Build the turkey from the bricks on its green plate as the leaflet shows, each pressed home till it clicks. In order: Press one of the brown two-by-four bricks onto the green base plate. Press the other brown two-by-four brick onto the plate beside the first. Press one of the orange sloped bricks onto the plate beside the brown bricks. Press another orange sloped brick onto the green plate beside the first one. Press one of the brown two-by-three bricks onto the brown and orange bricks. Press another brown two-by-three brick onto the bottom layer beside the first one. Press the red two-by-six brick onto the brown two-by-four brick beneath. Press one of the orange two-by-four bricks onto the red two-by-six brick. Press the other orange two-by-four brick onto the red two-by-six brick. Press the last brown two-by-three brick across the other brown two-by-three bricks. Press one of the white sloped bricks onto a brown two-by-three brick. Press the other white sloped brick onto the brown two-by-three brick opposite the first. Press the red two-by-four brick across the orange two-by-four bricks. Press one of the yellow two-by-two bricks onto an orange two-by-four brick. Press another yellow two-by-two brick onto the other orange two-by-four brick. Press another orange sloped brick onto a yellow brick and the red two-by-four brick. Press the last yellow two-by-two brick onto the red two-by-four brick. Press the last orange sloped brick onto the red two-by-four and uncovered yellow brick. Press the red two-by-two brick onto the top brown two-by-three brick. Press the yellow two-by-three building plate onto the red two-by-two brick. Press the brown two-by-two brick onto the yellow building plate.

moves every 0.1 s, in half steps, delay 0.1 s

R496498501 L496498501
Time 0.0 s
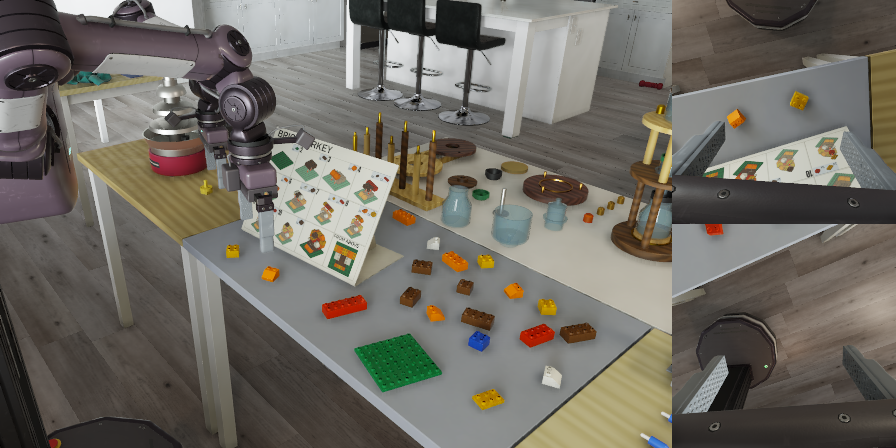C527 R467612466500600500540500408110e414525415 L430632570500600500460500592110e378552621

L498492502501502496500
L503484506502504489500e488484502
L510460512506508477500e469456506
L520428521511516459500e441430509
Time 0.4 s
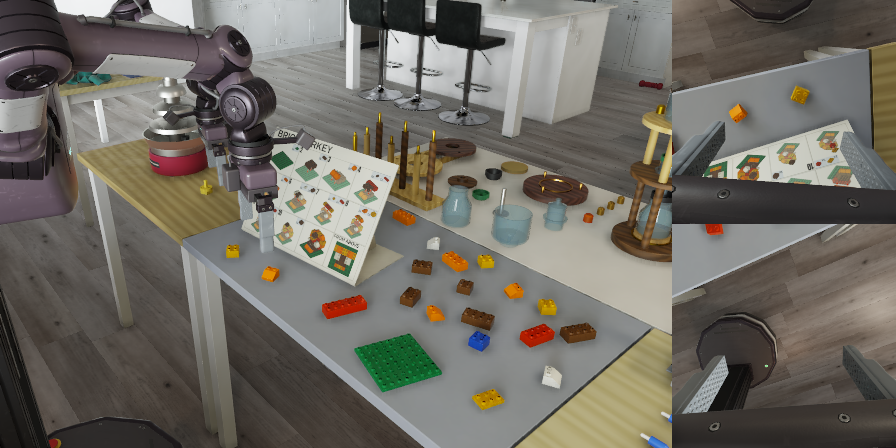C527 R467612466500600500540500408110e414525415 L431629571506600502463501593110e377550622

L525410524515520450500e426424508
L525406526517520448500e427448510
L522422520515514459500
L515452514510508476500
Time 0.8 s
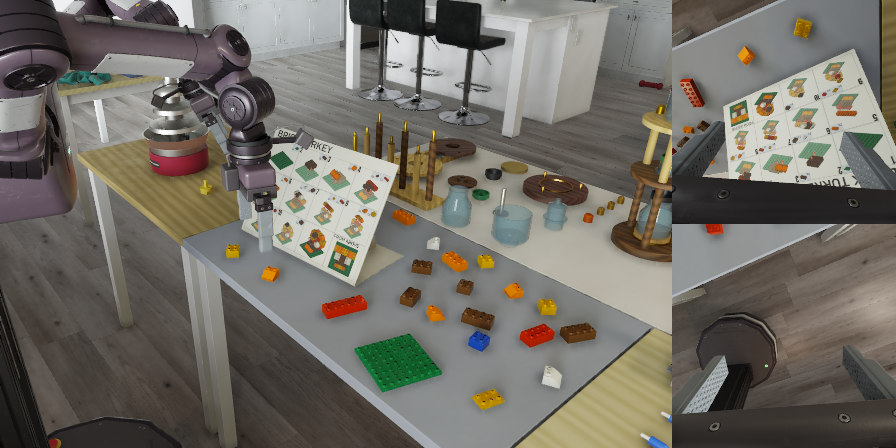C527 R467612466500600500540500408110e414525415 L437610576542590509477501597110e362536624

L508480509506504489500
L500494502
hold
hold
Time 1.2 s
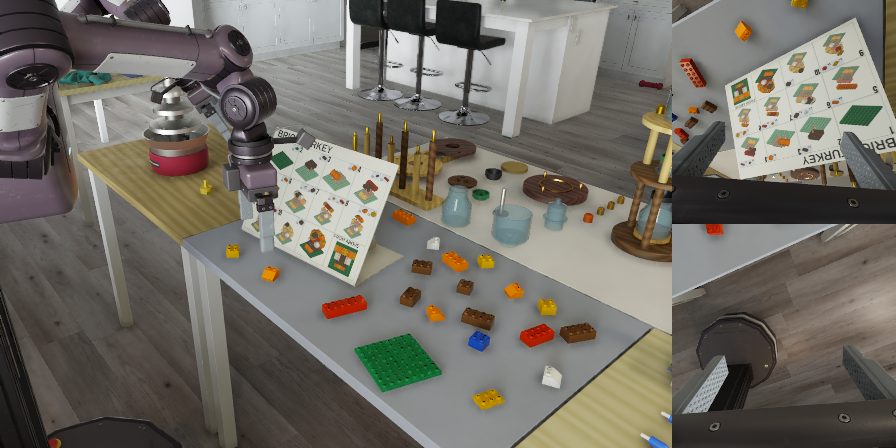C527 R467612466500600500540500408110e414525415 L439605577549586511479499598110e358535625

L496498501
hold
hold
L496500503
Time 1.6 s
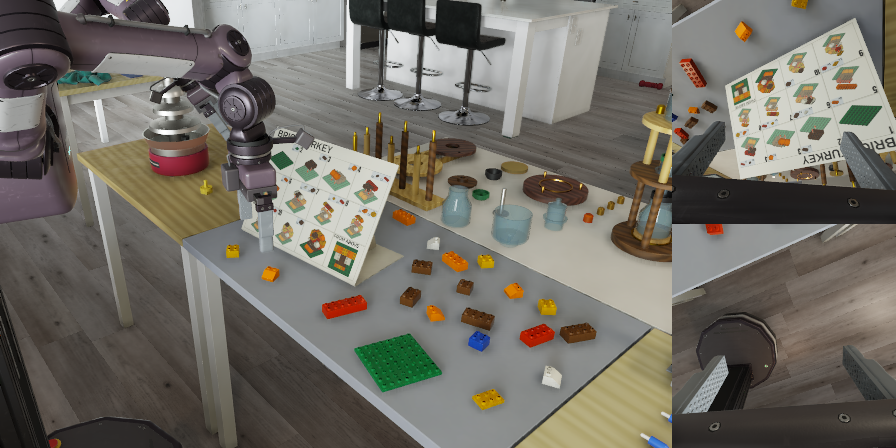C527 R467612466500600500540500408110e414525415 L438605577549586511479499598110e358535625

hold
hold
hold
R498492500 L496492501
R498480500e503480506 L498478500e500482500
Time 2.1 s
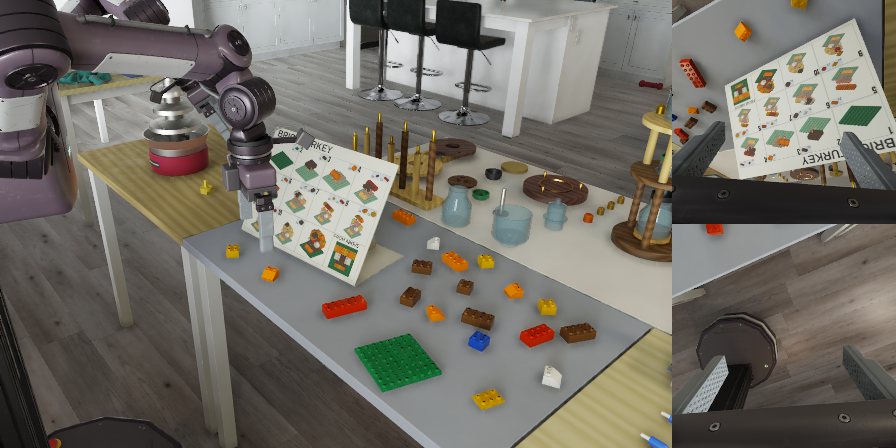C527 R467612466500600500540500408110e414525415 L438605577549586511479499598110e357535625

R498466500e505464503 L498466500e500466500
R496460501e505460503 L496462501e502462502
R496470501e505468503 L496470501e502470502
R496484501e505482503 Le502486502
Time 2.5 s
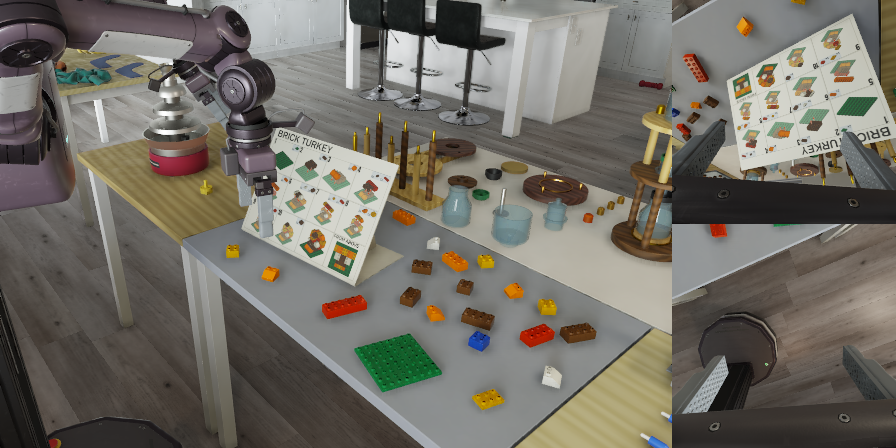C527 R467604466500600500540500408110e414519415 L438598578549586511479499598110e357529625

L498498500
hold
R498498500
hold
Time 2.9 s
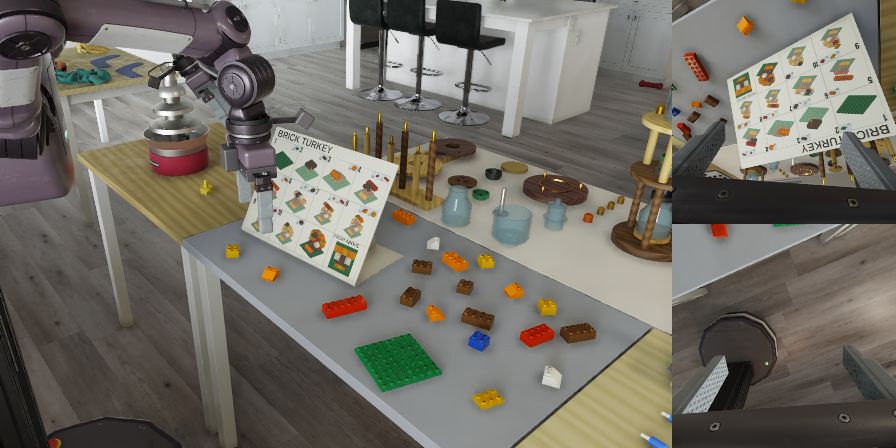C527 R467604466500600500540500408110e414517415 L438597578549586511479499598110e357527625

hold
B502500496
B507500488
B513501479
B518501470
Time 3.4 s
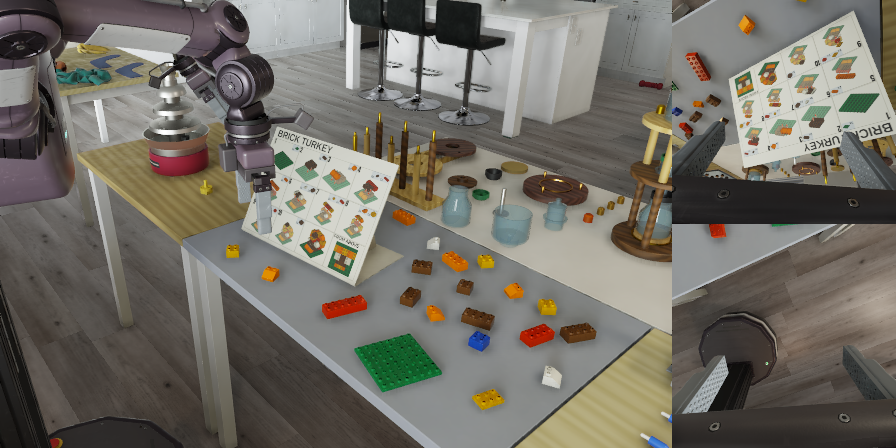C527 R467603465500600500538500408110e414517414 L440597576550586511481499598110e360527625

B523501461
B528500454
B532500447
B536500440
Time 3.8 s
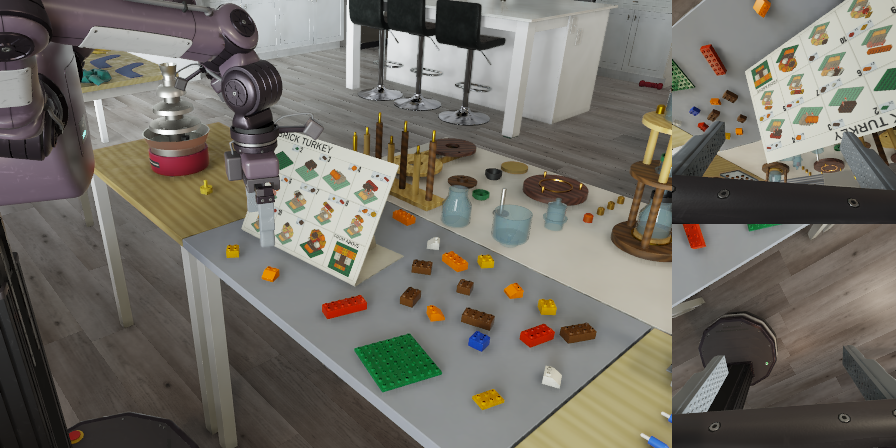C527 R471604455500600500527500404110e412516411 L457597569550586505492499600110e383527626

B539500434
B542500430
B544500427
B545499424
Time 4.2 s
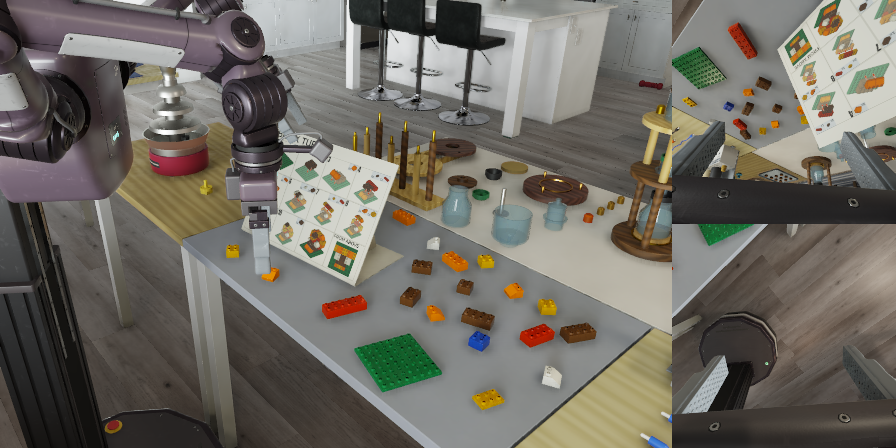C527 R474604435500600500507500400110e407517404 L483597550550586495512499599110e422527621

B546499422
B547499421
B547499421
B546499423
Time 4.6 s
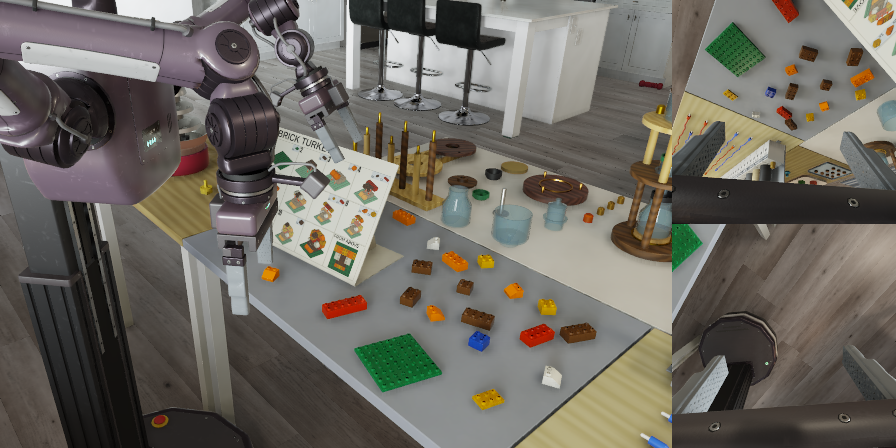C527 R473604412500600500483500401110e400517398 L509597521547586483536499593110e467527605

B545500425
B542500428
B539500433
B536500439
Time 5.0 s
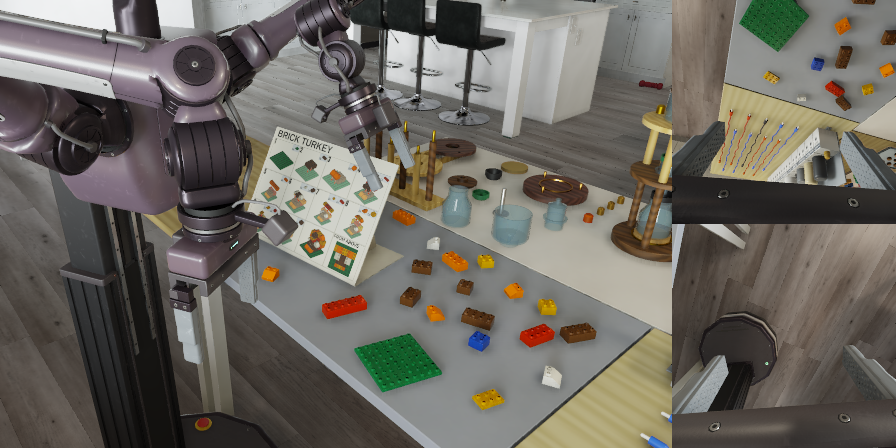C527 R466604390500600500461500408110e392517393 L527597488542586472557499582110e506527579

B533500445
B529500451
B524501459
B519501467
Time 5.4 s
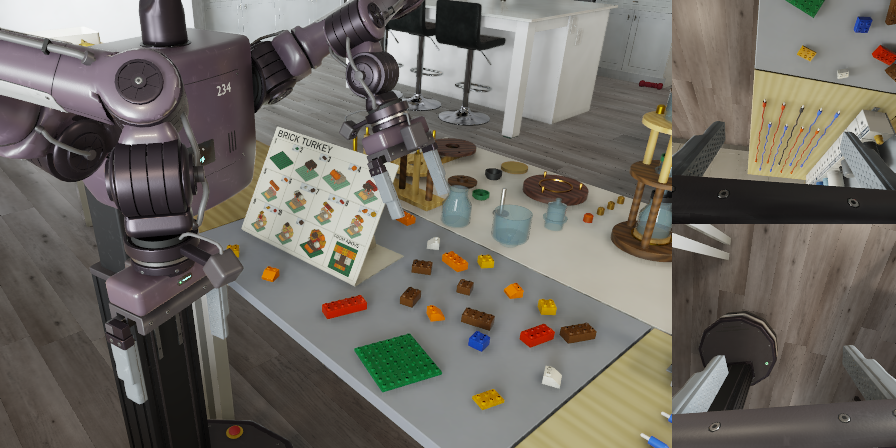C527 R458604375500600500445500416110e385517391 L535597461536586465570499571110e530527555

B514500476
B509500485
hold
hold
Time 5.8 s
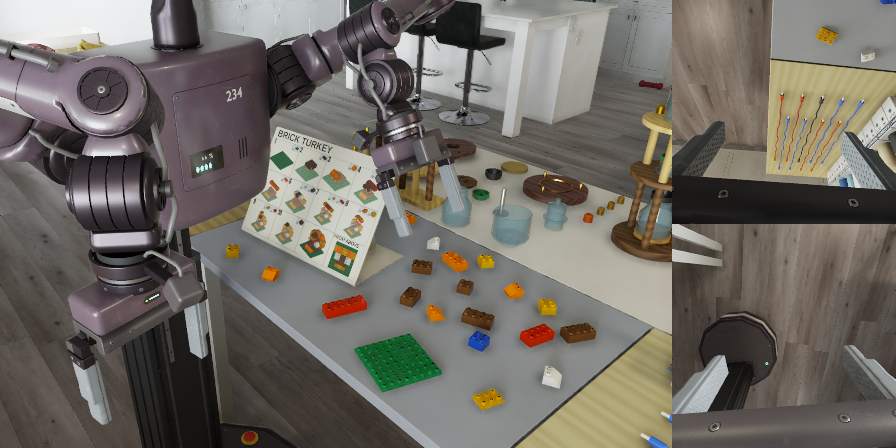C527 R453604369500600500439500421110e382517391 L537597448534586463576499565110e539527542

hold
hold
hold
hold
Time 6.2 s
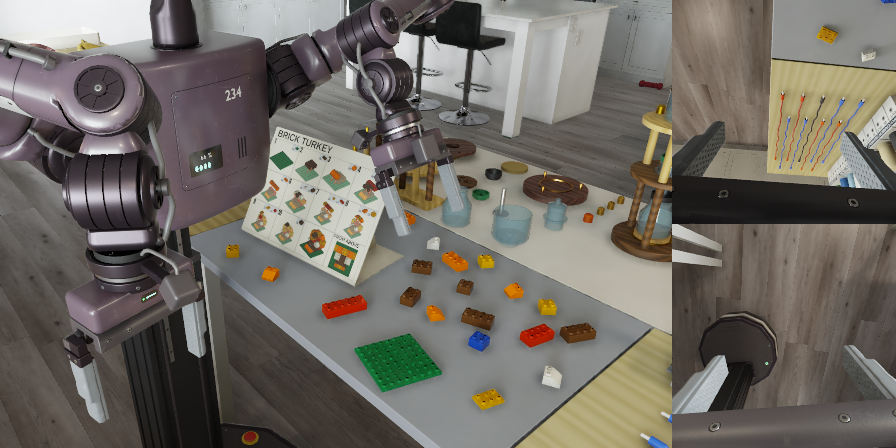C527 R453603370500600500439500421110e382517391 L536597449534586462576499565110e539527542

L501506506500500500460
L505516515500498502460
L514538532503496506460
L524560551506494511500
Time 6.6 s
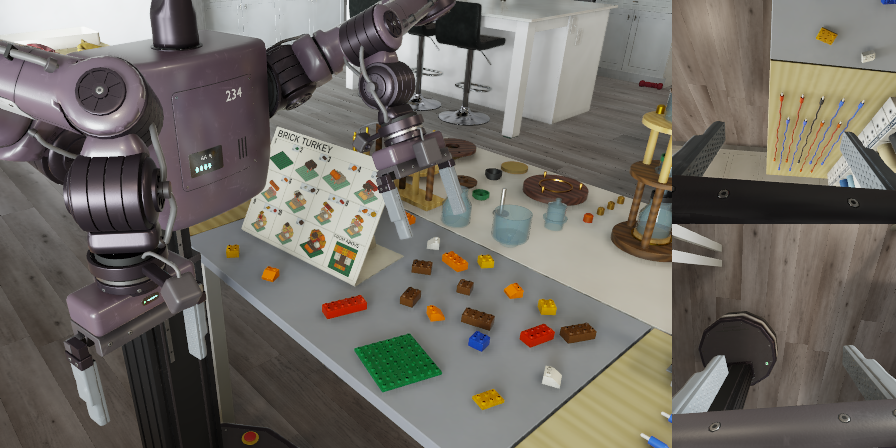C527 R453604369500600500439500421110e382517391 L537599449533587463575499566110e540528543

L537578568509490515500
L546590581509488517460e507554560
L547594589511486516467
L545592591511486516500
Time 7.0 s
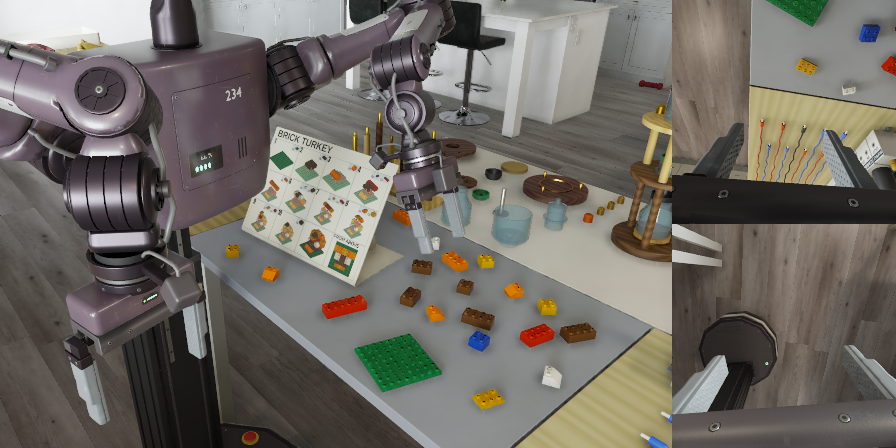C527 R453604369500600500439500421110e382516391 L545616463526592471570503571067e542539554

L545592591513486518500
L547590591513486518500
L547590589513486516500
L547592589513486514500
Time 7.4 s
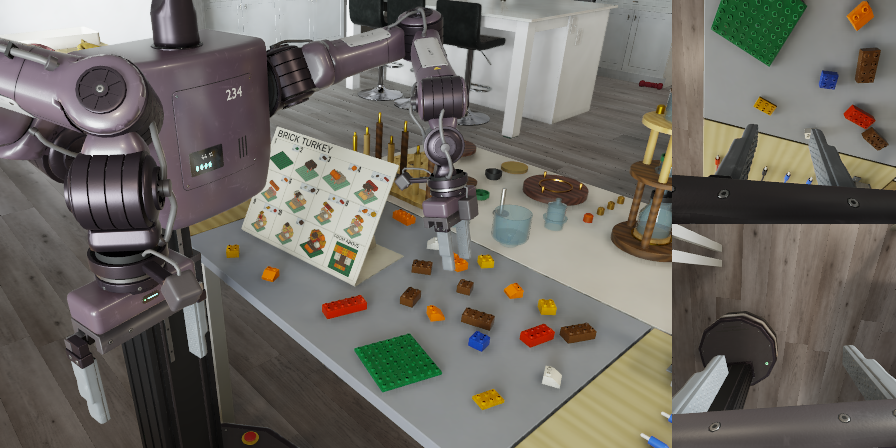C527 R453604369500600500439500421110e382516391 L556637483516597482562505579048e541551567

L547592589515486514500
L546590585515486514500e503538504
L541588576512488512500
L532586563510490510500
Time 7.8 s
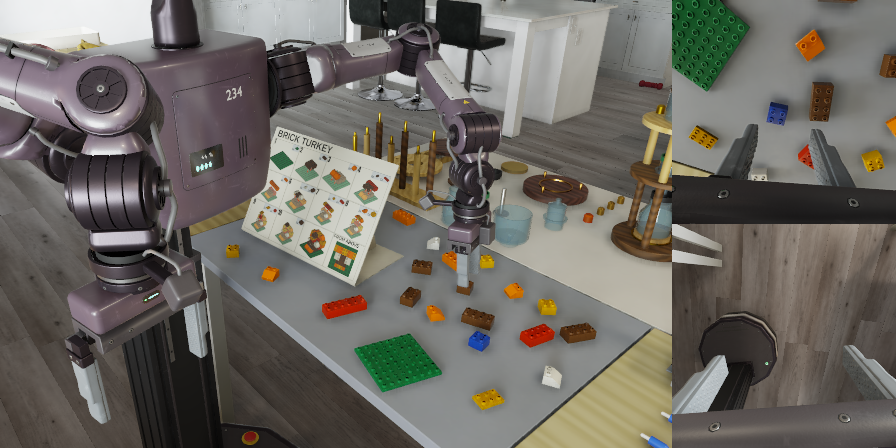C527 R453604369500600500439500421110e382517391 L567658502506600494553502585048e540559570

L522578541507492505500e514532475
L510568523504496501500e512530475
L501544508
L498520502500500500500
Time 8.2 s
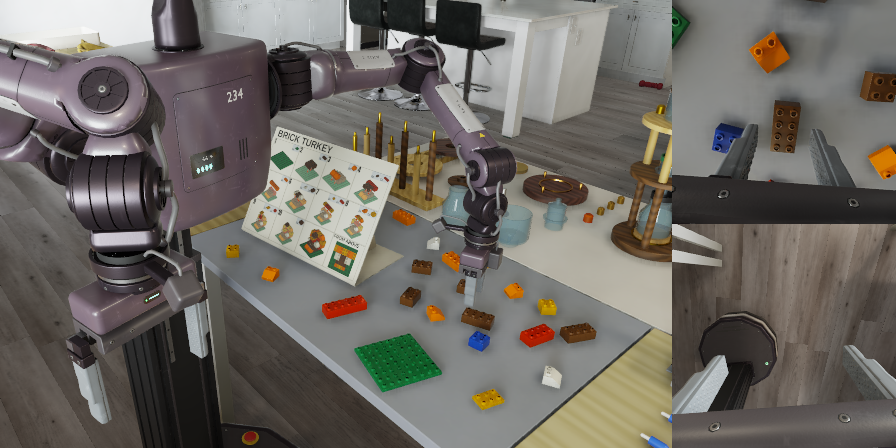C527 R453604369500600500439500421110e382517391 L573676512500600500548500588048e542566567

hold
hold
hold
L498498500
hold
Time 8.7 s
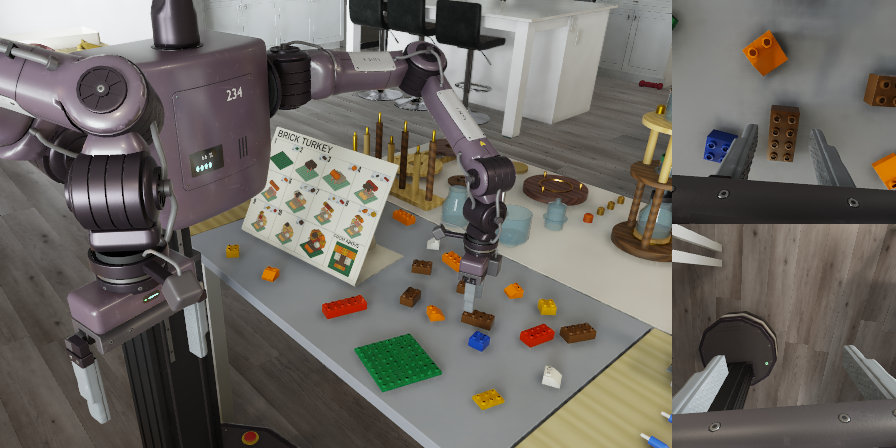C527 R453604369500600500439500421110e382517391 L573679512500600500548500588048e542567565

hold
L496498499
hold
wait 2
L509502494
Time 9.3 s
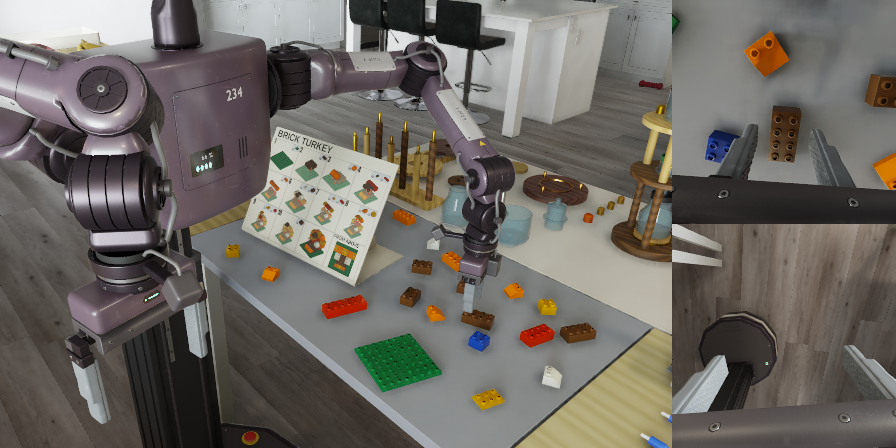C527 R453604369500600500439500421110e382517391 L572679512500600500548500588048e542567565

L519506490500502500500
L515516493500504500500
L509526496
L502530500
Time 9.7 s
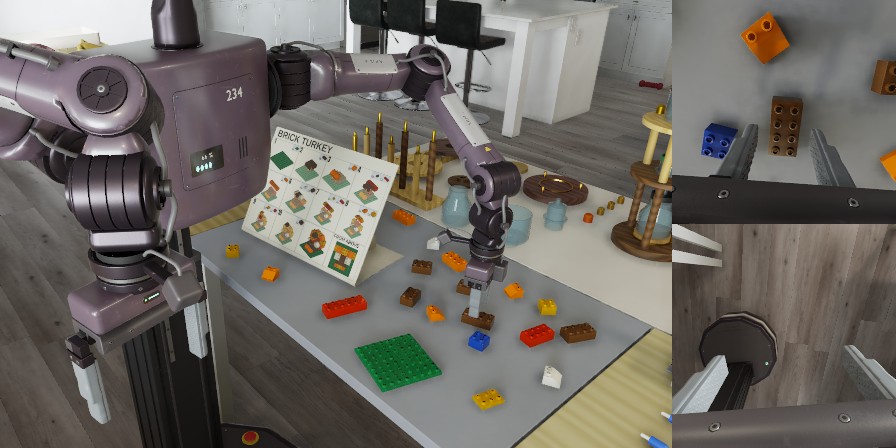C527 R453604369500600500439500421110e382517391 L576682510500600500549500587048e544568562

L498528500
L498520502
L498510500
hold
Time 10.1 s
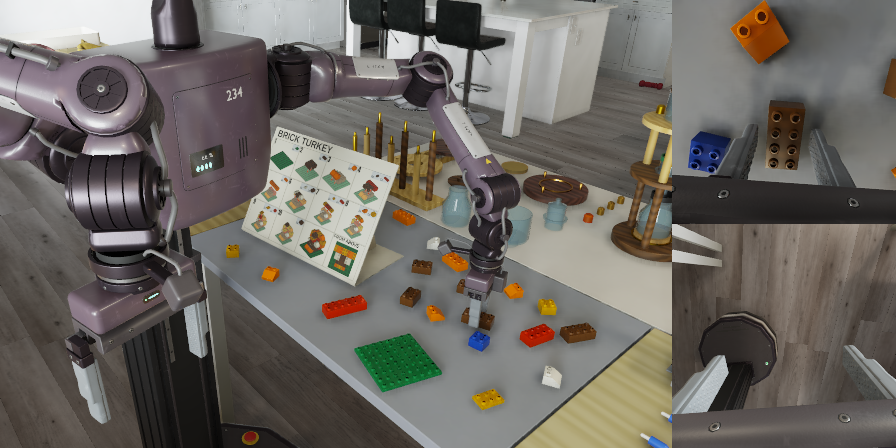C527 R453604369500600500439500421110e382517391 L576688510500600500549500587048e545570559

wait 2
L498498502500500500460
L498498502500500500460
L500498500500500500460
hold
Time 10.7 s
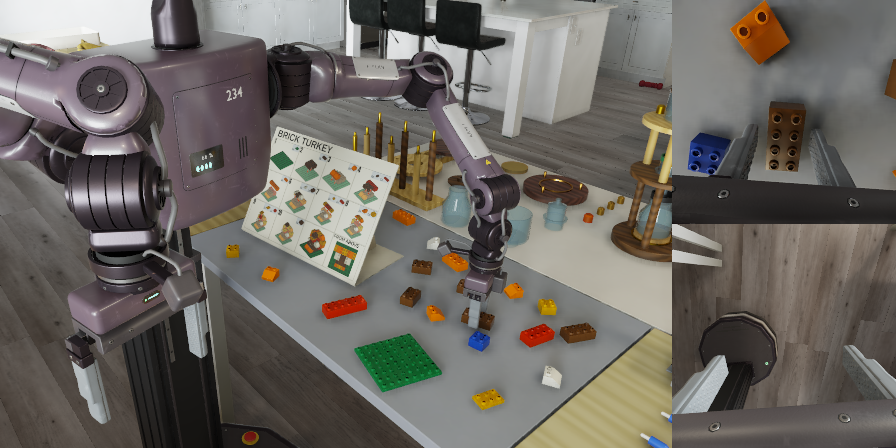C527 R453604369500600500439500421110e382517391 L576688510500600500549500587047e545571559

L498498500500500500467
hold
L496492499500502498500
L491478496
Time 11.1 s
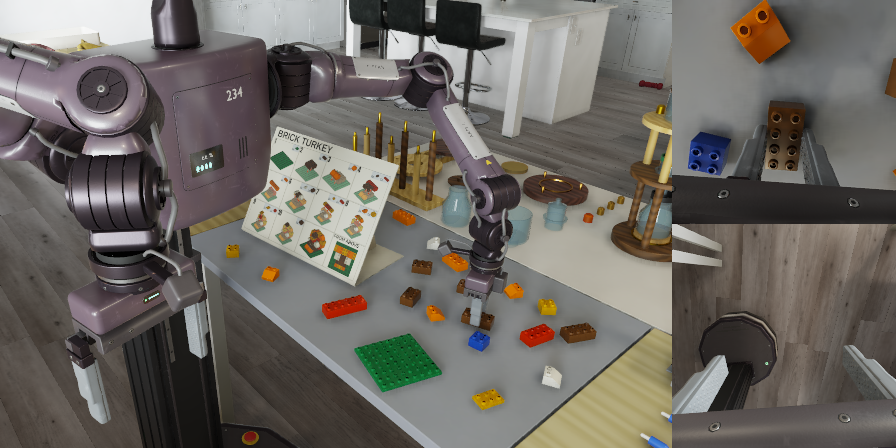C527 R453604369500600500439500421110e382517391 L576688510500600500549500587030e545571559

L477460486500508500500
L456444472500516500500e501474504
L435448455500522500500
L416470442500530500500
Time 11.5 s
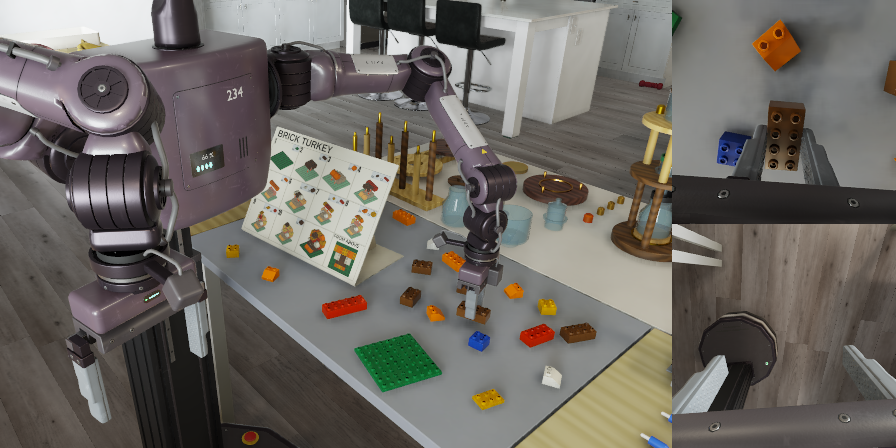C527 R453603369500600500439500421110e382516391 L571680507500600500555500584030e544567562

L404490434500536502500
L402498431500536502500e518502446
L400502431500536500500e519502429
L400504431500536500500
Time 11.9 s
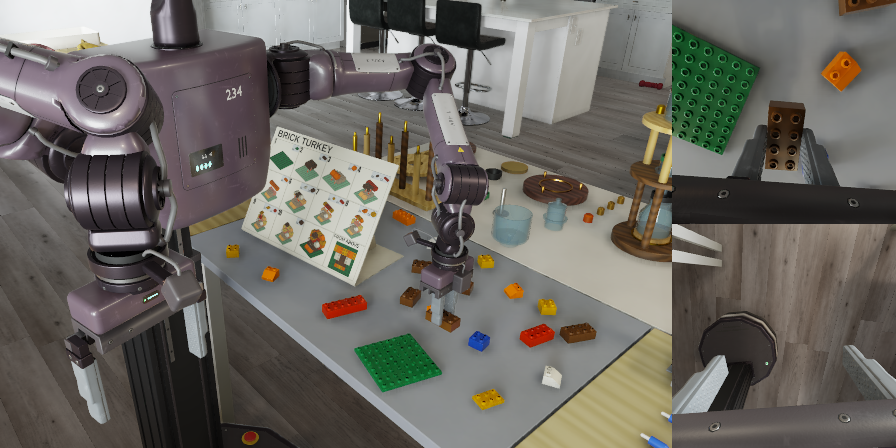C527 R453604369500600500439500421110e382516391 L551676493500600500574500567030e547566555

L407508438500534500500
L419518446500528500500
L442524460500520500500
L465526478498514502500
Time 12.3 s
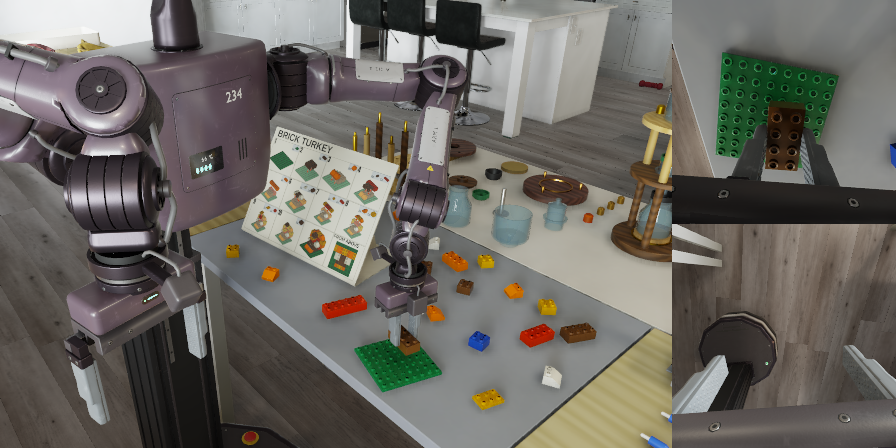C527 R453604369500600500439500421110e382517391 L531679478501600501589499546030e549569538

L484522491
L494512499500502500500
L498504502
hold
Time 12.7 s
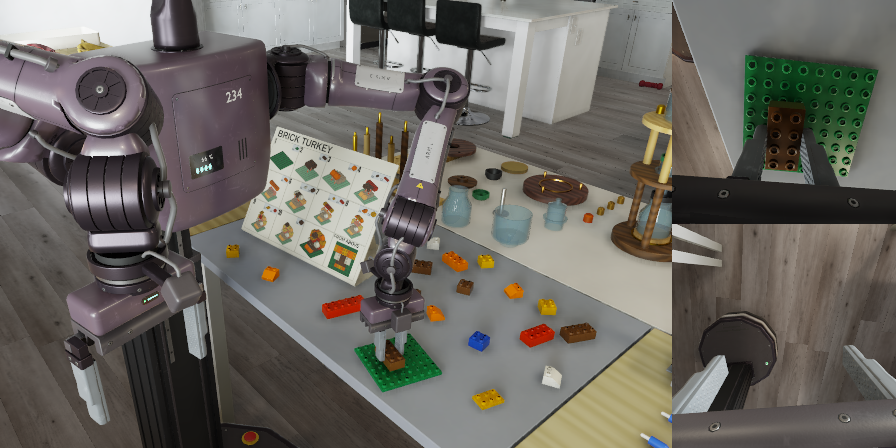C527 R453604369500600500439500421110e382517391 L526683475500600500592500540030e549573532

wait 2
L500500502
L498500502
L490500502500502500500
L482502501
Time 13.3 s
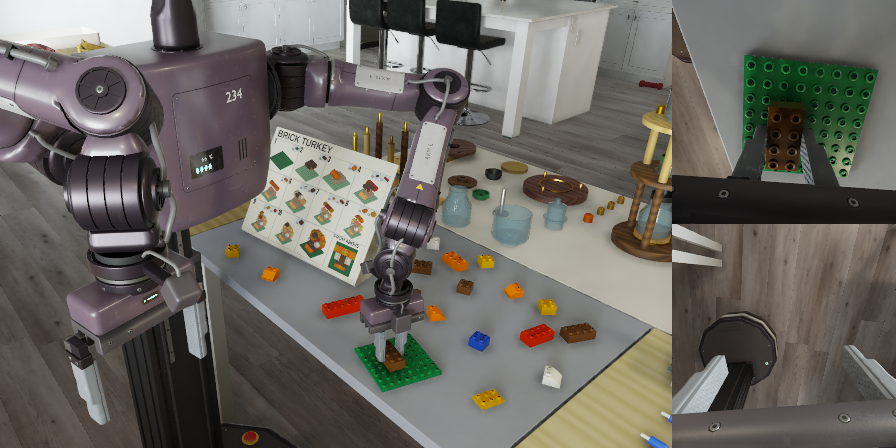C527 R453604369500600500439500421110e382517391 L526684475500600501592500540030e549573532

L484504501498502500500e498500488
L490504502
L496504501
L498504502
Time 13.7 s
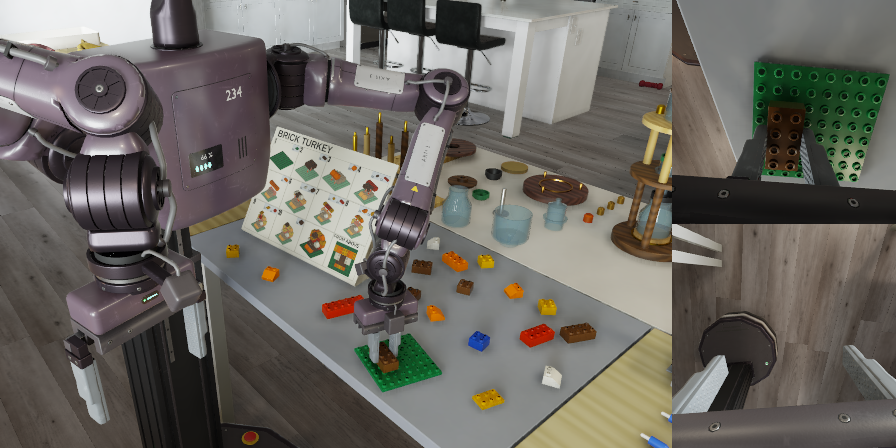C527 R453604369500600500439500421110e382516391 L523684475500600500592500539030e549573531

L498504502
L498506502
L498512502
L498520502
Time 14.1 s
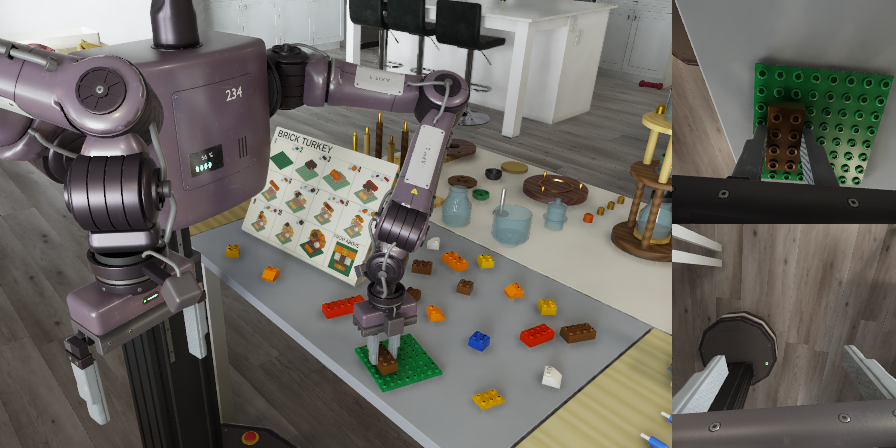C527 R453604369500600500439500421110e382516391 L523685475500600500592500539030e549574530

L498524502500500500500
L498524502
hold
L498522502
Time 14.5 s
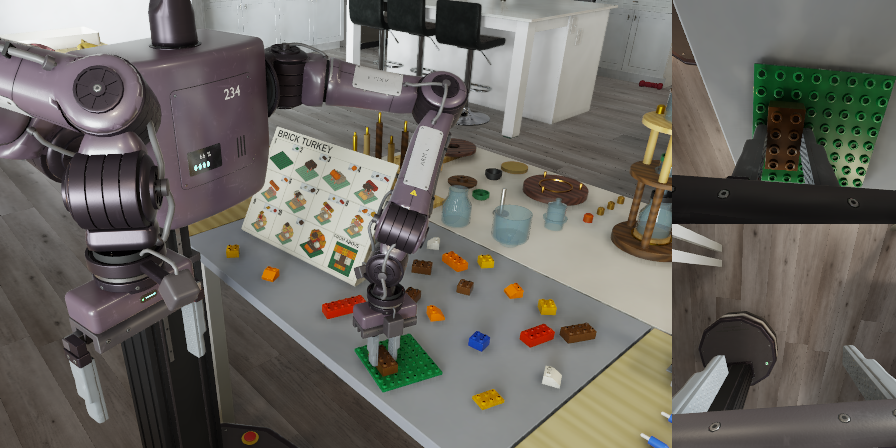C527 R452603369500600500439500421110e383516391 L523686475500600500592500539030e549574530

L498514502
L498504502
hold
L498502502
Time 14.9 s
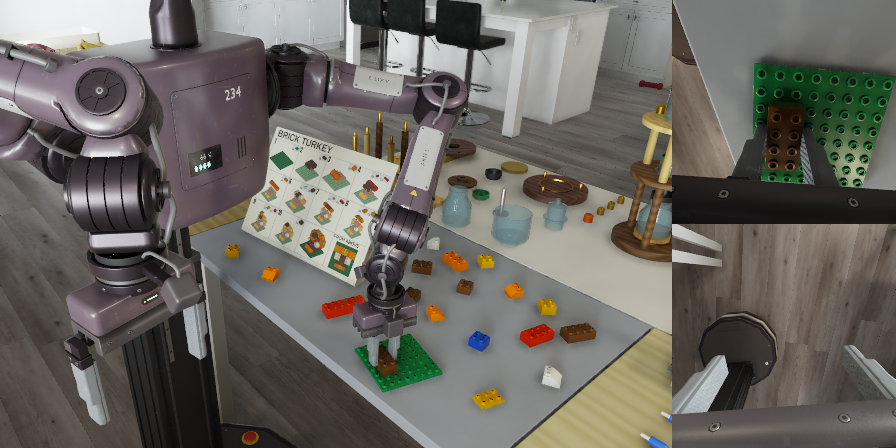C527 R453604369500600500439500421110e383517391 L523686475500600500592500539030e549574530

hold
hold
L498502502500500500514
hold
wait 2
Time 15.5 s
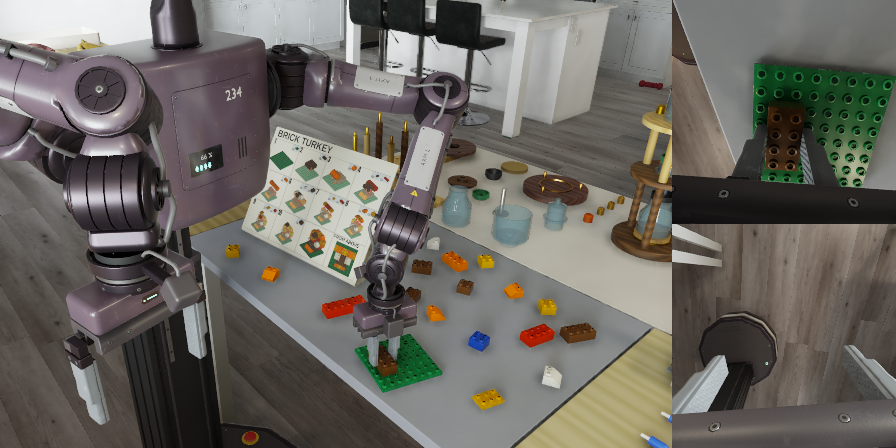C527 R453604369500600500439500421110e382516391 L523686475500600500592500539030e549574530

hold
hold
L498496502
L498484502
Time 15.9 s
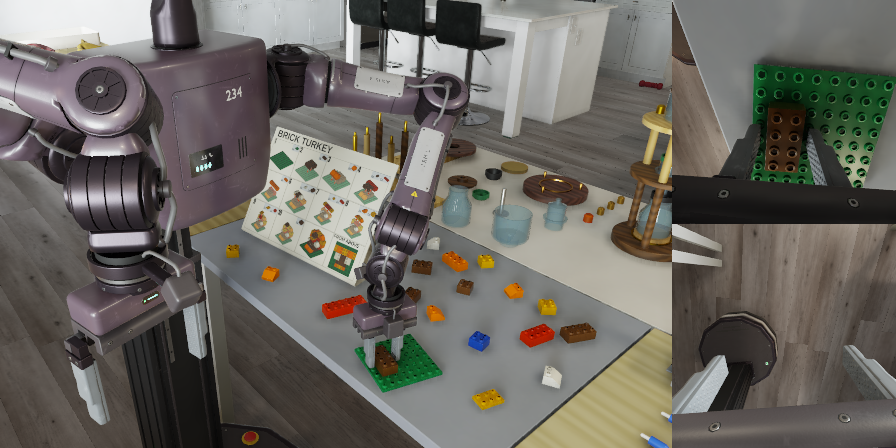C527 R453604369500600500439500421110e382516391 L523687475500600500592500539044e549575530

L500470502
L507464503
L514466508
L539478511496502499500
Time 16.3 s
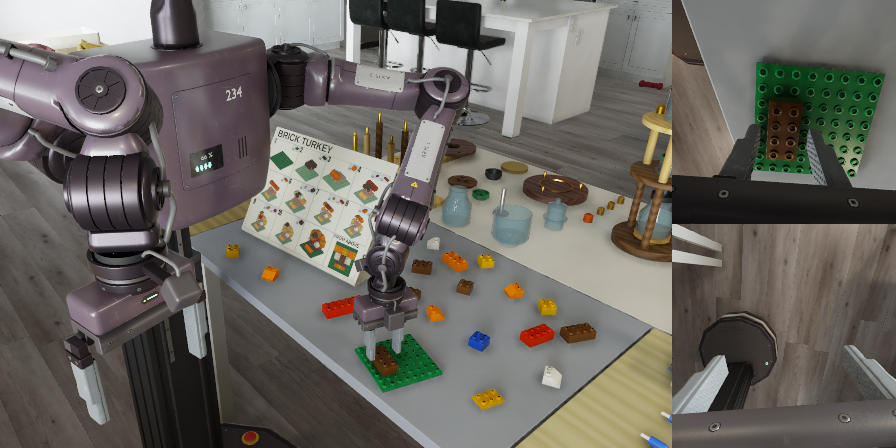C527 R453604369500600500439500421110e382516391 L523681475500600500592500539044e549572532

L564490519493502497500e499478541
L592494524491502498500
L611492528491504498500
L618490533489504498500
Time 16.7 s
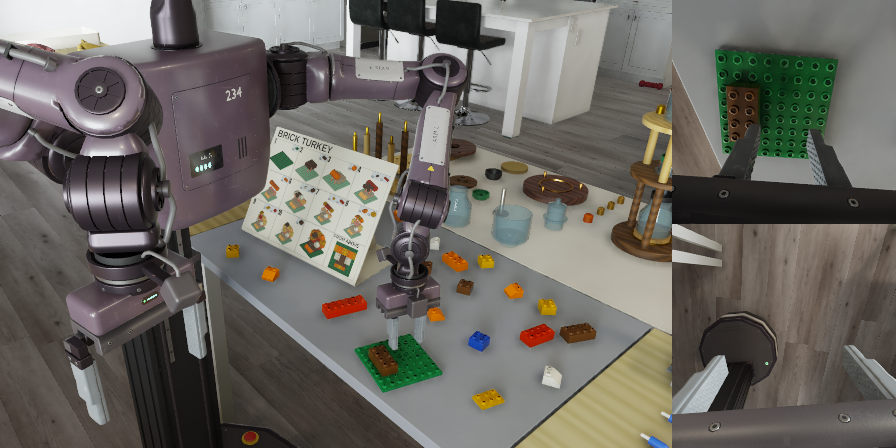C527 R453604369500600500439500421110e382517391 L537678478502600496593500538044e549567542

L618488533489504496500
L620486533489504496500
L620484531489504496500e496486521
L619482529489504494500
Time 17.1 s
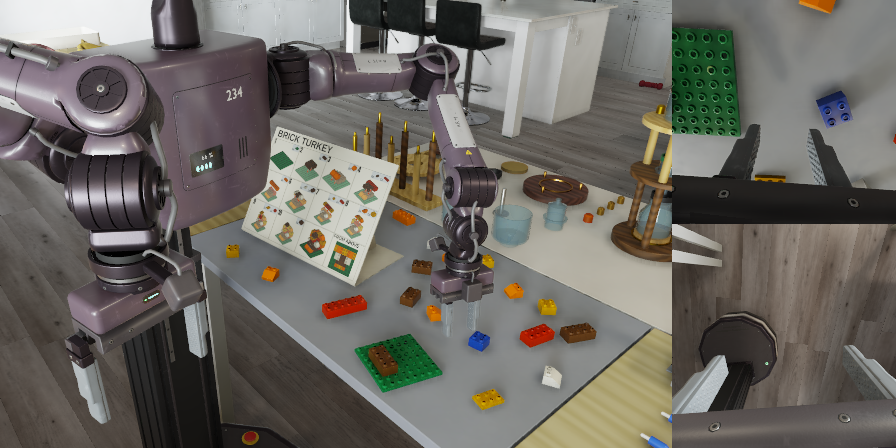C527 R453604369500600500439500421110e382517391 L564675485503599488594501534044e547565554

L619480529489504494500
L618482531491504496500
L618482533491504496500
L620478531489504494500
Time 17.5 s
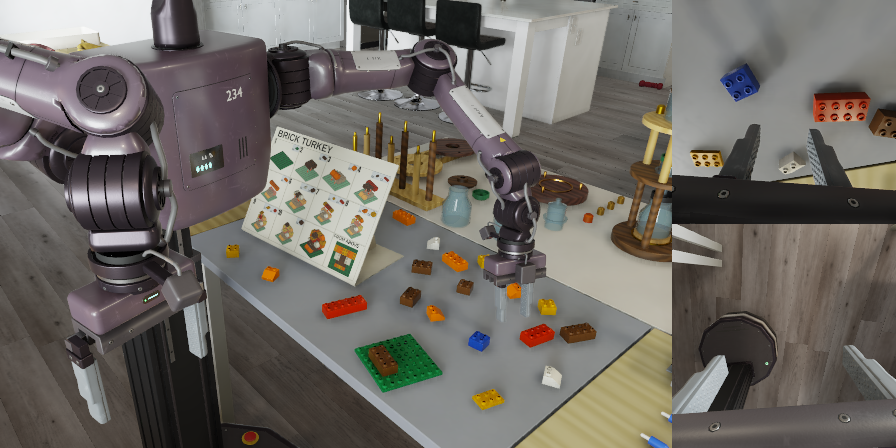C527 R453604369500600500439500421110e382517391 L591672491506598479595501531044e546564556

L617476529489502494500
L605480527491502496500
L588482522493502495500
L560486515
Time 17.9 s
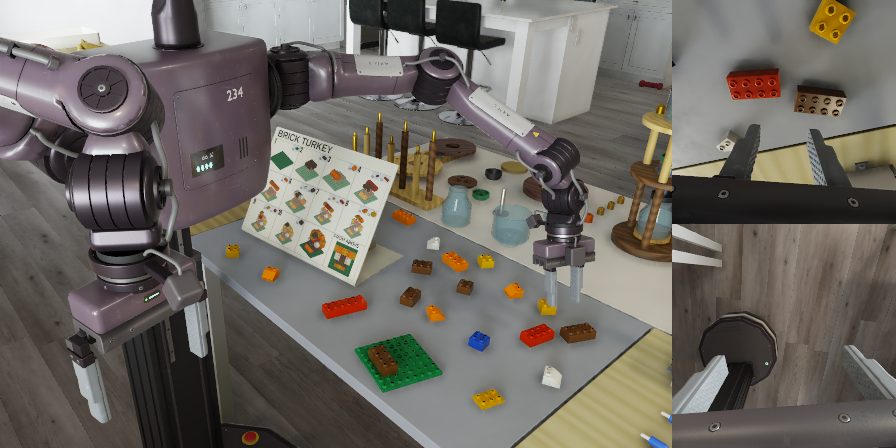C527 R453603369500600500439500421110e382517391 L617667498508595471596501528044e548567547

L532490510498500498500
L513494506
L501496504500500498500
hold
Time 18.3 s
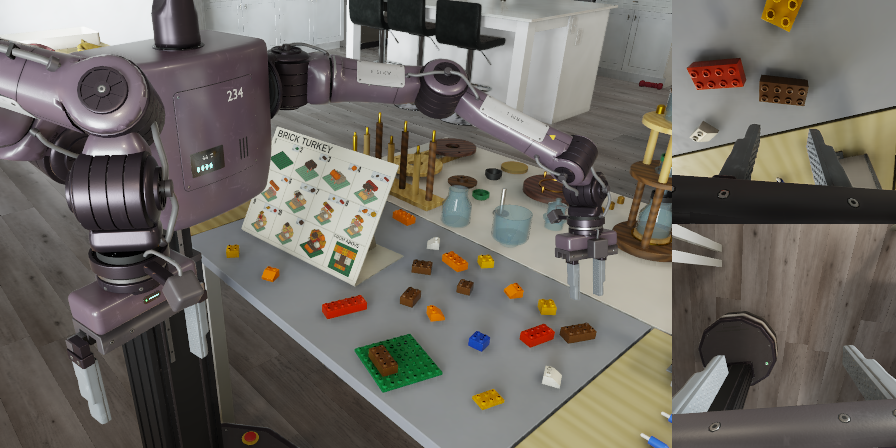C527 R453604369500600500439500421110e382517391 L626666500508595469596501528044e549570539

hold
hold
R498500500 L496500499
R498510500e508508499 L496510501e501516492
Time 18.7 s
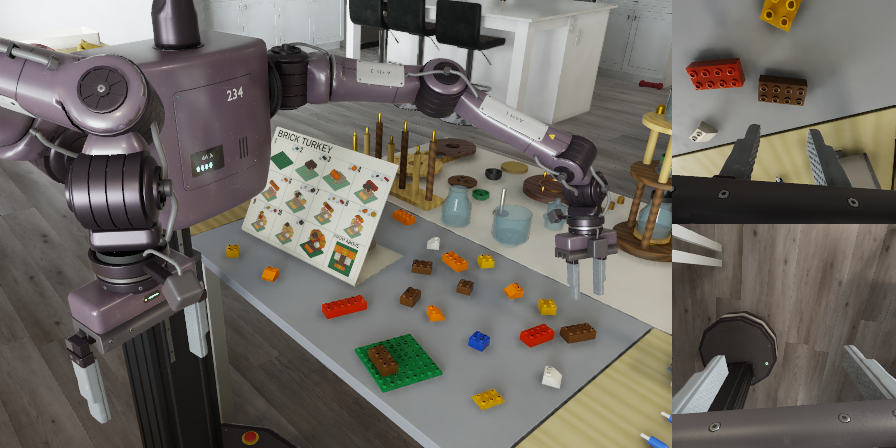C527 R453604369500600500439500421110e382517391 L626666500509595469596500528044e549570540

R496526501e508526499 L496524501e501532492
R496538501e506538499 L496538501e501546492
R498544500e506542497 L498542500e500550490
R498542500e508540497 L498540500e500546490
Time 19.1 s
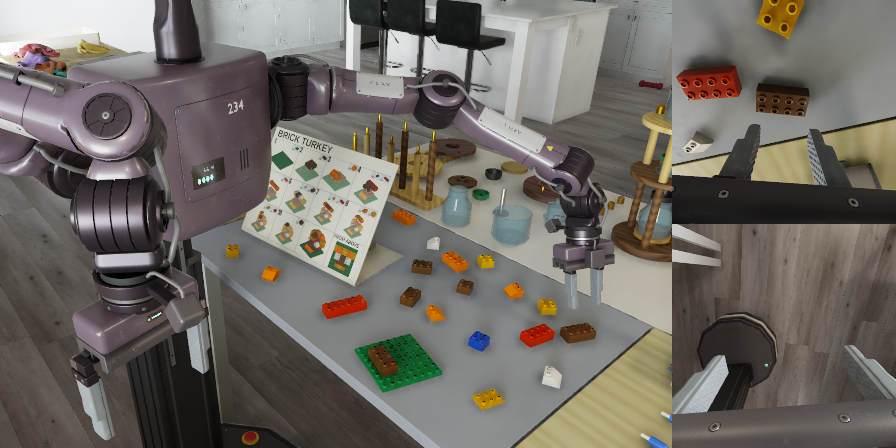C527 R453610369500600500439500421110e382522391 L626673500509595469596500528044e549576539

R496532501e506534499 L496528501e501538494
R496514503e506518501 L496512501e501522494
hold
hold
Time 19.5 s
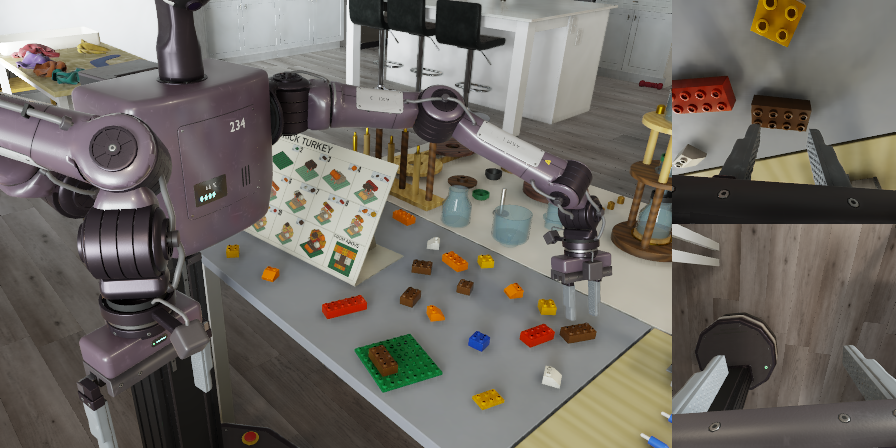C527 R453616369500600500439500421110e382529391 L626678500509595469596500528044e549583540

hold
hold
L495502495500502500529
L493506493500504500500
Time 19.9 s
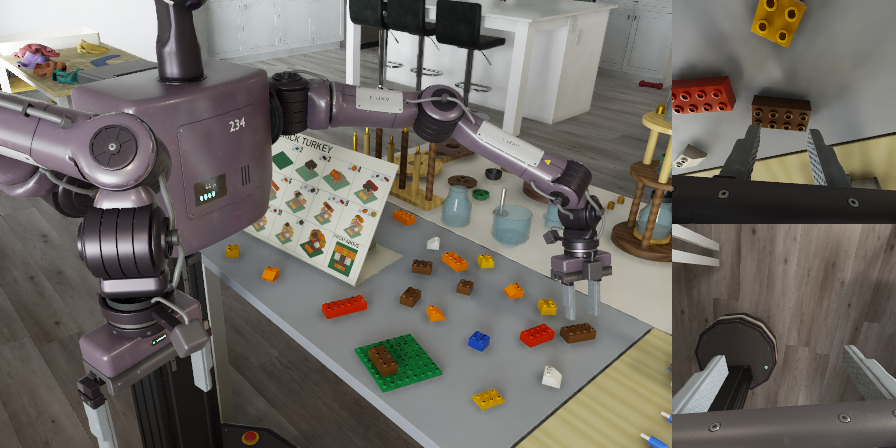C527 R453616370500600500439500421110e382529391 L626678500509595469596500527044e549583539

L493518495
L495528497500502500500
L496532499
L496528501
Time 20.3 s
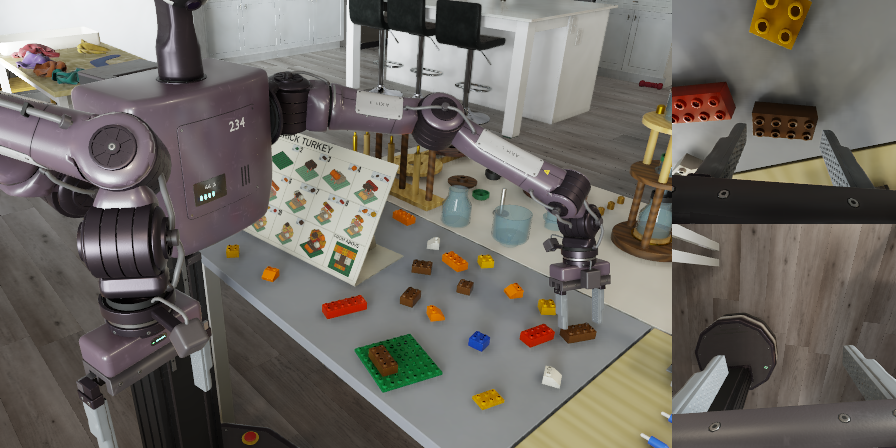C527 R453616370500600500439500421110e382529391 L626683498508595469597500525073e549586537

L496520503
L496510501
hold
hold
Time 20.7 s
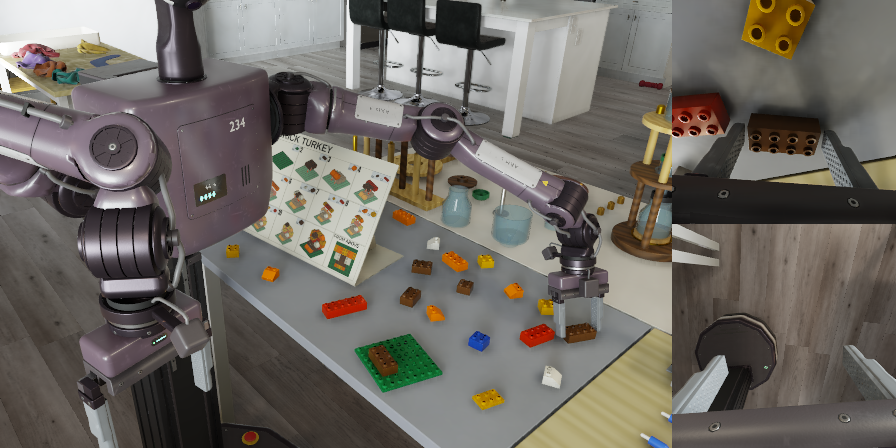C527 R453616370500600500439500421110e382529391 L626688498508595469597500525073e548590534

hold
hold
hold
L494498503
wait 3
L496496501500500498460
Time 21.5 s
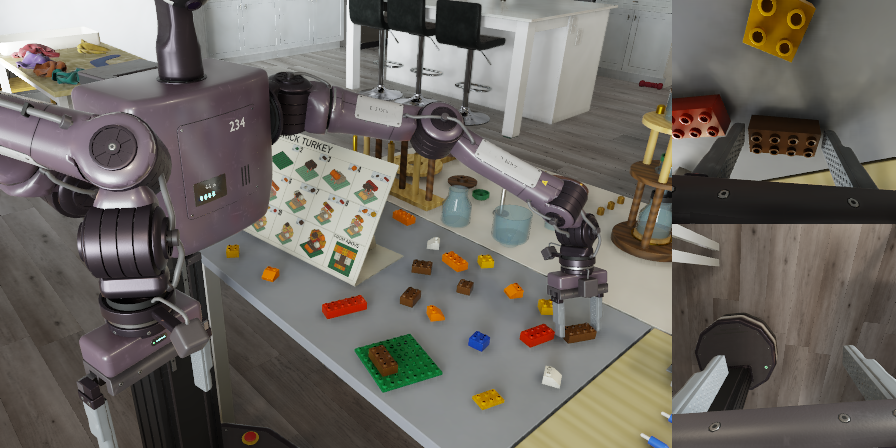C527 R453616370500600500439500421110e382529391 L626688499508595469597500525073e548590534

L496496501500500498460
L496498501500500500460
hold
L496498501500500500460
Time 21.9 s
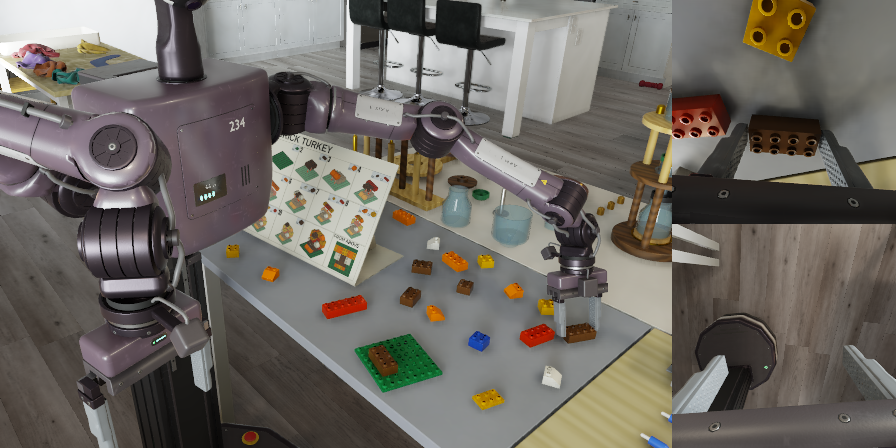C527 R453616370500600500439500421110e382529391 L625688498508595468597500525063e548589535

L496498501500500500490
L496498501500500500490
L496498501500500500490
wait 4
R498494500 L494492503
R498482500e508480499 L494480503e499484496
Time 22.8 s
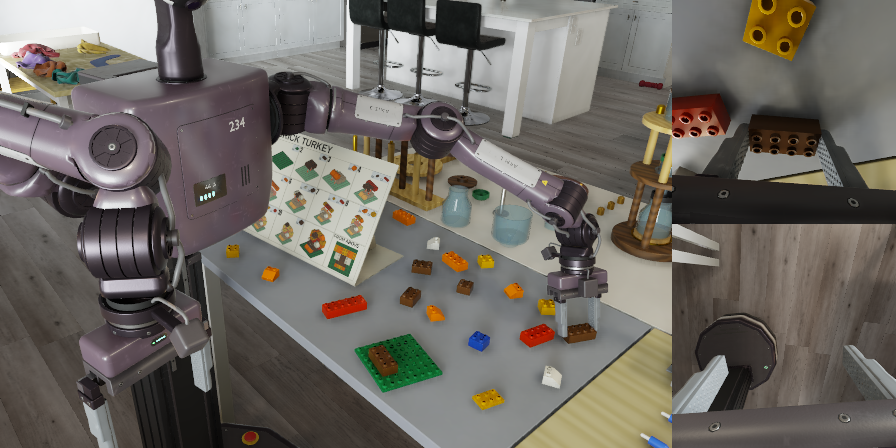C527 R453616370500600500439500421110e382529391 L626688498508595469597500525062e548590535

R496464501e508464499 L498462500e499470492
R496454501e506458499 L496452499e501462492
R496456501e508458499 L494452501e499462494
R498462500e508458497 L496458501e498466490
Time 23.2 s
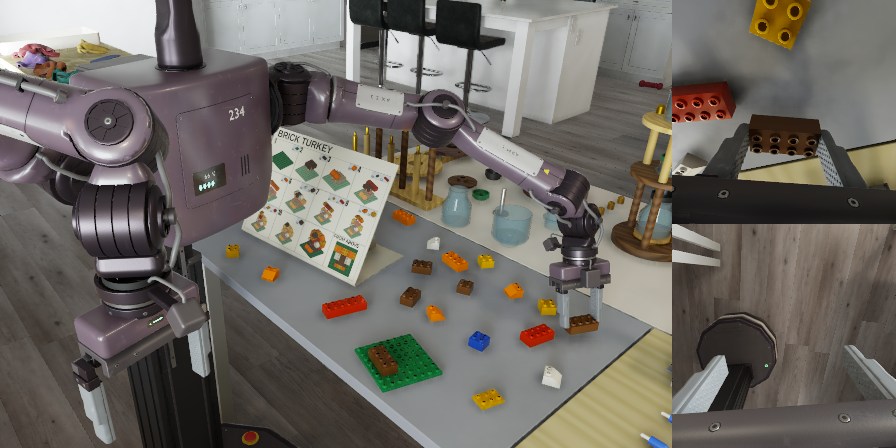C527 R453609369500600500439500421110e382523392 L625681499508595469597500525062e549583536

R498476500e509466494 L496474501e497478484
hold
hold
hold
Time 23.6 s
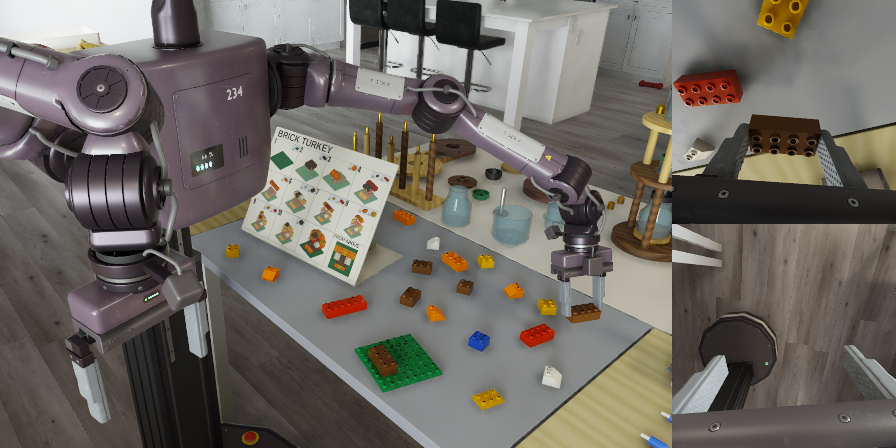C527 R453604369500600500439500421110e382516391 L625675499508595469597500525062e548577535

R496496503
R496496503
L494494501
L488488500502504500500
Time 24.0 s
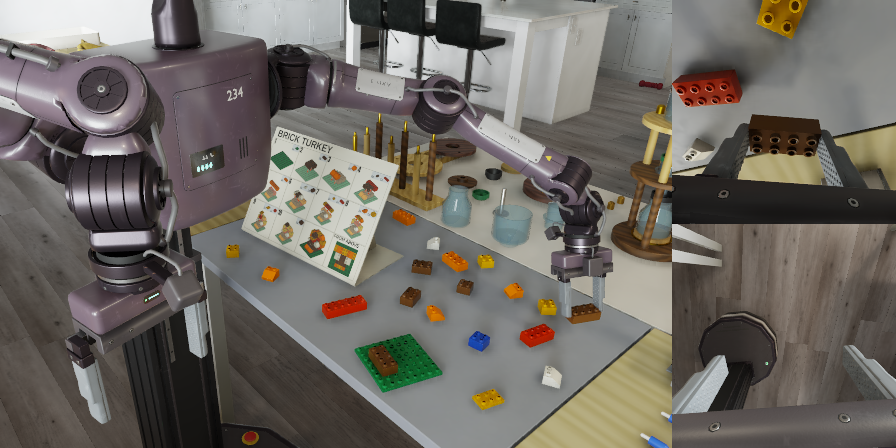C527 R453604370500600500439500421110e382517391 L625675499508595469597500525062e548577535

L473486495502510500500
L445494490504522499500
L416500483506534499500
L390504480508544499500
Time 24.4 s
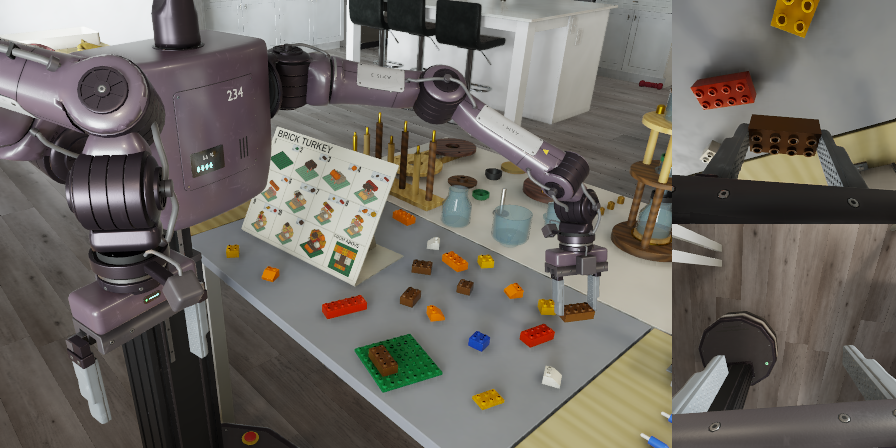C527 R453604369500600500439500421110e382517391 L619674497506595470599499516062e549572541

L375504474506552501500e495482540
L371504471506556501500
L371506471504556501500
L369506471503556504500e496500513
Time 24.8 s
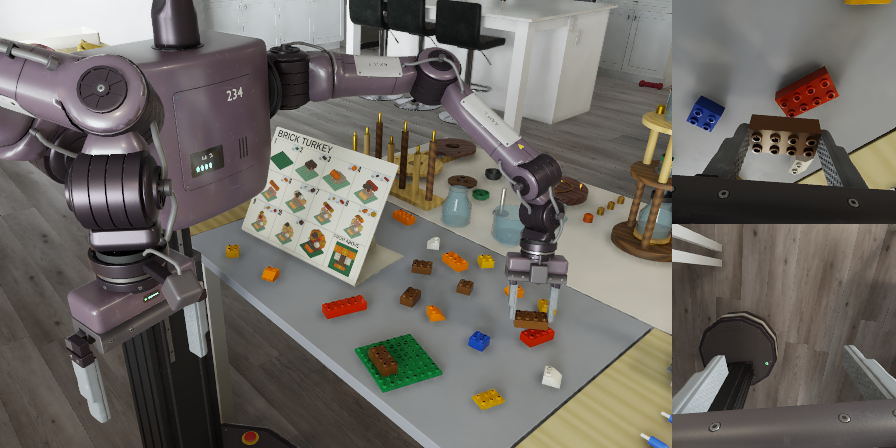C527 R453604370500600500439500421110e382517391 L594675492496597475598498478062e547566552

L369504473503554504500
L371502473501554504500
L371502473497556505500
L371502473497556507500
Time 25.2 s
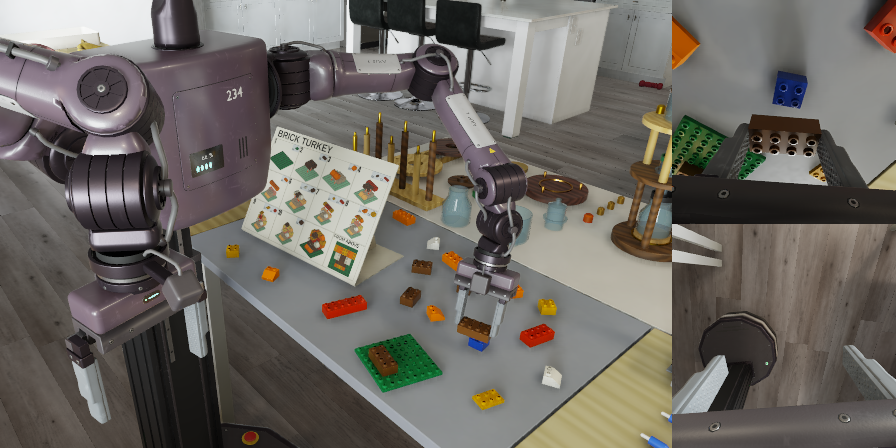C527 R453604369500600500439500421110e382517391 L565676486485597480580500440062e547566555

L377502474497552507500
L390502476495546507500e508500466
L411502482495536505500
L441504489494524503500
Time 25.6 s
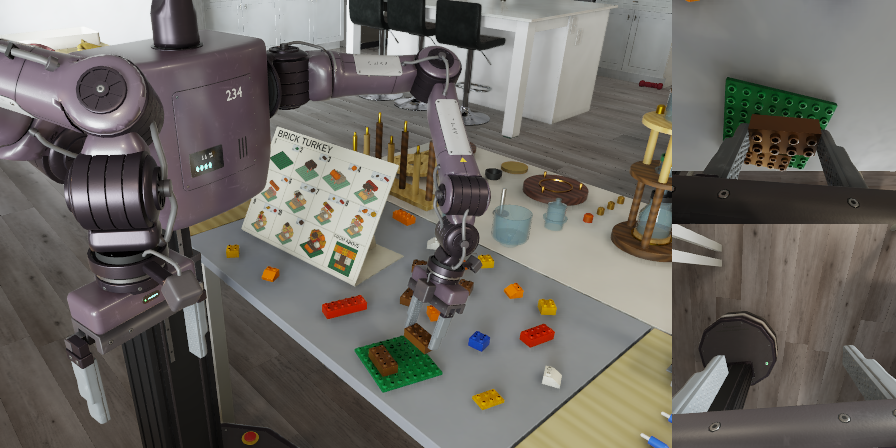C527 R453604369500600500439500421110e382517391 L538677480474596486550501413062e548566550

L469506496496514503500
L488504500
L498502500
hold
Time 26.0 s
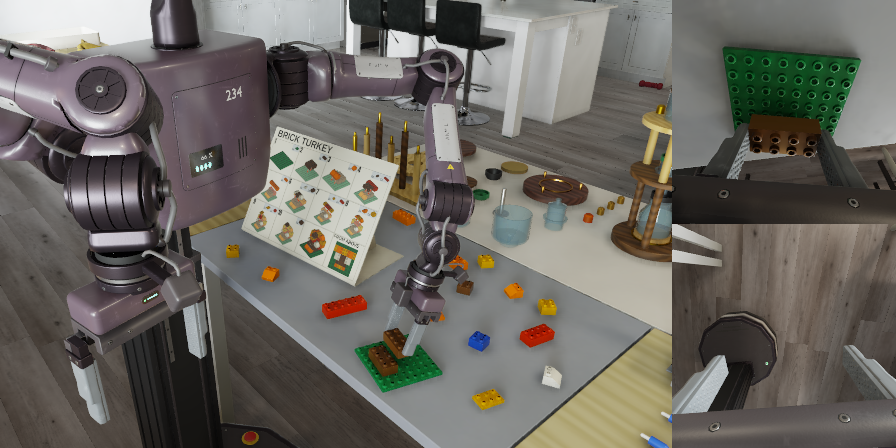C527 R453604369500600500439500421110e382517391 L530678478470595488538500408062e548567547

hold
hold
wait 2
L502500502
hold
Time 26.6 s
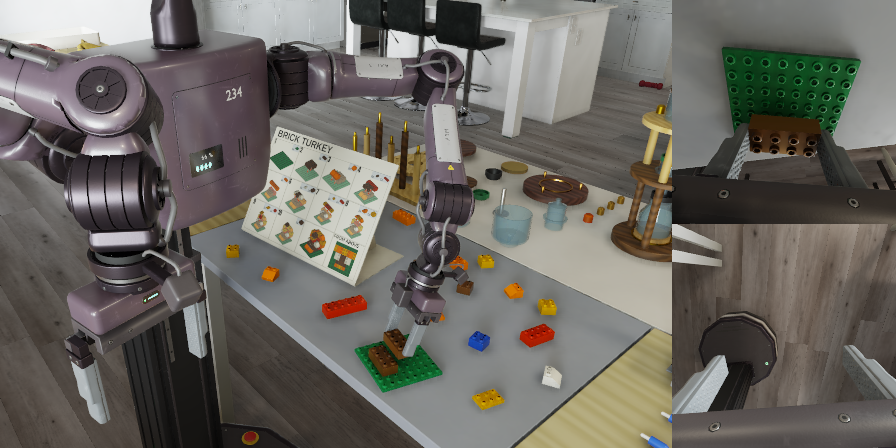C527 R453604369500600500439500421110e382517391 L530678478470595487539500408062e548567547

L500500502
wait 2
L498504500
L498508500
L498514500
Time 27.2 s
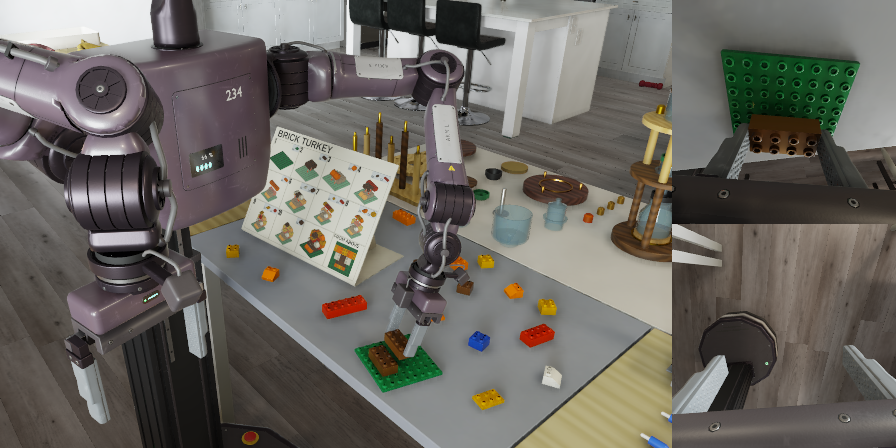C527 R453604369500600500439500421110e382517391 L530679478470595487539500408062e548567547

L498520500
L496518501
L496514501
L498510502
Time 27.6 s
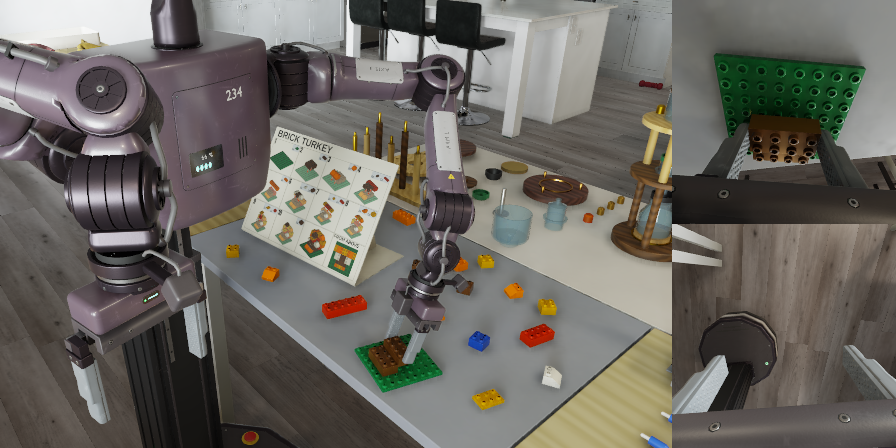C527 R453604369500600500439500421110e382517391 L530683478470595487539500408062e549569545

L498506502
L498504502
L500506502
L500512500
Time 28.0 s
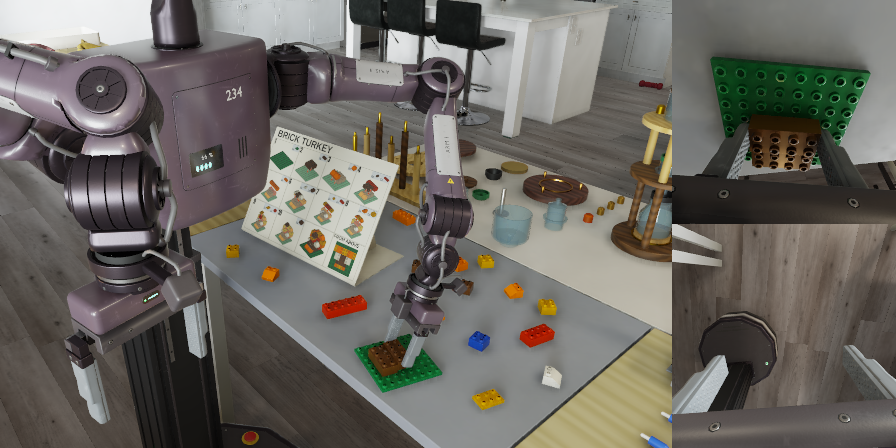C527 R453604369500600500439500421110e382517391 L530685478470595487539500408062e549571544

L498520500
L498522502
L498522502
hold
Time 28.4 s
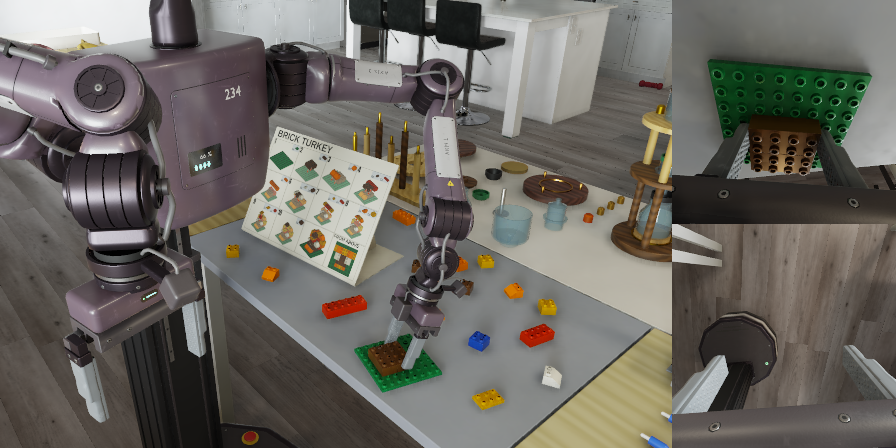C527 R453603370500600500439500421110e383516391 L530686478470595487539500408062e549571543

hold
L498512502
L498504502
L498502502
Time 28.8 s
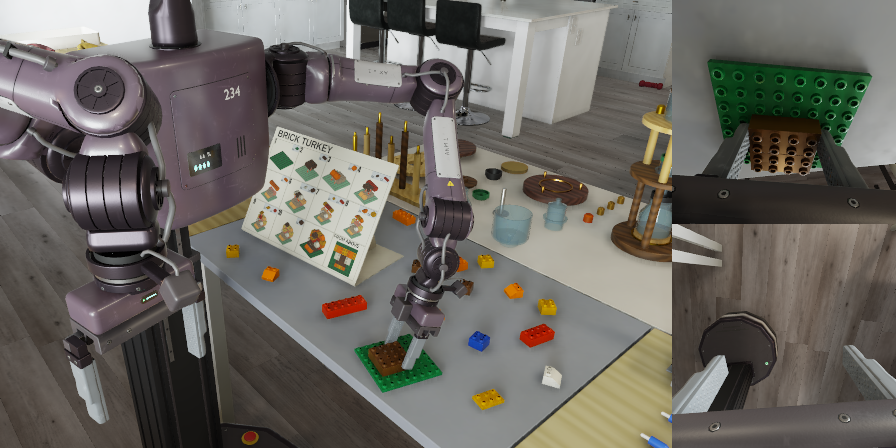C527 R453604369500600500439500421110e383516391 L530686478470595487538500408062e549571543

hold
hold
hold
L498502502500500500514
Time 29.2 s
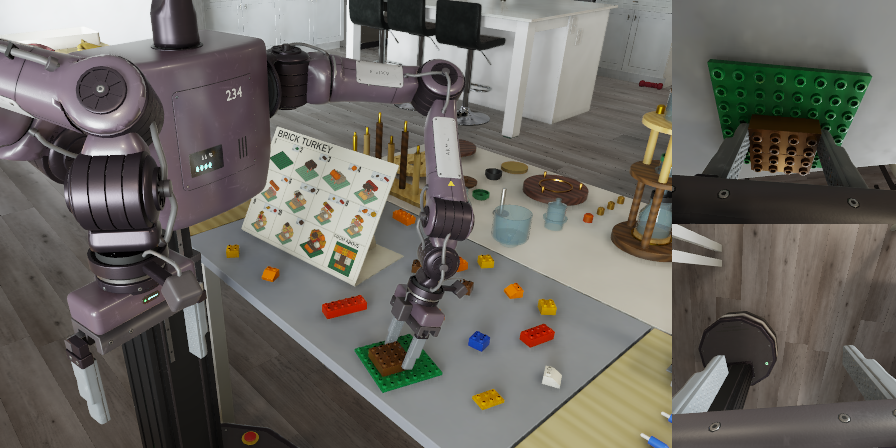C527 R453604369500600500439500421110e382517391 L530686478470595487538500408062e549571544

hold
hold
hold
hold
hold
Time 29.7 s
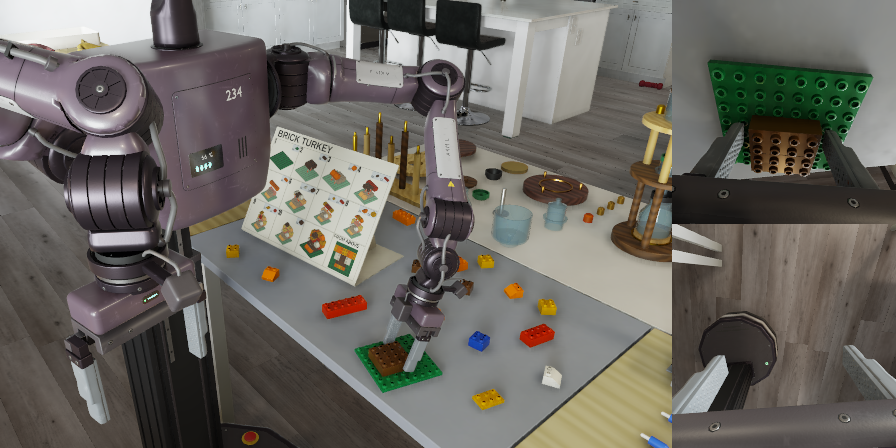C527 R453604369500600500439500421110e382517391 L530686478470595488538500408076e549571544

L498496502
L498484500
L500466502e501480506
L505438505502496500500e499466518
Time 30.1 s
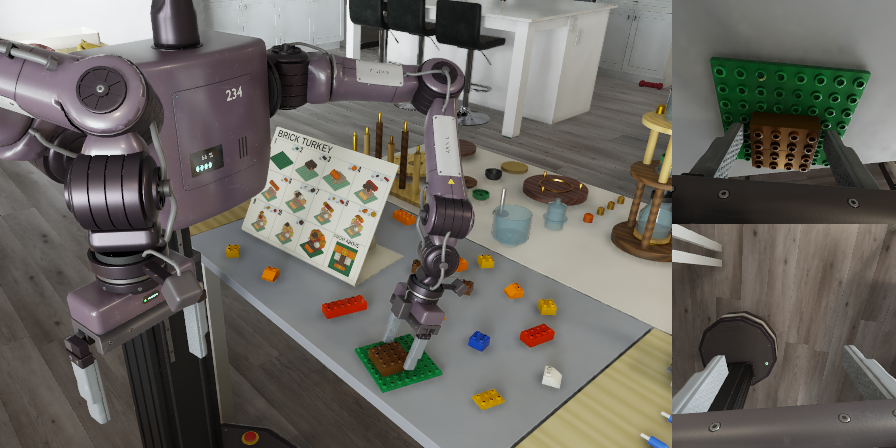C527 R453604369500600500439500421110e382517391 L530684478470595487538500408076e548571544

L512420512502492500500e498458533
L532438533506482501500
L555466553511470502500
L574488572514458501500
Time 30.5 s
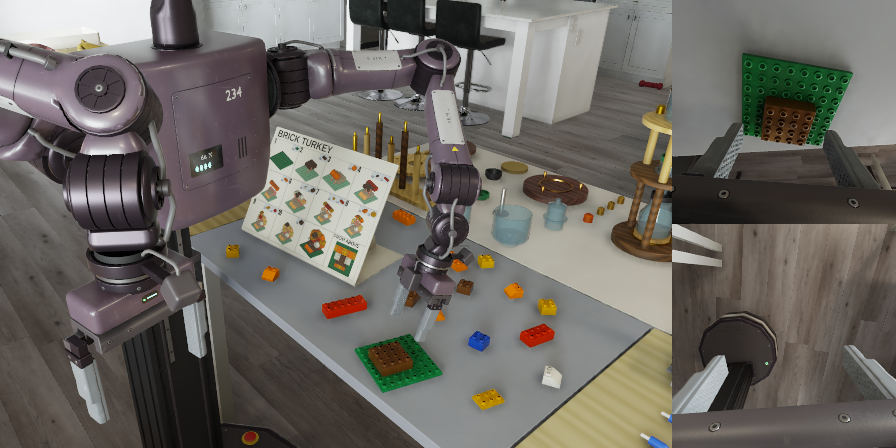C527 R453604369500600500439500421110e382516391 L535670483471595488548503412076e547563552

L587496586516450501500e480510555
L587500598516448501500
L580502603516446501500
L573500607516446501500
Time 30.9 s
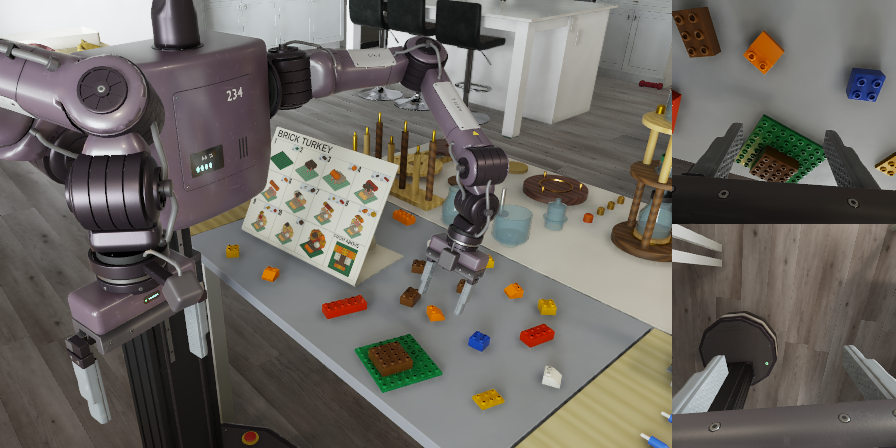C527 R453604369500600500439500421110e382517391 L555669502475596489577513438076e543564565

L567500612516448501500
L558500615516446499500
L547500620514446499500
L534498626514446499500
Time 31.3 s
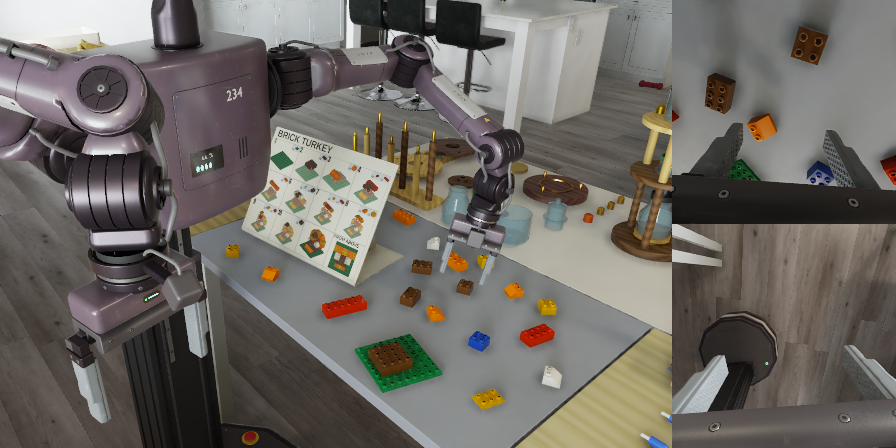C527 R453604369500600500439500421110e382517391 L569670527479597491595519477076e537565576

L522498628514446499500
L505498627514446499500
L489500628514446499500
L477500626512446498500
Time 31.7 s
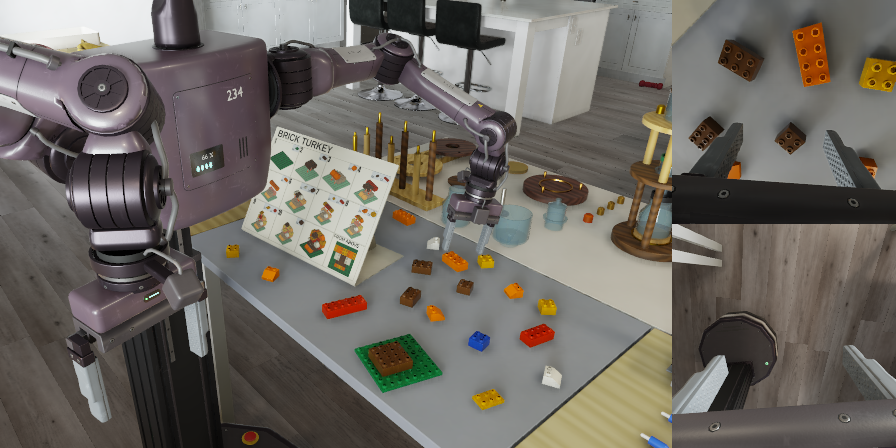C527 R453603370500600500439500421110e382517391 L573670556482598492596519520076e528566587

L464500623512446498500
L453498621512446498500
L442500616510446498500
L435504612510446498500
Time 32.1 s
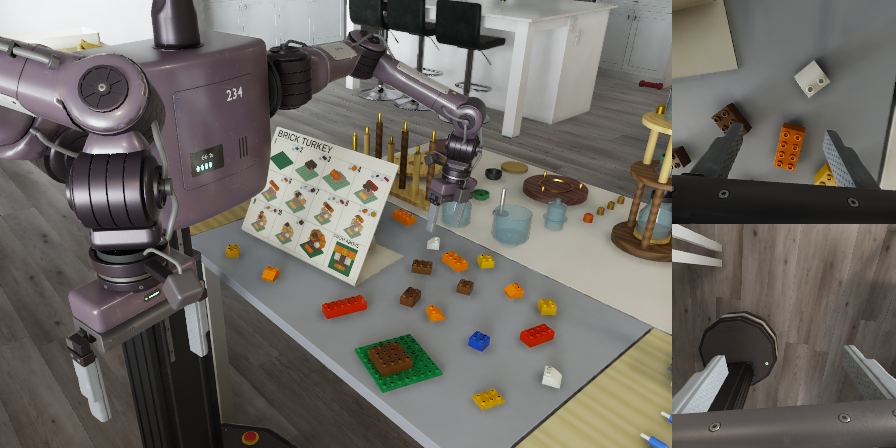C527 R453603370500600500439500421110e382517391 L565670584486599494579515560076e513566598

L430506606510444498500
L424506604508444499500
L419508600508446499500e420502519
L415508599508446497500e418504517
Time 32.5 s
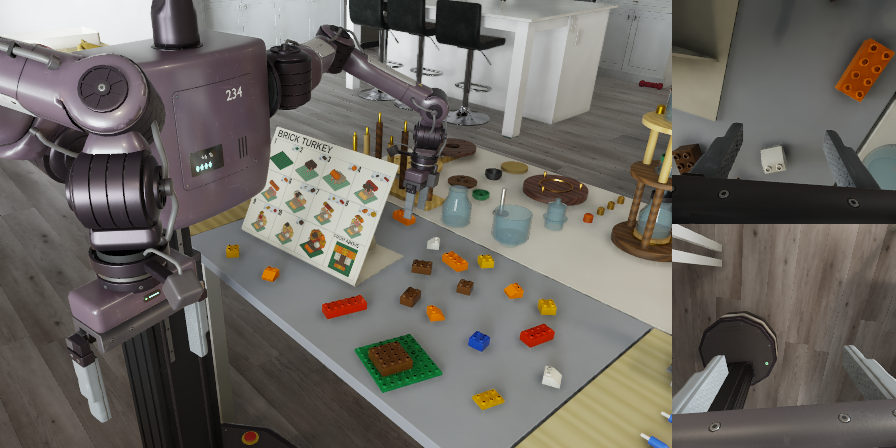C527 R453603370500600500439500421110e383517391 L549672608490599495546509588076e495565606

L412508596508446497500e421506513
L410508594508444497500
L409508590506444497500
L407508590506444497500
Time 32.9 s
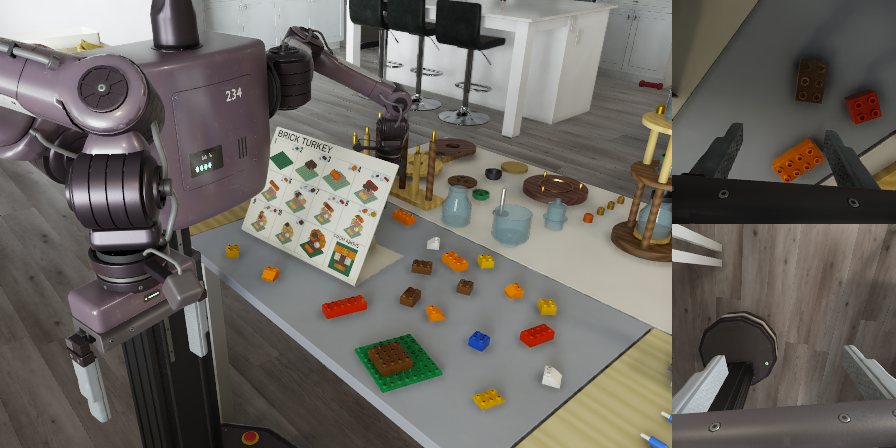C527 R453603370500600500439500421110e383517391 L530674629494600497505503600076e477566609

L409510590506446497500
L407510590505446495500
L409508588505446495500
L413508581504450497500
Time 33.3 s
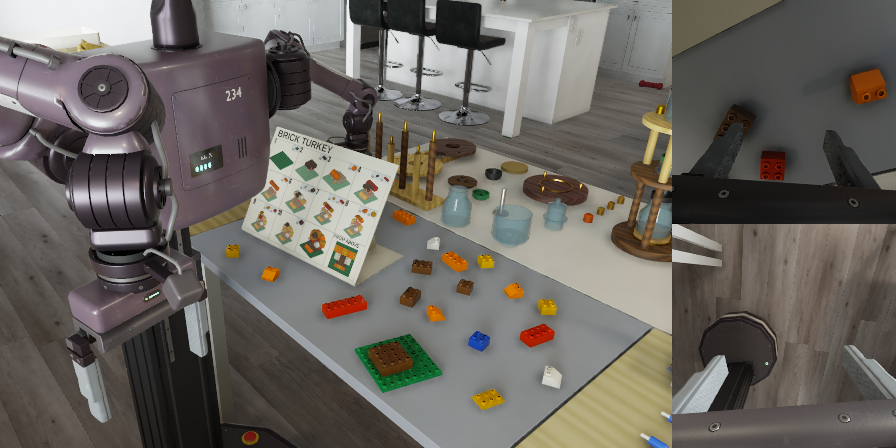C527 R453603370500600500439500421110e383517391 L510676650498600499463500593076e465568608

L427508568502458498500
L450508548502470498500
L473506527502482498500
L488504510
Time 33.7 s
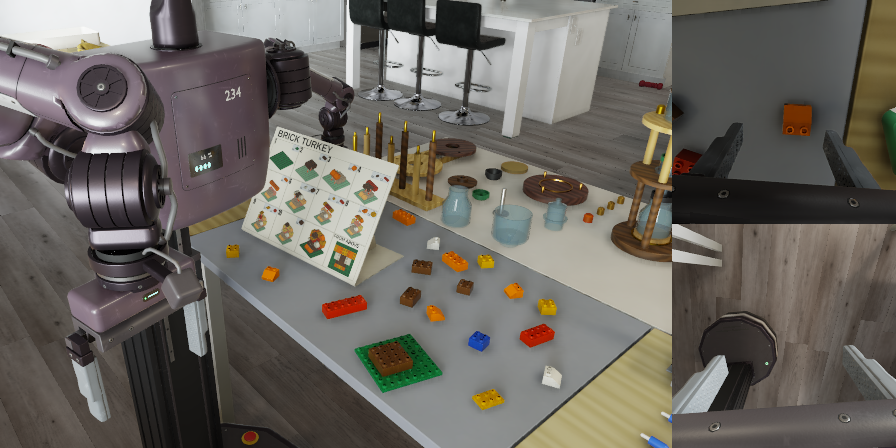C527 R453603370500600500439500421110e383517391 L496678663500600499438501579076e463572608

L494500503
hold
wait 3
L498500498
L497500496
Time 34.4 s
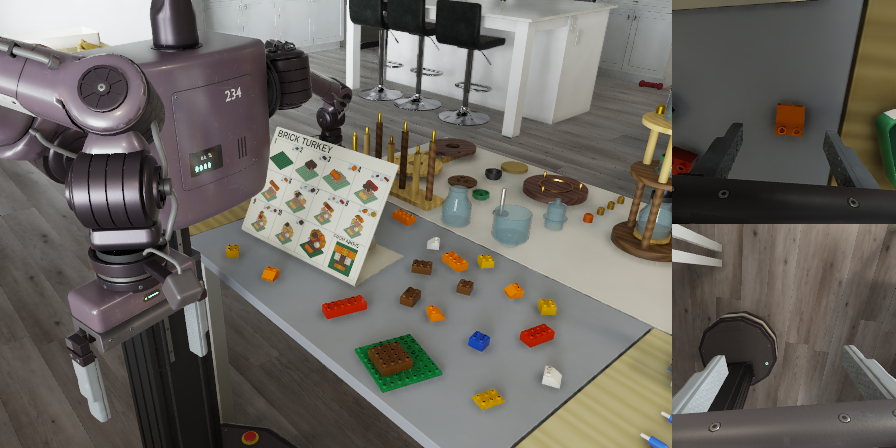C527 R453603370500600500439500421110e383517391 L495679664500600499437501578076e463573607

hold
hold
hold
L497502505502500500472
L494506509
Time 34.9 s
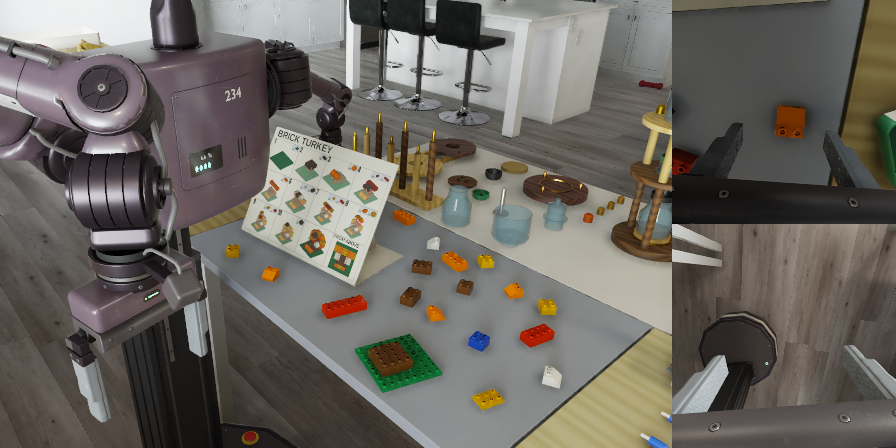C527 R453603370500600500439500421110e383517391 L495679664500600500437500578076e463573607

L495516507500502500500
L497526505
L498530502
L500530500
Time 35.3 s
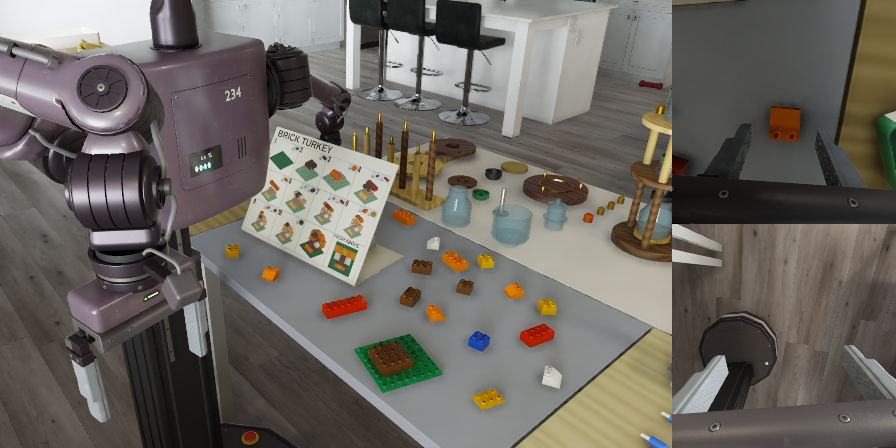C527 R453603370500600500439500421110e383517391 L494683666500600500438500578053e466576607

L498520498
L498510498
hold
hold
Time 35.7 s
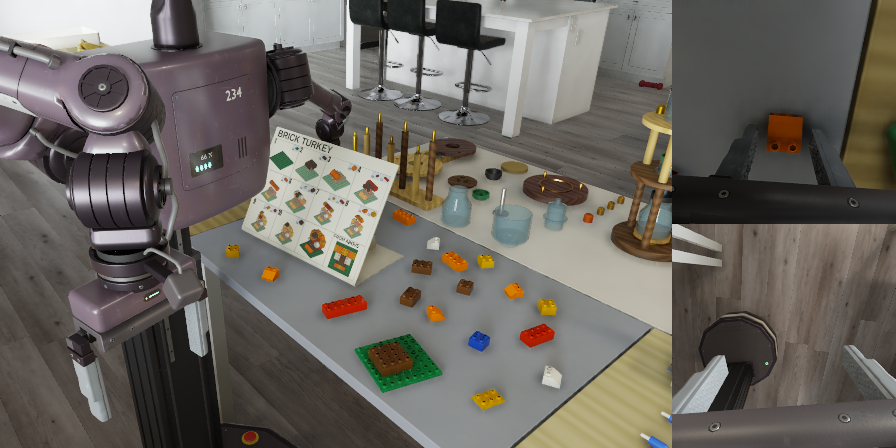C527 R453603370500600500439500421110e383517391 L494688666500600500438500578048e468580607

hold
L498498500500500500460
L498498500500500500460
L500498500500500500460
hold
L498500498500500500460
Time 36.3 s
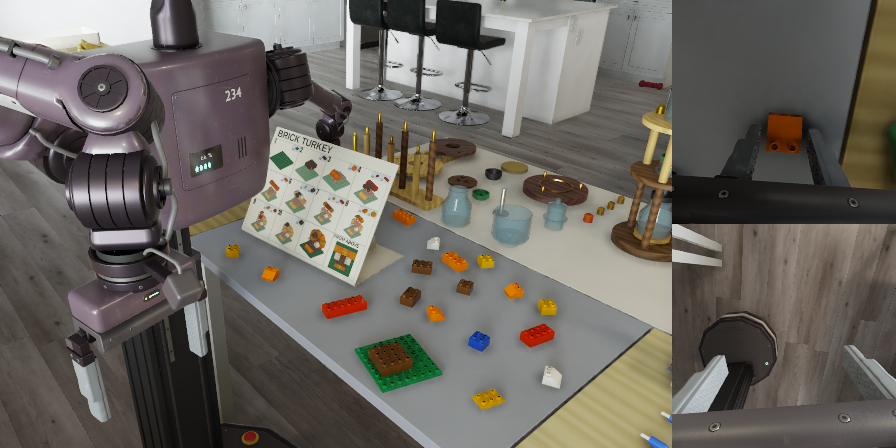C527 R453603370500600500439500421110e383517391 L495688666500600500438500578035e468580607

L498500498500500500469
hold
hold
L496490503500502500500
L496476511500504500500
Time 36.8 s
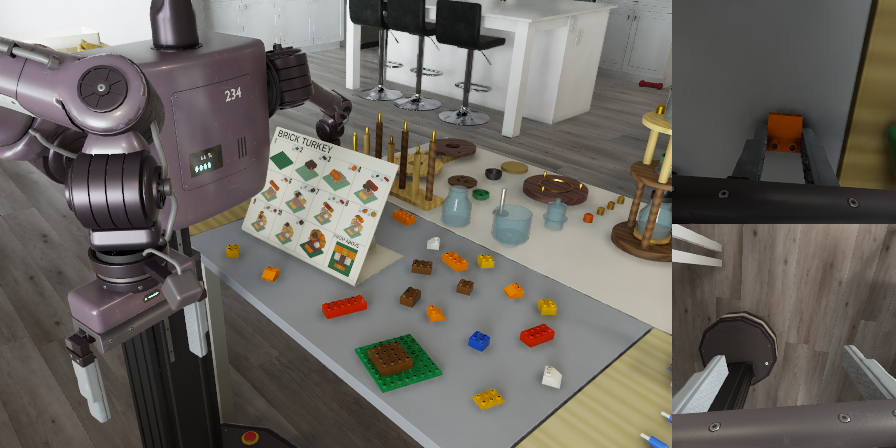C527 R453603370500600500439500421110e383517391 L494688666500600500438500578030e468580607

L512460512500512500500
L542448508500526500500
L571454489500540500500
L593478452500548500500
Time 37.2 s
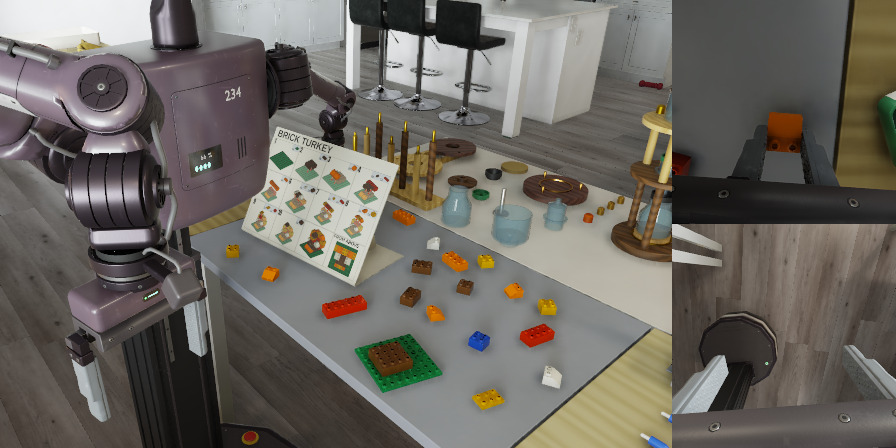C527 R453603370500600500439500421110e383517391 L499680668500600500447500585030e471575608

L600494426500552500500
L596498415500556500500
L591498408500556498500
L586498403500554498500
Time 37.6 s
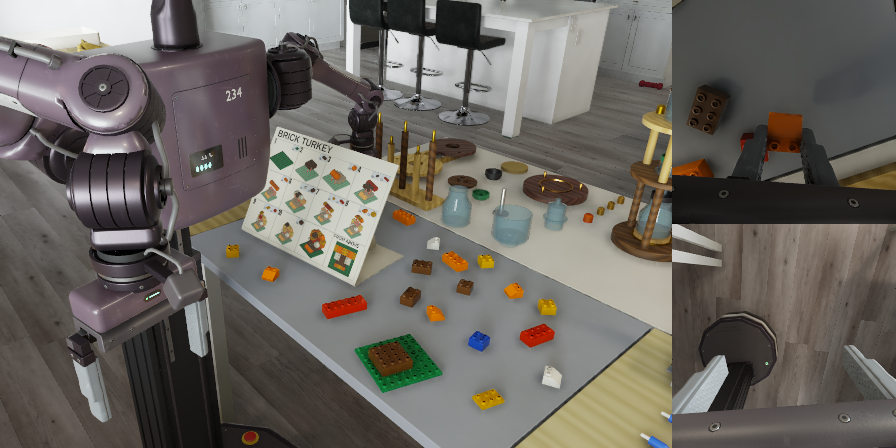C527 R453603370500600500439500421110e383517391 L520677654499600500484500599030e475569609

L581498400500554500500e531494500
L578498396500556500500e536498499
L576498392498556498500
L567498390498556500500
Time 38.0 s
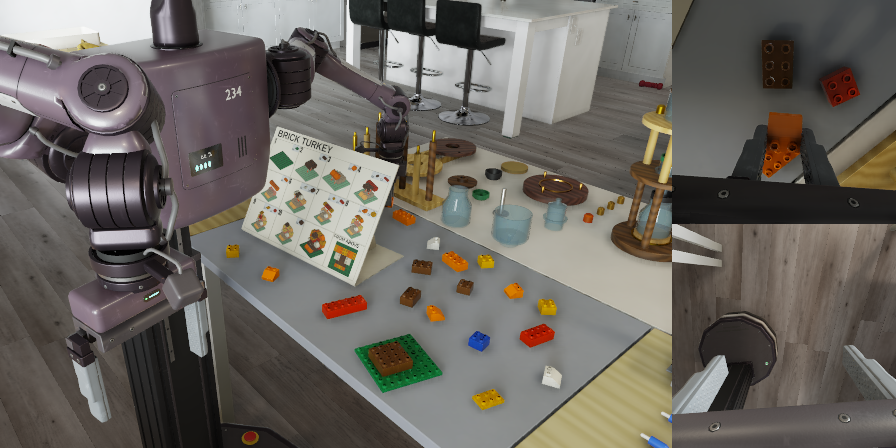C527 R453603370500600500439500421110e383516391 L539677631500600501527499596030e481566608

L562498387500554500500
L558498385500554500500e555498488
L553498382500556500500e558504485
L549498381500556498500e562502482
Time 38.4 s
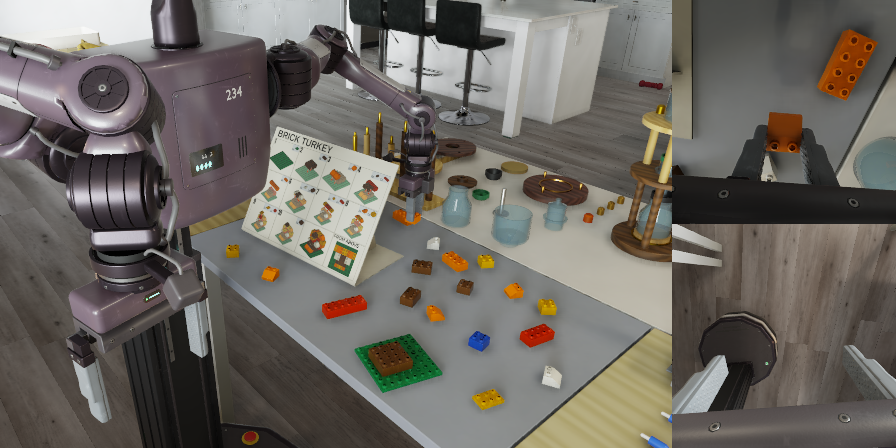C527 R453604370500600500439500421110e383516391 L554677606500600500565500576030e493565607

L543498378498554498500e565502478
L536498375498554500500e568504471
L529498373500556500500e571504466
L521498372500556500500
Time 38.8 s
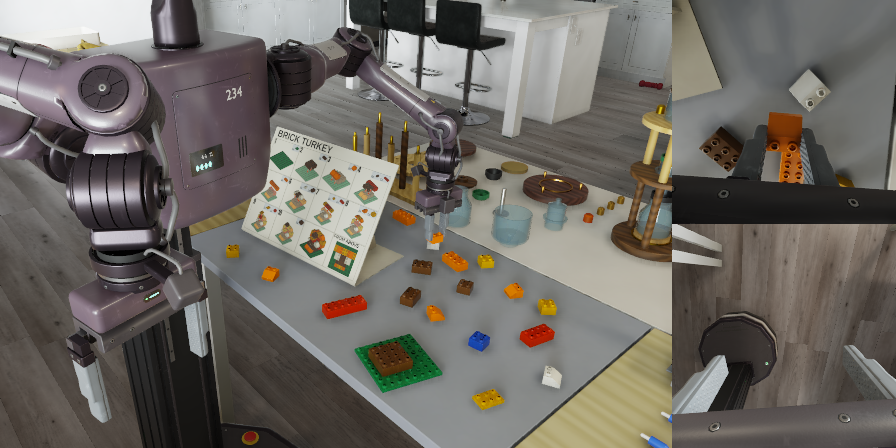C527 R453603370500600500439500421110e383516391 L564677578500600500591500542030e507566602

L511498372500554500500
L505496371500554500500
L496498370500556500500
L488498370500556500500
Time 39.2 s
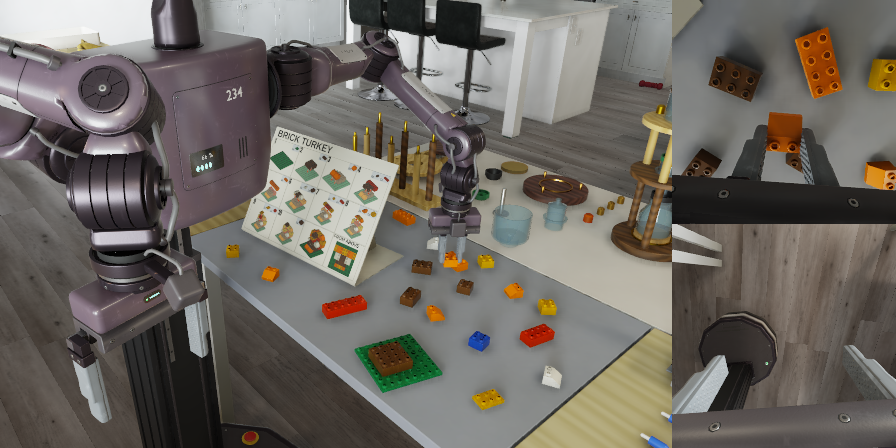C527 R453603370500600500439500421110e383517391 L567677549500600500600500500030e522566592

L478498372500554500500
L468498374498554500500e561500424
L459498375498556500500e558496416
L453498379500556498500
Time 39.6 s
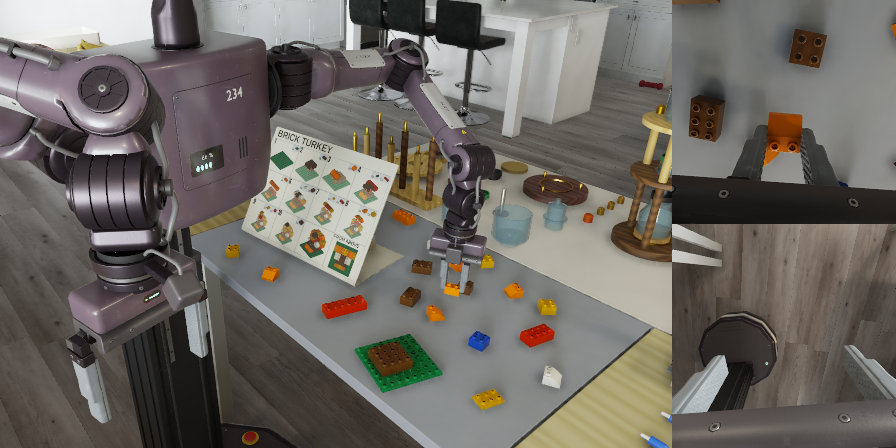C527 R453603369500600500439500421110e382516391 L563677520499600500591501458030e536567576

L444498382500554500500
L436498388498554500500
L432498397498552500500
L434498408500548500500e523502404
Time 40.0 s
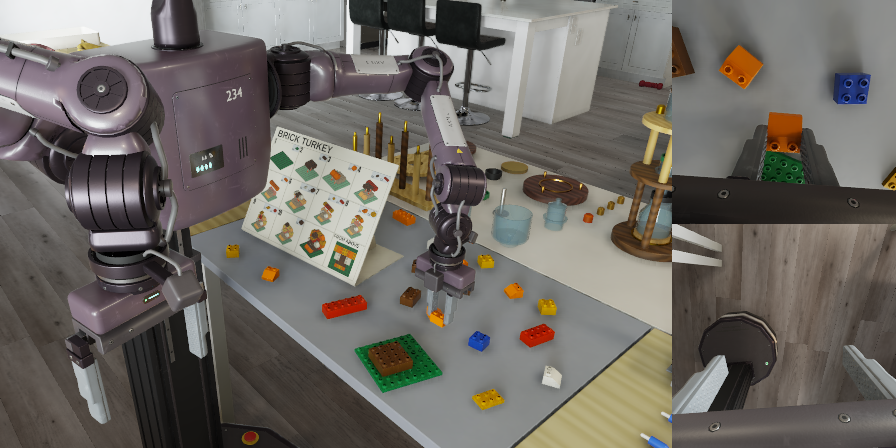C527 R453604369500600500439500421110e382517391 L551677494500600500565500424030e546568557

L446502431500538500500
L465504456498524500500
L482506479498512500500
L493504495
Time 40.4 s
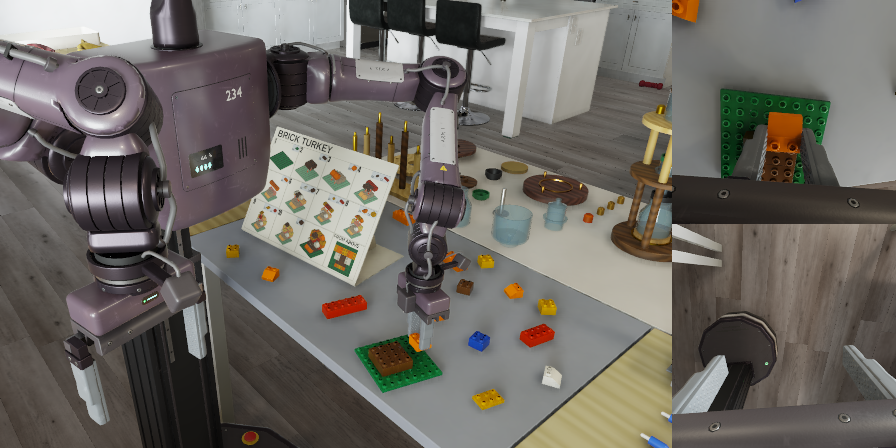C527 R453604369500600500439500421110e382517391 L539678478500600500540500408030e549569540

L500502502
hold
L498500502
hold
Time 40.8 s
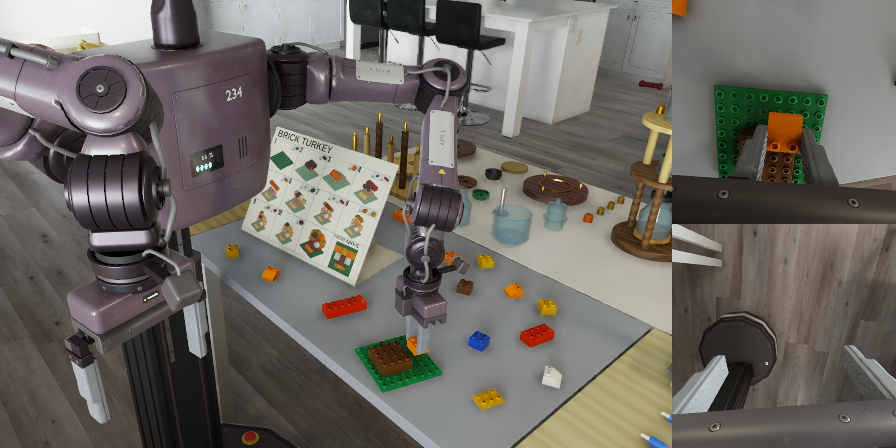C527 R453604369500600500439500421110e382517391 L539678477500600500538500408030e549570539

hold
hold
L500498502
L501498504
hold
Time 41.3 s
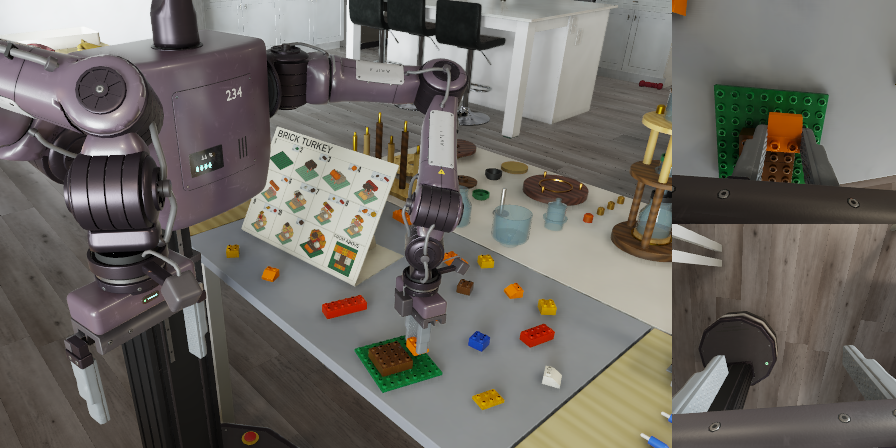C527 R453604369500600500439500421110e382517391 L538679477500600500539500408030e549570539

hold
hold
L498506502
L498512500
L496518501
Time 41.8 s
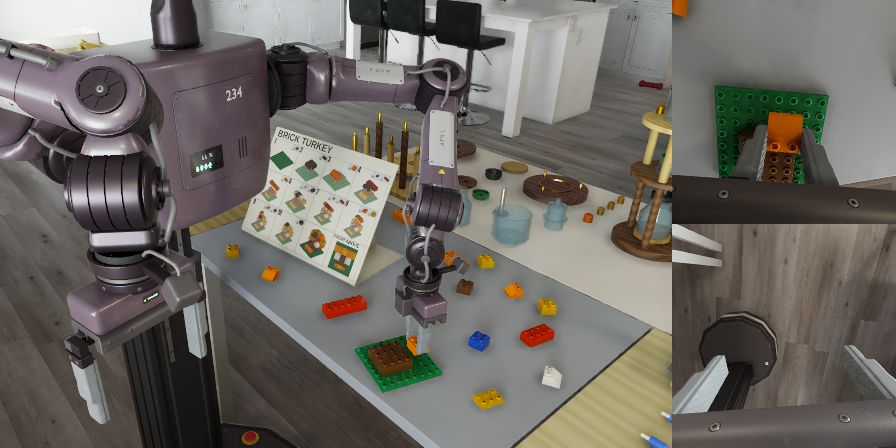C527 R453604369500600500439500421110e382517391 L539679477500600500539500408030e549570539

L496520501
L498518500
L498514500
L496510503
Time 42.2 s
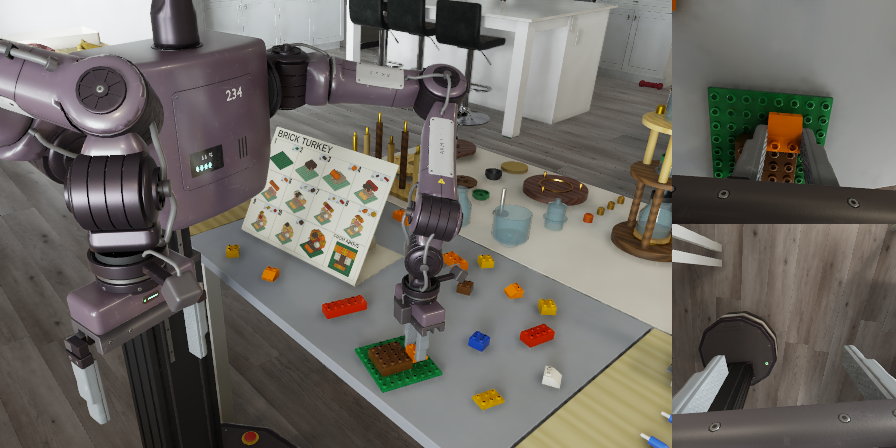C527 R453604369500600500439500421110e382517391 L538683477500600500539500408030e549572538

L498506502
L498504502
L498506502
L498514502
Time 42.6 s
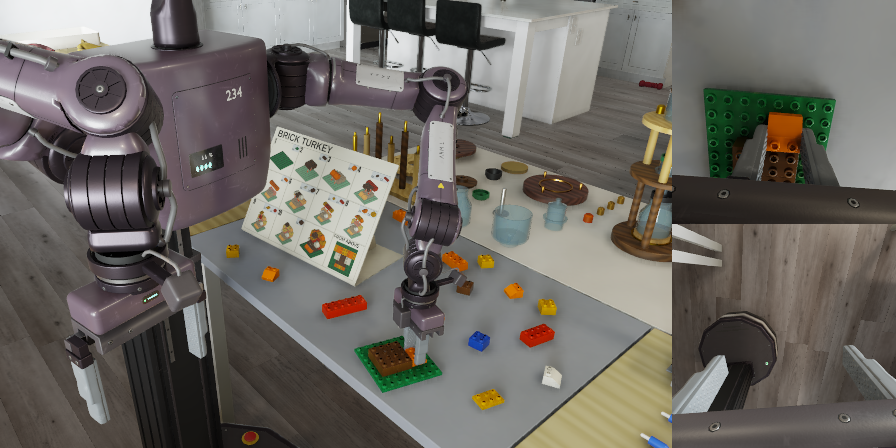C527 R453604369500600500439500421110e382517391 L538685477500600500539500408030e549573537

L498522502
L498520502
hold
L498512502
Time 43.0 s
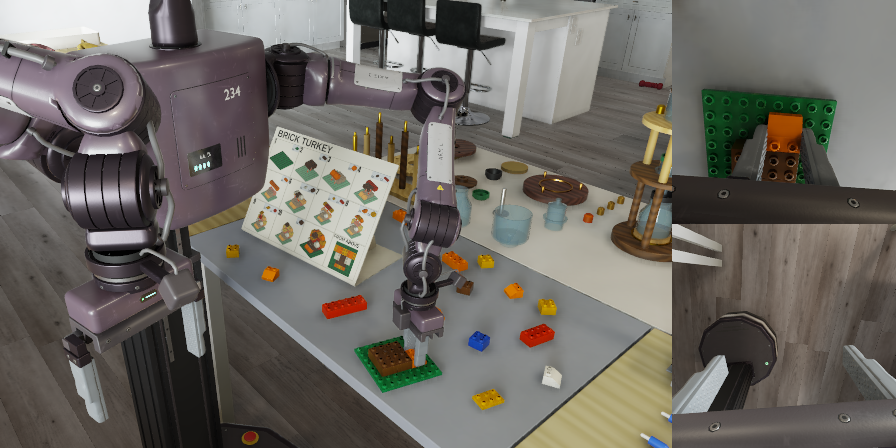C527 R452603370500600500439500421110e382516391 L538686477500600500539500408030e549574537

L498506502
L498504502
hold
hold
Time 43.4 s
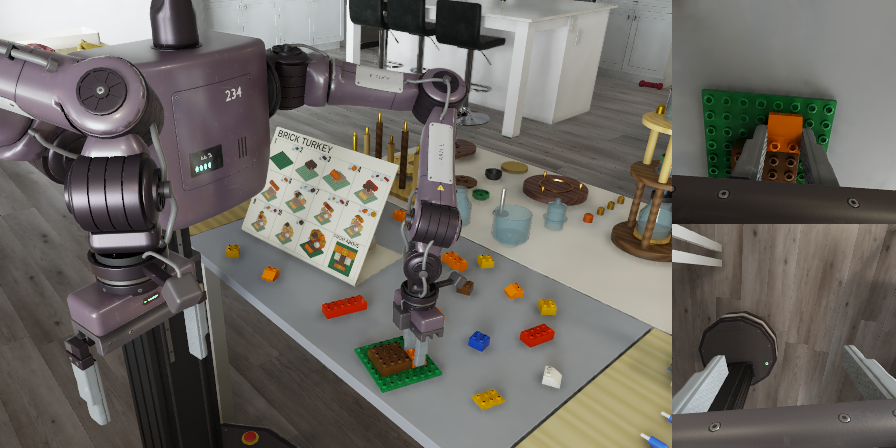C527 R453604369500600500439500421110e383517391 L538686477500600500539500408030e549574537

hold
L498510502
L498518502
L498522502
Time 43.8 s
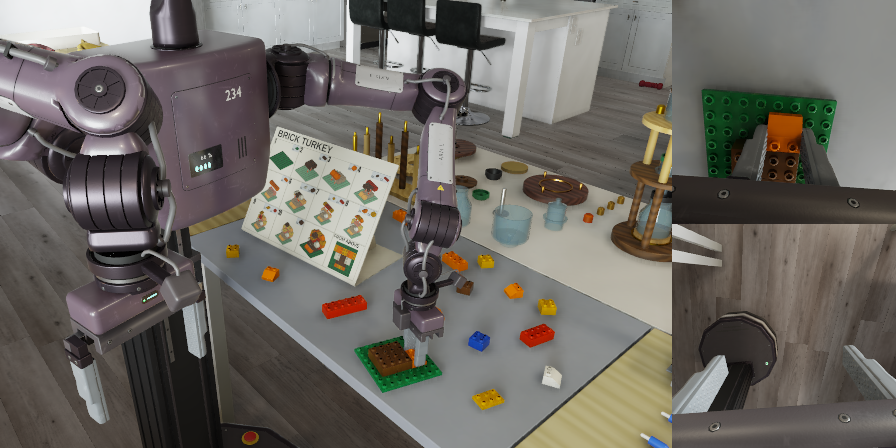C527 R453604369500600500439500421110e382516391 L538686477500600500539500408030e549574537

L498526502
hold
L498524502
L498514502
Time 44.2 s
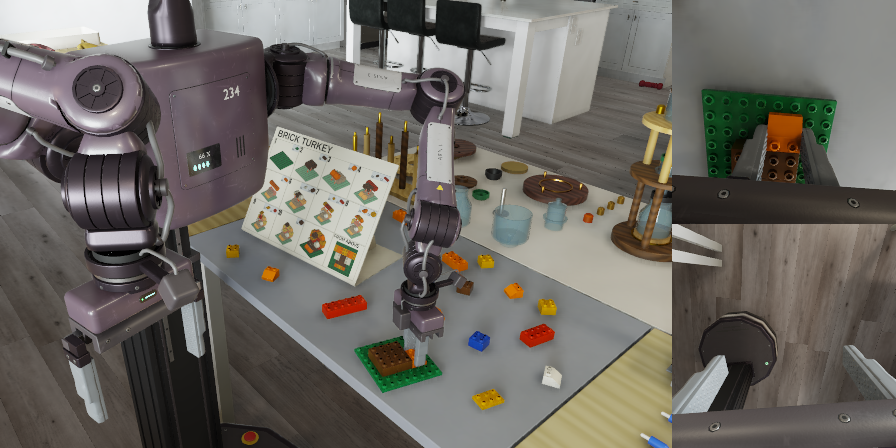C527 R452604369500600500439500421110e383516391 L538686477500600500539500408030e549574537

L498506502
L498504502
L498502502
Le501496492
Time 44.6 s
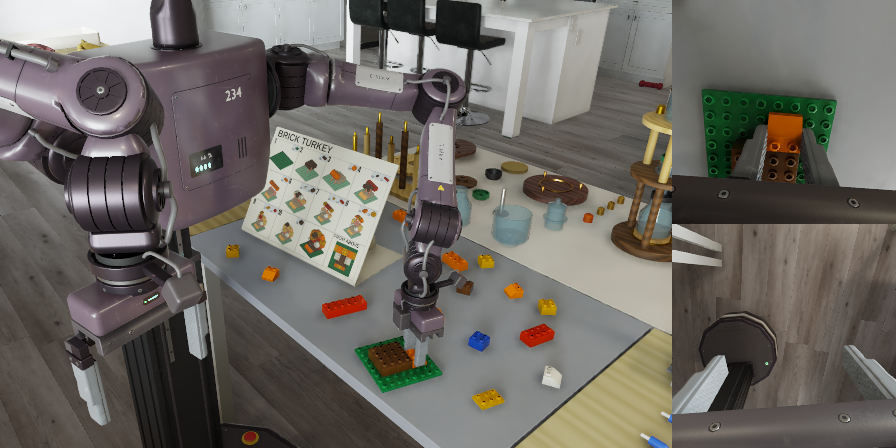C527 R453604369500600500439500421110e383517391 L538686477500600500539500408030e549574537

hold
hold
L498502502500500500514
hold
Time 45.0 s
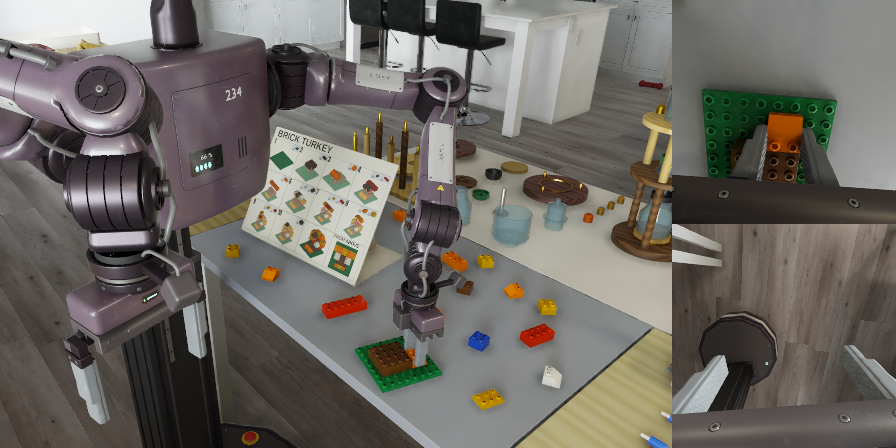C527 R453604369500600500439500421110e382516391 L538686477500600500539500408030e549574537

hold
hold
L498498502
L498482502
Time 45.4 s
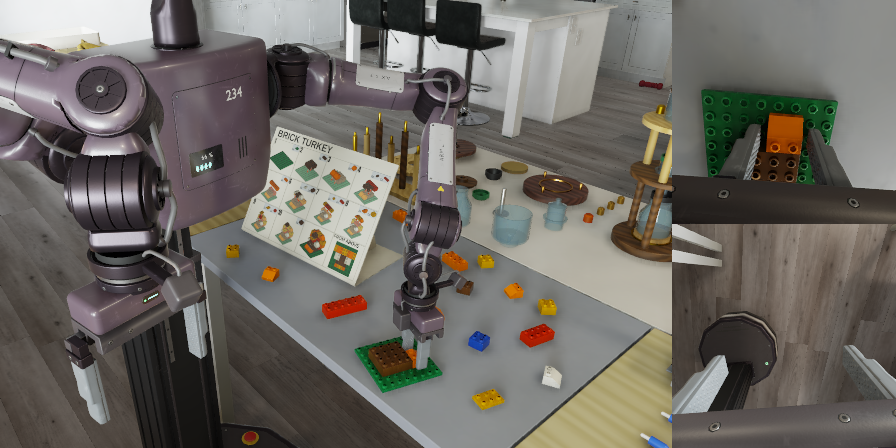C527 R453604369500600500439500421110e382516391 L538686477500600500539500408044e549574537

L500466502
L501464508500496500500
L504470522500492500500
L515482550500480500500
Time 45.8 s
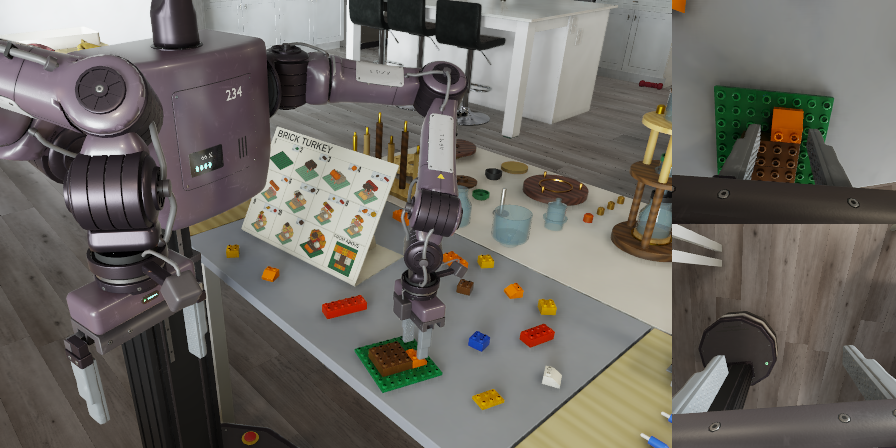C527 R453604369500600500439500421110e382516391 L538680478500600500541500409044e549571539

L525494581500468500500
L534498608500458500500
L537500621500450500500e465490608
L534500618500452500500e459488597
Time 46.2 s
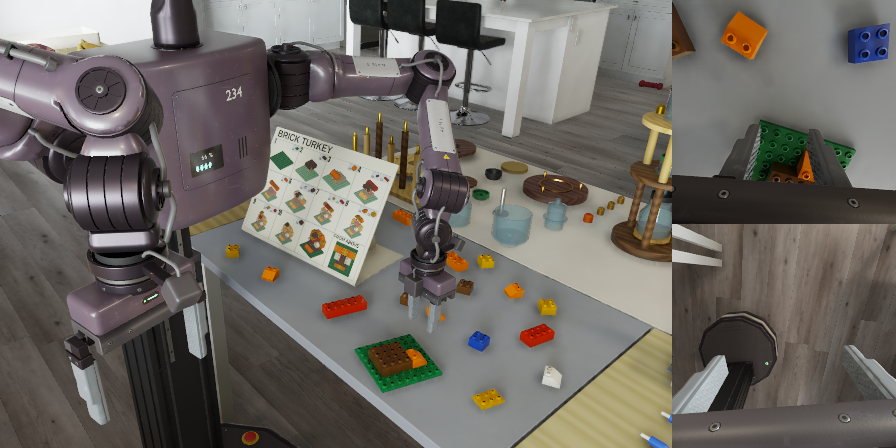C527 R453604369500600500439500421110e382516391 L545678497500600500563500423044e546569557

L531500602500458500500
L522500573500470500500
L512500543502482500500
L507498517502492500500
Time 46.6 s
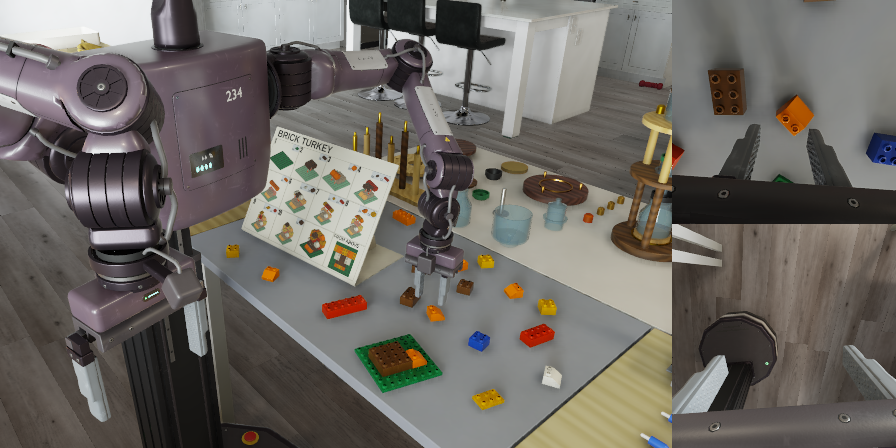C527 R453603370500600500439500421110e382517391 L551679517500600500582500443044e536568576

L503498504
hold
hold
hold
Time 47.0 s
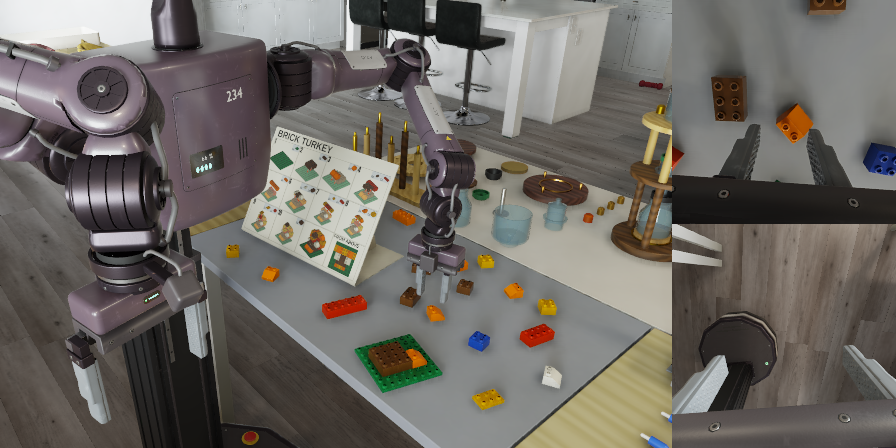C527 R453604369500600500439500421110e382517391 L552679518500600500584500445044e536567577

hold
hold
L498500500
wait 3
L500500502500502500474
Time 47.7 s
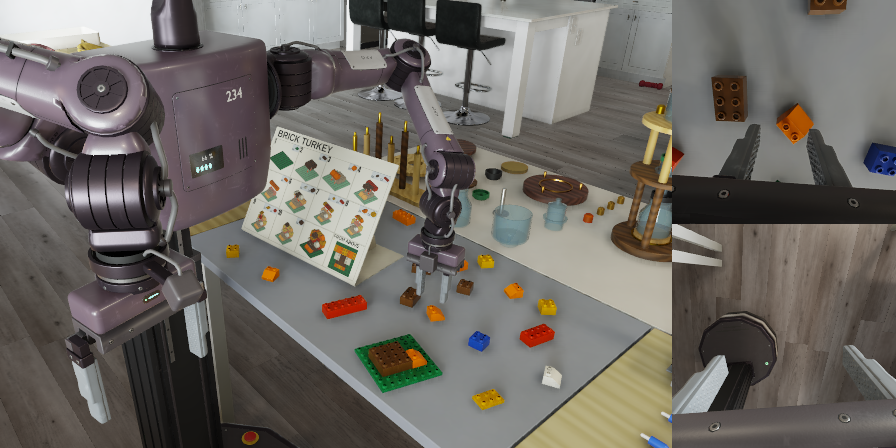C527 R453604369500600500439500421110e382517391 L552679518500600500584500445044e536567577

L505504503500504500500
L505512503
L501520504500502500500
L498524502
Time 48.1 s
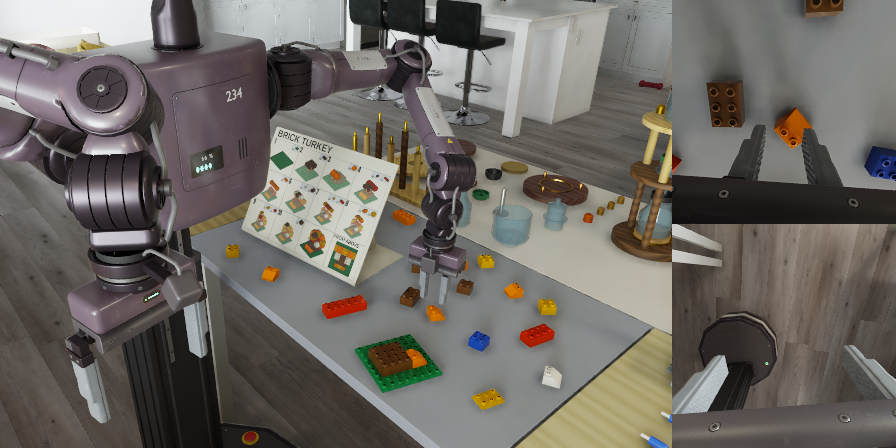C527 R453604369500600500439500421110e382517391 L553681518500600500582500443027e536568577

L498522500
L498514500
L498506502
hold
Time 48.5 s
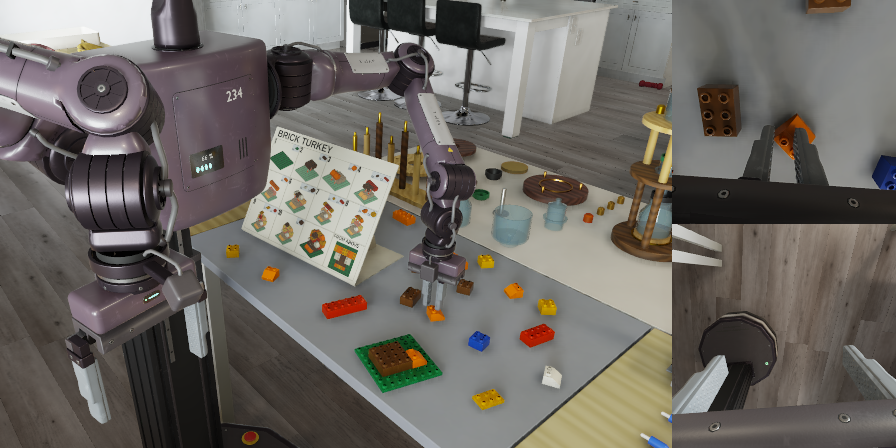C527 R453604369500600500439500421110e382517391 L553685518500600501582501443018e537569575

L498500500
hold
hold
L498500500500500500482
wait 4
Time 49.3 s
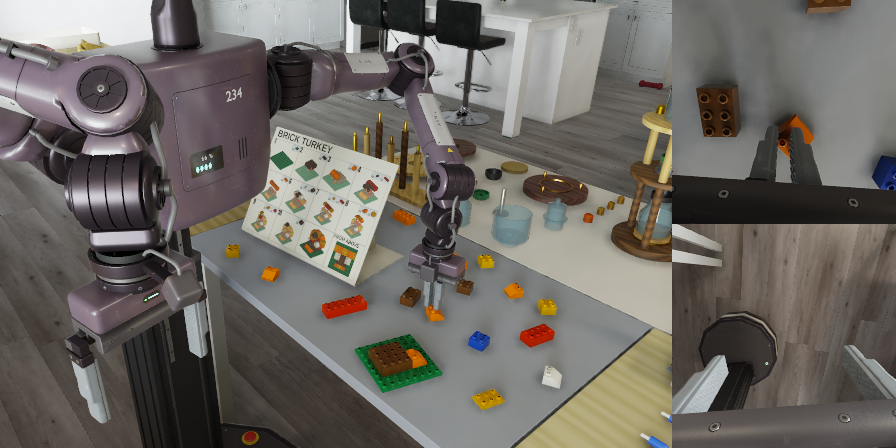C527 R453604369500600500439500421110e382517391 L553685518500600500582500443008e537569575

hold
L498492498
L495478493
L485460476500496500500
L469446455500490500500
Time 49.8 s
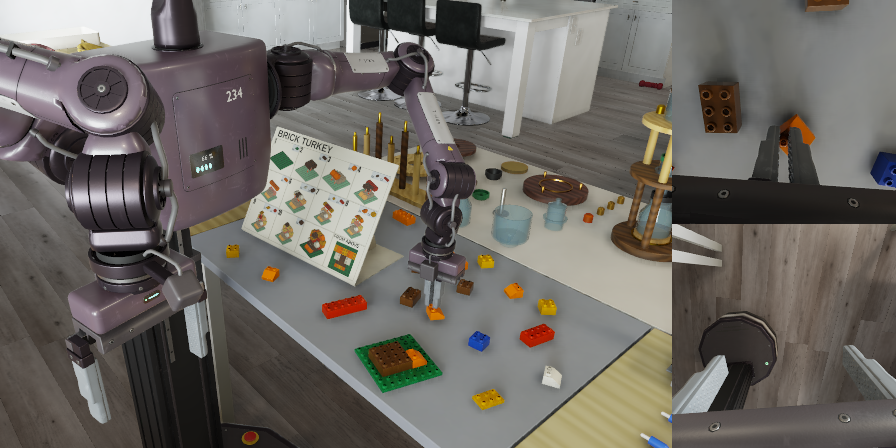C527 R453604369500600500439500421110e382517391 L552683517500600500582500443008e537569575

L457454431500486500500e527490456
L445476411500482500500
L442494405500480500500
L447500414500482500500
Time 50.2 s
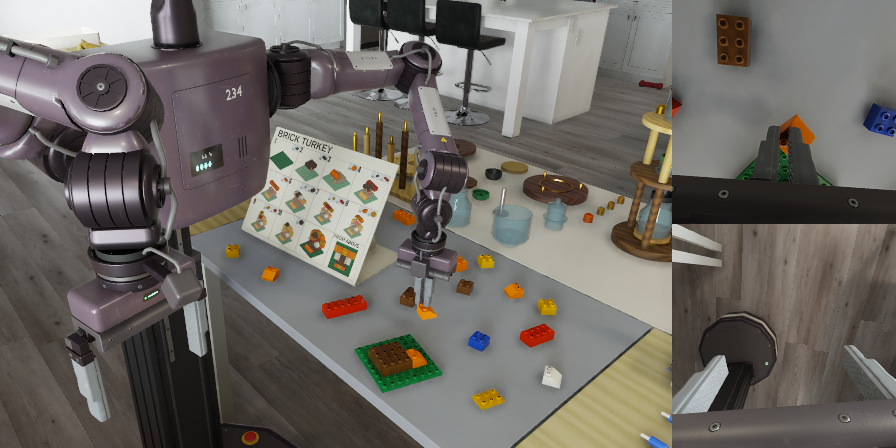C527 R453603370500600500439500421110e382516391 L543674503500600500588500452008e542567567

L457502435500488500500
L473504462500492500500
L487506484
L497504494498498500500
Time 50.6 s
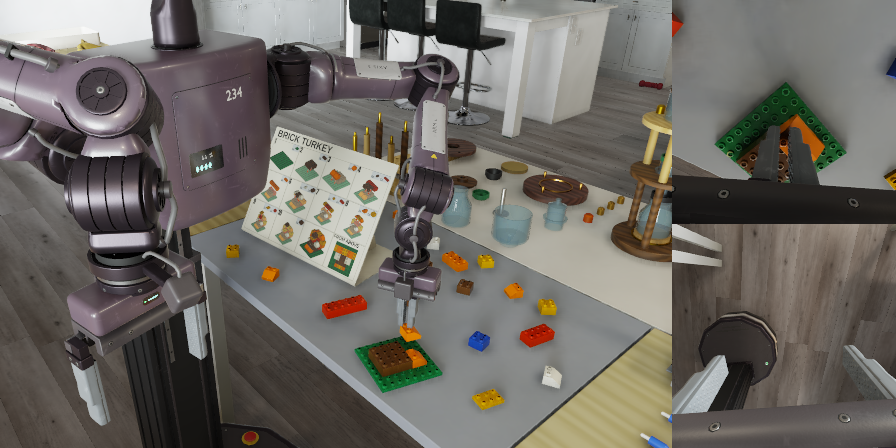C527 R453604369500600500439500421110e382516391 L534675488500600501592500461008e547571552

L500502500
hold
L498500502
hold
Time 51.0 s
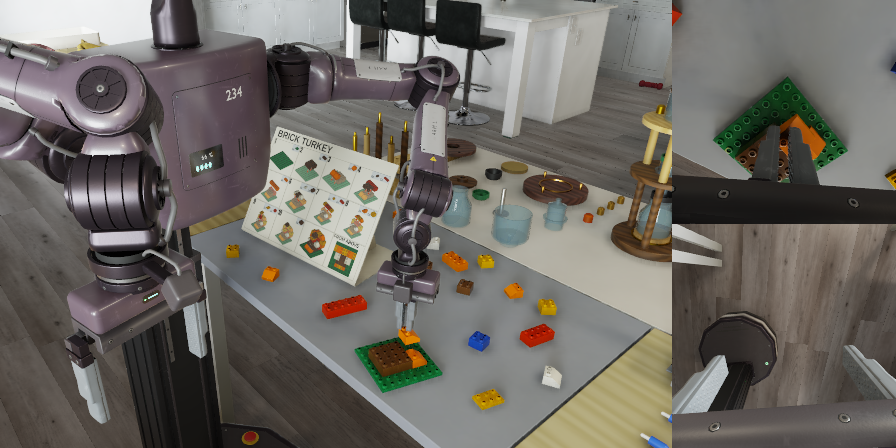C527 R453604369500600500439500421110e382516391 L534676487500600500593500462008e547571551

hold
L498504502500498500500
L498510502500496500500e502500489
L498518500
L500520500
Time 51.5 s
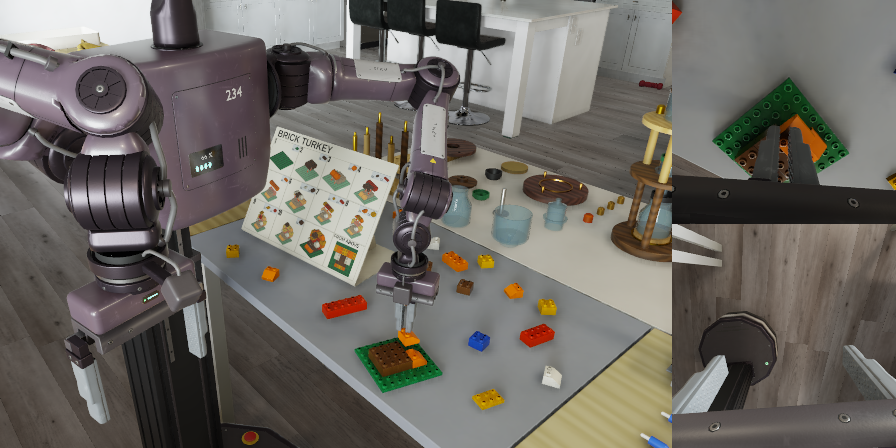C527 R453604369500600500439500421110e382517391 L534677487500600500593500463008e547571550

L498518500
L498514498
L498508498
L498506500
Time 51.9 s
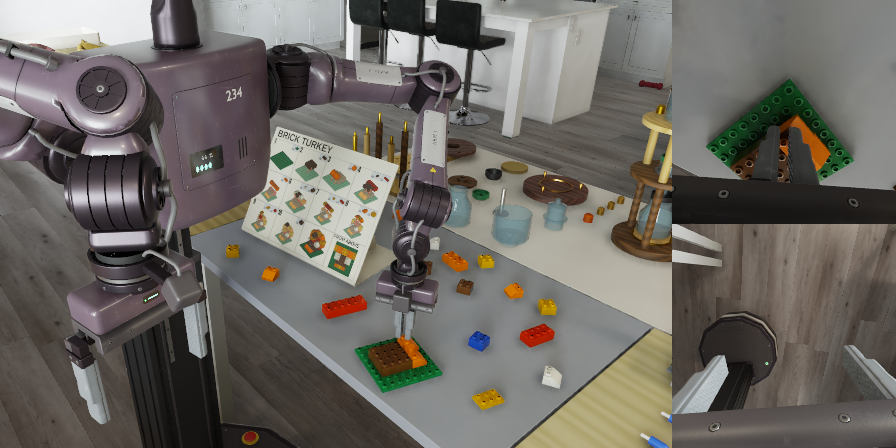C527 R453604369500600500439500421110e382517391 L534681487500600500593500464008e548573548

L498506502
L498506502
L498514502
L498520502
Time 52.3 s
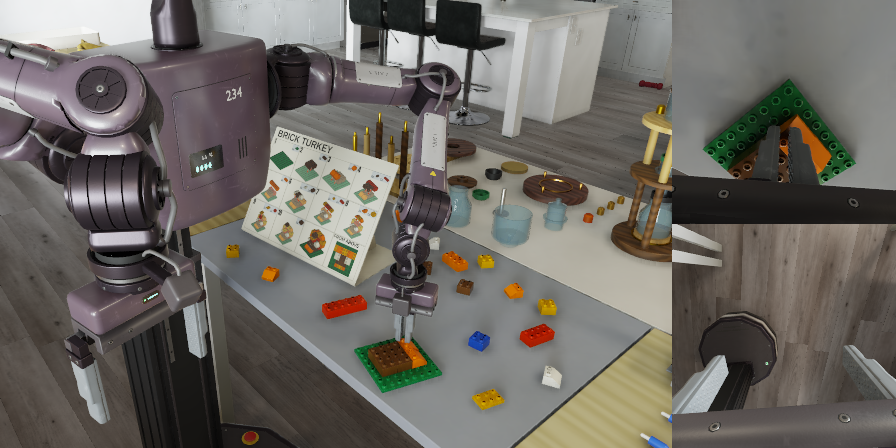C527 R453604369500600500439500421110e382517391 L534683487500600500593500464008e548574548

L498518502
hold
L498510502
L498504502
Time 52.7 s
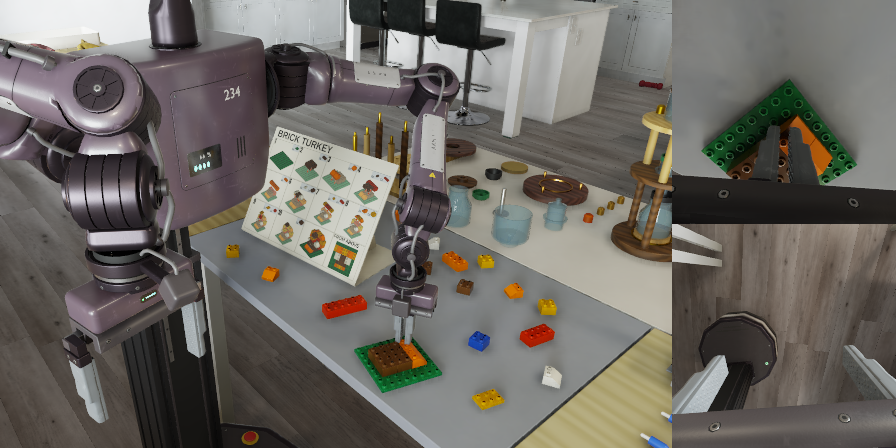C527 R452604369500600500439500421110e383516391 L534684487500600500593500464008e548574548

L498502502
hold
hold
hold
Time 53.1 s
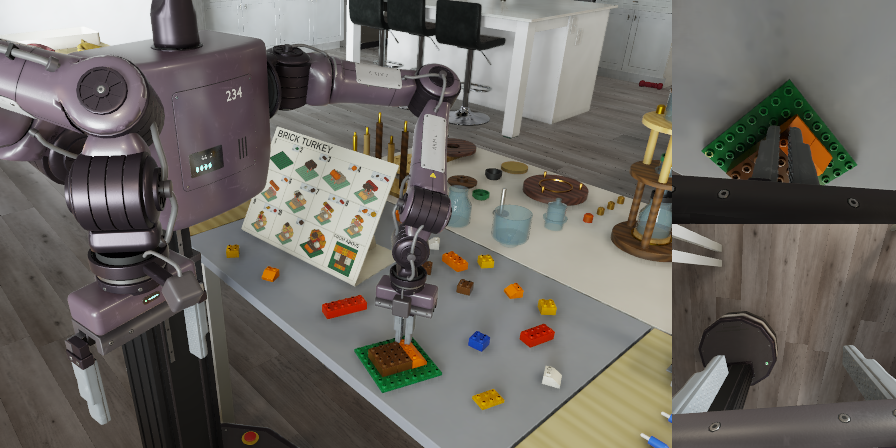C527 R453604369500600500439500421110e382517391 L534684487500600500593500464008e548574548

L498502502500500500510
hold
hold
hold
hold
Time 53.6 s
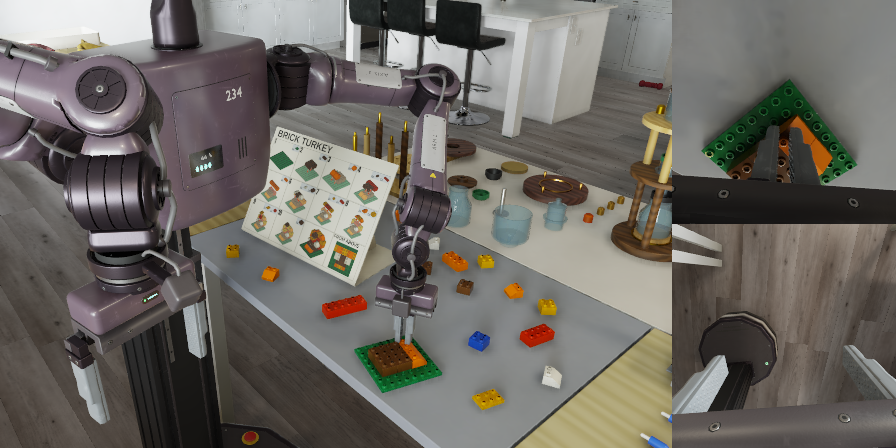C527 R453604369500600500439500421110e382517391 L533684487500600500593500463016e547574548

hold
L500498502
L501486508500502500500
L503474518500508500500
L510474541500522500500
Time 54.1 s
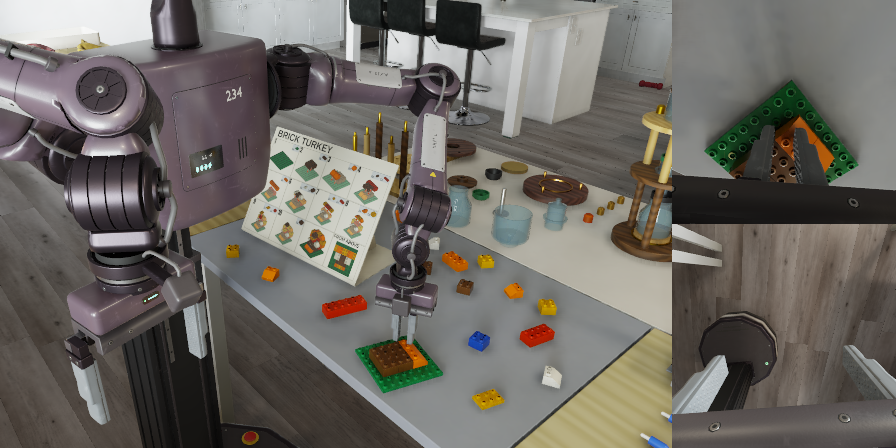C527 R453604369500600500439500421110e382517391 L534683487500600500593500463018e547574549

L515482568500536500500
L521492594500550500500e472476589
L525498613500560500500e456478602
L528500619500564500500e440488607
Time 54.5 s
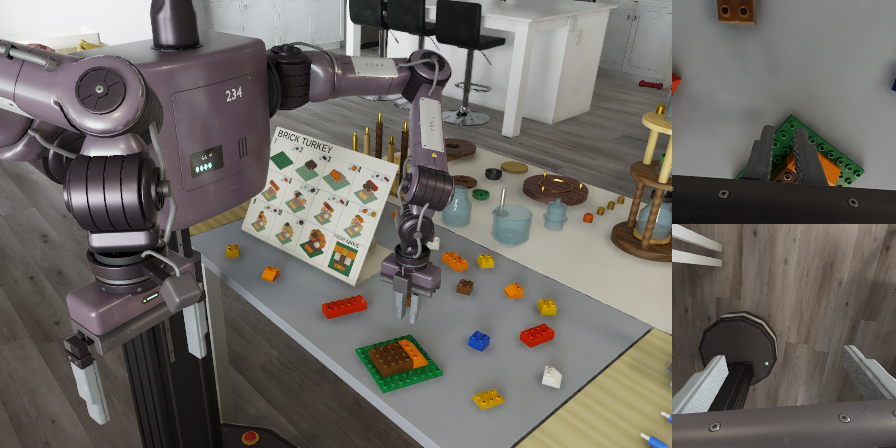C527 R453604369500600500439500421110e382517391 L537679501500600500580500440018e543569564

L529500621500566500500e426494607
L529500623500566500500
L527498623500566500500
L527498621500568500500
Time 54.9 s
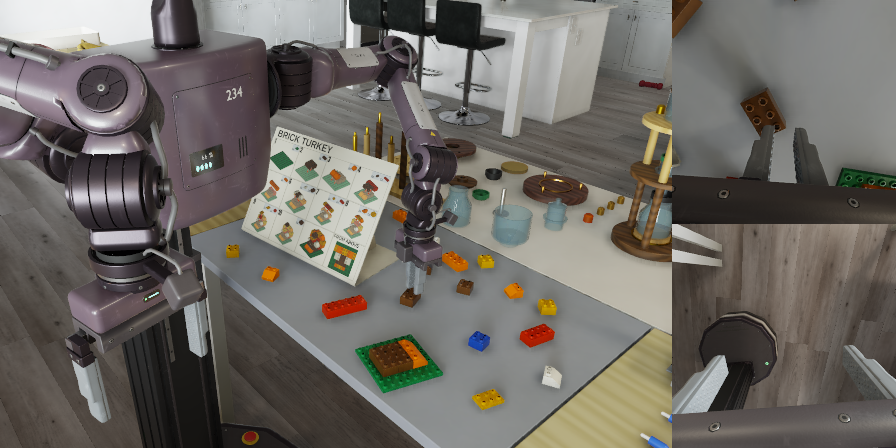C527 R453603370500600500439500421110e382517391 L544679528500600500542500409018e527567587

L528500619502566500500
L526500605502560498500e443494533
L520500588500550498500e454498525
L513498561500534500500
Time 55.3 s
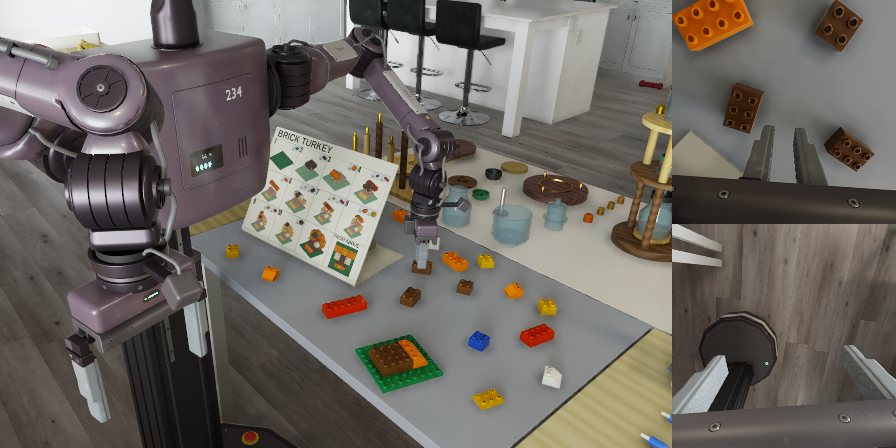C527 R453603370500600500439500421110e383516391 L550679554500600500495500400018e511565599

L506498533500520500500
L502498512
hold
L498498500
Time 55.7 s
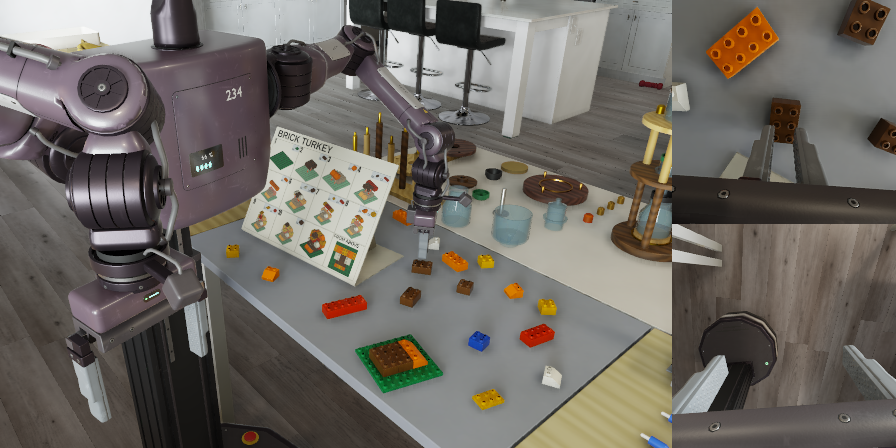C527 R453603370500600500439500421110e383517391 L553679563500600500477500403018e507564601

hold
hold
L496502501500502500530
L496508501500504500500
L498518500500504500500
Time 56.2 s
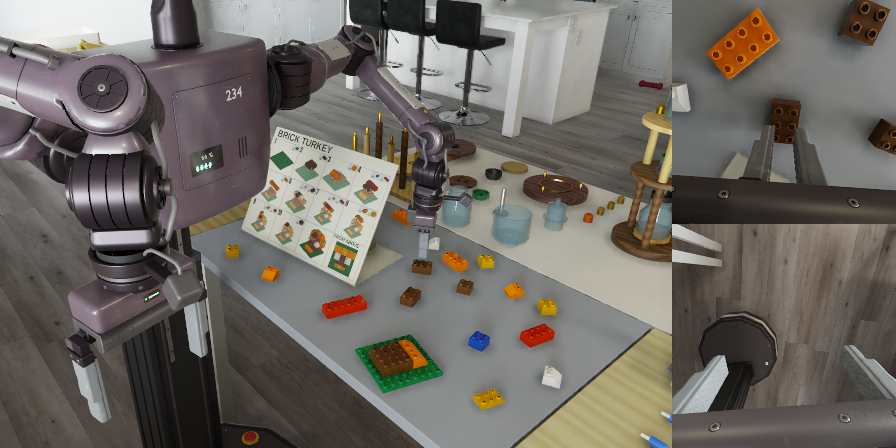C527 R453603370500600500439500421110e383517391 L553679563500600500477500403018e507564601

L498528500
L498532498
L498530500
L498520500
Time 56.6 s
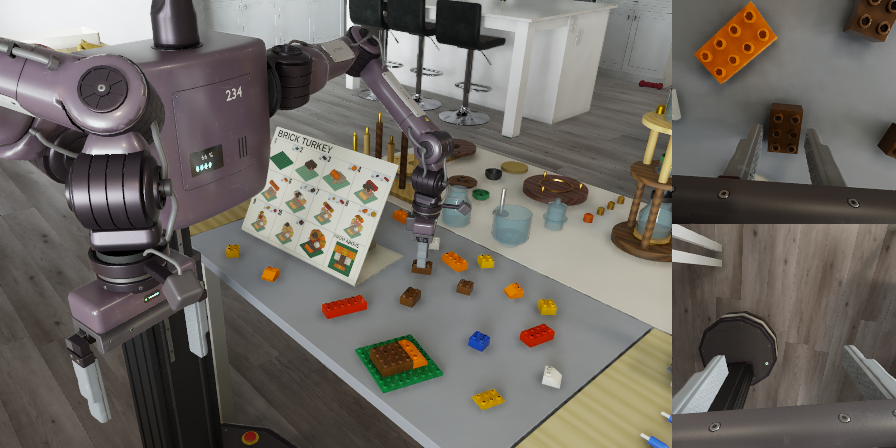C527 R453603370500600500439500421110e383517391 L553685563500600500475500403046e511565599

L498510500
hold
hold
hold
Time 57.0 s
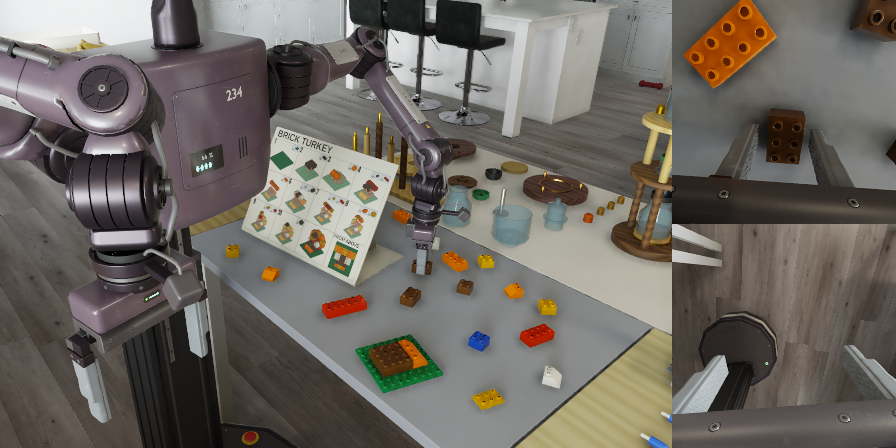C527 R453603370500600500439500421110e383517391 L553688563500600500475500403048e513565598

hold
L498498500500500500460
L498498500500500500460
L498498500500500500460
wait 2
L498498498500500498463
hold
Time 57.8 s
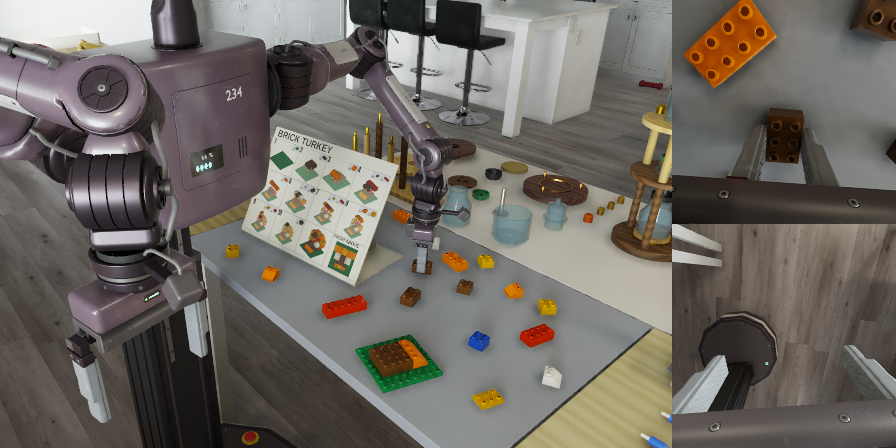C527 R453603370500600500439500421110e383517391 L553688563500600500475500403031e513565598

hold
L498496500
L499486496
L499470484500496500500
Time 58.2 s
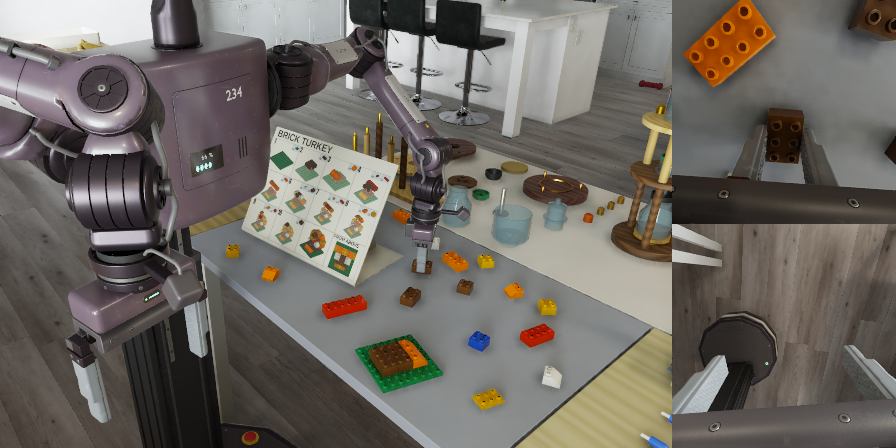C527 R453603370500600500439500421110e383517391 L552687563500600500475500403030e513565598

L499454460502492500500
L500448433502486500500
L497464405500480502500
L495486385500478502500
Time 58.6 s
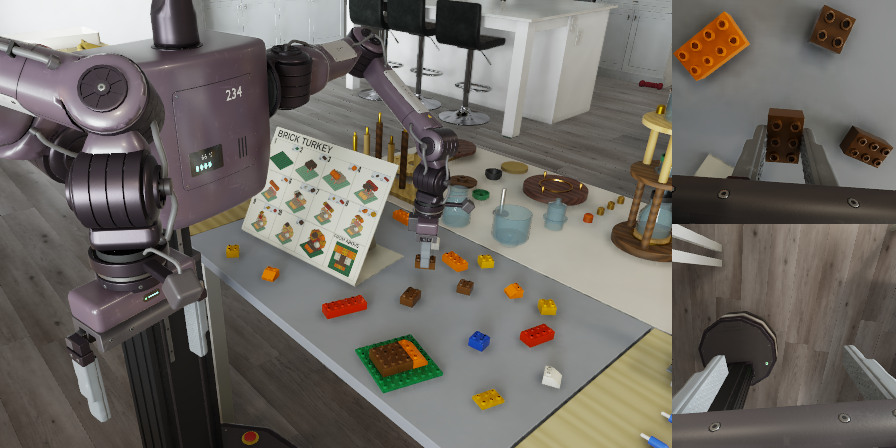C527 R453603370500600500439500421110e383517391 L553678552501600500483500401030e512565599

L490498378500476500500
L486500379500474500500
L477498378498474500500e578506416
L473498379498474500500
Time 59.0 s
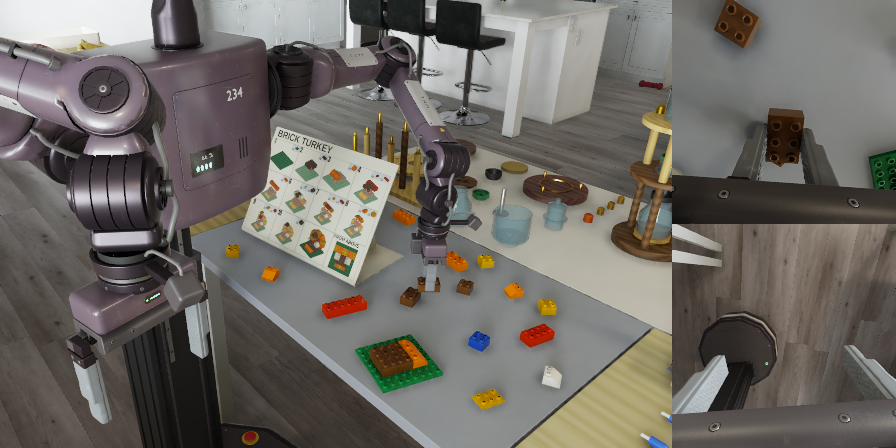C527 R453604369500600500439500421110e383517391 L550678524500600500502500400030e529567586

L470496382500474498500
L462500383500474500500
L458500386500474500500
L457498388500476500500e538512387
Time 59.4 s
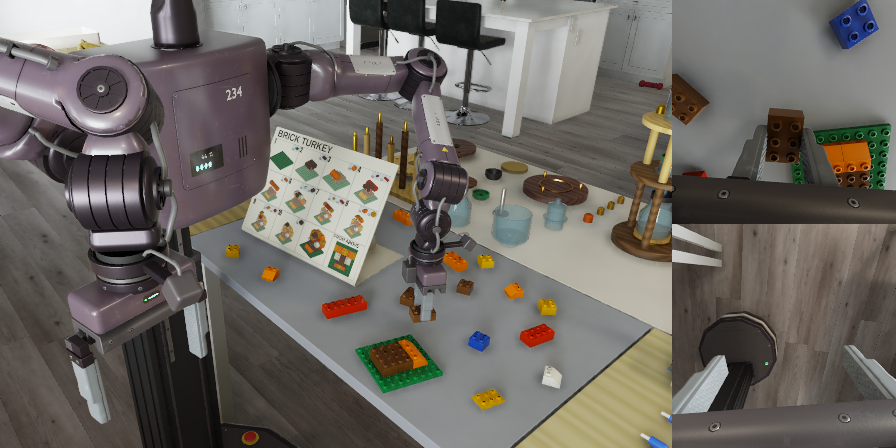C527 R453604369500600500439500421110e382516391 L543677498500600500521500402030e543570564

L457498400498478500500
L463500419498480500500
L472504448500486500500
L483504473
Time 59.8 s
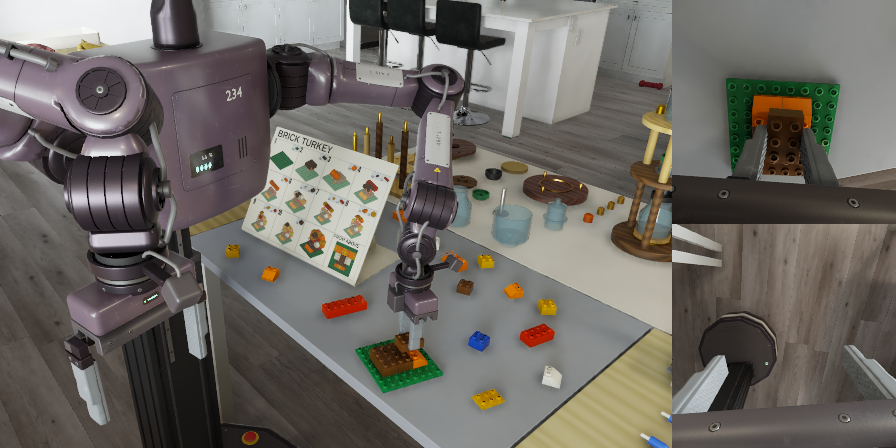C527 R453604369500600500439500421110e382517391 L534678477500600500537500407030e548573543

L492504491498498500500
L500504498
L500502502
hold
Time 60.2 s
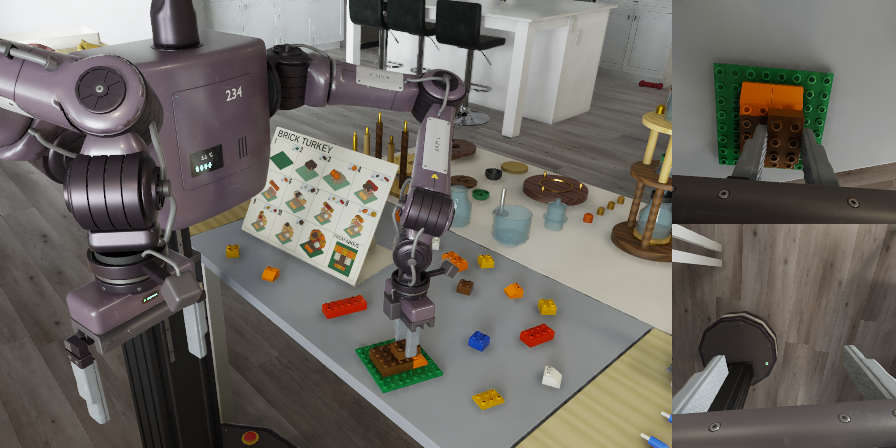C527 R453604369500600500439500421110e382517391 L533679474500600500538500408030e549575538

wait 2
L502502502
L502504502
L500506502
L500506502
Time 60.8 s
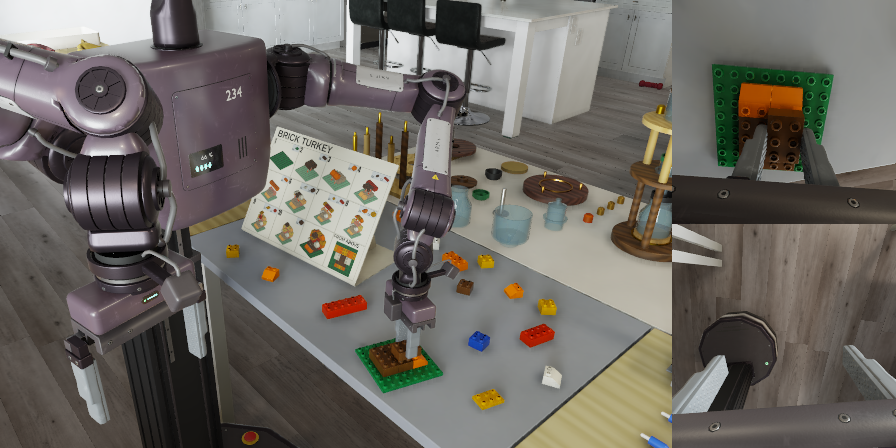C527 R453604369500600500439500421110e382517391 L533679474500600500538500408030e549575538

L500504502
L498506502
L498512502
L498518502
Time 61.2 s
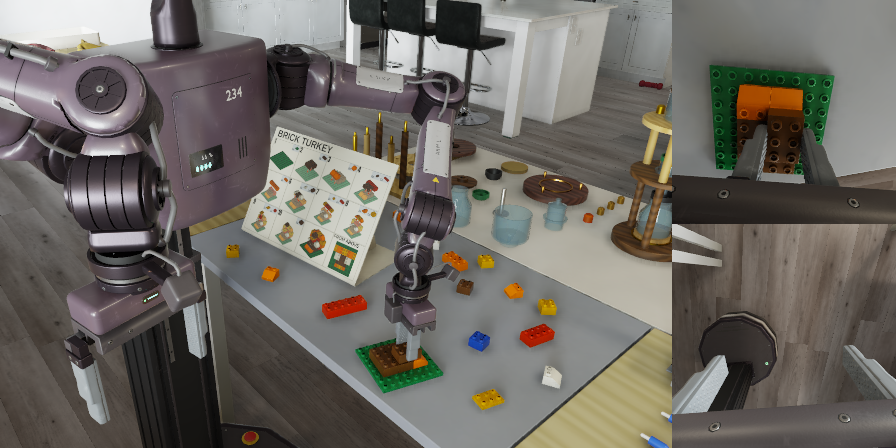C527 R453604369500600500439500421110e382517391 L534681474500600500538500408030e549576538

L498520502502500500500
L498520502
hold
L498518502
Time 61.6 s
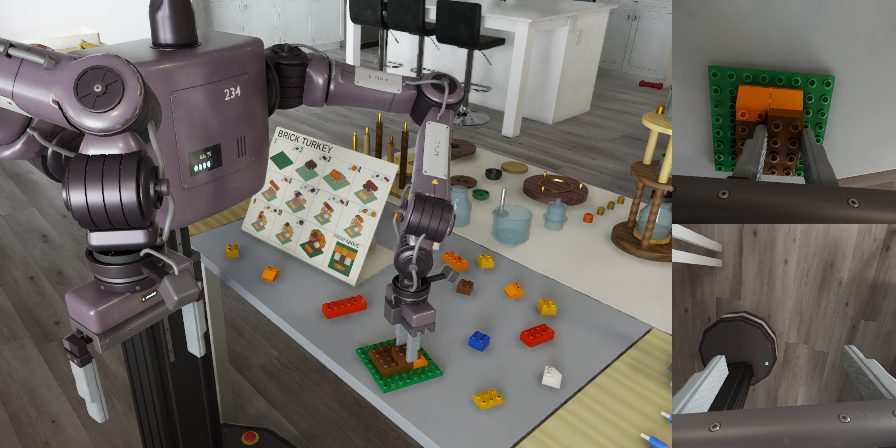C527 R453603370500600500439500421110e383516391 L534681474500600500538500408030e548576538

L498512502
L498504502
L498502502
L498502502500500500500
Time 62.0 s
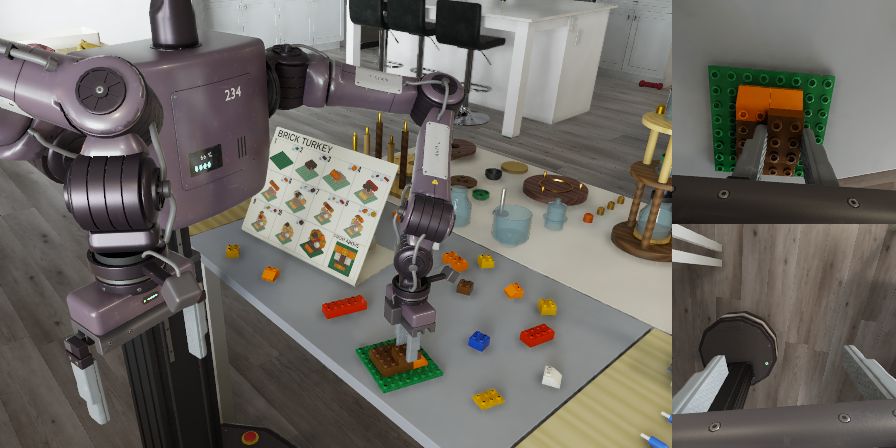C527 R453604369500600500439500421110e383517391 L534681474500600500538500408030e548576538

hold
hold
L498502502500500500514
hold
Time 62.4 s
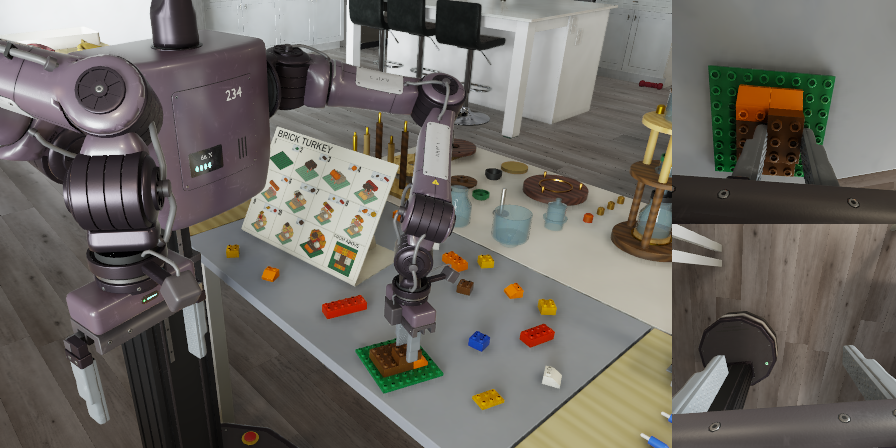C527 R453604369500600500439500421110e382517391 L534681474500600500538500408030e548576538

hold
hold
hold
L498498502
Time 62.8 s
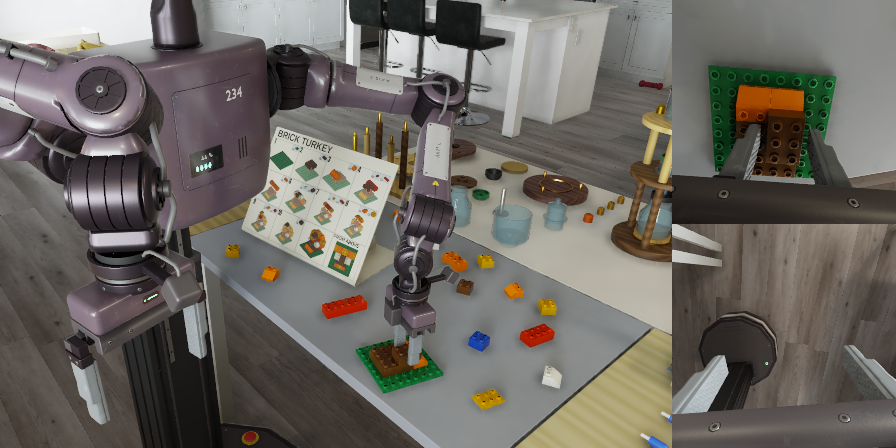C527 R453604369500600500439500421110e382517391 L534682474500600500538500408044e548576537

L498496502
L498482502
L498466502
L499450508500504500500
L502442522500510500500
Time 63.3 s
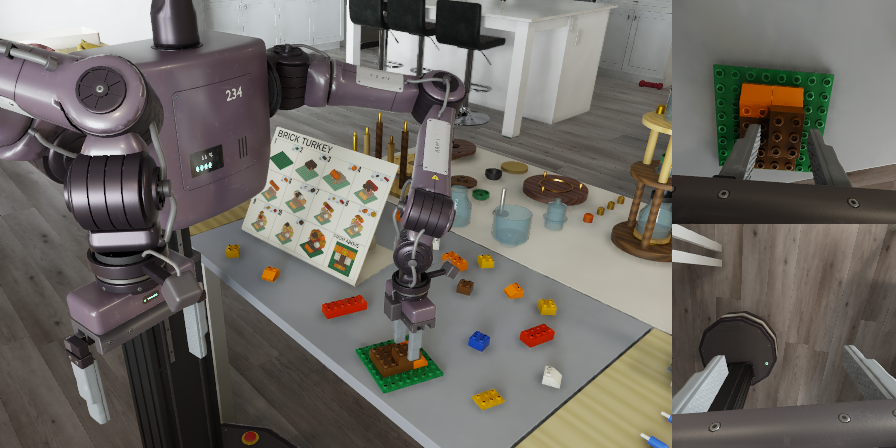C527 R453604369500600500439500421110e382517391 L533678474500600500538500408044e549575539

L507460550500522500500e497470549
L511486579500536500500e489476573
L514498609500550500500
L517500625500558500500
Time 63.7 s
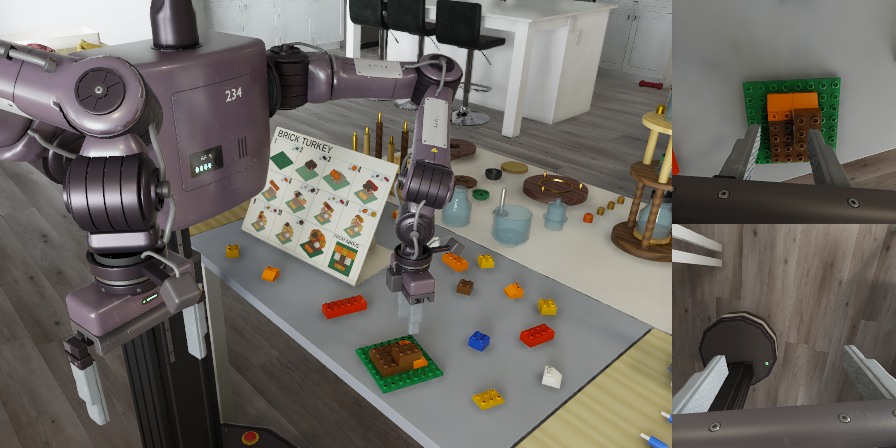C527 R453604369500600500439500421110e382517391 L535670485500600500522500402044e548569551

L519504633500562500500
L518508631500562500500
L516516621502558500500
L513526603502552500500
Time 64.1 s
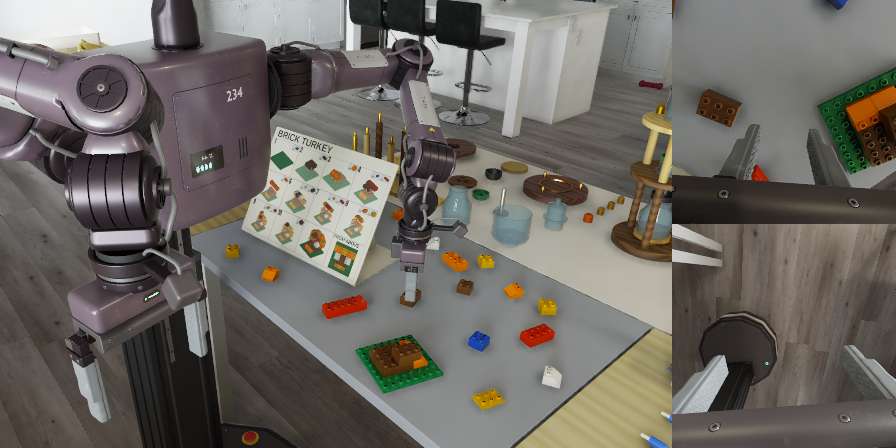C527 R453603370500600500439500421110e382517391 L540671513500600500476500403044e534567579

L510532573500536500500
L506530544500522500500
L502520520
L499510506
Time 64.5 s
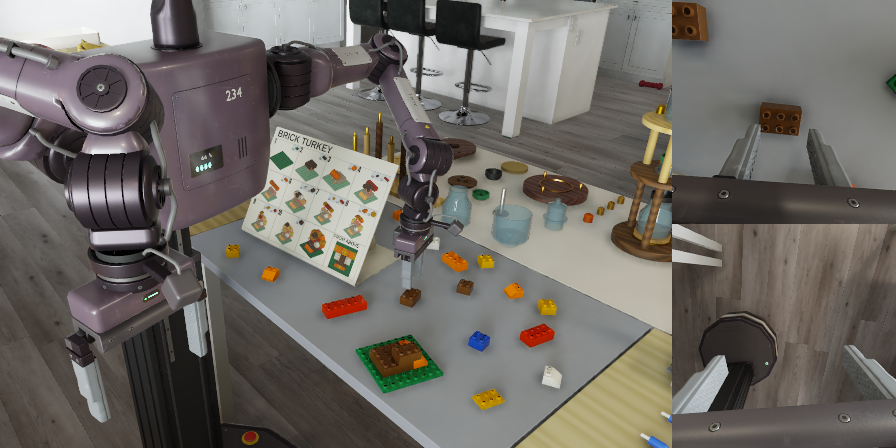C527 R453603370500600500439500421110e383517391 L542677530500600500450500414044e524567590

hold
hold
hold
L498502500500500500520
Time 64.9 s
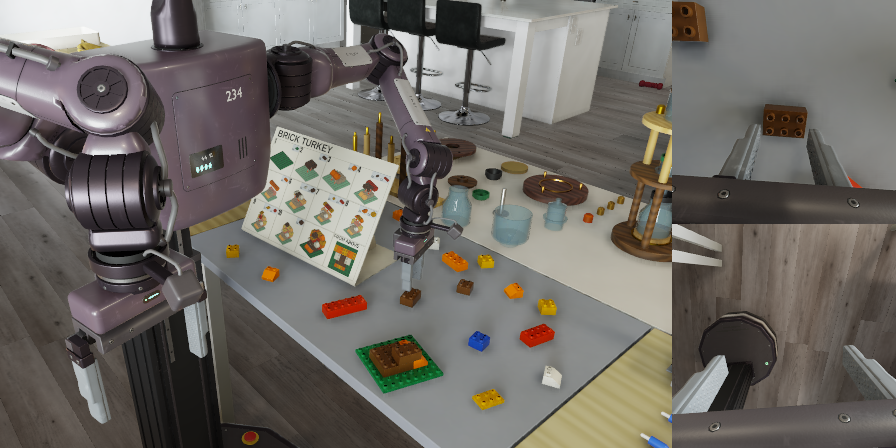C527 R453604369500600500439500421110e382517391 L542679531500600500449500414044e524567590

L498508500
L498518500
L498528500
L498532500
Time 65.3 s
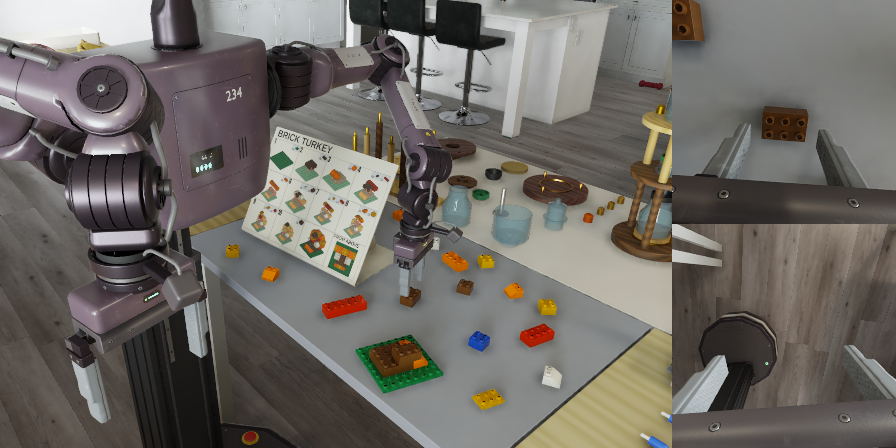C527 R453604369500600500439500421110e382517391 L542682531500600500449500414064e525567589

L498528500
L498520500
L498510500
L498504500
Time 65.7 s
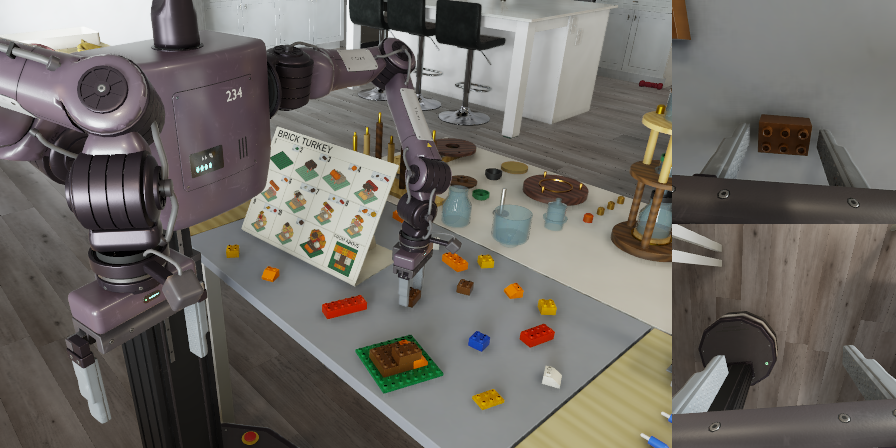C527 R453604369500600500439500421110e382517391 L542687531500600500449500414064e528569586

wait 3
L498498500500500500460
L498498500500500500460
L498498500500500500460
hold
hold
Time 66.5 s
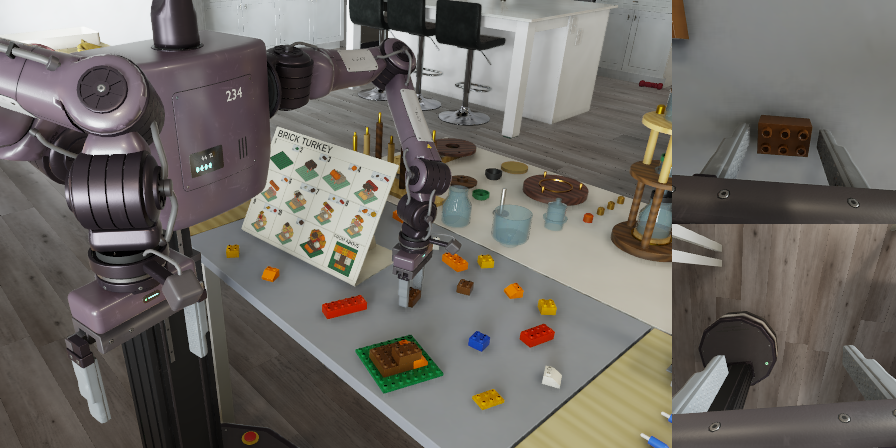C527 R453604369500600500439500421110e382517391 L542688531500600500449500414063e529569586

L498498500500500500460
L498498500500500500490
L498500500500500498490
L498492498500500498490
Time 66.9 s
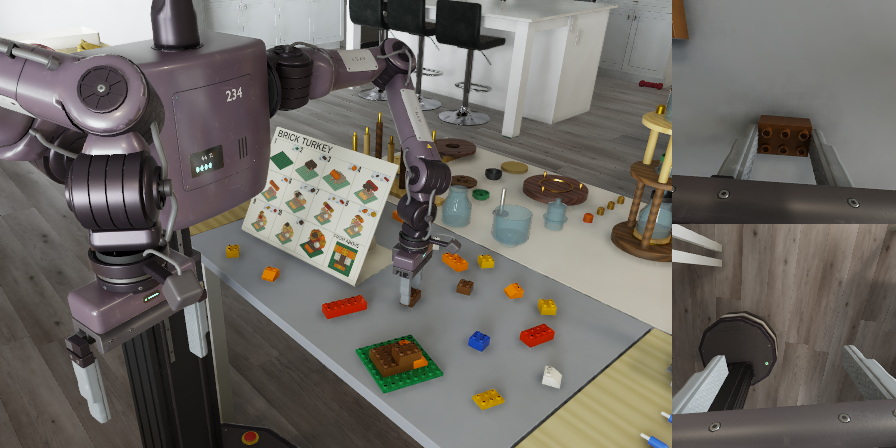C527 R453604369500600500439500421110e382517391 L542688530500600500449500414046e529569586

L497480492500502500500
L493458475500510500500
L486432448500520500500
L481430420500530500500
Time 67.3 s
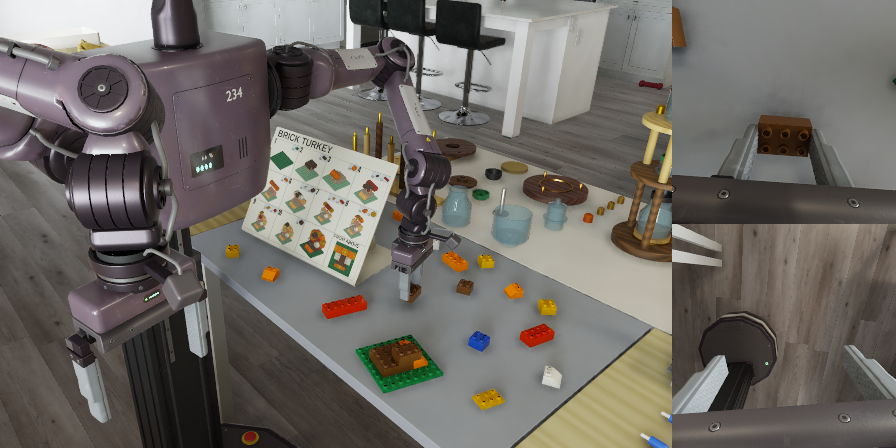C527 R453603370500600500439500421110e382517391 L541681526501600500444500417046e528568586

L473454397502540502500
L471480385502544502500
L472494381500544500500e569504379
L473498389498542500500
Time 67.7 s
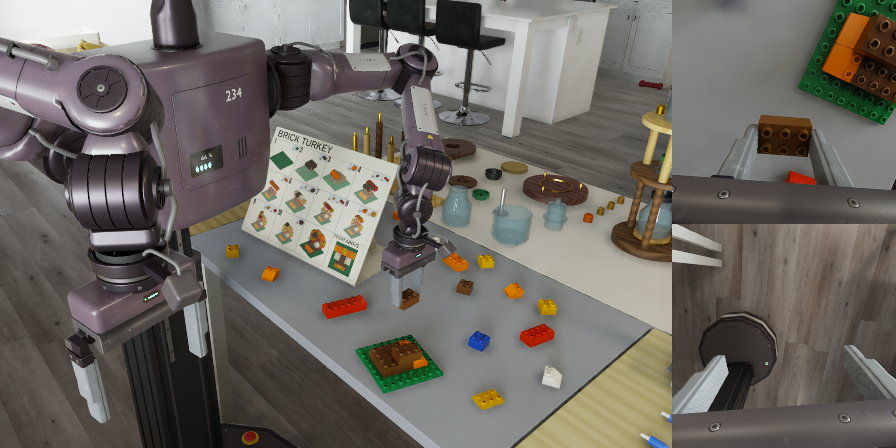C527 R453604369500600500439500421110e383517391 L535673503500600501422500438046e539569572

L474498403498538500500
L477502429500528500500
L486506456500518500500
L494506479498508500500
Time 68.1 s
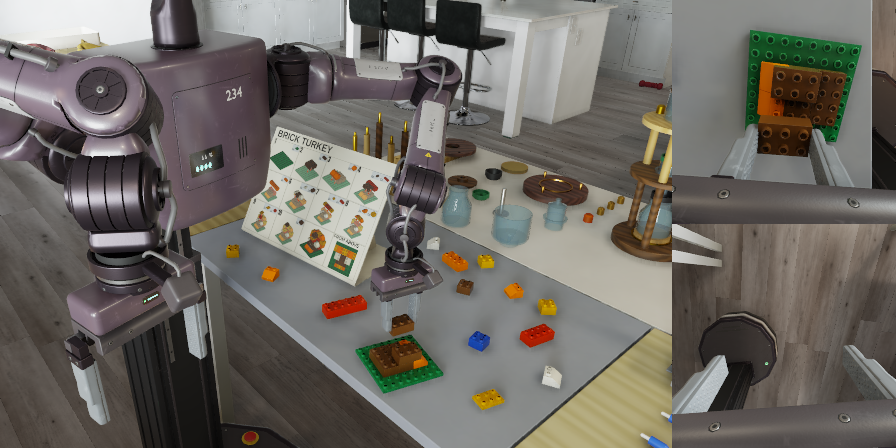C527 R453604369500600500439500421110e382516391 L530673484500600501409500459046e548570549

L499504494
hold
L501500504
hold
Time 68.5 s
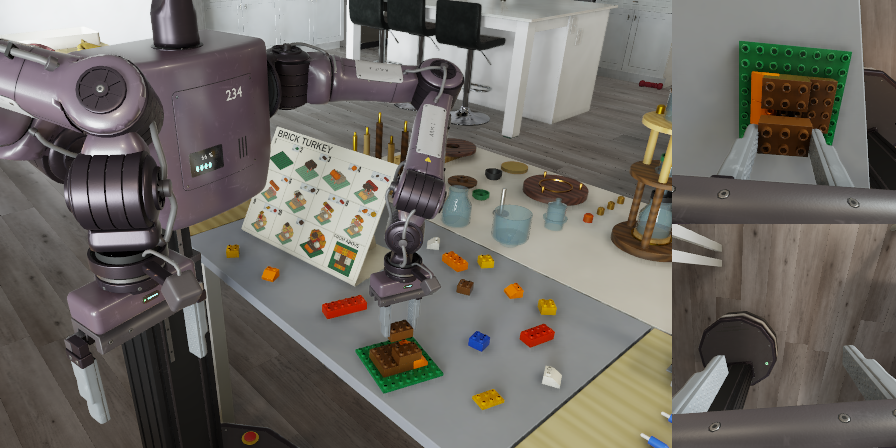C527 R453604369500600500439500421110e382517391 L530674482500600500408500461046e548571545

hold
hold
L500504502
L500512502
L498518502
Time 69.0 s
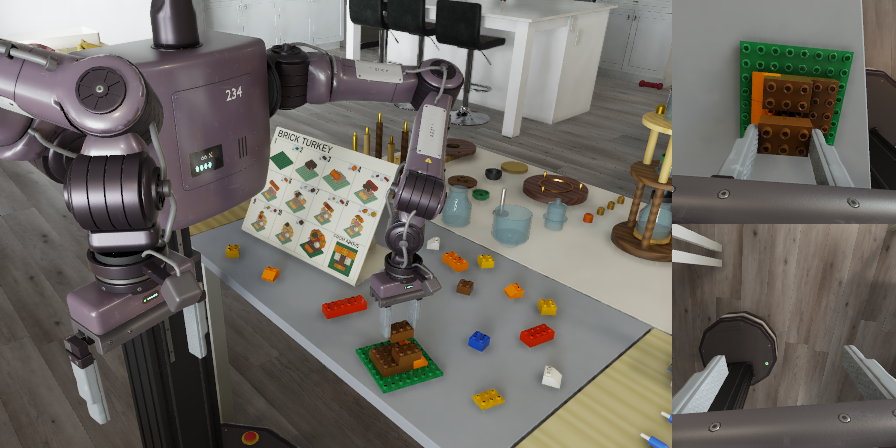C527 R453604369500600500439500421110e382516391 L530675482500600500408500461046e548571546

L498520500
L500518500
L500514500
L500510500
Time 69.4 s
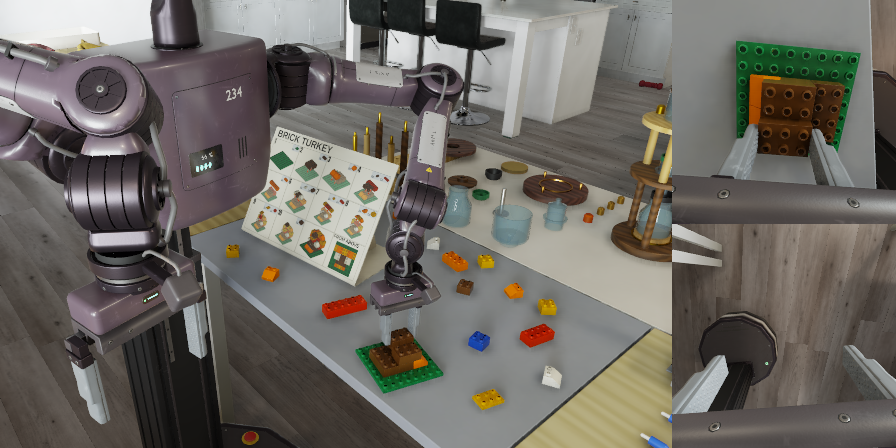C527 R453604369500600500439500421110e382516391 L531679482500600500408500461046e548573544

L500506500
L498504500
L498504502
L498510502
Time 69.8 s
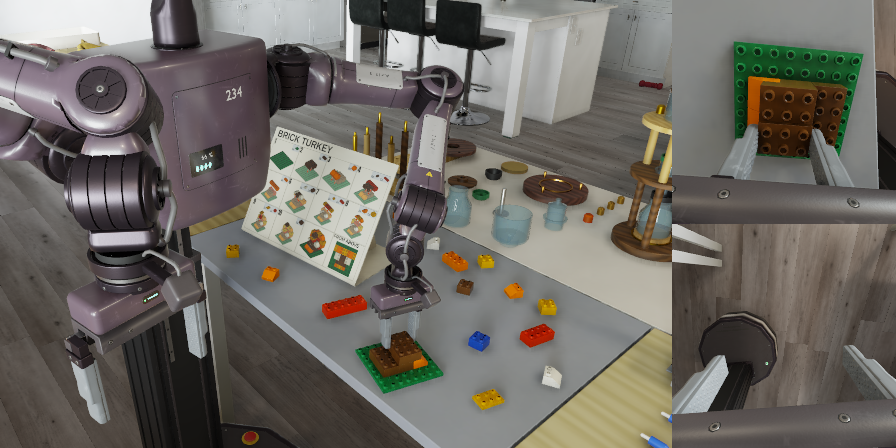C527 R453604369500600500439500421110e382516391 L531681482500600500408500461046e548574544

L498518502
L498522502
L498520502500500500500
hold
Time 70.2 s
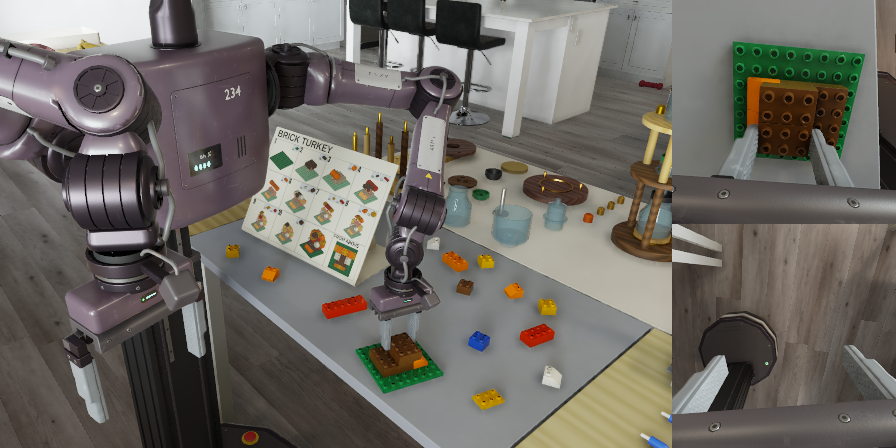C527 R453603369500600500439500421110e382516391 L531681482500600500408500461046e548575543

hold
L498512502
L498504502
L498502502
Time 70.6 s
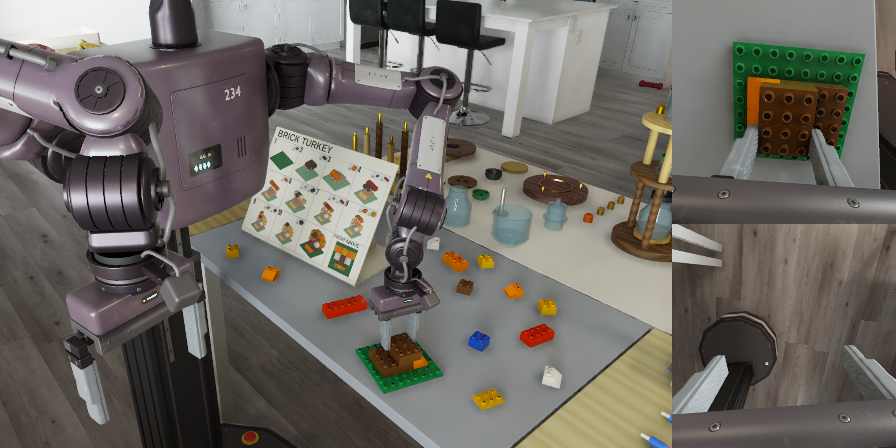C527 R453604369500600500439500421110e383516391 L531681482500600500408500461046e548575543

hold
hold
hold
L498502502500500500514
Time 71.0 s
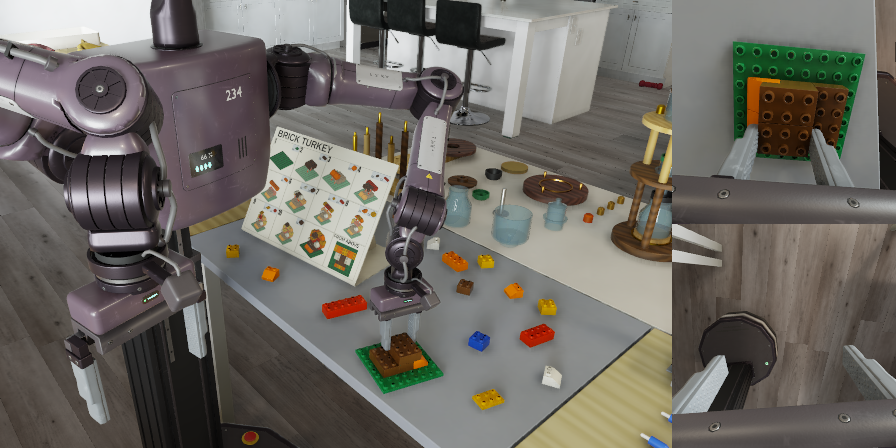C527 R453604369500600500439500421110e382517391 L531681482500600500408500461046e548575543

hold
hold
hold
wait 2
L498496502
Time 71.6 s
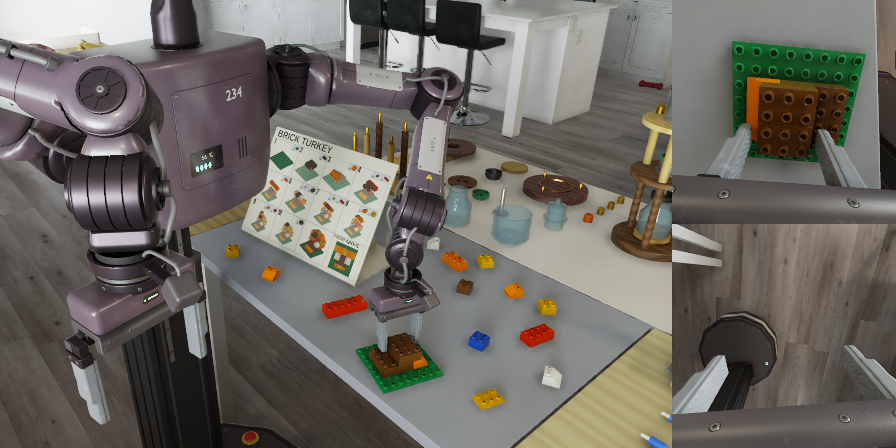C527 R453604369500600500439500421110e382516391 L531682482500600500408500461060e548575543

L498486502
L498472502e503482504
L497452505e504470509
L492440514
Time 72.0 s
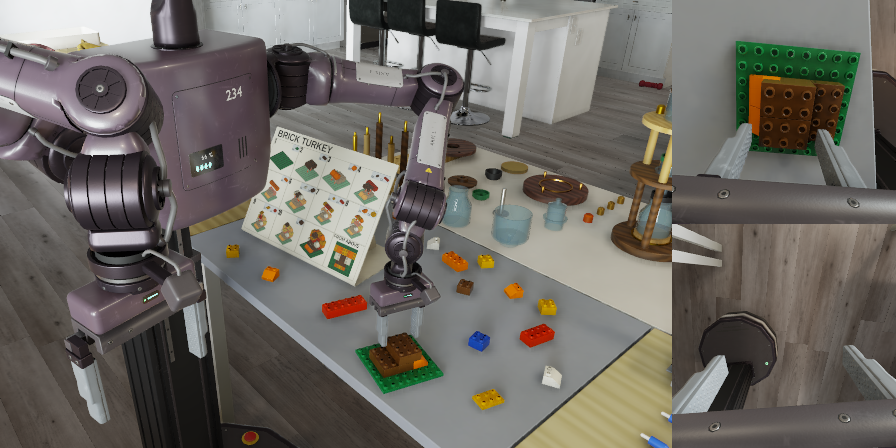C527 R453604369500600500439500421110e382516391 L530677482500600500408500461060e548573544

L482458532
L469482553
L455496577500498500500
L445500596
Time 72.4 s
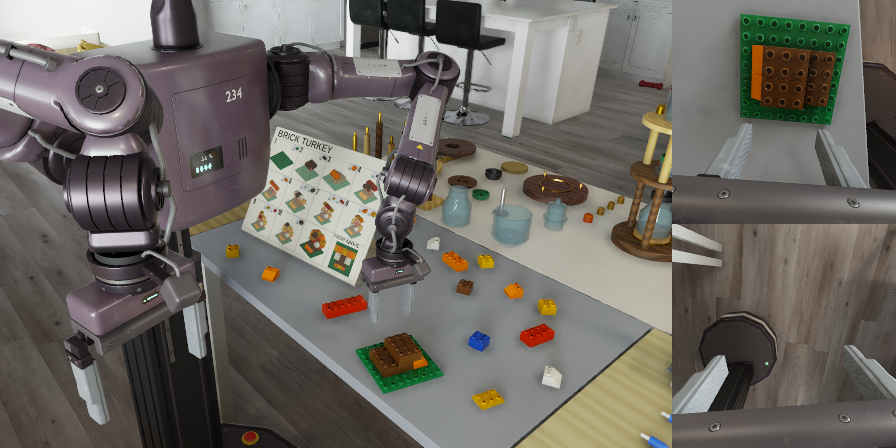C527 R453604369500600500439500421110e382517391 L525670490500600500408500461060e547569552

L440504603500498500500
L440508603500498500500
L446518591
L455526574
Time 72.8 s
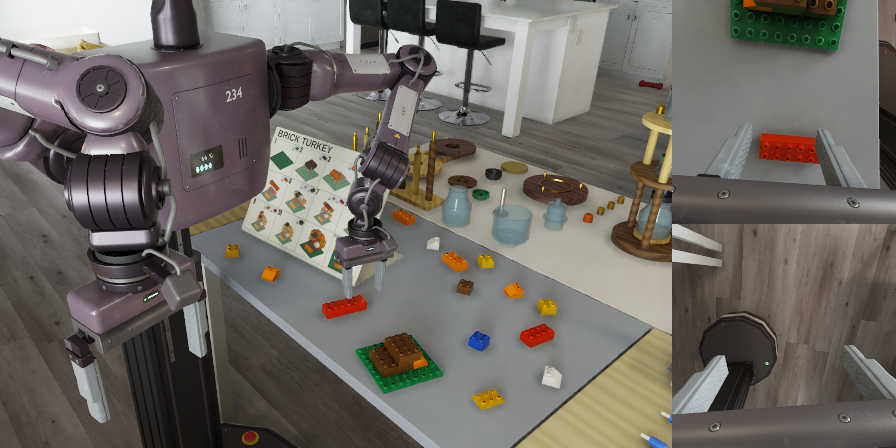C527 R453603370500600500439500421110e382517391 L513671513500600500408500460060e538570573

L471530550500498500500
L483530528
L492522512
L499510504
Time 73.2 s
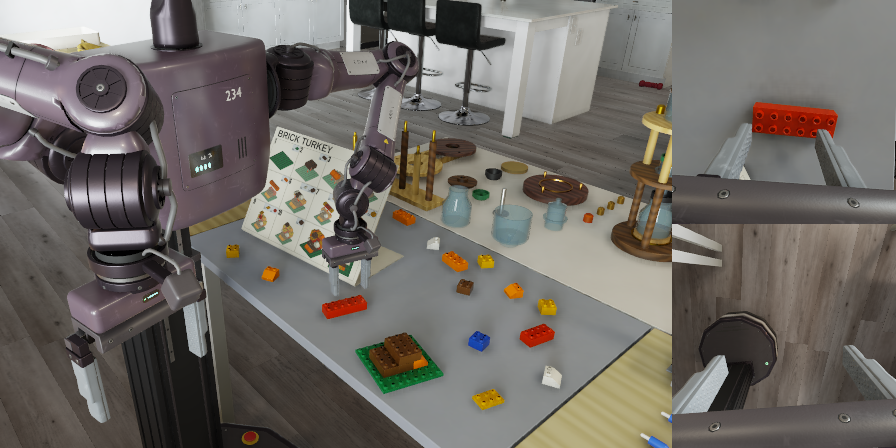C527 R453603369500600500439500421110e383517391 L507678522500600500409500459060e530570584

L500504500
hold
hold
hold
L489500498500502500540
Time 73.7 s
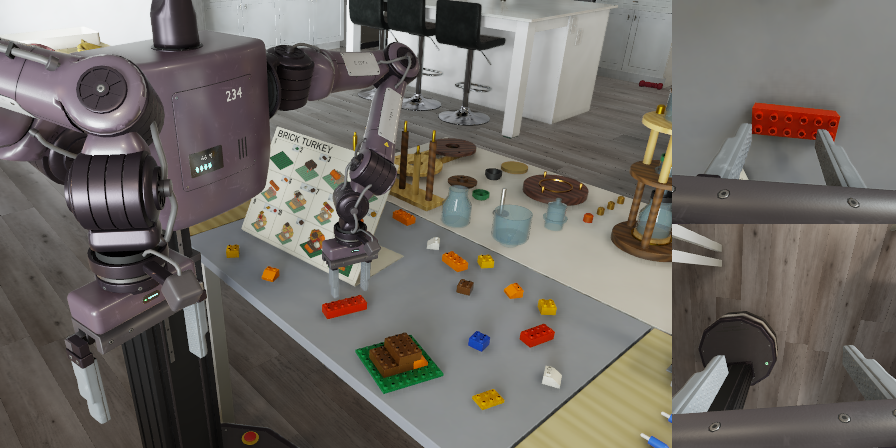C527 R453604369500600500439500421110e383517391 L507679522500600500409500459060e530571583

L483500495500504500540
L485504495500502500540
L491512498500500500540
L496520501500500500540
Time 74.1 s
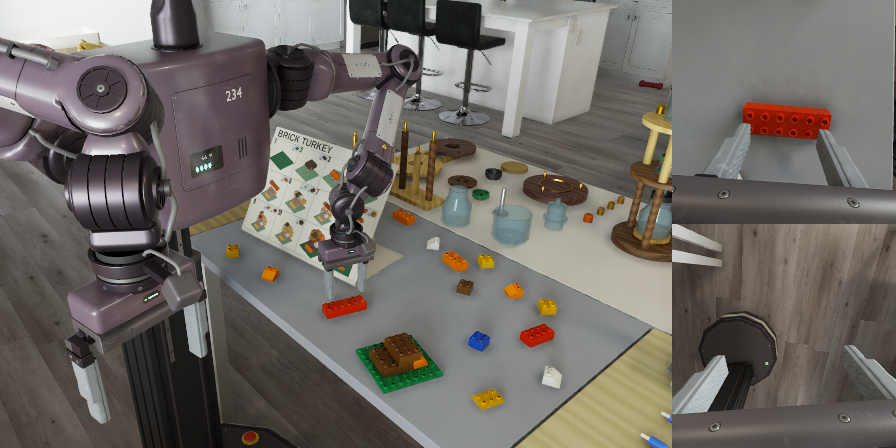C527 R453604369500600500439500421110e383517391 L505679521500600500408500460070e532572581

L498526500
L500530502
L500528502e501516494
L498518502e499512496
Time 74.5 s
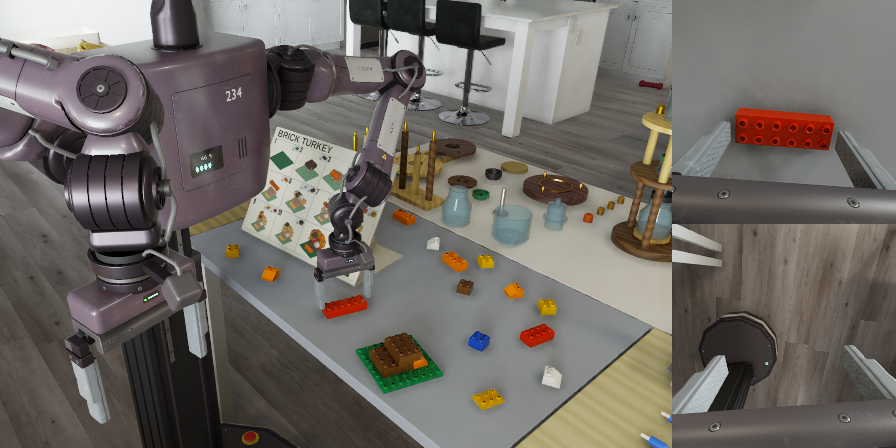C527 R453604369500600500439500421110e383517391 L504685521500600500408500460106e534574579

L496510501e501508496
hold
hold
hold
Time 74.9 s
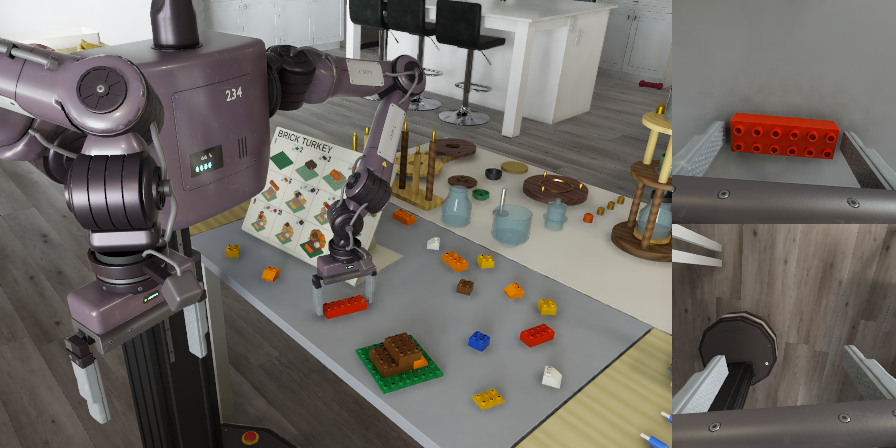C527 R453604369500600500439500421110e382517391 L504688521500600500408500460110e534576578

L500498502500500500460
L500500502500500500460
L498500500500500500460
hold
L498498500500500500460
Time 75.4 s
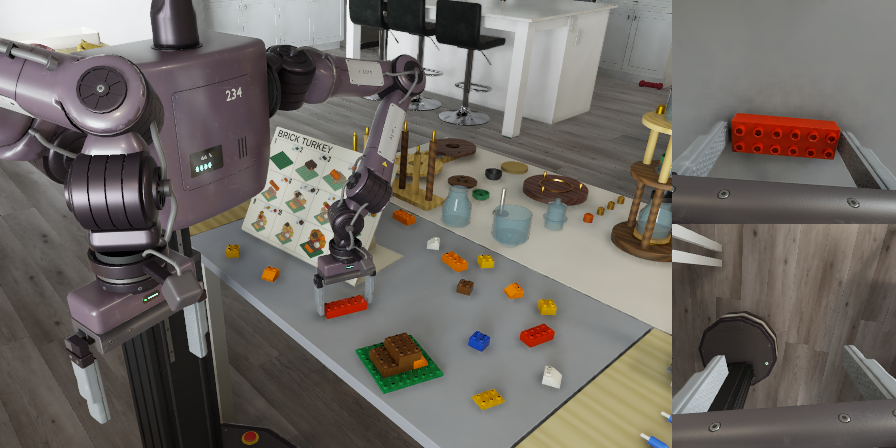C527 R453604369500600500439500421110e383517391 L504688521500600500408500460097e534576578

L498498502500500500490
L500492500500504500490
L501480496500508500490
L507458480500518500500
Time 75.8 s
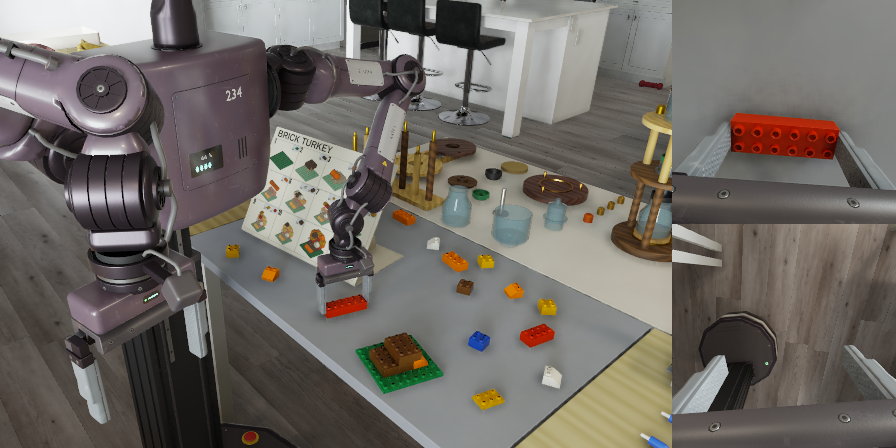C527 R453604369500600500439500421110e383517391 L504687521500600500408500461094e534576578

L515432459500538500500
L522432441500558500500
L531456425502574500500
L535480414502584500500
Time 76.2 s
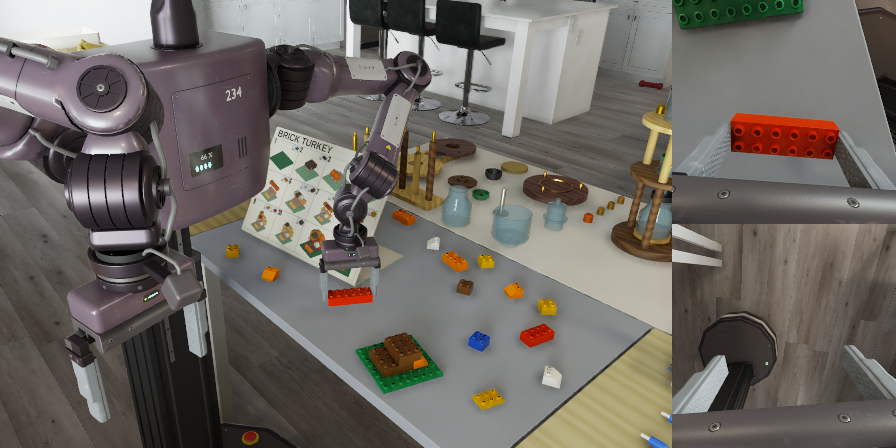C527 R453603370500600500439500421110e383517391 L508675512500600500401500489094e537574574

L534494410500588500500e543498401
L534498410498588500500
L534498410498586500500
L531498417500580500500
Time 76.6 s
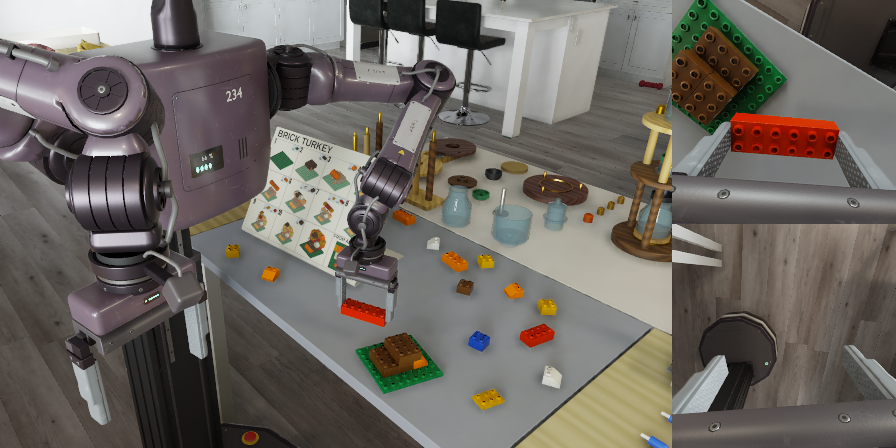C527 R453604369500600500439500421110e382517391 L516672492500600500415500553094e547574553

L527500428500572498500
L520502445498556498500
L512504467498534500500
L508506486500516500500
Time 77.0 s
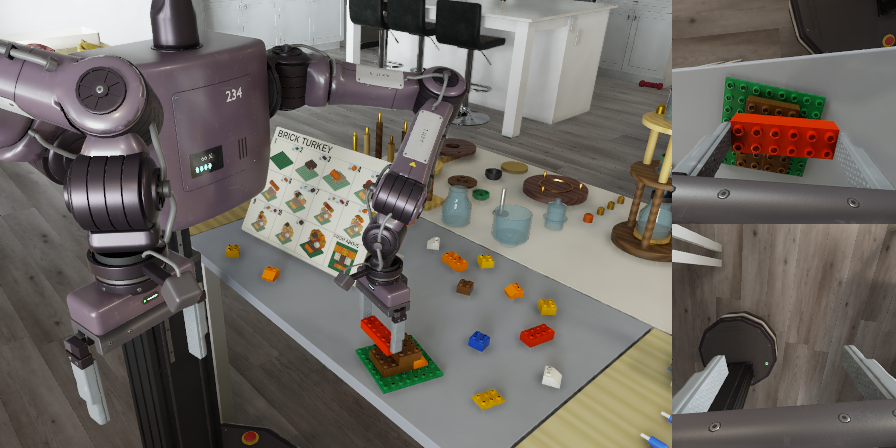C527 R453604369500600500439500421110e382517391 L522673476500600500454500589094e549573537

L502504498500506500500
L500502502
hold
hold
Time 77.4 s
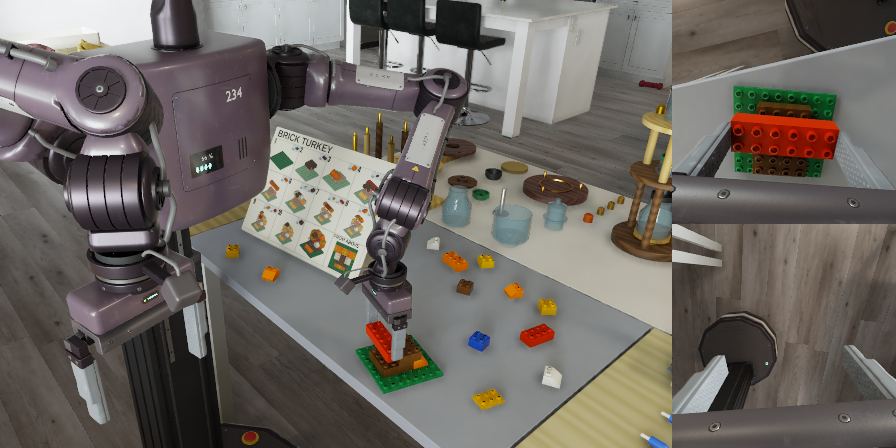C527 R453604369500600500439500421110e382517391 L523674474500600500461500592094e549574535

hold
hold
hold
L499500504
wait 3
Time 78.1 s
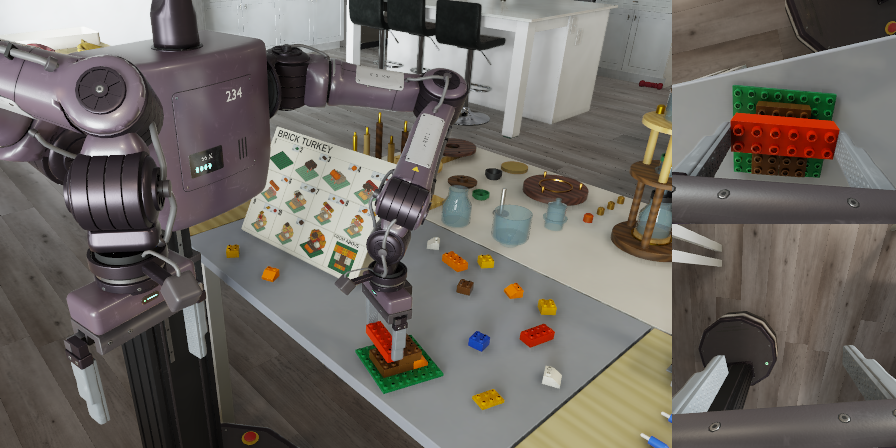C527 R453604369500600500439500421110e382517391 L523674474500600500461500592094e549574535

L500504500
L500510500
L498516502
L500520502
L501518504
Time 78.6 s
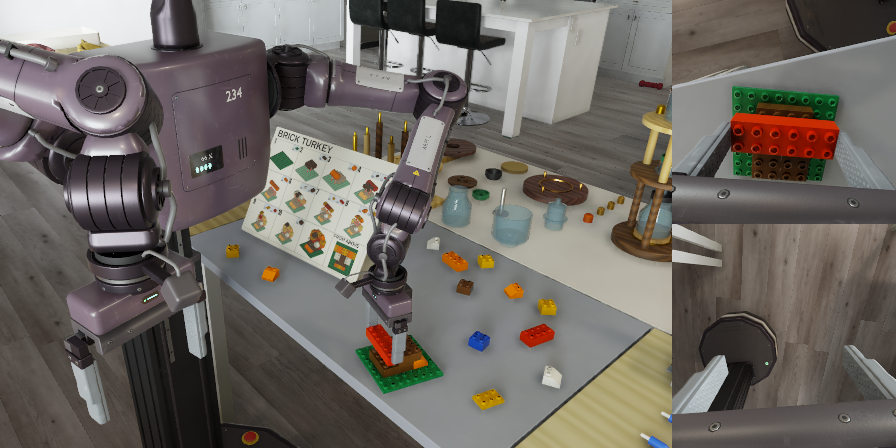C527 R453604369500600500439500421110e382517391 L523676474500600500461500592094e549575535

L501514504
L500510502
L500506502
L500504502
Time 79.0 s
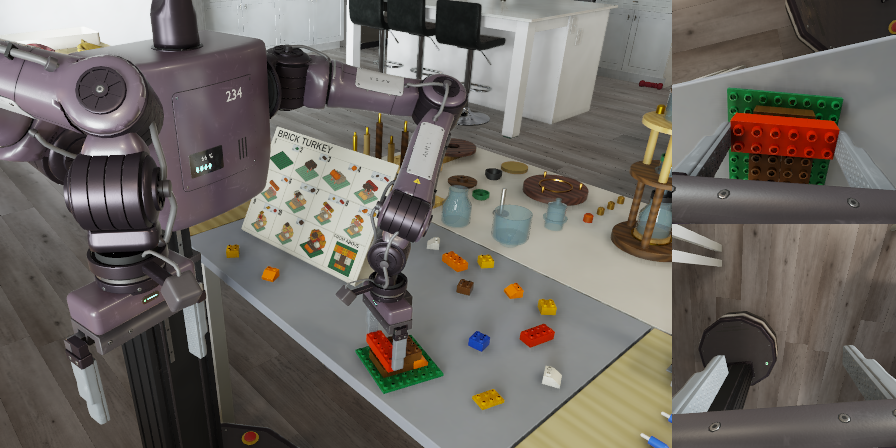C527 R453604369500600500439500421110e382517391 L523680474500600500461500592094e549576534

L500506502
L498512502
L498520502
L498524502
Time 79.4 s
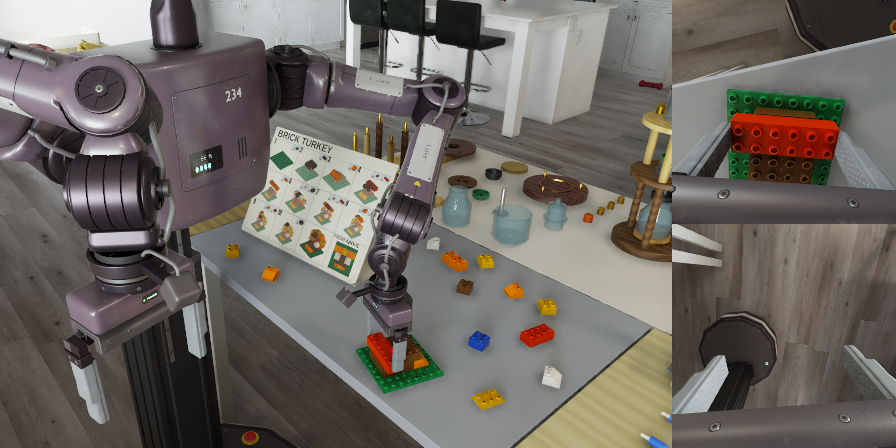C527 R453604369500600500439500421110e382517391 L523681474500600500461500592094e548577534

L498522502
hold
hold
L498512502
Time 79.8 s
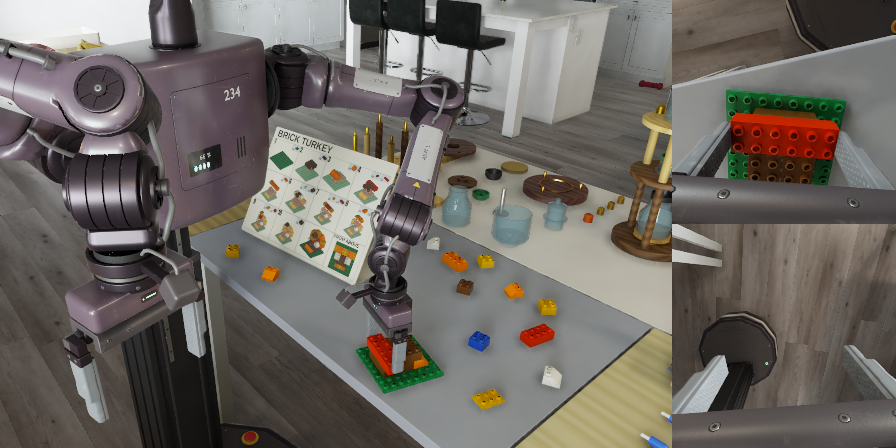C527 R453604369500600500439500421110e383517391 L523681474500600500461500592094e548577534

L498504502
L498502502
hold
hold
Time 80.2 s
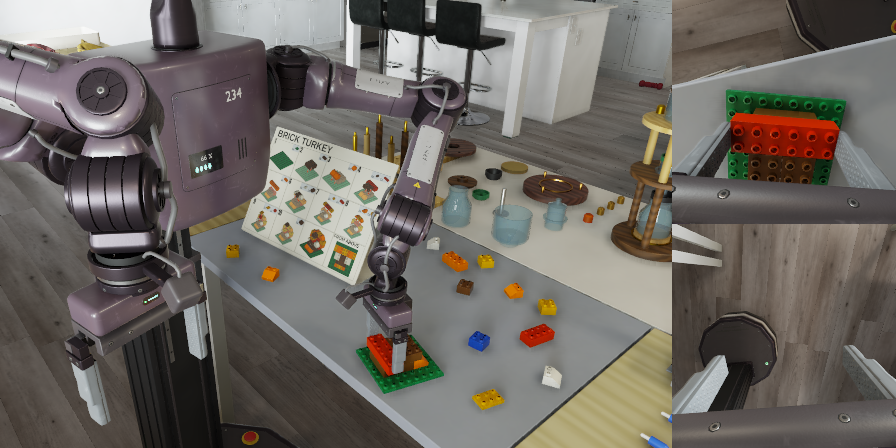C527 R453604369500600500439500421110e383517391 L523681474500600500461500592094e548577534

hold
L498502502500500500514
hold
hold
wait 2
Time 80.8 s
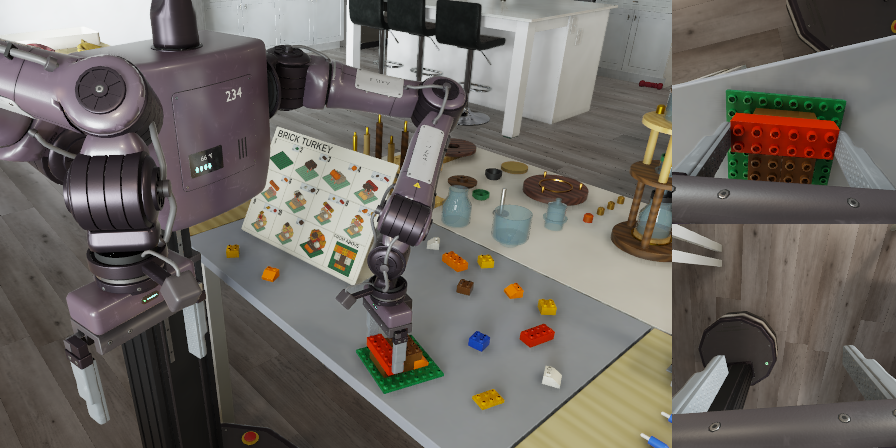C527 R453604369500600500439500421110e382517391 L523681474500600500461500592094e548577534

hold
L498496502
L498484502
L500466502
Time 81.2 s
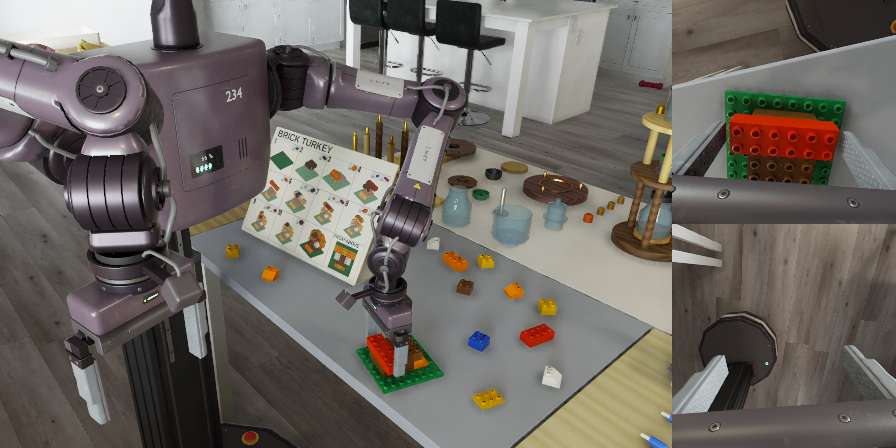C527 R453604369500600500439500421110e382517391 L523682474500600500461500592108e548577534

L503438508500498500500e505466515
L509418517500492500500e503456526
L523432538500480500500e500460553
L538460564500468500500
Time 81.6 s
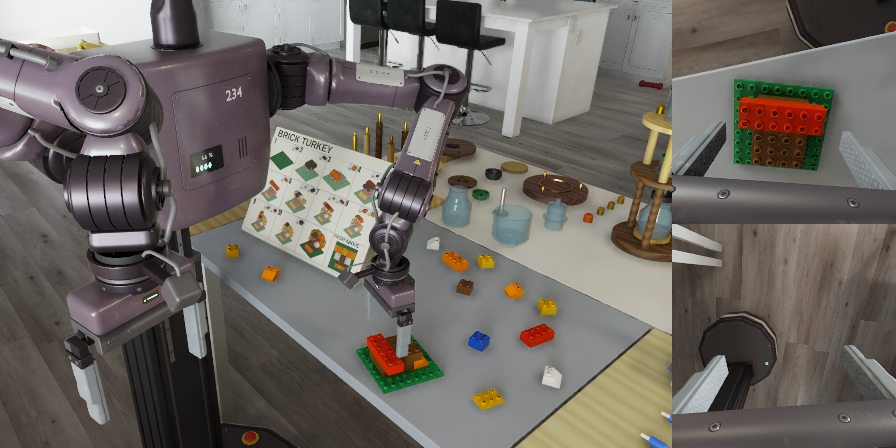C527 R453604369500600500439500421110e382516391 L524669475500600500459500591108e549571538

L555482587500458500500
L566494602500450500500
L567500610500444500500
L567500612500444500500
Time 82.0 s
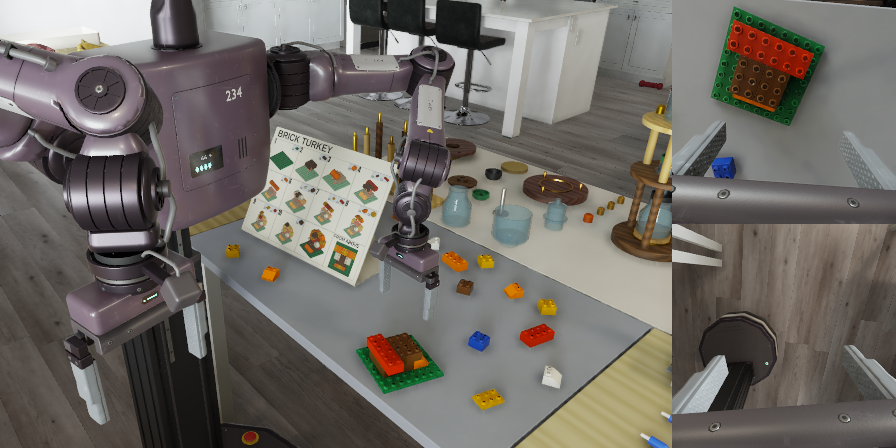C527 R453604369500600500439500421110e382517391 L536663493500600500433500574108e544567561

L567500610500444500500
L565500610500444500500
L564502612502444500500
L564506612502444500500
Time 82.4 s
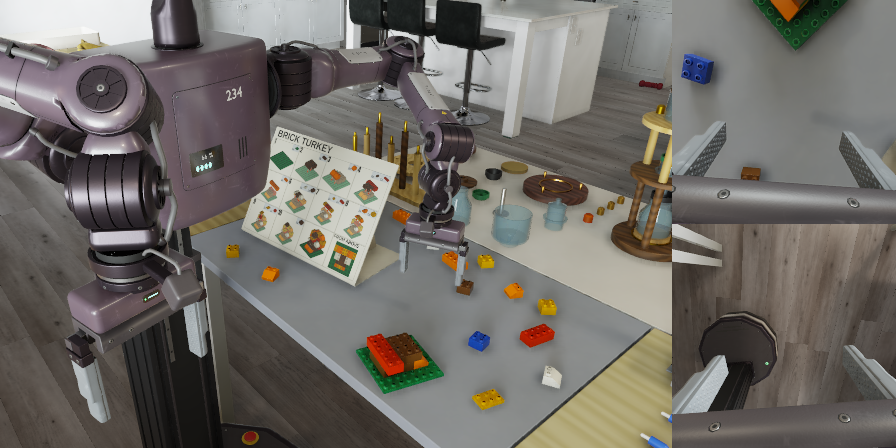C527 R453603370500600500439500421110e382517391 L551664517500600499408500538108e531566583

L560514613500444500500
L558522613500446498500
L552528616502446498500
L546530616502446500500
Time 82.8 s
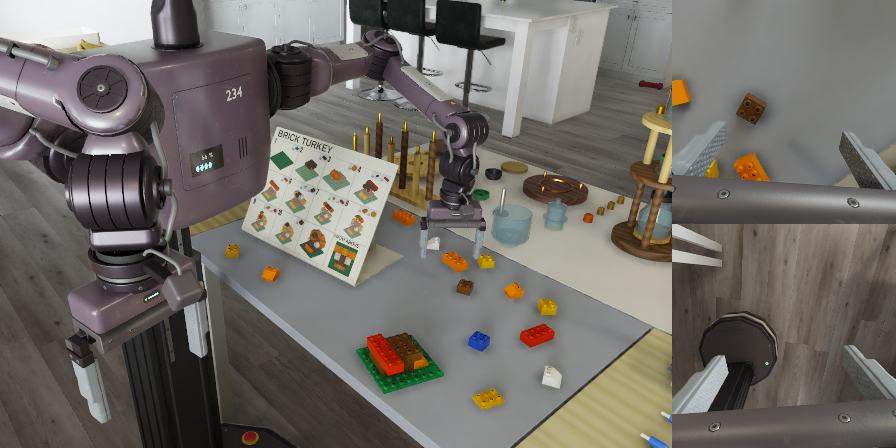C527 R453603370500600500439500421110e382517391 L565667543500600500400500496108e521565593

L533532610500450500500
L520532596500456498500e487504508
L506528566502470498500e492504503
L497524537502484500500e500502498
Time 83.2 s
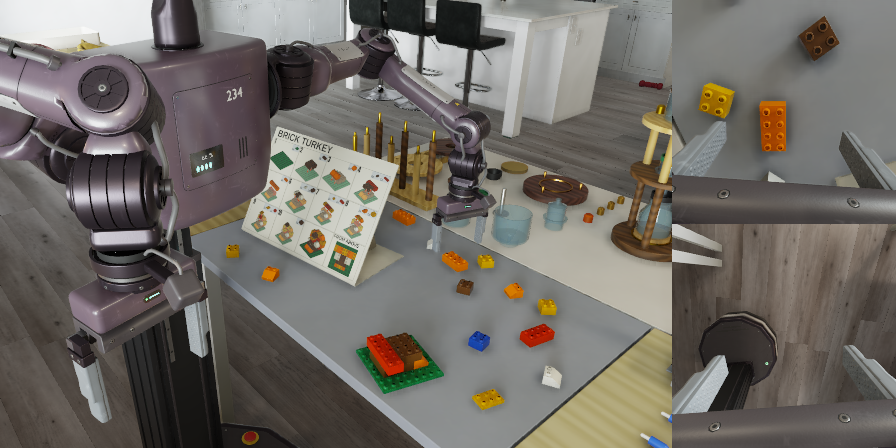C527 R453604370500600500439500421110e382517391 L573674567500600500409500458108e517565595

L495516515500494500500e505502495
L496506503e501500496
L498500498e502500498
Le502500498
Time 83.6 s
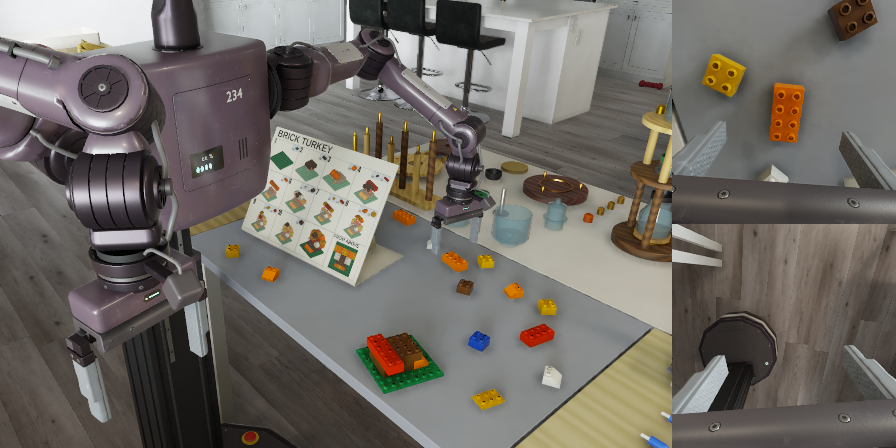C527 R453603370500600500439500421110e383517391 L573678572500600500413500451108e517565595

hold
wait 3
L496498499
hold
hold
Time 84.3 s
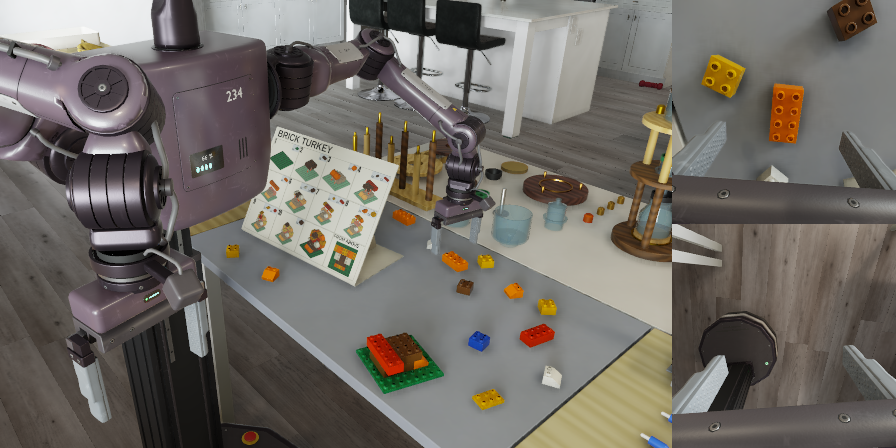C527 R453603370500600500439500421110e383517391 L573679572500600500412500452108e517565595

L498498498
hold
L498498498500500500460
L498498500500502500460
L498500500500502498460
L498502500500502498500
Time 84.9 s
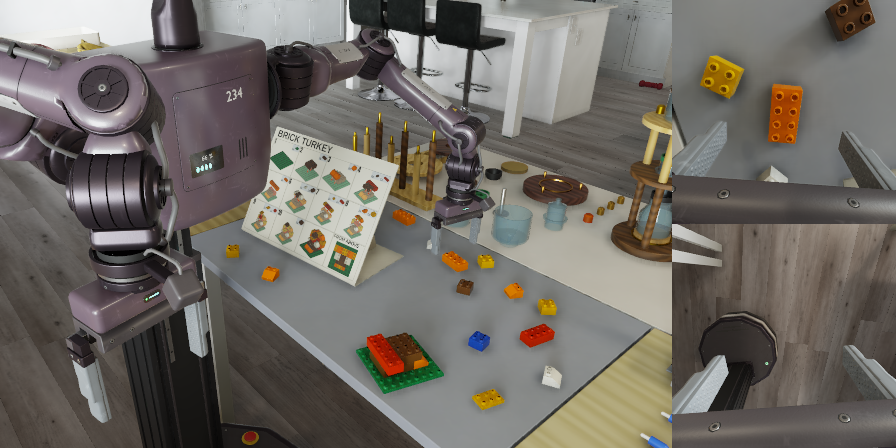C527 R453603370500600500439500421110e383517391 L573679571500600500412500452100e517565595

L496502501500502500460
L498504498500502500470
L498510498
L498518500
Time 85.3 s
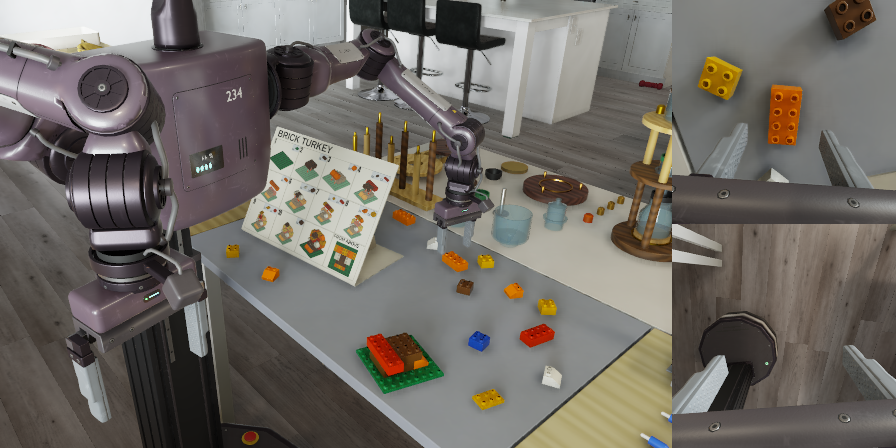C527 R453603370500600500439500421110e383517391 L573680571500600500411500453068e518565595

L498524500
L500526500
L498524500
L498516498
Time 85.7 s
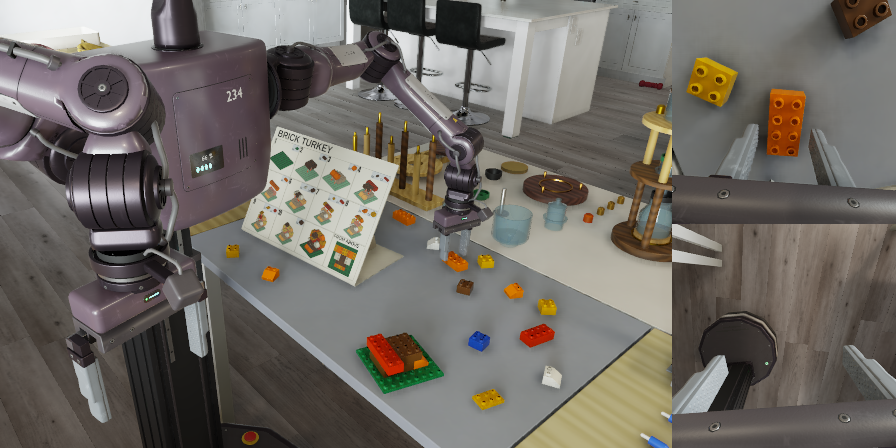C527 R453603370500600500439500421110e383517391 L573686572500600500411500454048e520566593

L496508499
hold
L498498500
hold
hold
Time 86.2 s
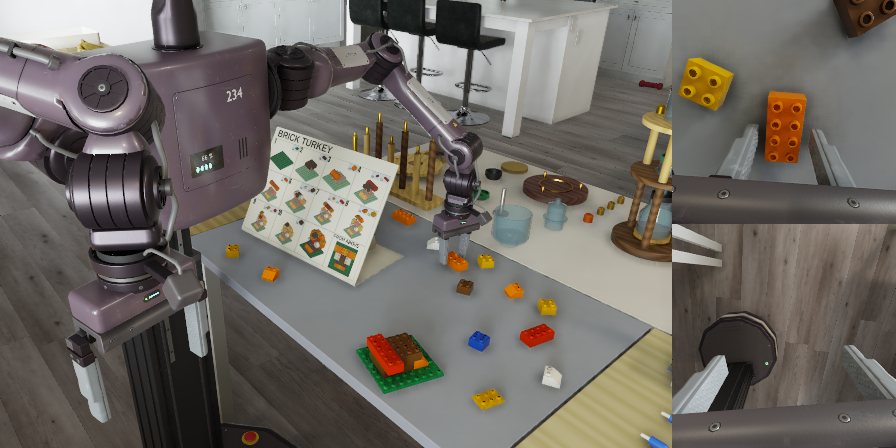C527 R453603370500600500439500421110e382517391 L573688572500600500411500453048e522567592

L498498500500500500460
L498498500500500500460
L498498498500500500460
hold
L498498500
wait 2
L498498500500500500460
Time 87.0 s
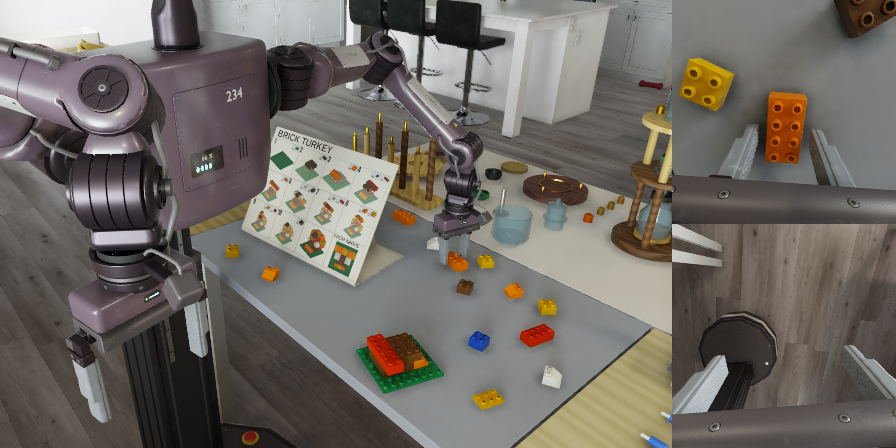C527 R453603370500600500439500421110e382517391 L573688571500600500411500453043e522567592

L498498500500500500469
hold
L498496498
L495482493
L491464483
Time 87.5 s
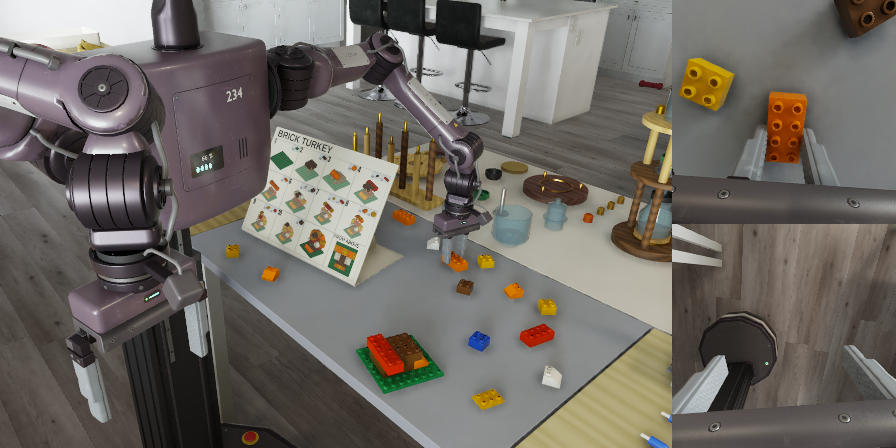C527 R453603370500600500439500421110e382517391 L573688571500600500411500454030e522567592

L478440457
L465424429500502500500
L454440405
L447470390500502500500
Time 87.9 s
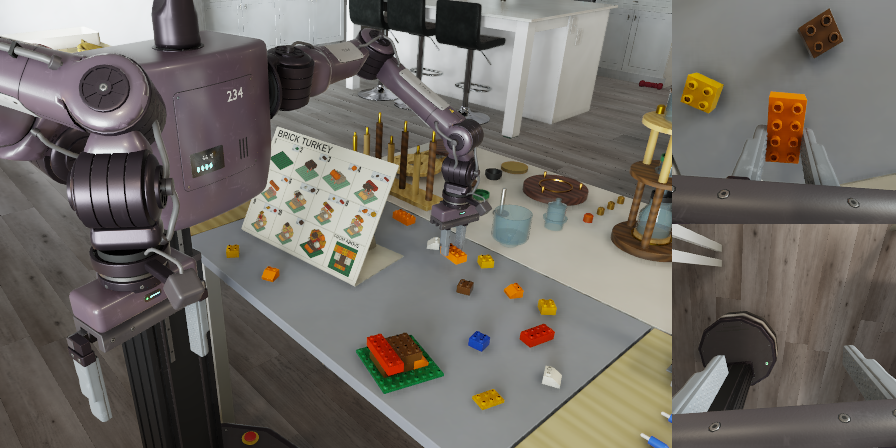C527 R453603370500600500439500421110e382517391 L569676562500600500411500454030e516565596

L443490380500504500500
L443498380
L444500382500502502500e560510450
Re504496499 L444500382500504502500e567504435
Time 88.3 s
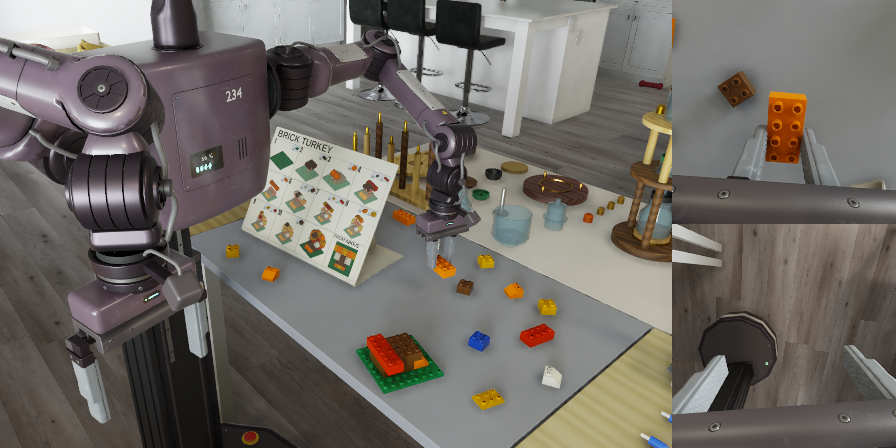C527 R453604369500600500439500421110e383517391 L557672537501600500410501456030e522566591

L444498382
L446496382500502498500
L442500383500504500500
L443500380
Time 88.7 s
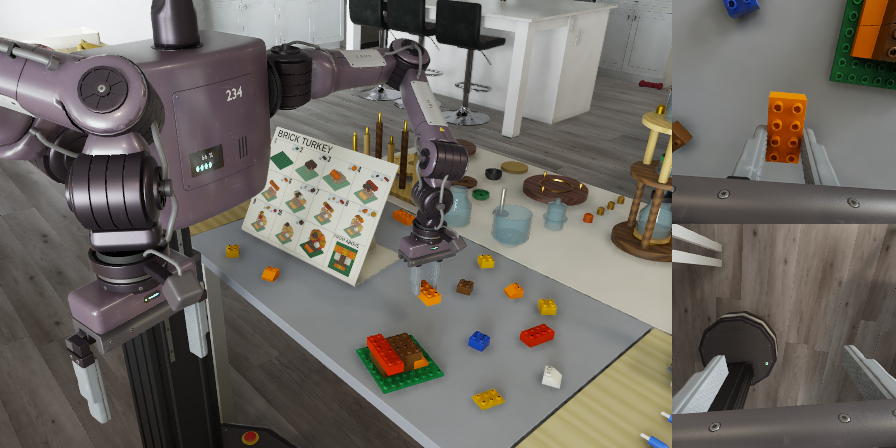C527 R453604369500600500439500421110e383516391 L545672510500600501409501458030e537568575

L444498382498502500500e548510375
L446498384498502500500
L450498393498504500500
L453500409
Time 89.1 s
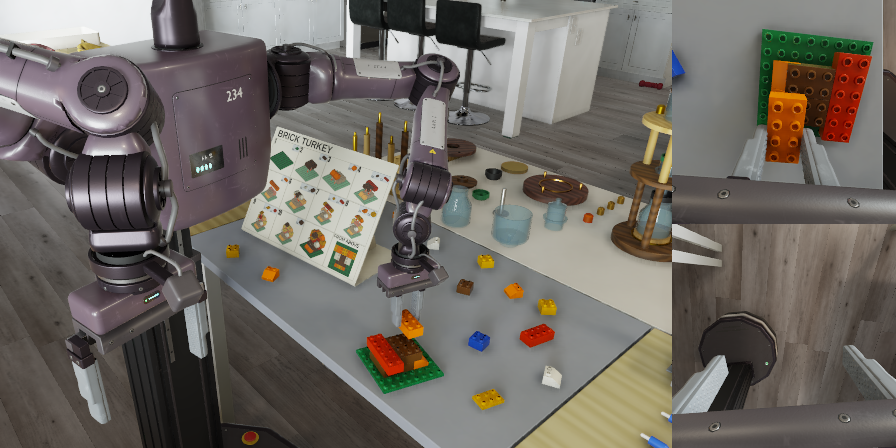C527 R453604369500600500439500421110e382517391 L533672484500600500408501460030e548570548

L468502437
L481506465
L494506487
L500504498
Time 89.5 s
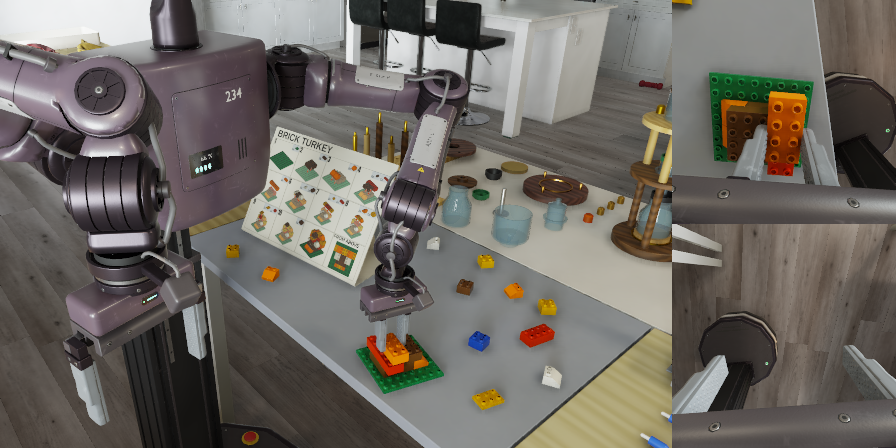C527 R453604369500600500439500421110e382517391 L525673469500600500408500461030e549574532

hold
hold
hold
hold
hold
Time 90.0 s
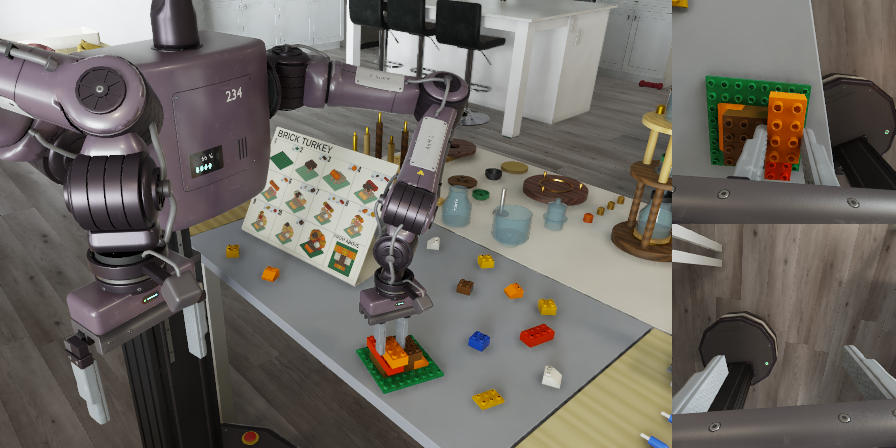C527 R453604369500600500439500421110e382517391 L525674468500600500408500461030e549574531

L501500506
hold
hold
hold
L500502500
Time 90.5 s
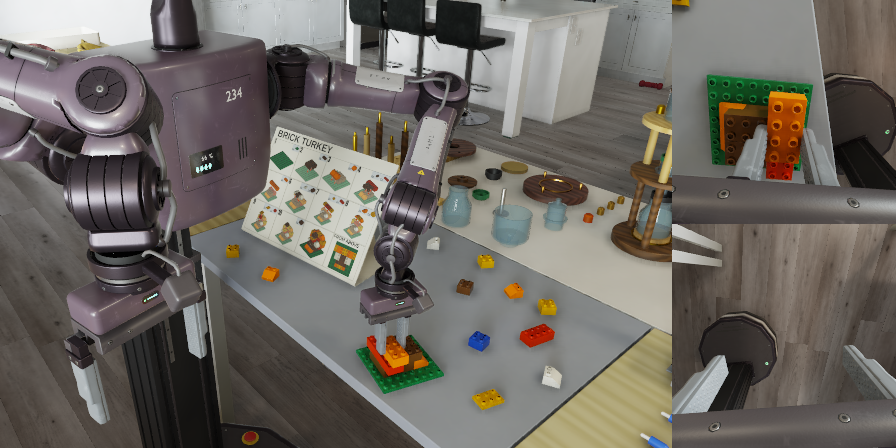C527 R453604369500600500439500421110e382517391 L525674469500600500408500461030e549574532

L500504500500502500500
L500506502
L498506502
L498504502
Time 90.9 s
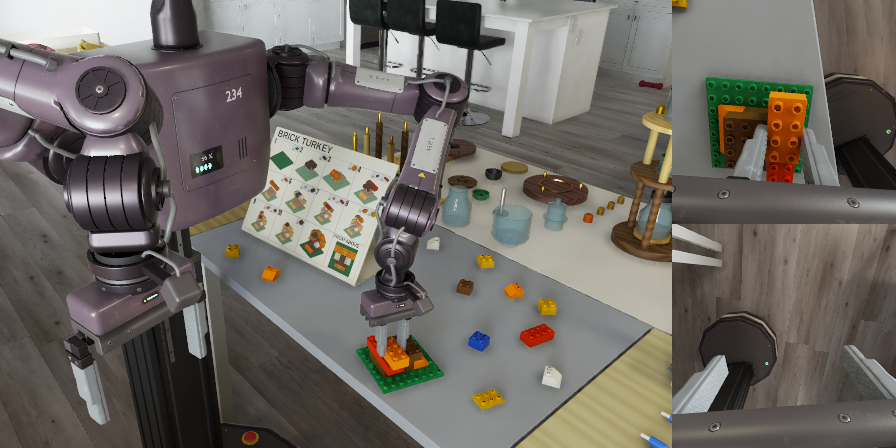C527 R453604369500600500439500421110e382517391 L526675468500600500408500462030e549574531

L498506502
L498512502
L498516502
L498518502
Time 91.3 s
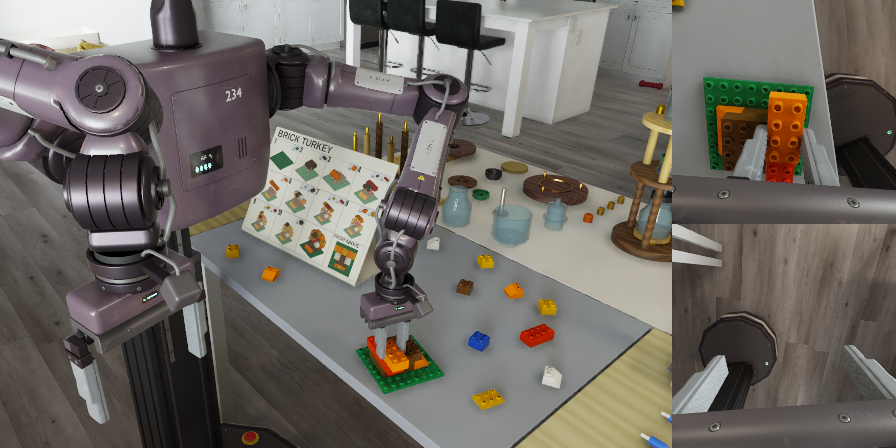C527 R453604369500600500439500421110e382516391 L525676468500600500408500462030e549575531

L498518502
hold
hold
L499510504
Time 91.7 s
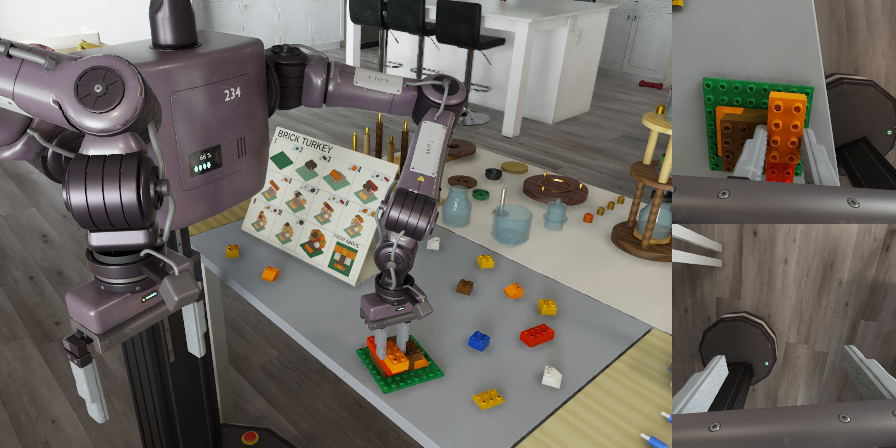C527 R453604369500600500439500421110e383516391 L525677468500600500408500462030e549576531

L499502504
hold
hold
hold
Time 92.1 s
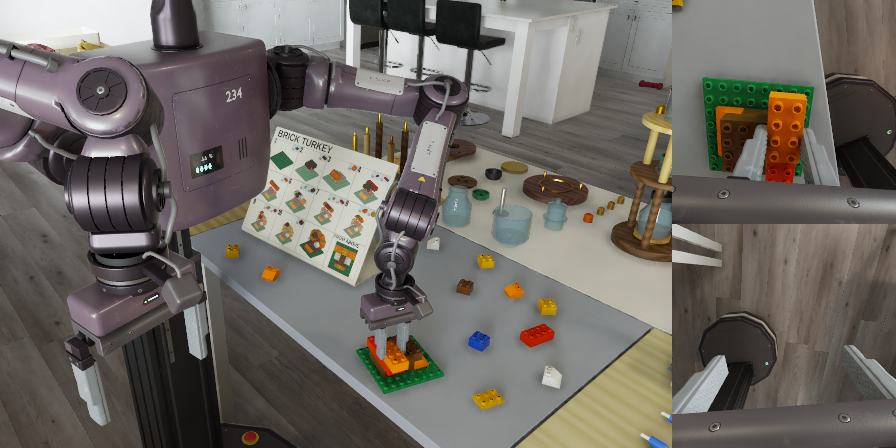C527 R453604369500600500439500421110e382517391 L525677468500600500407500462030e549576531

hold
L498500502500500500514
hold
hold
hold
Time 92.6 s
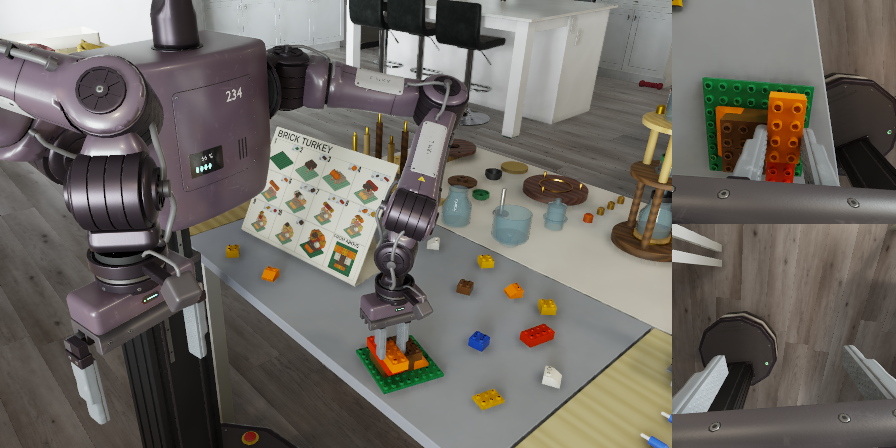C527 R453604369500600500439500421110e382517391 L525677468500600500407500462036e549576531

hold
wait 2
L500494502
L501486504
L502466512
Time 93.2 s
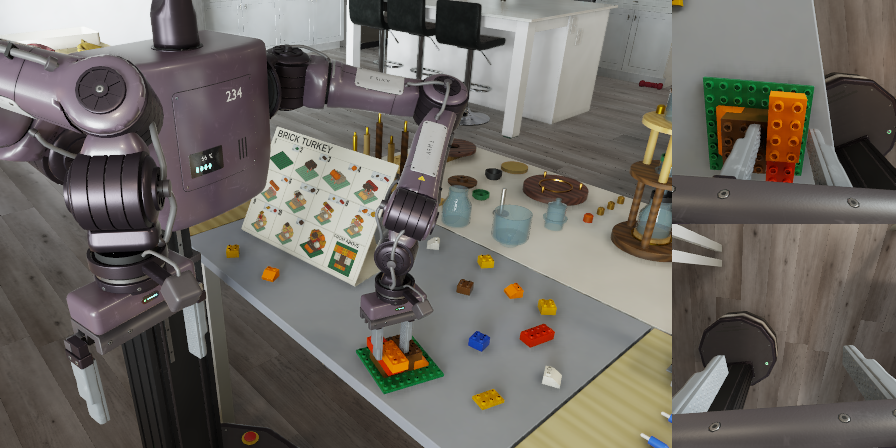C527 R453604369500600500439500421110e382517391 L525676468500600500407500462044e549575531

L502450524
L509442549500502500500
L516444576e495464580
L526456599500502500500e483468607
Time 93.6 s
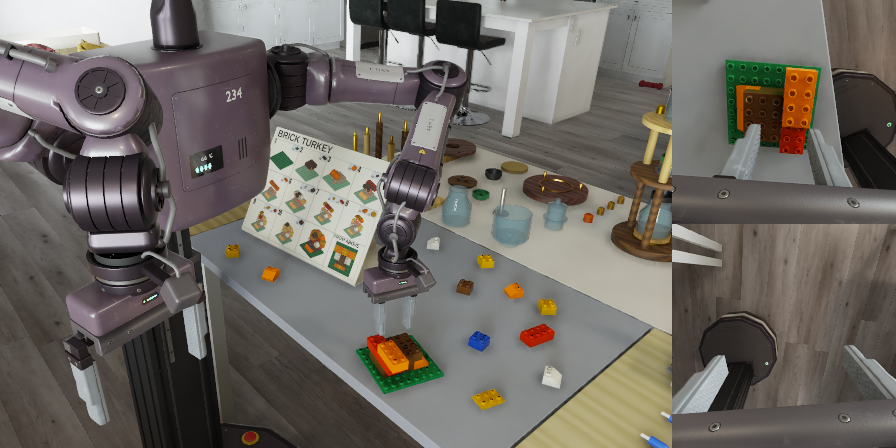C527 R453604369500600500439500421110e382517391 L527665476500600500407500463044e549570539

L533468612e470476624
L538478615500498500500
L544484614500496500500
L547490613500494500500
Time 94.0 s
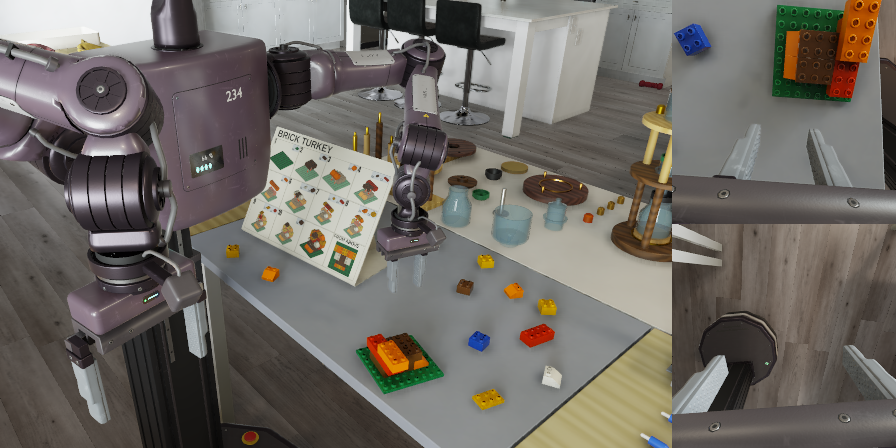C527 R453604370500600500439500421110e382517391 L535658500500600499407500462044e542565566

L551492613502490500500
L555494610502488500500
L557494607502488500500
L559494607500488500500
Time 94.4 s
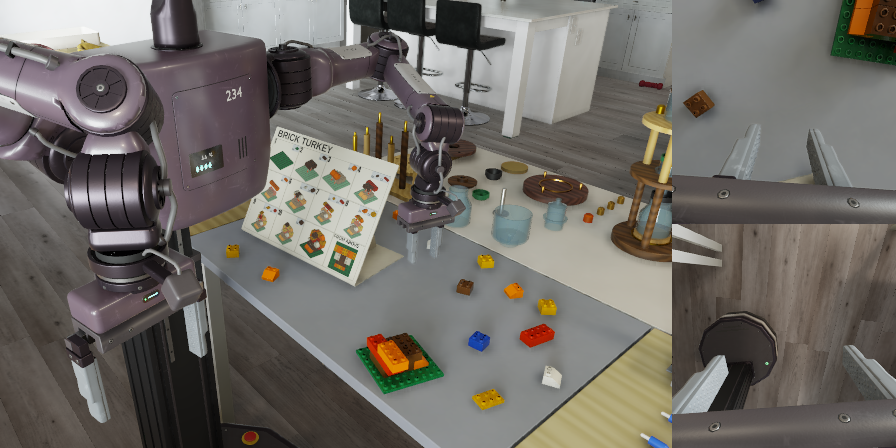C527 R453603370500600500439500421110e382516391 L547657525500600500410500456044e525565589

L559494607500488500500
L557492607502488500500
L553490608502488500500
L547484609
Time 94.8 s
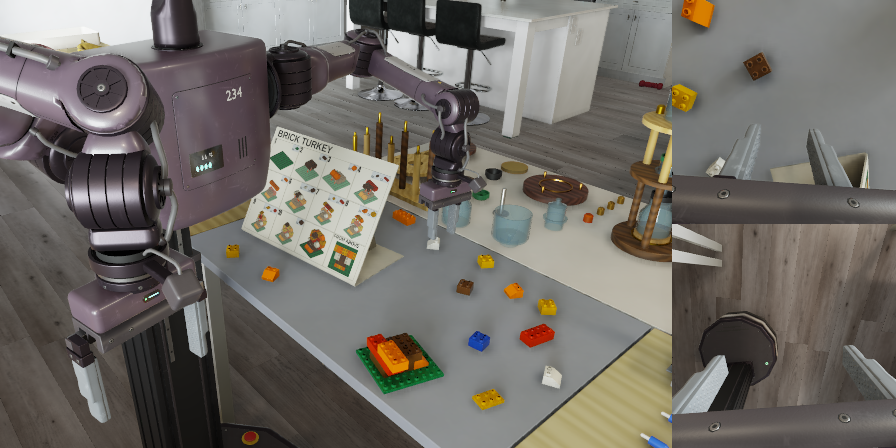C527 R453603370500600500439500421110e383516391 L561655549500600500415500448044e513565598

Re504500497 L537480613e472476515
L518480617e466456514
L496486619e462448513
L479498616e459454512
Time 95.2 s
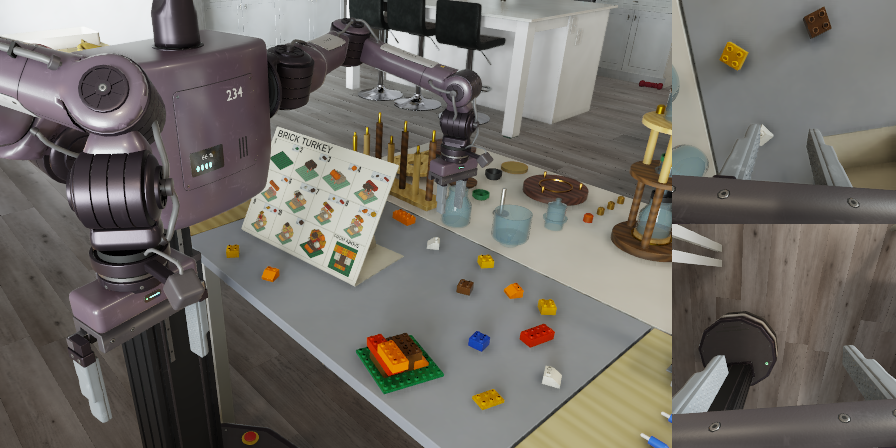C527 R453603370500600500439500421110e383517391 L567652574500600500416500446044e505560602

L466510614
L460522613
L460530611500496498500
L459540607500492500500e479500506
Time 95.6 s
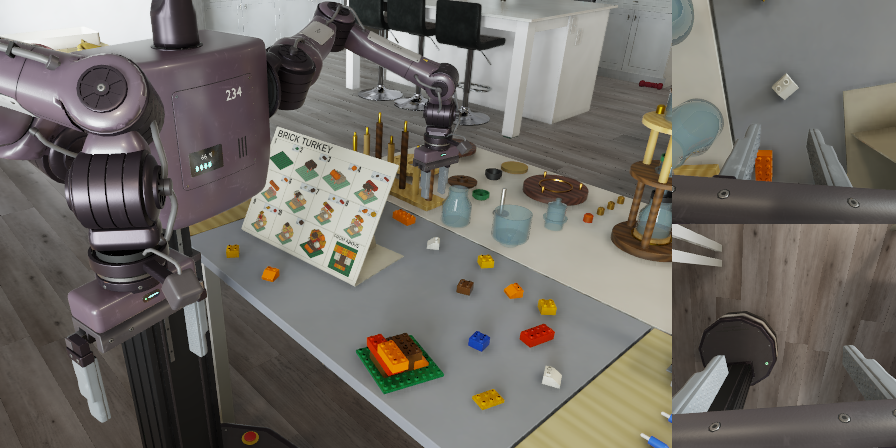C527 R453603370500600500439500421110e383517391 L561655600500600500416500446044e496552605

L458548601500492500500
L460558593502492500500
L465564584502494500500
L476564557500496498500
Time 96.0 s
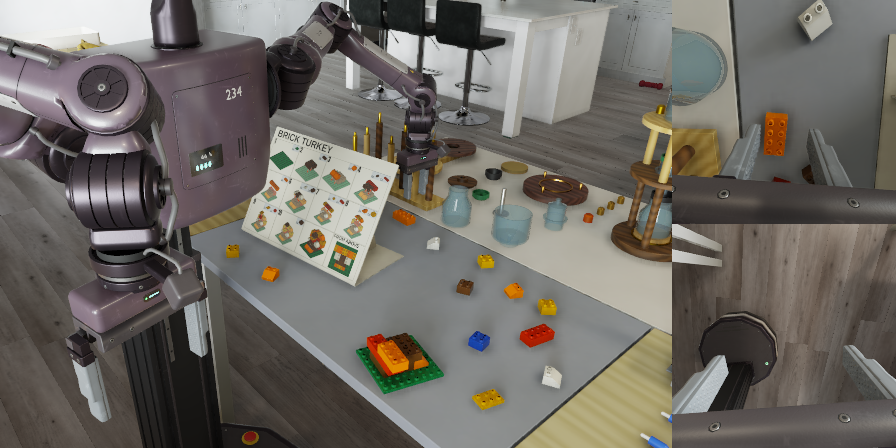C527 R453603370500600500439500421110e383516391 L552667622500600500420500441044e493552606

L486556533
L492536514502498500500e516520497
L496516503e506512499
L496504499e502504500
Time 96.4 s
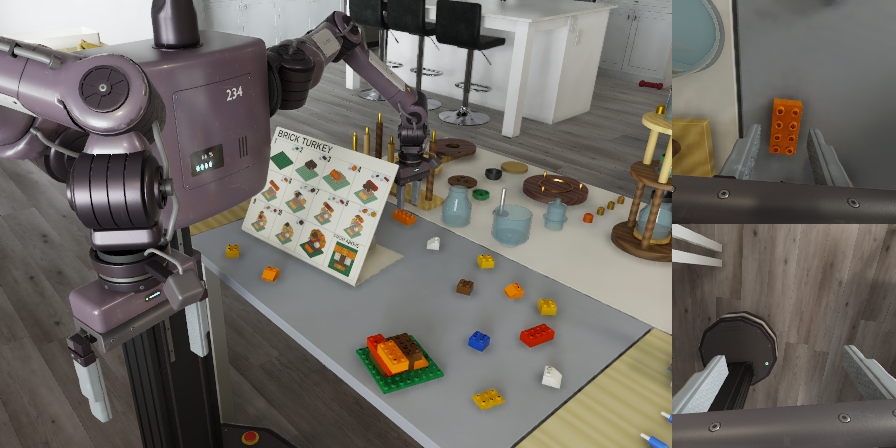C527 R453603370500600500439500421110e383517391 L550678629500600500421500439044e498557605

Le502502500
hold
hold
hold
hold
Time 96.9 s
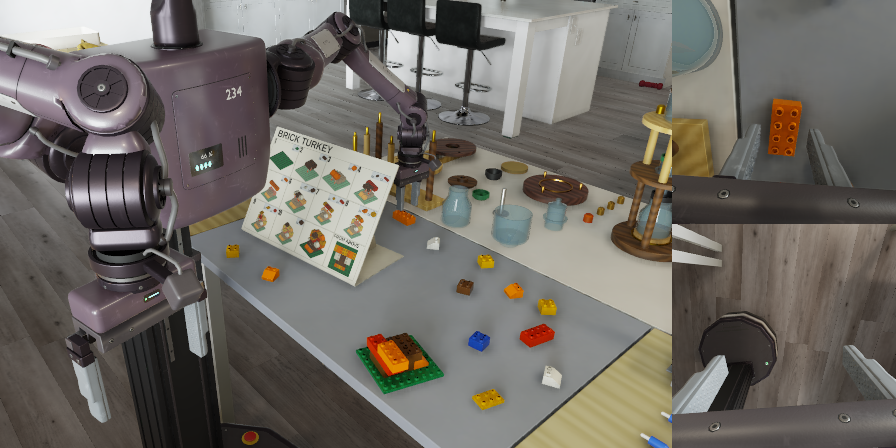C527 R453603370500600500439500421110e383516391 L550679629500600500421500439044e498558605

L496498499
hold
L496496499
hold
hold
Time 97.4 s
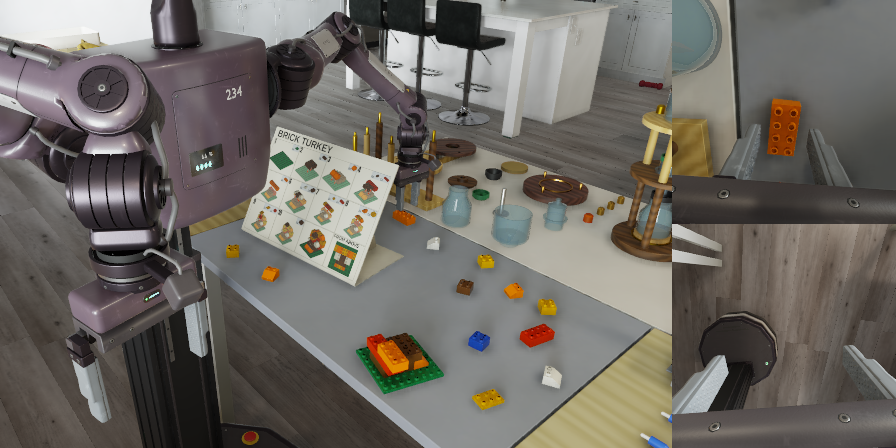C527 R453603370500600500439500421110e383516391 L549678629500600500421500439044e498558605

hold
L498502500500502500504
L498508500500504500500
L498518500500504500500
L498526500
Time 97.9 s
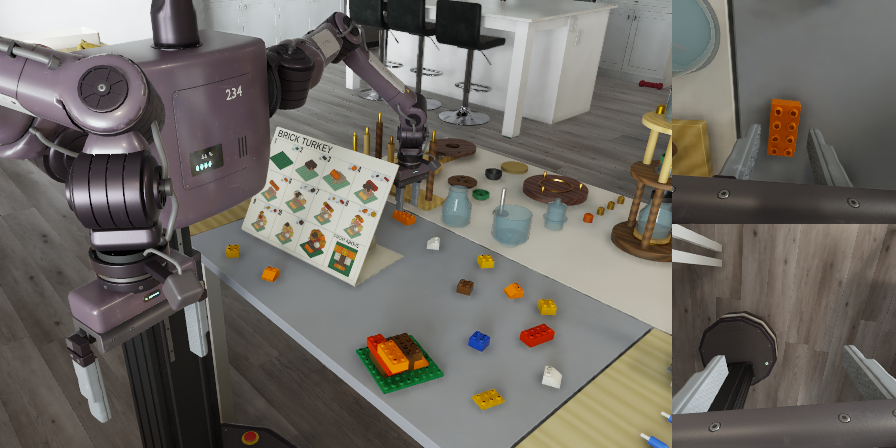C527 R453603370500600500439500421110e383516391 L549679629500600500420500440044e499558605

L498530500
L498530500
L498520500
L498510498
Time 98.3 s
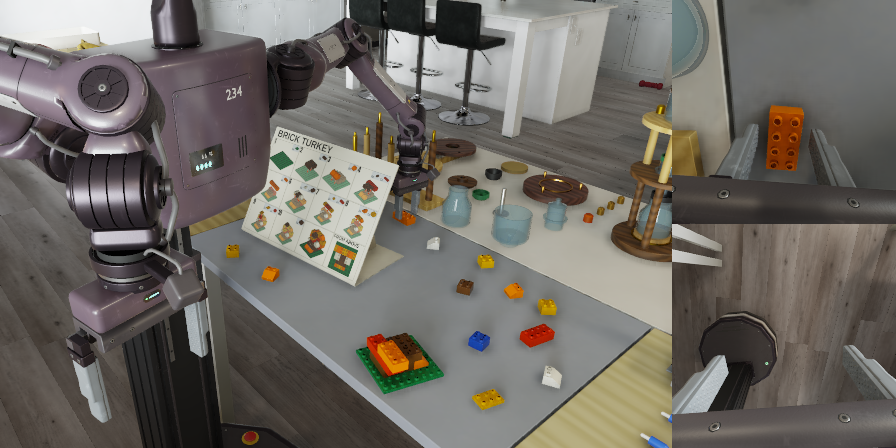C527 R453603370500600500439500421110e383516391 L549686629500600500419500441048e503561603

hold
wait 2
L496498501500500500460
L498498500500500500460
L498498500500500498460
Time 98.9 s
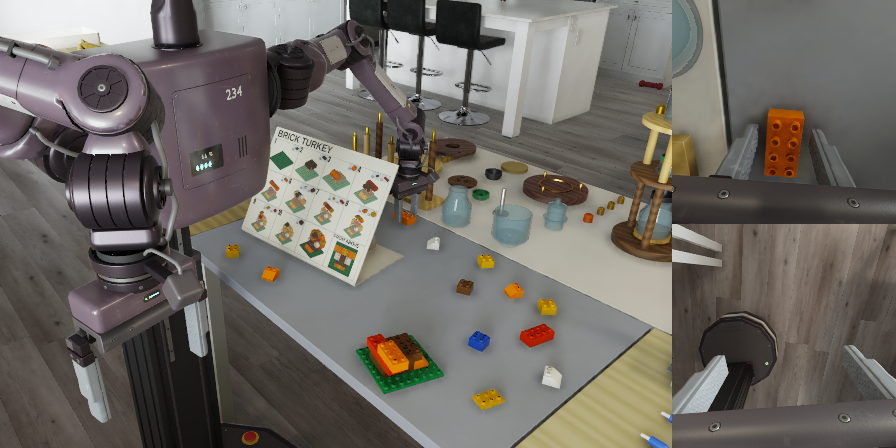C527 R453603370500600500439500421110e383516391 L549688629500600500419500441048e504562603

hold
L496498501500500500460
L498498498500500500469
hold
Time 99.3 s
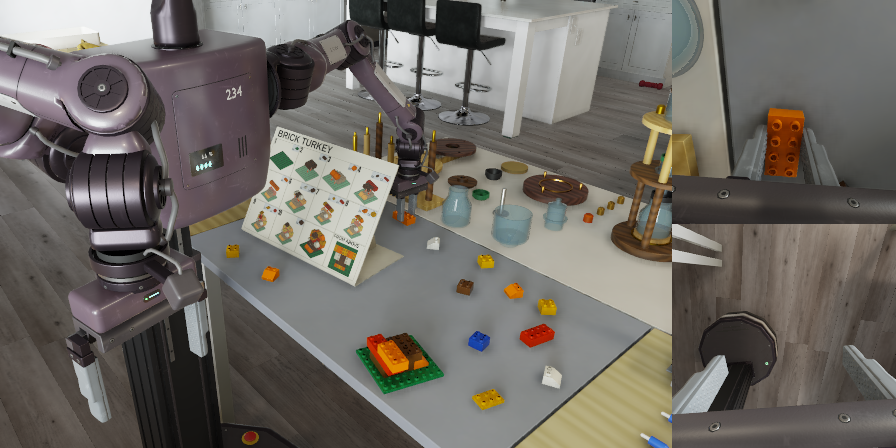C527 R453603370500600500439500421110e383516391 L549688629500600500419500441030e504562603

hold
L498494500
L498488500
L499468494e477490508
L501436484e458474514
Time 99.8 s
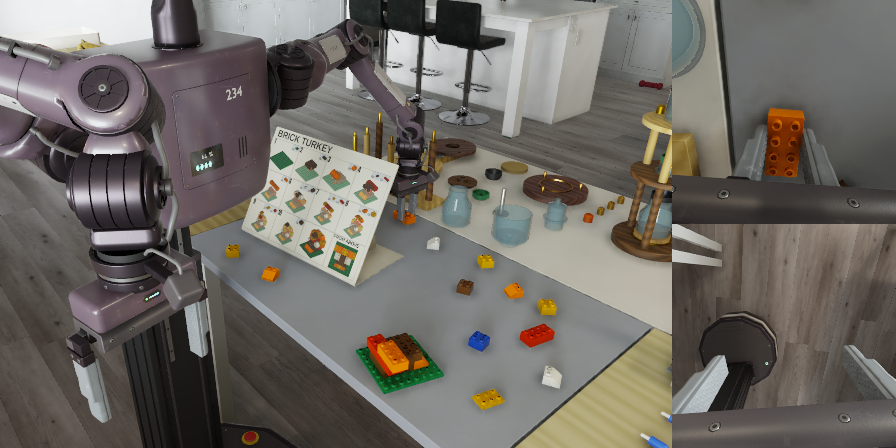C527 R453603370500600500439500421110e383516391 L549687629500600500419500441030e503561603

L503410471500498500500e452464513
L506396458
L509392448500496500500
L511394441
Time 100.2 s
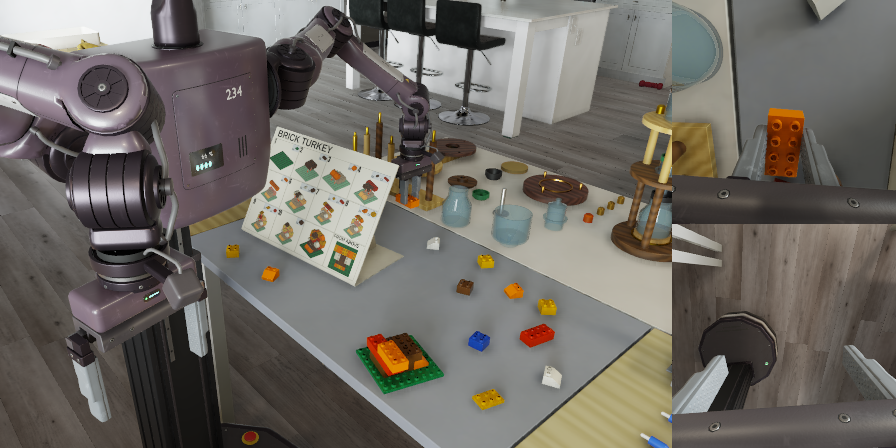C527 R453603370500600500439500421110e383517391 L551669623501600500420501440030e492553606

L512398435498498502500e473472499
L511400429498498502500e480484500
L510404423e489470494
L511410419e505444483
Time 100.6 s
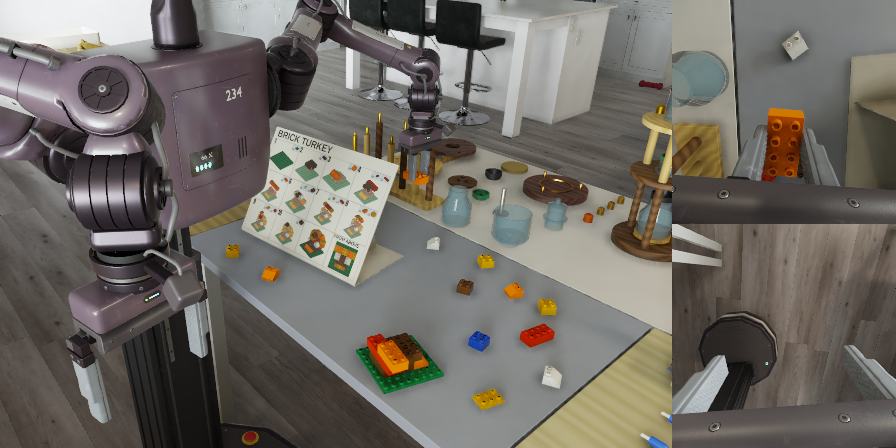C527 R453604370500600500439500421110e383517391 L553646609500600500421501439030e485547606

L509422407500504500500e514436477
L507436395500508500500e522442474
L504460389498512500500e525468481
L501486386498516500500e534484486
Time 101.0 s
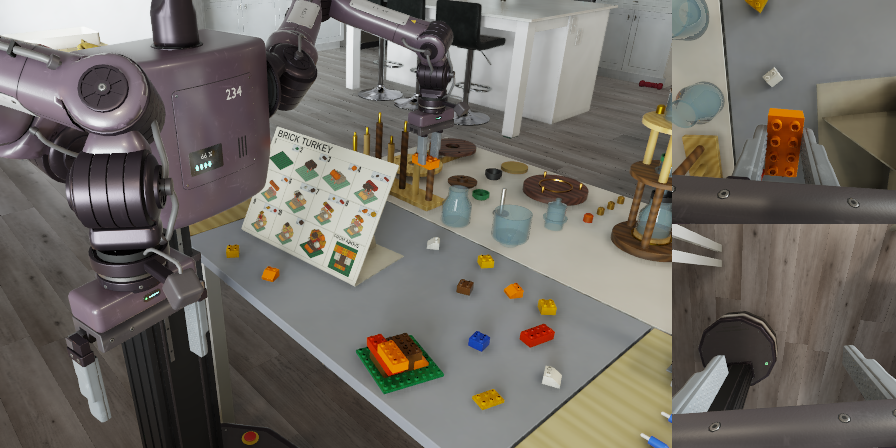C527 R453603370500600500439500421110e383516391 L556628589500600501419501441030e487534602

L498514389498520500500e545498488
L492540394498522500500e556522494
L487554397498520500500
L484564401500520500500
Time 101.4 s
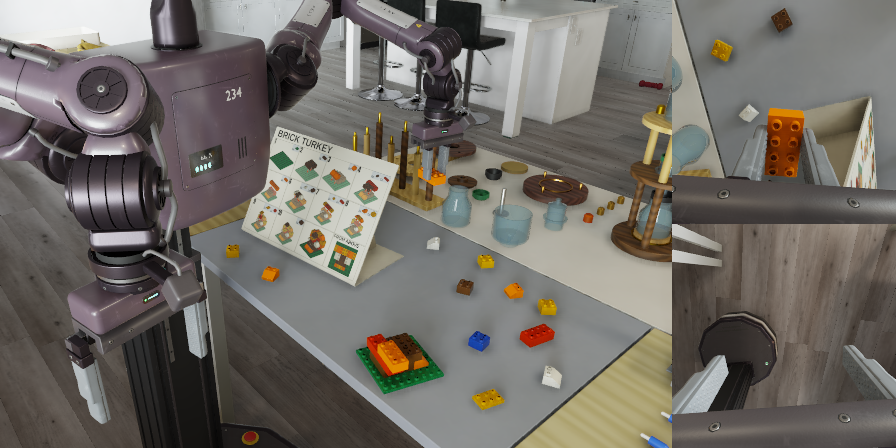C527 R453604369500600500439500421110e383517391 L556631564500600501412500453030e496534599

L482568404500518500500
L478566402500512498500
L469556400
L463540397500496500500
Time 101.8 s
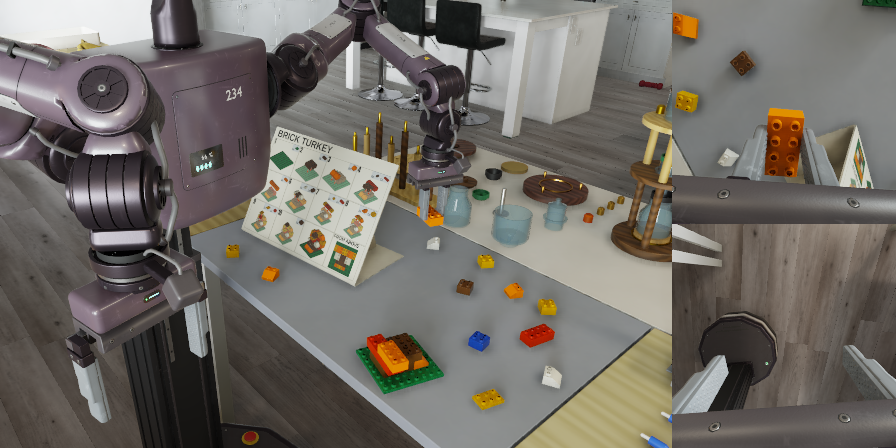C527 R453604369500600500439500421110e383517391 L552646542500600501406500465030e512547596

L465526411498494500500
L473512440498496500500
L479502461500496500500
L482500469500496500500
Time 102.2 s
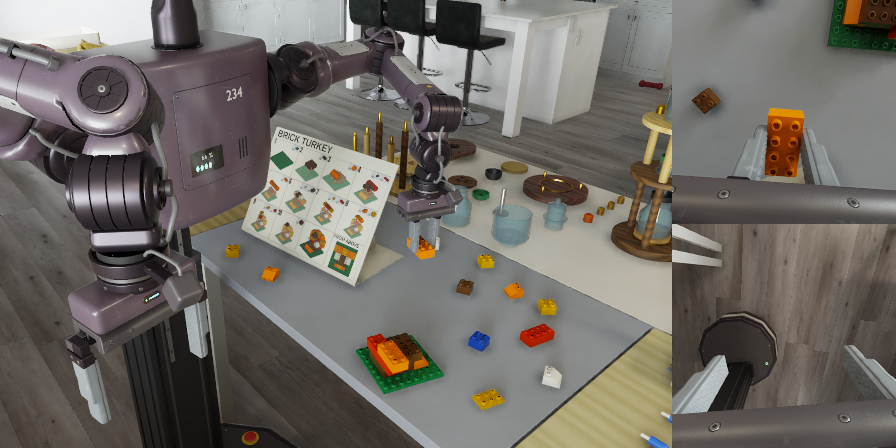C527 R453604369500600500439500421110e382517391 L545652523500600500407500462030e524564590

L480502469500496500500e524530475
L480502467e525520473
L481502461500498500500e531512468
L470504451500498500500e540506452
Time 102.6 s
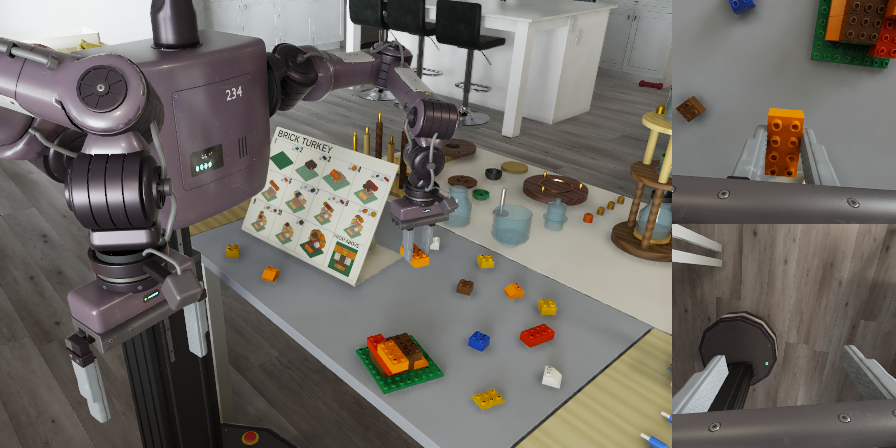C527 R453603370500600500439500421110e382517391 L541653515500600500408500460030e529570585

L464502439e546504441
L461504432e550504428
L452512417e556502406
L444518407500502500500e558496384
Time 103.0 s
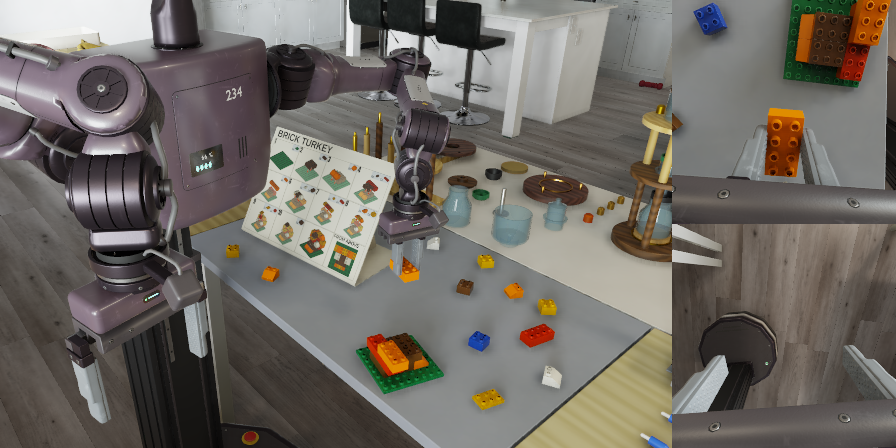C527 R453604369500600500439500421110e382517391 L534654502500600500409500459030e538571573

L445532411500504500500e548488377
L454542425e531486384
L469548451498502500500e518490419
L481548475498502500500
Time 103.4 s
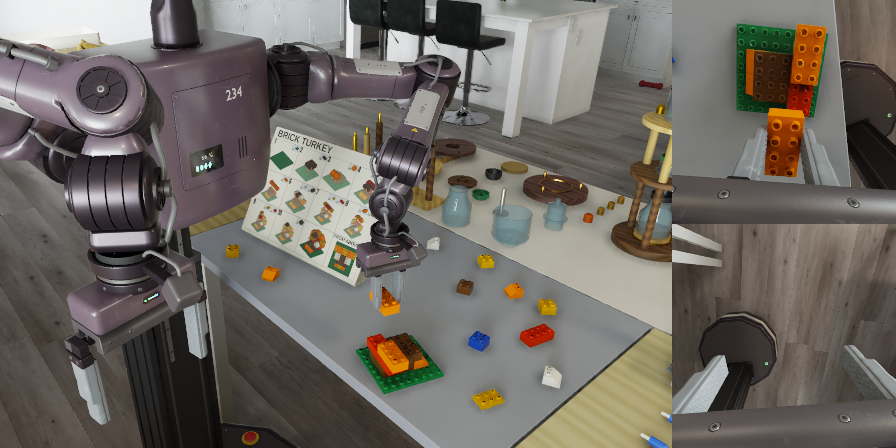C527 R453604369500600500439500421110e382516391 L523661483500600501408501461030e548569547

L493532493498502500500
L498516500
hold
L498500502
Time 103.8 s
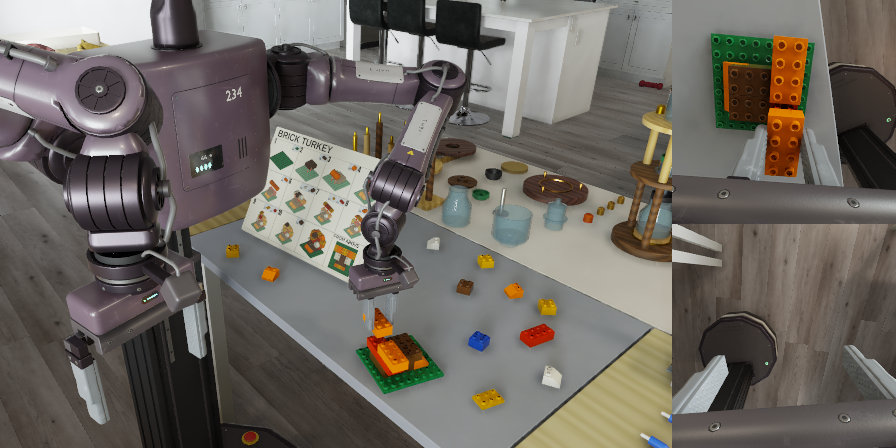C527 R453604369500600500439500421110e382517391 L520669479500600500408500462030e549571541

hold
hold
hold
hold
L501500504
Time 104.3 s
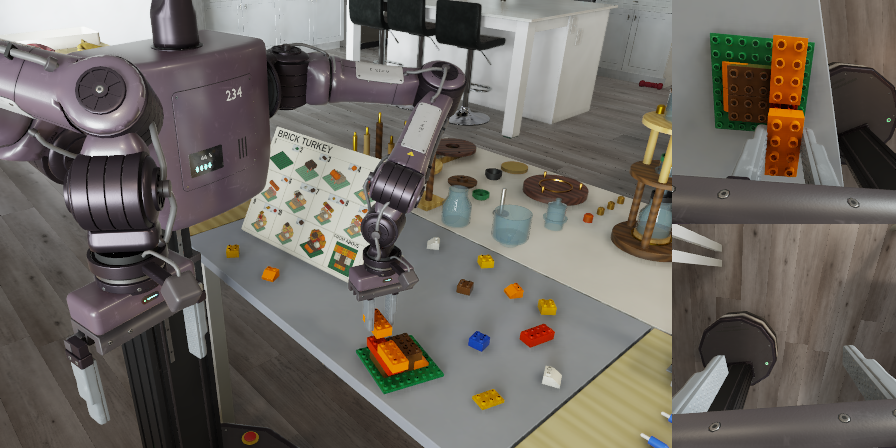C527 R453604369500600500439500421110e382517391 L520669479500600500408500462030e549571541

hold
L501500504
hold
hold
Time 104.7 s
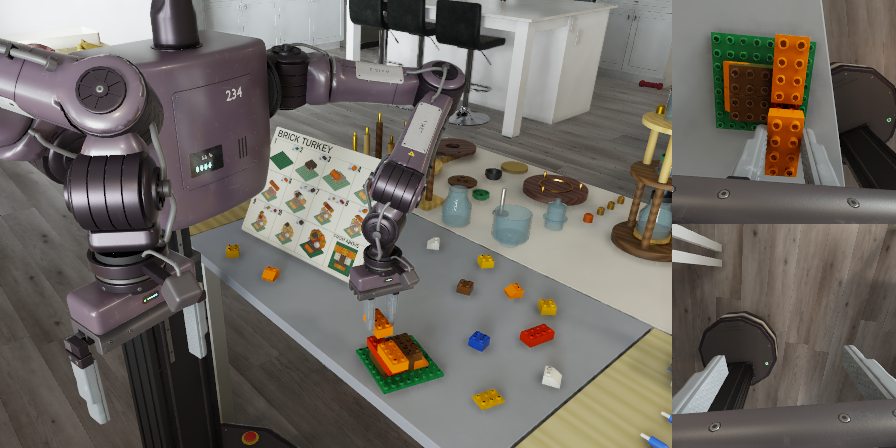C527 R453604369500600500439500421110e382517391 L521669480500600500408500462030e549571541

hold
L498504500
L498510500
L498516502
L498520502
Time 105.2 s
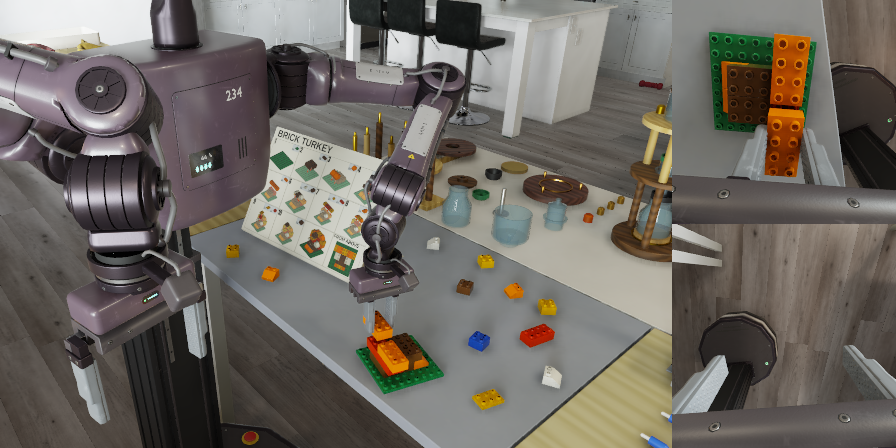C527 R453604369500600500439500421110e382517391 L521671479500600500408500462030e549572541

L500518500
L502514500
L500510500
L498506502
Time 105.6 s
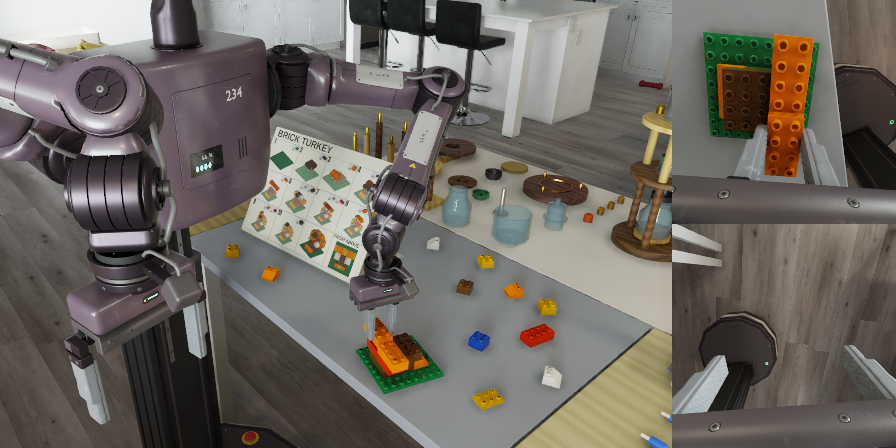C527 R453604369500600500439500421110e382517391 L521675479500600500408500462030e549574540

L498504502
L498506502
L498512502
L498516502
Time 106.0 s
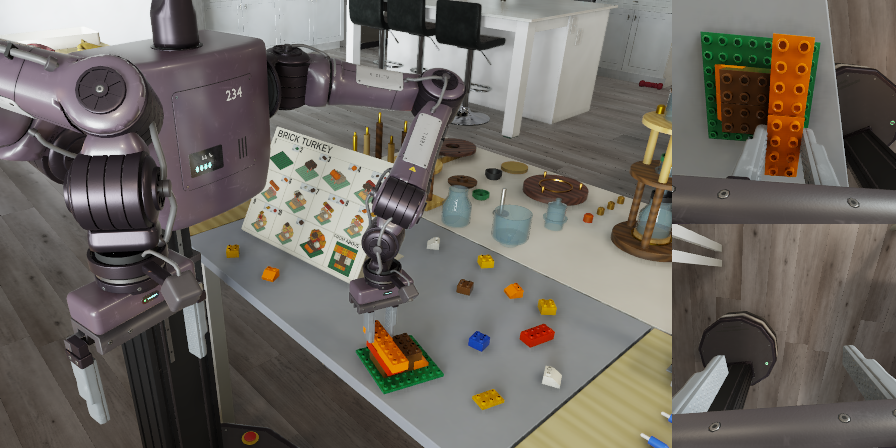C527 R453604369500600500439500421110e382517391 L521676479500600500408500462030e549575540

L498520502
L498518502
L498520502
L498518502
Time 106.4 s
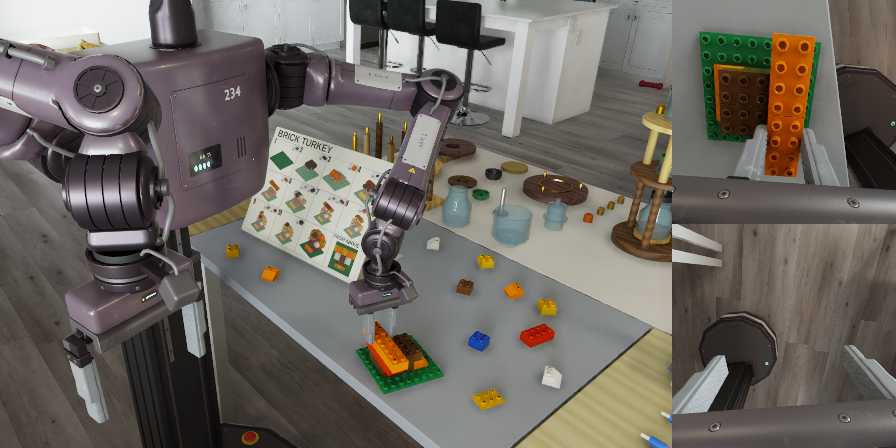C527 R453604369500600500439500421110e382517391 L521676479501600500408501462030e549575539

L498510502
L498502502
hold
hold
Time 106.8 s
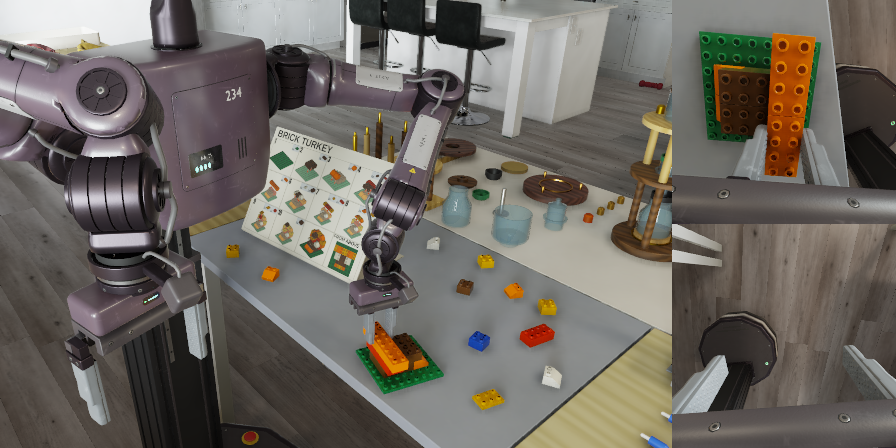C527 R453604369500600500439500421110e383517391 L521676479500600500408500462030e549575540

hold
hold
L498500502500500500514
hold
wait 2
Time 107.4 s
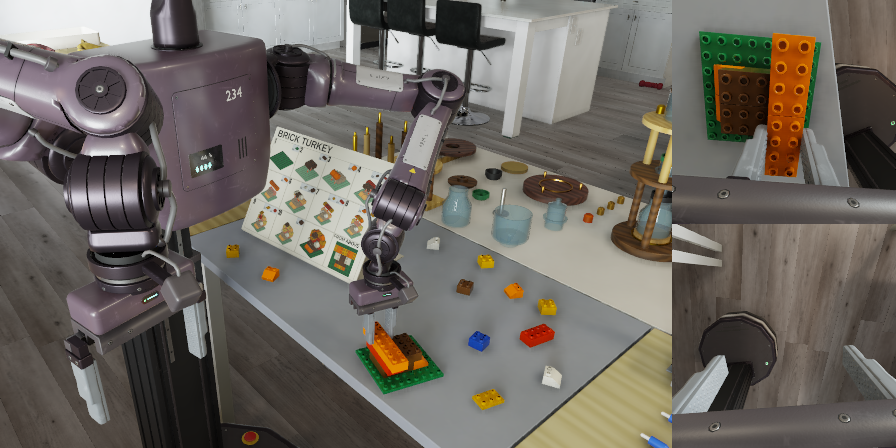C527 R453604369500600500439500421110e382517391 L521676479500600500408500462030e549575540

hold
hold
L500498502
L500484502
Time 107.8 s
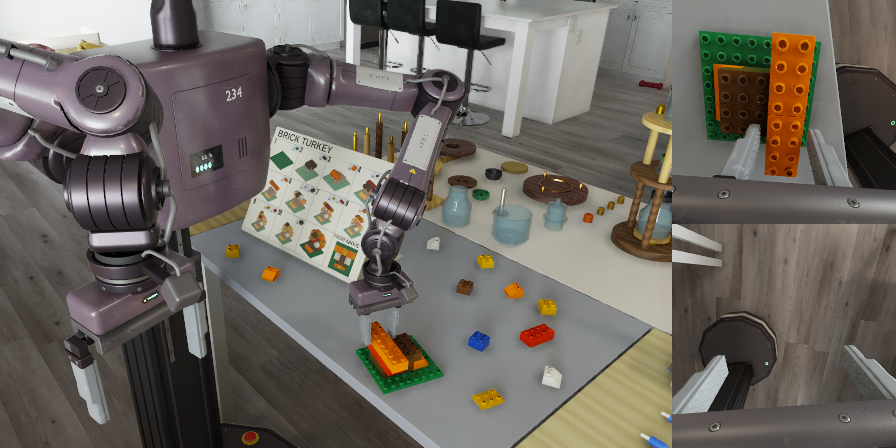C527 R453604369500600500439500421110e382517391 L521677479500600500408500462044e549575540

L500468500
L499460496
L504462491500498500500
L532476498500492500500
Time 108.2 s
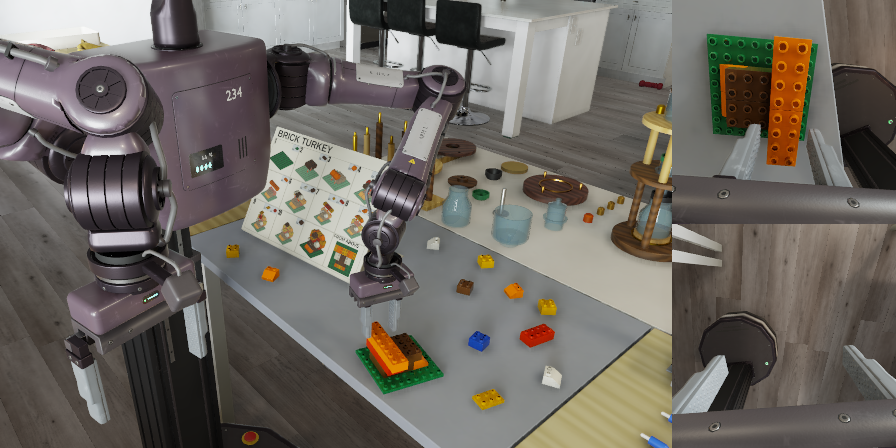C527 R453604369500600500439500421110e382517391 L521671479500600500408500462044e549573540

L557492514500488502500
L577498545500484500500e493482558
L587500575500482500500
L585500596500482500500
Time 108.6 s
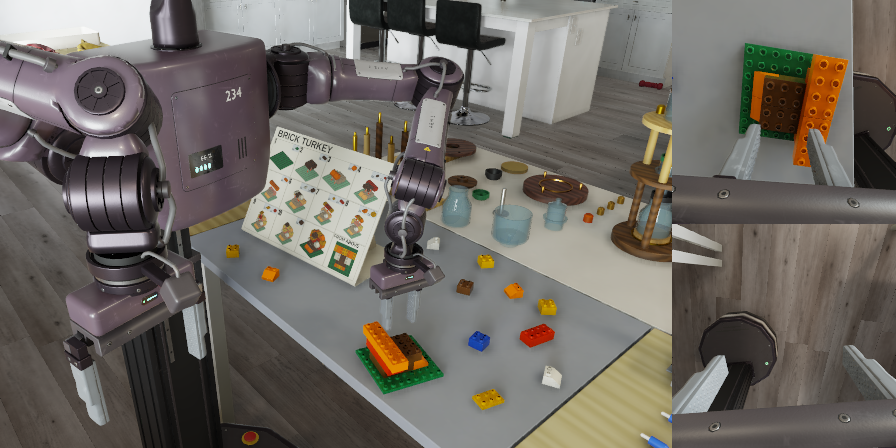C527 R453604369500600500439500421110e382517391 L532668482500600501411500454044e548569548

L578500603500480500500
L571500607500480498500
L565498610500480498500
L558498613500480500500
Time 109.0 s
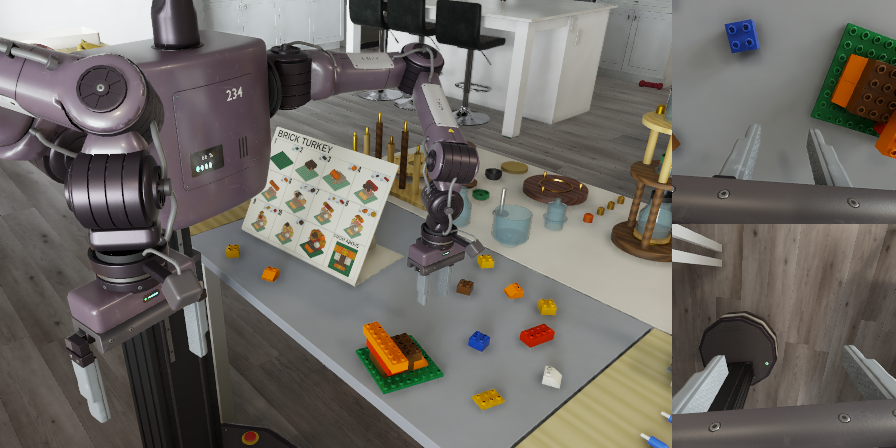C527 R453603370500600500439500421110e382517391 L551668504500600500419500441044e540567570

L552500616500480500500
L545500620500480500500
L539498621502480500500
L529498623502480500500
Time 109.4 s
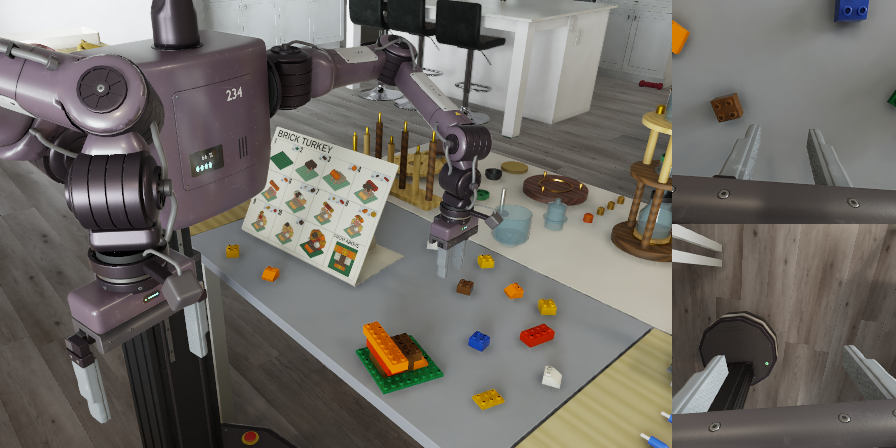C527 R453603369500600500439500421110e382517391 L563668530500600500429499429044e528566587

L521498624500480498500
L511500626500480498500e444500539
L501502628502480500500e447502532
Re504500497 L489504626502480500500e445502531
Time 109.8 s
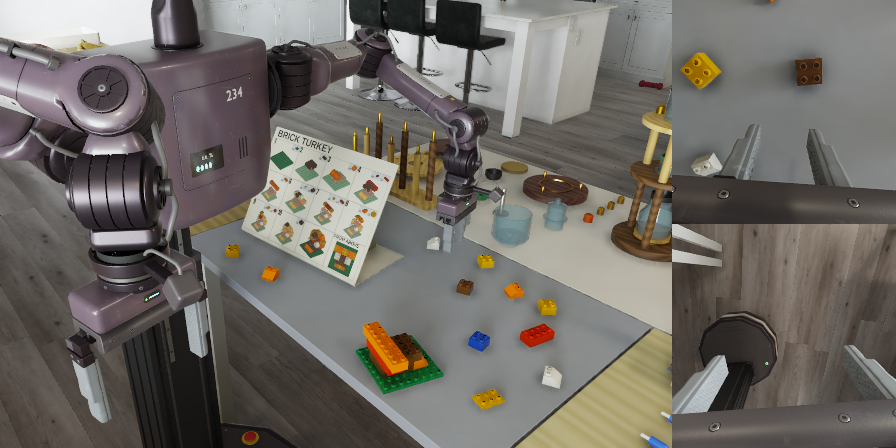C527 R453604370500600500439500421110e382517391 L569668558500600500441500419044e515565597

L478508624500480500500e446496526
L466510622500480500500e446496524
L455512620502480500500e445494520
L442512613500480500500e440496519
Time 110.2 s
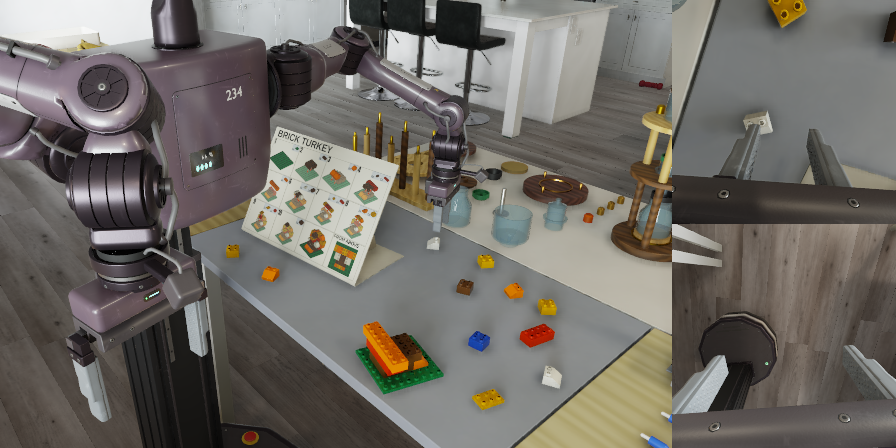C527 R453603370500600500439500421110e382517391 L565670586500600500455500411044e502565604

L433510608500482498500e436490518
L423510602500482498500e434494514
L414512595502480500500e435492512
L406512587502480500500e432492508
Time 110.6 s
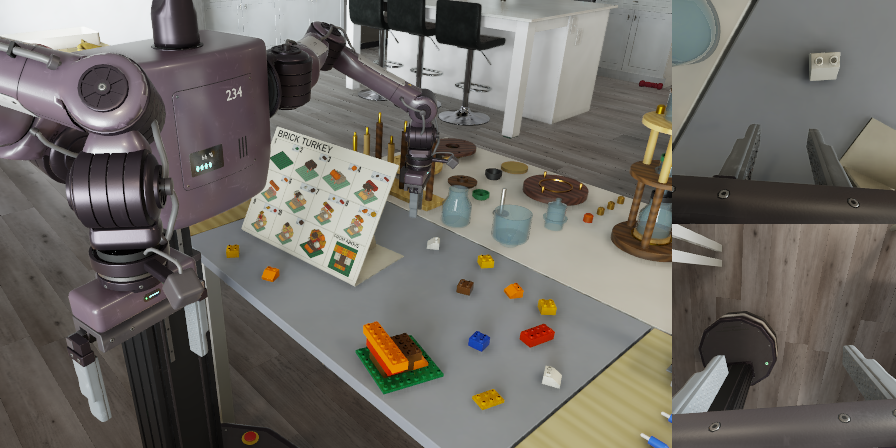C527 R453603370500600500439500421110e383517391 L550673611500600500468500405044e488563608

L401512579500480500500e438492503
L407512568500482500500e445498500
L419512556500484500500e449498501
L441512535500490500500
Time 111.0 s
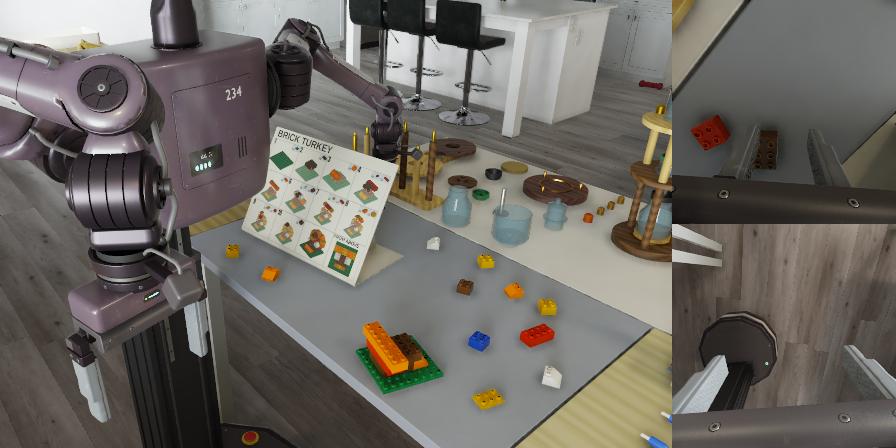C527 R453603370500600500439500421110e383517391 L530676629500600500483500401044e474562609

L467508520500494500500
L485504509
L494502501
hold
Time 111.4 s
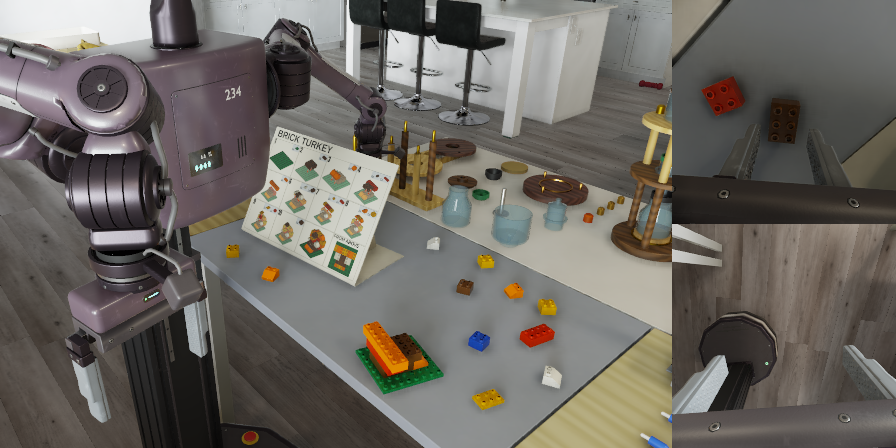C527 R453603370500600500439500421110e383517391 L521678634500600500488500401044e469562609

hold
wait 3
L498500498
hold
L498498498
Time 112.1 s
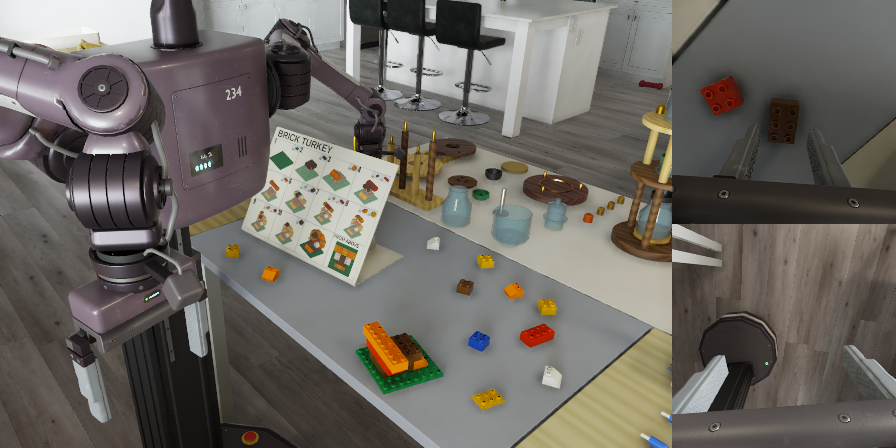C527 R453603370500600500439500421110e383517391 L521679634500600500488500401044e469562609

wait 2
L498502500500502500504
L496508503500504500500
L498518502
L496526501500502500500
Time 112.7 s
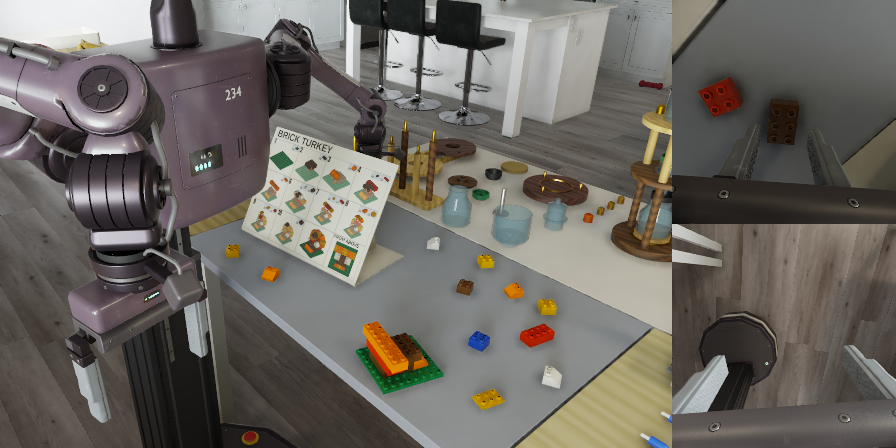C527 R453603370500600500439500421110e383517391 L521679634500600500487500401047e470562609

L498530500
L498530500
L498522500
L498510500
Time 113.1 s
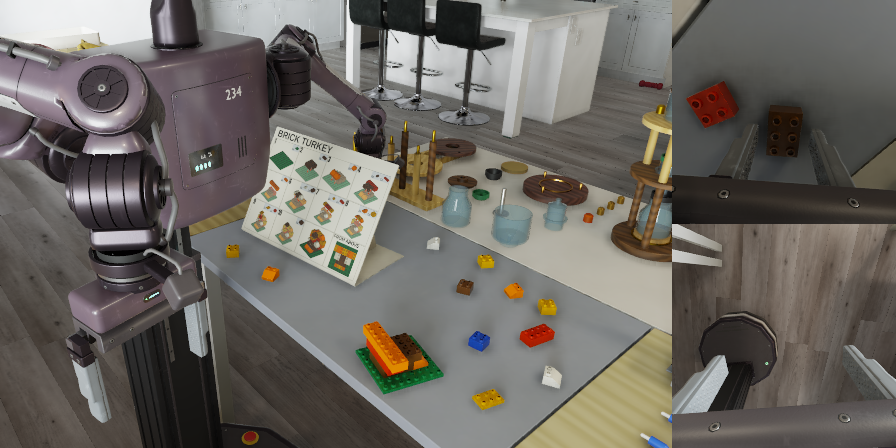C527 R453603370500600500439500421110e383517391 L521686634500600500486500401048e473566609

L498502498
hold
hold
hold
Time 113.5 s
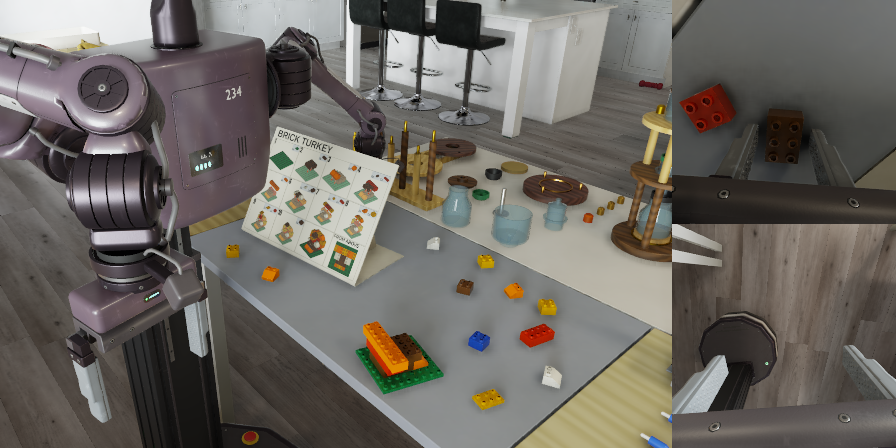C527 R453603370500600500439500421110e383517391 L521688634500600500486500401048e473567609

L498498500500500500460
L496498501500500500460
L498500500500500498460
Le491504498
L498498500500500500462
hold
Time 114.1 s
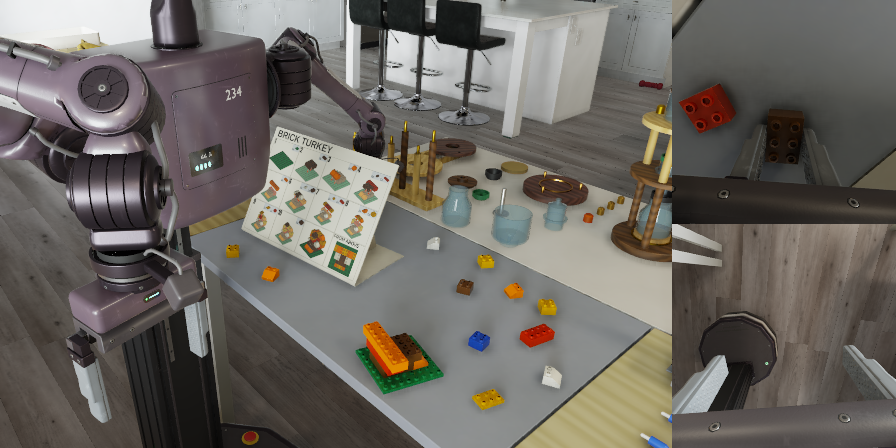C527 R453604370500600500439500421110e383517391 L521688634500600500486500401031e472567609

L500490498502502500500
L505478495502504500500
L524452485500512500500
L549418469498524500500e506456501
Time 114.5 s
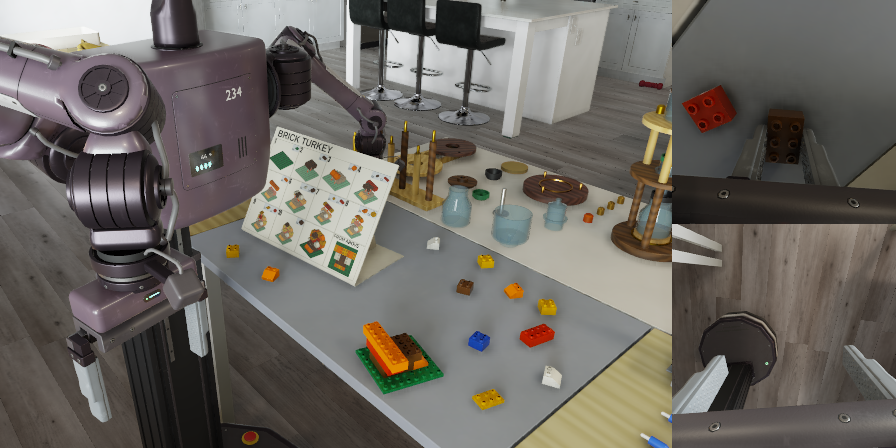C527 R453603370500600500439500421110e383517391 L522686634500600501484501401030e472566609

L572412450500536500500e520460498
L588432435500546500500e546470498
L598460423500550500500e566486496
L596484415500552500500e580498491
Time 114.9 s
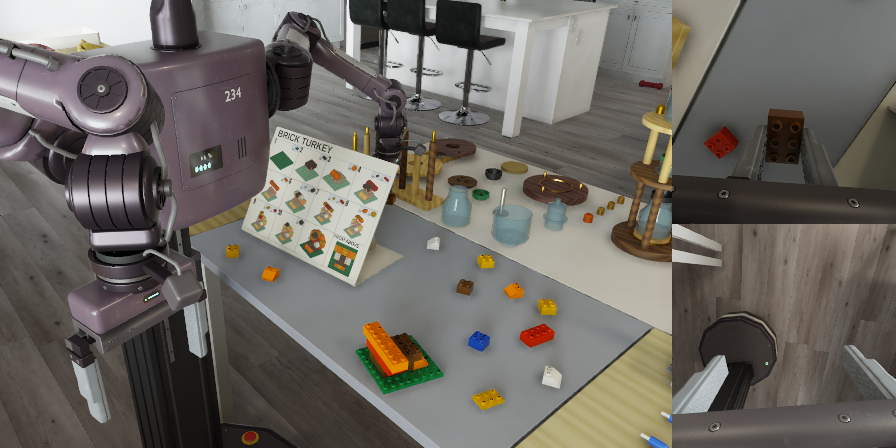C527 R453603370500600500439500421110e383517391 L537669624500600500459500409030e477557608

L586498407500552500500e579506487
L577498398500552500500e574510484
L565496392500552500500e566514484
L554498384500554498500e563516480
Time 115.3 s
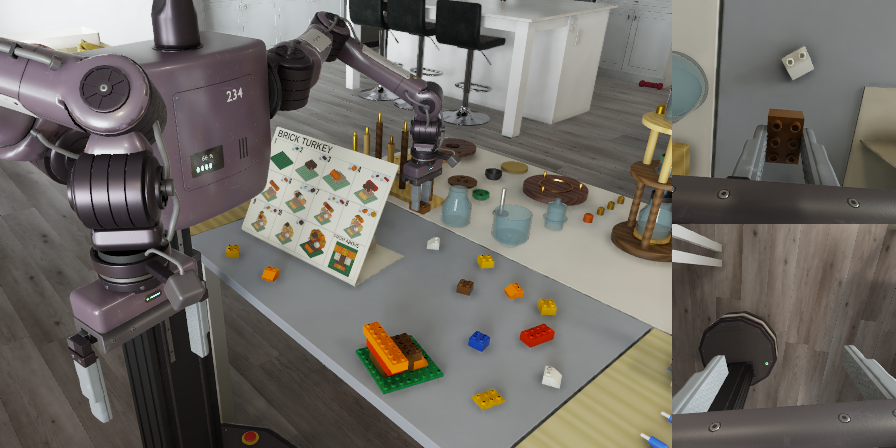C527 R453603370500600500439500421110e383517391 L557667603500600500427500432030e494558606

L543498378500552498500
L530498376500552500500
L515498375500552500500
L503498371500552500500
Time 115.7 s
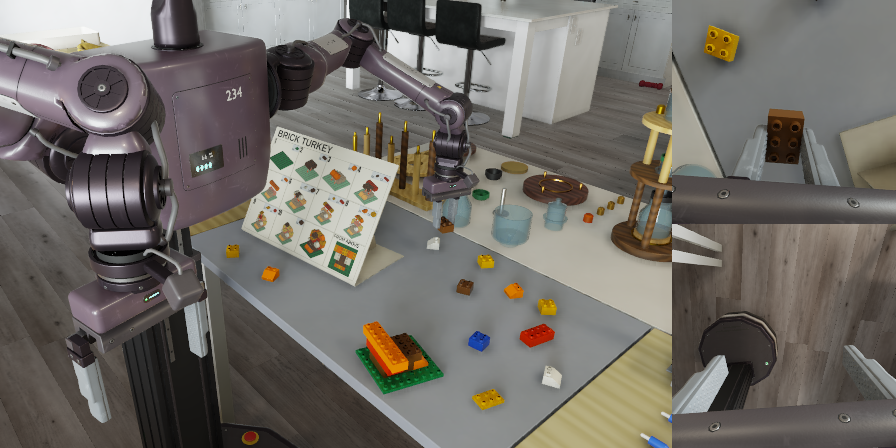C527 R453603370500600500439500421110e383517391 L567667576500600500406500467030e508561601

L490498372498552500500
L480498371498552500500
L470498373500552500500
L463498377500552500500
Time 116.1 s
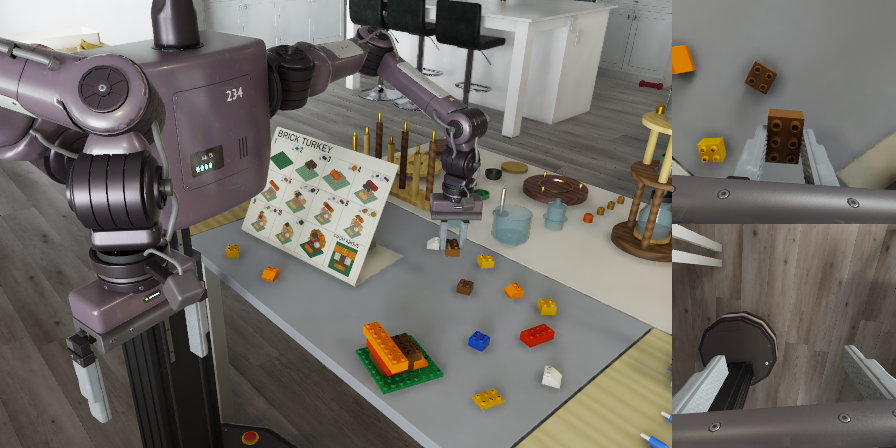C527 R453603370500600500439500421110e382517391 L566667547500600500400500507030e519564594

L457498378500552500500
L450500381500552500500e560516438
L446500384500552500500
L444498386500552500500
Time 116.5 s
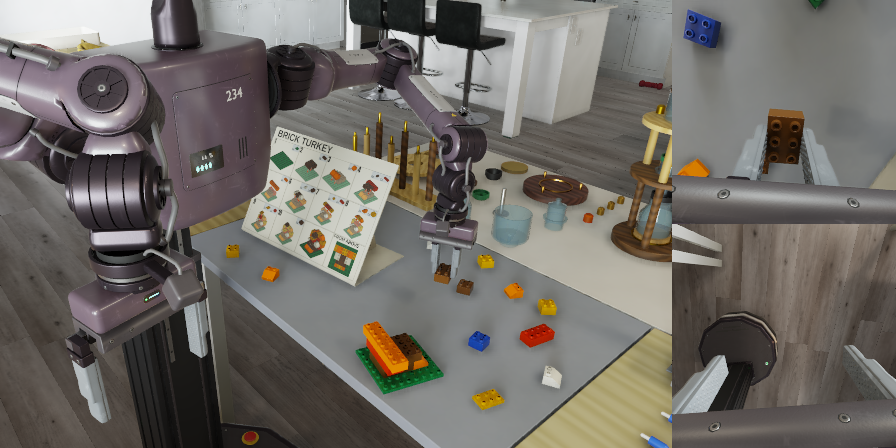C527 R453603369500600500439500421110e382517391 L557667520500600500411500547030e531568582

L436500388500552500500
L434498388498552500500
L436498396498550500500e542510397
L440498407500544500500e537494391
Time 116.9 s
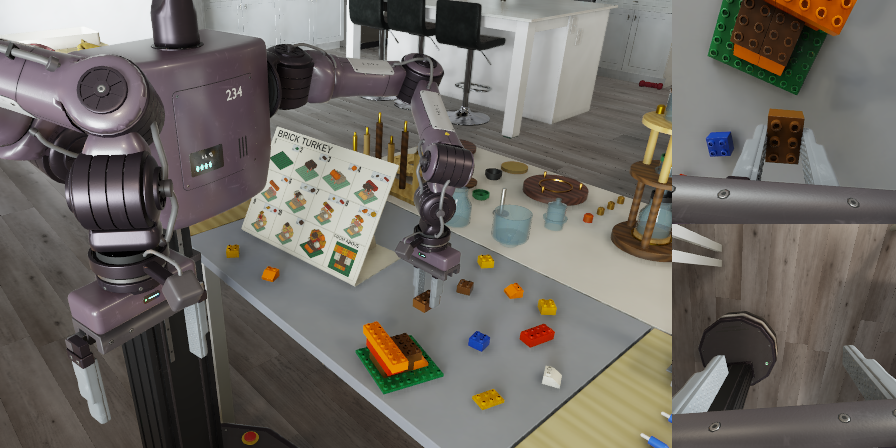C527 R453604369500600500439500421110e382517391 L543667494500600500437500578030e543573564

L452500430500534500500
L470504457500522500500
L484506481498510500500
L493506495498504500500
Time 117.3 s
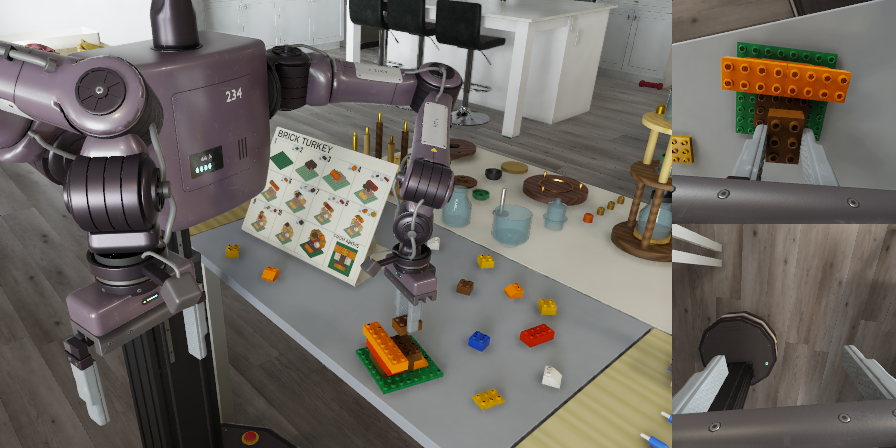C527 R453604369500600500439500421110e382517391 L533668478501600501460500592030e548573545

hold
hold
hold
hold
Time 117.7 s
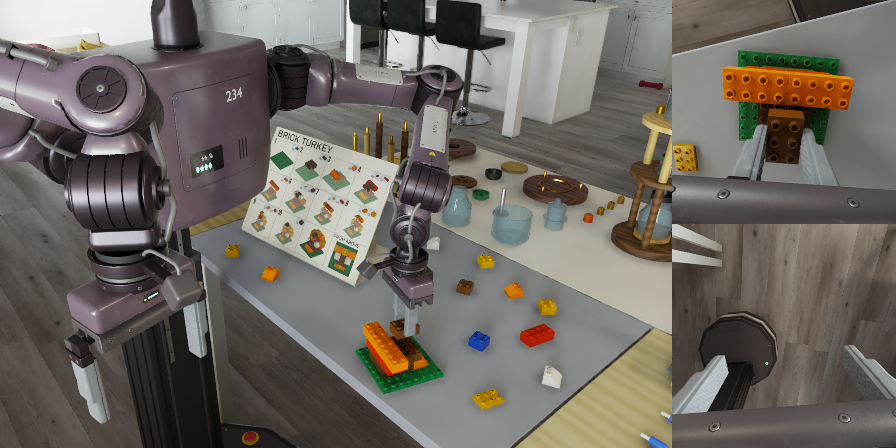C527 R453604369500600500439500421110e382517391 L532669477500600500462500593030e548574544

hold
hold
L501500504
L501500506
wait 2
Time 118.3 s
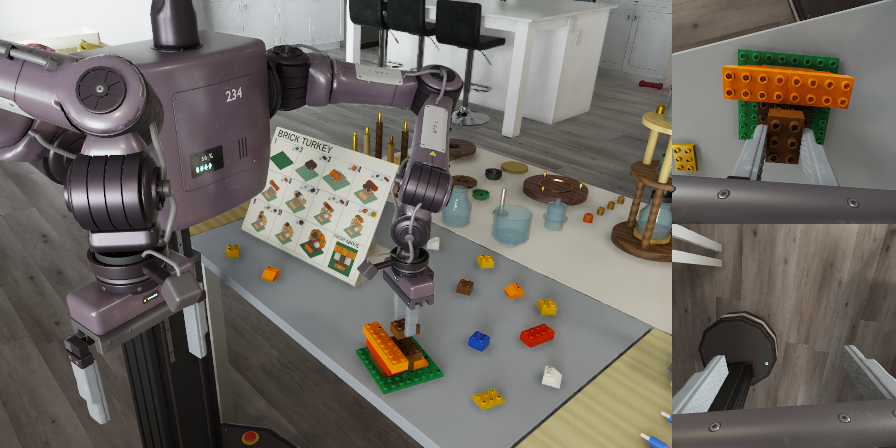C527 R453604369500600500439500421110e382517391 L533669478500600500462500592030e548574545

hold
L498504500
L498510498
L498516500
L498520502
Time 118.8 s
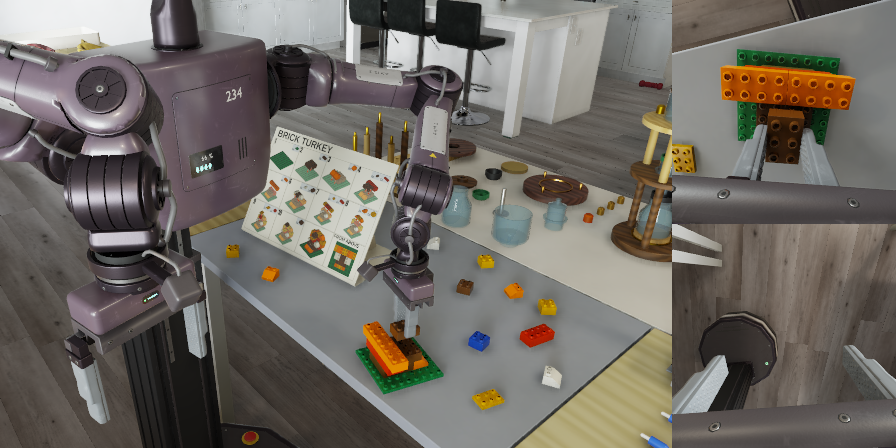C527 R453604369500600500439500421110e382517391 L532670478500600500462500592030e548574544

L496518501
L496514501500500500500
L498510500
L498506500
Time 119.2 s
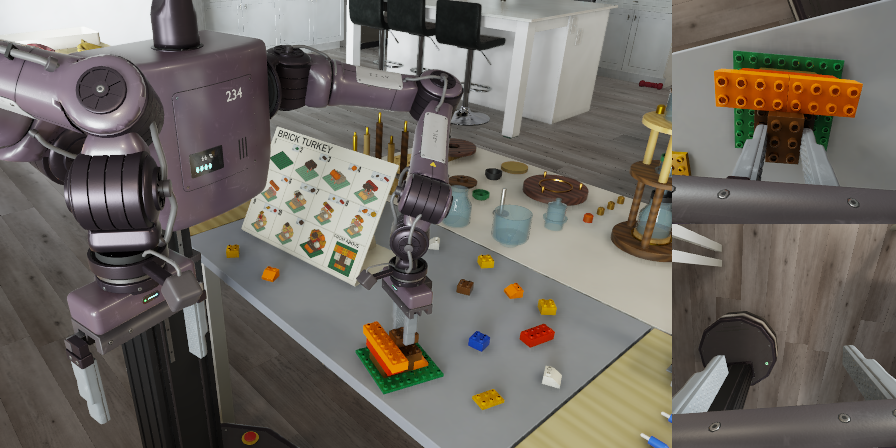C527 R453604369500600500439500421110e382517391 L532674477500600500462500592030e548576543

L498504502
L498506502
L498512502
L498516502
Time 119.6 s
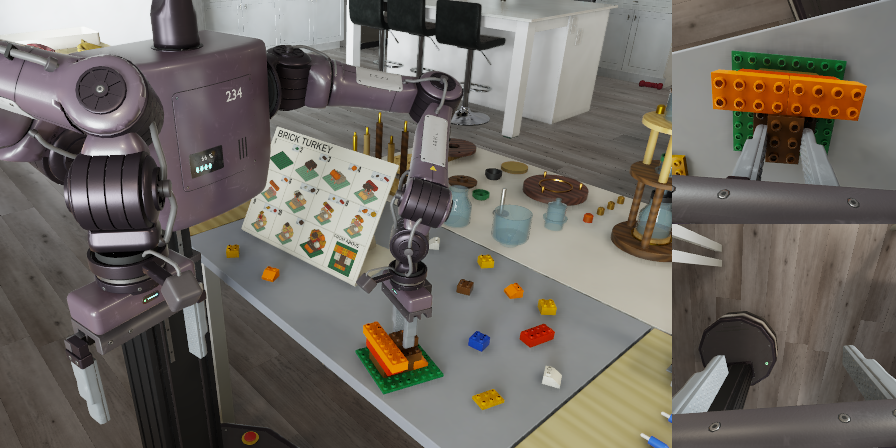C527 R453604369500600500439500421110e382517391 L532676477500600500462500592030e548577543

L498520502
L500520502
hold
L498516502
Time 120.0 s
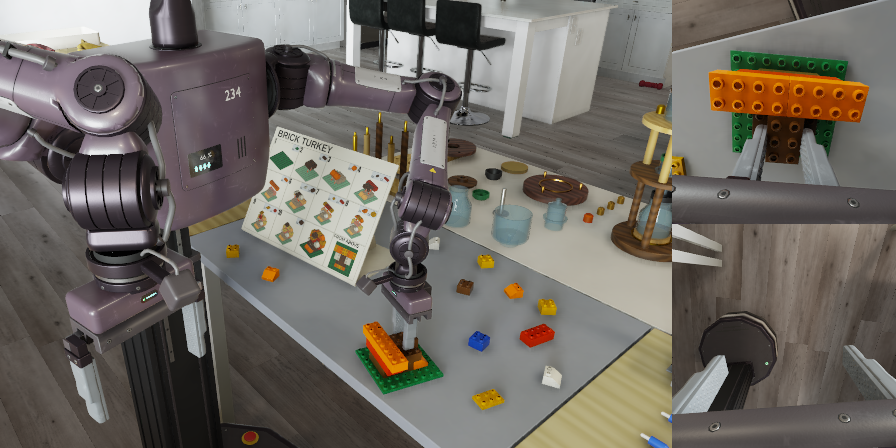C527 R453604369500600500439500421110e382517391 L532677477500600500462500592030e548577543

L498508502
L498502502
L498500502
hold
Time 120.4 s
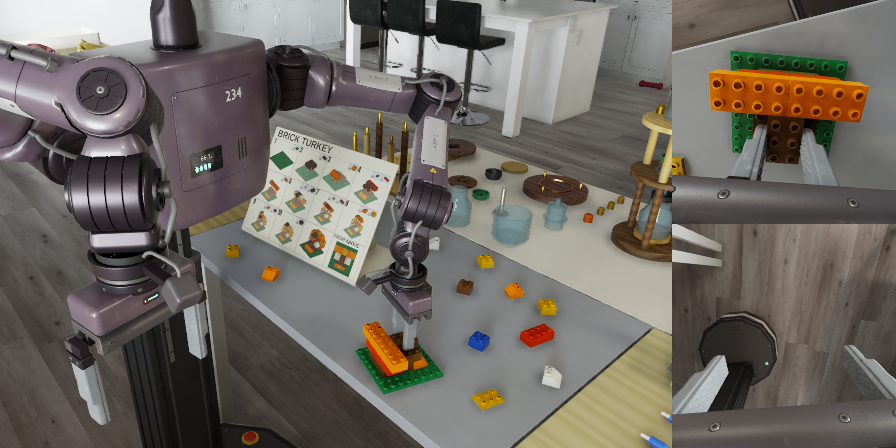C527 R453604369500600500439500421110e383517391 L532677477500600500462500592030e548577543

hold
hold
L500500502500500500514
hold
hold
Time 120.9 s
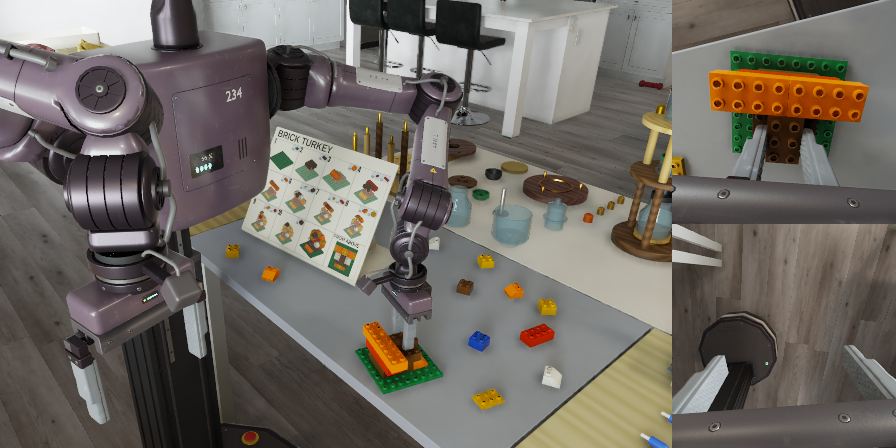C527 R453604369500600500439500421110e382517391 L532677477500600500462500592030e548577543

hold
hold
hold
L498496500
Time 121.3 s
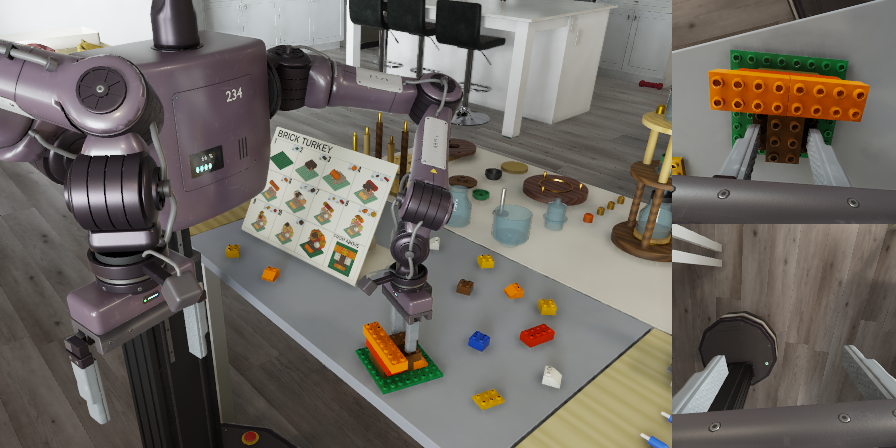C527 R453604369500600500439500421110e382517391 L532677477500600500462500592044e548577543

L498484500
L498470502
L501460506500496500500
L505460513500490500500
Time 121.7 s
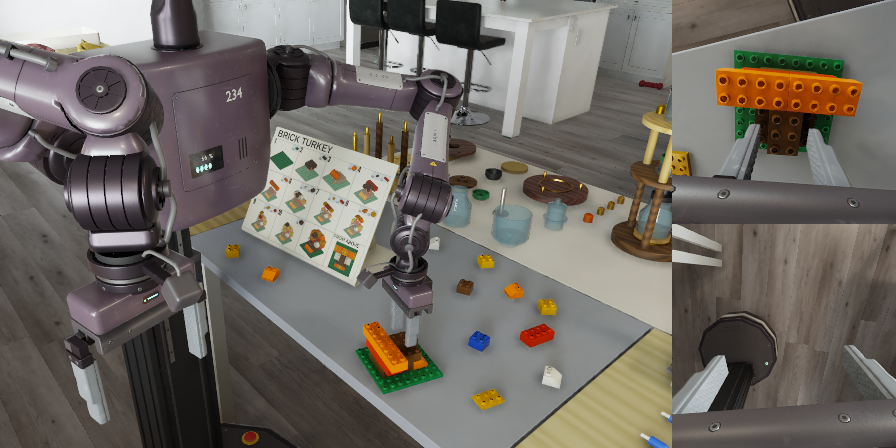C527 R453604369500600500439500421110e382517391 L532672477500600500461500592044e548576544

L516474530500474500500
L526492550500458500500
L537500570500440500500
L546500585500426500500
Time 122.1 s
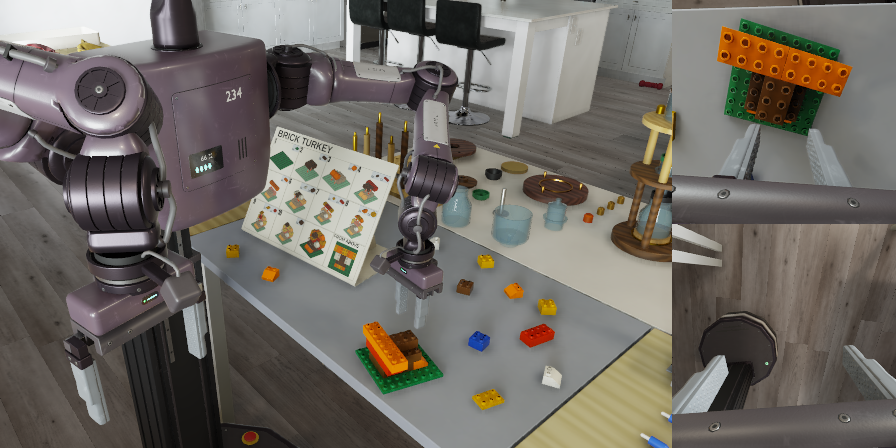C527 R453604369500600500439500421110e382517391 L537668485500600500440500580044e547573552

L547500591500420500500
L548500593500418500500e464480580
L546500593500418500500
L546498593500418498500
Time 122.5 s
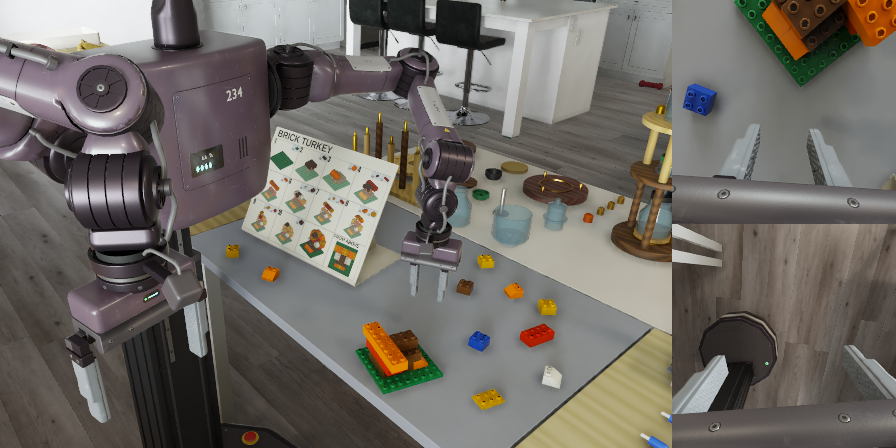C527 R453603370500600500439500421110e382517391 L548668505500600500404500529044e540570571

L544498594500418500500
L544498594500418500500
L540500596502418500500
L538500597502418500500
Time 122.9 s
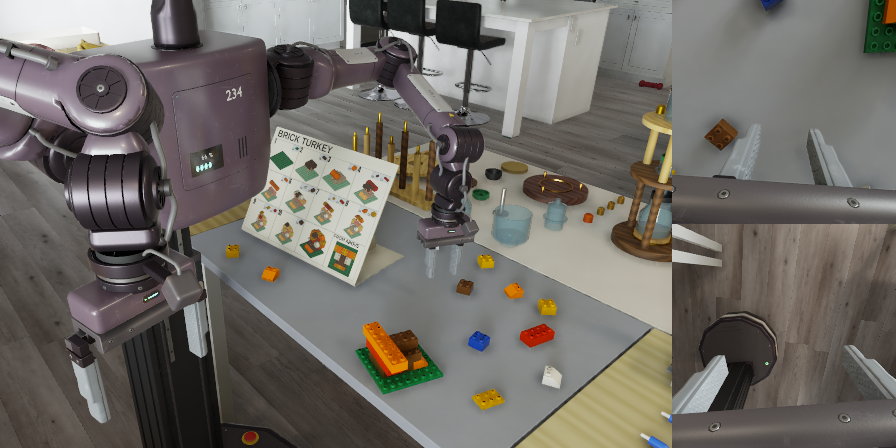C527 R453603369500600500439500421110e382517391 L558668526500600500406500466044e529567585

L536502597500418498500
L534506597500418498500
L530510598500418500500
L526514599500418500500
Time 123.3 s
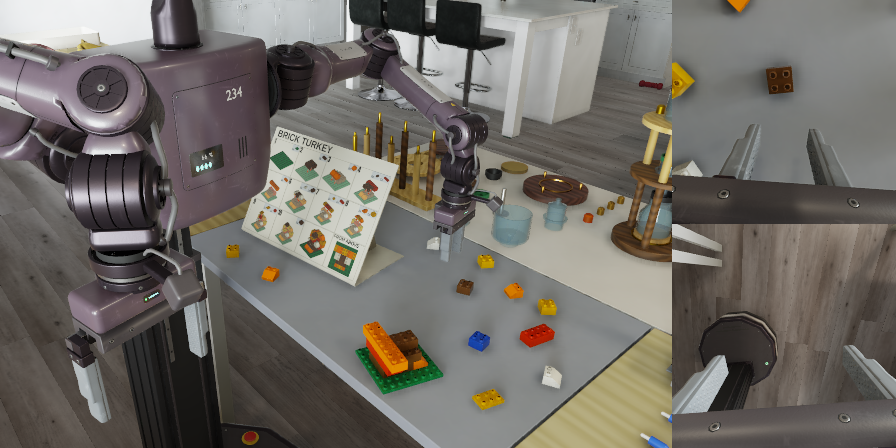C527 R453603370500600500439500421110e382517391 L567669548500600500445500417044e520565593

L521516602500418500500
L513516601500418500500e479498516
L501514604502418498500e475500517
L490514599502420498500e473498517
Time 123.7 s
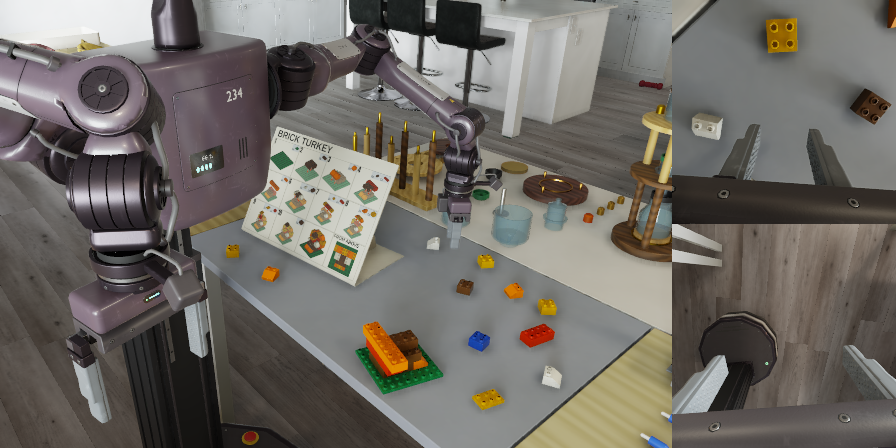C527 R453604370500600500439500421110e382517391 L571673571500600500506500400044e515563597

L477514586500428500500e474496515
L468516567500440500500
L471514540500460500500
L479510520502478500500
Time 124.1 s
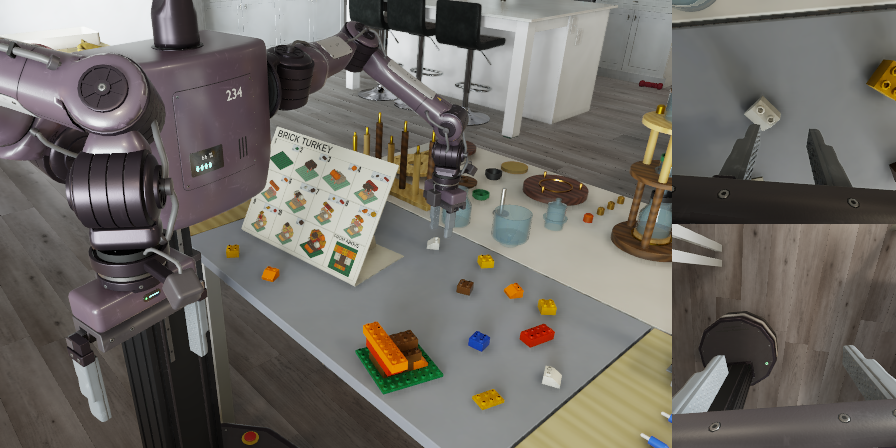C527 R453603370500600500439500421110e382517391 L566677588500600500554500416044e509562601

L489506508
L494504503500498500500
hold
L498498498
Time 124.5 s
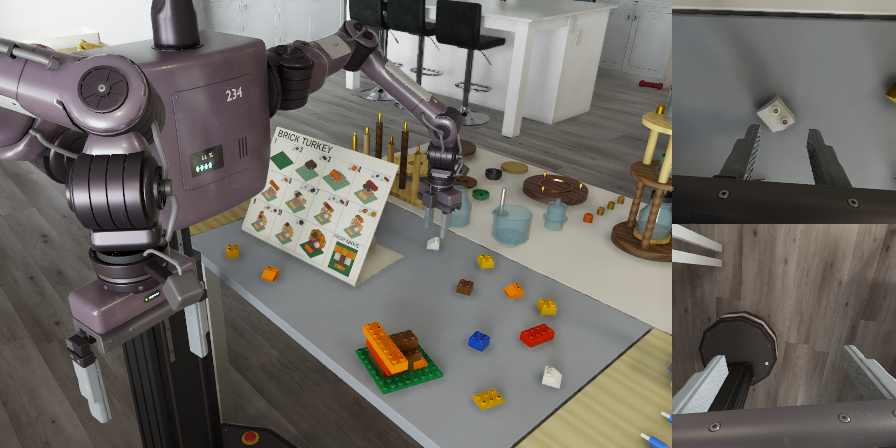C527 R453604370500600500439500421110e383517391 L564679590500600500560500420044e507562601

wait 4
L498498498
hold
L496498499
hold
hold
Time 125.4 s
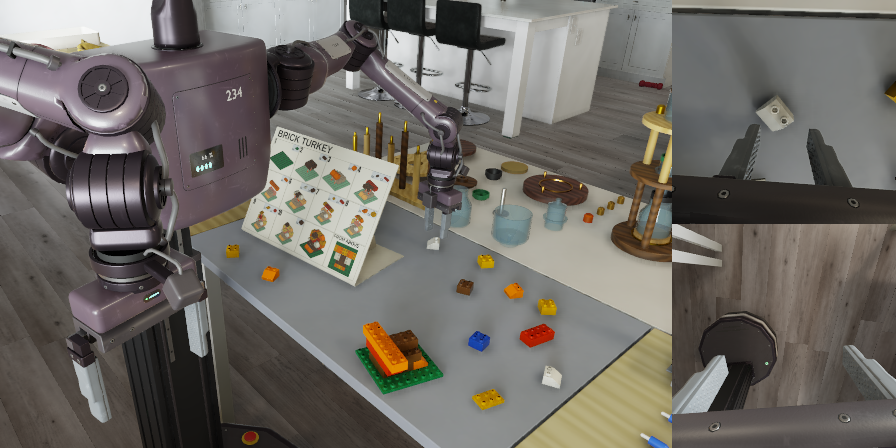C527 R453603370500600500439500421110e383517391 L564679590500600500559500420044e507562601

hold
L498500498500504498474
L498504498500508498500
L496512501500506500500
L496518501
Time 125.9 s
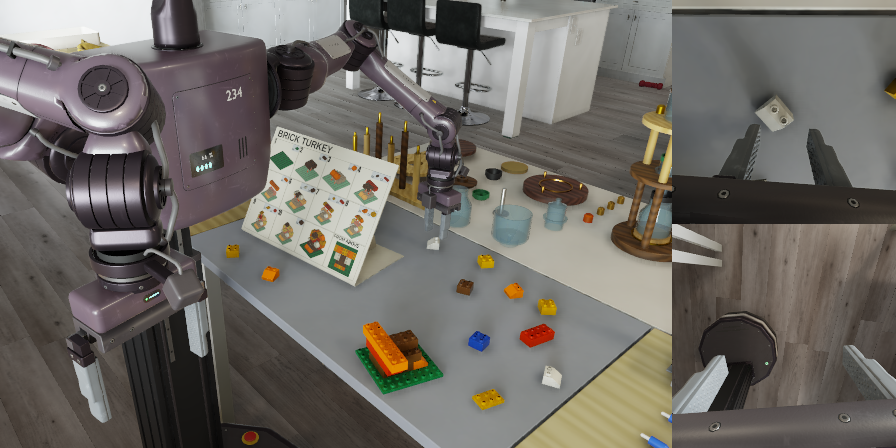C527 R453603370500600500439500421110e383517391 L564679590500600500557500418043e507562601

L498522500500502500500
L500520500
L498514500
L498506498
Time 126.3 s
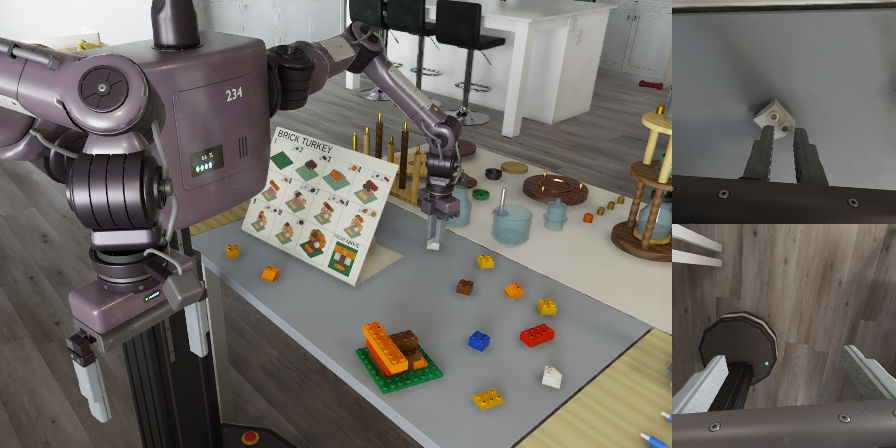C527 R453603370500600500439500421110e383517391 L564684590500600500556500417018e511563600

hold
hold
L496498501500500500482
hold
hold
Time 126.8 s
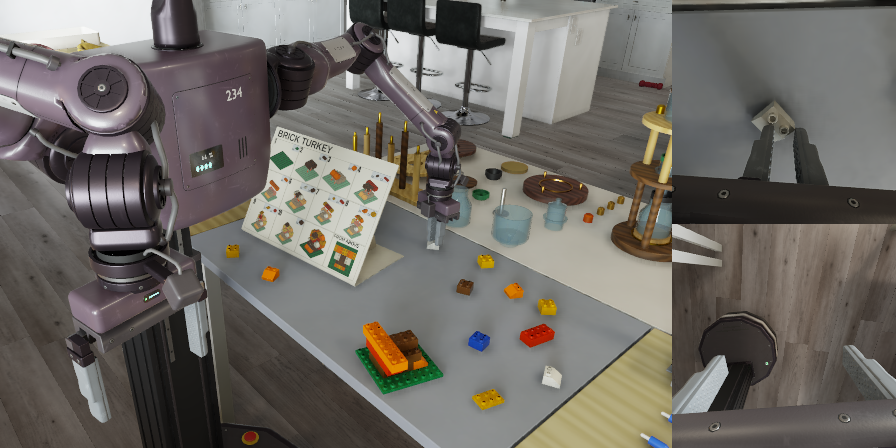C527 R453603370500600500439500421110e382517391 L564685590500600500556500417018e511563599

hold
hold
hold
L500496498
L501486494500496500500
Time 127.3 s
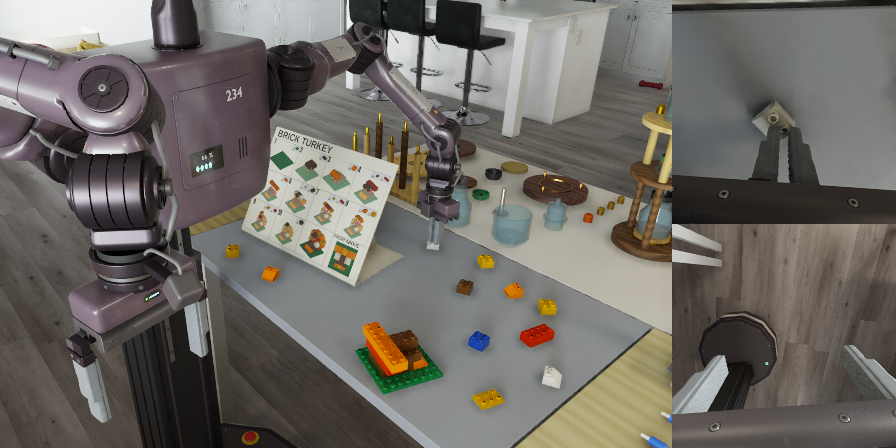C527 R453603370500600500439500421110e383517391 L564685590500600500556500417008e511563599

L503468483500490500500
L506436458500478500500
L507412428500464500500
L498418403502452500500e489506508
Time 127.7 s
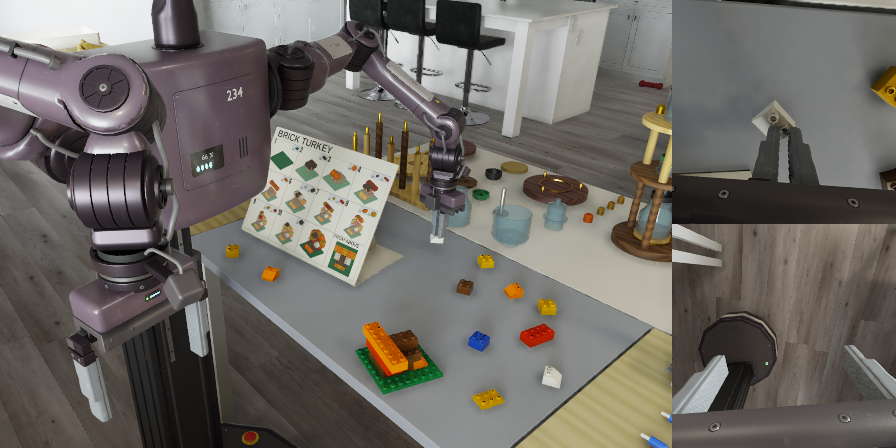C527 R453603370500600500439500421110e383517391 L566675583500600500566500425008e508562601

L489442384500442500500e509514496
L481470373500436500500e530514484
L475492375500436500500
L471498375498436500500
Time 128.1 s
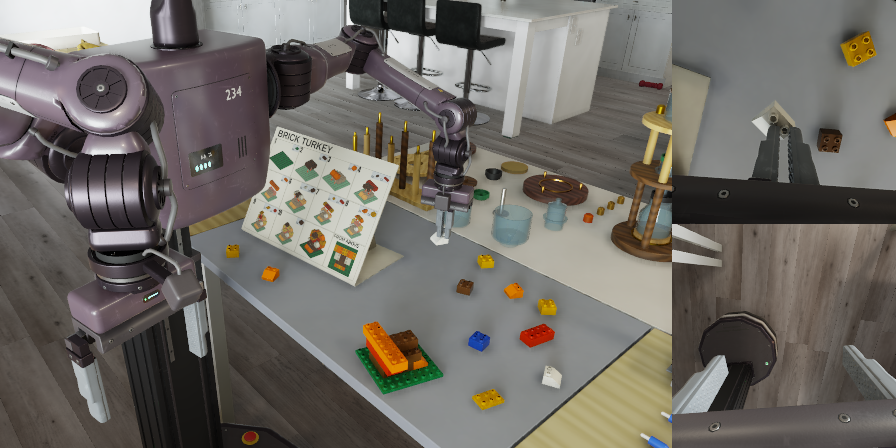C527 R453604369500600500439500421110e383517391 L563665557501600501592500461008e509564600

L467498376498436500500
L463498377498436500500
L463500379500434500500
L461500379500434500500
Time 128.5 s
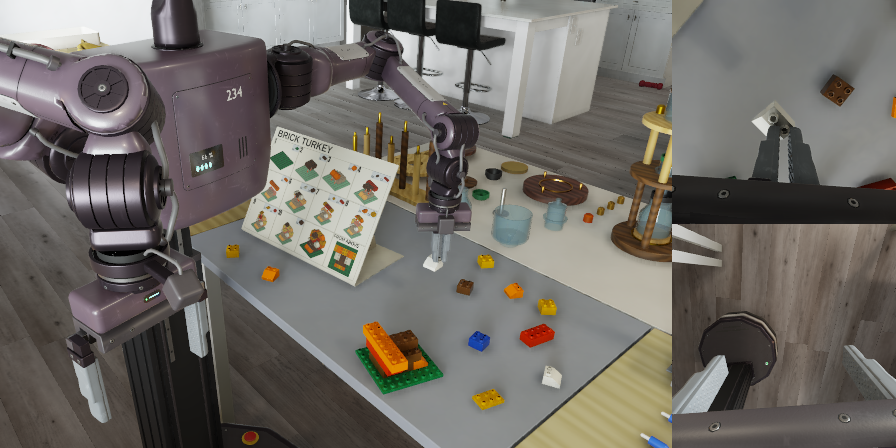C527 R453603370500600500439500421110e382517391 L556665530501600500600499508008e522565592

L461498379498434500500
L459498379498434500500e568508408
L460498381500434500500e564510397
L460498381500436500500e555512390
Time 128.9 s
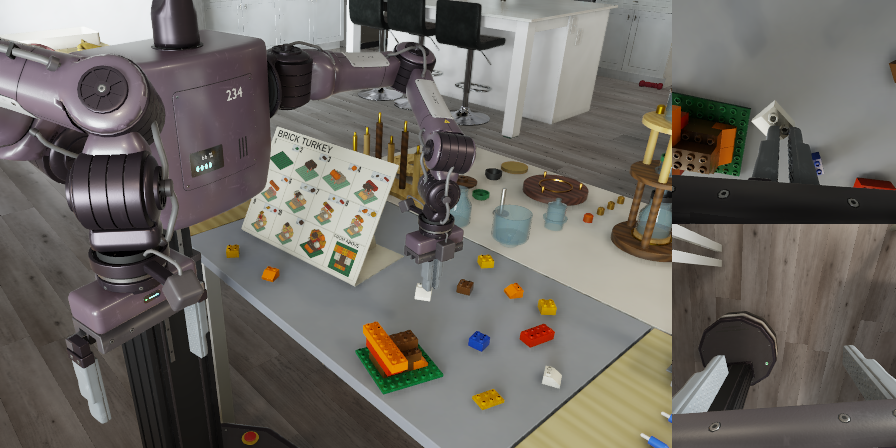C527 R453604369500600500439500421110e382517391 L547665503501600500583499555008e538568573

L458500384498436500500
L462500393498442500500
L467500410498450500500
L477502441500466500500
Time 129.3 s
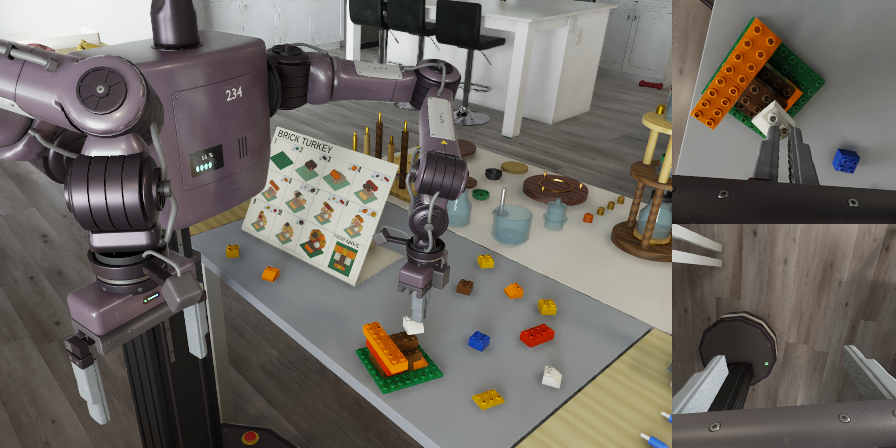C527 R453604369500600500439500421110e382517391 L539665478500600500551500586008e548572549

L486506468500480500500
L494504487
L498502498
hold
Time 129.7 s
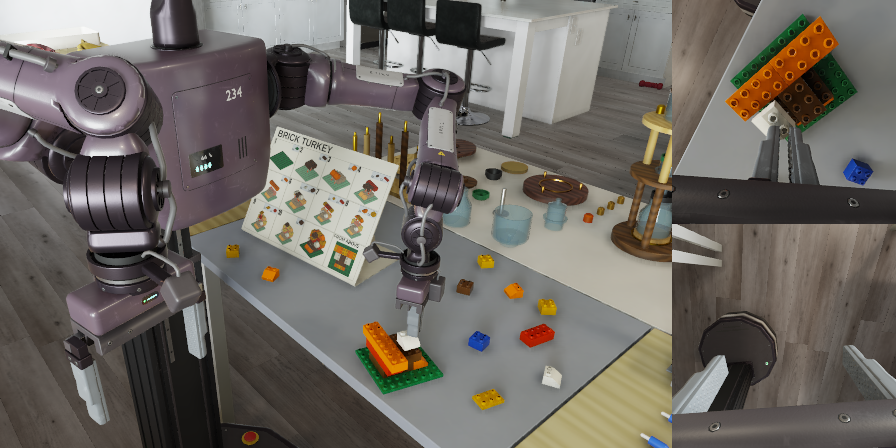C527 R453604369500600500439500421110e382517391 L536666471500600501539499592008e549574539

hold
L500500502
hold
hold
hold
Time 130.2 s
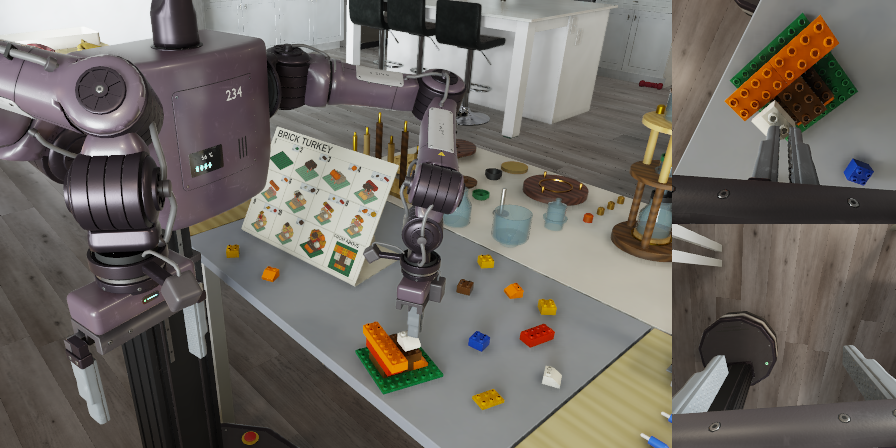C527 R453604369500600500439500421110e382517391 L536666471500600500539500592008e549574539

L499500504
L499500506
hold
L500498502
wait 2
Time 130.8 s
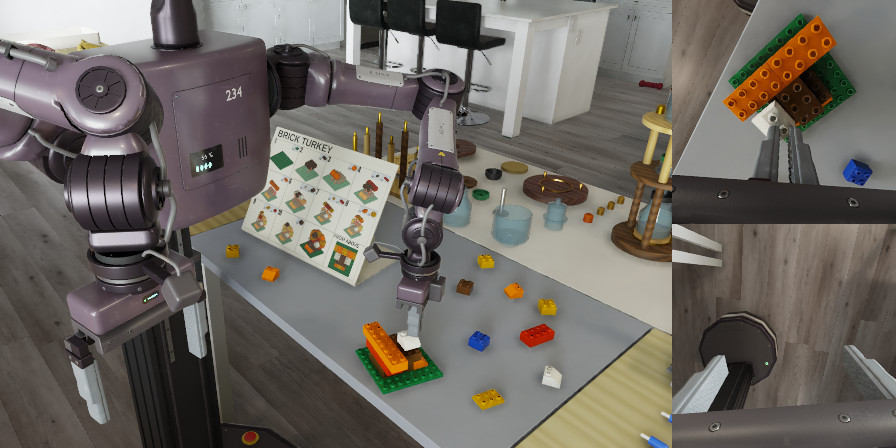C527 R453604369500600500439500421110e382517391 L536666471500600500539500592008e549574540

L500504500
L500510500
L498518502
L496522503
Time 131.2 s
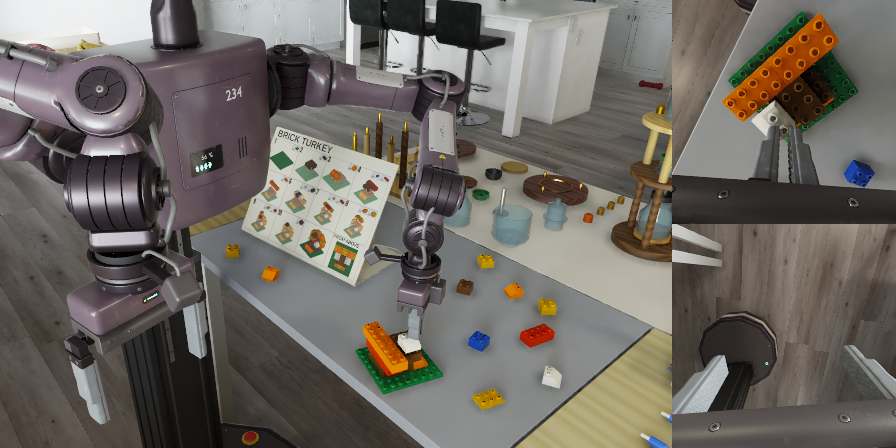C527 R453604369500600500439500421110e382517391 L536668471500600500539500592008e549575539

L496518503e501502494
L496512503
L496508503
L499506504
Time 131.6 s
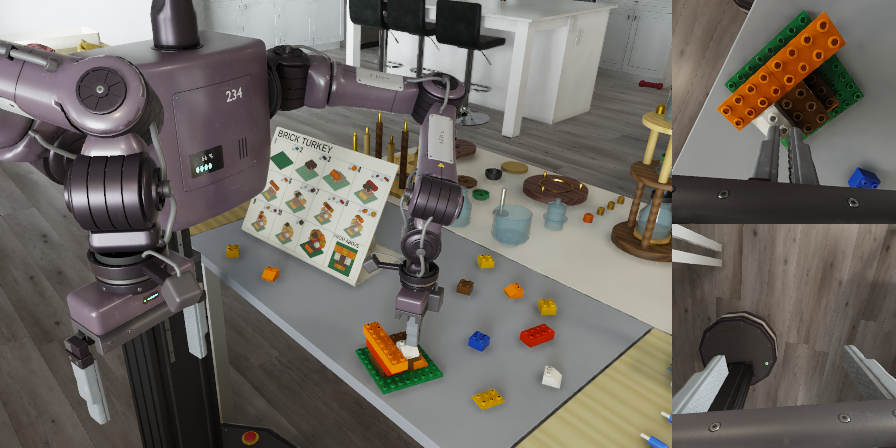C527 R453604369500600500439500421110e382517391 L536672471500600500539500592008e549576538

L498506502
L498506502
L498512502
L500520502
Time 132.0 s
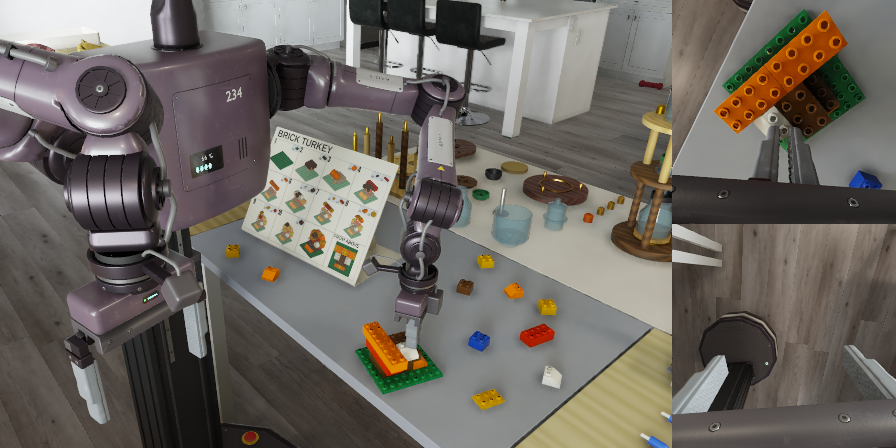C527 R453604369500600500439500421110e382517391 L536673471500600500539500592008e548577538

L500518502
hold
L500512502
L498504502
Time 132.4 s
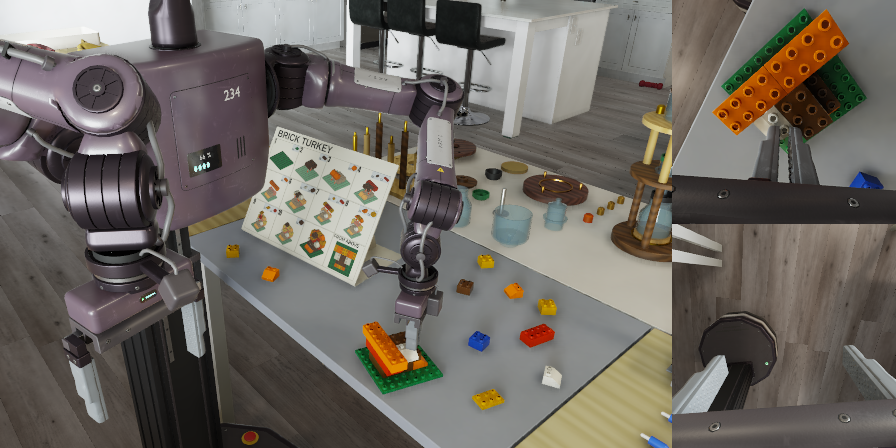C527 R452604369500600500439500421110e382517391 L536674471500600500539500592008e548577538

L498502502
hold
hold
hold
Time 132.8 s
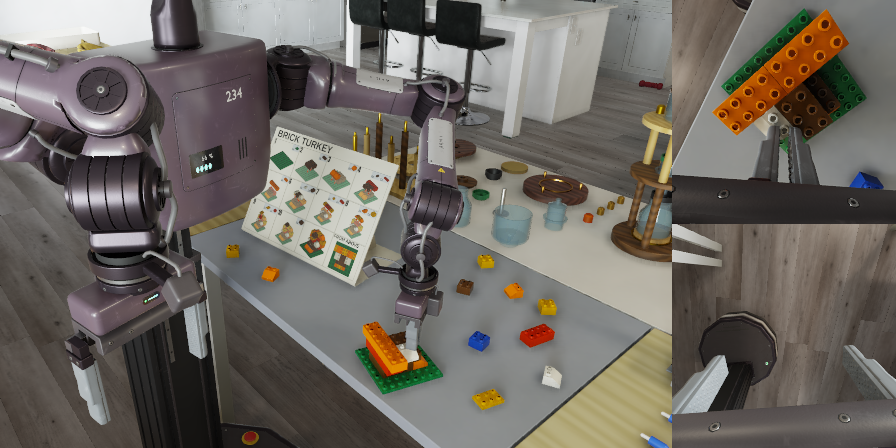C527 R453604369500600500439500421110e382517391 L536674471500600501539499592008e548577538

L498502502498500498510
L498502502500500498506
L498502502500500500500
hold
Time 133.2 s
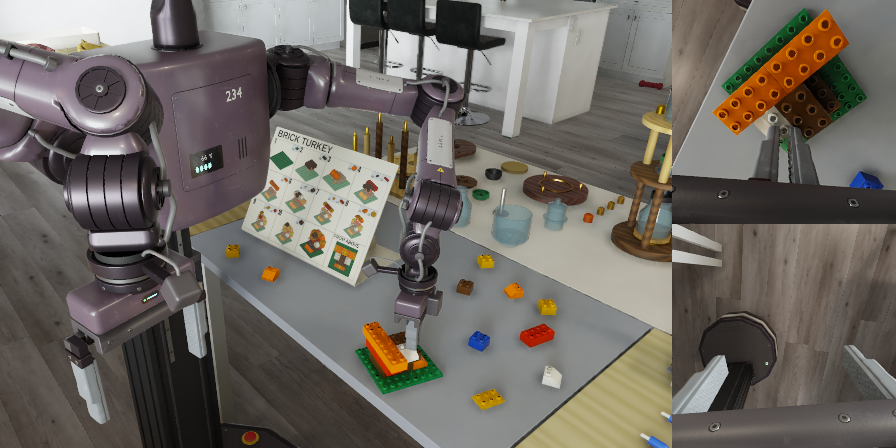C527 R453604369500600500439500421110e382517391 L536674471501600500539499592008e548577538

hold
hold
L501498504
L503484504500504500500
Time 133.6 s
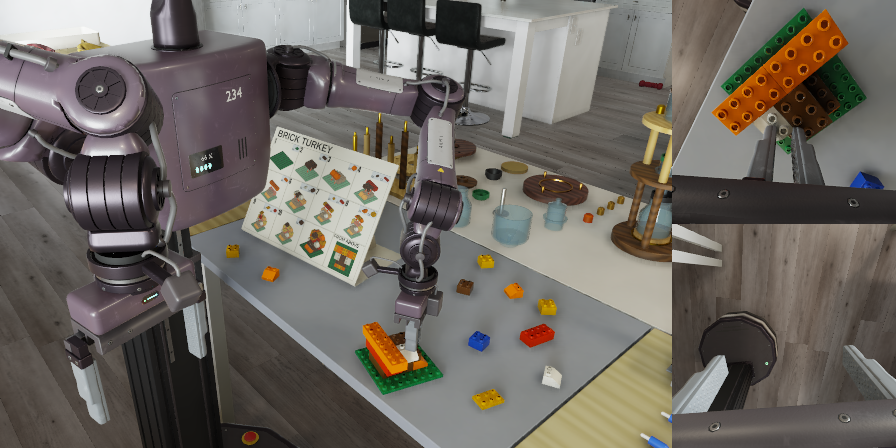C527 R453604369500600500439500421110e382517391 L536674471500600500539500592014e548577538

L506468501500512500500
L514460499500530500500
L526460497500550500500
L538476495500568500500e504474497
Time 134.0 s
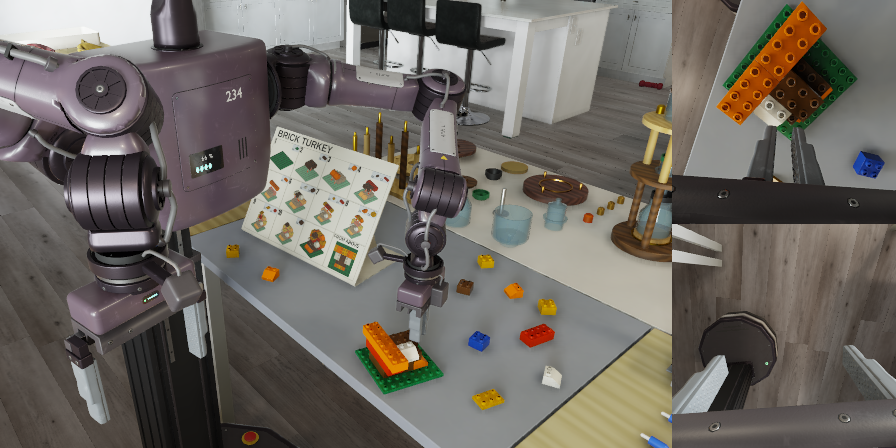C527 R453604369500600500439500421110e382517391 L538667471500600500554500584014e549574539

L544492496500580500500e502480491
L546500496500584500500e502484489
L548500495500586500500e502484487
L548498497500588500500e503482481
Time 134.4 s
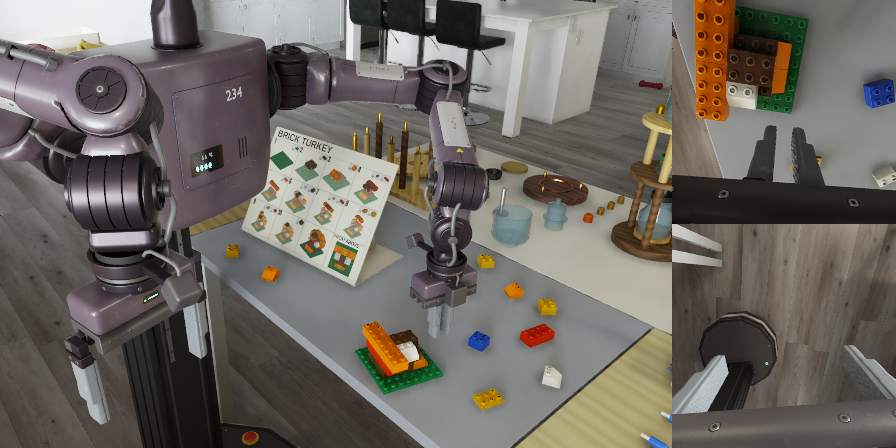C527 R453604369500600500439500421110e382517391 L549666469500600500592500538014e549570538

L546498498500588500500
L546498498500588498500
L548498495500588498500
L546500496500586500500
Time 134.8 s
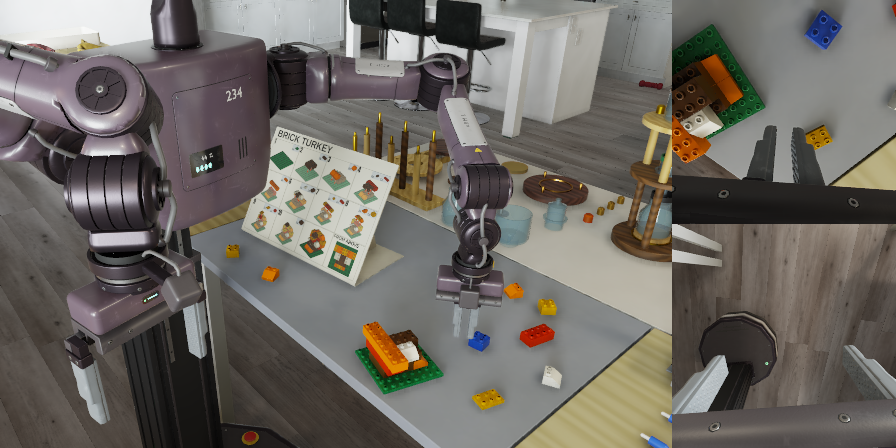C527 R453604369500600500439500421110e382517391 L559665468500600500596500472014e550566536

L548498495500586500500e501482471
L548498495500588500500e500480467
L546498496500588498500e498482468
L546504498500588498500
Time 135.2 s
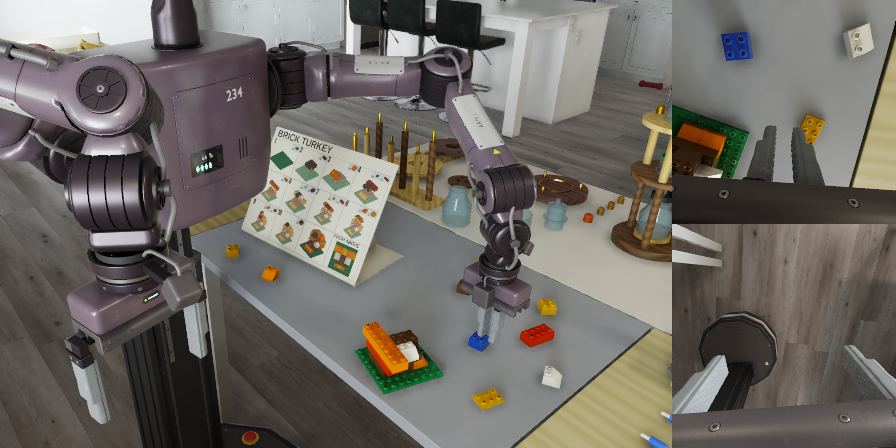C527 R453604369500600500439500421110e382517391 L570665467500600500558500418014e550562530

L546508498500588500500
L548512495500586500500
L548518495500586500500e496518458
L546520496500588500500e495532460
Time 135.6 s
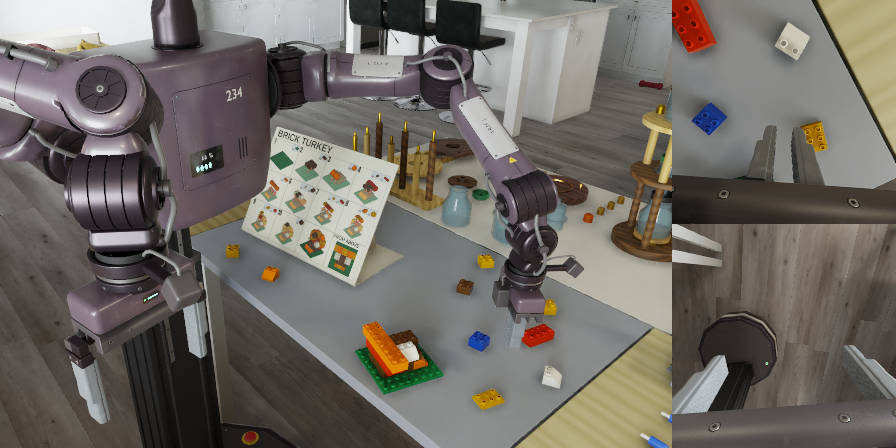C527 R453604369500600500439500421110e382517391 L581668465500600500495500400014e549560523

L546520498500588498500e495532460
L546520498500588498500e490536455
L544520498500586500500e484542448
L540520497500578500500e479546443
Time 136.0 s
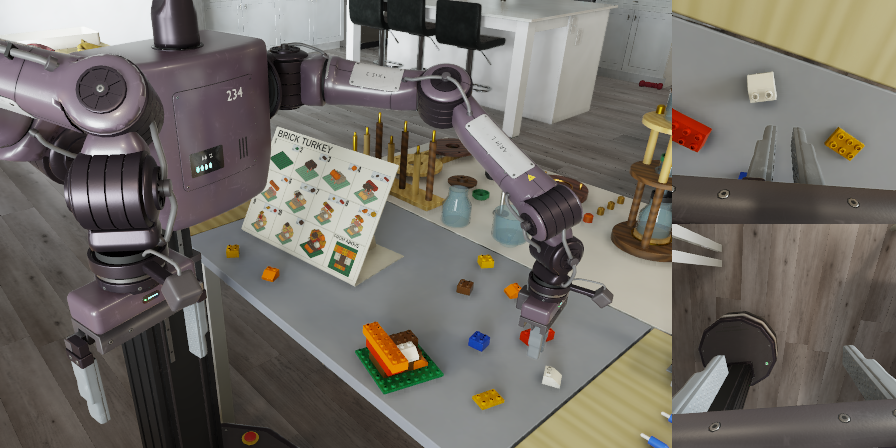C527 R453603369500600500439500421110e382517391 L592673464500600500434500425014e547567515

L534520498500568500500e475544440
L524518500500548500500e472538450
L514514499498528498500e481534465
L505508503500514498500e486522480
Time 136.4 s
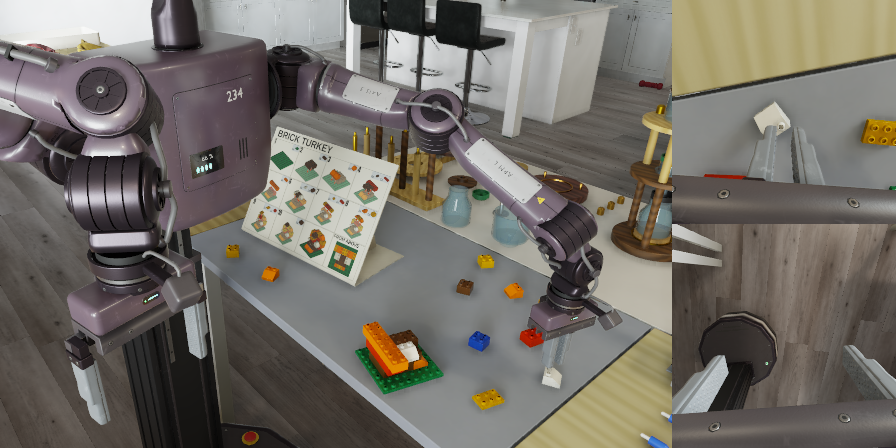C527 R453604369500600500439500421110e382517391 L599677463500600500408500461014e543575504

L497504505e490512488
hold
hold
hold
hold
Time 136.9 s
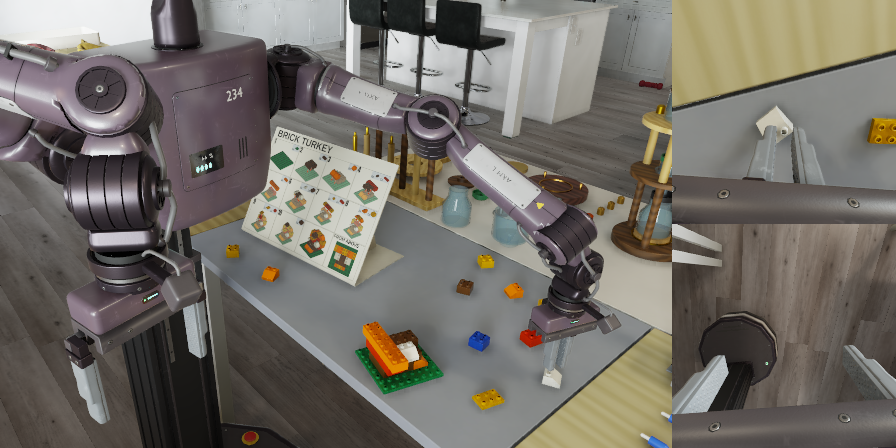C527 R453604369500600500439500421110e382517391 L600679463500600500406501465014e541577502

hold
L495496507
hold
L495498505
hold
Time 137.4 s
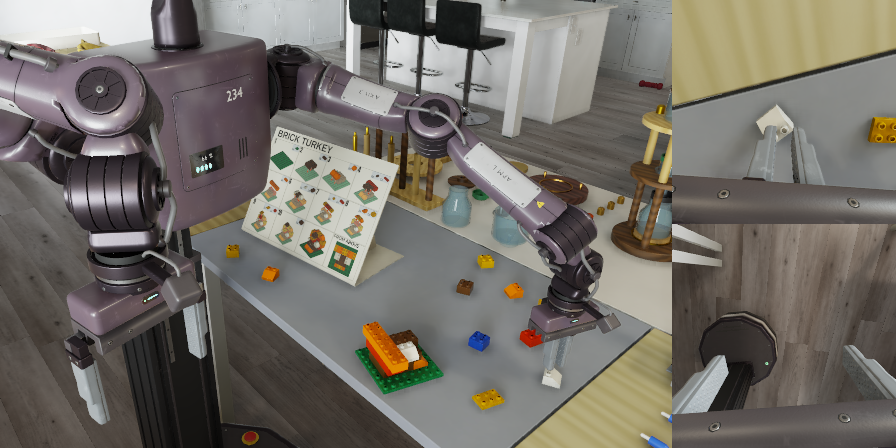C527 R453604369500600500439500421110e382517391 L600678463500600501406501465014e542577503

hold
L495500505498500500504
L495504505
L497512505
L494518503
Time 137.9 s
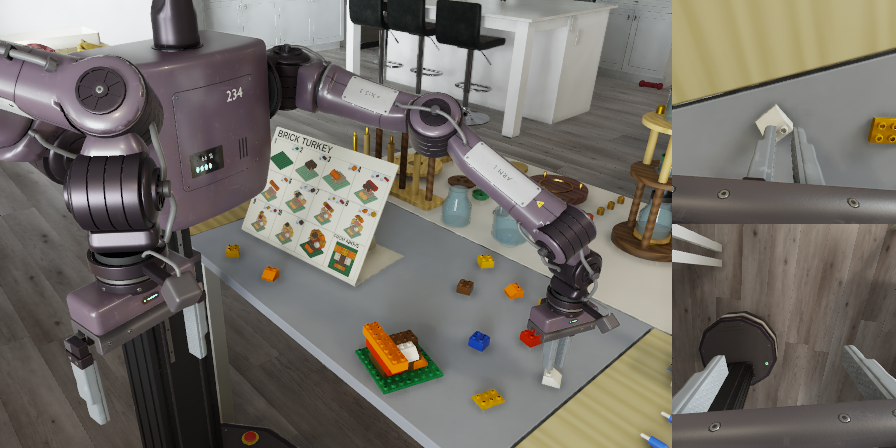C527 R453604369500600500439500421110e382517391 L599679463500600500407500465014e542577504

L494522503
L497522505
L497514505
L497504505
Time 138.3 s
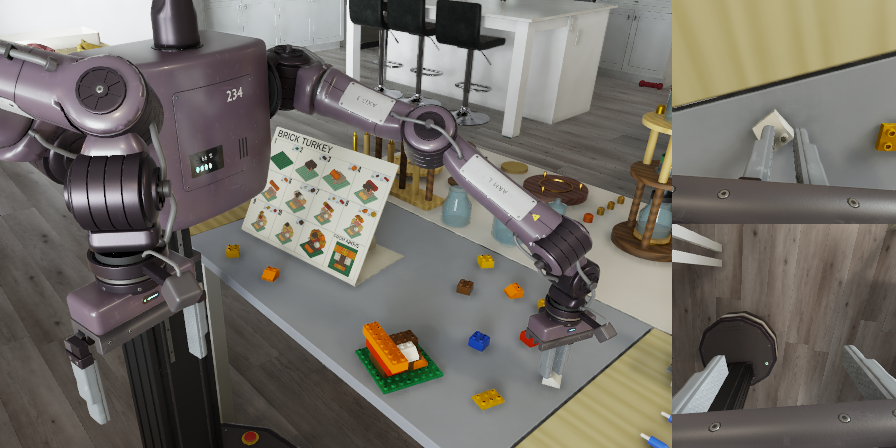C527 R453604369500600500439500421110e382517391 L599684463500600500406500465018e540582501

L495502505
hold
hold
hold
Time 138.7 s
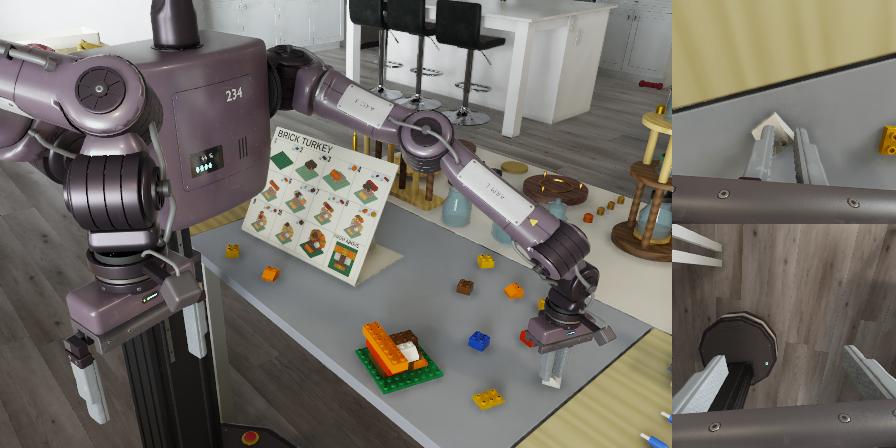C527 R453604369500600500439500421110e382517391 L599685463500600500406500465018e539583500

hold
L494498503500500500482
hold
L497498505
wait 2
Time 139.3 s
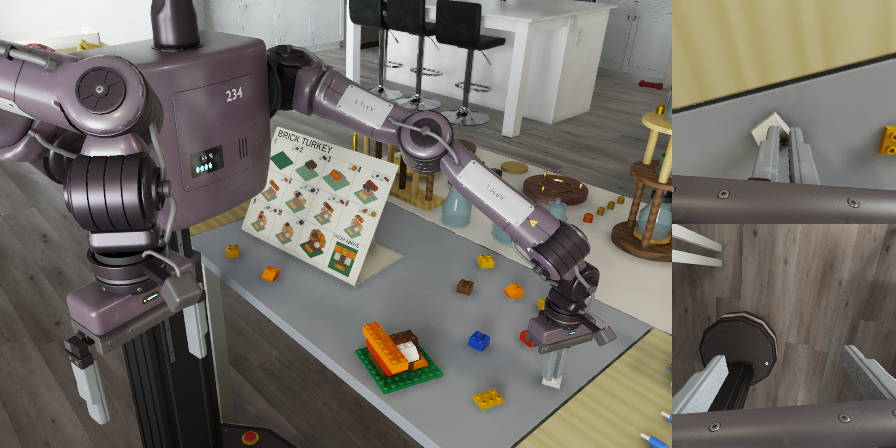C527 R453604369500600500439500421110e382517391 L600685463500600500406500465008e539584500

hold
L493492505500498500500
L487478508500492500500
L478458512500482500500
L464436515500468500500
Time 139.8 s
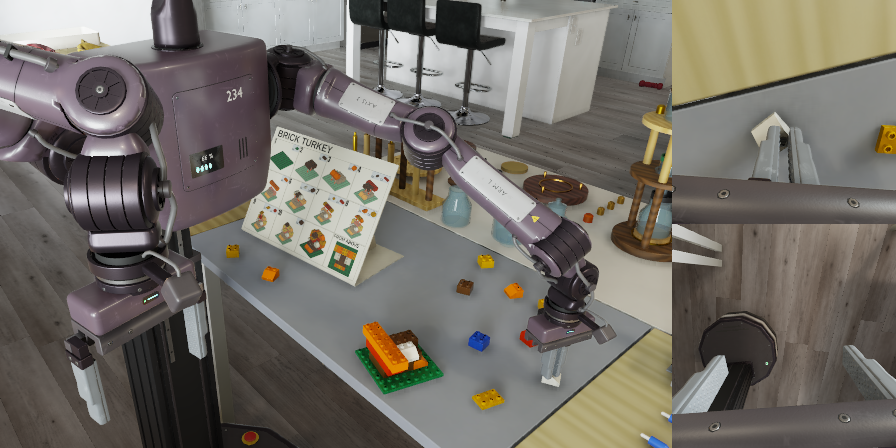C527 R453604369500600500439500421110e382517391 L599683463500600500407500462008e541581502

L456424516500462500500
L439432520500448502500
L419448525500426502500
L410468529500414500500
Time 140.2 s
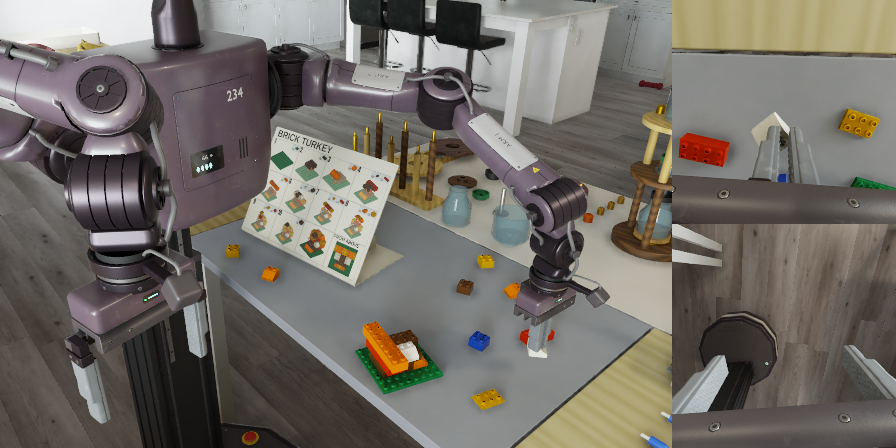C527 R453604369500600500439500421110e382517391 L590669467501600500424501436008e548568521

L408486529500410502500
L405498528498408502500
L405502528500410500500
L406502530500410502500
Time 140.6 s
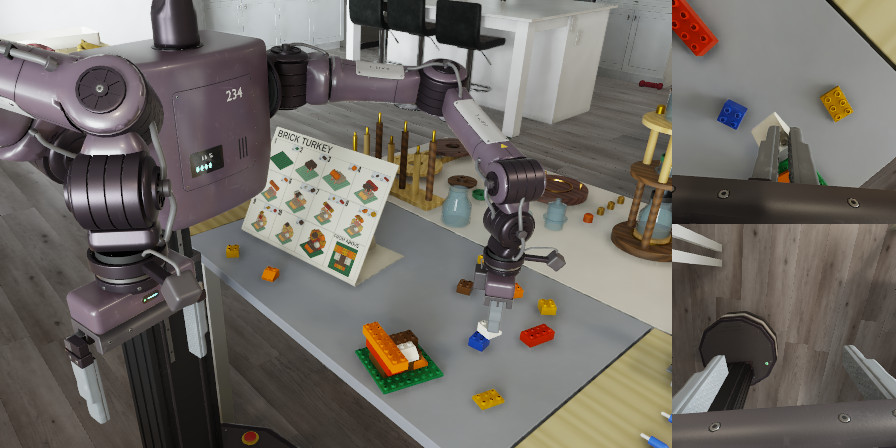C527 R453604369500600500439500421110e382517391 L570664473501600500481500402008e549570539

L406500530500408502500
L408500529500408500500e495502527
L408500529500408500500e497488519
L413500526500414500500e499492514
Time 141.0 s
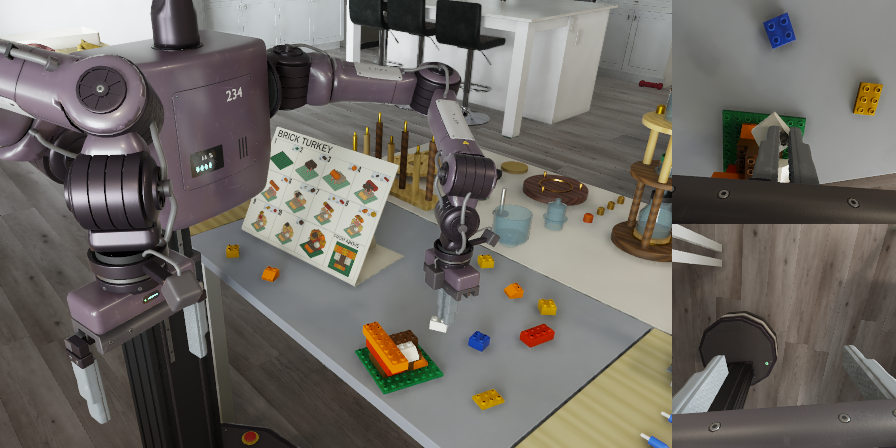C527 R453604369500600500439500421110e382517391 L549665479501600500549500413008e548572549

L421500525500422502500e499494508
L440502519500440502500e501494504
L462504513500462500500
L479506508500480500500
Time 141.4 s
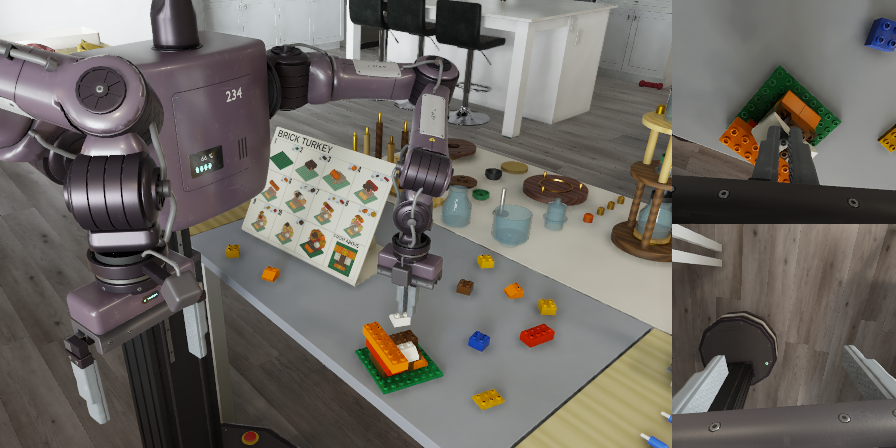C527 R453603369500600500439500421110e382517391 L533665484500600501588500453008e547570551

L492506503
hold
hold
hold
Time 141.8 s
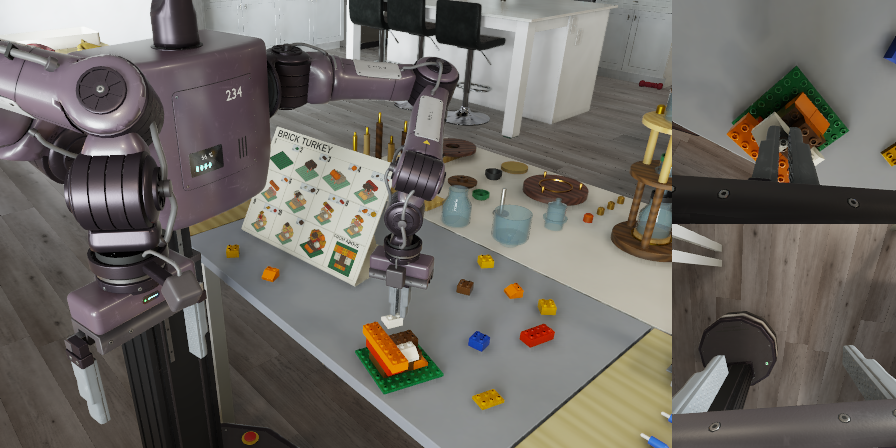C527 R453604369500600500439500421110e382517391 L530666485500600501592500461008e547571551

hold
hold
L502500498
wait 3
L498504502500496500500
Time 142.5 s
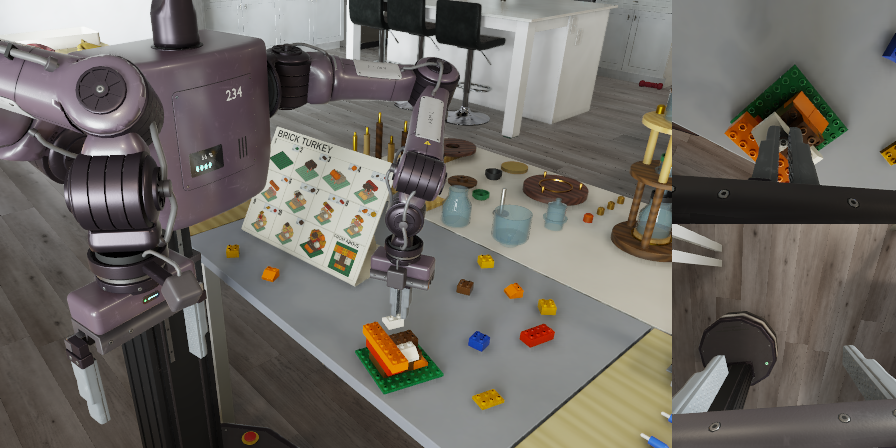C527 R453604369500600500439500421110e382517391 L531666485500600501592500461008e547571551

L499512504500492500500
L499518504
L498520502
L498518498
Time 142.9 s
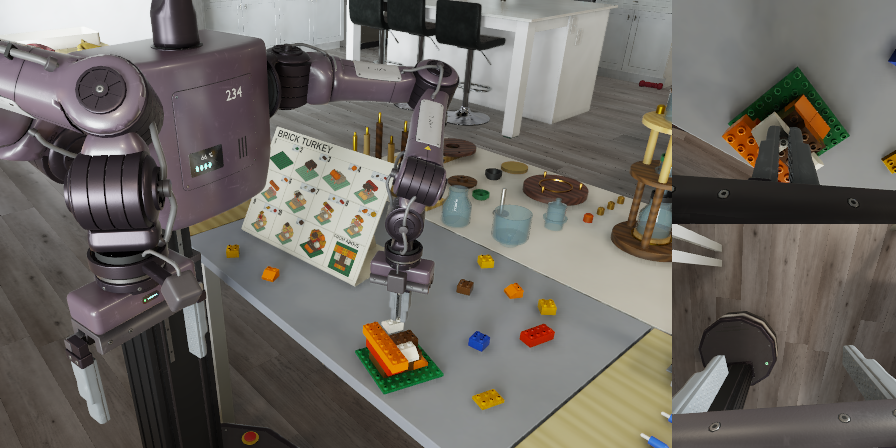C527 R453604369500600500439500421110e382517391 L530669485500600501593500464008e547573551

L497514496
L498510500
L498506502
L498504502
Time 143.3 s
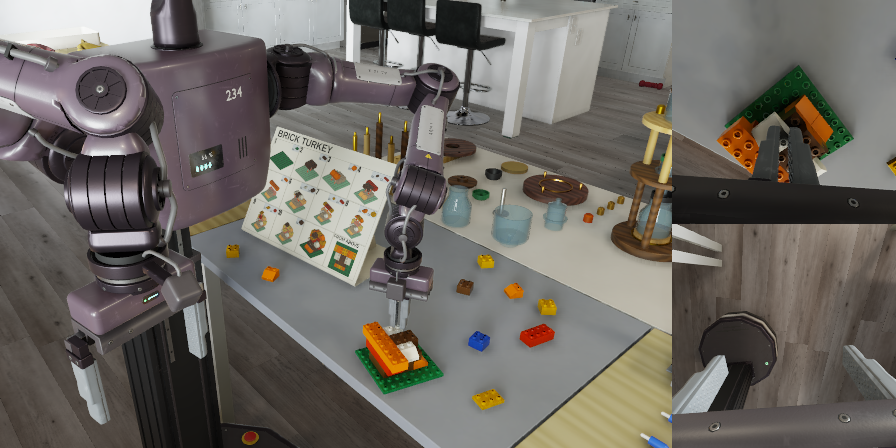C527 R453604369500600500439500421110e382517391 L530672484500600501593500464008e547574549

L498506502
L498514502
L498520502
L498518502
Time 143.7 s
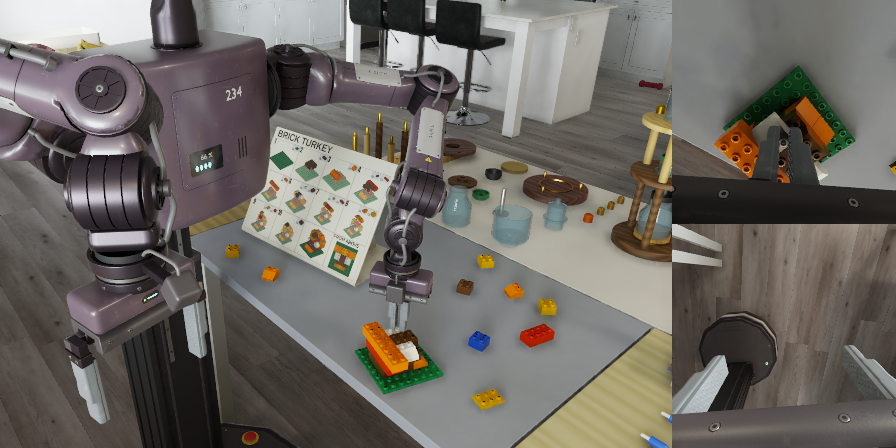C527 R453603369500600500439500421110e382517391 L530674484500600501593500464008e547575549

hold
L498510502
L498502502
hold
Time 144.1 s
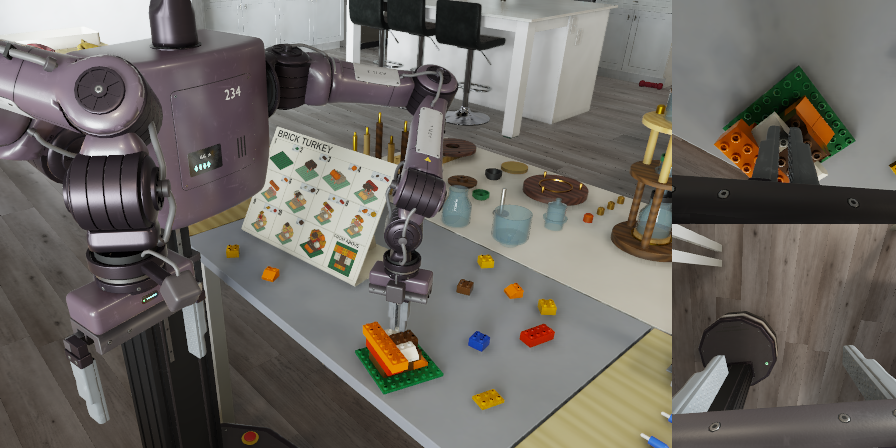C527 R453604369500600500439500421110e383517391 L530674484500600500593500464008e547575549

hold
hold
hold
L498500502500500500510
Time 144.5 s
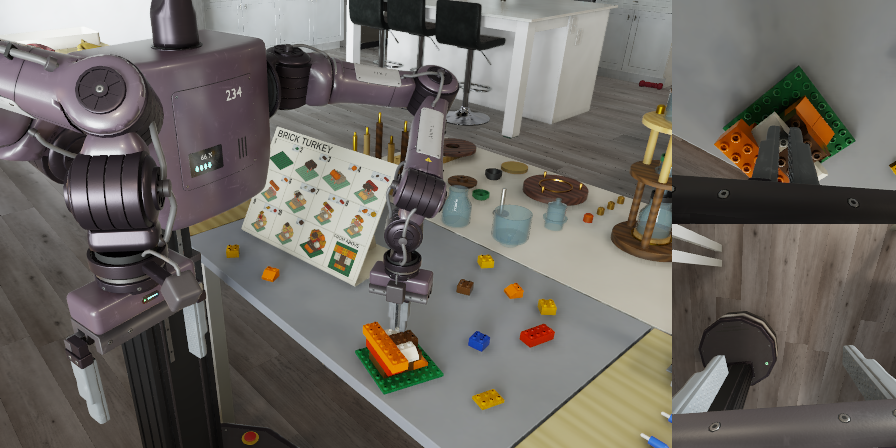C527 R453604369500600500439500421110e382517391 L530674484500600501593500464008e547575549

L498500502500500500506
hold
hold
L500498502
L505488503500502500500
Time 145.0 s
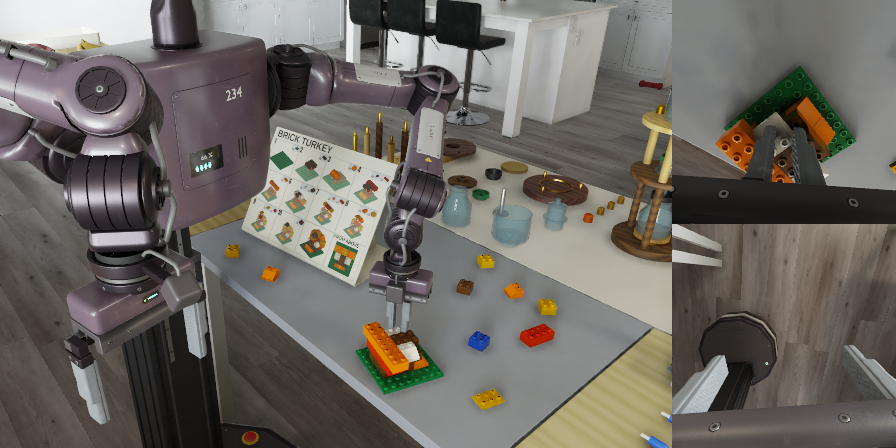C527 R453604369500600500439500421110e382517391 L530674484500600501593500464014e547575549

L513472504500504500500
L536460508500510500500
L561458511500518500500e498470525
L588474516498524500500e496472523
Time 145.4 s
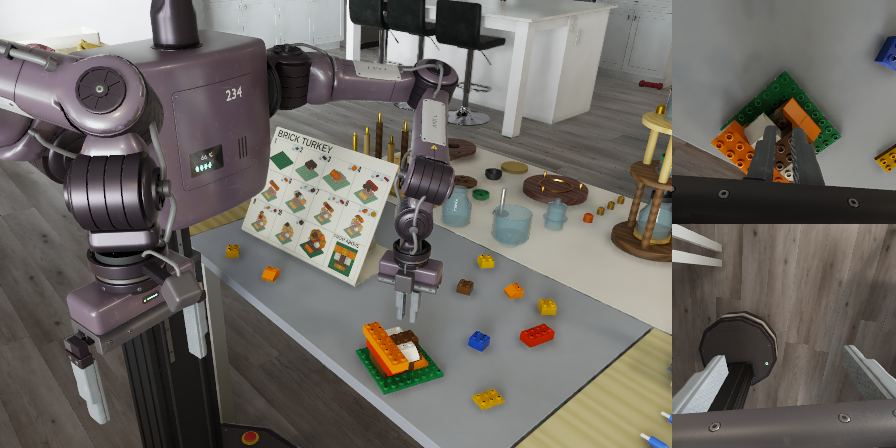C527 R453604369500600500439500421110e382517391 L536668485500600501591500459014e547572552

L608492521500530500500
L616498521500534500500
L616498523500534500500
L616498523500534500500
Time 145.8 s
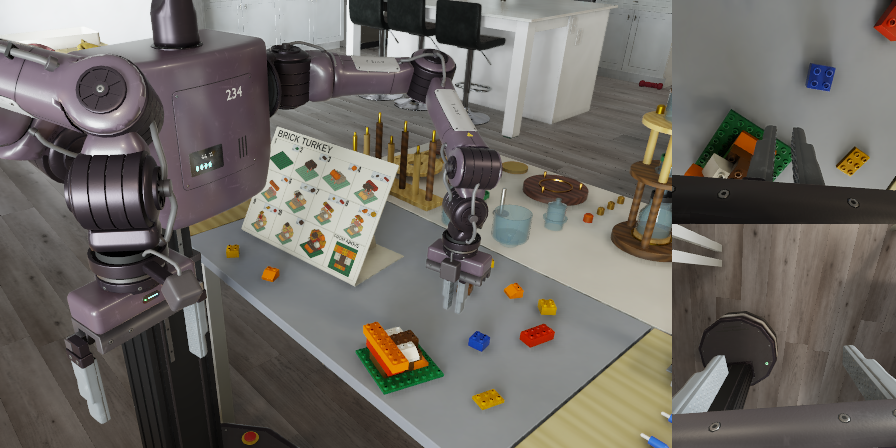C527 R453604369500600500439500421110e382517391 L560665489500600500579500439014e546568556

L616502521500534498500
L616510521500534498500
L614518522500532498500e514500443
L599530518500530498500
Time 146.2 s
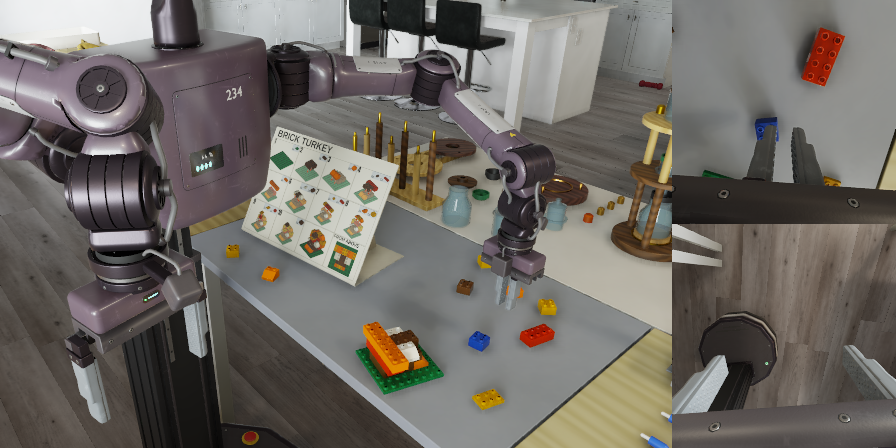C527 R453604369500600500439500421110e382517391 L587667494499600500561500421014e548568551

L584538515500526498500
L553542511500516498500
L527538505500508498500
L509524504
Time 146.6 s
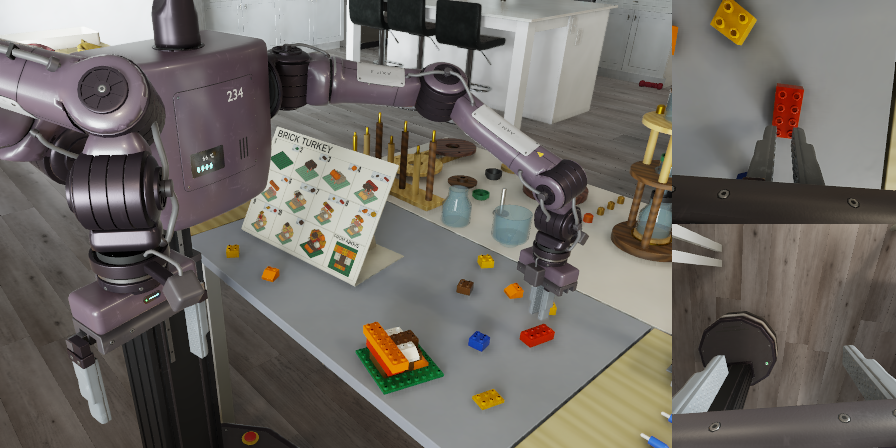C527 R453604369500600500439500421110e382517391 L603676496500600500548500412014e549571538

L500512502
hold
L496500501
hold
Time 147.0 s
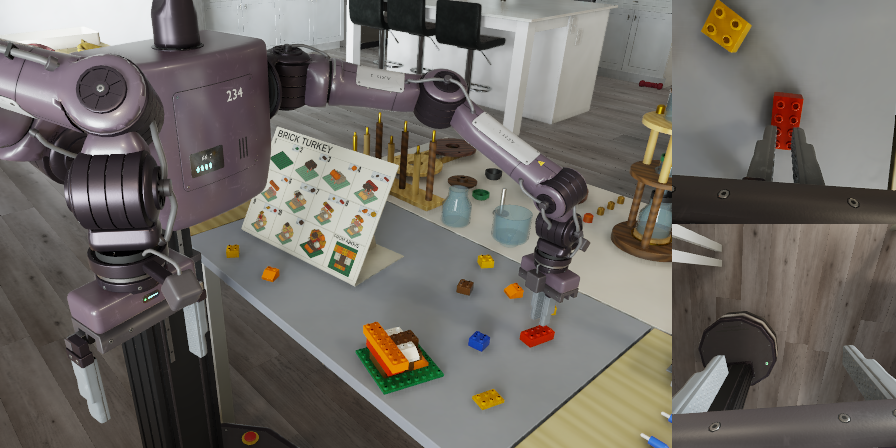C527 R453604369500600500439500421110e382517391 L604679497500600500547500412014e549574535

hold
hold
hold
L496498501
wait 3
L496498501500502500534
L498500500500504500500
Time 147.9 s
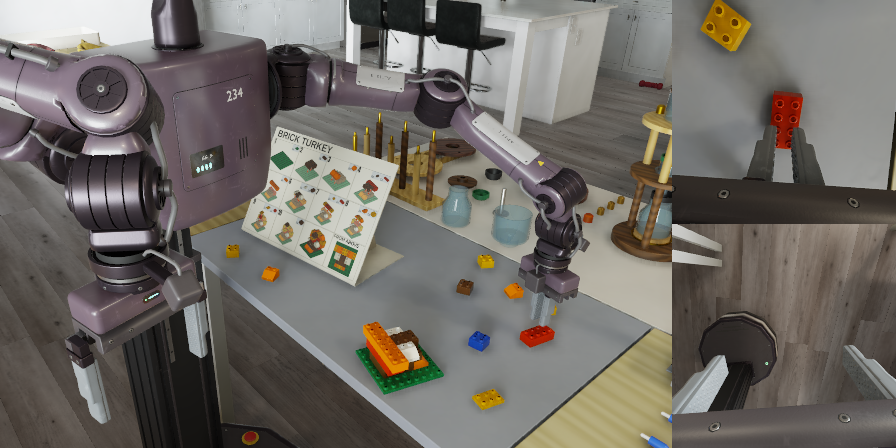C527 R453604369500600500439500421110e382517391 L603679497500600500547500412014e549574535

L498504500500504500500
L498510500
L498518500
L498526500
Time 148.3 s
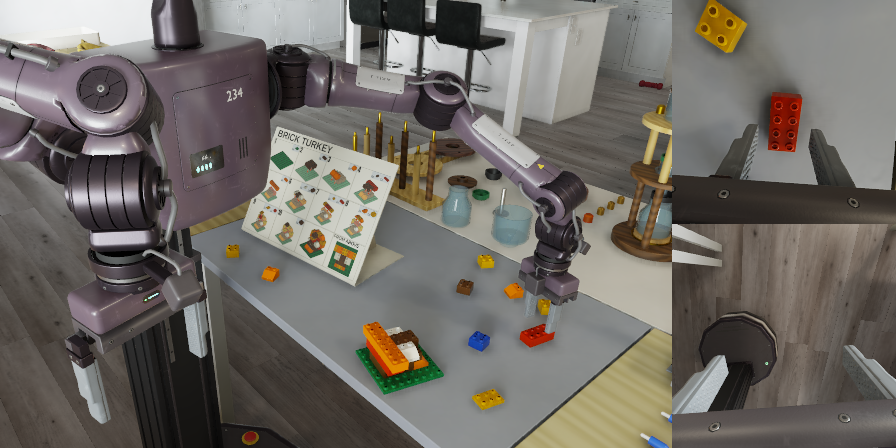C527 R453604369500600500439500421110e382517391 L604680496500600500545500411048e549575534

L496528503
L496526501
L496518503
L498508502
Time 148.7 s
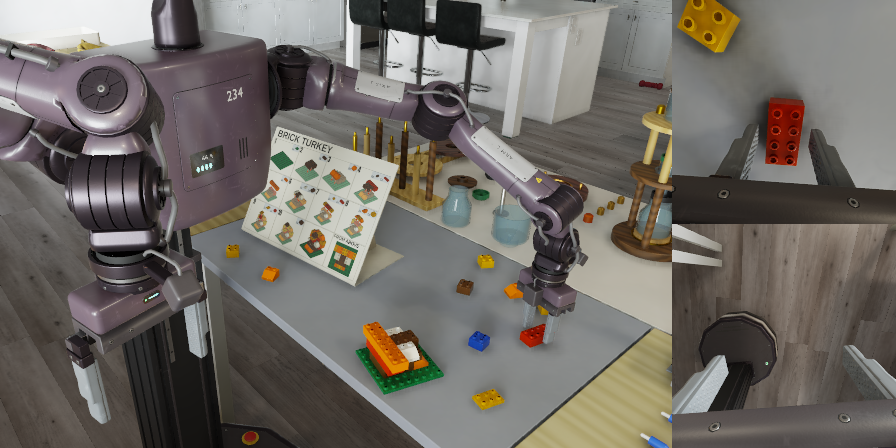C527 R453604369500600500439500421110e382517391 L604687496500600500545500411048e548579531

hold
L496500501
hold
hold
L498498502500500500460
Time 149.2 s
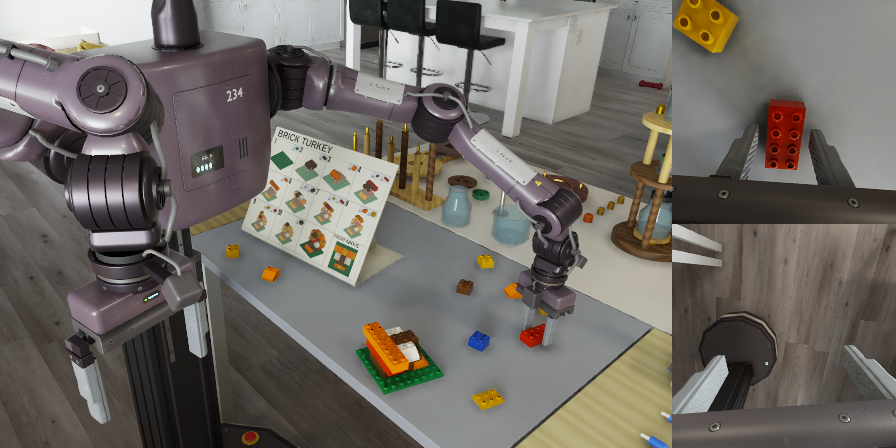C527 R453604369500600500439500421110e382517391 L603688496500600500545500411048e548580530

L498498502500500500460
L496498501500500500460
hold
hold
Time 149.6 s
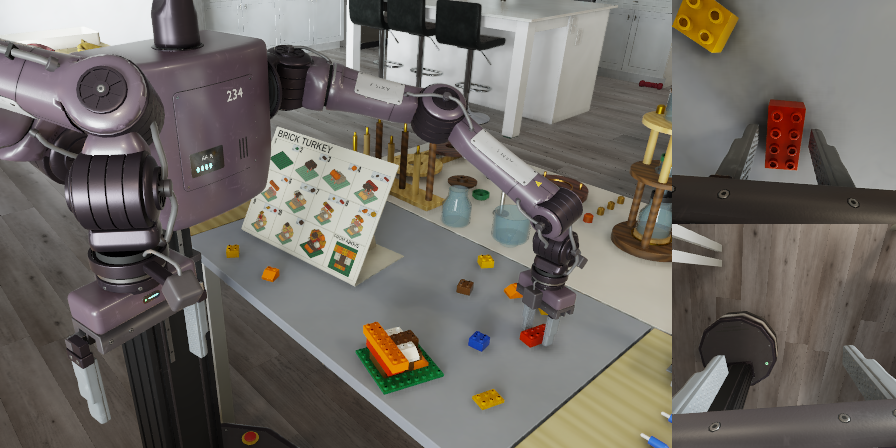C527 R453604369500600500439500421110e382517391 L603688496500600500545500411048e548580530

hold
hold
L498498502500500500460
L498498502500500500469
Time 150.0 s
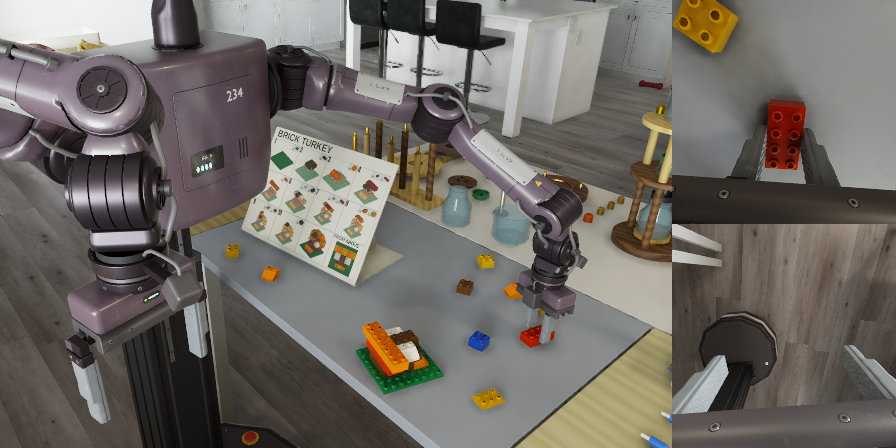C527 R453604369500600500439500421110e382517391 L604688496500600500545500411030e548580530

hold
L496496501
L490484500500504500500
L479466498500510500500
L455438490500524500500
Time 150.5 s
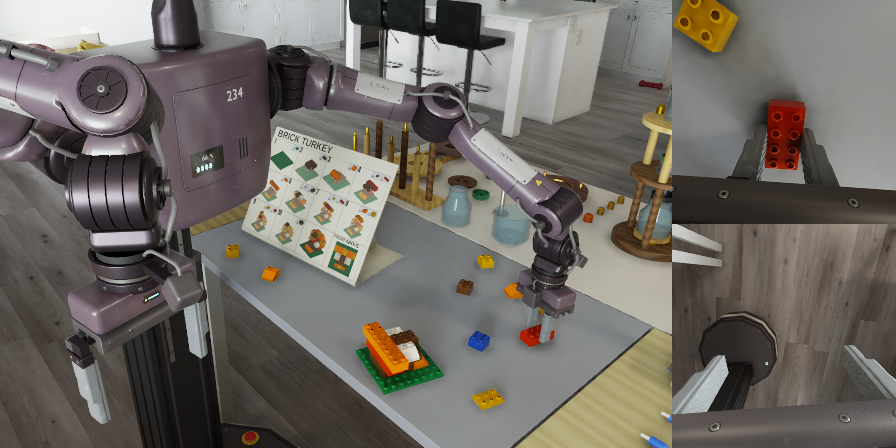C527 R453604369500600500439500421110e382517391 L603687496500600500544500410030e548579531

L432414482500538500500e500448567
L406420475500552500500
L384442469500564502500
L374470466500572502500
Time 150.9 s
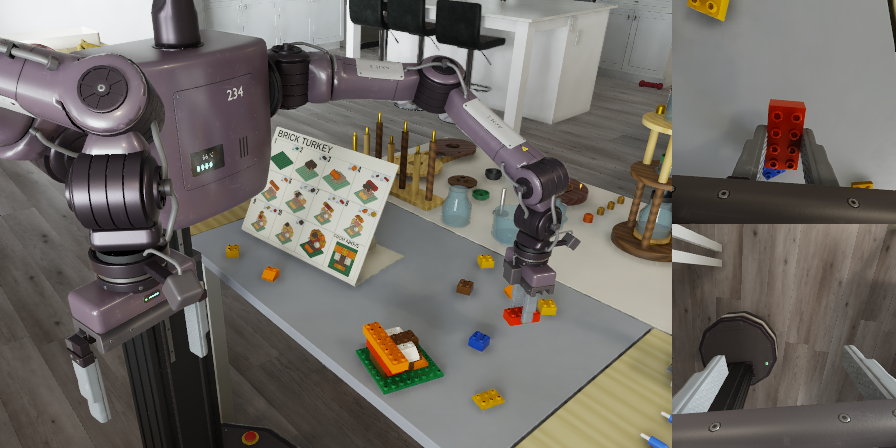C527 R453603370500600500439500421110e382517391 L589671492501600500517500402030e548568546

L373490464500574502500
L373500464500572502500
L373500464500572500500
L371500465500574500500e508494466
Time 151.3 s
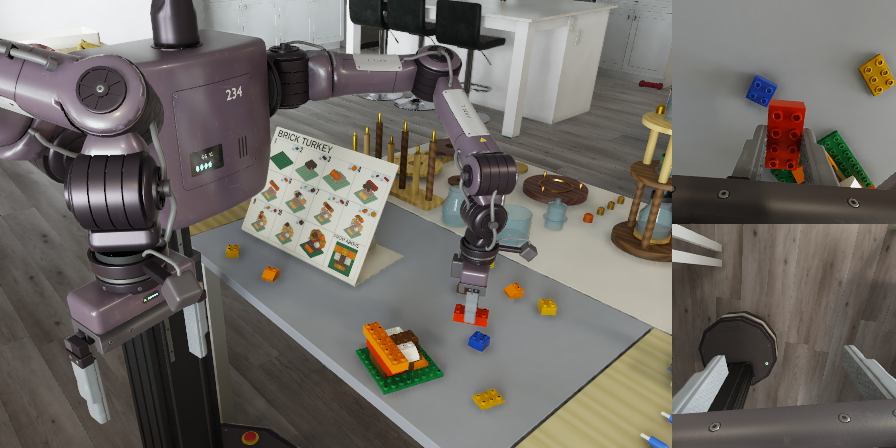C527 R453604369500600500439500421110e382517391 L561667484500600500463500407030e548565550

L374500466500572502500
L384498469500566502500
L395498473500558502500
L423504480500544500500
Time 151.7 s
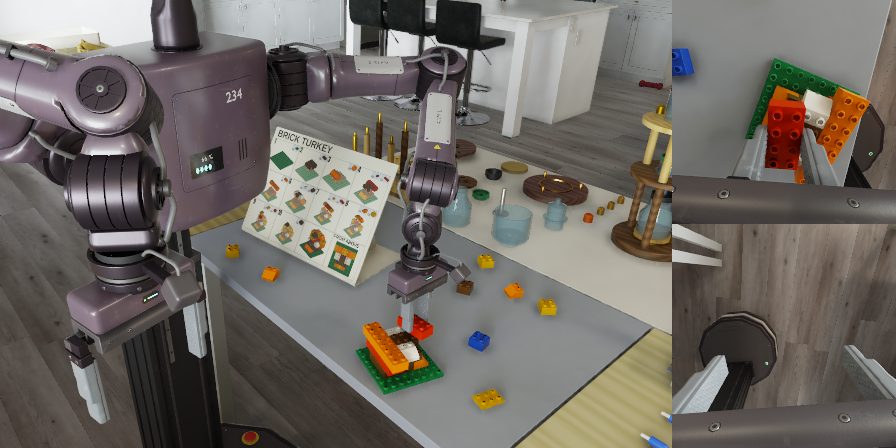C527 R453604369500600500439500421110e382517391 L534667477500600500420501441030e549565541

L455506488498526500500
L479506496498512502500
L494504501
hold
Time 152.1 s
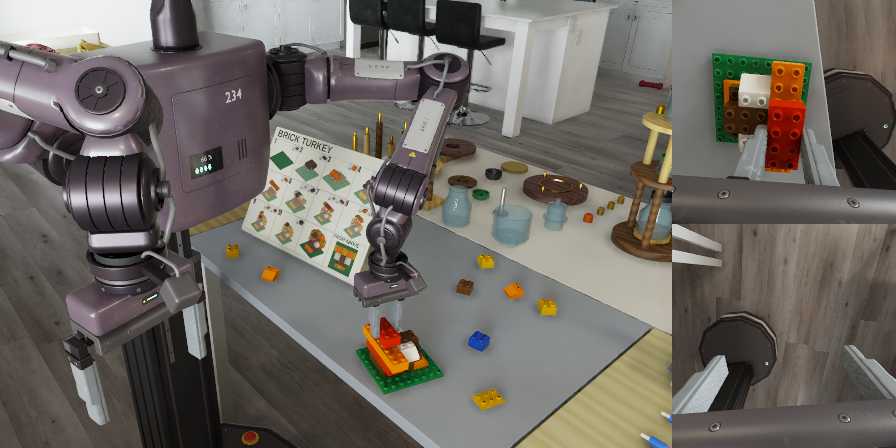C527 R453604369500600500439500421110e382517391 L522668473500600500408500461030e550566534

L500500502
hold
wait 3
L501500504
hold
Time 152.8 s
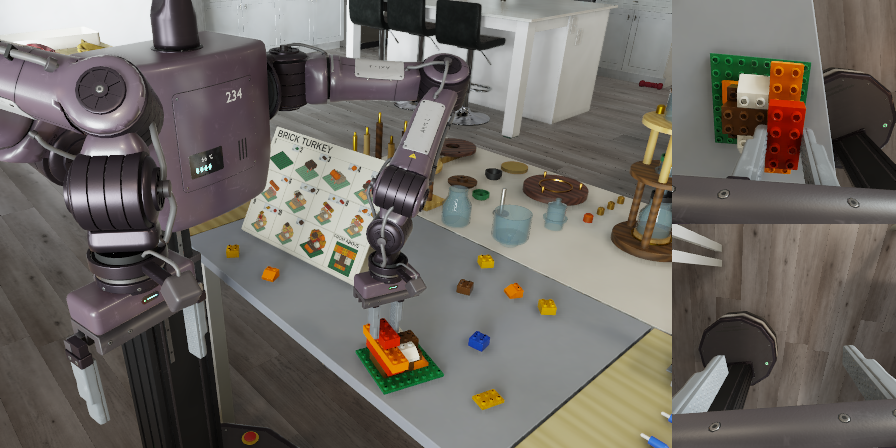C527 R453604369500600500439500421110e382517391 L522669474500600500408500461030e550566534

L500500502
hold
hold
L500502502
L500506502
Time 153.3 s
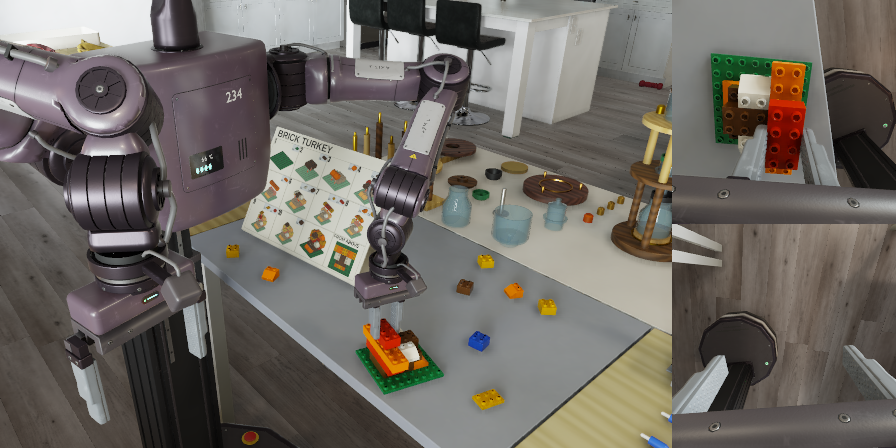C527 R453604369500600500439500421110e382517391 L523669474500600500408500461030e550566534

L500506502
L500504502
L500504502
L498506502
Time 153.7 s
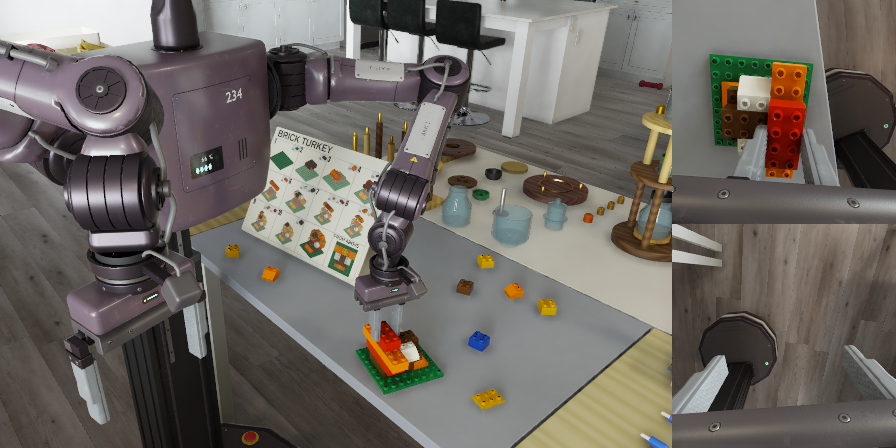C527 R453604369500600500439500421110e382517391 L523671474500600500408500461030e550567534

L498512502
L498518502
L498522502500500500500
L498522502
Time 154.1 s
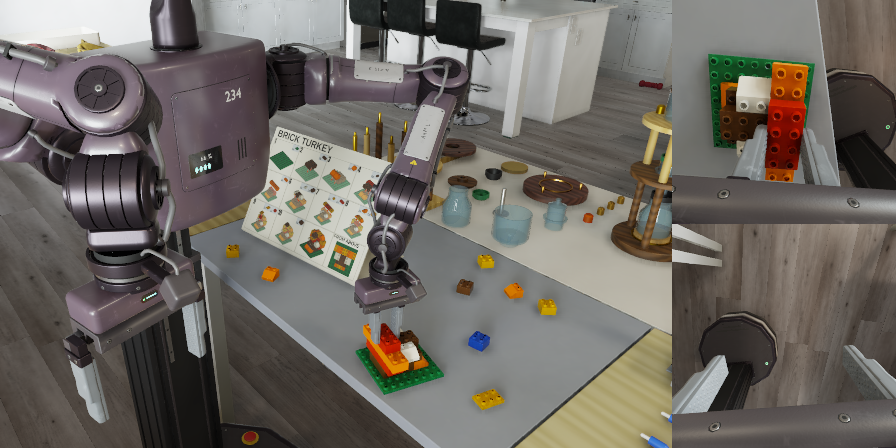C527 R453603369500600500439500421110e382517391 L523672474500600500408500461030e550568533

hold
L499520504
L499512504
L499504504
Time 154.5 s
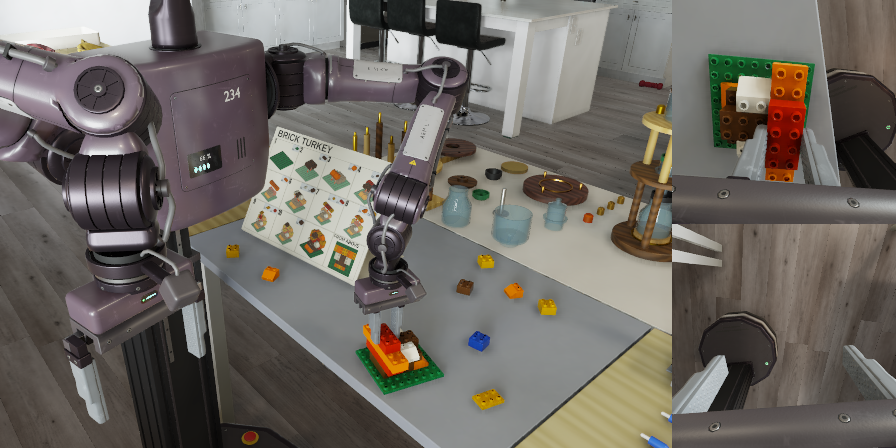C527 R453604369500600500439500421110e383517391 L523672474500600500408500461030e550568533

L499502504
hold
hold
hold
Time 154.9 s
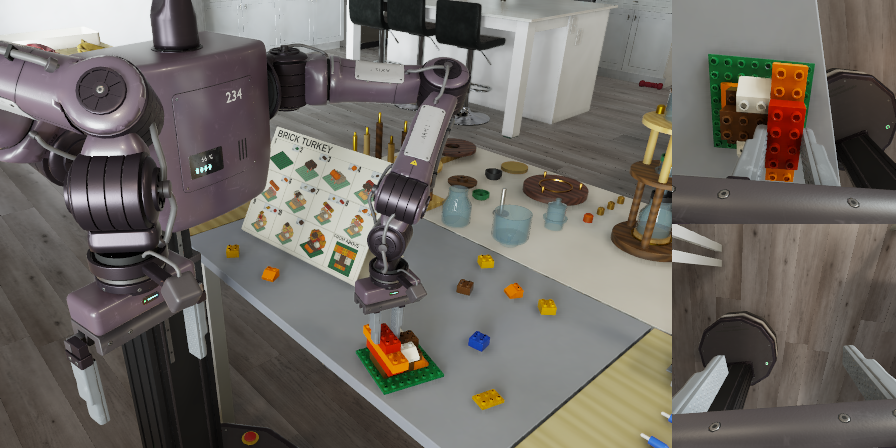C527 R453604369500600500439500421110e382517391 L523672474500600500408500461030e550568533

L498500502500500500514
hold
hold
hold
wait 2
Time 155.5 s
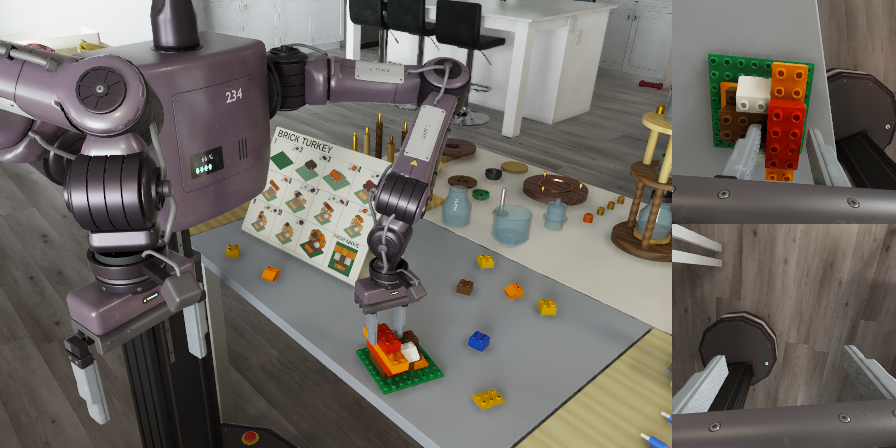C527 R453604369500600500439500421110e382517391 L523672474500600500408500461044e550568533

L498498502
L498486502
L500470502
L503460508500498500500e499474508
L508460513500496500500
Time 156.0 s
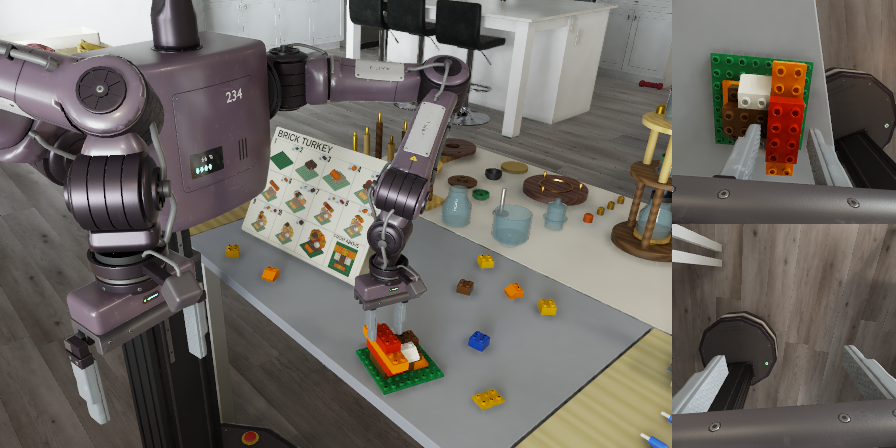C527 R453604369500600500439500421110e382517391 L523669474500600500408500461044e550567534

L521476535500488500500
L537492556500480500500
L555498577500472500500
L566500594500464500500
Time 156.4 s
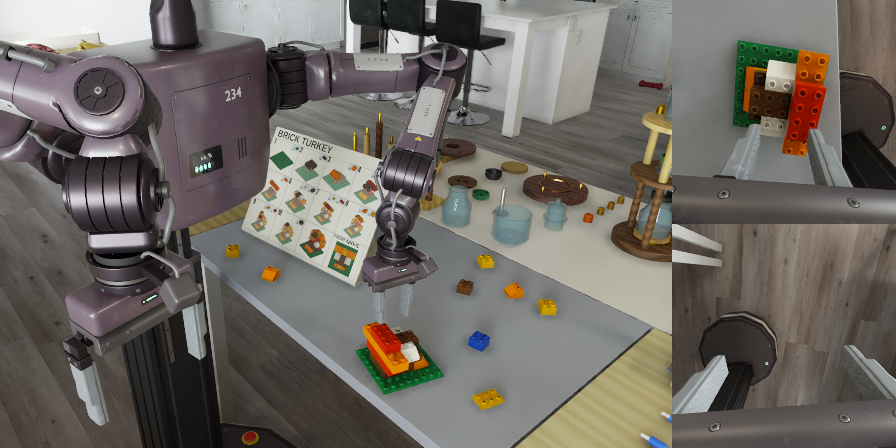C527 R453604369500600500439500421110e382517391 L528663481500600500412500453044e549563544

L570500603500462500500
L572500603500462500500
L572498603500462498500
L572498601500462498500
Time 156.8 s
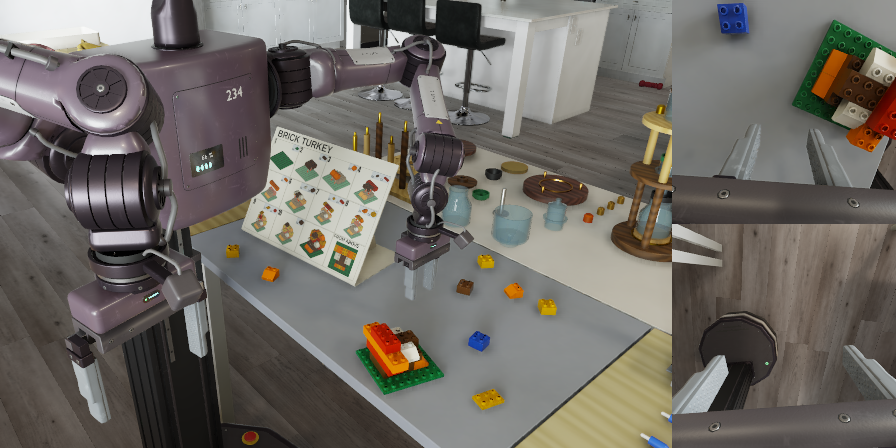C527 R453603370500600500439500421110e382517391 L544663502500600500429500430044e541563569

L572500601502462500500
L572502601502462500500
L572506601500462500500
L570512601500462500500
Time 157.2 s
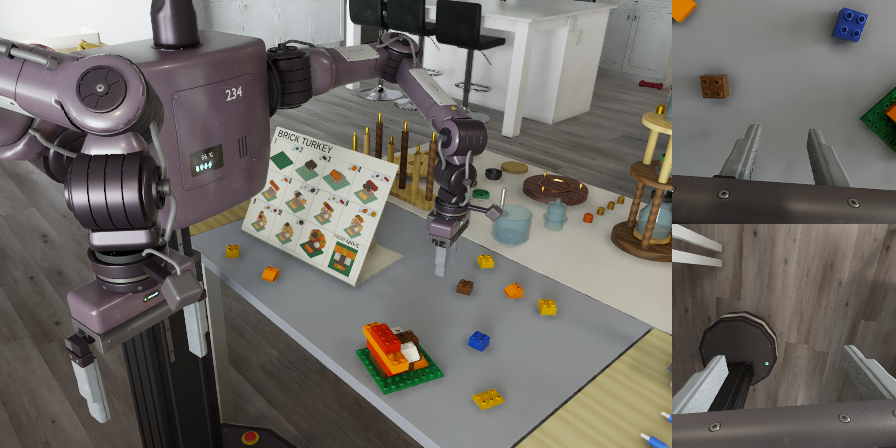C527 R453603369500600500439500421110e382517391 L560663524500600500452500412044e530565585

L570520601502462498500
L572524601502462498500
L572528601500462500500
L569530599500462500500
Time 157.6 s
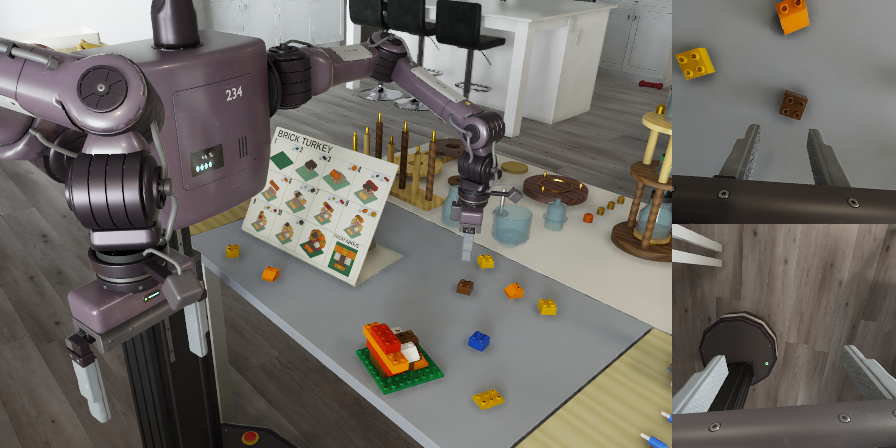C527 R453603370500600500439500421110e382517391 L576668547500600500480500402044e525566589

L561528588502466498500
L552526574502472498500
L533524549500482498500
L517522527500490498500
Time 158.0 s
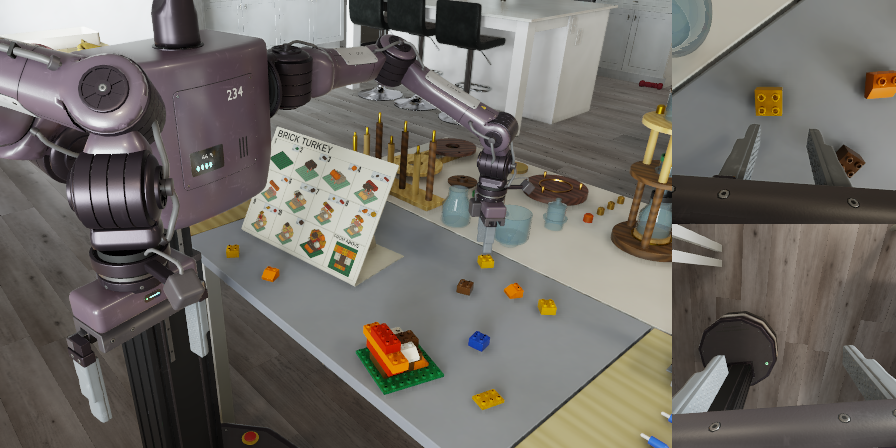C527 R453603370500600500439500421110e382517391 L591675567500600500506500400044e529567585

L506514511
L500506502502498500500
hold
hold
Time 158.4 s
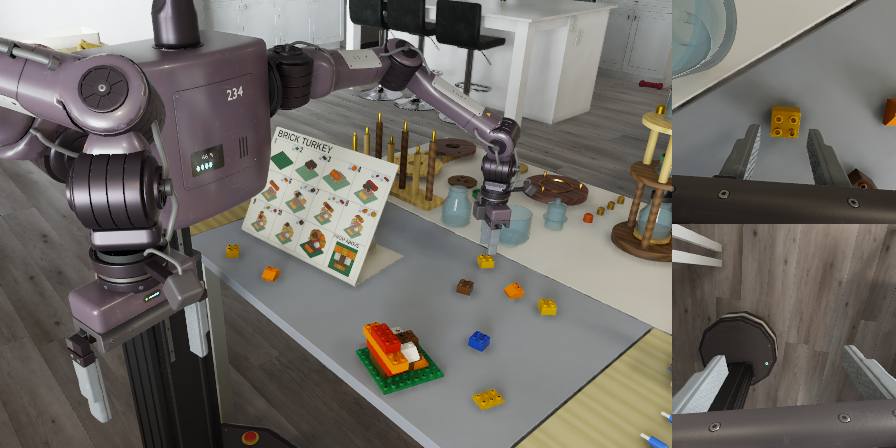C527 R453603370500600500439500421110e382517391 L594679570500600500511500401044e532568582

hold
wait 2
L495496497
hold
hold
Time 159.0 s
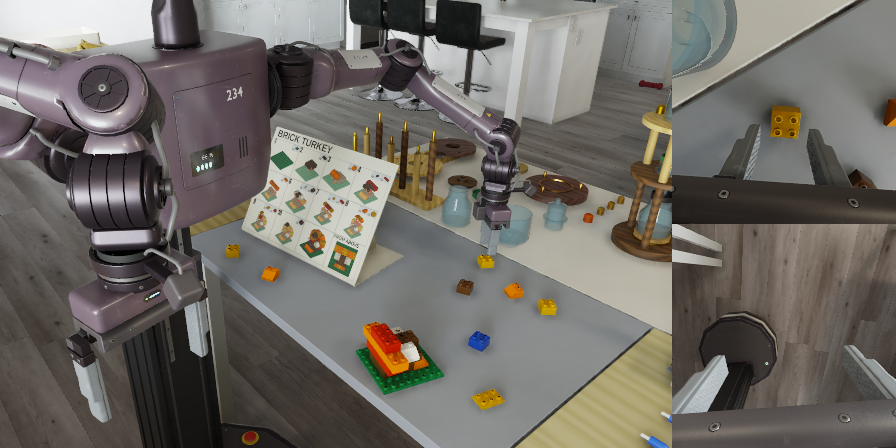C527 R453603370500600500439500421110e382517391 L593679570500600500511500401044e532568582

hold
L498500500500500500504
L498506498
L496518499e510502488
L496526501e513504483
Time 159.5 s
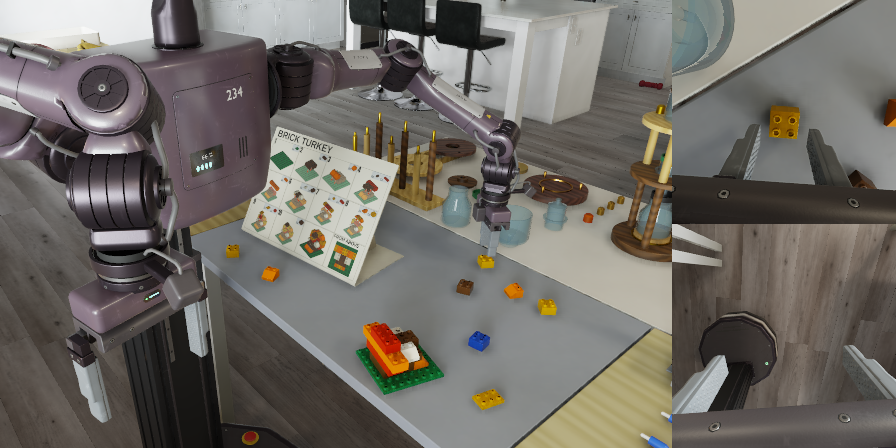C527 R453603370500600500439500421110e382517391 L593680570500600500511500401044e532568582

L498528500e515506481
L498530498
L498520498
L496510501
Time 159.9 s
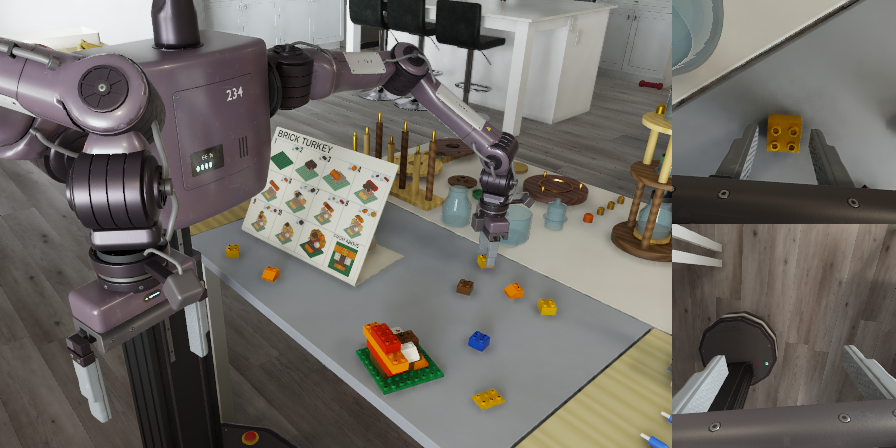C527 R453603370500600500439500421110e382517391 L593687570500600500511500401048e535570578

L498502500500498498500
hold
L496496501500500500500
hold
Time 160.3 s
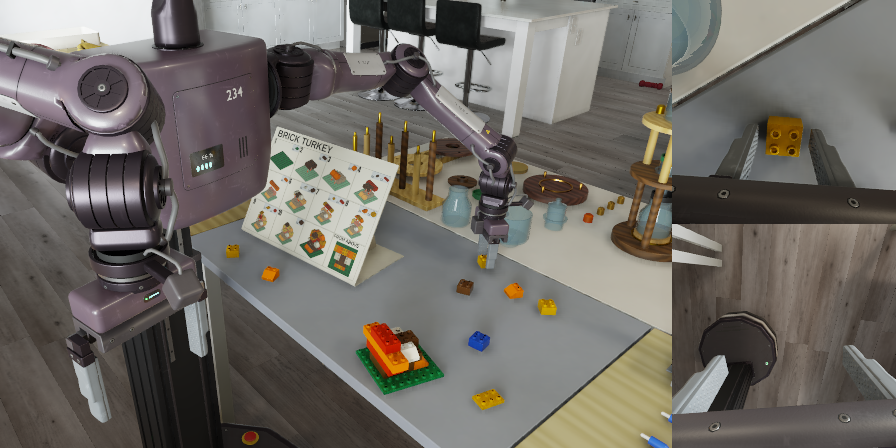C527 R453603370500600500439500421110e382517391 L593688570500600500512500401048e535570578

L498498500500500500460
L498498498500500500460
L498498498500500500460
hold
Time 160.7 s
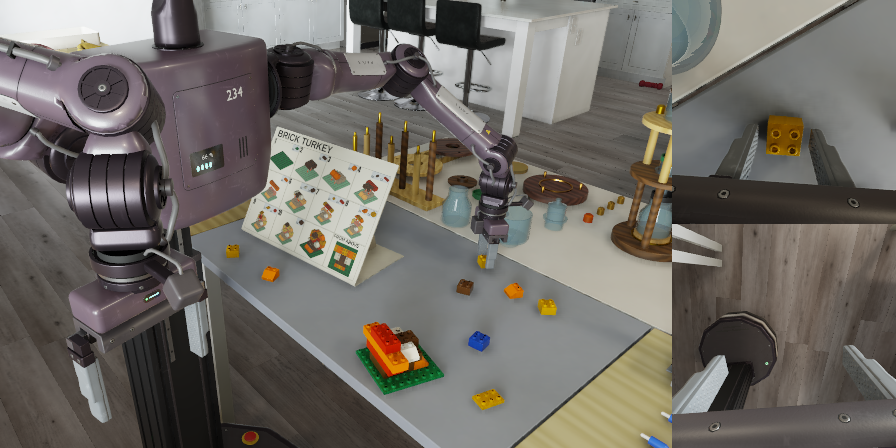C527 R453603370500600500439500421110e382517391 L593688570500600500512500401046e535570578

L498498500500500500462
hold
L496496499
L493484493500502498500
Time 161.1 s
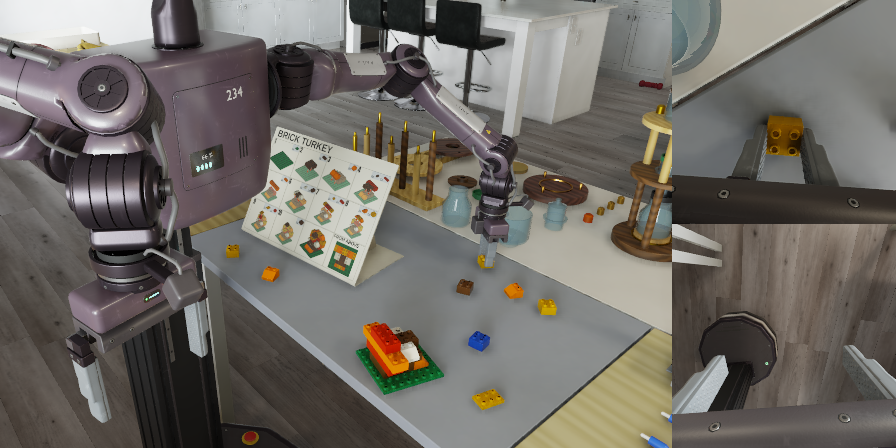C527 R453603370500600500439500421110e382517391 L593688570500600500512500401030e535570578

L489464486500506498500
L475432462500512500500
L460406436500522502500
L445402411500530502500
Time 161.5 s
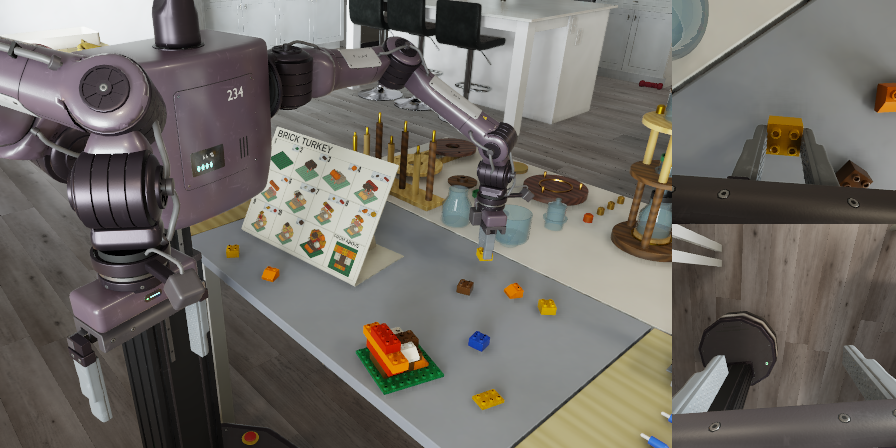C527 R453603370500600500439500421110e382517391 L590677564501600500505500400030e531567583

L434416396500536500500
L431450391500538500500
L430480387500538502500
L430496387500538502500
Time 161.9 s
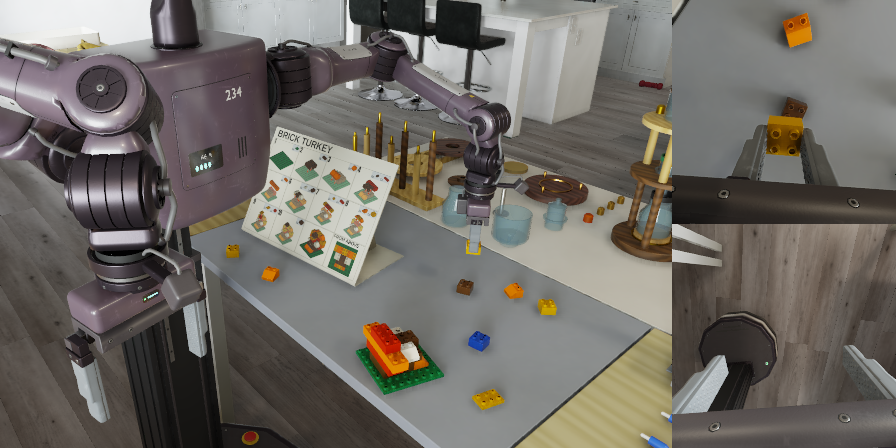C527 R453603370500600500439500421110e382517391 L576662541501600500478500403030e525565589

L433498388500538500500
Re506500499 L431500389498538500500e545492449
L429498389498538500500
L431496391500538500500
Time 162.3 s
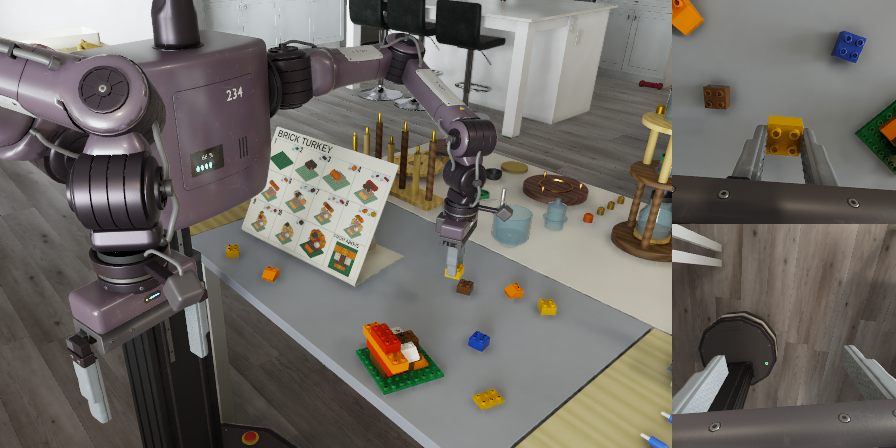C527 R453604369500600500439500421110e382517391 L561663516501600500450500413030e533564581

L431500391500538502500
L433500390498538502500
L433498390498538500500e541500393
L433498390500536500500e535496382
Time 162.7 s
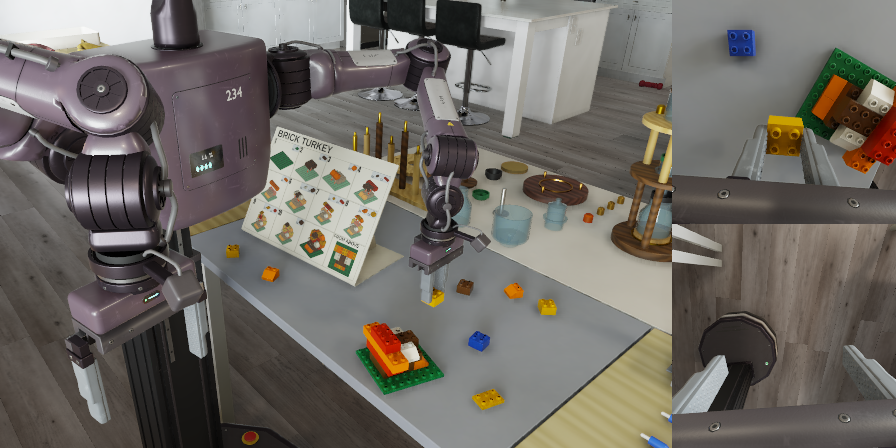C527 R453604369500600500439500421110e382517391 L546662491500600500427500432030e544564562

L433498392500536500500e526498377
L437500402498534500500
L446500416498530500500
L463502444500520500500
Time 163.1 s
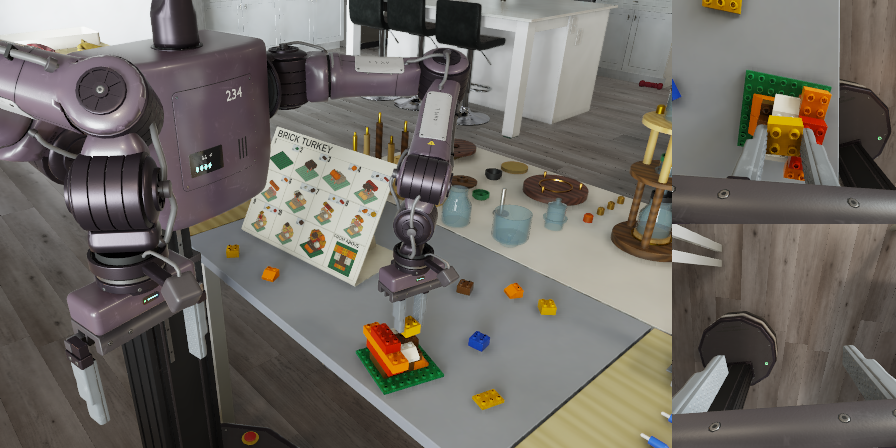C527 R453604369500600500439500421110e382517391 L531663468500600500411500454030e550564536

L480506469500510500500
L492506489498504500500
hold
L501500504
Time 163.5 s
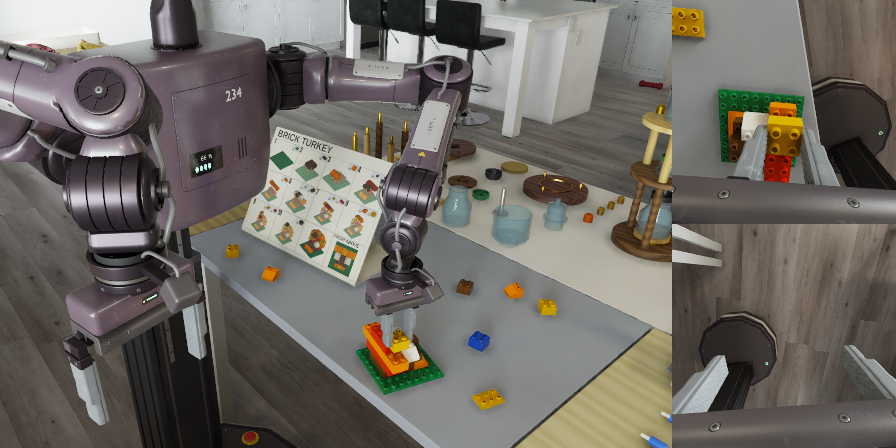C527 R453604369500600500439500421110e382517391 L527664462500600500408500461030e549565526

hold
hold
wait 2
L501500504
L501500506
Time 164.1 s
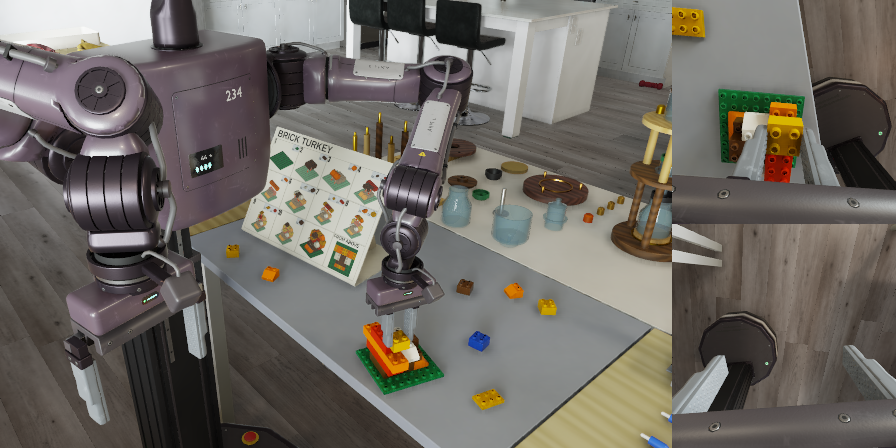C527 R453604369500600500439500421110e382517391 L527664462500600500408500461030e549565526

hold
hold
hold
L500506502
L500512500500502500500
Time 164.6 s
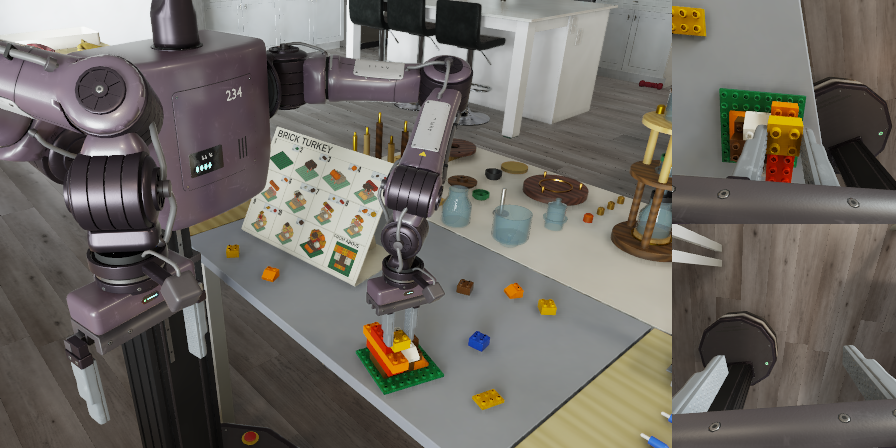C527 R453604369500600500439500421110e382517391 L528664462500600500408500461030e549565526

L500516502
L501520504
L499518504
L497514505
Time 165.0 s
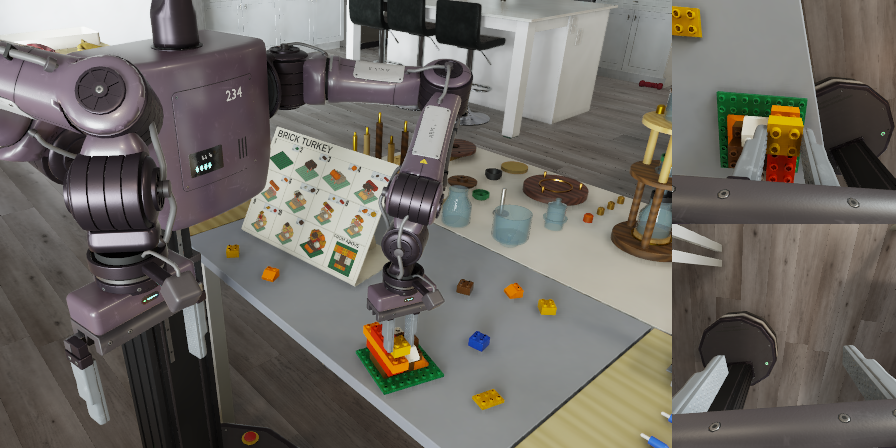C527 R453604369500600500439500421110e382517391 L528668462500600500408500462030e549567525

L499510504
L498506502
L498504502
L500506502
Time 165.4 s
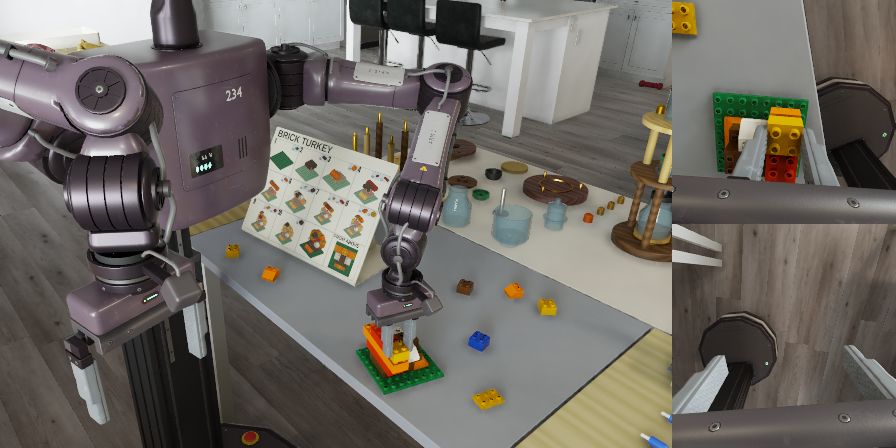C527 R453604369500600500439500421110e382517391 L528670462500600500408500462030e549569525

L500512502
L500520502
L500520502
hold
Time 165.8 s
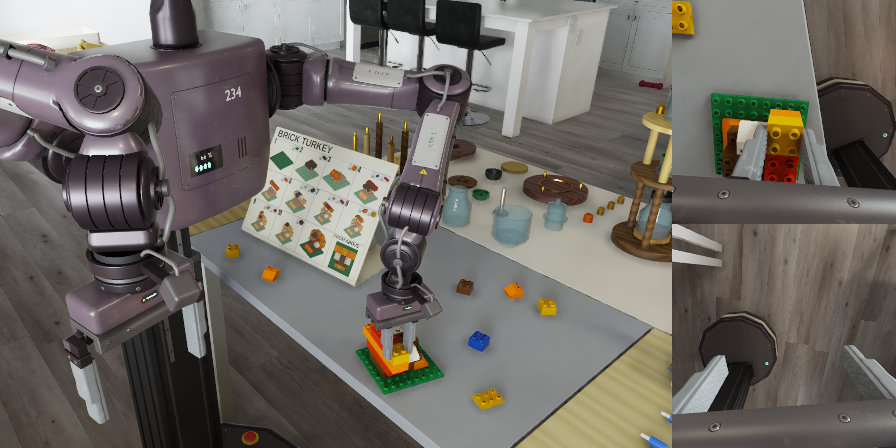C527 R453603369500600500439500421110e382517391 L528672462500600500408500462030e549569525

L501510504
L501504504
L499502504
hold
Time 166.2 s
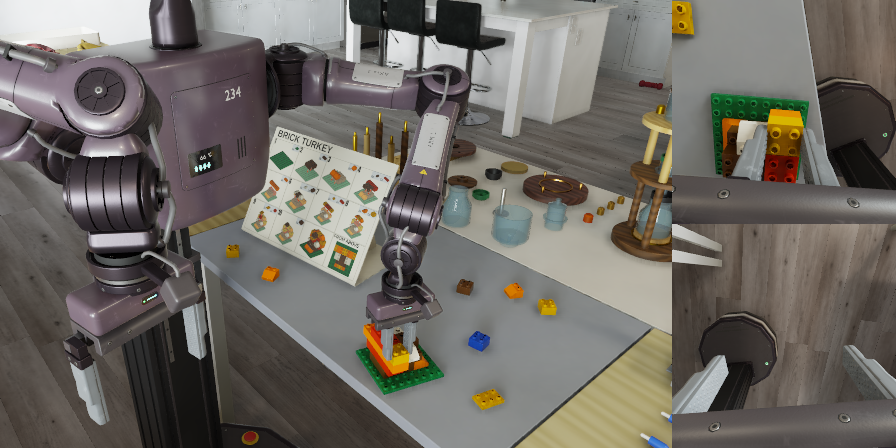C527 R453604369500600500439500421110e383517391 L528672462500600500408500462030e549570525

hold
hold
L498502502500500500514
hold
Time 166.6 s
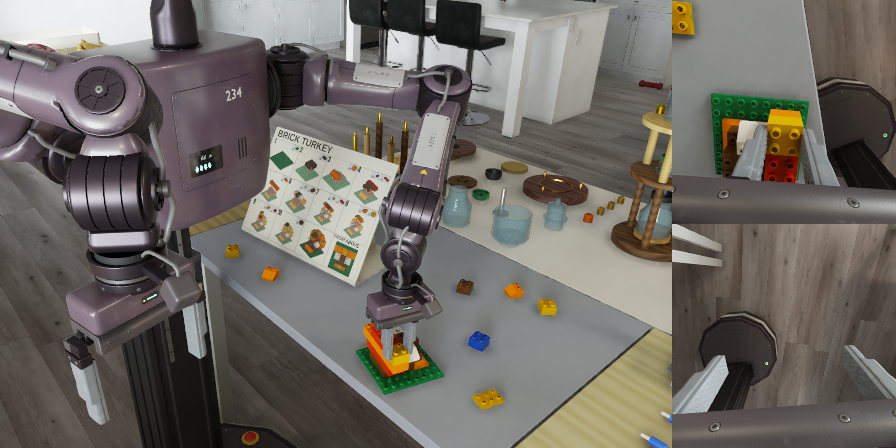C527 R453604369500600500439500421110e382517391 L528672462500600500408500462030e549570525

hold
hold
hold
hold
L498496502
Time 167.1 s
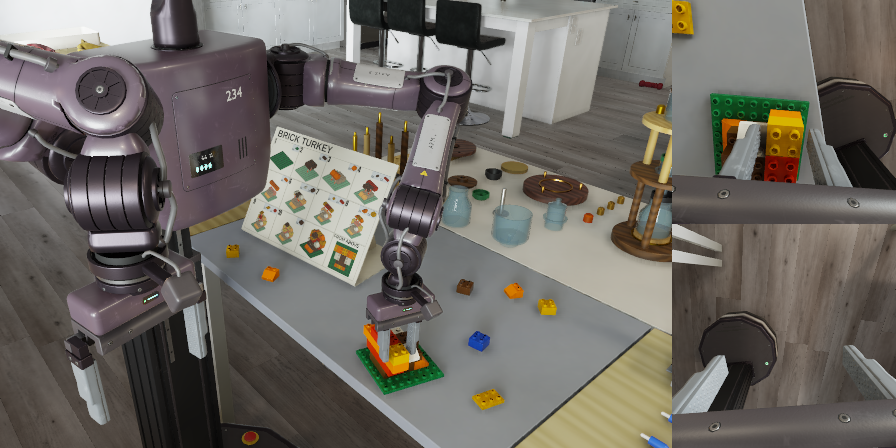C527 R453604369500600500439500421110e382517391 L528672462500600500408500461044e549570525

L500482502
L501468504
L503462508
L512462510
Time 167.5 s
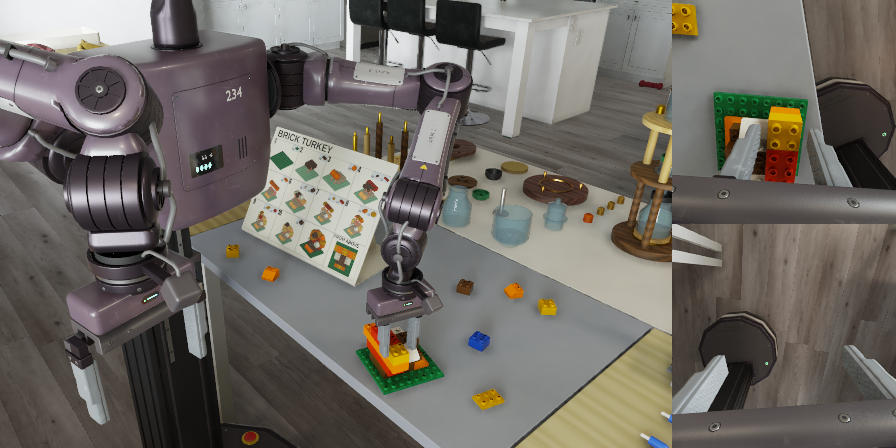C527 R453604369500600500439500421110e382517391 L528669462500600500408500462044e549568526

L533474524500504500500e503476528
L556490540500508500500
L578498557500512500500
L594500568500514500500
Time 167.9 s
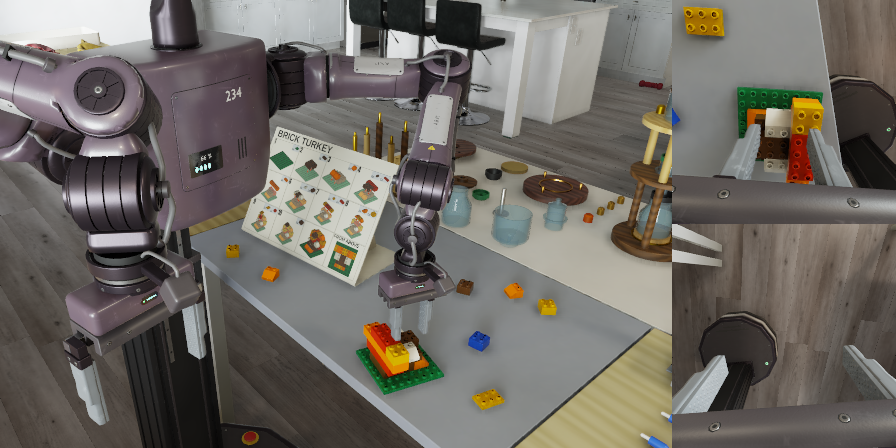C527 R453604369500600500439500421110e382517391 L535663467500600500407500464044e550563533

L603500570500514500500
L603500570500514500500
L603500572500514500500
L603498572500514500500e492488534
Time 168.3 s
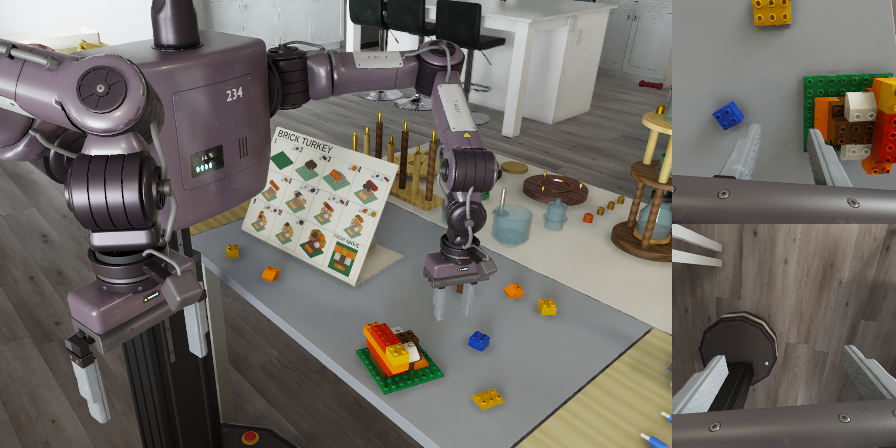C527 R453603369500600500439500421110e382517391 L557663482500600500403500475044e548562548

L603500570500514498500
L603506570500514498500
L601514573500514500500
L601522573500514500500
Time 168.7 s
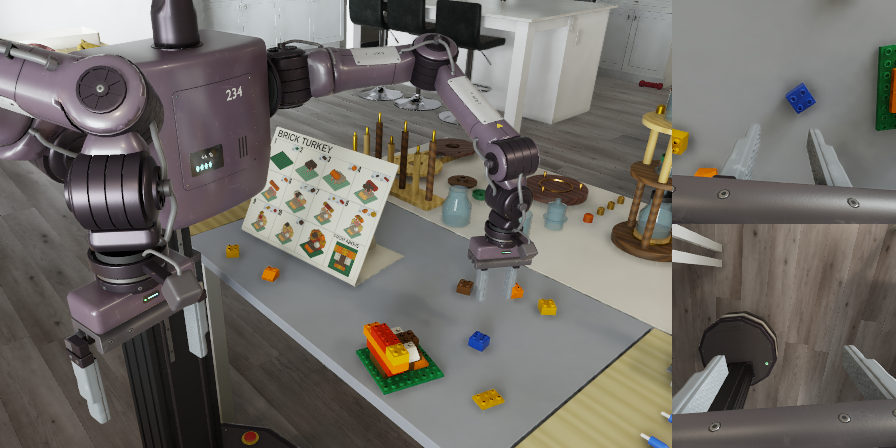C527 R453604369500600500439500421110e382517391 L581664498500600500401500485044e547561555

L602528569500516498500
L600532569502514498500
L591532562502512498500
L575532553500510498500
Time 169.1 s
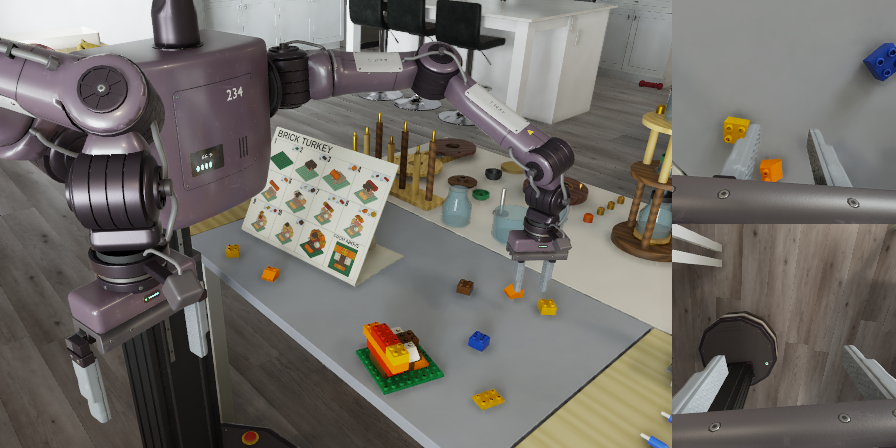C527 R453603370500600500439500421110e382517391 L604670513499600500400499496044e548565549

L549530536500508498500
L526526520
L509516506
L500506502
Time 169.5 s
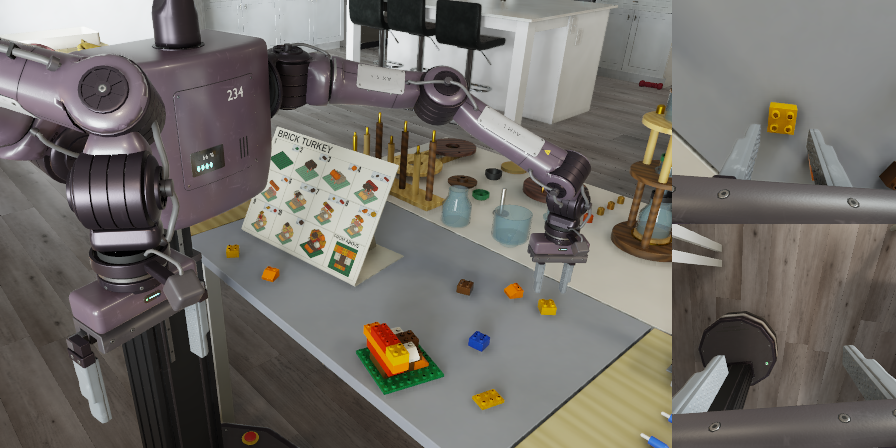C527 R453604369500600500439500421110e382517391 L617677522500600500400500502044e549574537

hold
hold
hold
L496498501500502500500
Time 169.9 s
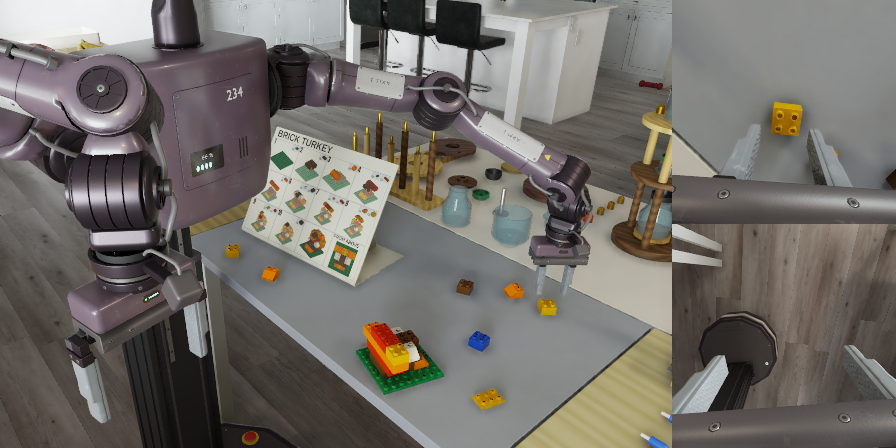C527 R453604370500600500439500421110e382517391 L617679522500600500400500502044e549575536

hold
hold
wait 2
L494498499
L492496499
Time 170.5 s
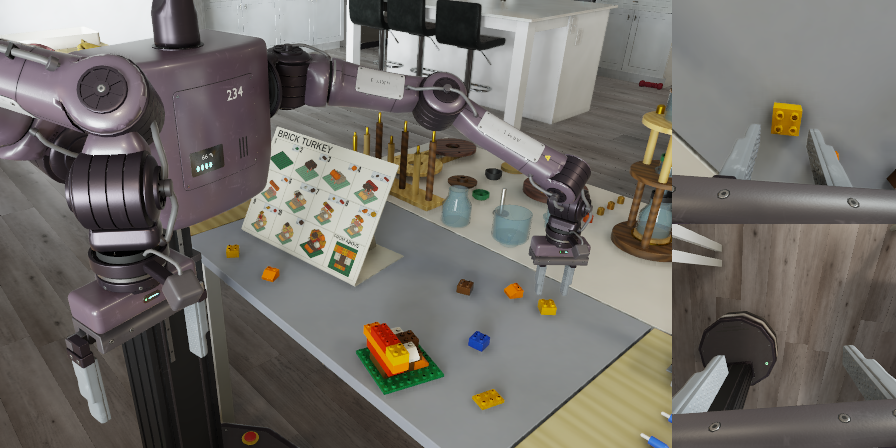C527 R453604369500600500439500421110e382517391 L617679522500600500400500503044e549575535

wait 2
L496498501
hold
L496500501500500500504
L496502501500502500500
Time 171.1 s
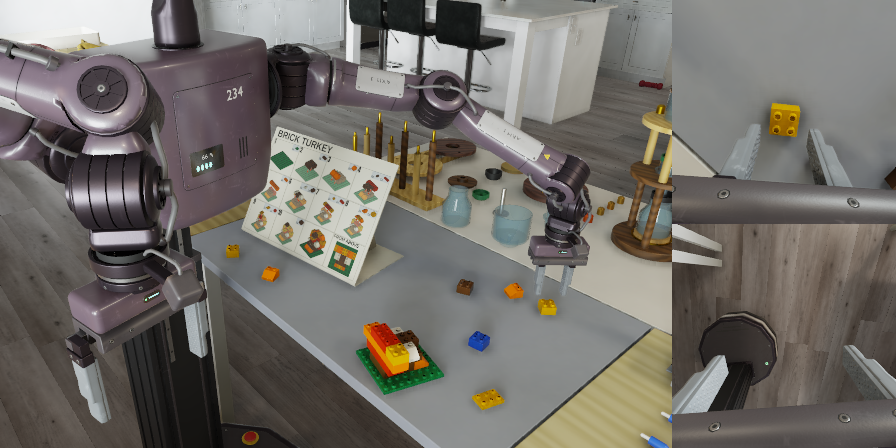C527 R453604369500600500439500421110e382517391 L617678522500600500400500502044e549575536

L496508499500504500500
L496520499500504500500
L496530499
L496530501
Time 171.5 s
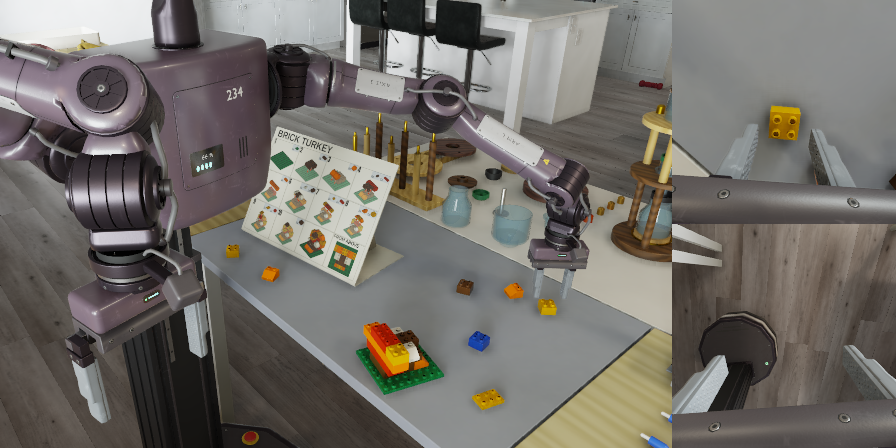C527 R453603369500600500439500421110e382517391 L617681521500600500400500505048e548577534

L496526501
L496516503
L496506501
L496500501
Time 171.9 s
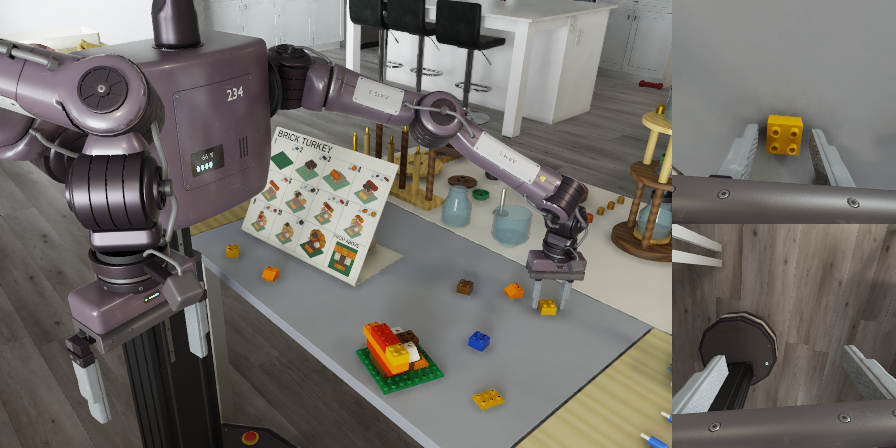C527 R453604369500600500439500421110e382517391 L617688521500600500400500505048e547583530

hold
hold
L494498501500500500460
L494496501500500500460
L494496501500500498460
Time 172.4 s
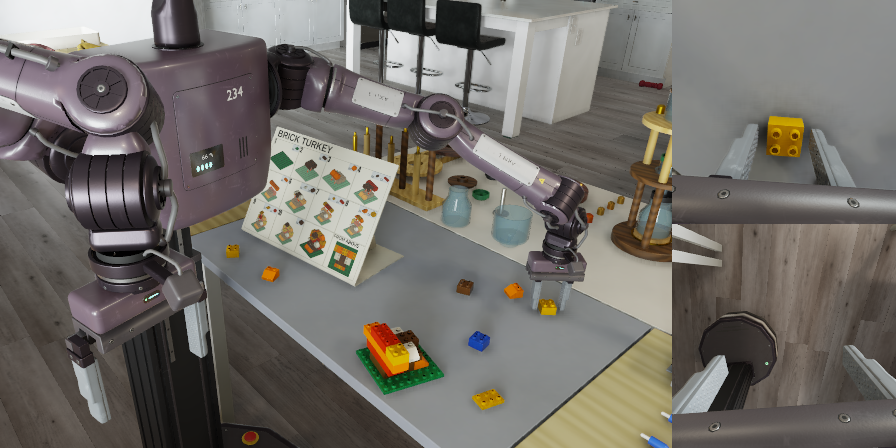C527 R453604369500600500439500421110e382517391 L617688521500600500400500505048e547584530

hold
L496498503500500500500
L496498501500500500463
L496496501
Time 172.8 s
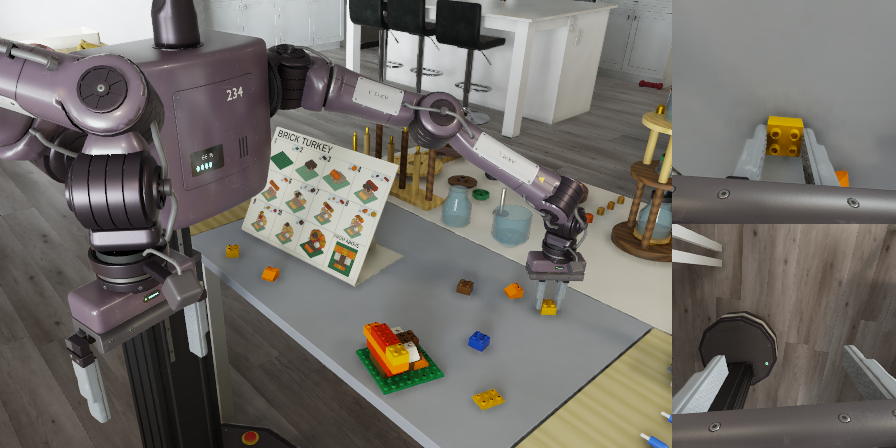C527 R453603370500600500439500421110e382517391 L617688521500600500400500505030e547583530

L492488499
L484474499500498500500
L468454494500496500500e510456555
L453434486500494500500
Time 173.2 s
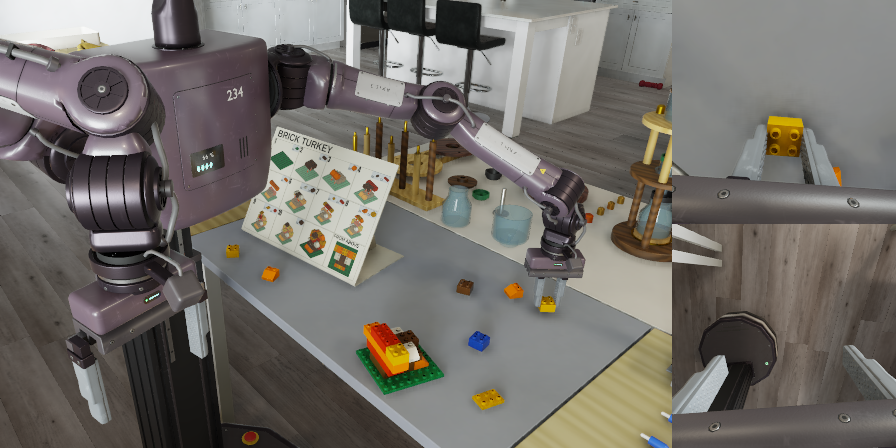C527 R453604369500600500439500421110e382517391 L615684521500600500400500504030e548579534

L441422478500494500500
L422422472500492502500
L406428467500488502500
L395448460500486502500
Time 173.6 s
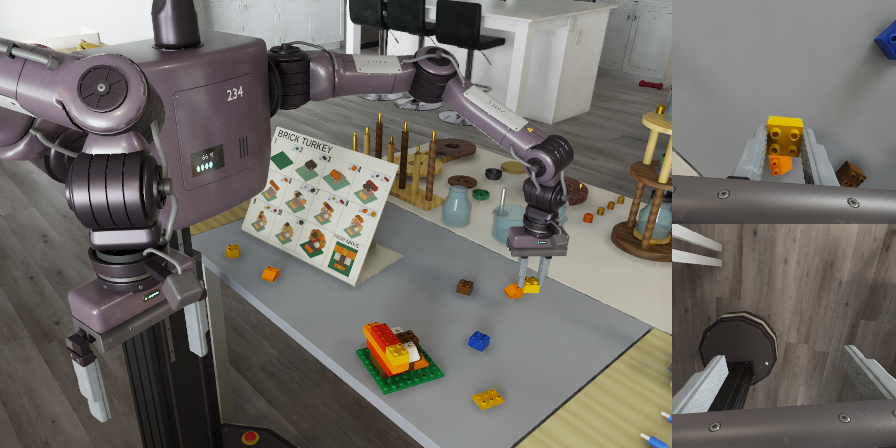C527 R453603370500600500439500421110e382517391 L600668515501600500400501498030e547567554

L386474458500486502500
L382490457500486502500
L380498457498484502500
L380500455498484502500
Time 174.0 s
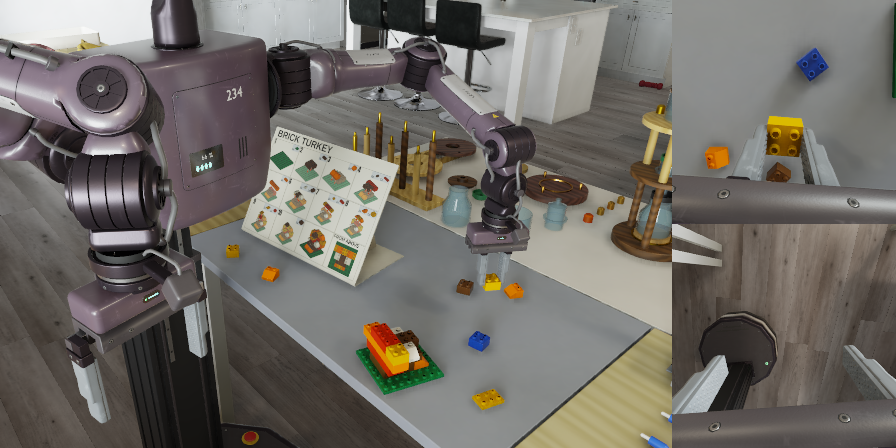C527 R453603369500600500439500421110e382517391 L576662506501600500401501487030e543564565

L380500457500484502500e506502489
L382500457500484500500e510498480
L382500457500486500500
L384500456500486502500
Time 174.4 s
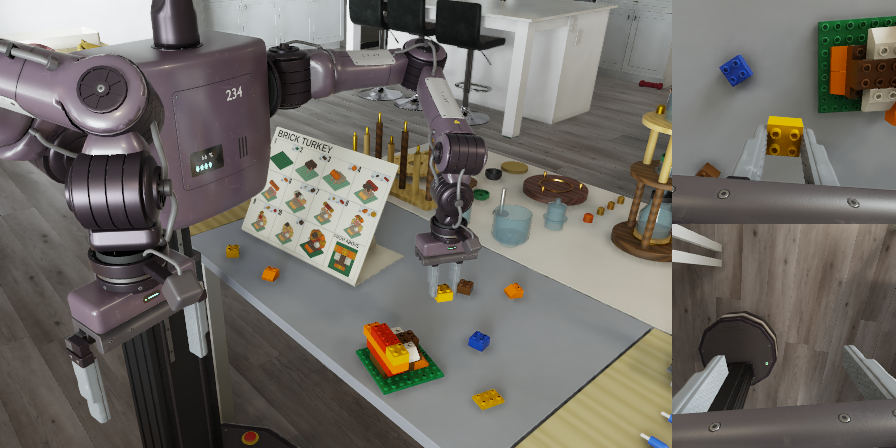C527 R453604369500600500439500421110e382517391 L550663497501600500403501475030e543565565

L384500458498484502500
L393500463498486500500
L408500466500488500500
L432502476500490500500
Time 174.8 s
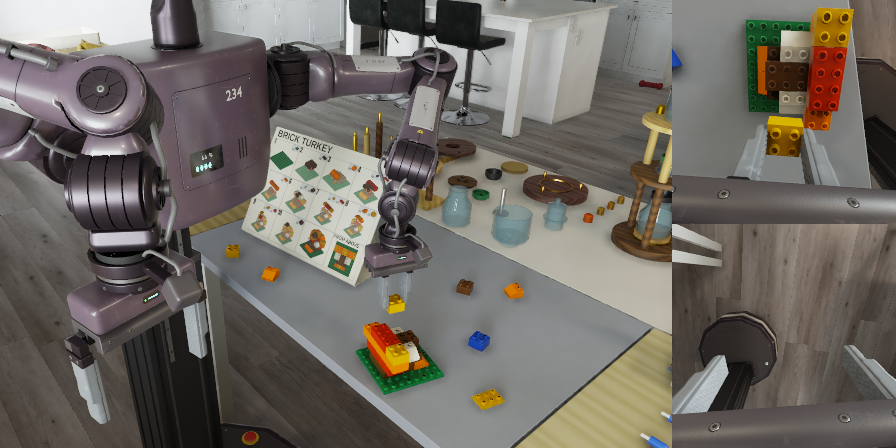C527 R453604369500600500439500421110e382517391 L525663488501600500406501465030e547567555

L461506487
L483506495
L494504501500498502500
hold
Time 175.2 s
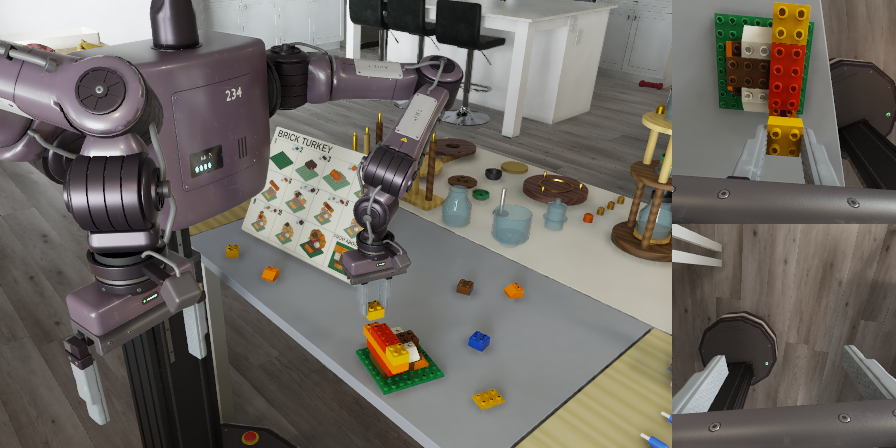C527 R453604369500600500439500421110e382517391 L518664485501600500408501462030e548570546

hold
hold
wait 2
L502500502
L503500504
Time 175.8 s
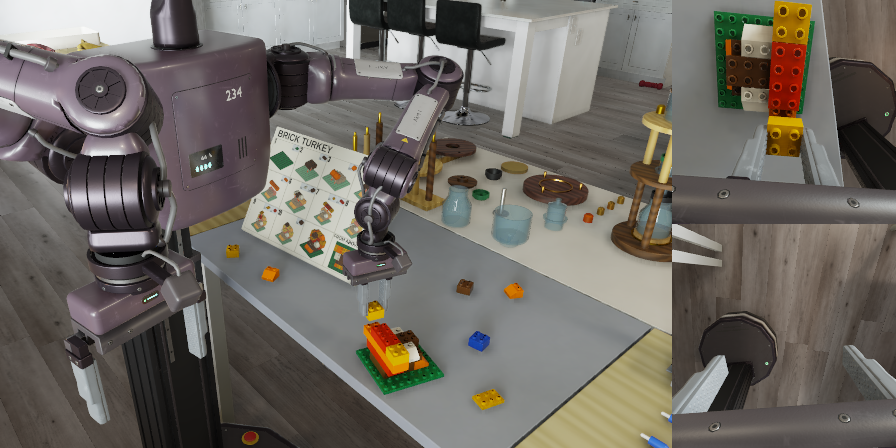C527 R453604369500600500439500421110e382517391 L518664485500600500408500461030e548570546

L501500504
hold
hold
L500504500
L500512500
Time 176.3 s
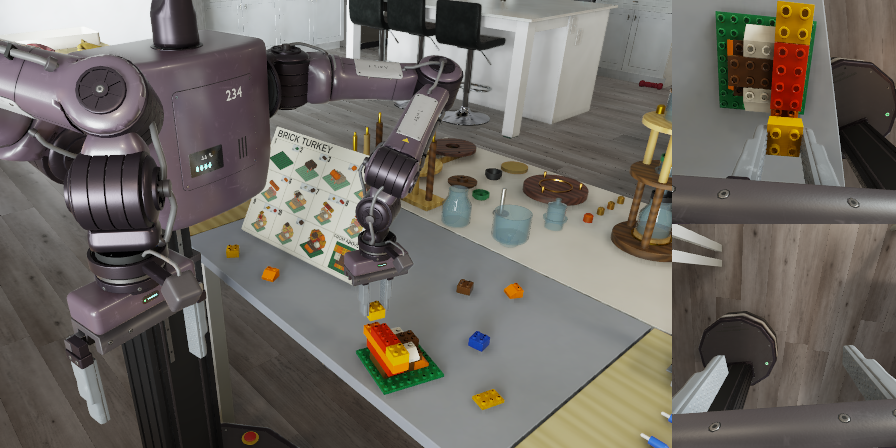C527 R453604369500600500439500421110e382517391 L518664485500600500408500461030e548570547

L498518502e501504492
L500520502e501504492
L502516500
L500514500
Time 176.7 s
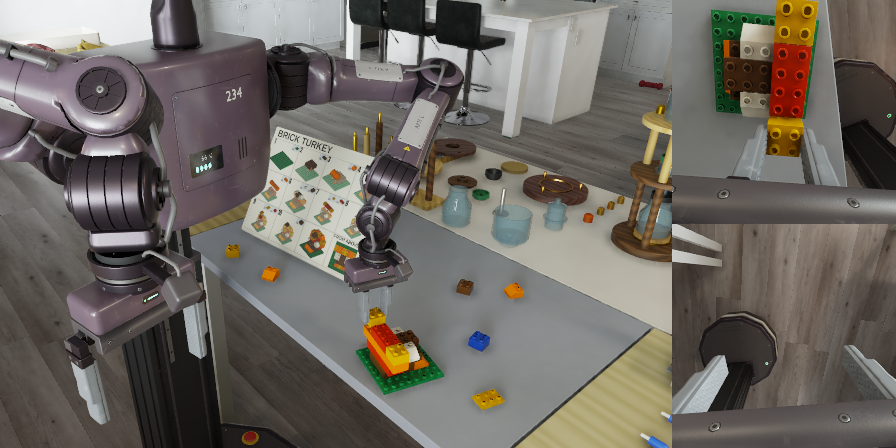C527 R453604369500600500439500421110e382517391 L519669485500600501408500461030e548571545

L498510500
L498506500
L498504502
L498506502
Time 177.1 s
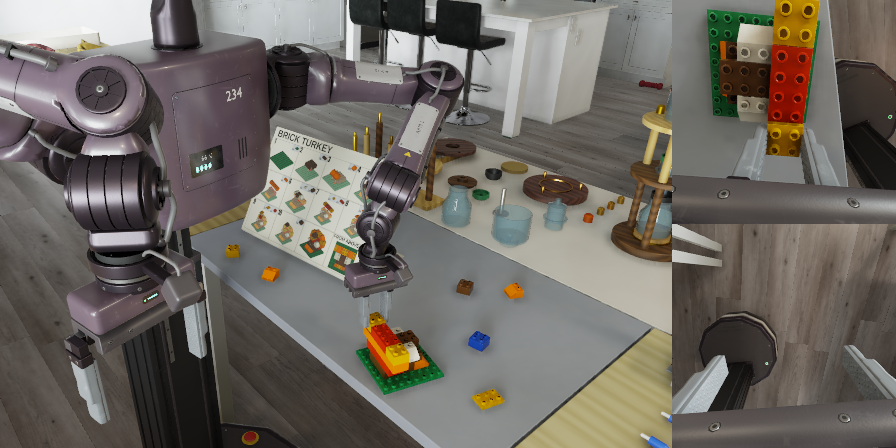C527 R453604369500600500439500421110e382517391 L518671484500600500408500461030e548572545

L500514502
L500520502
L500520502
hold
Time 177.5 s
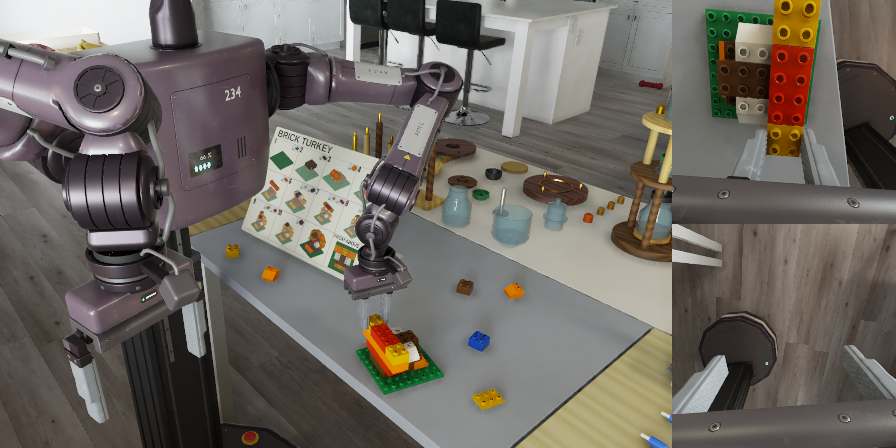C527 R452603369500600500439500421110e382517391 L518672484500600500408500461030e548573545

L500512502
L500504502
L500502502
hold
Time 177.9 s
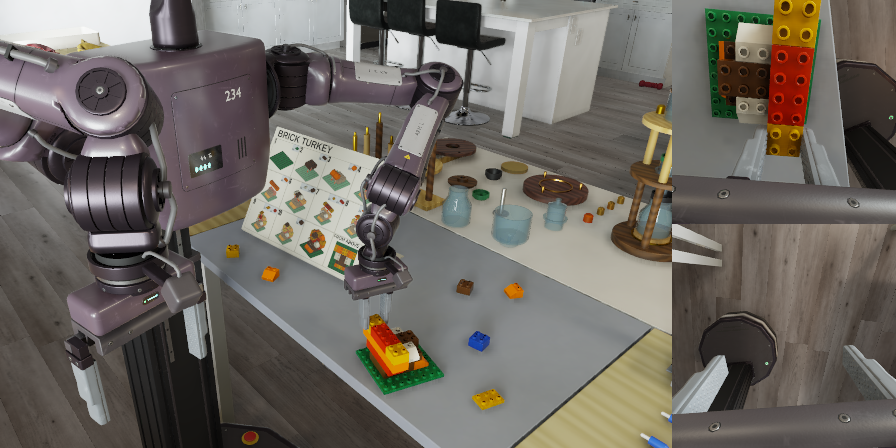C527 R453604369500600500439500421110e383517391 L519672484500600500408500461030e548573545

hold
hold
L498502502500500500514
hold
hold
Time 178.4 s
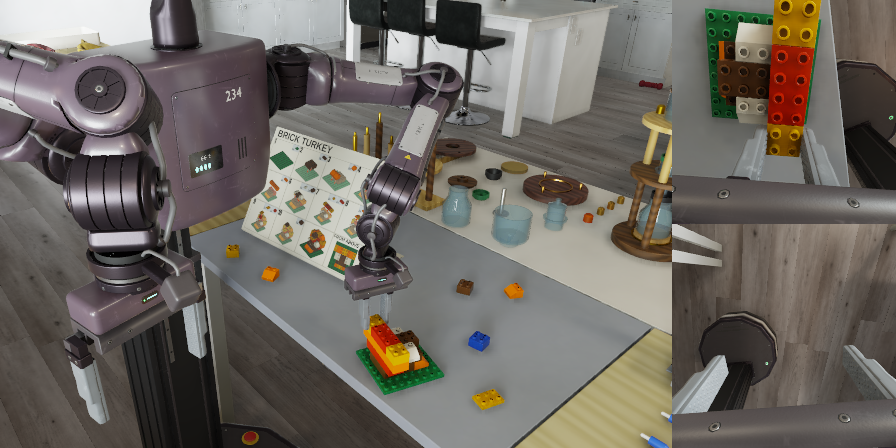C527 R453604369500600500439500421110e382517391 L519672484500600500408500461030e548573545

hold
L498496502
L498482502
L500468502500498500500
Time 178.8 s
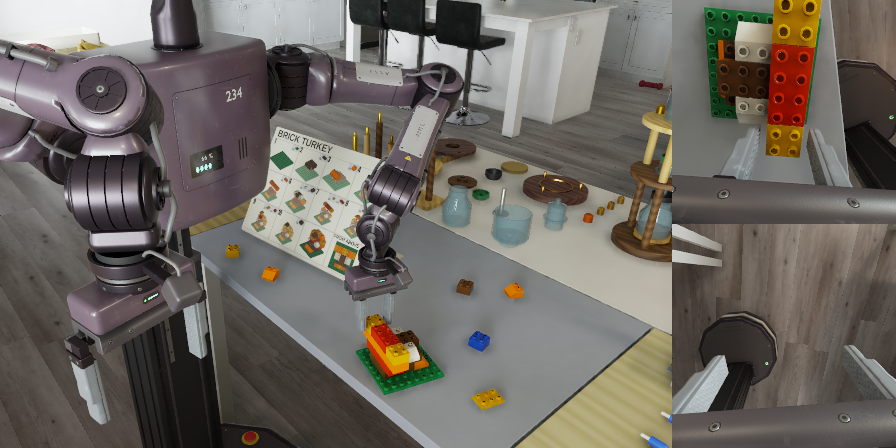C527 R453604369500600500439500421110e382517391 L518672484500600500408500461044e548573545

L505460505500496500500
L514462512500492500500
L540476527500482500500
L565492543500470500500
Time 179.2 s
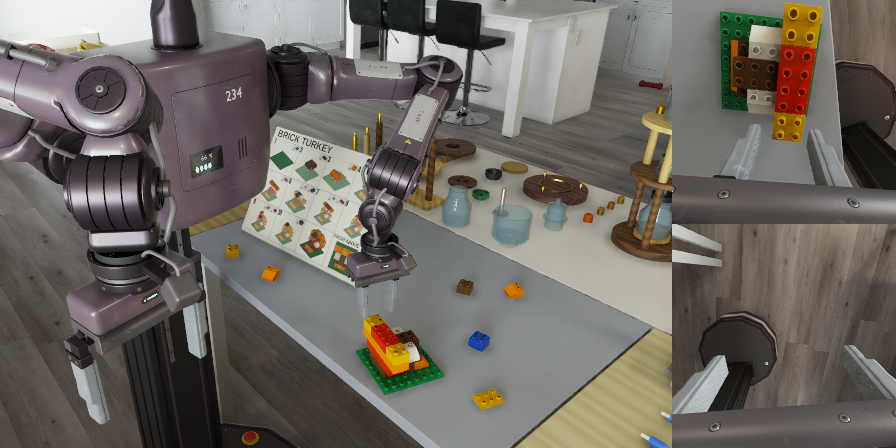C527 R453604369500600500439500421110e382517391 L520664485500600500409500458044e548569548

L588500559500458500500
L602500569500450500500e470486581
L609500571500448498500e470486567
L609500571500448498500
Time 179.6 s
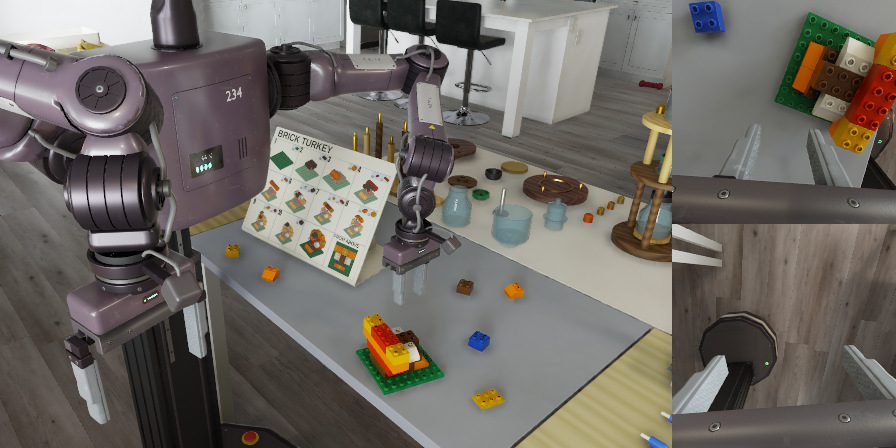C527 R453603369500600500439500421110e382517391 L539663497500600500426500433044e543567565

L609500571500446500500
L609500571500446500500
L609508571500448500500
L609516571502448500500
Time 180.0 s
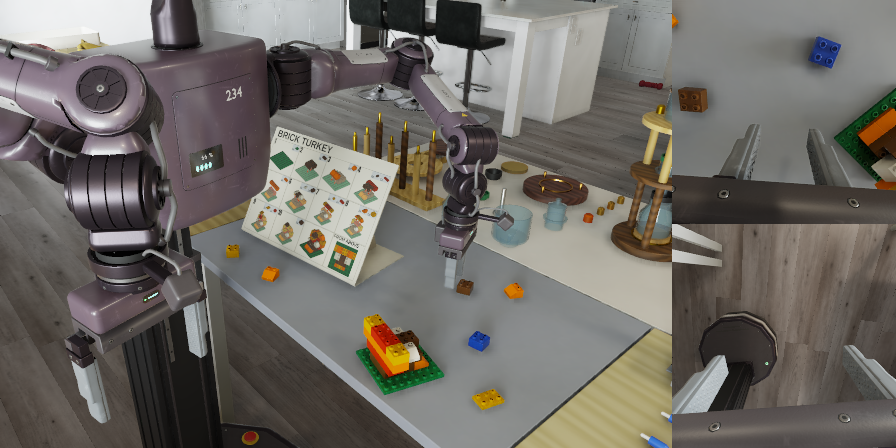C527 R453604369500600500439500421110e382517391 L564664513500600500460500409044e537566576

L609526571502448498500
L606534568500448498500e517508470
L599536563500452498500e525508457
L586534555502458498500e529516448
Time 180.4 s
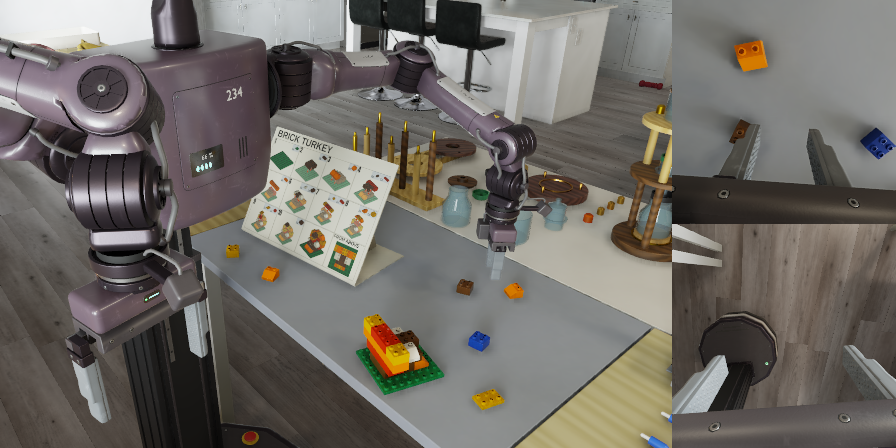C527 R453603369500600500439500421110e382517391 L588669529499600500499500400044e539568573

L560532538502470498500e522520453
L532530520500484498500e516520465
L512520508500494498500e510514478
L500508502e504508489
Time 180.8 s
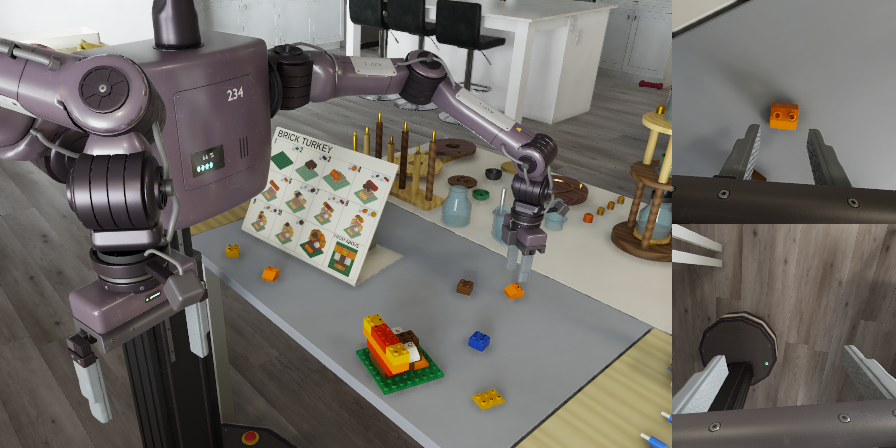C527 R453604370500600500439500421110e382517391 L603677537500600500523500403044e543571564

Le505506493
hold
hold
hold
hold
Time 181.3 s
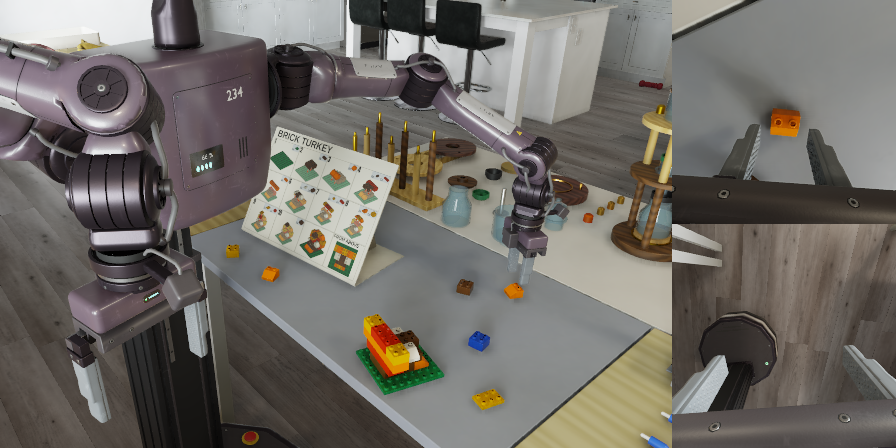C527 R453603370500600500439500421110e382517391 L603679538500600500523500403044e543572563

L496498499
hold
L496498499
hold
hold
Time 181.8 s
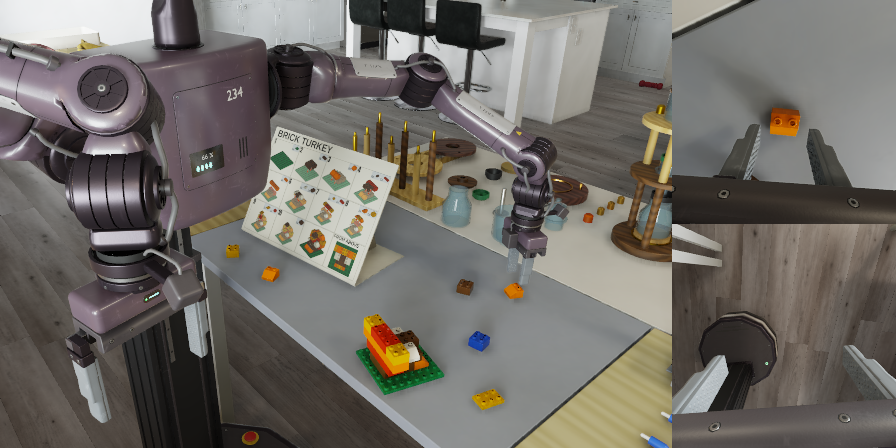C527 R453603370500600500439500421110e382517391 L603679537500600500523500403044e543572563

hold
L498500500500502500504
L498506500500504500500
L496518499500504500500
L496526501
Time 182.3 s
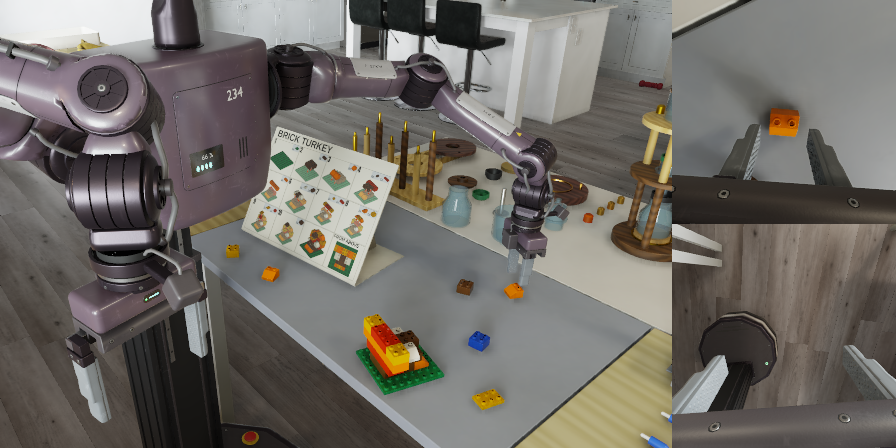C527 R453603370500600500439500421110e382517391 L603679537500600500522500402044e543572563

L498530500
L498528500
L498520498
L498510498
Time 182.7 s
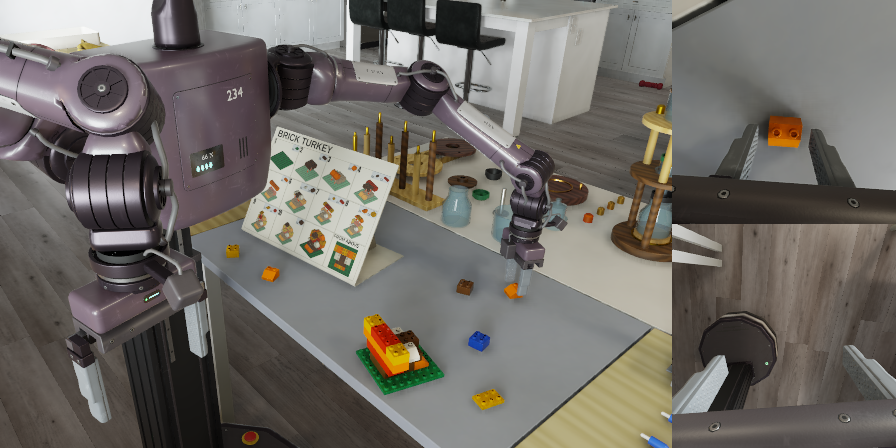C527 R453603370500600500439500421110e382517391 L603686537500600500521500402048e544576560

hold
hold
hold
L498498500502500500460
L498498500502500500460
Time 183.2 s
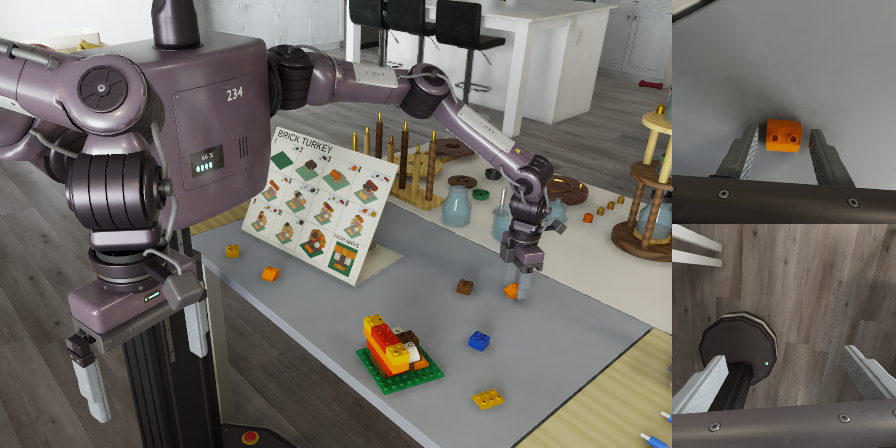C527 R453603370500600500439500421110e382517391 L603688537500600500521500402048e544577559

L496498501500500500460
hold
hold
L498498500500500500462
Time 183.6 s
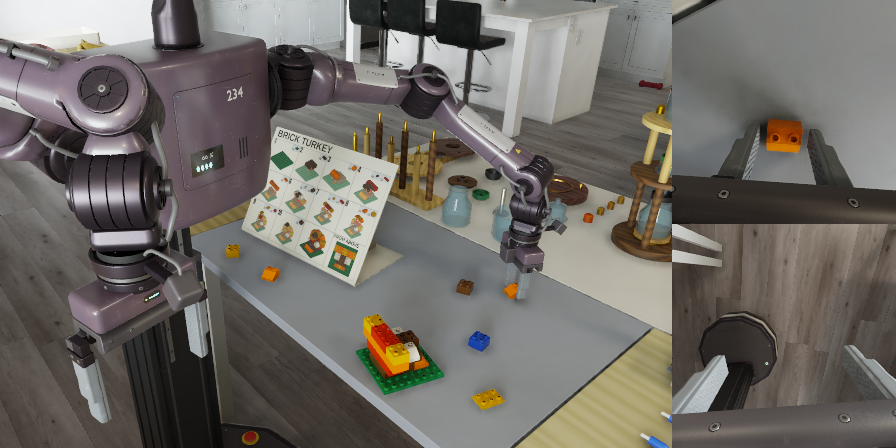C527 R453604369500600500439500421110e382517391 L603688537500600500521500402038e544577559

hold
hold
L496490499
L491478494500496500500
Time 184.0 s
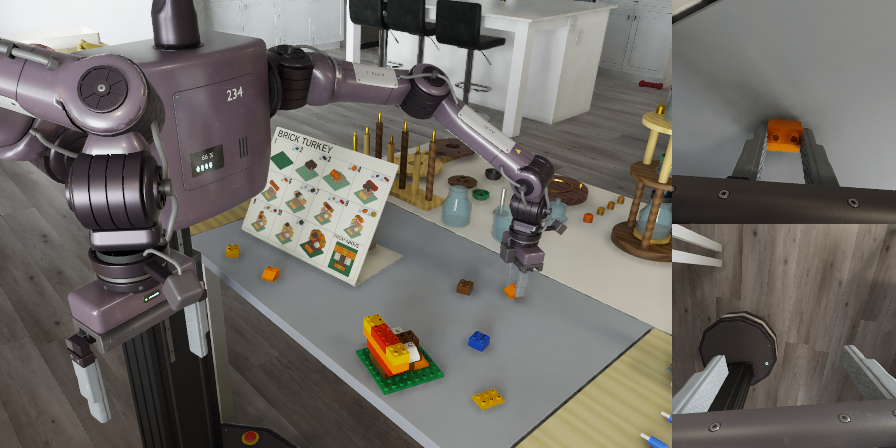C527 R453603370500600500439500421110e382517391 L603688537500600500521500402030e544577559

L476454482500486500500
L459424463500474500500
L437406445500462500500
L420406429500450500500
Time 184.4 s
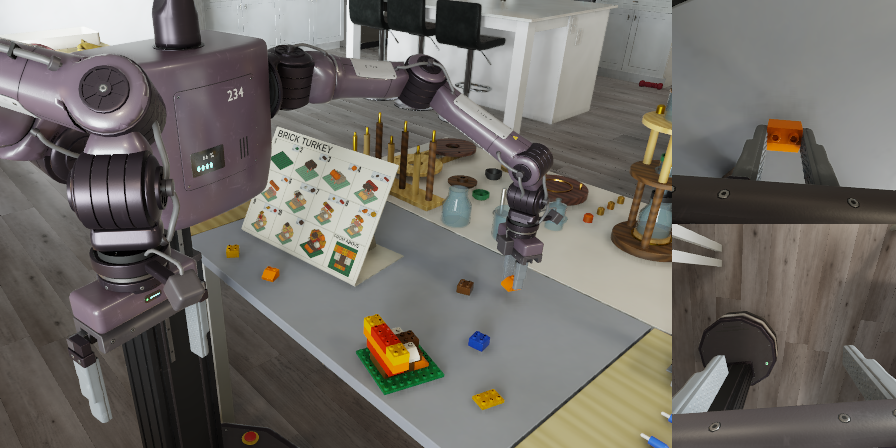C527 R453603370500600500439500421110e382517391 L598678533500600500531500405030e542572566

L410428419500442500500
L407462416500440502500
L407488416498440502500e511502482
L407498416498440500500e515502473
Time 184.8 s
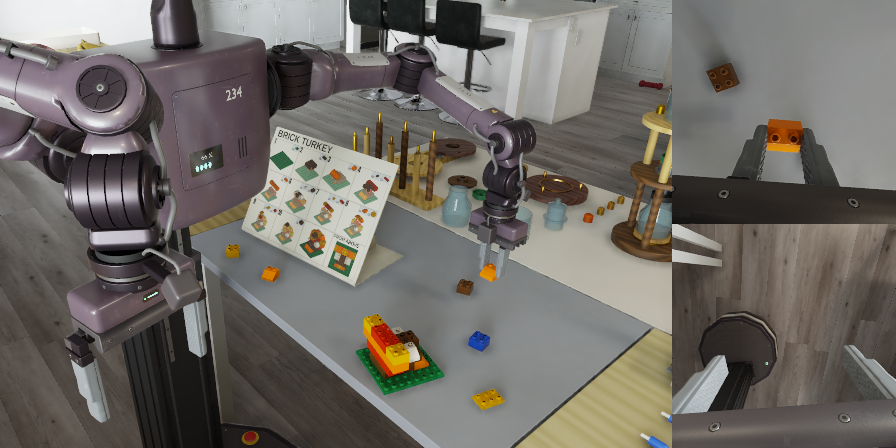C527 R453603370500600500439500421110e382517391 L580663516501600500567500426030e539568572

L407498416500440500500
L407498416500440502500
L407500416498440500500
L405500416498438500500e526510430
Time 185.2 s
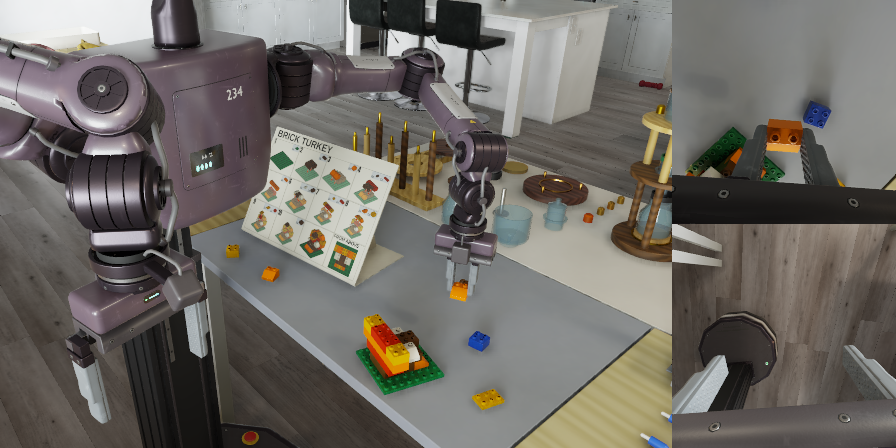C527 R453604369500600500439500421110e382517391 L560662497500600500593500464030e543570565

L407498417498438502500e527494418
L409498417500440500500e526488402
L415500424500444500500e520482399
L425500435500450500500e512488410
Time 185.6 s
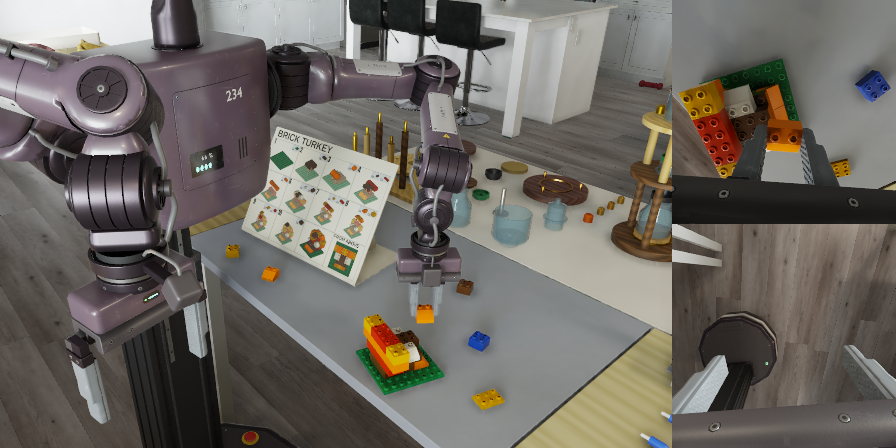C527 R453604369500600500439500421110e382517391 L539663478501600500600499509030e548570547

L444500451498462500500e503494430
L464504472498476502500e500496455
L483506487498486502500e500496476
L496506499e501500492
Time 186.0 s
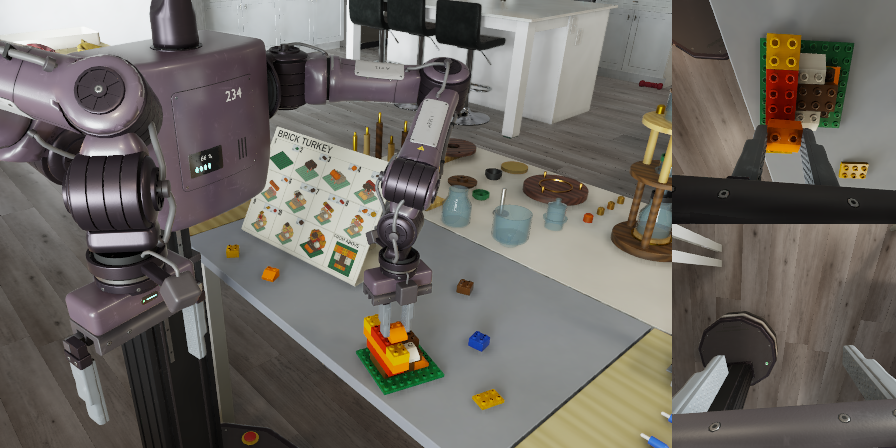C527 R453604369500600500439500421110e382517391 L526663467500600500593500537030e549567532

Re506498501 L500502502e499502496
Le500502500
hold
hold
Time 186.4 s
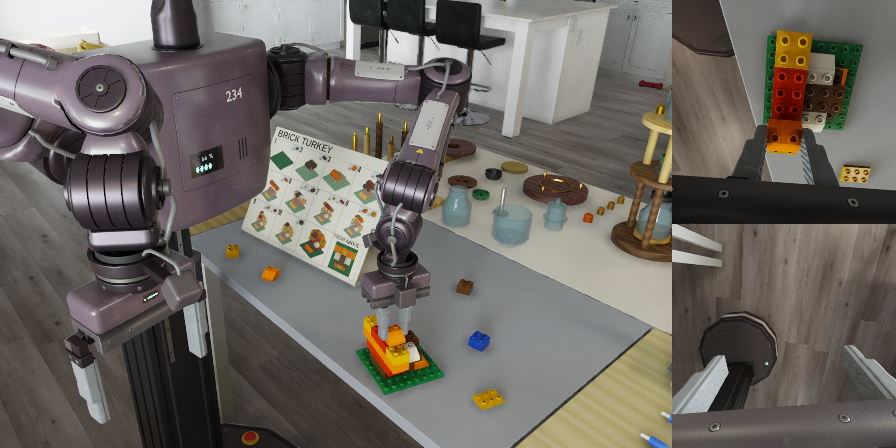C527 R453603369500600500439500421110e382517391 L526664466500600500592500539030e549567531

hold
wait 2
L501500504
L501500506
hold
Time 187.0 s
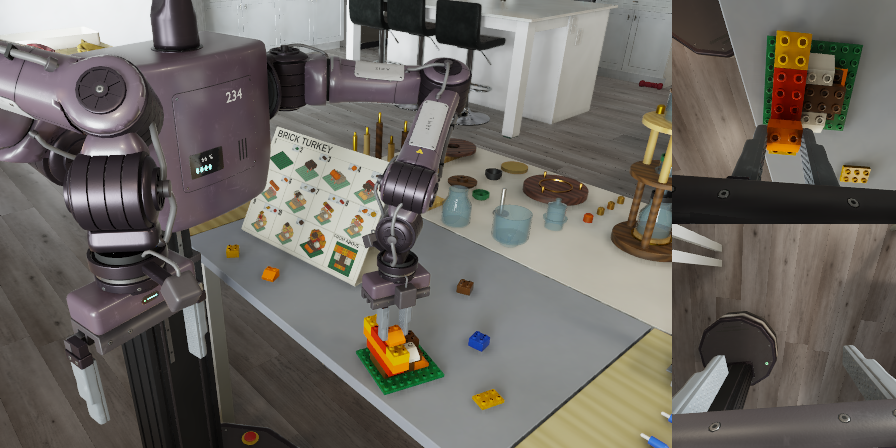C527 R453604369500600500439500421110e382517391 L526664467500600500592500539030e550567531

hold
hold
L500502500
L500506498
L498506500
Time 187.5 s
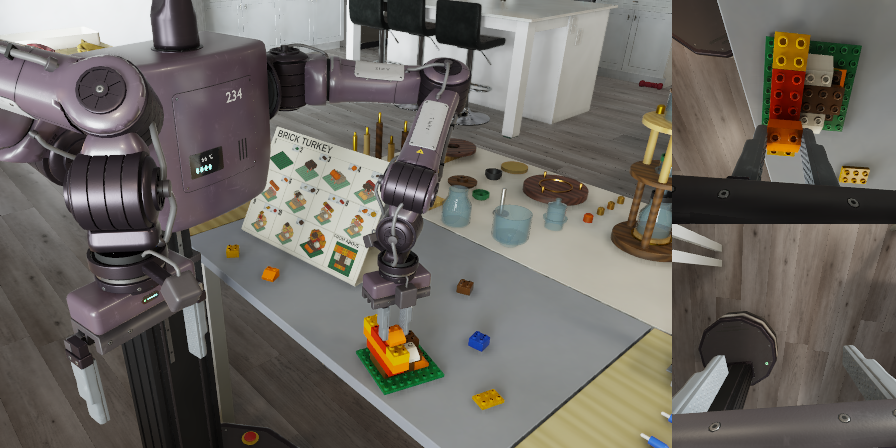C527 R453604369500600500439500421110e382517391 L526665467500600500592500539030e550567531

L498504502
L499504504
L500506502
L500514502
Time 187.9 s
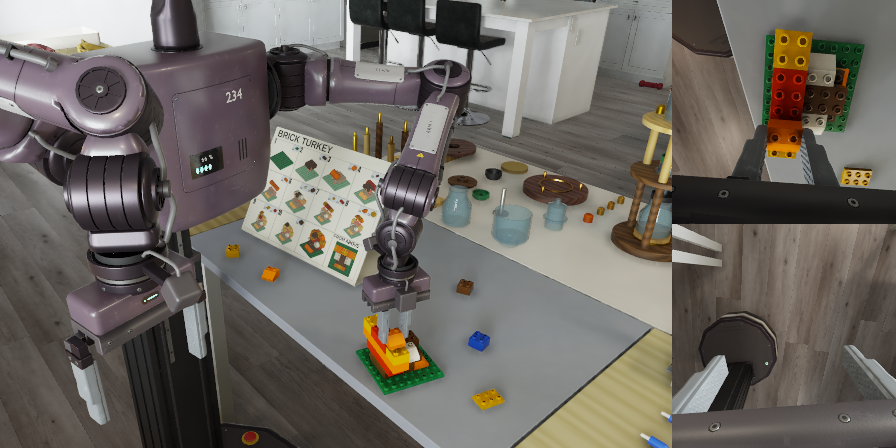C527 R453604369500600500439500421110e382517391 L526666467500600500592500539030e549568531

L500520502
L500518502
hold
L501512504
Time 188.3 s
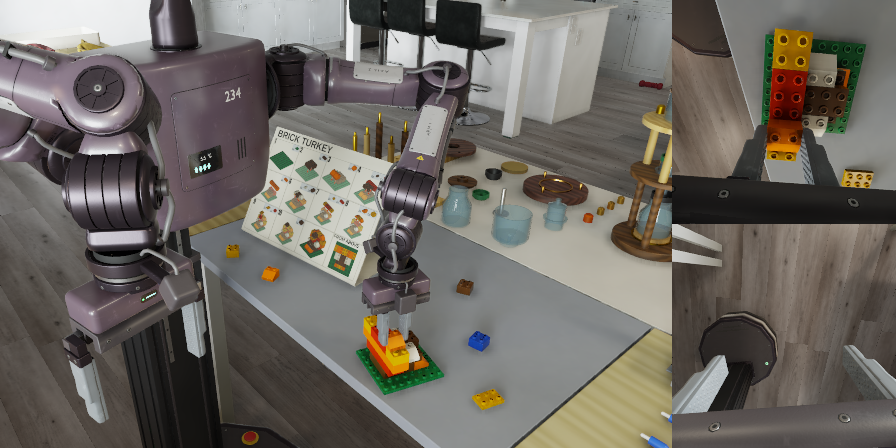C527 R452603369500600500439500421110e382517391 L526667466500600500592500539030e549569530

L501504504
L501502504
hold
L498502502500500498500
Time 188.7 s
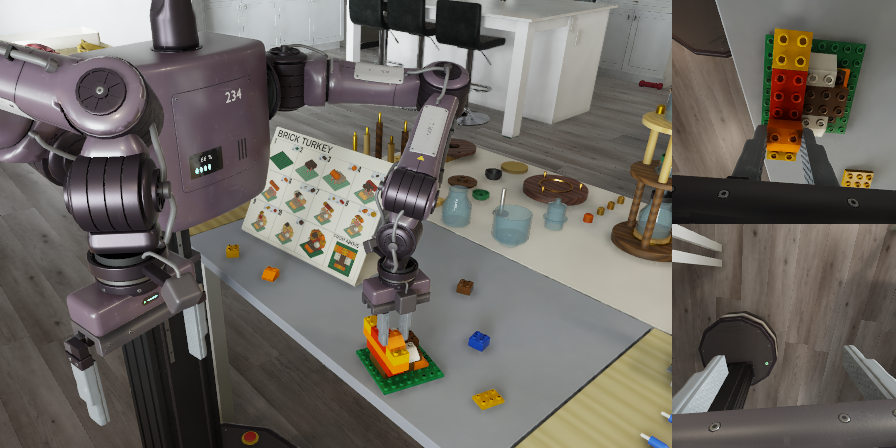C527 R453604369500600500439500421110e382517391 L526667466500600500592500539030e549569530

hold
hold
L500502502500500500514
hold
hold
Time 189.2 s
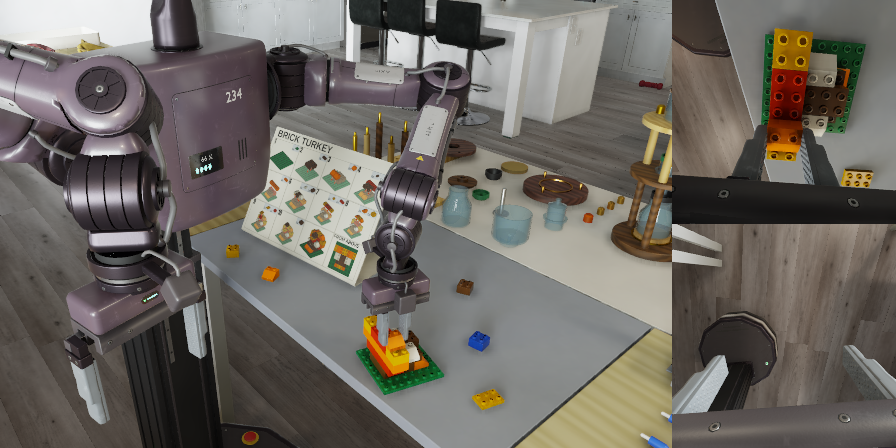C527 R453604369500600500439500421110e382517391 L526667466500600500592500539030e549569530

hold
L498498502
L498492502
L498484502
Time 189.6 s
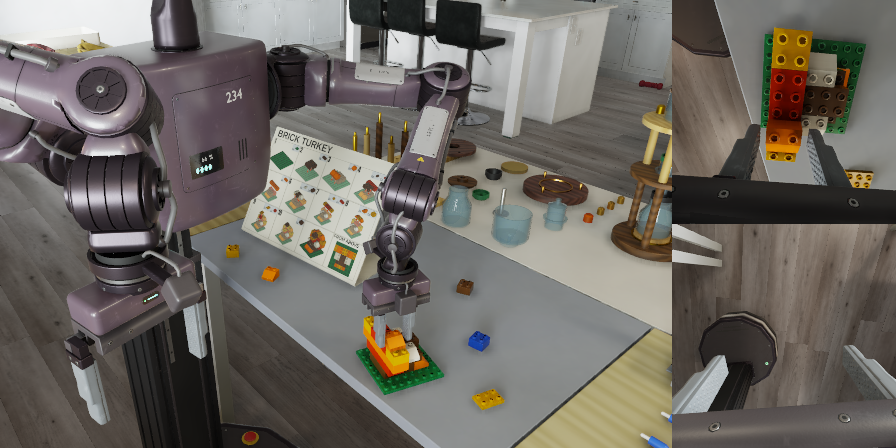C527 R453604369500600500439500421110e382517391 L526667466500600500592500539044e549569530

L498482502
L500482502
hold
hold
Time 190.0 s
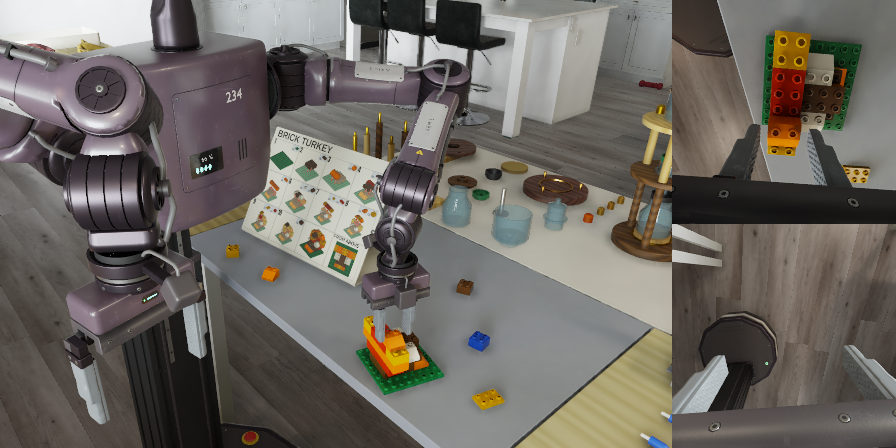C527 R453604369500600500439500421110e382517391 L526664467500600500592500539044e549568531

hold
R498494502e508490497 L498494502e499494496
R498482502e508478497 L498482502e499482496
R498468502e506466499 L498468502e500468498
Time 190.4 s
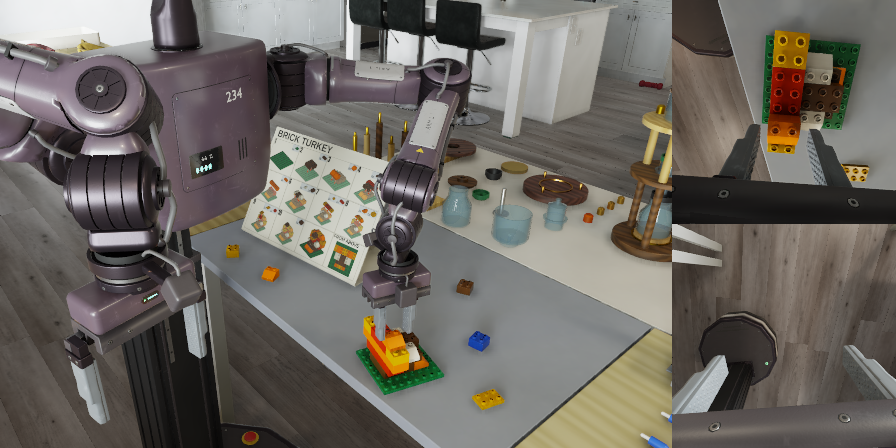C527 R453603369500600500439500421110e382516391 L526663467500600500592500539044e549567531

R499456504e506460501 L499456504e500460498
R499448504e507456503 L498448502e500456500
R498452502e506458501 L500454502e500460498
R498460502e508460499 L500462502e500464498
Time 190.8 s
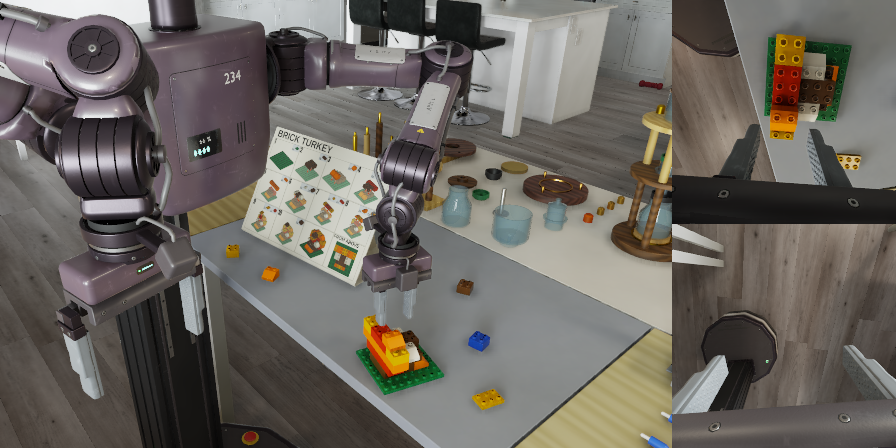C527 R453594369500600500439500421110e382508392 L526654467500600500592500539044e550558531

R498462502e508460497 L500464502e500464498
R498460502e508458497 L500460502e499460496
R499462504e508458497 L498462502e499460496
R499474504e507466495 L498474502e499468494
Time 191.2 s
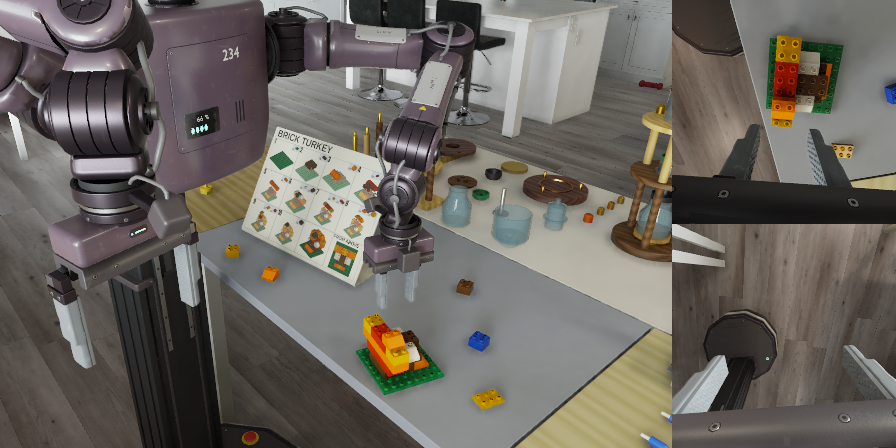C527 R453585369500600500439500421110e382499392 L526645466500600500592500539044e550550531

L499490504
hold
hold
hold
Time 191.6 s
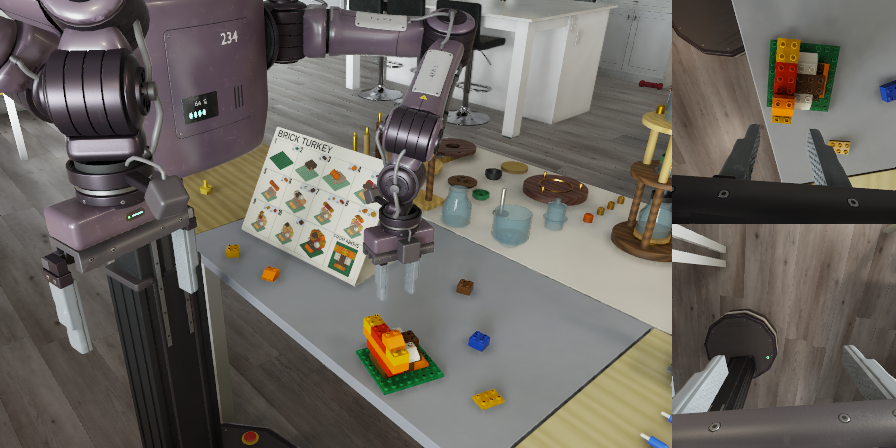C527 R453582369500600500439500421110e382495391 L526642467500600500592500539044e549546531

hold
B499499502
B495492512
B490480530
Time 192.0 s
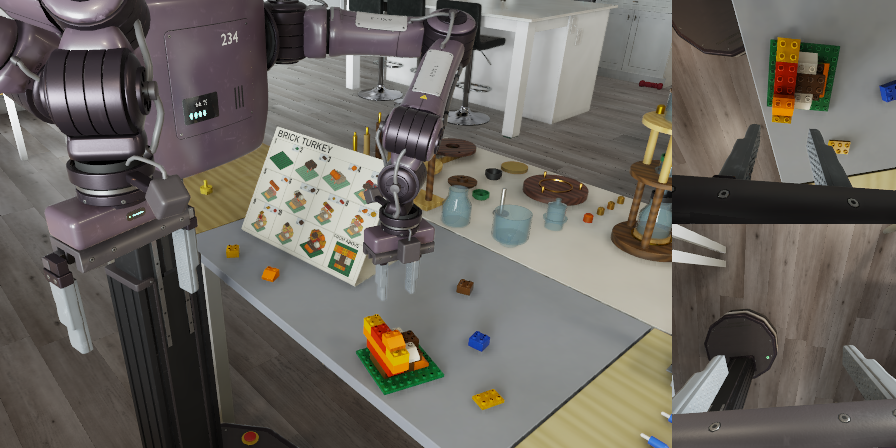C527 R453582369500600500439500421110e382495391 L526642467500600500592500539044e549545531

B485469545
B483464552
B484466549
B487474539
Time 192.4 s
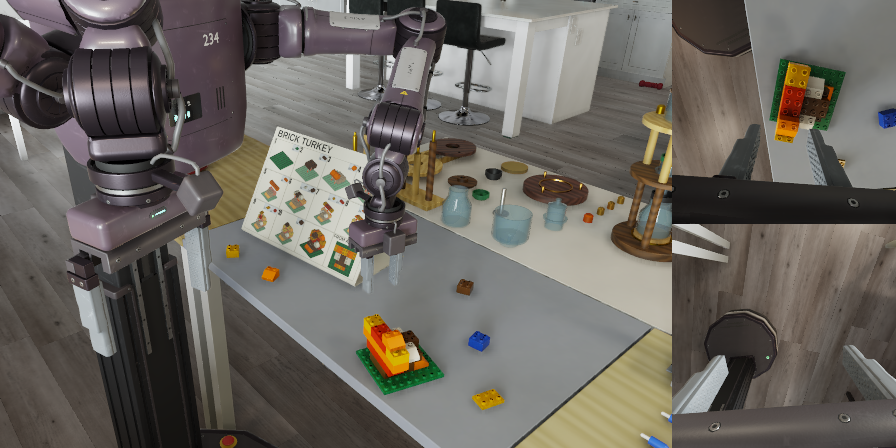C527 R457582368500600500449500414110e384495380 L518642474500600500586500550044e533545540

B493487521
hold
hold
hold
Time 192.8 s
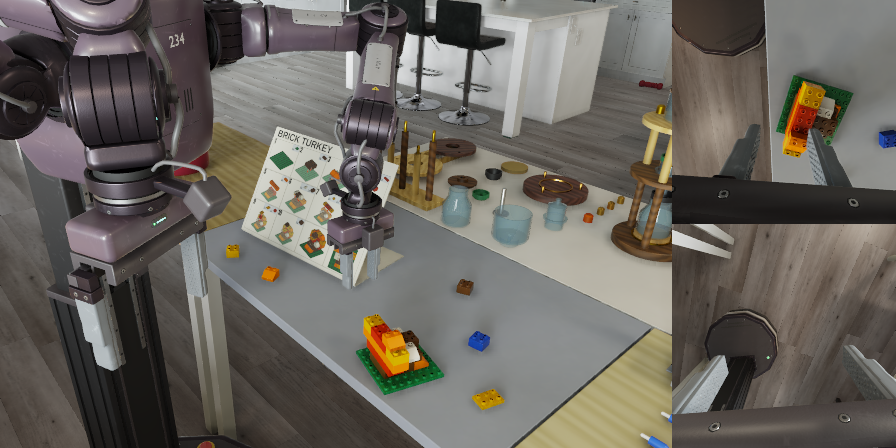C527 R459582366500600501456501410110e387495374 L511642476501600500582499557044e522546545

R492496501
hold
hold
hold
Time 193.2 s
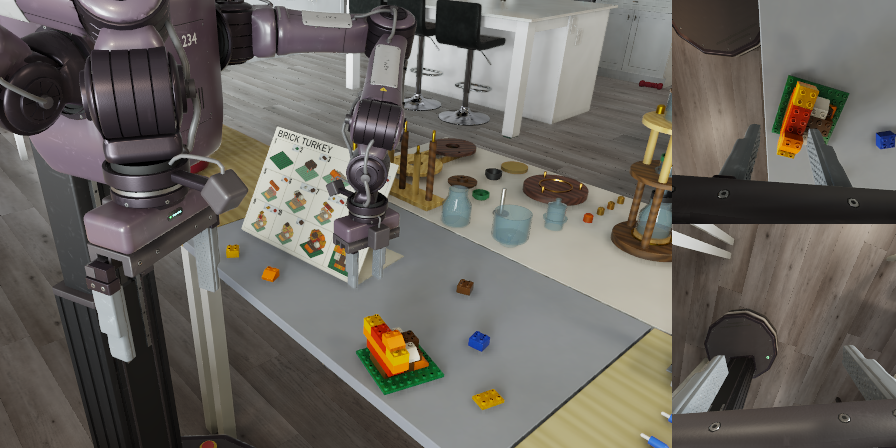C527 R460582367500600500455500410110e386495374 L513642477500600500583500556044e523545544

L502500502
hold
L501500504500500500504
L497500507
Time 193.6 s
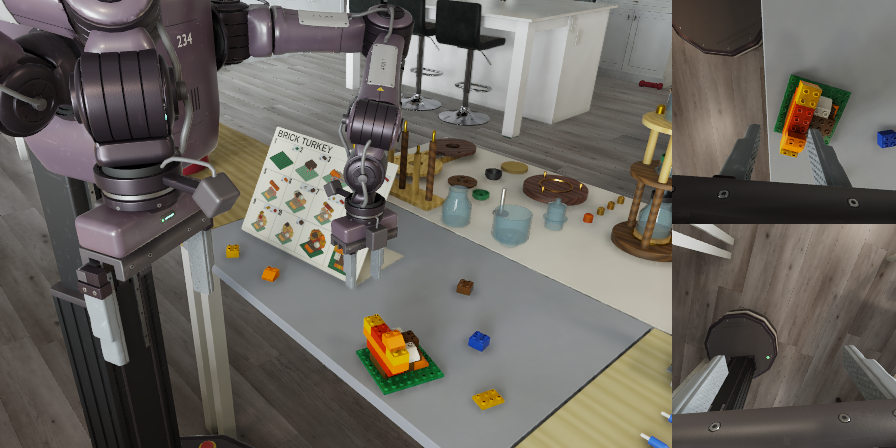C527 R460582367500600500455500410110e386495374 L512642476500600500583500556044e523545544

L496502513500498500500
L500508533500492500500
L503516560500488500500
L505522591500482500500
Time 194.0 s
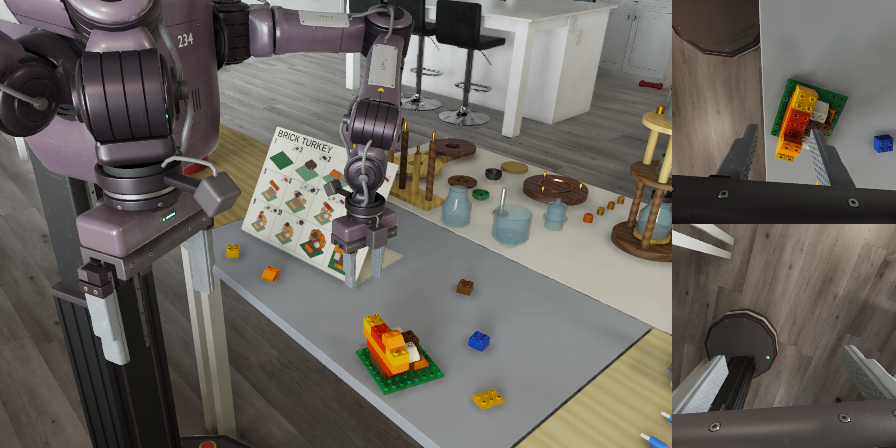C527 R460582367500600500455500410110e386495374 L512643480500600500581500559048e522546547

L503524615498478500500
L497526627498474500500e446498614
L490528630500474500500
L481526626500474498500
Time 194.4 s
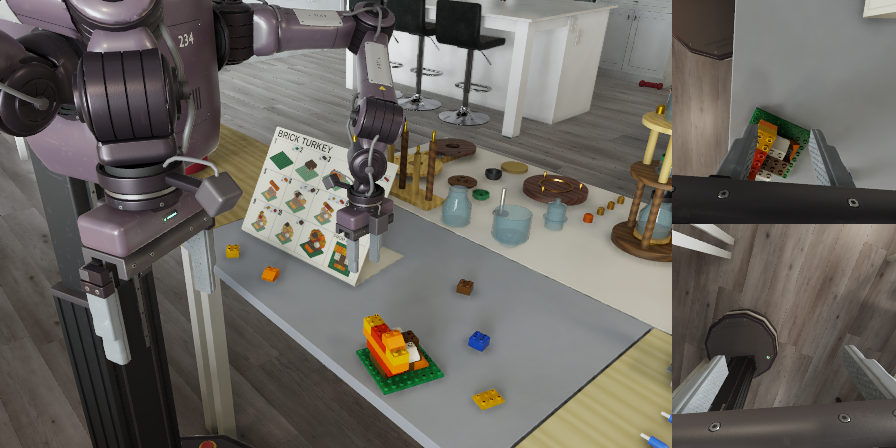C527 R460582367500600500455500410110e386495374 L513649503500600500570500571048e513547570

L470526624500474500500
L461526619502474500500
L451528619502474500500
L442526613500474500500
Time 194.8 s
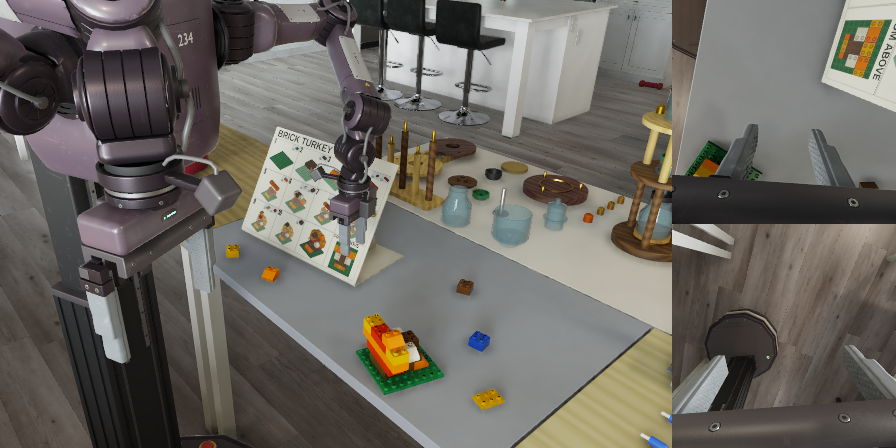C527 R460582367500600500455500410110e386495374 L507655531500600500555500584048e493546593

L430526605500474500500e386478552
L418526597500474500500e397468535
L409526588500474500500e417456522
L401526579500474500500e443446509
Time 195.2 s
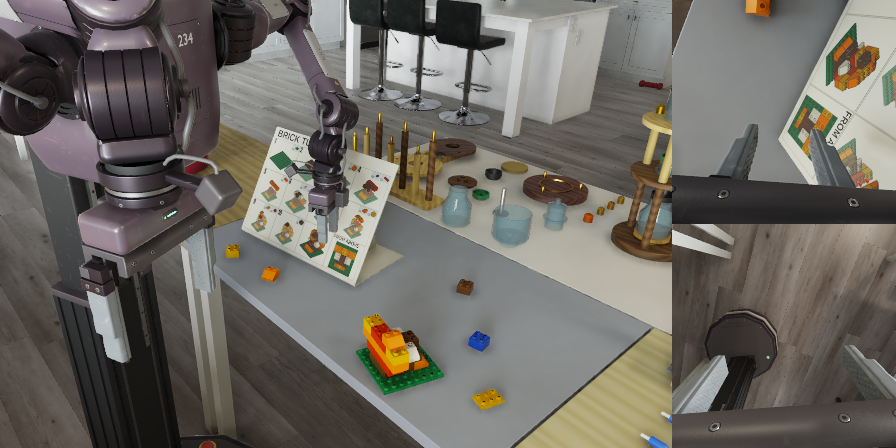C527 R460582367500600500455500410110e386495374 L493661554500600500537500593048e468541605

L397528570500472498500e481446497
L391526561500474498500e519454490
L388526553500474500500e546480487
L380528547500474500500e568516485
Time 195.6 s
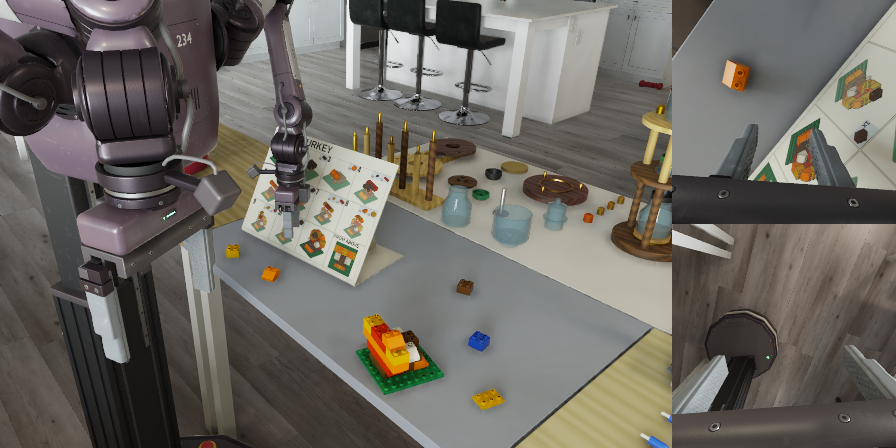C527 R460582367500600500455500410110e387495374 L470667571500600500517500599048e463529605

L379526539500474498500e574552484
L386526531500476498500e564580484
L398526523500478500500
L423526514500482500500
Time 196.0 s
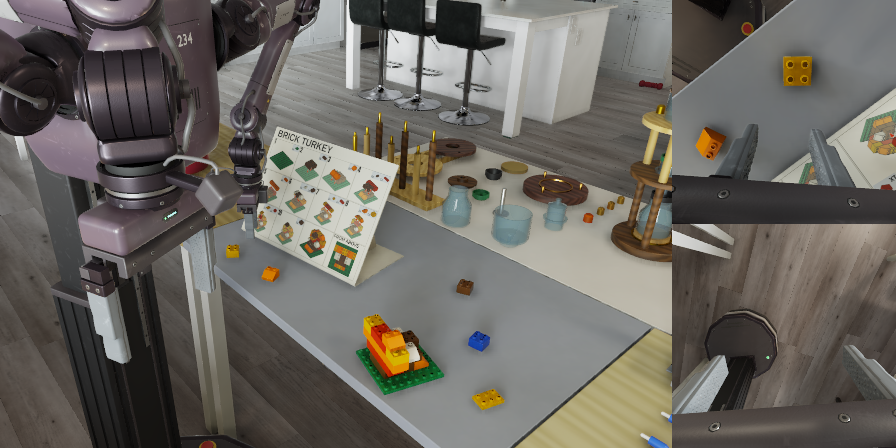C527 R460582367500600500455500410110e387495374 L444674579500600500498500600048e477539602

L452524507500490498500e504564491
L476516502502496498500e494532499
L488508502502498500500
hold
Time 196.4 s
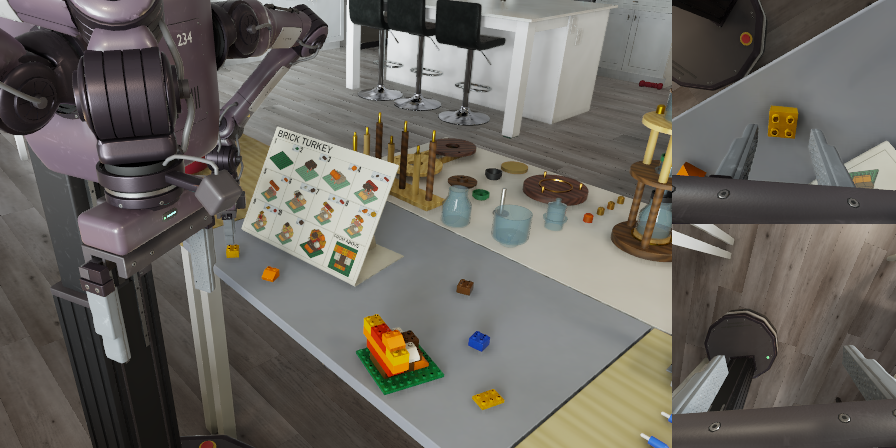C527 R460582367500600500455500410110e387495374 L432679582501600500489500599048e480554600

L500502500
hold
hold
hold
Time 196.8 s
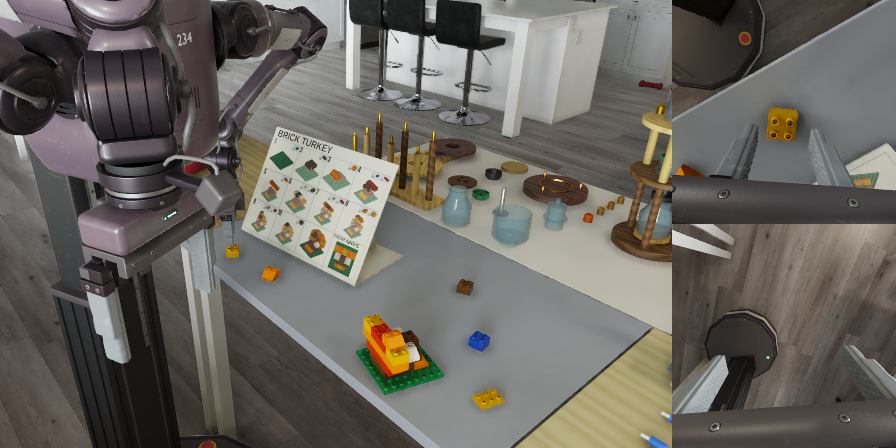C527 R460582367500600500455500410110e387495374 L432679582501600500488500599048e479554600

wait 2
L500498498
hold
L498500498
hold
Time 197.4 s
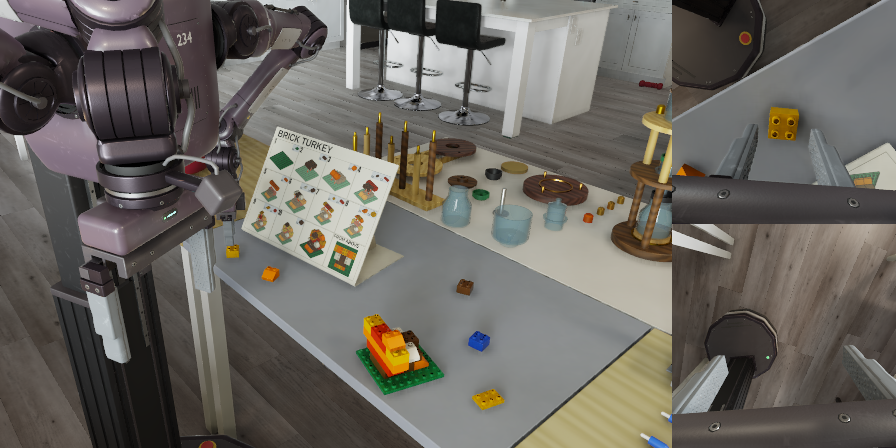C527 R460582367500600500455500410110e387495374 L432679581501600500488500599048e479554600

hold
L496502501500502500500
L494508499
L494518499500502500500
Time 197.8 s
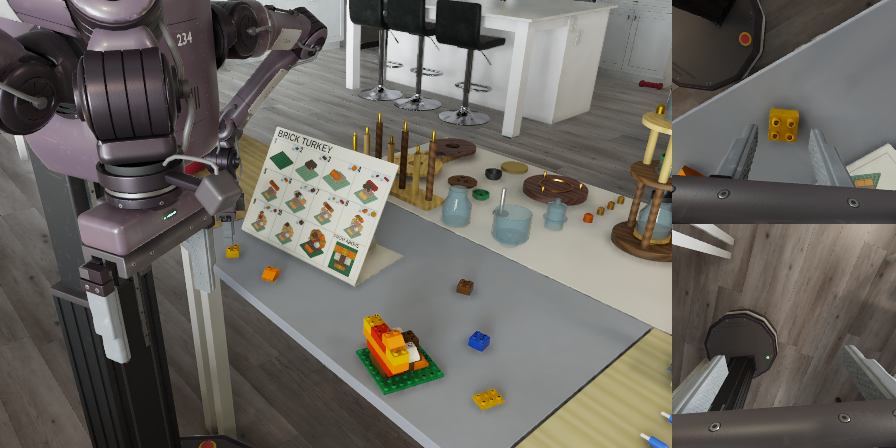C527 R460582367500600500455500410110e387495374 L431680581500600500489500599048e479555600

L496526501
L498530500
L498530500
L498520500
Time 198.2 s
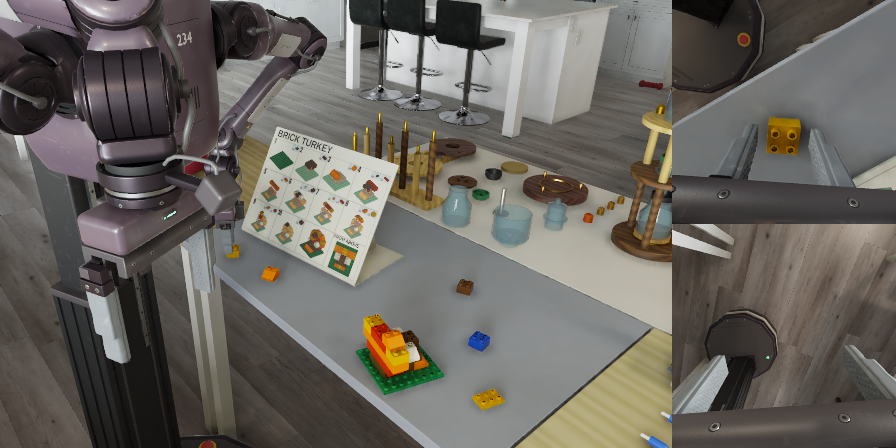C527 R460582367500600500455500410110e387495374 L431686581501600500490500599048e479560598

L498510500
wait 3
L498500500500500500460
L498500500500500500460
L500500498500500500460
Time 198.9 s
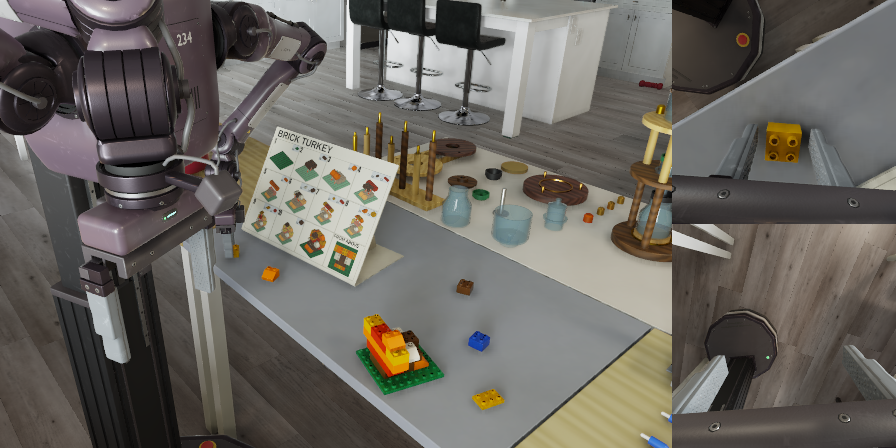C527 R460582367500600500455500410110e387495374 L431688581500600500490500599048e479562598

hold
L498500500500500500465
hold
L502492500
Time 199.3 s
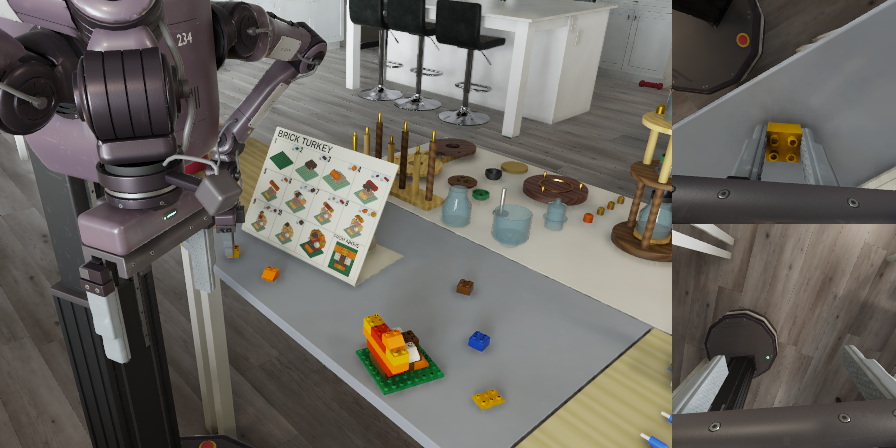C527 R460582367500600500455500410110e387495374 L431688581500600500490500599030e479562598

L508478499500502500500
L530450496500508500500
L560416493500514500500
L589398486498520500500
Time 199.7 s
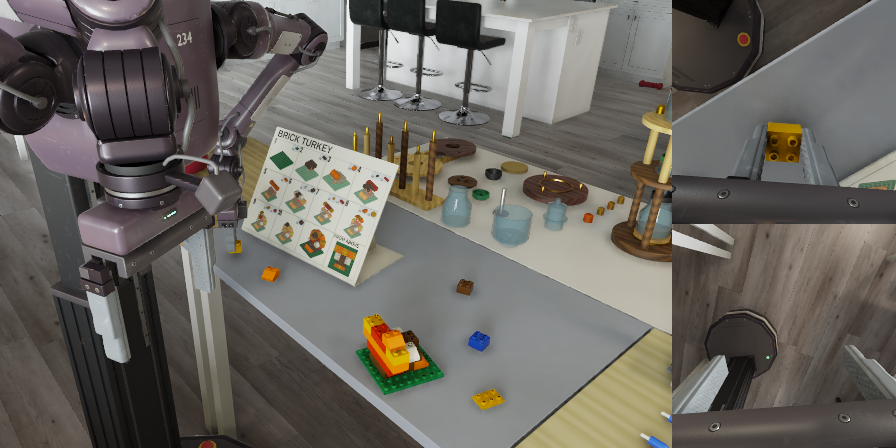C527 R460582367500600500455500410110e387495374 L434682581500600500493500600030e480555599

L609396476498526500500e480332493
L620414468500530500500
L621448463500532500500
L622478455500530500500
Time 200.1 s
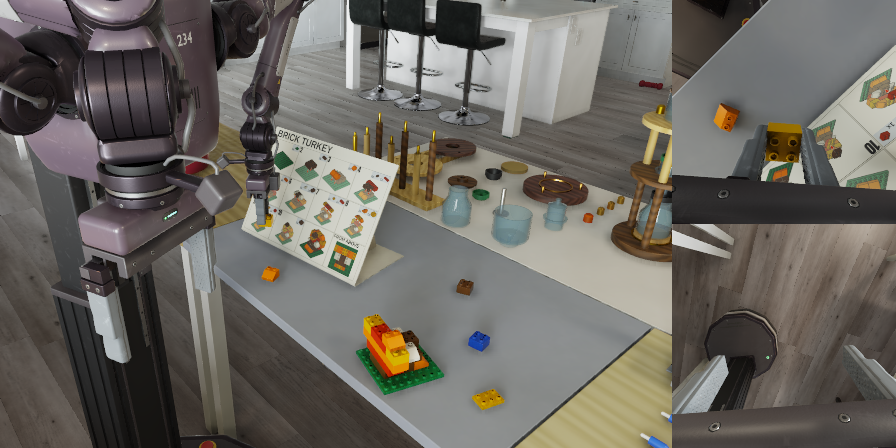C527 R460582367500600500455500410110e387495374 L458661576500600500511500599030e476521599

L619494450500530500500
L613500440500530500500
L607500431500530500500
L601500420500530500500
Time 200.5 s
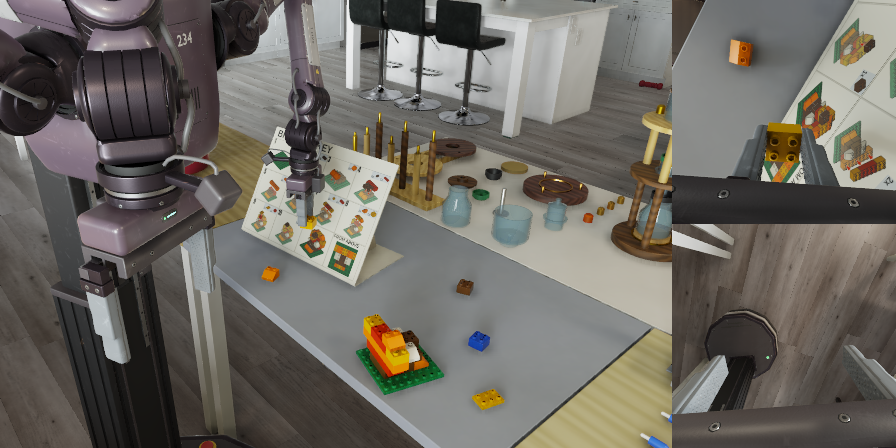C527 R460582367500600500455500410110e387495374 L484658564500600500535500594030e476522599

L591500412502530500500
L582500403502530500500
L572498395500530500500
L563498389500530500500
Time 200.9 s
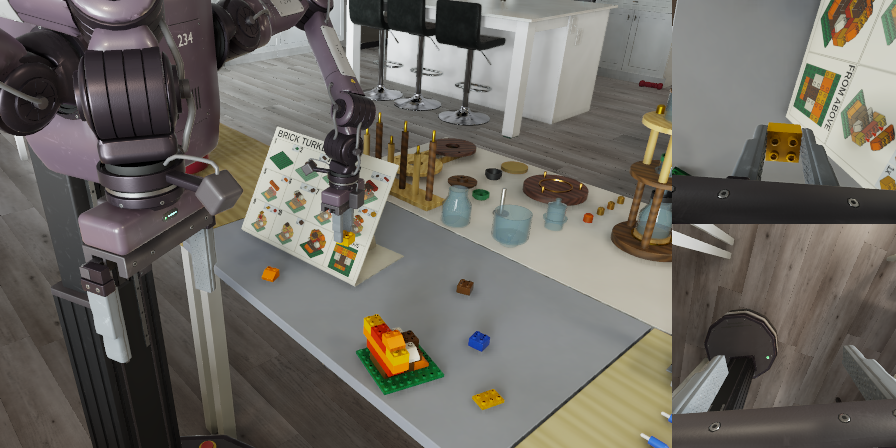C527 R460582367500600500455500410110e387495374 L506658544500600500555500583030e484542599

L551500383502530500500
L543500378502532500500e566600415
L532500374500532500500e571568401
L523498372500530498500e576536392
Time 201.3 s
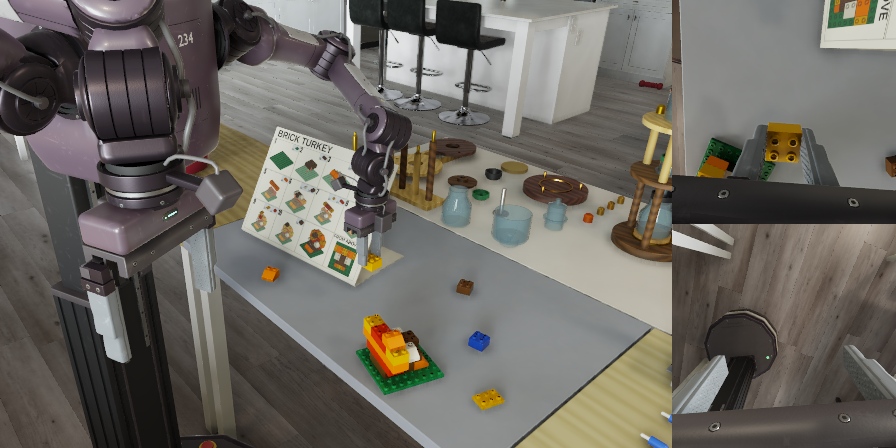C527 R460582367500600500455500410110e386495374 L518658518500600500573500568030e497567584

L517498371500530498500e576510384
L510498376500528500500e568494384
L504498387498526500500e556480386
L500500414498520500500e540474409
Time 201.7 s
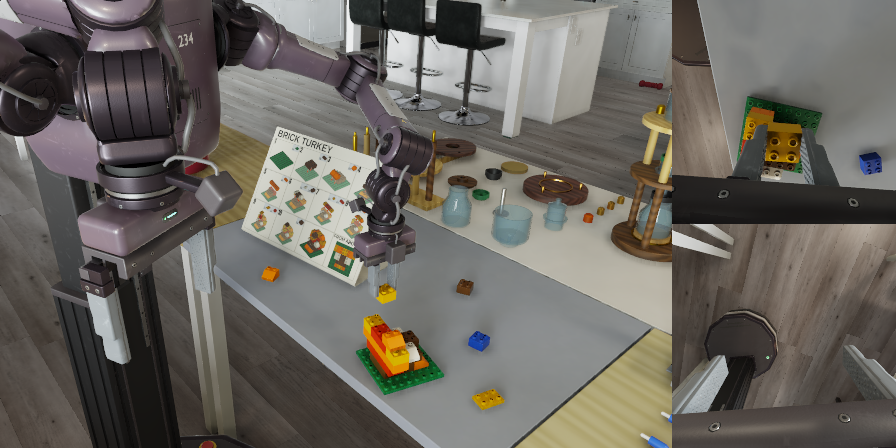C527 R460582367500600500455500410110e386495374 L523658489500600500587500549030e513570559

L500504447500512498500e523480439
L497506474500506498500e512488465
L497504492498504500500
L500502502
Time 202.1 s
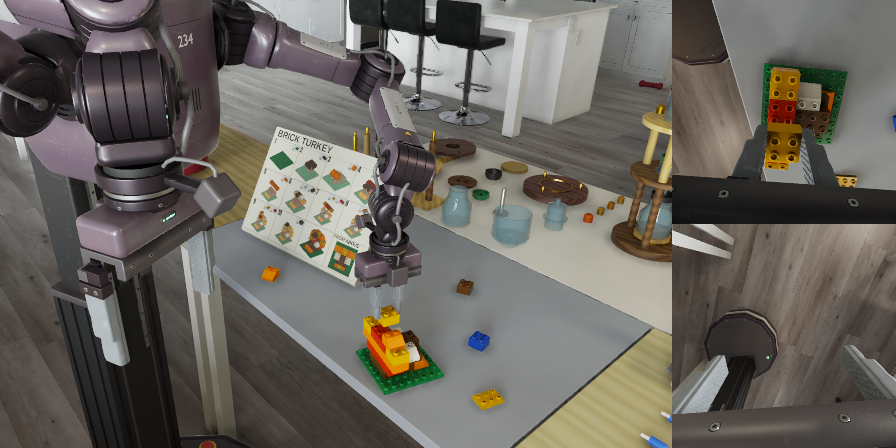C527 R460582366500600500455500410110e386495374 L523659475500600500592499539030e519566545

hold
hold
hold
L496504501
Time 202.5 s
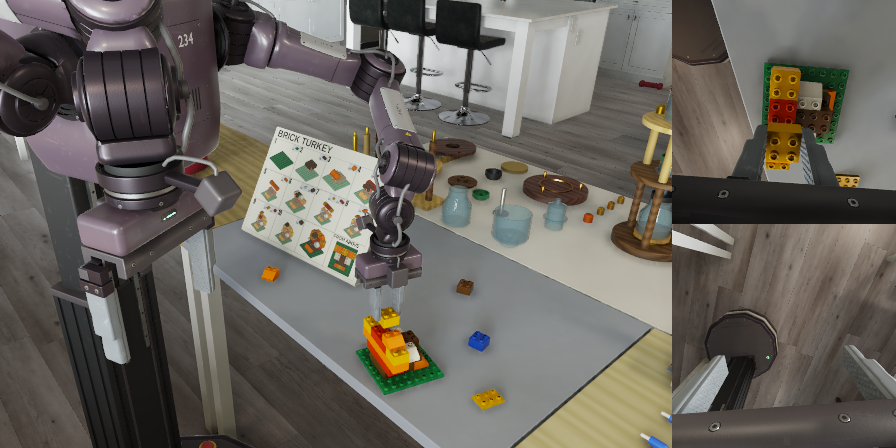C527 R460582367500600500455500410110e386495374 L523660475500600500592500539030e519566545

L494510501
L494516501
L496520503
L498518500
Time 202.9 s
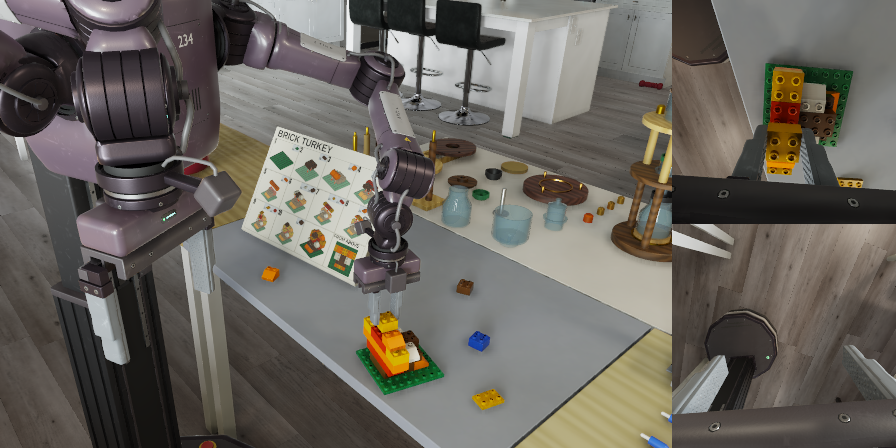C527 R460582367500600500455500410110e386495374 L522663475500600500592500539030e518567544

L500514500
L500508500
L500506500
L498504502
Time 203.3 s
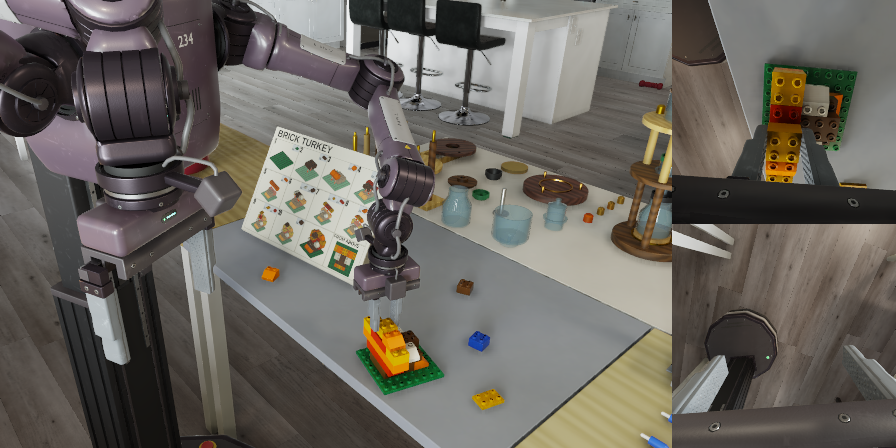C527 R460582367500600500455500410110e386495374 L522666474500600500592500539030e518569543

L498506502
L498514502
L498522502
L498520502
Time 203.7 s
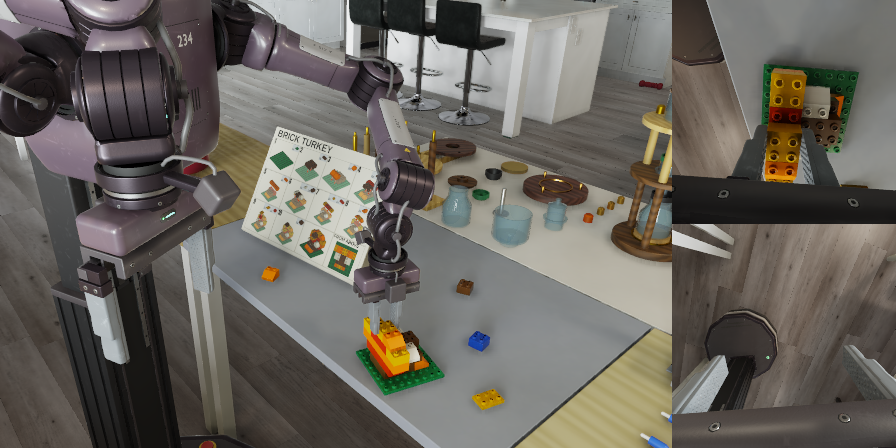C527 R459582367500600500455500410110e386495374 L523667474500600500592500539030e518569543

hold
L498512502
L498504502
hold
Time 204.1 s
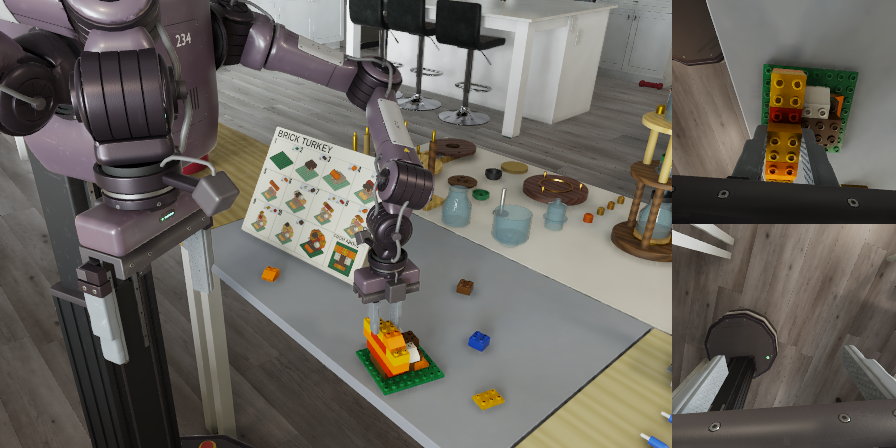C527 R460582367500600500455500410110e387495374 L523667474500600500592500539030e518569543

hold
hold
hold
L496502503500498500514
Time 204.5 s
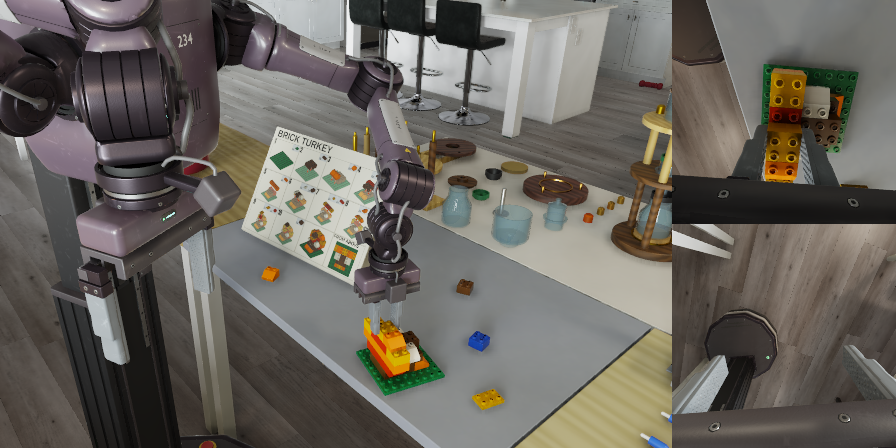C527 R460582367500600500455500410110e386495374 L523667474500600500592500539030e518569543

hold
L498502502500500500500
hold
L498500502
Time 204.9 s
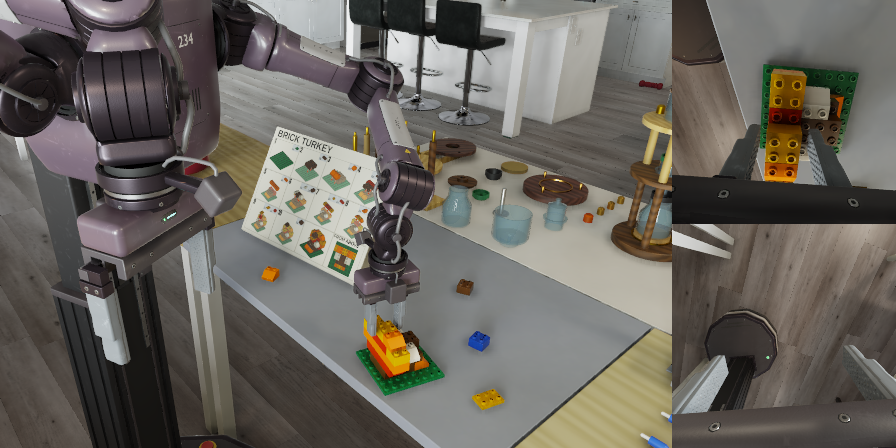C527 R460582367500600500455500410110e386495374 L523667474500600500592500539044e518570543

hold
L498496502
L498482502
L498464502
L495442507500502500500e508472511
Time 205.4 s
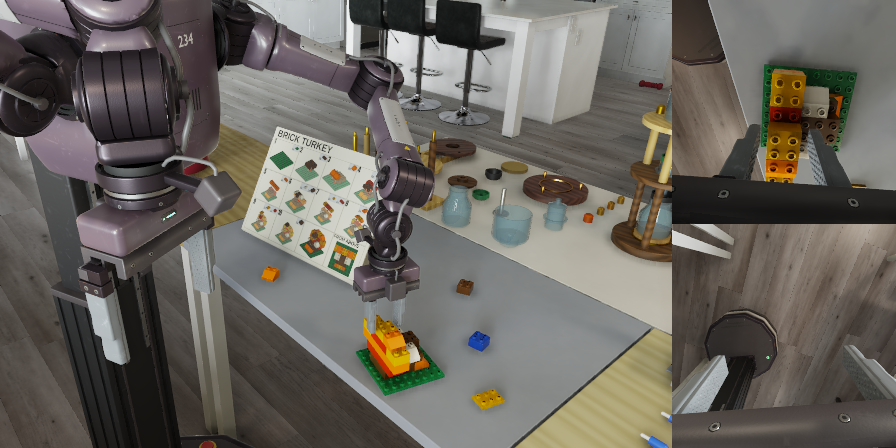C527 R460582367500600500455500410110e386495374 L522665474500600500592500539044e518569543

L487428517500504500500e513448518
L467446541500512500500e510442531
L449476566500520500500e497458551
L433492588500524502500
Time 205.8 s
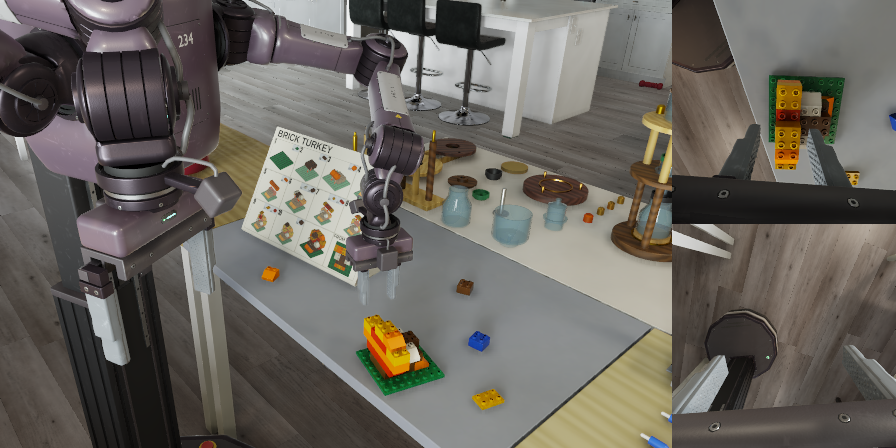C527 R460582367500600500455500410110e386495374 L518653481501600500594499533044e520559549

L421498600500528502500
L416500605500532500500
L416500607500532500500
L416500605500530500500
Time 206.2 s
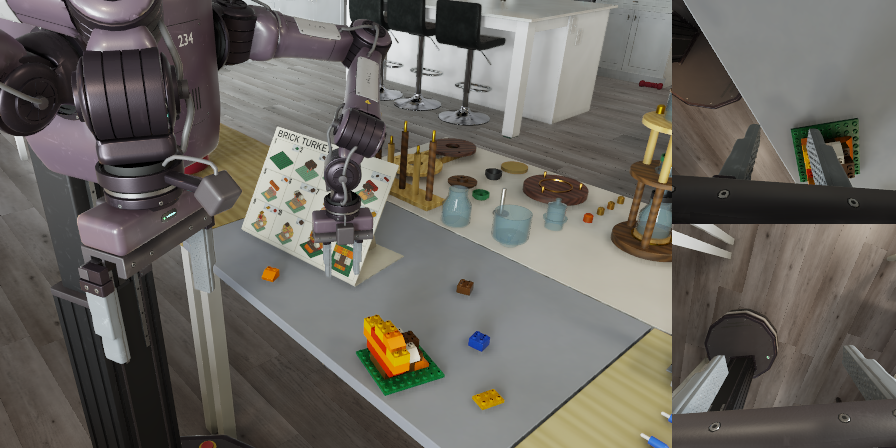C527 R460582367500600500455500410110e386495374 L501652503500600499599500511044e513556568

L415504603500530500500
L417516603500532502500
L417530603500532502500
L419544600500530500500
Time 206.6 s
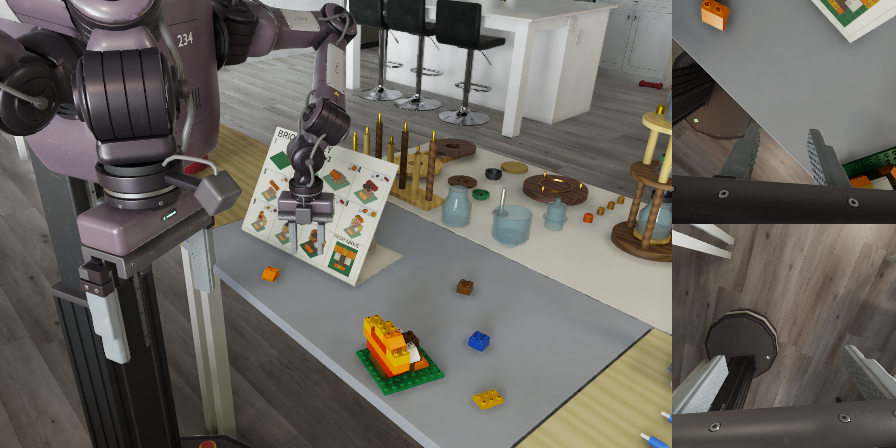C527 R460582367500600500455500410110e386495374 L482655526500600499599500487044e496551590

L422554596500530500500
L429560590500528500500
L437564587500526498500
L453560566500520498500
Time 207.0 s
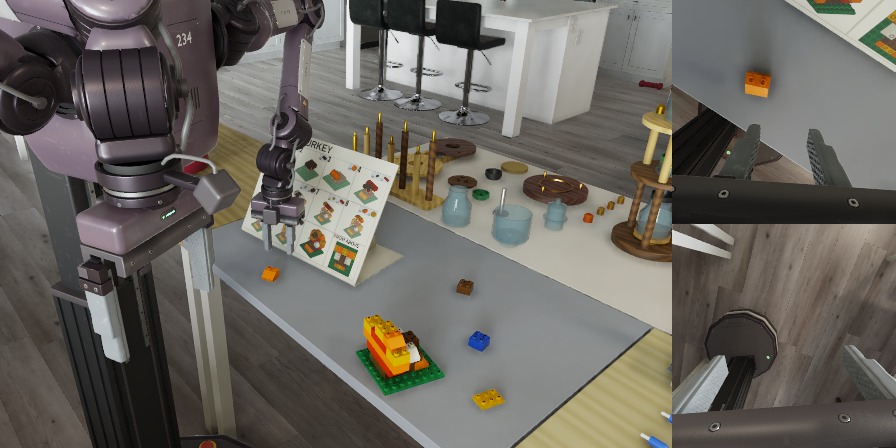C527 R460582367500600500455500410110e387495374 L465667547499600500594501466044e479543601

L472554538500514498500
L487540517
L495522505
L498508498
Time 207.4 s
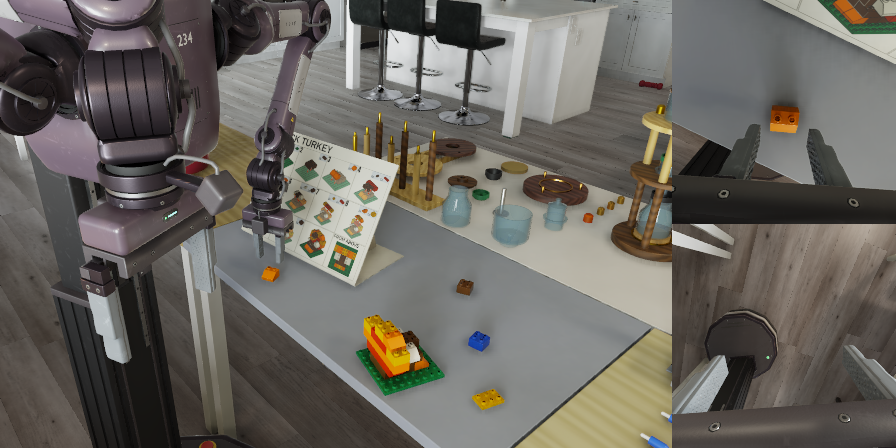C527 R460582367500600500455500410110e387495374 L460678555500600500591500458044e482547599

hold
hold
hold
L500502502500502500504
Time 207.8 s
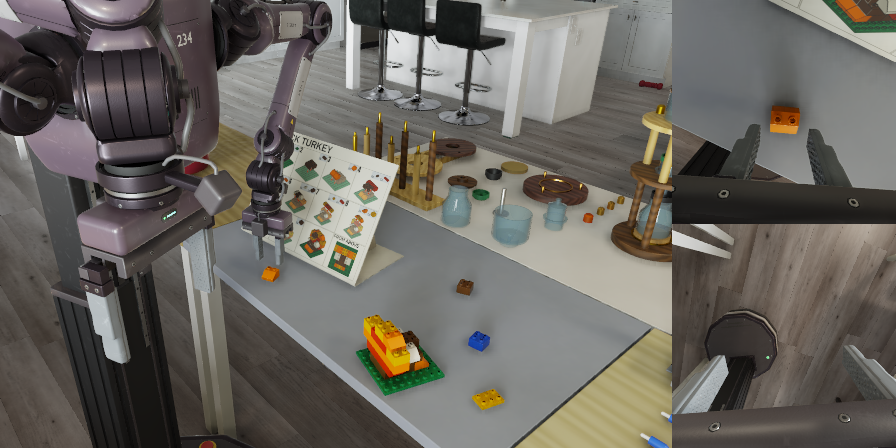C527 R460582367500600500455500410110e387495374 L460679555500600500591500458044e483548599

L501508504
L500520502
L498528500
L498532500e507528493
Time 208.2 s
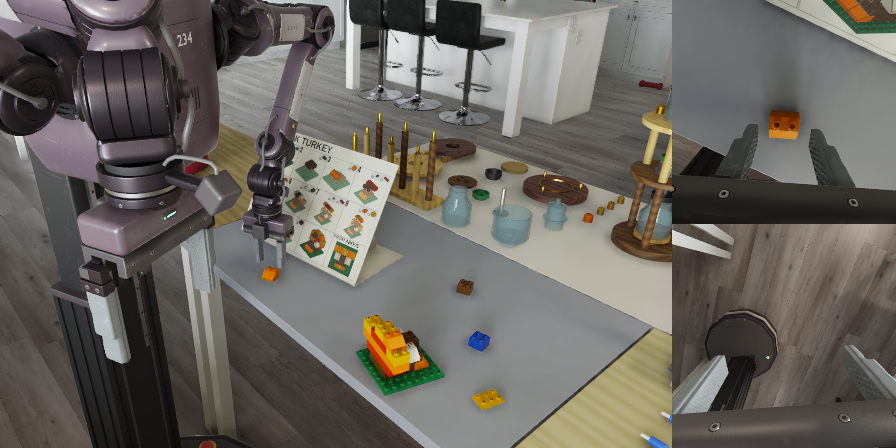C527 R460582367500600500455500410110e387495374 L460682555500600500591500458048e484550598

L498530500
L496520501
L502510500
hold
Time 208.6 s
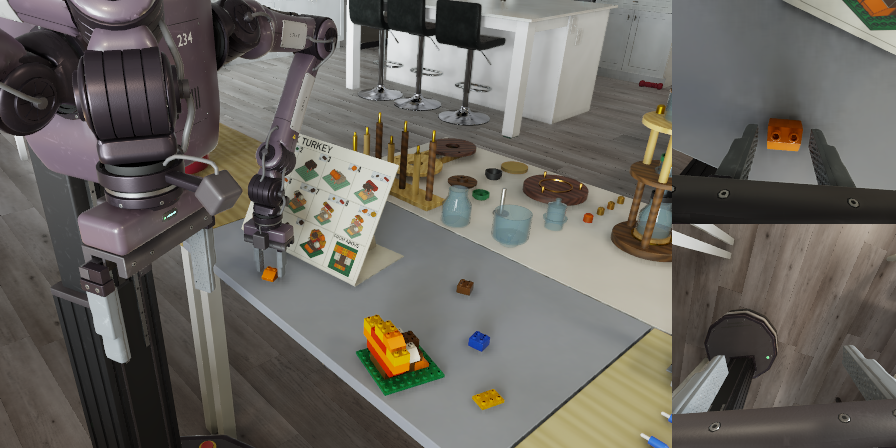C527 R460582367500600500455500410110e387495374 L460687555500600500591500458048e485556596

L498500500
L498500500
hold
L498500500500500500460
L498500500500500500460
L498500500500500500460
hold
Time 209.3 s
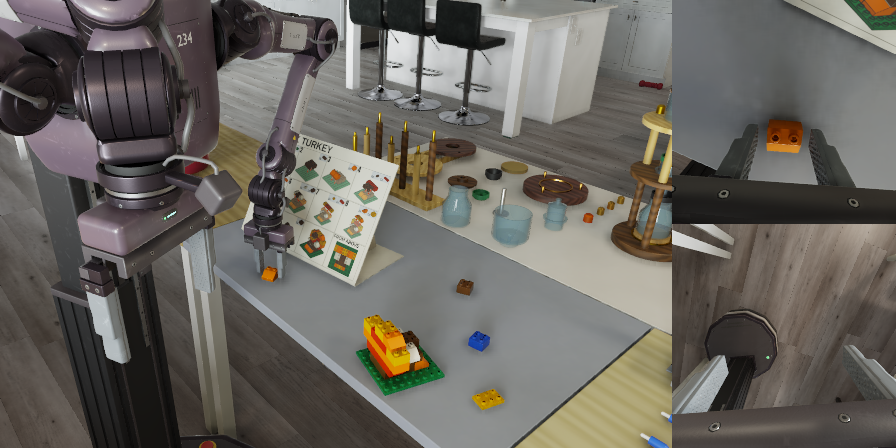C527 R460582367500600500455500410110e387495374 L460688555500600500591500458048e486557596

hold
L500498500500500500463
hold
hold
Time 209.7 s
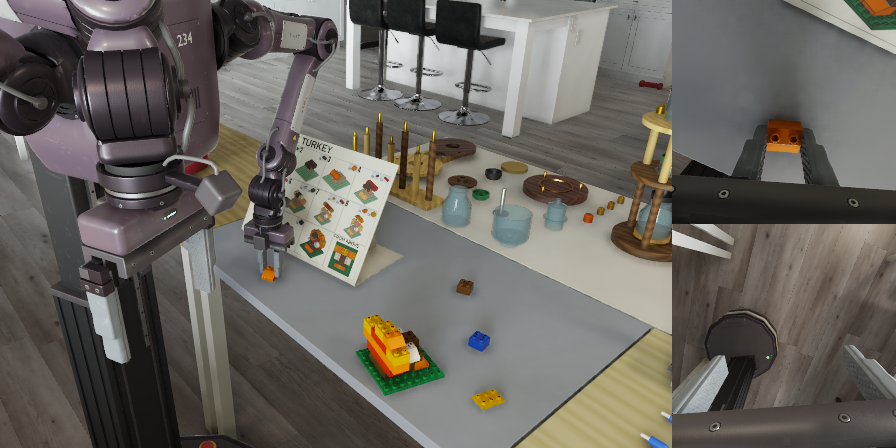C527 R460582367500600500455500410110e387495374 L460688555500600500591500458030e486557596

L498498500500502500500
L501486496500506500500
L510468488500512500500
L526436467500530500500
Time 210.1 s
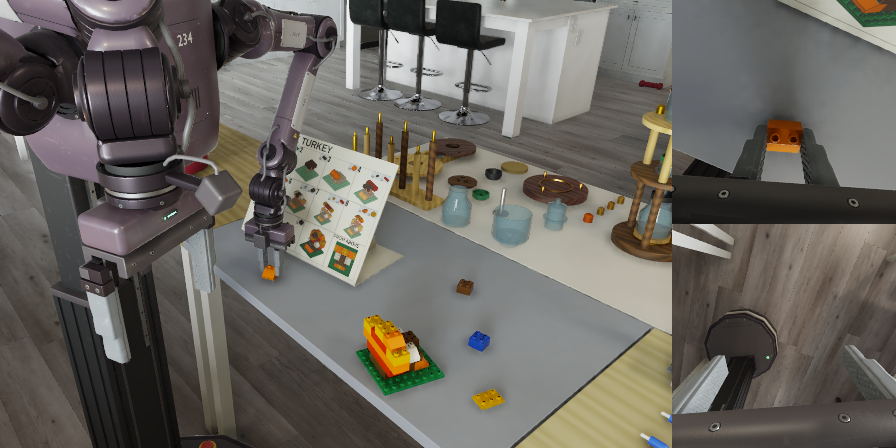C527 R460582367500600500455500410110e387495374 L461686554500600500589500455030e485556596

L542408443500548500500
L557400424500564500500
L565404413498576500500
L573428409500582500500
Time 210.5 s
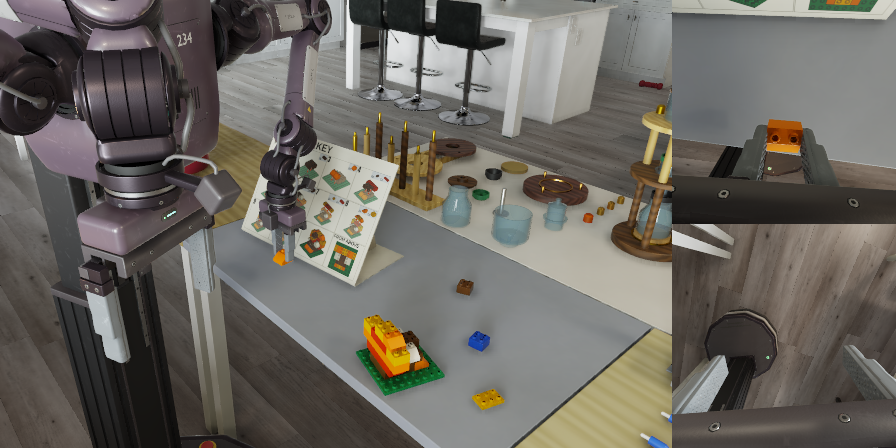C527 R460582367500600500455500410110e387495374 L472666540500600499564500423030e482546599

L579458408502586500500
L582480403502588500500e592566424
L581494402500588500500
L579500402500588498500
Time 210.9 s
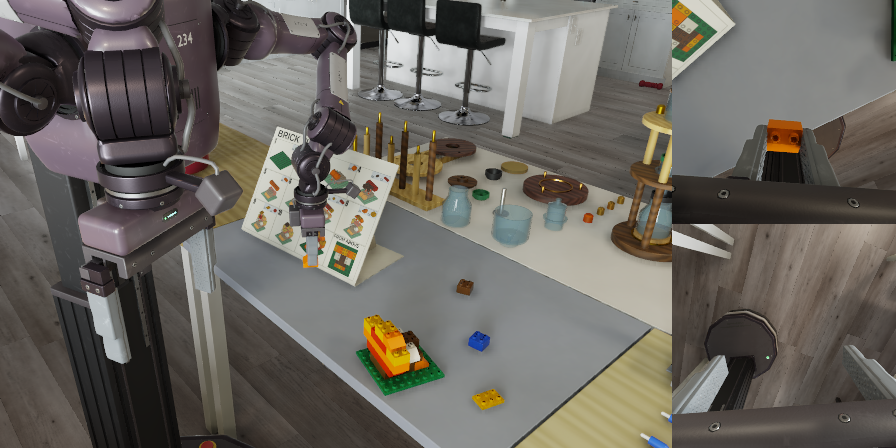C527 R460582367500600500455500410110e387495374 L489658519500600500503500400030e496556589

L575500401500588498500
L575498401500588500500
L576498403500586500500
L573498409498580500500e544498408
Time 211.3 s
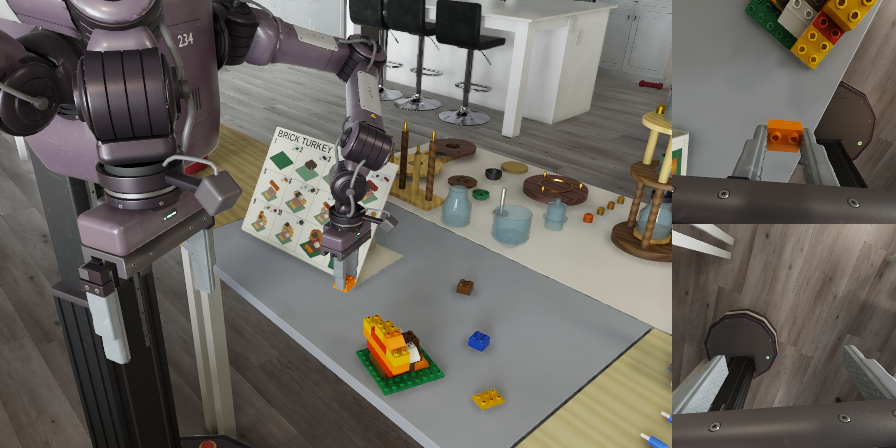C527 R460582367500600500455500410110e386495374 L507658497500600500439500421030e511564568

L565500423500572498500e534494418
L545502445500552498500
L525506469498530500500
L510506488498514500500
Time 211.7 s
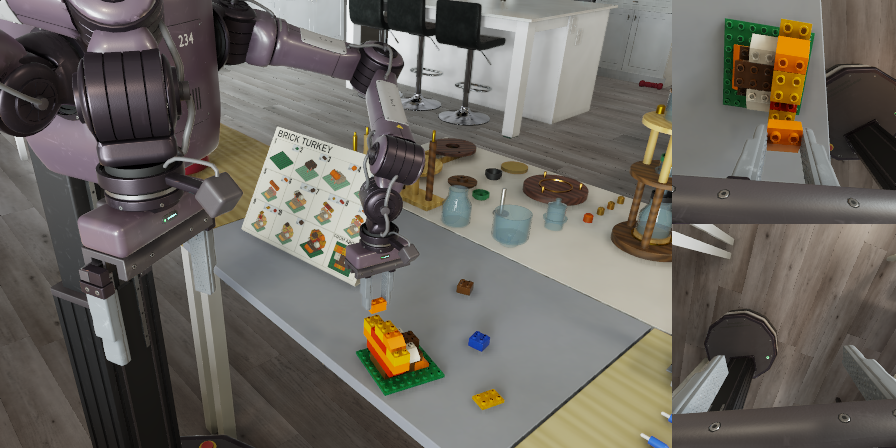C527 R460582366500600500455500410110e386495374 L519658481500600501410500457030e518564551

L502504500
hold
hold
hold
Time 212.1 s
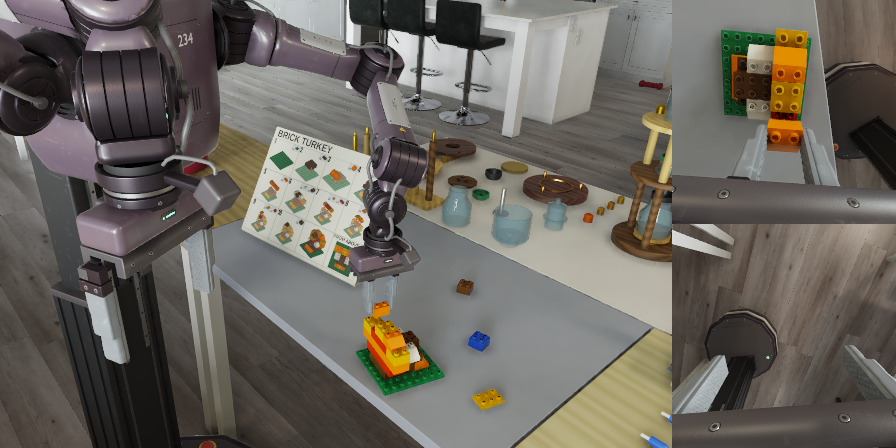C527 R460582367500600500455500410110e386495374 L520659480500600500408500461030e518564549

L500504500
L500512500
L498518500
L498520500500500498500
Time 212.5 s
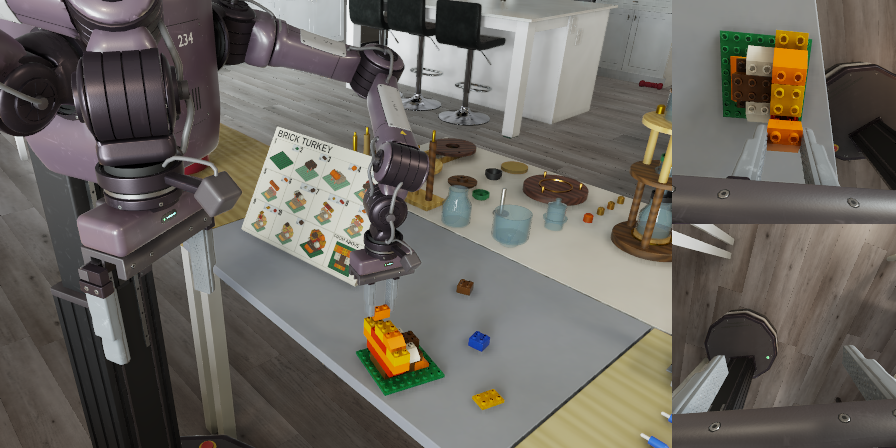C527 R460582367500600500455500410110e386495374 L520661480499600500408499461030e518565549

L500516500
L500514500
L500510500
L498506502
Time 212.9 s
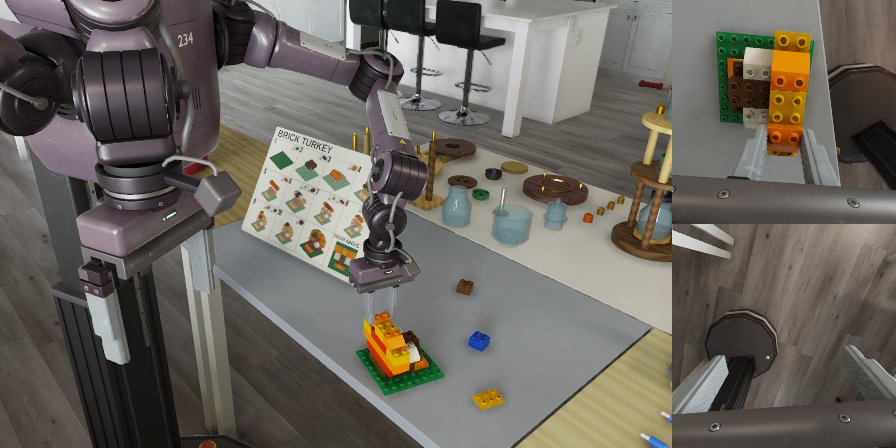C527 R460582367500600500455500410110e386495374 L521665479500600500408500461030e518566547

L498504502
L498506502
L498512500
L498520502
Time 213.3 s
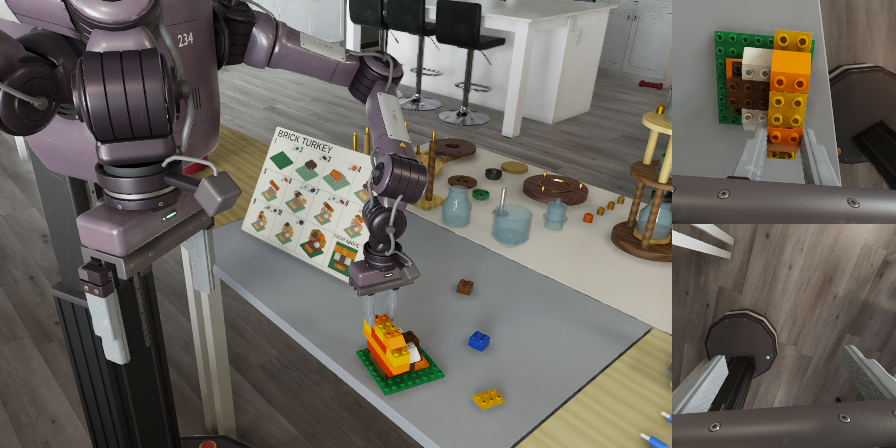C527 R460582367500600500455500410110e386495374 L521666479500600500408500461030e518567547

L498520502
hold
L498510502
L498504502
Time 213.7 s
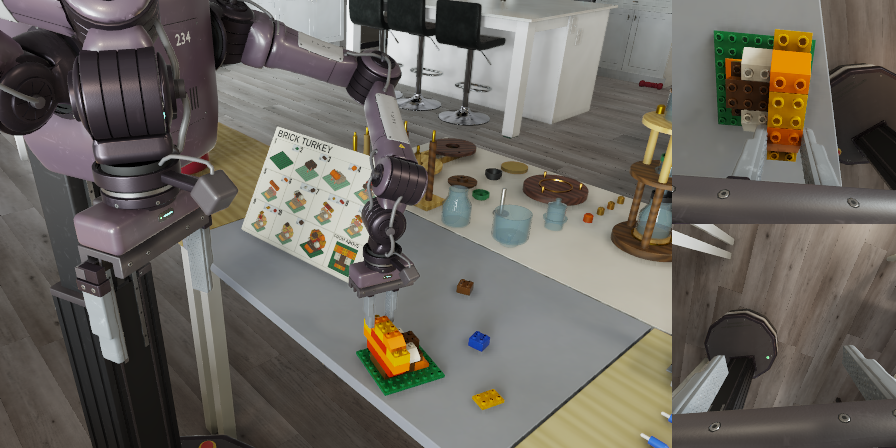C527 R459582367500600500455500410110e386495374 L521667479501600500408500461030e518567547

L498502502
hold
hold
R496498503
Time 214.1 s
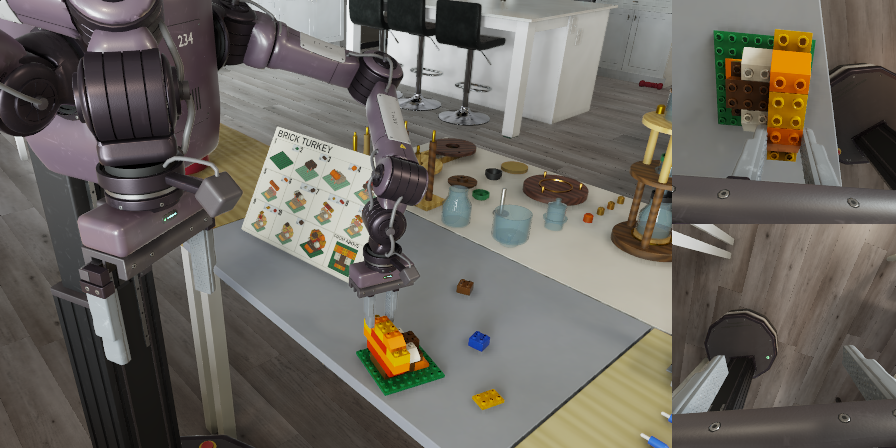C527 R460582367500600500455500410110e386495374 L521667479500600500408500461030e518567547

L498502502500500500514
hold
hold
hold
hold
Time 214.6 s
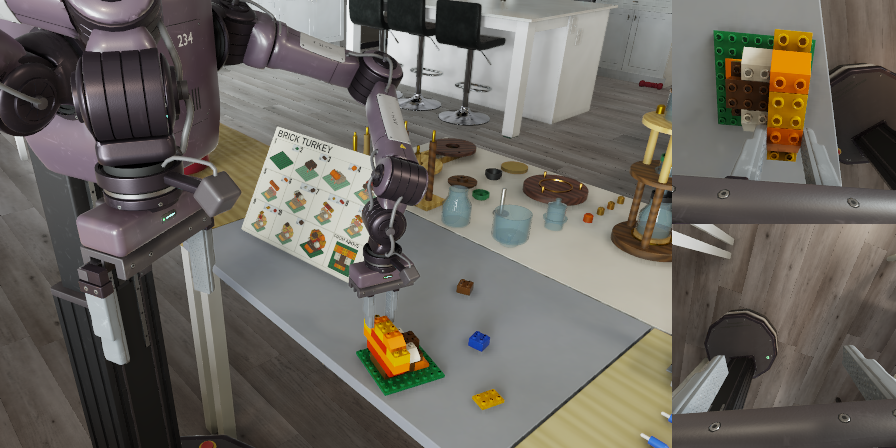C527 R460582367500600500455500410110e386495374 L520667479500600500408500461039e518567547

hold
L498494500
L498482502
L500468502
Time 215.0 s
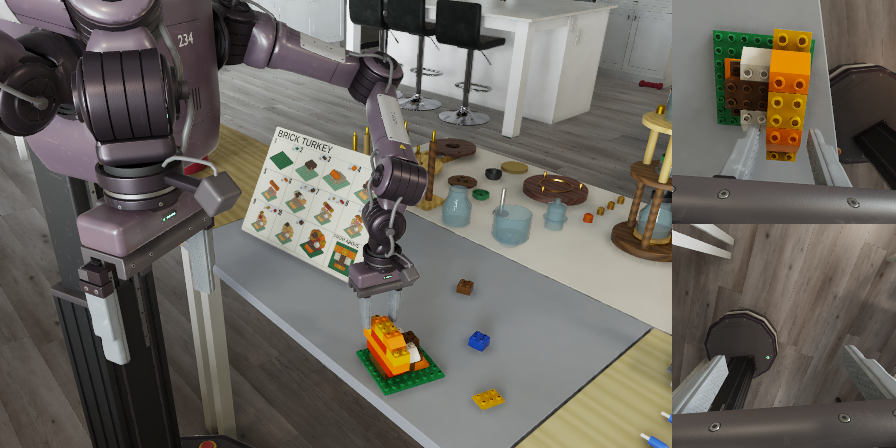C527 R460582367500600500455500410110e386495374 L520667479500600500408500461044e518567547

L500460502
L499462504500498500500
L506476511500494500500
L517492523500486500500
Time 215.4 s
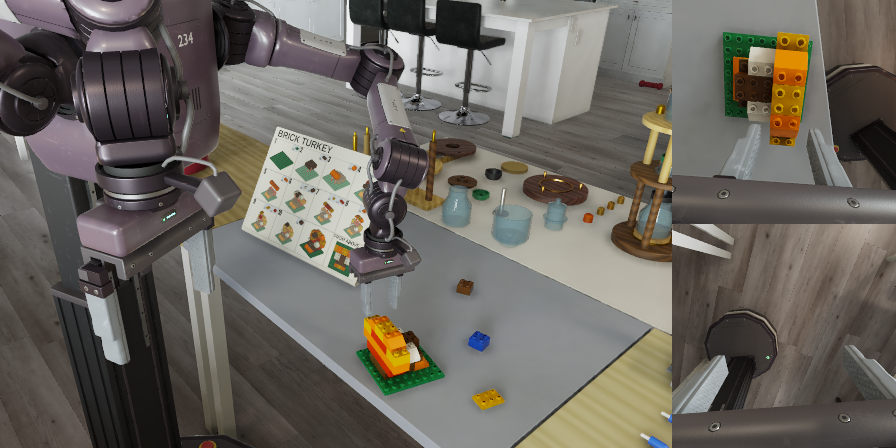C527 R460582367500600500455500410110e386495374 L521659479501600500409500460044e518564549

L536498550500472502500
L553496576500458500500
L562494594500448500500
L566492606500442500500
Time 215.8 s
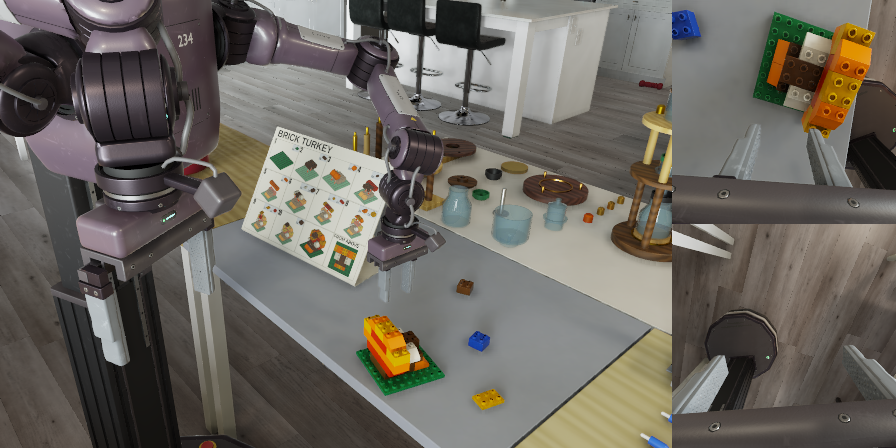C527 R460582367500600500455500410110e386495374 L530658492500600500422500438044e516562557

L565490610500440500500
L562490613500440500500
L556488616500438500500
L548486617500438498500
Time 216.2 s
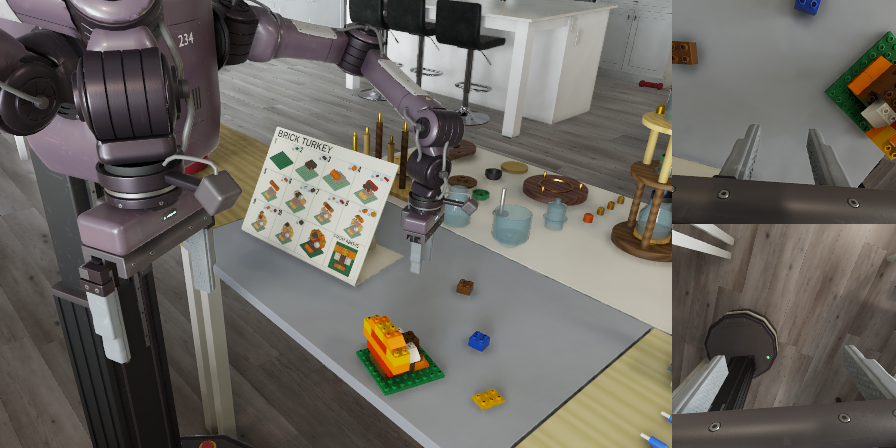C527 R460582367500600500455500410110e386495374 L545656517499600500458500409044e510558572

L542486618500440498500
L535486624500440500500
L527484625500440500500
L521484626502440500500
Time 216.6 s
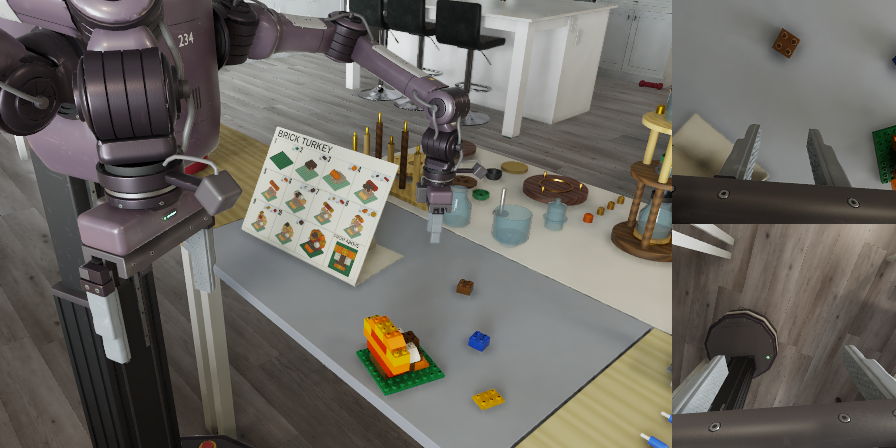C527 R460582367500600500455500410110e386495374 L554653544500600499505499400044e502554584

L513486626502440500500
L505488627500440500500
L497492627500440498500
L489498626500440500500
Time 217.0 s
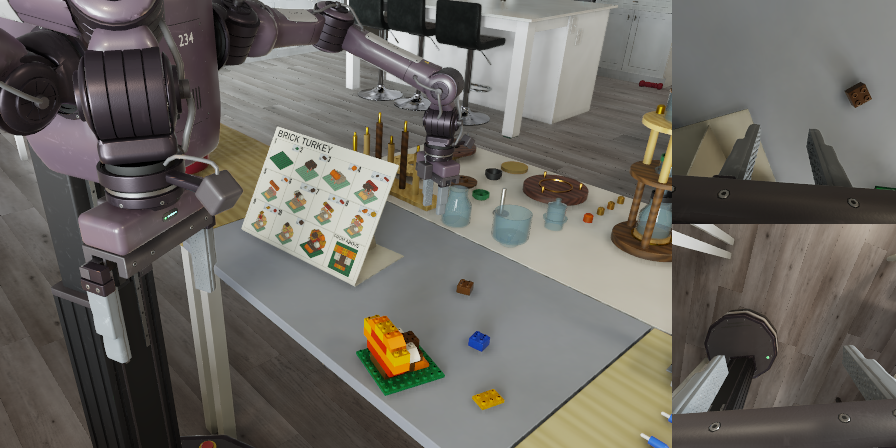C527 R460582367500600500455500410110e386495374 L558650572500600500550500413044e494550591

L481502626500440500500
L472506625502440500500
L466506622502440500500
L459504619500440500500
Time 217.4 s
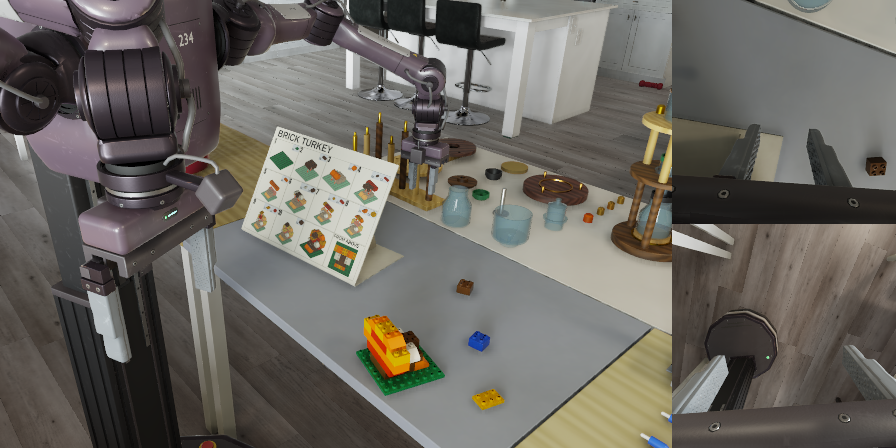C527 R460582367500600500455500410110e386495374 L553652601500600500584500445044e489547596

L453502619500440500500
L449502617502440500500
L442502615502440500500
L439502609500442500500
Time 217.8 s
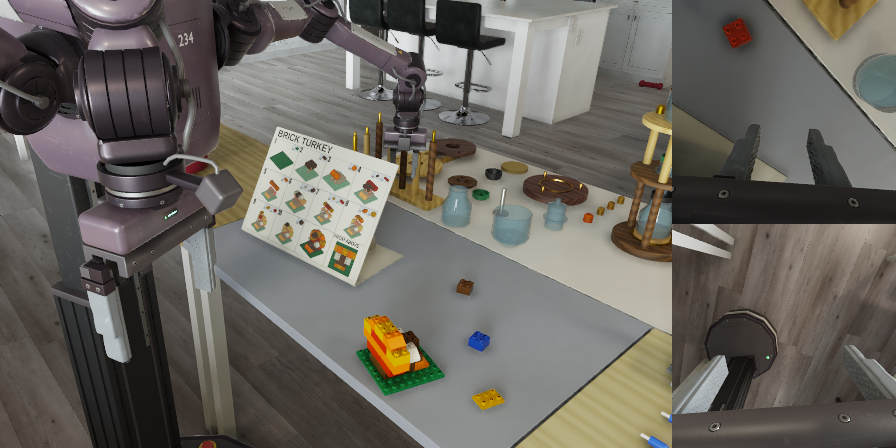C527 R460582367500600500455500410110e386495374 L543653627500600500599500489044e485545598

L441502598500446498500
L446506583502452500500
L460508556502468500500
L475512531500482500500
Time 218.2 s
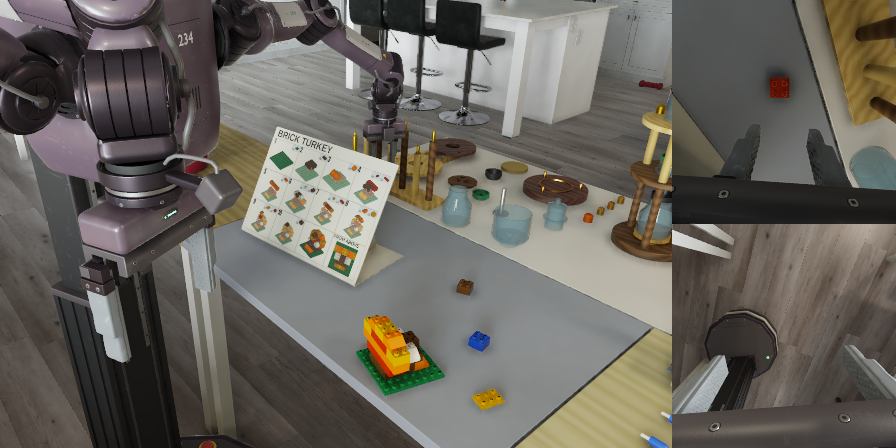C527 R460582367500600500455500410110e386495374 L531654648500600500596500528044e485546598

L488508512500492500500
L496504503
L498502498
hold
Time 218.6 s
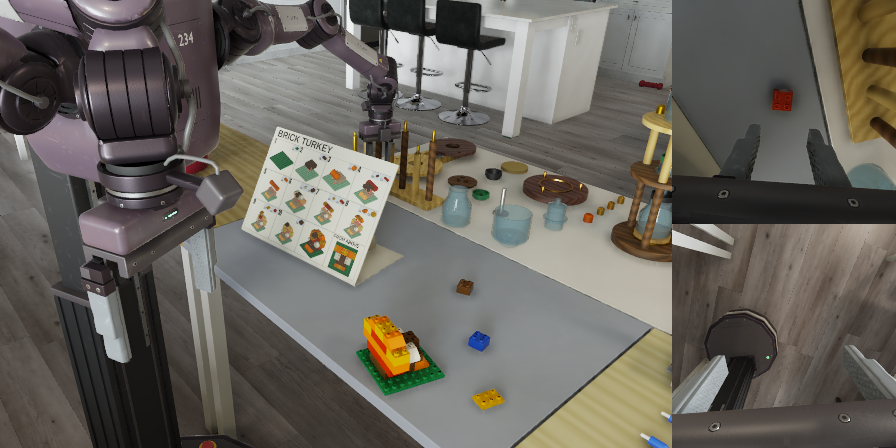C527 R460582367500600500455500410110e387495374 L530656651500600499594500533044e485549597

hold
hold
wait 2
L497496496
hold
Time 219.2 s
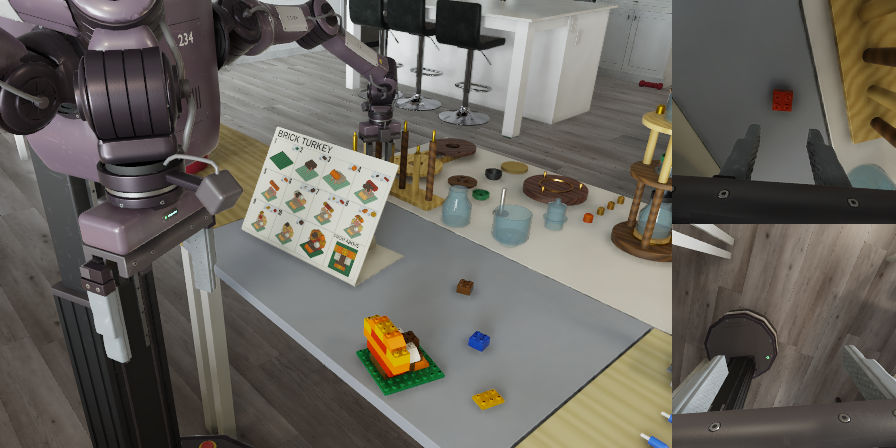C527 R460582367500600500455500410110e386495374 L530657651500600500594500533044e485549597

hold
hold
R496504499 L496502499
R496516499e504514499 L496514499e500514500
R496530499e504532501 L496530499e500532500
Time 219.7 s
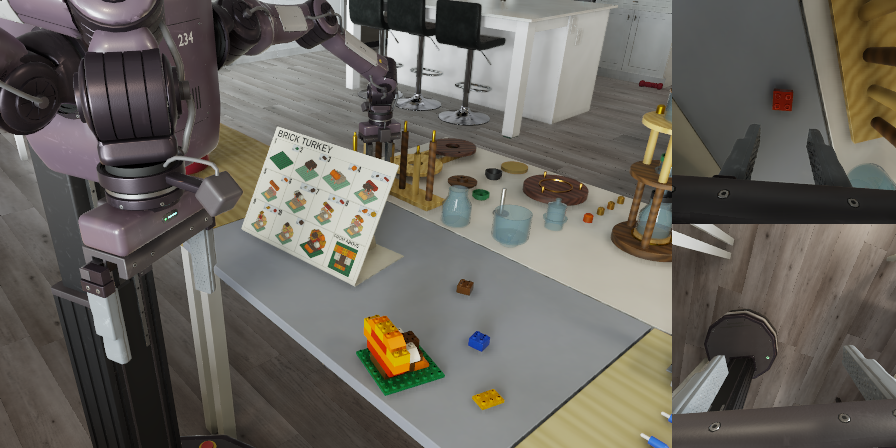C527 R460582367500600500455500410110e386495374 L529657651500600500594500533044e485548598

R498544500e504542499 L497542496e500546500
R498550500e506544497 L498548498e504552497
R498548498e504542497 L496546501e504550497
R496542499e504540499 L498540498e502544500
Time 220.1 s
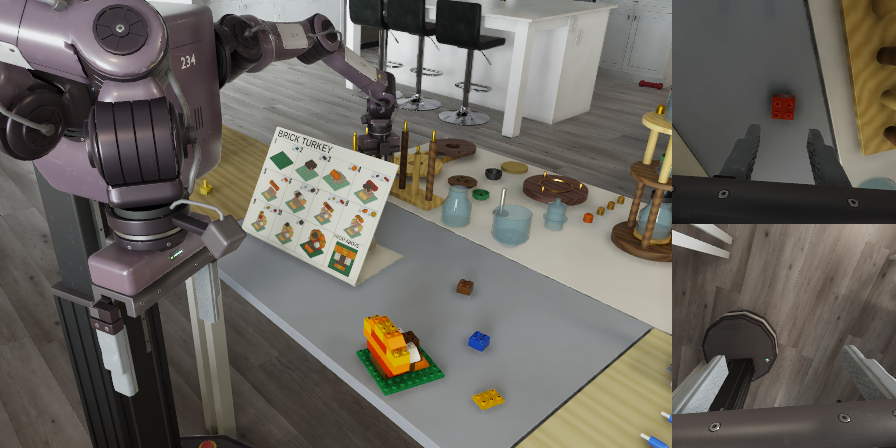C527 R460593367500600500455500410110e387504374 L529668650500600499594500533044e485557597

R496538499e502538502 L498536500e500540500
R496540499e502540502 L498538500e500542500
R496536499e502540502 L498534498e498542500
R498524498e503534504 L496522499e496532503
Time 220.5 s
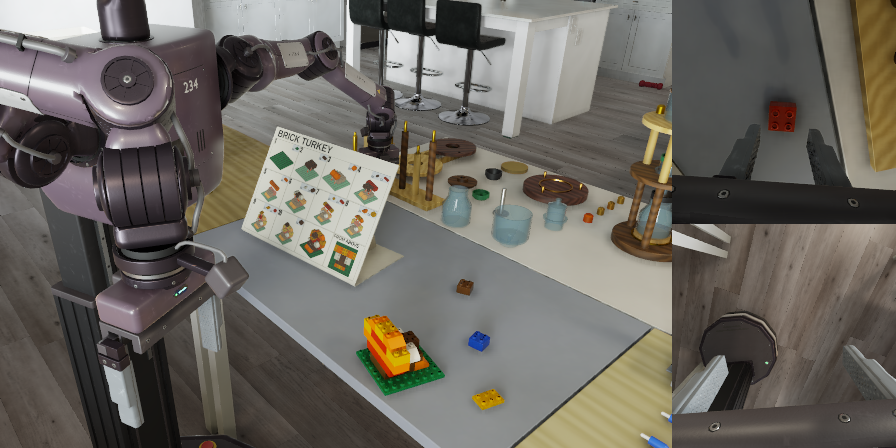C527 R460602367500600500455500410110e387513374 L530677650500600499594500533044e485567597

L496508501
hold
hold
hold
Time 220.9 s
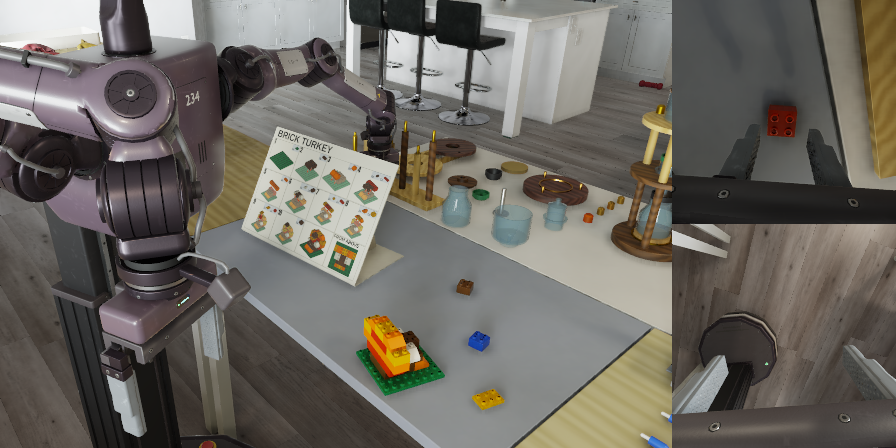C527 R460604367500600500455500410110e386517374 L530679651500600500594500533044e485570598

hold
L495502497500498500504
L493508497
L494518499
L498526498
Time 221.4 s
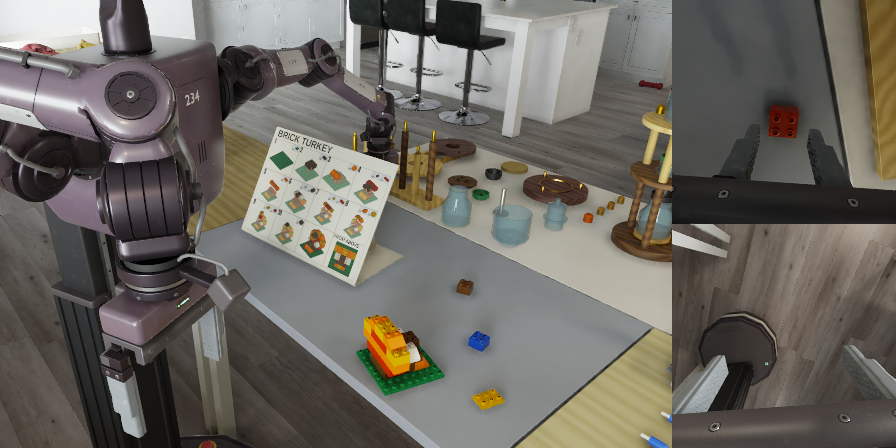C527 R460604367500600500455500410110e386517374 L529680650500600500594501534048e485571598

L498530498
L498530498
L496520499
L498510498
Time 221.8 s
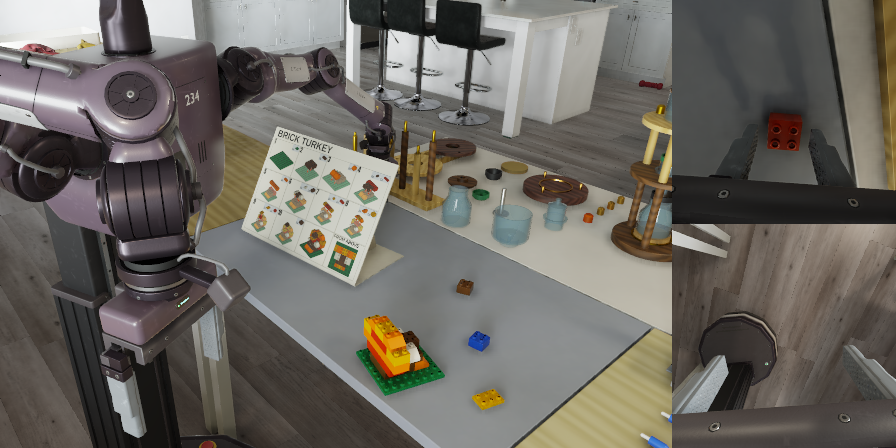C527 R460604367500600500455500410110e386517374 L529686650500600499594501534048e487576596

hold
hold
hold
L498498500502500500460
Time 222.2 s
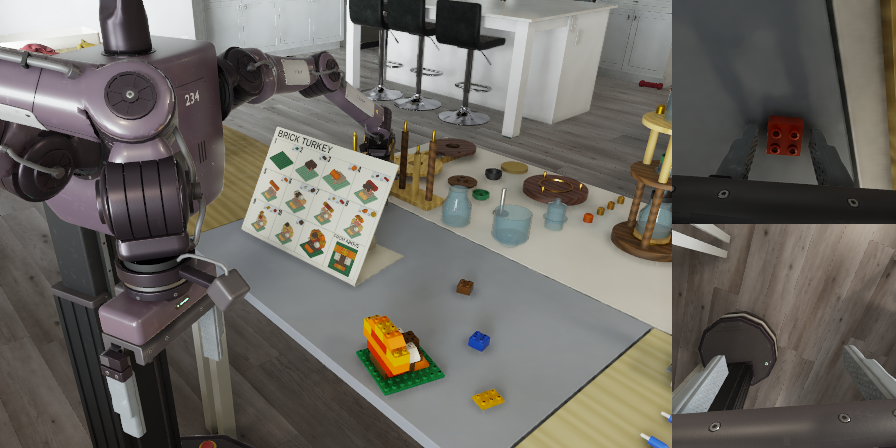C527 R460604367500600500455500410110e386517374 L529688650500600499594501534048e487577596

L498498500502500500460
L496498499500500500460
L496498499500500500460
L498498498500500498469
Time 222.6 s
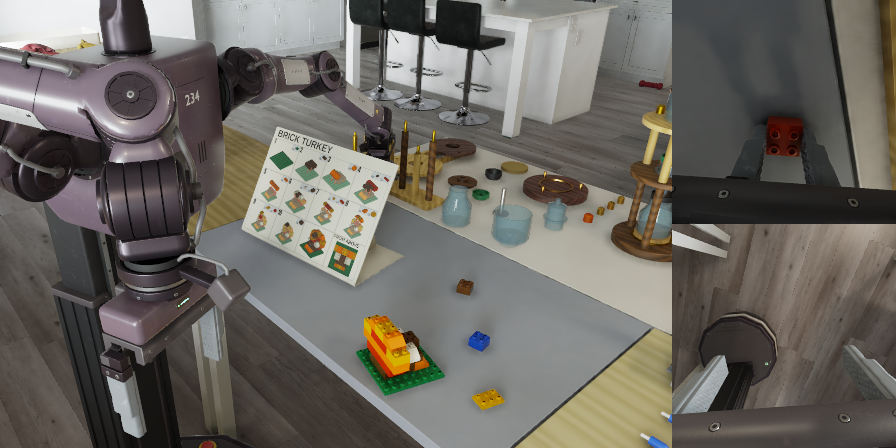C527 R460604367500600500455500410110e386517374 L529688650500600500594500534031e487577596

hold
L499490496
L504476491500502500500
L518448476500506500500
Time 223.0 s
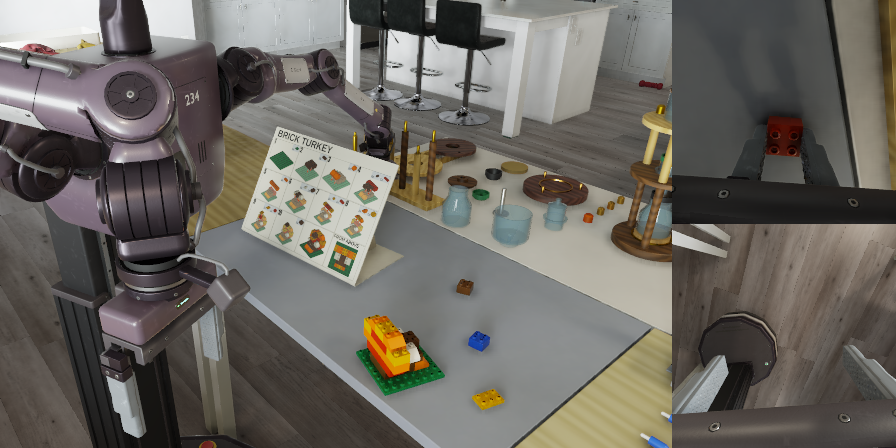C527 R460604367500600500455500410110e386517374 L529687650500600500594500534030e487576596

L535418449500514500500
R496500499 L549412424500522502500
L559432402498526502500
L565462390498530500500
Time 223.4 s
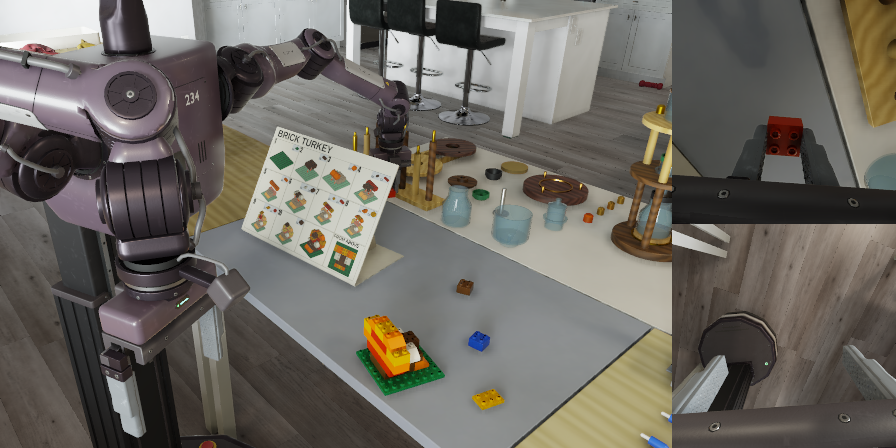C527 R460604367500600500455500410110e386517374 L539671637500600500598500522030e483566599

L566484386500532500500
R498500500 L562496383500530500500
L555500378500530500500
L546500376500530500500
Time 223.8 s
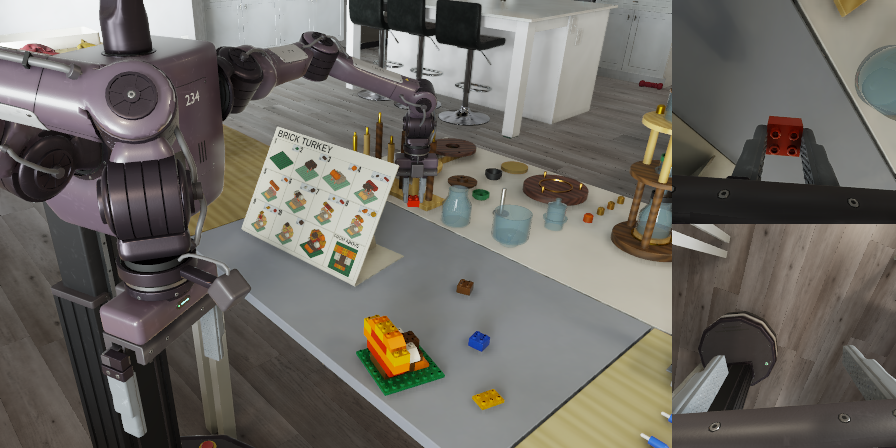C527 R460604367500600500455500410110e386517374 L553668612500600500600500498030e486567597

L540498375498530500500
L534496374498530500500
L525498373500530500500
L519498370500530500500
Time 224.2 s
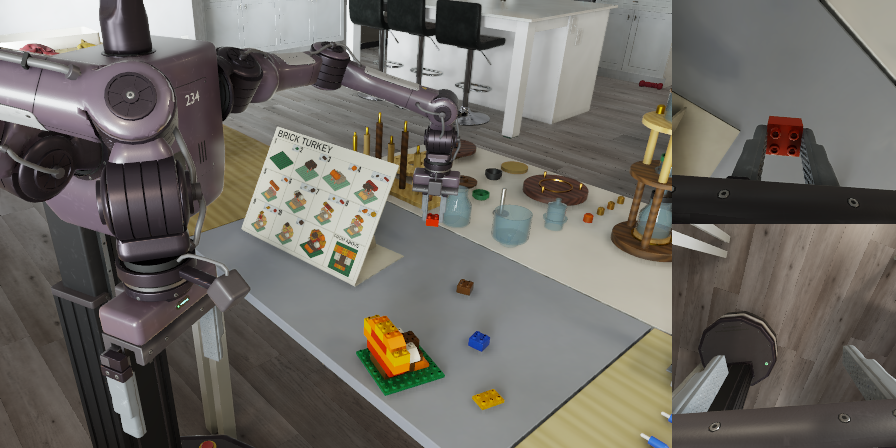C527 R460604367500600500455500410110e386517374 L562667584500600500597500475030e493571593

L508500368500530500500
L502498367498530498500
L494498369498530500500
L484498369500530500500
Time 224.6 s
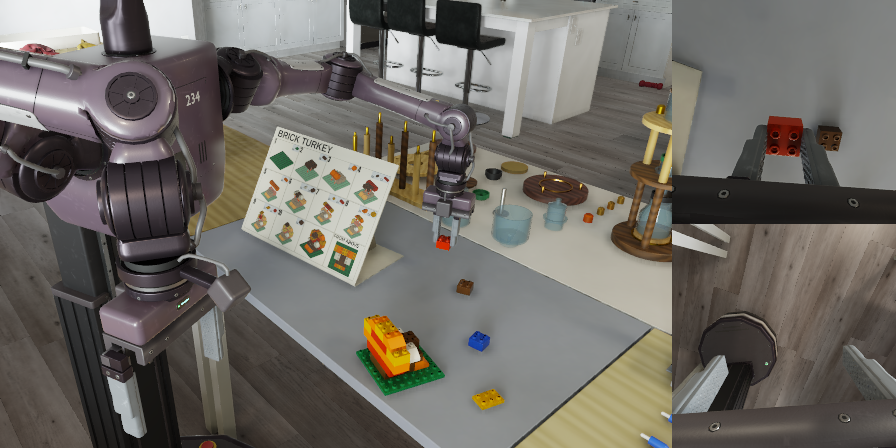C527 R460604367500600500455500410110e386517374 L564668554500600499588500453030e500576586

L476498370500530500500e540514452
L470498371500530500500
L464498372500530500500e539506446
L455500376498530500500e542492441
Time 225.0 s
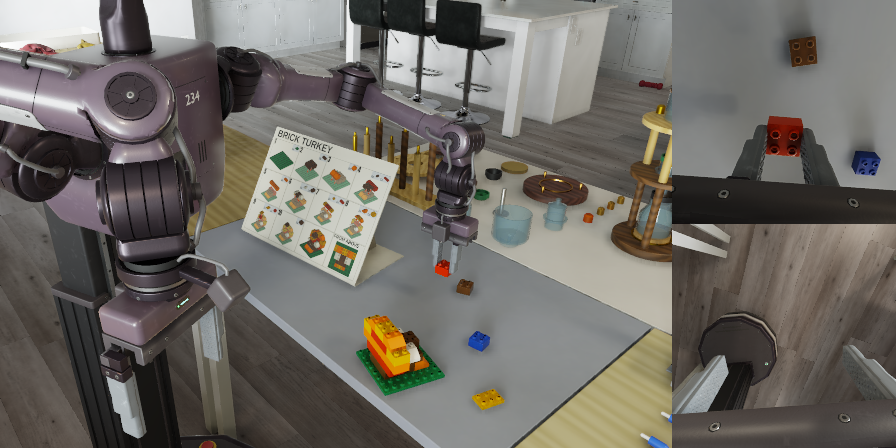C527 R460604367500600500455500410110e386517374 L558668525499600500575500433030e507579577

L451498379498530500500e541482437
L444498382498530500500e540484430
L438498383500530500500e537486424
L437498392500528500500e532490421
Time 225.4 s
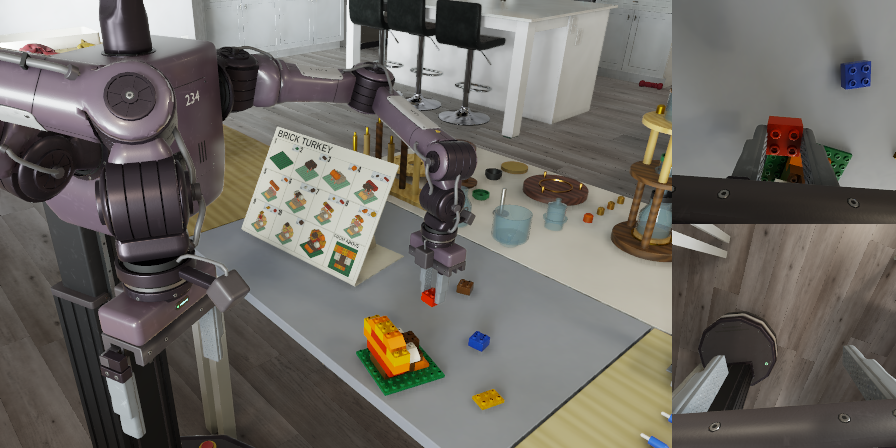C527 R460604367500600500455500410110e386517374 L547667498499600500557500418030e516576563

L442500405500526500500e525490426
L452502428498520500500e519488436
L467504455498514500500e510494457
L482504479
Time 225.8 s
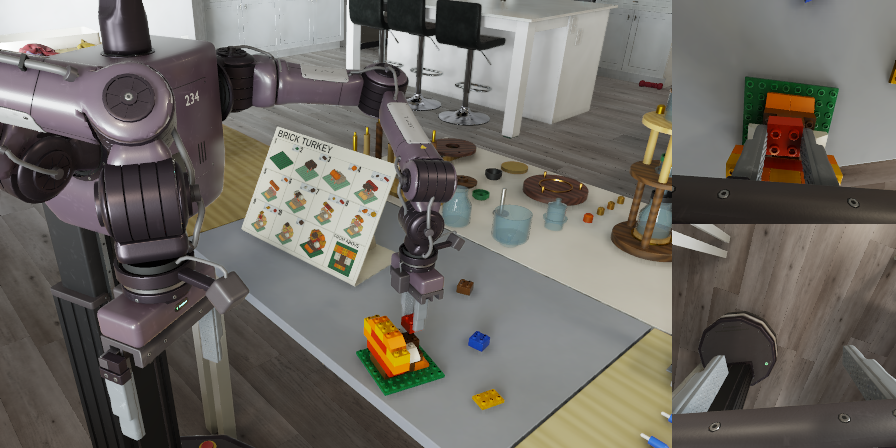C527 R460604367500600500455500410110e386517374 L535668479499600500541500409030e521573548

L493504495500502500500
L498504502
hold
hold
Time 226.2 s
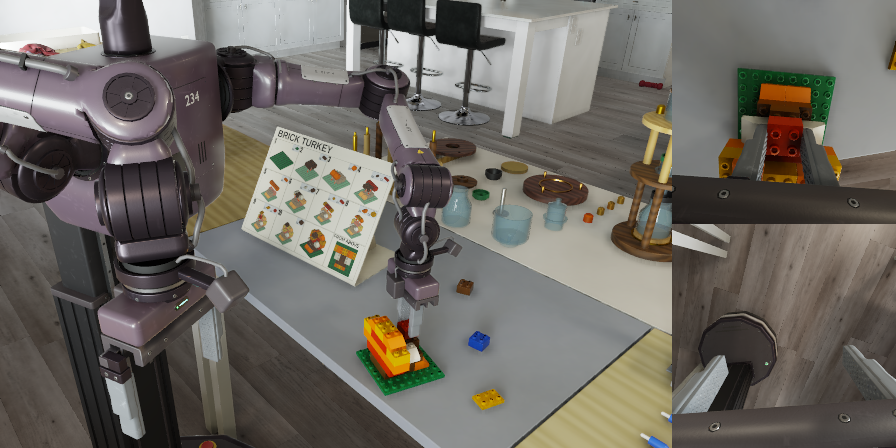C527 R460604367500600500455500410110e386517374 L534669477499600500540500408030e522574545

hold
hold
hold
L499498504
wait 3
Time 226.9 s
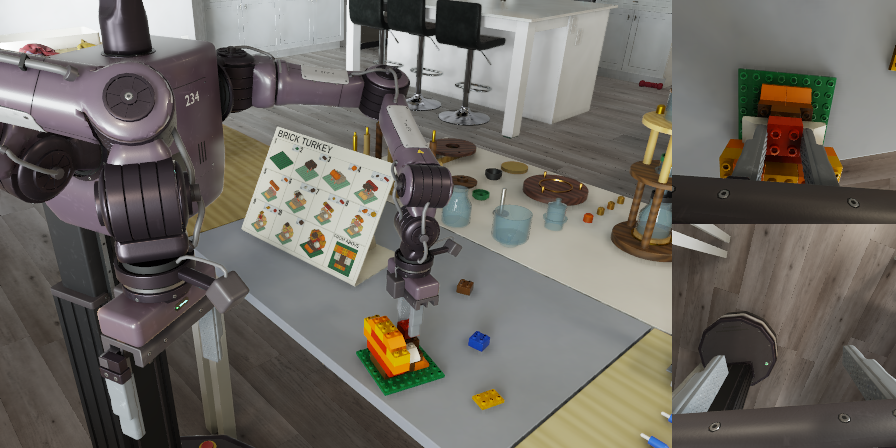C527 R460604367500600500455500410110e386517374 L534669477499600500540500408030e522574545

L500504502
L500508502
L498508502
L498504502
L498504502
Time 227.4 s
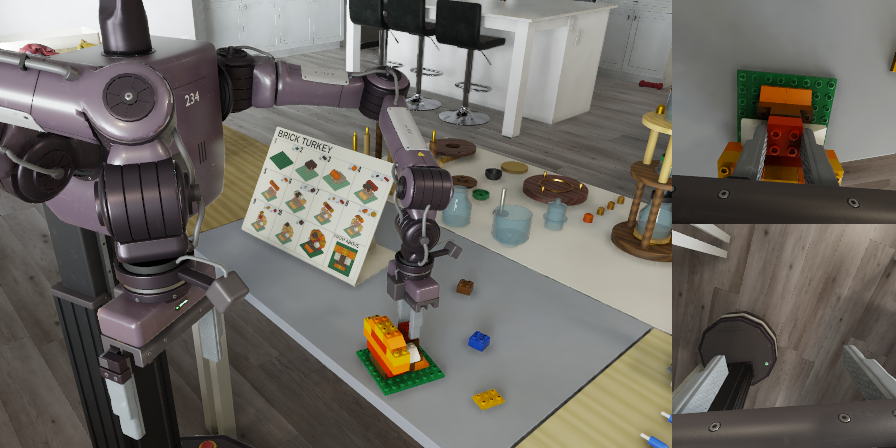C527 R460604367500600500455500410110e386517374 L534670477499600500540500408030e522574545

L498506502
L498514502
L498522502
L498520502
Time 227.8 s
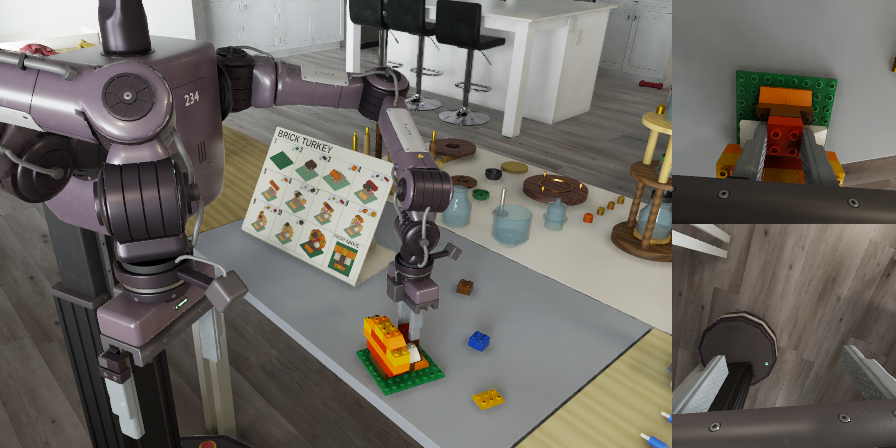C527 R459604367500600500455500410110e386517374 L534672477500600500540500408030e522575545

hold
L498514502
L498506502
L498504502
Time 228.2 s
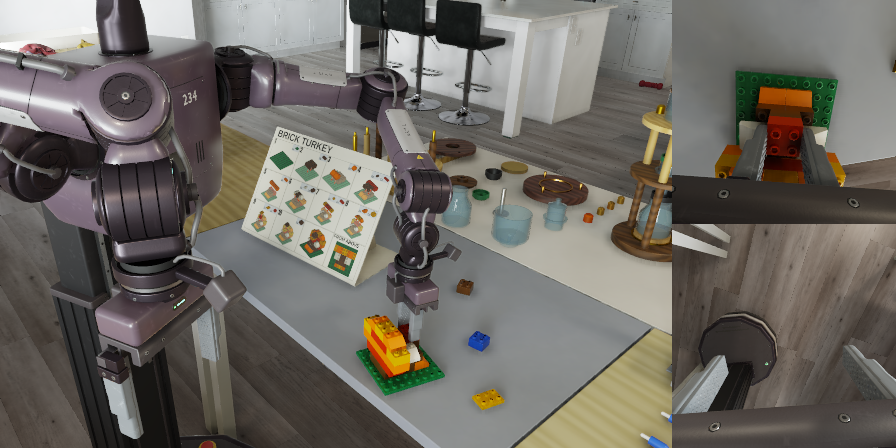C527 R459604367500600500455500410110e387517374 L534672477500600500540500408030e522575544

hold
hold
hold
L498504502500500500514
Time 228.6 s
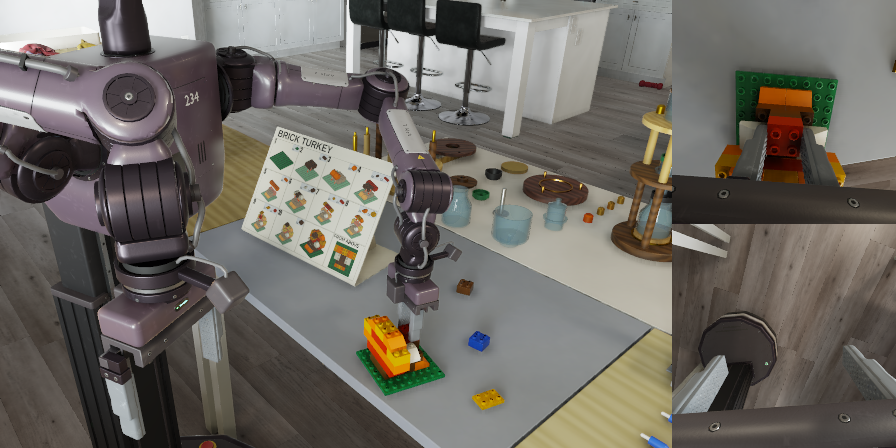C527 R460604367500600500455500410110e386517374 L534672477500600500540500408030e522575545

hold
hold
hold
hold
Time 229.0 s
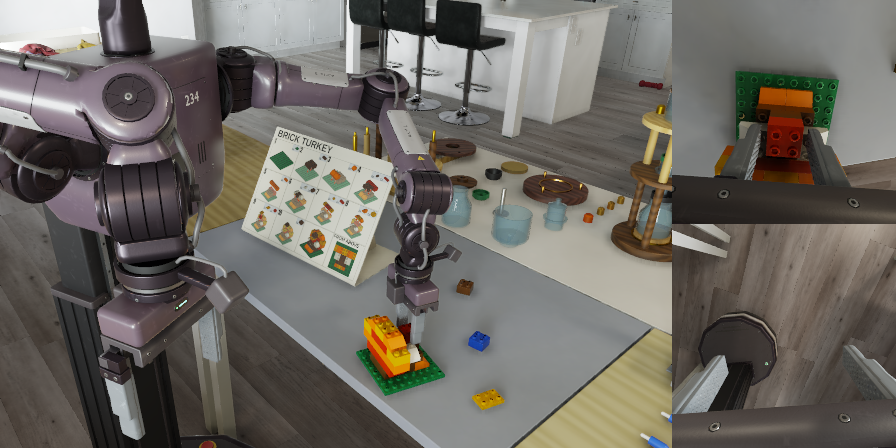C527 R460604367500600500455500410110e386517374 L534672477500600500540500408044e522575545

hold
L496494503
L498482502
L500468500
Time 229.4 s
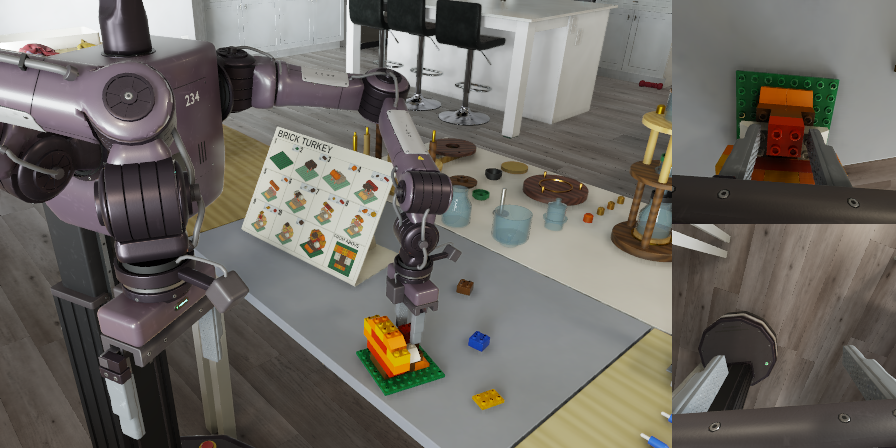C527 R460604367500600500455500410110e386517374 L534672478500600500540500408044e522575545

L504460497
L512462490e505470485
L537476471e508468458
L560492452e510474425
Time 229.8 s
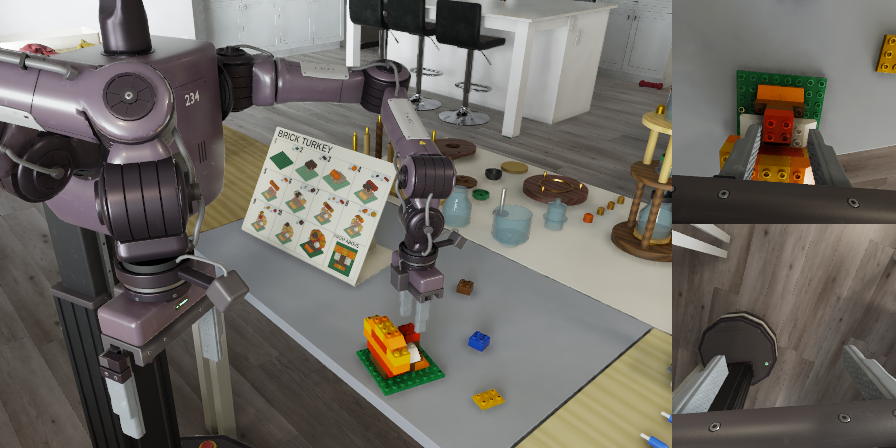C527 R460604367500600500455500410110e386517374 L537664475500600500540500408044e522571544

L582502436e506482399
L592506428e495490383
L580516438
L564526451
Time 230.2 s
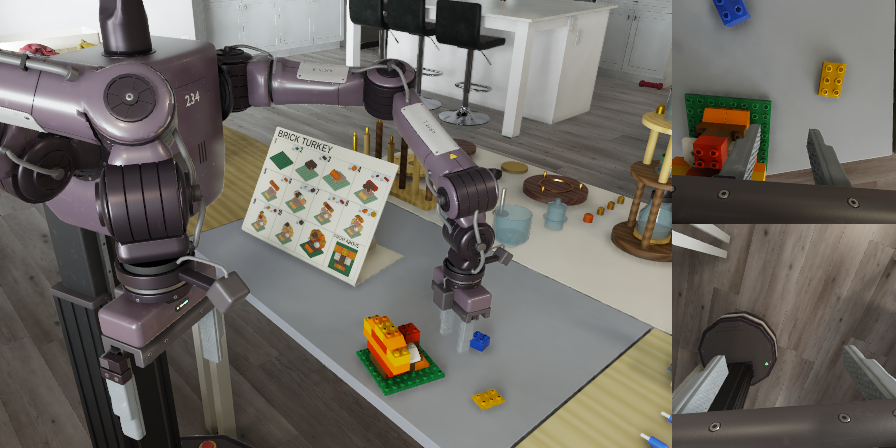C527 R460604367500600500455500410110e386517374 L555665461499600500540501408044e523566524

L552536464
L538544475
L523552483
L511542492
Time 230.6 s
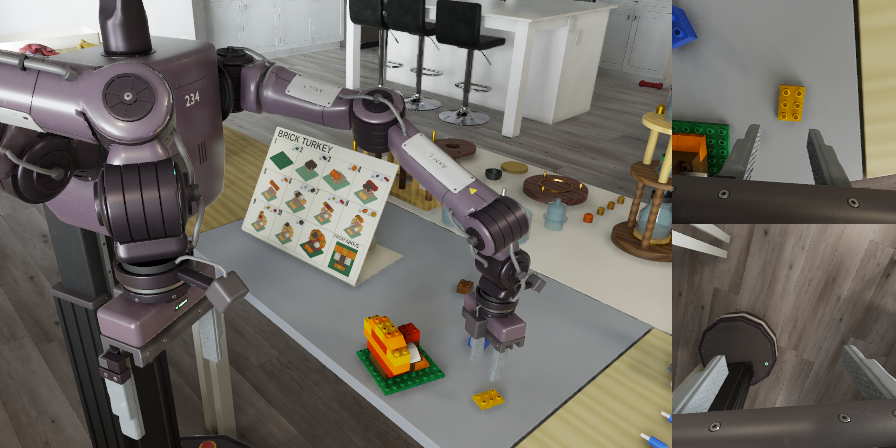C527 R460604367500600500455500410110e386518374 L566674453499600500540501408044e517574503

L502522498
L499508504
hold
hold
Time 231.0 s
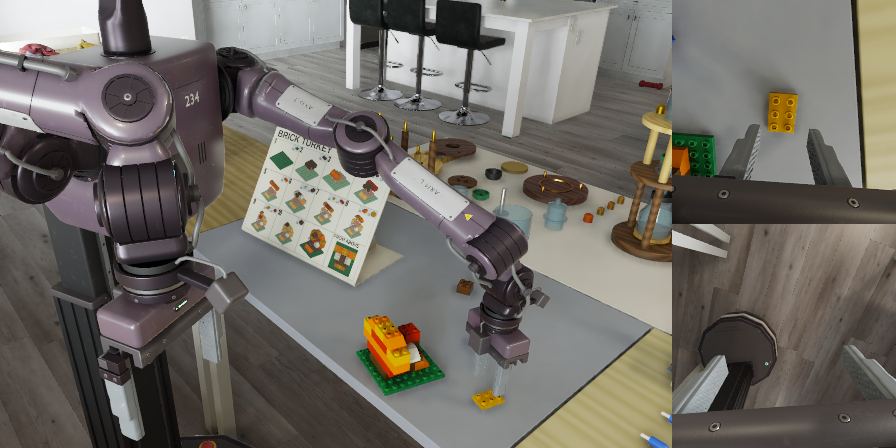C527 R460604367500600500455500410110e386518374 L567679451499600500540500408044e510582493

hold
hold
hold
L493502507500500498504
L491508508
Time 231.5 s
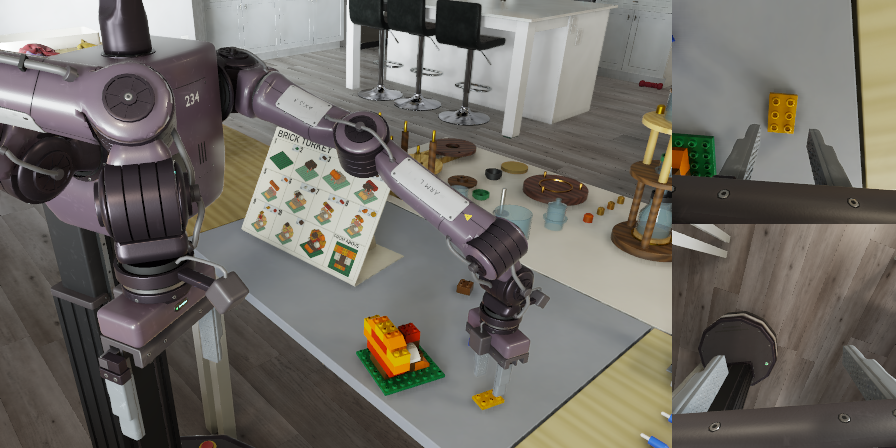C527 R460604367500600500455500410110e386518374 L567679451500600500540500408044e510582493

L493520507
L495532505e473534475
L494536503e476532480
L495532505e482528491
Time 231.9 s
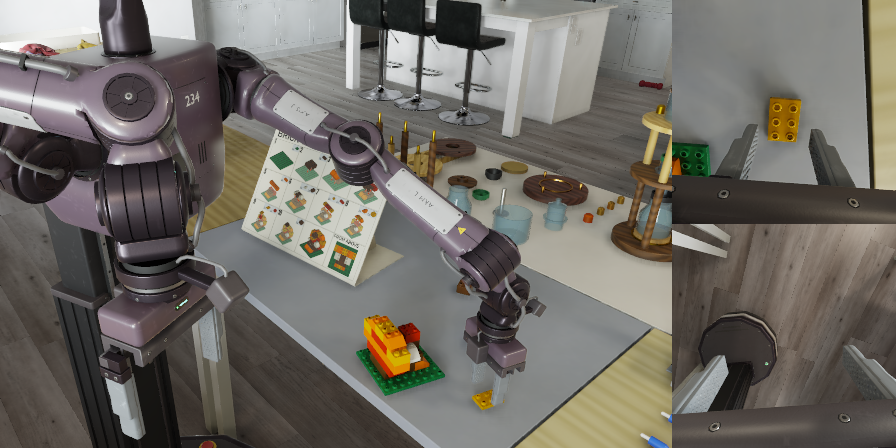C527 R460604367500600500455500410110e386518374 L567685451500600500540500408048e508586492

L493522505e489518498
L495512505e496508501
Le498504500
hold
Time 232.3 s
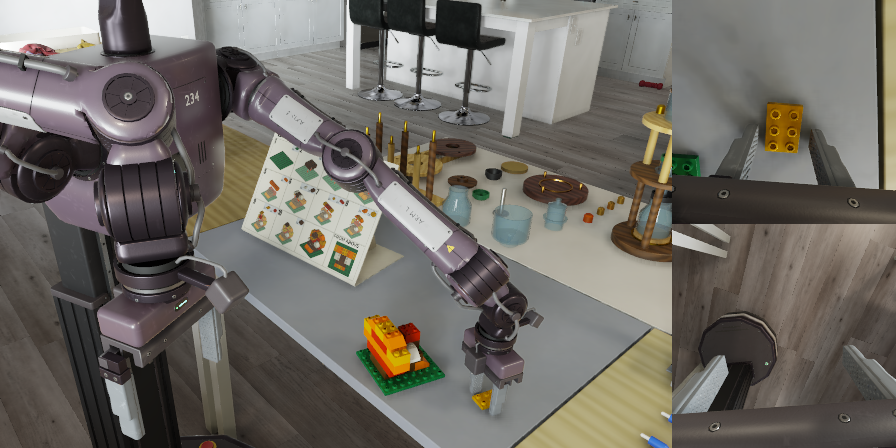C527 R460604367500600500455500410110e386517374 L567690451500600500540500408048e506589491

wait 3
L495496507500500500460
L495496507500500500460
L495498505500500500460
hold
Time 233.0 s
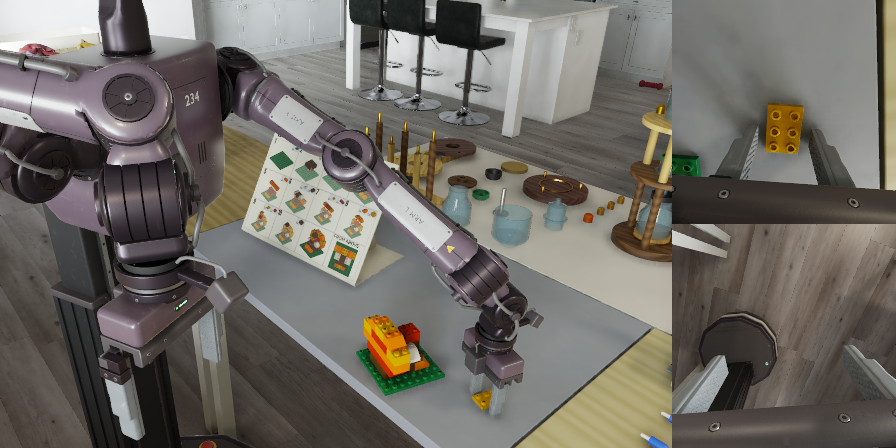C527 R460604367500600500455500410110e386517374 L567690451500600500540500408048e506589491

L495496505
L495496507498500500460
hold
hold
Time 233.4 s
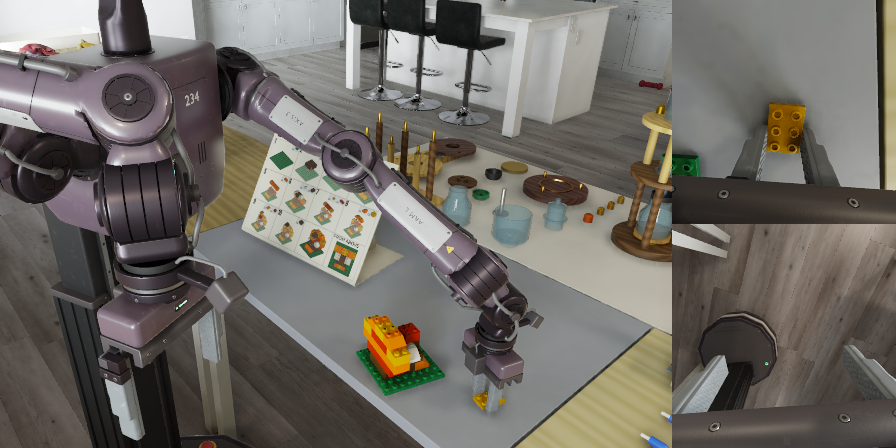C527 R460604367500600500455500410110e386517374 L567690451500600500540500408031e506589491

L493490507500498500500
L486478513
L477464520
L470452526
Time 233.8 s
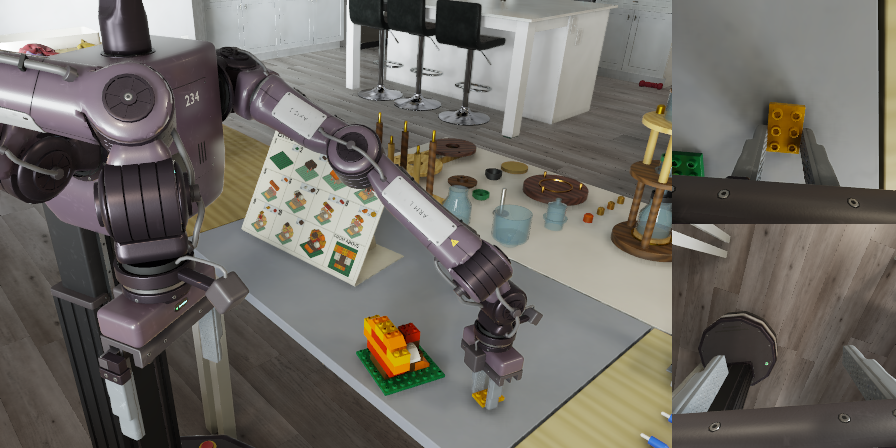C527 R460604367500600500455500410110e386517374 L566688452500600500541500409030e509586494

L465446529
L462446527
L458446528
L444442539
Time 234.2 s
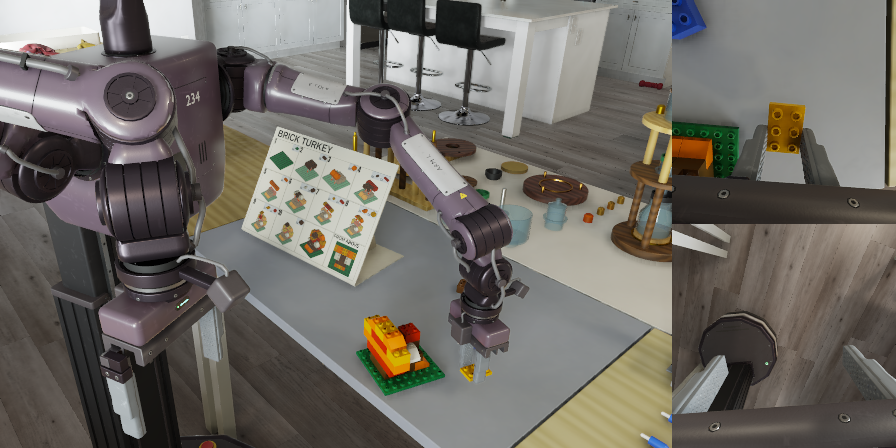C527 R460604367500600500456500410110e386517374 L560677458501600500541499409030e520574512

L432436551500502500500
L425440559
L418460564
L422484561
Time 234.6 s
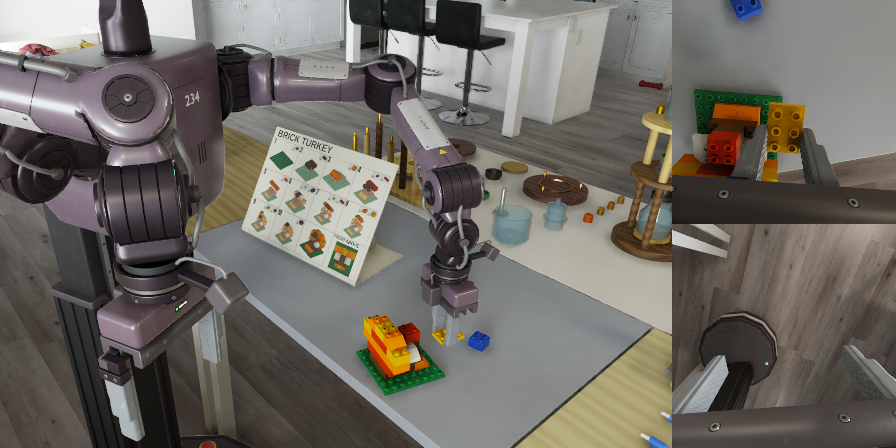C527 R460604367500600500455500410110e386517374 L547663468502600499540499408030e524565533

L445508543
L468522524
L486524511
L494518503
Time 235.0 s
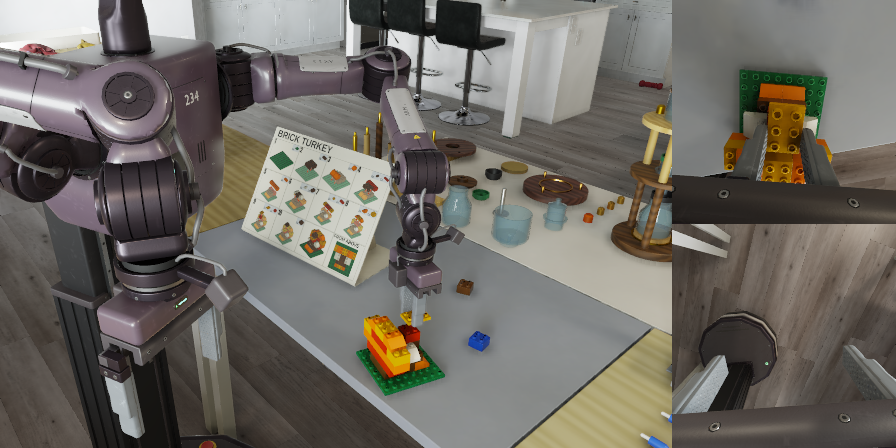C527 R460604367500600500455500410110e386517374 L535664477501600500540499408030e523565544

hold
L498502502
hold
hold
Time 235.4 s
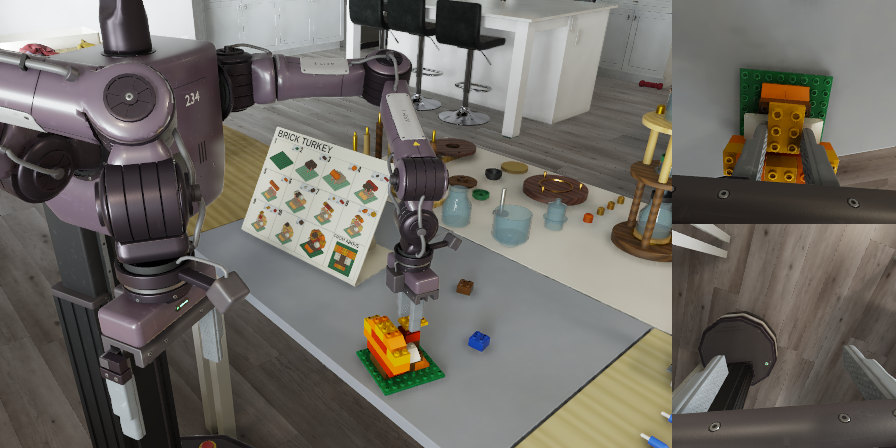C527 R460604367500600500455500410110e386517374 L534666477501600500540500408030e523566544

L500504502
L500506502
L498506502
L498504502
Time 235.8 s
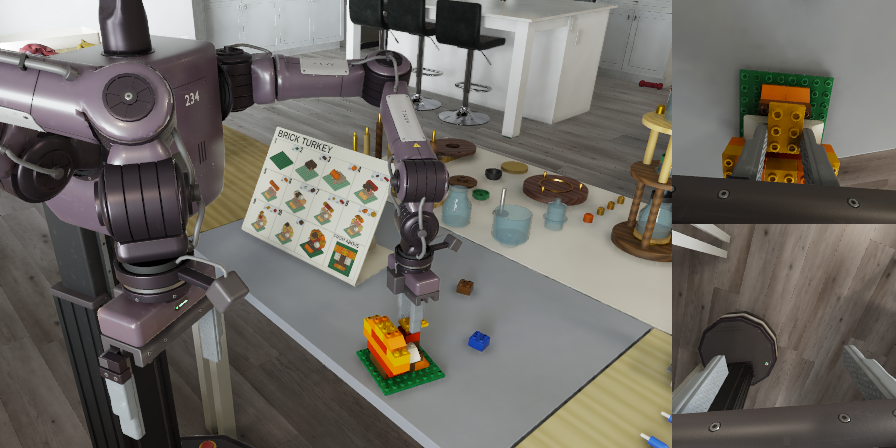C527 R460604367500600500455500410110e386517374 L534667478501600500540500408030e523567544

L498504502
L498506502
L498514502
L498522502
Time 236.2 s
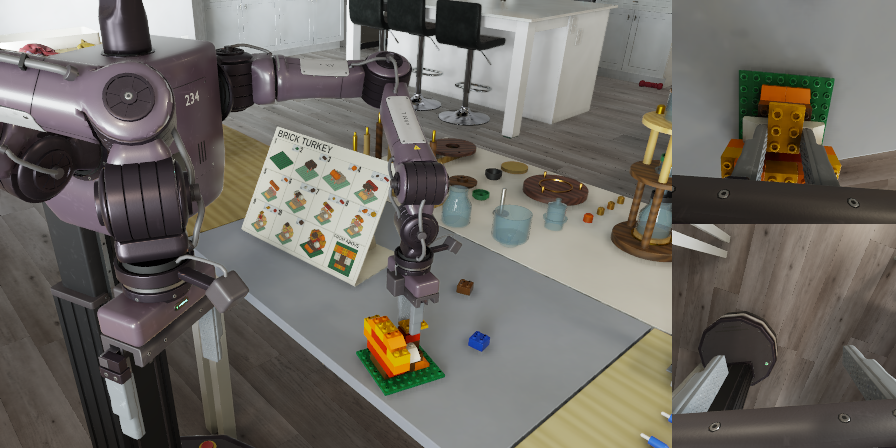C527 R460604367500600500455500410110e386517374 L534668478501600500540500408030e523567544

L498526502
hold
L498518502
L498512502500500500500
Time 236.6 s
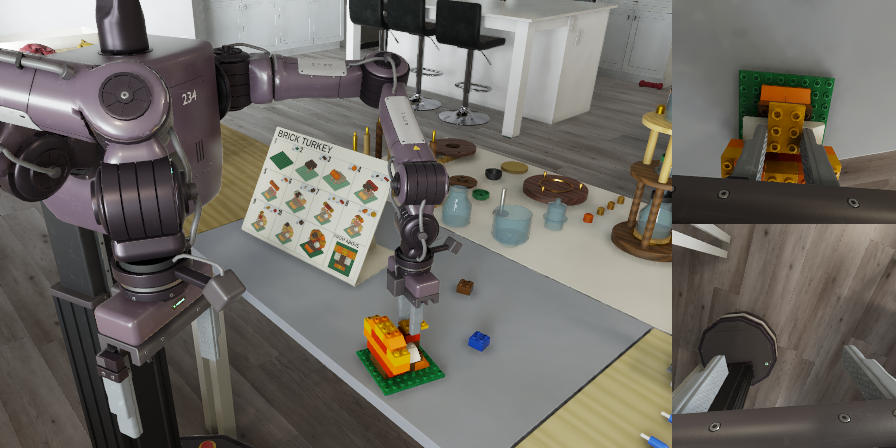C527 R459604367500600500455500410110e387517374 L534668478500600500540500408030e523567543

L498510502
hold
hold
hold
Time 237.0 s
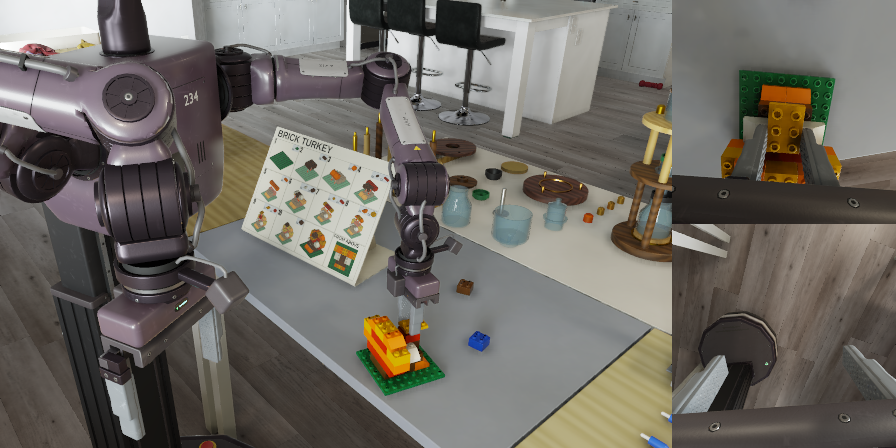C527 R460604367500600500455500410110e386517374 L534668478500600501540500408030e523567543

hold
L498506502
L498502502
L498498502
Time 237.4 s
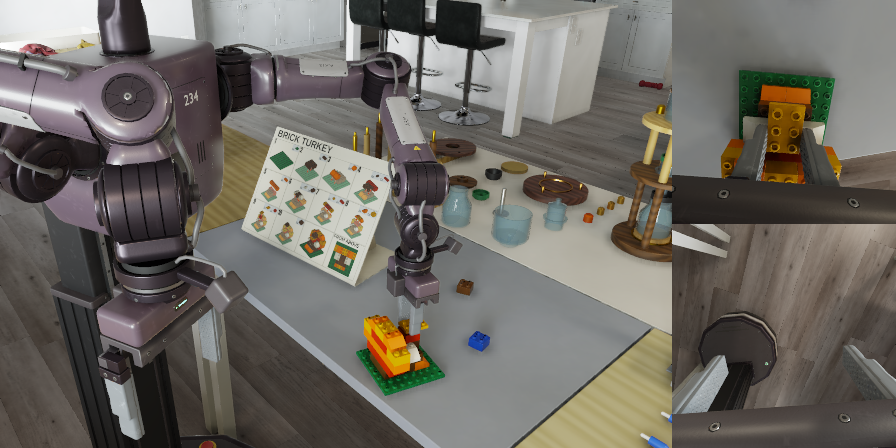C527 R460604367500600500455500410110e386517374 L534668478500600500540500408030e523567543

L498494502
hold
hold
hold
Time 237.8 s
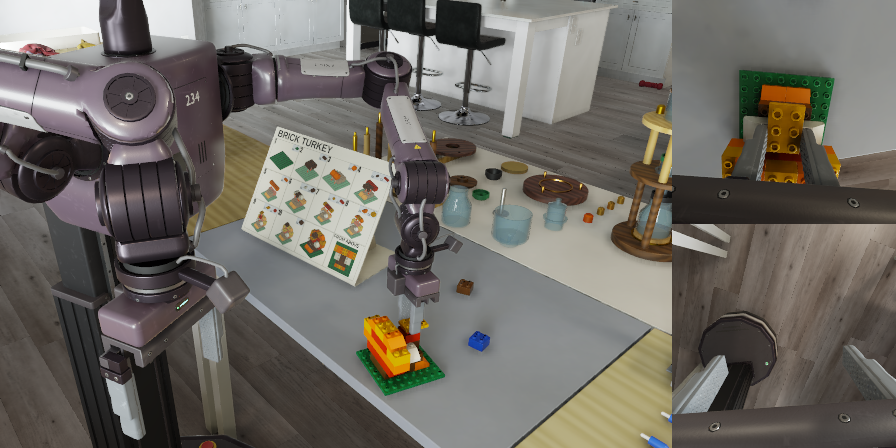C527 R460604367500600500455500410110e386517374 L534668478500600500540500408030e523567544

hold
L498498500
hold
L498500500
L498502502
L498504502
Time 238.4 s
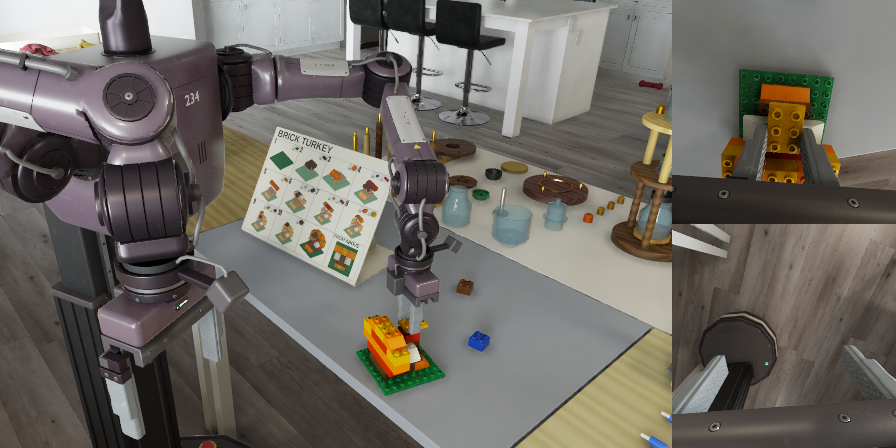C527 R460604367500600500455500410110e386517374 L534667477500600500540500408030e523567544

L498506502
L498514502
L498520502
L498518502
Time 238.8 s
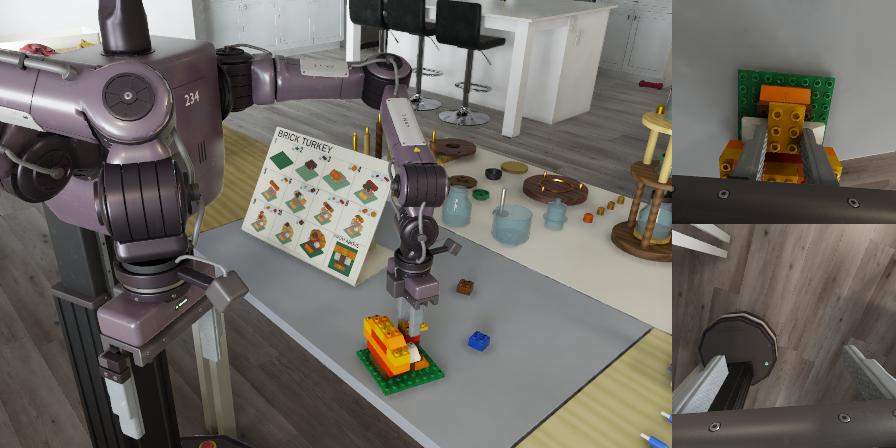C527 R460604367500600500455500410110e386517374 L534669477500600500540500408030e523568543

L498518502
L498510502
L498502502
L498500502
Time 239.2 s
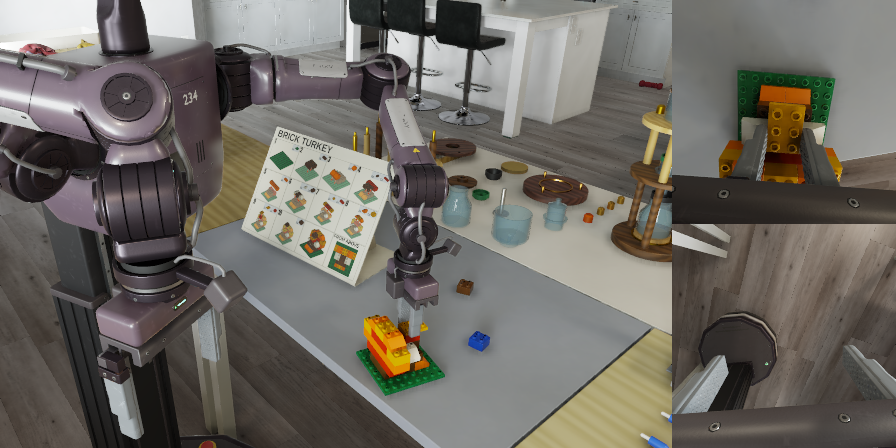C527 R460604367500600500455500410110e386517374 L534669477501600500540500408030e523568543

hold
hold
L496500503500500500514
hold
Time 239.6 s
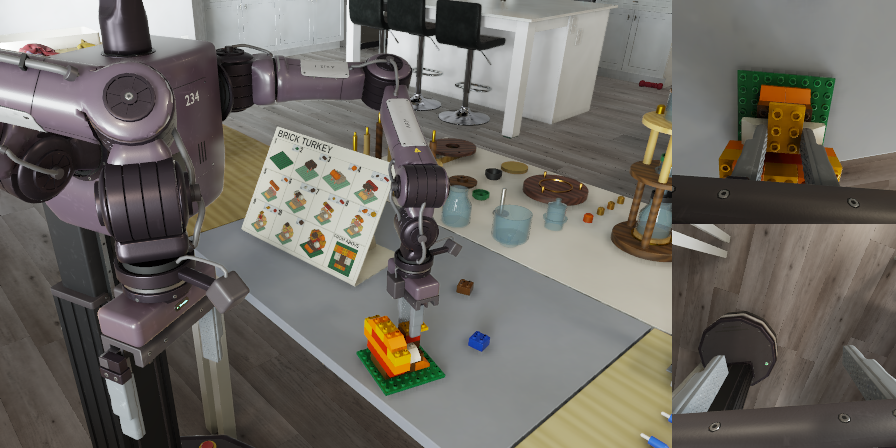C527 R460604367500600500455500410110e386517374 L534669477501600500540500408030e523568543

hold
L498500502
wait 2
L498496502
L498484502
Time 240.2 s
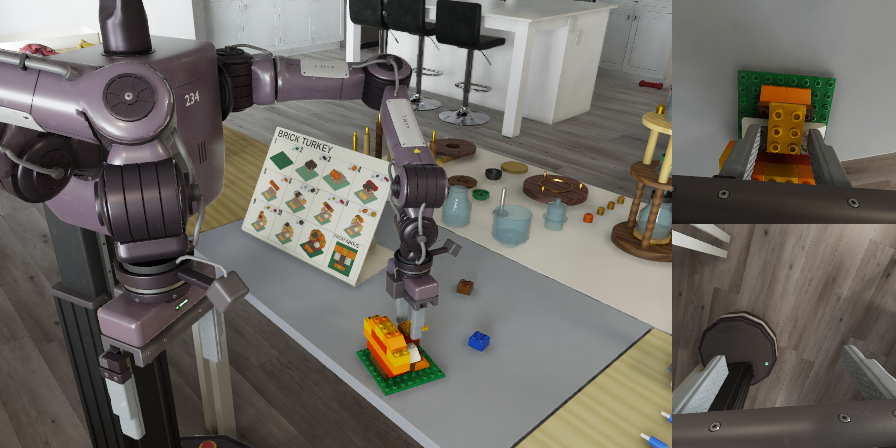C527 R460604367500600500455500410110e386517374 L534669477501600500539500408044e523568543

L500472502e502482498
L501462506500498500500
L506458513500496500500
L518474533500490500500
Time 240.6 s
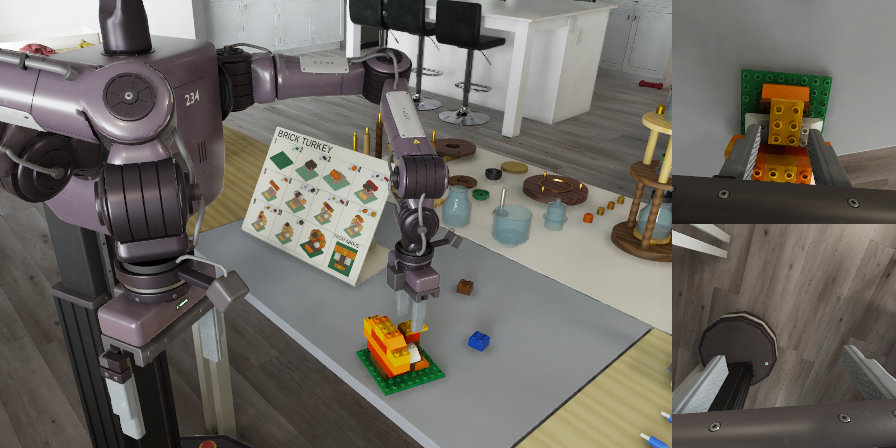C527 R460604367500600500455500410110e386517374 L535664478501600500540500408044e523565545

L532490553500482500500
L547498579500476500500
L558500595500470500500
L562500602500468500500
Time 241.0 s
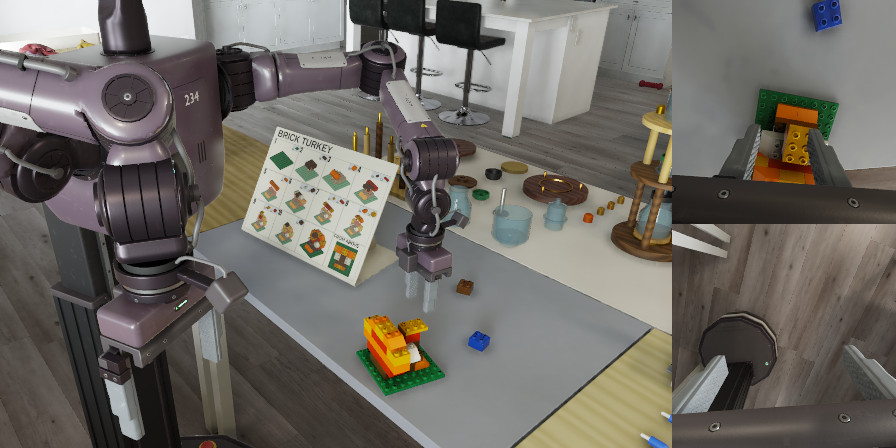C527 R460604367500600500455500410110e386517374 L542660489501600500551500414044e520563554

L562500604500468500500e479496551
L562504604500466500500e482496544
L564508604500466500500e486504533
L562522604500466500500e490510520
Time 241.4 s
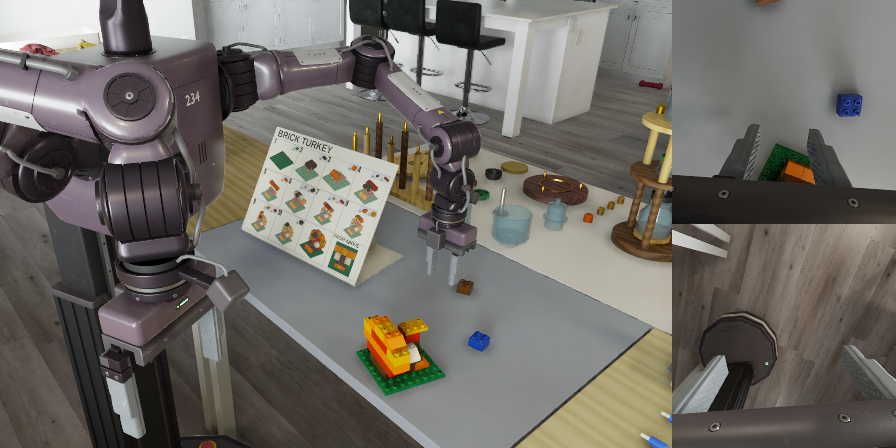C527 R460604367500600500455500410110e386518374 L556661512500600500571500430044e515563567

L561538601500468500500
L554548592500472500500
L544550575502476498500
L529548547502484498500
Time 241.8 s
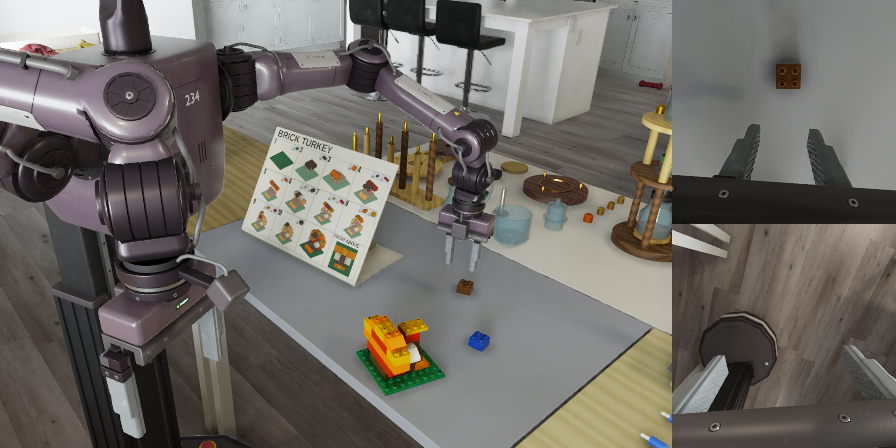C527 R460604367500600500455500410110e386517374 L570669534499600500586501450044e514567570

L515542526500492498500
L504526511500496498500
L498510502
L498502498
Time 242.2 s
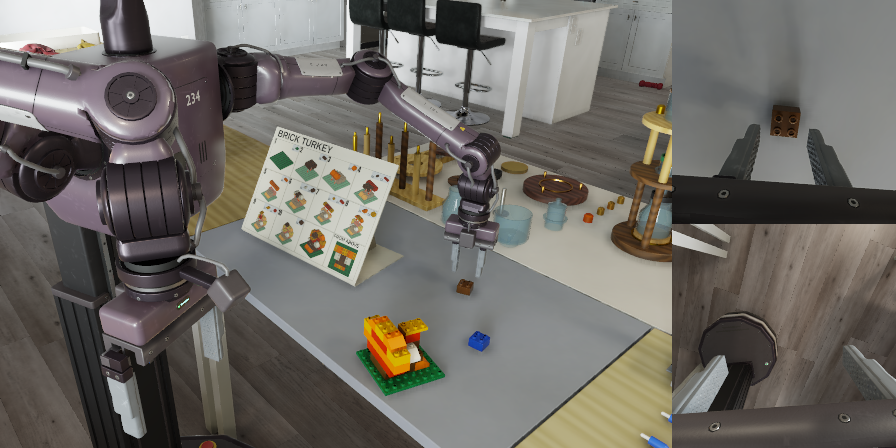C527 R460604367500600500455500410110e386517374 L575678541500600500590500457044e515571567

hold
hold
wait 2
L498498498
L495498497
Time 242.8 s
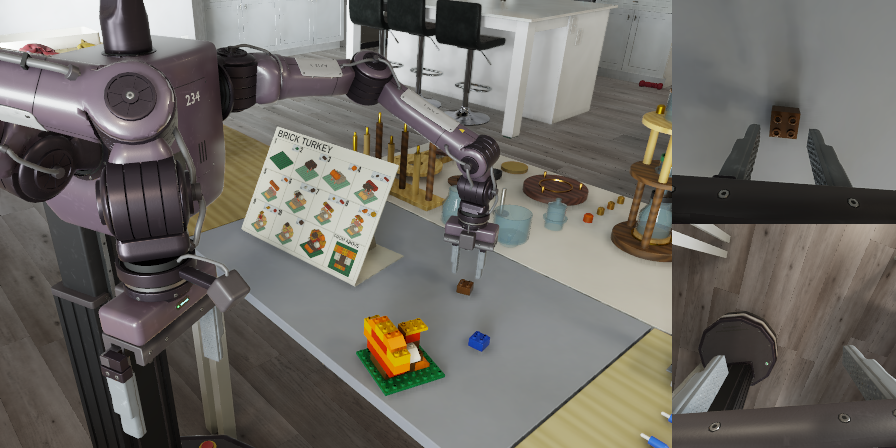C527 R460604367500600500455500410110e386517374 L575679541500600500590500457044e515572567

hold
L498498500
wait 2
L498502500500502500503
L498506500500504500500
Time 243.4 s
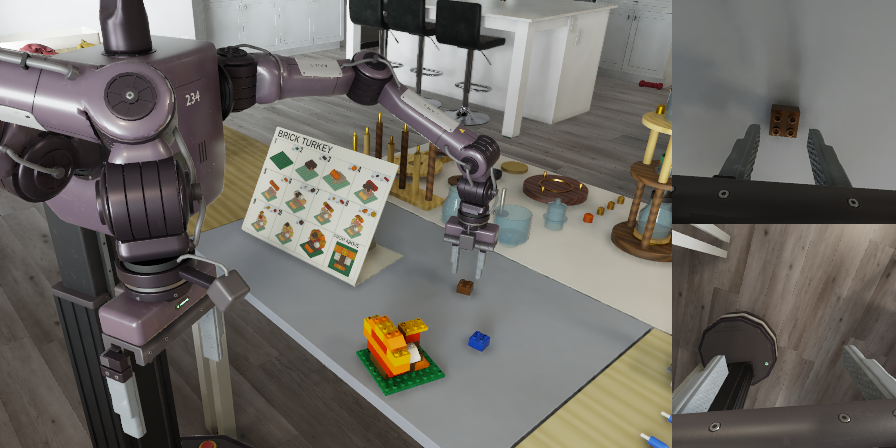C527 R460604367500600500455500410110e386517374 L575679541500600500590500457044e515572567

L498516500
L498526500500502500500
L498530500
L498530500
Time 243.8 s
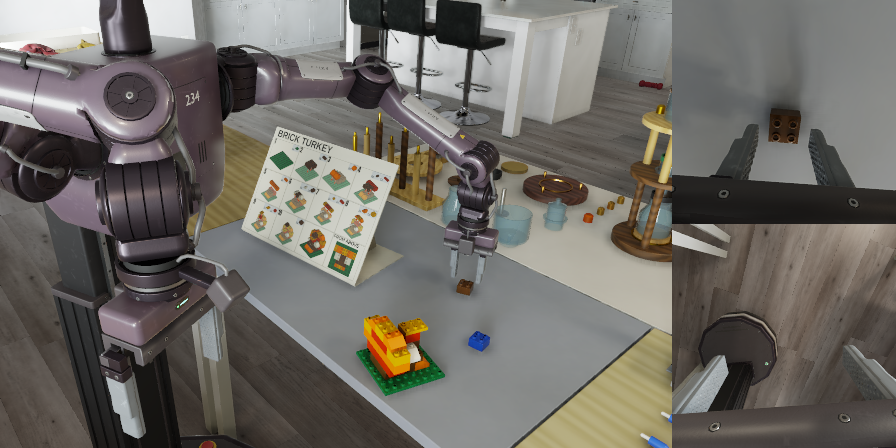C527 R460604367500600500455500410110e386517374 L575683541500600500589500455047e516574565

L498520500
L498510498
hold
hold
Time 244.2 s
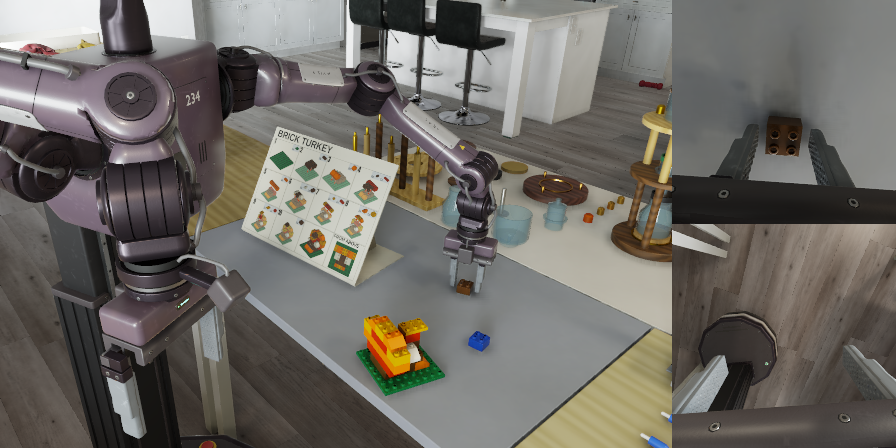C527 R460604367500600500455500410110e386517374 L575688541500600500589500455047e516576563

hold
L498498500500500500460
L496498501500500500460
L496498501500500500460
hold
L498498500
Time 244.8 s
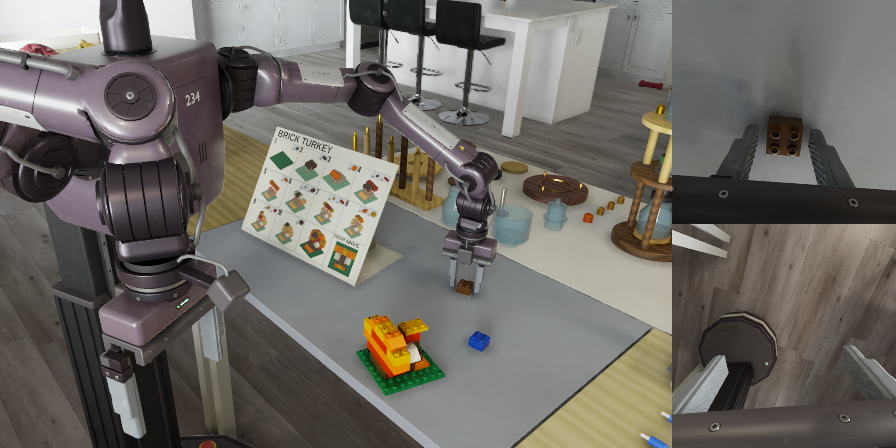C527 R460604367500600500455500410110e386517374 L575688541500600500589500455047e516577563

L498498500500500500462
hold
hold
L496492499
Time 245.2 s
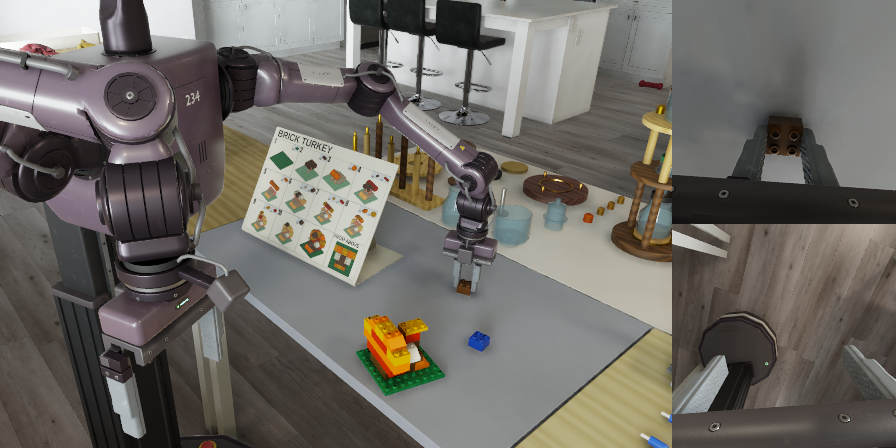C527 R460604367500600500455500410110e386517374 L575688541500600500589500455030e516577563

L493480493500502500500
L484456479500508500500
L471424454500514500500e495456519
L455406433500520500500
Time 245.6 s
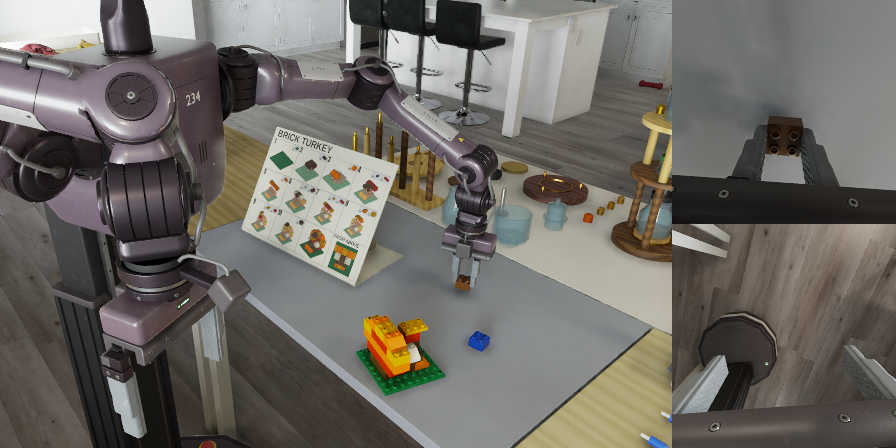C527 R460604367500600500455500410110e386517374 L573681537500600500587500451030e515574565

L441402413500526500500
L435422402500530502500
L432452397500534502500
L434480396500534502500e521488458
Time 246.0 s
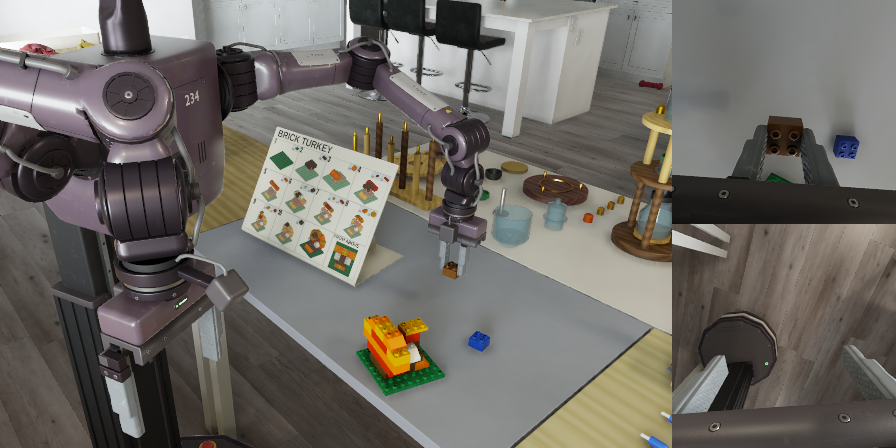C527 R460604367500600500455500410110e386517374 L560663518500600500575500434030e514565569

L434494396500532500500
L432498397500532500500
L432498399500532500500
L438498406498528500500
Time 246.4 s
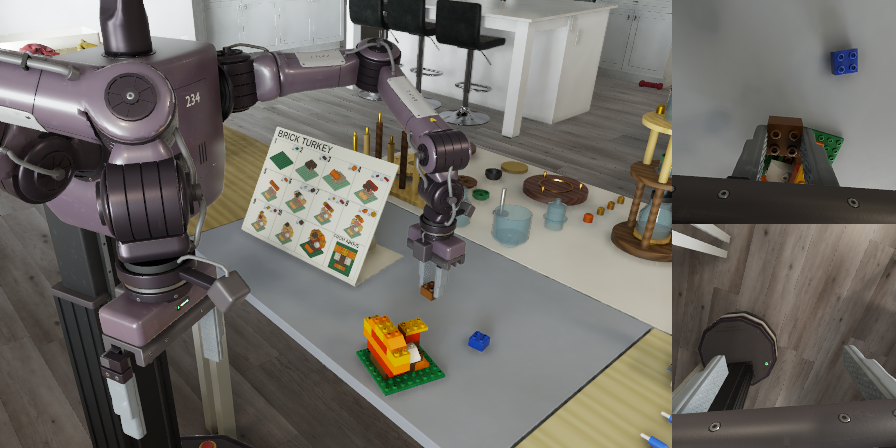C527 R460604367500600500455500410110e386518374 L546661495500600500556500417030e519563559

L447500420498526500500
L460502440500520500500e514498446
L475506466500512500500
L487506486
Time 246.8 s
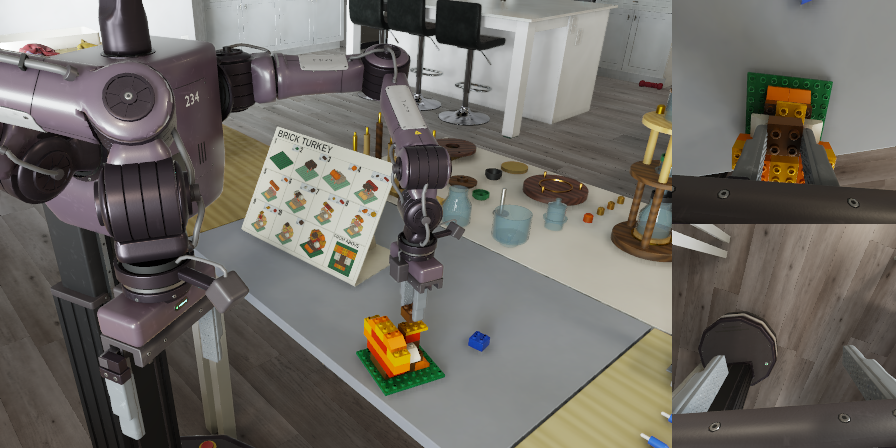C527 R460604367500600500455500410110e386518374 L535662478500600500541500409030e522564546

L495504497
L498502500
hold
hold
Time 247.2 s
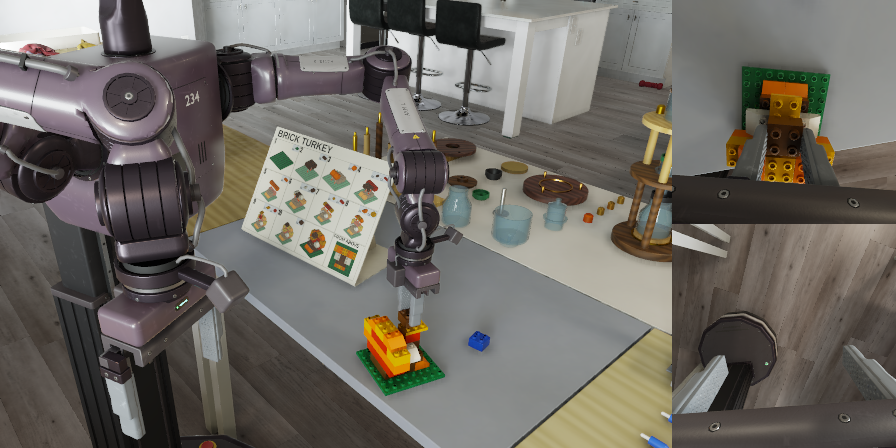C527 R460604367500600500455500410110e386518374 L534663477500600500540500408030e523564544

hold
hold
hold
L501498506
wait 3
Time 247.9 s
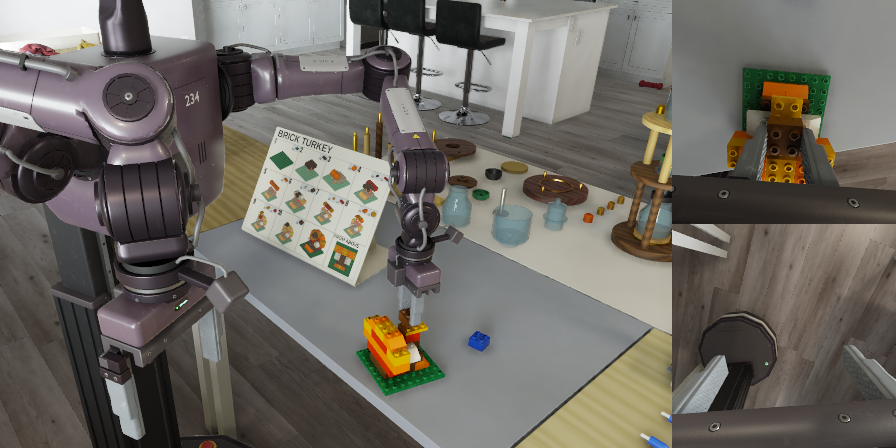C527 R460604367500600500455500410110e386518374 L534663478500600500540500408030e523564545

L498504500
L498506500
L498506502
L500504502
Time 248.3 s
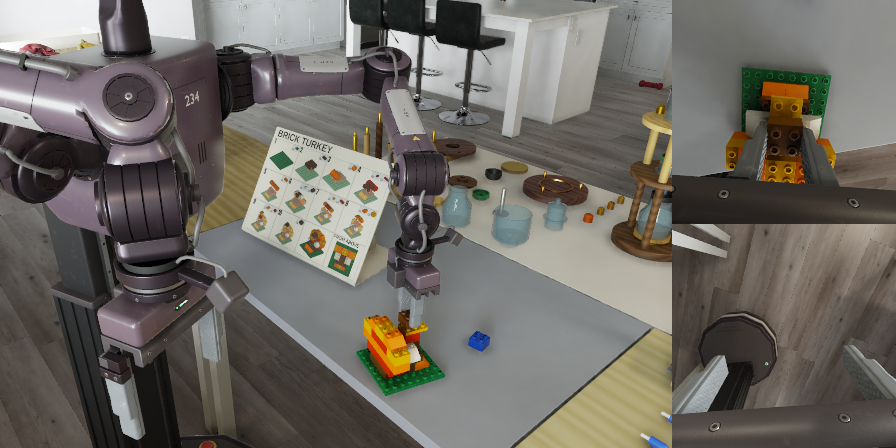C527 R460604367500600500455500410110e386518374 L534664477500600500540500408030e523565544

L498504502
L498506502
L498514502
L498522502
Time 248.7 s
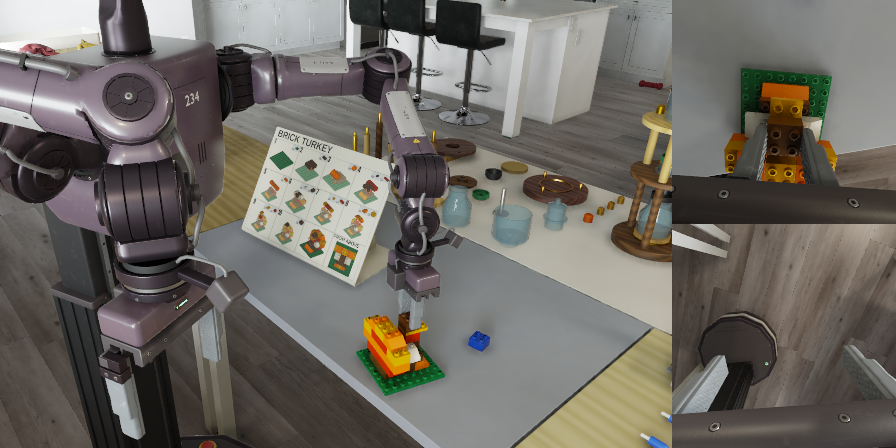C527 R460604367500600500455500410110e386518374 L534665477500600500540500408030e523565544

L498520502
hold
L498512502
L498504502
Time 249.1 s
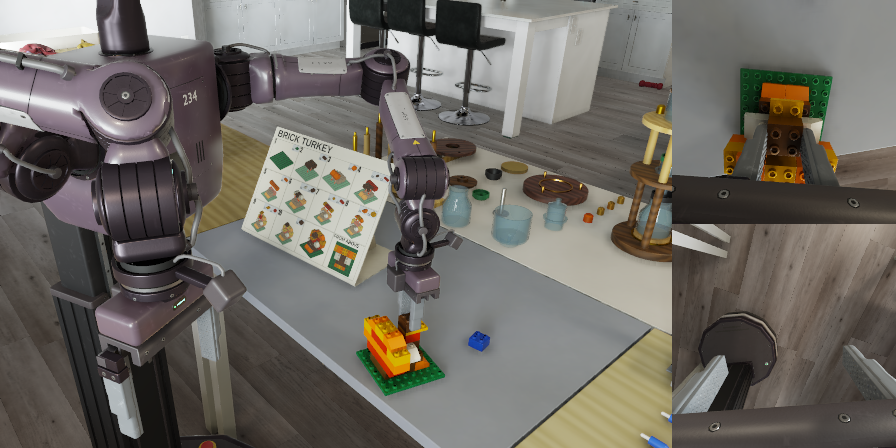C527 R459604367500600500455500410110e386517374 L534665477500600500540500408030e523566543

hold
L498502502
hold
hold
L498502502500500500514
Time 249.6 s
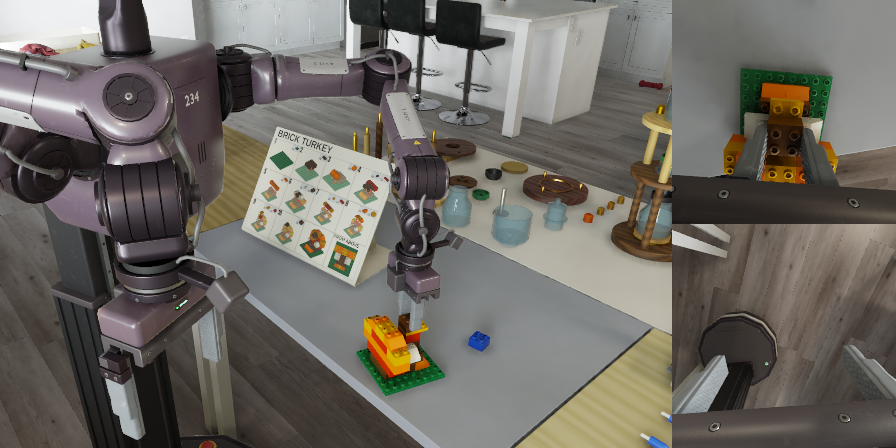C527 R460604367500600500455500410110e386518374 L534665477500600500540500408030e523566544

hold
hold
hold
L498498502
L498488502
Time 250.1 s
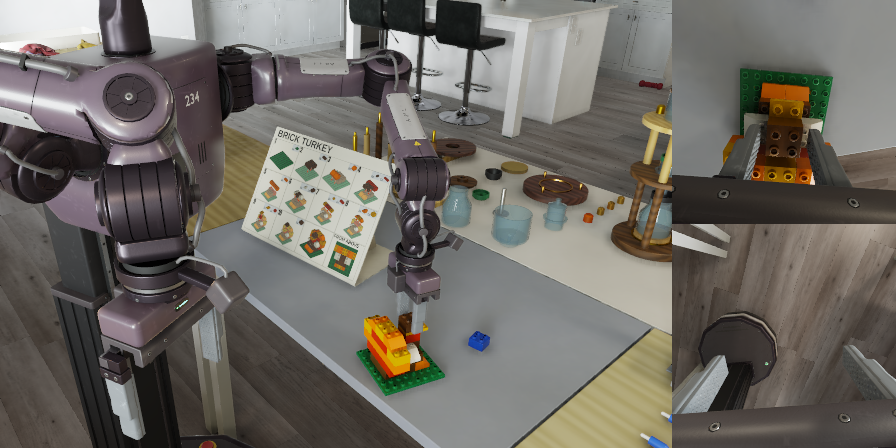C527 R460604367500600500455500410110e386518374 L535666477500600500540500408044e523566544

L498472502
L498444502e499468506
L498418500e497438505
L491406496e493422497
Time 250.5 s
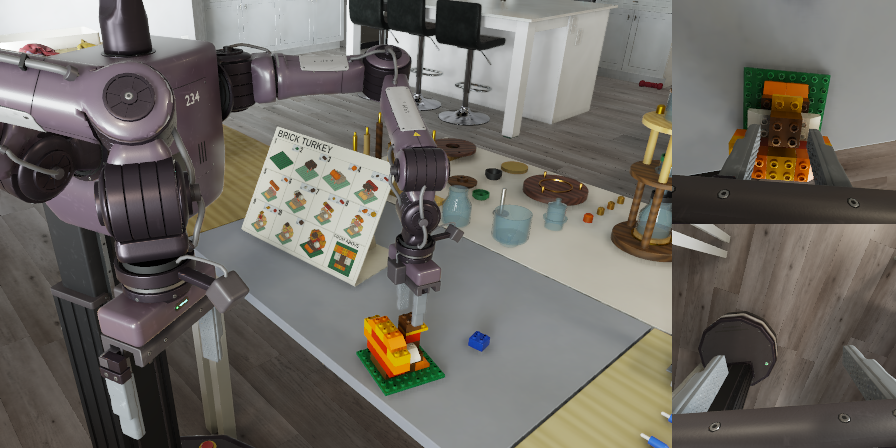C527 R460604367500600500455500410110e386517374 L534659477500600500540500408044e523562545

L481408487e490422490
L469430475e492438477
L459458467e498468468
L464482470e502492467
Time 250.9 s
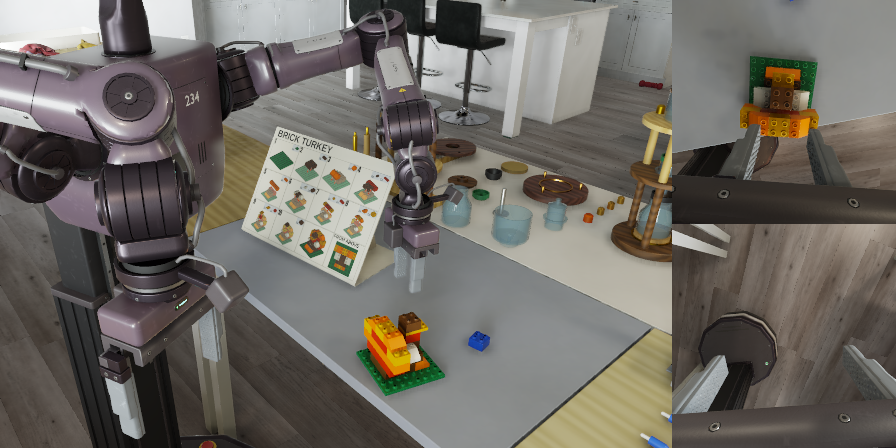C527 R460604367500600500455500410110e386517374 L531641474500600500540500408044e521546543

L474496480e502498477
L486500492
hold
hold
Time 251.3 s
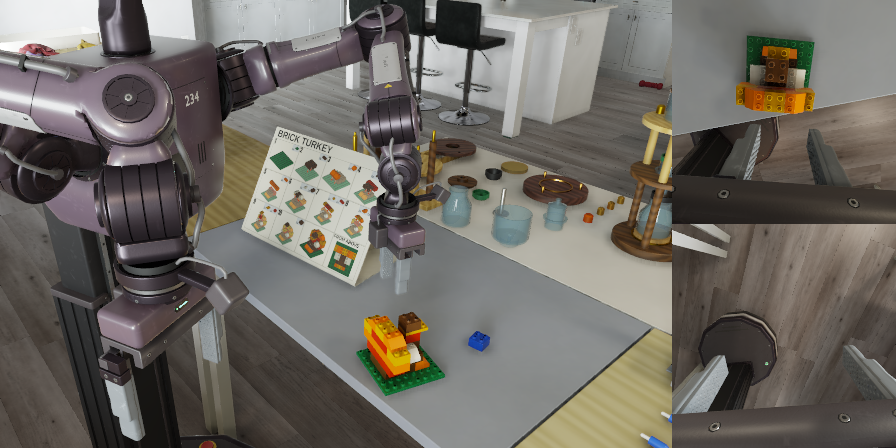C527 R460604367500600500455500410110e386517374 L525638469500600500540500408044e521545539

hold
hold
hold
hold
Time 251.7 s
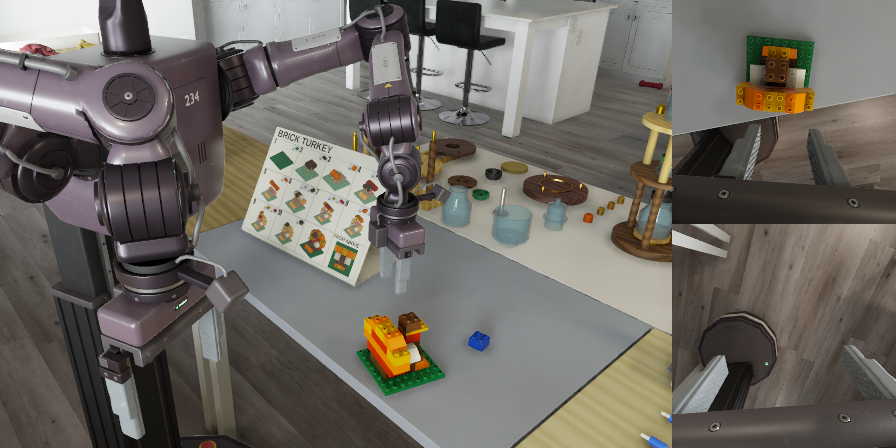C527 R460604367500600500455500410110e386517374 L525638469500600500540500408044e521545539

hold
hold
hold
hold
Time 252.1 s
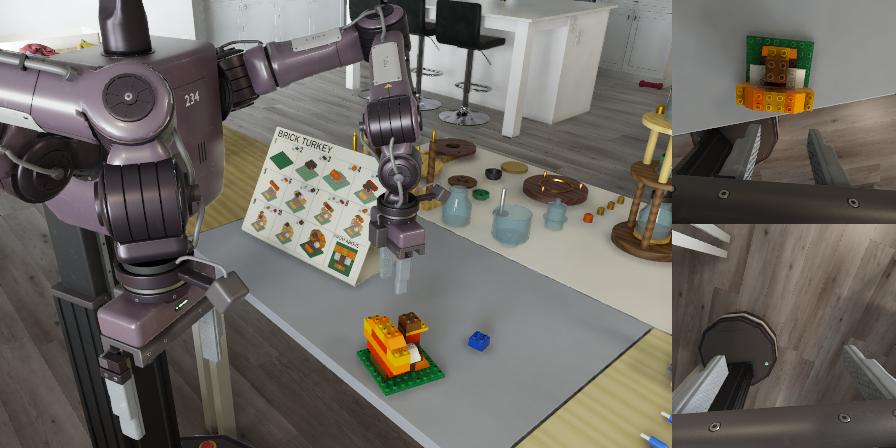C527 R460604367500600500455500410110e386517374 L525638469500600500540500408044e521545539

hold
hold
hold
hold
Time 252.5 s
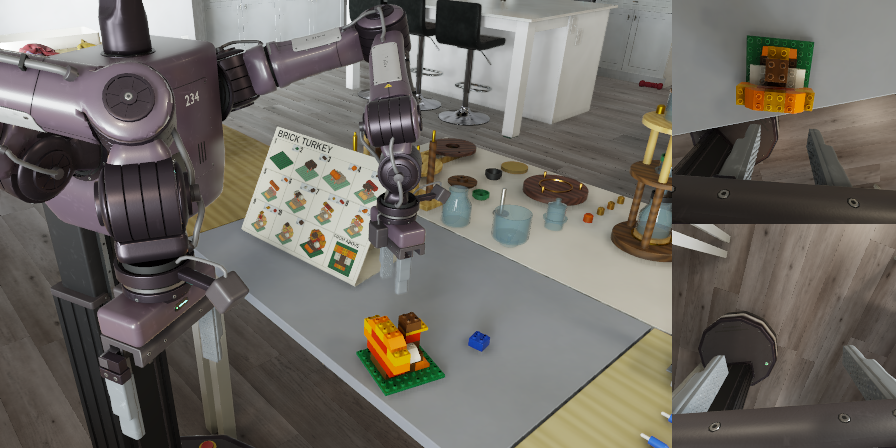C527 R460604367500600500455500410110e386517374 L525638469500600500540500408044e521545539

done
